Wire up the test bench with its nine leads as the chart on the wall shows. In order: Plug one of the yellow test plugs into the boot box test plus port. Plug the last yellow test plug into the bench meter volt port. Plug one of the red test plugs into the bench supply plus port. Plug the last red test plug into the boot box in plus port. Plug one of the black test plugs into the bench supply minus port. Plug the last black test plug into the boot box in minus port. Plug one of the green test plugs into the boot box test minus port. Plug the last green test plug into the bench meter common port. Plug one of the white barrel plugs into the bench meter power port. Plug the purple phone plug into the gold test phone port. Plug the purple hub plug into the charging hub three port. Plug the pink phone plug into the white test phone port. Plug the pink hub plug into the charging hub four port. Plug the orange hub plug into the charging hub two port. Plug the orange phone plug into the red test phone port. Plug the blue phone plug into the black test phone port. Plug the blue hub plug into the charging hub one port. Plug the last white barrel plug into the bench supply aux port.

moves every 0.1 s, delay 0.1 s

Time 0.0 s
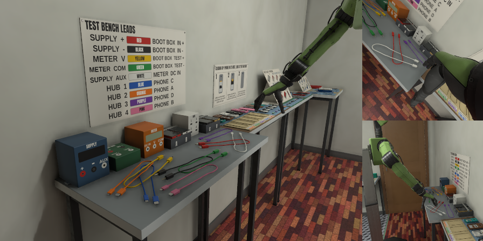C515 R604566535500600500405500533096t515488623i521606624m504606625r487607622e674462523

hold
Rm500498500
Ri498500500m500481499r500489501
Ri496500500m500456485r500458494
Ri495500500m502444462r502436467
Ri496500500m502457456r503447447
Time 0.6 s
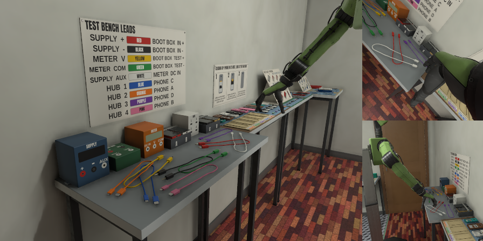C515 R604566535500600500405500533087t515488623i518605624m504574618r487580621e674462523

Rm502480467r502475456
Rm501495486r501496477
Rm500499493r500499493
Rt500501500i500497501m500500495r500500495
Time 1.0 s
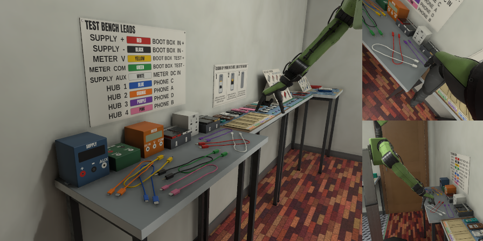C515 R604566535500600500405500533072t515488623i515605624m506543578r490540571e674462523

R498499498502498500500t500509501i500486501
R495498494506495499500t500512501i500484499
R493498490511493500500t500514500i500487496
R491501486514493501500t500512494i500488485
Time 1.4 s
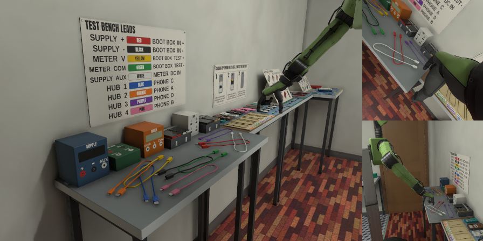C515 R602565534500600506404499528055t515497624i515590624m506543574r490540567e674462523

R491504483516495501500t500513487i501488484
R489506481517496499500t501512484i501489488
R487508480516497497500t501511487i501490495
R486510480514498494500t501513493i501490499
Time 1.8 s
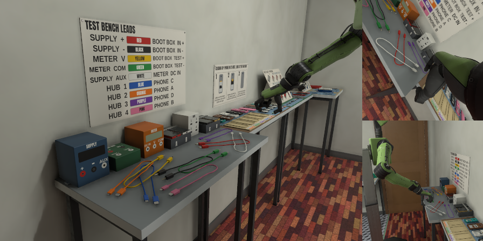C515 R598567527500596529402494520031t516514611i516576608m506543574r490540567e683479512

R485512480512497490500i501488500
R484512481511496486500t501511499i501495500
R485513481508494483500t501507500i501495500
R485513480506492481500t501505500
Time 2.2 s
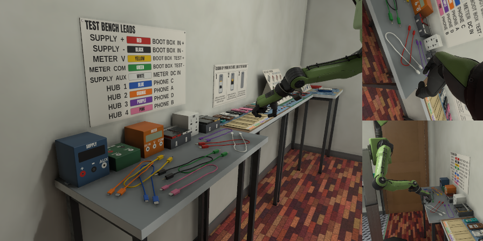C515 R592572520513588545401507515013t517527606i518565608m506543574r490540567e682505491

R485514479503489478500t500499500i500499499
R485514479500486475500t500500498i501493497m500500499r500501498
R485514479498483474500t500501500i500499500m500500501r500500499
R485513479495481474500t500503499i500496499m500501500
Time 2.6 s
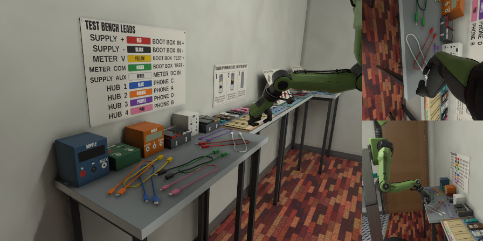C515 R587577511533579552408538499008t517529606i518561606m506543573r490540566e666521475

R486512480492479474500t501510497i501492497m500500498r500500498
R488511481490479474500t500501501i500502501m500500501r500500501
R489511482488478476500i499504502m500500501
R489510482486478477500
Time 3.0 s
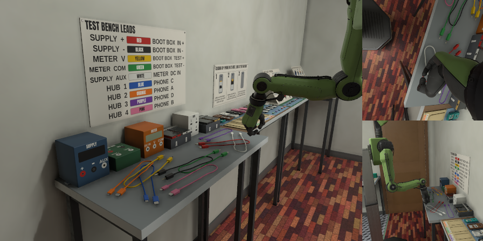C515 R582582503545571555433567468001t518535605i519558606m506543573r490540565e645528466

R490508482485478478500
R490507483484477480500t500499500
R492506484484478483500
R493504484484479485500
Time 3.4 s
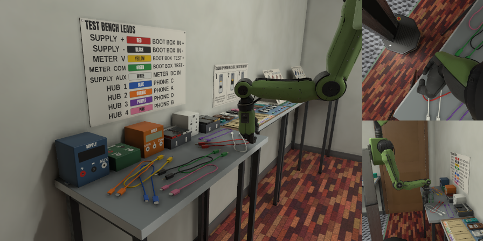C515 R578586496548568555472571436007t518531607i518562608m506544574r490540566e627529464

R494503485484480487500
R494503487486482490500
R496502491490488494500
hold
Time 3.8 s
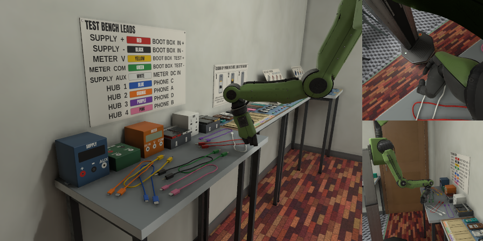C515 R576587490545572553504557418007t518531606i518562608m506544574r490540566e616526462

R500500498499499500500
R500500499
hold
B504500503
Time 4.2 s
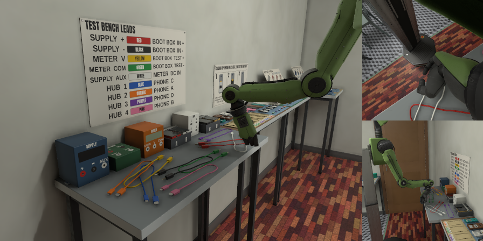C515 R576587490544573552507556417007t518531606i518562608m506544574r490540566e614526462

B513500511
B525501523
B537501534
B548502542
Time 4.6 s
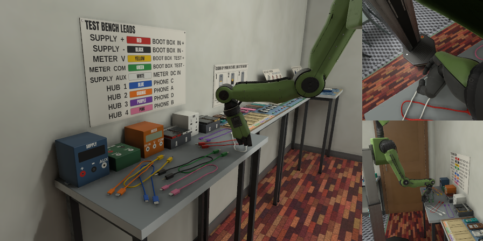C515 R565587489541573555510556418007t518531606i518562608m506544574r490540566e607526463

R496501500 B557502550
B562503555
B565503558
B565504558
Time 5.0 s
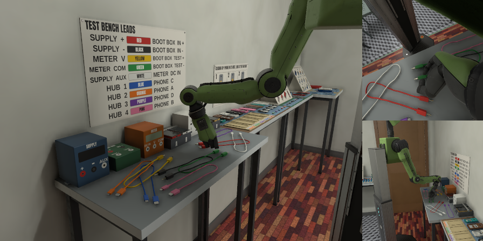C515 R529587483533573560522556420007t518531606i518562608m506544574r490540566e577526463

B562503554
B556503548
B547502541
B537502533
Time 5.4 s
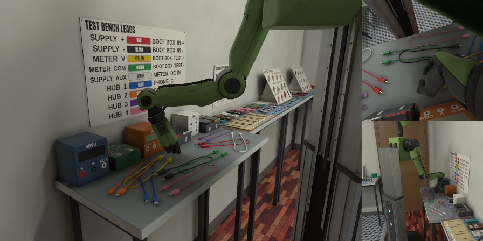C515 R492587470524573565535556425007t518531606i518562608m506544574r490540566e542526459

B526501522
B513501510
R503499501
hold
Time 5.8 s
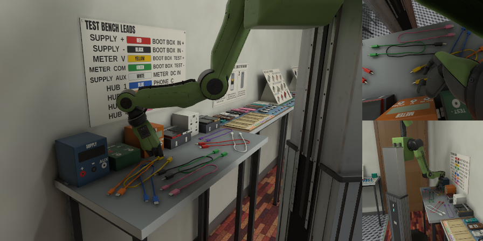C515 R480587464520572566539556427007t518531606i518562608m506544574r490540566e527526455

hold
hold
hold
R506501493497495494500 B500500500
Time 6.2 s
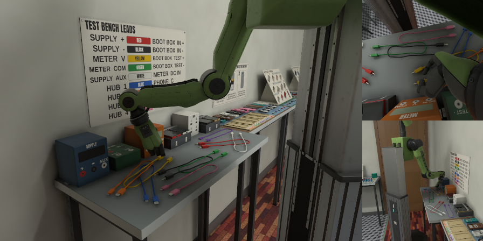C515 R481587465520573566539556427007t518531606i518562608m506544574r490540566e528526455

R513501488493489489500
R508503488489482487500
R497504492486477486500
R490505496484476485500
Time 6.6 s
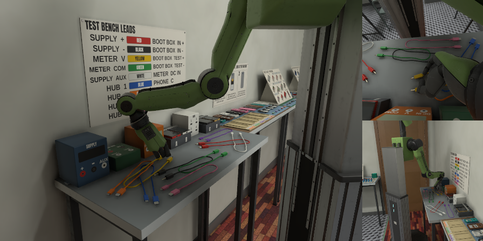C515 R483589461518579559564536432007t518531606i518562608m506544574r490540566e523524452

R488504499484477485500
R491502501484480486500
R494499503485482488500
R495498505486485491500
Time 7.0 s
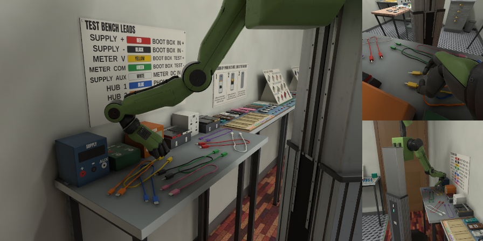C515 R480590460519586547585509449007t518531606i518562608m506544574r490540566e513519451

R496498507488487493500
R497498509491490495500
R499499510493493497500
R499499506
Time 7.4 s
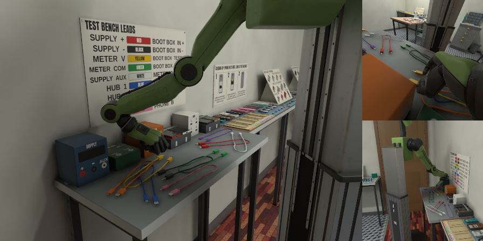C515 R478589463521591536593493464007t518531606i518562608m506544574r490540566e506515453

R500499502499499500500
hold
R501500500
hold
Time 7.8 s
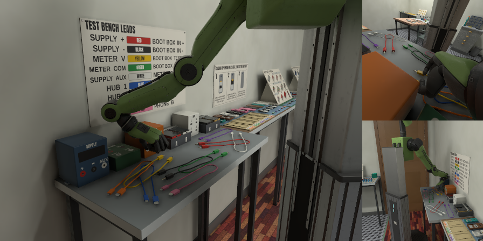C515 R478589464520592535594492466007t518531606i518562608m506544574r490540566e506515453

hold
R499510498499499504500
R498520497498498507500
R499521498498498507500
R500517500499498505500
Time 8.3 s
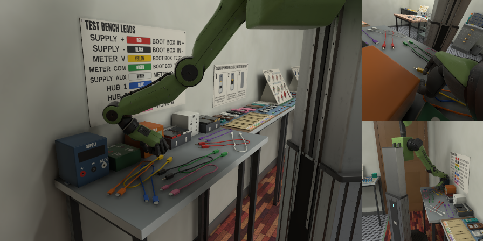C515 R477595463514593533595497468007t518531606i518563608m506544574r490540566e507516453

R501512502499499502500
R502508502
hold
R500501500
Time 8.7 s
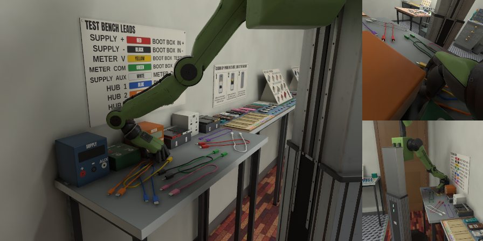C515 R478599464511594532595500469007t518531606i518562608m506544574r490540566e506515453

hold
hold
hold
Rt500504500i501496500
Rt500505500i501495500
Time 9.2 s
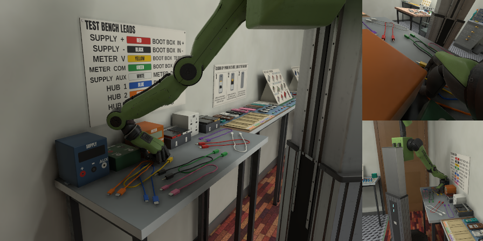C515 R478599464511594532595500469007t518531606i518563608m506544574r490540566e505515453

Ri501495500
Ri500495500
Rt500501500i500495500
Rt500497500i500497500
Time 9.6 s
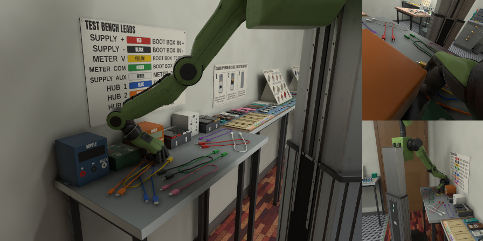C515 R478599464511594532595500469000t518536607i519557608m506544574r490540566e505515453

Rt500504497i501494496m500500499r500500499
Rt502511493i503489492m500500497r500500497
Rt503518489i504484488
R500497500t502517489m500500497r500500497
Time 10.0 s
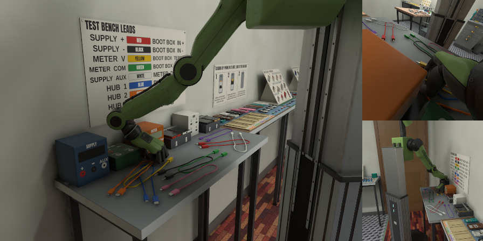C515 R478599464511594532595500469000t518534606i519555608m506544573r490540565e505515453

R500493500t501515492i503486491m500500497r500500497
R500489500t500508497i501492496m500500497
R500488500m500500497r500500497
R500488500500500500500m500500497r500501497
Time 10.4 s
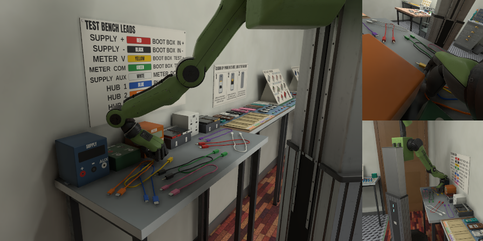C515 R478597464511594533595500469000t518538605i519553607m506544569r490540561e508517454

R501489500t501509495i502491495m500500497
R501493500m500500497r500501497
hold
Rm500501498r500501498
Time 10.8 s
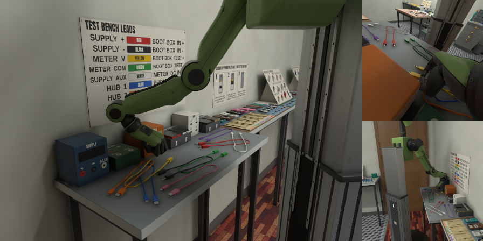C515 R478592464510594533595500470000t518538606i519553608m506544565r490541558e512519454

R500500500
R500500499
R500499493501502503500
R500499488502503506500
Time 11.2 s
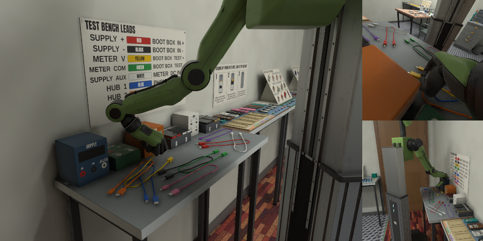C515 R478592464511594533595500469000t518538606i519553608m506545564r490542556e512519454

R500496488503505511500
R500492492504506516500
R502486496504508519500
R506482499505510521500t501512493i503488492m500500499r500501499
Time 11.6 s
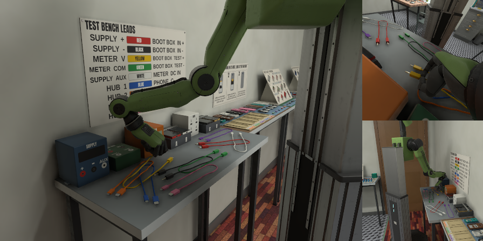C515 R477591460499593536592516463000t518538606i519553608m506545564r490542556e521524452

R509477502505512520500t501514492i503487491
R510474505505514519500t501516491i503485489
R506475511506514515500t502518489i504483487
R501479515506513511500t502520487i504481485
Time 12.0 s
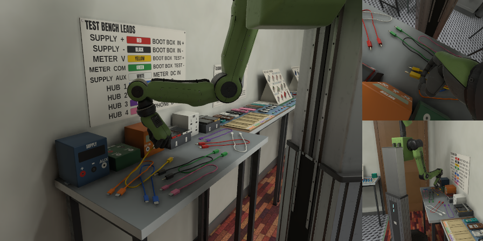C515 R480581460479587545575544451000t518538606i519553609m506545563r490543555e539529454

R498487512504508505500i505480484
Rt503520486
Rt502519487i504481485
R500500500500500500500t502515491i504485489m500501499
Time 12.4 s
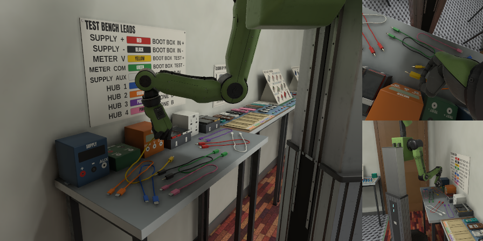C515 R480575465476582552564554445000t518538606i519553609m506545563r490543555e542530457

Rt501510494i502489492r500501499
Ri502489493
B497500506
Rt501510495r500499501 B490500518
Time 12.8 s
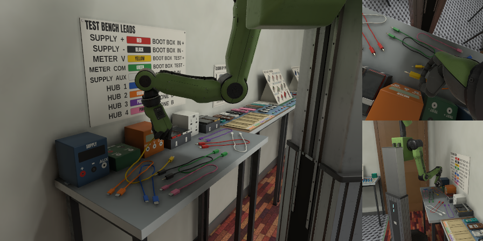C515 R480575465476582553564554445000t518538606i520553609m506546562r490544555e542530457

Rt501510495i501490493m500500501 B484500531
Rt502512493i502488491 B501500499
Ri502488492
Rt502512493
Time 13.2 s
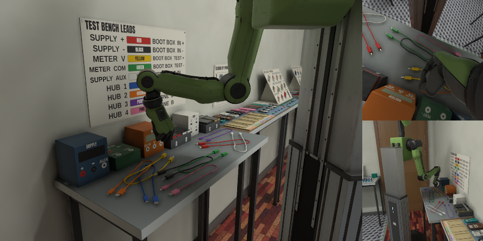C515 R482574461474582551566554448000t517541605i520550607m506546562r490543556e543530456

hold
hold
Ri503489492
Rt502511493i503490492
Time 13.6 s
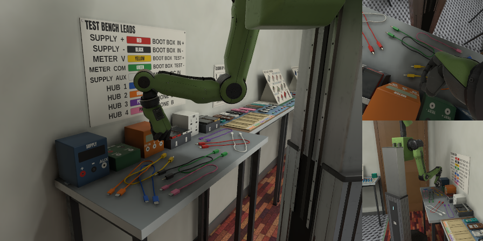C515 R479575463476582552565553446000t517541605i519550607m506546563r490543556e543530456

hold
hold
Rt502510493i503491492
hold
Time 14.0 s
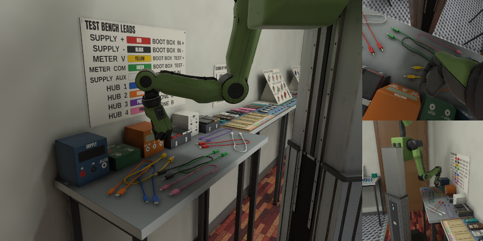C515 R480575463476582552565554446000t517541605i519550607m506546563r490543556e543530456

Rt502509493
Ri503492493
hold
Rt502508494
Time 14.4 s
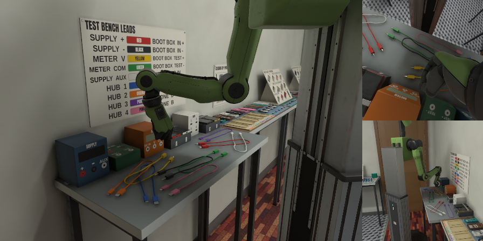C515 R480575463475582552565554446000t517540604i519550606m506546563r490543556e543530456

Ri503493494
R500503502500498500500t501504496i502497496m500499501r500500501
R500507506500495499500t500495500i500508500m500498506r500499505
R500518510500493496500t500486503i499518503m500498509r500497507
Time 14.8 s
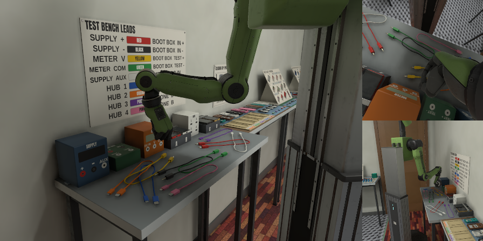C515 R480575463475582552566554447000t517540603i520551605m506545563r490543556e543530457

R500529511500492492500t499484504i497519504m500498508r500499506
R500525508500494493500i498512502m500500506r500499506
R500512503
R500502499500499500500t500499500i499499500m500501502
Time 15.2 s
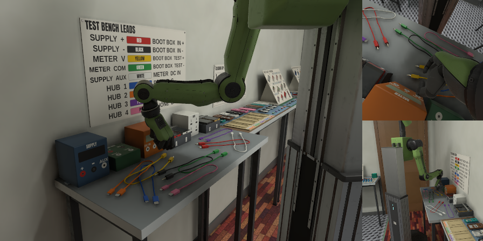C515 R480585468477584550575548454015t517526606i518569608m506543572r490541563e540529458

Rt500501500
Rt500502500i499498500
hold
R500500500i500498500 B499500503
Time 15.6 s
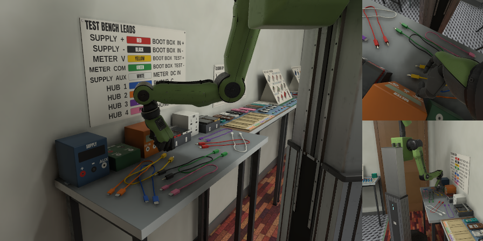C515 R480585467477584549575548455016t517526606i517568608m506544574r490541566e540529458

Rt500501500 B495500514
B489500531
R501499499 B486499542
Rt500501500i500499499 B486499541
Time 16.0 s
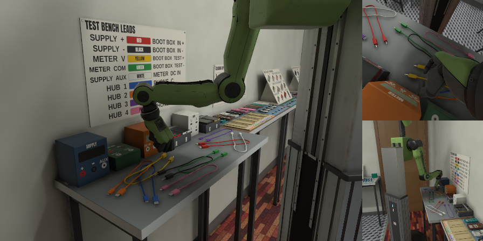C515 R480586464475584548577547458013t517527606i517567608m506544574r490541566e541529457

B490500527
hold
Rt501500500
hold
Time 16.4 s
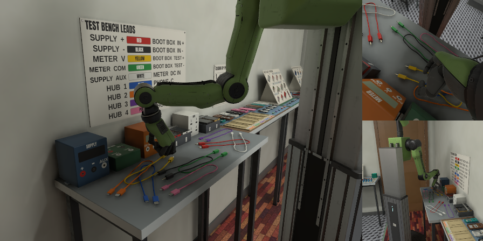C515 R481585456470584546580548465012t517528606i517566607m506544574r490541566e541529454

R500500500
hold
hold
hold
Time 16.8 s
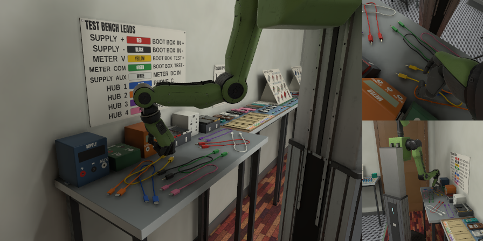C515 R480585456471584546580548464012t518528606i517566607m506544574r490541566e541529454

hold
R499499509501495495500
R499497518501489491500
R497499523501486489500
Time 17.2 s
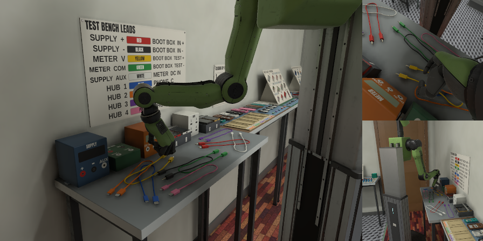C515 R480585457472584546582546467012t518528606i517566607m506544574r490541566e540529455

R496502523500486488500
R496505521500488488500
R499508517499491489500
R504509512500495490500
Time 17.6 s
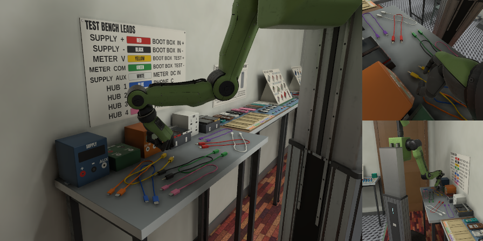C515 R479586467478588541594531484012t518528606i517566607m506544574r490541566e534527459

R508508507500498492500
R506505503500500495500
hold
R500500499500500500500
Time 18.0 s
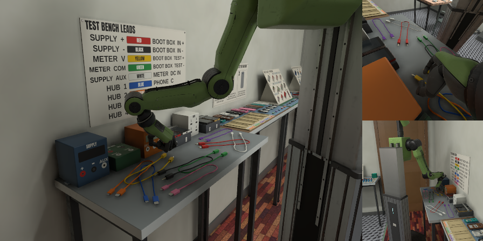C515 R481590470487591540597519489012t518528606i517566607m506544574r490541566e531526460

hold
hold
hold
R500504501500500497500
R499508502500501493500
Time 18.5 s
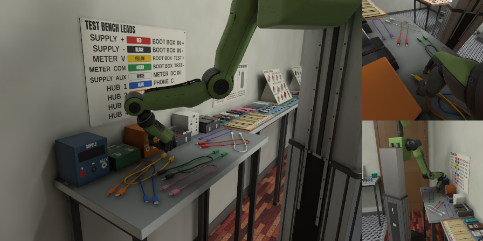C515 R481590470487591540598519489012t518528606i517566607m506544574r490541566e531526460

R498510502500501491500
R498511501499501491500
R499510501499501492500
R499508501499501493500
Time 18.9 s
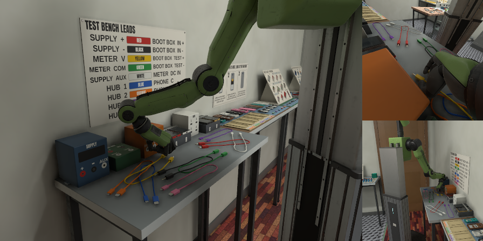C515 R481594471499592539599506487012t518528606i517566607m506544574r490541566e522523458

R500508500499501495500
R500509500
R500509500499500499500
R499507499
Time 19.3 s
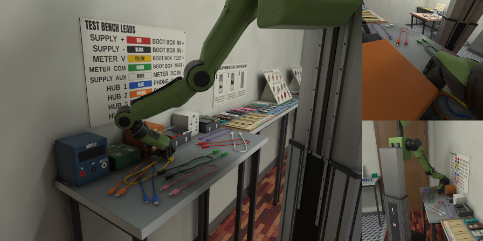C515 R482598471505592538599500486012t518528606i517566607m506544574r490541566e515519456

R500504496
R500501493
R500500492500500501500
R499500493
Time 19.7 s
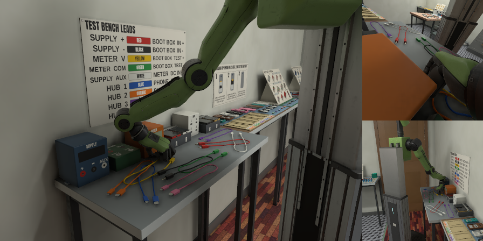C515 R481599469505593537599500486012t518528606i517566607m506544574r490541566e513518455

R500500496500500500500
hold
hold
hold
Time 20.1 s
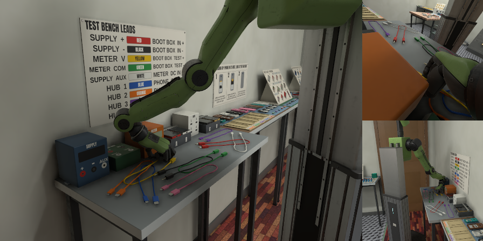C515 R481600468505593537599500486012t518528606i517566607m506544574r490541566e513519454

Rt500505500i501495500
hold
hold
Ri500495500
Rt500501500
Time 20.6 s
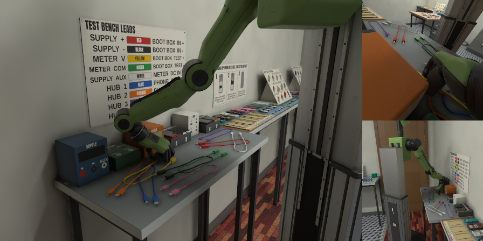C515 R481600468505593537599500486005t518533606i518561607m506544574r490541566e513518454

Rt500501500i500495500
Rt500503500i501495500
Rt500503500i501495500
Rt500504500i501495500
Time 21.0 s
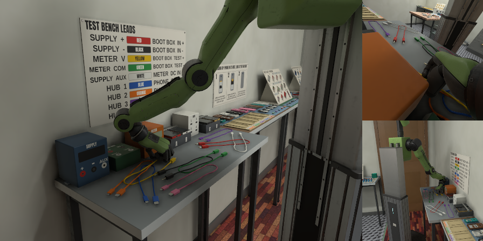C515 R481599468505593537599500486001t518534606i519556608m507544574r490541566e513518454

Rt500502498i500497498
Rt501510495i502490494m500500497r500500498
Rt501510494i502490494r500500497
R500496500t501507497i501493497m500500497
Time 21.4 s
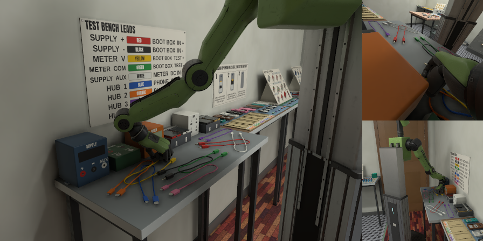C515 R481599468505593537599500486000t518537606i519553607m507544574r490541565e513518454

R500490500t501508496i502493496m500500497r500500497
R500485500501501500500t501509495i502492495m500500497r500500497
R500484500503502500500t501510495i502491495m500500497
R500487500m500500497r500501497
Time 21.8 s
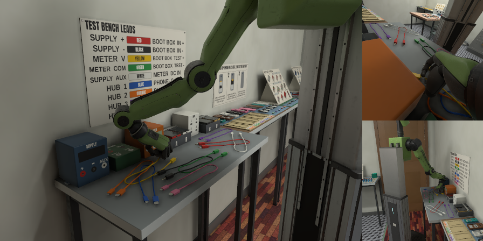C515 R481596468505592538599500486000t518537606i521552608m507544569r490541562e516520454

R500493501501501500500
Rt502510495m500500497r500501497
R500500500m500500497
Rr500501498
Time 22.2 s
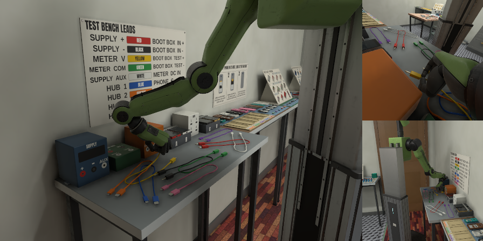C515 R481592468506592540599501484000t517537606i519551608m507544566r490542558e517521455

Rt502511495m500501498r500501498
hold
R500500498501501501500
R501501492503504505500
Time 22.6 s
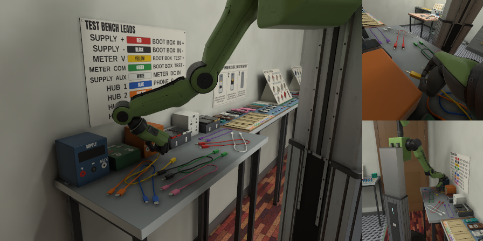C515 R481592468506592540599501484000t517537607i519551608m507545563r490543556e517521455

R502502488504506510500i502490494
R504501489503505516500
R505498493502504521500
R504496495500503526500
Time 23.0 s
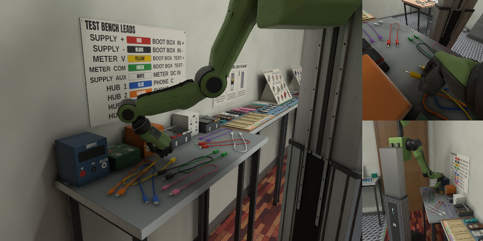C515 R482593464492589544595519477000t517537607i519551608m507545563r490543556e524524455

R502495495498502530500
R502493495497502533500t502513493i502489493
R502491495495503533500t502515491i502487491
R501489494494505532500t503517490i503485490
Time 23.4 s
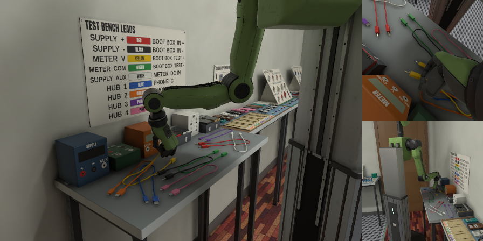C515 R481590462456579542577558472000t517537607i519551608m507545563r490543556e547530459

R500488494492508531500t503519488i503484488
R500488494490510531500t504520486i504482486
R499488494488510530500t504522485i505481484
R499488494486511528500
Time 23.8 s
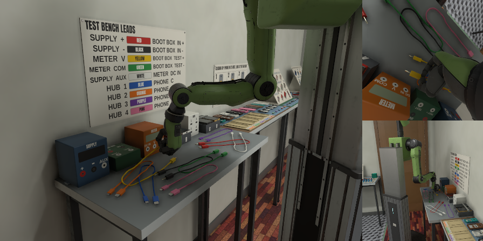C515 R480584459430558541540580455000t517538607i519551608m507545563r490543556e568528465

R498488495484511526500
R497488496482511525500
R496489497480510524500
R495489498480509522500
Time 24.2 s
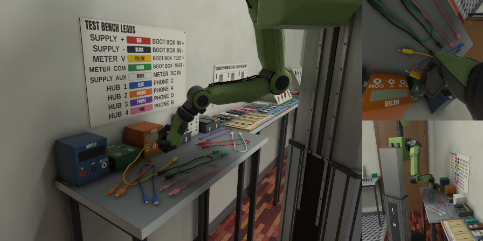C515 R479578458418539542501574432000t517538607i519551608m507545563r490543556e582524470

R493490500480507519500
R489491504483504516500
R488493506487502513500
R492496504
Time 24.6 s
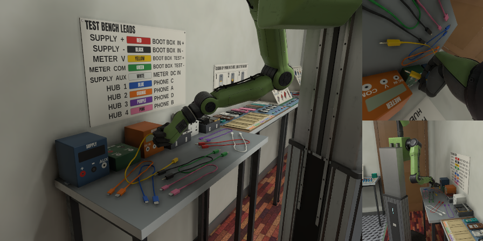C515 R475573458413528541477550416000t517538607i519551608m507545563r490543556e587521476

R498499501498500502500
hold
hold
hold
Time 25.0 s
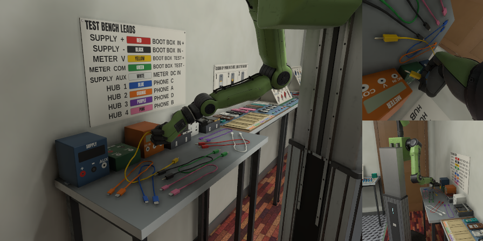C515 R474572459412526540475546415000t517538607i519551608m507545563r490543556e586520478

hold
B495500505
B486500514
R501499500 B481500520
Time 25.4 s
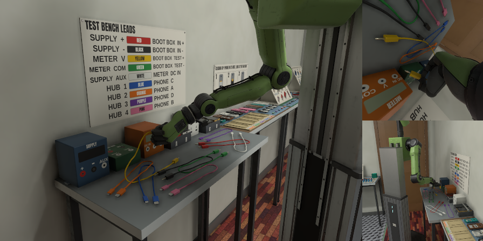C515 R475573458412527539476546415000t517538607i519551608m507545563r490543556e588520479

B486500518
hold
hold
hold
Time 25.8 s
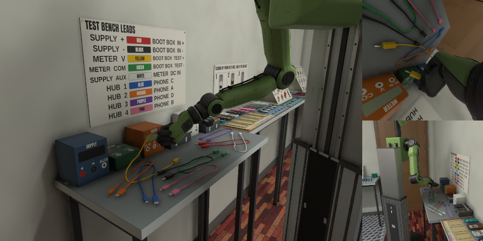C515 R478572455410526536479546414000t517538607i519551608m507545563r490543556e589520480

hold
hold
hold
hold
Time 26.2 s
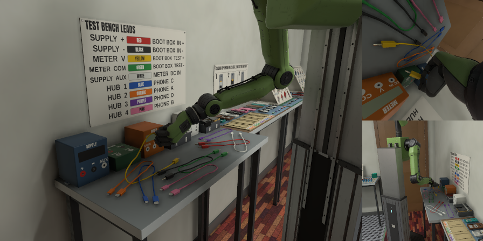C515 R478572456410526536479546414000t517538607i519551608m507545563r490543556e589520480

hold
hold
hold
hold
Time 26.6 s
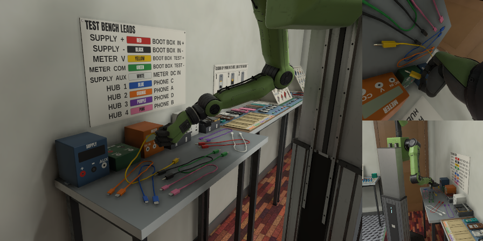C515 R477573456411526536479546414000t517538607i519551608m507545563r490543556e589520480

R488494496494502505500
R473488491487503510500
R461485488482504513500
R456485488480504513500
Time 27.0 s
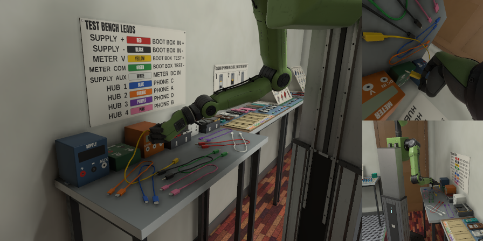C515 R470569453409522536472533410000t517538607i519551608m507545563r490543556e586522478

R457487489480503512500
R461490491482503510500
R466496494485502507500
R471502497489502504500
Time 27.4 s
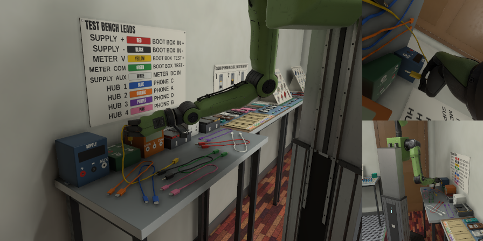C515 R452564449408517535465501406000t516538607i519551608m507545563r490543556e572527473

R478508500494502501500
R486510503497502499500
R494507502
R498502501
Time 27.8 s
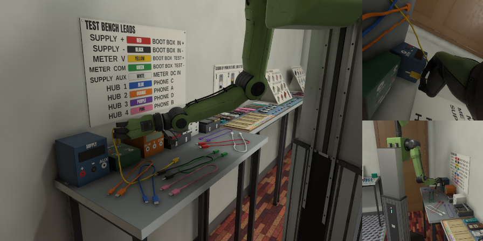C515 R444567449409519536462493408000t516538607i519551608m507545563r490543556e562528469

hold
hold
hold
R501504500500500502500
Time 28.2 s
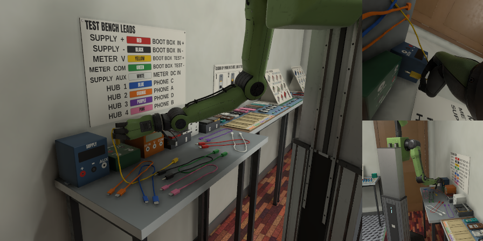C515 R443568449409519536462493408000t516538607i519551608m507545563r490543556e561528469

R501508500499499504500
R501509500499499504500
R501508500499500504500
R501506500499500503500
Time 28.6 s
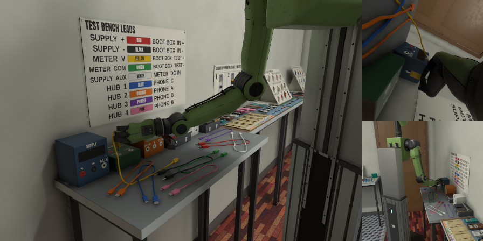C515 R444571449408514535463490408000t516538607i519551608m507545563r490543556e560529468

R501505500499500503500
hold
hold
hold
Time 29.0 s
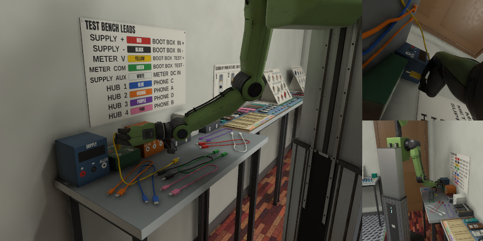C515 R444572449407512535464488408000t516538607i519551608m507545563r490543556e559529467

hold
hold
hold
R499501501501500500500
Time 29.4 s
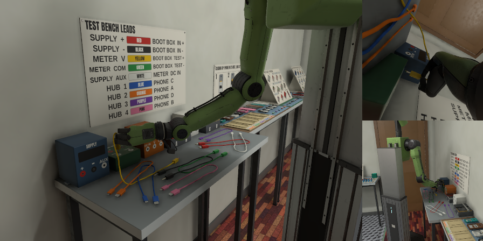C515 R444572449407512535464488408000t516538607i519551608m507545563r490543556e559529467

R498501501502500499500
hold
hold
R500501500
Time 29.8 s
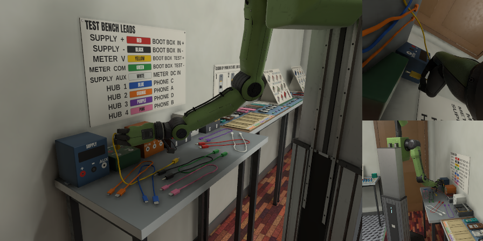C515 R444572450407512535463490408000t516538607i519551608m507545563r490543556e559529467

R500503500
R500503499
R500502499500500500500
R500503500
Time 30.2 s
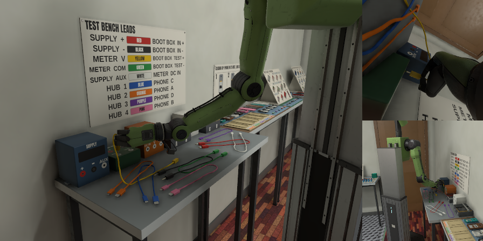C515 R444573450407512536463490408000t516538607i519551608m507545563r490543556e558529466

R501503500
R501503499
R501504500
R500503500500500500500
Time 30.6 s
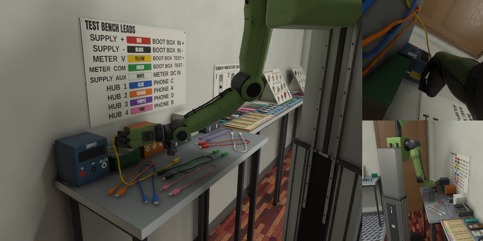C515 R444574449407512536463490408000t516538607i519551608m507545563r490543556e558529466

hold
hold
R499504501
R499505501
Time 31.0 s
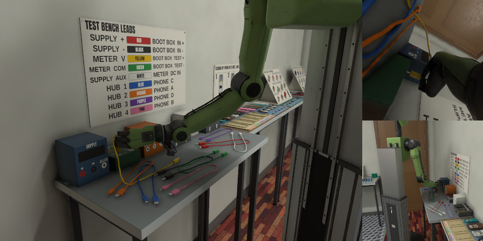C515 R444574449407512536463489408000t516538607i519551608m507545563r490543556e557529466

R502506500
R505507499
R501506501
R498506502
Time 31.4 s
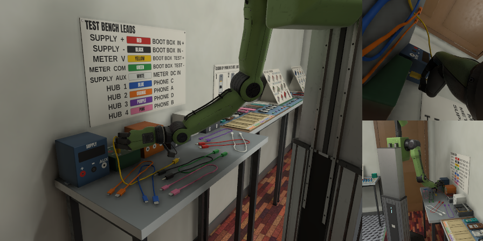C515 R444576449407512536463489408000t516538607i519551608m507545563r490543556e557529465

R501507501
R504508499500500499500
R503509500
R501510502
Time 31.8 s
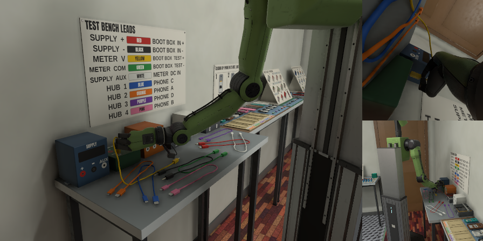C515 R444576449407511536463489408000t516538607i519551608m507545563r490543556e556529465

R500510502
hold
hold
hold
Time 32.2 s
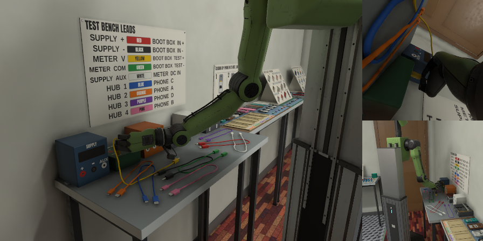C515 R444577450407511536463489408000t516538607i519552608m507545563r490543556e555529464

R501503500
R500500500t503515490i503487490m500500502r500499502
Rt502503498i500500497m500497504r500499505
R501499499t501495499i499510499m499499509r500499507
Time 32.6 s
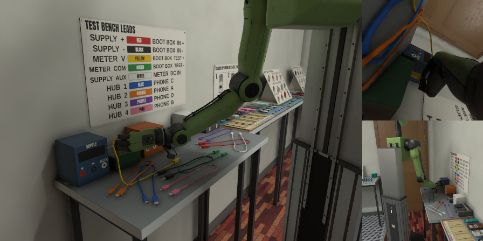C515 R444577450408512536463489408000t516538607i519552608m507545564r490542557e556529465

R508498497t501492501i498511500m499499508r500500507
R516496493500499500500t501491501i498511500r500499505
R522493491500499500500t500496500i499504500r500499504
R523490491500499500500i500501500m500500502
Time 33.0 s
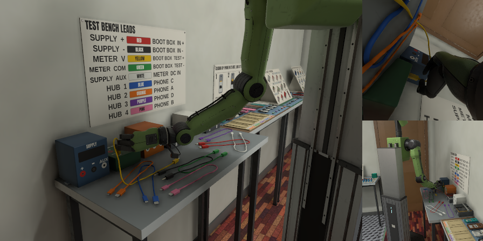C515 R448576448407512535463490408008t517530607i518563607m506543572r490541564e560529465

R516493494500499500500
Rt500501500
Ri500499500
hold
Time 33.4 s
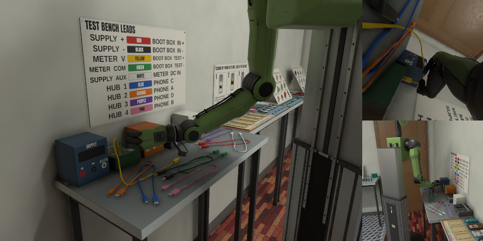C515 R454574446407513534464490407008t517531606i518564608m506543574r490541566e567529465

hold
hold
R501497500504500498500
R501495500509500495500
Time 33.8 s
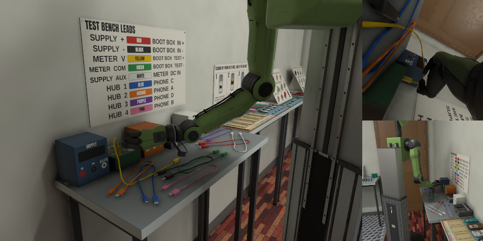C515 R454574446407513534464490407007t517531606i518563608m506543574r490541566e567529465

R502497500514500491500
R503501499517500487500
R504504499518500483500
R504507499519500481500
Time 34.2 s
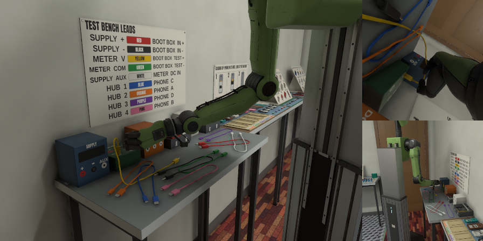C515 R454573446409519538464516408007t517531606i518563608m506543574r490541566e570529466

R504508500519498479500
R504508500519498478500
R504508500518497477500
R504509500516496476500
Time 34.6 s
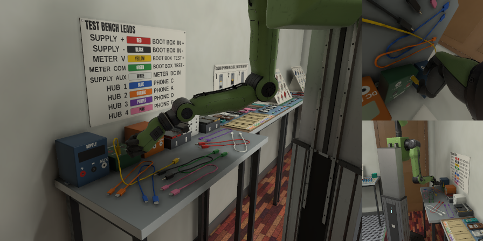C515 R457577446416534543477550416007t517531606i518563608m506543574r490541566e569529464

R505509500515496474500
R505509500515495472500
R505509500513494471500
R504509501512495470500
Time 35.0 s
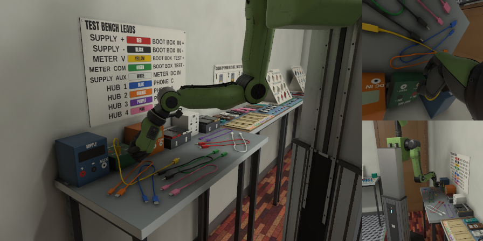C515 R459582446432556547512572432007t517531606i518563608m506543574r490541566e556530457

R504508501510495468500
R504507500509496468500
R505506500508496468500
R506504500507496468500
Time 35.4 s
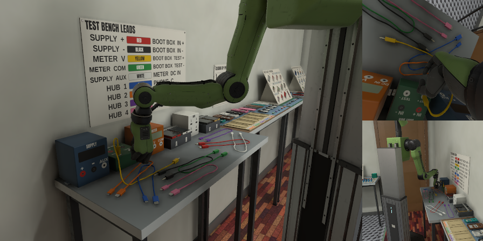C515 R462586447455573552544569442007t517531606i518563608m506543574r490541566e541528452

R508501500505496469500
R509498500504495472500
R511496500502494476500
R512495499500493480500
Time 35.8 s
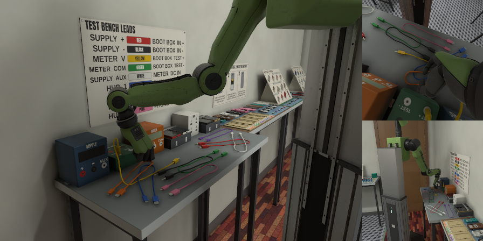C515 R466586447484582555574547451007t517531606i518563608m506543574r490541566e522521446

R508496499499495488500
hold
hold
R500500500
B500500499
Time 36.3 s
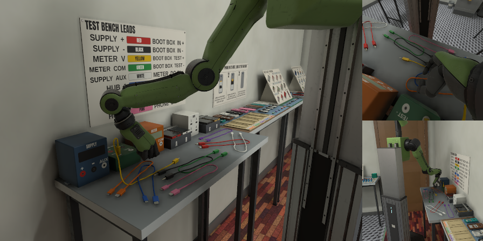C515 R470585447493584554583535456007t517531606i518563608m506543574r490541566e516518444

B496500489
B491500472
R502500502 B486500459
B486501458
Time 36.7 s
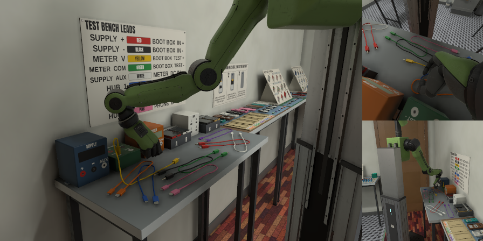C515 R473585454496584554580535451007t517531606i518563608m506543574r490541566e519518447

R502499501500500500500 B489500470
B496500488
R496501497
hold
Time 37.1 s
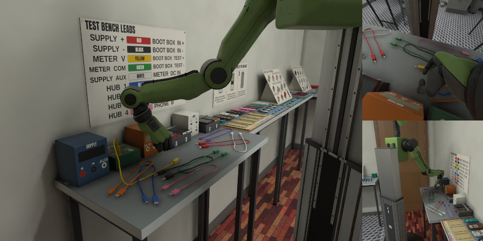C515 R482585463500584554576535446007t517531606i518563608m506543574r490541566e527518454

hold
hold
hold
hold
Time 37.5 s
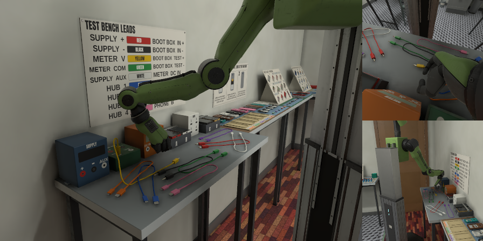C515 R481585463500584554576535446007t517531606i518563608m506543574r490541566e526518454

hold
R499500499
hold
hold
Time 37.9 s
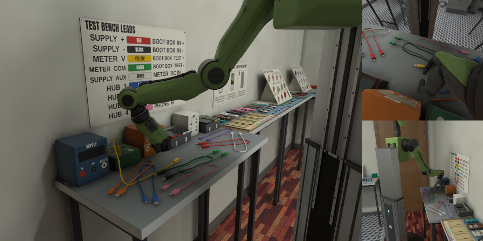C515 R480585463500584554576535446007t517531606i518563608m506543574r490541566e527518454

R501501500
R500504500e500503500
R499504500e500505500
hold
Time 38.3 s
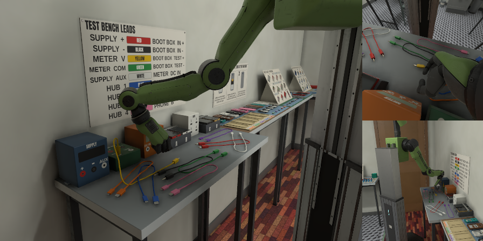C515 R481586463500584554576535446007t517531606i518563608m506543574r490541566e527518454

hold
hold
hold
hold
R505499496497495493500
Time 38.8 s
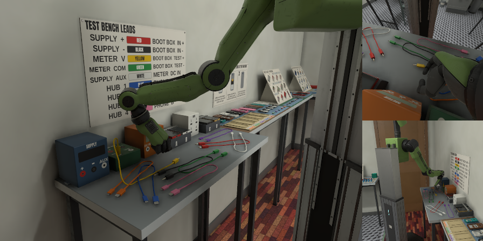C515 R481586463500584554576535446007t517531606i518563608m506543574r490541566e527519454

R511498493494490486500
R513500491491487483500
R512502490489486483500
R513505490489487485500
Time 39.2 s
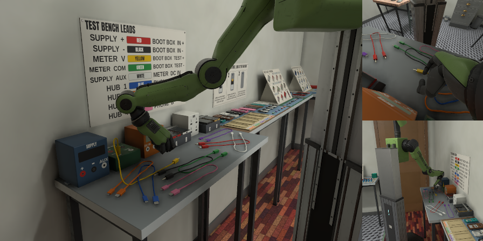C515 R484586461508587548587518454007t517531606i518563608m506543574r490541566e523517452

R514506491490489487500
R515507494493492491500
R514507496495495494500
R510505498
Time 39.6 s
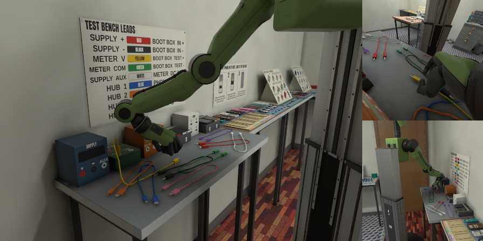C515 R491588457518591537595495468007t517531606i518563608m506543574r490541566e519513450

R503501499499499499500
hold
hold
hold
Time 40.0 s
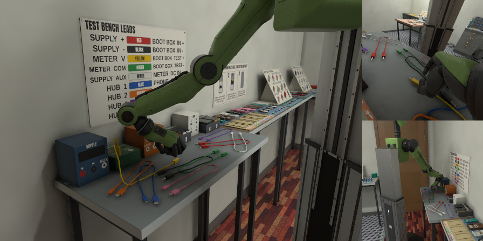C515 R493590456519591536595491470007t517531606i518563608m506543574r490541566e520514450

R499511497498499504500t500501499i500498499
R499520496497498508500t501505498i501495498m500501498r500500498
R500522498497498507500t500501499i500498499m500501500r500500499
R500517500498499505500t501505498i501495498m500500498r500500498
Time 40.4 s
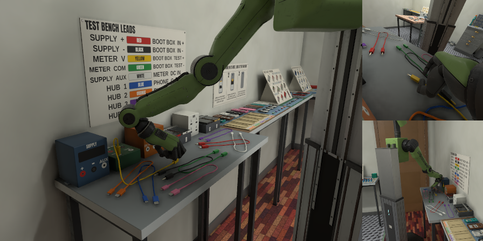C515 R493595455512593533596497472003t518534605i518560607m506543573r490541565e521515449

R500512502t500499500i500499500m500500501r500500501
R501508502t500503499i500496499m500500499r500500499
R500504501t499497502i499503502m500500502r500500501
Rr500500501
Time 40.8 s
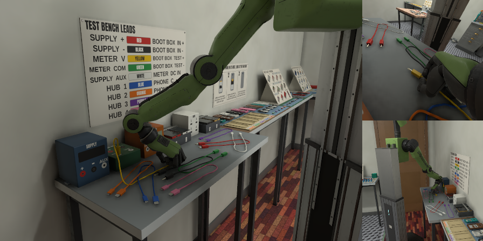C515 R492600456509594533596500473001t518535605i518558606m506543573r490541565e520514449

R500501500
R500502500t500499501
hold
Rt500499501
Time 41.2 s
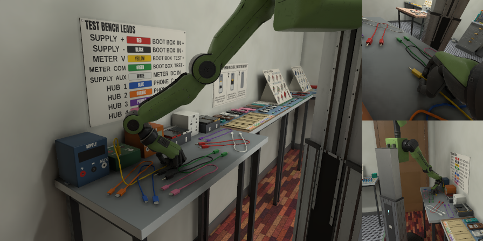C515 R493600456509594533596500473004t517533606i518561607m506543574r490540566e518513449

hold
hold
R501500501500500500500t500504501i501496501
R502498502
Rt500504500i501495500
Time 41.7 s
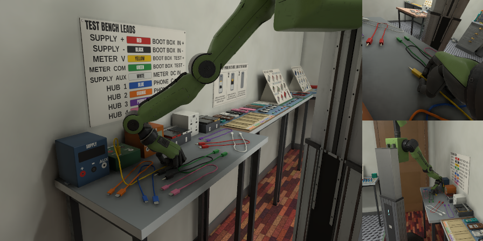C515 R493600456509594533596500473002t518535607i518560608m506543574r490541566e520514450

Ri500494500
Rt500501498i500496498
Rt501508495i502490494m500500497r500500497
Rt502514491i503486490
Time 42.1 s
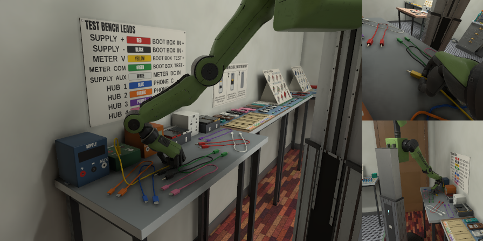C515 R493600456509594533596500473000t517537606i519556609m506543574r490541566e521515450

R500499500m500500497r500500497
R500496500t501511494i501489494m500500497r500500497
R500493500t501507496i501492496m500500497
R499490500m500500497r500500497
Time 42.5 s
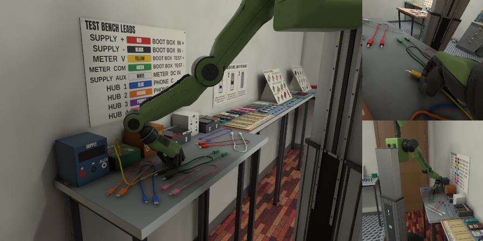C515 R493599456509594533596500473000t518539605i520553607m506543571r490541562e521515450

R500488500500500500500t501508496m500500497r500501497
R500488500m500500497
R501489500m500500497r500501497
R500493500
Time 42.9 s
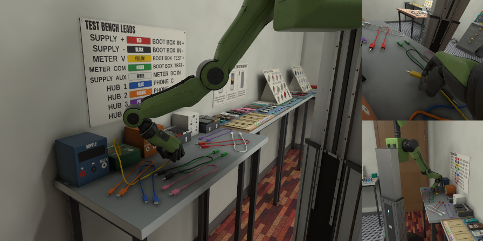C515 R493594456509594533596500473000t518538605i519553607m506543567r490541559e526518450

Rm500501497r500501498
hold
hold
R498497501504504501500
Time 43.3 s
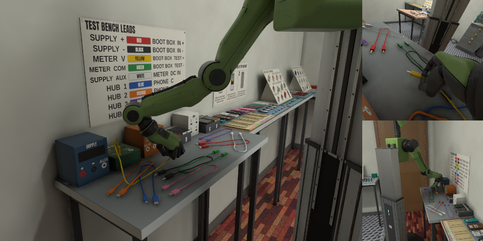C515 R493593456509594533596500473000t518538605i519553607m506544563r490543556e527519451

R497494503508510503500
R499494504513515505500
R503496505516519507500
R506497506518523508500
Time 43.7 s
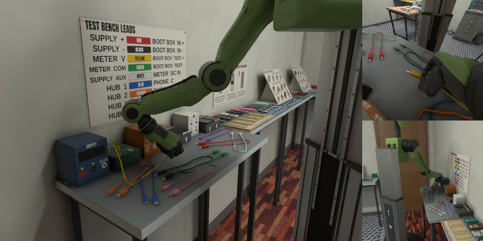C515 R492591458511589544590510458000t518538605i519553607m506544563r490543556e527519451

R507496507520525508500t501510495i502491495m500501500r500501499
R509496508520526508500t501512494i502489494
R510496508520526508500t502514492i503487492
R511497507519527507500t502516490i503485490
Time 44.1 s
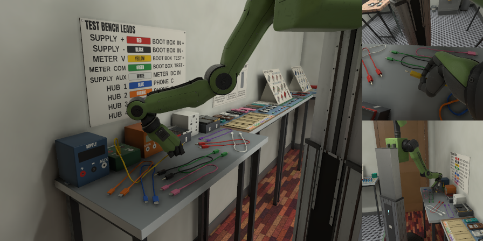C515 R496588462521575562568535435000t518539606i519553607m506545563r490543555e532522453

R510497507519526507500t503518488i504483488
R510497507518525507500t503520487i504482487
R510497507516523506500
R509497506514521505500t503518489i504484489
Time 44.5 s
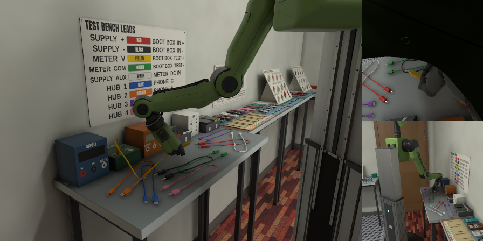C515 R501586465541559570533562429000t518539606i519552607m506545563r490544555e538525456

R508497505512517504500
R505498503507510502500t502513492i503488492m500500499
Rt501509495i502491495
hold
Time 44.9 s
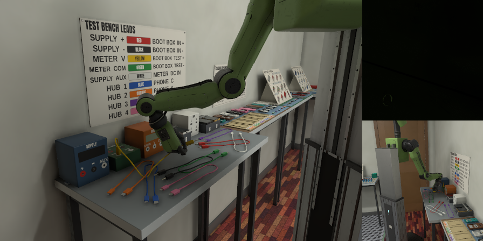C515 R504585467550553569519571432000t518539606i519552607m506545562r490544555e540526458

R500500500500500500500
B501500501
B505500511
B512500525
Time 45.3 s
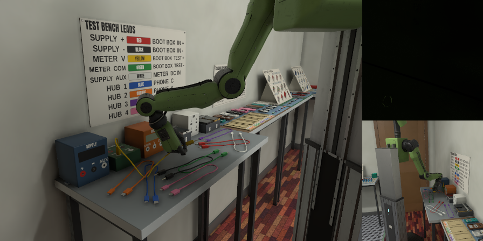C515 R504585467550553569519571432000t517539606i519552608m506545562r490544555e540526458

R498500498 B517501534
B515500530
B507500515
hold
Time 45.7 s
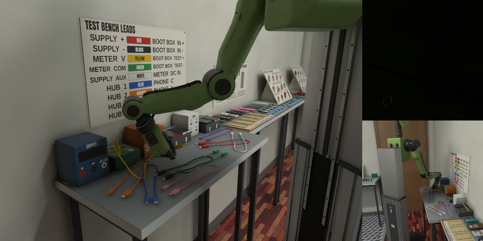C515 R493586457544552573525571434000t517539606i519552608m506545562r490544555e531526452

R506498503
hold
hold
hold
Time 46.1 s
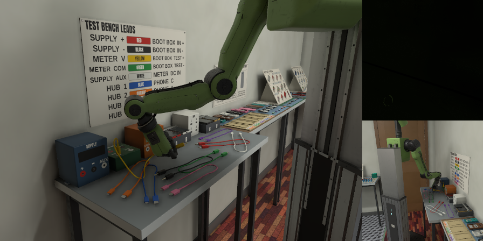C515 R495585458544553573525571434000t517539606i519552608m506545562r490544555e531526452

hold
R501500500
hold
hold
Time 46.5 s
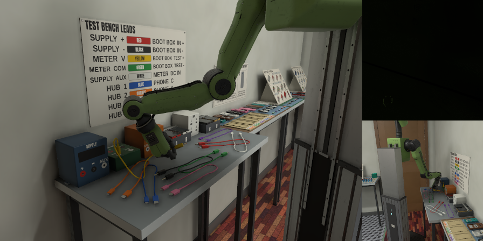C515 R494585458544553573525571434000t517539606i519552608m506545562r490544555e531526452

R499500500501501501500
R497498500504507504500
R497495501508514507500
R498494502511520510500
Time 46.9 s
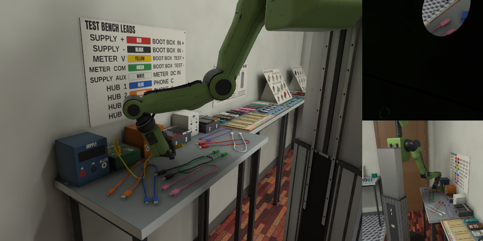C515 R493585458547551572517574435000t517539606i519552608m506545562r490544555e531526452

R501494503514524511500
R501495504514527512500
R502496503514527512500
R501497503513528513500
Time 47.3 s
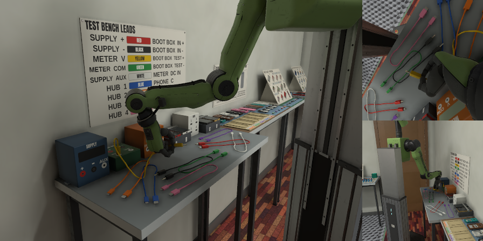C515 R494582459563548561483586451000t517539606i519552608m506545562r490544555e534527455

R501498504513528513500
R500499504512528514500
R501500503511528515500
R501499503510528515500
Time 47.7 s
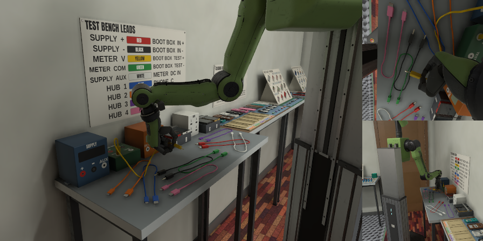C515 R495582459575554539448584485000t517539606i519552608m506545562r490544555e540528460

R501499503509528515500
R501500503508529516500
R501500503507529516500
R501500503506529516500
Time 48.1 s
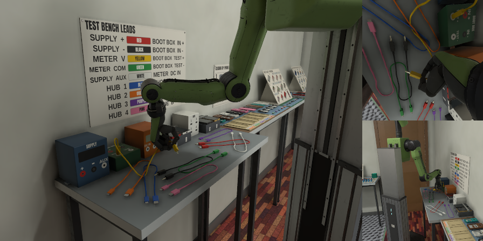C515 R495582459573566517432572517000t517539606i519552608m506545562r490544555e546529464

R501500503505529516500
R501500503504530515500
R502501503503530515500
R502501504502530515500
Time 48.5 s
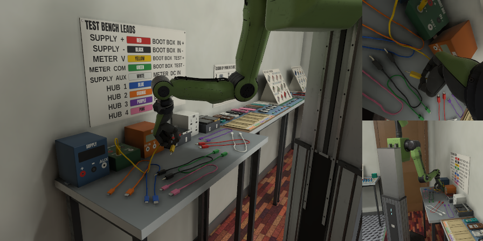C515 R495583460559581493433553551000t517539606i519552608m506545562r490544555e554530469

R501501504501530514500
R501501503500531514500
R501502503499531514500
R501502503499531513500
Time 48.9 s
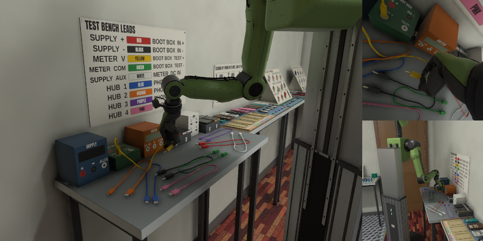C515 R494584460533591474452540578000t517539607i519552608m506545562r490544555e562529473

R501502504498531512500
R500502504497531512500
R500503503497532512500
R500504503496532511500
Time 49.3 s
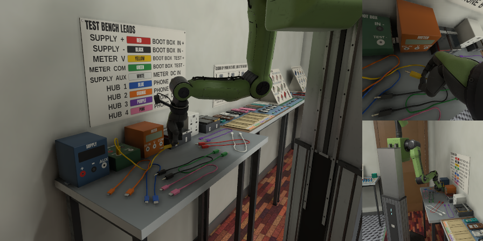C515 R493585461501593463485537592000t517539607i519552608m506545562r490544555e568528476

R499504504496532510500
R499505504496531510500
R498505504495530509500
R498506505496527508500
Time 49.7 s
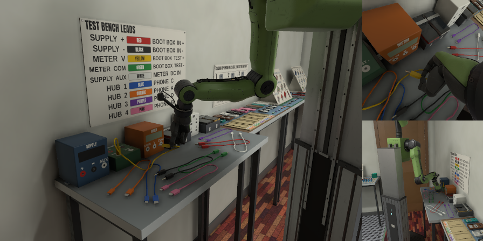C515 R492587463469588464521544587000t517539607i519552608m506545562r490544555e572527476

R498507505496525506500
R497507505497522505500
R495507505498518504500
R495509506499514502500
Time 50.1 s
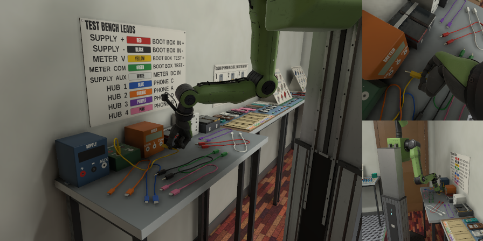C515 R490589465450583473546551573000t517539607i519552608m506545562r490544555e573527476

R495510506499511501500
R496507504
R498502501500502500500
hold
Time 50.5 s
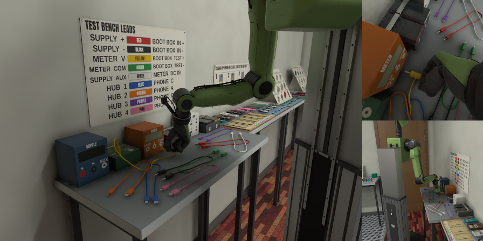C515 R488593468446582479554552566000t517539606i519552608m506545562r490544555e571528475

hold
hold
R498500503502500495500
R495500505503500491500
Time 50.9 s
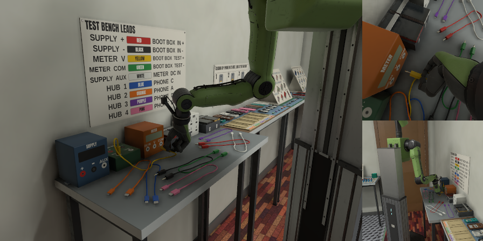C515 R488592468447582479554552566000t517539607i519552608m506545562r490544555e570528475

R493499506504501489500
R493499505503501489500
R494499504503501491500
R496500504502501493500
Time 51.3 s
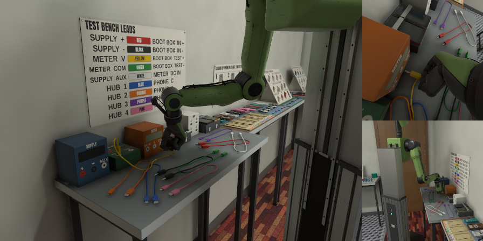C515 R485593470460590484562540568000t517539607i519552608m506545562r490544555e561529473

hold
hold
hold
hold
R500499500500498500500
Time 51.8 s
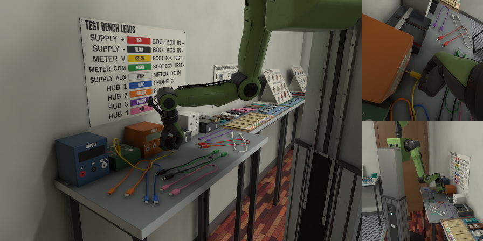C515 R485593471464592485564536568000t517539607i519552608m506545562r490544555e557529472

R500498501500497501500
hold
hold
R498500500
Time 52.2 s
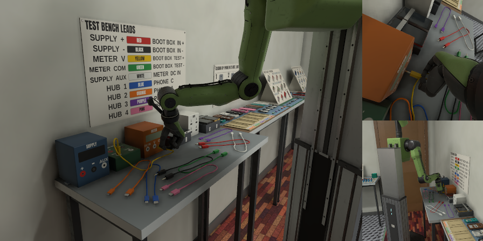C515 R485592471463592484562536569000t517539607i519552608m506545562r490544555e558529473

R497500501
hold
R499500502500500499500
R498500502
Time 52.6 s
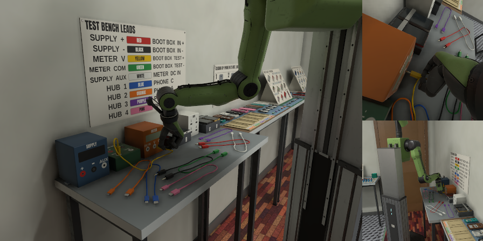C515 R484592472464592485562536569000t517539607i519552608m506545562r490544555e557529473

R497500502
R497500502500500500500
R497499502
R498499501500500500500t502511493i502490493m500500501
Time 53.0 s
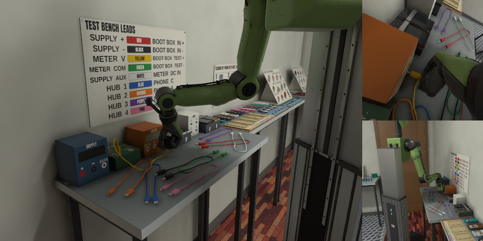C515 R483592472464592485562535570000t517539607i519553608m506545562r490544555e556529473

Rt503513492i503488492
R498500501t503515491i503486491
Rt503517489i503484489
Rt503520487i504482487
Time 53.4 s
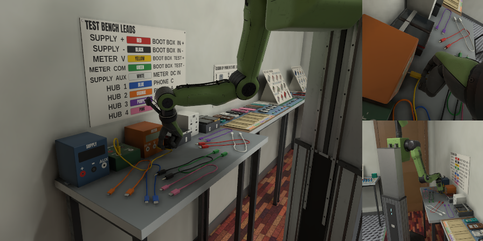C515 R483592473465592485562535570000t517539607i519552608m506545563r490544555e556529473

R497501500t504521486i505481486
R495502501
R494499502500500500500
R495496503501500500500t504521485
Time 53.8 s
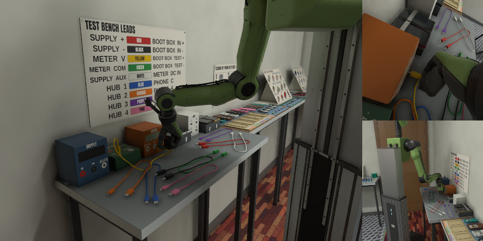C515 R482592473465592485562535570000t517539607i519552608m506545563r490544555e555529473

R495499502
R494503502
R493500502
R493496504501500500500
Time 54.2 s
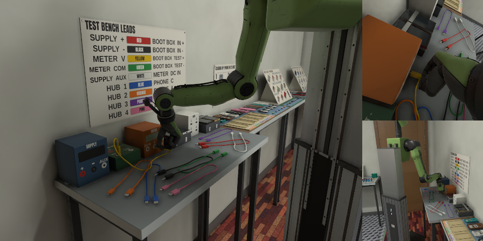C515 R482593473465593486563534570000t516539607i519552608m506545563r490544555e554529473

R492497504
R491500504
hold
R491500503
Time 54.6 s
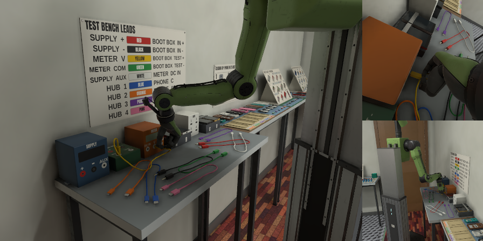C515 R482592474466593487563533570000t516539607i519553608m506545563r490544555e553528473

hold
hold
R497499501
R499500500t504515490i503487490m500500502r500499503
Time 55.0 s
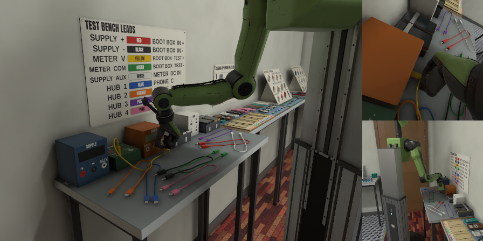C515 R481592474465593487563534570000t516539607i519552608m506545563r490544555e553528473

R500500500t502502496i500500496m500499504r500499505
R500498500t502493500i499509499m500497508r500497508
R503491501t502491502i499511500m500499509r500499506
R506484502502500500500t501490502i498510501r500499505
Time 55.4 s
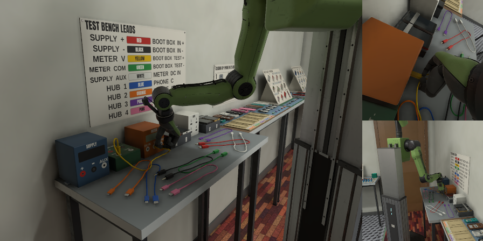C515 R481592474465593486563534570000t517537606i519557606m506543569r490541562e553528473

R510478501t500494500i499504501r500499503
R513477500502500500500t500499499m500500502
R509485500t500502499i500499500
R504495500i500499500
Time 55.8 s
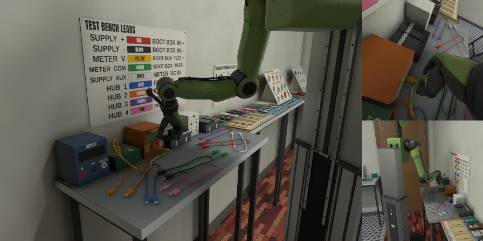C515 R485583475465593489563532571009t518530607i518564608m506543574r490540566e557528476

hold
R499500499
hold
hold
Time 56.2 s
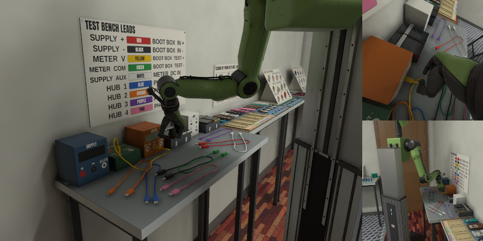C515 R486582475465593489563532571007t518531606i518563608m506543574r490540566e558528477

hold
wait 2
R499494496499494502500
R499488492498487503500
R501491488497480502500
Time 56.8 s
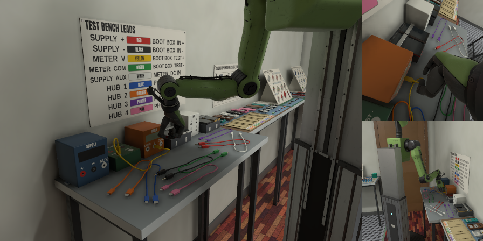C515 R485581474464593487560533573007t518531606i518563608m506543574r490540566e559528477

R502498484496476501500
R502503483496476500500
R502505484497478499500
R501504490498487499500
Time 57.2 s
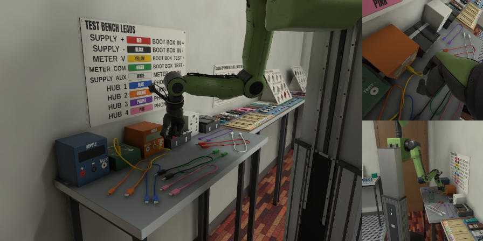C515 R486580468469591472534538586007t518531606i518563608m506543574r490540566e564528477

hold
R500500499500499500500
hold
hold
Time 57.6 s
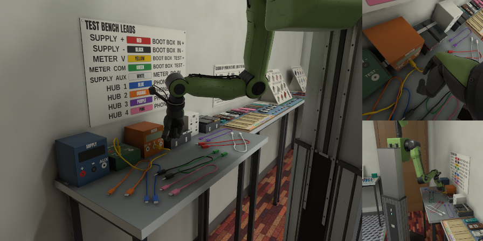C515 R486581465474591467523539589007t518531606i518563608m506543574r490540566e565528476

hold
B500500494
B500500485
B500500473
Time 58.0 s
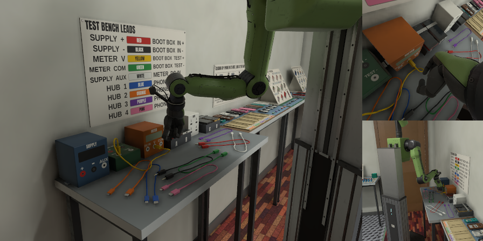C515 R487581466474591468524539589007t518531606i518563608m506543574r490540566e565528476

R501500501 B500500463
B500500453
B500500444
B500500436
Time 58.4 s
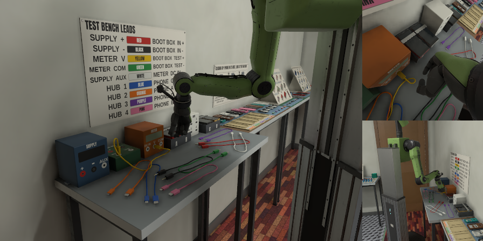C515 R494581478470591471534539586007t518531606i518563608m506543574r490540566e572528478

R500500500500501500500 B500500430
B500500425
R501500500 B500500422
B500500420
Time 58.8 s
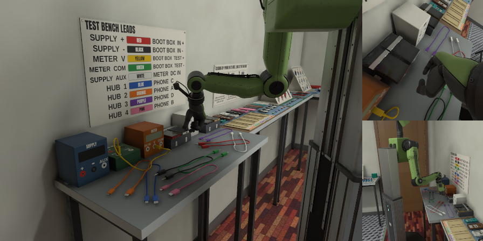C515 R510581496464591478552539576007t518531606i518563608m506543574r490540566e585528481

B500500418
R500499500 B500500419
B500500422
B500500426
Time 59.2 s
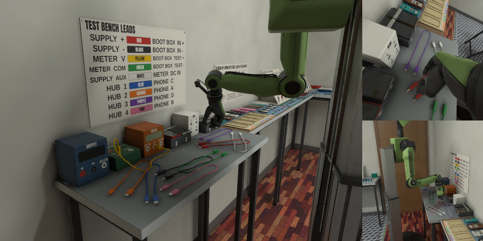C515 R532581512460591487569539561007t518531606i518563608m506543574r490540566e602528479

B499500432
B499500439
B500500446
B500500455
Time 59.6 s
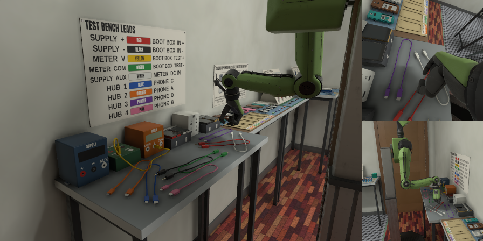C515 R555581522458591496580539545007t518531606i518563608m506543574r490540566e617528474

R499500501 B500500466
B500500477
R499500500 B500500487
R499500500500499500500 B496500499
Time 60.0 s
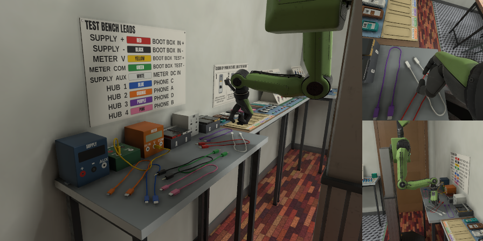C515 R563581525458591499583539539007t518531606i518563608m506543574r490540566e622528472

B486500513
B471499526
B457498537
B447498544
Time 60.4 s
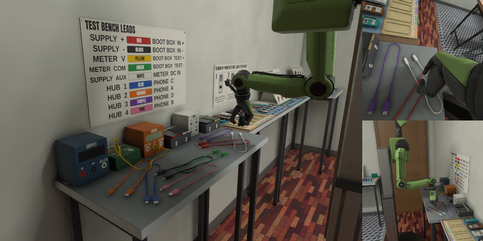C515 R563581519459591496581539544007t518531606i518563608m506543574r490540566e624528470

R502498497 B442497548
B440497551
B444497548
B452498540
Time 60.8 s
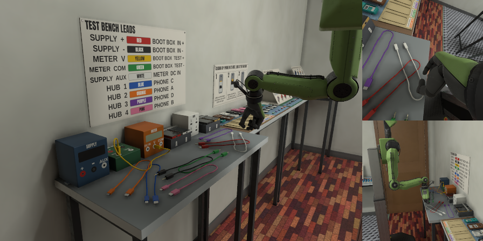C515 R569580500459591491574539555007t518531606i518563608m506543574r490540566e636528461

B464499530
R499501501 B478499518
hold
hold
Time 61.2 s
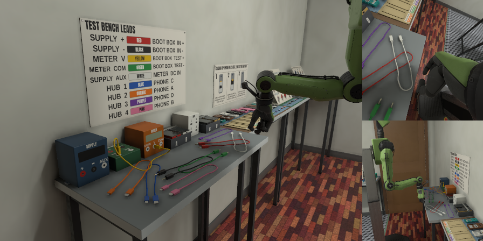C515 R574580490460591488569539561007t518531606i518563608m506543574r490540566e644528456

hold
hold
R502499499
hold
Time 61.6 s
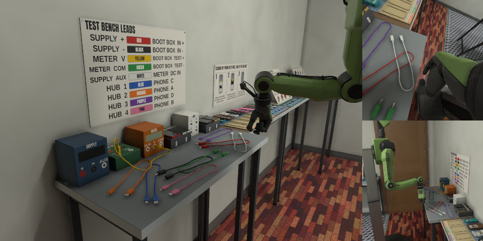C515 R573581491460591487569539561007t518531606i518563608m506543574r490540566e645528456

hold
hold
hold
hold
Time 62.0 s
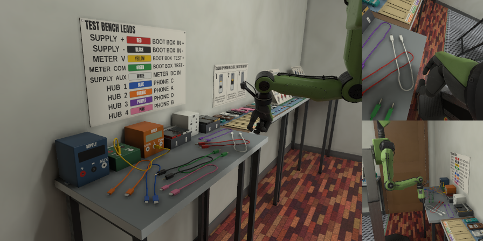C515 R573581491460591488569539561007t518531606i518563608m506543574r490540566e645528456

R492500503501492502500
R483501508503484504500
R475501511504477505500
R470502513506474506500
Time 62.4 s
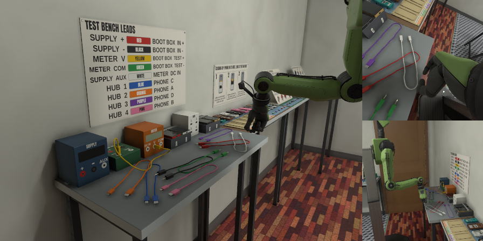C515 R567581493459590482553539575007t518531606i518563608m506543574r490540566e643528458

R467502514508472506500
R467502514509471506500
R466502514511471505500
R466503514512471505500
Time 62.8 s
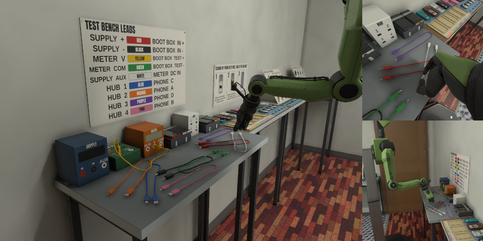C515 R554582498460589477520533592007t518531606i518563608m506543574r490540566e639528459

R466503514513473504500
R468504513513475503500
R471505512513478503500
R474506511512481502500
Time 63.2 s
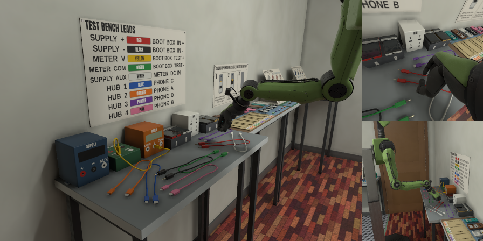C515 R540584504465591479481515597007t518531606i518563608m506543574r490540566e632528461

R477506510511484501500
R480508508509487501500
R486511506507490500500
R491512504504494498500
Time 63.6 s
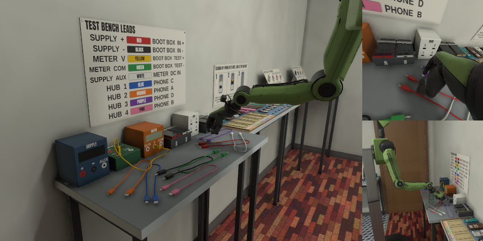C515 R531587508468593485459500591007t518531606i518563608m506543574r490540566e624528462

R495507502502497499500
hold
R500500500500500500500
hold
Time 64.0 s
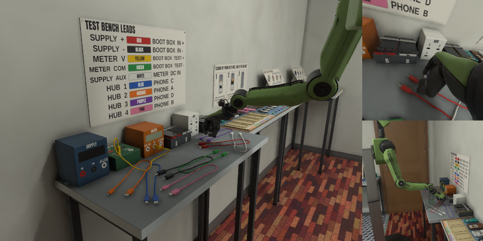C515 R529590509469594486455499589007t518531606i518563608m506543574r490540566e620528462

hold
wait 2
R501499501
hold
hold
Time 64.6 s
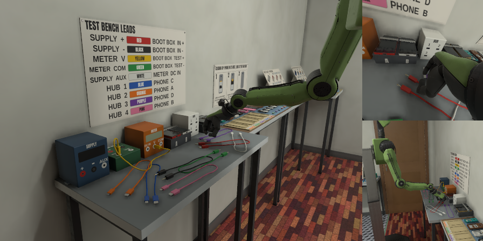C515 R529590509470594486456499590007t518531606i518563608m506543574r490540566e620527463

hold
R503509500500500499500i500498499
R506517500t500505498i501494498m500500498r500500499
R506520500499500499500t500501499i500498499m500501500r500501500
R504517501t500506498i501494498m500500498r500501498
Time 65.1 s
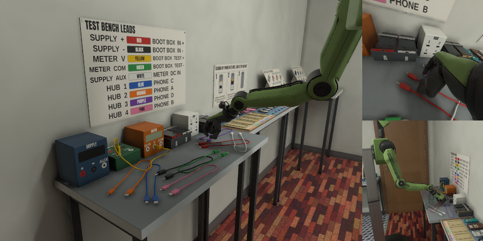C515 R531593509471595486455499589005t518532606i518561607m506543574r490540566e620527463

R502514501t500499501i500502501m500500501r500500501
R500510500
R495506499500499500500
R491502498
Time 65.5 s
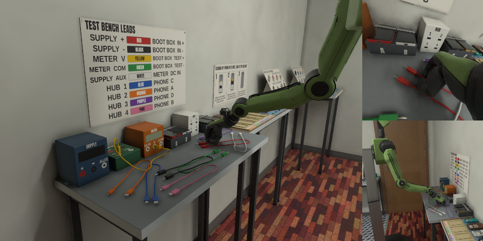C515 R532599509471595485455500589002t518534606i519560607m507543574r490540566e618527462

R490501498i499501501
R491500499500500501500i499501501
R494500500500500501500
hold
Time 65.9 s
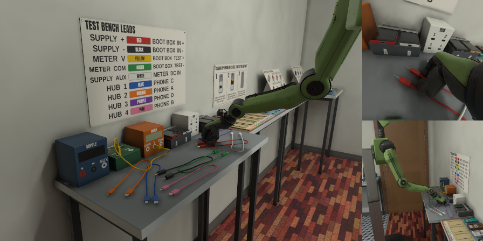C515 R528600509471594485454500589004t518533606i518561608m507543574r490540566e614527462

hold
R501500499i500499499
hold
hold
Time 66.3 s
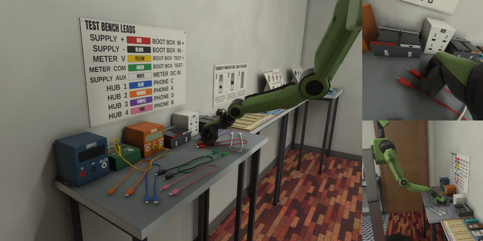C515 R527600508470594485454500589005t518533606i518562608m507543574r490540566e614527462

R500499500
R501493500501499499500
R502489500501499498500
R499494499
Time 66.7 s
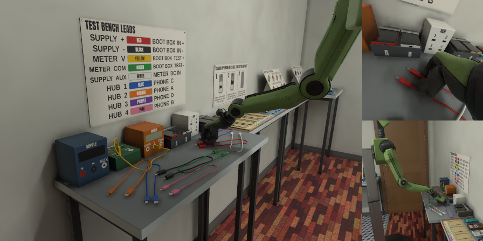C515 R528599508471594485454500589004t518533606i518561607m507543574r490540566e615527462

R496504498500499500500
R494508497
R495506498
R498503499
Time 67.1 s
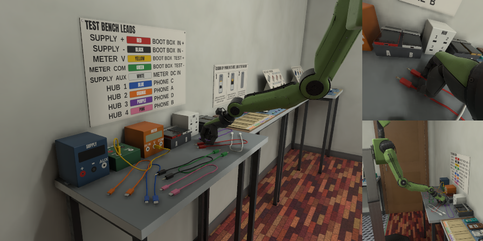C515 R527599508472595485453500588004t518533606i518561607m507543574r490540566e613527462

R500501499500500501500
hold
R500500500500500500500
R500500500
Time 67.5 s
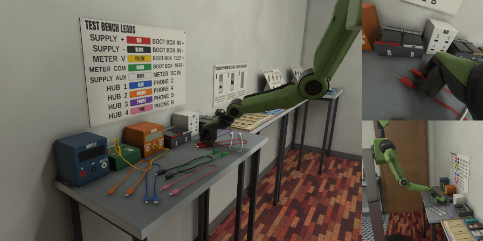C515 R526600507471594484452500588004t518533606i518561607m507543574r490540566e613527462

Rt500504500i501496500
hold
Rt500504500i501495500
Ri500495500
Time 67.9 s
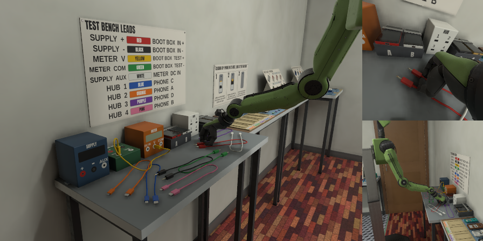C515 R526600507471595484452500588000t518536606i519558608m507543574r490540566e613527462

hold
Rt500502500i500495500
Rt500499500i500500501
Rt500502498i501496498m500500499r500500499
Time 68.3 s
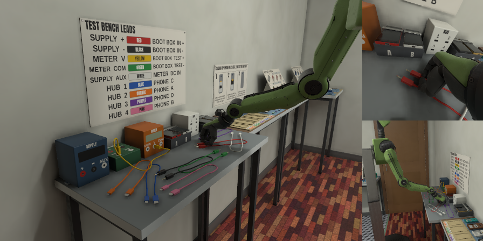C515 R526600507471595484452500588000t518537607i519554608m507543574r490540566e613527462

R500499500t500504497i501495497m500500498r500500498
R500494500t500504498
R500487500m500500498r500500498
R500484500500501499500t501504498
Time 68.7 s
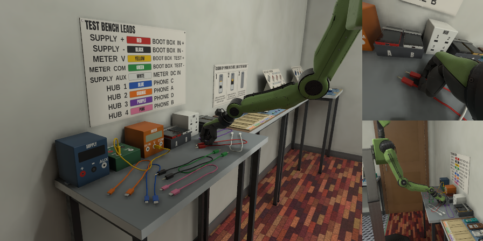C515 R526599508471595484453500588000t518537606i519553608m507543572r490540564e613527462

R499484500t501505498i501495498m500500498r500501498
R499490500t501506497i501494497
hold
R500500500t501508496i502493495m500500499r500500499
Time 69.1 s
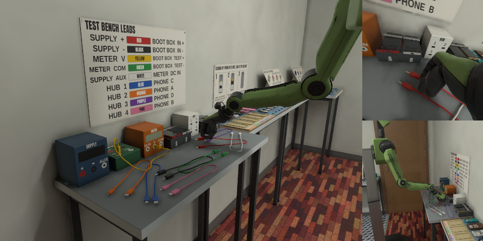C515 R526593508472595485453501588000t518537606i519552608m507543570r490541562e615527462

hold
R500497500t501509496i501491495m500500498r500500499
R501488500500501502500
R502477501501502504500t502510495i498491494r500500499
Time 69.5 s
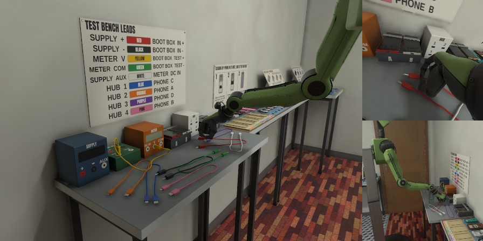C515 R526593508472595485453500588000t517537606i523552608m507543569r490541562e616527462

R505467501501503506500t502512494i498490493
R506460501501504507500t503512493i499489492m500501499r500500499
R508457501500504507500
R509457501501504506500t503513492i503487491r500501499
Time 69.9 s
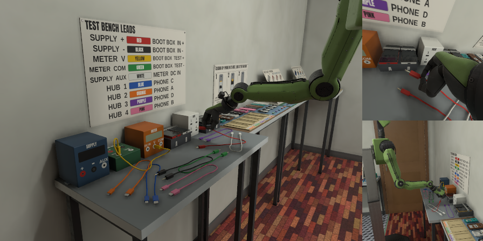C515 R528579508464592487457496590000t516538607i519552609m507544568r490541561e623528463

R510458501501504505500
R511458502501504505500t503515491i503486490m500500499r500501499
R511458503502503505500
R511459502503502505500
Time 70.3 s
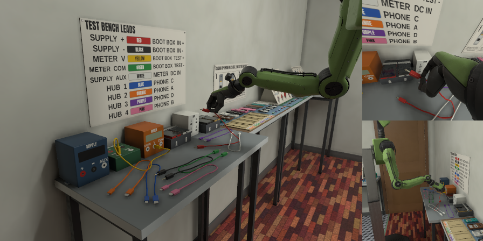C515 R532561510456589491464491593000t517538607i519552609m507544567r490542560e633526467

R511458502503502505500t503516490i503485489m500500499r500500499
R510458502503502505500
R508457502503502505500t503517489i503484488m500500499r500500499
R506457501504502506500
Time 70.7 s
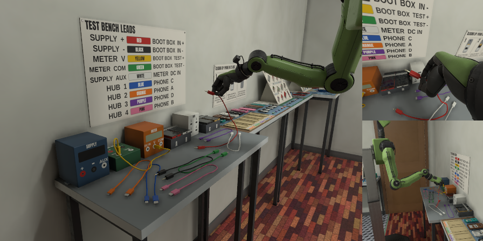C515 R536542511449586497468484593000t517538607i519552609m507544566r490542559e640522474

R504457501504501506500t504518488i504483487m500500499r500500499
R503457501504501506500
R502456501505500507500t504520487i504482486m500500499
R502456500505500507500
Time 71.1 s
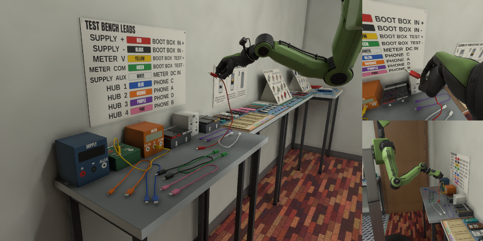C515 R538524512442581503472476593000t517538607i519552609m507544565r490542558e644516483

R501457500505500507500t503517489i504484488m500501498r500501498
R500457501505500507500t502512493i503488492
R498457501505500508500t502511494i502489493
R497457501505499509500
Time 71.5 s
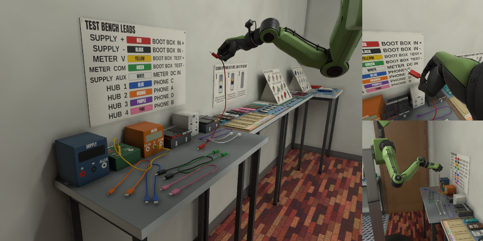C515 R538505512433574509475466591000t517538607i519552609m507545563r490543556e645509492

R495457501505499509500
R495458501505499509500
R495462501504499509500
R495467501503499508500
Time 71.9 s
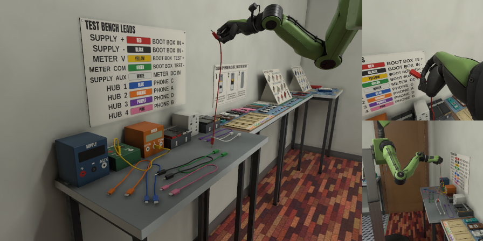C515 R536487513424564513479457588000t517538607i520552609m507545563r490543556e643502499

R496473502503499507500
R497479501502499506500
R498487500
hold
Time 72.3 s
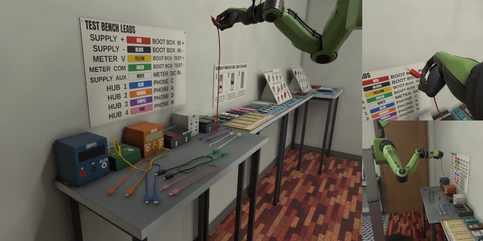C515 R535475513418555514482452586000t517538607i520552609m507545563r490543556e641497504

R500499500
hold
hold
hold
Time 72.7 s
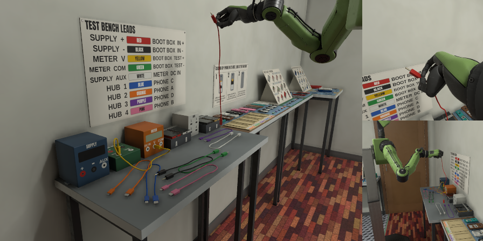C515 R534474513417554514483451586000t517538607i520552609m507545563r490543556e641497504

hold
hold
hold
hold
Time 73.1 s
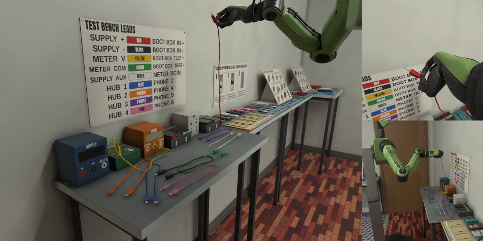C515 R534474513417554514483451586000t517538607i520552609m507545563r490543556e641497504

hold
hold
hold
hold
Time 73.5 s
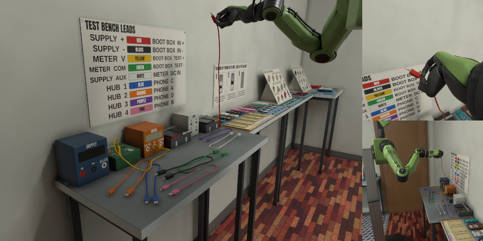C515 R534474513417554514483451586000t517538607i520552609m507545563r490543556e641497504

hold
hold
hold
hold
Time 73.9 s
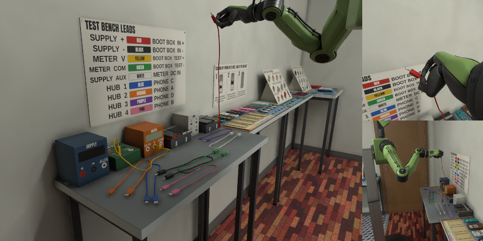C515 R534474513417554514483451586000t517538607i520552609m507545563r490543556e641497504

hold
hold
hold
hold
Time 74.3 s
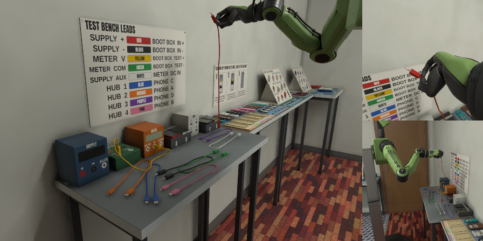C515 R534474513417554514483451586000t517538607i520552609m507545563r490543556e641497504

hold
hold
hold
hold
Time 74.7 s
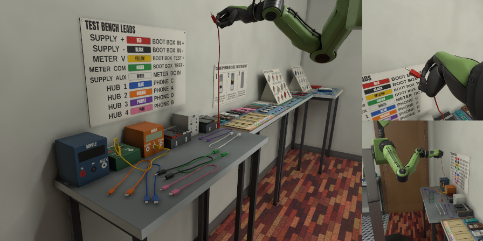C515 R534474513417554514483451586000t517538607i520552609m507545563r490543556e641497504

hold
hold
hold
hold
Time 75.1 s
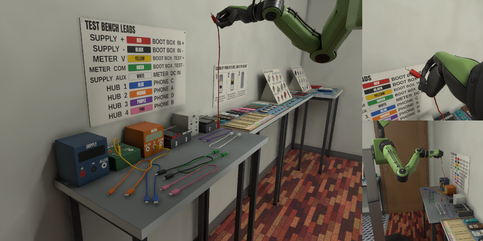C515 R534474513417554514483451586000t517538607i520552609m507545563r490543556e641497504

hold
hold
hold
hold
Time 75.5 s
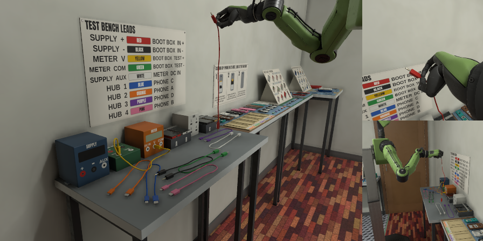C515 R534474513417554514483451586000t517538607i520552609m507545563r490543556e641497504

hold
hold
hold
hold
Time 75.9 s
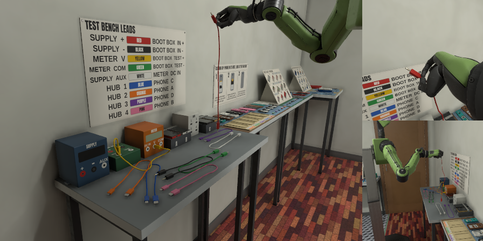C515 R534474513417554514483451586000t517538607i520552609m507545563r490543556e641497504

hold
hold
B503500508
B508500525
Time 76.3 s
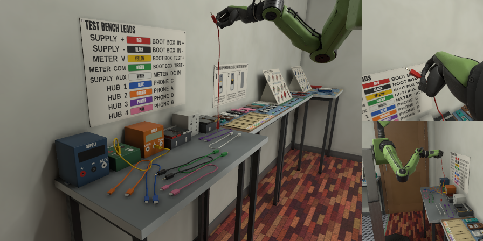C515 R534474513417554514483451586000t517538607i520552609m507545563r490543556e641497504

R498500500 B513501544
R495501499 B515501555
R494501499 B515501554
B511501541
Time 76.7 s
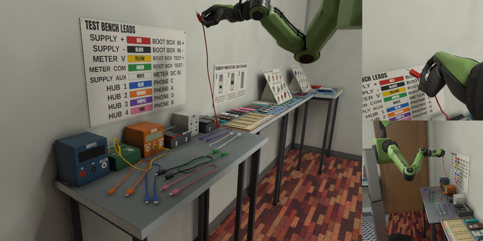C515 R516474504416554505473451583000t517538607i520552609m507545563r490543556e625497506

B505500522
R506498500
R507498501
hold
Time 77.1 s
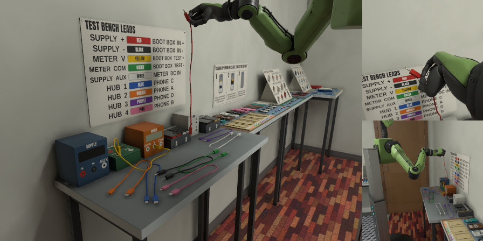C515 R508474497416554500469451581000t517538607i520552609m507545563r490543556e613498506

hold
hold
hold
hold
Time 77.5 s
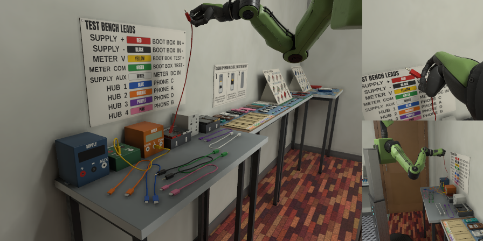C515 R508474498416554500469451582000t517538607i520552609m507545563r490543556e615497507

hold
hold
hold
hold
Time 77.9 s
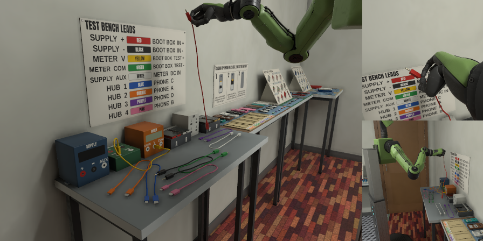C515 R508474498416554500469451582000t517538607i520552609m507545563r490543556e615497507

hold
hold
hold
hold
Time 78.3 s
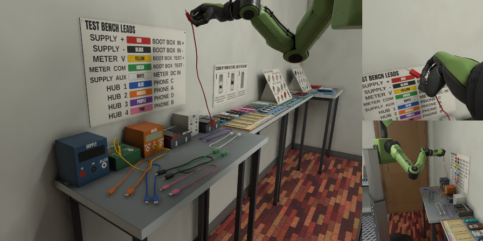C515 R508474498416554500469451582000t517538607i520552609m507545563r490543556e615497507

R497509493495499501500
R493520486489498502500
R491531481483497503500
R490539478480497503500
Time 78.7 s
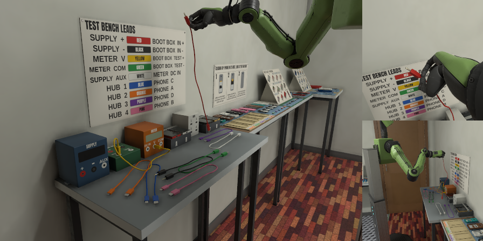C515 R506479494415552493468460586000t517538607i520552609m507545563r490543556e614502502

R491545478479499501500
R493548480479501498500
R496550484481503496500
R499552489483503495500
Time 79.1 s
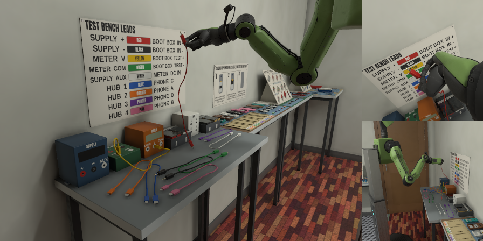C515 R503498485415547477468488594000t517538607i520552609m507545563r490543556e614517485

R504552496487504493500
R509551502490505490500
R512550506492506488500
R513549509493507488500
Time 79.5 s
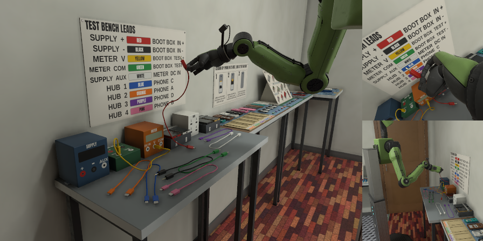C515 R505520484419552474474509596000t517538607i520552609m507545563r490543556e618523475

R514549510493507488500
R515548510493507489500
R514544510494507489500
R513539510495507490500
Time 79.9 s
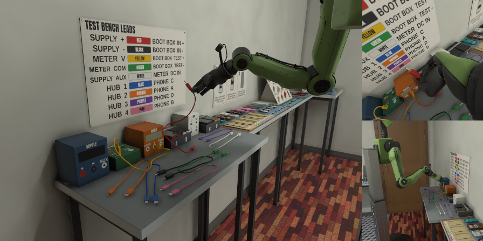C515 R511541488426563476487522597000t517538607i520552609m507545563r490543556e622524472

R511533509496506492500t502512493i502489492
R510527508496505493500
R506516505498503496500
hold
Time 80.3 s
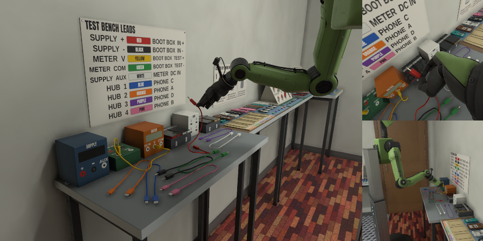C515 R516555492432570478498528596000t517538607i519552609m507545563r490543556e623525471

Rt502511494i502490493
hold
hold
hold
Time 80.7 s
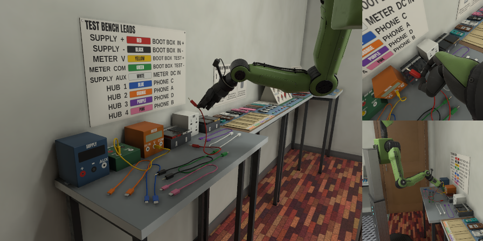C515 R516555492432570478498528596000t517538607i520552609m507545563r490543556e623525471

hold
hold
hold
hold
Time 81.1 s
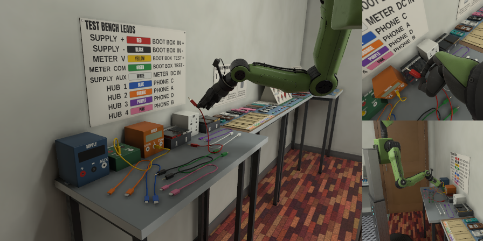C515 R516555492432570478498528596000t517538607i520552609m507545563r490543556e623525471

hold
hold
B502500505
B505500516
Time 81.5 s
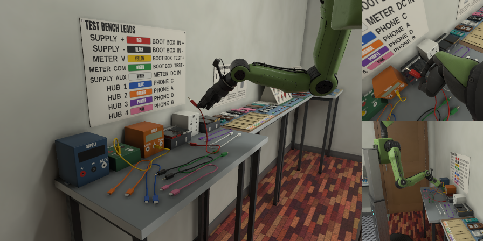C515 R516555492432570478498528596000t517538607i520552609m507545563r490543556e623525471

B509500530
R497501499 B513501543
B517501554
B520501563
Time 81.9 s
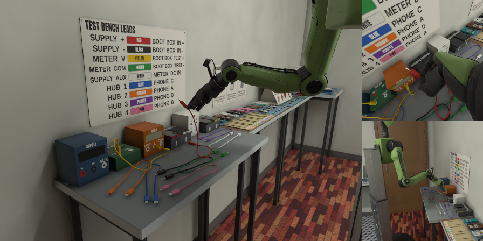C515 R503555482434569471489528595000t517538607i520552609m507545563r490543556e614525471

R499500499 B522501571
B523502577
B525502581
R499500498 B525502581
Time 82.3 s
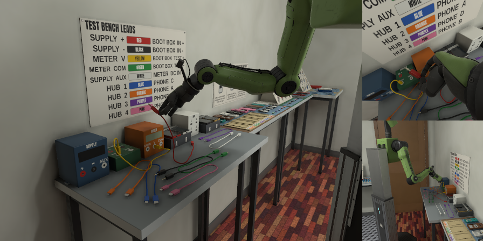C515 R478555457441570459470529591000t517538607i520552609m507545563r490543556e590525469

B525502581
B524502578
R502499500 B522502572
B520502564
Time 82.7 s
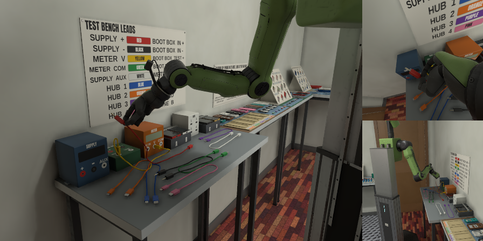C515 R456555424452570446450529582000t517538607i520552609m507545563r490543556e563525460

B517502553
B514501541
R501500501 B510501529
B506501517
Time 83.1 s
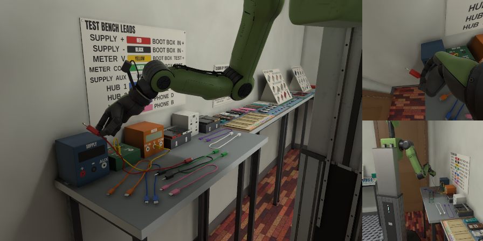C515 R447555400461570440438529573000t517538607i520552609m507545563r490543556e545525451

hold
R501499502
hold
hold
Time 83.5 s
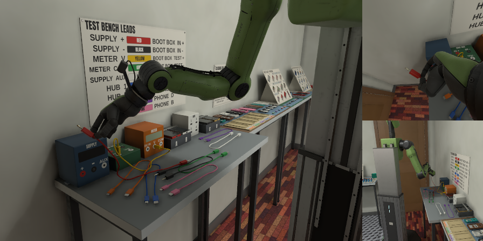C515 R446555397462570439437528572000t517538607i520552609m507545563r490543556e542525449

R500500499
hold
hold
hold
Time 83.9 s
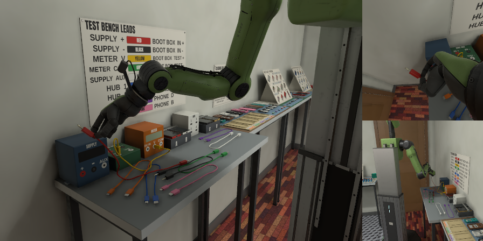C515 R446555397462570439437528572000t517538607i520552609m507545563r490543556e542525449

B500500500
R500501500
R500507500e500507500
R500515500e500515500
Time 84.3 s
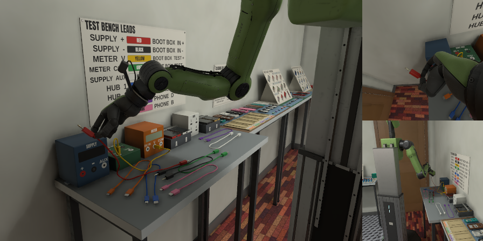C515 R446555397462570439437528572000t517538607i520552609m507545563r490543556e542525449

R500518500e500520500
R500515500e500517500
R500508499e500509500
hold
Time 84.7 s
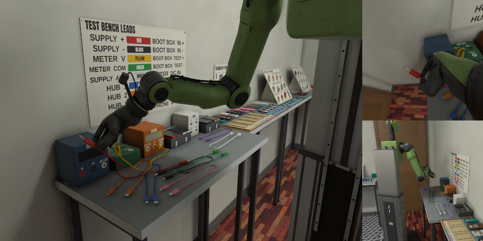C515 R446562397462570439437528572000t517538607i520552609m507545563r490543556e542532449

hold
hold
hold
hold
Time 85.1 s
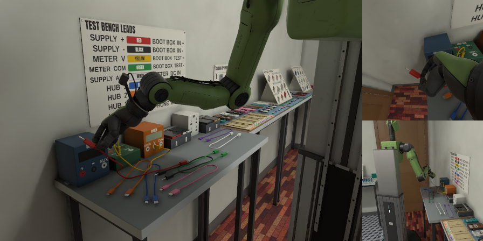C515 R446562397462570439437528572000t517538607i520552609m507545563r490543556e542532449

hold
B501500500
B507500500
B516500500
B519500499
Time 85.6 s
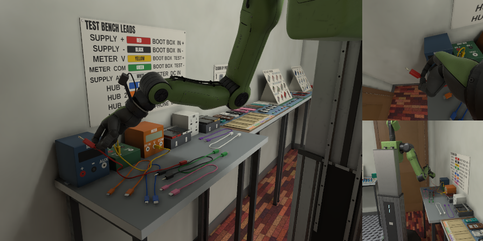C515 R446562396462569439437528572000t517538607i520552609m507545563r490543556e541532448

B512500498
hold
hold
hold
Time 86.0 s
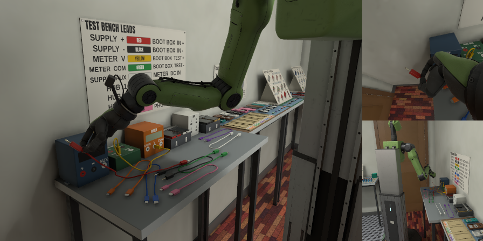C515 R440563394462570439437529572000t517538607i520552609m507545563r490543556e537532446

hold
hold
hold
hold
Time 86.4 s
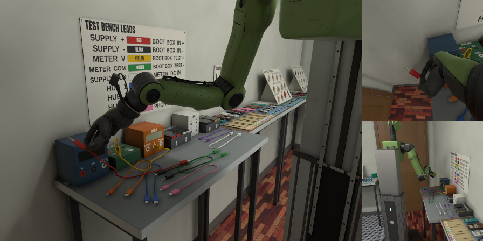C515 R441563394462570439437528572000t517538607i520552609m507545563r490543556e537532446

hold
hold
hold
hold
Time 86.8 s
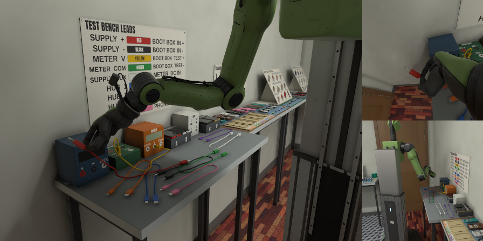C515 R441562394462570439437528572000t517538607i520552609m507545563r490543556e537532446

R499505503498506497500
R498510507495513493500
R497515511493520490500
R496519513492525488500
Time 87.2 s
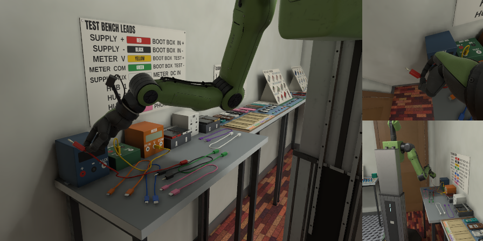C515 R440565396459569441448536578000t517538607i520552609m507545563r490543556e535533444

R496522513491528488500
R497524512492530488500t502512493i502488492
R500525511493531487500t502514492i502487491
R502524509494530488500t503516490i503485489
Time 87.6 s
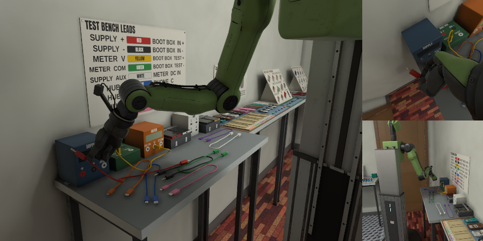C515 R439574401450570449485551585000t517538607i520552609m507545563r490543556e531533439

R503523507495529489500t503518488i504483487
R504522504496527490500t503520487i504482486
R505519503497523492500t503519487
R505516501498519493500t502515491i503486490m500500499
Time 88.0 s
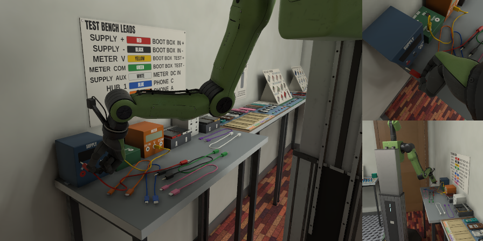C515 R440584405444576467530556577000t517538607i519552609m507545563r490543556e526534431

R505512500499516494500t502511494i502489493r500501499
R504509500500512495500
R503506500500507497500
Rm500500501r500499501
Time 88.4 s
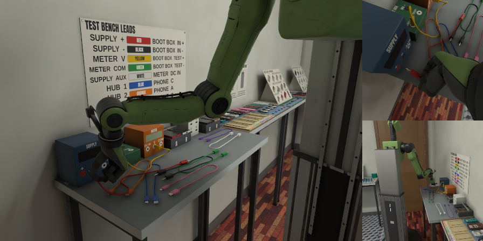C515 R442590405444580479552554566000t517538607i519552609m507545562r490544555e522534426

hold
hold
R498500502503497494500
R496500504505494487500
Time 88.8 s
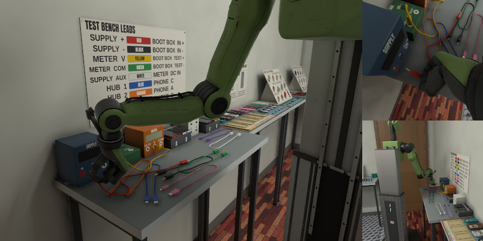C515 R442591405444581480554553565000t517538607i519552609m507545563r490543556e522534425

R494500505506493483500t502512493i502488492
R494500505506493481500t502511494i502489493
R494499505504494483500
R495498504503495485500
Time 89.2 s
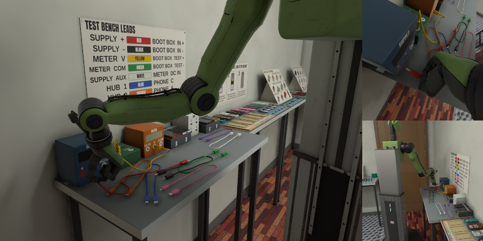C515 R441591407466592483558535574000t517538607i519552609m507545563r490543556e511530420

R497498503501496488500
R497498502501497491500
hold
hold
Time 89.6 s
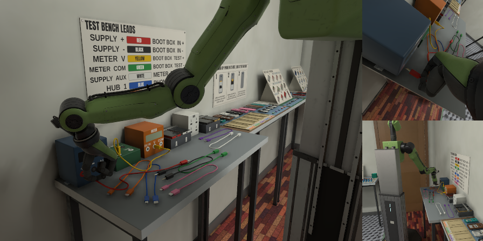C515 R440591409484597484558523578000t517538607i519552609m507545563r490543556e502524416

hold
hold
R500499501
R499499501500499499500
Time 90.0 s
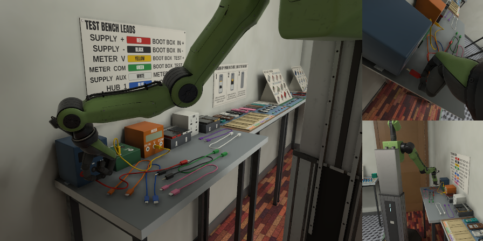C515 R440591409485597484558522578000t517538607i519552609m507545563r490543556e501524415

R498499501
R498500501
R498500502
hold
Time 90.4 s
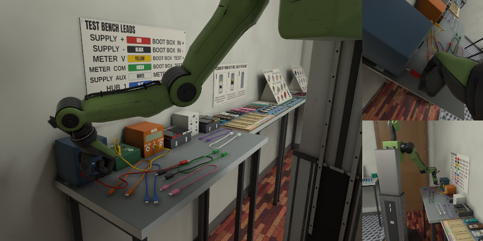C515 R439591409486598484558522579000t517538607i519552609m507545563r490543556e500523415

R498499502
R498500502
R497500502
R497500502
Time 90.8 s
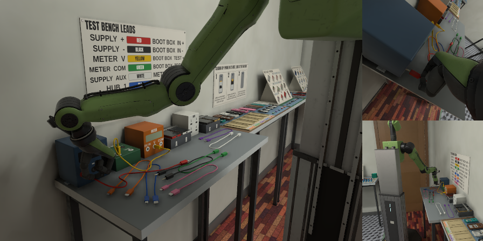C515 R438590410486598484558521579000t517538607i519552609m507545563r490543556e500523416

hold
Rt503513492i503487491
Rt503515490i503486489
Rt503517489i504484488
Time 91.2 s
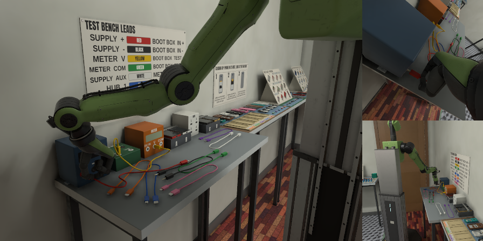C515 R438591410486598484558521579000t517538607i519552609m507545563r490543556e499522415

Rt504520486i505482485
R497501501t504522485i505480483
R496502502
R495498503
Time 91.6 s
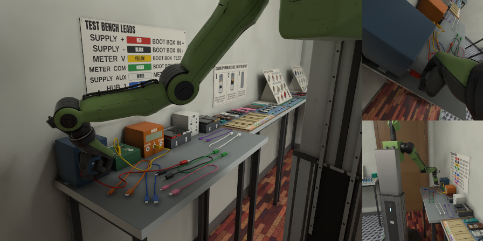C515 R437591410486598484558521579000t516538607i519552609m507545563r490543556e499522415

R495495503
R494499503
R494503502
R494500503
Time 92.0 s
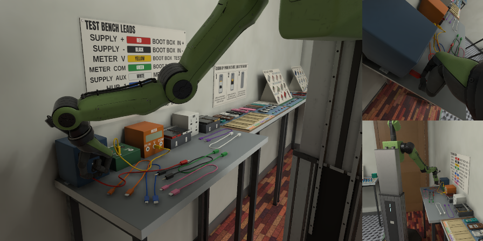C515 R436591411486598484558521579000t516538607i519552609m507545563r490543556e498521415

R494495504
R493497505
R492500505
R492501504
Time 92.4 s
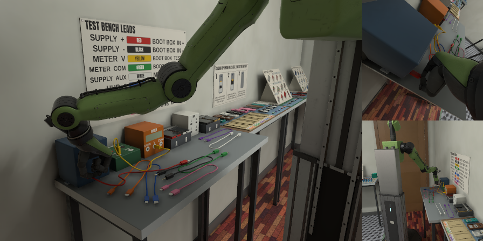C515 R436590411487598484558521579000t515539607i519552609m507545563r490543556e497521415

hold
R493500504
hold
hold
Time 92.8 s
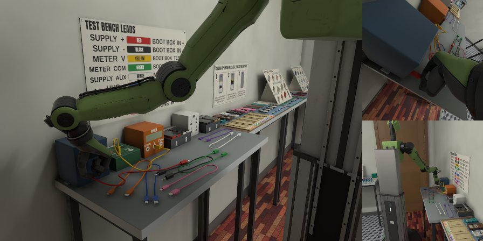C515 R435590412486598484558521579000t515539607i519552609m507545563r490543556e496520415

hold
hold
R495501502
R495502502
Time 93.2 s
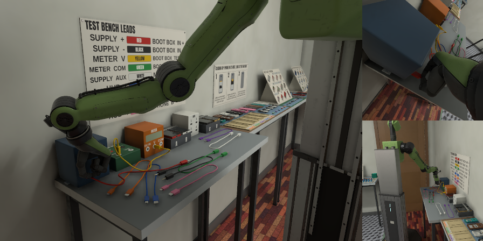C515 R435590412486598484558521579000t515539607i519552609m507545563r490543556e496520415

R495500503
R495497504
R494500504
R493503504
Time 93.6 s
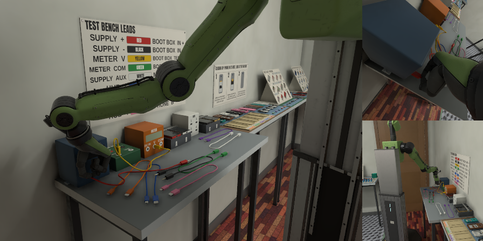C515 R435590412486598484558521579000t515539607i519552610m507545563r490543556e496520415

R493502504
R493500505
hold
hold
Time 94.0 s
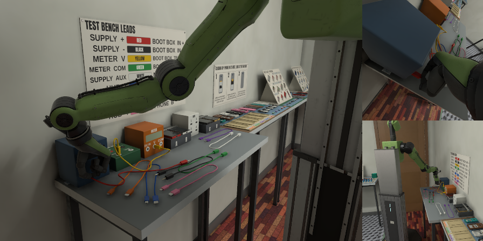C515 R435591412486598484558521579000t515539607i519552609m507545563r490543556e495519415

R496500502t505519487i504482485m500500501r500500501
R499499500t504509493i502492492m500498503r500499504
R500500499t503497499i500505497m499499506r500498508
R500499500t502492500i499510499m499500508r500499507
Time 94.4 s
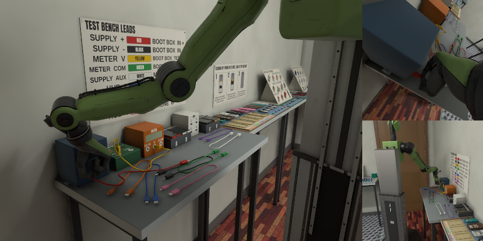C515 R435591412486598484558522579000t516539607i520552609m507544565r490542558e496520415

R500494501t502491500i498511499m499501507r500499506
R502491500t500493501i498508501m500500506
R505486499501499500500t500498500i499503500m500500502r500499502
R507483499m500499501
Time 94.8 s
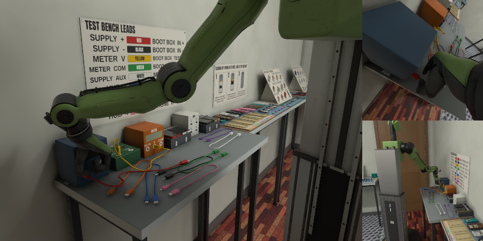C515 R435588412486598484558521579009t518530606i518563608m506544573r490541565e497521416

R509482499501500500500t500501500i500499500m500499501
R508483499501500500500
R505490499
hold
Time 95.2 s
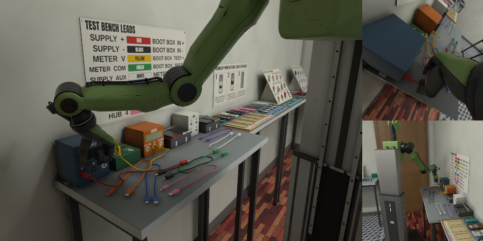C515 R439580412486598486557520580007t518531607i518563608m506543574r490540566e501523419

R501500500
hold
hold
R501497497498494500500
R502494494497487500500
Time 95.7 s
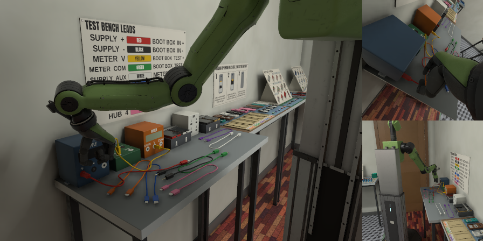C515 R439580412486598486557520580007t518531607i518563608m506543574r490540566e501524419

R507494491495480499500
R512497490494475497500
R517499488494471495500
R521500487494468494500
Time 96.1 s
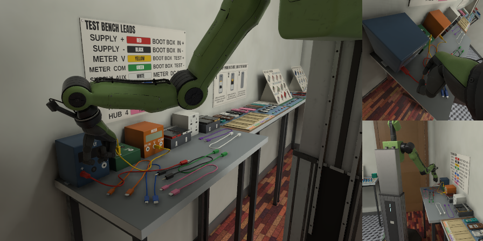C515 R443578408495597475529525592007t518531607i518563608m506543574r490540566e508528422

R523502487494467493500
R524503488495467493500
R525502488495468492500
R526502488495468491500
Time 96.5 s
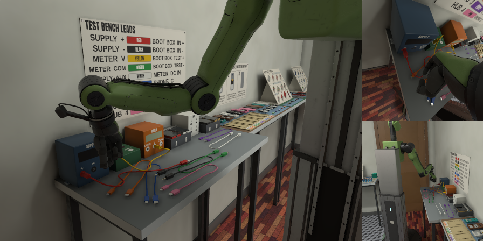C515 R452579403515594470491531595007t518531607i518563608m506543574r490540566e515531424

R525503489496470491500
R524503490496472492500
R522503491496475492500
R519502493497480493500
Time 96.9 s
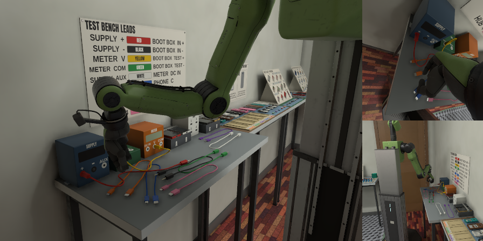C515 R464579399539589477456540580007t518531607i518563608m506543574r490540566e522534424

R511501495498489496500
hold
hold
R500500500
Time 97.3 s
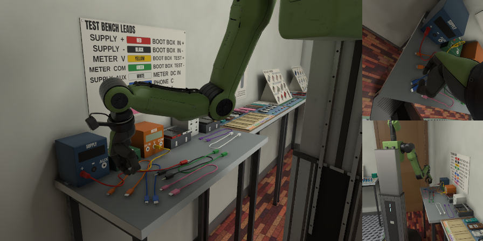C515 R469580397548586482445545570007t518531607i518563608m506543574r490540566e525535424

R501500500500500500500
B500500494
B500500484
B500500471
R500500501 B500500460
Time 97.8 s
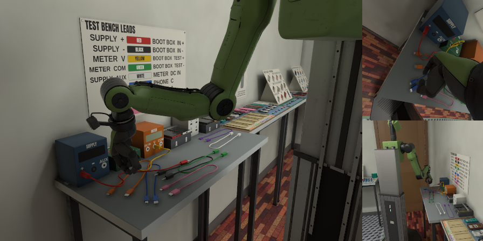C515 R470580399548586482446545571007t518531607i518563608m506543574r490540566e526535425

B500500450
B500500442
B500500435
R500500500 B500500428
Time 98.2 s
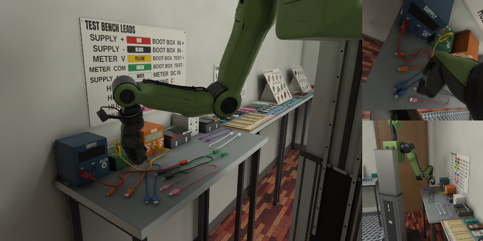C515 R473580416545586475456545578007t518531607i518563608m506543574r490540566e532535433

B500500423
B500500420
B500500420
B500500421
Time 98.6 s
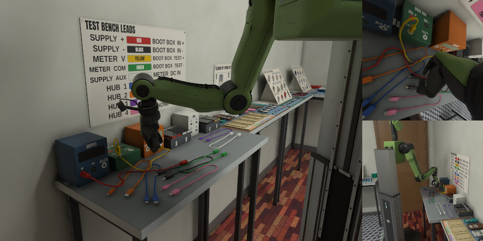C515 R482580440538586466475545585007t518531607i518563608m506543574r490540566e544535444

B500500424
B500500428
B500500434
B500500442
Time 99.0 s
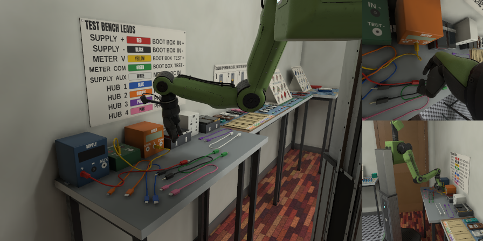C515 R497580462529586458495545589007t518531607i518563608m506543574r490540566e558535451

B500500450
B500500460
B500500471
B500500483
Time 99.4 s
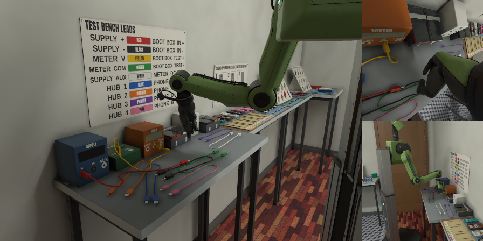C515 R510580474523586454508545589007t518531607i518563608m506543574r490540566e568535455

R499500500
hold
hold
hold
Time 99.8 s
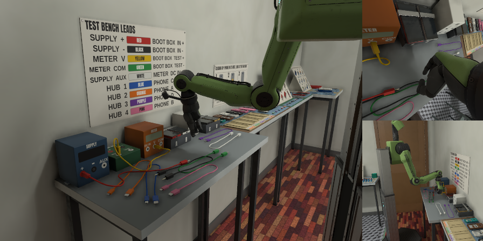C515 R513580477521586453511545588007t518531607i518563608m506543574r490540566e570535455

hold
R498500499497492499500
R495501497494482497500
R492501495491475496500
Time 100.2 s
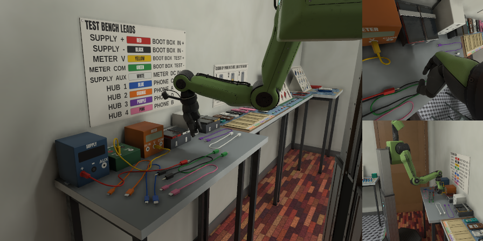C515 R512580476526584453504548588007t518531607i518563608m506543574r490540566e568535455

R492501493490472495500
R493502492488470494500
R494502492487469494500
R494501493487469494500
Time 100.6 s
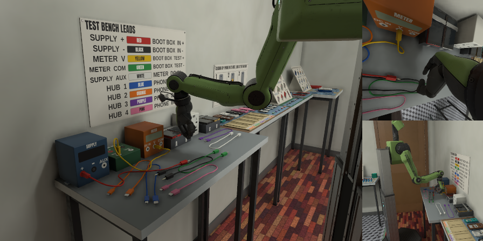C515 R510580474548575456478560577007t518531607i518563608m506543574r490540566e563534455

R494501492487470495500
R493502492486470495500
R494502492485470495500
R494502492485469496500
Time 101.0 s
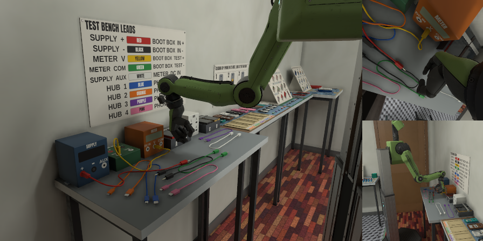C515 R508581471574561472453577543007t518531607i518563608m506543574r490540566e553531453

R495502492485470497500
R494501491484470497500
R495501491484470497500
R495502491483471497500
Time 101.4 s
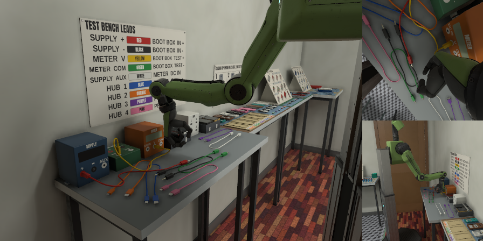C515 R507581469584554491447584506007t518531607i518563608m506543574r490540566e547529451

R495503491483471497500
R494503491483471498500
R494503491482471499500
R495502491482471499500
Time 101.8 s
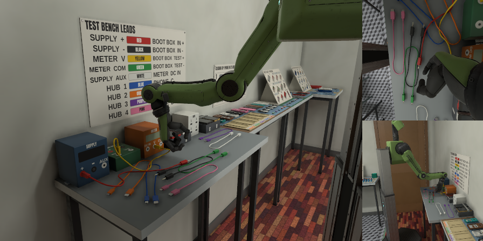C515 R505582466585551515457583464007t518531607i518563608m506543574r490540566e540527449

R495502492481472499500
R495503491481472499500
R495504491480472499500
R495503491480473499500
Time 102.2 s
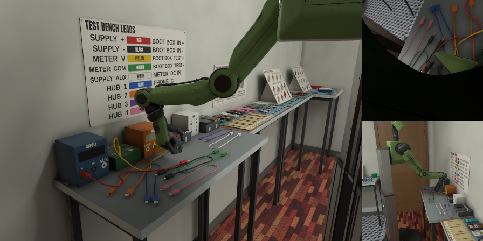C515 R502583464575556535482568429007t518531607i518563608m506543574r490540566e534523446

R495503491480473499500
R496503491479473500500
R496503491479473500500
R497503491479475500500
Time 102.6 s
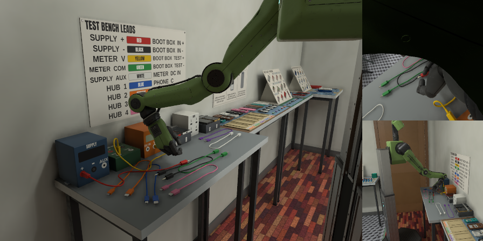C515 R500585460559568543515544411007t518531607i518563608m506543574r490540566e529520445

R497503491479476500500
R499504492481478500500
R499503493482481501500
R500503494484483501500
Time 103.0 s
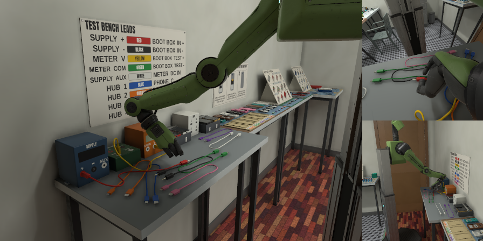C515 R498588456543582538550514414007t518531607i518563608m506543574r490540566e524515443

R500503494486486501500
R502503495489489500500
R504503496492492499500
R503502498496496499500
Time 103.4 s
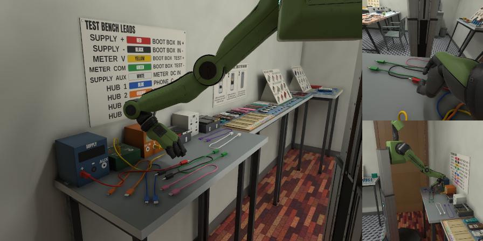C515 R498589454536588530565500424007t518531607i518563608m506543574r490540566e522514443

R501500499499499500500
hold
R501500500
hold
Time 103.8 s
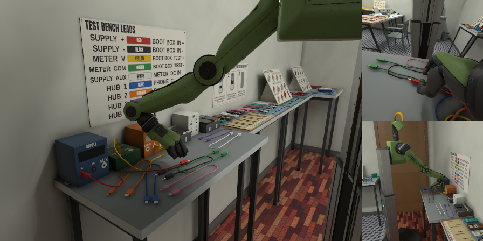C515 R499589453535589528567497426007t518531607i518563608m506543574r490540566e523515443

hold
R501506500500500503500t500497500i500503500
R502511499500499506500
R503515498500499509500
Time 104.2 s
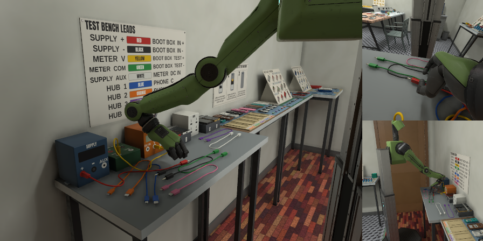C515 R499591453533590528568498426009t518530607i518564608m506543574r490540566e524516442

R503516498500499509500
R502515499500499506500
R500512500
R499508500
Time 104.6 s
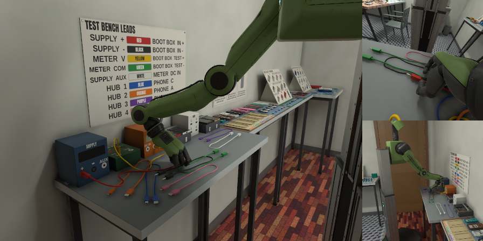C515 R500597452523593529568505427011t518528607i518566608m506543574r490540566e531522440

R499505500
R499503501
R498501503
R498500502500500500500
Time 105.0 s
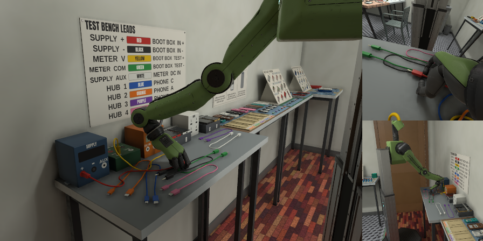C515 R499600453523593529568505427011t518528607i518566608m506543574r490540566e529520441

hold
hold
R500499500
hold
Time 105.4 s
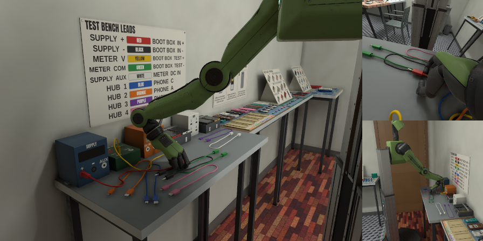C515 R499599453523593529569505427011t518528607i518566608m506543574r490540566e527519442

hold
Rt500504500i500496500
Rt500505500i500495500
Ri500495500
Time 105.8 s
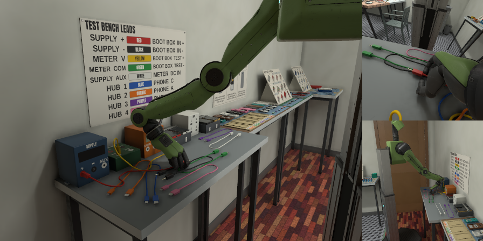C515 R499599453523593529569506427009t518530607i518564608m506543574r490540566e528519442

Ri501495500
Ri501495500
Rt500501500i501495500
Rt500502500i500495500
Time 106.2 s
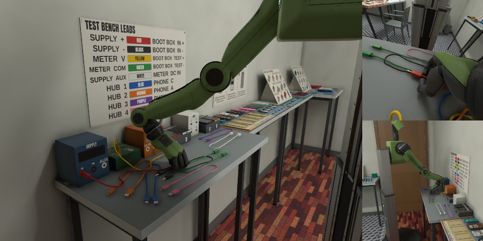C515 R499599453523593529569505427002t518534607i519558608m506543574r490540566e528519442

Rt500503500i500495500
Rt500503500i500495500
Rt500503498i501496498
Rt501512493i502488492m500500498r500500498
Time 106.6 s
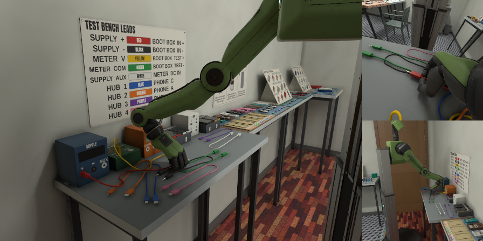C515 R499599453523593529569505427000t518535607i518555609m506543574r490540566e528519442

Rt502519487i504481486m500500497r500500497
R500500500t502519487i503482486
R500496500t503518489i502483488m500500497r500500497
R500491500m500500497r500500497
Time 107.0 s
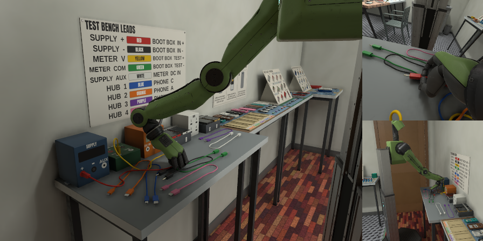C515 R499599453523593529569505427000t517539604i520552607m506543571r490540563e528519442

R500487499500501500500m500500497
R500485499t504518489i504482487m500500497r500500497
R500488500502504498500
R499492501504506496500m500500497r500501497
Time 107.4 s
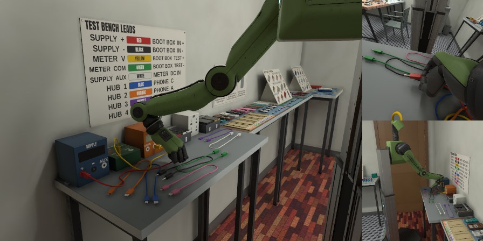C515 R499594453524593529568506427000t517539605i519552607m506543568r490540560e531522440

R499497501503504497500
R499499500m500500497r500501498
R501500500500500499500
hold
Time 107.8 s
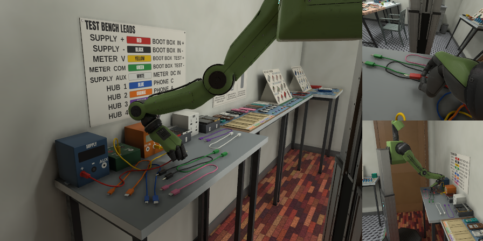C515 R499592453528591531564506424000t517539605i519552607m506543565r490541557e530521441

R500500500m500501499r500501499
hold
R499500500501501501500
R497499501505505503500
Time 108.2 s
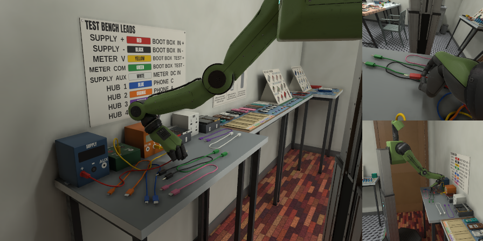C515 R499592453529591531564506423000t517539605i519552607m506544563r490542556e529521441

R495498502509510505500
R494496503513516508500
R493494504515520510500
R494491504516523511500
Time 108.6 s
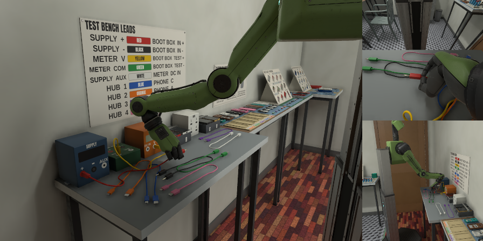C515 R497591455527588539548523416000t517539605i519552607m506544563r490542556e533524440

R494487504516525512500
R495484504514526513500
R495482505513526514500
R495481505512526515500
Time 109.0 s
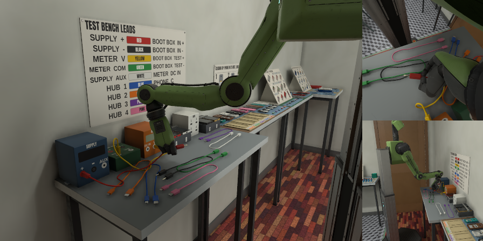C515 R494585457527583548509548413000t517539605i519552607m506544563r490542556e542529437

R494480506510526517500
R492480507509525519500
R490480509508524520500
R489479510507522521500
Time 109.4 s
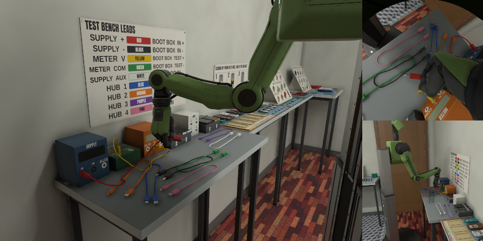C515 R491576459524583550464556425000t517539605i519552607m506544563r490542556e551533436

R487478511506521523500
R486477511505520525500
R485475512504518527500
R485474512503515527500
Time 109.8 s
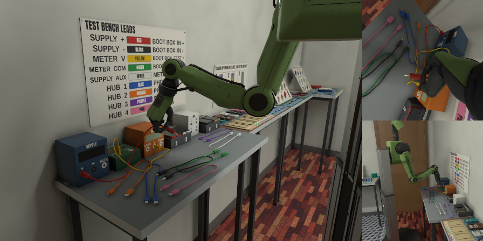C515 R484567464510586551426541447000t517539605i519552607m506544563r490542556e559536435

R485475512503513526500
R486476512502511525500
R488479510502508522500
R493488506501504513500
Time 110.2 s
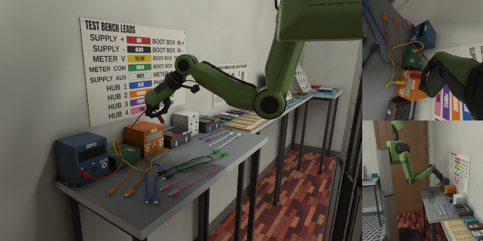C515 R477556469488584554408510463000t516539605i519551607m506544563r490542556e568538436

R497496502
hold
hold
R501500500500500500500
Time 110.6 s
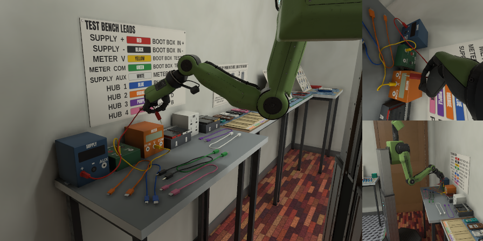C515 R476554470483582555406504465000t516539605i519551607m506544563r490542556e570538436

R501500500
B500500504
B502500515
B504500532
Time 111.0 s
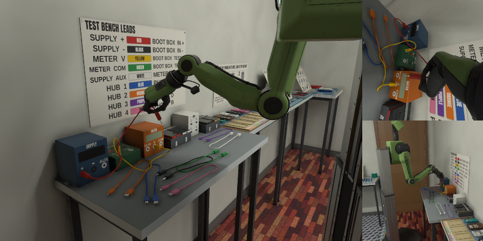C515 R475554469483582554406504465000t516539605i519551607m506544563r490542556e570538436

R498500499 B505500548
B506500560
R499500499 B507500568
R500500499 B508501571
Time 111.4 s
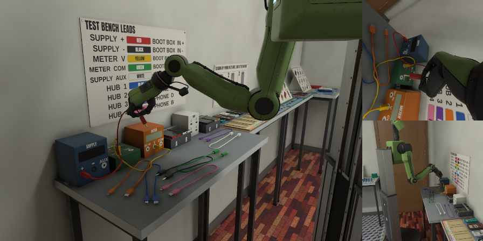C515 R462554452475582551413504451000t516539605i519551607m506544563r490542556e562538434

B507500568
B506500561
B505500550
B504500536
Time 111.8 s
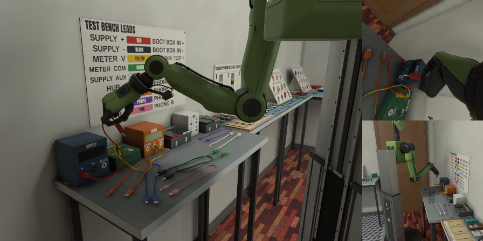C515 R448554428466582545424504435000t516539605i519551607m506544563r490542556e550538429

R501500501 B502500518
hold
R501500501
hold
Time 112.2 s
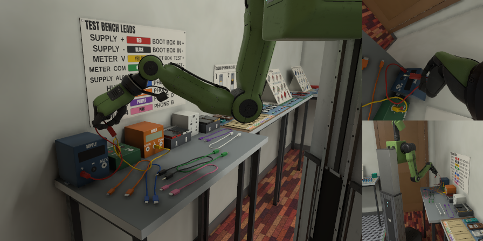C515 R446554421463582544427504432000t516539605i519551607m506544563r490542556e546538427

hold
hold
R502486502500500508500
R504474507500500517500
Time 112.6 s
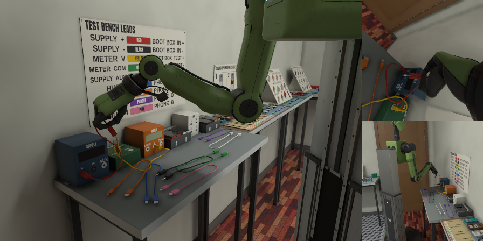C515 R446552422460581544427501432000t516539605i519551607m506544563r490542556e548539427

R502476518503499523500
R497486528507498525500
R492497535510495524500
R489506538511494522500
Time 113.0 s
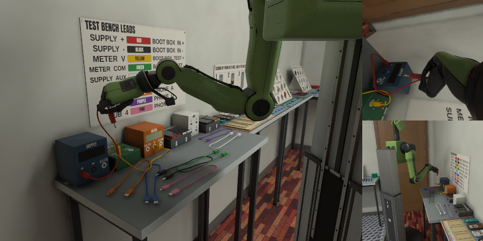C515 R445544430437562547431483430000t516539605i519551607m506544563r490542556e557539436

R488514540511493518500
R488521540510493515500
R487527536507495511500
R487532532504498507500
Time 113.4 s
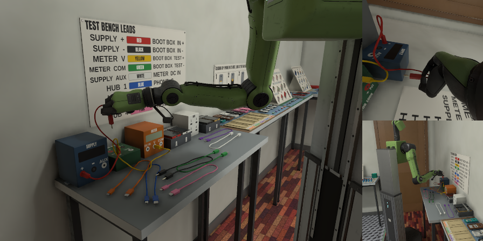C515 R439550447420537548443479421000t516539605i519551607m506544563r490542556e563534456

R488532524501501502500
R490530517499502499500
R493525510499503497500
R495520506499503497500
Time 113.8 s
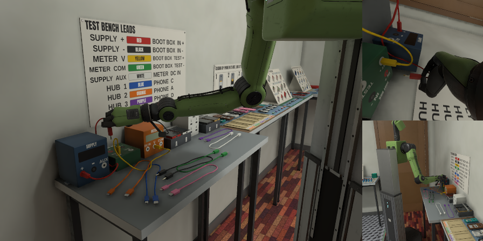C515 R435564457420535549442478421000t516539605i519551607m506544563r490542556e558533459

R498512502
hold
R500500500500500499500
hold
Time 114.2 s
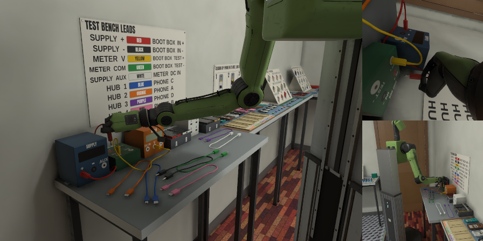C515 R434568458422537550440479423000t516539605i519551607m506544563r490542556e556533457

hold
R500500499500500500500
hold
R500504499499499502500
R501508500498499504500
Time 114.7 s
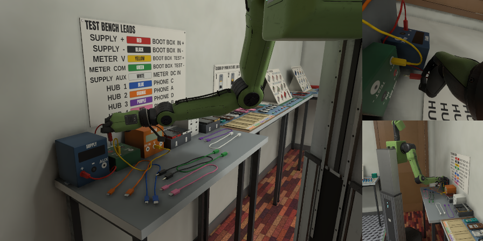C515 R434568458422537550440479423000t516539605i519551607m506544563r490542556e556534457

R501509500498499504500
R500508499498499504500
R500507499
R500506499499500502500
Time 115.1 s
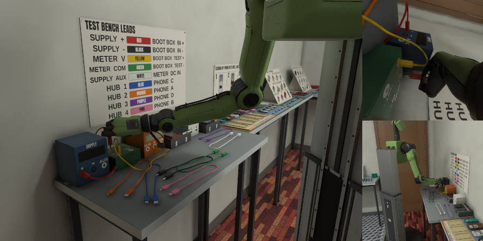C515 R434572458419534548443473422000t516539605i519551607m506544563r490542556e555534456

hold
R500501500
hold
R500500500500500500500
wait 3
R500500500500500501500
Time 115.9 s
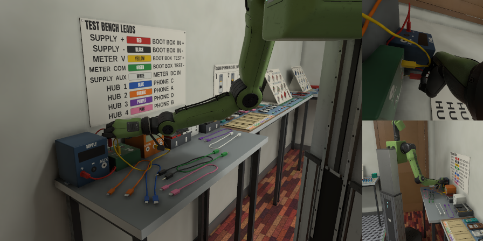C515 R434573458418533547443472423000t516539605i519551607m506544563r490542556e554534455

hold
R500500500500500501500
R500500500
R500502500
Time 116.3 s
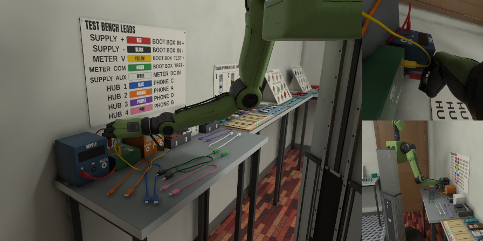C515 R434573458418532547444471422000t516539605i519551607m506544563r490542556e554534455

hold
R500502500
R500502500
R500503500
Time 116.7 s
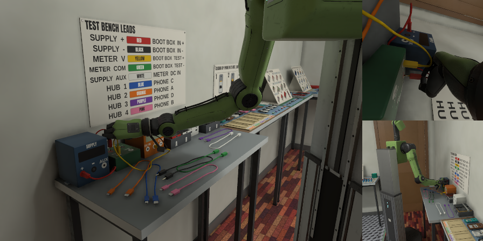C515 R434574458418532547444471422000t516539605i519551607m506544563r490542556e554534455

R500503500
R500503500
R500503500
R500503500
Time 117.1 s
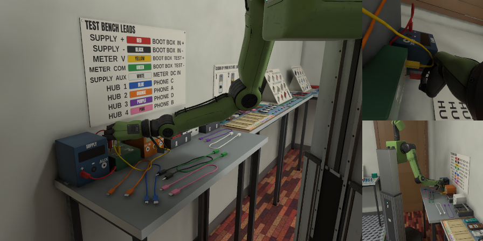C515 R434575458418532547444471423000t516539605i519551607m506544563r490542556e553535454

hold
hold
R499504501
R499505502
R502506501
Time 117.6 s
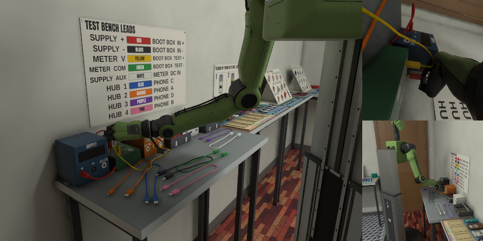C515 R434575458418532547444471423000t516539605i519551607m506544563r490542556e553535454

R504507499
R502508501
R498507503
R501508502
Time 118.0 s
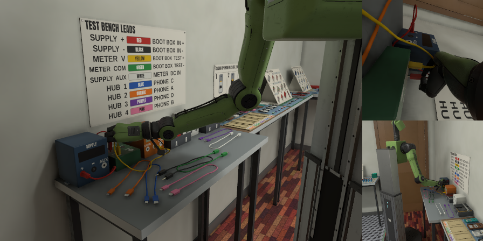C515 R434576458418532547444470423000t516539605i519551607m506544563r490542556e553535453

R504509500
R504510500
R501511502501501499500
hold
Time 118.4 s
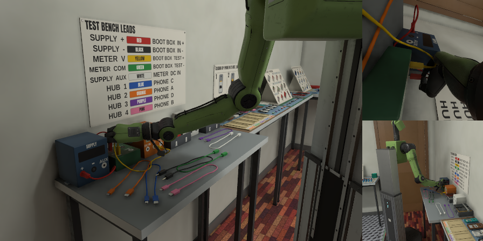C515 R434577457418531547444470423000t516539605i519552607m506544563r490542556e552535453

R501511502
hold
hold
R501503501t504518489m500501499r500501500
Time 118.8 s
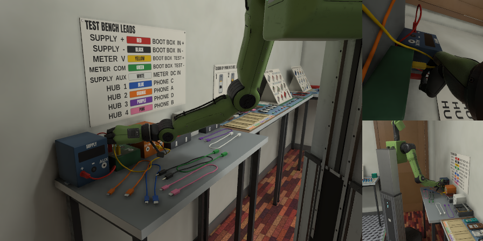C515 R434578458418531548444471423000t516539605i519552607m506544563r490542556e551535453

R500500501500500499500t504513493i503488491m500500502r500500502
R500499501t502501499i500501497m500500504r500498506
R501499500t502493501i499510500m500500507r500498507
R507498496500499500500t502492502i499511501m500499505
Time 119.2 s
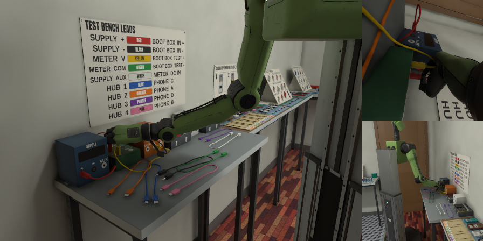C515 R434578458418532548444471423000t516539605i519553607m506544565r490542558e552535453

R515496491500498499500t501492502i498510501m500500503r500499505
R521493487500497499500i499504501m500500502
R522490487500497500500t500499500m500500505
R515493491t500501500i500499500
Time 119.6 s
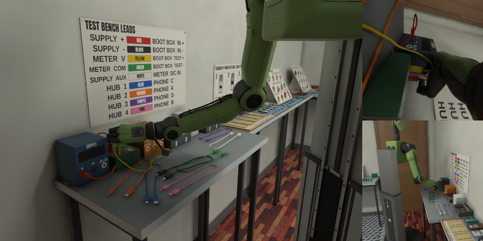C515 R439576455418533546445472422009t518530607i518564608m506544570r490540565e558535453

R505497497m500500502
R500499500500500500500m500500501
R499500500i500499500
hold
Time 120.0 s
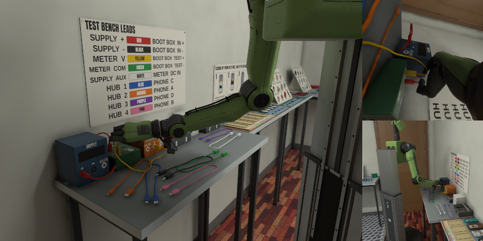C515 R443574452417533545446472421008t518531607i518563608m506544574r490540566e563535454

hold
R501489500500499500500
R502479500499499499500
R508474496495498498500
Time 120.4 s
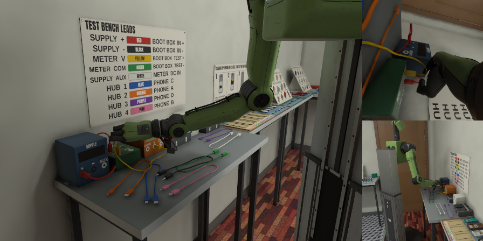C515 R443573452417533544447472420007t518531607i518563608m506543574r490540566e563534455

R516476491490498497500
R525487486484500493500
R529500484480502490500
R527508485481503490500
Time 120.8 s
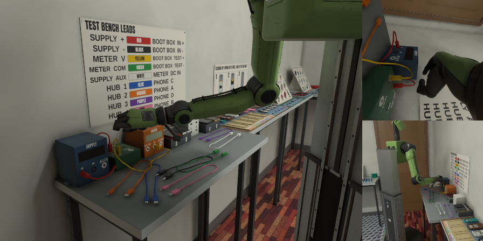C515 R449564449418544537446464424007t518531607i518563608m506543574r490540566e571531460

R523509488484504491500
R514506493490503494500
R505502498
hold
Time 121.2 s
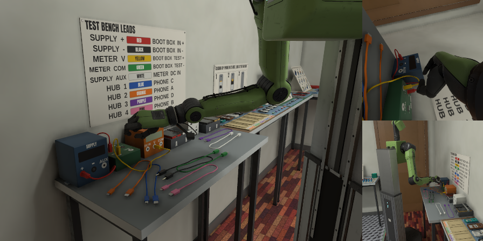C515 R459568443427562529437455436007t518531607i518563608m506543574r490540566e578530459

hold
B496500498
B484500492
B468500483
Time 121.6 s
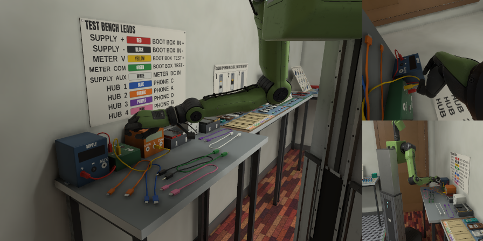C515 R459568444427562529437455436007t518531607i518563608m506543574r490540566e579530459

B455501474
B448502469
B448502470
R500500500500500500500 B454501476
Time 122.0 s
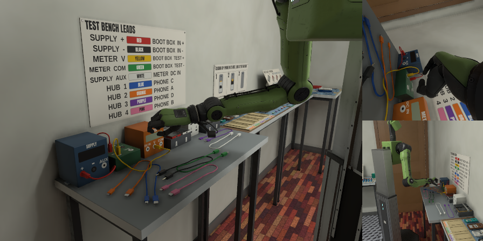C515 R481568453429562534433455441007t518531607i518563608m506543574r490540566e601530460

B466501483
B482500490
R496502499
hold
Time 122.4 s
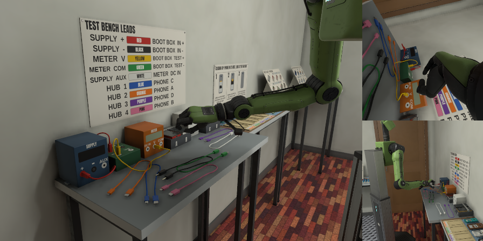C515 R501567459431562537430455445007t518531607i518563608m506543574r490540566e620530460

hold
hold
hold
hold
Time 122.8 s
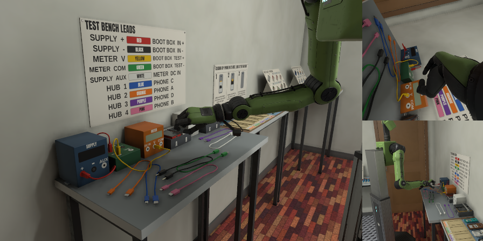C515 R499568459431562538430455445007t518531607i518563608m507543574r490540566e620530460

hold
R499500500
hold
hold
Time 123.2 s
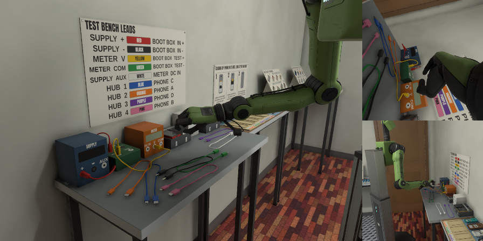C515 R499568459431562537430455445007t518531607i518563608m506543574r490540566e620530460

R499502495492503498500
R496505491484507495500
R493507487478511492500
R493509484474513491500
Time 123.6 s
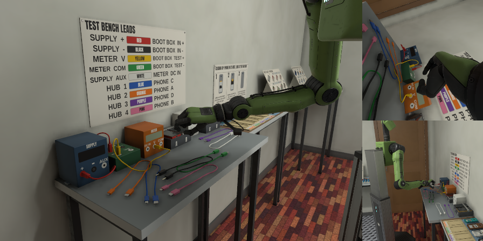C515 R499569457435568533426452453007t518531607i518563608m506543574r490540566e619531458

R493510483472514491500
R494511483472515490500
R494511484472516490500
R494512483473516489500
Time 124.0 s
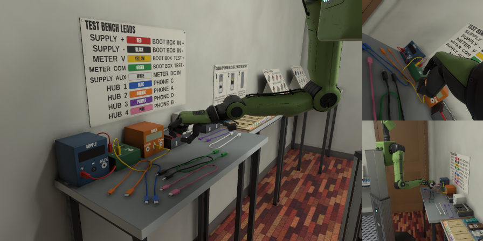C515 R496574449451586514413452490007t518531607i518563608m506543574r490540566e614535450

R494513483474516489500
R494514484476516489500
R495513486479515489500
R496513487481514490500
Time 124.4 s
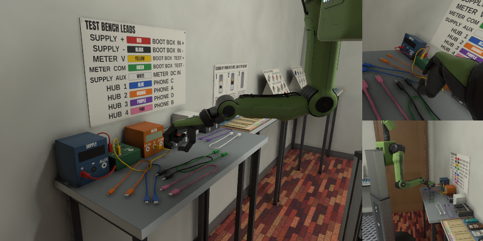C515 R495580442466593489409470527007t518531607i518563608m506543574r490540566e607538443

R497513489484513491500
R498513491487511491500
R498514493491508492500
R499514495494505494500
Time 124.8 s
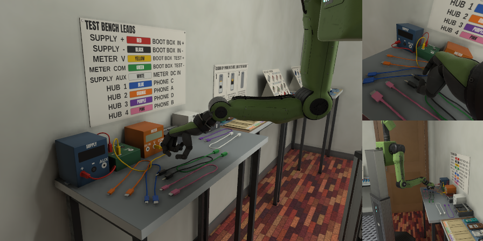C515 R494586436475593472414492549007t518531607i518563608m506543574r490540566e601539438

R499508498497503497500
R500503500
hold
hold
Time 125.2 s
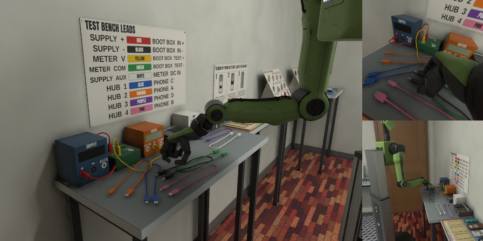C515 R493590434479592468416500554007t518531607i518563608m506543574r490540566e598539437

R502509499
R503517498
R503519497499500500500
R502517498
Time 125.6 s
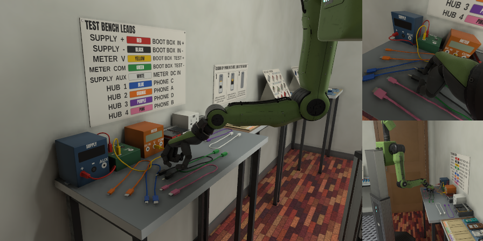C515 R494594434479592468416500554007t518531607i518563608m506543574r490540566e598539436

R501514499
R500510500
R499507501
R498506502
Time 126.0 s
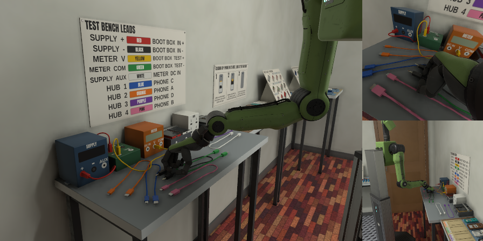C515 R494598434478592467416499554006t518531607i518561606m506543574r490540566e598539436

Ri499502502
R500506501500500498500i499504503
Ri499505503
Ri499506503
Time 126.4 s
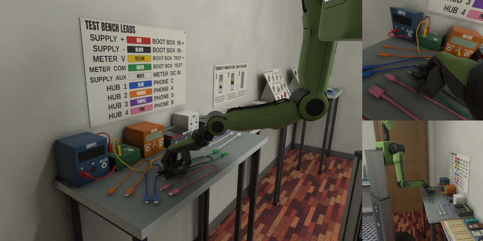C515 R494598435478592468416498554005t518531607i519559606m506543574r490540566e597539437

Ri498507503
hold
Ri498507504
R500506498i498506503
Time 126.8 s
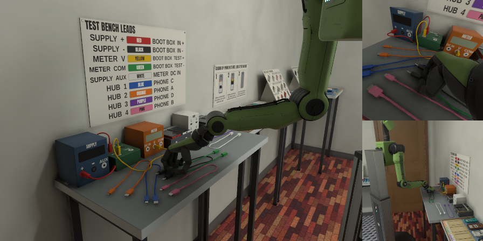C515 R494598435478592468416498554006t518531607i518562607m506544574r490540566e597539437

hold
hold
hold
R503499500498502499500t500502499i499500500
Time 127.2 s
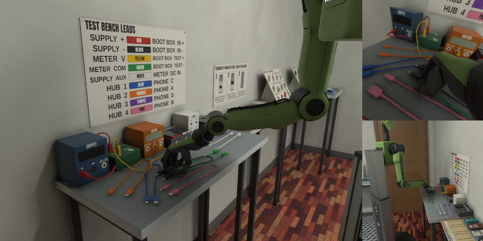C515 R494598435477592468416498554007t518531607i518563608m506544574r490540566e597539437

R505494501497503499500t500505498i500496498m500500498r500501499
R504497501t501508497i502491496m500500497r500500497
R505505500499501500500t501509496i502490495m500500497
R505510500t500497501i500501501m500500502r500500501
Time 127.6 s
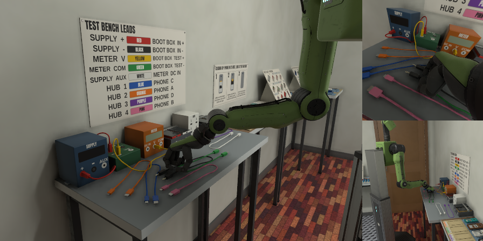C515 R495597435477591467417500556000t518537604i519558606m507543572r490540564e599539437

R502508500m500500502
R497505499r500500503
R494502497i499504502m500500501
R493501496t500499501i499504503
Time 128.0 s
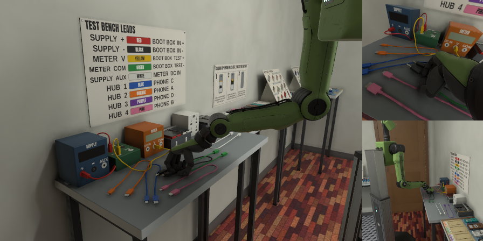C515 R495600435477591466418500557003t518533606i519558606m507543574r490540566e599539437

R494502496500500500500i499505503
hold
R499502498500500500500i499505503
hold
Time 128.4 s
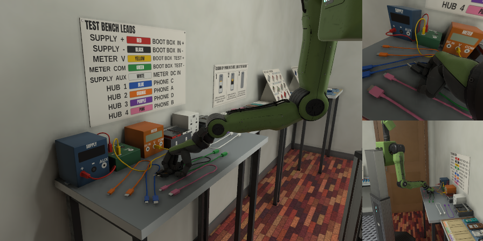C515 R494600434476591466417500556004t518533607i518560606m507543575r490540566e597539436

R499502499
Rt500504500i500499503
Rt500505500i500497502
Ri500496501
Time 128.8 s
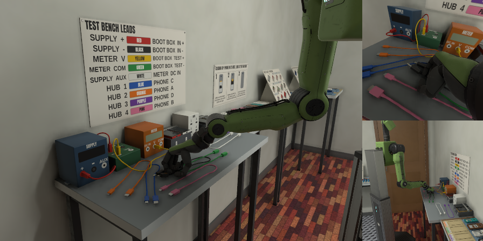C515 R494600434476591466417499556002t518534607i518559607m507543574r490540566e597539436

Ri500496501
Rt500501500i501496501
Rt500501500i501496501
Rt499502500i500496501
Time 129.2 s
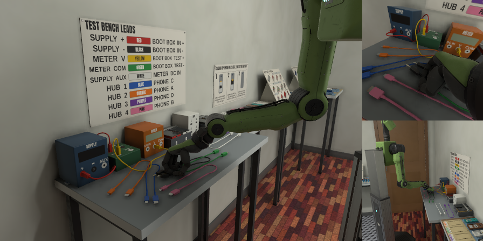C515 R493600434476591466417499556000t518538607i520553607m507543574r490540566e597539436

Rt500504500i500496500
R501501499t500504500i500496500
R502495500t500505499i500496499
R502488500t500505499
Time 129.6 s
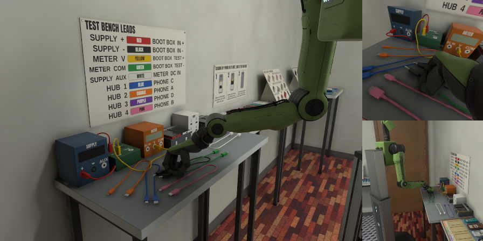C515 R493599434476591466417500556000t517540607i519551608m507543574r490540566e597539436

R500482500t500506499
R500482500
R500489500t501507498i501496498
Rt501507495i501494496m500500499r500500499
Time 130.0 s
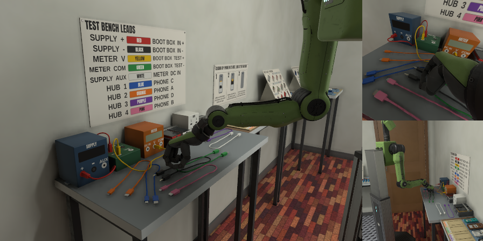C515 R494593434476591466417500557000t517541608i519552609m507543574r490540566e599539436

Rt501504497i501497498m500500497r500500497
Rt501502498i501499499m500500498r500500498
Rt501502498i501499499
Rm500500499
Ri500498498r500501499
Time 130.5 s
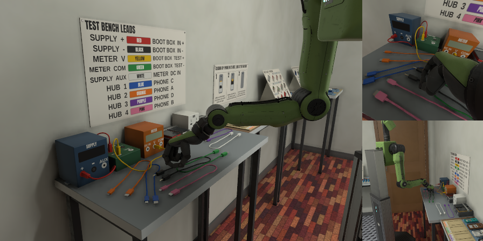C515 R494593434476591466417500556000t517541607i520552609m507543572r490540564e599539436

Rt500503498m500500498r500501498
R498502497499500501500t500501498i500499499m500500499r500500499
R496506493t500496499i499505500m500500501r500500501
R497506494499500501500t501491501i499509500m499500503r500499503
R499503497t501491501i499509500m499500503r500500503
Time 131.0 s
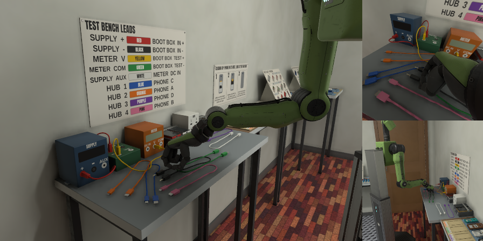C515 R493594432476590465417500556000t517539606i519554608m507543571r490541563e598539435

Rt500494500i499506500
Rm500500501r500500501
hold
hold
R499507499
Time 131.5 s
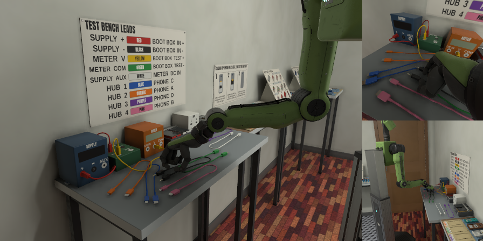C515 R493594432475590465417499556006t517532606i518562608m506543574r490540566e598539435

R499513499
R498513499500500501500t500501500
R498510498
R500506499500500500500
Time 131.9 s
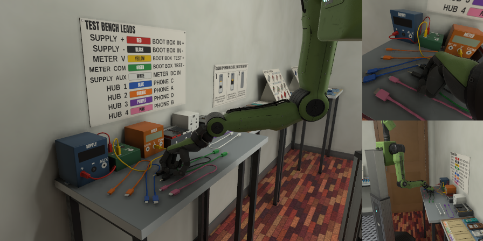C515 R492598432475590464417499556006t517532606i518562607m506543574r490540566e597539435

hold
R499503500
hold
hold
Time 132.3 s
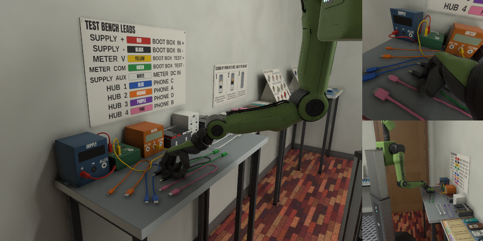C515 R492600432475590464417499556005t517533606i518562608m506543574r490540566e596539434

hold
R500500499
R500500499
Ri500499500
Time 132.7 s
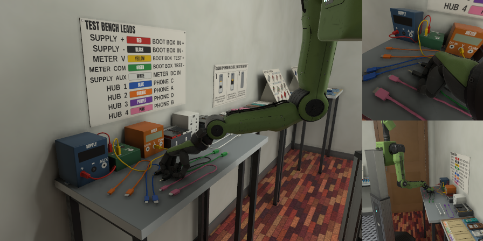C515 R492600431475590464417499556005t517533606i518562608m506543574r490540566e596539434

hold
hold
hold
hold
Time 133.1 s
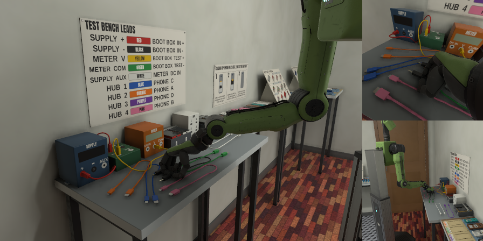C515 R492600431475590464417499556005t517533606i518561608m506543574r490540566e596539434

Rt500504500i500495500
hold
hold
Rt500502500i501495500
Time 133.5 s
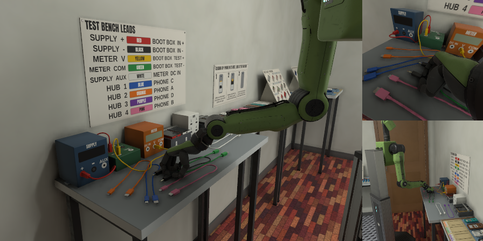C515 R492600431475590464417499556000t517536607i518558608m506543574r490540566e596539434

Rt500497500i500499500
Rt501504496i502493496m500500499r500500498
Rt501511493i502489492m500500497r500500497
Rt502515492i503485491
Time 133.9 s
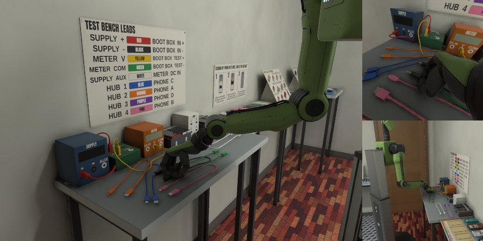C515 R492600431475590464417499556000t518536605i519554607m506543574r490540565e596539434

R500499500t501511495i501490495m500500497r500500497
R500493500t501508497i501493497m500500497r500500497
R500487500t501509495i501492495m500500497
R501484500t501508496i500492495m500500497r500500497
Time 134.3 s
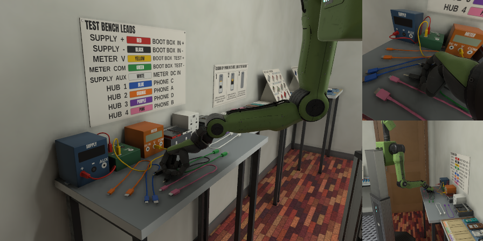C515 R492598431475590464417499556000t518541604i520551606m506543570r490540561e597539434

R501485500t502508496i502491495m500500497r500501497
R500491499t502510495i502489494m500500497
Rt503513493i503487492m500500497r500501498
Rt503515491i504485490m500500497r500501498
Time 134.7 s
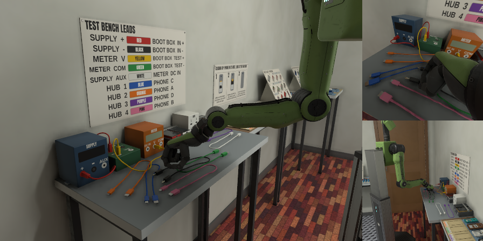C515 R492593431475590464417499556000t517541605i519550607m506543566r490541558e598539435

Rt503519488i504483487m500501498
R500500500t503517489i504484488m500501498r500501498
Rt502513492i503489491m500501497r500501498
R500500500501499498500t502510493i502491492m500500499r500500499
R499501499502498496500t501502497i501500497m500500502r500499504
R498502499503497494500t500493501i499509500m500499507r500499505
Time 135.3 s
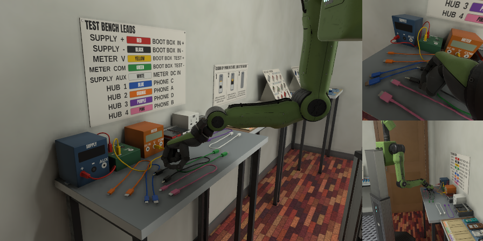C515 R492593431476590465417500556000t517541605i519550607m506545562r490543555e598539435

R499502499503496494500t500489503i499513502m500499511r500498510
R499501499502497495500t500490503i499511502r500498507
Rt500495501i499505501m500500506r500499505
Rr500500502
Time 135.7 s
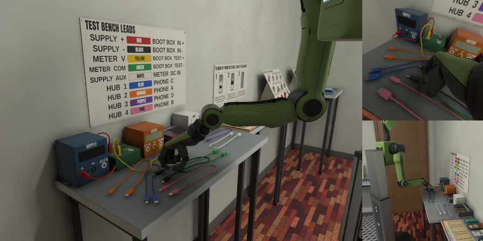C515 R492594431485593467415504552005t517532607i519562608m506543572r490540564e594539434

hold
Rt500501500i500499500
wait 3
Rt500501500i500499500
hold
R500500501
hold
hold
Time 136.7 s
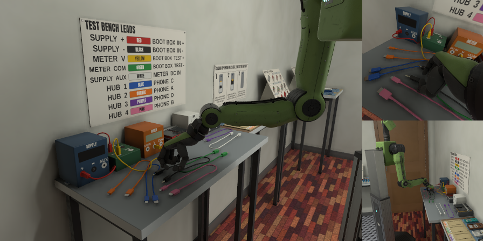C515 R492594431485593467415505552005t517533606i518561608m506543574r490540566e594539434

hold
R499507499
R499514499
R499514498
R499510498
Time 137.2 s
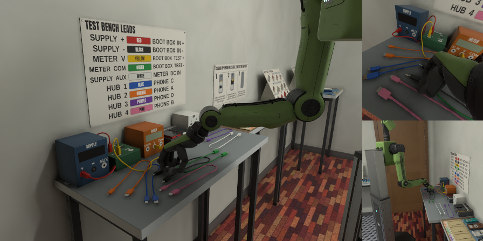C515 R492597431485593467415505552005t517533606i518561608m506543574r490540566e593539434

R499505499
R500502500
hold
hold
Rt500504500i500495500
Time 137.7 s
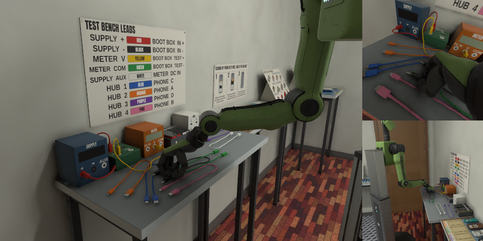C515 R492600430485593467415505552005t517533606i518561608m506543574r490540566e592539434

hold
Ri500495500
Rt500502500i501495500
Rt501500498i501497498
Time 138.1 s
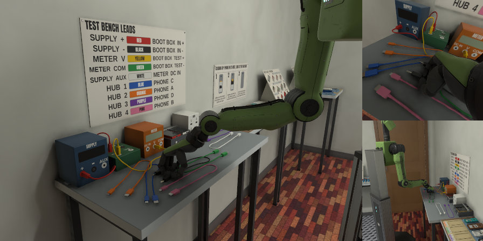C515 R492600431485593467415505552000t517536607i518557609m506543574r490540566e592539434

Rt501506496i502492495m500500498r500500498
Rt502512492i503488491m500500497r500500497
Rt501514492i502487492m500500497
R500496500t501515492i503486492m500500497r500500497
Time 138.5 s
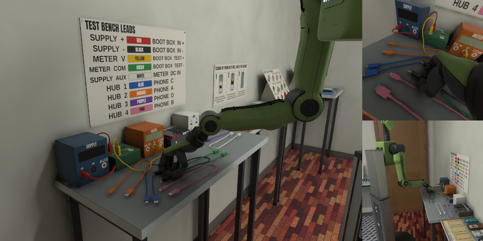C515 R492600431485593467415505552000t518535606i519556608m506543571r490540564e592539434

R500490500m500500497r500500497
R500485500i503486491m500500497
R500483499m500500497r500500497
R500487499
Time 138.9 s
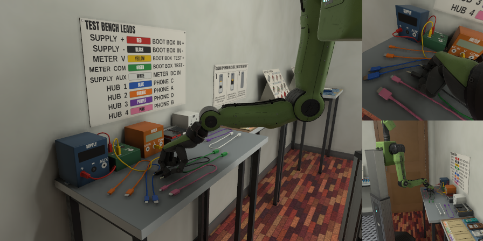C515 R491595431485593467415505552000t518536606i518556609m507543568r490540561e593539434

Rm500500497r500501497
R500499500
Rm500500497r500501498
hold
R500493500500500502500
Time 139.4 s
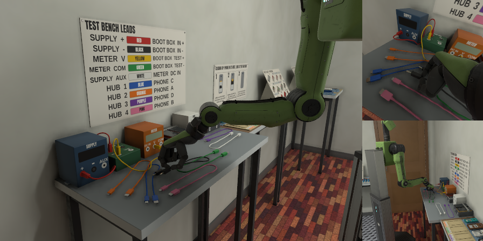C515 R492593431485593467415505552000t518536606i518556609m507544565r490541557e594539434

R500482502499501506500i503485490m500501499r500501499
R501470503499503510500
R501461504498503512500
R501456504498503513500
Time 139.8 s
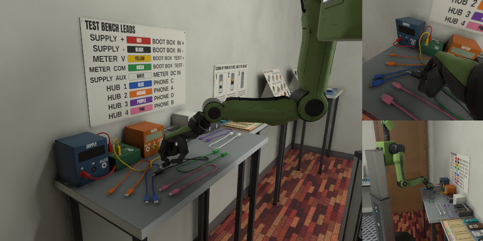C515 R491583432475591466416497554000t518535607i519556609m507544563r490542556e599539435

R500455504498502514500t502516490i503483488r500501500
R499455505498502514500t502518488i503482486
R498455505498501513500t503520487i504480484
R498455504499501513500
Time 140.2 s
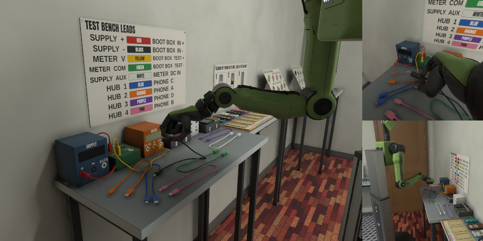C515 R491566433458584465419484557000t518536607i519556609m507544563r490543556e604538438

R497456505499500513500
R497456505499500513500
R497456505500499513500
R497456505501498512500
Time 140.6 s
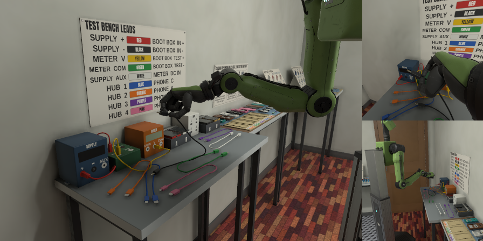C515 R489547436443574464424470558000t518536607i518556609m507544563r490543556e607537444

R497456505501498512500
R497455505501497513500
R497455505502497513500
R496455504503496512500
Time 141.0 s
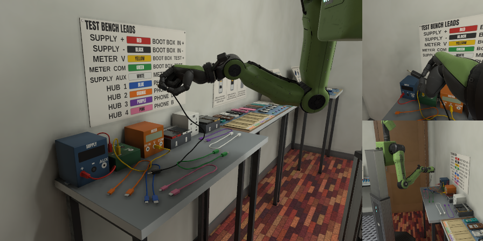C515 R487525438430562463430453554000t518536607i518556609m507544563r490543556e605535456

R496455503503496512500
R496455502503496512500
R496455502504496512500
R495455502505495512500
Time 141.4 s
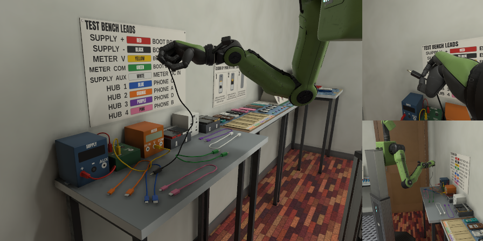C515 R486508439424552462435441549000t519536607i518556609m507544563r490543556e602532465

R496455502505495512500
R496455501504496511500
R496455500504496511500
R496458500504496511500
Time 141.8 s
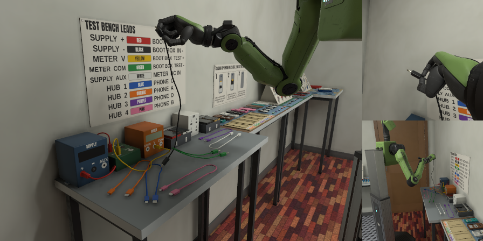C515 R484486440418540459445426539000t519536607i518556609m507544563r490543556e592523480

R497462500503496510500
R498468500502497508500
R499474500502498507500
R500482499502499505500
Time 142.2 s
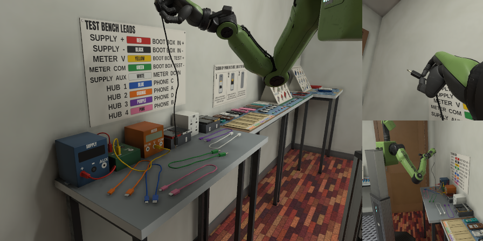C515 R483471440416531457452419534000t519536607i518556609m507544563r490543556e587518486

R500491499
hold
hold
hold
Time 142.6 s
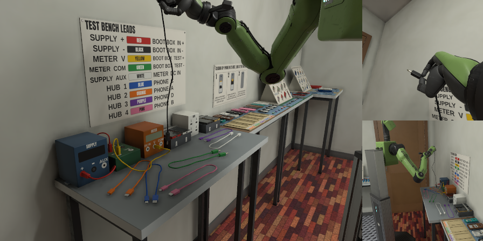C515 R483467440415529456456416532000t519536607i518556609m507544563r490543556e585516488

hold
hold
hold
hold
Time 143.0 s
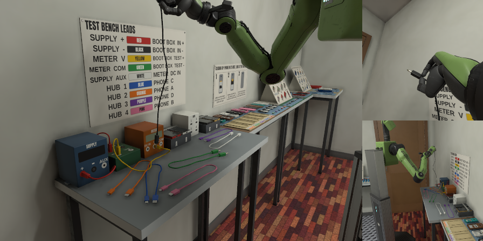C515 R483467440415528456456416532000t519535607i518556609m507544563r490543556e585516488

Rt501520487i505480484
hold
hold
hold
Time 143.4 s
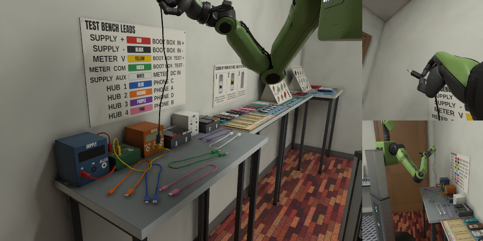C515 R483467440415528456456416532000t518535607i518556609m507544563r490543556e585516487

hold
hold
hold
hold
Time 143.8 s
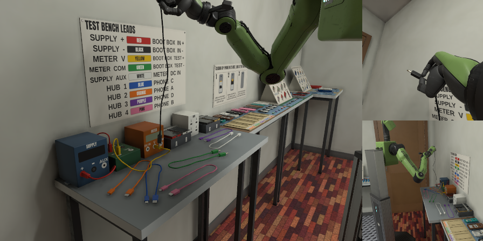C515 R483467440415528456456416532000t518535607i518556609m507544563r490543556e585516487

hold
hold
hold
hold
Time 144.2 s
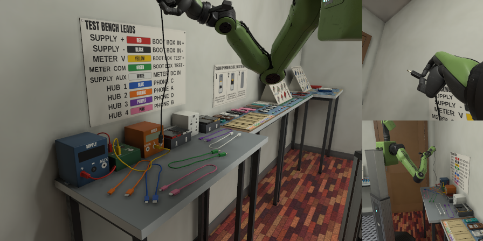C515 R483467440415528456456416532000t518535607i518556609m507544563r490543556e585516487

hold
hold
hold
hold
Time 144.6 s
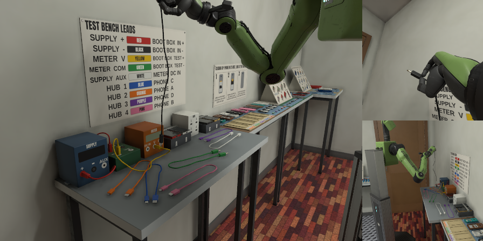C515 R483467440415528456456416532000t518535607i518556609m507544563r490543556e585516487

hold
hold
hold
hold
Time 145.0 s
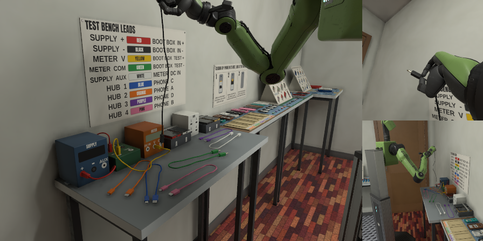C515 R483467440415528456456416532000t518535607i518556609m507544563r490543556e585516487

hold
hold
hold
R501504508501500495500
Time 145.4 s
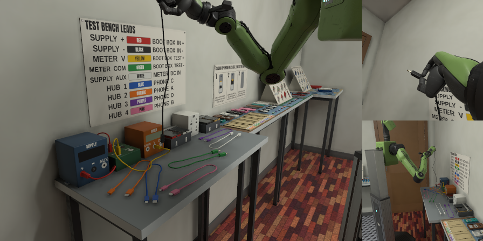C515 R483467440415528456456416532000t518535607i518556609m507544563r490543556e585516487

R502509517502501489500
R504512524501503485500
R504513526500505483500t500520488i505480483
R504515526497508483500
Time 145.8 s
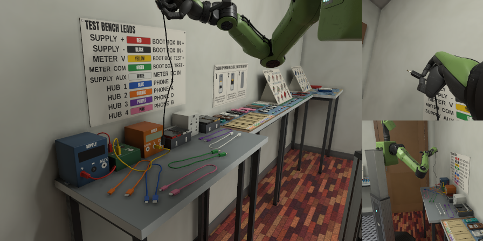C515 R484471448420543459443424532000t518535607i518556609m507544563r490543556e589502500

R504517524495510484500
R504517521493511487500t503519487i504483488
R505516520492512489500
R505513517493510492500t503517489i504484489m500501499
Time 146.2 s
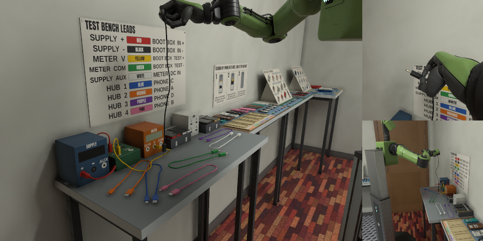C515 R486479458425556466434441547000t517538606i519552607m507544563r490543556e593478512

R504510513495508495500t503519488i504483488
R502505506497505497500t503518488r500500499
R501501502t502514491i503487491e499494502
Rt502510494i502490494m500500499r500501499e498491504
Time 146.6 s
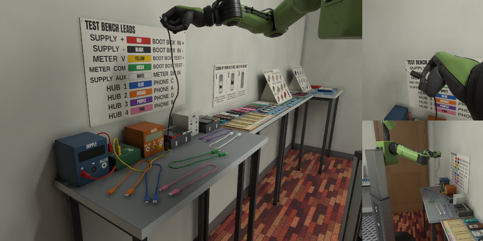C515 R487482463425559469436449557000t517538606i519552607m507545562r490543556e593472513

Ri502491495
Rm500500501
Rm500500501r500499500
hold
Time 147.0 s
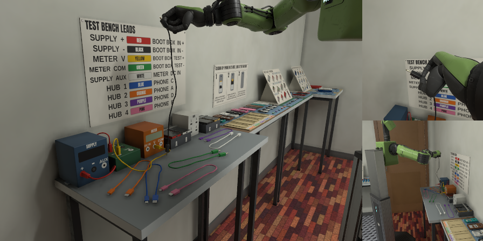C515 R487482463426559469436449557000t517538607i519552608m507545562r490544555e593470514

R500500499
hold
hold
hold
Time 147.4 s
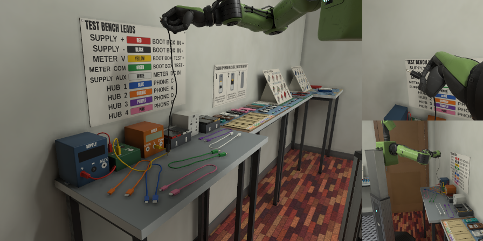C515 R487482463426559469436449557000t517538607i519552608m507545562r490543555e593470514

hold
hold
hold
hold
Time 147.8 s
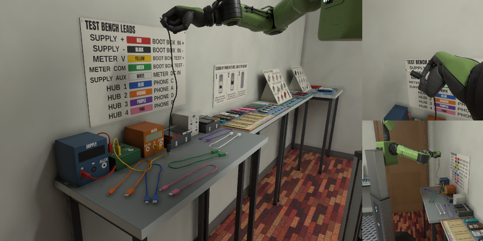C515 R487482463426559469436449557000t517538607i519552608m507545562r490543555e593470514

hold
hold
Rt502511494i503489493r500500501
hold
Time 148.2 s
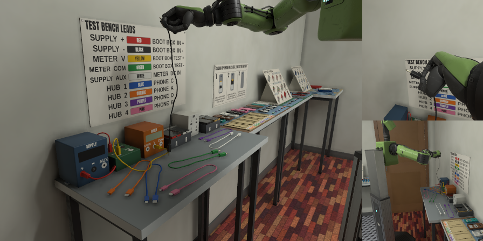C515 R487482463426559469436449557000t517538607i519552608m507545562r490543555e593470514

Rt502512493
Rt502513493i503488492
hold
Rt502513492
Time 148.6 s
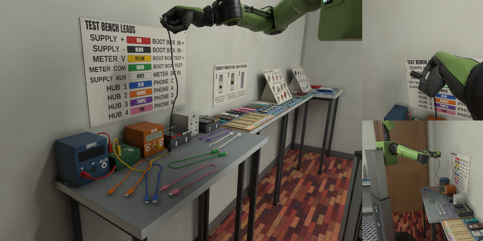C515 R487482463426559469436449557000t517538607i519552608m507545562r490543556e593470514

Rt502514492i503487491
Rt502514491
Rt502515491i503486490
hold
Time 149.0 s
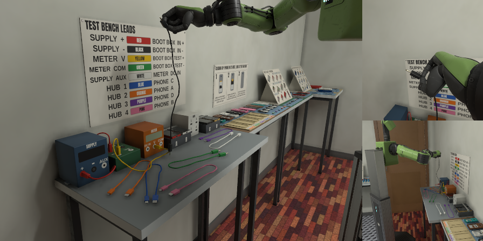C515 R487482463426559469436449557000t517538607i519552609m507545562r490543556e593470514

Ri503485490
Rt502516490i503485489
hold
Rt503517489i504484488
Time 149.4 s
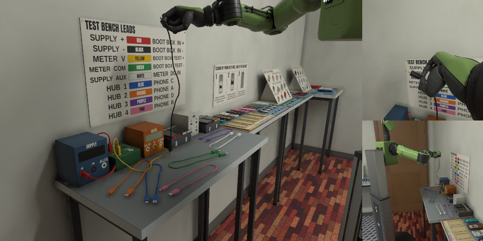C515 R487482463426559469436449557000t517538607i519552609m507545562r490543556e593470514

hold
Rt503518489
Rt503518488i504483487
hold
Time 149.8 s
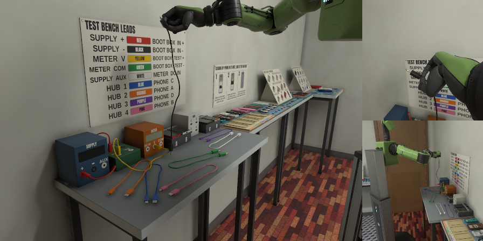C515 R487482463426559469436449557000t517538607i519552609m507545562r490543556e593470514

Rt503519488
Rt503519487i504482486
R502505503497503499500
R505513509492508497500t503520486
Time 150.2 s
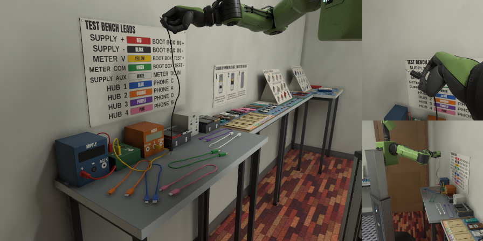C515 R487482463426559470436449557000t517538607i519552609m507545562r490543556e593470514

R509522515488513494500i504481485
R514528519486517493500
R518532521486520493500t503521485i504480484
R520533522486520493500i505480484
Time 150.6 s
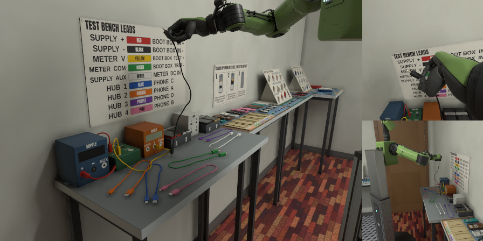C515 R491492470425561474447466577000t517538607i519552609m507545562r490543556e595473513

R522533522487519493500
R523533521489519494500
R523533520490518494500
R523534520490518495500
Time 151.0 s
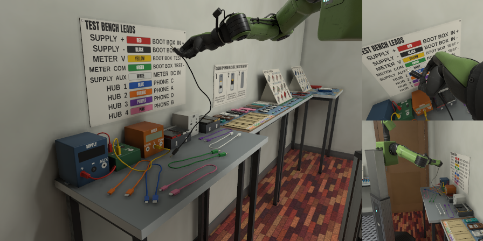C515 R500506479424563484469486594000t517538607i519552609m507545562r490543556e598476512

R523534520490518496500
R523535519489519497500
R523535519490519497500
R522536518489519498500
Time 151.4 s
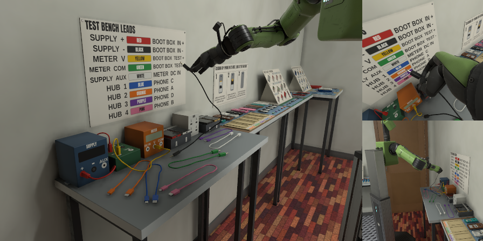C515 R510521488425565495495503600000t517538607i519552609m507545562r490543556e603480511

R520536516489518499500
R517536515490517500500
R514533513491515501500
R512528510492513501500
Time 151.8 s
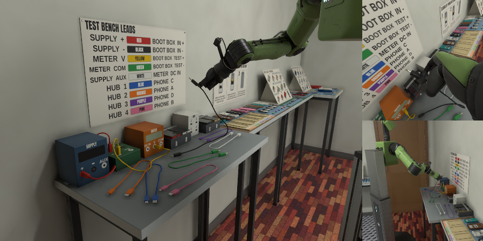C515 R518536496425566504521518596000t517538607i519552609m507545562r490543556e610491506

R508519506495509500500
R504509503498504500500
hold
hold
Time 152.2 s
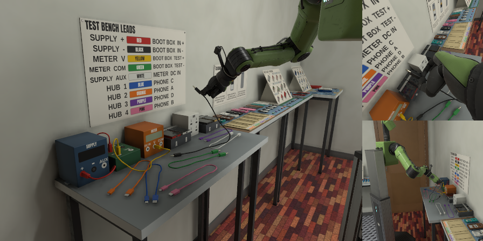C515 R520543498425566508531524592000t517538607i519552609m507545562r490543556e613496502

hold
B500500504
B502500513
B504500527
R498500499 B505500541
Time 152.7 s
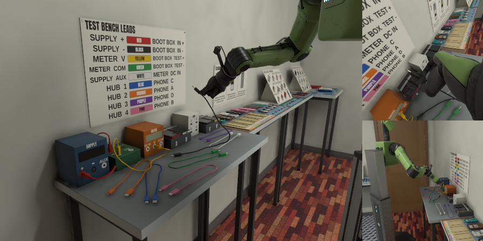C515 R519542497425566507529524592000t517538607i519552609m507545562r490543556e612496502

R497500498 B507500553
R498500498 B508500562
B509501569
B510501575
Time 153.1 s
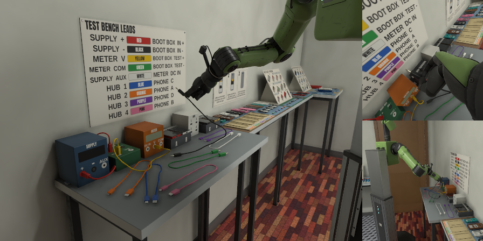C515 R501542482425566496516525596000t517538607i519552609m507545562r490543556e592497500

R500500499 B511501578
B511501578
R499500499500500500500 B510501576
B510501572
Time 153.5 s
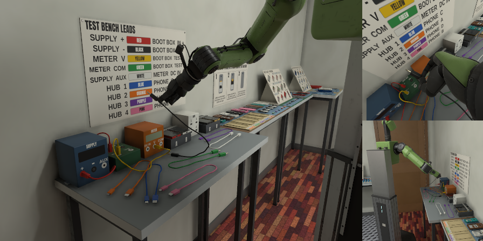C515 R476543451428566477491524597000t517538607i519552609m507545562r490543556e557497490

B509501565
B508500555
B506500544
R502500501 B504500532
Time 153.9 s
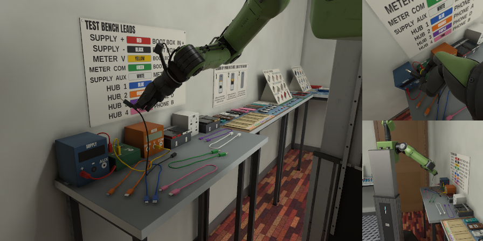C515 R464543427433566466476524594000t517538607i519552609m507545562r490543556e540497481

B502500519
R502499502
hold
hold
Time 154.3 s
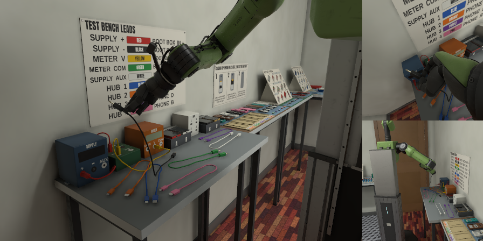C515 R461543418435566461470524592000t517538607i519552609m507545562r490543556e533497476

hold
hold
hold
hold
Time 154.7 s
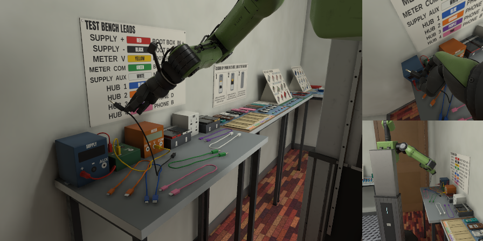C515 R461542418435566461470524592000t517538607i519552609m507545562r490543556e533496477

hold
hold
hold
R500503500e500503500
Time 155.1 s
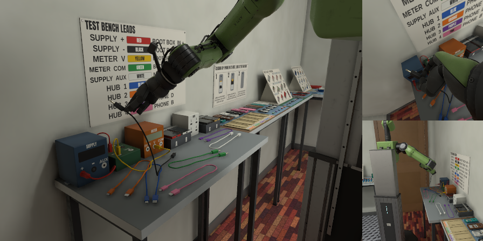C515 R461542418435566461470524592000t517538607i519552609m507545562r490543556e533496477

R500509500e500509500
R500512499e500514500
R500510499e500512500
hold
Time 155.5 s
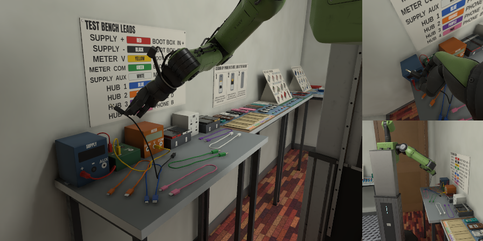C515 R461546418435566461470524592000t517538607i519552609m507545562r490543556e533499477

hold
hold
hold
hold
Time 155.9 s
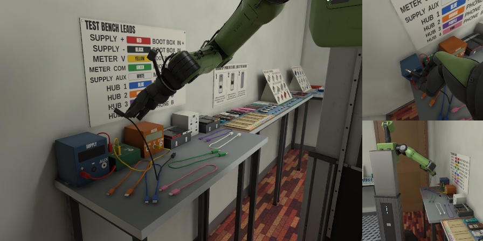C515 R461547418435566461470524592000t517538607i519552609m507545562r490543556e533501477

R499508498495506499500
R497518496490513498500
R494528493488518495500
R492535490488521493500
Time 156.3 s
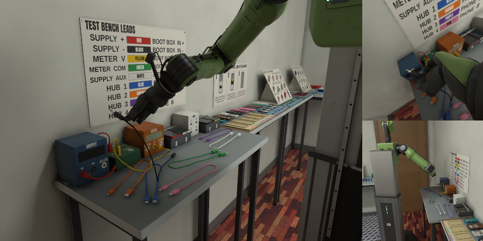C515 R460550418433564463479532592000t517538607i519552609m507545562r490543556e536508473

R489543488489524489500
R487548487492525486500
R486547489496522484500
R487542492499519484500
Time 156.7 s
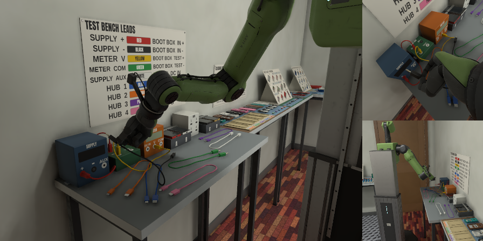C515 R455568414432569476515546588000t517538607i519553609m507545562r490543556e538529450

R489534495500516485500
R490527498501513487500
R491521501502510490500
R492516503502507492500
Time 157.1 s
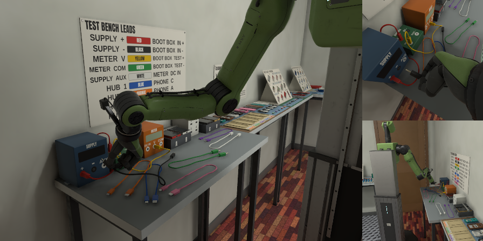C515 R451584412445583491545539580000t517538607i519553609m507545562r490543556e529534431

R493512505501505495500
R494509505501504497500
R496505504501502498500
hold
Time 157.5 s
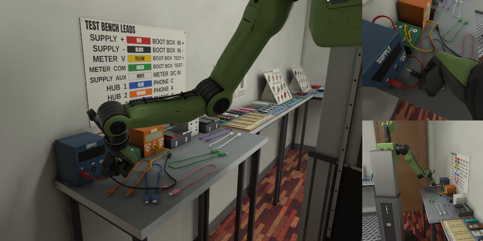C515 R448590413452587497555533576000t517539607i519552609m507545562r490543556e523532425

hold
hold
hold
R498500502502499494500
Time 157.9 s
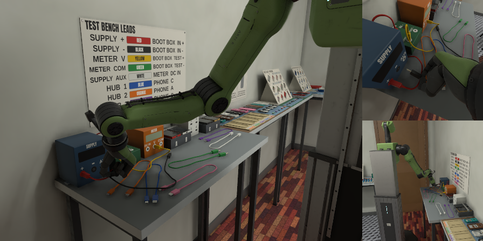C515 R447591414453588497556533576000t517539607i519552609m507545562r490543556e522532424

R495500504503498488500
R492499504503497484500
R493499504502497482500
R494498503501497485500
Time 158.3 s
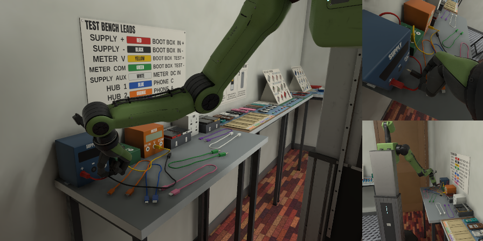C515 R446591416473596499558517579000t517538607i519552609m507545562r490543556e512527418

R495499503500498489500
R496499503499499492500
R497499502499500494500
R498499501500500496500
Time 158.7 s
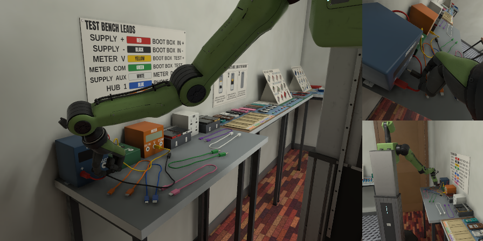C515 R444591417485599498559511580000t517538607i519552609m507545562r490543556e506523414

hold
R500500500500500500500
R501500500
hold
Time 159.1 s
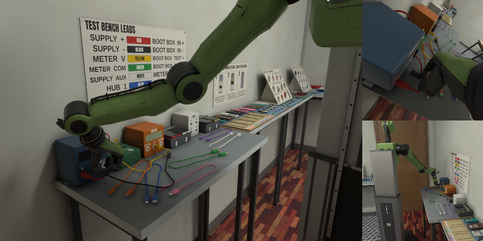C515 R444591417487599498559510580000t517538607i519552609m507545562r490543556e504521413

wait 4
R500499499
hold
hold
hold
R499500500
hold
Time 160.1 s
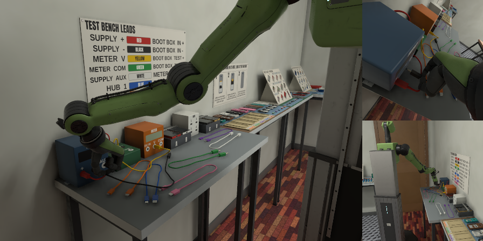C515 R444590417487599498559510580000t517538607i519552609m507545562r490543556e504521413

R498500501
R498501502
R498500502
R498500502500500501500
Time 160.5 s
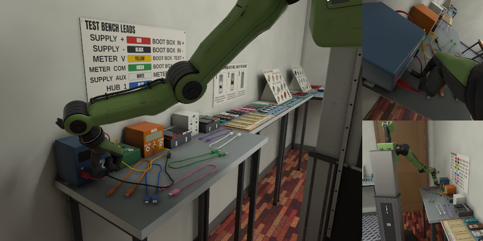C515 R444591417487599497559510580000t517538607i519552609m507545562r490543556e504520413

R498500502
R498500502
R497500502
R497500502
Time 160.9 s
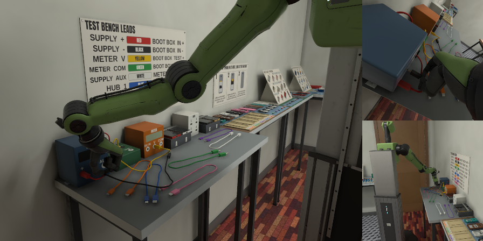C515 R443591418486599497559510580000t517538607i519552609m507545562r490543556e503520413

hold
hold
R497501502
R495502503499500500500
R494499504
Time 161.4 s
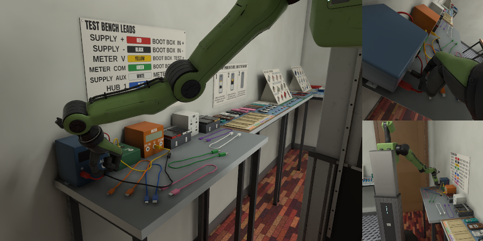C515 R442591418486599497559511580000t517538607i519552609m507545562r490543556e503519412

R495496504500500500500
R495499503
R494502504499500501500
R494499504
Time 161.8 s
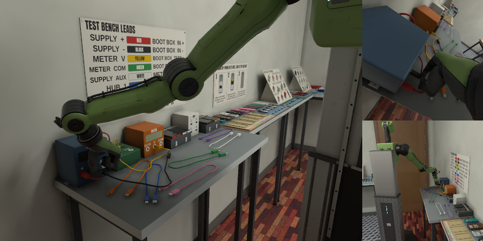C515 R441591419487599496559511580000t517539607i519553609m507545562r490543556e501518412

R493496505
R492498506
R491500506
hold
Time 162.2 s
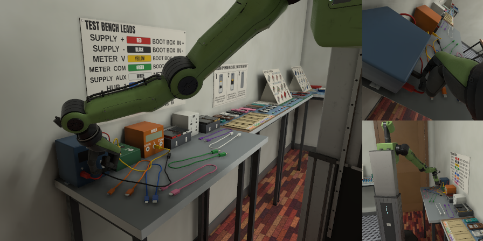C515 R441590419486599496559511580000t517539607i519553609m507545562r490543556e501517412

hold
hold
hold
R497500501t504519487i505482485m500499501
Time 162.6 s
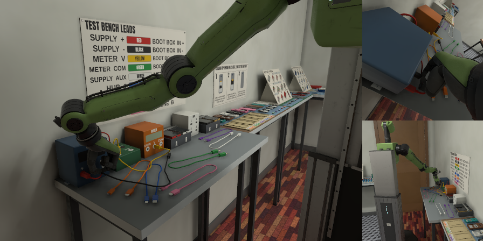C515 R440591420486599496559512580000t517539607i519553609m507545562r490543556e500517412

R499500499t502509493i502492492m500499505r500498504
R500500499t501497499i500505497m500499509r500498508
R500499499500499500500t501493500i499510499m500500506r500499507
R500494499t500491501i498510500m499500506r500499506
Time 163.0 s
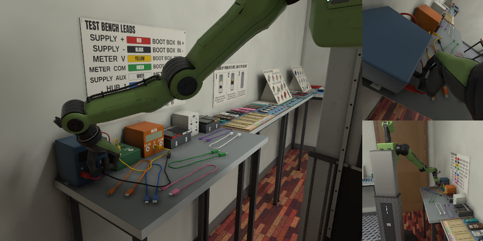C515 R440591419486599496559512580000t518538605i520555607m507544569r490541561e501518412

R502490500501500500500t500493501i498509501m499500505r500499504
R504486499502500500500t500498500i499503500
R506482498502500499500i500499500m500500502r500500501
R507481497502499499500i500498500
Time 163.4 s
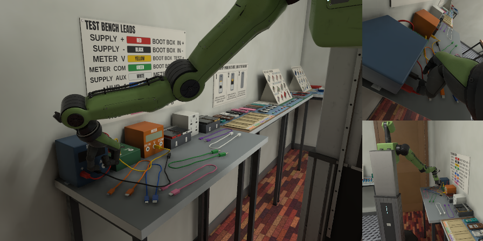C515 R441586419486599498558510581009t518531606i518565608m506544574r490540566e503519414

R508483497502499500500
R505490498
R502496500
hold
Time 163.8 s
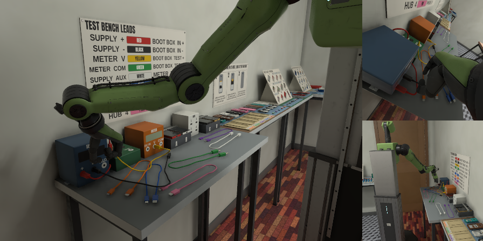C515 R444580418486599500557508581007t518531606i518563608m506544574r490540566e506522417

hold
hold
R500500500
R500498500500498499500
R501494499499493497500
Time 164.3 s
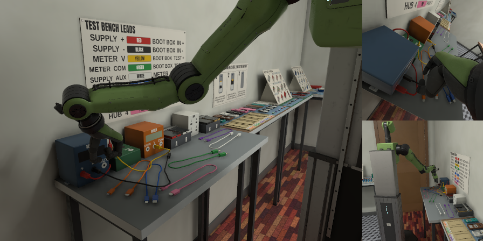C515 R443580418486599500557508582007t518531606i518563608m506544574r490540566e505521417

R501492498498487495500
R502493497496481494500
R504495495496476493500
R506497494496473492500
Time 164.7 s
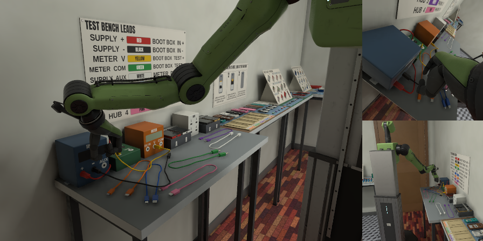C515 R444577417493600495542508590007t518531606i518563608m506544574r490540566e507522419

R508498495496471491500
R509498495496471490500
R510498494497471489500
R512498494497471489500
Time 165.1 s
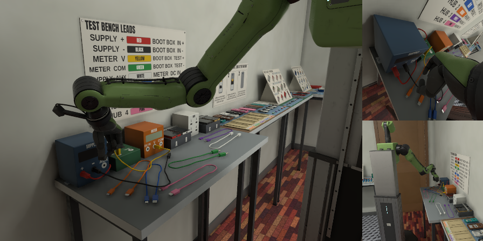C515 R449576415512599489499511599007t518531606i518563608m506544574r490540566e512526424

R513499495498471488500
R513499495498472488500
R512499495499473488500
R512499496499475489500
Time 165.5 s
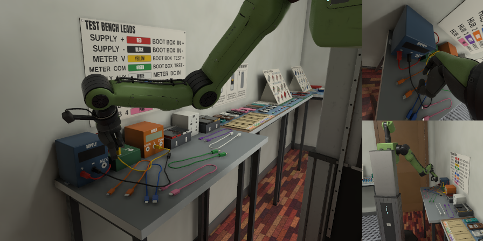C515 R454575413530595495465516592007t518531606i518563608m506544574r490540566e515527426

R511499496499478489500
R511500497499481490500
R509500498500486493500
hold
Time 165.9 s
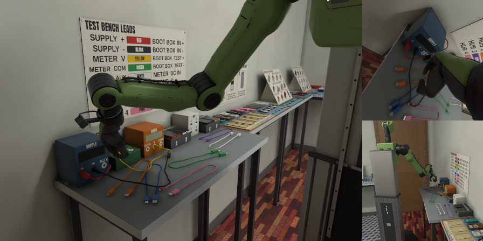C515 R459575413544589506439525576007t518531606i518563608m506544574r490540566e518529427

R501500499500499499500
hold
hold
R500497500500500500500
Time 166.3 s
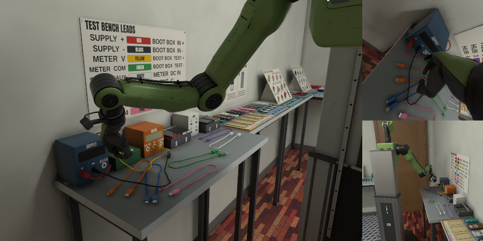C515 R461575412547588509436527572007t518531606i518563608m506544574r490540566e519529428

R500490500e499491500
R500482500e499482500
R500476500e499477500
R501476500e500478500
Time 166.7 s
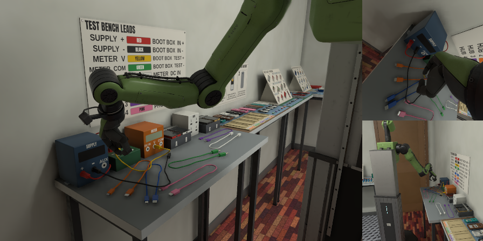C515 R461571412547588509436527572007t518531606i518563608m506544574r490540566e518525428

R500478500e500478500
R500485500e501481499
hold
hold
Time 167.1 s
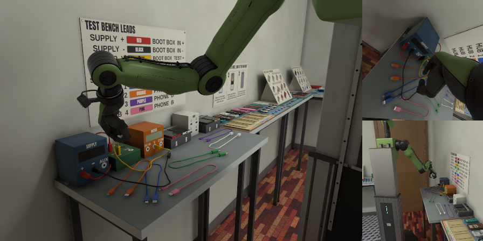C515 R461562412547588509436527572007t518531606i518563608m506544574r490540566e518516428

R500500500
hold
hold
hold
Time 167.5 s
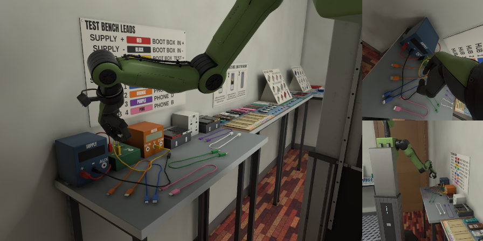C515 R461562412547588509436527572007t518531606i518563608m506544574r490540566e519516428

B500500491
B500500477
B500500460
B500500447
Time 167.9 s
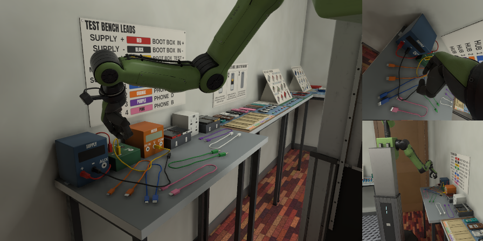C515 R462561418547588507439527575007t518531606i518563608m506544574r490540566e520516430

R501500502 B500500437
B500500431
B500500427
B500500428
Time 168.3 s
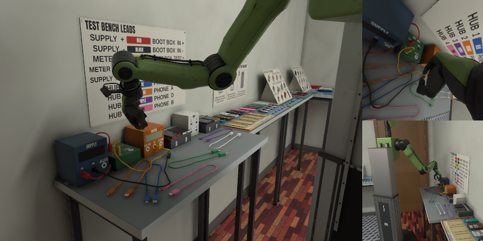C515 R471562444547588498454527585007t518531606i518563608m506544574r490540566e529516444

B500500434
B500500443
B500500455
B500500469
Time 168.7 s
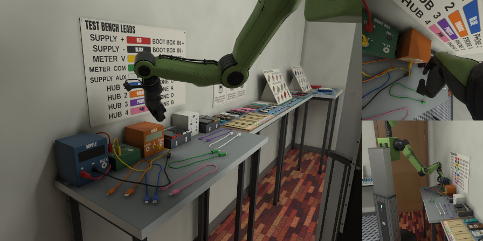C515 R486562469546588488472527592007t518531606i518563608m506544574r490540566e545516458

R499500499 B500500484
R499499498 B506500495
B519500498
B534500497
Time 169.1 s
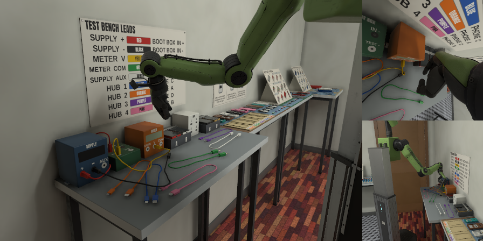C515 R487561472545588487475527593007t518531606i518563608m506544574r490540566e546516459

B543500496
B541500496
B529500496
B513500498
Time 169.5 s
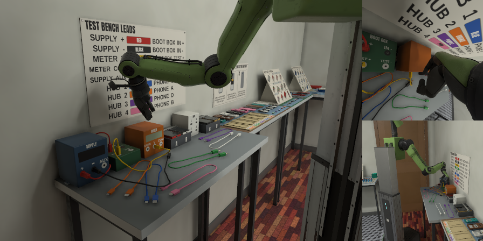C515 R468562470546588486476527593007t518531606i518563608m506544574r490540566e529516458

R508497501
hold
hold
hold
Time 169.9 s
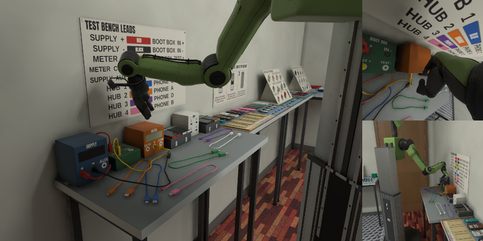C515 R471561471545588486476527593007t518531606i518563608m506544574r490540566e528516458

hold
hold
hold
hold
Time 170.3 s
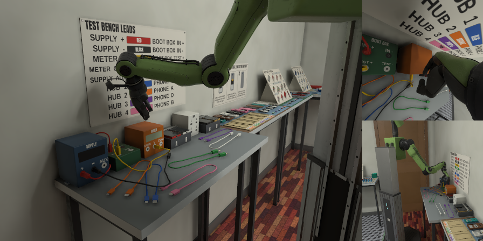C515 R470562471545588486476527593007t518531606i518563608m506544574r490540566e528516458

hold
R498500500500499499500
R499497500498492497500
R500494500497484494500
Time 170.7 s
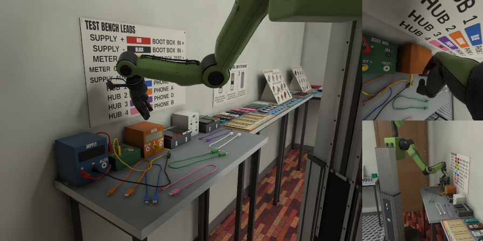C515 R470561471546588486475528593007t518531606i518563608m506544574r490540566e528516458

R502496500494478490500
R503499499493475486500
R504501498492473484500
R505502498491473483500
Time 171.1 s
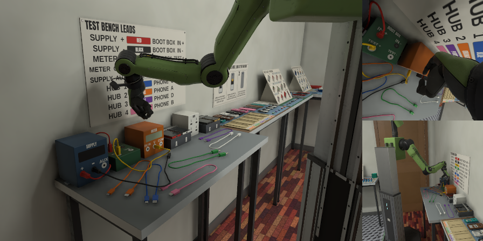C515 R471560471563578497452541577007t518531606i518563608m506544574r490540566e527515457

R506503498490473483500
R507503498490473483500
R507503498490473483500
R506504498489473484500
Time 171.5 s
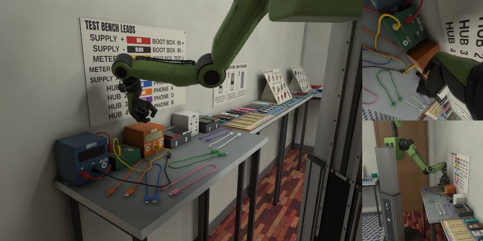C515 R475560471579559519440567543007t518531606i518563608m506544574r490540566e524515455

R506505498489473484500
R505505498488473484500
R505505498488473484500
R505506498487473485500
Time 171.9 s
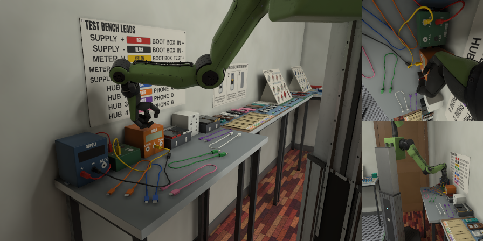C515 R477562472580546539446583511007t518531606i518563608m506544574r490540566e523516453

R505507498487473485500
R505507498487473485500
R505507498486473485500
R505508498486473485500
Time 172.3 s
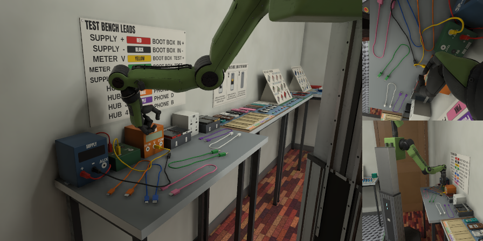C515 R479564472569539561468592477007t518531606i518563608m506544574r490540566e522517450

R505508499486473486500
R505509499485474486500
R504510498485474485500
R503510498485474486500
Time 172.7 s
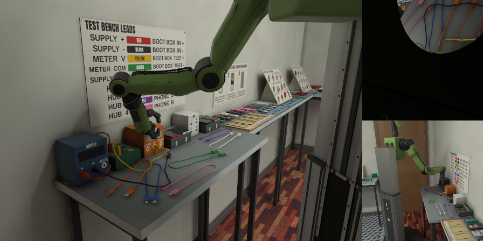C515 R480568472551541576503587451007t518531606i518563608m506544574r490540566e523518447

R503510499484474486500
R503511499484474486500
R503512499483474486500
R504512499483474486500
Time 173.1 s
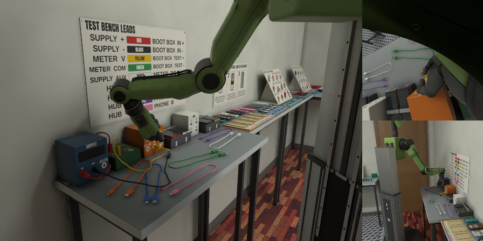C515 R481573472530551581540570441007t518531606i518563608m506544574r490540566e522518445

R504512499483475487500
R505513499483476487500
R506513499483476486500
R506513499483477487500
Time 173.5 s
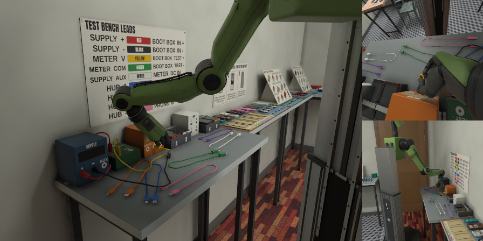C515 R482579471513567573573543447007t518531606i518563608m506544574r490540566e523519444

R506512498484480488500
R507511498485482489500
R507510498487485490500
R508510498489488491500
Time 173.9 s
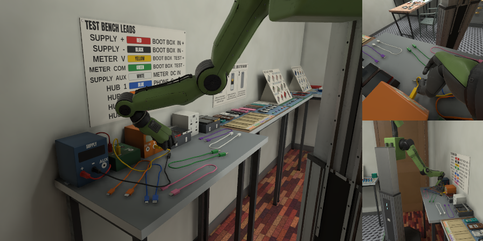C515 R485586470507582557593516466007t518531606i518563608m506544574r490540566e523520443

R507510497491490494500
R506510497493492496500
R504507499
hold
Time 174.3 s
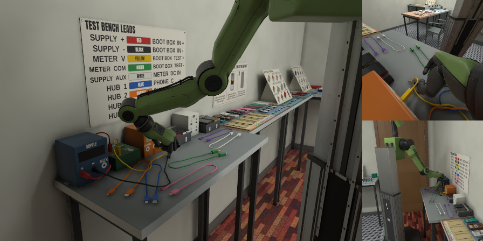C515 R488589468506587549597507476007t518531606i518563608m506544574r490540566e524520442

R500500500500500500500
hold
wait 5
R500510498
R500519497499501501500
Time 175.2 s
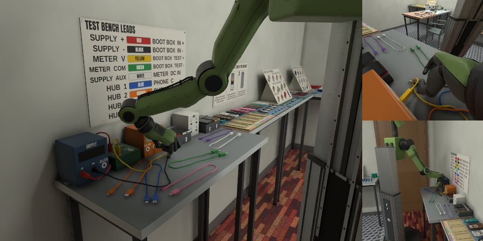C515 R488590469507587549597506476007t518531606i518563608m506544574r490540566e524520442

R500520498499501501500
R500517501499501501500
R499513502
R500508502499500500500
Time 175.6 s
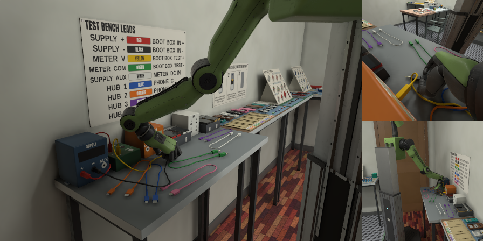C515 R488598468506588547596507474007t518531606i518563608m506544574r490540566e520518440

R499504501
hold
hold
hold
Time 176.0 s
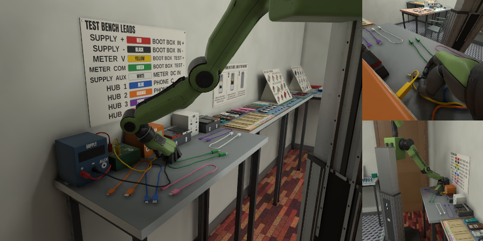C515 R488600469506588547596507474007t518531606i518563608m506544574r490540566e517517440

Rt500504500i501495500
hold
Ri501495500
Rt500502500i500495500
Rt500502500i500495500
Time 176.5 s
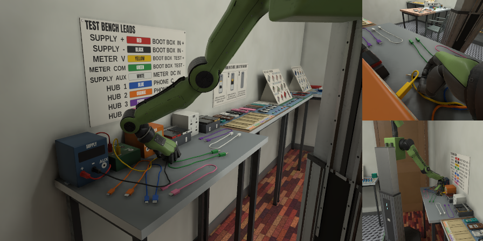C515 R488600469506588547596507474001t518535606i519558608m506544574r490540566e517517440

Ri500499500
Rt500502498i501495498
Rt501511493i502488492m500500497r500500497
Rt502518488i504481487
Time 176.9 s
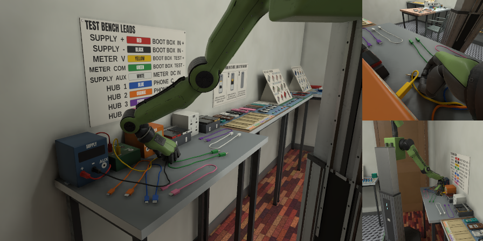C515 R488600469506588547596507474000t518535606i520556609m506544574r490540566e517517440

Rt503521487i503480485m500500497r500500497
R500499496500500500500t503519488i499482487m500500497r500500497
R499499489t504513493i502488493m500500497r500500497
R498499481499500501500t503509496i501492496m500500497
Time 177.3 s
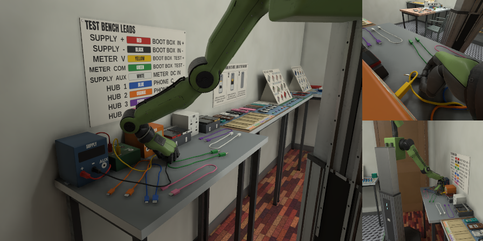C515 R488600468506588546596507474000t516539605i520552606m506544570r490540562e517517440

R498498476499501501500t503507497i501493497m500500497r500500497
R498498475499501501500t503508496i501492496m500500497
R498498477m500500497r500501497
R498495483499500500500
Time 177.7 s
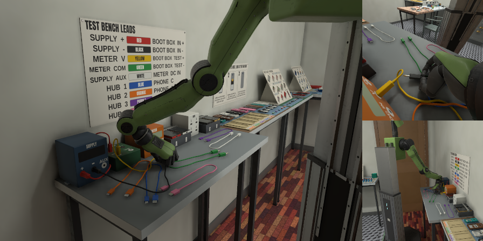C515 R487599458505589545596508473000t516538606i522552607m506544566r490540559e519519436

R499490490t502509495m500500497r500501498
R500486494
R500484495
R499486496m500501499r500501499
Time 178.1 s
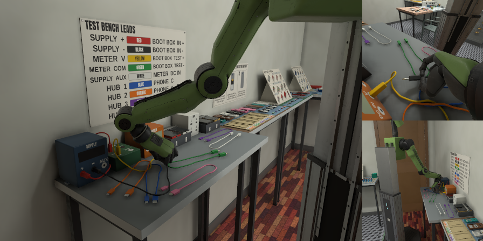C515 R486594453505589544596508473000t516538606i524551607m506544563r490542557e522521434

hold
hold
hold
hold
hold
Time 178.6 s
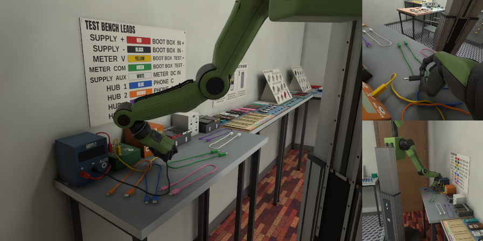C515 R486592453505589545596508473000t516538606i524551607m506545562r490543556e524522434

R498496499504503506500
R496493499507507513500
R495488498510510519500
R495483497510513523500
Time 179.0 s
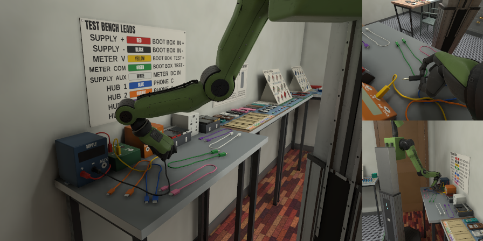C515 R484590453498586551592522468000t516538606i524551607m506545562r490543556e527523435

R495477496510515525500t502510495i497492495r500501500
R496473495508517526500t503512493i498490494
R497471494506518526500t503514492i498488492
R497469494504518527500t504517490i501485489
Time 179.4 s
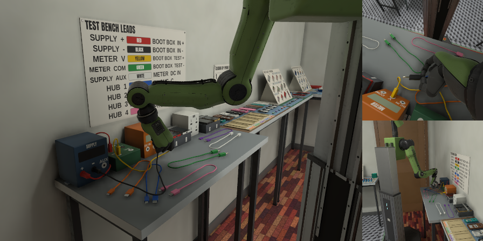C515 R482579451481574564568557454000t516538606i520551608m506545562r490543556e540527437

R495468495502518527500
R494469495500518527500t504514493i502487492m500500501r500499501
R491471493498518527500t504511494i502490494m500500502r500499502
R488472491495518527500t503508496i501493496m500499503r500499503
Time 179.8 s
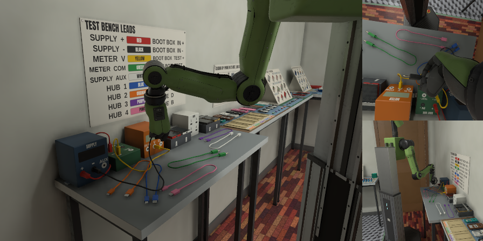C515 R479565449471563572526578442000t515538606i519551608m506545563r490543556e551527440

R485474489493518526500t503505498i501496498m500499504r500499503
R482476487490517526500m500499504r500499503
R480477485488516526500t503505498m500500504r500499503
R479478484486515525500
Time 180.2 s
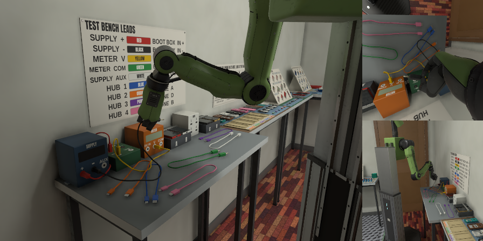C515 R472554444467560573480571432000t515538607i520552608m506544567r490542560e555527442

R477479483484514524500m500500502
R475481482482513524500r500500501
R473487481480513522500m500500501
R473494480478513520500
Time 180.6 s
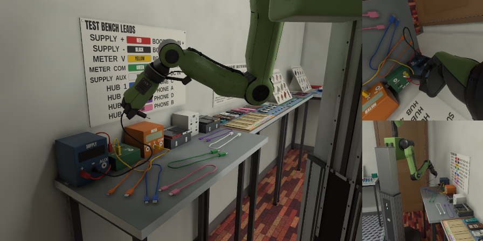C515 R462546436460564565445540427000t515538607i520552608m506544570r490541562e557527441

R472501479476513518500
R471506479475512516500
R472508480477511513500
R475508482479509511500
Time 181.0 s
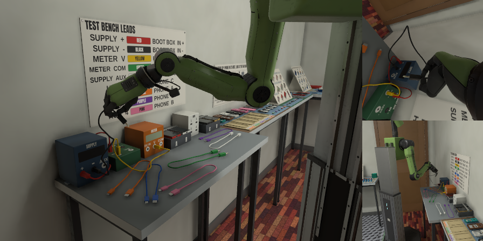C515 R449547427454574549426498433000t515538607i520552608m506544570r490541562e557528438

R479507484481507510500
R484506486484505508500
R491503492491503505500
R497501497
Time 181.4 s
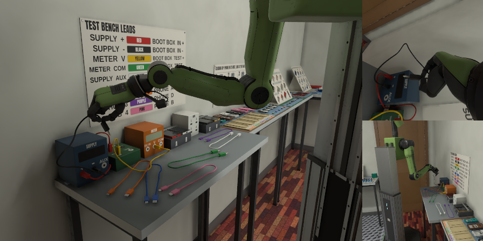C515 R441549421448578535421473444000t515538607i520552608m506544570r490541562e555529433

hold
hold
B501500495
B506500482
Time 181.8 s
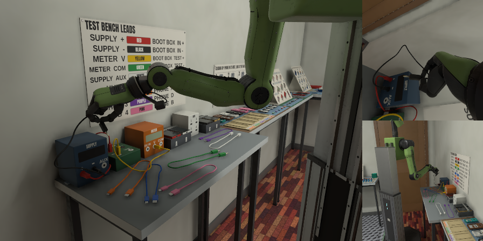C515 R441550421448578534422472445000t515538607i520552608m506544570r490541562e554529433

B512500464
R499501501 B517499448
B519499438
R500501501 B520499437
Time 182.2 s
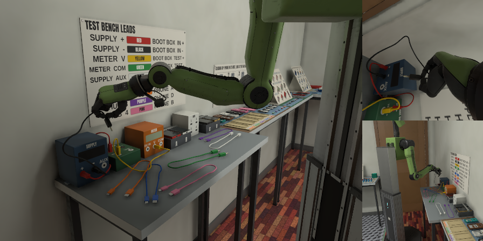C515 R441549436452578540416472454000t515538607i520552608m506544570r490541562e555529435

B518499444
B513499457
B507500476
R500499499
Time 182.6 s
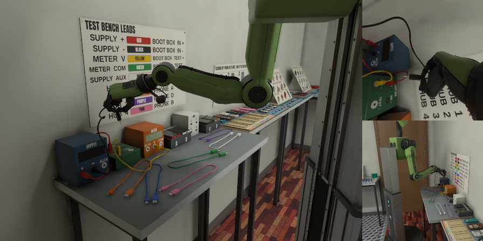C515 R444550456459578547410472467000t515538607i520552608m506544570r490541562e557529438

hold
R500499499
hold
hold
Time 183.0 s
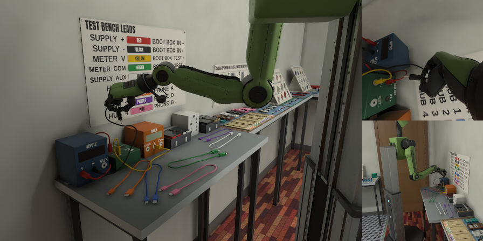C515 R444550456459578547410472468000t515538607i520552608m506544570r490541562e557529438

hold
hold
hold
hold
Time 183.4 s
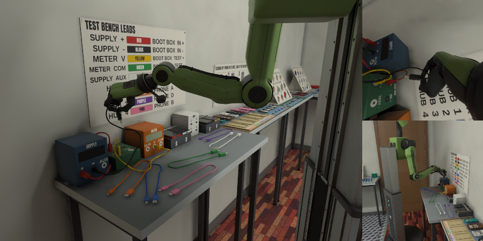C515 R444550456459578547410472468000t515538607i520552608m506544570r490541562e557529438

hold
hold
R500502503505497505500
R499504507510495510500
R500507511513493513500
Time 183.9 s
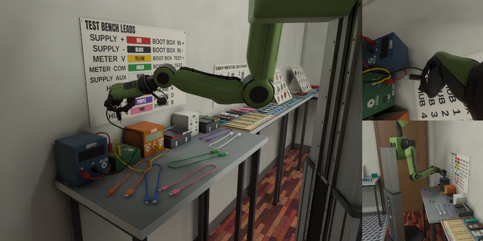C515 R444550457454574549412469464000t515538607i520552608m506544570r490541562e558529438

R500509513516492514500
R501511513516493515500
R501512513515494515500
R500513512514495513500
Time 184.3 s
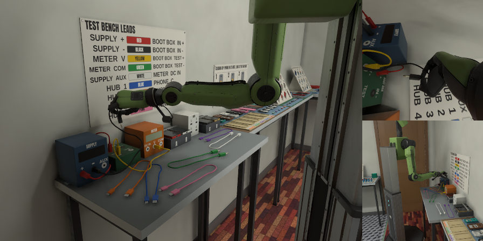C515 R443554464433547558426461446000t515538607i520552608m506544570r490541562e565528442

R501515510512497511500
R501517508510498508500
R501519507507499506500
R500519505504500503500
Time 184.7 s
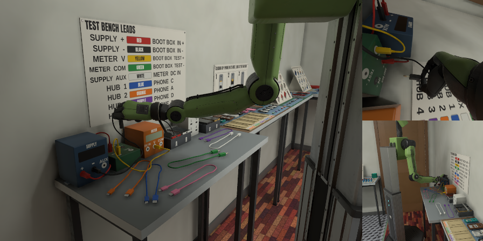C515 R443559467427530561432461438000t515538607i520552608m506544570r490541562e564528443

R500518503502501499500
R500511501
hold
hold
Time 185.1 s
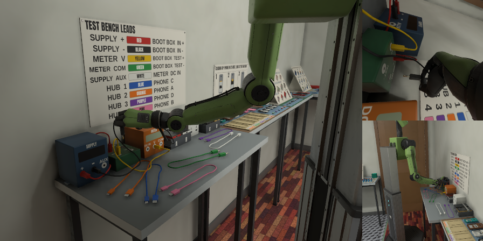C515 R444565469427528562432462437000t515538607i520552608m506544570r490541562e561528443

R500500499
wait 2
R500505500502500502500
R500509500504500504500
R500511500505500505500
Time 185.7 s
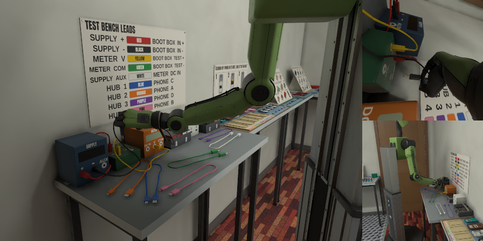C515 R444566469427527562432462437000t515538607i520552608m506544570r490541562e560528443

R499511499505500505500
R499510499505500505500
R500509499504501504500
R500507500503501503500
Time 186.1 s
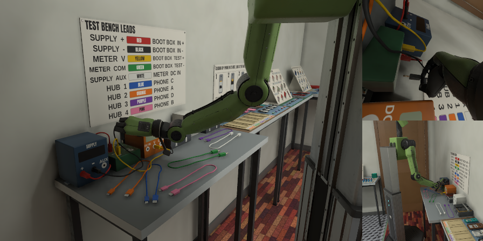C515 R443570468425517564435462434000t515538607i520552608m506544570r490541562e555529441

R500505500502501502500
R500503500
R500501499
R500500499500500500500
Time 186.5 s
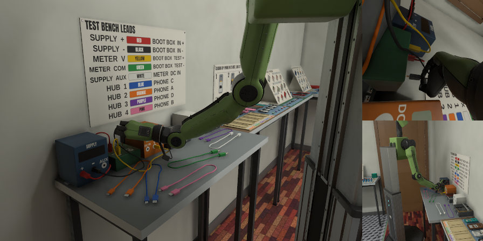C515 R443572468425512565436462433000t515538607i520552608m506544570r490541562e551528441

hold
hold
R500501500501500499500
R500502501
R500502500
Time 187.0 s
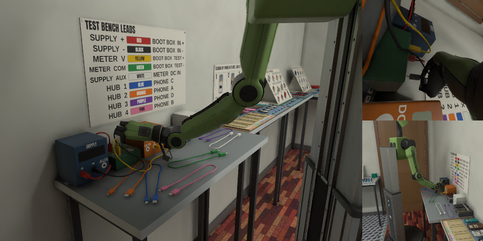C515 R443572468425512565436463433000t515538607i520552608m506544570r490541562e551528440

R500502500
R500502500500500500500
R499502500
R499502500
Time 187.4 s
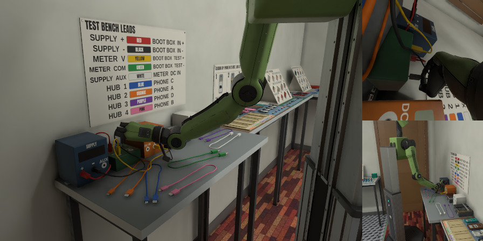C515 R444573468425512565435463433000t515538607i520552608m506544570r490541562e551528440

R500503499
R500503499
R500503500500500500500
R500503500
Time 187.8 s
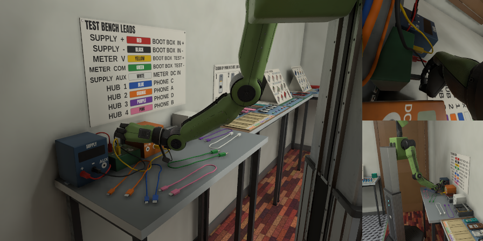C515 R443574468425512566435463433000t515538607i520552609m506544570r490541562e550528440

hold
hold
hold
R500503501
R499505502
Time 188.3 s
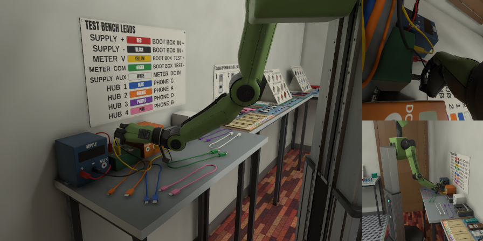C515 R443574468425512566435463433000t515538607i520552609m506544570r490541562e549528440

R502506500
R504507498
R502507499
R499507502500501499500
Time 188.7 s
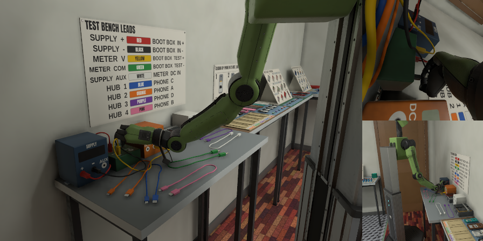C515 R444575468426512566435463433000t515538607i520552609m506544570r490541562e548528440

R501508500
R503509498500500500500
R503510499
R501511500
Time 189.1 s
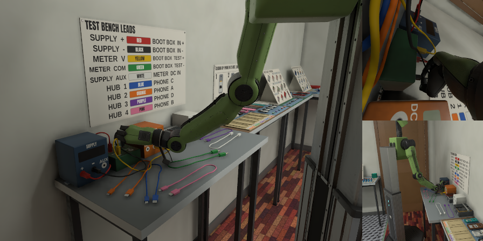C515 R444576468426512566435464434000t514538607i520552609m506544570r490541562e548528440

hold
R502510500
Rt504505497i501494496
hold
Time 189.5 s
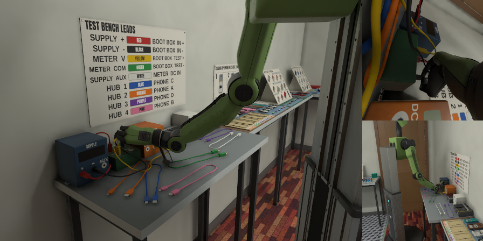C515 R444576468426513566434464434000t514539607i520553609m506544570r490541562e547528440

Rt504507496i501492495
R500510501
R499510502
R502510500t504508495i501490494m500500499r500500499
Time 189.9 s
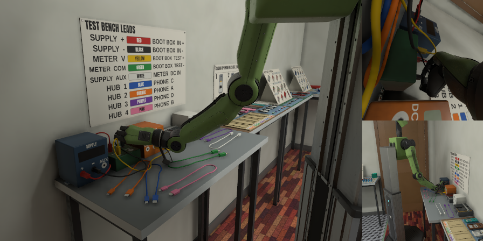C515 R443577468426514566434464434000t514539606i520553609m506544570r490541562e547528440

R504508497501500503500
R503507499t504506497i501493496m500500498
R500507501t504504498i500495497m500500499
R501508501
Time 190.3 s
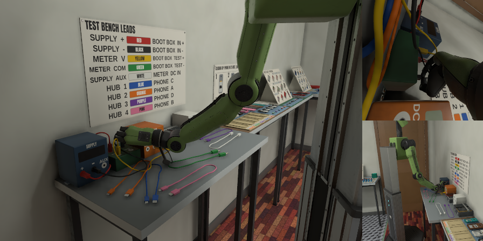C515 R443577468426515566434464434000t515539607i521552608m506544569r490541561e547528440

R502508499t503504498m500500502r500500501
hold
R503507499
hold
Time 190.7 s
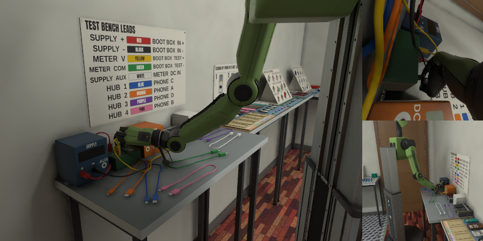C515 R443577468426515566434464434000t514538606i520552608m506544570r490541562e547528440

hold
R501503500t503504498i500496498r500499501
R500500500t503499499i499502499m500500502r500499502
Rt503495500i499508500m500499503r500499503
R501500500t503493501i499510500r500500503
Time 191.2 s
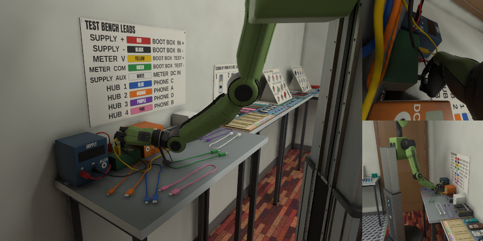C515 R443577468426515566434464434000t514538606i519552608m506544571r490540563e547528440

R504500497t503493501i499510500m500500502
R509499493501499502500t503494501i499506500
R513497489501499502500i499504500
R515494487t500500499
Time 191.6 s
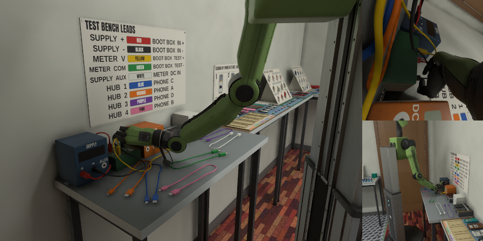C515 R444577467426514566434464434008t517530607i518563607m506543574r490540566e549529439

R515493487501499502500t499502499i500500501
R513493488i500499500
R507495493i500498500
hold
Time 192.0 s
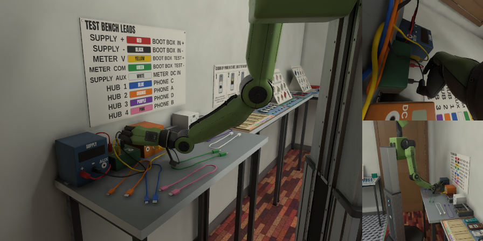C515 R450574462425512565436464433008t517531606i518564608m506543574r490540566e558529437

hold
hold
hold
R503490498500499500500
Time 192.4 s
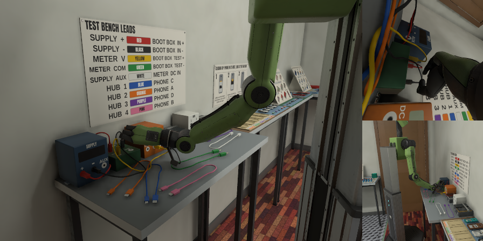C515 R451574462425512565436463432007t517531606i518563608m506543574r490540566e559529436

R506481496501499499500
R508477496504500495500
R508477497508500491500
R508487499513501483500
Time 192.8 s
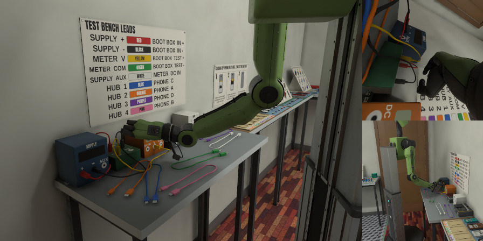C515 R453568460425513565435467431007t517531606i518563608m506543574r490540566e566529436

R508499500516501476500
R508506501517501473500
R509509501516499472500
R509509501515498471500
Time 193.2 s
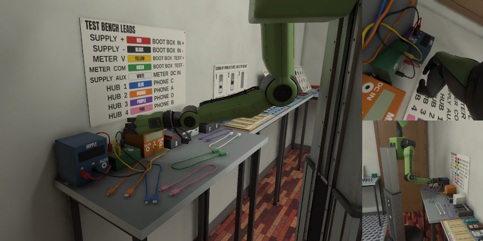C515 R457566461432522570430510429007t517531606i518563608m506543574r490540566e575528436

R509510501513497471500
R509510501512496470500
R510510501511494469500
R510510500509493468500
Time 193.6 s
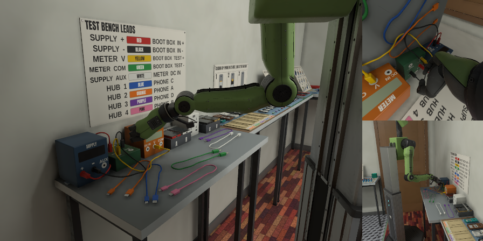C515 R461570461439534572444546431007t517531606i518563608m506543574r490540566e573528435

R510510500507492468500
R511510501505491467500
R511509501503491467500
R510508501501491469500
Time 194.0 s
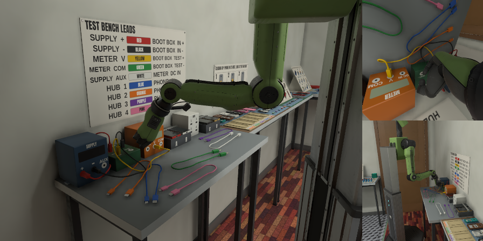C515 R466575461450551570481572434007t517531606i518563608m506543574r490540566e562529435

R510506500500491471500
R510505500499491474500
R508504500498493478500
R505502500498496487500
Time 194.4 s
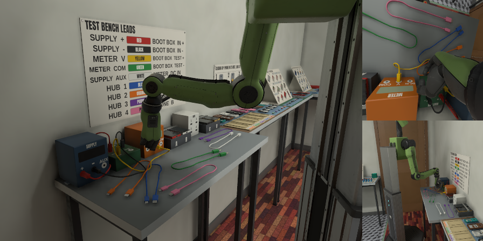C515 R471578461468570564526571435007t517531606i518563608m506543574r490540566e546529436

hold
hold
hold
B500500496
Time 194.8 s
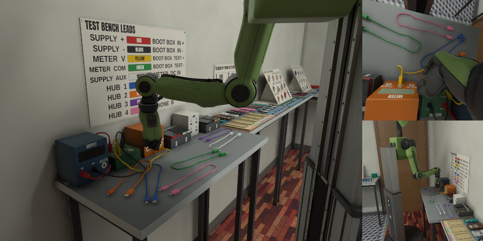C515 R472579461472573562533568435007t517531606i518563608m506543574r490540566e545528436

B500500485
B500500469
R501500501500500500500 B500500454
B500500442
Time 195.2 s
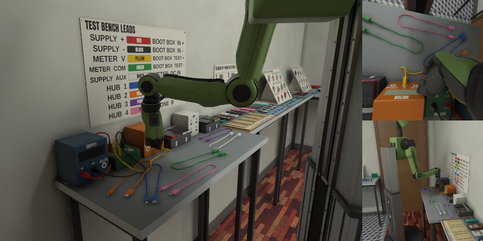C515 R477579466476573564528568433007t517531606i518563608m506543574r490540566e549528438

B500500433
B500500428
B500500428
B500500432
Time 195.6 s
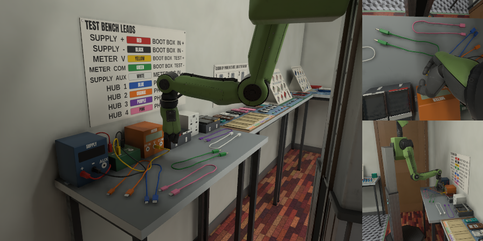C515 R493579481487573567517568429007t517531606i518563608m506543574r490540566e558528440

B500500439
B501500450
B501500463
B500500479
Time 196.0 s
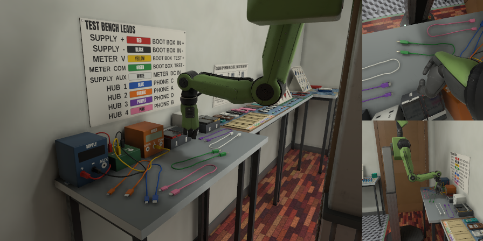C515 R513579493499573568503568427007t517531606i518563608m506543574r490540566e569528441

R499500500
R499500499
hold
hold
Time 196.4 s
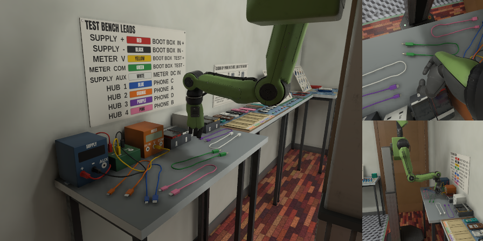C515 R517579495502573568501568427007t517531606i518563608m506543574r490540566e571528441

hold
hold
R505502495496495495500
R510504489492490489500
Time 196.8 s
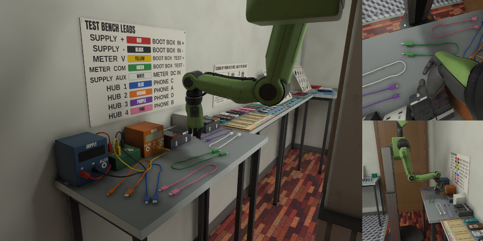C515 R517579495502573568501568427007t517531606i518563608m506543574r490540566e571528441

R513506486488488485500
R514508485485487484500
R513509486484488484500
R512509488485490486500
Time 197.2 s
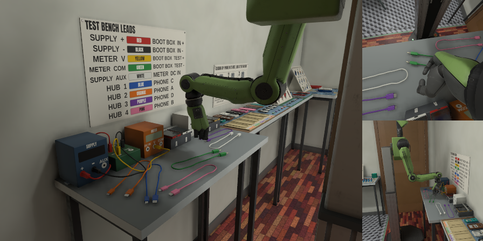C515 R522582489506582556525553419007t517531606i518563608m506543574r490540566e567528442

R509511490487492489500
R507513491488493491500
R507513492490495492500
R507511493493497494500
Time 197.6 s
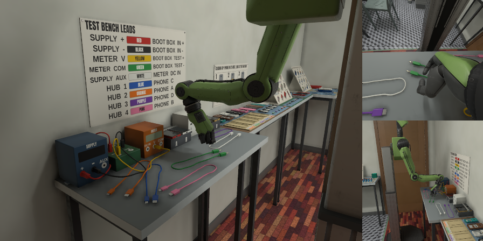C515 R526587484515590540544531416007t517531606i518563608m506543574r490540566e562527444

R505506495496498497500
hold
R500500499
hold
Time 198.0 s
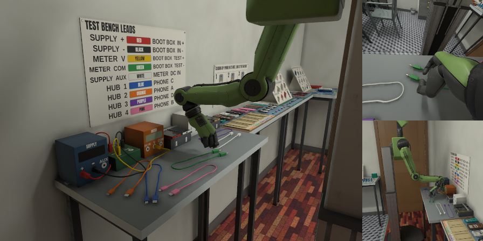C515 R529590482519592535549522415007t517531606i518563608m506543574r490540566e561526445

hold
R497504498497500497500
R495508496494500494500
R493511495492500493500
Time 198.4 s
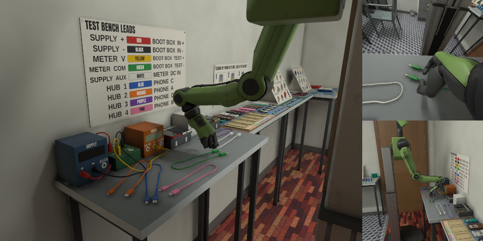C515 R528591481521592532549518415007t517531606i518563608m506543574r490540566e559526446

R493512494492500493500
R493510494493500494500
R495508495494500495500
R497508496496500497500
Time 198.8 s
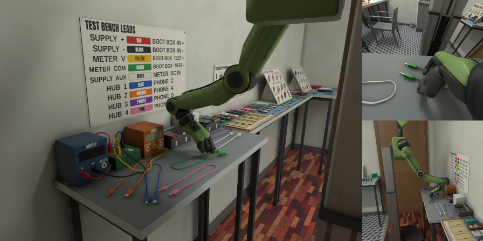C515 R526596479531593522550504414007t517531606i518563608m506543574r490540566e548521450

R498509498498500498500
R499508499
R500506500
R506504504
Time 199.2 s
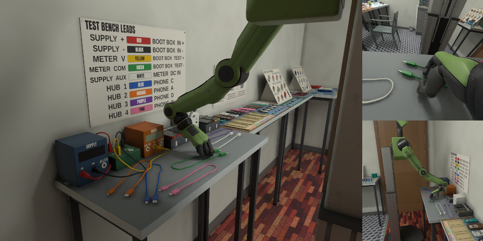C515 R526599478533592519550500414007t517531606i518563608m506543574r490540566e542517454

R511502509500499500500
R513500510
R511500509500499499500
R506500505
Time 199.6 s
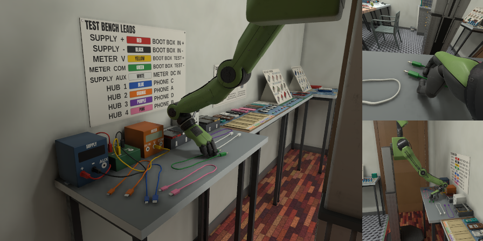C515 R530600481533592520551500414007t517531606i518563608m506543574r490540566e544517455

hold
hold
hold
Rt500503500i500496500
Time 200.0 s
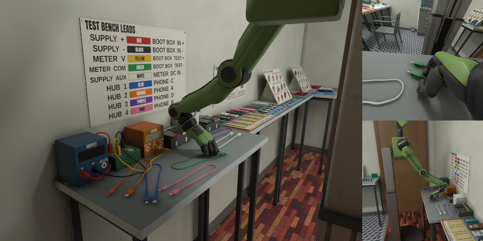C515 R531600482534592520552499414007t517531606i518563608m506543574r490540566e544517456

Rt500504500i500495500
hold
Rt500503500i501495500
Ri501495500
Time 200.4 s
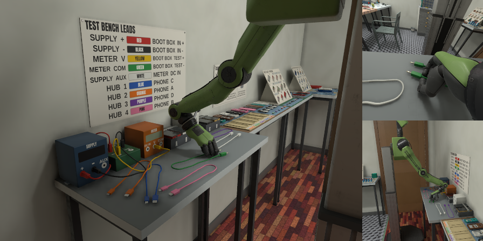C515 R531600482534592520552499414001t517535606i518559608m506543574r490540566e544517456

Ri501495500
Rt500500499i500497498
Rt502509494i502490493m500500498r500500498
Rt502517489i503485488m500500497r500500497
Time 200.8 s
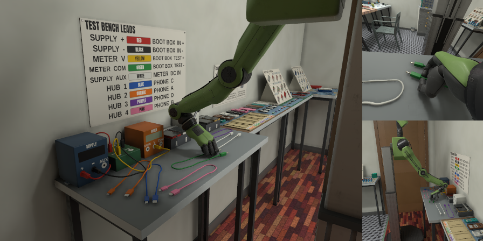C515 R531600482534592520552499414000t517535606i519555608m506543574r490540566e544517456

Rt503520488i504481487m500500497
R500499500m500500497r500500497
R500496500m500500497r500500497
R500491500t503519488i504483488m500500497
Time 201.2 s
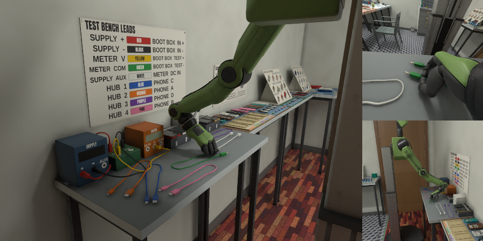C515 R531600482534592520552499414000t518537606i519552607m506544570r490540562e544517456

R500487500t503520487i504482487m500500497r500500497
R501485499501500499500
R501488500502503498500t503521487m500500497r500501497
R501492500504505497500
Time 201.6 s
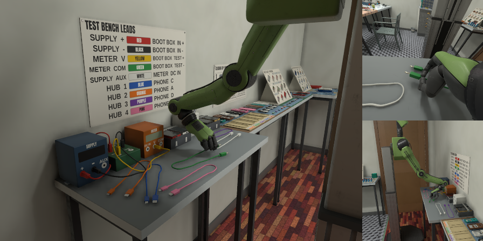C515 R531594482534592521551500414000t518537606i519552608m506544567r490540559e548520454

R500496501503504498500t503521486i504481485m500500497r500501498
hold
hold
R495496505505503502500m500501499r500501499
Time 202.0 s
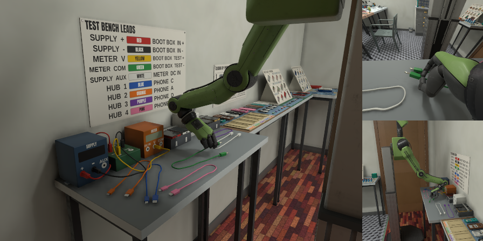C515 R531593482538590522547502412000t517538607i519552608m507544564r490542557e549520454

R490493510510505505500
R491491510515506509500
R495490507518506513500
R497490505520505518500
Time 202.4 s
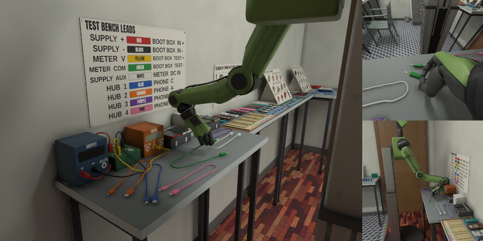C515 R527590486531589534540521411000t517538607i519552608m507545563r490543556e552522452

R497491505521504522500
R497490505521503523500
R496487505520504524500
R495485506520505525500
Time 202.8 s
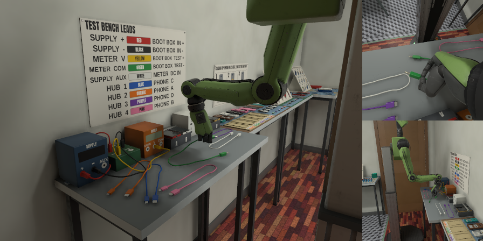C515 R525585489507581559522556420000t517538607i519552608m507545563r490543556e569528442

R495483506519506526500
R495482507517508526500
R495481507516508526500
R494481508514509528500
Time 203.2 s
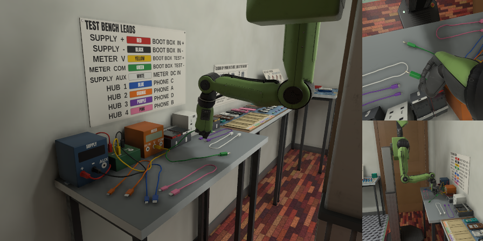C515 R522577493487561579488578438000t517538607i519552608m507545563r490543556e586529433

R493480508512509528500
R493480508510508528500
R494480508508507528500
R495482508506506526500
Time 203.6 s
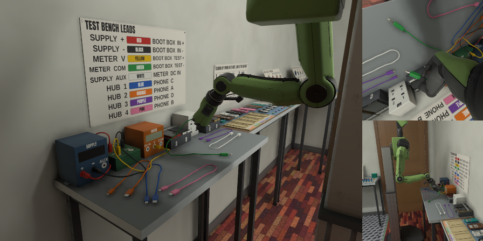C515 R518566497477537590445571456000t517538607i519552608m507545563r490543556e602526429

R495484506504504523500
R496491503502502514500
R498497501
hold
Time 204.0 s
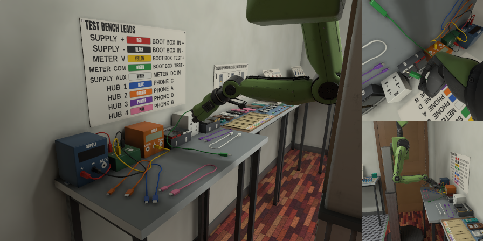C515 R517562499473529592429559461000t517538607i519552608m507545563r490543556e607525429

hold
hold
hold
hold
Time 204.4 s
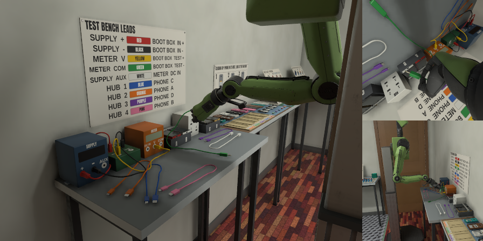C515 R517562499473529592429559461000t517538607i519552608m507545563r490543556e608525429

B500500502
B500500510
B500500523
B500500539
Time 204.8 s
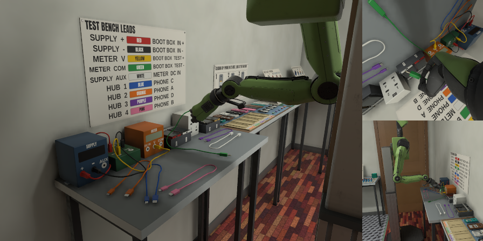C515 R515562498471529591430559460000t517538607i519552608m507545563r490543556e607525429

B500500552
R498500499 B500500562
B500500569
B500500573
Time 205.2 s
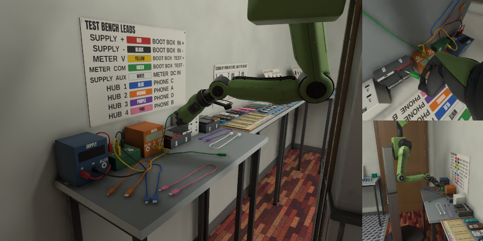C515 R497562488457529586437559449000t517538607i519552608m507545563r490543556e600525434

B500500575
B500500572
B500500566
B500500558
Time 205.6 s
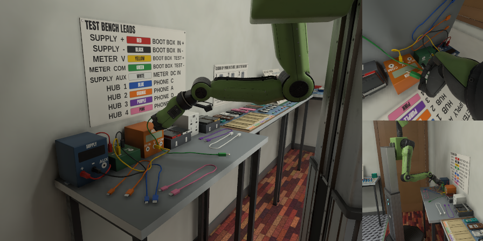C515 R475562470440529574450559437000t517538607i519552608m507545563r490543556e587525440

B500500547
B500500534
R501499500 B500500519
hold
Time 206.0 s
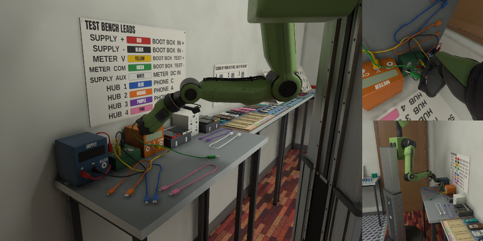C515 R465562457431529566458559431000t517538607i519552608m507545563r490543556e579525442

R501500501
hold
hold
hold
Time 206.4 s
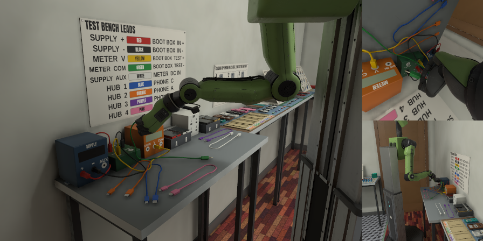C515 R465562457431529566459559431000t517538607i519552608m507545563r490543556e578525442

hold
hold
hold
R496499501495503506500
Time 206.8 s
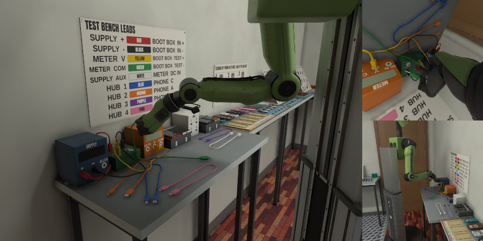C515 R465562457431529566458559431000t517538607i519552608m507545563r490543556e578525442

R492499502488505512500
R489500503484507516500
R487500503481506518500
R487501503481505517500
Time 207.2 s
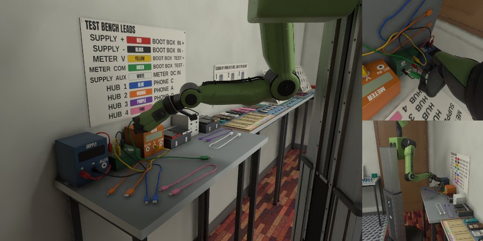C515 R461562458431528566444537426000t517538607i519552608m507545563r490543556e578524444

R487503504482504515500
R488505505483504512500
R488508505485503510500
R490511505490503506500
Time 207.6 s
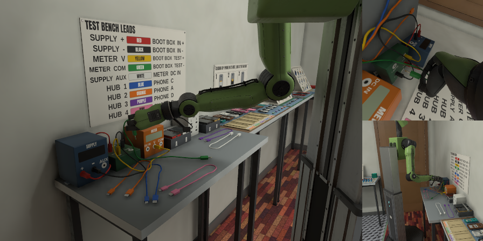C515 R455563460429531563435504424000t517538607i519552608m507545563r490543556e575524446

R491512505493502502500
R495508504
R498503501499500500500
R501500500500500500500
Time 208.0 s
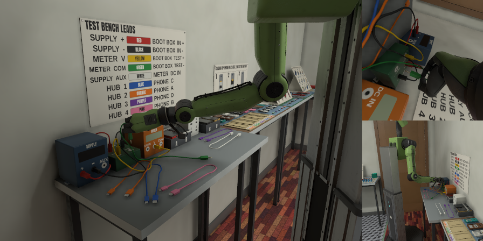C515 R452567462429534562433495426000t517538607i519552608m507545563r490543556e571526446

hold
R500500500
hold
hold
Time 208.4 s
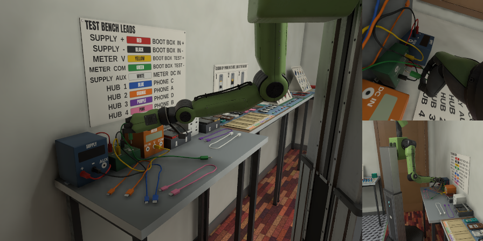C515 R452567462429534562433495426000t517538607i519552608m507545563r490543556e571525446

hold
hold
hold
hold
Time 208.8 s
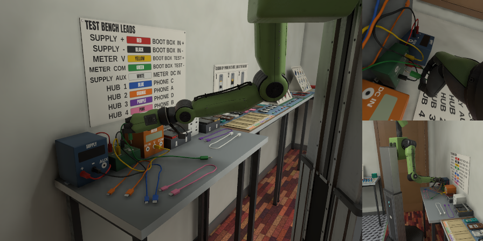C515 R452567462429534562433495426000t517538607i519552608m507545563r490543556e571526446

hold
hold
hold
hold
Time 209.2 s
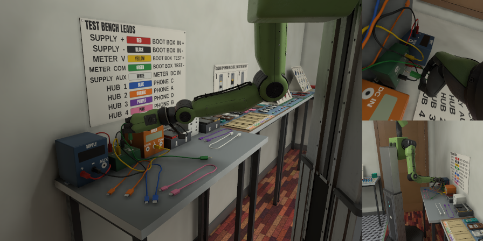C515 R452567462429534562433495426000t517538607i519552608m507545563r490543556e571526446

hold
hold
hold
hold
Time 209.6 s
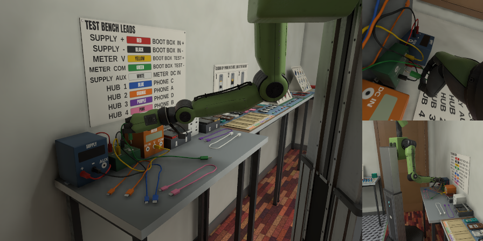C515 R452567462429534562433495426000t517538607i519552608m507545563r490543556e571526446

hold
R500504500502499502500
R501509499504498504500
R501510499505498504500
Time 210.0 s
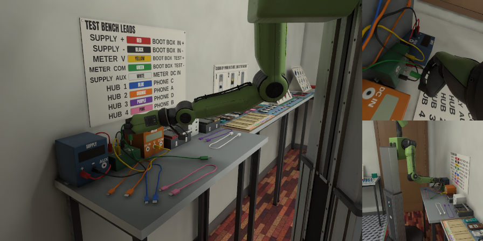C515 R453569462428530562434496425000t517538607i519552608m507545563r490543556e570526445

R501508499505498504500
R500507499504499503500
R500506499503499502500
hold
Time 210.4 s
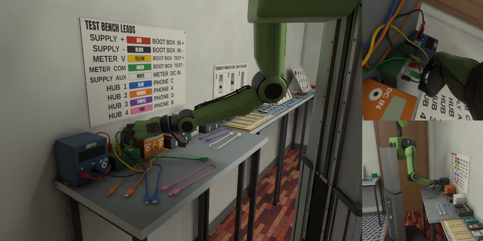C515 R453572461426523563435497424000t517538607i519552608m507545563r490543556e569526444

hold
R500500500500500500500
hold
hold
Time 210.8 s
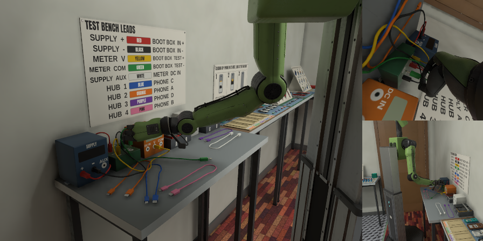C515 R453572461425522563435497424000t517538607i519552608m507545563r490543556e569527443

hold
hold
R500500500501500501500
R500501500
R500502500
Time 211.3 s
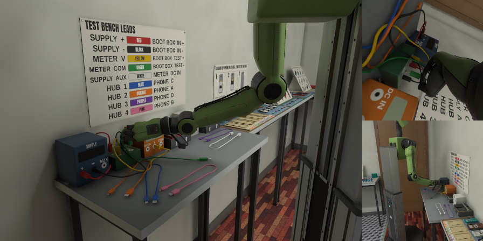C515 R453572461425522563435497424000t517538607i519552608m507545563r490543556e568527443

R500502500
R500502500
R500503500
R500503500
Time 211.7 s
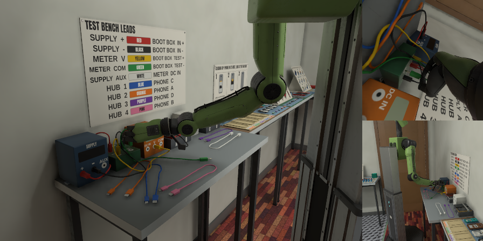C515 R453573461425521563435497424000t517538607i519552608m507545563r490543556e568527443

R500503500
R500502499
R500503499
hold
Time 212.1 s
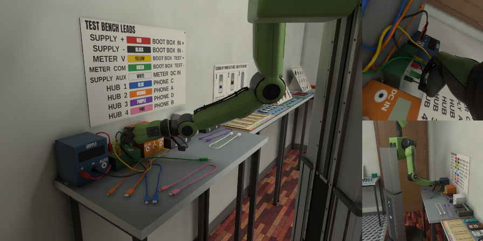C515 R453574461425521563435497424000t517538607i519553608m507545563r490543556e567527443

hold
hold
R499504502
R499505502
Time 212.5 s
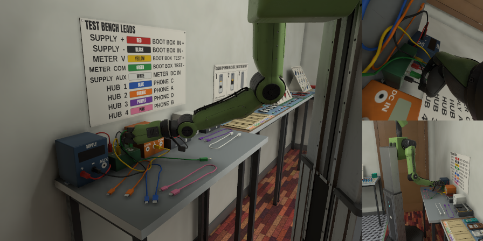C515 R453574461425521563435497424000t517538607i519553608m507545563r490543556e567527443

R502506500
R504506498
R501506500
R499507502
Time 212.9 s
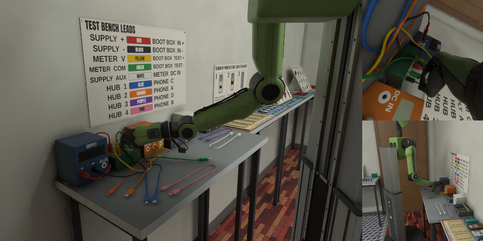C515 R453576461425520563435497424000t517538606i519553608m507545563r490543556e567527442

R501508501
R504509498
R504510499
R502511501
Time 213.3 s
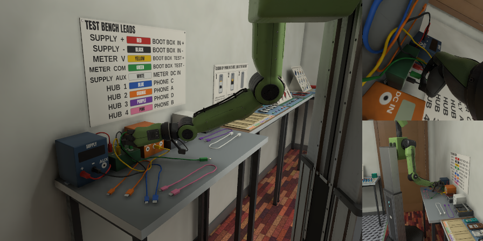C515 R453576461425520563435497424000t516538606i519553609m507545563r490543556e566527442

R501510502
hold
R501506501500500499500
hold
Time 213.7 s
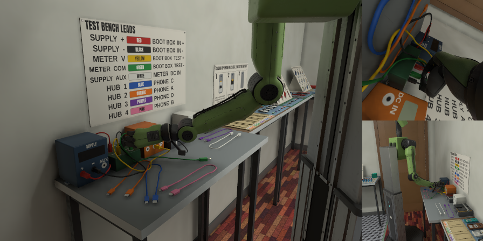C515 R453577461425520563435497424000t516538606i519553609m507545563r490543556e565527442

hold
R501503501t504515491i503486489m500500502r500500502
R501500500t502503497i500499496m500499507r500498506
R501499500t502494501i499509499m500498508r500498508
R502499499t502492501i499510499m500499506r500500507
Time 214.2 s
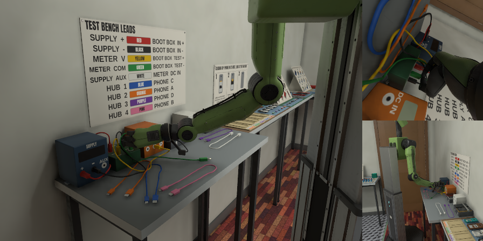C515 R453577461425521563435497424000t516538606i519553608m507544565r490542558e566527442

R507498494t501491503i499511501r500499505
R513496488500499500500t500496500i500504501m500500502
R518493484i500501500m500501503
R519490484500499500500i500499500
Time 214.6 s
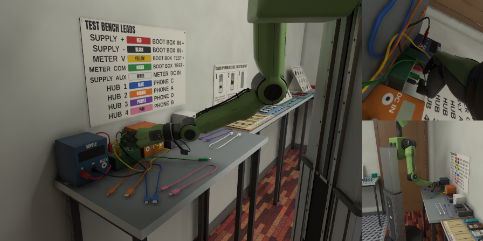C515 R456577459425521563435497424008t518530608i518564608m507543571r490540566e569527441

R512492490t500501499
R505497496
R500500500500500500500
hold
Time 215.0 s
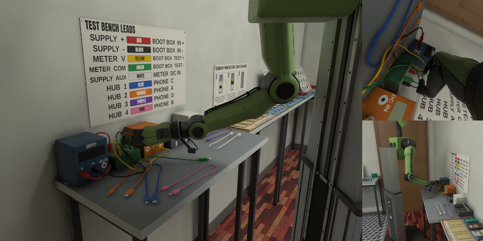C515 R461574454424521562436497423008t518531606i518563608m507544574r490540566e576526439

R500498500t499497500i499502500
R501488500500499500500
R501480499501499499500
R500484498505500492500i500501500
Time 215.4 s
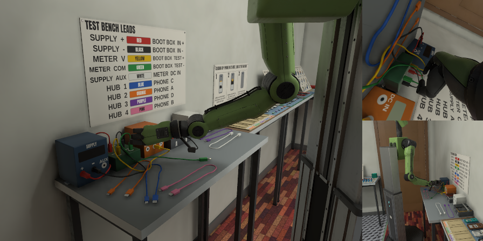C515 R461572454424521562437497423010t517529606i518565608m507544574r490540566e577526439

R498493497509501485500
R498501496510501479500
R498506495510501477500
R498508495510500475500
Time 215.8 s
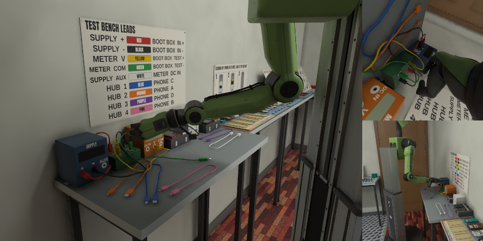C515 R461568454429529565438518424012t517528606i518565608m507544574r490540566e578525439

R499509496508499474500
R500509496507498472500
R500509495506497471500
R500510495504496470500
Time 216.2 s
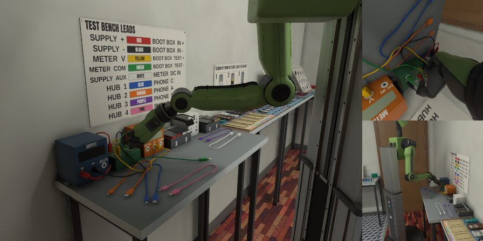C515 R461573452442545568452549427012t517528606i518565608m507544574r490540566e570528435

R501511495503495469500
R501510496502494467500
R501509496500494467500
R501508496498494467500
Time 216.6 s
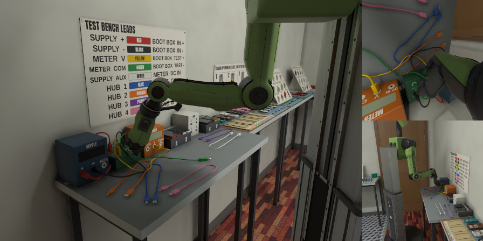C515 R462577450461563567485567428012t517528606i518565608m507544574r490540566e552530432

R502506496497494467500
R503504495496494468500
R504502495496494471500
R505500495496494475500
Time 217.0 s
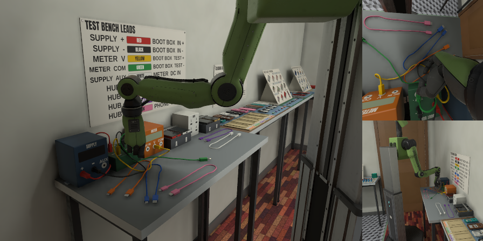C515 R464581448489577562524563426012t517528606i518565608m507544574r490540566e531527431

R506499496496494480500
R504499497497496488500
hold
hold
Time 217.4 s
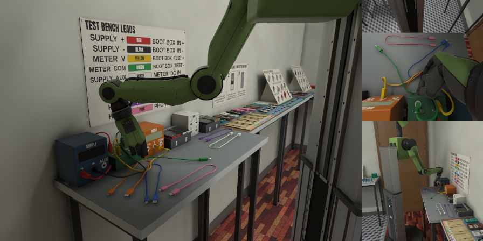C515 R466581447507582558547548426012t517528606i518565608m507544574r490540566e519522431

hold
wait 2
R500501500
hold
hold
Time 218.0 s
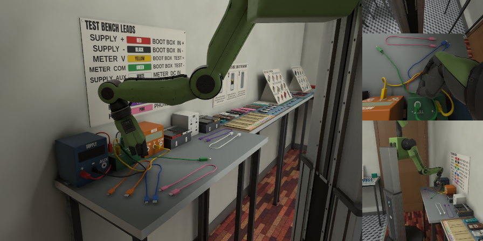C515 R466581447507582557547548426012t517528606i518565608m507544574r490540566e518522431

hold
B500500497
B500500488
B500500474
B500500460
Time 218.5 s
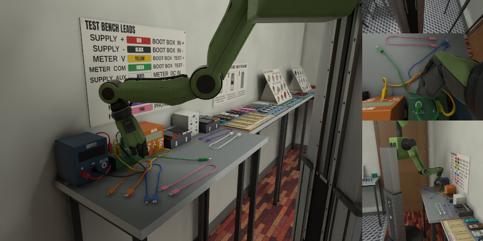C515 R467581448508582557546548425012t517528606i518565608m507544574r490540566e519522431

B500500448
R501500501500501500500 B500500438
B500500431
B500500426
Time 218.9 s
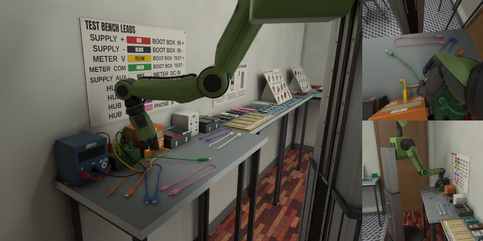C515 R478581462516581556534548419012t517528606i518565608m507544574r490540566e527522438

B500500424
B500500423
B500500426
B500500432
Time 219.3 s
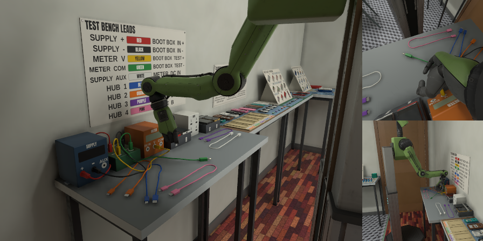C515 R498581480529581551515548414012t517528606i518565608m507544574r490540566e540522446

B500500441
B500500451
B500500462
B500500475
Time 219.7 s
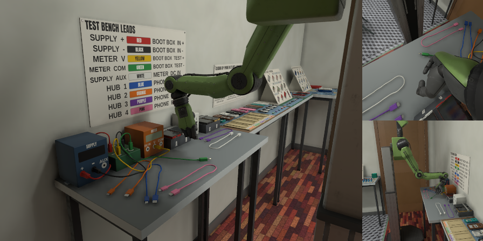C515 R517581491537581545499548412012t517528606i518565608m507544574r490540566e552522450

R499500500 B500500489
hold
hold
hold
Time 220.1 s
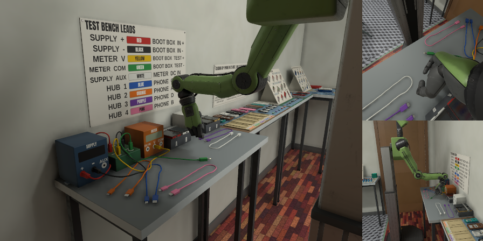C515 R522581493539581543495548413012t517528606i518565608m507544574r490540566e555522451

hold
R497501488494495499500
R493503475489490498500
R488506466485487498500
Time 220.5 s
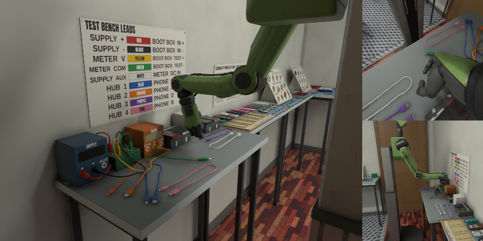C515 R522581491539582541498546411012t517528606i518565608m507544574r490540566e555522450

R485509464484486499500
R485511465484486500500
R489511468486487500500
R493510471488489500500
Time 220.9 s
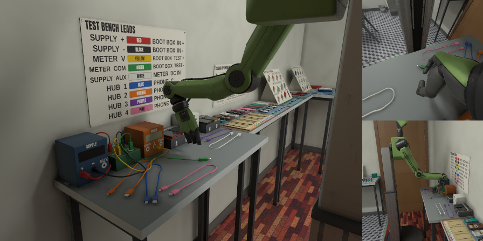C515 R516585476533590529518525405012t517528606i518565608m507544574r490540566e548521445

R497509474489491499500
R502508480492494498500
R505506486495496498500
R505503492497498499500
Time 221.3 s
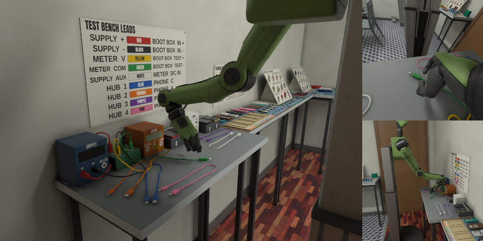C515 R515589466531593519531509405012t517528606i518565608m507544574r490540566e544520443

hold
R500500499
hold
hold
hold
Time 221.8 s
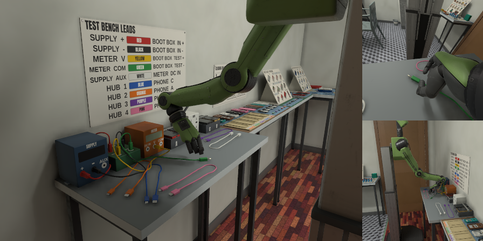C515 R516590463531593517532507406012t517528606i518565608m507544574r490540566e545520442

hold
hold
R500499500
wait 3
R499509500499499500500
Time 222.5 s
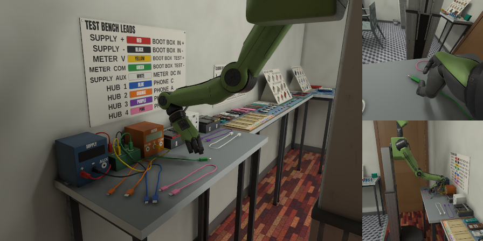C515 R516590463531593517532507406012t517528606i518565608m507544574r490540566e545520442

R498517499499498500500
R499519499499498500500
R500517500499498500500
R502513500
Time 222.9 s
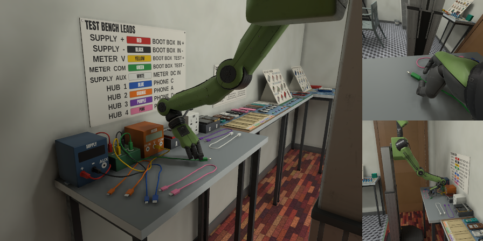C515 R516597463531593517535505407012t517528606i518565608m507544574r490540566e540517445

R503509500
R502505500500500500500
hold
hold
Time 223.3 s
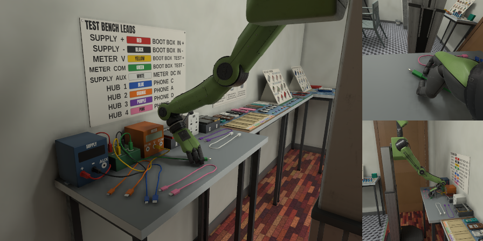C515 R516600463531593517536505407012t517528606i518565608m507544574r490540566e539516447

hold
Rt500504500i500496500
Rt500505500i500495500
hold
Ri501495500
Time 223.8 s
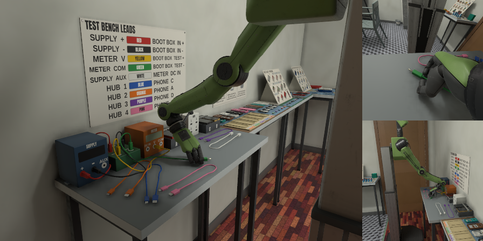C515 R516600463531593517536505407006t517532606i518562608m507544574r490540566e539516447

Ri501495500
Rt501501500i501495500
Rt500502500i500495500
Rt500503500i500495500
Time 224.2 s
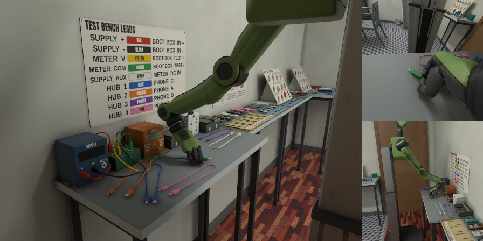C515 R516600463531593517536505407002t517534606i519557608m507544574r490540566e539516447

Rt500502500i500497500
Rt501507496i502492495m500500499r500501499
Rt502515491i503485490m500500497r500500497
Rt503521486i505480485
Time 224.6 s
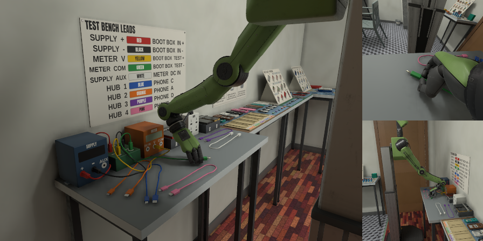C515 R516600463531593517536505407000t518537606i519552607m507544573r490540566e539516447

R500499500t503519488m500500497r500500497
R500496500m500500497r500500497
R500493499t503520488m500500497r500500497
R500490500t503520487i504482486m500500497r500500497
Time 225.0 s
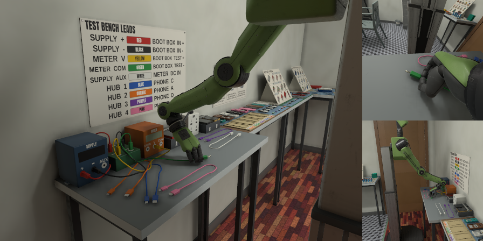C515 R516599463531593517536505407000t518537606i519552608m507544569r490540562e540516446

R500488500m500500497r500500497
R500488500500501501500
R501490499i505481485m500500497r500501498
R501493500
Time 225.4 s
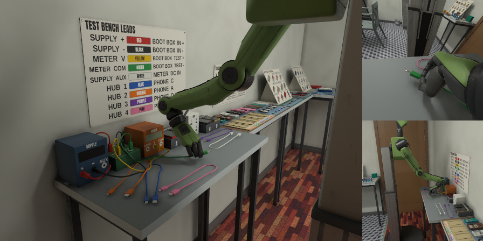C515 R516594463530594517535505406000t518538606i519552608m507544566r490540558e543519443

hold
Rt503520486m500501498r500501499
hold
R499499501501501499500
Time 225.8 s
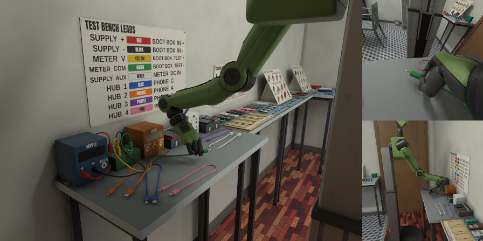C515 R516593463531594517535505406000t518538606i519552608m507545563r490542557e544520442

R499495502504506497500r500501499
R500491503507512495500
R501489504512518493500
R501490505515523492500
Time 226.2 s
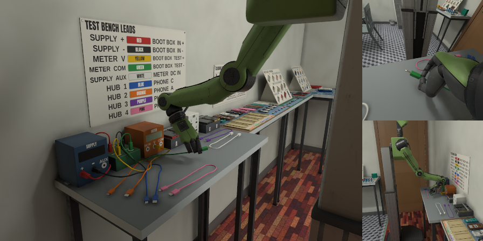C515 R516590464538591520524511403000t518538606i519552608m507545563r490543556e544519442

R501491505517526492500
R502492505518528493500
R502492505518529494500
R502493505517529494500
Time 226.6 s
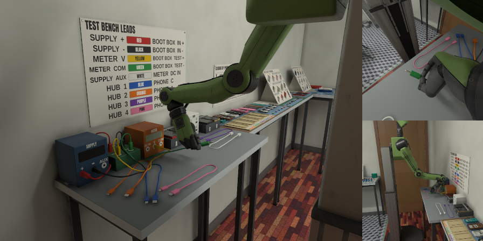C515 R518586467556580523488535407000t518538606i519552608m507545563r490543556e547521442

R502493505516529494500
R503494505516530494500
R503494505516530495500
R503494505515530495500
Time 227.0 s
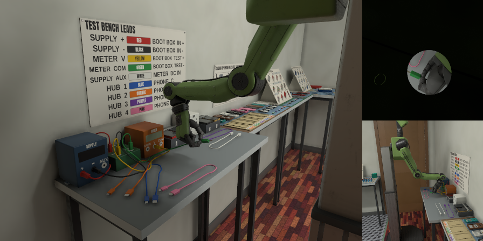C515 R519582469570570513456558431000t518538606i519552608m507545563r490543556e550523441

R503495505514531496500
R503495505514531496500
R503495505514531496500
R503495505513531497500
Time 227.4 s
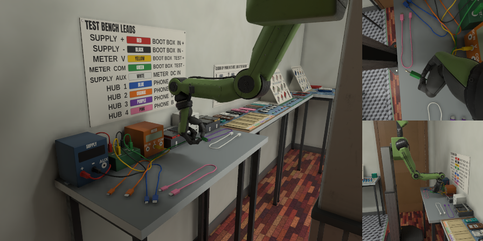C515 R521580470576564494437572470000t518538606i519552608m507545563r490543556e555524441

R503495505513532497500
R503496505512532497500
R503496505512532498500
R503496505512532499500
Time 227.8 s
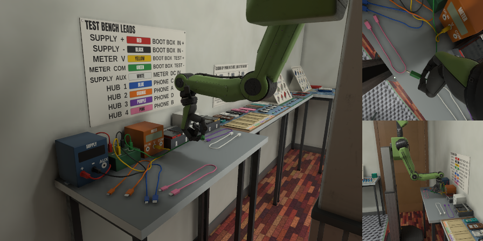C515 R522578471571564471436576514000t518538606i519552608m507545563r490543556e560526441

R504496505511532499500
R504496505510533499500
R503496504510533500500
R503496504510533501500
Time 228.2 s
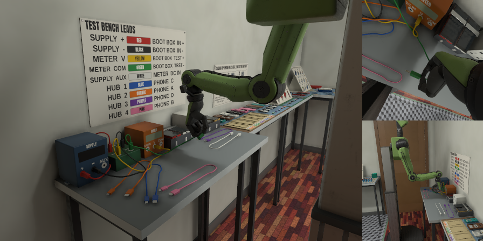C515 R522576472552570451454571553000t518538606i519552608m507545563r490543556e566527440

R503496504509533501500
R504496504508533501500
R503496504508533502500
R503497504508534503500
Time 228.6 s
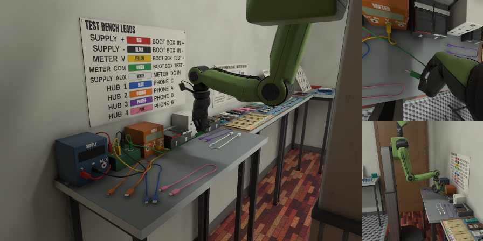C515 R523575474520579442490561579000t518538606i519552608m507545563r490543556e575529438

R503497504507534503500
R504497504506533503500
R503496504505533503500
R503496504505532504500
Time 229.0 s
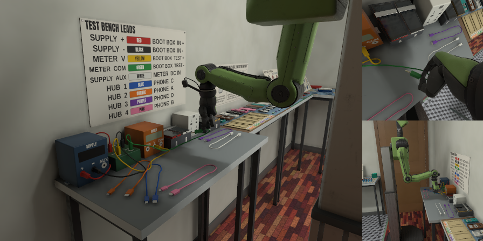C515 R523574475492584446523554581000t518538606i519552608m507545563r490543556e579529437

R503497503504529504500
R502498502503524503500
R501499502502514502500
hold
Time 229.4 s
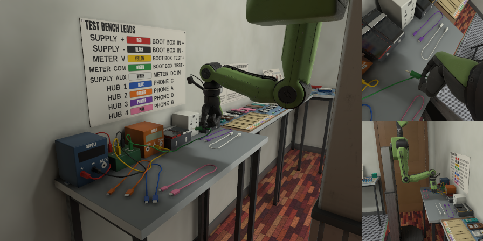C515 R523573477469586459550552570000t518538606i519552608m507545563r490543556e583529434

R500500500500501500500
R500500500
hold
hold
B499500509
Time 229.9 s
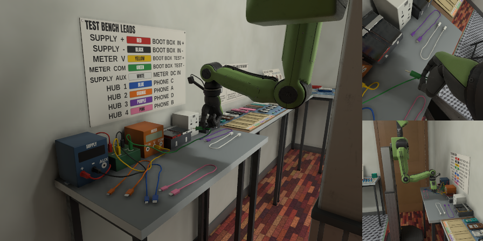C515 R523573477468586460551552569000t518538606i519552608m507545563r490543556e584529434

B497500525
B495500543
R499499499 B493500556
B492500564
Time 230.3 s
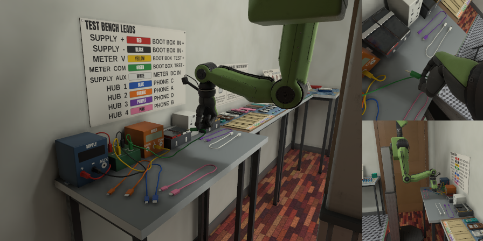C515 R516573472471586457545552573000t518538606i519552608m507545563r490543556e581529435

B492500568
R500500500 B493500566
B493500558
B494500545
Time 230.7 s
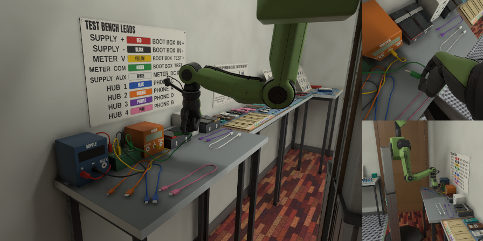C515 R502573458480586452530552580000t518538606i519552608m507545563r490543556e573529434

B496500529
hold
hold
R500500501
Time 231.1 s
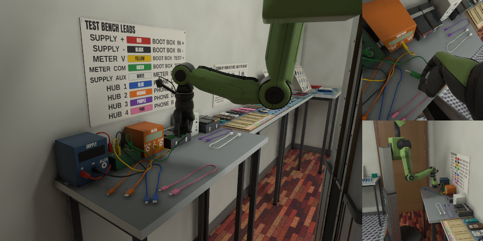C515 R497573452484586451524552582000t518538606i519552608m507545563r490543556e570529433

hold
hold
hold
R501497506503505505500
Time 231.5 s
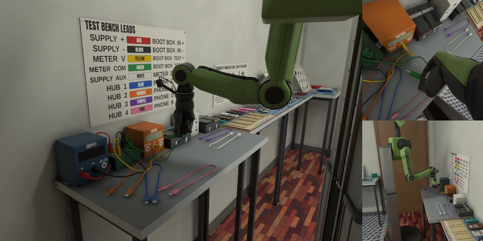C515 R498573453484586451524552582000t518538606i519552608m507545563r490543556e570529434

R503496514506511511500
R505506522508518514500
R505518528507522514500
R503527530504522512500
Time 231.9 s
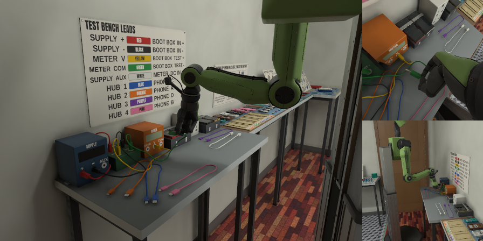C515 R498574460462585464532549581000t518538606i519552608m507545563r490543556e578529435

R500531529502520510500
R496530525501516506500
R494526520500512503500
R493521515499508501500
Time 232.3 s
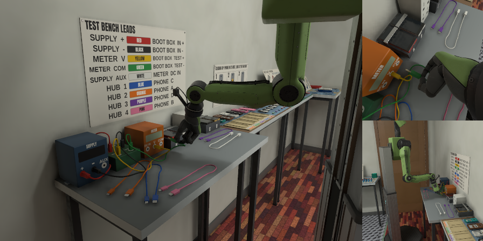C515 R496586472445580479547551572000t518538606i519552608m507545563r490543556e582528439

R494516511499505499500
R496509506
hold
hold
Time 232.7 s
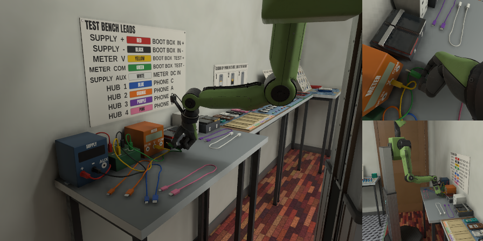C515 R494592476444580481552552568000t518538606i519552608m507545563r490543556e577528441

hold
R497499503499498495500
R494500505499496491500
R491500506498495490500
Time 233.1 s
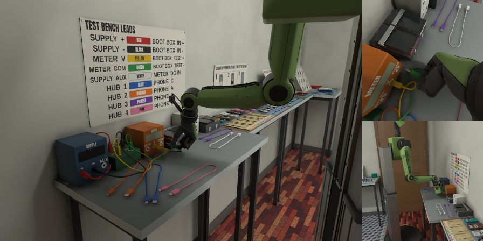C515 R494592476448583480553550569000t518538606i519552608m507545563r490543556e575528442

R492500506498495490500
R494499505498496492500
R496499503498497494500
R498499502499498497500
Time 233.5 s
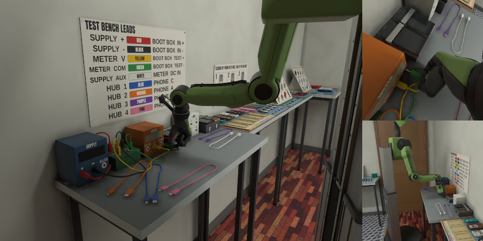C515 R491593478460588474554545571000t518538606i519552608m507545563r490543556e566527444

hold
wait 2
R500500500
R499500500
R498500501
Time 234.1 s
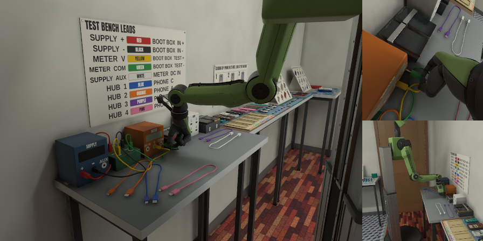C515 R491592479462588473554545571000t518538606i519552608m507545563r490543556e564527445

R497500501
R497500501
R498500501
R498500502
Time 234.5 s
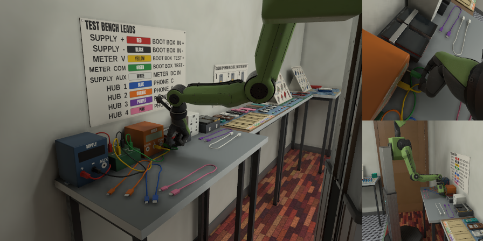C515 R490592479462588473554545571000t518538606i519552608m507545563r490543556e563527445

R498500503
R497500503
R497500502
hold
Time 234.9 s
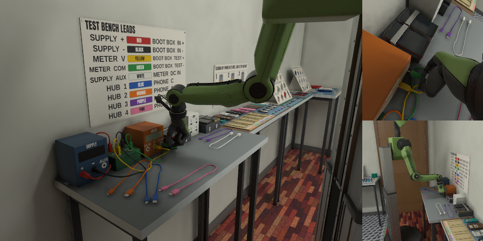C515 R489592480462588473554545571000t518538606i519552608m507545563r490543556e562527446

hold
hold
R497502501
R495502502
R494498503
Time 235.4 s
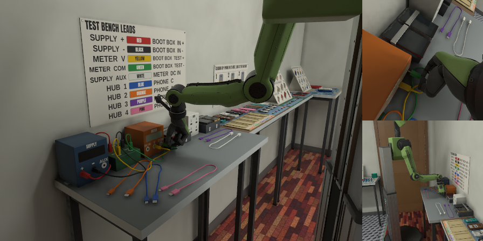C515 R489592480462588473554545571000t517538606i519552608m507545563r490543556e561527446

R494495505
R495498504
R493501502
R493499503
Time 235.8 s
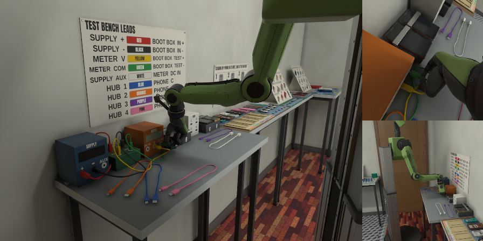C515 R488592481462589473554545571000t517538606i519552608m507545563r490543556e560526447

R493495506
R492496506
R491499505
R491500505
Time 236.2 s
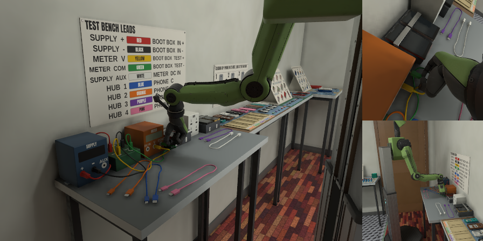C515 R488592481463589473554544571000t516538606i519553609m507545563r490543556e559526447

hold
hold
hold
R498499501t504520487i505480485
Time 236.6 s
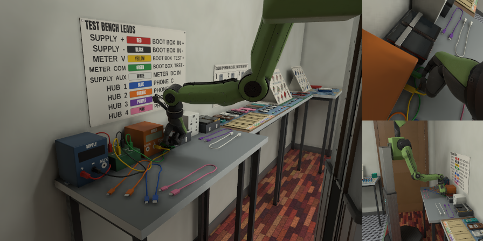C515 R487592482462589473554545571000t516538606i519553608m507545563r490543556e558526447

R501500500t503514491i503487489m500500502r500499502
Rt502503498i501499496m500499505r500498506
R501499500t501494502i499509499m500497508r500497507
R504492502501500500500t501492501i499511500m499499509r500498507
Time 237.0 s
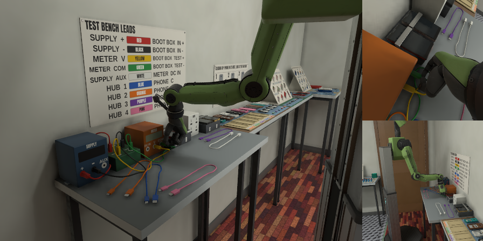C515 R487592482462589473554545571000t517538606i519553608m507545565r490542558e559526447

R508485504502500499500t500492501i498511501m499500507r500500505
R513479504502500499500t500496500i499504501m500500502
R514478503503500499500m500500502
R510486501t500501500i500499500m500500501
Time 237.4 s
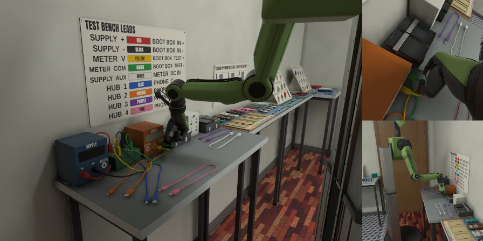C515 R490586483462589476554542572008t518531607i518564608m506543573r490540565e563526448

R503495499
hold
R499500500
hold
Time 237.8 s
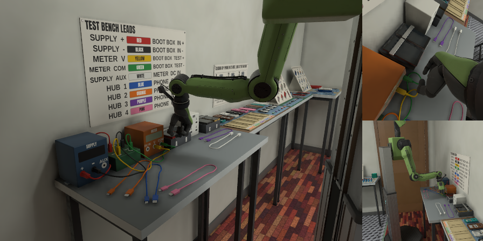C515 R493583483463590477555541573007t518531607i518563608m506543574r490541566e566526449

hold
R502492504501502500500
R505486508502505500500
R510486514503510497500
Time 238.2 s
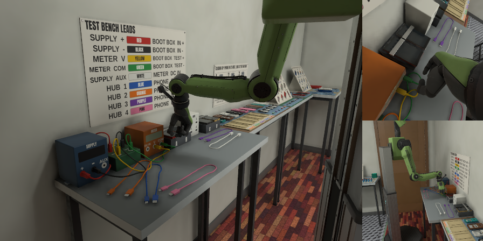C515 R493582484463590478555540573007t518532607i518563608m506543574r490541566e566526449

R515490518502514495500
R515494520502516494500
R514497517501515493500
R509499510501509495500
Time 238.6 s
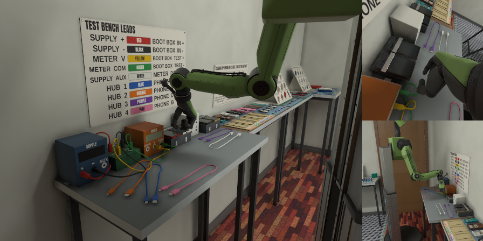C515 R498577491465593488570534563007t518532607i518563608m506543574r490541566e566524454

R504499504
hold
R500500500500500500500
R500500500
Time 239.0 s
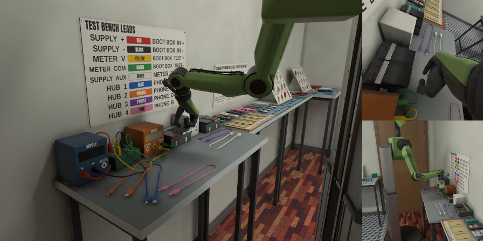C515 R500577494468594491576531557007t518532607i518563608m506543574r490541566e565524456

hold
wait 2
R499500499
hold
hold
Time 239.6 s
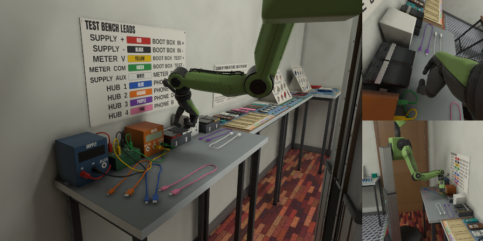C515 R500577494468594491576531557007t518532607i518563608m506543574r490541566e565524456

R500500500
hold
B502500496
B506500483
B512500464
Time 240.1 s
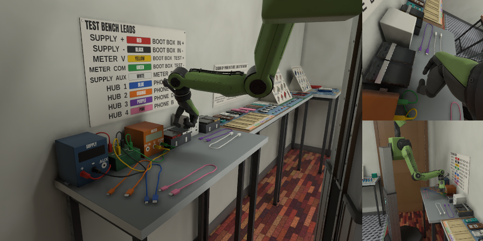C515 R500577494468594491576531557007t518532607i518563608m506543574r490541566e565524456

R500501501 B517499448
B520499438
B521499435
B520499440
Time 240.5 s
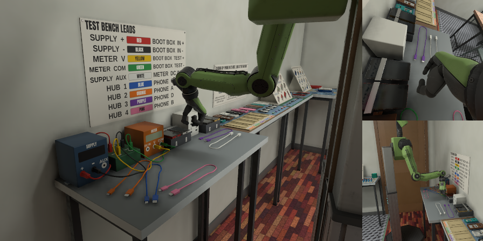C515 R511577506467594496583531546007t518532607i518563608m506543574r490541566e569524459

B517499450
B511499467
B505500486
R500499499
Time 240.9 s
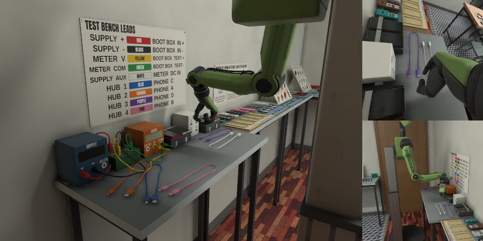C515 R523577516467594501589531533007t518532607i518563608m506543574r490541566e575524461

hold
hold
hold
hold
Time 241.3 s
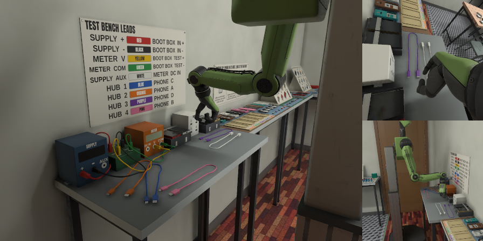C515 R524577516467594501589531533007t518532607i518563608m506543574r490541566e575524461

hold
hold
R513502506502508498500
R527505513503516495500
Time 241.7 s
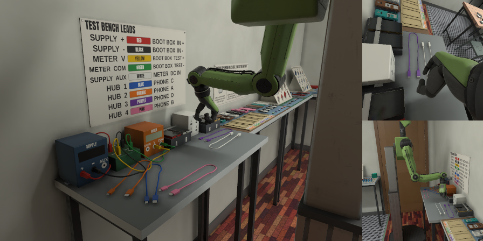C515 R524577516467594501589531533007t518532607i518563608m506543574r490541566e575524461

R538509517504523492500
R543510520505527490500
R544510520505528490500
R541509518505527489500
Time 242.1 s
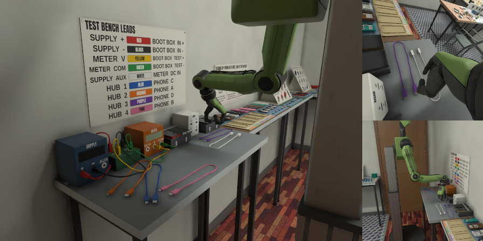C515 R538581524479597515598520505007t518532607i518563608m506543574r490541566e577522466

R537509515504524490500
R533509513504522491500
R529509510504519492500
R525509507503516494500
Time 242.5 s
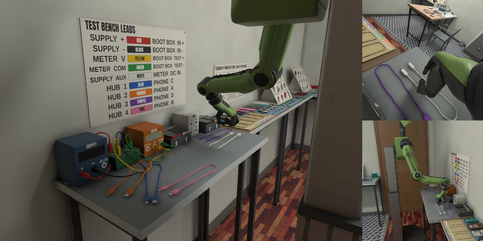C515 R557586531503597525594506467007t518532607i518563608m506543574r490541566e574518474

R519510504503511496500
R514511501502507498500
R507507500501504499500
R502502499
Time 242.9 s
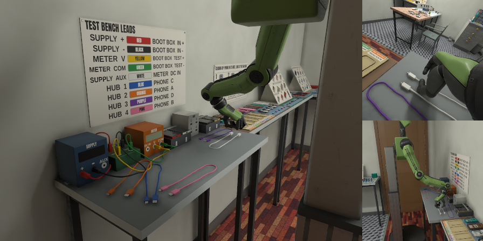C515 R564590533512595528589502454007t518532607i518563608m506543574r490541566e572516476

hold
hold
hold
R499509497500498502500
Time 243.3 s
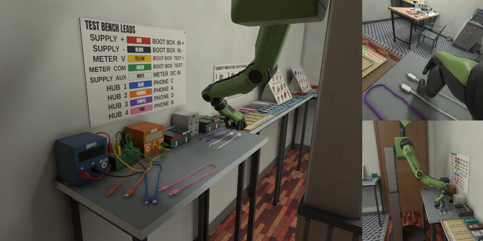C515 R565590533513595528588502453007t518532607i518563608m506543574r490541566e572516476

R498518495500497503500
R499520495499498503500
R499516498499499502500
R499512499499500502500
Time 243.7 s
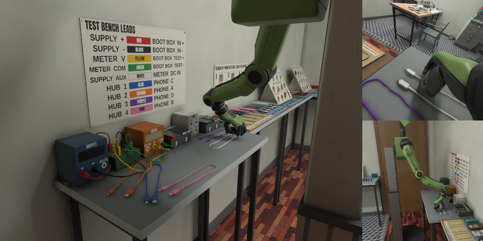C515 R564597531509596527589505455007t518532607i518563608m506543574r490541566e571517474

R500509500
R503504504
R506501508
R508500510
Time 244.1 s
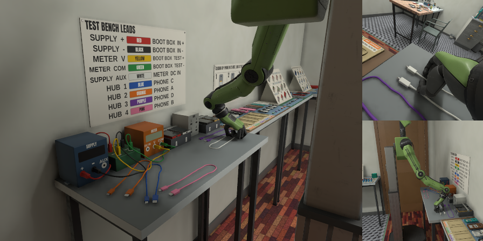C515 R565600532508596527589505455007t518532607i518563608m506543574r490541566e568516476

R507500509
Ri500499500
hold
hold
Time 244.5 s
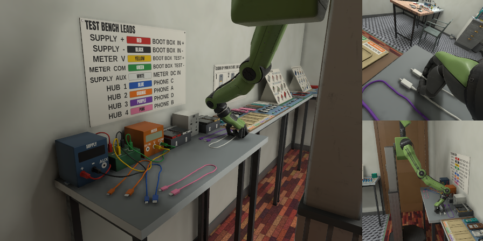C515 R567600535508596527589505455007t518532607i518563608m506543574r490541566e567514478

hold
hold
R501500501500500500500t500504500i501495500
hold
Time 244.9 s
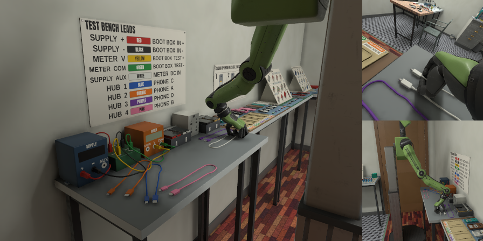C515 R567600535508596527589505455006t518532607i518563608m506543574r490541566e567514478

Rt500504500i501495500
Ri500495500
Rt500502500i500495500
Ri500495500
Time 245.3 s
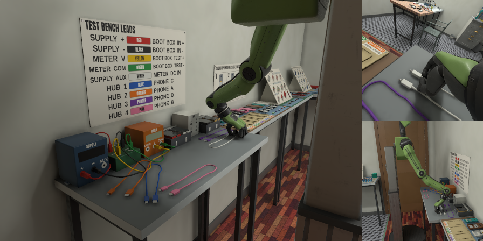C515 R567600535508596527589505455000t518536607i519556608m506543574r490541566e567514478

Rt500502498i501495498
R500500500t502511493i503488492m500500497r500500498
Rt502515491i503485490r500500497
R500499500t501511494i502490493m500500497
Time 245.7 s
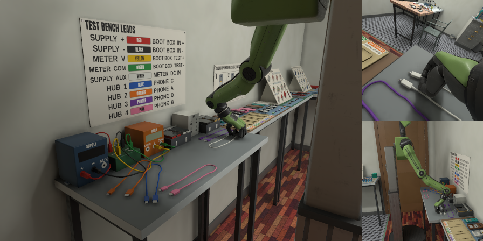C515 R567600536508596527589505455000t518538606i519552607m506543572r490541564e567514478

R500496500i502490494m500500497r500500497
R500493500501499499500t501511494i502489494m500500497r500500497
R500490500502499499500m500500497
R501488499502499499500m500500497r500500497
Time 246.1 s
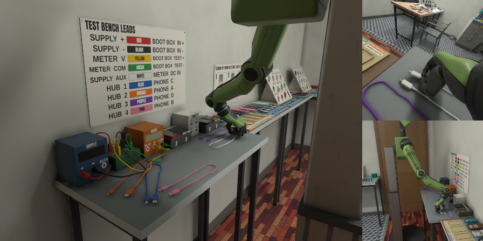C515 R567598536508596528590505456000t518538606i519552607m506543569r490541561e569515478

R500487500502499499500t501512493i502489493m500500497
R500489500501499499500
R500493500t502513492i503488492m500500497r500501498
Rr500501498
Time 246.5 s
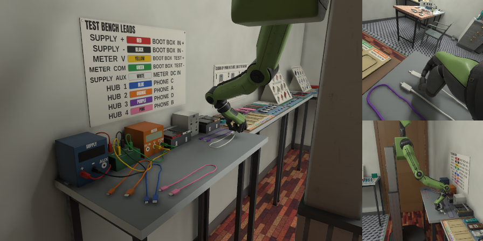C515 R567593536509595530590504457000t518538606i520552608m506543566r490541559e573516476

Rm500501498
Rr500501499
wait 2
R498491500502499500500
R496480499504497500500
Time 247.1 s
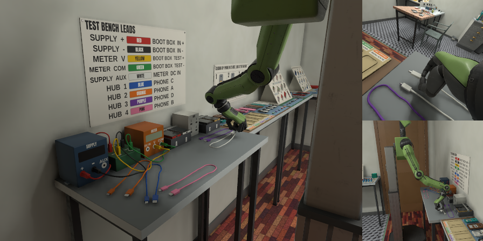C515 R567593536510595530590504457000t518538606i519551608m506544563r490542556e574516476

R495469497506495500500
R494461496508492501500t502516491i503486491m500501499r499501499
R492455495510489503500t502517489i503485489
R489450494512487504500t503519487i504483487
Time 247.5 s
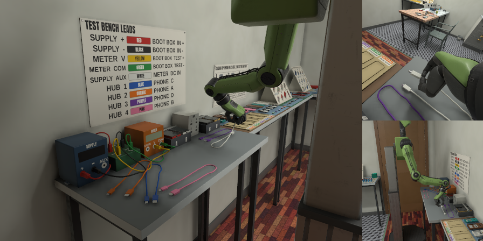C515 R565581535506592538593508464000t518538606i519551608m506545563r490543556e583517472

R487449493513485506500t503521486i504481485
R486449493513483507500
R486448492513482506500
R486448492512482506500
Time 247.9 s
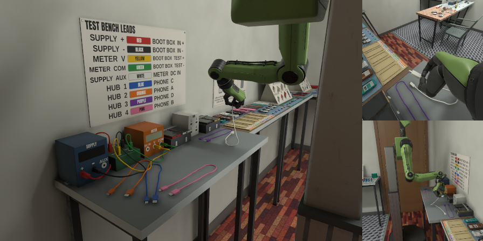C515 R558556533486582556597522492000t518538606i519552608m506545563r489543556e603512470

R486449494512483505500
R486452495511484503500
R487457495510486502500
R489463496508489502500
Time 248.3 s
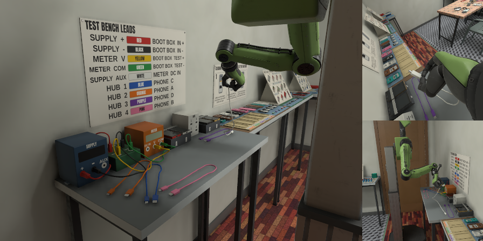C515 R552534530467570563594527520000t518538606i519552608m506545563r489543556e612504475

R494478498505493501500
R498492499
hold
hold
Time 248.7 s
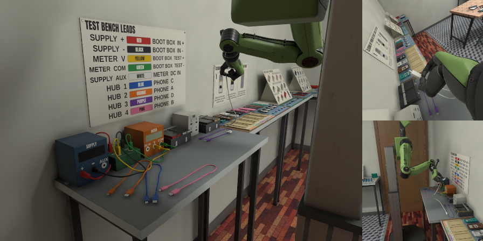C515 R549526529461566564592527529000t518538606i519552608m506545563r489543556e614501477

hold
hold
R500500500 B496500505
B487500517
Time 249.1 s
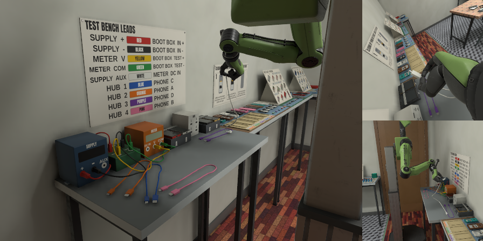C515 R549526529461566564592527529000t518538606i519552608m506545563r489543556e614501477

B475499532
R502498498 B464498547
R502498497 B455498559
B448497566
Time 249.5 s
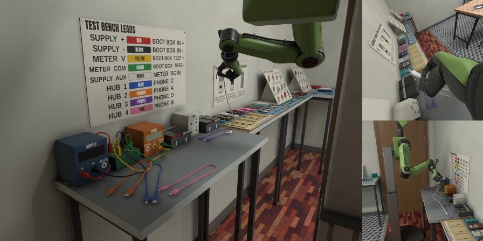C515 R545527523456566560589527537000t518538606i519552608m506545563r489543556e614501476

B444496572
R500500500 B442496574
B443496572
R500500500 B447496566
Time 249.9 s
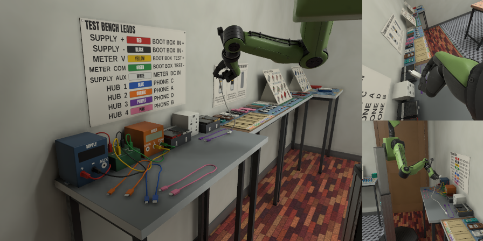C515 R537526505444566550580527554000t518538606i519552608m506545563r489543556e614501474

B454497558
B463498545
B474499532
R498501501 B486499517
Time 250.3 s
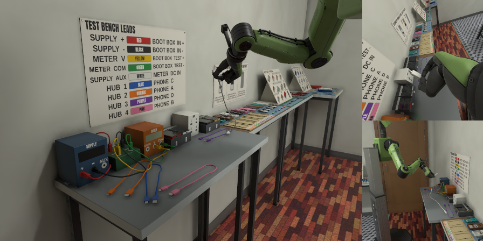C515 R534526489436566539569527567000t518538606i519552608m506545563r489543556e615501472

R498501501
hold
hold
hold
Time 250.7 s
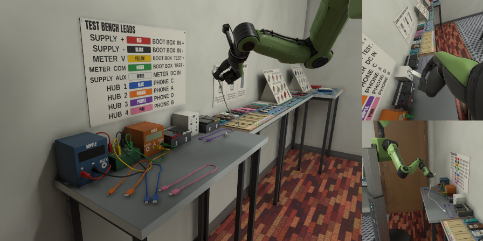C515 R534526486435566537567527569000t518538606i519552608m506545563r489543556e615501471

hold
hold
hold
hold
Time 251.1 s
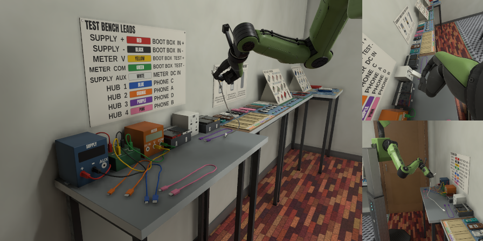C515 R534526486435566537567527569000t518538606i519552608m506545563r489543556e615501471

hold
hold
R494490496503490495500
R487479492506480490500
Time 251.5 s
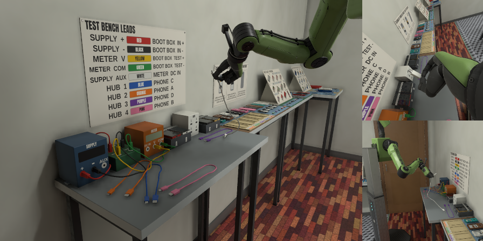C515 R533526486435566537567527569000t518538606i519552608m506545563r489543556e615501471

R482472490509475487500
R481470489510474486500
R479468488512473486500
R477466488513473486500
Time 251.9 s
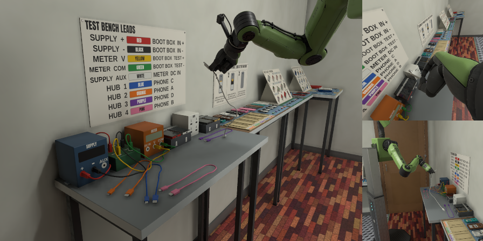C515 R526515481438575523539504592000t518538606i519552608m506545563r489543556e610497475

R475465487512475488500
R474466486511477490500
R473468482510478493500
R473471477508479495500
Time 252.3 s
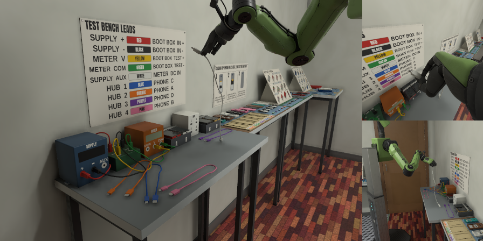C515 R517502476444581516507486599000t518538606i519552608m506545563r489543556e601499474

R473473474505481498500
R474475472504482499500
R475476470503483501500
R475478469502484502500
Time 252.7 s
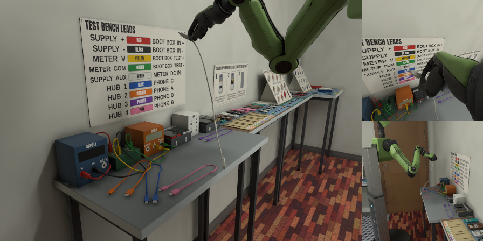C515 R506490465445583507478478595000t518538606i519552608m506545563r489543556e586506466

R476482468501485501500
R478487468500486501500
R481492470499488501500
R485496473498490500500
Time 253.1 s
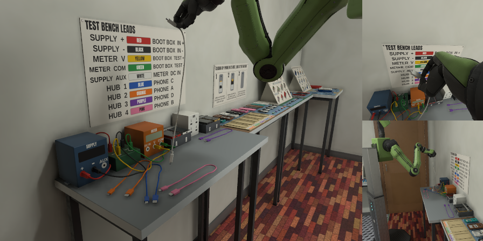C515 R495483452443582496458476587000t518538606i519552608m506545563r489543556e570511453

R489498478498492499500
R491498483499494500500
R495499490499496500500
hold
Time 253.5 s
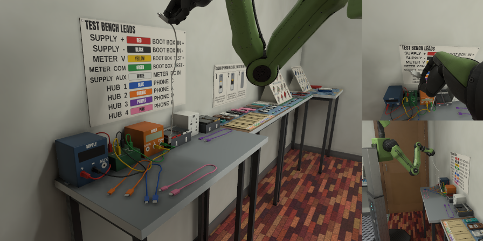C515 R490481442445582487447478582000t518538606i519552608m506545563r489543556e562513443

hold
hold
R500500500
hold
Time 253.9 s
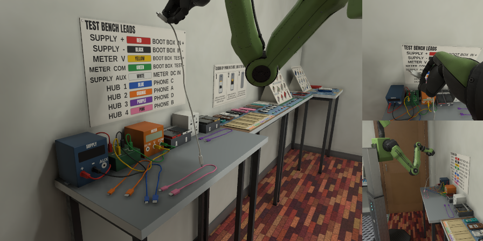C515 R490481441445582486446478581000t518538606i519552608m506545563r489543556e561513442

hold
hold
hold
hold
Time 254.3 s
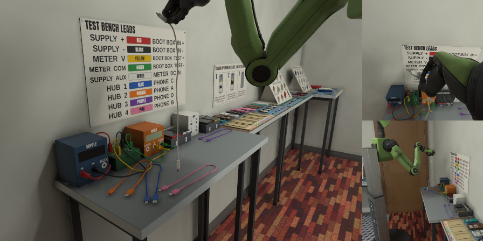C515 R490481441445582486446478581000t518538606i519552608m506545563r489543556e561513442

hold
hold
hold
hold
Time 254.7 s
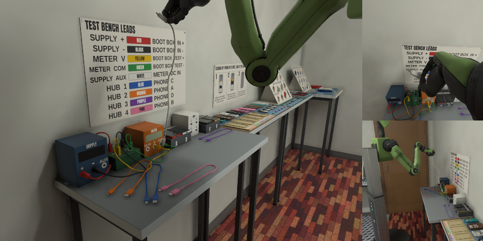C515 R490481441445582486446478582000t518538606i519552608m506545563r489543556e561513442

hold
hold
hold
hold
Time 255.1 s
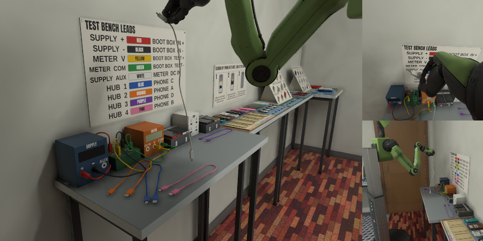C515 R490481441445582486446478582000t518538606i519552608m506545563r489543556e561513442

hold
hold
hold
hold
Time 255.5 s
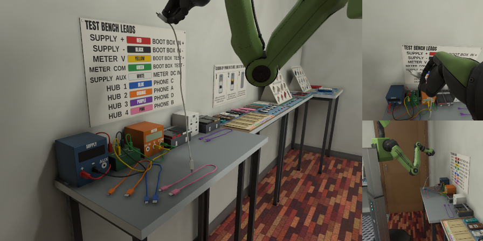C515 R490481441445582486446478582000t518538606i519552608m506545563r489543556e561513442

hold
hold
hold
hold
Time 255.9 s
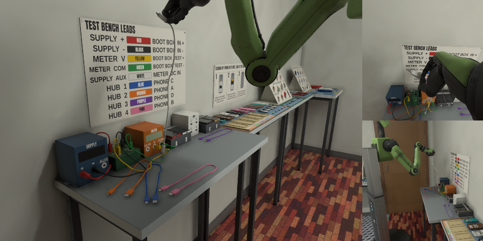C515 R490481441445582486446478582000t518538606i519552608m506545563r489543556e561513442

hold
hold
hold
hold
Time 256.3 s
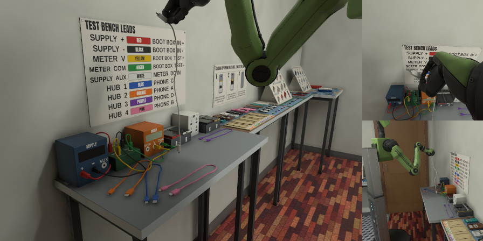C515 R490481441445582486446478582000t518538606i519552608m506545563r489543556e561513442

hold
hold
hold
hold
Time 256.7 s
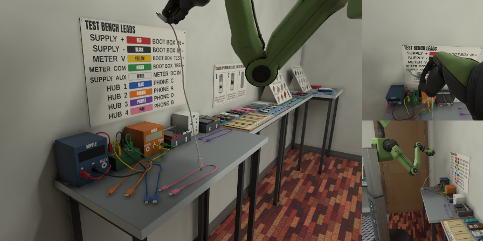C515 R490481441445582486446478582000t518538606i519552608m506545563r489543556e561513442

hold
hold
hold
hold
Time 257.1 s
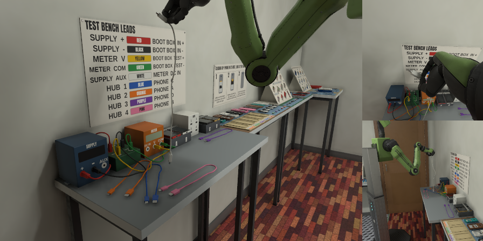C515 R490481441445582486446478582000t518538606i519552608m506545563r489543556e561513442

hold
hold
hold
hold
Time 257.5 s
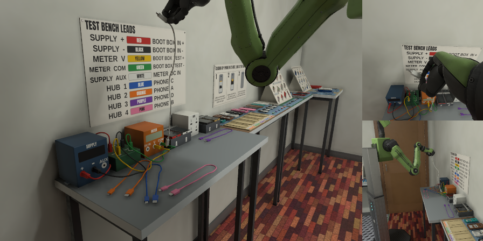C515 R490481441445582486446478582000t518538606i519552608m506545563r489543556e561513442

hold
hold
hold
hold
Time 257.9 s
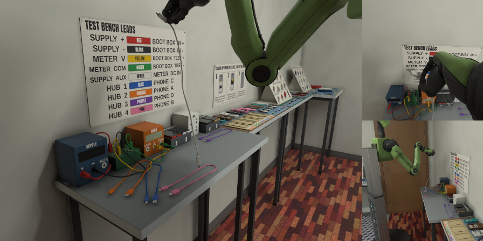C515 R490481441445582486446478582000t518538606i519552608m506545563r489543556e561513442

hold
hold
hold
hold
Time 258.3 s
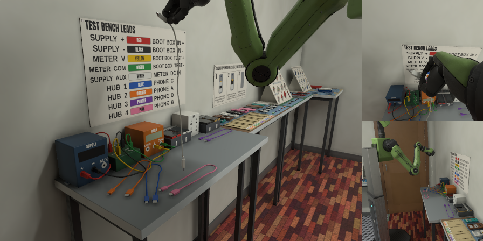C515 R490481441445582486446478582000t518538606i519552608m506545563r489543556e561513442

hold
hold
hold
hold
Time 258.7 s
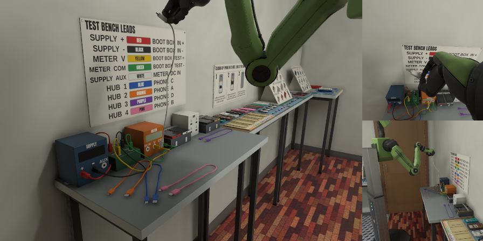C515 R490481441445582486446478582000t518538606i519552608m506545563r489543556e561513442

hold
hold
hold
hold
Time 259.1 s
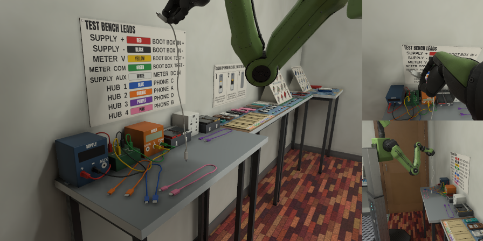C515 R490481441445582486446478582000t518538606i519552608m506545563r489543556e561513442

hold
hold
hold
hold
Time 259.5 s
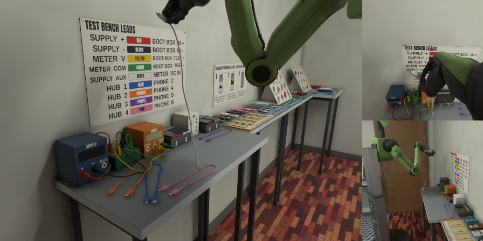C515 R490481441445582486446478582000t518538607i519552608m506545563r489543556e561513442

hold
hold
hold
hold
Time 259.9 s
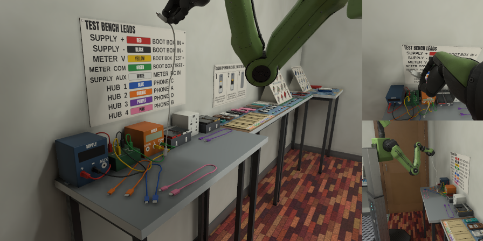C515 R490481441445582486446478582000t518538607i519552608m506545563r489543556e561513442

hold
hold
hold
hold
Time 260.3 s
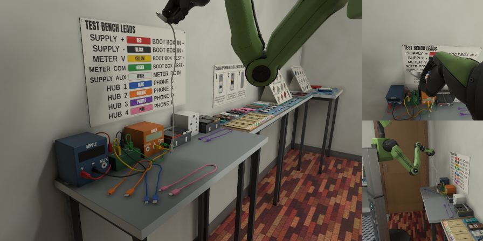C515 R490481441445582486446478582000t518538607i519552608m506545563r489543556e561513442

hold
hold
hold
hold
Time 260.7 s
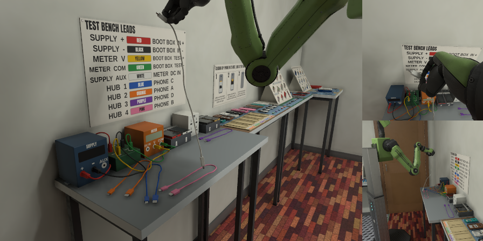C515 R490481441445582486446478582000t518538607i519552608m506545563r489543556e561513442

hold
hold
hold
hold
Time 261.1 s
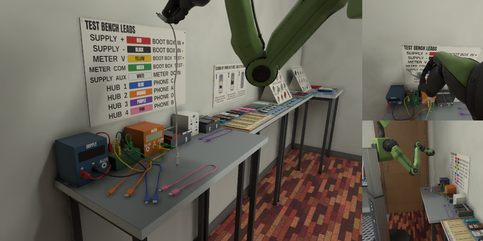C515 R490481441445582486446478582000t518538607i519552608m506545563r489543556e561513442

hold
hold
hold
hold
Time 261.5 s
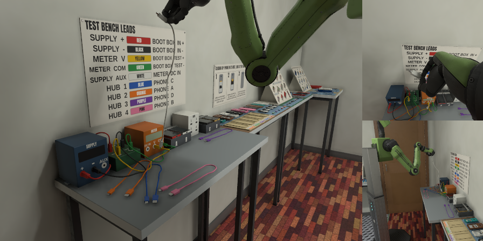C515 R490481441445582486446478582000t518538607i519552608m506545563r489543556e561513442

hold
hold
hold
hold
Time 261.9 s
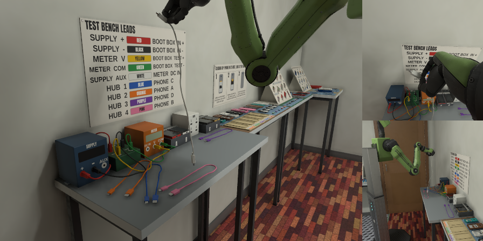C515 R490481441445582486446478582000t518538607i519552608m506545563r489543556e561513442

hold
hold
hold
hold
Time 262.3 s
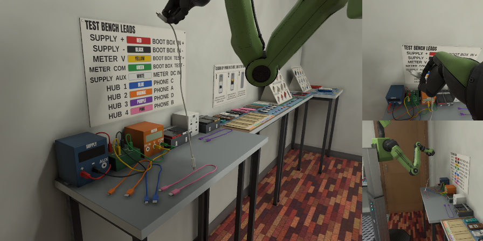C515 R490481441445582486446478582000t518538607i519552608m506545563r489543556e561513442

hold
hold
hold
hold
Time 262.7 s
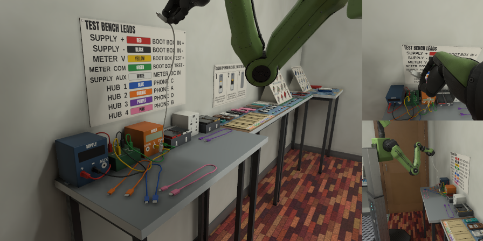C515 R490481441445582486446478582000t518538607i519552608m506545563r489543556e561513442

hold
hold
hold
hold
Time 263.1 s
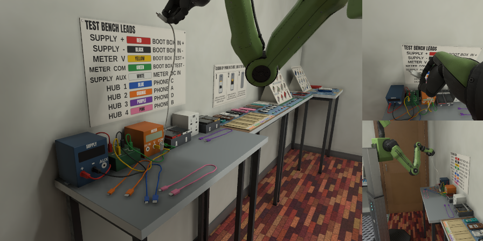C515 R490481441445582486446478582000t518538607i519552608m506545563r489543556e561513442

hold
hold
hold
hold
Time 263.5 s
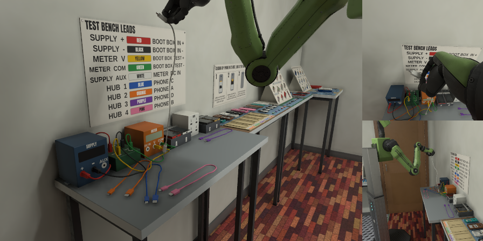C515 R490481441445582486446478582000t518538607i519552608m506545563r489543556e561513442

hold
hold
hold
hold
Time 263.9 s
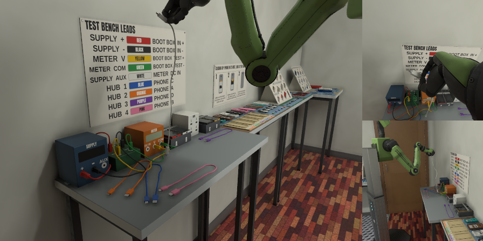C515 R490481441445582486446478582000t518538607i519552608m506545563r489543556e561513442

hold
hold
hold
hold
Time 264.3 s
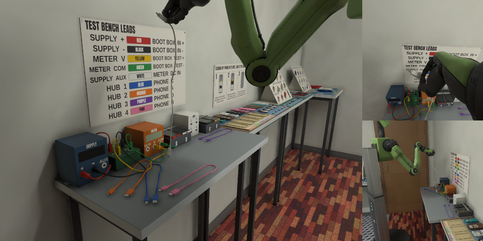C515 R490481441445582486446478582000t518538607i519552608m506545563r489543556e561513442

hold
hold
hold
hold
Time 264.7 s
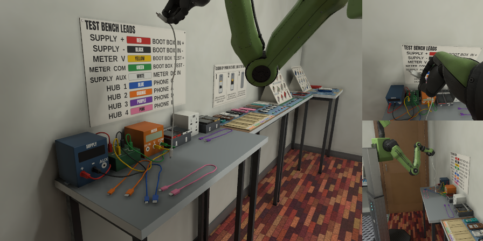C515 R490481441445582486446478582000t518538607i519552608m506545563r489543556e561513442

hold
hold
hold
hold
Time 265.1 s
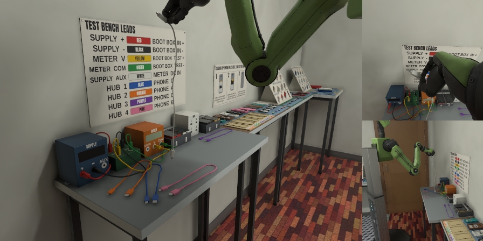C515 R490481441445582486446478582000t518538607i519552608m506545563r489543556e561513442

hold
hold
hold
hold
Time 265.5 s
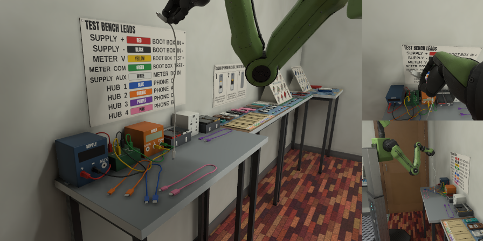C515 R490481441445582486446478582000t518538607i519552608m506545563r489543556e561513442

hold
hold
hold
hold
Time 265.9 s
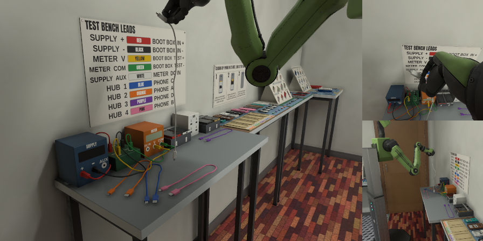C515 R490481441445582486446478582000t518538607i519552608m506545563r489543556e561513442

hold
hold
hold
hold
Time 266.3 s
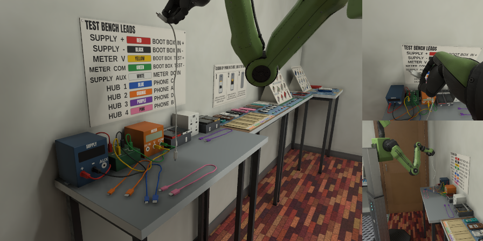C515 R490481441445582486446478582000t518538607i519552608m506545563r489543556e561513442

hold
hold
hold
hold
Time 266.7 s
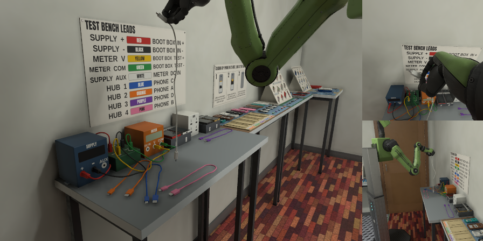C515 R490481441445582486446478582000t518538607i519552608m506545563r489543556e561513442

hold
hold
hold
hold
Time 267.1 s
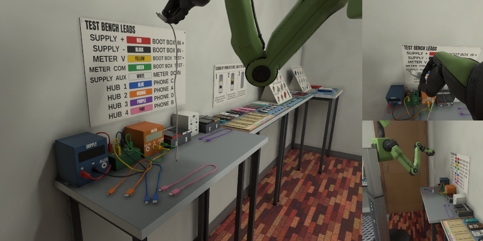C515 R490481441445582486446478582000t518538607i519552608m506545563r489543556e561513442

hold
hold
hold
hold
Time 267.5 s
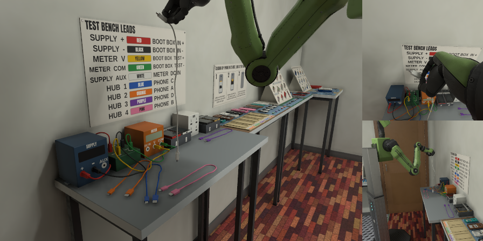C515 R490481441445582486446478582000t518538607i519552608m506545563r489543556e561513442

hold
hold
hold
hold
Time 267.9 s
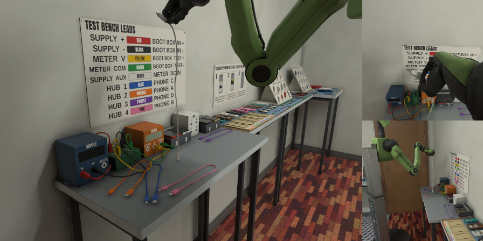C515 R490481441445582486446478582000t518538607i519552608m506545563r489543556e561513442

hold
hold
hold
hold
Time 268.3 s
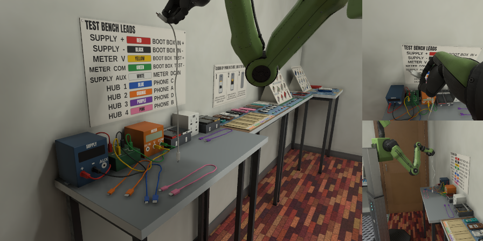C515 R490481441445582486446478582000t518538607i519552608m506545563r489543556e561513442

hold
hold
hold
R497500496499499501500
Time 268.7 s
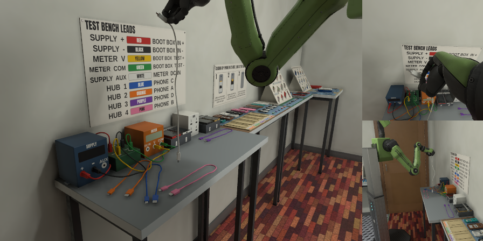C515 R490481441445582486446478582000t518538607i519552608m506545563r489543556e561513442

R494501491497498501500
R491503486496497501500
R490504482495496501500
R490506481495496500500
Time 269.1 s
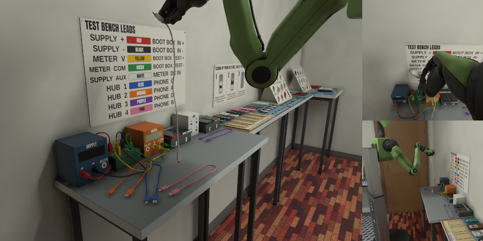C515 R487482437444581480444481581000t518538607i519552608m506545563r489543556e560514438

R490507483495497499500
R492509486495497499500
R495510491496499499500
R503511502497502498500
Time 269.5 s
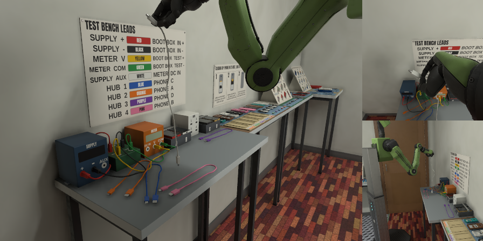C515 R483485430446580472440487579000t518538607i519552608m506545563r489543556e558516430

R511510513498507498500
R520512525499511498500
R525515534500514498500
R529518539500517497500
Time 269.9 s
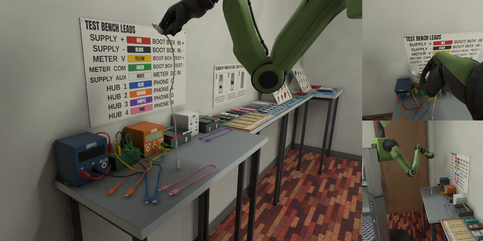C515 R489491437445581477450491586000t518538607i519552608m506545563r489543556e564517435

R531520540500518496500
R532523540500518495500
R531525539500518495500
R531528537500518494500
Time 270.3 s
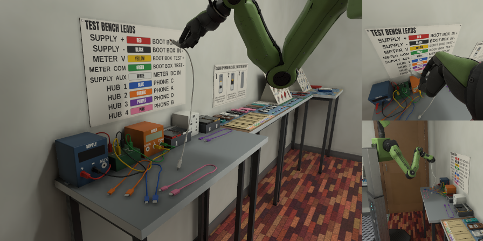C515 R503501456446584493477493597000t518538607i519552608m506545563r489543556e585514456

R530532535500517493500
R529535533500517492500
R529537531499517492500
R529538528498518493500
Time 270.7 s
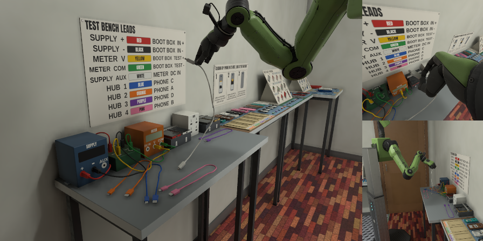C515 R514514469454589504498495600000t518538607i519552608m506545563r489543556e597510464

R529539527498518493500
R530540524498518493500
R530542521497517492500
R530543516497516492500
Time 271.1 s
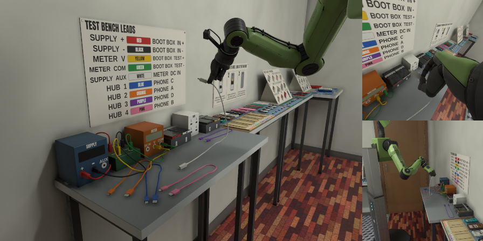C515 R527532481465593511524497597000t518538607i519552608m506545563r489543556e607507467

R530544513496516492500
R530545511496516491500
R530544510496516490500
R528540509497514490500
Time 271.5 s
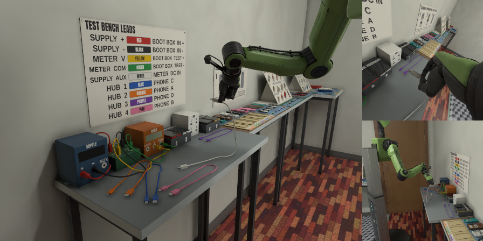C515 R541551486480597513546498589000t518538607i519552608m506545563r489543556e612509464

R526536508497511490500
R522531507497510491500
R518525506498508492500
R510514503499505495500
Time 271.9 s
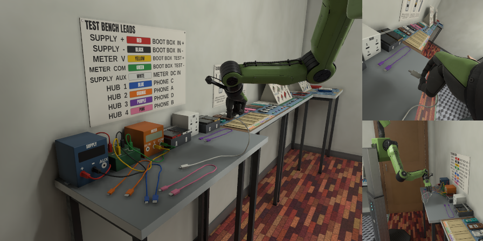C515 R552566490495599510559494580000t518538607i519552608m506545563r489543556e613512459

hold
hold
hold
R501500500
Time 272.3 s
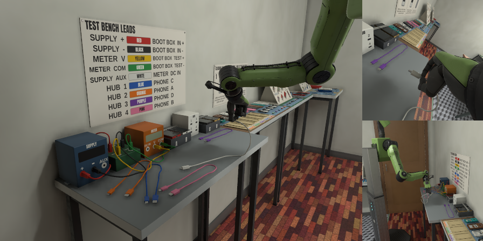C515 R554568490498600510562493579000t518538607i519552608m506545563r489543556e612513458

hold
R500500500500500500500
hold
hold
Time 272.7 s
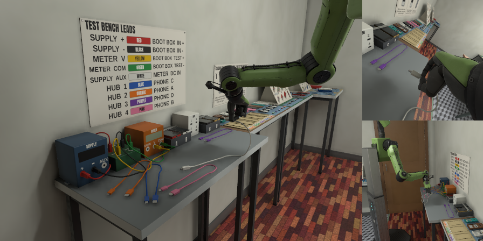C515 R554568490498600510561493579000t518538607i519552608m506545563r489543556e612513458

hold
B500500501
B505500509
B513500524
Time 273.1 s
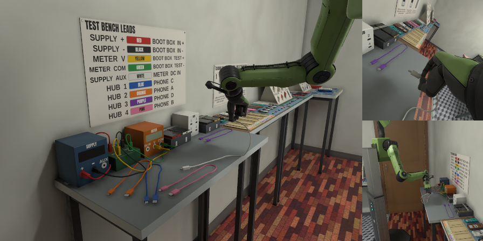C515 R553568490498600510561493579000t518538607i519552608m506545563r489543556e611513458

R498500499 B522501545
R495500499 B529502564
B534503576
R497500499 B536503580
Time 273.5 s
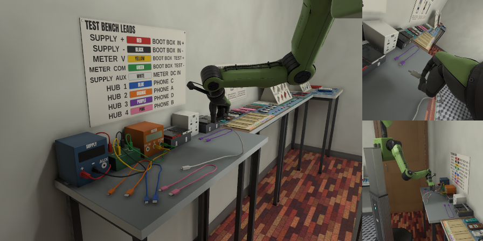C515 R530568483497600509552494585000t518538607i519552608m506545563r489543556e595513458

B535504577
B532503570
B526503556
B518502539
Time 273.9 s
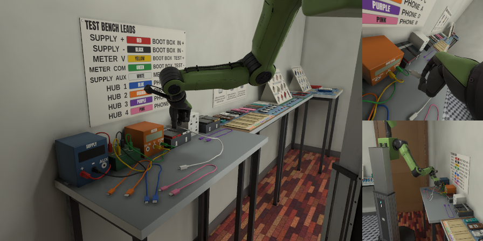C515 R494568465496600509535493594000t518538607i519552608m506545563r489543556e562513453

B509502519
R504499501
hold
hold
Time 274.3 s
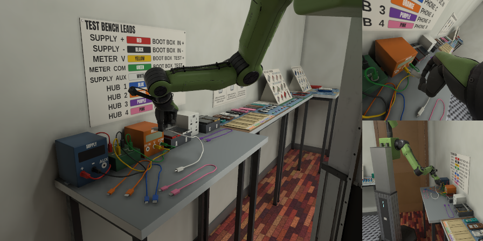C515 R486568459495600509529493595000t518538607i519552608m506545563r489543556e551513450

hold
hold
hold
hold
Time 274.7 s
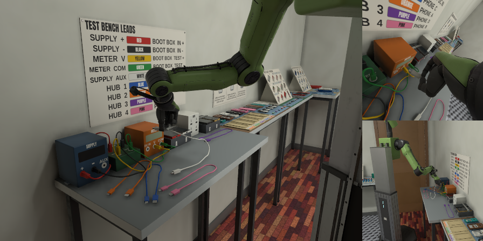C515 R486568459495600509530493595000t518538607i519552608m506545563r489543556e552513450

hold
B500500500
hold
hold
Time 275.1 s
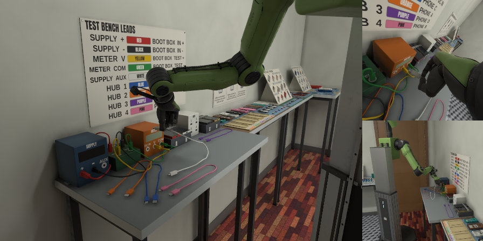C515 R486568459495600509530493595000t518538607i519552608m506545563r489543556e552513450

hold
hold
R501514500499505506500
R501529500497510513500
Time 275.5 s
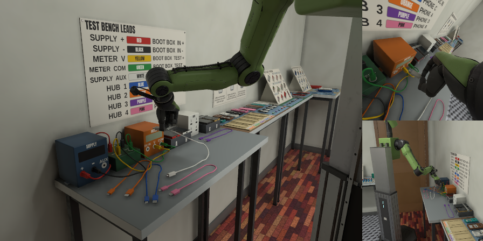C515 R486569459494599509530494595000t518538607i519552608m506545562r489543556e552513450

R500537500496513516500
R498536501496515516500
R496533503496514514500
R494529505497513511500
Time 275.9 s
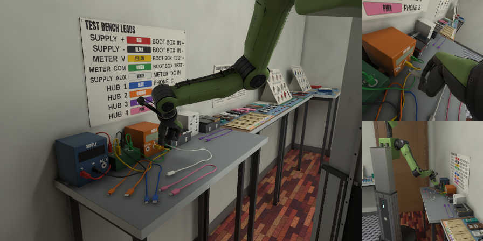C515 R485584460474596506549507587000t518538607i519552608m506545563r489543556e555516447

R492522506498510507500
R491514506499507504500
R495507504
R499502501500501500500
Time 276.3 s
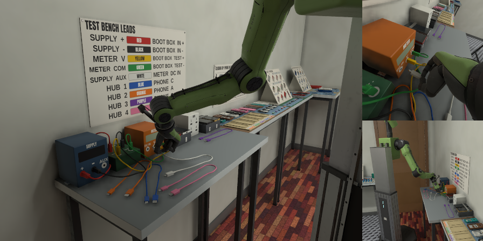C515 R481592462466594508559515580000t518538607i519552608m506545563r489543556e552518443

hold
hold
hold
R497501503500500493500
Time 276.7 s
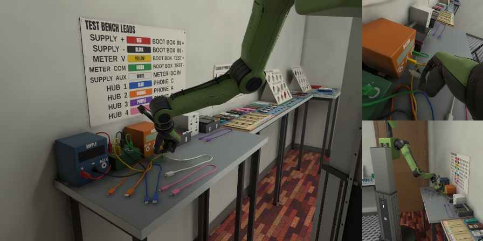C515 R481592463466594508559514579000t518538607i519552608m506545563r489543556e551518443

R494501505500499487500
R492500505499499485500
R493500506499500485500
R494500505498500488500
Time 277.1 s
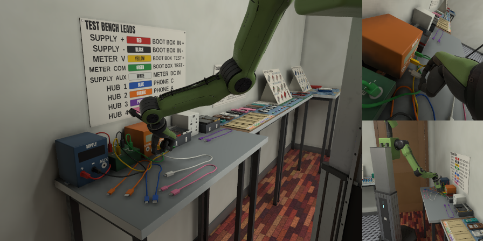C515 R479593464483598507560504580000t518538607i519552608m506545563r489543556e543519440

R496499504498500491500
hold
hold
R501500500500500500500
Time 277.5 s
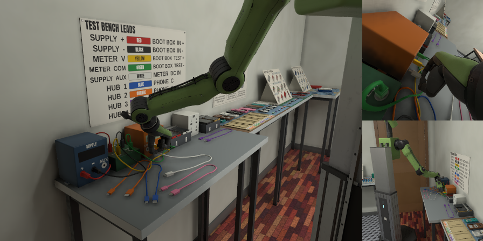C515 R478593466494600505560500580000t518538607i519552608m506545563r489543556e535518437

R500500500
hold
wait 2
R500499501
R499499502500501499500
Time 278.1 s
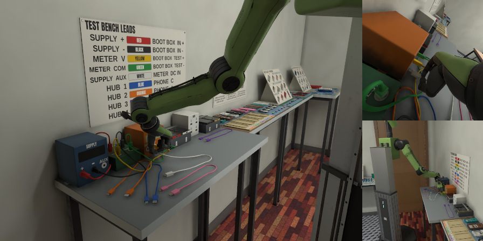C515 R478593466494600505560500580000t518538607i519552608m506545563r489543556e534518437

R498500502
R498500501500500500500
R498500501
R497498501
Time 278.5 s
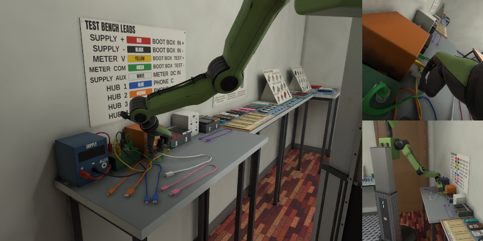C515 R478593466494600505561499579000t518538607i519552608m506545563r489543556e533517437

R496497501
R495497501
R495498502
hold
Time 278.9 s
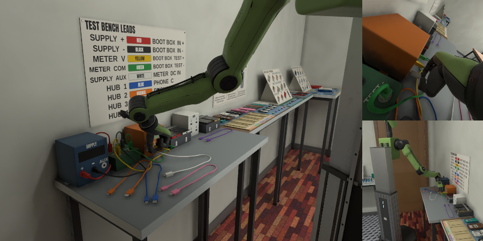C515 R477592466495600505561499579000t517538607i519552608m506545563r489543556e533517437

R496499501
hold
hold
R495501502500500501500
R494502502
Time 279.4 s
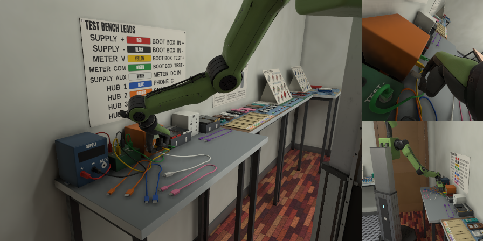C515 R477592466495600505561499579000t517538607i519552608m506545563r489543556e532517437

R494498502
R493495503
R493499504
R492503504499500501500
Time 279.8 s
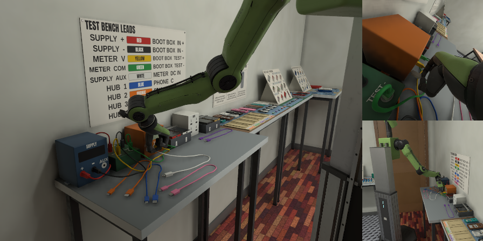C515 R476592466494600505561499579000t517538607i519552609m506545563r489543556e532517437

R492502504
R492498505
hold
R494499503500500500500
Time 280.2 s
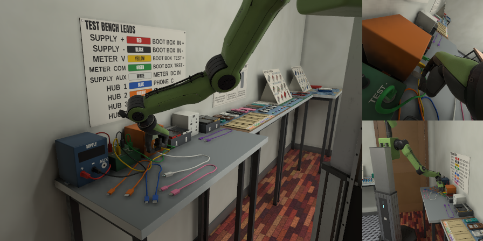C515 R476592467494600505561500579000t517538607i519552609m506545563r489543556e531516437

hold
R494499502
hold
R497500501t503515490i503487489m500499503r501499502
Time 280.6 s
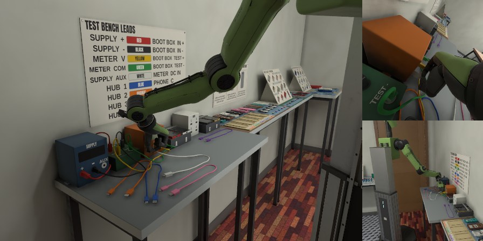C515 R476592467494600505561500579000t517538607i519552609m506545563r489543556e530516437

R499500500t501503498i500500496m500498507r501497506
R500500500t501495500i499509499r500498506
R500499500t501492501i499511499m500499509r500497507
R502491499501500499500t501491502i499511501r500499506
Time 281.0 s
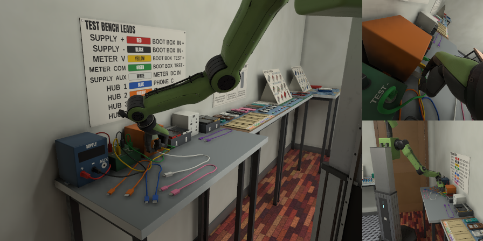C515 R475592467494600505561500580000t517537606i519556607m506543569r490541561e531517437

R504483497502500499500t500494501i499506501
R506477495503499499500t500499500i500501501
R508475494503499499500t500501499
R506483496i500498500
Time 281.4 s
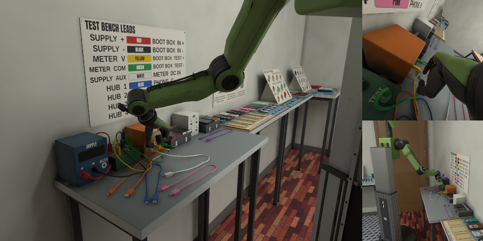C515 R477584466495600508560496580009t518530607i518564608m506543574r490540566e534516439

hold
hold
hold
R503496495499496500500t499502500i500498500
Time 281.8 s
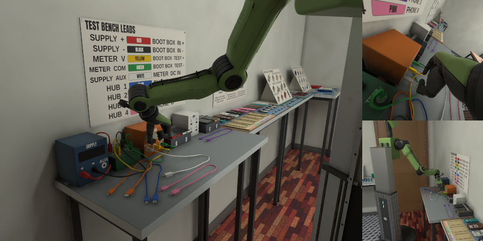C515 R478582465495599510560495580007t518531606i518563608m506543574r490540566e537516441

R507491489499491499500t500502499i501497499m500501500r500500499
R514490481497485498500t500502500i500499500r500501500
R519492474495480496500t501503498i501496498m500500499r500500499
R524495466492476495500t500500501i499500500m500500501r500500501
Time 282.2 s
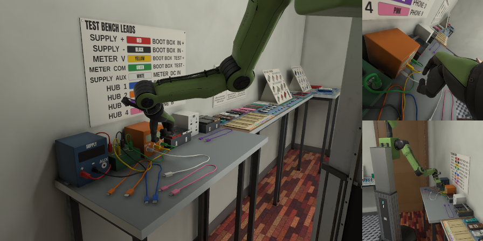C515 R482578459496600506546497589005t518533606i518561608m506544574r490540566e543517443

R527496461491475494500
R529496458490475494500m500500501
R530496458489475494500i500501500
R528498460490478494500
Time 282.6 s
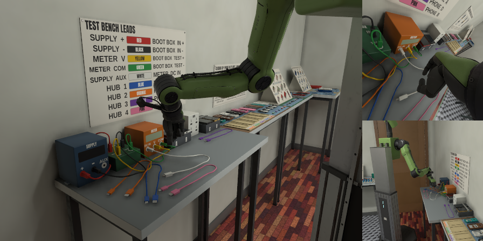C515 R494576443505600493511507599004t518533607i518561608m507543575r490540567e558518444

R526498463490481494500r500500499
R523499467491484495500
R520499472492487496500
R512500483495493497500
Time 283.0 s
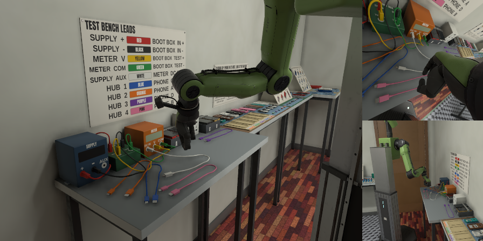C515 R506575428516597482485520597005t518533607i518561607m507543575r490540566e570519441

hold
hold
hold
R500500499
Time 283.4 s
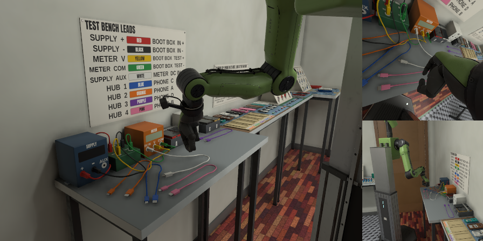C515 R508575425518596480481523595005t518533607i518561607m507543575r490540566e573519439

hold
R501500499
hold
hold
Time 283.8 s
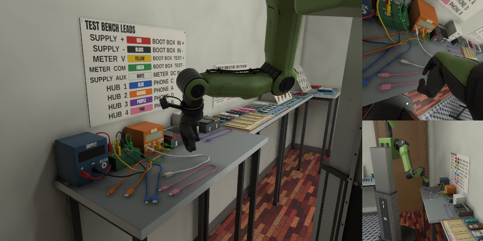C515 R508575425518596480482524595005t518533607i518561607m507543575r490540566e573519439

hold
B499500502
B497500507
B494500516
B491500525
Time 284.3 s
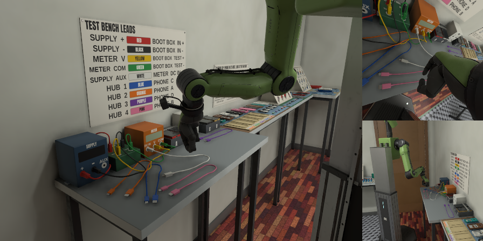C515 R508575424519596480480524595005t518533607i518561607m507543575r490540566e573519439

B488500532
R500499499 B485499540
B483499547
B480499554
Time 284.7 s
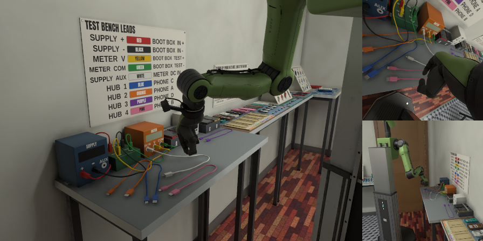C515 R507575417521596482471524593005t518533607i518561607m507543575r490540566e571519439

R500500500500499500500 B478499559
B475498566
B473498571
B472498574
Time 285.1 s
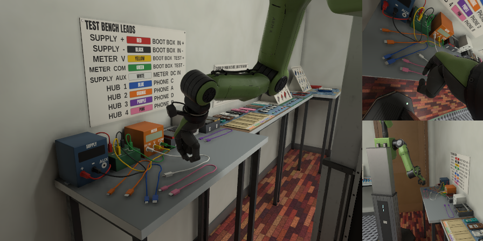C515 R508575405524596486453524585005t518533607i518561607m507543575r490540566e566519438

B471498577
B469498581
B469497583
R500500500 B468497584
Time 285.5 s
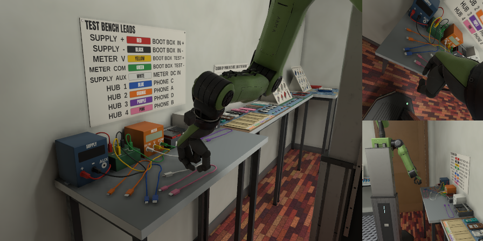C515 R512575390526596492435524572005t518533607i518561607m507543575r490540566e562519436

B468497583
B468497582
B469497582
B470497580
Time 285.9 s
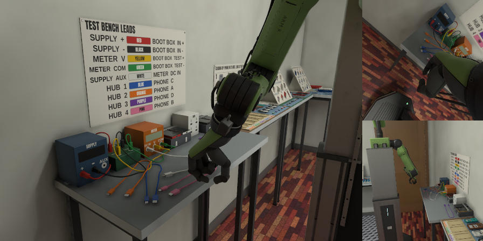C515 R520575376527596499419524554005t518533607i518561607m507543575r490540566e557519432

B471497577
B472498573
B474498568
B476498564
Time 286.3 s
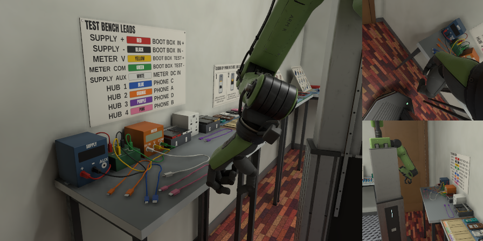C515 R531575365527596505409524534005t518533607i518561607m507543575r490540566e553519428

B478498559
B480498552
B482499545
B485499538
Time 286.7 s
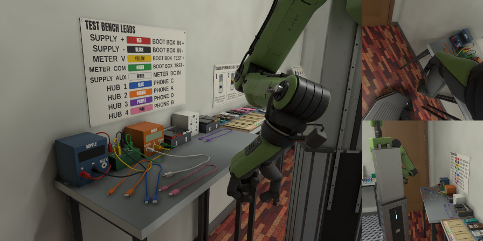C515 R540575359526596510404524518005t518533607i518561607m507543575r490540566e551519424

R500500501 B489499532
B492499524
B494499516
R500500499500501500500 B497499508
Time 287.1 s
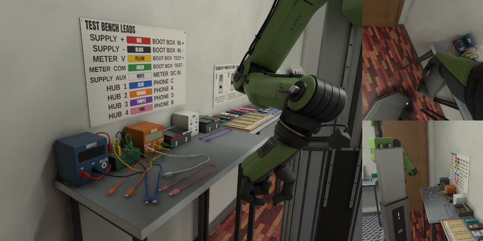C515 R545575357525596512403524510005t518533607i518561607m507543575r490540566e551519423

B498499500
R500500500500500500500 B496499492
B493499482
B489500471
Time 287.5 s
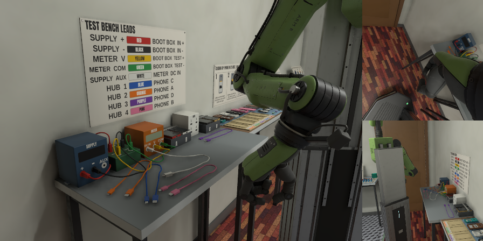C515 R544575358525596512403523511005t518533607i518561607m507543575r490540566e551519424

R500500503 B485500462
B481500454
B477500446
B474501437
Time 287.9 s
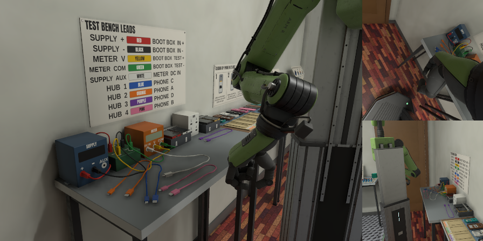C515 R540575374526596509405523521005t518533607i518561607m507543575r490540566e552519437

B472501428
B470502423
B468503418
B466503414
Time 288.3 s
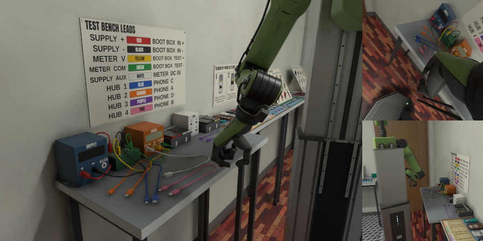C515 R535575404527596504411524538005t518533607i518561607m507543575r490540566e559519462

B464503412
B463504411
B463504409
B463504411
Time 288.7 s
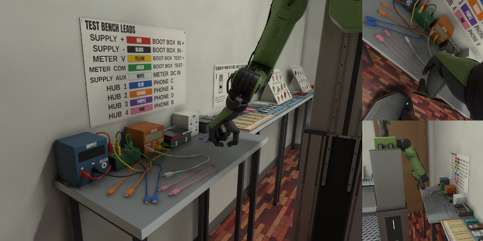C515 R538575441527596497423524559005t518533607i518561607m507543575r490540566e575519491

B463504413
B463504415
B464504418
B466504422
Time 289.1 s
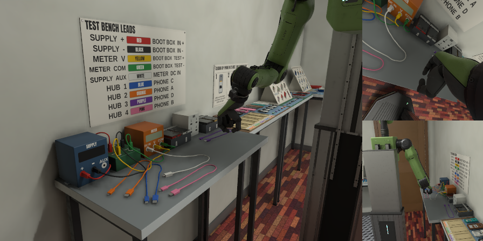C515 R550575478526596490440524577005t518533607i518561607m507543575r490540566e599519517

B468504427
B470503433
B472503440
B475503446
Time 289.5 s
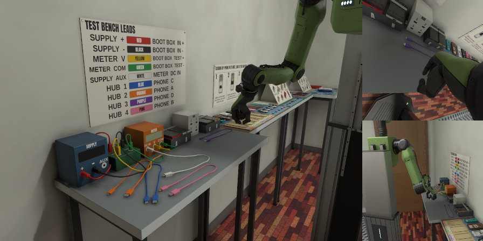C515 R570575509522596484460524589005t518533607i518561607m507543575r490540566e631519538

B478502453
B481502461
B485502466
B489502473
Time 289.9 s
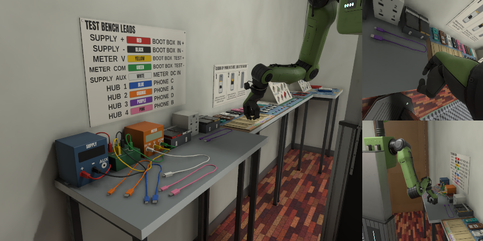C515 R583575523520596482471524593005t518533607i518561607m507543575r490540566e644519543

B492502482
R498500499 B496501490
hold
hold
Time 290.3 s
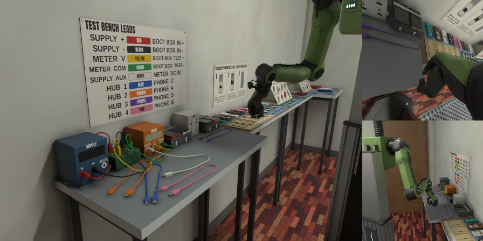C515 R588575527519596481475524594005t518533607i518561607m507543575r490540566e652519545

hold
hold
hold
hold
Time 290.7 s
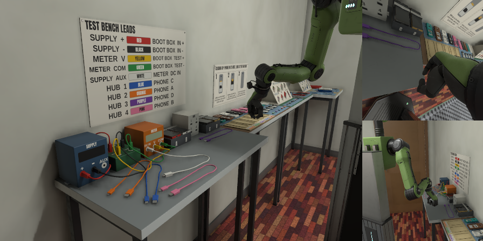C515 R588575527520596481475524594005t518533607i518561607m507543575r490540566e652519545

hold
hold
R485502501499494503500 B500500500
R468504502498487506500
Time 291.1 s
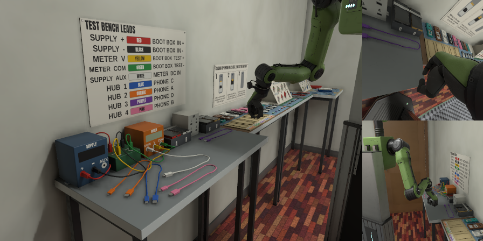C515 R587575527519596481474524594005t518533607i518561607m507543575r490540566e652519545

R454507503498482509500
R447508503498479511500
R443509503499478511500
R442509503500479511500
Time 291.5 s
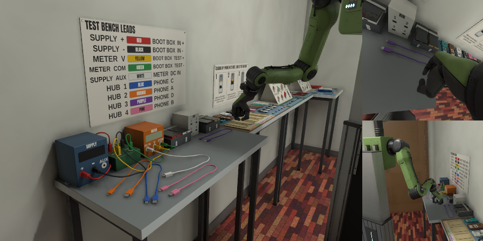C515 R564579528511598483444520580005t518533607i518561607m507543575r490540566e642520546

R443509503501480511500
R446509503501482511500
R452509503501485510500
R458510503501488509500
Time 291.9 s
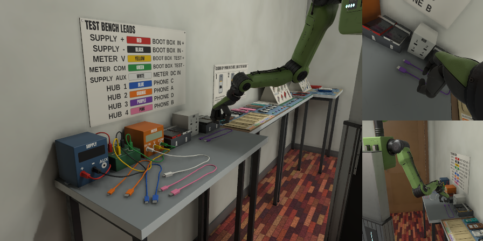C515 R543583529502599486424510564005t518533607i518561607m507543575r490540566e633521544

R464510503501490507500
R470511503501493505500
R478512502501496502500
R487512502
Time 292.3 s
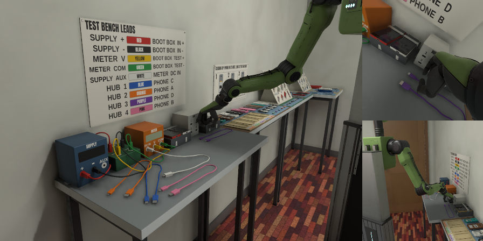C515 R529588530495599488416503554005t518533607i518561607m507543575r490540566e624521539

R494507501
hold
hold
hold
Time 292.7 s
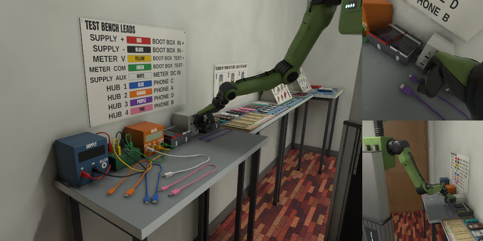C515 R526590530495599488416503553005t518533607i518561607m507543575r490540566e620522537

R500500500
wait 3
R500500500
hold
hold
R501509501499500500500
R502518502
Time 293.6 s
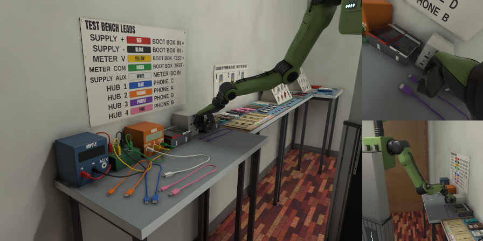C515 R526591531495599488416503554005t518533607i518561607m507543575r490540566e620522537

R502521501498501499500
R500518500
R499513499499500500500
R498509498499499501500
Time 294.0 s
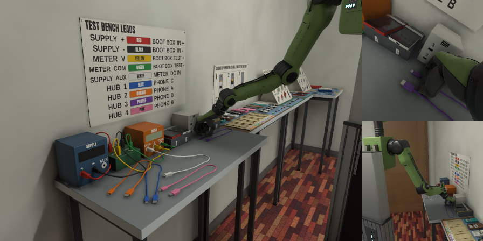C515 R527599531496599485416505554005t518533607i518561607m507543575r490540566e618522534

hold
R500501500
Ri500500501
hold
Rt500504500i500497501
Ri500496501
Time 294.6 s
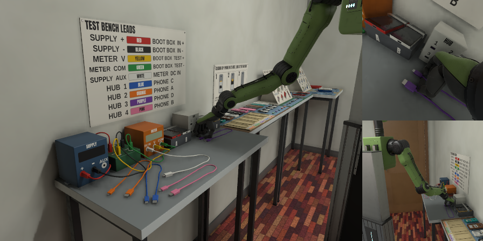C515 R526600530495599484416504553004t518533607i518561607m507543575r490540566e617522533

Rt500504500i500495501
Ri501495500
Ri501495500
Rt500501498i501496498m500500499
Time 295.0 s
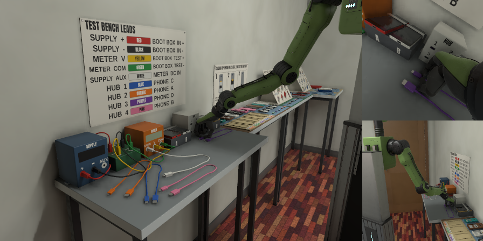C515 R526600530495599484416504553000t518537607i519555608m507543575r490540566e617522533

Rt501505496i501494496m500500497r500501498
Rt500503498i500496498
R500499500m500500497r500500498
R500493500t500503499r500500498
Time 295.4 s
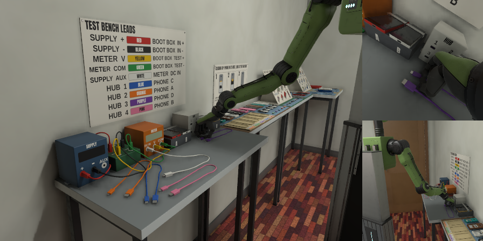C515 R526601530495599484416504553000t518538605i519553607m507543572r490541564e617522533

R500487500501501499500r500500499
R500484499t501504498i501496498
R500485499501501499500
R500490499t501505498i501495498m500500499r500500499
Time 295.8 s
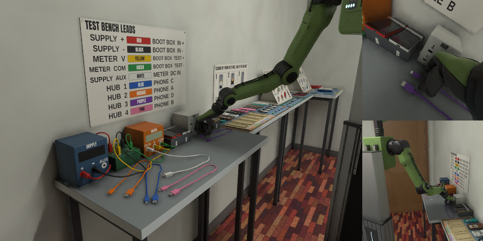C515 R526596530496599486416504554000t518537606i519553607m507543571r490541563e618522534

Rt501506497i501495497m500500498r500500498
Rt501507497i501494497m500500497r500500497
R500500500t500508496i501493496m500500497
R501498500m500500497r500501497
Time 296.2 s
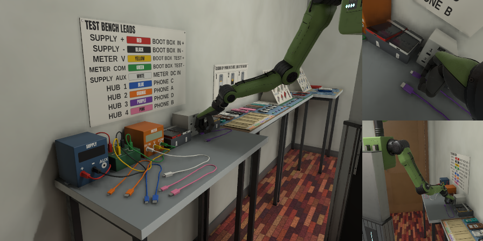C515 R526594530496599486417505555000t518537606i519553608m507544569r490541561e619522535

R506489499498505500500t501509495i502492495m500500497
R512479497496511500500
R522471495494517499500t501510495i501491494m500501498r500501498
R531468494493522498500t502511494i497492495m500501498
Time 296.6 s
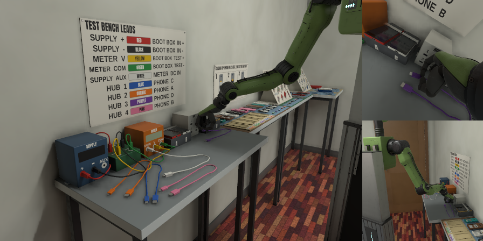C515 R530588529495598483423507563000t517538606i525551607m507544565r490542558e624522539

R539470494493525497500t502512494i497491495
R545475496494526496500t503512493i501489493
R548484502495528495500t503513493i503488492m500500501r500500501
R549492510498530494500t503514492i502487491
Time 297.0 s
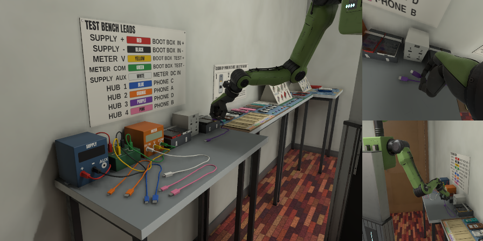C515 R544576528491597477447515583000t516539606i520552608m507545563r490543557e632520544

R546500518500532494500m500500502
R541507524502533495500t503515491i503486490
R531515531504533497500i503485490
R519520537506533500500t503516490i503485489
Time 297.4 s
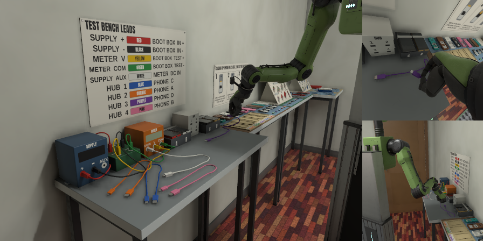C515 R565576536487597482496518598000t516539606i519552608m507545565r490543558e641518549

R506521538506532503500i503484489m500500499
R496520535506530505500t504517489i504484488
R488516529505525507500t504518489i504483488
R484512524504521508500t504518488i504483487r500500499
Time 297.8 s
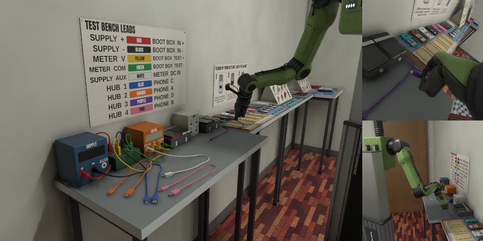C515 R567584550478598496535511593000t516539606i519552609m507545565r490543558e637518549

R485508519503517508500t504519488
R489506515502513507500t504520487i504482486m500500499
R494503509501507504500t504519488i504483487
Rt503515491i503486490m500501498r500501499
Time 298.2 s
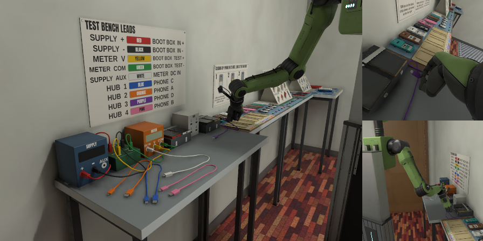C515 R560589560467594508558513580000t516539607i519552609m507545564r490543557e630519547

Rt503511494i502489493
hold
hold
R497500501500500494500
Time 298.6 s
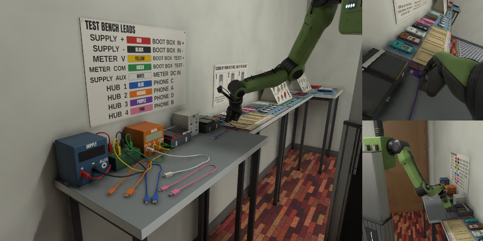C515 R560588560467594509559513580000t516539607i519552609m507545562r490544556e630519547

R495501503501501488500
R493500504500501484500
R493499504499501483500
R494498504498501485500
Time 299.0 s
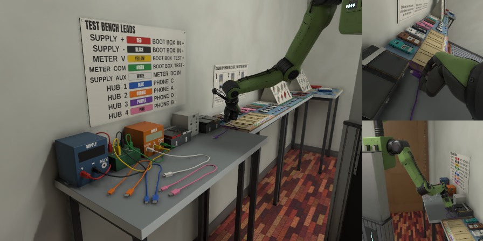C515 R559589561481598509560504580000t516539607i520552609m507546562r490544556e622519544

R496498503498501487500
R497498502498501490500
R498498502498500492500
R499499501499500495500
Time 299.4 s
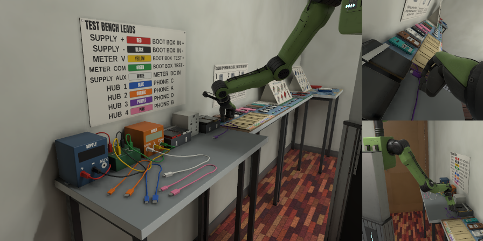C515 R557588562501600506562495579000t516539607i520552609m507546562r490544556e611517539

hold
hold
R501500500501501503500
R500501500502501506500
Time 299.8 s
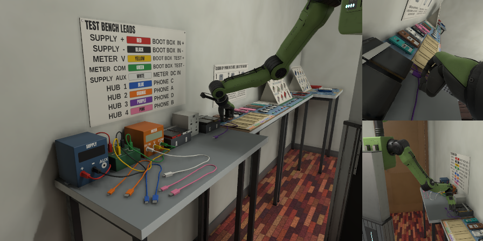C515 R557588563505600505561493579000t516539607i520552609m507546562r490544556e609517539

R499501501
R498500502
R497500502
R497500502
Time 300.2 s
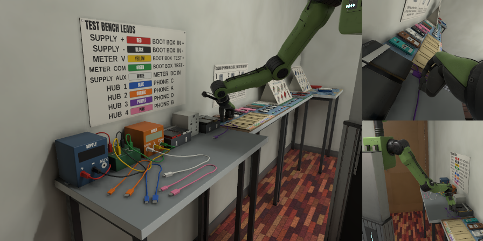C515 R557588563500600507562495578000t516539607i520552609m507546562r490544556e610517539

R497499502t503512493i502488492
R496498502t503514492i502487491
R495498502t504516490i503485489
R495499503t504518488i504483487
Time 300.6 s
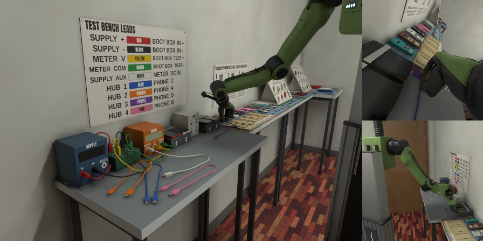C515 R556588563500600506562495578000t516539607i519552609m507545562r490544556e609517539

R495499503t504520487i504481485
Rt505521485i505480483
hold
hold
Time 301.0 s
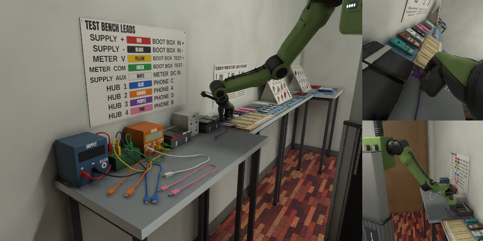C515 R556588563500600506562495578000t515539607i519552609m507545562r490544556e609517539

R495501502500501500500
R494502503499501500500
R494499503500500500500
R493495503
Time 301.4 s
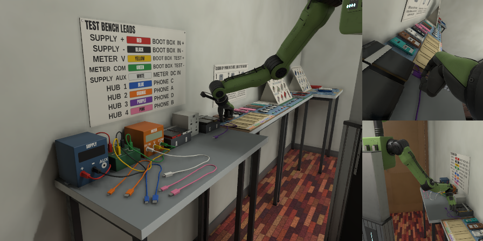C515 R556589564501600506563495578000t515539607i519552609m507545562r490544556e608516539

R493498503
R492502504499500500500
R492501504
R491498504
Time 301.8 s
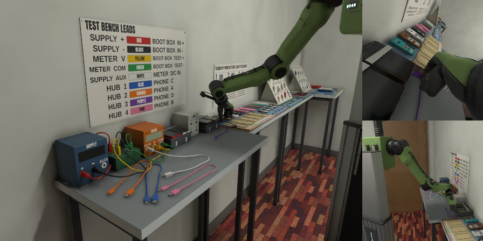C515 R555588564501600506563495578000t515539607i519552609m507545562r490544556e607516539

hold
hold
hold
R494501504
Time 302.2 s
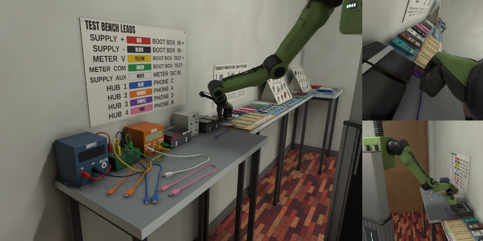C515 R555588564502600506563495578000t515539607i519553609m507545562r490544556e607516538

R494502504
R494498504
R493495504501500501500
R493499505500500501500
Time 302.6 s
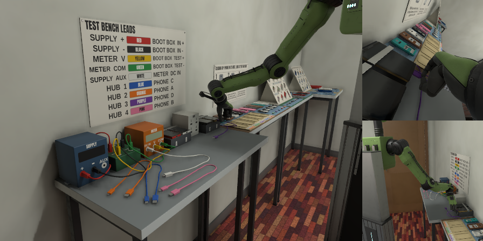C515 R555588564502600506563495578000t515539607i519553609m507545562r490544556e606516538

R493503505
R493501505
R493499505
R493498505
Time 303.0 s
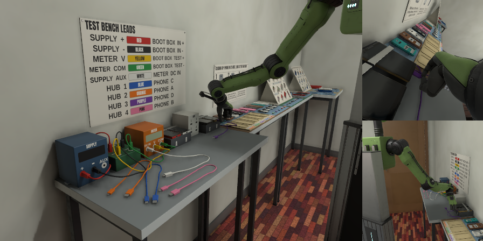C515 R555588564501600506563495577000t515539606i519553609m507545562r490544556e606516538

hold
hold
hold
R496500502t505519487i504482485m500499501r500499501
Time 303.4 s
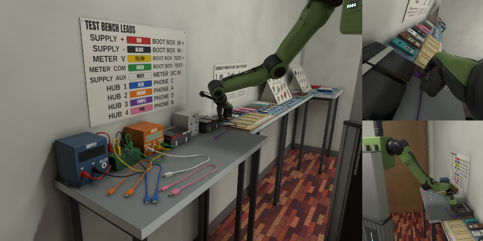C515 R555588564501600506563495578000t515539607i519553609m507545562r490544556e607516539

R500500500t504509493i502492492m500500502r500498504
R500501500t503497500i500505498m500499506r500496507
R500499500500500500500t502492500i499510499m500498509r500499506
R500490499501500500500t502491501i497511500m499498508r500499506
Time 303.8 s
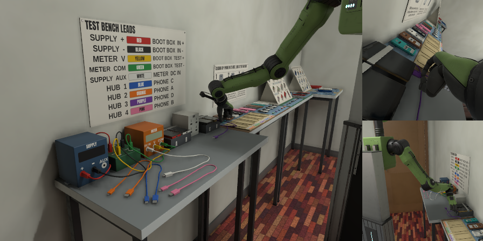C515 R555588564501600506563495578000t517539606i520554607m507545566r490540561e608516539

R502483497502499499500m499500506r500500504
R505477494502499499500t500498500i499502500
R508476493503499499500
R506484495m500500501
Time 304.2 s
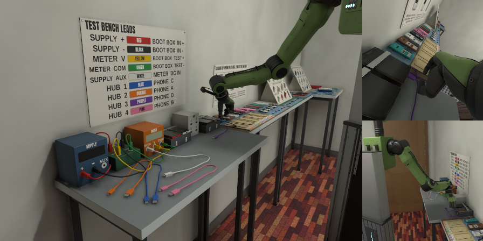C515 R556580562501600509562492578008t518531606i518564608m506544573r490540566e610516541

R502494498
hold
hold
hold
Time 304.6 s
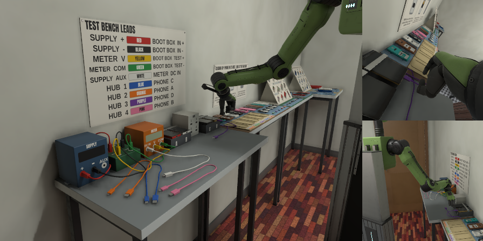C515 R557578562502599510562491578007t518531606i518563608m506543574r490540566e612516542

hold
R498497497499494502500
R495496495497487504500
R494498493496481506500
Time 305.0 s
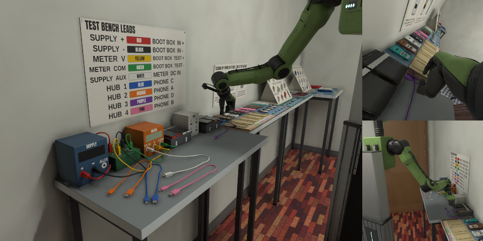C515 R556577561499600509557493582007t518531606i518563608m506543574r490540566e613517543

R493500491495476507500
R492502489494471508500
R491504486495468508500
R492505484495467508500
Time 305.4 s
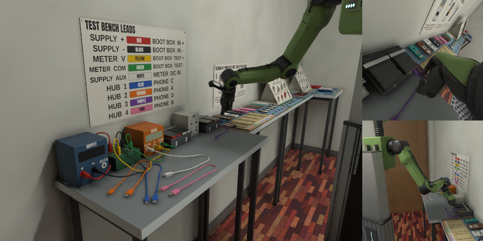C515 R553577557488599499523504597007t518531606i518563608m506543574r490540566e623517548

R492505484496467507500
R492506483497467507500
R492507482497467508500
R492508481498468508500
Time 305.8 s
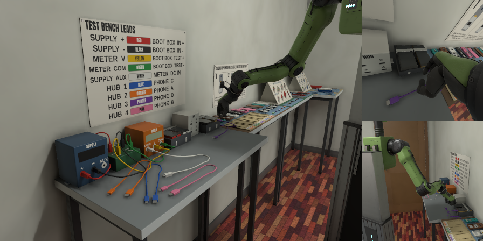C515 R549579549482597485474509596007t518531606i518563608m506543574r490540566e633515554

R492508481499469508500
R493509482499472508500
R494511483500475508500
R495512485500480507500
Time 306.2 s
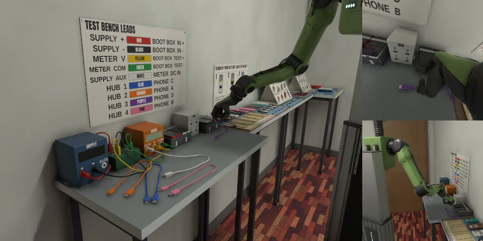C515 R545583541479595475435505575007t518531606i518563608m506543574r490540566e639513556

R496513487500484506500
R497515490499489505500
R498515493499494503500
R499509496499497501500
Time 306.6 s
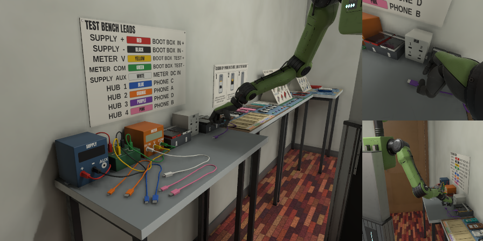C515 R544589536478593470420500560007t518531606i518563608m506543574r490540566e641515553

hold
R500500500500500500500
hold
hold
R501509501t500497500i500502500
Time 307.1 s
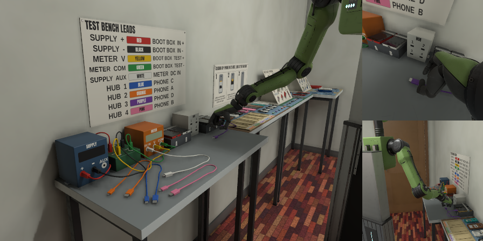C515 R544590535478593470419499559007t518531606i518563608m506543574r490540566e641516552

R501518502500499500500
R501521501
R500518500500499500500
R500514499
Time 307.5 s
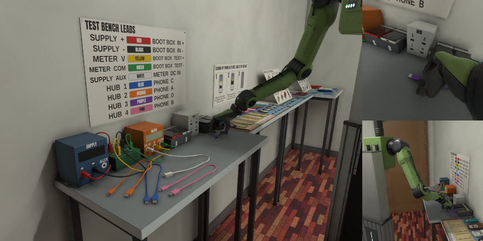C515 R544597536478593469418500558011t517529606i518565608m506543574r490540566e640518549

R499509499
R499504499500500500500
R500502500
hold
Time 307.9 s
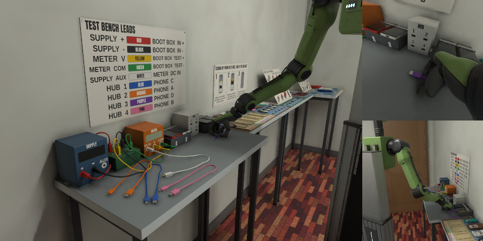C515 R544600535478593469418500557011t518529606i518565608m506544574r490540566e638520546

hold
Rt500504501i500495501
Ri500495500
hold
Rt500503500i501495500
Ri500495500
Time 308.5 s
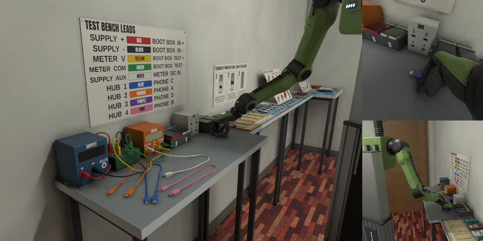C515 R544600535478593469418500557006t518532606i518561608m506543574r490540566e638520546

Rt499502500
Rt499498500i500499500
Rt500506496i501493496m500500499r500500499
Rt501514492i503487491m500500497r500500497
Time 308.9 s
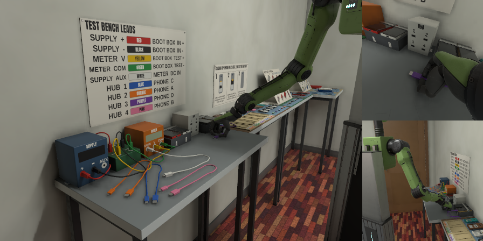C515 R544600535478593469418500557003t518533606i518558608m506543574r490540566e638520546

Rt502520489i504482488
R501498500t502519489m500500497r500500497
R501492500t502520488i504480487m500500497r500500497
R500485500501501500500t502519489i504482488m500500497
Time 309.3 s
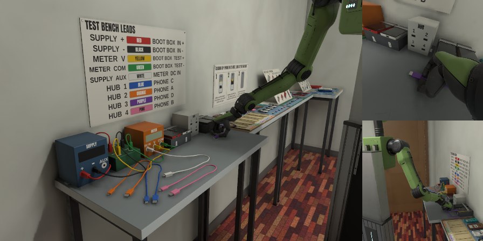C515 R544600535478593469418500557003t518533606i518558608m506543571r490540563e638520546

R500483500t502514492i503486491m500500497r500500497
R500487499t501510495i502490494m500500497r500501497
R501494499m500500497
Rm500500497r500501497
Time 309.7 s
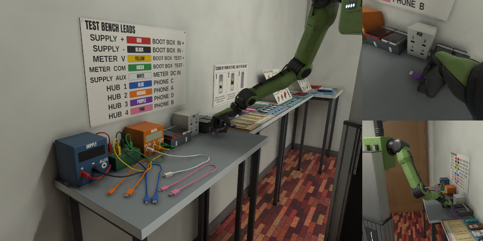C515 R544594535478593470418500558003t518533607i518558608m506544567r490541559e640518550

R500500500m500500497r500501498
hold
R500504500
R500511500m500501499r500501499
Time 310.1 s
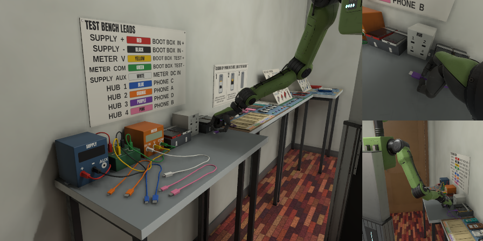C515 R544594535478593470418500558003t518533607i519558609m506544563r490542556e640518550

R500515499499500500500
R500514499
R500509500500499500500
R500504501
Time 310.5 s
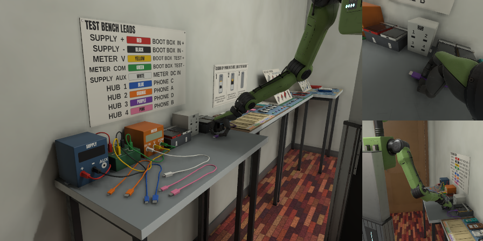C515 R544600535479593469418500558003t518533607i519558609m506545563r490543555e639519547

R500501500
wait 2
Rt501505497i501495497
Rt501500500i500499500
Rt500498500i500502500
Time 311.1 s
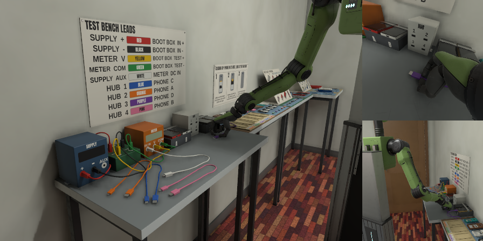C515 R544600535479593469418500557003t518533607i519558609m506545563r490543555e638520546

Rt500497500i500503500
hold
Rt499500500
R501500501t500501500
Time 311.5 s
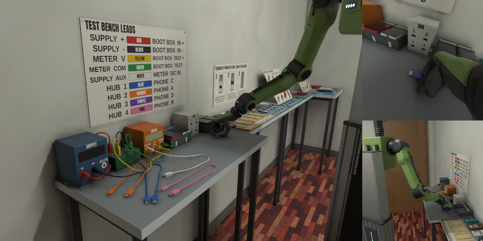C515 R544600535479593469418500557007t518530607i519560608m506545563r490543555e638520546

R502501502
hold
R501501502
Ri499501500
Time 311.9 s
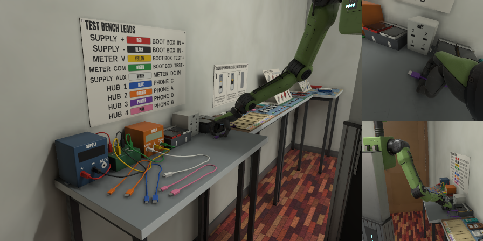C515 R544600536479593469418500557006t518532607i519561608m506545563r490543555e639519547

Rt499500500
hold
Rt499505500i500495500m500499512r500497511
hold
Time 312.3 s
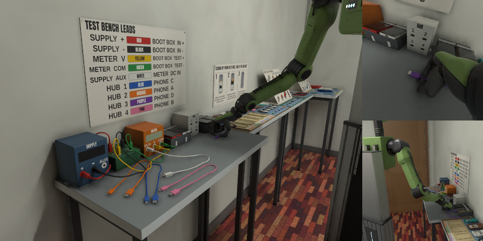C515 R544600536479593469418500557006t518532606i518561608m506544563r490543556e639519547

hold
Ri501495500
Rt500501500i501495500
Rt500497500i501495500
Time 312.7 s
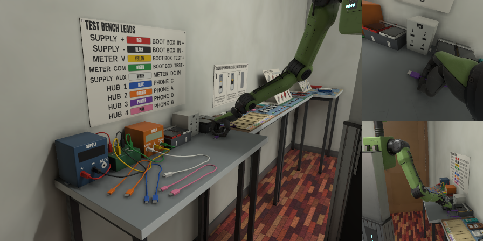C515 R545600536479593469418500557000t518537606i519554608m506543574r490540566e639519547

Rt500505497i501493496m500500498r500501498
Rt500503498i500497497m500500497
R500497499i500497498r500500497
R500491499500501500500t500504499m500500498r500500498
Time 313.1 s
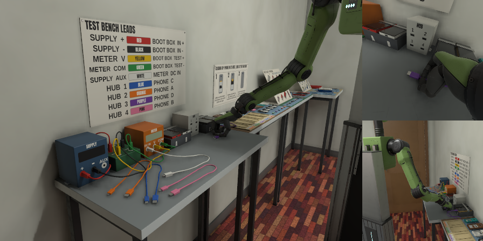C515 R545600536479593469418500557000t518537606i519552607m506544572r490541565e639519547

R499485500m500500498r500500498
R499483500t500505498i501496498m500500498r500501498
R500487499m500500497r500501498
Rt500506497i501495497m500500497r500501498
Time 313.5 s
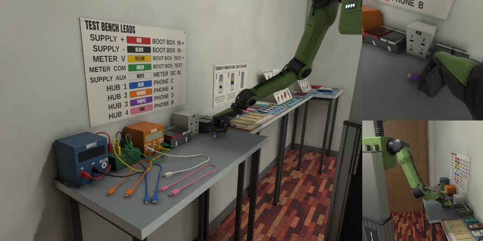C515 R544594536478593470419500558000t518537606i519552608m506544570r490541562e640518550

R500499499500500500500t500507497i501494497r500500498
Ri501493496m500501498r500500498
Rt501508496m500501498r500500498
R500504500t501509495i502492495m500501498r500501498
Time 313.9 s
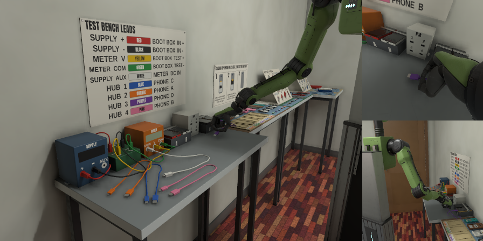C515 R544594536478593470419500558000t518537606i519552608m506544567r490541560e640517550

R500511500t501510495i502491494m500500498r500501498
R500515500
R500514500500499500500i502490494m500500498r500501498
R500509499
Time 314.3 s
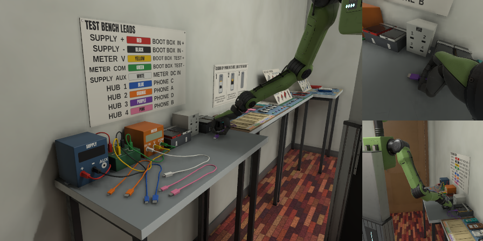C515 R545598536479593470418500558000t518537607i519552608m507545565r490543557e639519548

R500504500
hold
R500501500500500500500t501513493i502488492m500500499
Rt502514492i503487491
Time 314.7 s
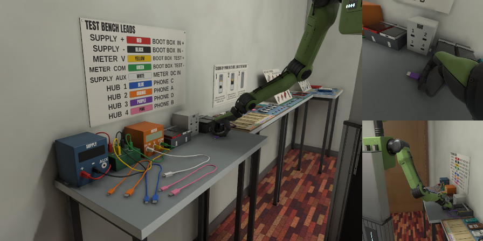C515 R545600536479593469418500557000t518538607i519552608m507545564r490543556e639519547

Rt501513493i502489492m500500501
Rt501506496i501497496m500500502r500498504
Rt500497500i499506498m500500506r500498507
Rt500494501i499509499m500499506r500499507
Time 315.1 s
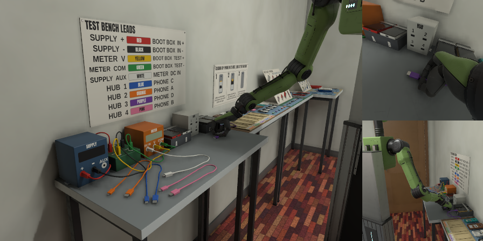C515 R545600536479593469418500557000t518538606i519553607m507545565r490541560e639519547

Rt499492502i498510500m500500505r500499506
Rt500495500i499506501r500499504
Rt500497500i500502501m500500502
Rm500500502
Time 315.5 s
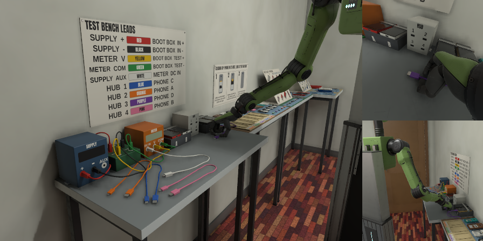C515 R544600536479593469418500557007t518532606i518562607m507544570r490540566e639519547

Ri500499500m500500502
R499501500t500501500m500499503
R499502499
Rm500500502
hold
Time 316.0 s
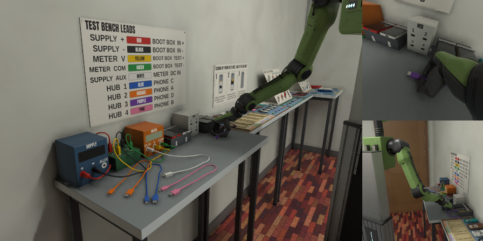C515 R544600536478593469418500557005t518532606i518562607m507543574r490540566e638520546

hold
R500501498t500504501i501496501
R500501496
Ri501495500
Ri500495500
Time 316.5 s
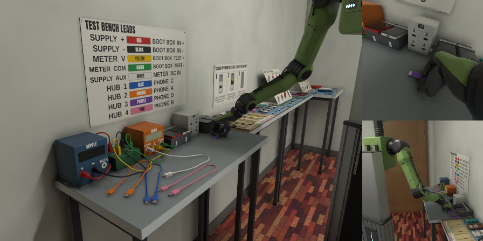C515 R544600535479593469418500557000t518536606i519558608m507544574r490540566e639520546

Rt500501500i500495500
Rt499497500i500495500
Rt500501498i501497498
R500500500t500503498i501496498m500500498r500500498
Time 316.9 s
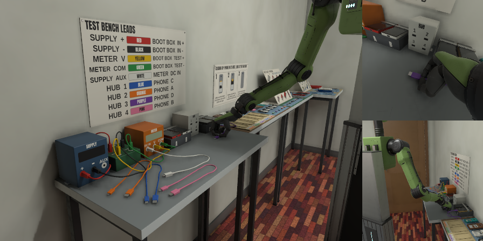C515 R544600535479593469418500557000t518536606i519553608m507544574r490540566e639520546

R500495499
R500488499m500500497r500500497
R500484500t500505498i500496498m500500497
R500485500500501500500m500500497r500500497
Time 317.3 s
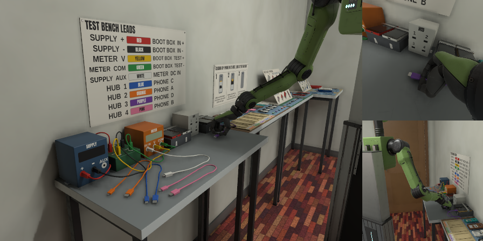C515 R544596535479593469418500557000t518537606i519552608m507544571r490540563e640519548

R500491499t501506498i501495497m500500497
Rt501507497i501494496m500500497r500500497
R500499500i501493496m500500497r500501498
Rt501508496m500500497r500501498
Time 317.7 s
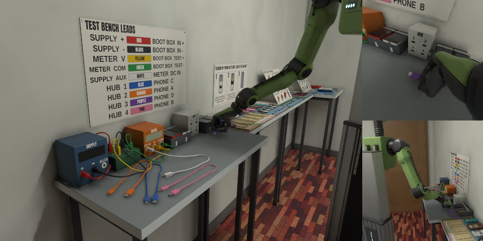C515 R544594534478593469418500558000t517537606i519552608m507544568r490540560e640518549

R501499500500501499500i502492495m500500497r500501498
R505497501499506497500t501509495i502491494r500501498
R510495502497512494500t501510495m500501498r500501498
R515495502495519491500
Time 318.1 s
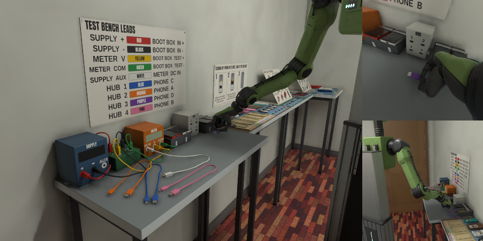C515 R546593535480593469422503563000t517537606i520553608m507544565r490542558e641518550

R520496502494525490500m500501498r500501498
R522496503495529489500t502511494i502489493
R522496503496531489500t502512493i502488492
R521497502497531490500t502513493i502487492
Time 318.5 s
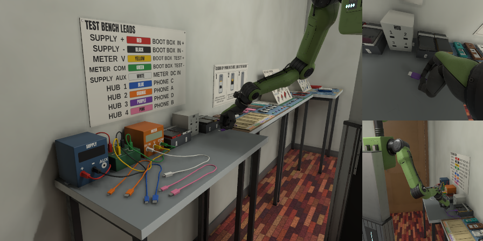C515 R554591536482594470452518586000t517538606i519553608m507545563r490543556e643517550

R520497502499530491500t502514492i503487491m500499501r500500501
R518497502500527492500i503486490
R516498501501523493500t503515491i503485489m500499502
R509499500501514496500t503516491
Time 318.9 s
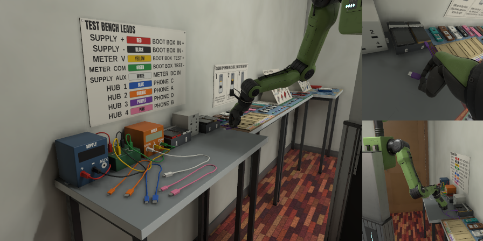C515 R563590538481595476494523597000t517538606i519553609m507544564r490543557e642519547

R503499500500505498500t503516490i504484488r500499501
R500500500500501499500t503517490
Rt502513492i503486490m500501499r500500499
Rt502510495i503489493m500501498 B501500501
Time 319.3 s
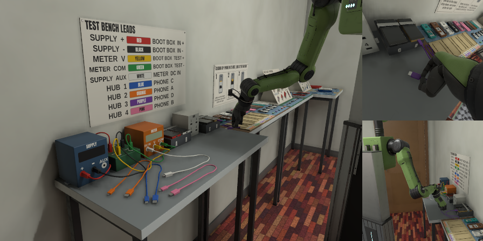C515 R564590538482596478503523597000t517538606i519553609m507544565r490542558e641520545

B504500510
B511500527
B519501546
R497500498 B526501558
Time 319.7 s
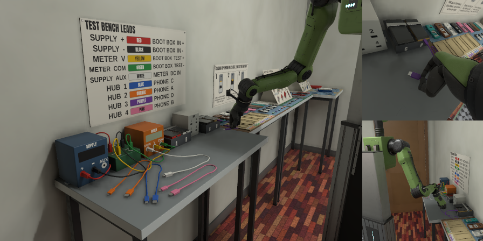C515 R556590529483596476496523597000t517538607i519552609m507545563r490543556e632520541

B528502563
R498500498 B527501561
B522501551
R503499501 B516501536
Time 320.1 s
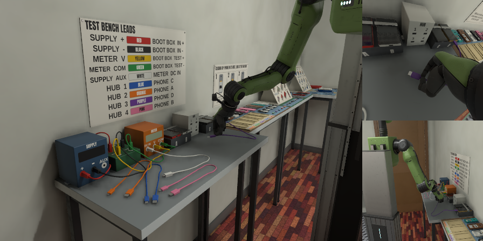C515 R538590506488596475481523595000t517538607i519552609m507545563r490543556e614520532

R503499502 B508500519
hold
hold
hold
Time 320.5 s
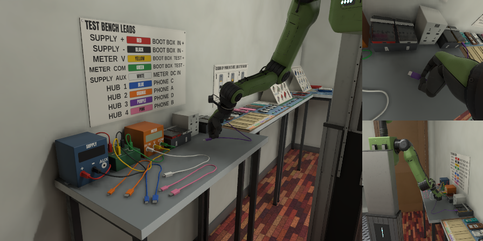C515 R534590498489596474476523594000t517538607i519552609m507545563r490543556e606520526

R500500500
hold
hold
hold
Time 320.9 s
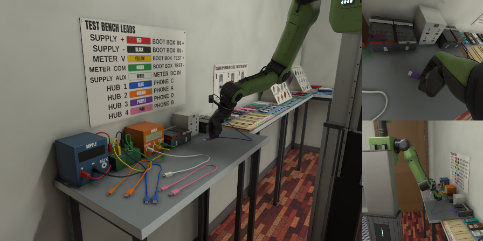C515 R534590499489596474476523594000t517538607i519552609m507545563r490543556e606520527

R499493507501507502500
R498488515502515504500
R497492521503523504500
R496500524505529503500
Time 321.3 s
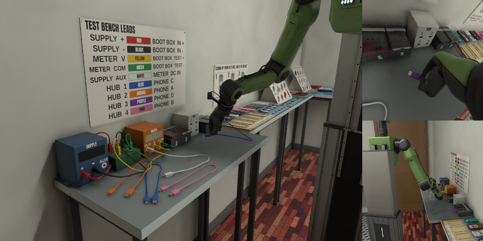C515 R533587503482596478489521597000t517538607i519552609m507545563r490543556e605519528

R494505525506532503500
R493507524507531502500t502512493i503488492
R493508523508528501500t502511494i503489493
R493508521508525500500t502513492i503488491
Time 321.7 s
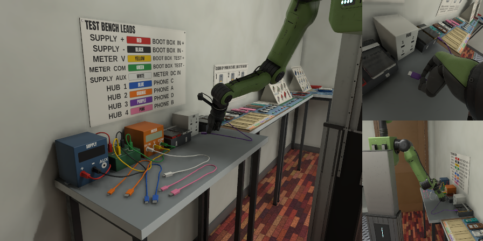C515 R530589514473596497533512594000t517538607i519552609m507545563r490543556e599520525

R492508519507521500500t502512493i503489492
R491508518506518500500t502511494
R491507516504513501500
R492506512503508501500t502513493i503488491
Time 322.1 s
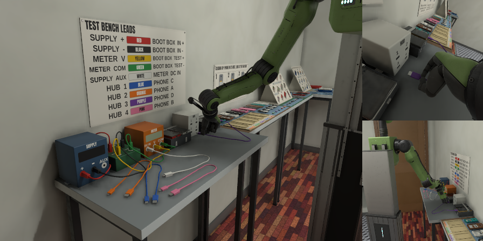C515 R527593523474596514559504580000t517538607i519552609m507545563r490543556e589520518

R496503507t502511494i503489493
hold
hold
R500499500
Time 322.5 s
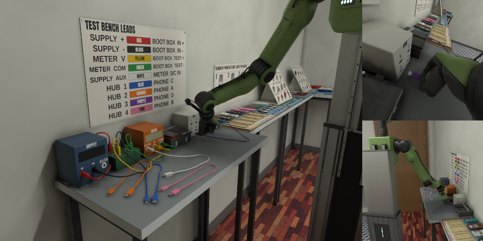C515 R525594525474595517563503578000t517538607i519552609m507545563r490543556e585519516

hold
hold
R495501503500500503500
R492502506500499505500
R492502507500499505500
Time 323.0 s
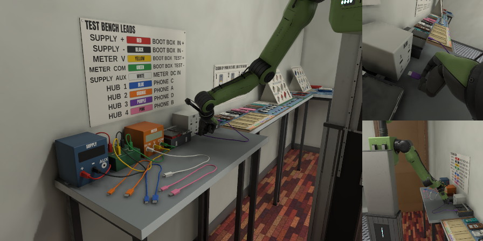C515 R524594526473595517563504578000t517538607i519552609m507545563r490543556e585519516

R494502506500499504500
R496501503
hold
hold
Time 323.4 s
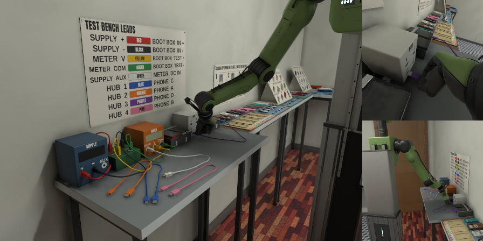C515 R521595528467593516562508578000t517538607i519552609m507545563r490543556e585519518

R500499499500500500500
hold
R500500500
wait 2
R500500501
R499500501
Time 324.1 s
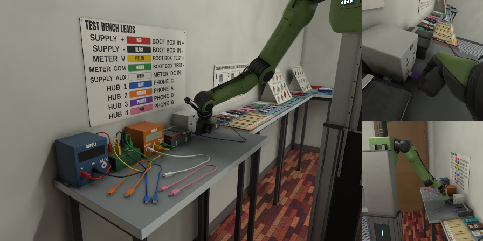C515 R521595528467593516562508578000t517538607i519552609m507545563r490543556e585519518

R498500502
R498500501
R498500501
R498498501
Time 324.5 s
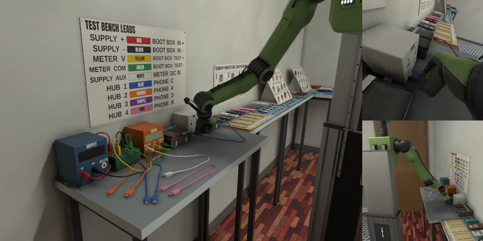C515 R520595529467593516562508578000t517538607i519552609m507545563r490543556e585519517

R498497502t502512493i503488492
R497497502t502514492i503487490
R496498502500500500500t503516490i504485488
Rt503518489i504483487
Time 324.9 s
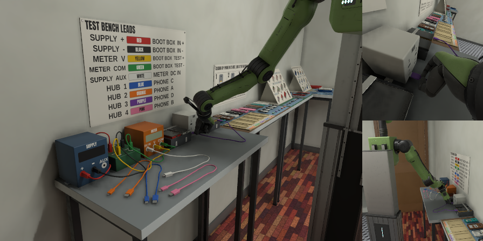C515 R520594529467593516561508578000t517538607i519552609m507545563r490543556e584518518

R497499502500500501500t504520487i505481485
Rt504521485i505480483
hold
hold
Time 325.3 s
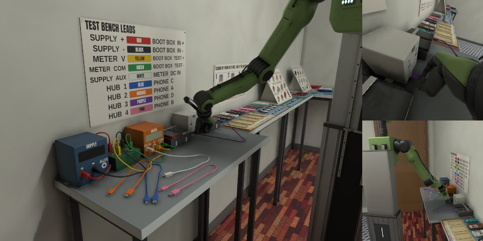C515 R520594529467593516562508578000t517538607i519552609m507545563r490543556e584518518

R496501502
R495502502
R494499503
R493496503
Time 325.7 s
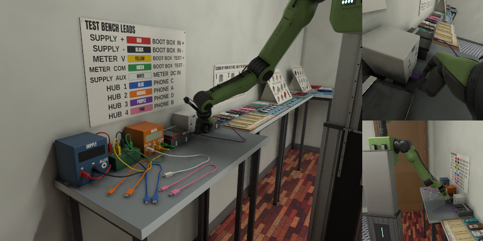C515 R520595529467593516562508578000t517538607i519553609m507545563r490543556e584518518

R493499503
R492503503
R492502504
R491499504
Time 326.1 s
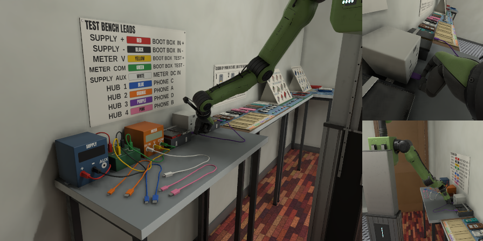C515 R519595529467593516562508578000t516538607i519553609m507545563r490543556e583518517

hold
hold
hold
R498500501t504517490i504484488
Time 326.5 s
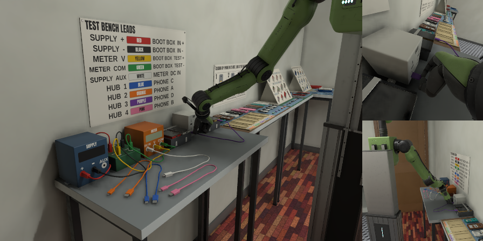C515 R518594530467593516562508578000t516538607i519553609m507545563r490543556e583518517

R500500500t501506497i501494497
R501500499t500499500i500501500
R501499499t500498500i500502500
R502492499501500500500t500496500i500504500
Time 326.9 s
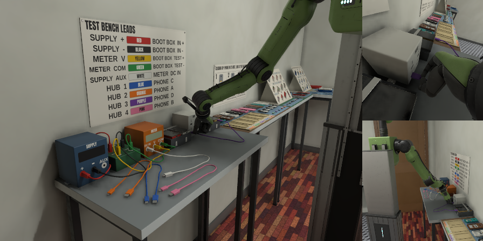C515 R519594530467593516561508578000t516538607i519553609m507545563r490543556e583518518

R504483498502500500500t500495500i499505500
R507476497503499500500t501493501i499509499m500499505r500498504
R509475496503499500500t501496500m500499506r500499505
R507484497502500500500m499500506r500499505
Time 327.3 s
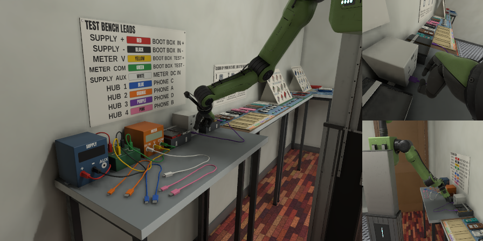C515 R521586529466592519561506579006t517532607i518560609m507544565r490542558e586518521

Rm499500506r500499506
Rm500500505r500499505
Ri500499499m500500502
Rm500500502r500500502
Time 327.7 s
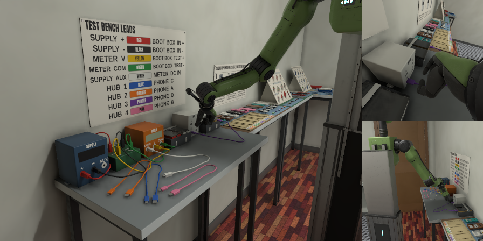C515 R522584528466592521561505579008t517531607i518563608m506544572r490540565e587517523

hold
R502497498499497500500t500502499i500498499
R504494493498491499500t501506497i501495498m500500499r500500498
R507493488497483497500t500502499i500498500m500500501r500500499
R511494483496477495500t501505498i501496498m500500499r500500498
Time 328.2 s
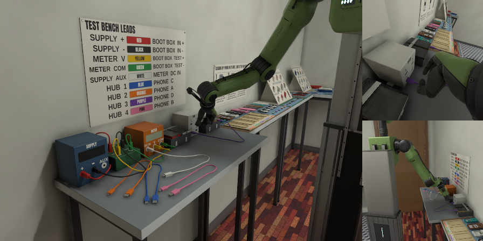C515 R523582526466593516554505584003t517534605i518560607m506544573r490540565e591517526

R514494478495472494500t500499501i500500501m500500501r500500501
R517495474494469493500t500498501i500501501m500500501
R519496472494468493500
R520497471494467493500r500500501
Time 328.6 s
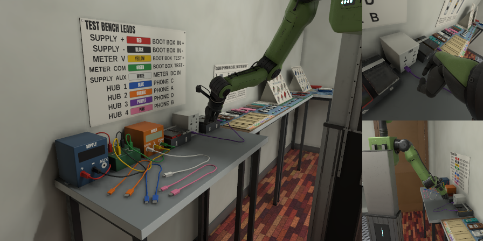C515 R528580518471596498521509597002t518534605i519559607m506544573r490540565e598516531

R520496469495467493500
R521496468495467494500
R522497467495466495500
R524497466496466495500
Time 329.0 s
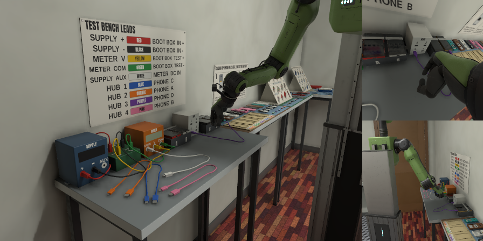C515 R537578504486597480474516595005t517533606i518561608m506544574r490540566e608515536

R525496465496467496500
R525496464496467497500
R526497463496467498500
R526497464496469500500
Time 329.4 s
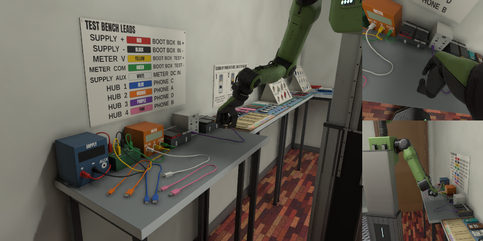C515 R548576490504596472433524571005t517533606i518561608m506544574r490540566e617515536

R525497466496472501500
R523497469497476502500
R517498476497483501500
R509499488499492501500
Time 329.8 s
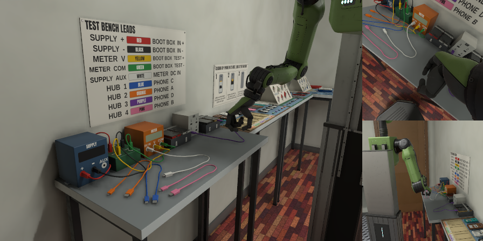C515 R559575476515595471410526536005t517533606i518561608m506544574r490540566e628517532

hold
hold
hold
hold
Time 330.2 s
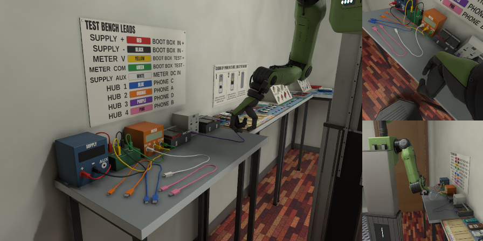C515 R561575473517594472408525529005t517533606i518561608m506544574r490540566e630517531

R500500499500500500500
R501501499
hold
hold
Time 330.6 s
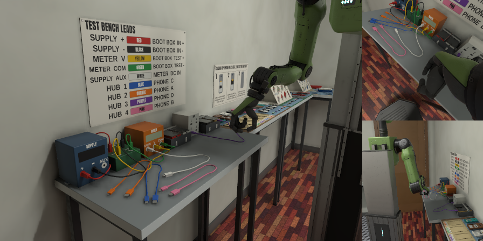C515 R561575473517594471408525529005t517533606i518561608m506544574r490540566e631518530

hold
B500500504
B500500514
B500500530
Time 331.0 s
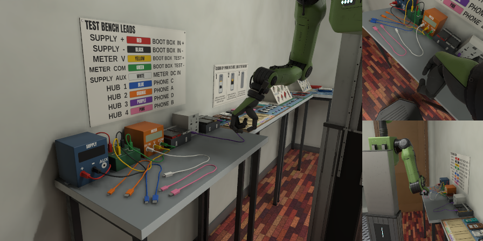C515 R561575472517594472408525528005t517533606i518561608m506544574r490540566e630518530

B500500546
B500500559
R500500498 B500500567
B500500571
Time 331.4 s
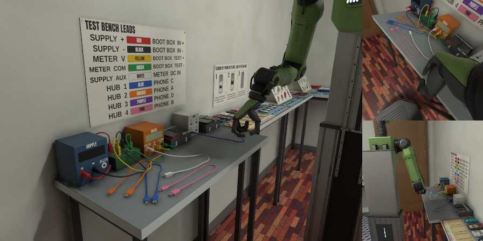C515 R561575456522594475404526512005t517533606i518561608m506544574r490540566e619518525

B500500571
R500500500 B500500567
B500500560
B500500549
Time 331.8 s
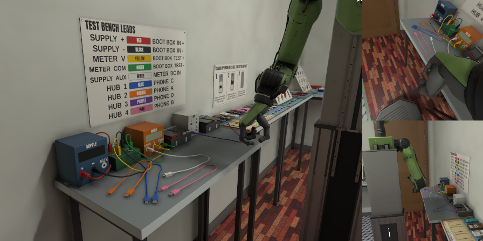C515 R564575440526594479403526495005t517533606i518561608m506544574r490540566e610518519

B501500535
B501500519
R500500501 B502500506
B507500500
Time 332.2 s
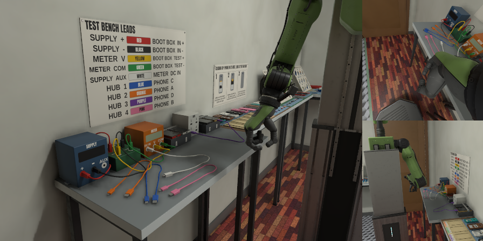C515 R566575431528594482404526486005t517533606i518561608m506544574r490540566e604518513

B516500499
B526500500
B534500501
B541500502
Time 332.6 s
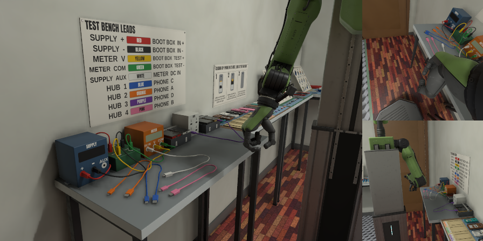C515 R562575426527594481404525487005t517533606i518561608m506544574r490540566e601518509

B548500502
B555500502
B560500502
B564500502
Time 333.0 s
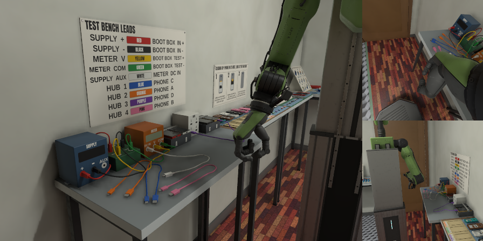C515 R549575404528594481404525486005t517533606i518561608m506544574r490540566e587518486

B568500502
B570500502
B572500501
B572500501
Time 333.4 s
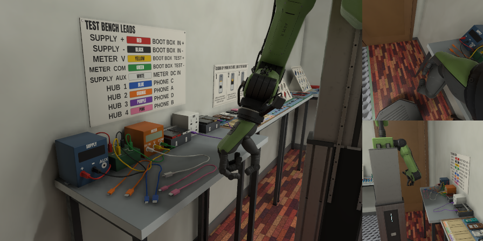C515 R536575381528594482404525486005t517533606i518561608m506544574r490540566e576518466

B571500501
B569500501
B566500501
B563500501
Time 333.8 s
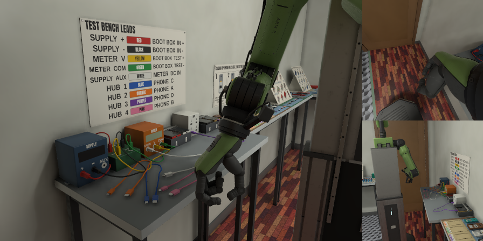C515 R521575355528594482404526486005t517533606i518561608m506544574r490540566e561518440

B557500501
B551500501
B544500501
R501499502 B537500500
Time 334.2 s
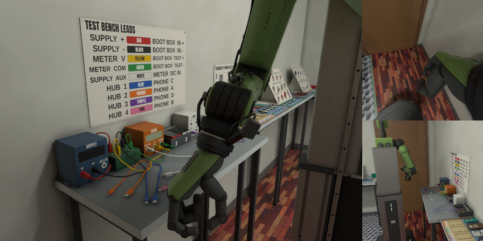C515 R509575334528594482404526486005t517533606i518561608m506544574r490540566e548518419

B529500500
B521500500
B512500500
B504500498
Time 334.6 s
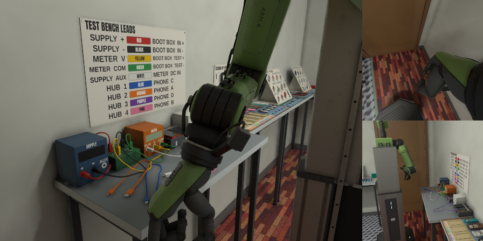C515 R504575324528594482404526486005t517533606i518561608m506544574r490540566e541518407

B500500492
B499500483
B500500473
B500500465
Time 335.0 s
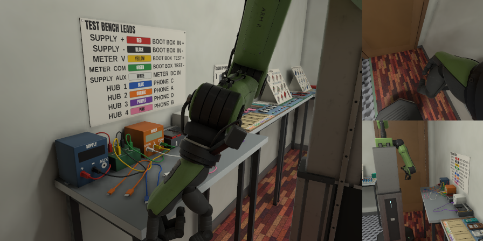C515 R502575328527594481404525489005t517533606i518561608m506544574r490540566e543518408

B500500456
R500500501 B500500449
B500500442
B500500435
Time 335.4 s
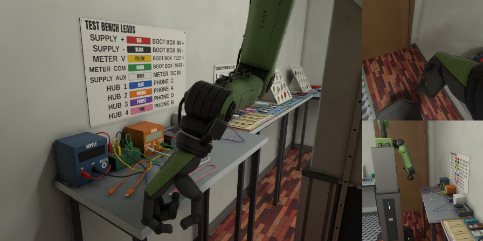C515 R499575339524594478403525501005t517533606i518561608m506544574r490540566e548517413

B500500429
B500500425
B500500422
B500500419
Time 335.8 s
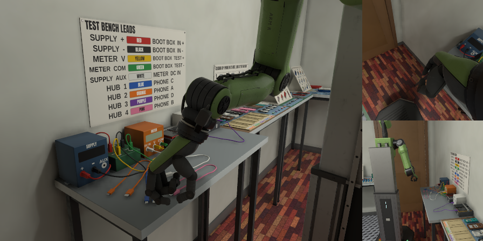C515 R498575359519594473406525522005t517533606i518561608m506544574r490540566e561517421

B499500417
B499500416
R500500500500501500500 B500500417
B500500419
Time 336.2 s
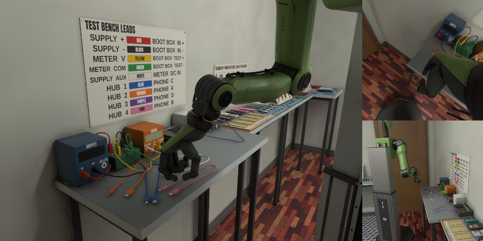C515 R502575382512594469414525544005t517533606i518561608m506544574r490540566e578517427

B500500421
B500500425
B500500430
B500500436
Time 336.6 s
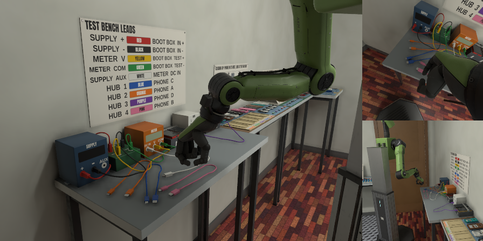C515 R510575402504594467427526563005t517533606i518561608m506544574r490540566e594517428

B500500442
B500500449
B500500456
B500500465
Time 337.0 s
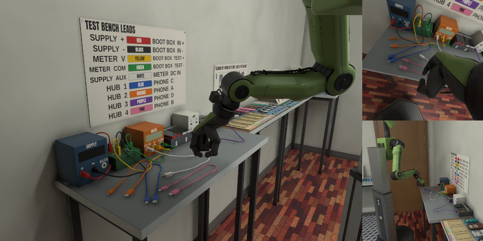C515 R518575415499594467438526574005t517533606i518561608m506544574r490540566e607517426

B500500474
R500499499500499500500 B500500484
R499500499
R499500499
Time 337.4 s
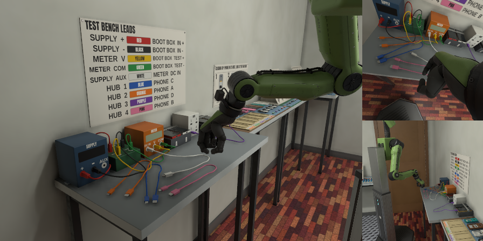C515 R522575419497594467443525578005t517533606i518561608m506544574r490540566e612517425

hold
hold
hold
R486503498502494503500
R471507496503488506500
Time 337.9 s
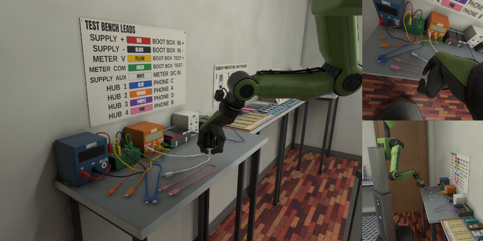C515 R522575419497594467443525578005t517533606i518561608m506544574r490540566e612518424

R460511495505484508500
R457513495506482509500
R459514495507483508500
R463514495506486506500
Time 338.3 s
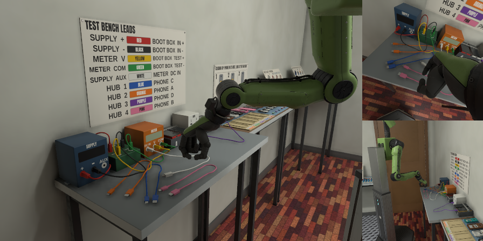C515 R505580417493596473423512562005t517533606i518561608m506544574r490540566e600524418

R470515496505489504500
R476516497504492503500
R484516498503495501500
R491515499502497499500
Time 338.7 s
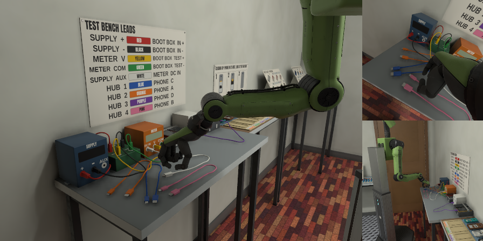C515 R494586416492597479414504551005t517533606i518561608m506544574r490540566e592527415

R497509500
hold
hold
R500500500
hold
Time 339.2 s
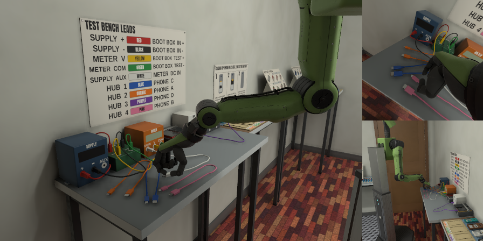C515 R491590415493598480413504549005t517533606i518561608m506544574r490540566e589528413

R501505501
R503514503499501500500
R504520503499502500500
R502519501499501501500
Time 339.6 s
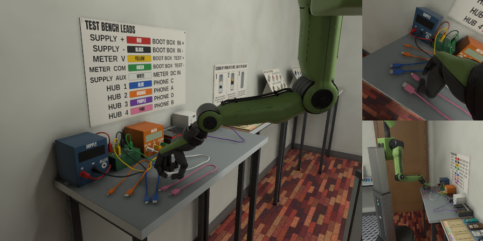C515 R492595416493598479414505550005t517533606i518561608m506544574r490540566e588528413

R499515499499501501500
R497512498499500501500
R497507498
hold
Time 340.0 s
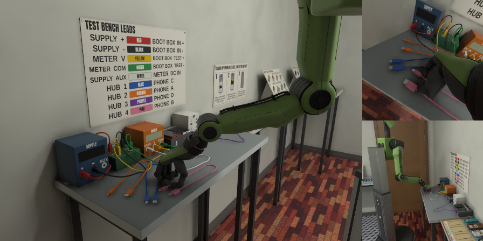C515 R491600416492597478414504550005t517533606i518560607m506544574r490540566e587528412

hold
Rt500504501i500497501
Rt500505500i500496500
Ri500496500
R501502500i500495500
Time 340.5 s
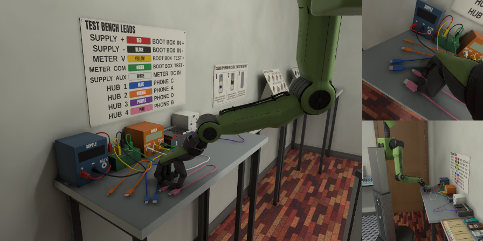C515 R491600415491597478414504550001t517535607i518558608m506544574r490540566e587528412

hold
Rt500501500i500496500
Rt500502500i501496500
Rt501502498i501497498m500500499r500500499
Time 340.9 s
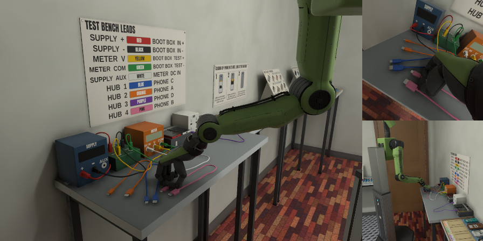C515 R491600416491597478414504550000t518537606i519554607m506544574r490540566e587528412

R501500499t501503498i501496498m500500498r500500498
R501495499t500503498
R500487499t500504498i500496498m500500498r500500498
R499483500i500495498m500500497r500500497
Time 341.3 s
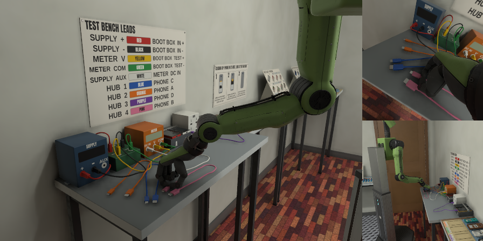C515 R492600415492597478414504550000t518537606i519553607m506544572r490540565e587528412

R500484500t501505498m500500497
R500490499500500499500t501506497i501494497m500500497r500500497
Rt501507497m500500497r500501497
R499499500500500500500t501508496i502493496m500500497
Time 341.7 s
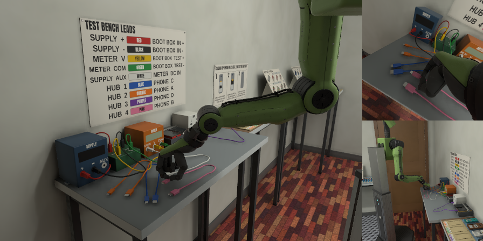C515 R492594415492597478414504551000t518538606i519552608m506544569r490540561e589528413

hold
R500500500t501509495i502491495m500500497r500501498
hold
hold
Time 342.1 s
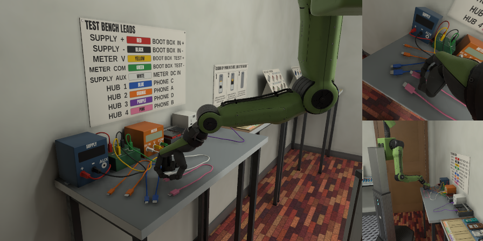C515 R492593415492597478414504551000t517538606i521552608m507544566r490542559e589528413

Rt502510495i502491494m500501498r500501498
hold
hold
R501488505499504500500
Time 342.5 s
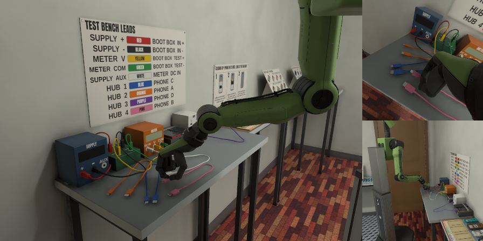C515 R492594415492597478414504551000t517538606i519552608m507545563r490543556e589528413

R503475511497508501500
R507466520497512500500
R511462528498514499500
R513462537500516498500t502511494i502489493
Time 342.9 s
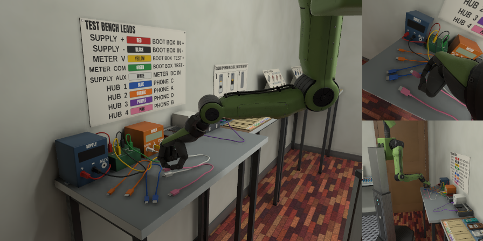C515 R493585420489597476420506559000t517538606i519552608m507545563r490543556e592526418

R514467542502517496500t502513493i502488492
R516474547504519495500t502515491i503486490
R518480549505521494500t503517489i504484488
R522488551505523494500t503518489i504483488
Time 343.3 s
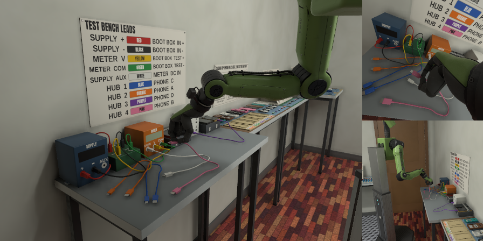C515 R500570440489598482441507580000t517538606i519552608m507545563r490543556e595517440

R524495552506524494500t503518488i504483487
R525501552506526495500t503519488i504482487
R524504552506528496500t503520487i504482486
R524509552506529498500i505481485
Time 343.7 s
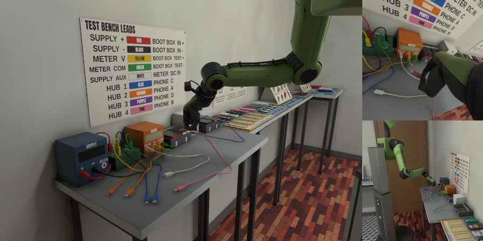C515 R509568459491599492469505595000t517538606i519552609m507545563r490543556e595511449

R524514551506530500500t504521486
R523519550505531503500
R520521549505531505500
R513523545504529508500
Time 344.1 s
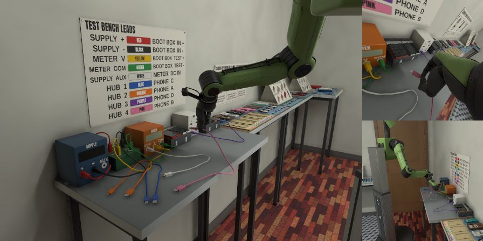C515 R519574481490599504513498599000t517539607i519552609m507545563r490543556e593508454

R506523540503527511500
R500520533503523512500
R495516526502518512500
R494513519501514510500
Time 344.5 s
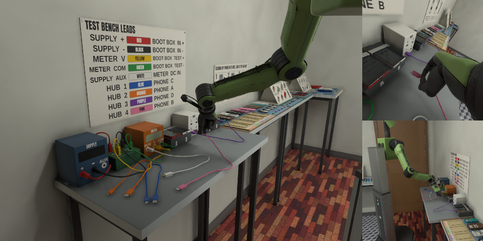C515 R521584498480597514550498586000t517539607i519552609m507545563r490543556e585510453

R495510514501511508500
R497504508501506505500
Rt503518488i504483487m500501499r500500499
R500499500t502513492i503487491r500501499
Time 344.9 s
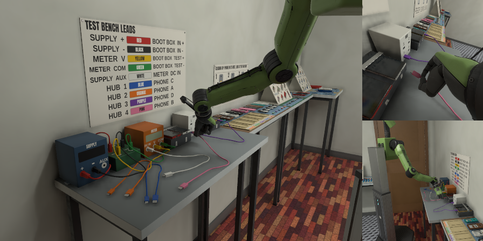C515 R519589505471594519564504577000t517539607i519552609m507545563r490543556e579512452

R500500500500500500500t502511494i502489493
hold
hold
hold
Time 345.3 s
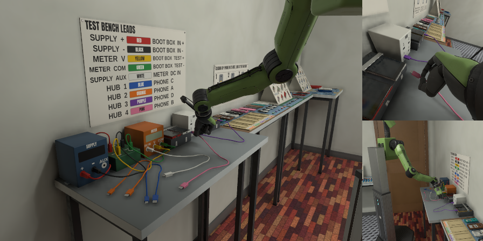C515 R519588505470594520564504577000t517538607i520552609m507546562r490544555e579511452

hold
R497499501499500494500
R495499504497500488500
R493499505495500485500t502512493i502488492m500499501r500499501
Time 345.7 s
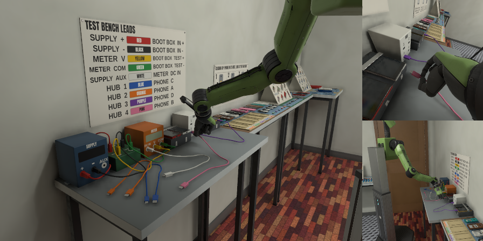C515 R519588505473595519564503577000t517538607i520552609m507546562r490544555e578512452

R493499504493500484500t501511494i501489493
R494498503492500486500
R496497503493500489500t502511494
R497498503494500492500
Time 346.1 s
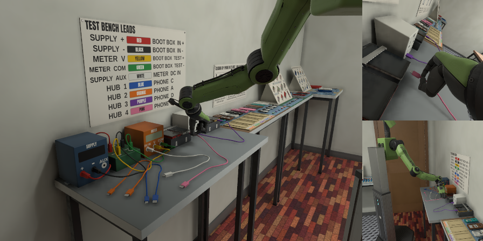C515 R516588507494599509564496577000t517538607i519552609m507545563r490543556e564512451

R498498502496500495500
R499499501498500497500
hold
hold
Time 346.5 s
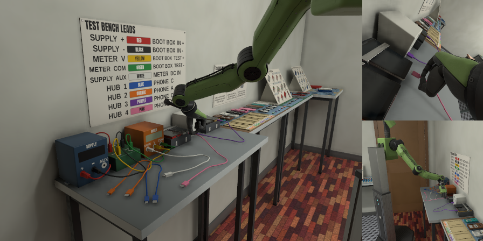C515 R516588507503600503563496577000t517538607i519552609m507545563r490543556e556510451

hold
hold
R499500499500500500500
R498500500500501500500
hold
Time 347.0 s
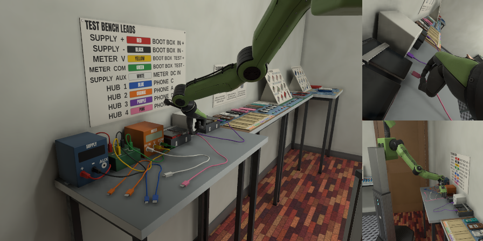C515 R516588507503600503563496577000t517538607i519552609m507545563r490543556e556510451

R498500501
R498500501500500501500
R498500501
R497500501
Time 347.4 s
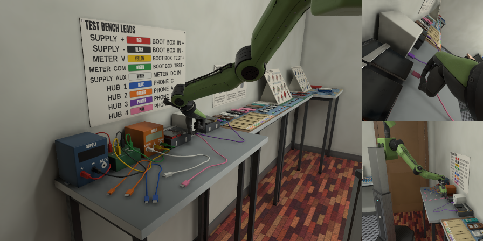C515 R515588508502600502564497577000t517538607i519552609m507545563r490543556e555510451

R496499502
R496499503500500501500t502513492i502487491
R495499503t503515491i503486490
Rt503517489i503484488
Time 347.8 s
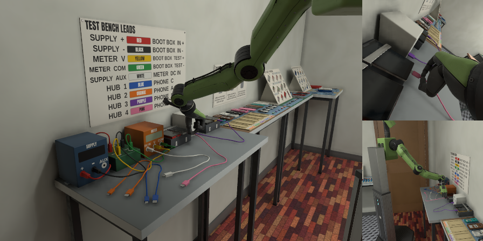C515 R514588508502600502564497577000t516538607i519552609m507545563r490543556e554509451

Rt504519488i504482486
Rt505521486i505480484
Rt505521485i505480483
R496500502
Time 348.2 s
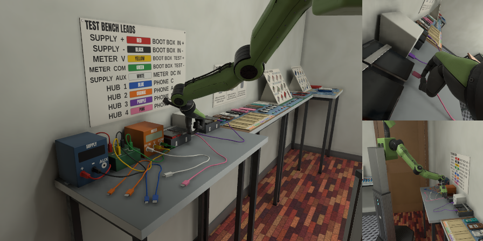C515 R514588508501600502564498577000t516539607i519552609m507545563r490543556e554509451

R495501503500499501500
R494502504500499502500
R493498504500500501500
R493495504
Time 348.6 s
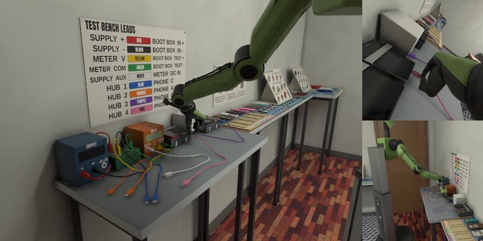C515 R514589508500600502564498577000t516539607i519553609m507545563r490543556e553509451

R492497505500500501500
R492501505500499503500
R492500505
R493498504500500501500
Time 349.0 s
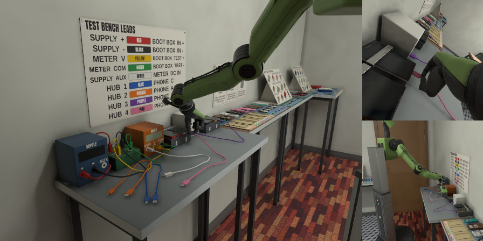C515 R513588509499600502564499577000t516539607i519553609m507545563r490543556e552509451

R493497504
hold
hold
R496499502t505519487i505482485m500500501
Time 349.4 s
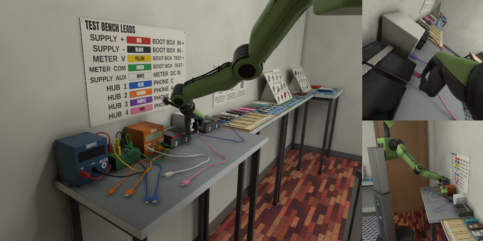C515 R513588509499600502564499577000t516539607i519553609m507545563r490543556e552509451

R499500500501499500500t503509494i502492492m500498503r500498504
R500501500t502497499i500505498m500500506r500499505
R499500500t502492501i499510499m500500506r500497507
R499495500501500500500t501490502i498511500m500500506r500498507
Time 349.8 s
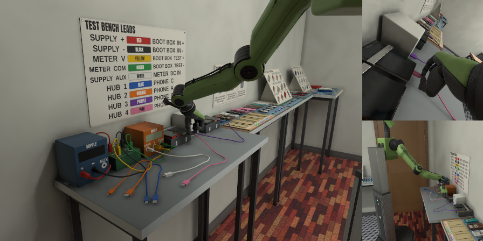C515 R513589509499600503563499577000t517539605i520555607m507544567r490541560e554509451

R501490500502501499500t500493501i498509500m500500506r500499505
R504485498502501498500t500498500i499503500
R505481496503500497500i500499500
R506481495503500497500
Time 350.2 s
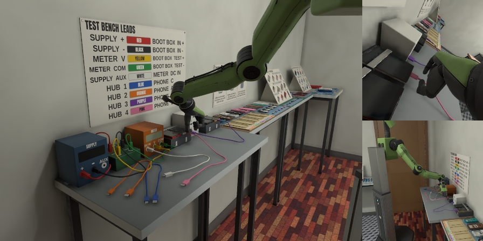C515 R514584508501600506564495577009t518531607i518565608m507544574r490540566e556509451

R506483495503500497500
R504490497
R501496499
hold
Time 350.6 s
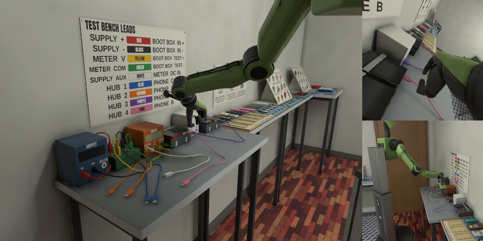C515 R516578507504600509564491576008t518531607i518563608m507544574r490540566e562509453

R499500500
hold
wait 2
R500499499
hold
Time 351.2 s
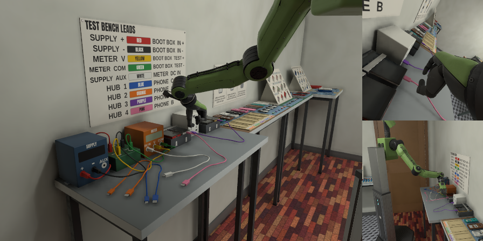C515 R516578507504600509564491576008t518531607i518563608m507544574r490540566e562509453

hold
R500500500
hold
R499499497500496500500
R497497492500491500500
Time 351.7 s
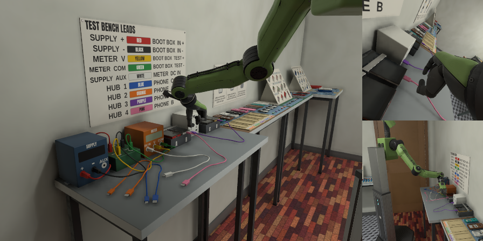C515 R515578507504600509563491577008t518531607i518563608m507544574r490540566e562509453

R496497484499484500500
R495499477498477501500
R495502470497472501500
R494503465496469502500
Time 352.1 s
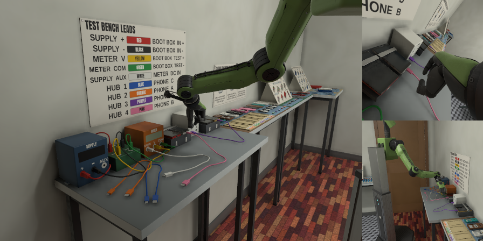C515 R513577498500600507535493593008t518531607i518563608m507544574r490540566e574511453

R494504461496468503500
R494505457495467503500
R494506454495467503500
R494506450494467504500
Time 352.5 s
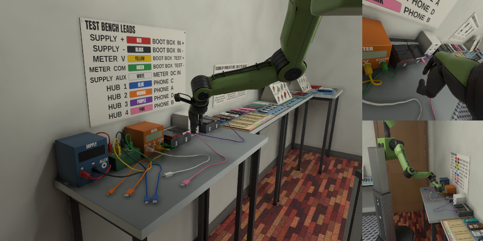C515 R511578482496600501494499600008t518531607i518563608m507544574r490540566e586510453

R494507446494467506500
R494508442494468507500
R495509440494470508500
R495509441494474509500
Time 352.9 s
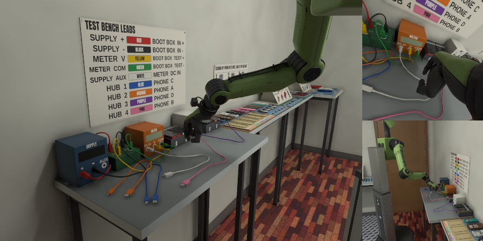C515 R509581460490599489448504586008t518531607i518563608m507544574r490540566e597511449

R496510444495478509500
R497511449496483509500
R498511455496487508500
R499512463497491506500
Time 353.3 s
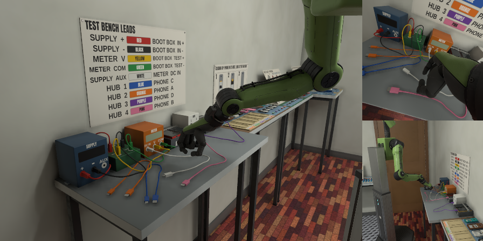C515 R507584437483596479425501566008t518531607i518563608m507544574r490540566e604516437

R500513471497494504500
R500513478497497503500
R500510487
R500505494
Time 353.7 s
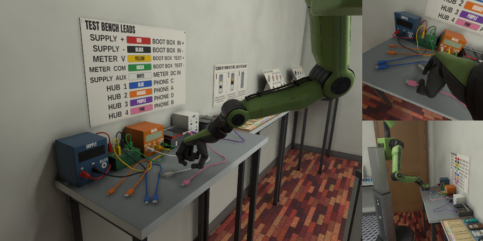C515 R506589426479594474420499560008t518531607i518563608m507544574r490540566e606520426

hold
hold
R502510500500500499500
R502519501
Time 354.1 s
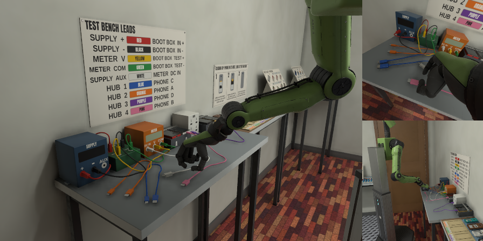C515 R507592425480594473420500560008t518531607i518563608m507544574r490540566e606520424

R501520500501499499500
R500517499501499499500
R499514499
R499510498
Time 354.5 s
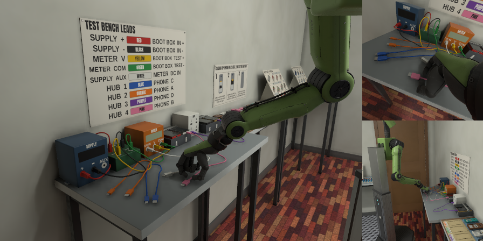C515 R507599425481595474419500559008t518531607i518563608m507544574r490540566e603522422

hold
R500502500500500500500
hold
hold
Rt500504500i500495500
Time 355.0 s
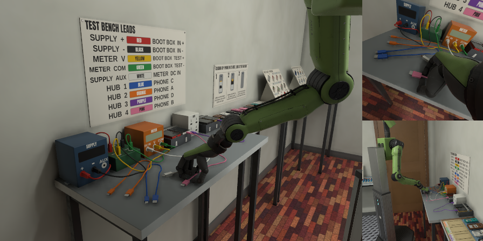C515 R507600424481595474419500559007t518532606i518563608m507544574r490540566e602523421

R500501501
hold
Ri501495500
Rt499501500
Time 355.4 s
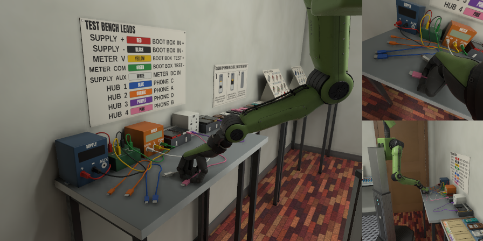C515 R507600425481595474419500559001t518535606i518558607m507544574r490540566e602523421

Rt499498500i500498500
Rt500506497i501493497m500500499r500500499
Rt502514492i503486491m500500497r500500497
Rt502520488i504482487
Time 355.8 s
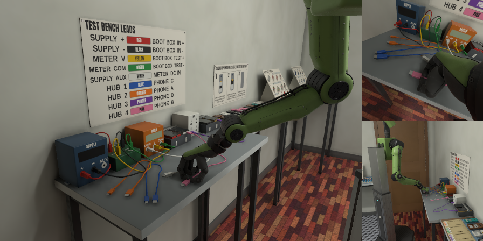C515 R507600425481595474419500559000t518535606i519555607m507544574r490540565e602523421

R500500500t502520488m500500497r500500497
R500494500m500500497r500500497
R500487500t501516491i503485491m500500497
R500483500t501513493i502488493m500500497r500500497
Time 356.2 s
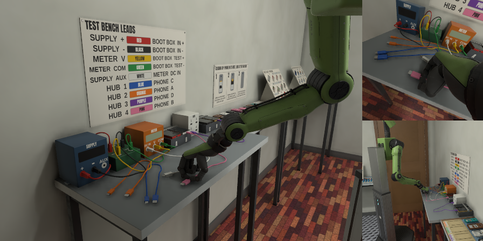C515 R507599425481595474419500559000t518538605i519553606m507544570r490540561e603523421

R500484500t500508496i501492496m500500497r500501497
R500490500t500509495i501491495m500500497
Ri502491495m500500497r500501497
Rm500500497r500501498
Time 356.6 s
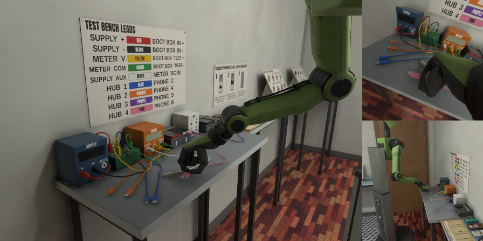C515 R507593425481595474420500559000t518540605i521551607m507544566r490541558e605521423

R500500500500500500500t501509496i499492496
Rt502511495i501490494m500501498r500501499
Rt503513493i503488492r500501499
Rt503516490i503485489
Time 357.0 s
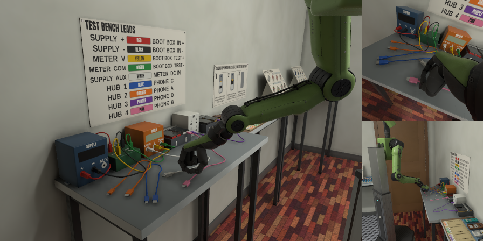C515 R507593425481595474420500559000t517541605i520550607m507545563r490542556e605521423

Rt504518488i504483487
Rt504517489i504484488
Rt503510494i502492493m500500502r500499503
Rt502497500i500506499m500499507r500499506
Rt501489501i499513501m499498510r500499507
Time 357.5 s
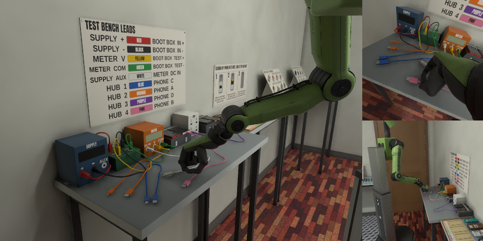C515 R507593425481595474420500559000t516541605i519551607m507545563r490542557e605521423

Rt501488501i499513501r500499506
Rt500491501i499509501m499500506r500499505
Ri499503500
hold
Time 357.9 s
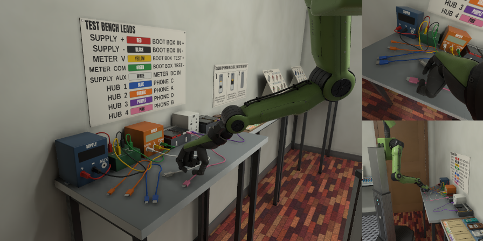C515 R507593425481595474420500559008t518531606i518564608m506543573r490541565e605521423

R500502500
R500510499501498499500
R501517498502497498500t500501500
R500517497
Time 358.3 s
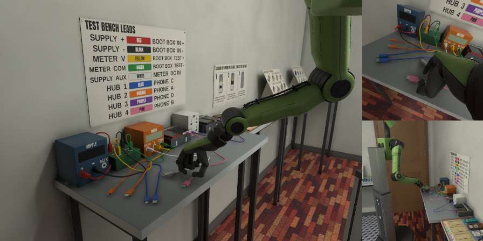C515 R507596425482595475419500558009t518530606i518564608m506544574r490541566e604522423

R499512498
R499506499
hold
Ri500499500
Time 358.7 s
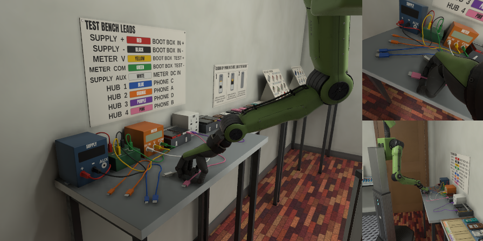C515 R507600424483595475418500557008t518531606i518564608m506544574r490541566e602523420

Rt500504499i500496499m500500498r500500499
Rt501508497i502491496m501500497r500500497
R501500500t502515493i503486492
R501500500t502518491i503483491m500500497r500500497
Rt501512495i501490496m500500497r500500497
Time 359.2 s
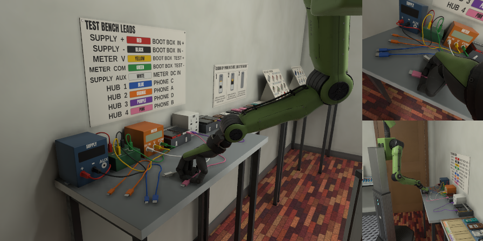C515 R507600424483595475418500557000t519539603i520556604m507544572r490541563e602523420

Rt500507497i500494498m500500497
R500500500t500503499i500497501m500500497r500500497
Rt500505498i500495499m500500497r500501497
Rt499500503i499500504m500500506r500499506
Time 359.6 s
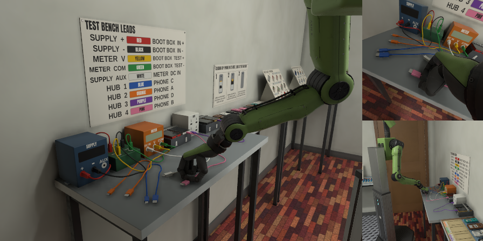C515 R507600424483595475418500557000t518542603i520553604m507544568r490541560e602523421

Rt499501503i499499504r500499507
Rt500499502i500499503
R500501500t500503498i500498500m500500502r500501501
R500496500t502512493i502491495m500500498r500501498
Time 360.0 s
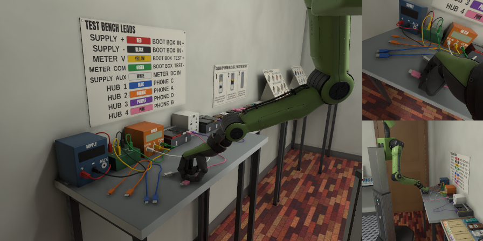C515 R507600424483595475418500557000t517541607i519552606m507543574r490540566e602523421

R500493500t503519487i503485489m500500497r500500497
R500494500t503519487i504484488m500500497r500500497
Rm500500497r500500497
Ri504483488m500500497r500500497
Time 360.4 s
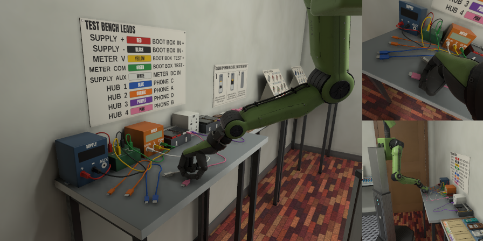C515 R507598424483595475418500557000t518542605i519552607m507543571r490540563e603522421

R500500500t503516488i504486490
Rt502511491i502490492m500500499r500500499
Rt501500497i501501498m500500502r500500503
Rt500489500i499511501m499501504r500500505
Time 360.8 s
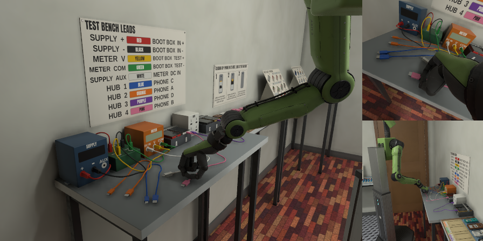C515 R507598424483595475418500557000t518542605i520552606m507544569r490540560e604522421

Rt499487502i498513502m499500506r500500505
Ri498510503
Rt500495501i499504501m500500502
R499499501502498500500t500499500
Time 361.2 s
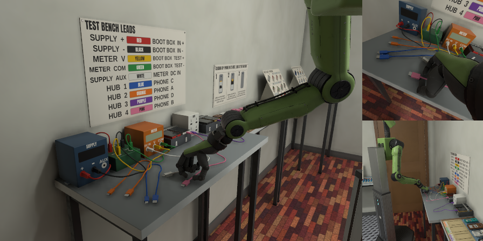C515 R507598424483595475418500557009t517530607i518564608m506543574r490540565e604522421

R499498502505495499500t500501500
R499500502505494499500t500501500
R499504500504495500500
R499507499502497500500
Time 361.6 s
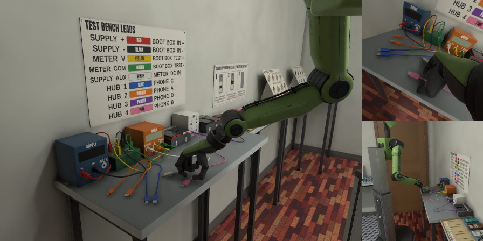C515 R507598425485597480414498552009t517530606i518564608m506544574r490540566e603522422

R499508498
R499506499
hold
hold
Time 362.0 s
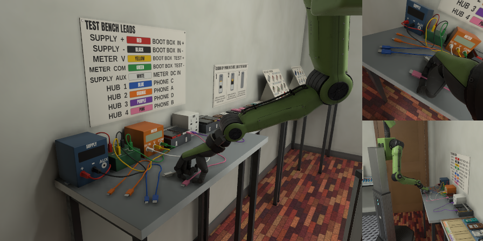C515 R507600425486597481414497550009t517531606i518564608m506544574r490540566e602523421

R500501500t500504501i500496500
R500501499
hold
Rt500502500i500496500
Ri500496500
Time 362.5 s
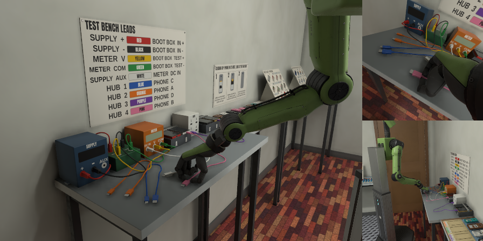C515 R507600424486597480413497550004t517534606i518561608m506544574r490540566e602523420

Rt500501500i501496500
Rt500502500i501495499
Ri501495500
Rt500498500i500500499
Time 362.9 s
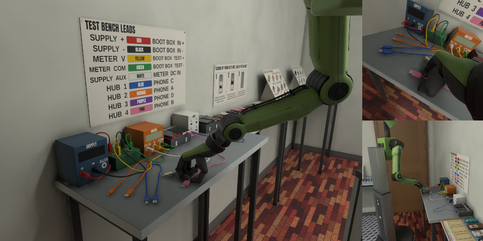C515 R507600424486597480413498550000t518536606i519557608m506544574r490540566e602523420

Rt501506497i501494496m500500499r500500499
Rt501509495i502491494m500500497r500500497
R500499500
R500494500m500500497r500500497
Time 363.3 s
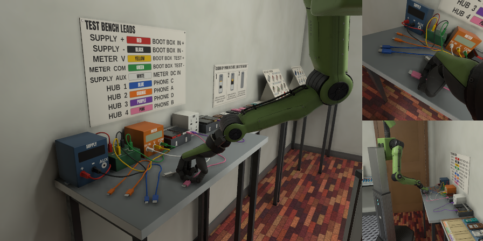C515 R507600424486597480413498550000t518538605i520554607m506544573r490540565e602523420

R500488500t501508496i498493496m500500497r500500497
R500484500m500500497
R501485499m500500497r500500497
R501490499t502508496i500492496m500500497r500501497
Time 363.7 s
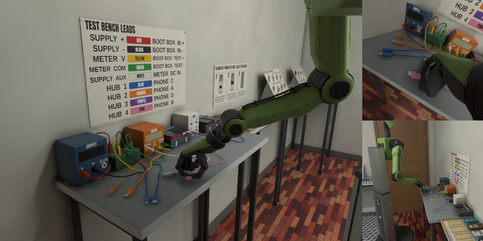C515 R507596424486597481414497550000t516538605i521552607m506544569r490541561e603522422

hold
Rm500500497r500501498
hold
Rt502509495m500500497r500501498
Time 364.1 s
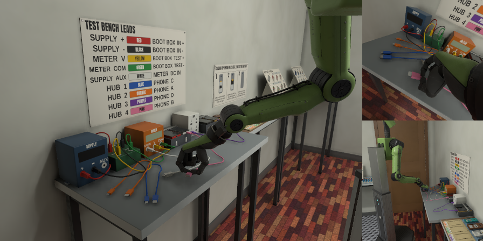C515 R507594424486597481414497550000t517538606i522552607m506544566r490542558e605522422

hold
R499500500
hold
hold
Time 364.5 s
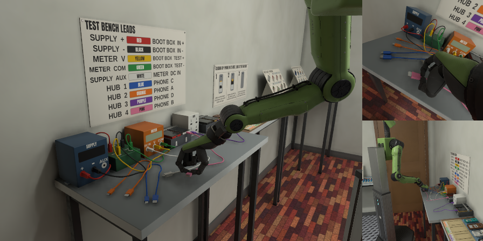C515 R507594424486597481414497550000t517538606i522552607m506544563r490542556e604522422

hold
R505493506499503499500
R512486513498506498500
R520484520497510495500
R526486526497513493500
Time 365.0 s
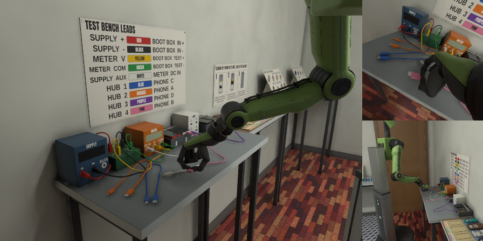C515 R509591427486597480416499554000t517538606i522552607m506544563r490542556e606520426

R530489530498515491500t502510495i499491495m500501500r500501500
R531492531499516490500i499492495m500501499
R531494532501518490500t503511494i500490494
R530495533502519491500t504514492i503488492
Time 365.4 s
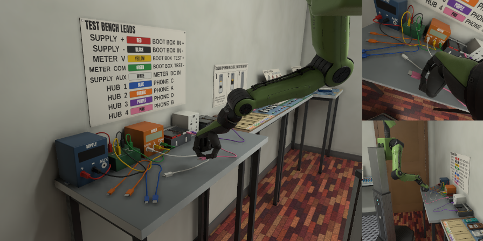C515 R522586439494598479430511571000t515538606i519552607m506545563r490543556e612511439

R529494534503520492500t504516491i503486491
R528492534505520493500t505518489i504484489
R526491535506521493500t505520487i504483487
R526490535507521494500t505521486i504482486
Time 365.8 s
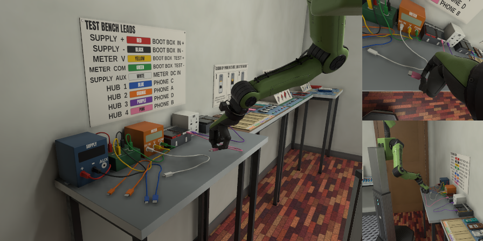C515 R535583453500599484455514588000t515538606i519552608m506545562r490543556e614502450

R523489534508520496500
R519487533509519498500
R515487529509517499500
R512487525508514500500
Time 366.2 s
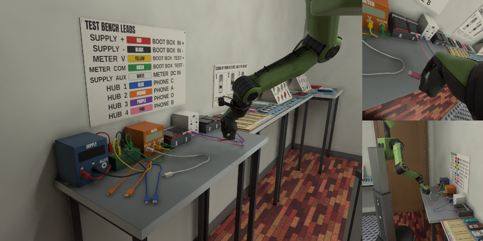C515 R545579468502600495483505598000t515538606i519552608m506545562r490543556e613494458

R509489520507511500500t505519487i504483487
R507492516506508500500t504515491i503486491r500500499
R504495509504505500500t503511494i502490494m500501499
Rm500501500
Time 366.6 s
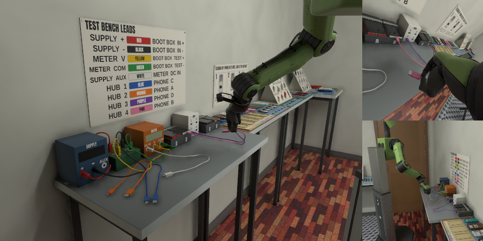C515 R549575477502600505501495600000t515538606i519552608m506545562r490543556e611490462

hold
Rm500500501
hold
hold
B504500498
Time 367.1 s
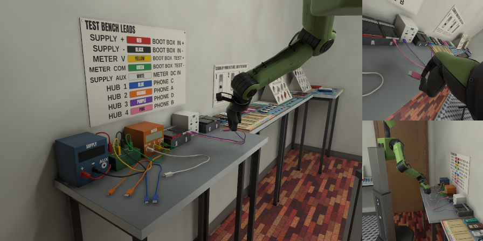C515 R549574478502600506502494600000t515538607i519552608m506546562r490543555e611490463

B517500491
B533499482
B545499475
B549499473
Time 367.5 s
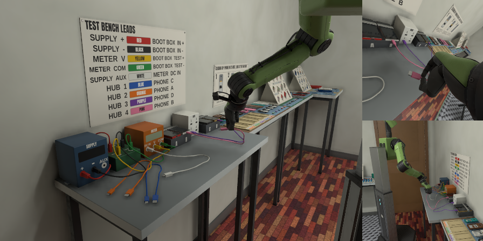C515 R544574481502600506507494600000t515538607i519552608m506546562r490543555e604490462

B545499476
R502500500 B533499481
B516500491
hold
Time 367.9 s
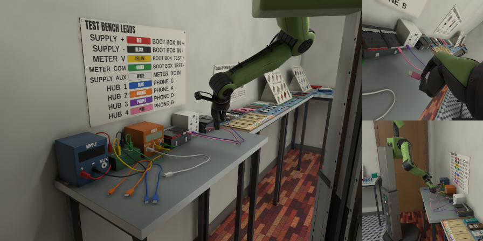C515 R535574484503600506512494599000t515538607i519552608m506546562r490543555e596490463

hold
hold
hold
hold
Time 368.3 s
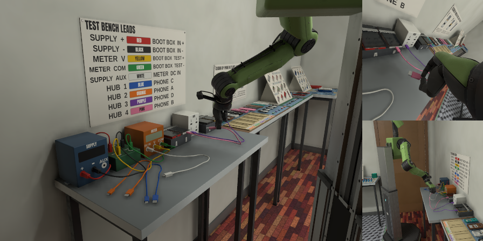C515 R536574484502600506512494599000t515538607i519552608m506546562r490543555e595490463

hold
hold
hold
hold
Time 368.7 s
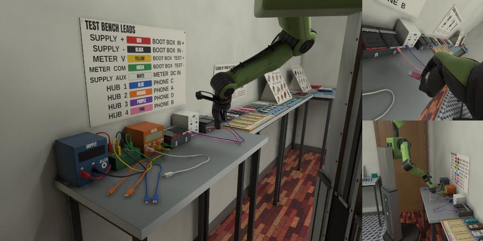C515 R536574484502600506512494599000t515538607i519552608m506546562r490543555e595490463

hold
R501502514503504501500
R503504529506509502500
R504506539508513503500
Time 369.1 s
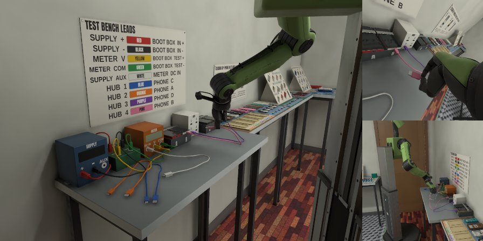C515 R536575490502599510518490598000t515538607i519552608m506546562r490543555e594490463

R504507544509515504500
R503506548509517505500r500500501
R502505549509518506500t504514492i503488492
R501504548509519507500t504516490i503486490
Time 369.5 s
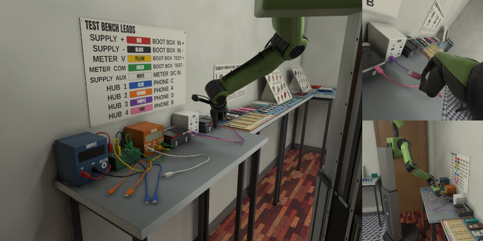C515 R537578508499598521539481590000t515538606i519552608m506546562r490543555e589493464

R500503545509519507500t505518489i504484489
R497502540507517508500t505519487i504483487
R495502534506515508500t505521486i504481485
R492501526504512507500
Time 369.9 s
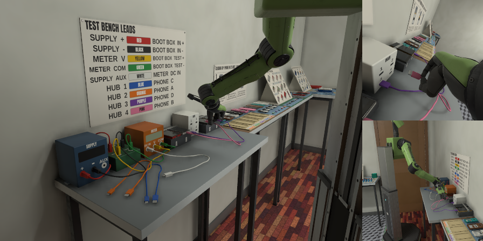C515 R536580526495595532563478574000t515538606i519552608m506546562r490543556e579499464

R491499518503509506500
R494498509i504481485
Rt504518489i503484488
Rt504513493i503488492m500500499r499500499
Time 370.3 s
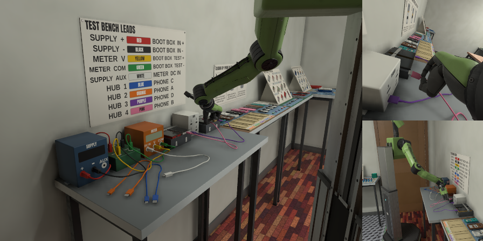C515 R533580533493593536572480567000t515539607i519552608m506546562r490543556e571502464

Rt503511494i502490494
hold
Rm500500501
R499500500
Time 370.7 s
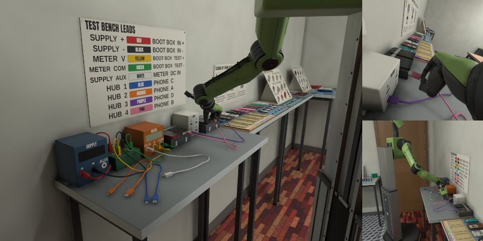C515 R533580533493593536572480567000t515538607i519552608m506546562r489543555e571502464

R500505500e499506500
R500514500e499514500
R500521500e499521500
R499523500e499523500
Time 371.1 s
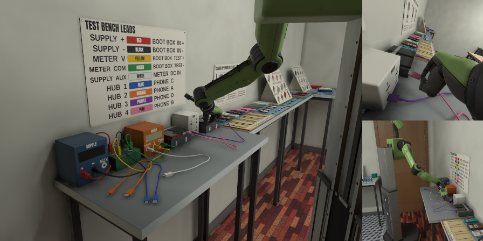C515 R534584533493593536572480567000t515538607i519552608m506546562r489543555e571505464

R499521500e500522500
R500515499e500515500
hold
hold
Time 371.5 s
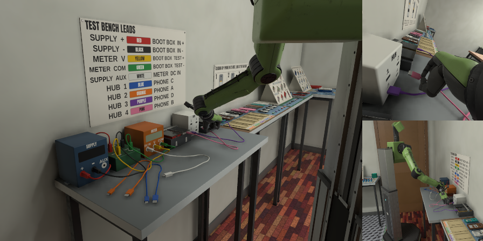C515 R533592533493593536572480567000t515538607i519552608m506546563r489543555e571514464

R500499500
hold
hold
R496503504498501498500
R492505507496502496500
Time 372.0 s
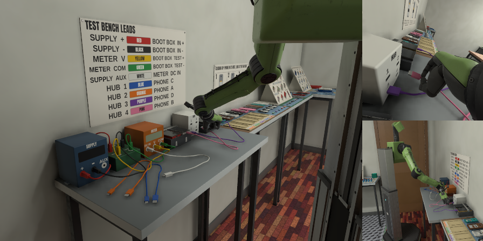C515 R533592533493593536572480567000t515538607i519552608m506546563r489543555e571514464

R490505507494501493500
R492504506493501492500
R494502506493501493500
R495501504493501494500
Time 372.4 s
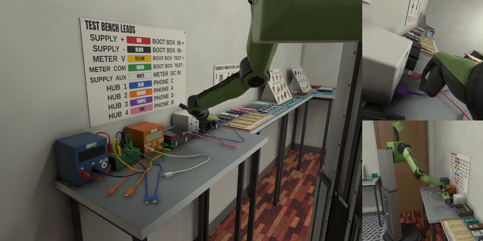C515 R530594536501596528571479567000t515538607i519552608m506546563r489543555e561516463

R496500503494500495500
R497500502496500497500
R498500501498500498500
hold
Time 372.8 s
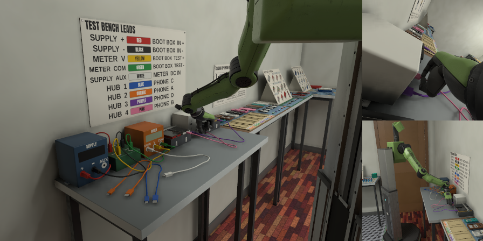C515 R529594537509598519570480568000t515538607i519552608m506546563r489543555e552516463

hold
R500499500500500499500
R500498501499500499500
R499499502
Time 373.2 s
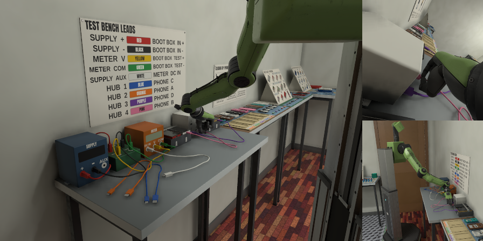C515 R529594537510598518570480569000t515538607i519552608m506546563r489543555e552516463

R499499502
R499500501
R498500501500500501500
R497500501
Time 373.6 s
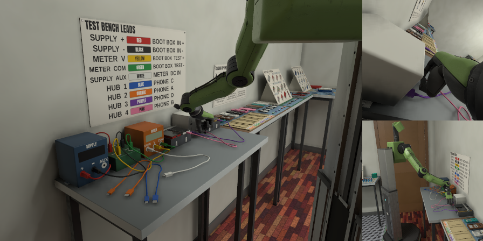C515 R528594538510598518570481569000t515538607i519552608m506546563r489543555e551516464

R496499500
R495499501501499501500t504512493i503489492r501500501
R495499502t504514492i503487491
R496499502500500501500t504516490i503485489
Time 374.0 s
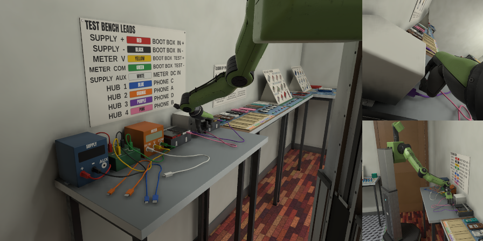C515 R528594538509598518570481569000t515538607i519552609m506546563r490543555e550516464

Rt505518489i504484488
Rt505520487i504482486
Rt506522485i505480484
hold
R496500502501500502500
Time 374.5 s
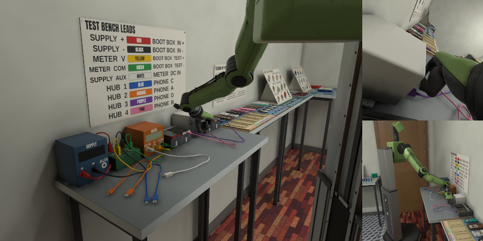C515 R527594538508598518570482569000t515539607i519552609m506546563r490543556e550516464

R495501503i505480484
R493498503
R493494503500499500500
R493497503500499501500
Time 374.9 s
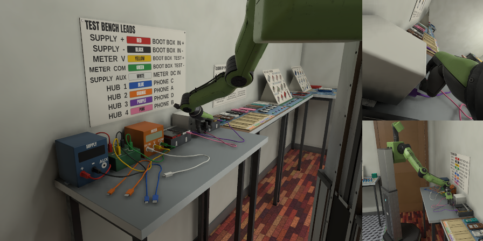C515 R527595538507598518571482568000t515539607i519552609m506546563r490543556e549516463

R493501504501499503500
R492500504
R492497505
hold
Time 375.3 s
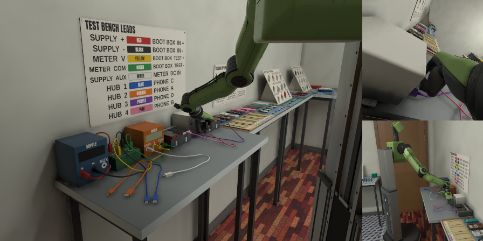C515 R527595538506598519571483569000t515539607i519552609m506546563r490543556e550516463

R494497503500500500500
hold
hold
R497499501t506521485i505480484
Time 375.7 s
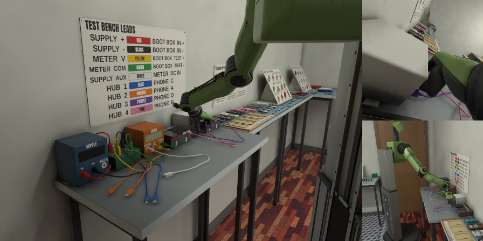C515 R526594538506598519571483569000t515539607i519552609m506546563r490543556e549516464

R500500499501500500500t505515489i504486489m500499503r500499502
Rt503504496i501498495r500497506
Rt502495500i499507499m500498510r500499507
R499495498501500499500t503494500i499509499m500499506r500499505
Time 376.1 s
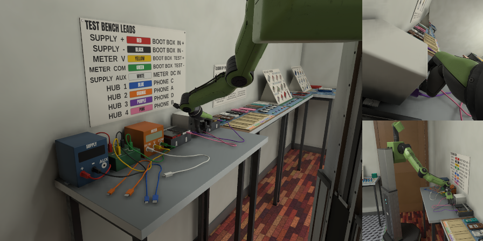C515 R526594538506598519571482569000t515539607i519553608m506545565r490542558e550516464

R500490497502500498500t503493501i499508501r500499505
R501485496503500497500t502494500i500504500m500500502
R503483494503501496500t500498500m500500502
R504482493504501496500t499501500i500499500m500500502
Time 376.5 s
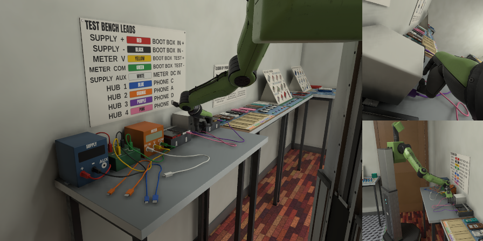C515 R526591537508597522570479568005t518532607i518562608m506543571r490540565e553516464

R504483493504500497500m500500502
R502489495
hold
hold
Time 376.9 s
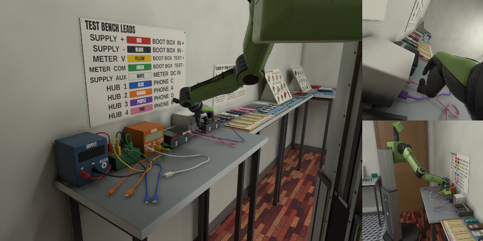C515 R528584535512596526569473567004t517533607i518561608m506543574r490540566e559514465

hold
R507491494503500498500t500498500i500502500
R514481487505499495500
R513472481506496493500
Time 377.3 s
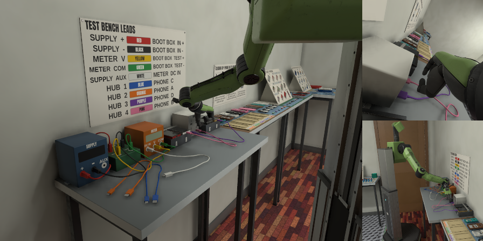C515 R528583534513595528569471566004t517533607i518561608m506543574r490540566e561514466

R505468476504492492500
R484474468497484492500
R464484460489477493500
R455491456485474494500
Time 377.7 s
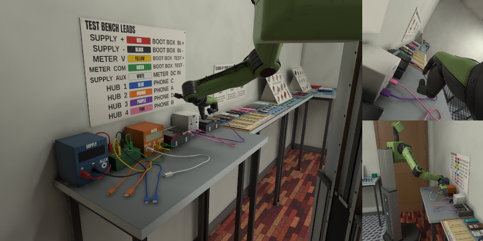C515 R530571524518592534556462574007t517532606i518563608m506543574r490540566e572508468

R454493454485474495500
R454494453486475497500
R454495453486476499500
R456496455488477500500
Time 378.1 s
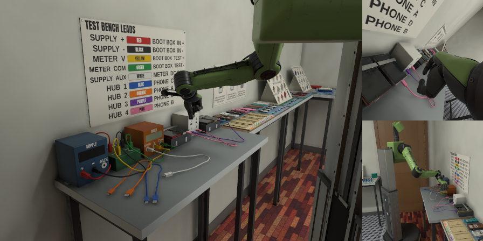C515 R511567505515597520522477595007t517532607i518563608m506543574r490540566e571511466

R460496458489480501500
R465497463491483501500
R471498469492486501500
R483499481495491501500
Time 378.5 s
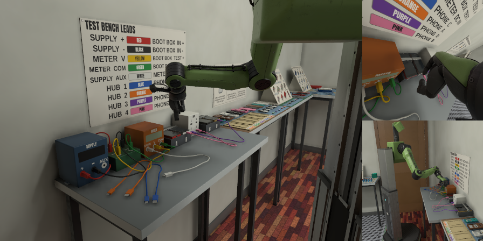C515 R494565487511599508492493599007t517532607i518563608m506543574r490540566e566519459

R493500492
hold
R500500500
B499500501
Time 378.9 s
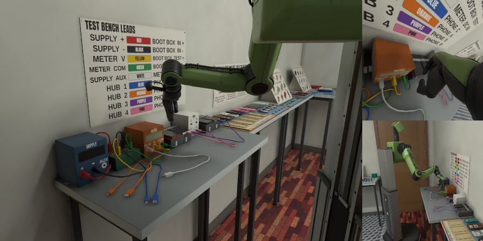C515 R490565482510599505484497599007t517532607i518563608m506543574r490540566e564522457

R500500500500500500500 B491500504
B477500511
B462499520
B451499527
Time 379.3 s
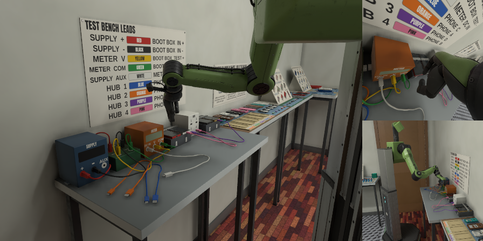C515 R491565481510599505483497599007t517532607i518563608m506543574r490540566e567522456

B445498527
R501499499 B446499526
B454499523
B467499517
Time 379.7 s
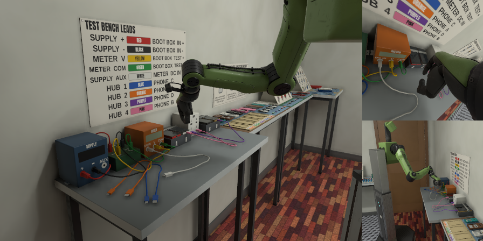C515 R506565472509599506476496597007t517532607i518563608m506543574r490540566e581522453

B483499509
hold
hold
hold
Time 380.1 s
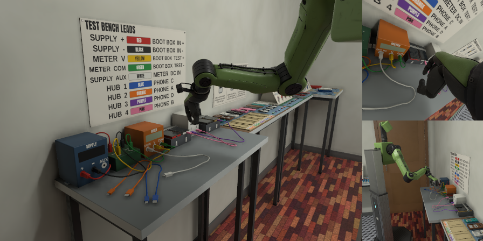C515 R511565468509599506473497596007t517532607i518563608m506543574r490540566e587522453

hold
R503499500
hold
hold
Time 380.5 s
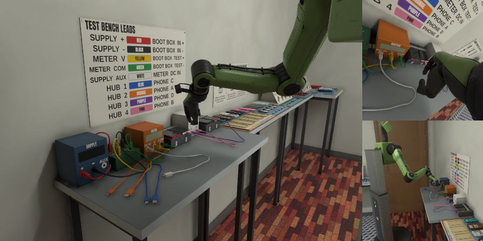C515 R511565469509599506473497596007t517532607i518563608m506543574r490540566e587522453

hold
hold
hold
R491503488497494502500
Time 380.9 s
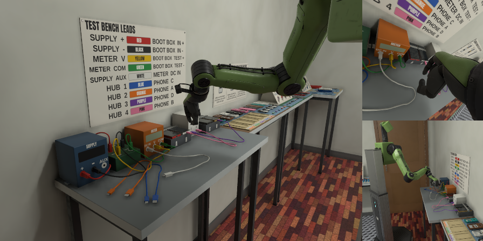C515 R511565469509599506473497596007t517532607i518563608m506543574r490540566e587522453

R480508476495487503500
R471512466493482504500
R466514460492480505500
R464515456492479507500
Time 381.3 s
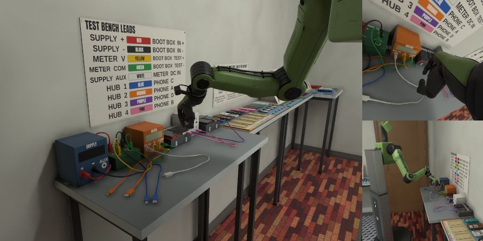C515 R503568460505600501458502591007t517532607i518563608m506543574r490540566e585526447

R464515455493479508500
R464516454494480508500
R464517454495481507500
R465517455496482507500
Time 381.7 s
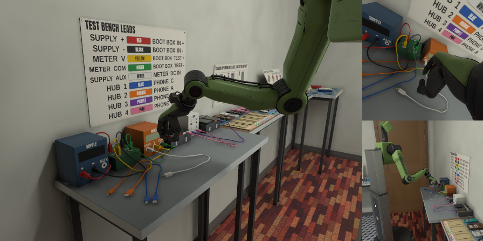C515 R488574441496599491432505574007t517532607i518563608m506543574r490540566e580534433

R467518457497484507500
R471517461498486506500
R474516466499488505500
R479516471499490503500
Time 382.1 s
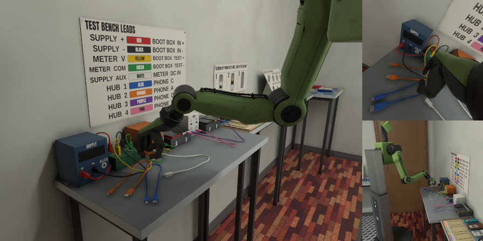C515 R473581423491598484417501555007t517532607i518563608m506543574r490540566e573538418

R483516476499492502500
R488515482500494500500
R492514488500496499500
R496508494
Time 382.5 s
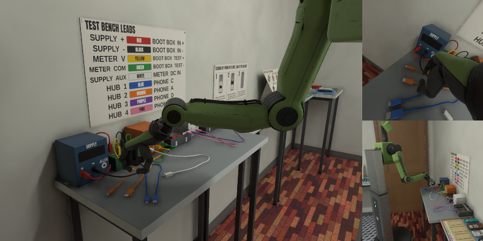C515 R466588413490598483410499544007t517532607i518563608m506543574r490540566e567539410

hold
hold
hold
hold
R501510501
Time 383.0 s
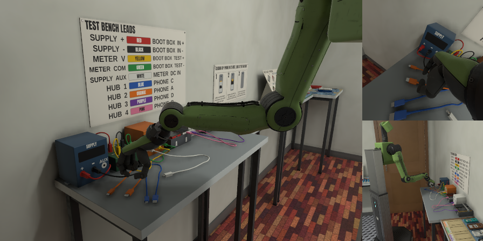C515 R465590412491598482410499543007t517532607i518563608m506543574r490540566e565539409

R501519502500500499500
R501521502
R500517500
R500514498
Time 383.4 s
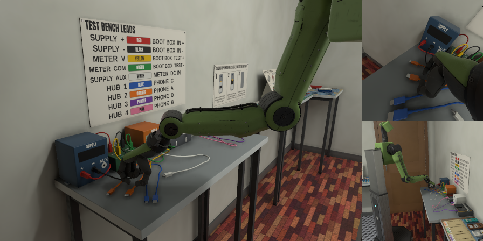C515 R465597412492598482410500543007t517532607i518563608m506543574r490540566e565539409

R500510497500499501500
hold
R500502500500500500500
hold
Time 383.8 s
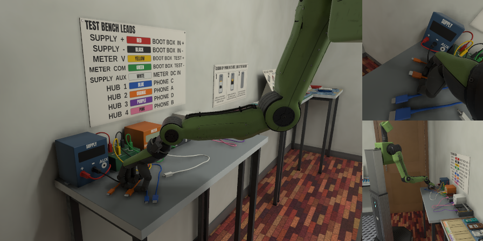C515 R465600411491598482409500542006t517532606i518563608m506543574r490540566e564539408

R500501500
Rt500504500i500496500
Rt500505500i500495500
hold
Ri500495500
Ri501495500
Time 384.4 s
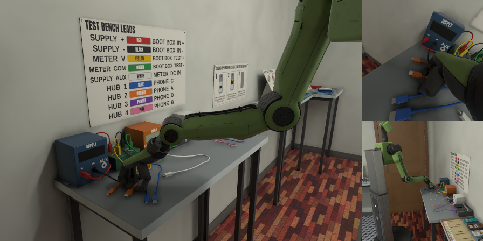C515 R465600411491598482409500542000t517536606i518559608m506543574r490540566e564539408

Rt500500499i500497499
Rt501509495i502490494m500500498r500501498
Rt502517490i503484489m500500497r500500497
R500499500t503518489i504483489m500500497
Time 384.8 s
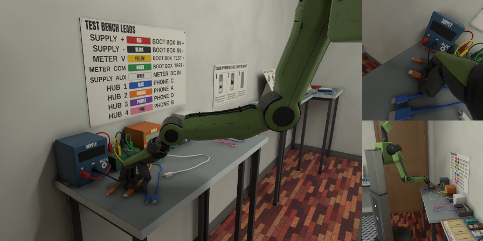C515 R465601411492598482409500542000t518537605i519554607m506543574r490540565e564539408

R500493500t502514492i503487492m500500497r500500497
R500487500t501510495i501491495m500500497r500500497
R500483500t501508496i502493496m500500497
R500484500i501492496m500500497r500500497
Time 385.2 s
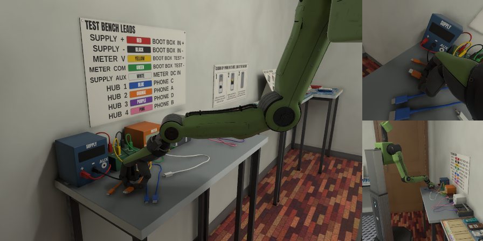C515 R465598411492598482409500542000t518539605i520553607m507543569r490540561e565539408

R499490500t501507497i498493497m500500497
R500497500500500499500
Rm500500497r500501498
R500500500500500500500t501504498i499496498m500501498
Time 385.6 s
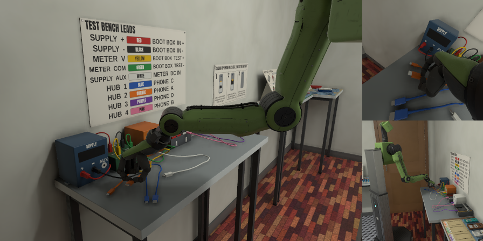C515 R465594411492598482409500542000t517538606i521552608m507543566r490540559e565539409

R500498500m500501501r500501500
R500488504500502501500m500500503r500500502
R501477509499505502500
R502466513499507503500t502506497i501495497
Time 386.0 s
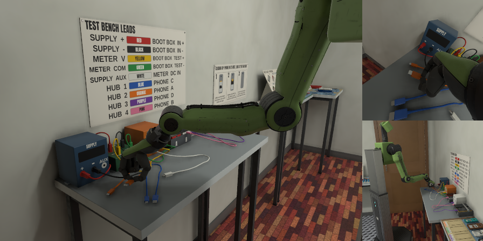C515 R465592412491598482410500543000t517538606i519553608m507544566r490541558e565539409

R504460515499507503500i501494497
R504458516499507503500t502507496m500501499
R504458517500508503500i501493496
R504458518500508504500t502508496
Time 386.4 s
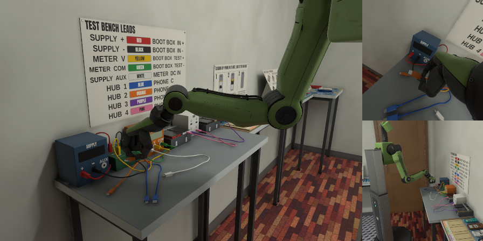C515 R466573419484597482416496554000t517538606i519552608m507544567r490541559e569538417

R504459519501508504500t502509495i502492495
R504460521501508504500t502510495m500500501
R503459521502508505500i502491494
R503459521502507505500t501511494
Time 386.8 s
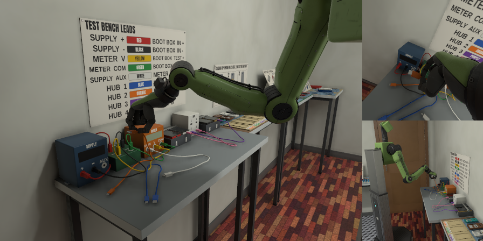C515 R468556428476596485423490563000t518538606i522552608m507544566r490541559e569535426

R503459520502507505500i500490494m500500499r500501499
R503458519502508506500m500500498r500501498
R503458518502507506500i502491494m500500497
R503457516502507507500r500501498
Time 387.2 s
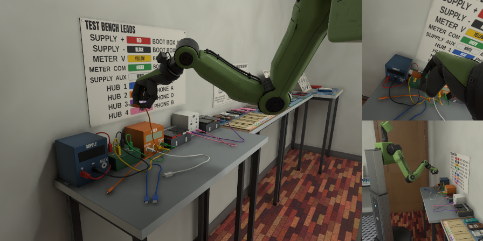C515 R469540435468594491431483570000t516539606i519552608m507544566r490542558e568532434

R502457514502506508500m500501498
R502456512502506509500
R502456512502506509500
R502456511501505510500
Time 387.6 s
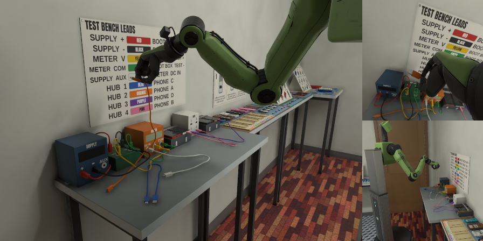C515 R469522442456590497440474576000t516539606i519553608m507545563r490543557e565526443

R501455510501505511500
R501455508501504511500
R501455505501503511500
R501455503501502512500
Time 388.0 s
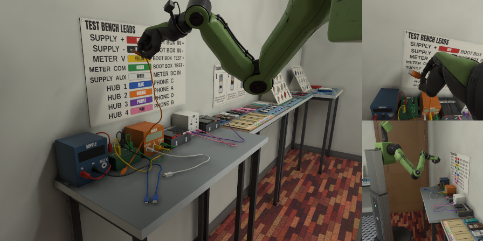C515 R469502446443582502451464579000t516539606i519553608m507545563r490543557e561520451

R501456502500502513500
R501461501500501512500
R501465500500501511500
R501471500500500509500
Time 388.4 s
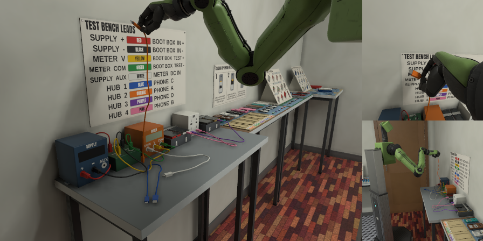C515 R469484447429570504460456580000t516539606i519553608m507545563r490543557e557513456

R500478500500500507500
R500487500
hold
R500500500500500500500
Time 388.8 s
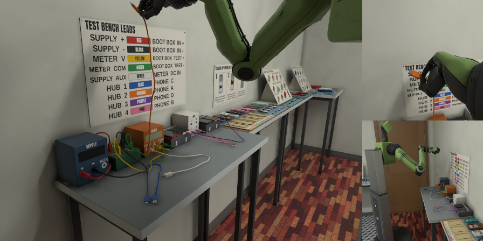C515 R469474447422563504465452581000t516539606i519553608m507545563r490543557e555510458

R500500500
hold
hold
hold
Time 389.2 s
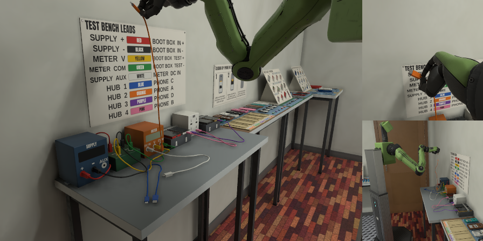C515 R469474447422563504465452581000t516539606i519553608m507545563r490543557e555510458

hold
hold
hold
hold
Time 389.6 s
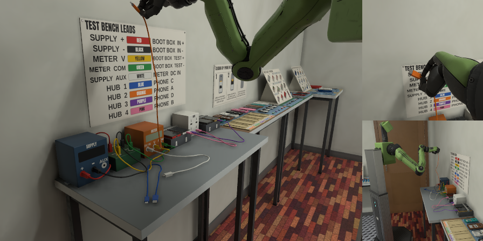C515 R469474447422563504465452581000t516539606i519553608m507545563r490543557e555510458

hold
hold
hold
hold
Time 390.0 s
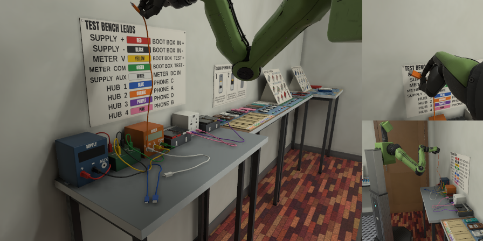C515 R469474447422563504465452581000t516539606i519553608m507545563r490543557e555510458

hold
hold
hold
hold
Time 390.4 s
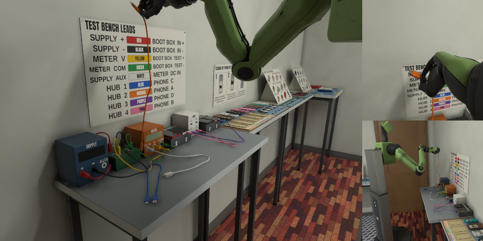C515 R469474447422563504465452581000t517539606i519553608m507545563r490543557e555510458

hold
hold
hold
hold
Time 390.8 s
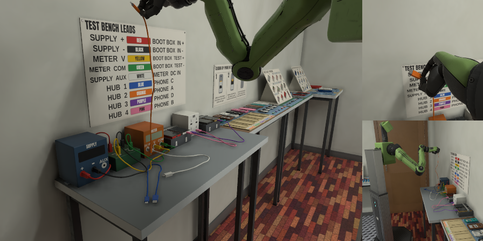C515 R469474447422563504465452581000t517539606i519553608m507545563r490543557e555510458

hold
hold
hold
hold
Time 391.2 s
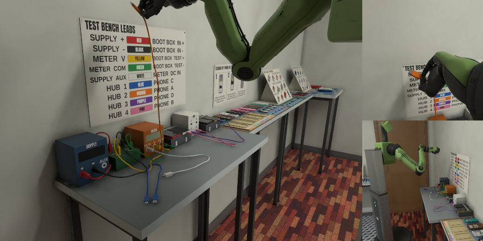C515 R469474447422563504465452581000t517539606i519553608m507545563r490543557e555510458

hold
hold
hold
hold
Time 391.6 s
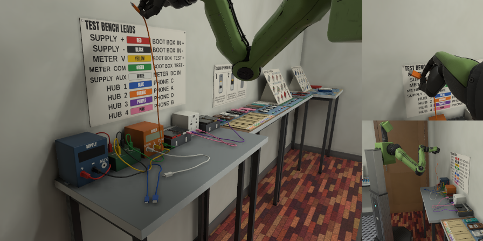C515 R469474447422563504465452581000t517539606i519553608m507545563r490543557e555510458

hold
hold
hold
hold
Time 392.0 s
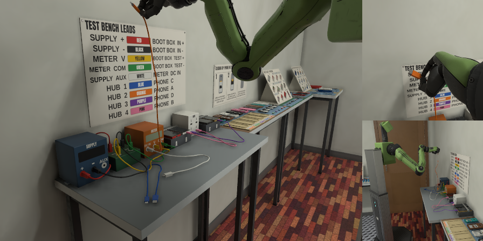C515 R469474447422563504465452581000t517539606i519553608m507545563r490543557e555510458

hold
hold
hold
hold
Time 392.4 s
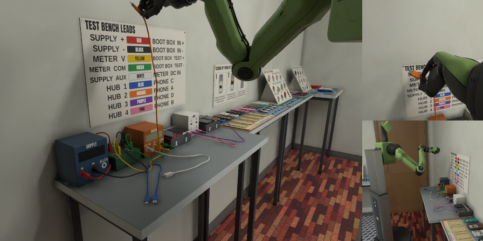C515 R469474447422563504465452581000t517539606i519553608m507545563r490543557e555510458

hold
hold
hold
hold
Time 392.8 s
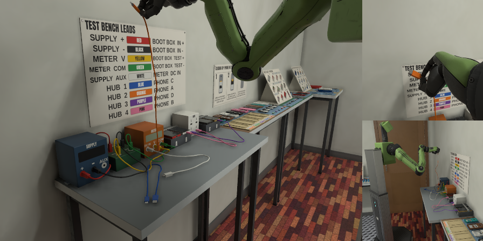C515 R469474447422563504465452581000t517539606i519553608m507545563r490543557e555510458

hold
hold
hold
hold
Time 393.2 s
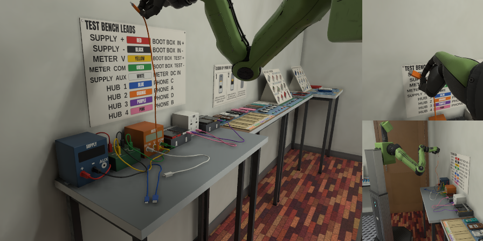C515 R469474447422563504465452581000t517539606i519553608m507545563r490543557e555510458

hold
hold
hold
hold
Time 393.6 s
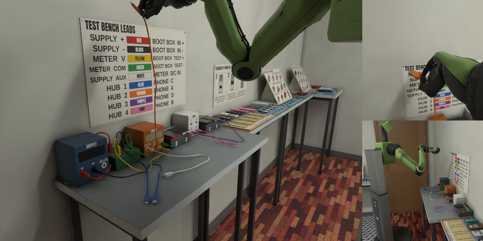C515 R469474447422563504465452581000t517539606i519553608m507545563r490543557e555510458

hold
hold
hold
hold
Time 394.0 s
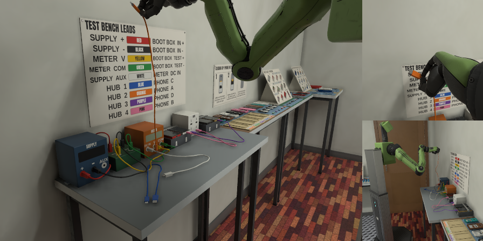C515 R469474447422563504465452581000t517539606i519553608m507545563r490543557e555510458

hold
hold
hold
hold
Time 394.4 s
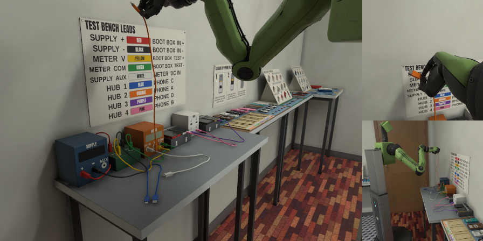C515 R469474447422563504465452581000t517539606i519553608m507545563r490543557e555510458

hold
hold
B498500501
B489500507
B474500514
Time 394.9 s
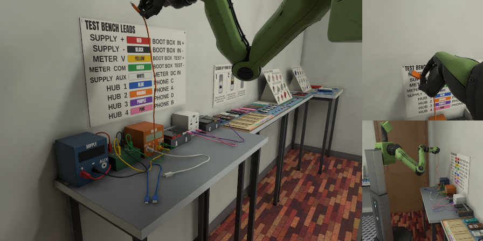C515 R469474447422563504465452580000t517539606i519553608m507545563r490543557e555510458

B460500517
B449500519
B442500525
R503499500 B439500528
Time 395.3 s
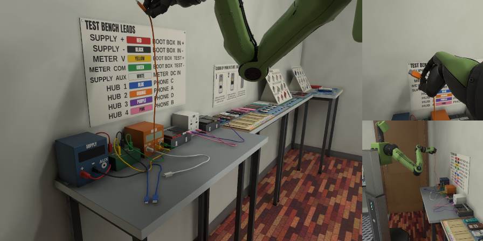C515 R480474435422563497458452577000t517539606i519553608m507545563r490543557e567510454

B441500530
B447500528
B458501523
B470501516
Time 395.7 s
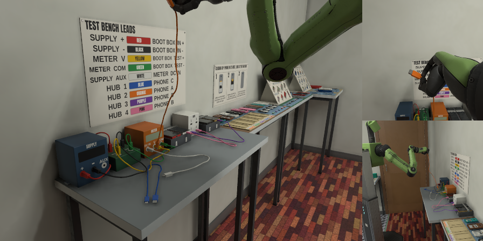C515 R496474426423563491452452573000t517539606i519553608m507545563r490543557e578510452

B485501509
R496502500
hold
hold
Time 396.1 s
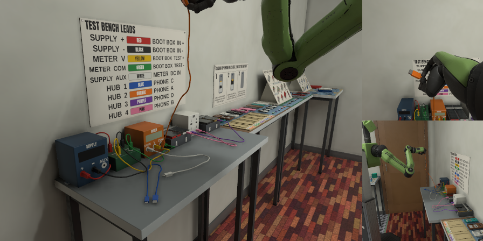C515 R503474424423563489450452572000t517539606i519553608m507545563r490543557e584510451

hold
hold
hold
hold
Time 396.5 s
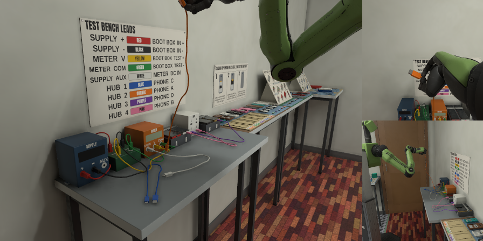C515 R502474423423563489450452572000t517539606i519553608m507545563r490543557e583510451

hold
hold
hold
B500500500
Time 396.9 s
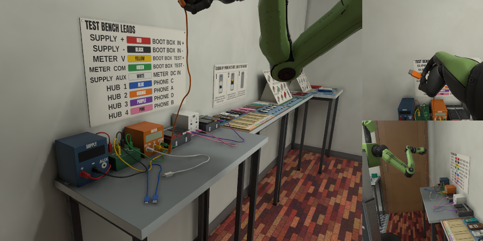C515 R501474423423563489450452572000t517539606i519553608m507545563r490543557e583510451

hold
hold
hold
hold
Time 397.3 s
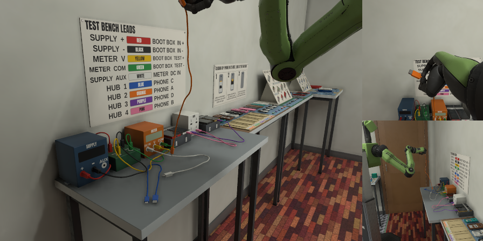C515 R501474423423563489450452572000t517539606i519553608m507545563r490543557e583510451

hold
hold
hold
hold
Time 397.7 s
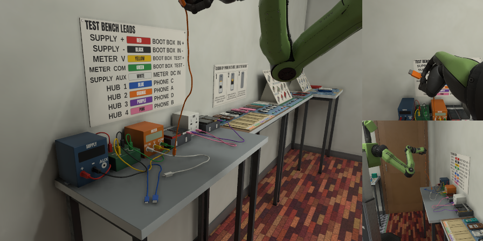C515 R501474423423563489450452572000t517539606i519553608m507545563r490543557e583510451

hold
hold
hold
hold
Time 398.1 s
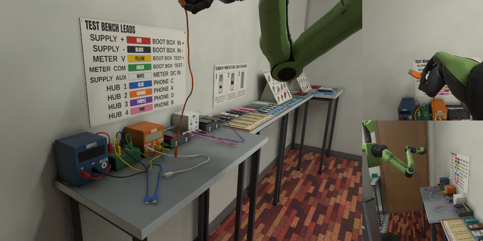C515 R501474423423563489450452572000t517539606i519553608m507545563r490543557e583510451

hold
hold
hold
hold
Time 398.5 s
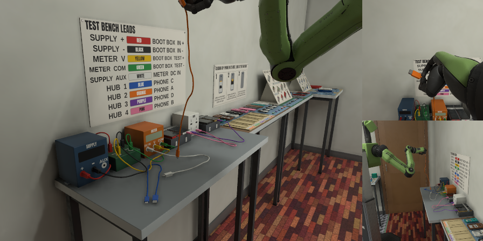C515 R501474423423563489450452572000t517539606i519553608m507545563r490543557e583510451

hold
hold
hold
hold
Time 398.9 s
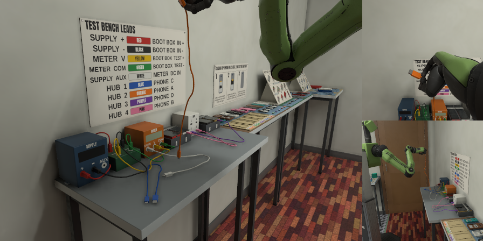C515 R501474423423563489450452572000t517539606i519553608m507545563r490543557e583510451

hold
hold
hold
hold
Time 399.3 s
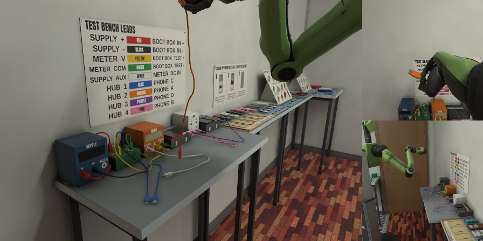C515 R501474423423563489450452572000t517539606i519553608m507545563r490543557e583510451

hold
hold
hold
hold
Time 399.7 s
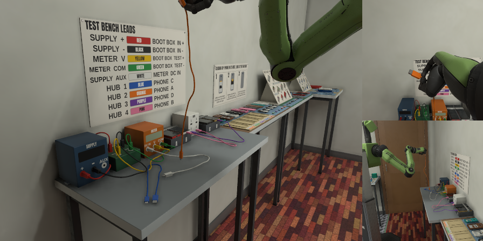C515 R501474423423563489450452572000t517539606i519553608m507545563r490543557e583510451

hold
hold
hold
hold
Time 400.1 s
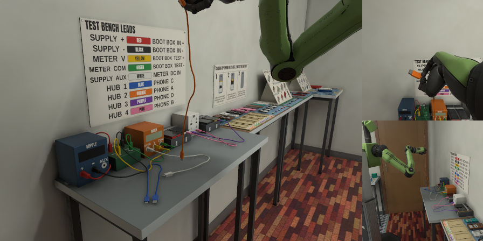C515 R501474423423563489450452572000t517539606i519553608m507545563r490543557e583510451

hold
hold
hold
hold
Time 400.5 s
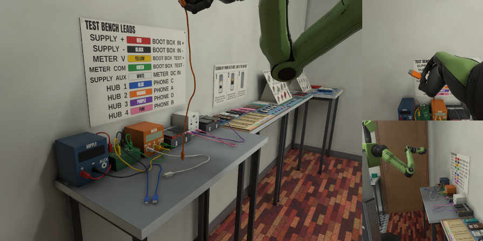C515 R501474423423563489450452572000t517539606i519553608m507545563r490543557e583510451

hold
hold
hold
hold
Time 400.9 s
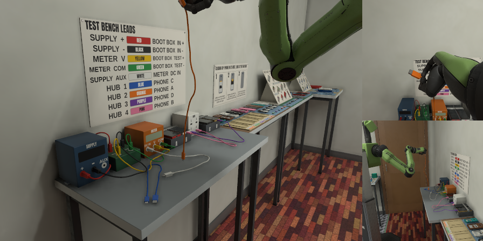C515 R501474423423563489450452572000t517539606i519553608m507545563r490543557e583510451

hold
hold
hold
hold
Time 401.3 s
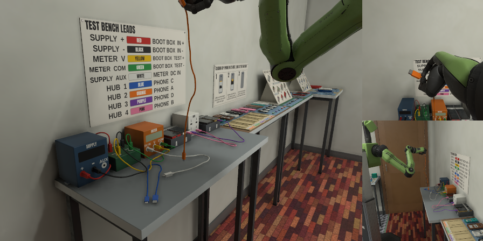C515 R501474423423563489450452572000t517539606i519553608m507545563r490543557e583510451

hold
hold
hold
hold
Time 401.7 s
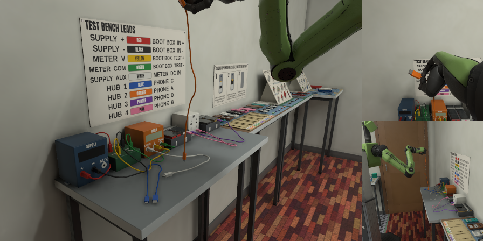C515 R501474423423563489450452572000t517539606i519553608m507545563r490543557e583510451

hold
hold
R502505495496500499500
R503511490493500498500
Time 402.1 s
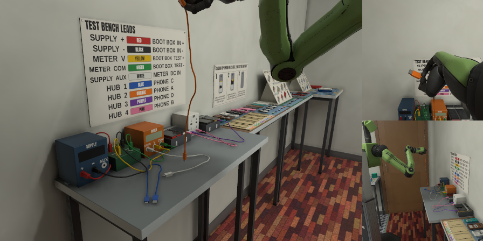C515 R501474423423563489450452572000t517539606i519553608m507545563r490543557e583510451

R504515489492501496500
R505517490492501495500
R506517492493502495500
R507517496493502495500
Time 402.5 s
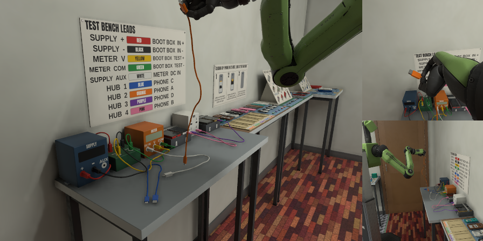C515 R503480419426565482449463577000t517539606i519553608m507545563r490543557e583514446

R509516500495504495500
R510515504496505495500
R513512512499507495500
R516510521502509495500
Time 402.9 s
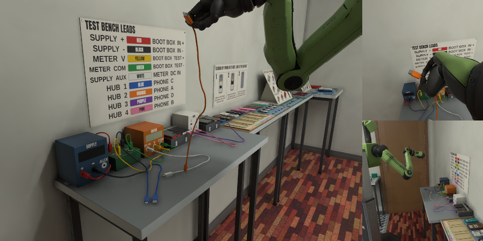C515 R507487419430569481451473583000t517539606i519553608m507545563r490543557e585517445

R520509530505511495500
R523509536508511495500
R525508539512511495500
R524509539514510495500i502490494r500500499
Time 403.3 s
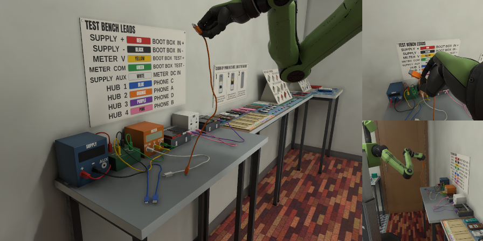C515 R515491431433574496461470587000t517539606i519553608m507545563r490543557e593510457

R521511536513509495500
R513507522509505496500t503513492i503488492
Rt503515491i503486491
Ri503487491m500500499
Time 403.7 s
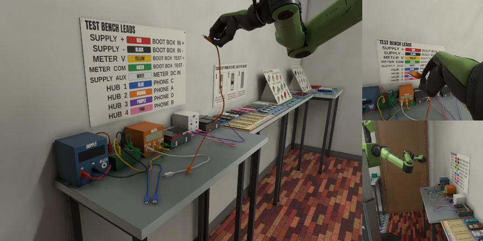C515 R524495446438577517469457585000t516539606i519552608m507545563r490543556e603491473

Rt502510494i502491494
R500500500
hold
Ri502490494
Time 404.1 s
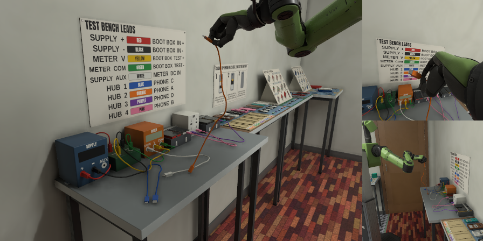C515 R524495446439577517469457585000t516538606i519552608m507545562r490543556e603492473

hold
hold
hold
hold
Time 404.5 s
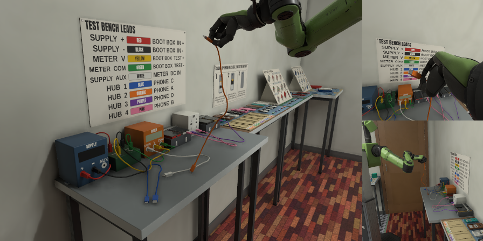C515 R524495446439577517469457585000t517538606i519552608m507545562r490543556e603492473

hold
hold
hold
hold
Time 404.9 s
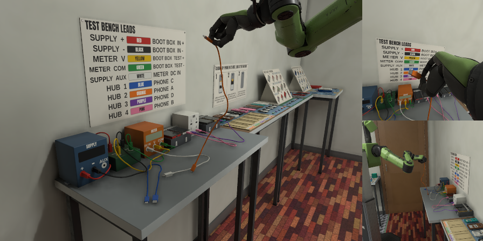C515 R524495446439577517469457585000t517538606i519552608m507545562r490543556e603492473

hold
hold
hold
hold
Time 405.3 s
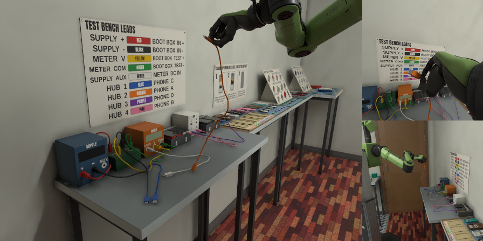C515 R524495446439577517469457585000t517538606i519552608m507545562r490543556e603492473

hold
hold
hold
R492497494498499499500
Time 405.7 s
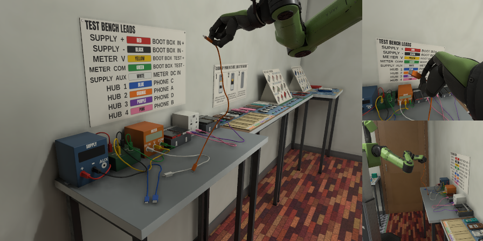C515 R524495446439577517469457585000t517538606i519552608m507545562r490543556e603492473

R483493488496497498500
R478490482495494499500
R479488478496492501500t502512493i502489493
R483488475495492502500t502514492i502488492
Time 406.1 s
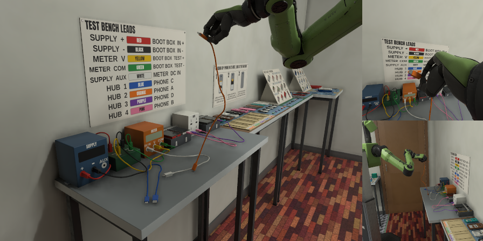C515 R518493441440579511465462585000t517538606i519552608m507545562r490543556e596502465

R486489474495492502500t502512493i502489493
R488491472495491502500t502510494i502490494
R489493470494491502500
R490494470494492501500
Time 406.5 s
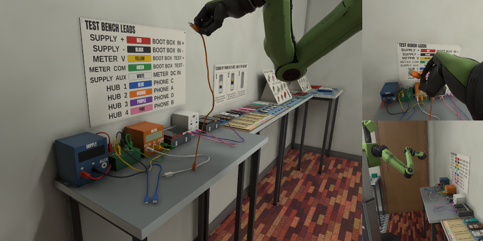C515 R511488430437578497455467583000t517539606i519552608m507545562r490543556e586511452

R490494470494492501500
R491494469494491501500
R492495469494491501500
R493496471495492501500
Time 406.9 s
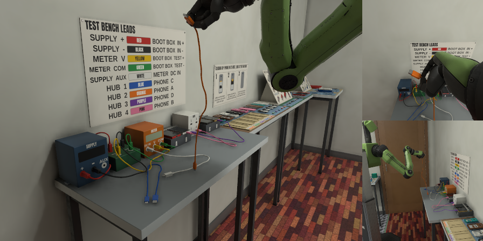C515 R507486416438576483445473579000t516538606i519552608m507545562r490543556e578517438

R494497474496493501500
R496498479496494501500
R498498485497496500500
R499499492
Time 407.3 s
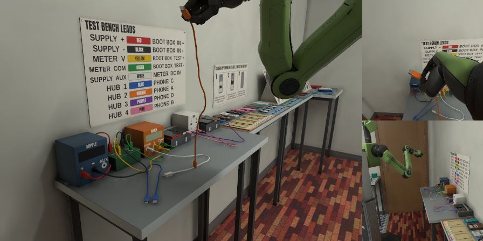C515 R505484405439574471438478575000t516538606i519552608m507545562r490543556e574520426

hold
hold
hold
hold
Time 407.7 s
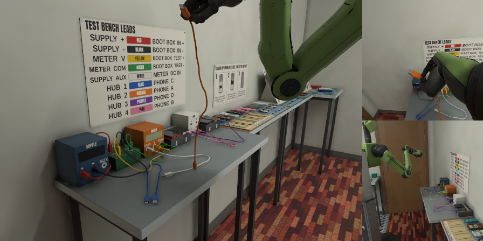C515 R504484403440574469436479574000t516538606i519552608m507545562r490543556e573520424

hold
hold
hold
hold
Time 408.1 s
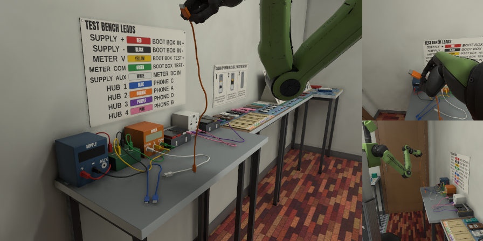C515 R504484403440574469436479574000t516538606i519552608m507545562r490543556e573520424

hold
hold
hold
hold
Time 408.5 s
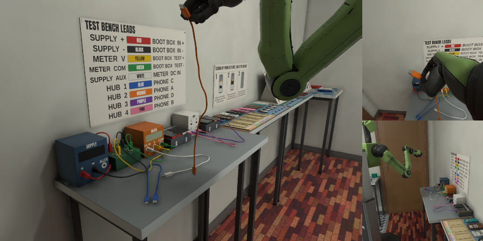C515 R504484403440574469436479574000t516538606i519552608m507545562r490543556e573520424

hold
hold
hold
hold
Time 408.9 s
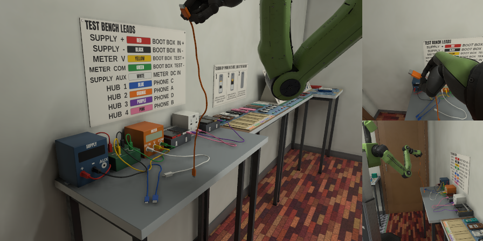C515 R504484403440574469436479574000t516538606i519552608m507545562r490543556e573520424

hold
hold
hold
hold
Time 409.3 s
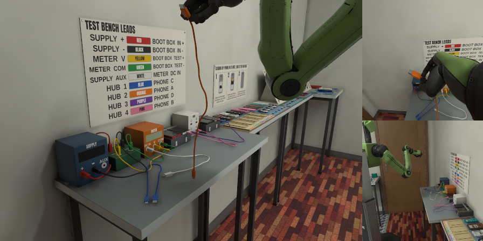C515 R504484403440574469436479574000t516538606i519552608m507545562r490543556e573520424

hold
hold
hold
hold
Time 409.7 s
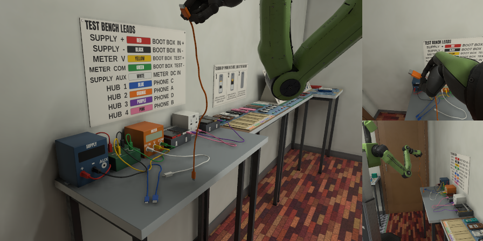C515 R504484403440574469436479574000t516538606i519552608m507545562r490543556e573520424

hold
hold
hold
hold
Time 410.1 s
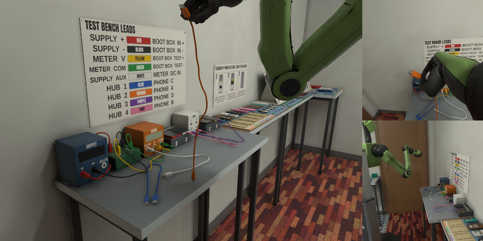C515 R504484403440574469436479574000t516538606i519552608m507545562r490543556e573520424

hold
hold
hold
hold
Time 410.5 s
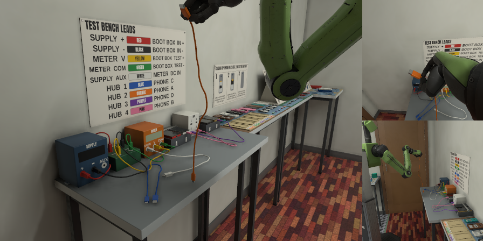C515 R504484403440574469436479574000t516538606i519552608m507545562r490543556e573520424

hold
hold
hold
hold
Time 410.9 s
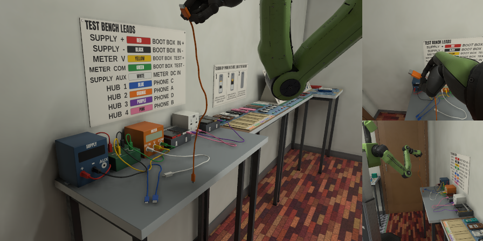C515 R504484403440574469436479574000t516538606i519552608m507545562r490543556e573520424

hold
hold
hold
hold
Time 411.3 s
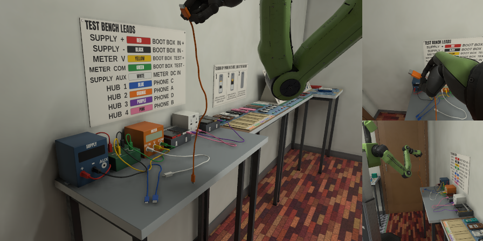C515 R504484403440574469436479574000t516538606i519552608m507545562r490543556e573520424

hold
hold
hold
hold
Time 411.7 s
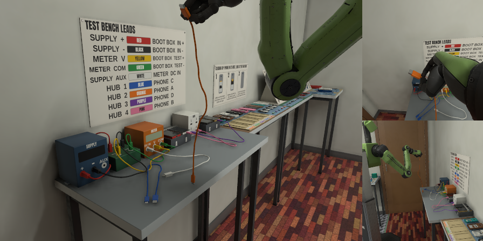C515 R504484403440574469436479574000t516538606i519552608m507545562r490543556e573520424

hold
hold
hold
hold
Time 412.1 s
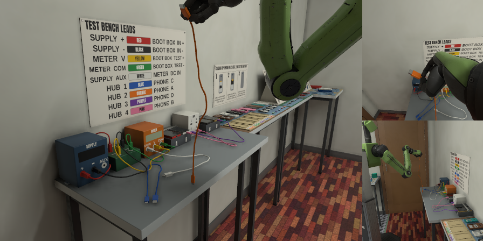C515 R504484403440574469436479574000t516538606i519552608m507545562r490543556e573520424

hold
hold
hold
hold
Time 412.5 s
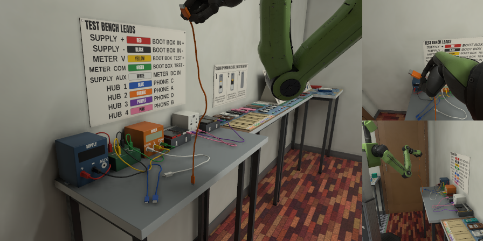C515 R504484403440574469436479574000t516538606i519552608m507545562r490543556e573520424

hold
R501500501
R502502509500503500500
R503505519500507500500
R505508530500510500500
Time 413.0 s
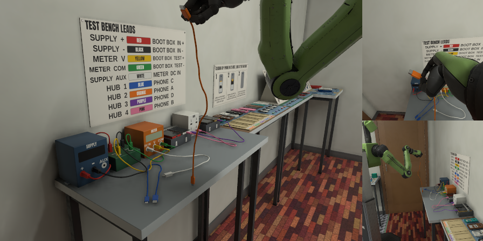C515 R505485406439574471439479576000t516538606i519552608m507545562r490543556e574520426

R508508537501513500500
R511508540502514500500
R512507540502514501500
R514507540504514501500
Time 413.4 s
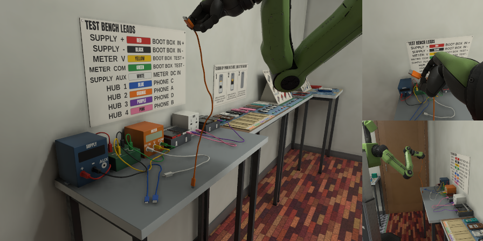C515 R508488422434574484454477586000t516538606i519552608m507545562r490543556e581517441

R515507539505513501500
R517508538507512499500
R518510537508511498500
R519511536510511497500
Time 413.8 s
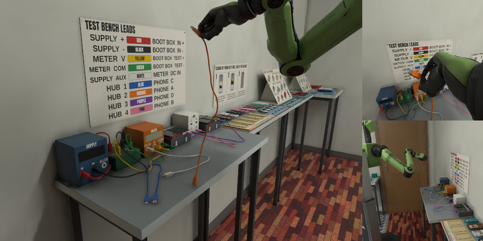C515 R515492439433574503470470591000t516538606i519552608m507545562r490543556e593507460

R520513535511510496500
R521516532511509494500t503513493i503489493
R521520530511509493500t503515491i503487491
R519523529510509493500t503517490i503485489
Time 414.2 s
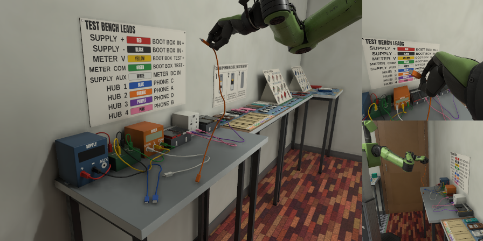C515 R523498454439576523481457588000t516539606i519552608m507545562r490543556e604489475

R518525528508508493500t504518488i504483488
R518527526507509493500t504520487i504482486
R519528525505509494500t504521486i504481485
R520529524504509494500
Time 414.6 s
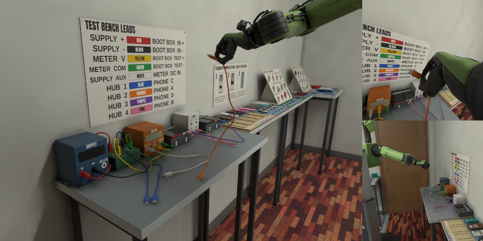C515 R532509467450577539487448585000t517539606i519552608m507545562r490543556e607474480

R521530524503509495500
R521530523501509496500
R521530523500509496500
R521531522499509496500
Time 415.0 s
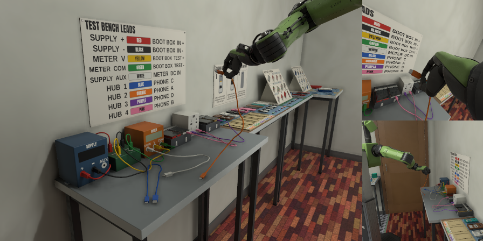C515 R541522477460579548495446584000t517539607i519552608m507545562r490543556e609471481

R520532520498509497500t504519487i504482486
R518534518495507497500t503517489i503484488
R515537515494505498500t503513492i503487491
R511540514492504499500t502511493i502489493
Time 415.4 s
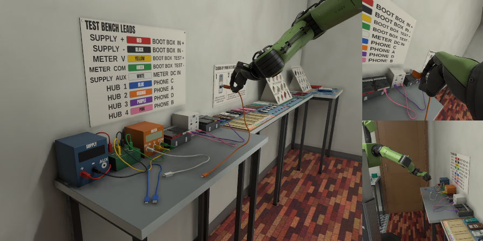C515 R549537486470582548502450587000t517539607i519552608m507545562r490543556e615477481

R508541513490503499500t503513492i503487491
R506541511490502500500t503516490i503485490
R506541510490501500500t504518489i504484488
R505538509490501501500t504519487i504482486
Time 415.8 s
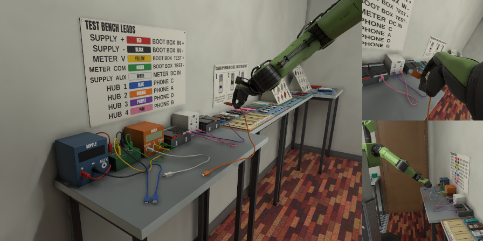C515 R553554491472588537505463593000t516539607i519552608m507545562r490543556e622485478

R503533507491500501500t504521485i504480484
R501519503495500501500
hold
R500500499t504520487i504482486
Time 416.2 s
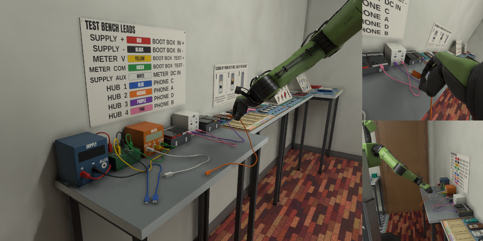C515 R554566494471591528506472596000t517539607i519552608m507545562r490543556e627492476

Rt503515491i503485490
Rt502511494i502489493m500500499r499501499
Ri502490493
Rm499500500 B503500497
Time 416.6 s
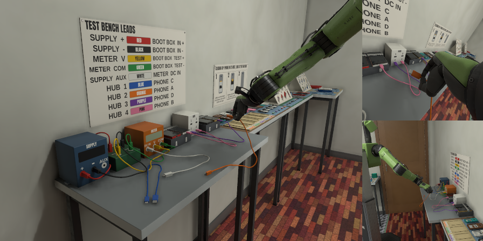C515 R554566493471591528506472596000t516539607i519552609m507545562r490544555e627492476

Rm500500501r500500501 B512500491
B524500482
B536499474
R497502500 B546499465
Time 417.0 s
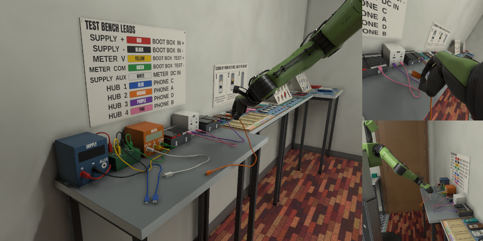C515 R553565496472591529510472596000t517539607i520552609m507545562r489544556e625492475

B554498460
B560498455
B565497452
R500500500 B567497450
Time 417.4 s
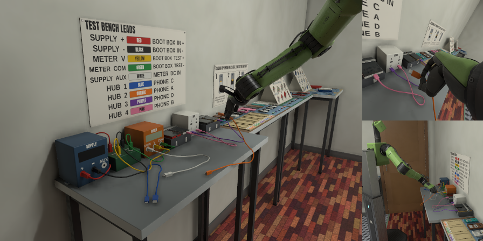C515 R546566503476591532521472594000t517539607i520552609m507545562r489544556e617492475

B566497451
B562497455
B557498458
B550498464
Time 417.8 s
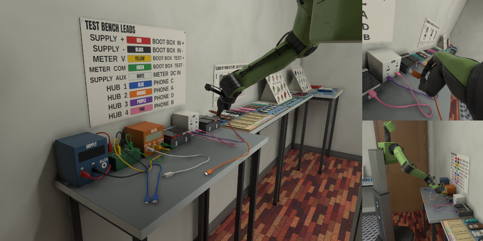C515 R540566514481591536534472590000t517539607i520552609m507545562r489544556e606492475

B541499470
B530499479
R501499499 B518499487
R501499499
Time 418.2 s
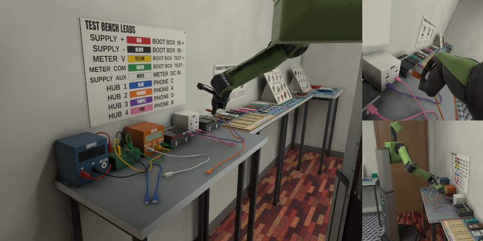C515 R537566520484592537541472587000t517539607i520553609m507545562r489544556e599492476

hold
hold
hold
hold
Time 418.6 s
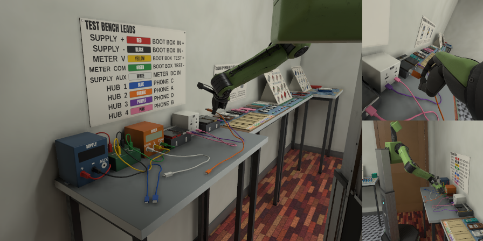C515 R538566520484591537542472587000t517539607i520553609m507545562r489544556e598492476

R499512508498504502500
R501524515496508504500
R500530519496511506500t502512493i502489492
R497530521496511506500t503514492i503487491
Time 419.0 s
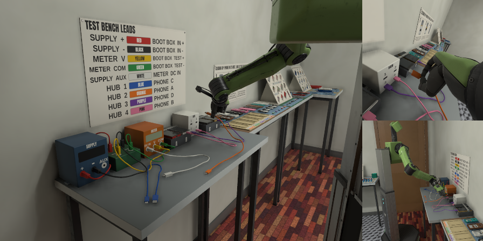C515 R537572524483592535549477584000t517539607i520553609m507545562r489544556e597498473

R493526520497510506500t503516490i503485489
R490520517497509506500t504518488i504483487
R489513512498507506500t504520487i504482486
R490508509499506505500t504521485i505480484
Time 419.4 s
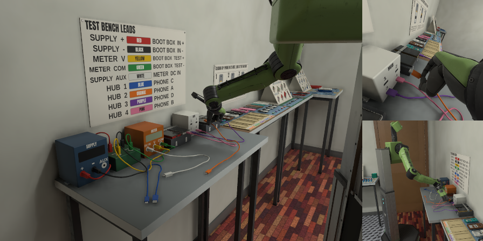C515 R534583532480592533563486577000t516539607i519553609m507545562r489544556e589510467

R494503505t504520487i504481486
R497501502500501501500t503515490i503485489m500500499r500500499
Rt502511494i502489493
hold
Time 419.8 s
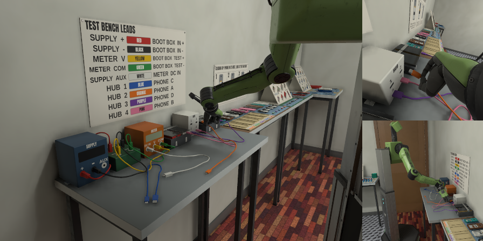C515 R531585534478592533566489574000t516539607i519553609m507545562r489544555e584513466

hold
Rm500500501
hold
R500499500
hold
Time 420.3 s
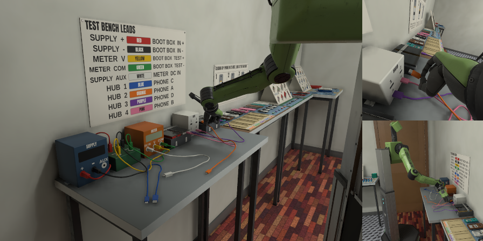C515 R531585534478592533566489574000t517539607i520553609m507545562r489544555e584513466

hold
hold
hold
hold
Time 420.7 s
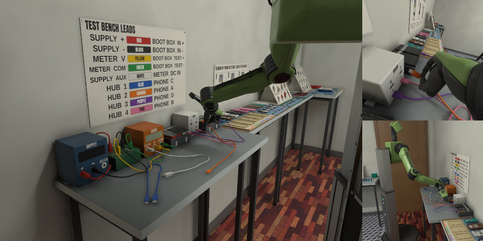C515 R532584534478592533566489574000t517539607i520553609m507545562r489544555e584513466

Re501501501
hold
hold
hold
R508500500501501498500
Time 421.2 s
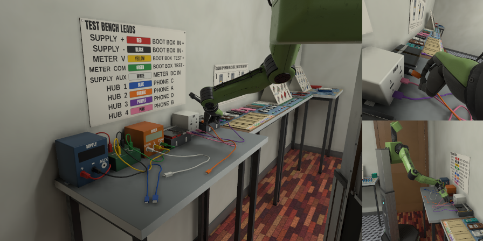C515 R532584534478592533566489574000t517539607i520553609m507545562r489544555e585513467

R517500500502501497500
R524499499502502495500
R527499499502502494500
R526499500502502494500
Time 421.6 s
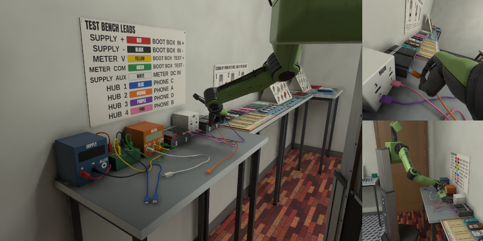C515 R539584534484592535567484572000t517539607i520553609m507545562r489544555e588512467

R521499500502502495500
R512499500
R504499500
hold
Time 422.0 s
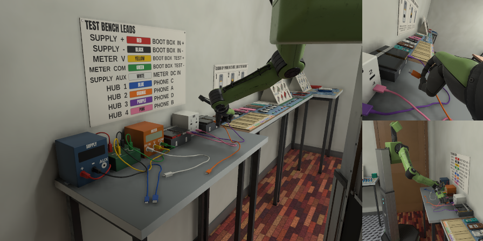C515 R547584534489592538568479571000t517539607i520553609m507545562r489544555e592509468

hold
B500500505
B500500519
B500500534
R498500499 B500500539
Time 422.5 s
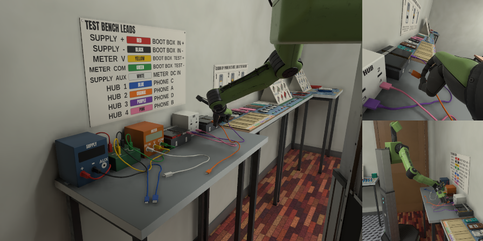C515 R541584533488592537565479573000t517539607i520553609m507545562r489544555e590509468

B500500529
hold
R502500500
hold
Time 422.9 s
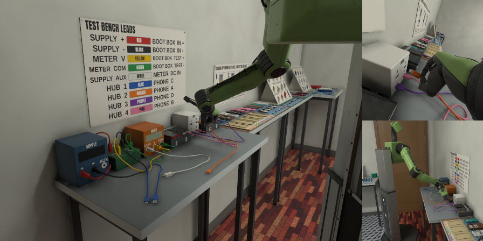C515 R529584530486592536560479577000t517539607i520553609m507545562r489544555e581509469

hold
hold
hold
R499500504499501496500
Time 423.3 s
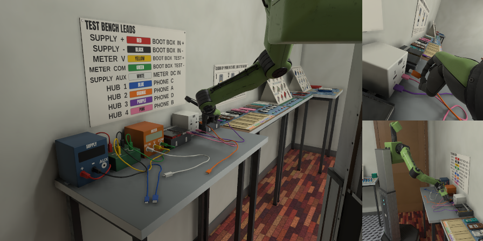C515 R530584530486592536560479577000t517539607i520553609m507545562r489544555e581509469

R499500508498502491500
R497500510496502488500
R496500510495502487500
R497499509495501489500
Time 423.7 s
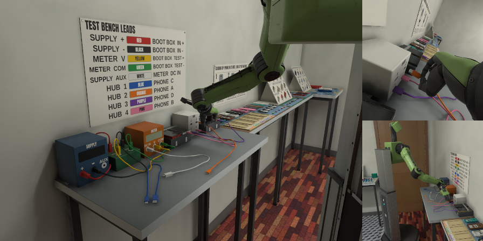C515 R529584534499595532559475577000t517539607i520553609m507545562r489544555e575512468

R498498507495501491500
R500498506496501493500
R500499505496501495500
R500500502498500497500
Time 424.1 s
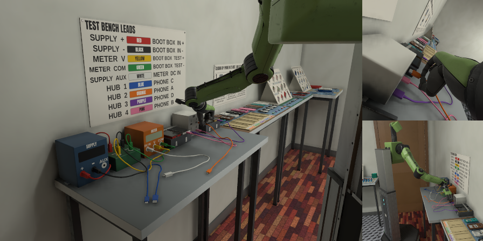C515 R529584537512596525557473578000t517539607i520553609m507545562r489544555e566514468

hold
R500499500
hold
hold
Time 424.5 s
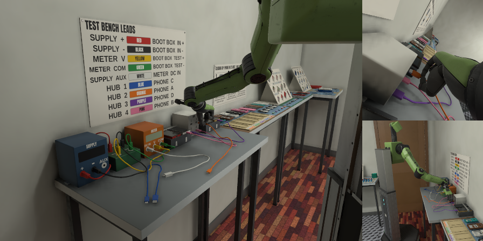C515 R529584537513596524556473578000t517539607i520553609m507545562r489544555e565514468

hold
R499500499500502500500
R499500499499503499500
R498500500
R498499501500501500500
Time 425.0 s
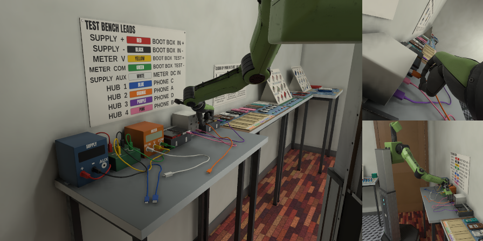C515 R529584537514596523558473577000t517539607i520553609m507545562r489544555e564514468

R498500502
R498500502500500500500
R497499501500500500500
R496499500
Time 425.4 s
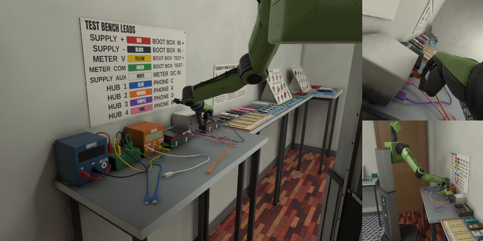C515 R528584537514597522558474577000t517539607i520553609m507545562r489544555e562514468

R496499501500500501500t503513492i502487491r500499501
R496499501t503515491i502485489
R496499501t503517489i503483487
Rt504519488i504482486
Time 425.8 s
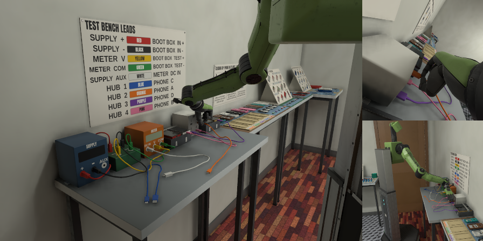C515 R527584537513597522559475577000t516539607i519553609m507545562r489543556e562514468

Rt504520486i504480484
Rt505521485i505479483
hold
R496500502500500501500
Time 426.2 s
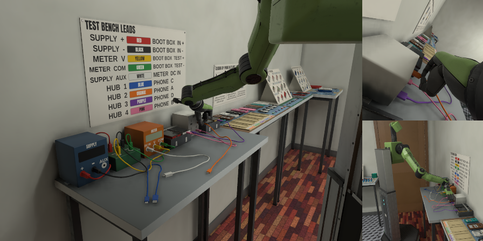C515 R527584537513597522559475577000t516539607i519553609m507545562r489543556e562514468

R495501503
R494497503
R492494502
R492497503500499501500
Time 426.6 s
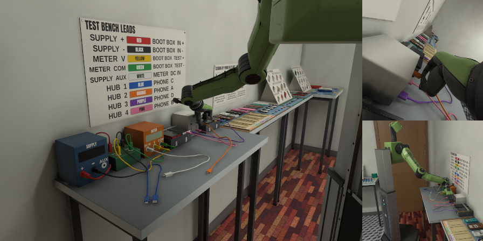C515 R527584537512597522559475577000t516539607i519553609m507545562r489543556e561514468

R492501504500499502500
R492500504
R491498504
R491497504
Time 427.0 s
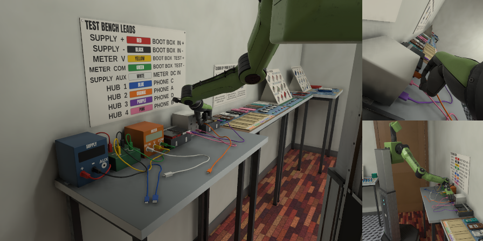C515 R526584538511597522560476577000t516540607i519553609m507545562r489543556e561514468

hold
hold
hold
R497499501i505480483
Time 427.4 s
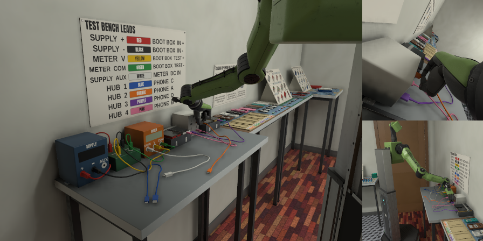C515 R526583538511597522560476577000t516540607i519553610m507545562r489543556e560514468

R499500500501499500500t504515490i503486488m500500502r500499502
R499500500t503503497i501499495m500498506r501498506
R499498499t502493499i499508498m500496509r501498506
R498491497501500499500t502491500i499510499m500498508r500499506
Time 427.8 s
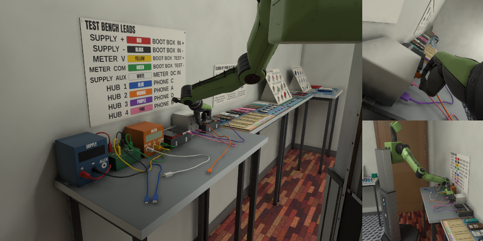C515 R526584538511597522559475577000t516540606i519554609m507545565r490542558e561514468

R499482494503500498500t501489501i499509500m499500506r500499505
R502477491504501496500t500495501i499504501
R505476489505501496500t500499500
R505484492i500499500r500500501
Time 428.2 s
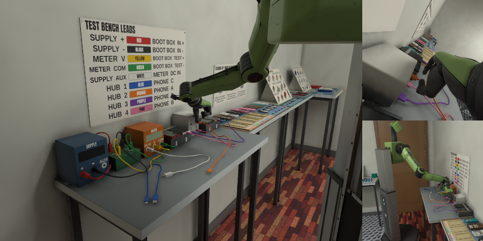C515 R525577536514596526558471576008t518530606i518564608m506543573r490540565e564512469

R502494497
hold
R499500500
hold
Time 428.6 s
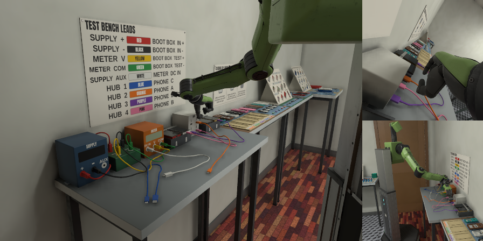C515 R527573534516594529558467574007t518531606i518563608m506543574r490540566e567511470

hold
hold
R501500499
hold
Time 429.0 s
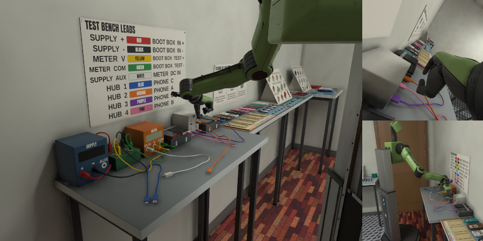C515 R527573534516594529558467574007t518531606i518563608m506543574r490540566e567511470

hold
R500500500500500500500
hold
R505497495501500499500
R514493488504500497500
R516491483503494495500
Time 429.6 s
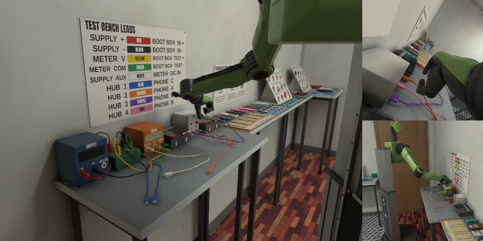C515 R528573533518594530558465574007t518531606i518563608m506543574r490540566e568511470

R508493479499483493500
R499498474494475491500
R495502470492470491500
R495506467490469491500
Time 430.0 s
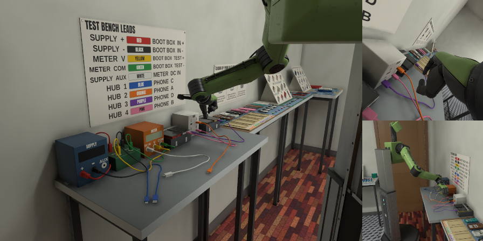C515 R531570523519593532532463587007t518531606i518563608m506543574r490540566e579506472

R495508464489468491500
R495510462488468491500
R495511459488468491500
R495511456487469492500
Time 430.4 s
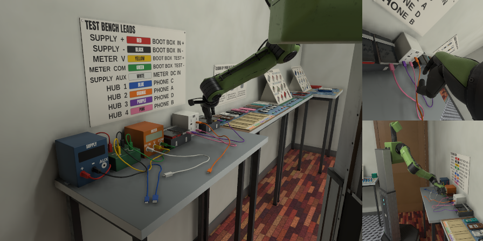C515 R529573508518595526483477596007t518531606i518563608m506543574r490540566e589496475

R495512454487469493500
R495513451486469495500
R496514447485469497500
R497514444484469499500
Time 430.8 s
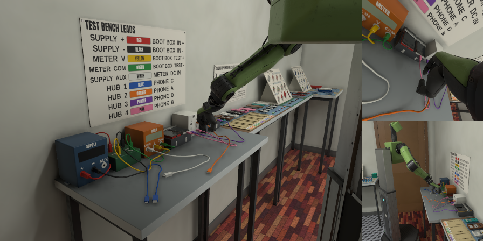C515 R527578488517597516440498580007t518531606i518563608m506543574r490540566e593490477

R499514442484471502500
R500513444484475505500
R501512449485481508500
R501511456487486509500
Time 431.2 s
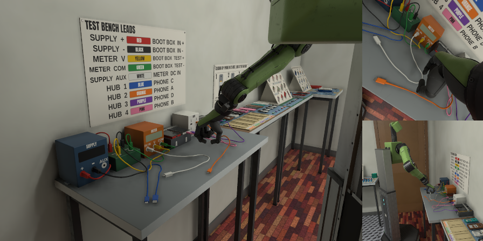C515 R526584463510599500413509549007t518531606i518563608m506543574r490540566e599490473

R501510463489491509500
R501511471491497508500
R501512479492502507500
R501510488495503504500
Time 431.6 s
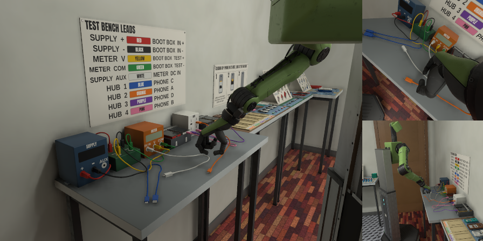C515 R526588448499599485408505539007t518531606i518563608m506543574r490540566e608498463

R501505495498501502500
hold
hold
hold
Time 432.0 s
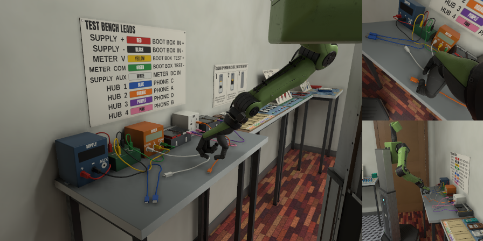C515 R526590446496598482408503540007t518531606i518563608m506543574r490540566e611501458

hold
R500509501500501501500
R501518502500501502500
R501520501500501502500
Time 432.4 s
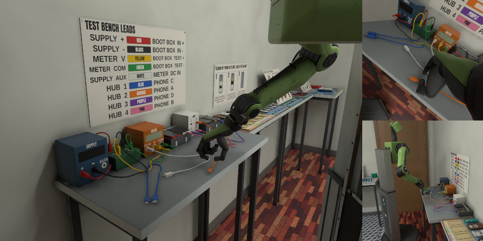C515 R526593446495598482409502541007t518531606i518563608m506543574r490540566e611502457

R500517499501501502500
R499514498501501501500
R499510498501501500500
R499505499
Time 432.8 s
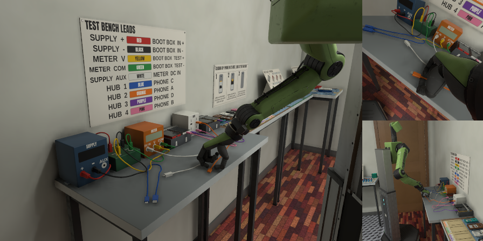C515 R527600446492598483409500542007t518531606i518563608m506543574r490540566e612509449

hold
R500501500
hold
Rt499504500i500496500
Ri500495500
hold
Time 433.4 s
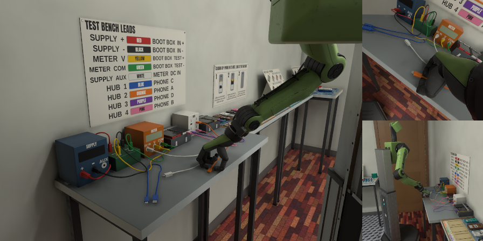C515 R526600446492598484409500543007t518531606i518562608m506543574r490540566e612510447

Rt500502500i500495500
Rt500502501i500495501
hold
Rt500502500i500495500
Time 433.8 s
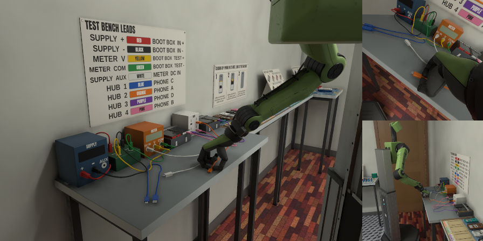C515 R526600446492598484409500543000t517535606i519557608m506543574r490540566e612510447

Rt501501499i501497498
Rt501510494i502489493m500501498r500501498
Rt503517489i504483488m500500497r500500497
R501499500t503520488i503481487
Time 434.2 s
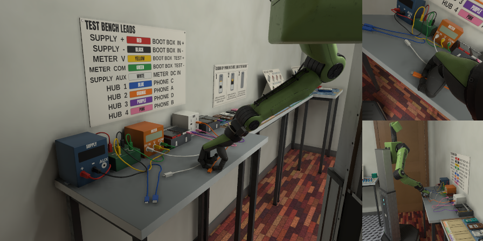C515 R526600446492598484409500543000t518536606i520554607m506543573r490540566e612510447

R501493500t502515491i500486491m501500497r500500497
R500487500499499500500t502511495i501490495m501500497r500500497
R500484500498498501500t502509496i501492496m500500497
R500485499498497501500m500500497r500500497
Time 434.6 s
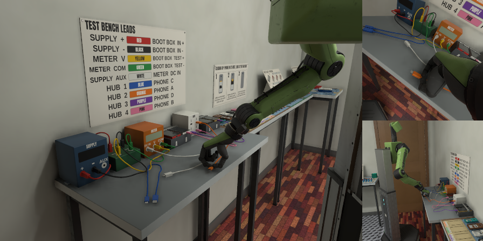C515 R526598446493598483409500542000t516538606i519552607m507543569r490540562e612508450

R500490499t502510495i501491495m500500497
hold
Rm500500497r500501498
hold
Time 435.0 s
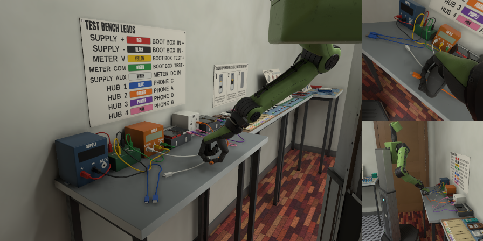C515 R526594446492598481408501539000t516538606i520552608m507543566r490540559e612504455

hold
Rm500501499r500501498
hold
R500500501
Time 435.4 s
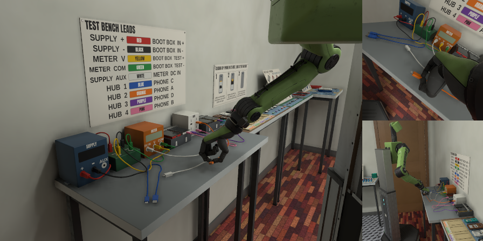C515 R526594446492598481408501539000t516538606i519551608m507544563r490542557e612504455

hold
hold
hold
hold
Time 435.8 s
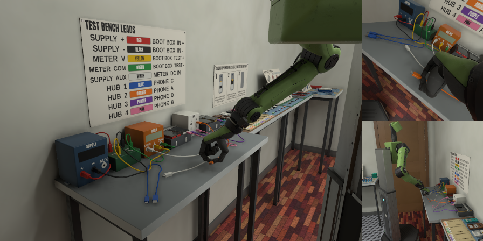C515 R526594446492598481408501540000t516538606i519551608m507544563r490542556e612503455

R499494505500505496500
R498487512501510492500
R498482520503516490500
R498480525504521489500
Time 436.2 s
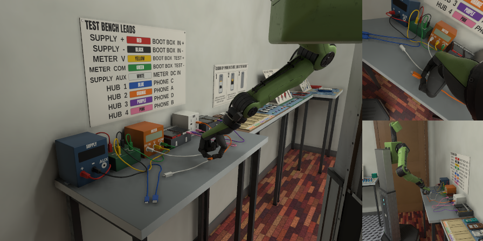C515 R526590449498598483413507548000t516538606i519551608m507544563r490542556e610501458

R499481528505526491500t503512494i502490493m500501500r500501500
R500484530506530494500t504514492i503488491
R500488530506532497500t504516491i503486490
R500491530506532500500t504518489i503484488
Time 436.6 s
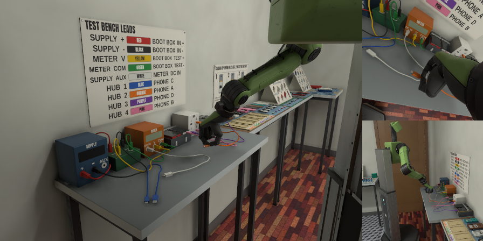C515 R526583462503599489440510579000t516538606i519552608m507545563r490543556e603497467

R499493529506531502500t504519488i504483487
R499494528506532503500t505521486i505481485
R499495527506532504500
R499496527506531506500
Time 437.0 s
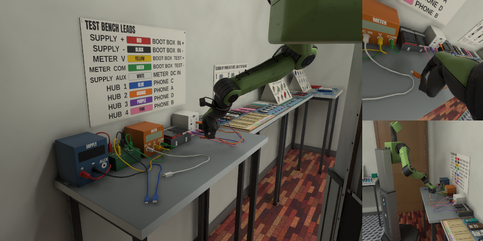C515 R526580474496600498482502598000t516538607i519552608m507545563r490543556e600501467

R499497527506530507500
R500498526507530507500
R500499525507531507500t504519487i504482486
R499499525507530507500t505520486
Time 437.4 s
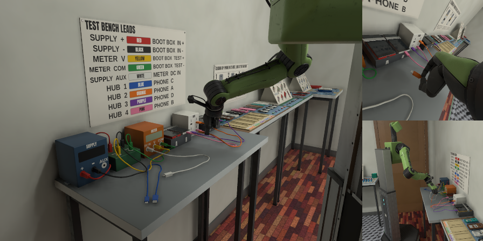C515 R526580485488599510527493596000t516538606i519552608m507545563r490543556e595508464

R499500524507528507500t505521486i505481485
R500500523507526507500
R500500519507523506500t504519487i504482486
R500499516506520505500t503515491i503486490m500500499r500501499
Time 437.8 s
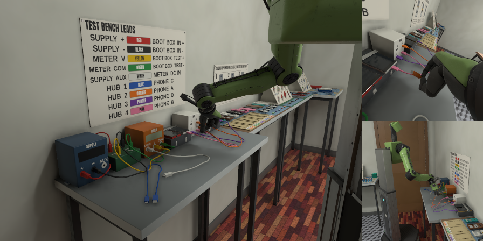C515 R525580496485595526564489576000t516538606i519552608m507545563r490543556e587515462

R500499513505516504500t503511494i502489493
R500499510504512503500t503510494i502490493
R500499506503506502500
R501499502501502501500r500499501
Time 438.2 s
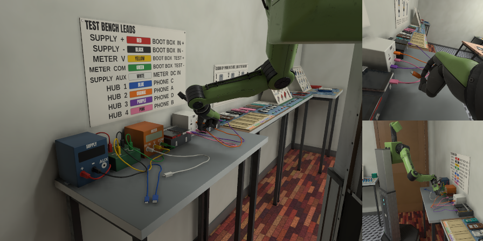C515 R525580501486592536580489560000t516538607i520552608m507545562r490544555e581518461

hold
hold
hold
hold
B498500505
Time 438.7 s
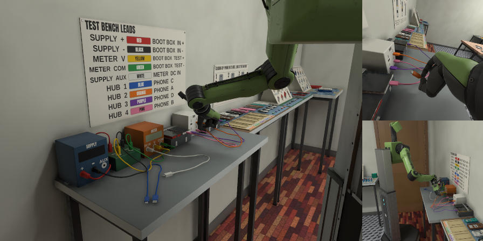C515 R525579501486592536580489559000t516538607i520552608m507545562r490543556e581518461

R500500500 B493500518
B487500536
R500499499 B481499552
B478499561
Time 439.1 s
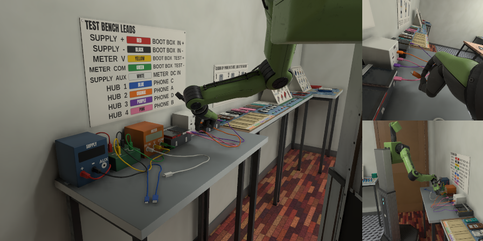C515 R520580499484592535576489563000t516538607i520552608m507545562r490543556e579518461

B478499562
B480499556
B484499544
B490500525
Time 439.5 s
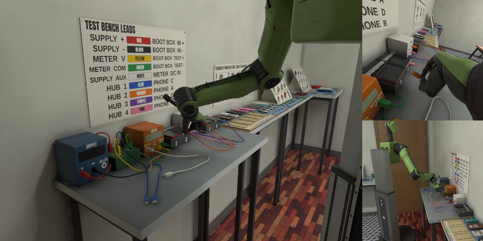C515 R506579486478592532564489576000t516538607i520552608m507545562r490543556e570518460

hold
R500501500
hold
R500500500
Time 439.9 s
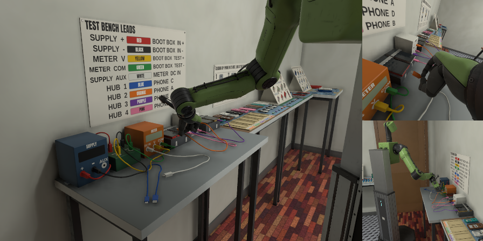C515 R503579483477592531561489579000t516538607i520552608m507545562r490543556e568518459

hold
hold
hold
hold
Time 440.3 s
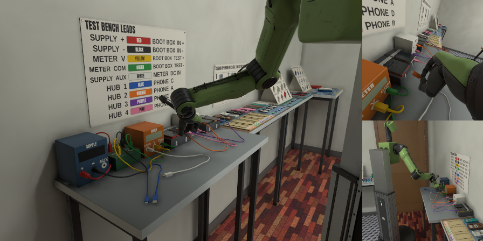C515 R503579483477592531561489579000t516538607i520552608m507545562r490543556e568518459

R503506504499502494500
R507512508499504487500
R508515510497506484500
R507515511497507483500
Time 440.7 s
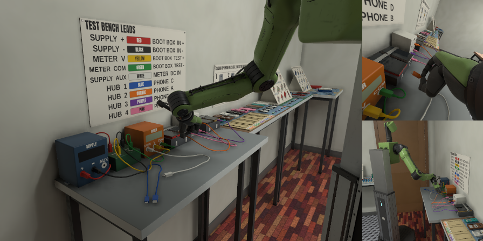C515 R506583486490595530562483577000t516538607i520552608m507545562r490543556e566520458

R505512511496506485500
R503509510497505489500t503512494i502489493m500500501
R500505508498504493500t503511494i502490493
R498502507498503496500
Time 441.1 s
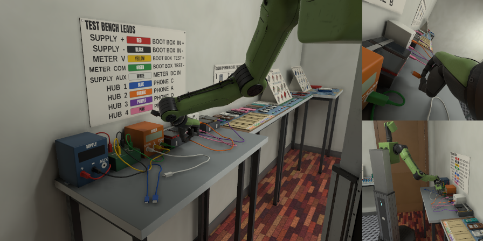C515 R508588490511596525564474572000t516538607i519552609m507545562r490543556e557523453

R498501504499502498500
hold
R500499500
hold
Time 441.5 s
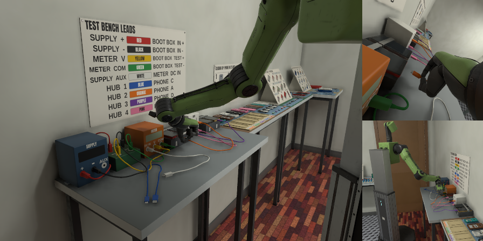C515 R508589491514596523565473571000t516538607i519552609m507545563r490543556e553523452

hold
hold
R496499503498500497500
R492497505495499493500
R491496505494499493500
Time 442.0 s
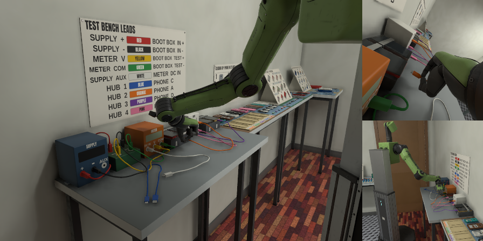C515 R507588492515596523565473571000t516538607i519552609m507545563r490543556e552523452

R493497504495499495500
hold
R500499500499500499500
R501500500
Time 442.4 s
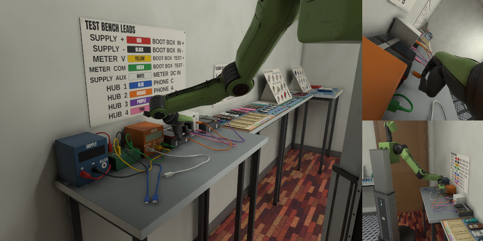C515 R505587493523596516562473574000t516538607i519552609m507545563r490543556e546522452

hold
hold
hold
R499500500500499501500
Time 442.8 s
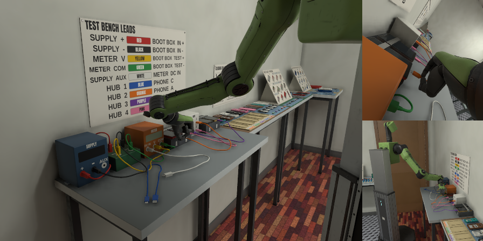C515 R505587493523596516562473574000t516538607i519552609m507545563r490543556e546522452

hold
R498499501
hold
R498500501
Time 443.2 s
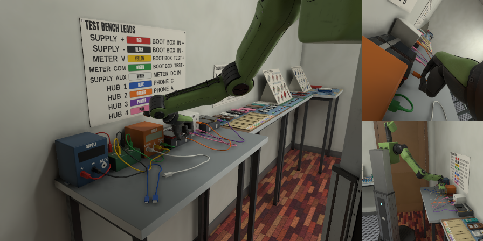C515 R504587494522596516561473574000t516538607i519552609m507545563r490543556e546522452

R497500502
R496501502500500501500i503489492
R496501502t503514492i503487491
R495500503t504516490i504485489
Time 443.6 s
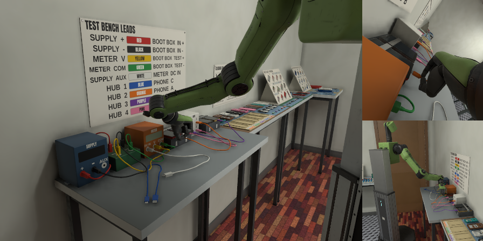C515 R504588494522596516561474574000t516538607i519552609m507545563r490543556e545522452

Rt504518489i504484487
Rt504519487i504482485
Rt505521486i505480484
R496500502500500500500
hold
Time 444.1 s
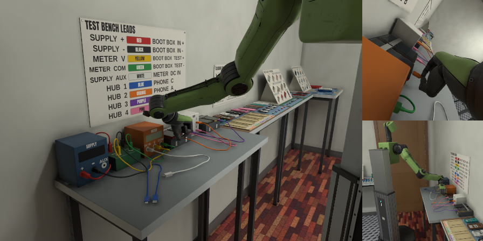C515 R504588494522596516561474574000t516538607i519552609m507545563r490543556e545522451

hold
R496501502500500501500
R495502503
R494498503
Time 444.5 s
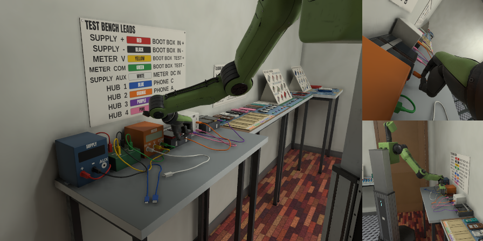C515 R503588494521596516562474574000t516539607i519552609m507545563r490543556e544522451

R492495502
R492497503
R493502505499500501500
R492502505
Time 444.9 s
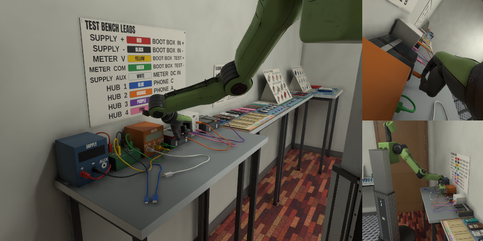C515 R503587494521597515562475574000t515539607i519552609m507545563r490543556e544522451

R493499504
R494498503500499501500
R494498503
hold
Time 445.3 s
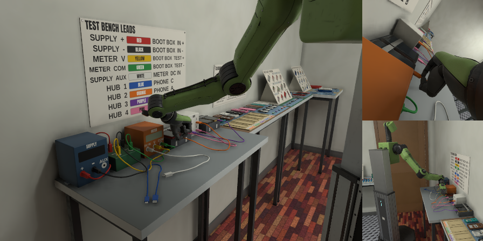C515 R502588495521597515562475574000t515539607i519552609m507545563r490543556e543521451

hold
R497500502
R500500500501499500500t504514490i503486488m500500502r500499502
Rt503502496i501499495m500499503r500499505
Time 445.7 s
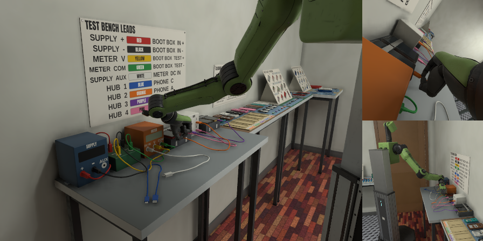C515 R502588495520597516562475575000t515539607i519552609m507545563r490543556e544521451

R500499500t502493500i499509498m500499509r500496507
R499494498500500499500t502491501i498511499r500498507
R499488496501500499500t501491503i498511501m500499504r500499506
R501483493502500498500t500496501i499505501m499500502
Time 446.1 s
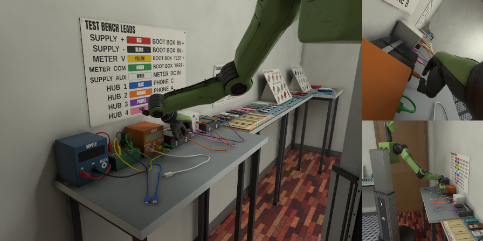C515 R502586494521596516561474575005t518533606i518561607m507544571r490540563e545521452

R503480492503500498500t500500499i500500501m499500502
R504482493503498500500t500501499m500500503
R503486494503496501500i500499500m500500502
R502493496
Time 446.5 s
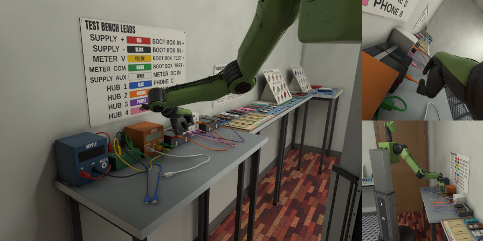C515 R503579491521595521559470575008t518531606i518563608m506543573r490540566e548520454

hold
R500500500500500500500
hold
hold
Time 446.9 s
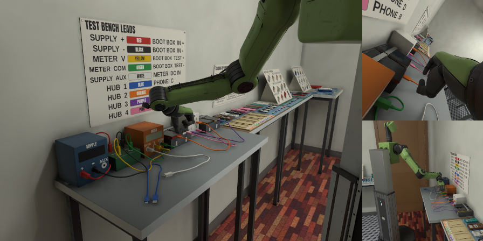C515 R504578491521595522558470576008t518531606i518563608m506543574r490540566e550520455

hold
hold
B496500500
B484500500
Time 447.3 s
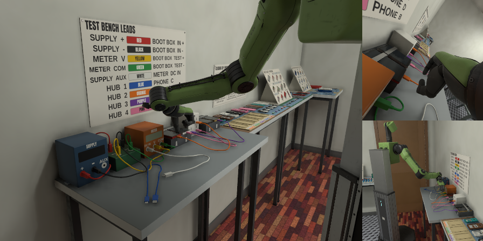C515 R504578491521595522558470576008t518531606i518563608m506543574r490540566e550520455

B469500501
B456500504
B448499504
B446499504
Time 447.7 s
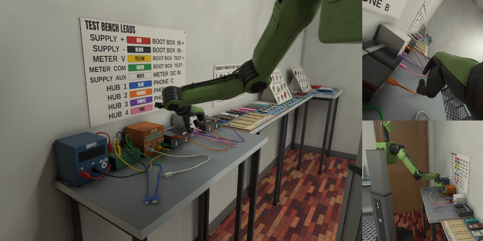C515 R518578494521595522558470575008t518531606i518563608m506543574r490540566e562520457

B453500502
B465500500
R497501499 B481500501
hold
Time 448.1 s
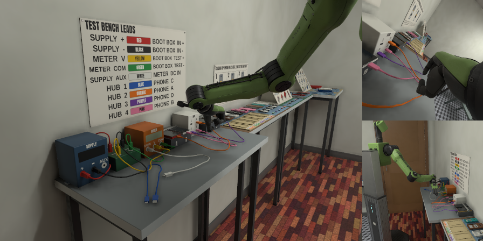C515 R536577496520595522558470576008t518531606i518563608m506543574r490540566e581520460

hold
hold
hold
hold
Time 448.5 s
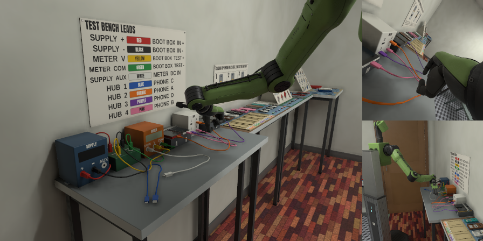C515 R535578495521595522558470576008t518531606i518563608m506543574r490540566e582520460

hold
hold
hold
R492499492497493500500t499495501i499505500
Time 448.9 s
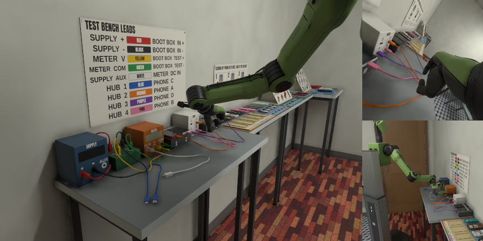C515 R536578496521595522558470576008t518531606i518563608m506543574r490540566e582520460

R485498483493485501500t498488501i498513500
R478499475490479502500t498485503i498516503
R473501469488475501500t498489502i498512502
R470502465487472501500t499492502
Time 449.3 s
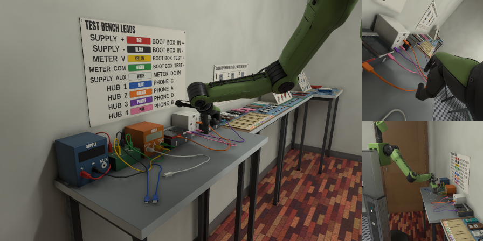C515 R528577488515598515539480590027t516519609i516577610m506544574r490540566e584521460

R468502462488471502500
R468502460488470503500t500498500
R468503459489469504500
R467502457490469504500
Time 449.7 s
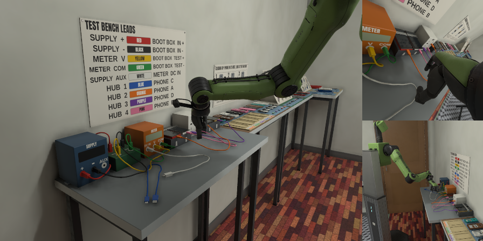C515 R515578472508600503497497600034t515513610i515580610m506544574r490540566e585524457

R465502455491469504500
R464503453492469505500
R465504452494469506500
R464503450495470507500
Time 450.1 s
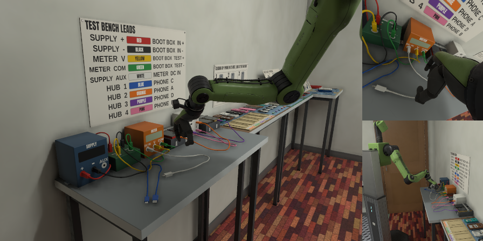C515 R500579452503600493452507588033t515514609i515580610m506544574r490540566e584528449

R465504450496471508500
R466505451497473508500
R468506453499476507500
R470506458500479506500
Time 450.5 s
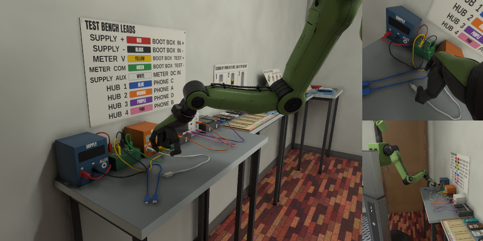C515 R485580432497599489420504560033t515514609i515580610m506544574r490540566e581534438

R474507462501482506500
R479508467501485505500
R483509473501488503500
R487511480501491501500
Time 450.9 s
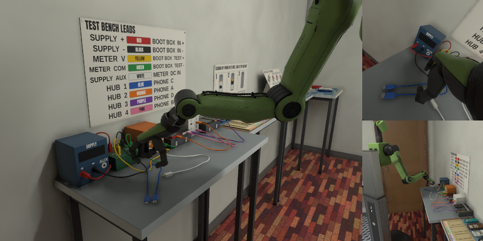C515 R475583417493599489407497538033t515514609i515580610m506544574r490540566e575536426

R491512485500494500500
R496508492
hold
R500500500500500500500
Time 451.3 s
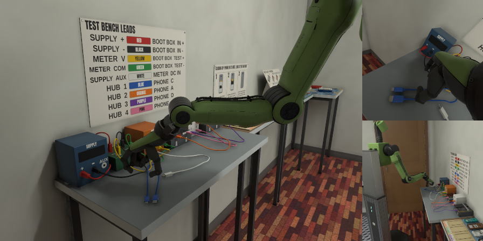C515 R471587411493599489405497531033t515514609i515580610m506544574r490540566e571537420

hold
hold
hold
hold
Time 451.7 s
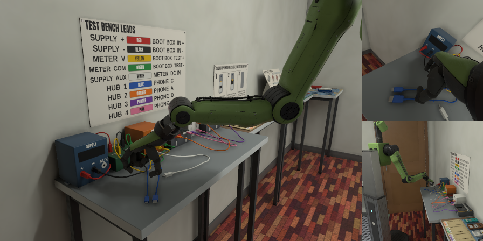C515 R471587411493599489405497531033t515514609i515580610m506544574r490540566e571537420

R509500498499500499500t500495507i500508512
R517502495t500488514i500515515
R520502493499500498500t501484513i500516512
R519502493499500498500t499487508
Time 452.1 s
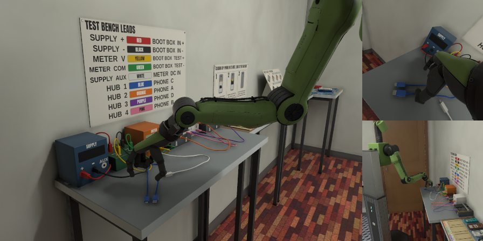C515 R476588410495599488405499531048t516506620i515592623m506544574r490540566e574537421

R519503493499500498500t501493502
R519504493499500498500
R520503493499500498500t500499500
R519502493499499498500
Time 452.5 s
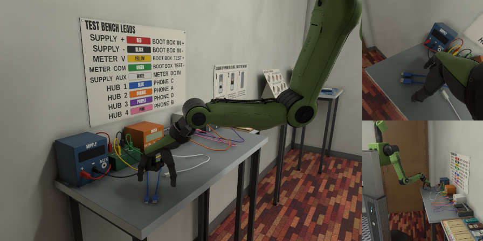C515 R484589407497599486405502531060t516496624i515598625m506544574r490540566e581539420

R518502494499499498500
R516503495499500498500
R510502496
R504500498500500499500
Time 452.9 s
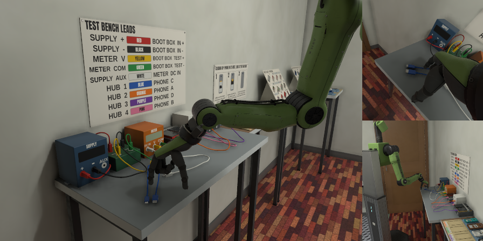C515 R492590405500599485405505530061t515495624i515598625m506544574r490540566e587540420

hold
hold
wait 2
R499500499
hold
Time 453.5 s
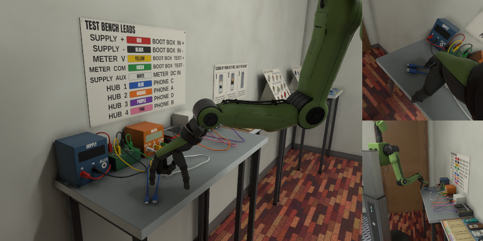C515 R492590405501599485405505530061t515495624i515598625m506544574r490540566e588540420

hold
hold
R500506498500499500500
R500512497
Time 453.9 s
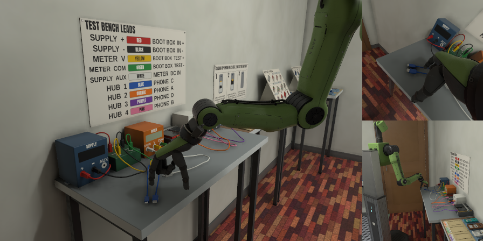C515 R492590405501599485405505530061t515495624i515598625m506544574r490540566e588540420

R500512498500499500500
R499510499
R495505498500499500500
R490502496
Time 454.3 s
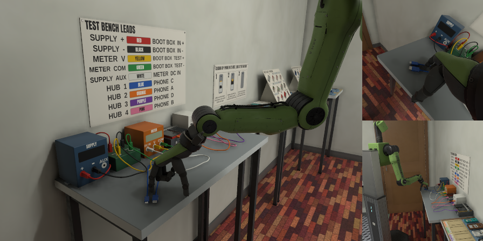C515 R491595404502599485404506529061t515495624i515598625m506544574r490540566e587540419

R487500494500499500500
R488500494
R494500493500498500500
R500499491500498501500
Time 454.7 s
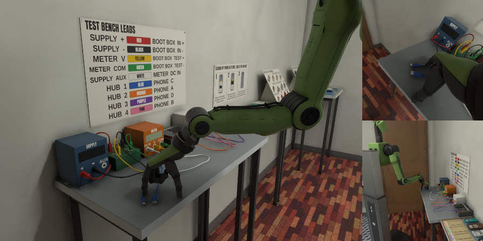C515 R487595402502599485404506527061t515495624i515598625m506544574r490540566e583540416

R503500490499497500500
R502500489500497500500
R500500489500497500500
R498500491
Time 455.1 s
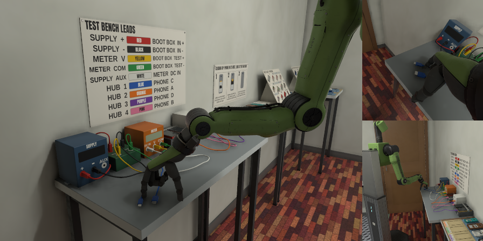C515 R487595397502599484403506522061t515495624i515598625m506544574r490540566e583540413

R494500494500499500500
R491500497
R491500499
R492499500
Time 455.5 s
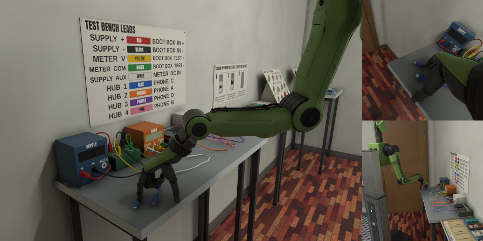C515 R485595395503599484402506521061t515495624i515598625m506544574r490540566e580540412

R497495501
R502490501500501500500
R504486501
R503486500
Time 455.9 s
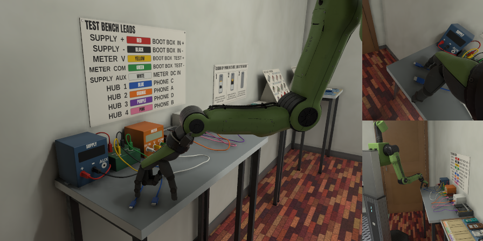C515 R484592396502599484403506522061t515495624i515598625m506544574r490540566e579540412

R501491500
R501497500
hold
hold
R497500500t500505500i500495500
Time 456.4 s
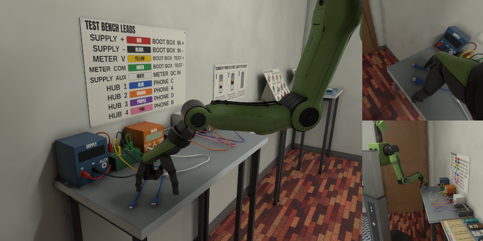C515 R484589396502599484403506522061t515495624i515598625m506544574r490540566e580540412

R494500500500500501500t500510499i500488494
R493501500t500512492i500487491
R494501501500501501500t500512487i501487483
R494501501t500511484i501489487
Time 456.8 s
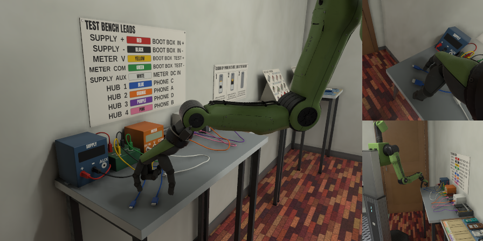C515 R483589396502599484403505522045t515505623i515586621m506544574r490540566e578540412

R494500500500500501500t501511488i502490492
R494500500500500501500t501513494i501490498
R494501500i501488500
R494501501500501501500t501511499i501492500
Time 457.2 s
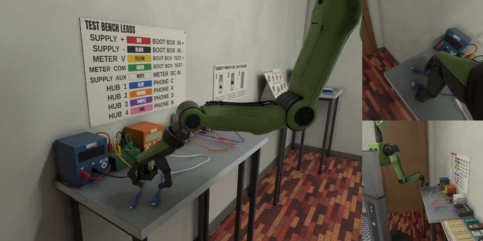C515 R480589396500599484403504523024t516519607i517573608m506544574r490540566e576539412

R493501501i501495500
R494501501500500501500i501497500
R494500500500500501500t500501500i500499499
R494501501500501501500t500499499i501493498m500500499r500500499
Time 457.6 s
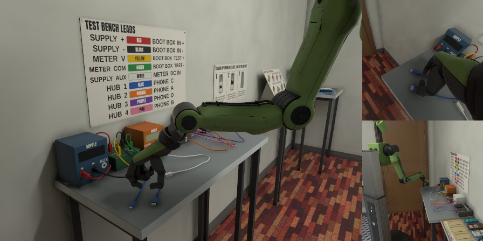C515 R477590396499599483403503523009t517530606i518564608m506543574r490540566e574539412

R494501501500501501500t500499500i500499500m500500501r499500500
R494501501500500501500t500502499i500496499m501500500r500500499
R494500500500500501500t501510496i501493496m500500498r500500497
R494500500t500502500i499502500m500500501r501500500
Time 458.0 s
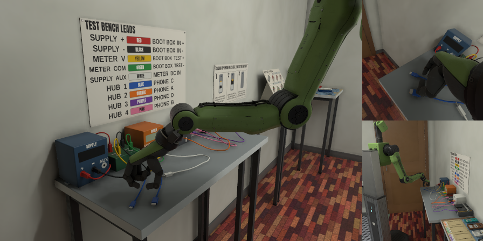C515 R475590397498599483403502524008t517529606i518561607m506543574r490540566e572538412

R494501500500501501500m499500501r500500501
R494501501i499506503
R494501501500501501500
R493500501t500499501
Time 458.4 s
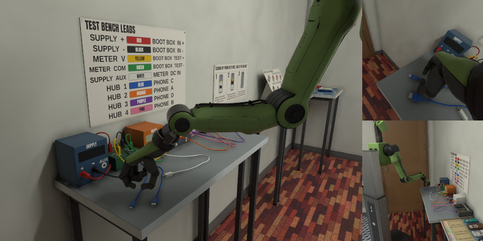C515 R472591397497598483403501524006t517532606i518562607m506543574r490540566e570537412

R494501500500500501500
R496501500500500501500
R499500500
hold
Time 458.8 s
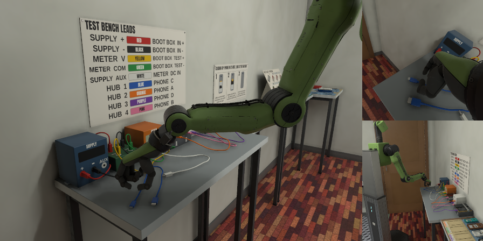C515 R469591397495598483403500525007t517531606i518563608m506543574r490540566e568537411

hold
hold
R501509501
R501517502499501500500
R501520501
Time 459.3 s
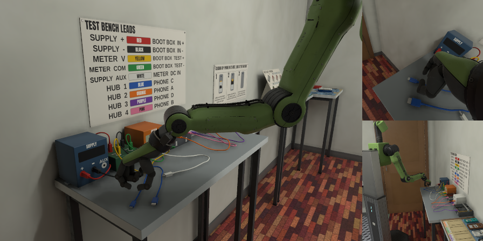C515 R470592397495598483403500525007t517531607i518563608m506543574r490540566e568537411

R500517499
R500513498
R500509498
R500505498500500500500
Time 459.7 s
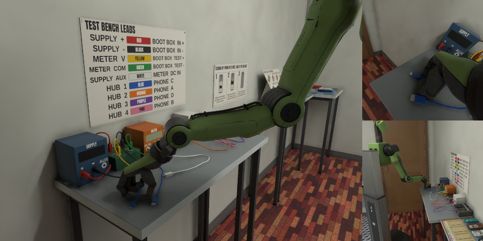C515 R470600397495598481403500525007t517531607i518563608m506543574r490540566e567537411

hold
hold
hold
Rt500505500i500495500
hold
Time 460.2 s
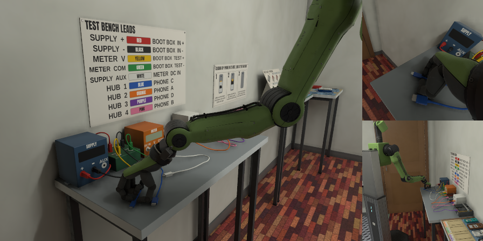C515 R470600396495598481403500525007t517532606i518563608m506543574r490540566e567536410

hold
Ri500495500
R501501501i500495500
Rt500497500
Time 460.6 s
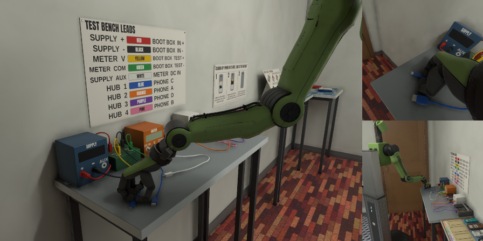C515 R470600396495598481403500525000t517537606i518557608m506543574r490540566e567536410

Rt501500498i501497498
Rt501510494i502490493m500500497r500500498
Rt503518490i504484489r500500497
Rt503520489i504483489m501500497
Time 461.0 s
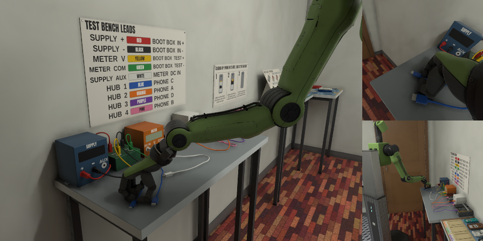C515 R470601397495598481403500525000t518537605i519553606m506543573r490540565e567536410

R500497500m500500497r500500497
R500490500t502515492i503486492m500500497r500500497
R500485500t501510495i502490495m500500497
R500483499t501508496i502492496m500500497r500501497
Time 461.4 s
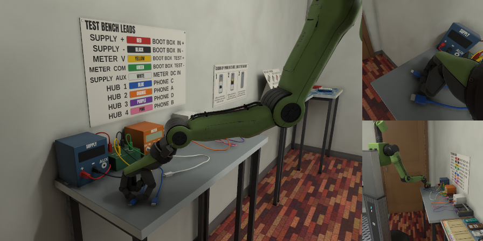C515 R470598397495598481403500525000t518538605i519553607m506543569r490540561e568537411

R500487499t501509495i502491495m500500497
R500493500m500500497r500501497
hold
Rm500501498r500501498
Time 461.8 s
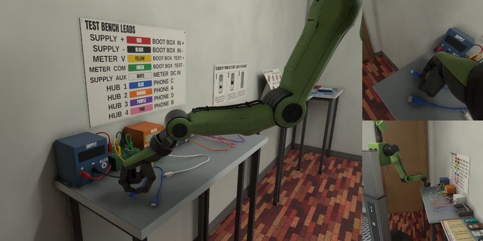C515 R470594397495598482403500526000t517538606i519553608m506543565r490541558e569537411

hold
R499494502500501500500
R499484507500503501500m500501499r500501499
R499475514500505502500
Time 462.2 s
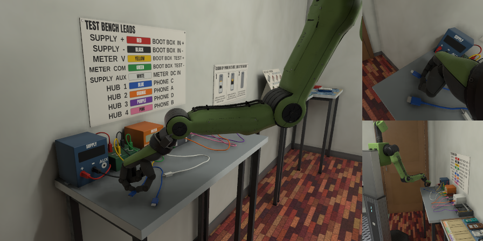C515 R470592397495598482404500527000t517538606i519553608m506544564r490542557e569537411

R499468518500506502500
R499464519500507503500
R499463519500507503500
R500464520500507503500t502511495i502490494
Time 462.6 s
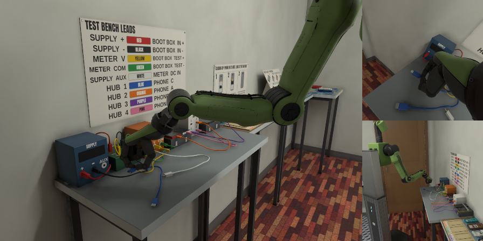C515 R469576406489598482407496537000t517538606i519553608m506545563r490543556e570537419

R500464522501507503500t502510495i502491494
R500465523501507503500i502490494
R500465523501507503500
R499466523502507503500
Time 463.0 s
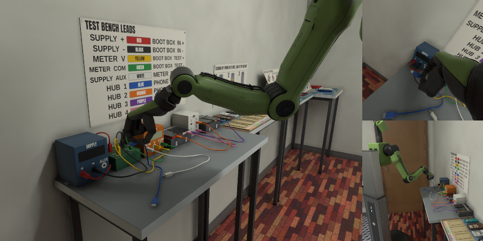C515 R469563414483597484411492545000t517538606i519553608m506545563r490543556e570535425

R499465523502507504500
R499465523502507504500
R500465523502507504500
R500464522502507505500
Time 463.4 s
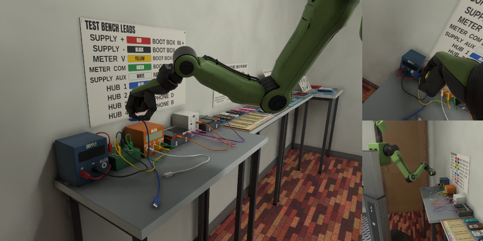C515 R468548424476596489417485554000t517538606i519553608m506545563r490543556e568532434

R500463520502507506500
R499462518501506506500
R499462516501506507500
R499461514501505507500
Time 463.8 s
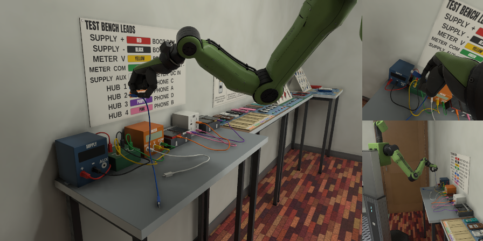C515 R468532433467594494424477561000t517538606i519553608m506545563r490543556e566527442

R500460513501505508500
R500460513501505508500
R500461513501505508500
R499460511500505509500
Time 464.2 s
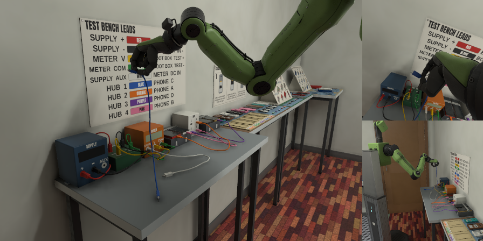C515 R467515438455589498432468566000t517538606i519553608m506545563r490543556e563521449

R500460510500504509500
R500459508500503510500
R500459507500503510500
R500459505500502510500
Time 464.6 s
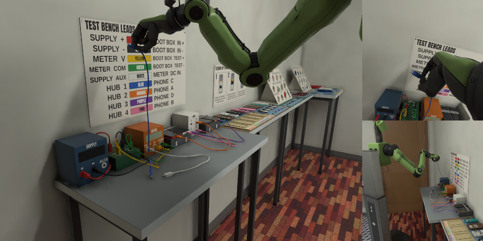C515 R466498442443582501442459570000t517538606i519553608m506545563r490543556e559515455

R500460503499502511500
R500462503499501511500
R500465502499501510500
R501470502499501508500
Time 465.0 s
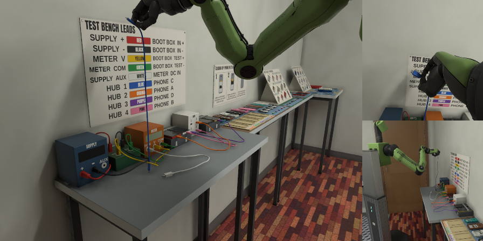C515 R466481444431573502450451572000t517538606i519553608m506545563r490543556e556509459

R501475501499501507500
R501483501500500505500
hold
hold
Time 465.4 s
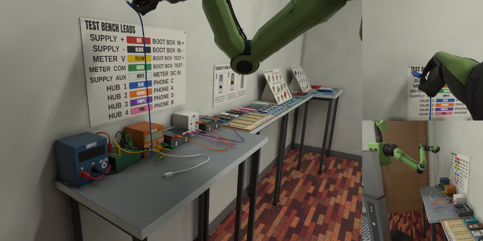C515 R466471444425566501455448573000t517538606i519553608m506545563r490543556e554505461

hold
hold
hold
hold
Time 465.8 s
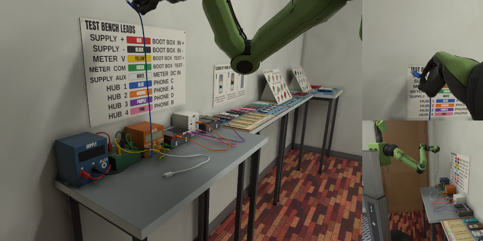C515 R466471445425566501455448573000t517538606i519553608m506545563r490543556e554505461

hold
R499498509501502499500
R498497518502505499500
R498496523502506499500
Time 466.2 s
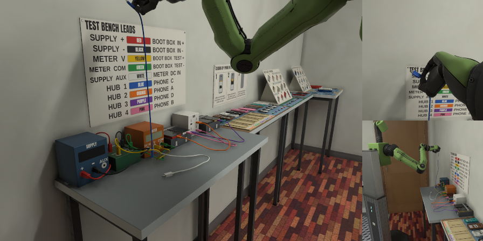C515 R465471447426567504457448573000t517538606i519553608m506545563r490543556e554504462

R498496524502506499500
R498496523502506499500
R498497519502505499500
R499498511
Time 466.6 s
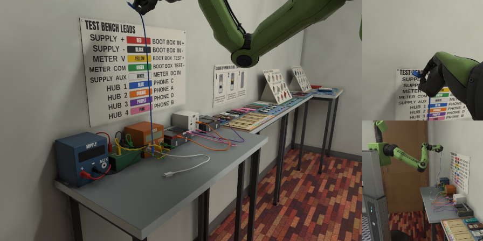C515 R464470457427568512462446575000t517538606i519553608m506545563r490543556e555500466

hold
hold
R501499500
hold
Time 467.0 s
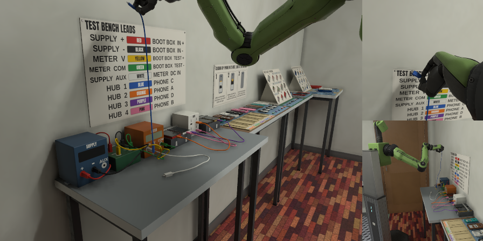C515 R464470459428568513463446575000t517538606i519553608m506545563r490543556e556498467

hold
hold
R500517509500503496500
R501532517500505493500
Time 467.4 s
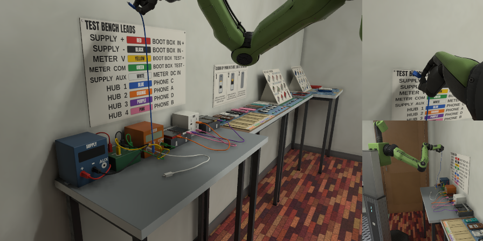C515 R464470459428568514463446576000t517538606i519553608m506545563r490543556e556498468

R501527517500504494500
R501510511501503497500t502511494
R501488503501501501500t502512493i503489492
R501471497502500505500
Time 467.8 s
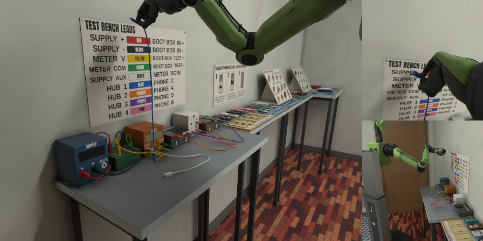C515 R465479466434573518463448577000t517538606i519553608m506545563r490543556e560498470

R501463492502498507500
R501465490501497507500
R500474490500497506500
R499484491500497504500
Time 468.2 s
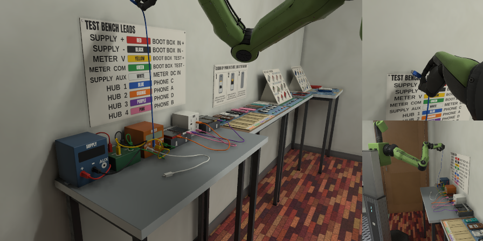C515 R465464463427566517467443575000t517538606i519553608m506545563r490543556e556495469

hold
R500497498
hold
hold
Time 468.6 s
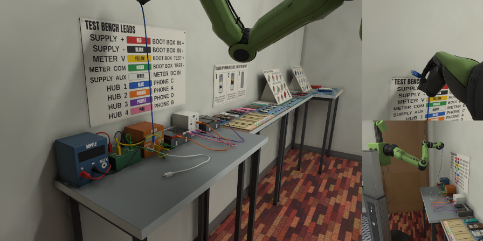C515 R465461461425564516466442575000t517538606i519553608m506545563r490543556e554495468

hold
hold
R501508492499499498500
R502516484498497497500
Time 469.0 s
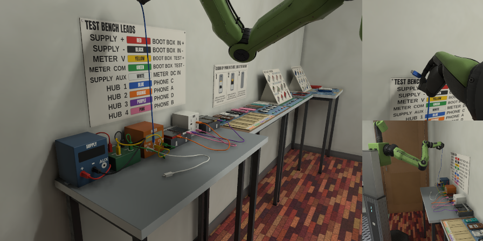C515 R465462460425565515465443575000t517538606i519553608m506545563r490543556e554496468

R502522479497496496500
R502523478497496495500
R502524476496496494500
R502524476496496494500
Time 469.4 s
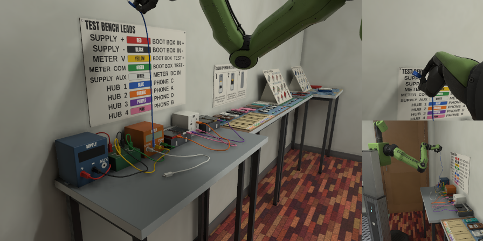C515 R466471452429569508459448575000t517538606i519553608m506545563r490543556e553501464

R503523476496496494500
R504523476496496494500
R505523476496495494500
R506522476496495495500
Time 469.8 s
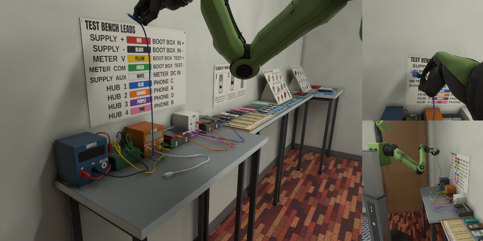C515 R468481442435576500450457575000t517538606i519553608m506545563r490543556e552508457

R508520476496495495500
R511518475497495495500
R513517474497495495500
R515515474497495495500
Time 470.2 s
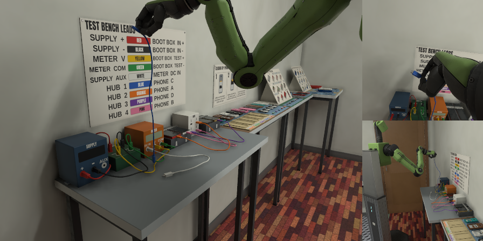C515 R472490431441580492442464573000t517538606i519553608m506545563r490543556e553515450

R516515474497495495500
R516516475497494495500
R516517477497495494500
R516519479497495493500
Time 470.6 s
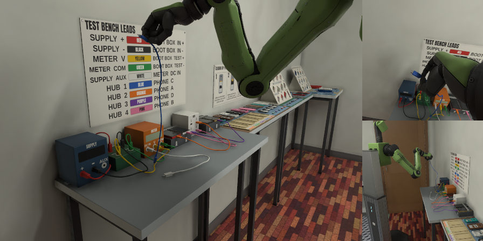C515 R479497420447583484434472570000t517538606i519553608m506545563r490543556e555522442

R515520481497496493500
R514519482497496493500
R512517485498497494500
R509513489498497495500
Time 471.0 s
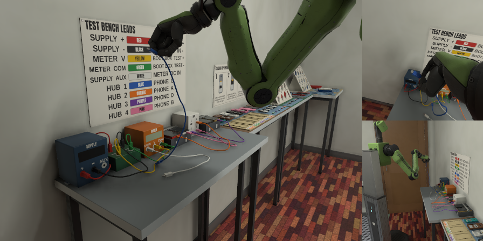C515 R486505413457587478428481567000t517538606i519553608m506545563r490543556e559527435

R505507493
hold
hold
hold
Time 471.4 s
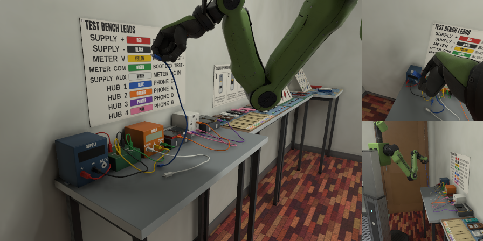C515 R488508410460588476426484565000t517538606i519553608m506545563r490543556e560529432

R500500500
hold
hold
hold
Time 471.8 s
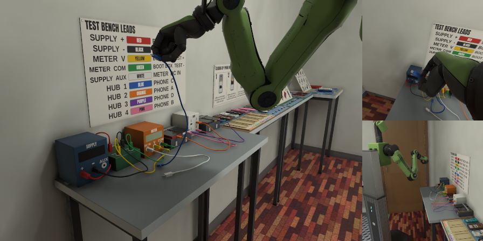C515 R488508410460588476426484565000t517538606i519553608m506545563r490543556e560529432

R496492507501502502500
R492483513502504504500
R490477518503505506500
R489475520503505507500
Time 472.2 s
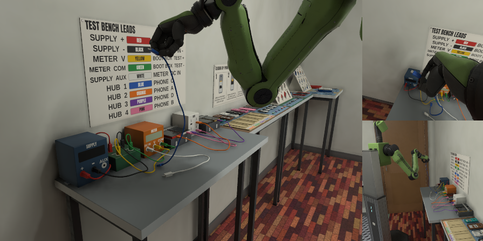C515 R485503414456587479429481568000t517538606i519553608m506545563r490543556e558527434

R489474521503505507500
R489473520503505507500
R488473519503505507500
R487473518502504508500
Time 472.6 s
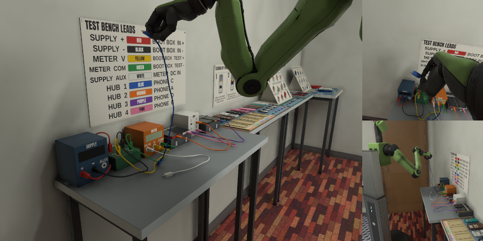C515 R480492423446583486437471572000t517538606i519553608m506545563r490543556e553521441

R487471513501503509500
R489471507500502509500
R493474500499500509500
R496480495498499508500
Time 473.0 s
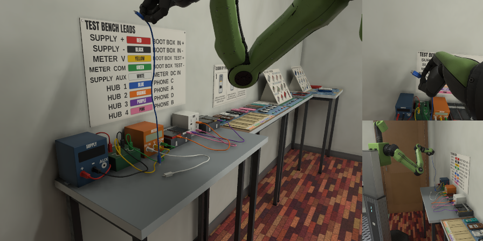C515 R474480427436576489443463574000t517538606i519553608m506545563r490543556e549514446

R498488495498499505500
hold
hold
hold
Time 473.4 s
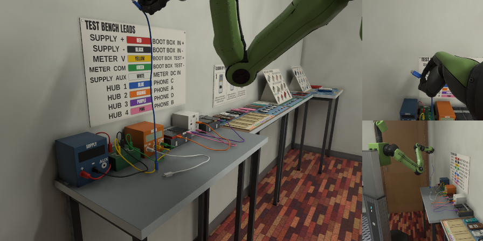C515 R473475426431572487445461574000t517538606i519553608m506545563r490543556e547513445

hold
hold
hold
hold
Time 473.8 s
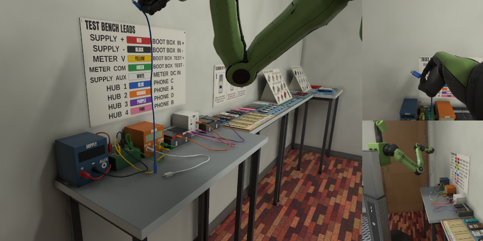C515 R473475426431572487445461574000t517538606i519553608m506545563r490543556e547513445

hold
hold
hold
hold
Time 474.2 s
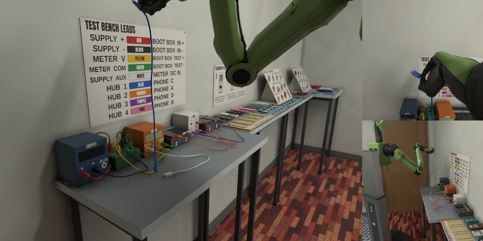C515 R473475426432572487445461574000t517538606i519553608m506545563r490543556e547513445

hold
hold
hold
hold
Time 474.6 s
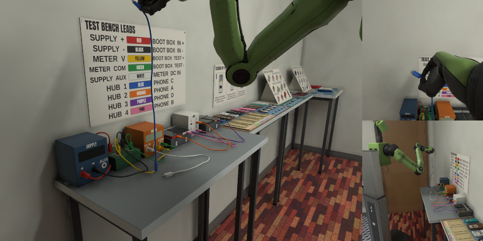C515 R473475426432572487445461574000t517538606i519553608m506545563r490543556e547513445

hold
hold
hold
hold
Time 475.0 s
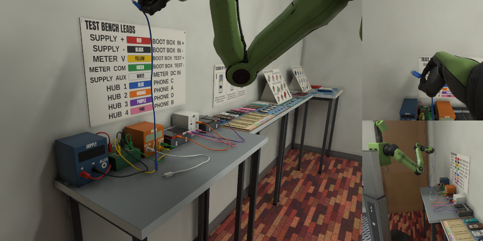C515 R473475426432572487445461574000t517538606i519553608m506545563r490543556e547513445

hold
hold
hold
hold
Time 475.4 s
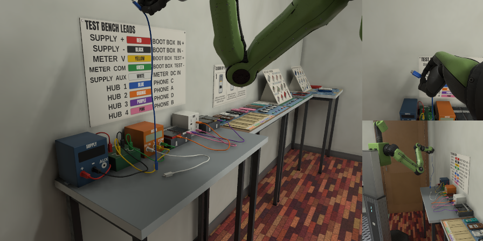C515 R473475426432572487445461574000t517538606i519553608m506545563r490543556e547513445

hold
hold
hold
hold
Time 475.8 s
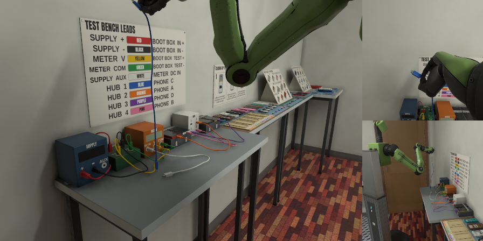C515 R473475426432572487445461574000t517538606i519553608m506545563r490543556e547513445

hold
hold
hold
hold
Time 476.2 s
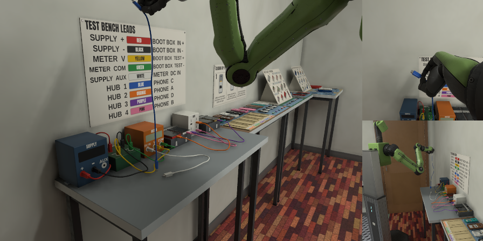C515 R473475426432572487445461574000t517538606i519553608m506545563r490543556e547513445

hold
hold
hold
hold
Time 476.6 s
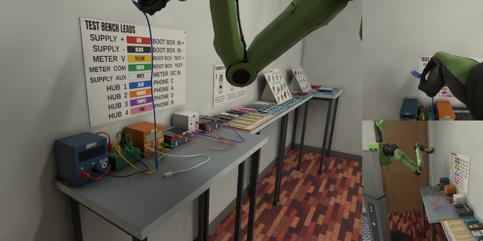C515 R473475426432572487445461574000t517538606i519553608m506545563r490543556e547513445

B495500498
B484500493
B469500486
B455501480
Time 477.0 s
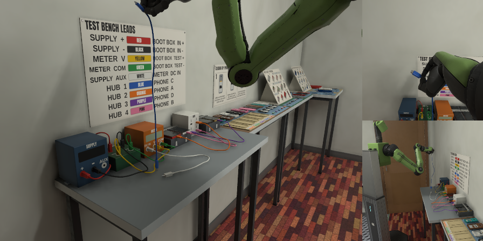C515 R477476428432572488445461574000t517538606i519553608m506545563r490543556e550513446

B446501475
B443501474
B446501476
B453501479
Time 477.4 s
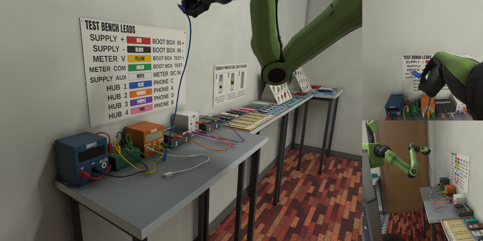C515 R506475442430571492451461578000t517538606i519553608m506545563r490543556e576513454

B465501484
B480500491
hold
hold
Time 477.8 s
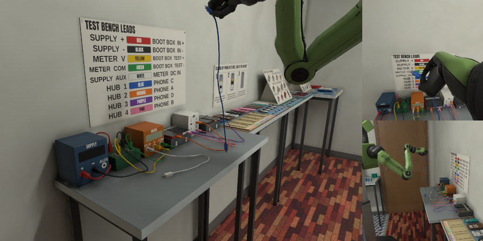C515 R523475448430571495455461580000t517538606i519553608m506545563r490543556e596513458

hold
hold
hold
hold
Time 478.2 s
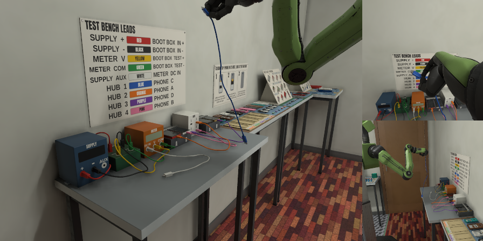C515 R520476448430572495454461580000t517538606i519553608m506545563r490543556e596513458

hold
hold
hold
hold
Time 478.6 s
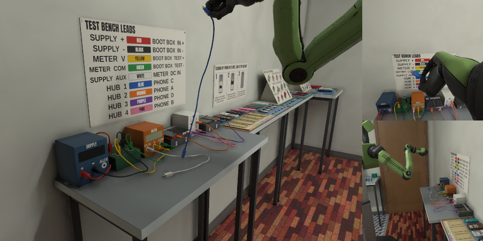C515 R521476448430572495454461580000t517538606i519553608m506545563r490543556e596513458

hold
hold
hold
hold
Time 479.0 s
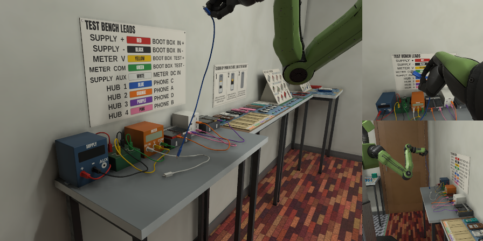C515 R521475448430572495454461580000t517538606i519553608m506545563r490543556e596513458

hold
hold
hold
hold
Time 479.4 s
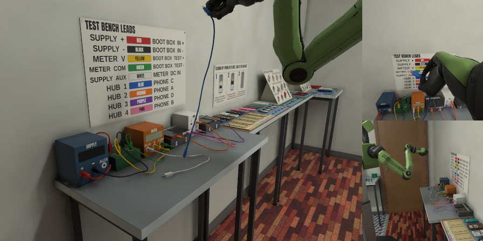C515 R521475448430572495454461580000t517538606i519553608m506545563r490543556e596513458

hold
hold
hold
hold
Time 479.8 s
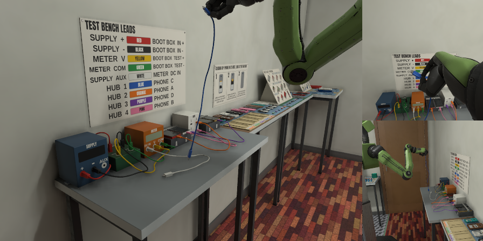C515 R521475448430572495454461580000t517538606i519553608m506545563r490543556e596513458

hold
hold
hold
hold
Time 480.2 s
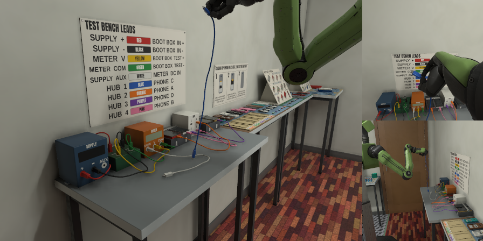C515 R521475448430572495454461580000t517538606i519553608m506545563r490543556e596513458

hold
hold
hold
hold
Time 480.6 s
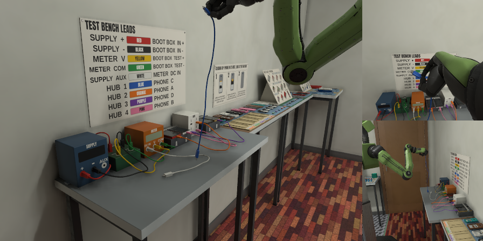C515 R521475448430572495454461580000t517538606i519553608m506545563r490543556e596513458

hold
hold
hold
hold
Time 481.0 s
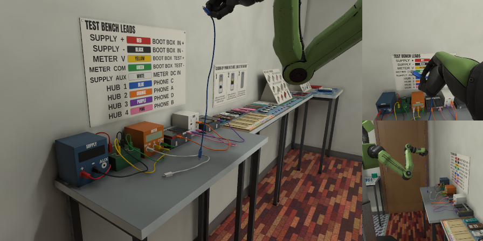C515 R521475448430572495454461580000t517538606i519553608m506545563r490543556e596513458

hold
hold
hold
hold
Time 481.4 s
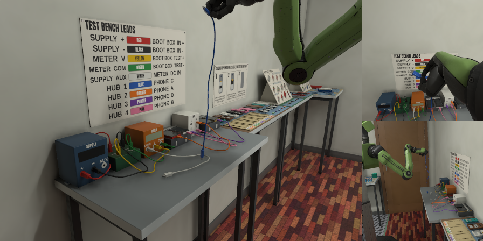C515 R521475448430572495454461580000t517538606i519553608m506545563r490543556e596513458

hold
hold
hold
hold
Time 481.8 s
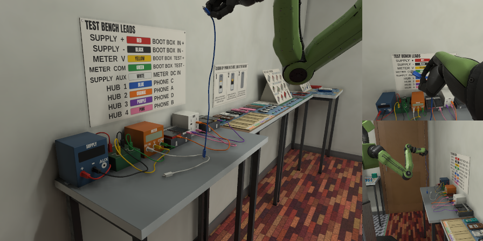C515 R521475448430572495454461580000t517538606i519553608m506545563r490543556e596513458

hold
hold
hold
hold
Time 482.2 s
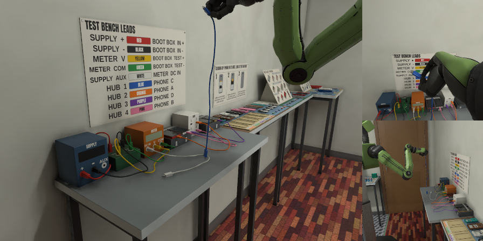C515 R521475448430572495454461580000t517538606i519553608m506545563r490543556e596513458

hold
hold
hold
hold
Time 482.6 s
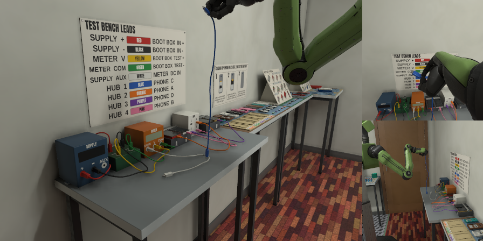C515 R521475448430572495454461580000t517538606i519553608m506545563r490543556e596513458

hold
hold
hold
hold
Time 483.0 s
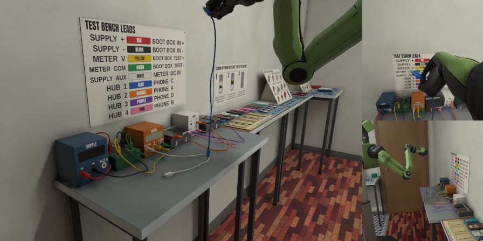C515 R521475448430572495454461580000t517538606i519553608m506545563r490543556e596513458

hold
hold
hold
hold
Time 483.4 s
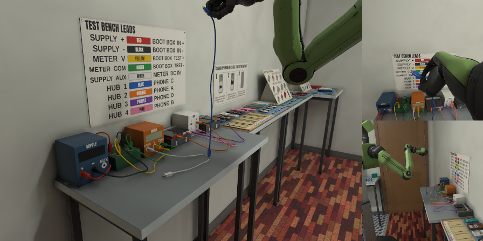C515 R521475448430572495454461580000t517538606i519553608m506545563r490543556e596513458

hold
hold
hold
hold
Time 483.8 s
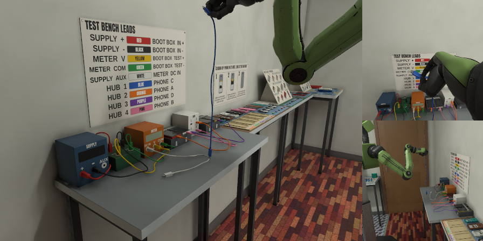C515 R521475448430572495454461580000t517538606i519553608m506545563r490543556e596513458

hold
hold
hold
hold
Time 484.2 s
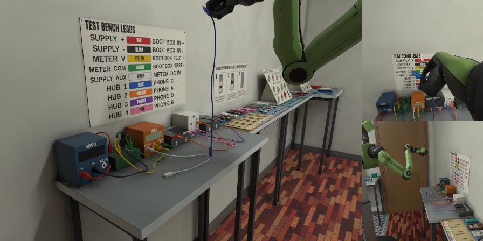C515 R521475448430572495454461580000t517538606i519553608m506545563r490543556e596513458

hold
hold
hold
hold
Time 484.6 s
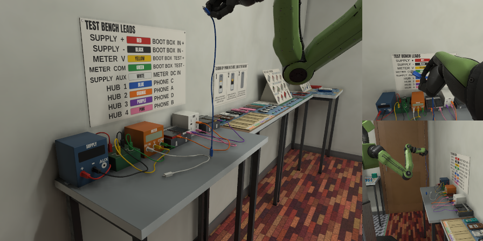C515 R521475448430572495454461580000t517538606i519553608m506545563r490543556e596513458

hold
hold
hold
hold
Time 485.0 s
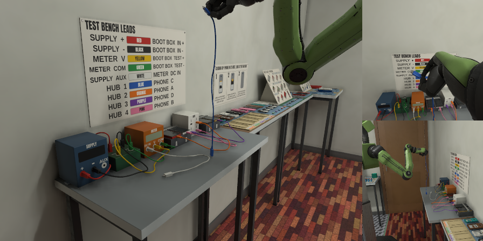C515 R521475448430572495454461580000t517538606i519553608m506545563r490543556e596513458

hold
hold
hold
hold
R503505501499501499500
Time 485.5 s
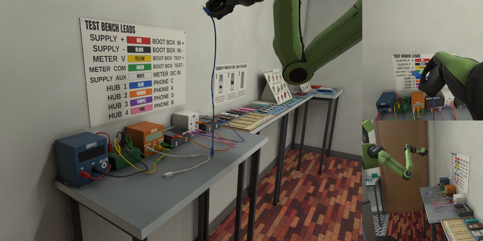C515 R521475448430572495454461580000t517538606i519553608m506545563r490543556e596513458

R506510503498502499500
R508512505498503499500
R508512507499503498500
R508512507499504498500
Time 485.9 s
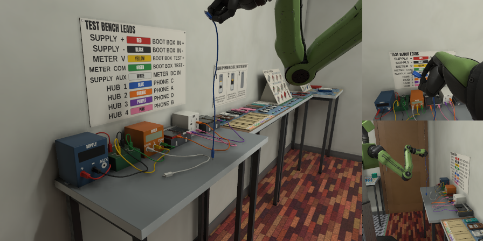C515 R523479449431572496456463582000t517538606i519553608m506545563r490543556e599514460

R508511507499504498500
R508510508500504498500
R509510510500504498500
R512511515500506499500
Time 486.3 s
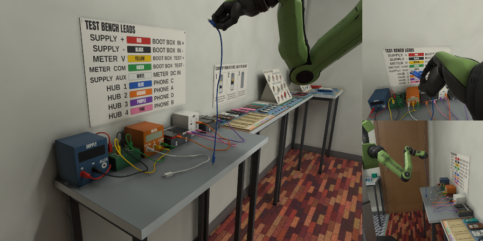C515 R526484452433574498459465585000t517538606i519553608m506545563r490543556e605514464

R515512520500509499500
R519514527501511497500
R521516532503513496500
R521518534504513495500
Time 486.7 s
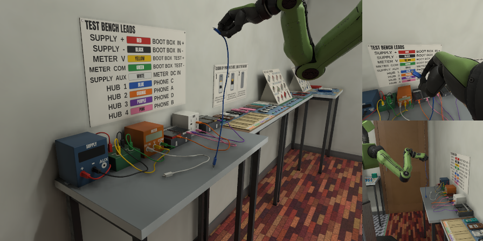C515 R534490463436576509471465589000t517538606i519553608m506545563r490543556e618507477

R521519534504513495500
R521520533504513494500
R521521532504513494500t502513493i503488492
R520524531504513494500t502515491i503486490
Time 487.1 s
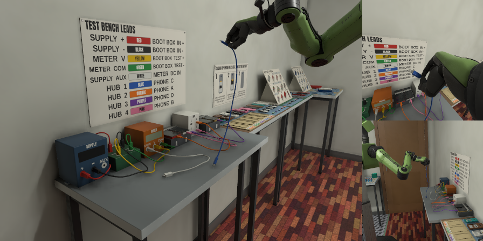C515 R542498476444579523484462591000t517538606i519553608m506545563r490543556e626499485

R519527531503512494500t503517490i504484489
R518529529502512494500t503518489i504483488
R518530527501512494500t503520487i504481486
R518531526501511495500t504521486i505480485
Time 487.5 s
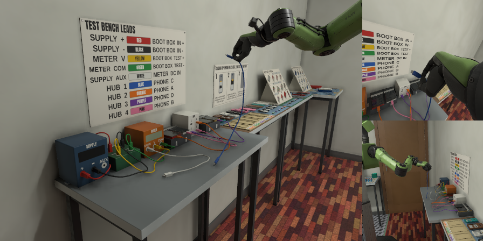C515 R551509490456582536497458591000t517539606i519553609m506545563r490543556e634490490

R518532526501510495500
R516534525499509496500i505480484
R514536523498508498500
R513538519497506499500
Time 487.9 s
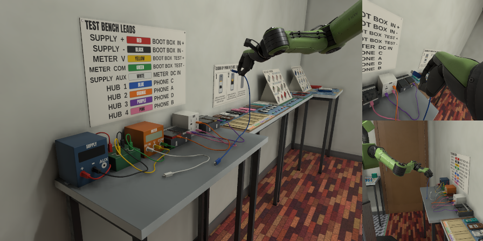C515 R558523501467584542508458590000t517539607i519552609m506545563r490543556e638489491

R511540516495504499500
R509542514493503501500
R507544512492502502500
R507543511492501503500
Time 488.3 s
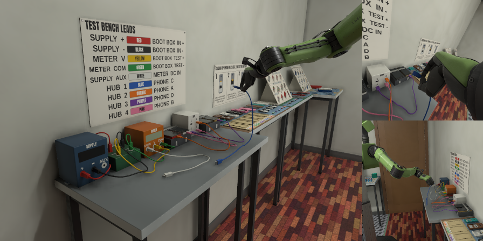C515 R563540509470587539515464592000t517539607i519553609m506545563r490543556e643493489

R507542511492501504500
R507538510493501504500
R506532508494501503500
R504519504496500502500
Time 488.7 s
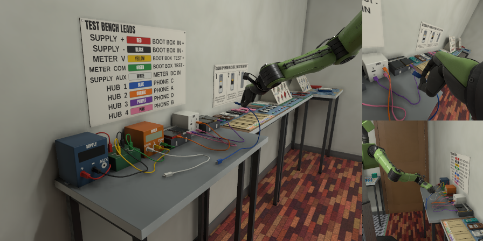C515 R566558514466590529518476595000t517539607i519553609m506545563r490543556e647499486

hold
hold
hold
hold
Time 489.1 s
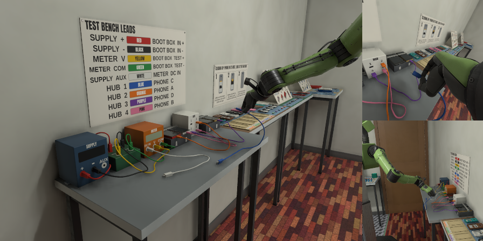C515 R567563515465590526518479596000t517539607i519553609m506545563r490543556e649500485

hold
R499499500
hold
hold
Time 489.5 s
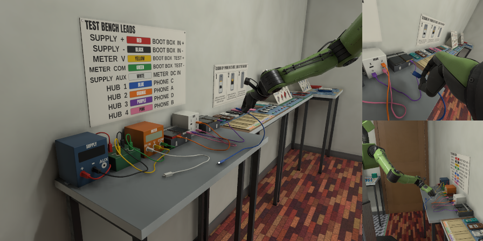C515 R567563515465590526518479596000t517539607i519553609m506545563r490543556e649500485

hold
hold
hold
hold
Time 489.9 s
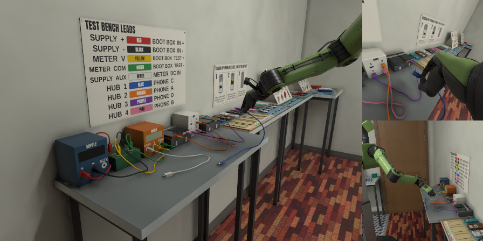C515 R567563515465590526518479596000t517539607i519553609m506545563r490543556e649500485

hold
hold
hold
hold
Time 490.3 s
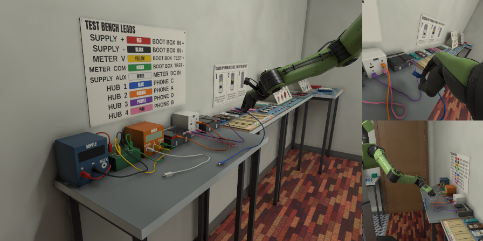C515 R567563515465590526518479596000t517539607i519553609m506545563r490543556e649500485

B506500497
B518500492
B531500486
B542500483
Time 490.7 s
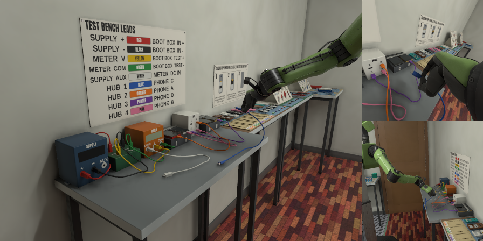C515 R567563516465590527520479596000t517539607i519553609m506545563r490543556e647500485

B551499479
B558499474
R501500501 B563499471
B565498470
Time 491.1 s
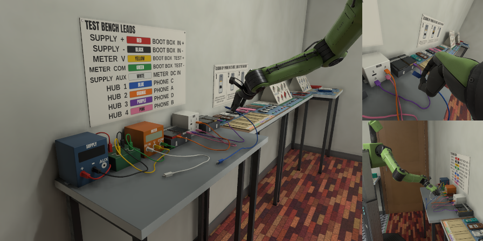C515 R555563521467590529526479594000t517539607i519553609m506545563r490543556e634500485

B565498468
B562498471
B556499475
B548499478
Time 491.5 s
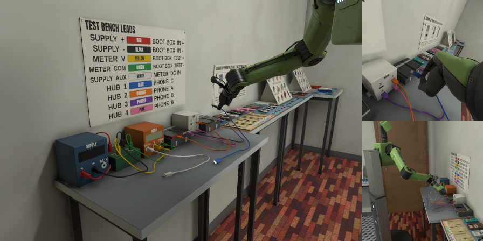C515 R542563531470590532534479592000t517539607i519553609m506545563r490543556e617500487

B538499482
R501499499 B526500487
B513500494
R502498499
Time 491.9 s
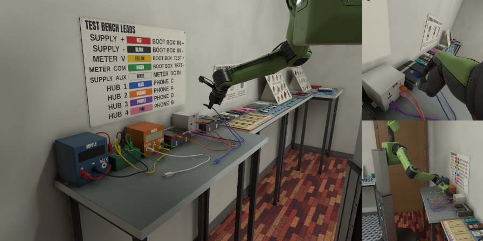C515 R533563537472590533539479590000t517539607i519553609m506545563r490543556e606500489

hold
hold
hold
hold
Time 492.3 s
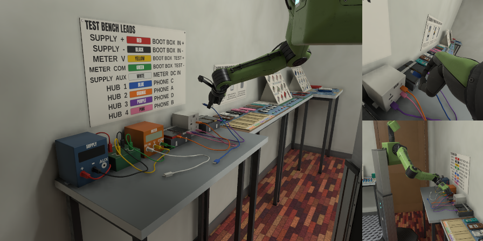C515 R533563537472590533540479589000t517539607i519553609m506545563r490543556e606500489

hold
hold
R502501500
R509509502499501498500
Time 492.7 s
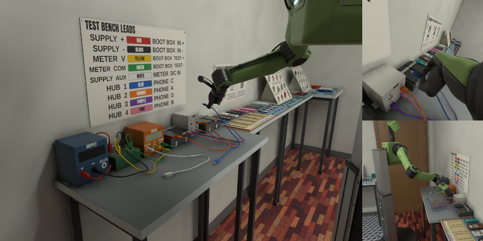C515 R533563537472590533540479589000t517539607i519553609m506545563r490543556e606500489

R517519505498503497500
R524526508497505496500
R527529509497506496500
R525529510497507497500
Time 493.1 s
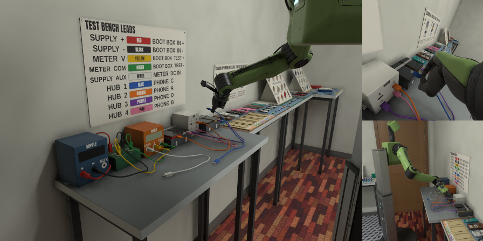C515 R540570539477592532542480588000t517539607i519553609m506545563r490543556e607502487

R520528509497507499500
R514525509497507500500
R510522509497508501500
R503517508498507502500
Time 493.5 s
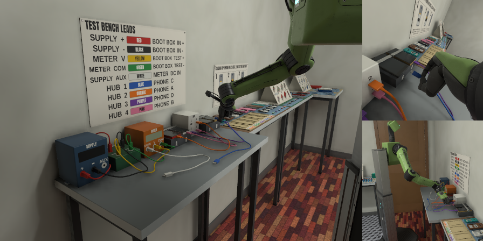C515 R549582543482594530551483584000t517539607i519553609m506545563r490543556e607508483

R498512507498506503500
R498506504499504502500
hold
hold
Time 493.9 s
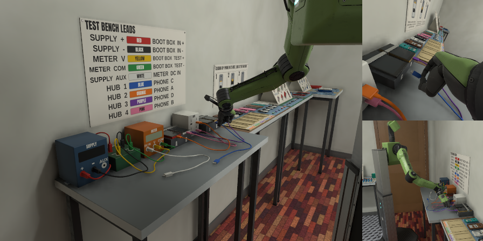C515 R549588546481594529558487580000t517539607i519553609m506545563r490543556e602513481

R497500503499500497500
R492501506498500495500
R490502506497500494500
R492501505497500493500
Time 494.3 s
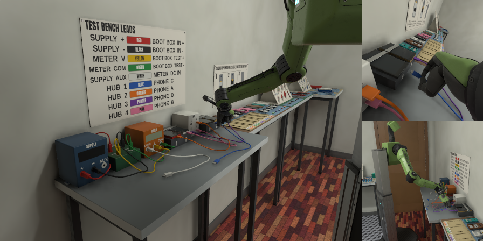C515 R548588547486595527558486580000t517539607i519553609m506545563r490543556e597515480

R495500503497500494500
R497499502498500496500
R498499501499500498500
hold
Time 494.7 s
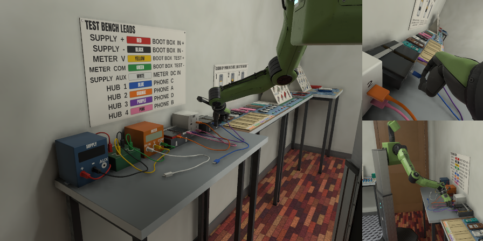C515 R546589548493597523557485581000t517539607i519553609m506545563r490543556e593516480

hold
hold
hold
R499500500500500499500
R498500501
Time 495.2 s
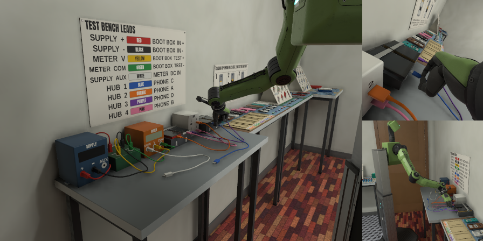C515 R546589549493597523557485581000t517539607i519553609m506545563r490543556e592516480

R498500501
R498500502500500500500
R498499502
R497498501
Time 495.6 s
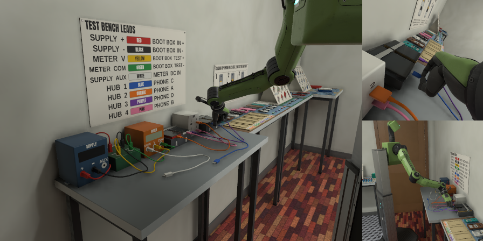C515 R545589549494597522557485581000t517539607i519553609m506545563r490543556e591517480

R496498502500500500500
R495498502
R494497502500500500500
R494497502
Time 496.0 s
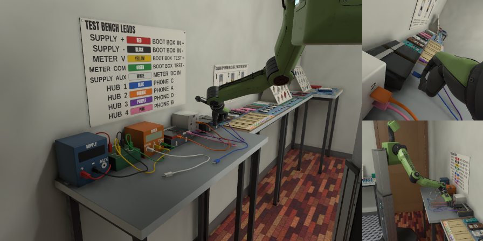C515 R545589549495597522557485581000t517539607i519553609m506545563r490543556e590517480

R494498502500499500500
hold
hold
R497499500501501502500
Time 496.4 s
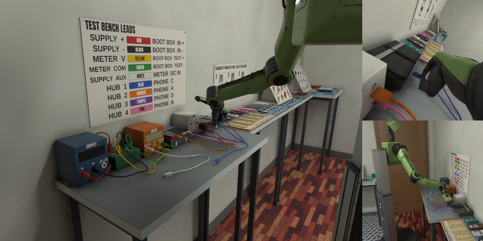C515 R545588549495598521556485581000t517539607i519553609m506545563r490543556e590517480

R500500498501502503500
R502501497501502502500
R503500497501502502500
R503500498t504520486i505481485
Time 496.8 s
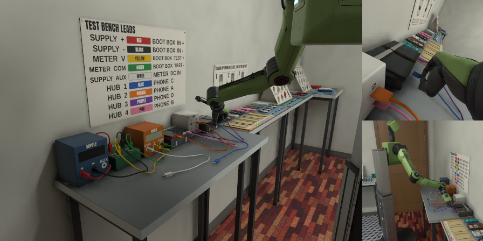C515 R545589549493597523559485580000t517539607i519553609m506545563r490543556e591517480

Rt503516490i504485489m500500499r500500499
Rt502511494i503489493r500501499
hold
hold
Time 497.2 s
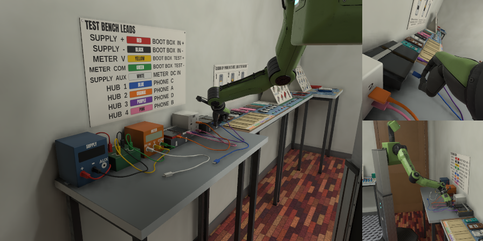C515 R545589548493597524560485579000t517539607i519552609m506545562r490544555e592517480

Rr500499501
R501499499500500500500
hold
hold
hold
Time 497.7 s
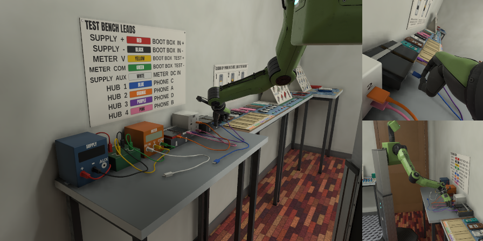C515 R546589548493597524560485579000t517539607i519552609m506545562r490543556e592517480

hold
R499500500
R498500501
R496500502499499500500
R496500502
hold
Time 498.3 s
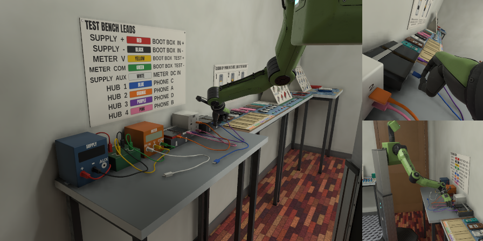C515 R545589549493597523559485579000t517538607i519553609m506545562r490543556e591517480

R497498501500500500500t502513492i503487491m500500501
R496497502t502515491i503486490
R496497502t503517489i504484488
R494497502t503519487i504482486
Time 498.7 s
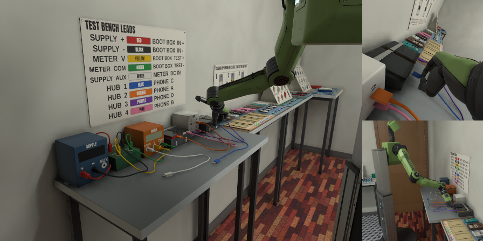C515 R545589549493597523559485579000t516539607i519553609m506545563r490543556e590517480

Rt504521485i505480484
hold
hold
R494500503
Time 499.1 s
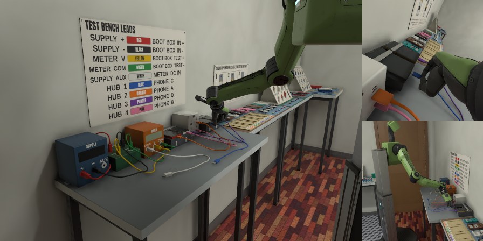C515 R544588549493597523559486579000t516539607i519553609m506545563r490543556e590517480

R493500503499499500500
R493497503500500500500
R492494503501500501500
R492497503500499501500
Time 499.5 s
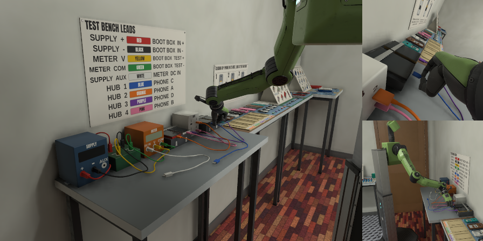C515 R544588549494597522560486579000t516539607i519553609m506545563r490543556e589517480

R492501504
R491500504
R490497504
hold
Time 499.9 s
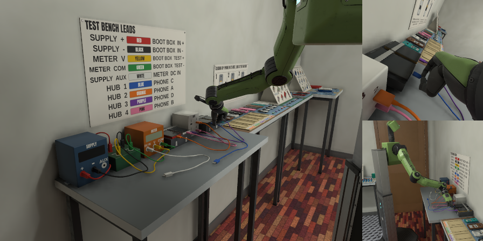C515 R544588550493597522559486580000t516539607i519553609m506545563r490543556e588517480

R493497502
hold
hold
R493499503
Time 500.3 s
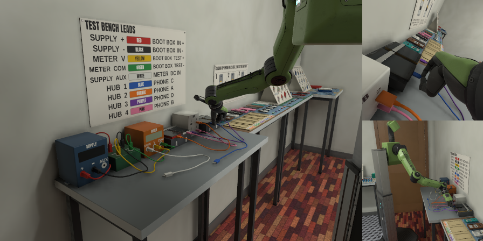C515 R543588550494597522559486579000t516539607i519553609m506545563r490543556e588517480

R493500503499500501500
R492497503500500501500
R491494503
R491497503
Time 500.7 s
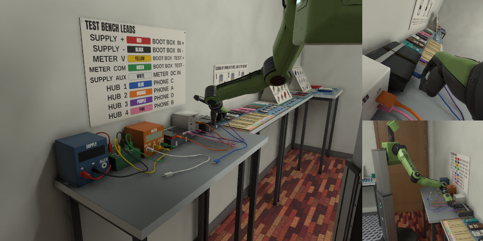C515 R543588550494597522560486579000t516539607i519553609m506545563r490543556e587517480

R491500504499499501500
hold
R490497503500498501500
hold
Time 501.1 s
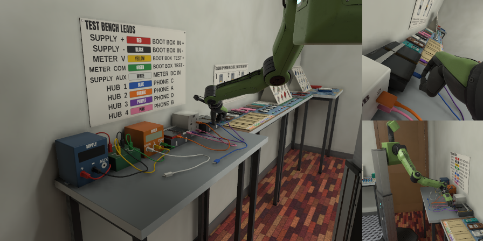C515 R543588550494598521560486579000t515539607i519553609m506545563r490543556e586517480

R490497504500499501500
hold
hold
R490499504
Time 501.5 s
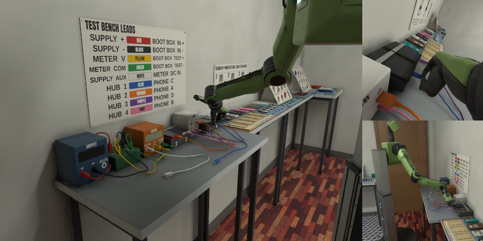C515 R543588550494598521560486579000t515539607i519553609m506545563r490543556e587517480

R490500504
R490497503
R489494503501499501500
R490497504500499501500
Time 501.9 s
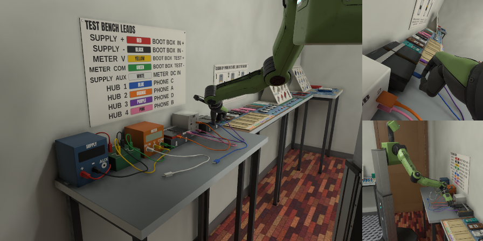C515 R543588550494598521560486579000t515539607i519553609m506545563r490543556e587517480

R490500504
hold
R489497503
R490497504
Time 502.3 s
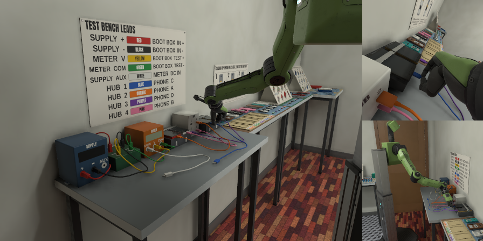C515 R543588550494598521560486579000t515539607i519553609m506545563r490543556e586517480

hold
hold
R495499502501499501500
R500500500t504515490i503486488m500500502r500499502
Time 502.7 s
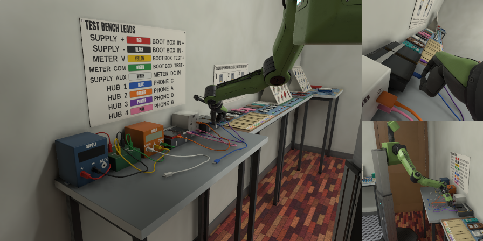C515 R543588550494598521560486579000t515539607i519553609m506545563r490543556e587517480

R500501500501499500500t503503496i501499495m500500504r500499505
R499499499t502494500i499508498m500499509r500496507
R499491498501500499500t502491502i499510499m500500506r500498507
R501482496503500498500t501490502i498510501m500500503r500499506
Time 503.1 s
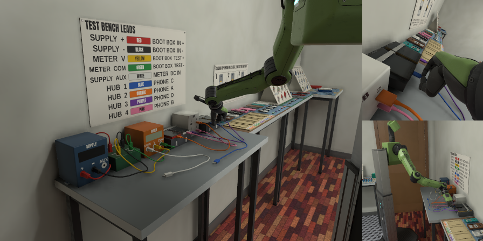C515 R543588550493597522559486579000t517539605i519555607m506544567r490541560e589517480

R504476493504500497500t500495500i499505501m500500502
R506475491505501497500t500499499i500501500m500500502
R504484493t500501499i500498500
Rm500500502
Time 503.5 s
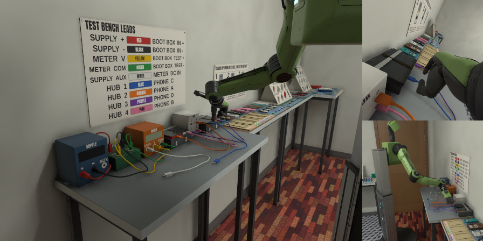C515 R545579548497596528559479578009t518530607i518564608m506544572r490540566e594514482

Ri500499500
hold
R500500500500499500500m500500501
hold
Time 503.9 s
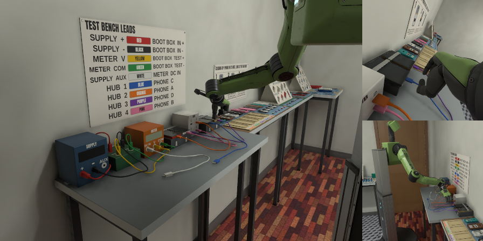C515 R545578547497596529559478578007t518531606i518563608m507544573r490540566e595513483

R505496496501500499500
R513490490504501498500
R513487483503495497500
R505489478500484494500
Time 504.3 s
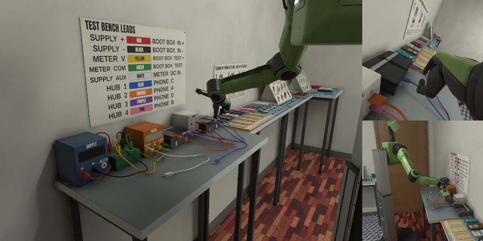C515 R548576545499595531559476577007t518531606i518563608m507544574r490540566e598511483

R497494471496475492500
R492500466493471491500
R490505461492469491500
R489508458491468491500
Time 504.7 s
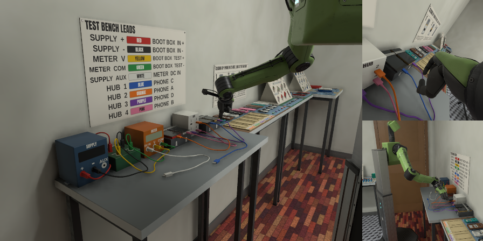C515 R548573534499596527529474592007t518531606i518563608m507544574r490540566e609504486

R489509455490468492500
R489510452490468494500
R489510449490467496500
R490512445490467497500
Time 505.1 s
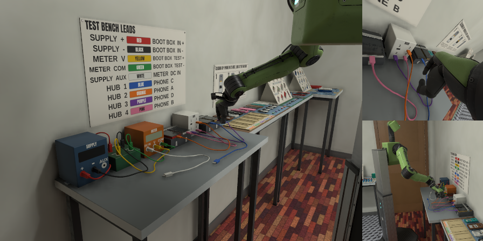C515 R544576515501599514481486597007t518531606i518563608m507544574r490540566e615499486

R490513442489469500500
R491513441489471503500
R492512444490476505500
R494512449492481506500
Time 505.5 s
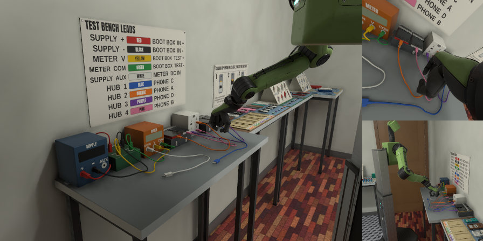C515 R539581491499600500439500579007t518531606i518563608m507544574r490540566e622501481

R495512456493486507500
R497512463493490507500
R498513471494495506500
R499514480495499504500
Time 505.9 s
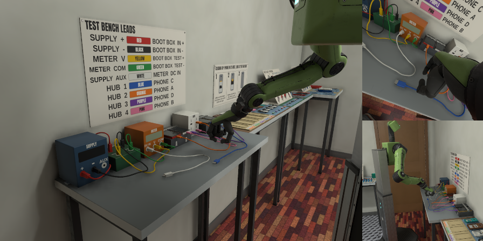C515 R536586471491599488423500563007t518531606i518563608m507544574r490540566e628509469

R499511488
R501506494498500501500
R500501498499500501500
hold
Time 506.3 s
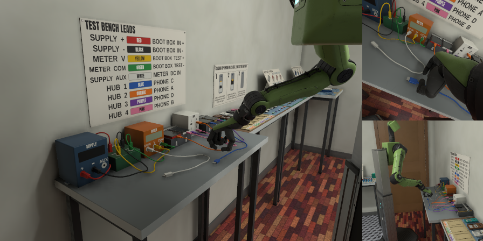C515 R536590465487598484422500562007t518531606i518563608m507544574r490540566e630514461

hold
hold
R501509501
R502518503
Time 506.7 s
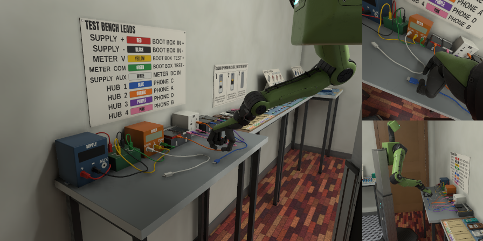C515 R536590465487598484422500562007t518531606i518563608m507544574r490540566e630514461

R501521502501500499500
R500518501
R499514499
R499510498
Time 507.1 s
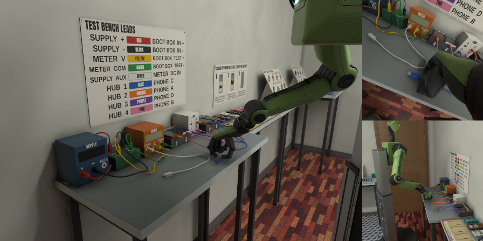C515 R536599466488598485422500563007t518531606i518563608m507544574r490540566e628518456

R499505498
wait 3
R500501500
R499501501
hold
Rt499500501
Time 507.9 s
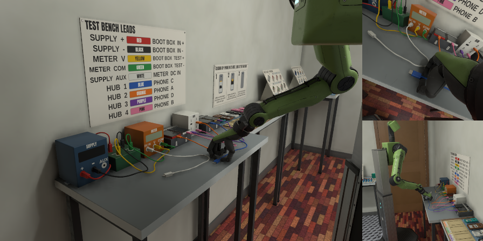C515 R536600465487598485422500563007t518531606i518563608m507544574r490540566e627520454

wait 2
Rt500505500i501495500
hold
R500502501
Ri500495500
Ri500495500
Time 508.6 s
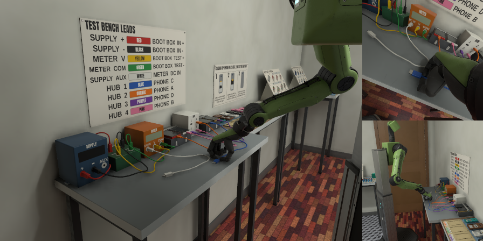C515 R536600465487598485422500563001t518535606i519558608m507544574r490540566e627520454

Rt500497500i499500500
Rt500506497i501493496m500500499r500500499
Rt502514492i503487491m500500497r500500497
Rt502519489i504482488
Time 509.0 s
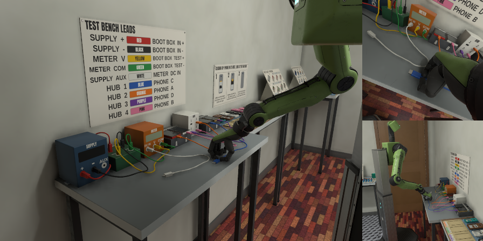C515 R536601465488598485422500563000t518536605i519555607m507544574r490540566e627520454

Ri503485490m500500497r500500497
R500497499t502514492i503487492m500500497r500500497
R500490499t501511495i502490495m500500497
R499484500t501508496i502492496m500500497r500500497
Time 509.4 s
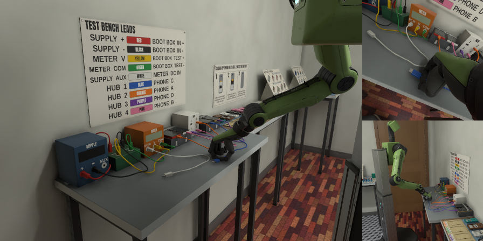C515 R536600465488598485422500563000t518538605i519553606m507544570r490540562e627520454

R500483500m500500497r500501497
R500487500t501509495i501491495m500500497
Ri496493496m500500497r500501497
R500499499
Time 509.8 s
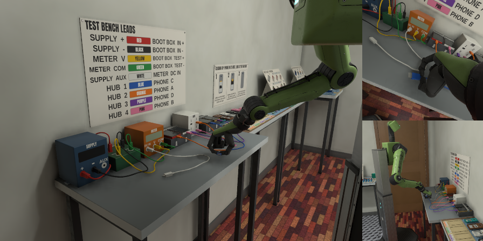C515 R536594465488598485422500563000t517538606i524551607m507544566r490541559e629517458

Ri502491495m500501497r500501498
hold
R500495504500502499500
R500486511500506497500
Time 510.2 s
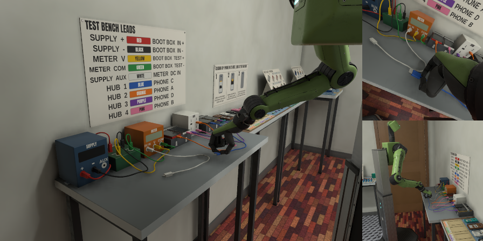C515 R536594465488598485422500563000t516538606i519552608m507545563r490542556e629516458

R499478521501512494500
R499473530503518492500
R499473537505524493500t503511495i502490494r500501500
R500477542506529495500t503513493i502488492
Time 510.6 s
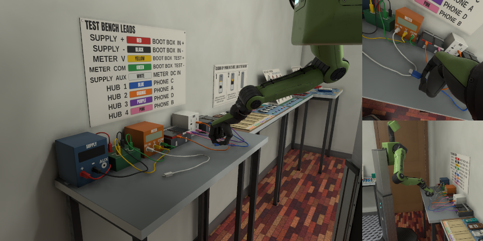C515 R536586474493599488434504575000t516538606i519552608m507545563r490542556e626512468

R499482543506532497500t504515492i503487491
R498485543506533500500t504517490i503484489
R496490542505533503500t504519488i503483487
R495494540504533505500t505521486i504481485
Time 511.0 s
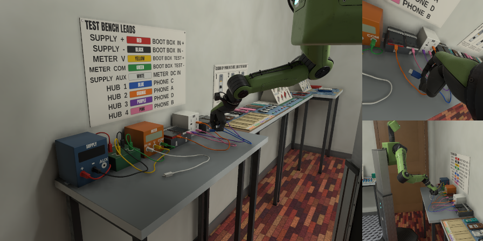C515 R536578491494600498473500596000t516539606i519552608m507545563r490543556e618511475

R494499538503533507500
R493501537503532508500
R493503535503531509500
R492505532502529509500
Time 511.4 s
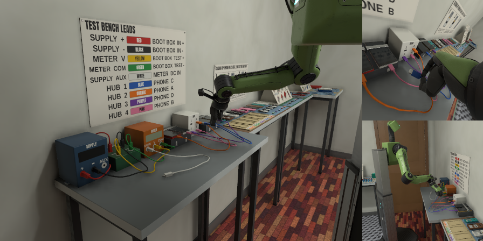C515 R533577508486599508521495598000t516539606i519552608m507545563r490543556e608516475

R492508526501526509500
R492509521501523508500
R493508516500519507500
R494506512500515505500t505519487i504482486r500500499
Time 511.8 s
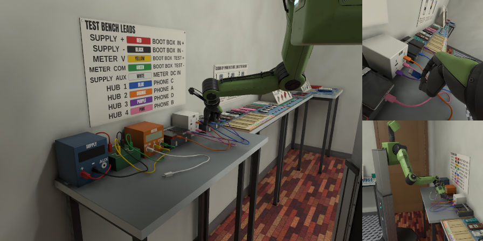C515 R529581519478596517557499582000t516539606i519552608m507545563r490543556e596521474

R496504508500510504500t504518489i503484488
Rt504513492i503487491m500500499r500501499
R500500501t503510494i502490493
hold
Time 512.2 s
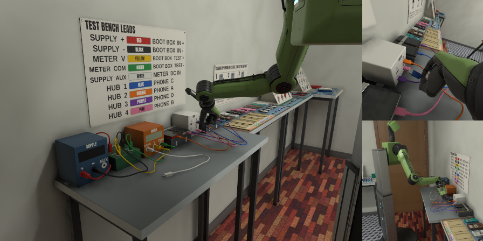C515 R526583523475595520569502572000t516539606i519552608m507545562r490543555e590523473

hold
hold
R497500503498500495500
R494501505495499490500
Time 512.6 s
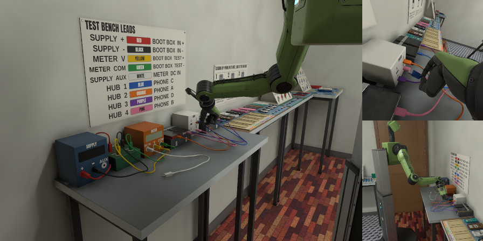C515 R527583523475595521569502572000t516539606i519552608m507545562r490544555e590523473

R492502507493498488500
R492502507492498488500
R493501506492498490500
R494501506493498492500
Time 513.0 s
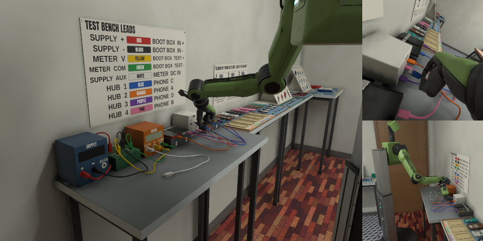C515 R524584526490599511568499574000t516539606i519552608m507545562r490544555e580524473

R495502506494498494500
R496502504496498497500
R497501502
hold
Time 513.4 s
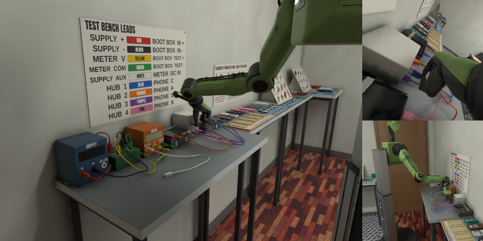C515 R522585528499600502565499576000t516539606i519552608m507545562r490544555e571522473

hold
hold
hold
R500500500
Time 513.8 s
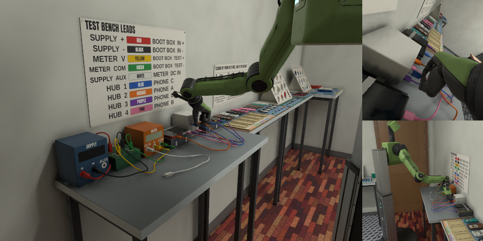C515 R522585528499600502565500576000t516539606i519552608m507545562r490544555e571522473

R500501501
R499501501
R498500501
R497500501500500500500
R497500501
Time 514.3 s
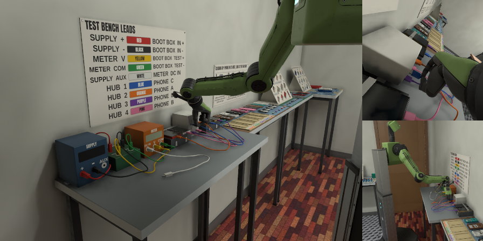C515 R522585528499600501565500576000t516539606i519552608m507545562r490544555e570522473

R497498501500500500500
R496497501500500501500t503512494i502489493m500500501r500499501
R495497501t504514492i503487491
R495497502t504516491i503485490
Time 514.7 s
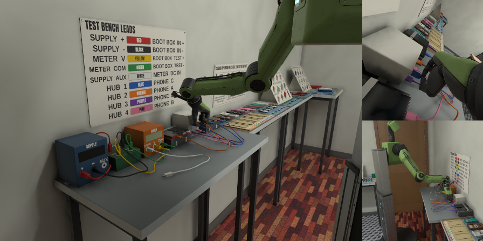C515 R521585528498600501565500576000t516539606i519552608m507545562r490544555e569522473

R496498502t504518489i503483488
R496499502t505520487i505482486
Rt505521485i505480484
Ri505480483
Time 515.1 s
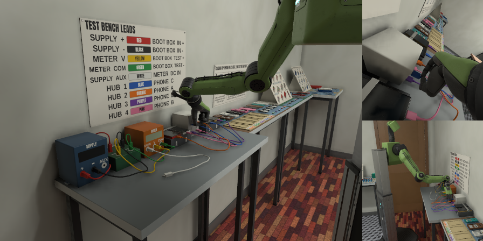C515 R521584528498600501565501576000t515539607i519552609m507545562r490543556e569522474

hold
hold
R496500502500500501500
R495501503
R494498503
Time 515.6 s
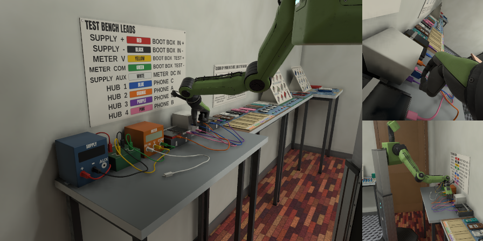C515 R520584528498600501565501576000t515539607i519552609m507545562r490543556e569522473

R494494504
R493497504
R493502505500500502500
R492501505
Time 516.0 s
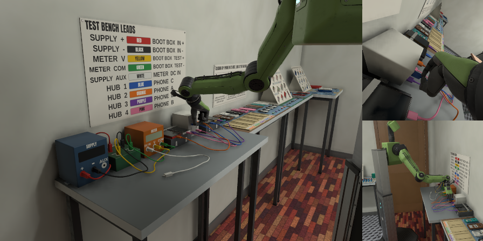C515 R520584529498600500565501576000t515539607i519553609m507545562r490543556e568522474

R492497505
hold
R495497503501499501500
hold
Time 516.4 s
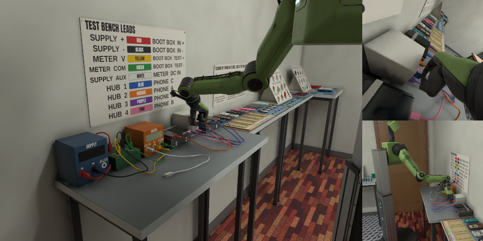C515 R519584529497600500565502576000t515539607i519553609m507545562r490543556e567521474

hold
R497499501i505480484
R500500500t505515490i504486488m500500502r500499502
Rt504502497i501499496m500499507r500499505
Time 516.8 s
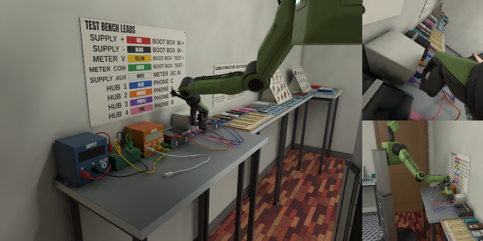C515 R519584529496600501565502576000t515539607i519553609m507545562r490543556e568522474

R500499500500500500500t503493500i499509499m500497508r500497509
R501491499501500499500t503491500i499510499m499499508r500498508
R503482498502500498500t501491501i498510500m499500505r500499505
R506476496503501497500t500496500i499504500m500501503r500500502
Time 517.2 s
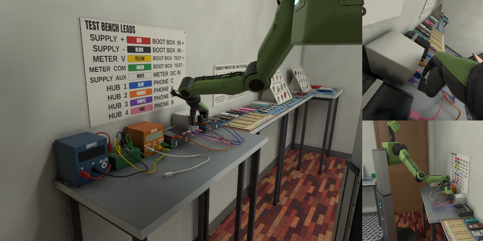C515 R519583529496600502565501576001t518535606i518559607m507543570r490540564e569522474

R508475495503501497500t500499500m500500502
R506484496
R502494498i500499500m500500501
hold
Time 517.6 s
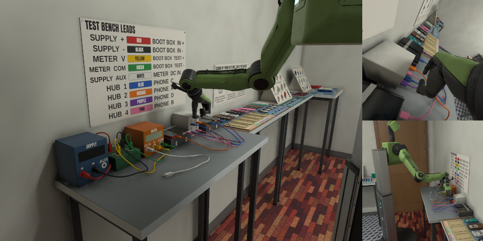C515 R522574528500600506565495576008t518531606i518563608m506543574r490540566e573521476

hold
R508495494501500498500
R514488489503499498500
R512481486506494500500
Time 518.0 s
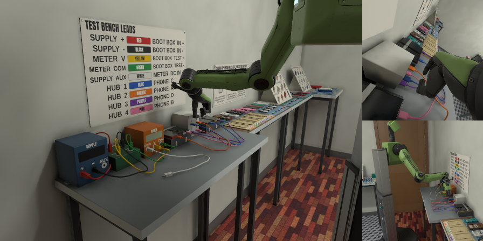C515 R524572526502600507565493576007t518531606i518563608m506543574r490540566e577521476

R506477484507488502500
R500476479507480505500
R497479474506475506500
R496482472504475506500
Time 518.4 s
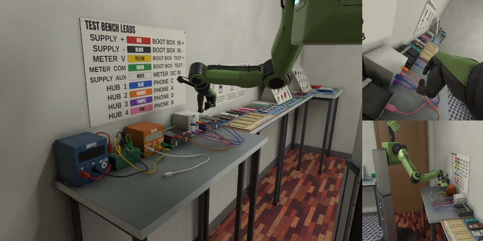C515 R526564520496599516552489585007t518531606i518563608m506543574r490540566e588519478

R496484472503476505500
R496486473502478504500
R496489475501481503500
R497495484500489502500
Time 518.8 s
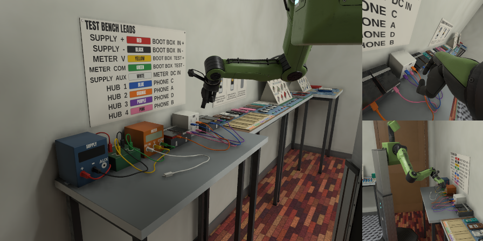C515 R524556509482597518520486597007t518531606i518563608m506543574r490540566e602512482

hold
R499501499
hold
B500500501
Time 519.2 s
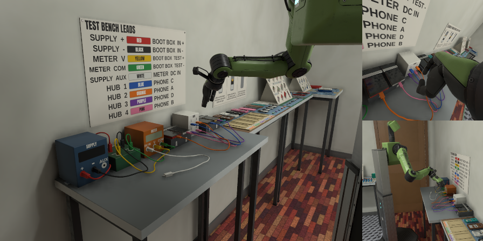C515 R523555505479596516510486598007t518531606i518563608m506543574r490540566e605510483

B498500507
B494500519
B490500534
R500499499 B487499547
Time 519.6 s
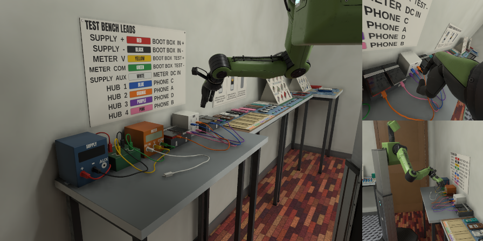C515 R521555503479597515508486599007t518531606i518563608m506543574r490540566e603510483

B484499559
R499499499 B481499567
R499500499500499500500 B479499572
B478498576
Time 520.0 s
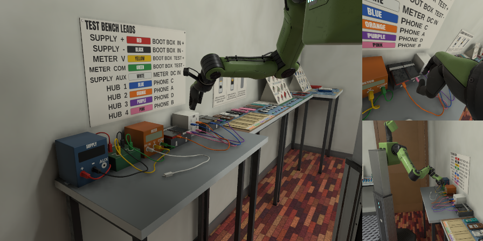C515 R508555489477597512492486599007t518531606i518563608m506543574r490540566e592510482

B478498578
B478498575
B480499569
B482499562
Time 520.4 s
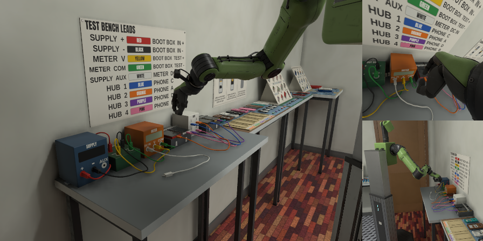C515 R494555467474597506469486594007t518531606i518563608m506543574r490540566e577510479

B484499554
R500500500 B487499543
B492500529
R500500501 B496500514
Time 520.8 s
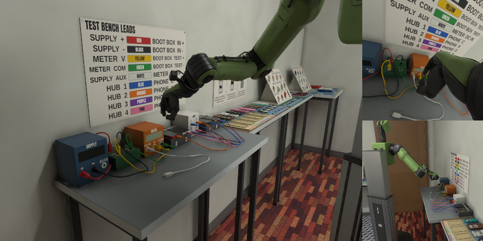C515 R487555449474596502455486588007t518531606i518563608m506543574r490540566e567510475

R500501501500501500500
hold
hold
hold
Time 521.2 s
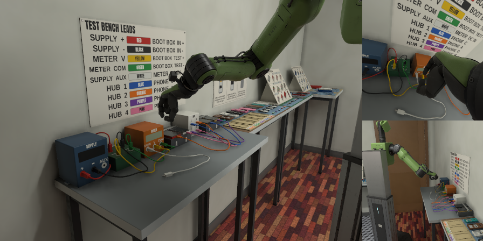C515 R486555446474596501453486587007t518531606i518563608m506543574r490540566e566510474

hold
R500505500e500505500
R500513500e500513500
R500521500e501520500
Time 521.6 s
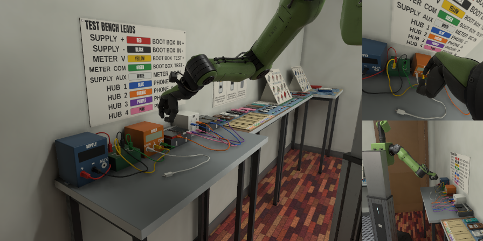C515 R486556447474596501453486587007t518531606i518563608m506543574r490540566e566511474

R500526500e501524499
R500528499e502525499
R500526499e501524499
R500523499e500523500
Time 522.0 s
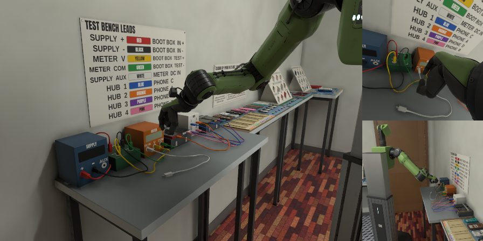C515 R486568447474597501453487587007t518531606i518563608m506543574r490540566e567520474

R500520499e499522500
R500514499e498519501
R500507499
hold
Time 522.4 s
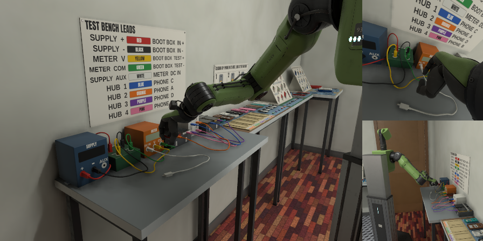C515 R486575447474596501453486587007t518531606i518563608m506543574r490540566e566530474

hold
R501500500
hold
R501501499500499500500
R505506492498494500500
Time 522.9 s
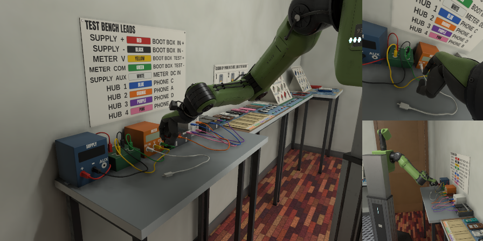C515 R487575447474596501453486587007t518531606i518563608m506543574r490540566e566530474

R510512485496489499500
R512517482494488499500
R512520482493490499500
R510521486493494499500
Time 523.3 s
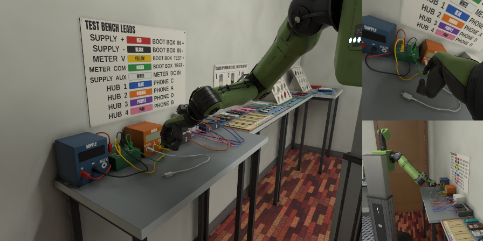C515 R490579441475597493443491581007t518531606i518563608m506543574r490540566e570530475

R508521490494497498500
R506519493495500498500
R504515496496502499500
R501508499
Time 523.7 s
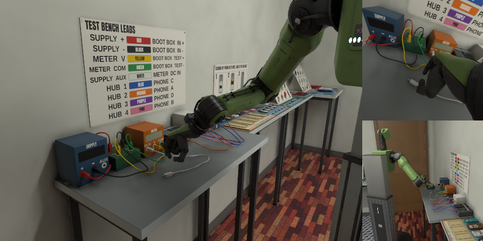C515 R494588436478596483438499578007t518531606i518563608m506543574r490540566e576533473

hold
hold
hold
R502509500499499499500
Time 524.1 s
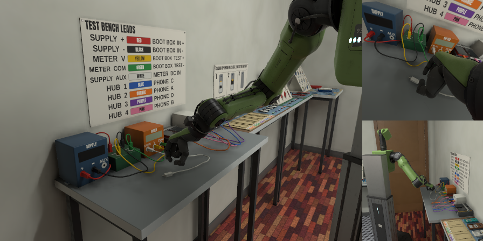C515 R494590436478596482439501579007t518531606i518563608m506543574r490540566e577534472

R503518501498498499500
R502520501498498499500
R500517500499499498500
R499513499
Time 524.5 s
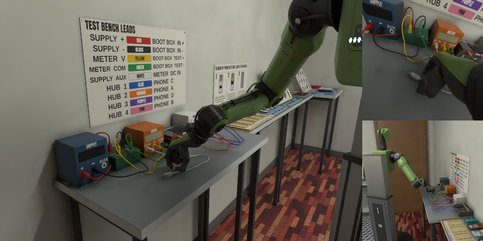C515 R495597436480596479437504578007t518531606i518563608m506543574r490540566e579536471

R498509498500500498500
R498505499
hold
hold
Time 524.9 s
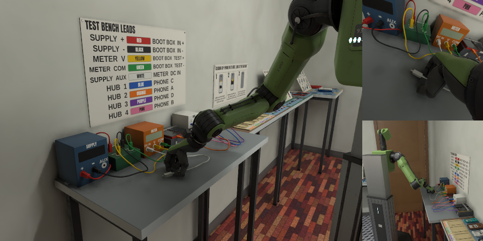C515 R494600436482596479438505578007t518531606i518563607m506543574r490540566e579539468

Rt500504500i501496500
Rt500505500
Ri501495500
Ri500495500
hold
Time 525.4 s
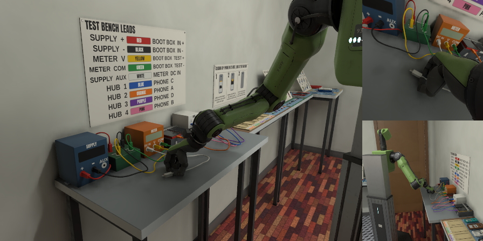C515 R494600436482596479438505578000t518535606i519558608m506543574r490540566e579539468

Rt499501500i500495500
Rt500504497i501494497m500500499r500500499
Rt502513492i503487491m500500497r500500497
R500499500t503520488i504482487
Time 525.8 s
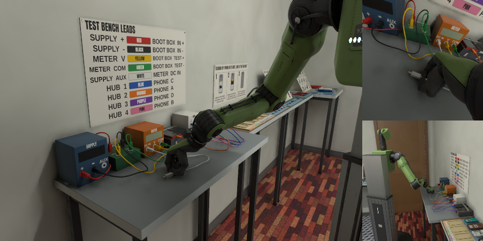C515 R494600436482596479438505578000t518538605i519553606m507543573r490540565e579539468

R500494500499500502500m500500497r500500497
R500487500499500503500t502518489m500500497r500500497
R500484500499499504500t503518488m500500497
R500485500499499504500t503519488i504483488m500500497r500500497
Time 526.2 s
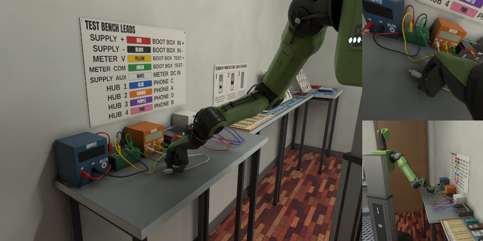C515 R494597436479595478437504578000t518538605i519552607m507543570r490540561e579537470

R500491500m500500497r500501497
hold
Ri504482487m500500497r500501497
hold
R499498499499501501500
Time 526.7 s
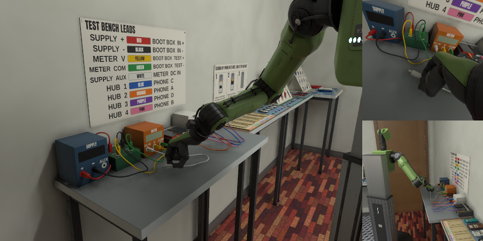C515 R494593436477595477437503577000t518539606i519552607m507543566r490541558e578533473

R495491495497507502500t503520487m500501498r500501499
R490484490495513502500
R483480484493520503500
R478478481490525503500
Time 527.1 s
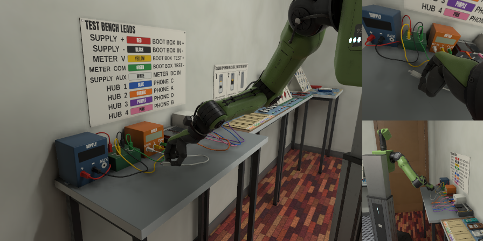C515 R491589433471593476447506585000t518539606i519552607m507544563r490542556e575539468

R473480479487527503500
R469484479486528502500
R465489481486528500500
R462494484487529499500
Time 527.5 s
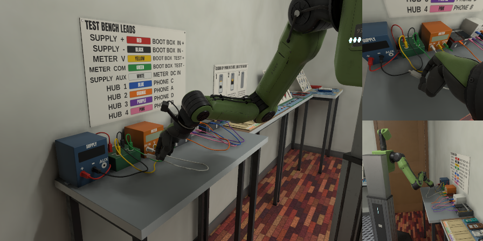C515 R480582425459587473479519596000t517539606i519552607m507544563r490542556e566547455

R460500488488529497500
R460505493490529495500
R463510499493526493500
R468513504495523493500
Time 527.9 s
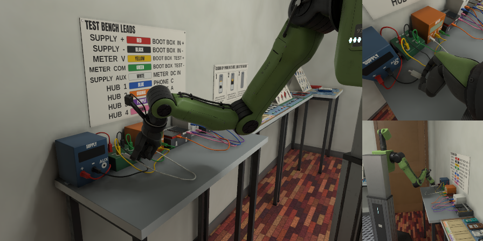C515 R463581420452585478521536591000t517539606i519552608m507544563r490542556e546550435

R475513507497519494500
R481512507498516495500
R487510506498512497500
R491508504499509498500
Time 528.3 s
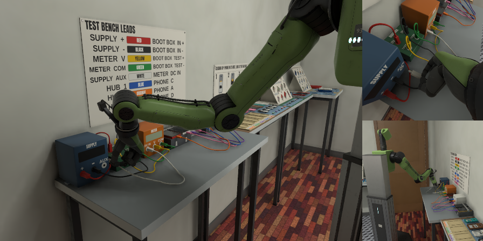C515 R451587422455588486550538578000t517539606i519552608m507544563r490542556e531543425

R496504502
R499501501500502500500
hold
R500499500500500500500
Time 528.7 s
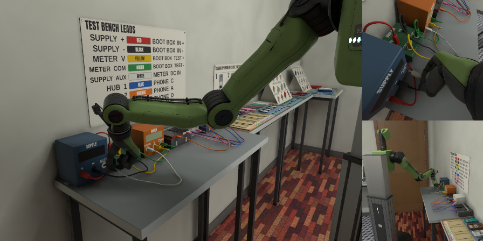C515 R449589423456589489557538573000t517539606i519552608m507544563r490542556e528541423

hold
hold
R500500501500499495500
R499501503500498490500
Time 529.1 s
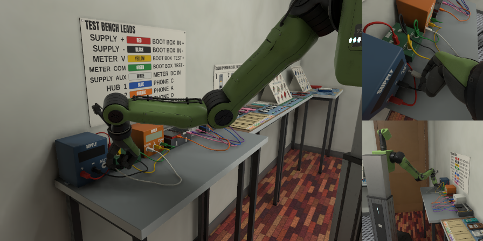C515 R449589423456589489557538573000t517539606i519552608m507544563r490542556e527540423

R497501504499498489500
R497501504499498489500
R498501504498498491500
R498502503499499494500
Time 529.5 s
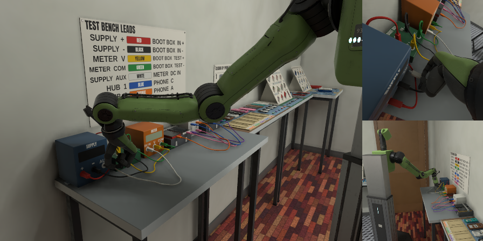C515 R448590425470594487560530574000t517539606i519552608m507544563r490542556e521534420

R499505502499500497500
R499507501
R500506500
hold
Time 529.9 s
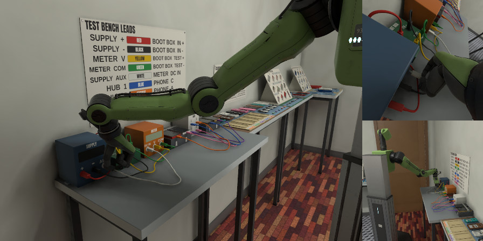C515 R448592425476596485561527574000t517539606i519552608m507544563r490542556e517531418

hold
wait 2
R499498500
R498497500500500500500
hold
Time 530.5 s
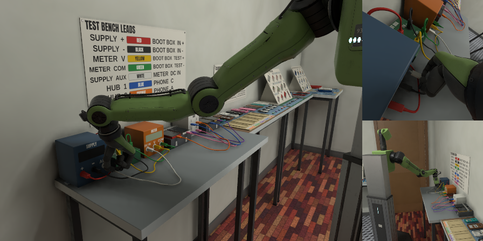C515 R448592425475596485561528574000t517539606i519552608m507544563r490542556e517531418

hold
R499500500
R498500501
R498500502500500500500
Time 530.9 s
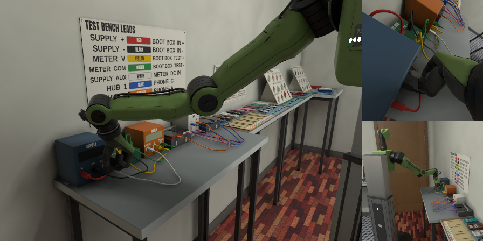C515 R447592425475596484561528574000t517539606i519552608m507544563r490542556e517530418

R498500502
R497499502
R496498502
R496498502500500501500
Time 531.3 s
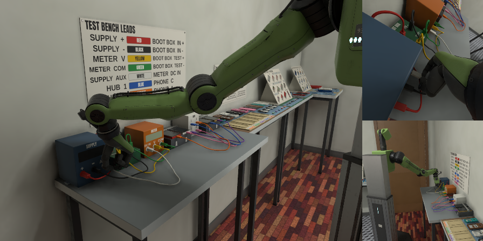C515 R447592426475596484561528574000t517539606i519552608m507544563r490542556e516529418

R496499503
R496499503
hold
hold
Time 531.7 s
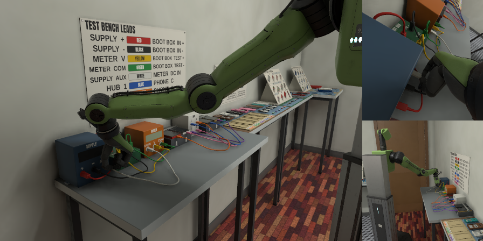C515 R446591426475595484561529574000t517539606i519552608m507544563r490542556e515529418

hold
R496501502499500500500
R495501503
R495498504
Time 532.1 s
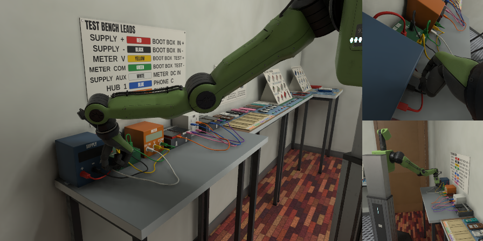C515 R446592426475595484561529574000t517539606i519552608m507544563r490542556e515528418

R495495506t503517489i504484488r500501500
R494497505t503514492i503486491m500500501r500500501
R493502505t503513493i503487492m500500502
R493502505
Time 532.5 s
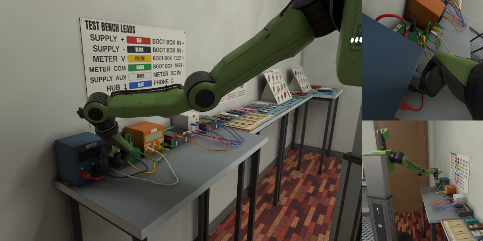C515 R445591426475595483561529574000t517539606i519552608m507544563r490543556e514527418

R493498506500500501500t503514491i503486490r500500501
Rt503515491
Rt503516490i504485489
Ri504484489
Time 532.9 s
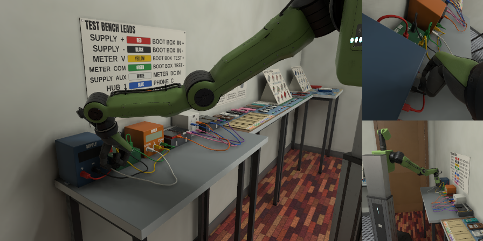C515 R445591427475595483561529574000t517539607i519553609m507544565r490543557e514527418

Rt503517489i504484488
hold
R498500502t502511493i502489492m500500502r500499502
R500500500t501501499i500501497m500499505r500499505
Rt501494501i499509499r500499505
Rt500492501i498510499m499500506r500499506
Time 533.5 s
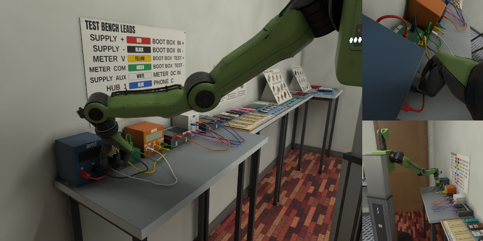C515 R445591427474595484561529574000t517539606i519554608m507544568r490541561e515527418

R501495500500500500500t500490502i498510501m500500502
R504490500501500499500t500494500i499504501m500500502r500499503
R506486500502500499500t500499499m500500502
R508483501502500499500i500499500
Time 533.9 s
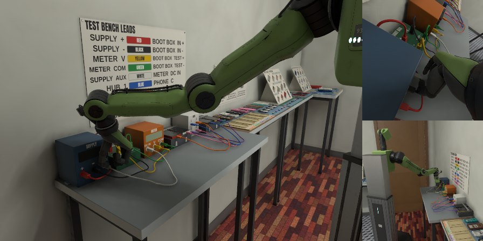C515 R446588427475596485561528574010t517529607i518564608m507543572r490540566e515528419

R509482500502500499500m500500502
R509484500502500499500t500501500
R506490499m500500501
hold
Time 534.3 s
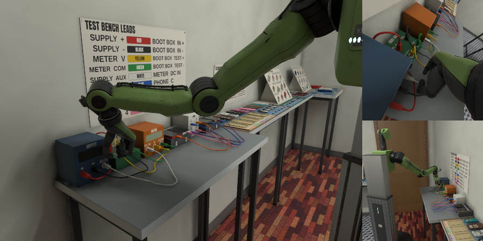C515 R449581427476596487562525575008t517531606i518563608m507543574r490540566e518531421

R500500500
hold
R499499500500499502500t500495500i500504500
R498496497501497507500t499488500i498512499
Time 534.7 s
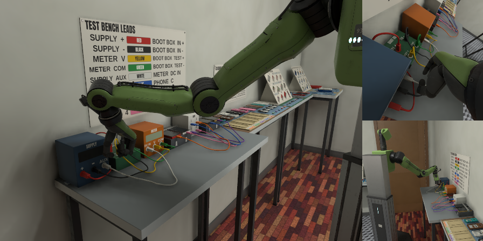C515 R449581427476596488562525575007t517531607i518563608m506543574r490540566e518531421

R497492493501494514500t497483506i497520508
R499486488501490519500t497484507i498515507
R503481482500488523500t498490507i499510507
R510476477499487524500t500495503
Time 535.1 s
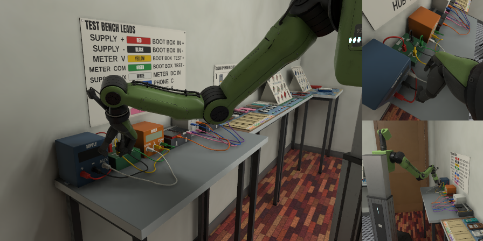C515 R448576424457589485546536581034t515514612i515582615m506543574r490540566e525538425

R517472474498486523500t501497502
R522471473497487521500t500498501
R524472474496488518500t500499501
R523475477496490515500
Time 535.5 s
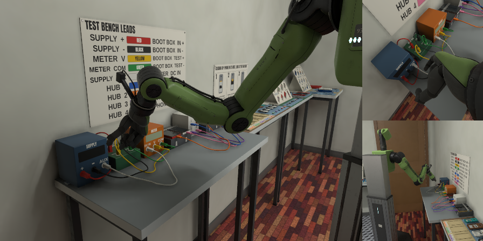C515 R455564413434570472516549586040t515509615i515584616m506543574r490540566e541547432

R521479481496491512500
R518483484497493509500
R514487488498495506500
R508493493498497503500
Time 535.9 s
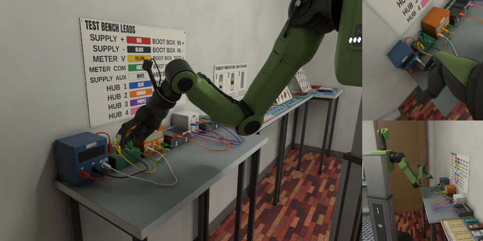C515 R464554405428557460497554584040t515509615i515584616m506543574r490540566e551551438

R503498497
hold
R500500499500500500500
R500500500
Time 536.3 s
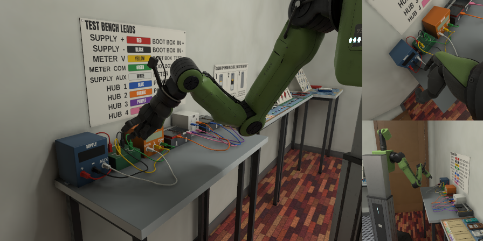C515 R464554404428556459495555583040t515509615i515584616m506543574r490540566e552551438

R500500500
hold
hold
hold
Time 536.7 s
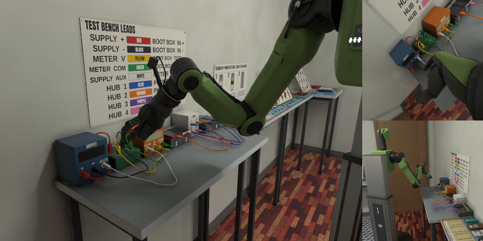C515 R464554404427556459495555584040t515509615i515584616m506543574r490540566e552551438

hold
hold
hold
hold
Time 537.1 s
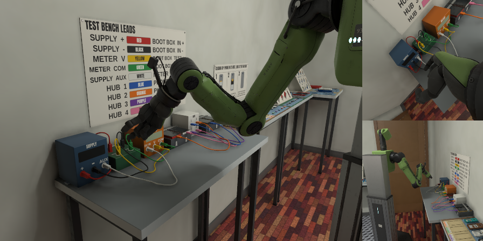C515 R464554404427556459495555584040t515509615i515584616m506543574r490540566e552551438

done
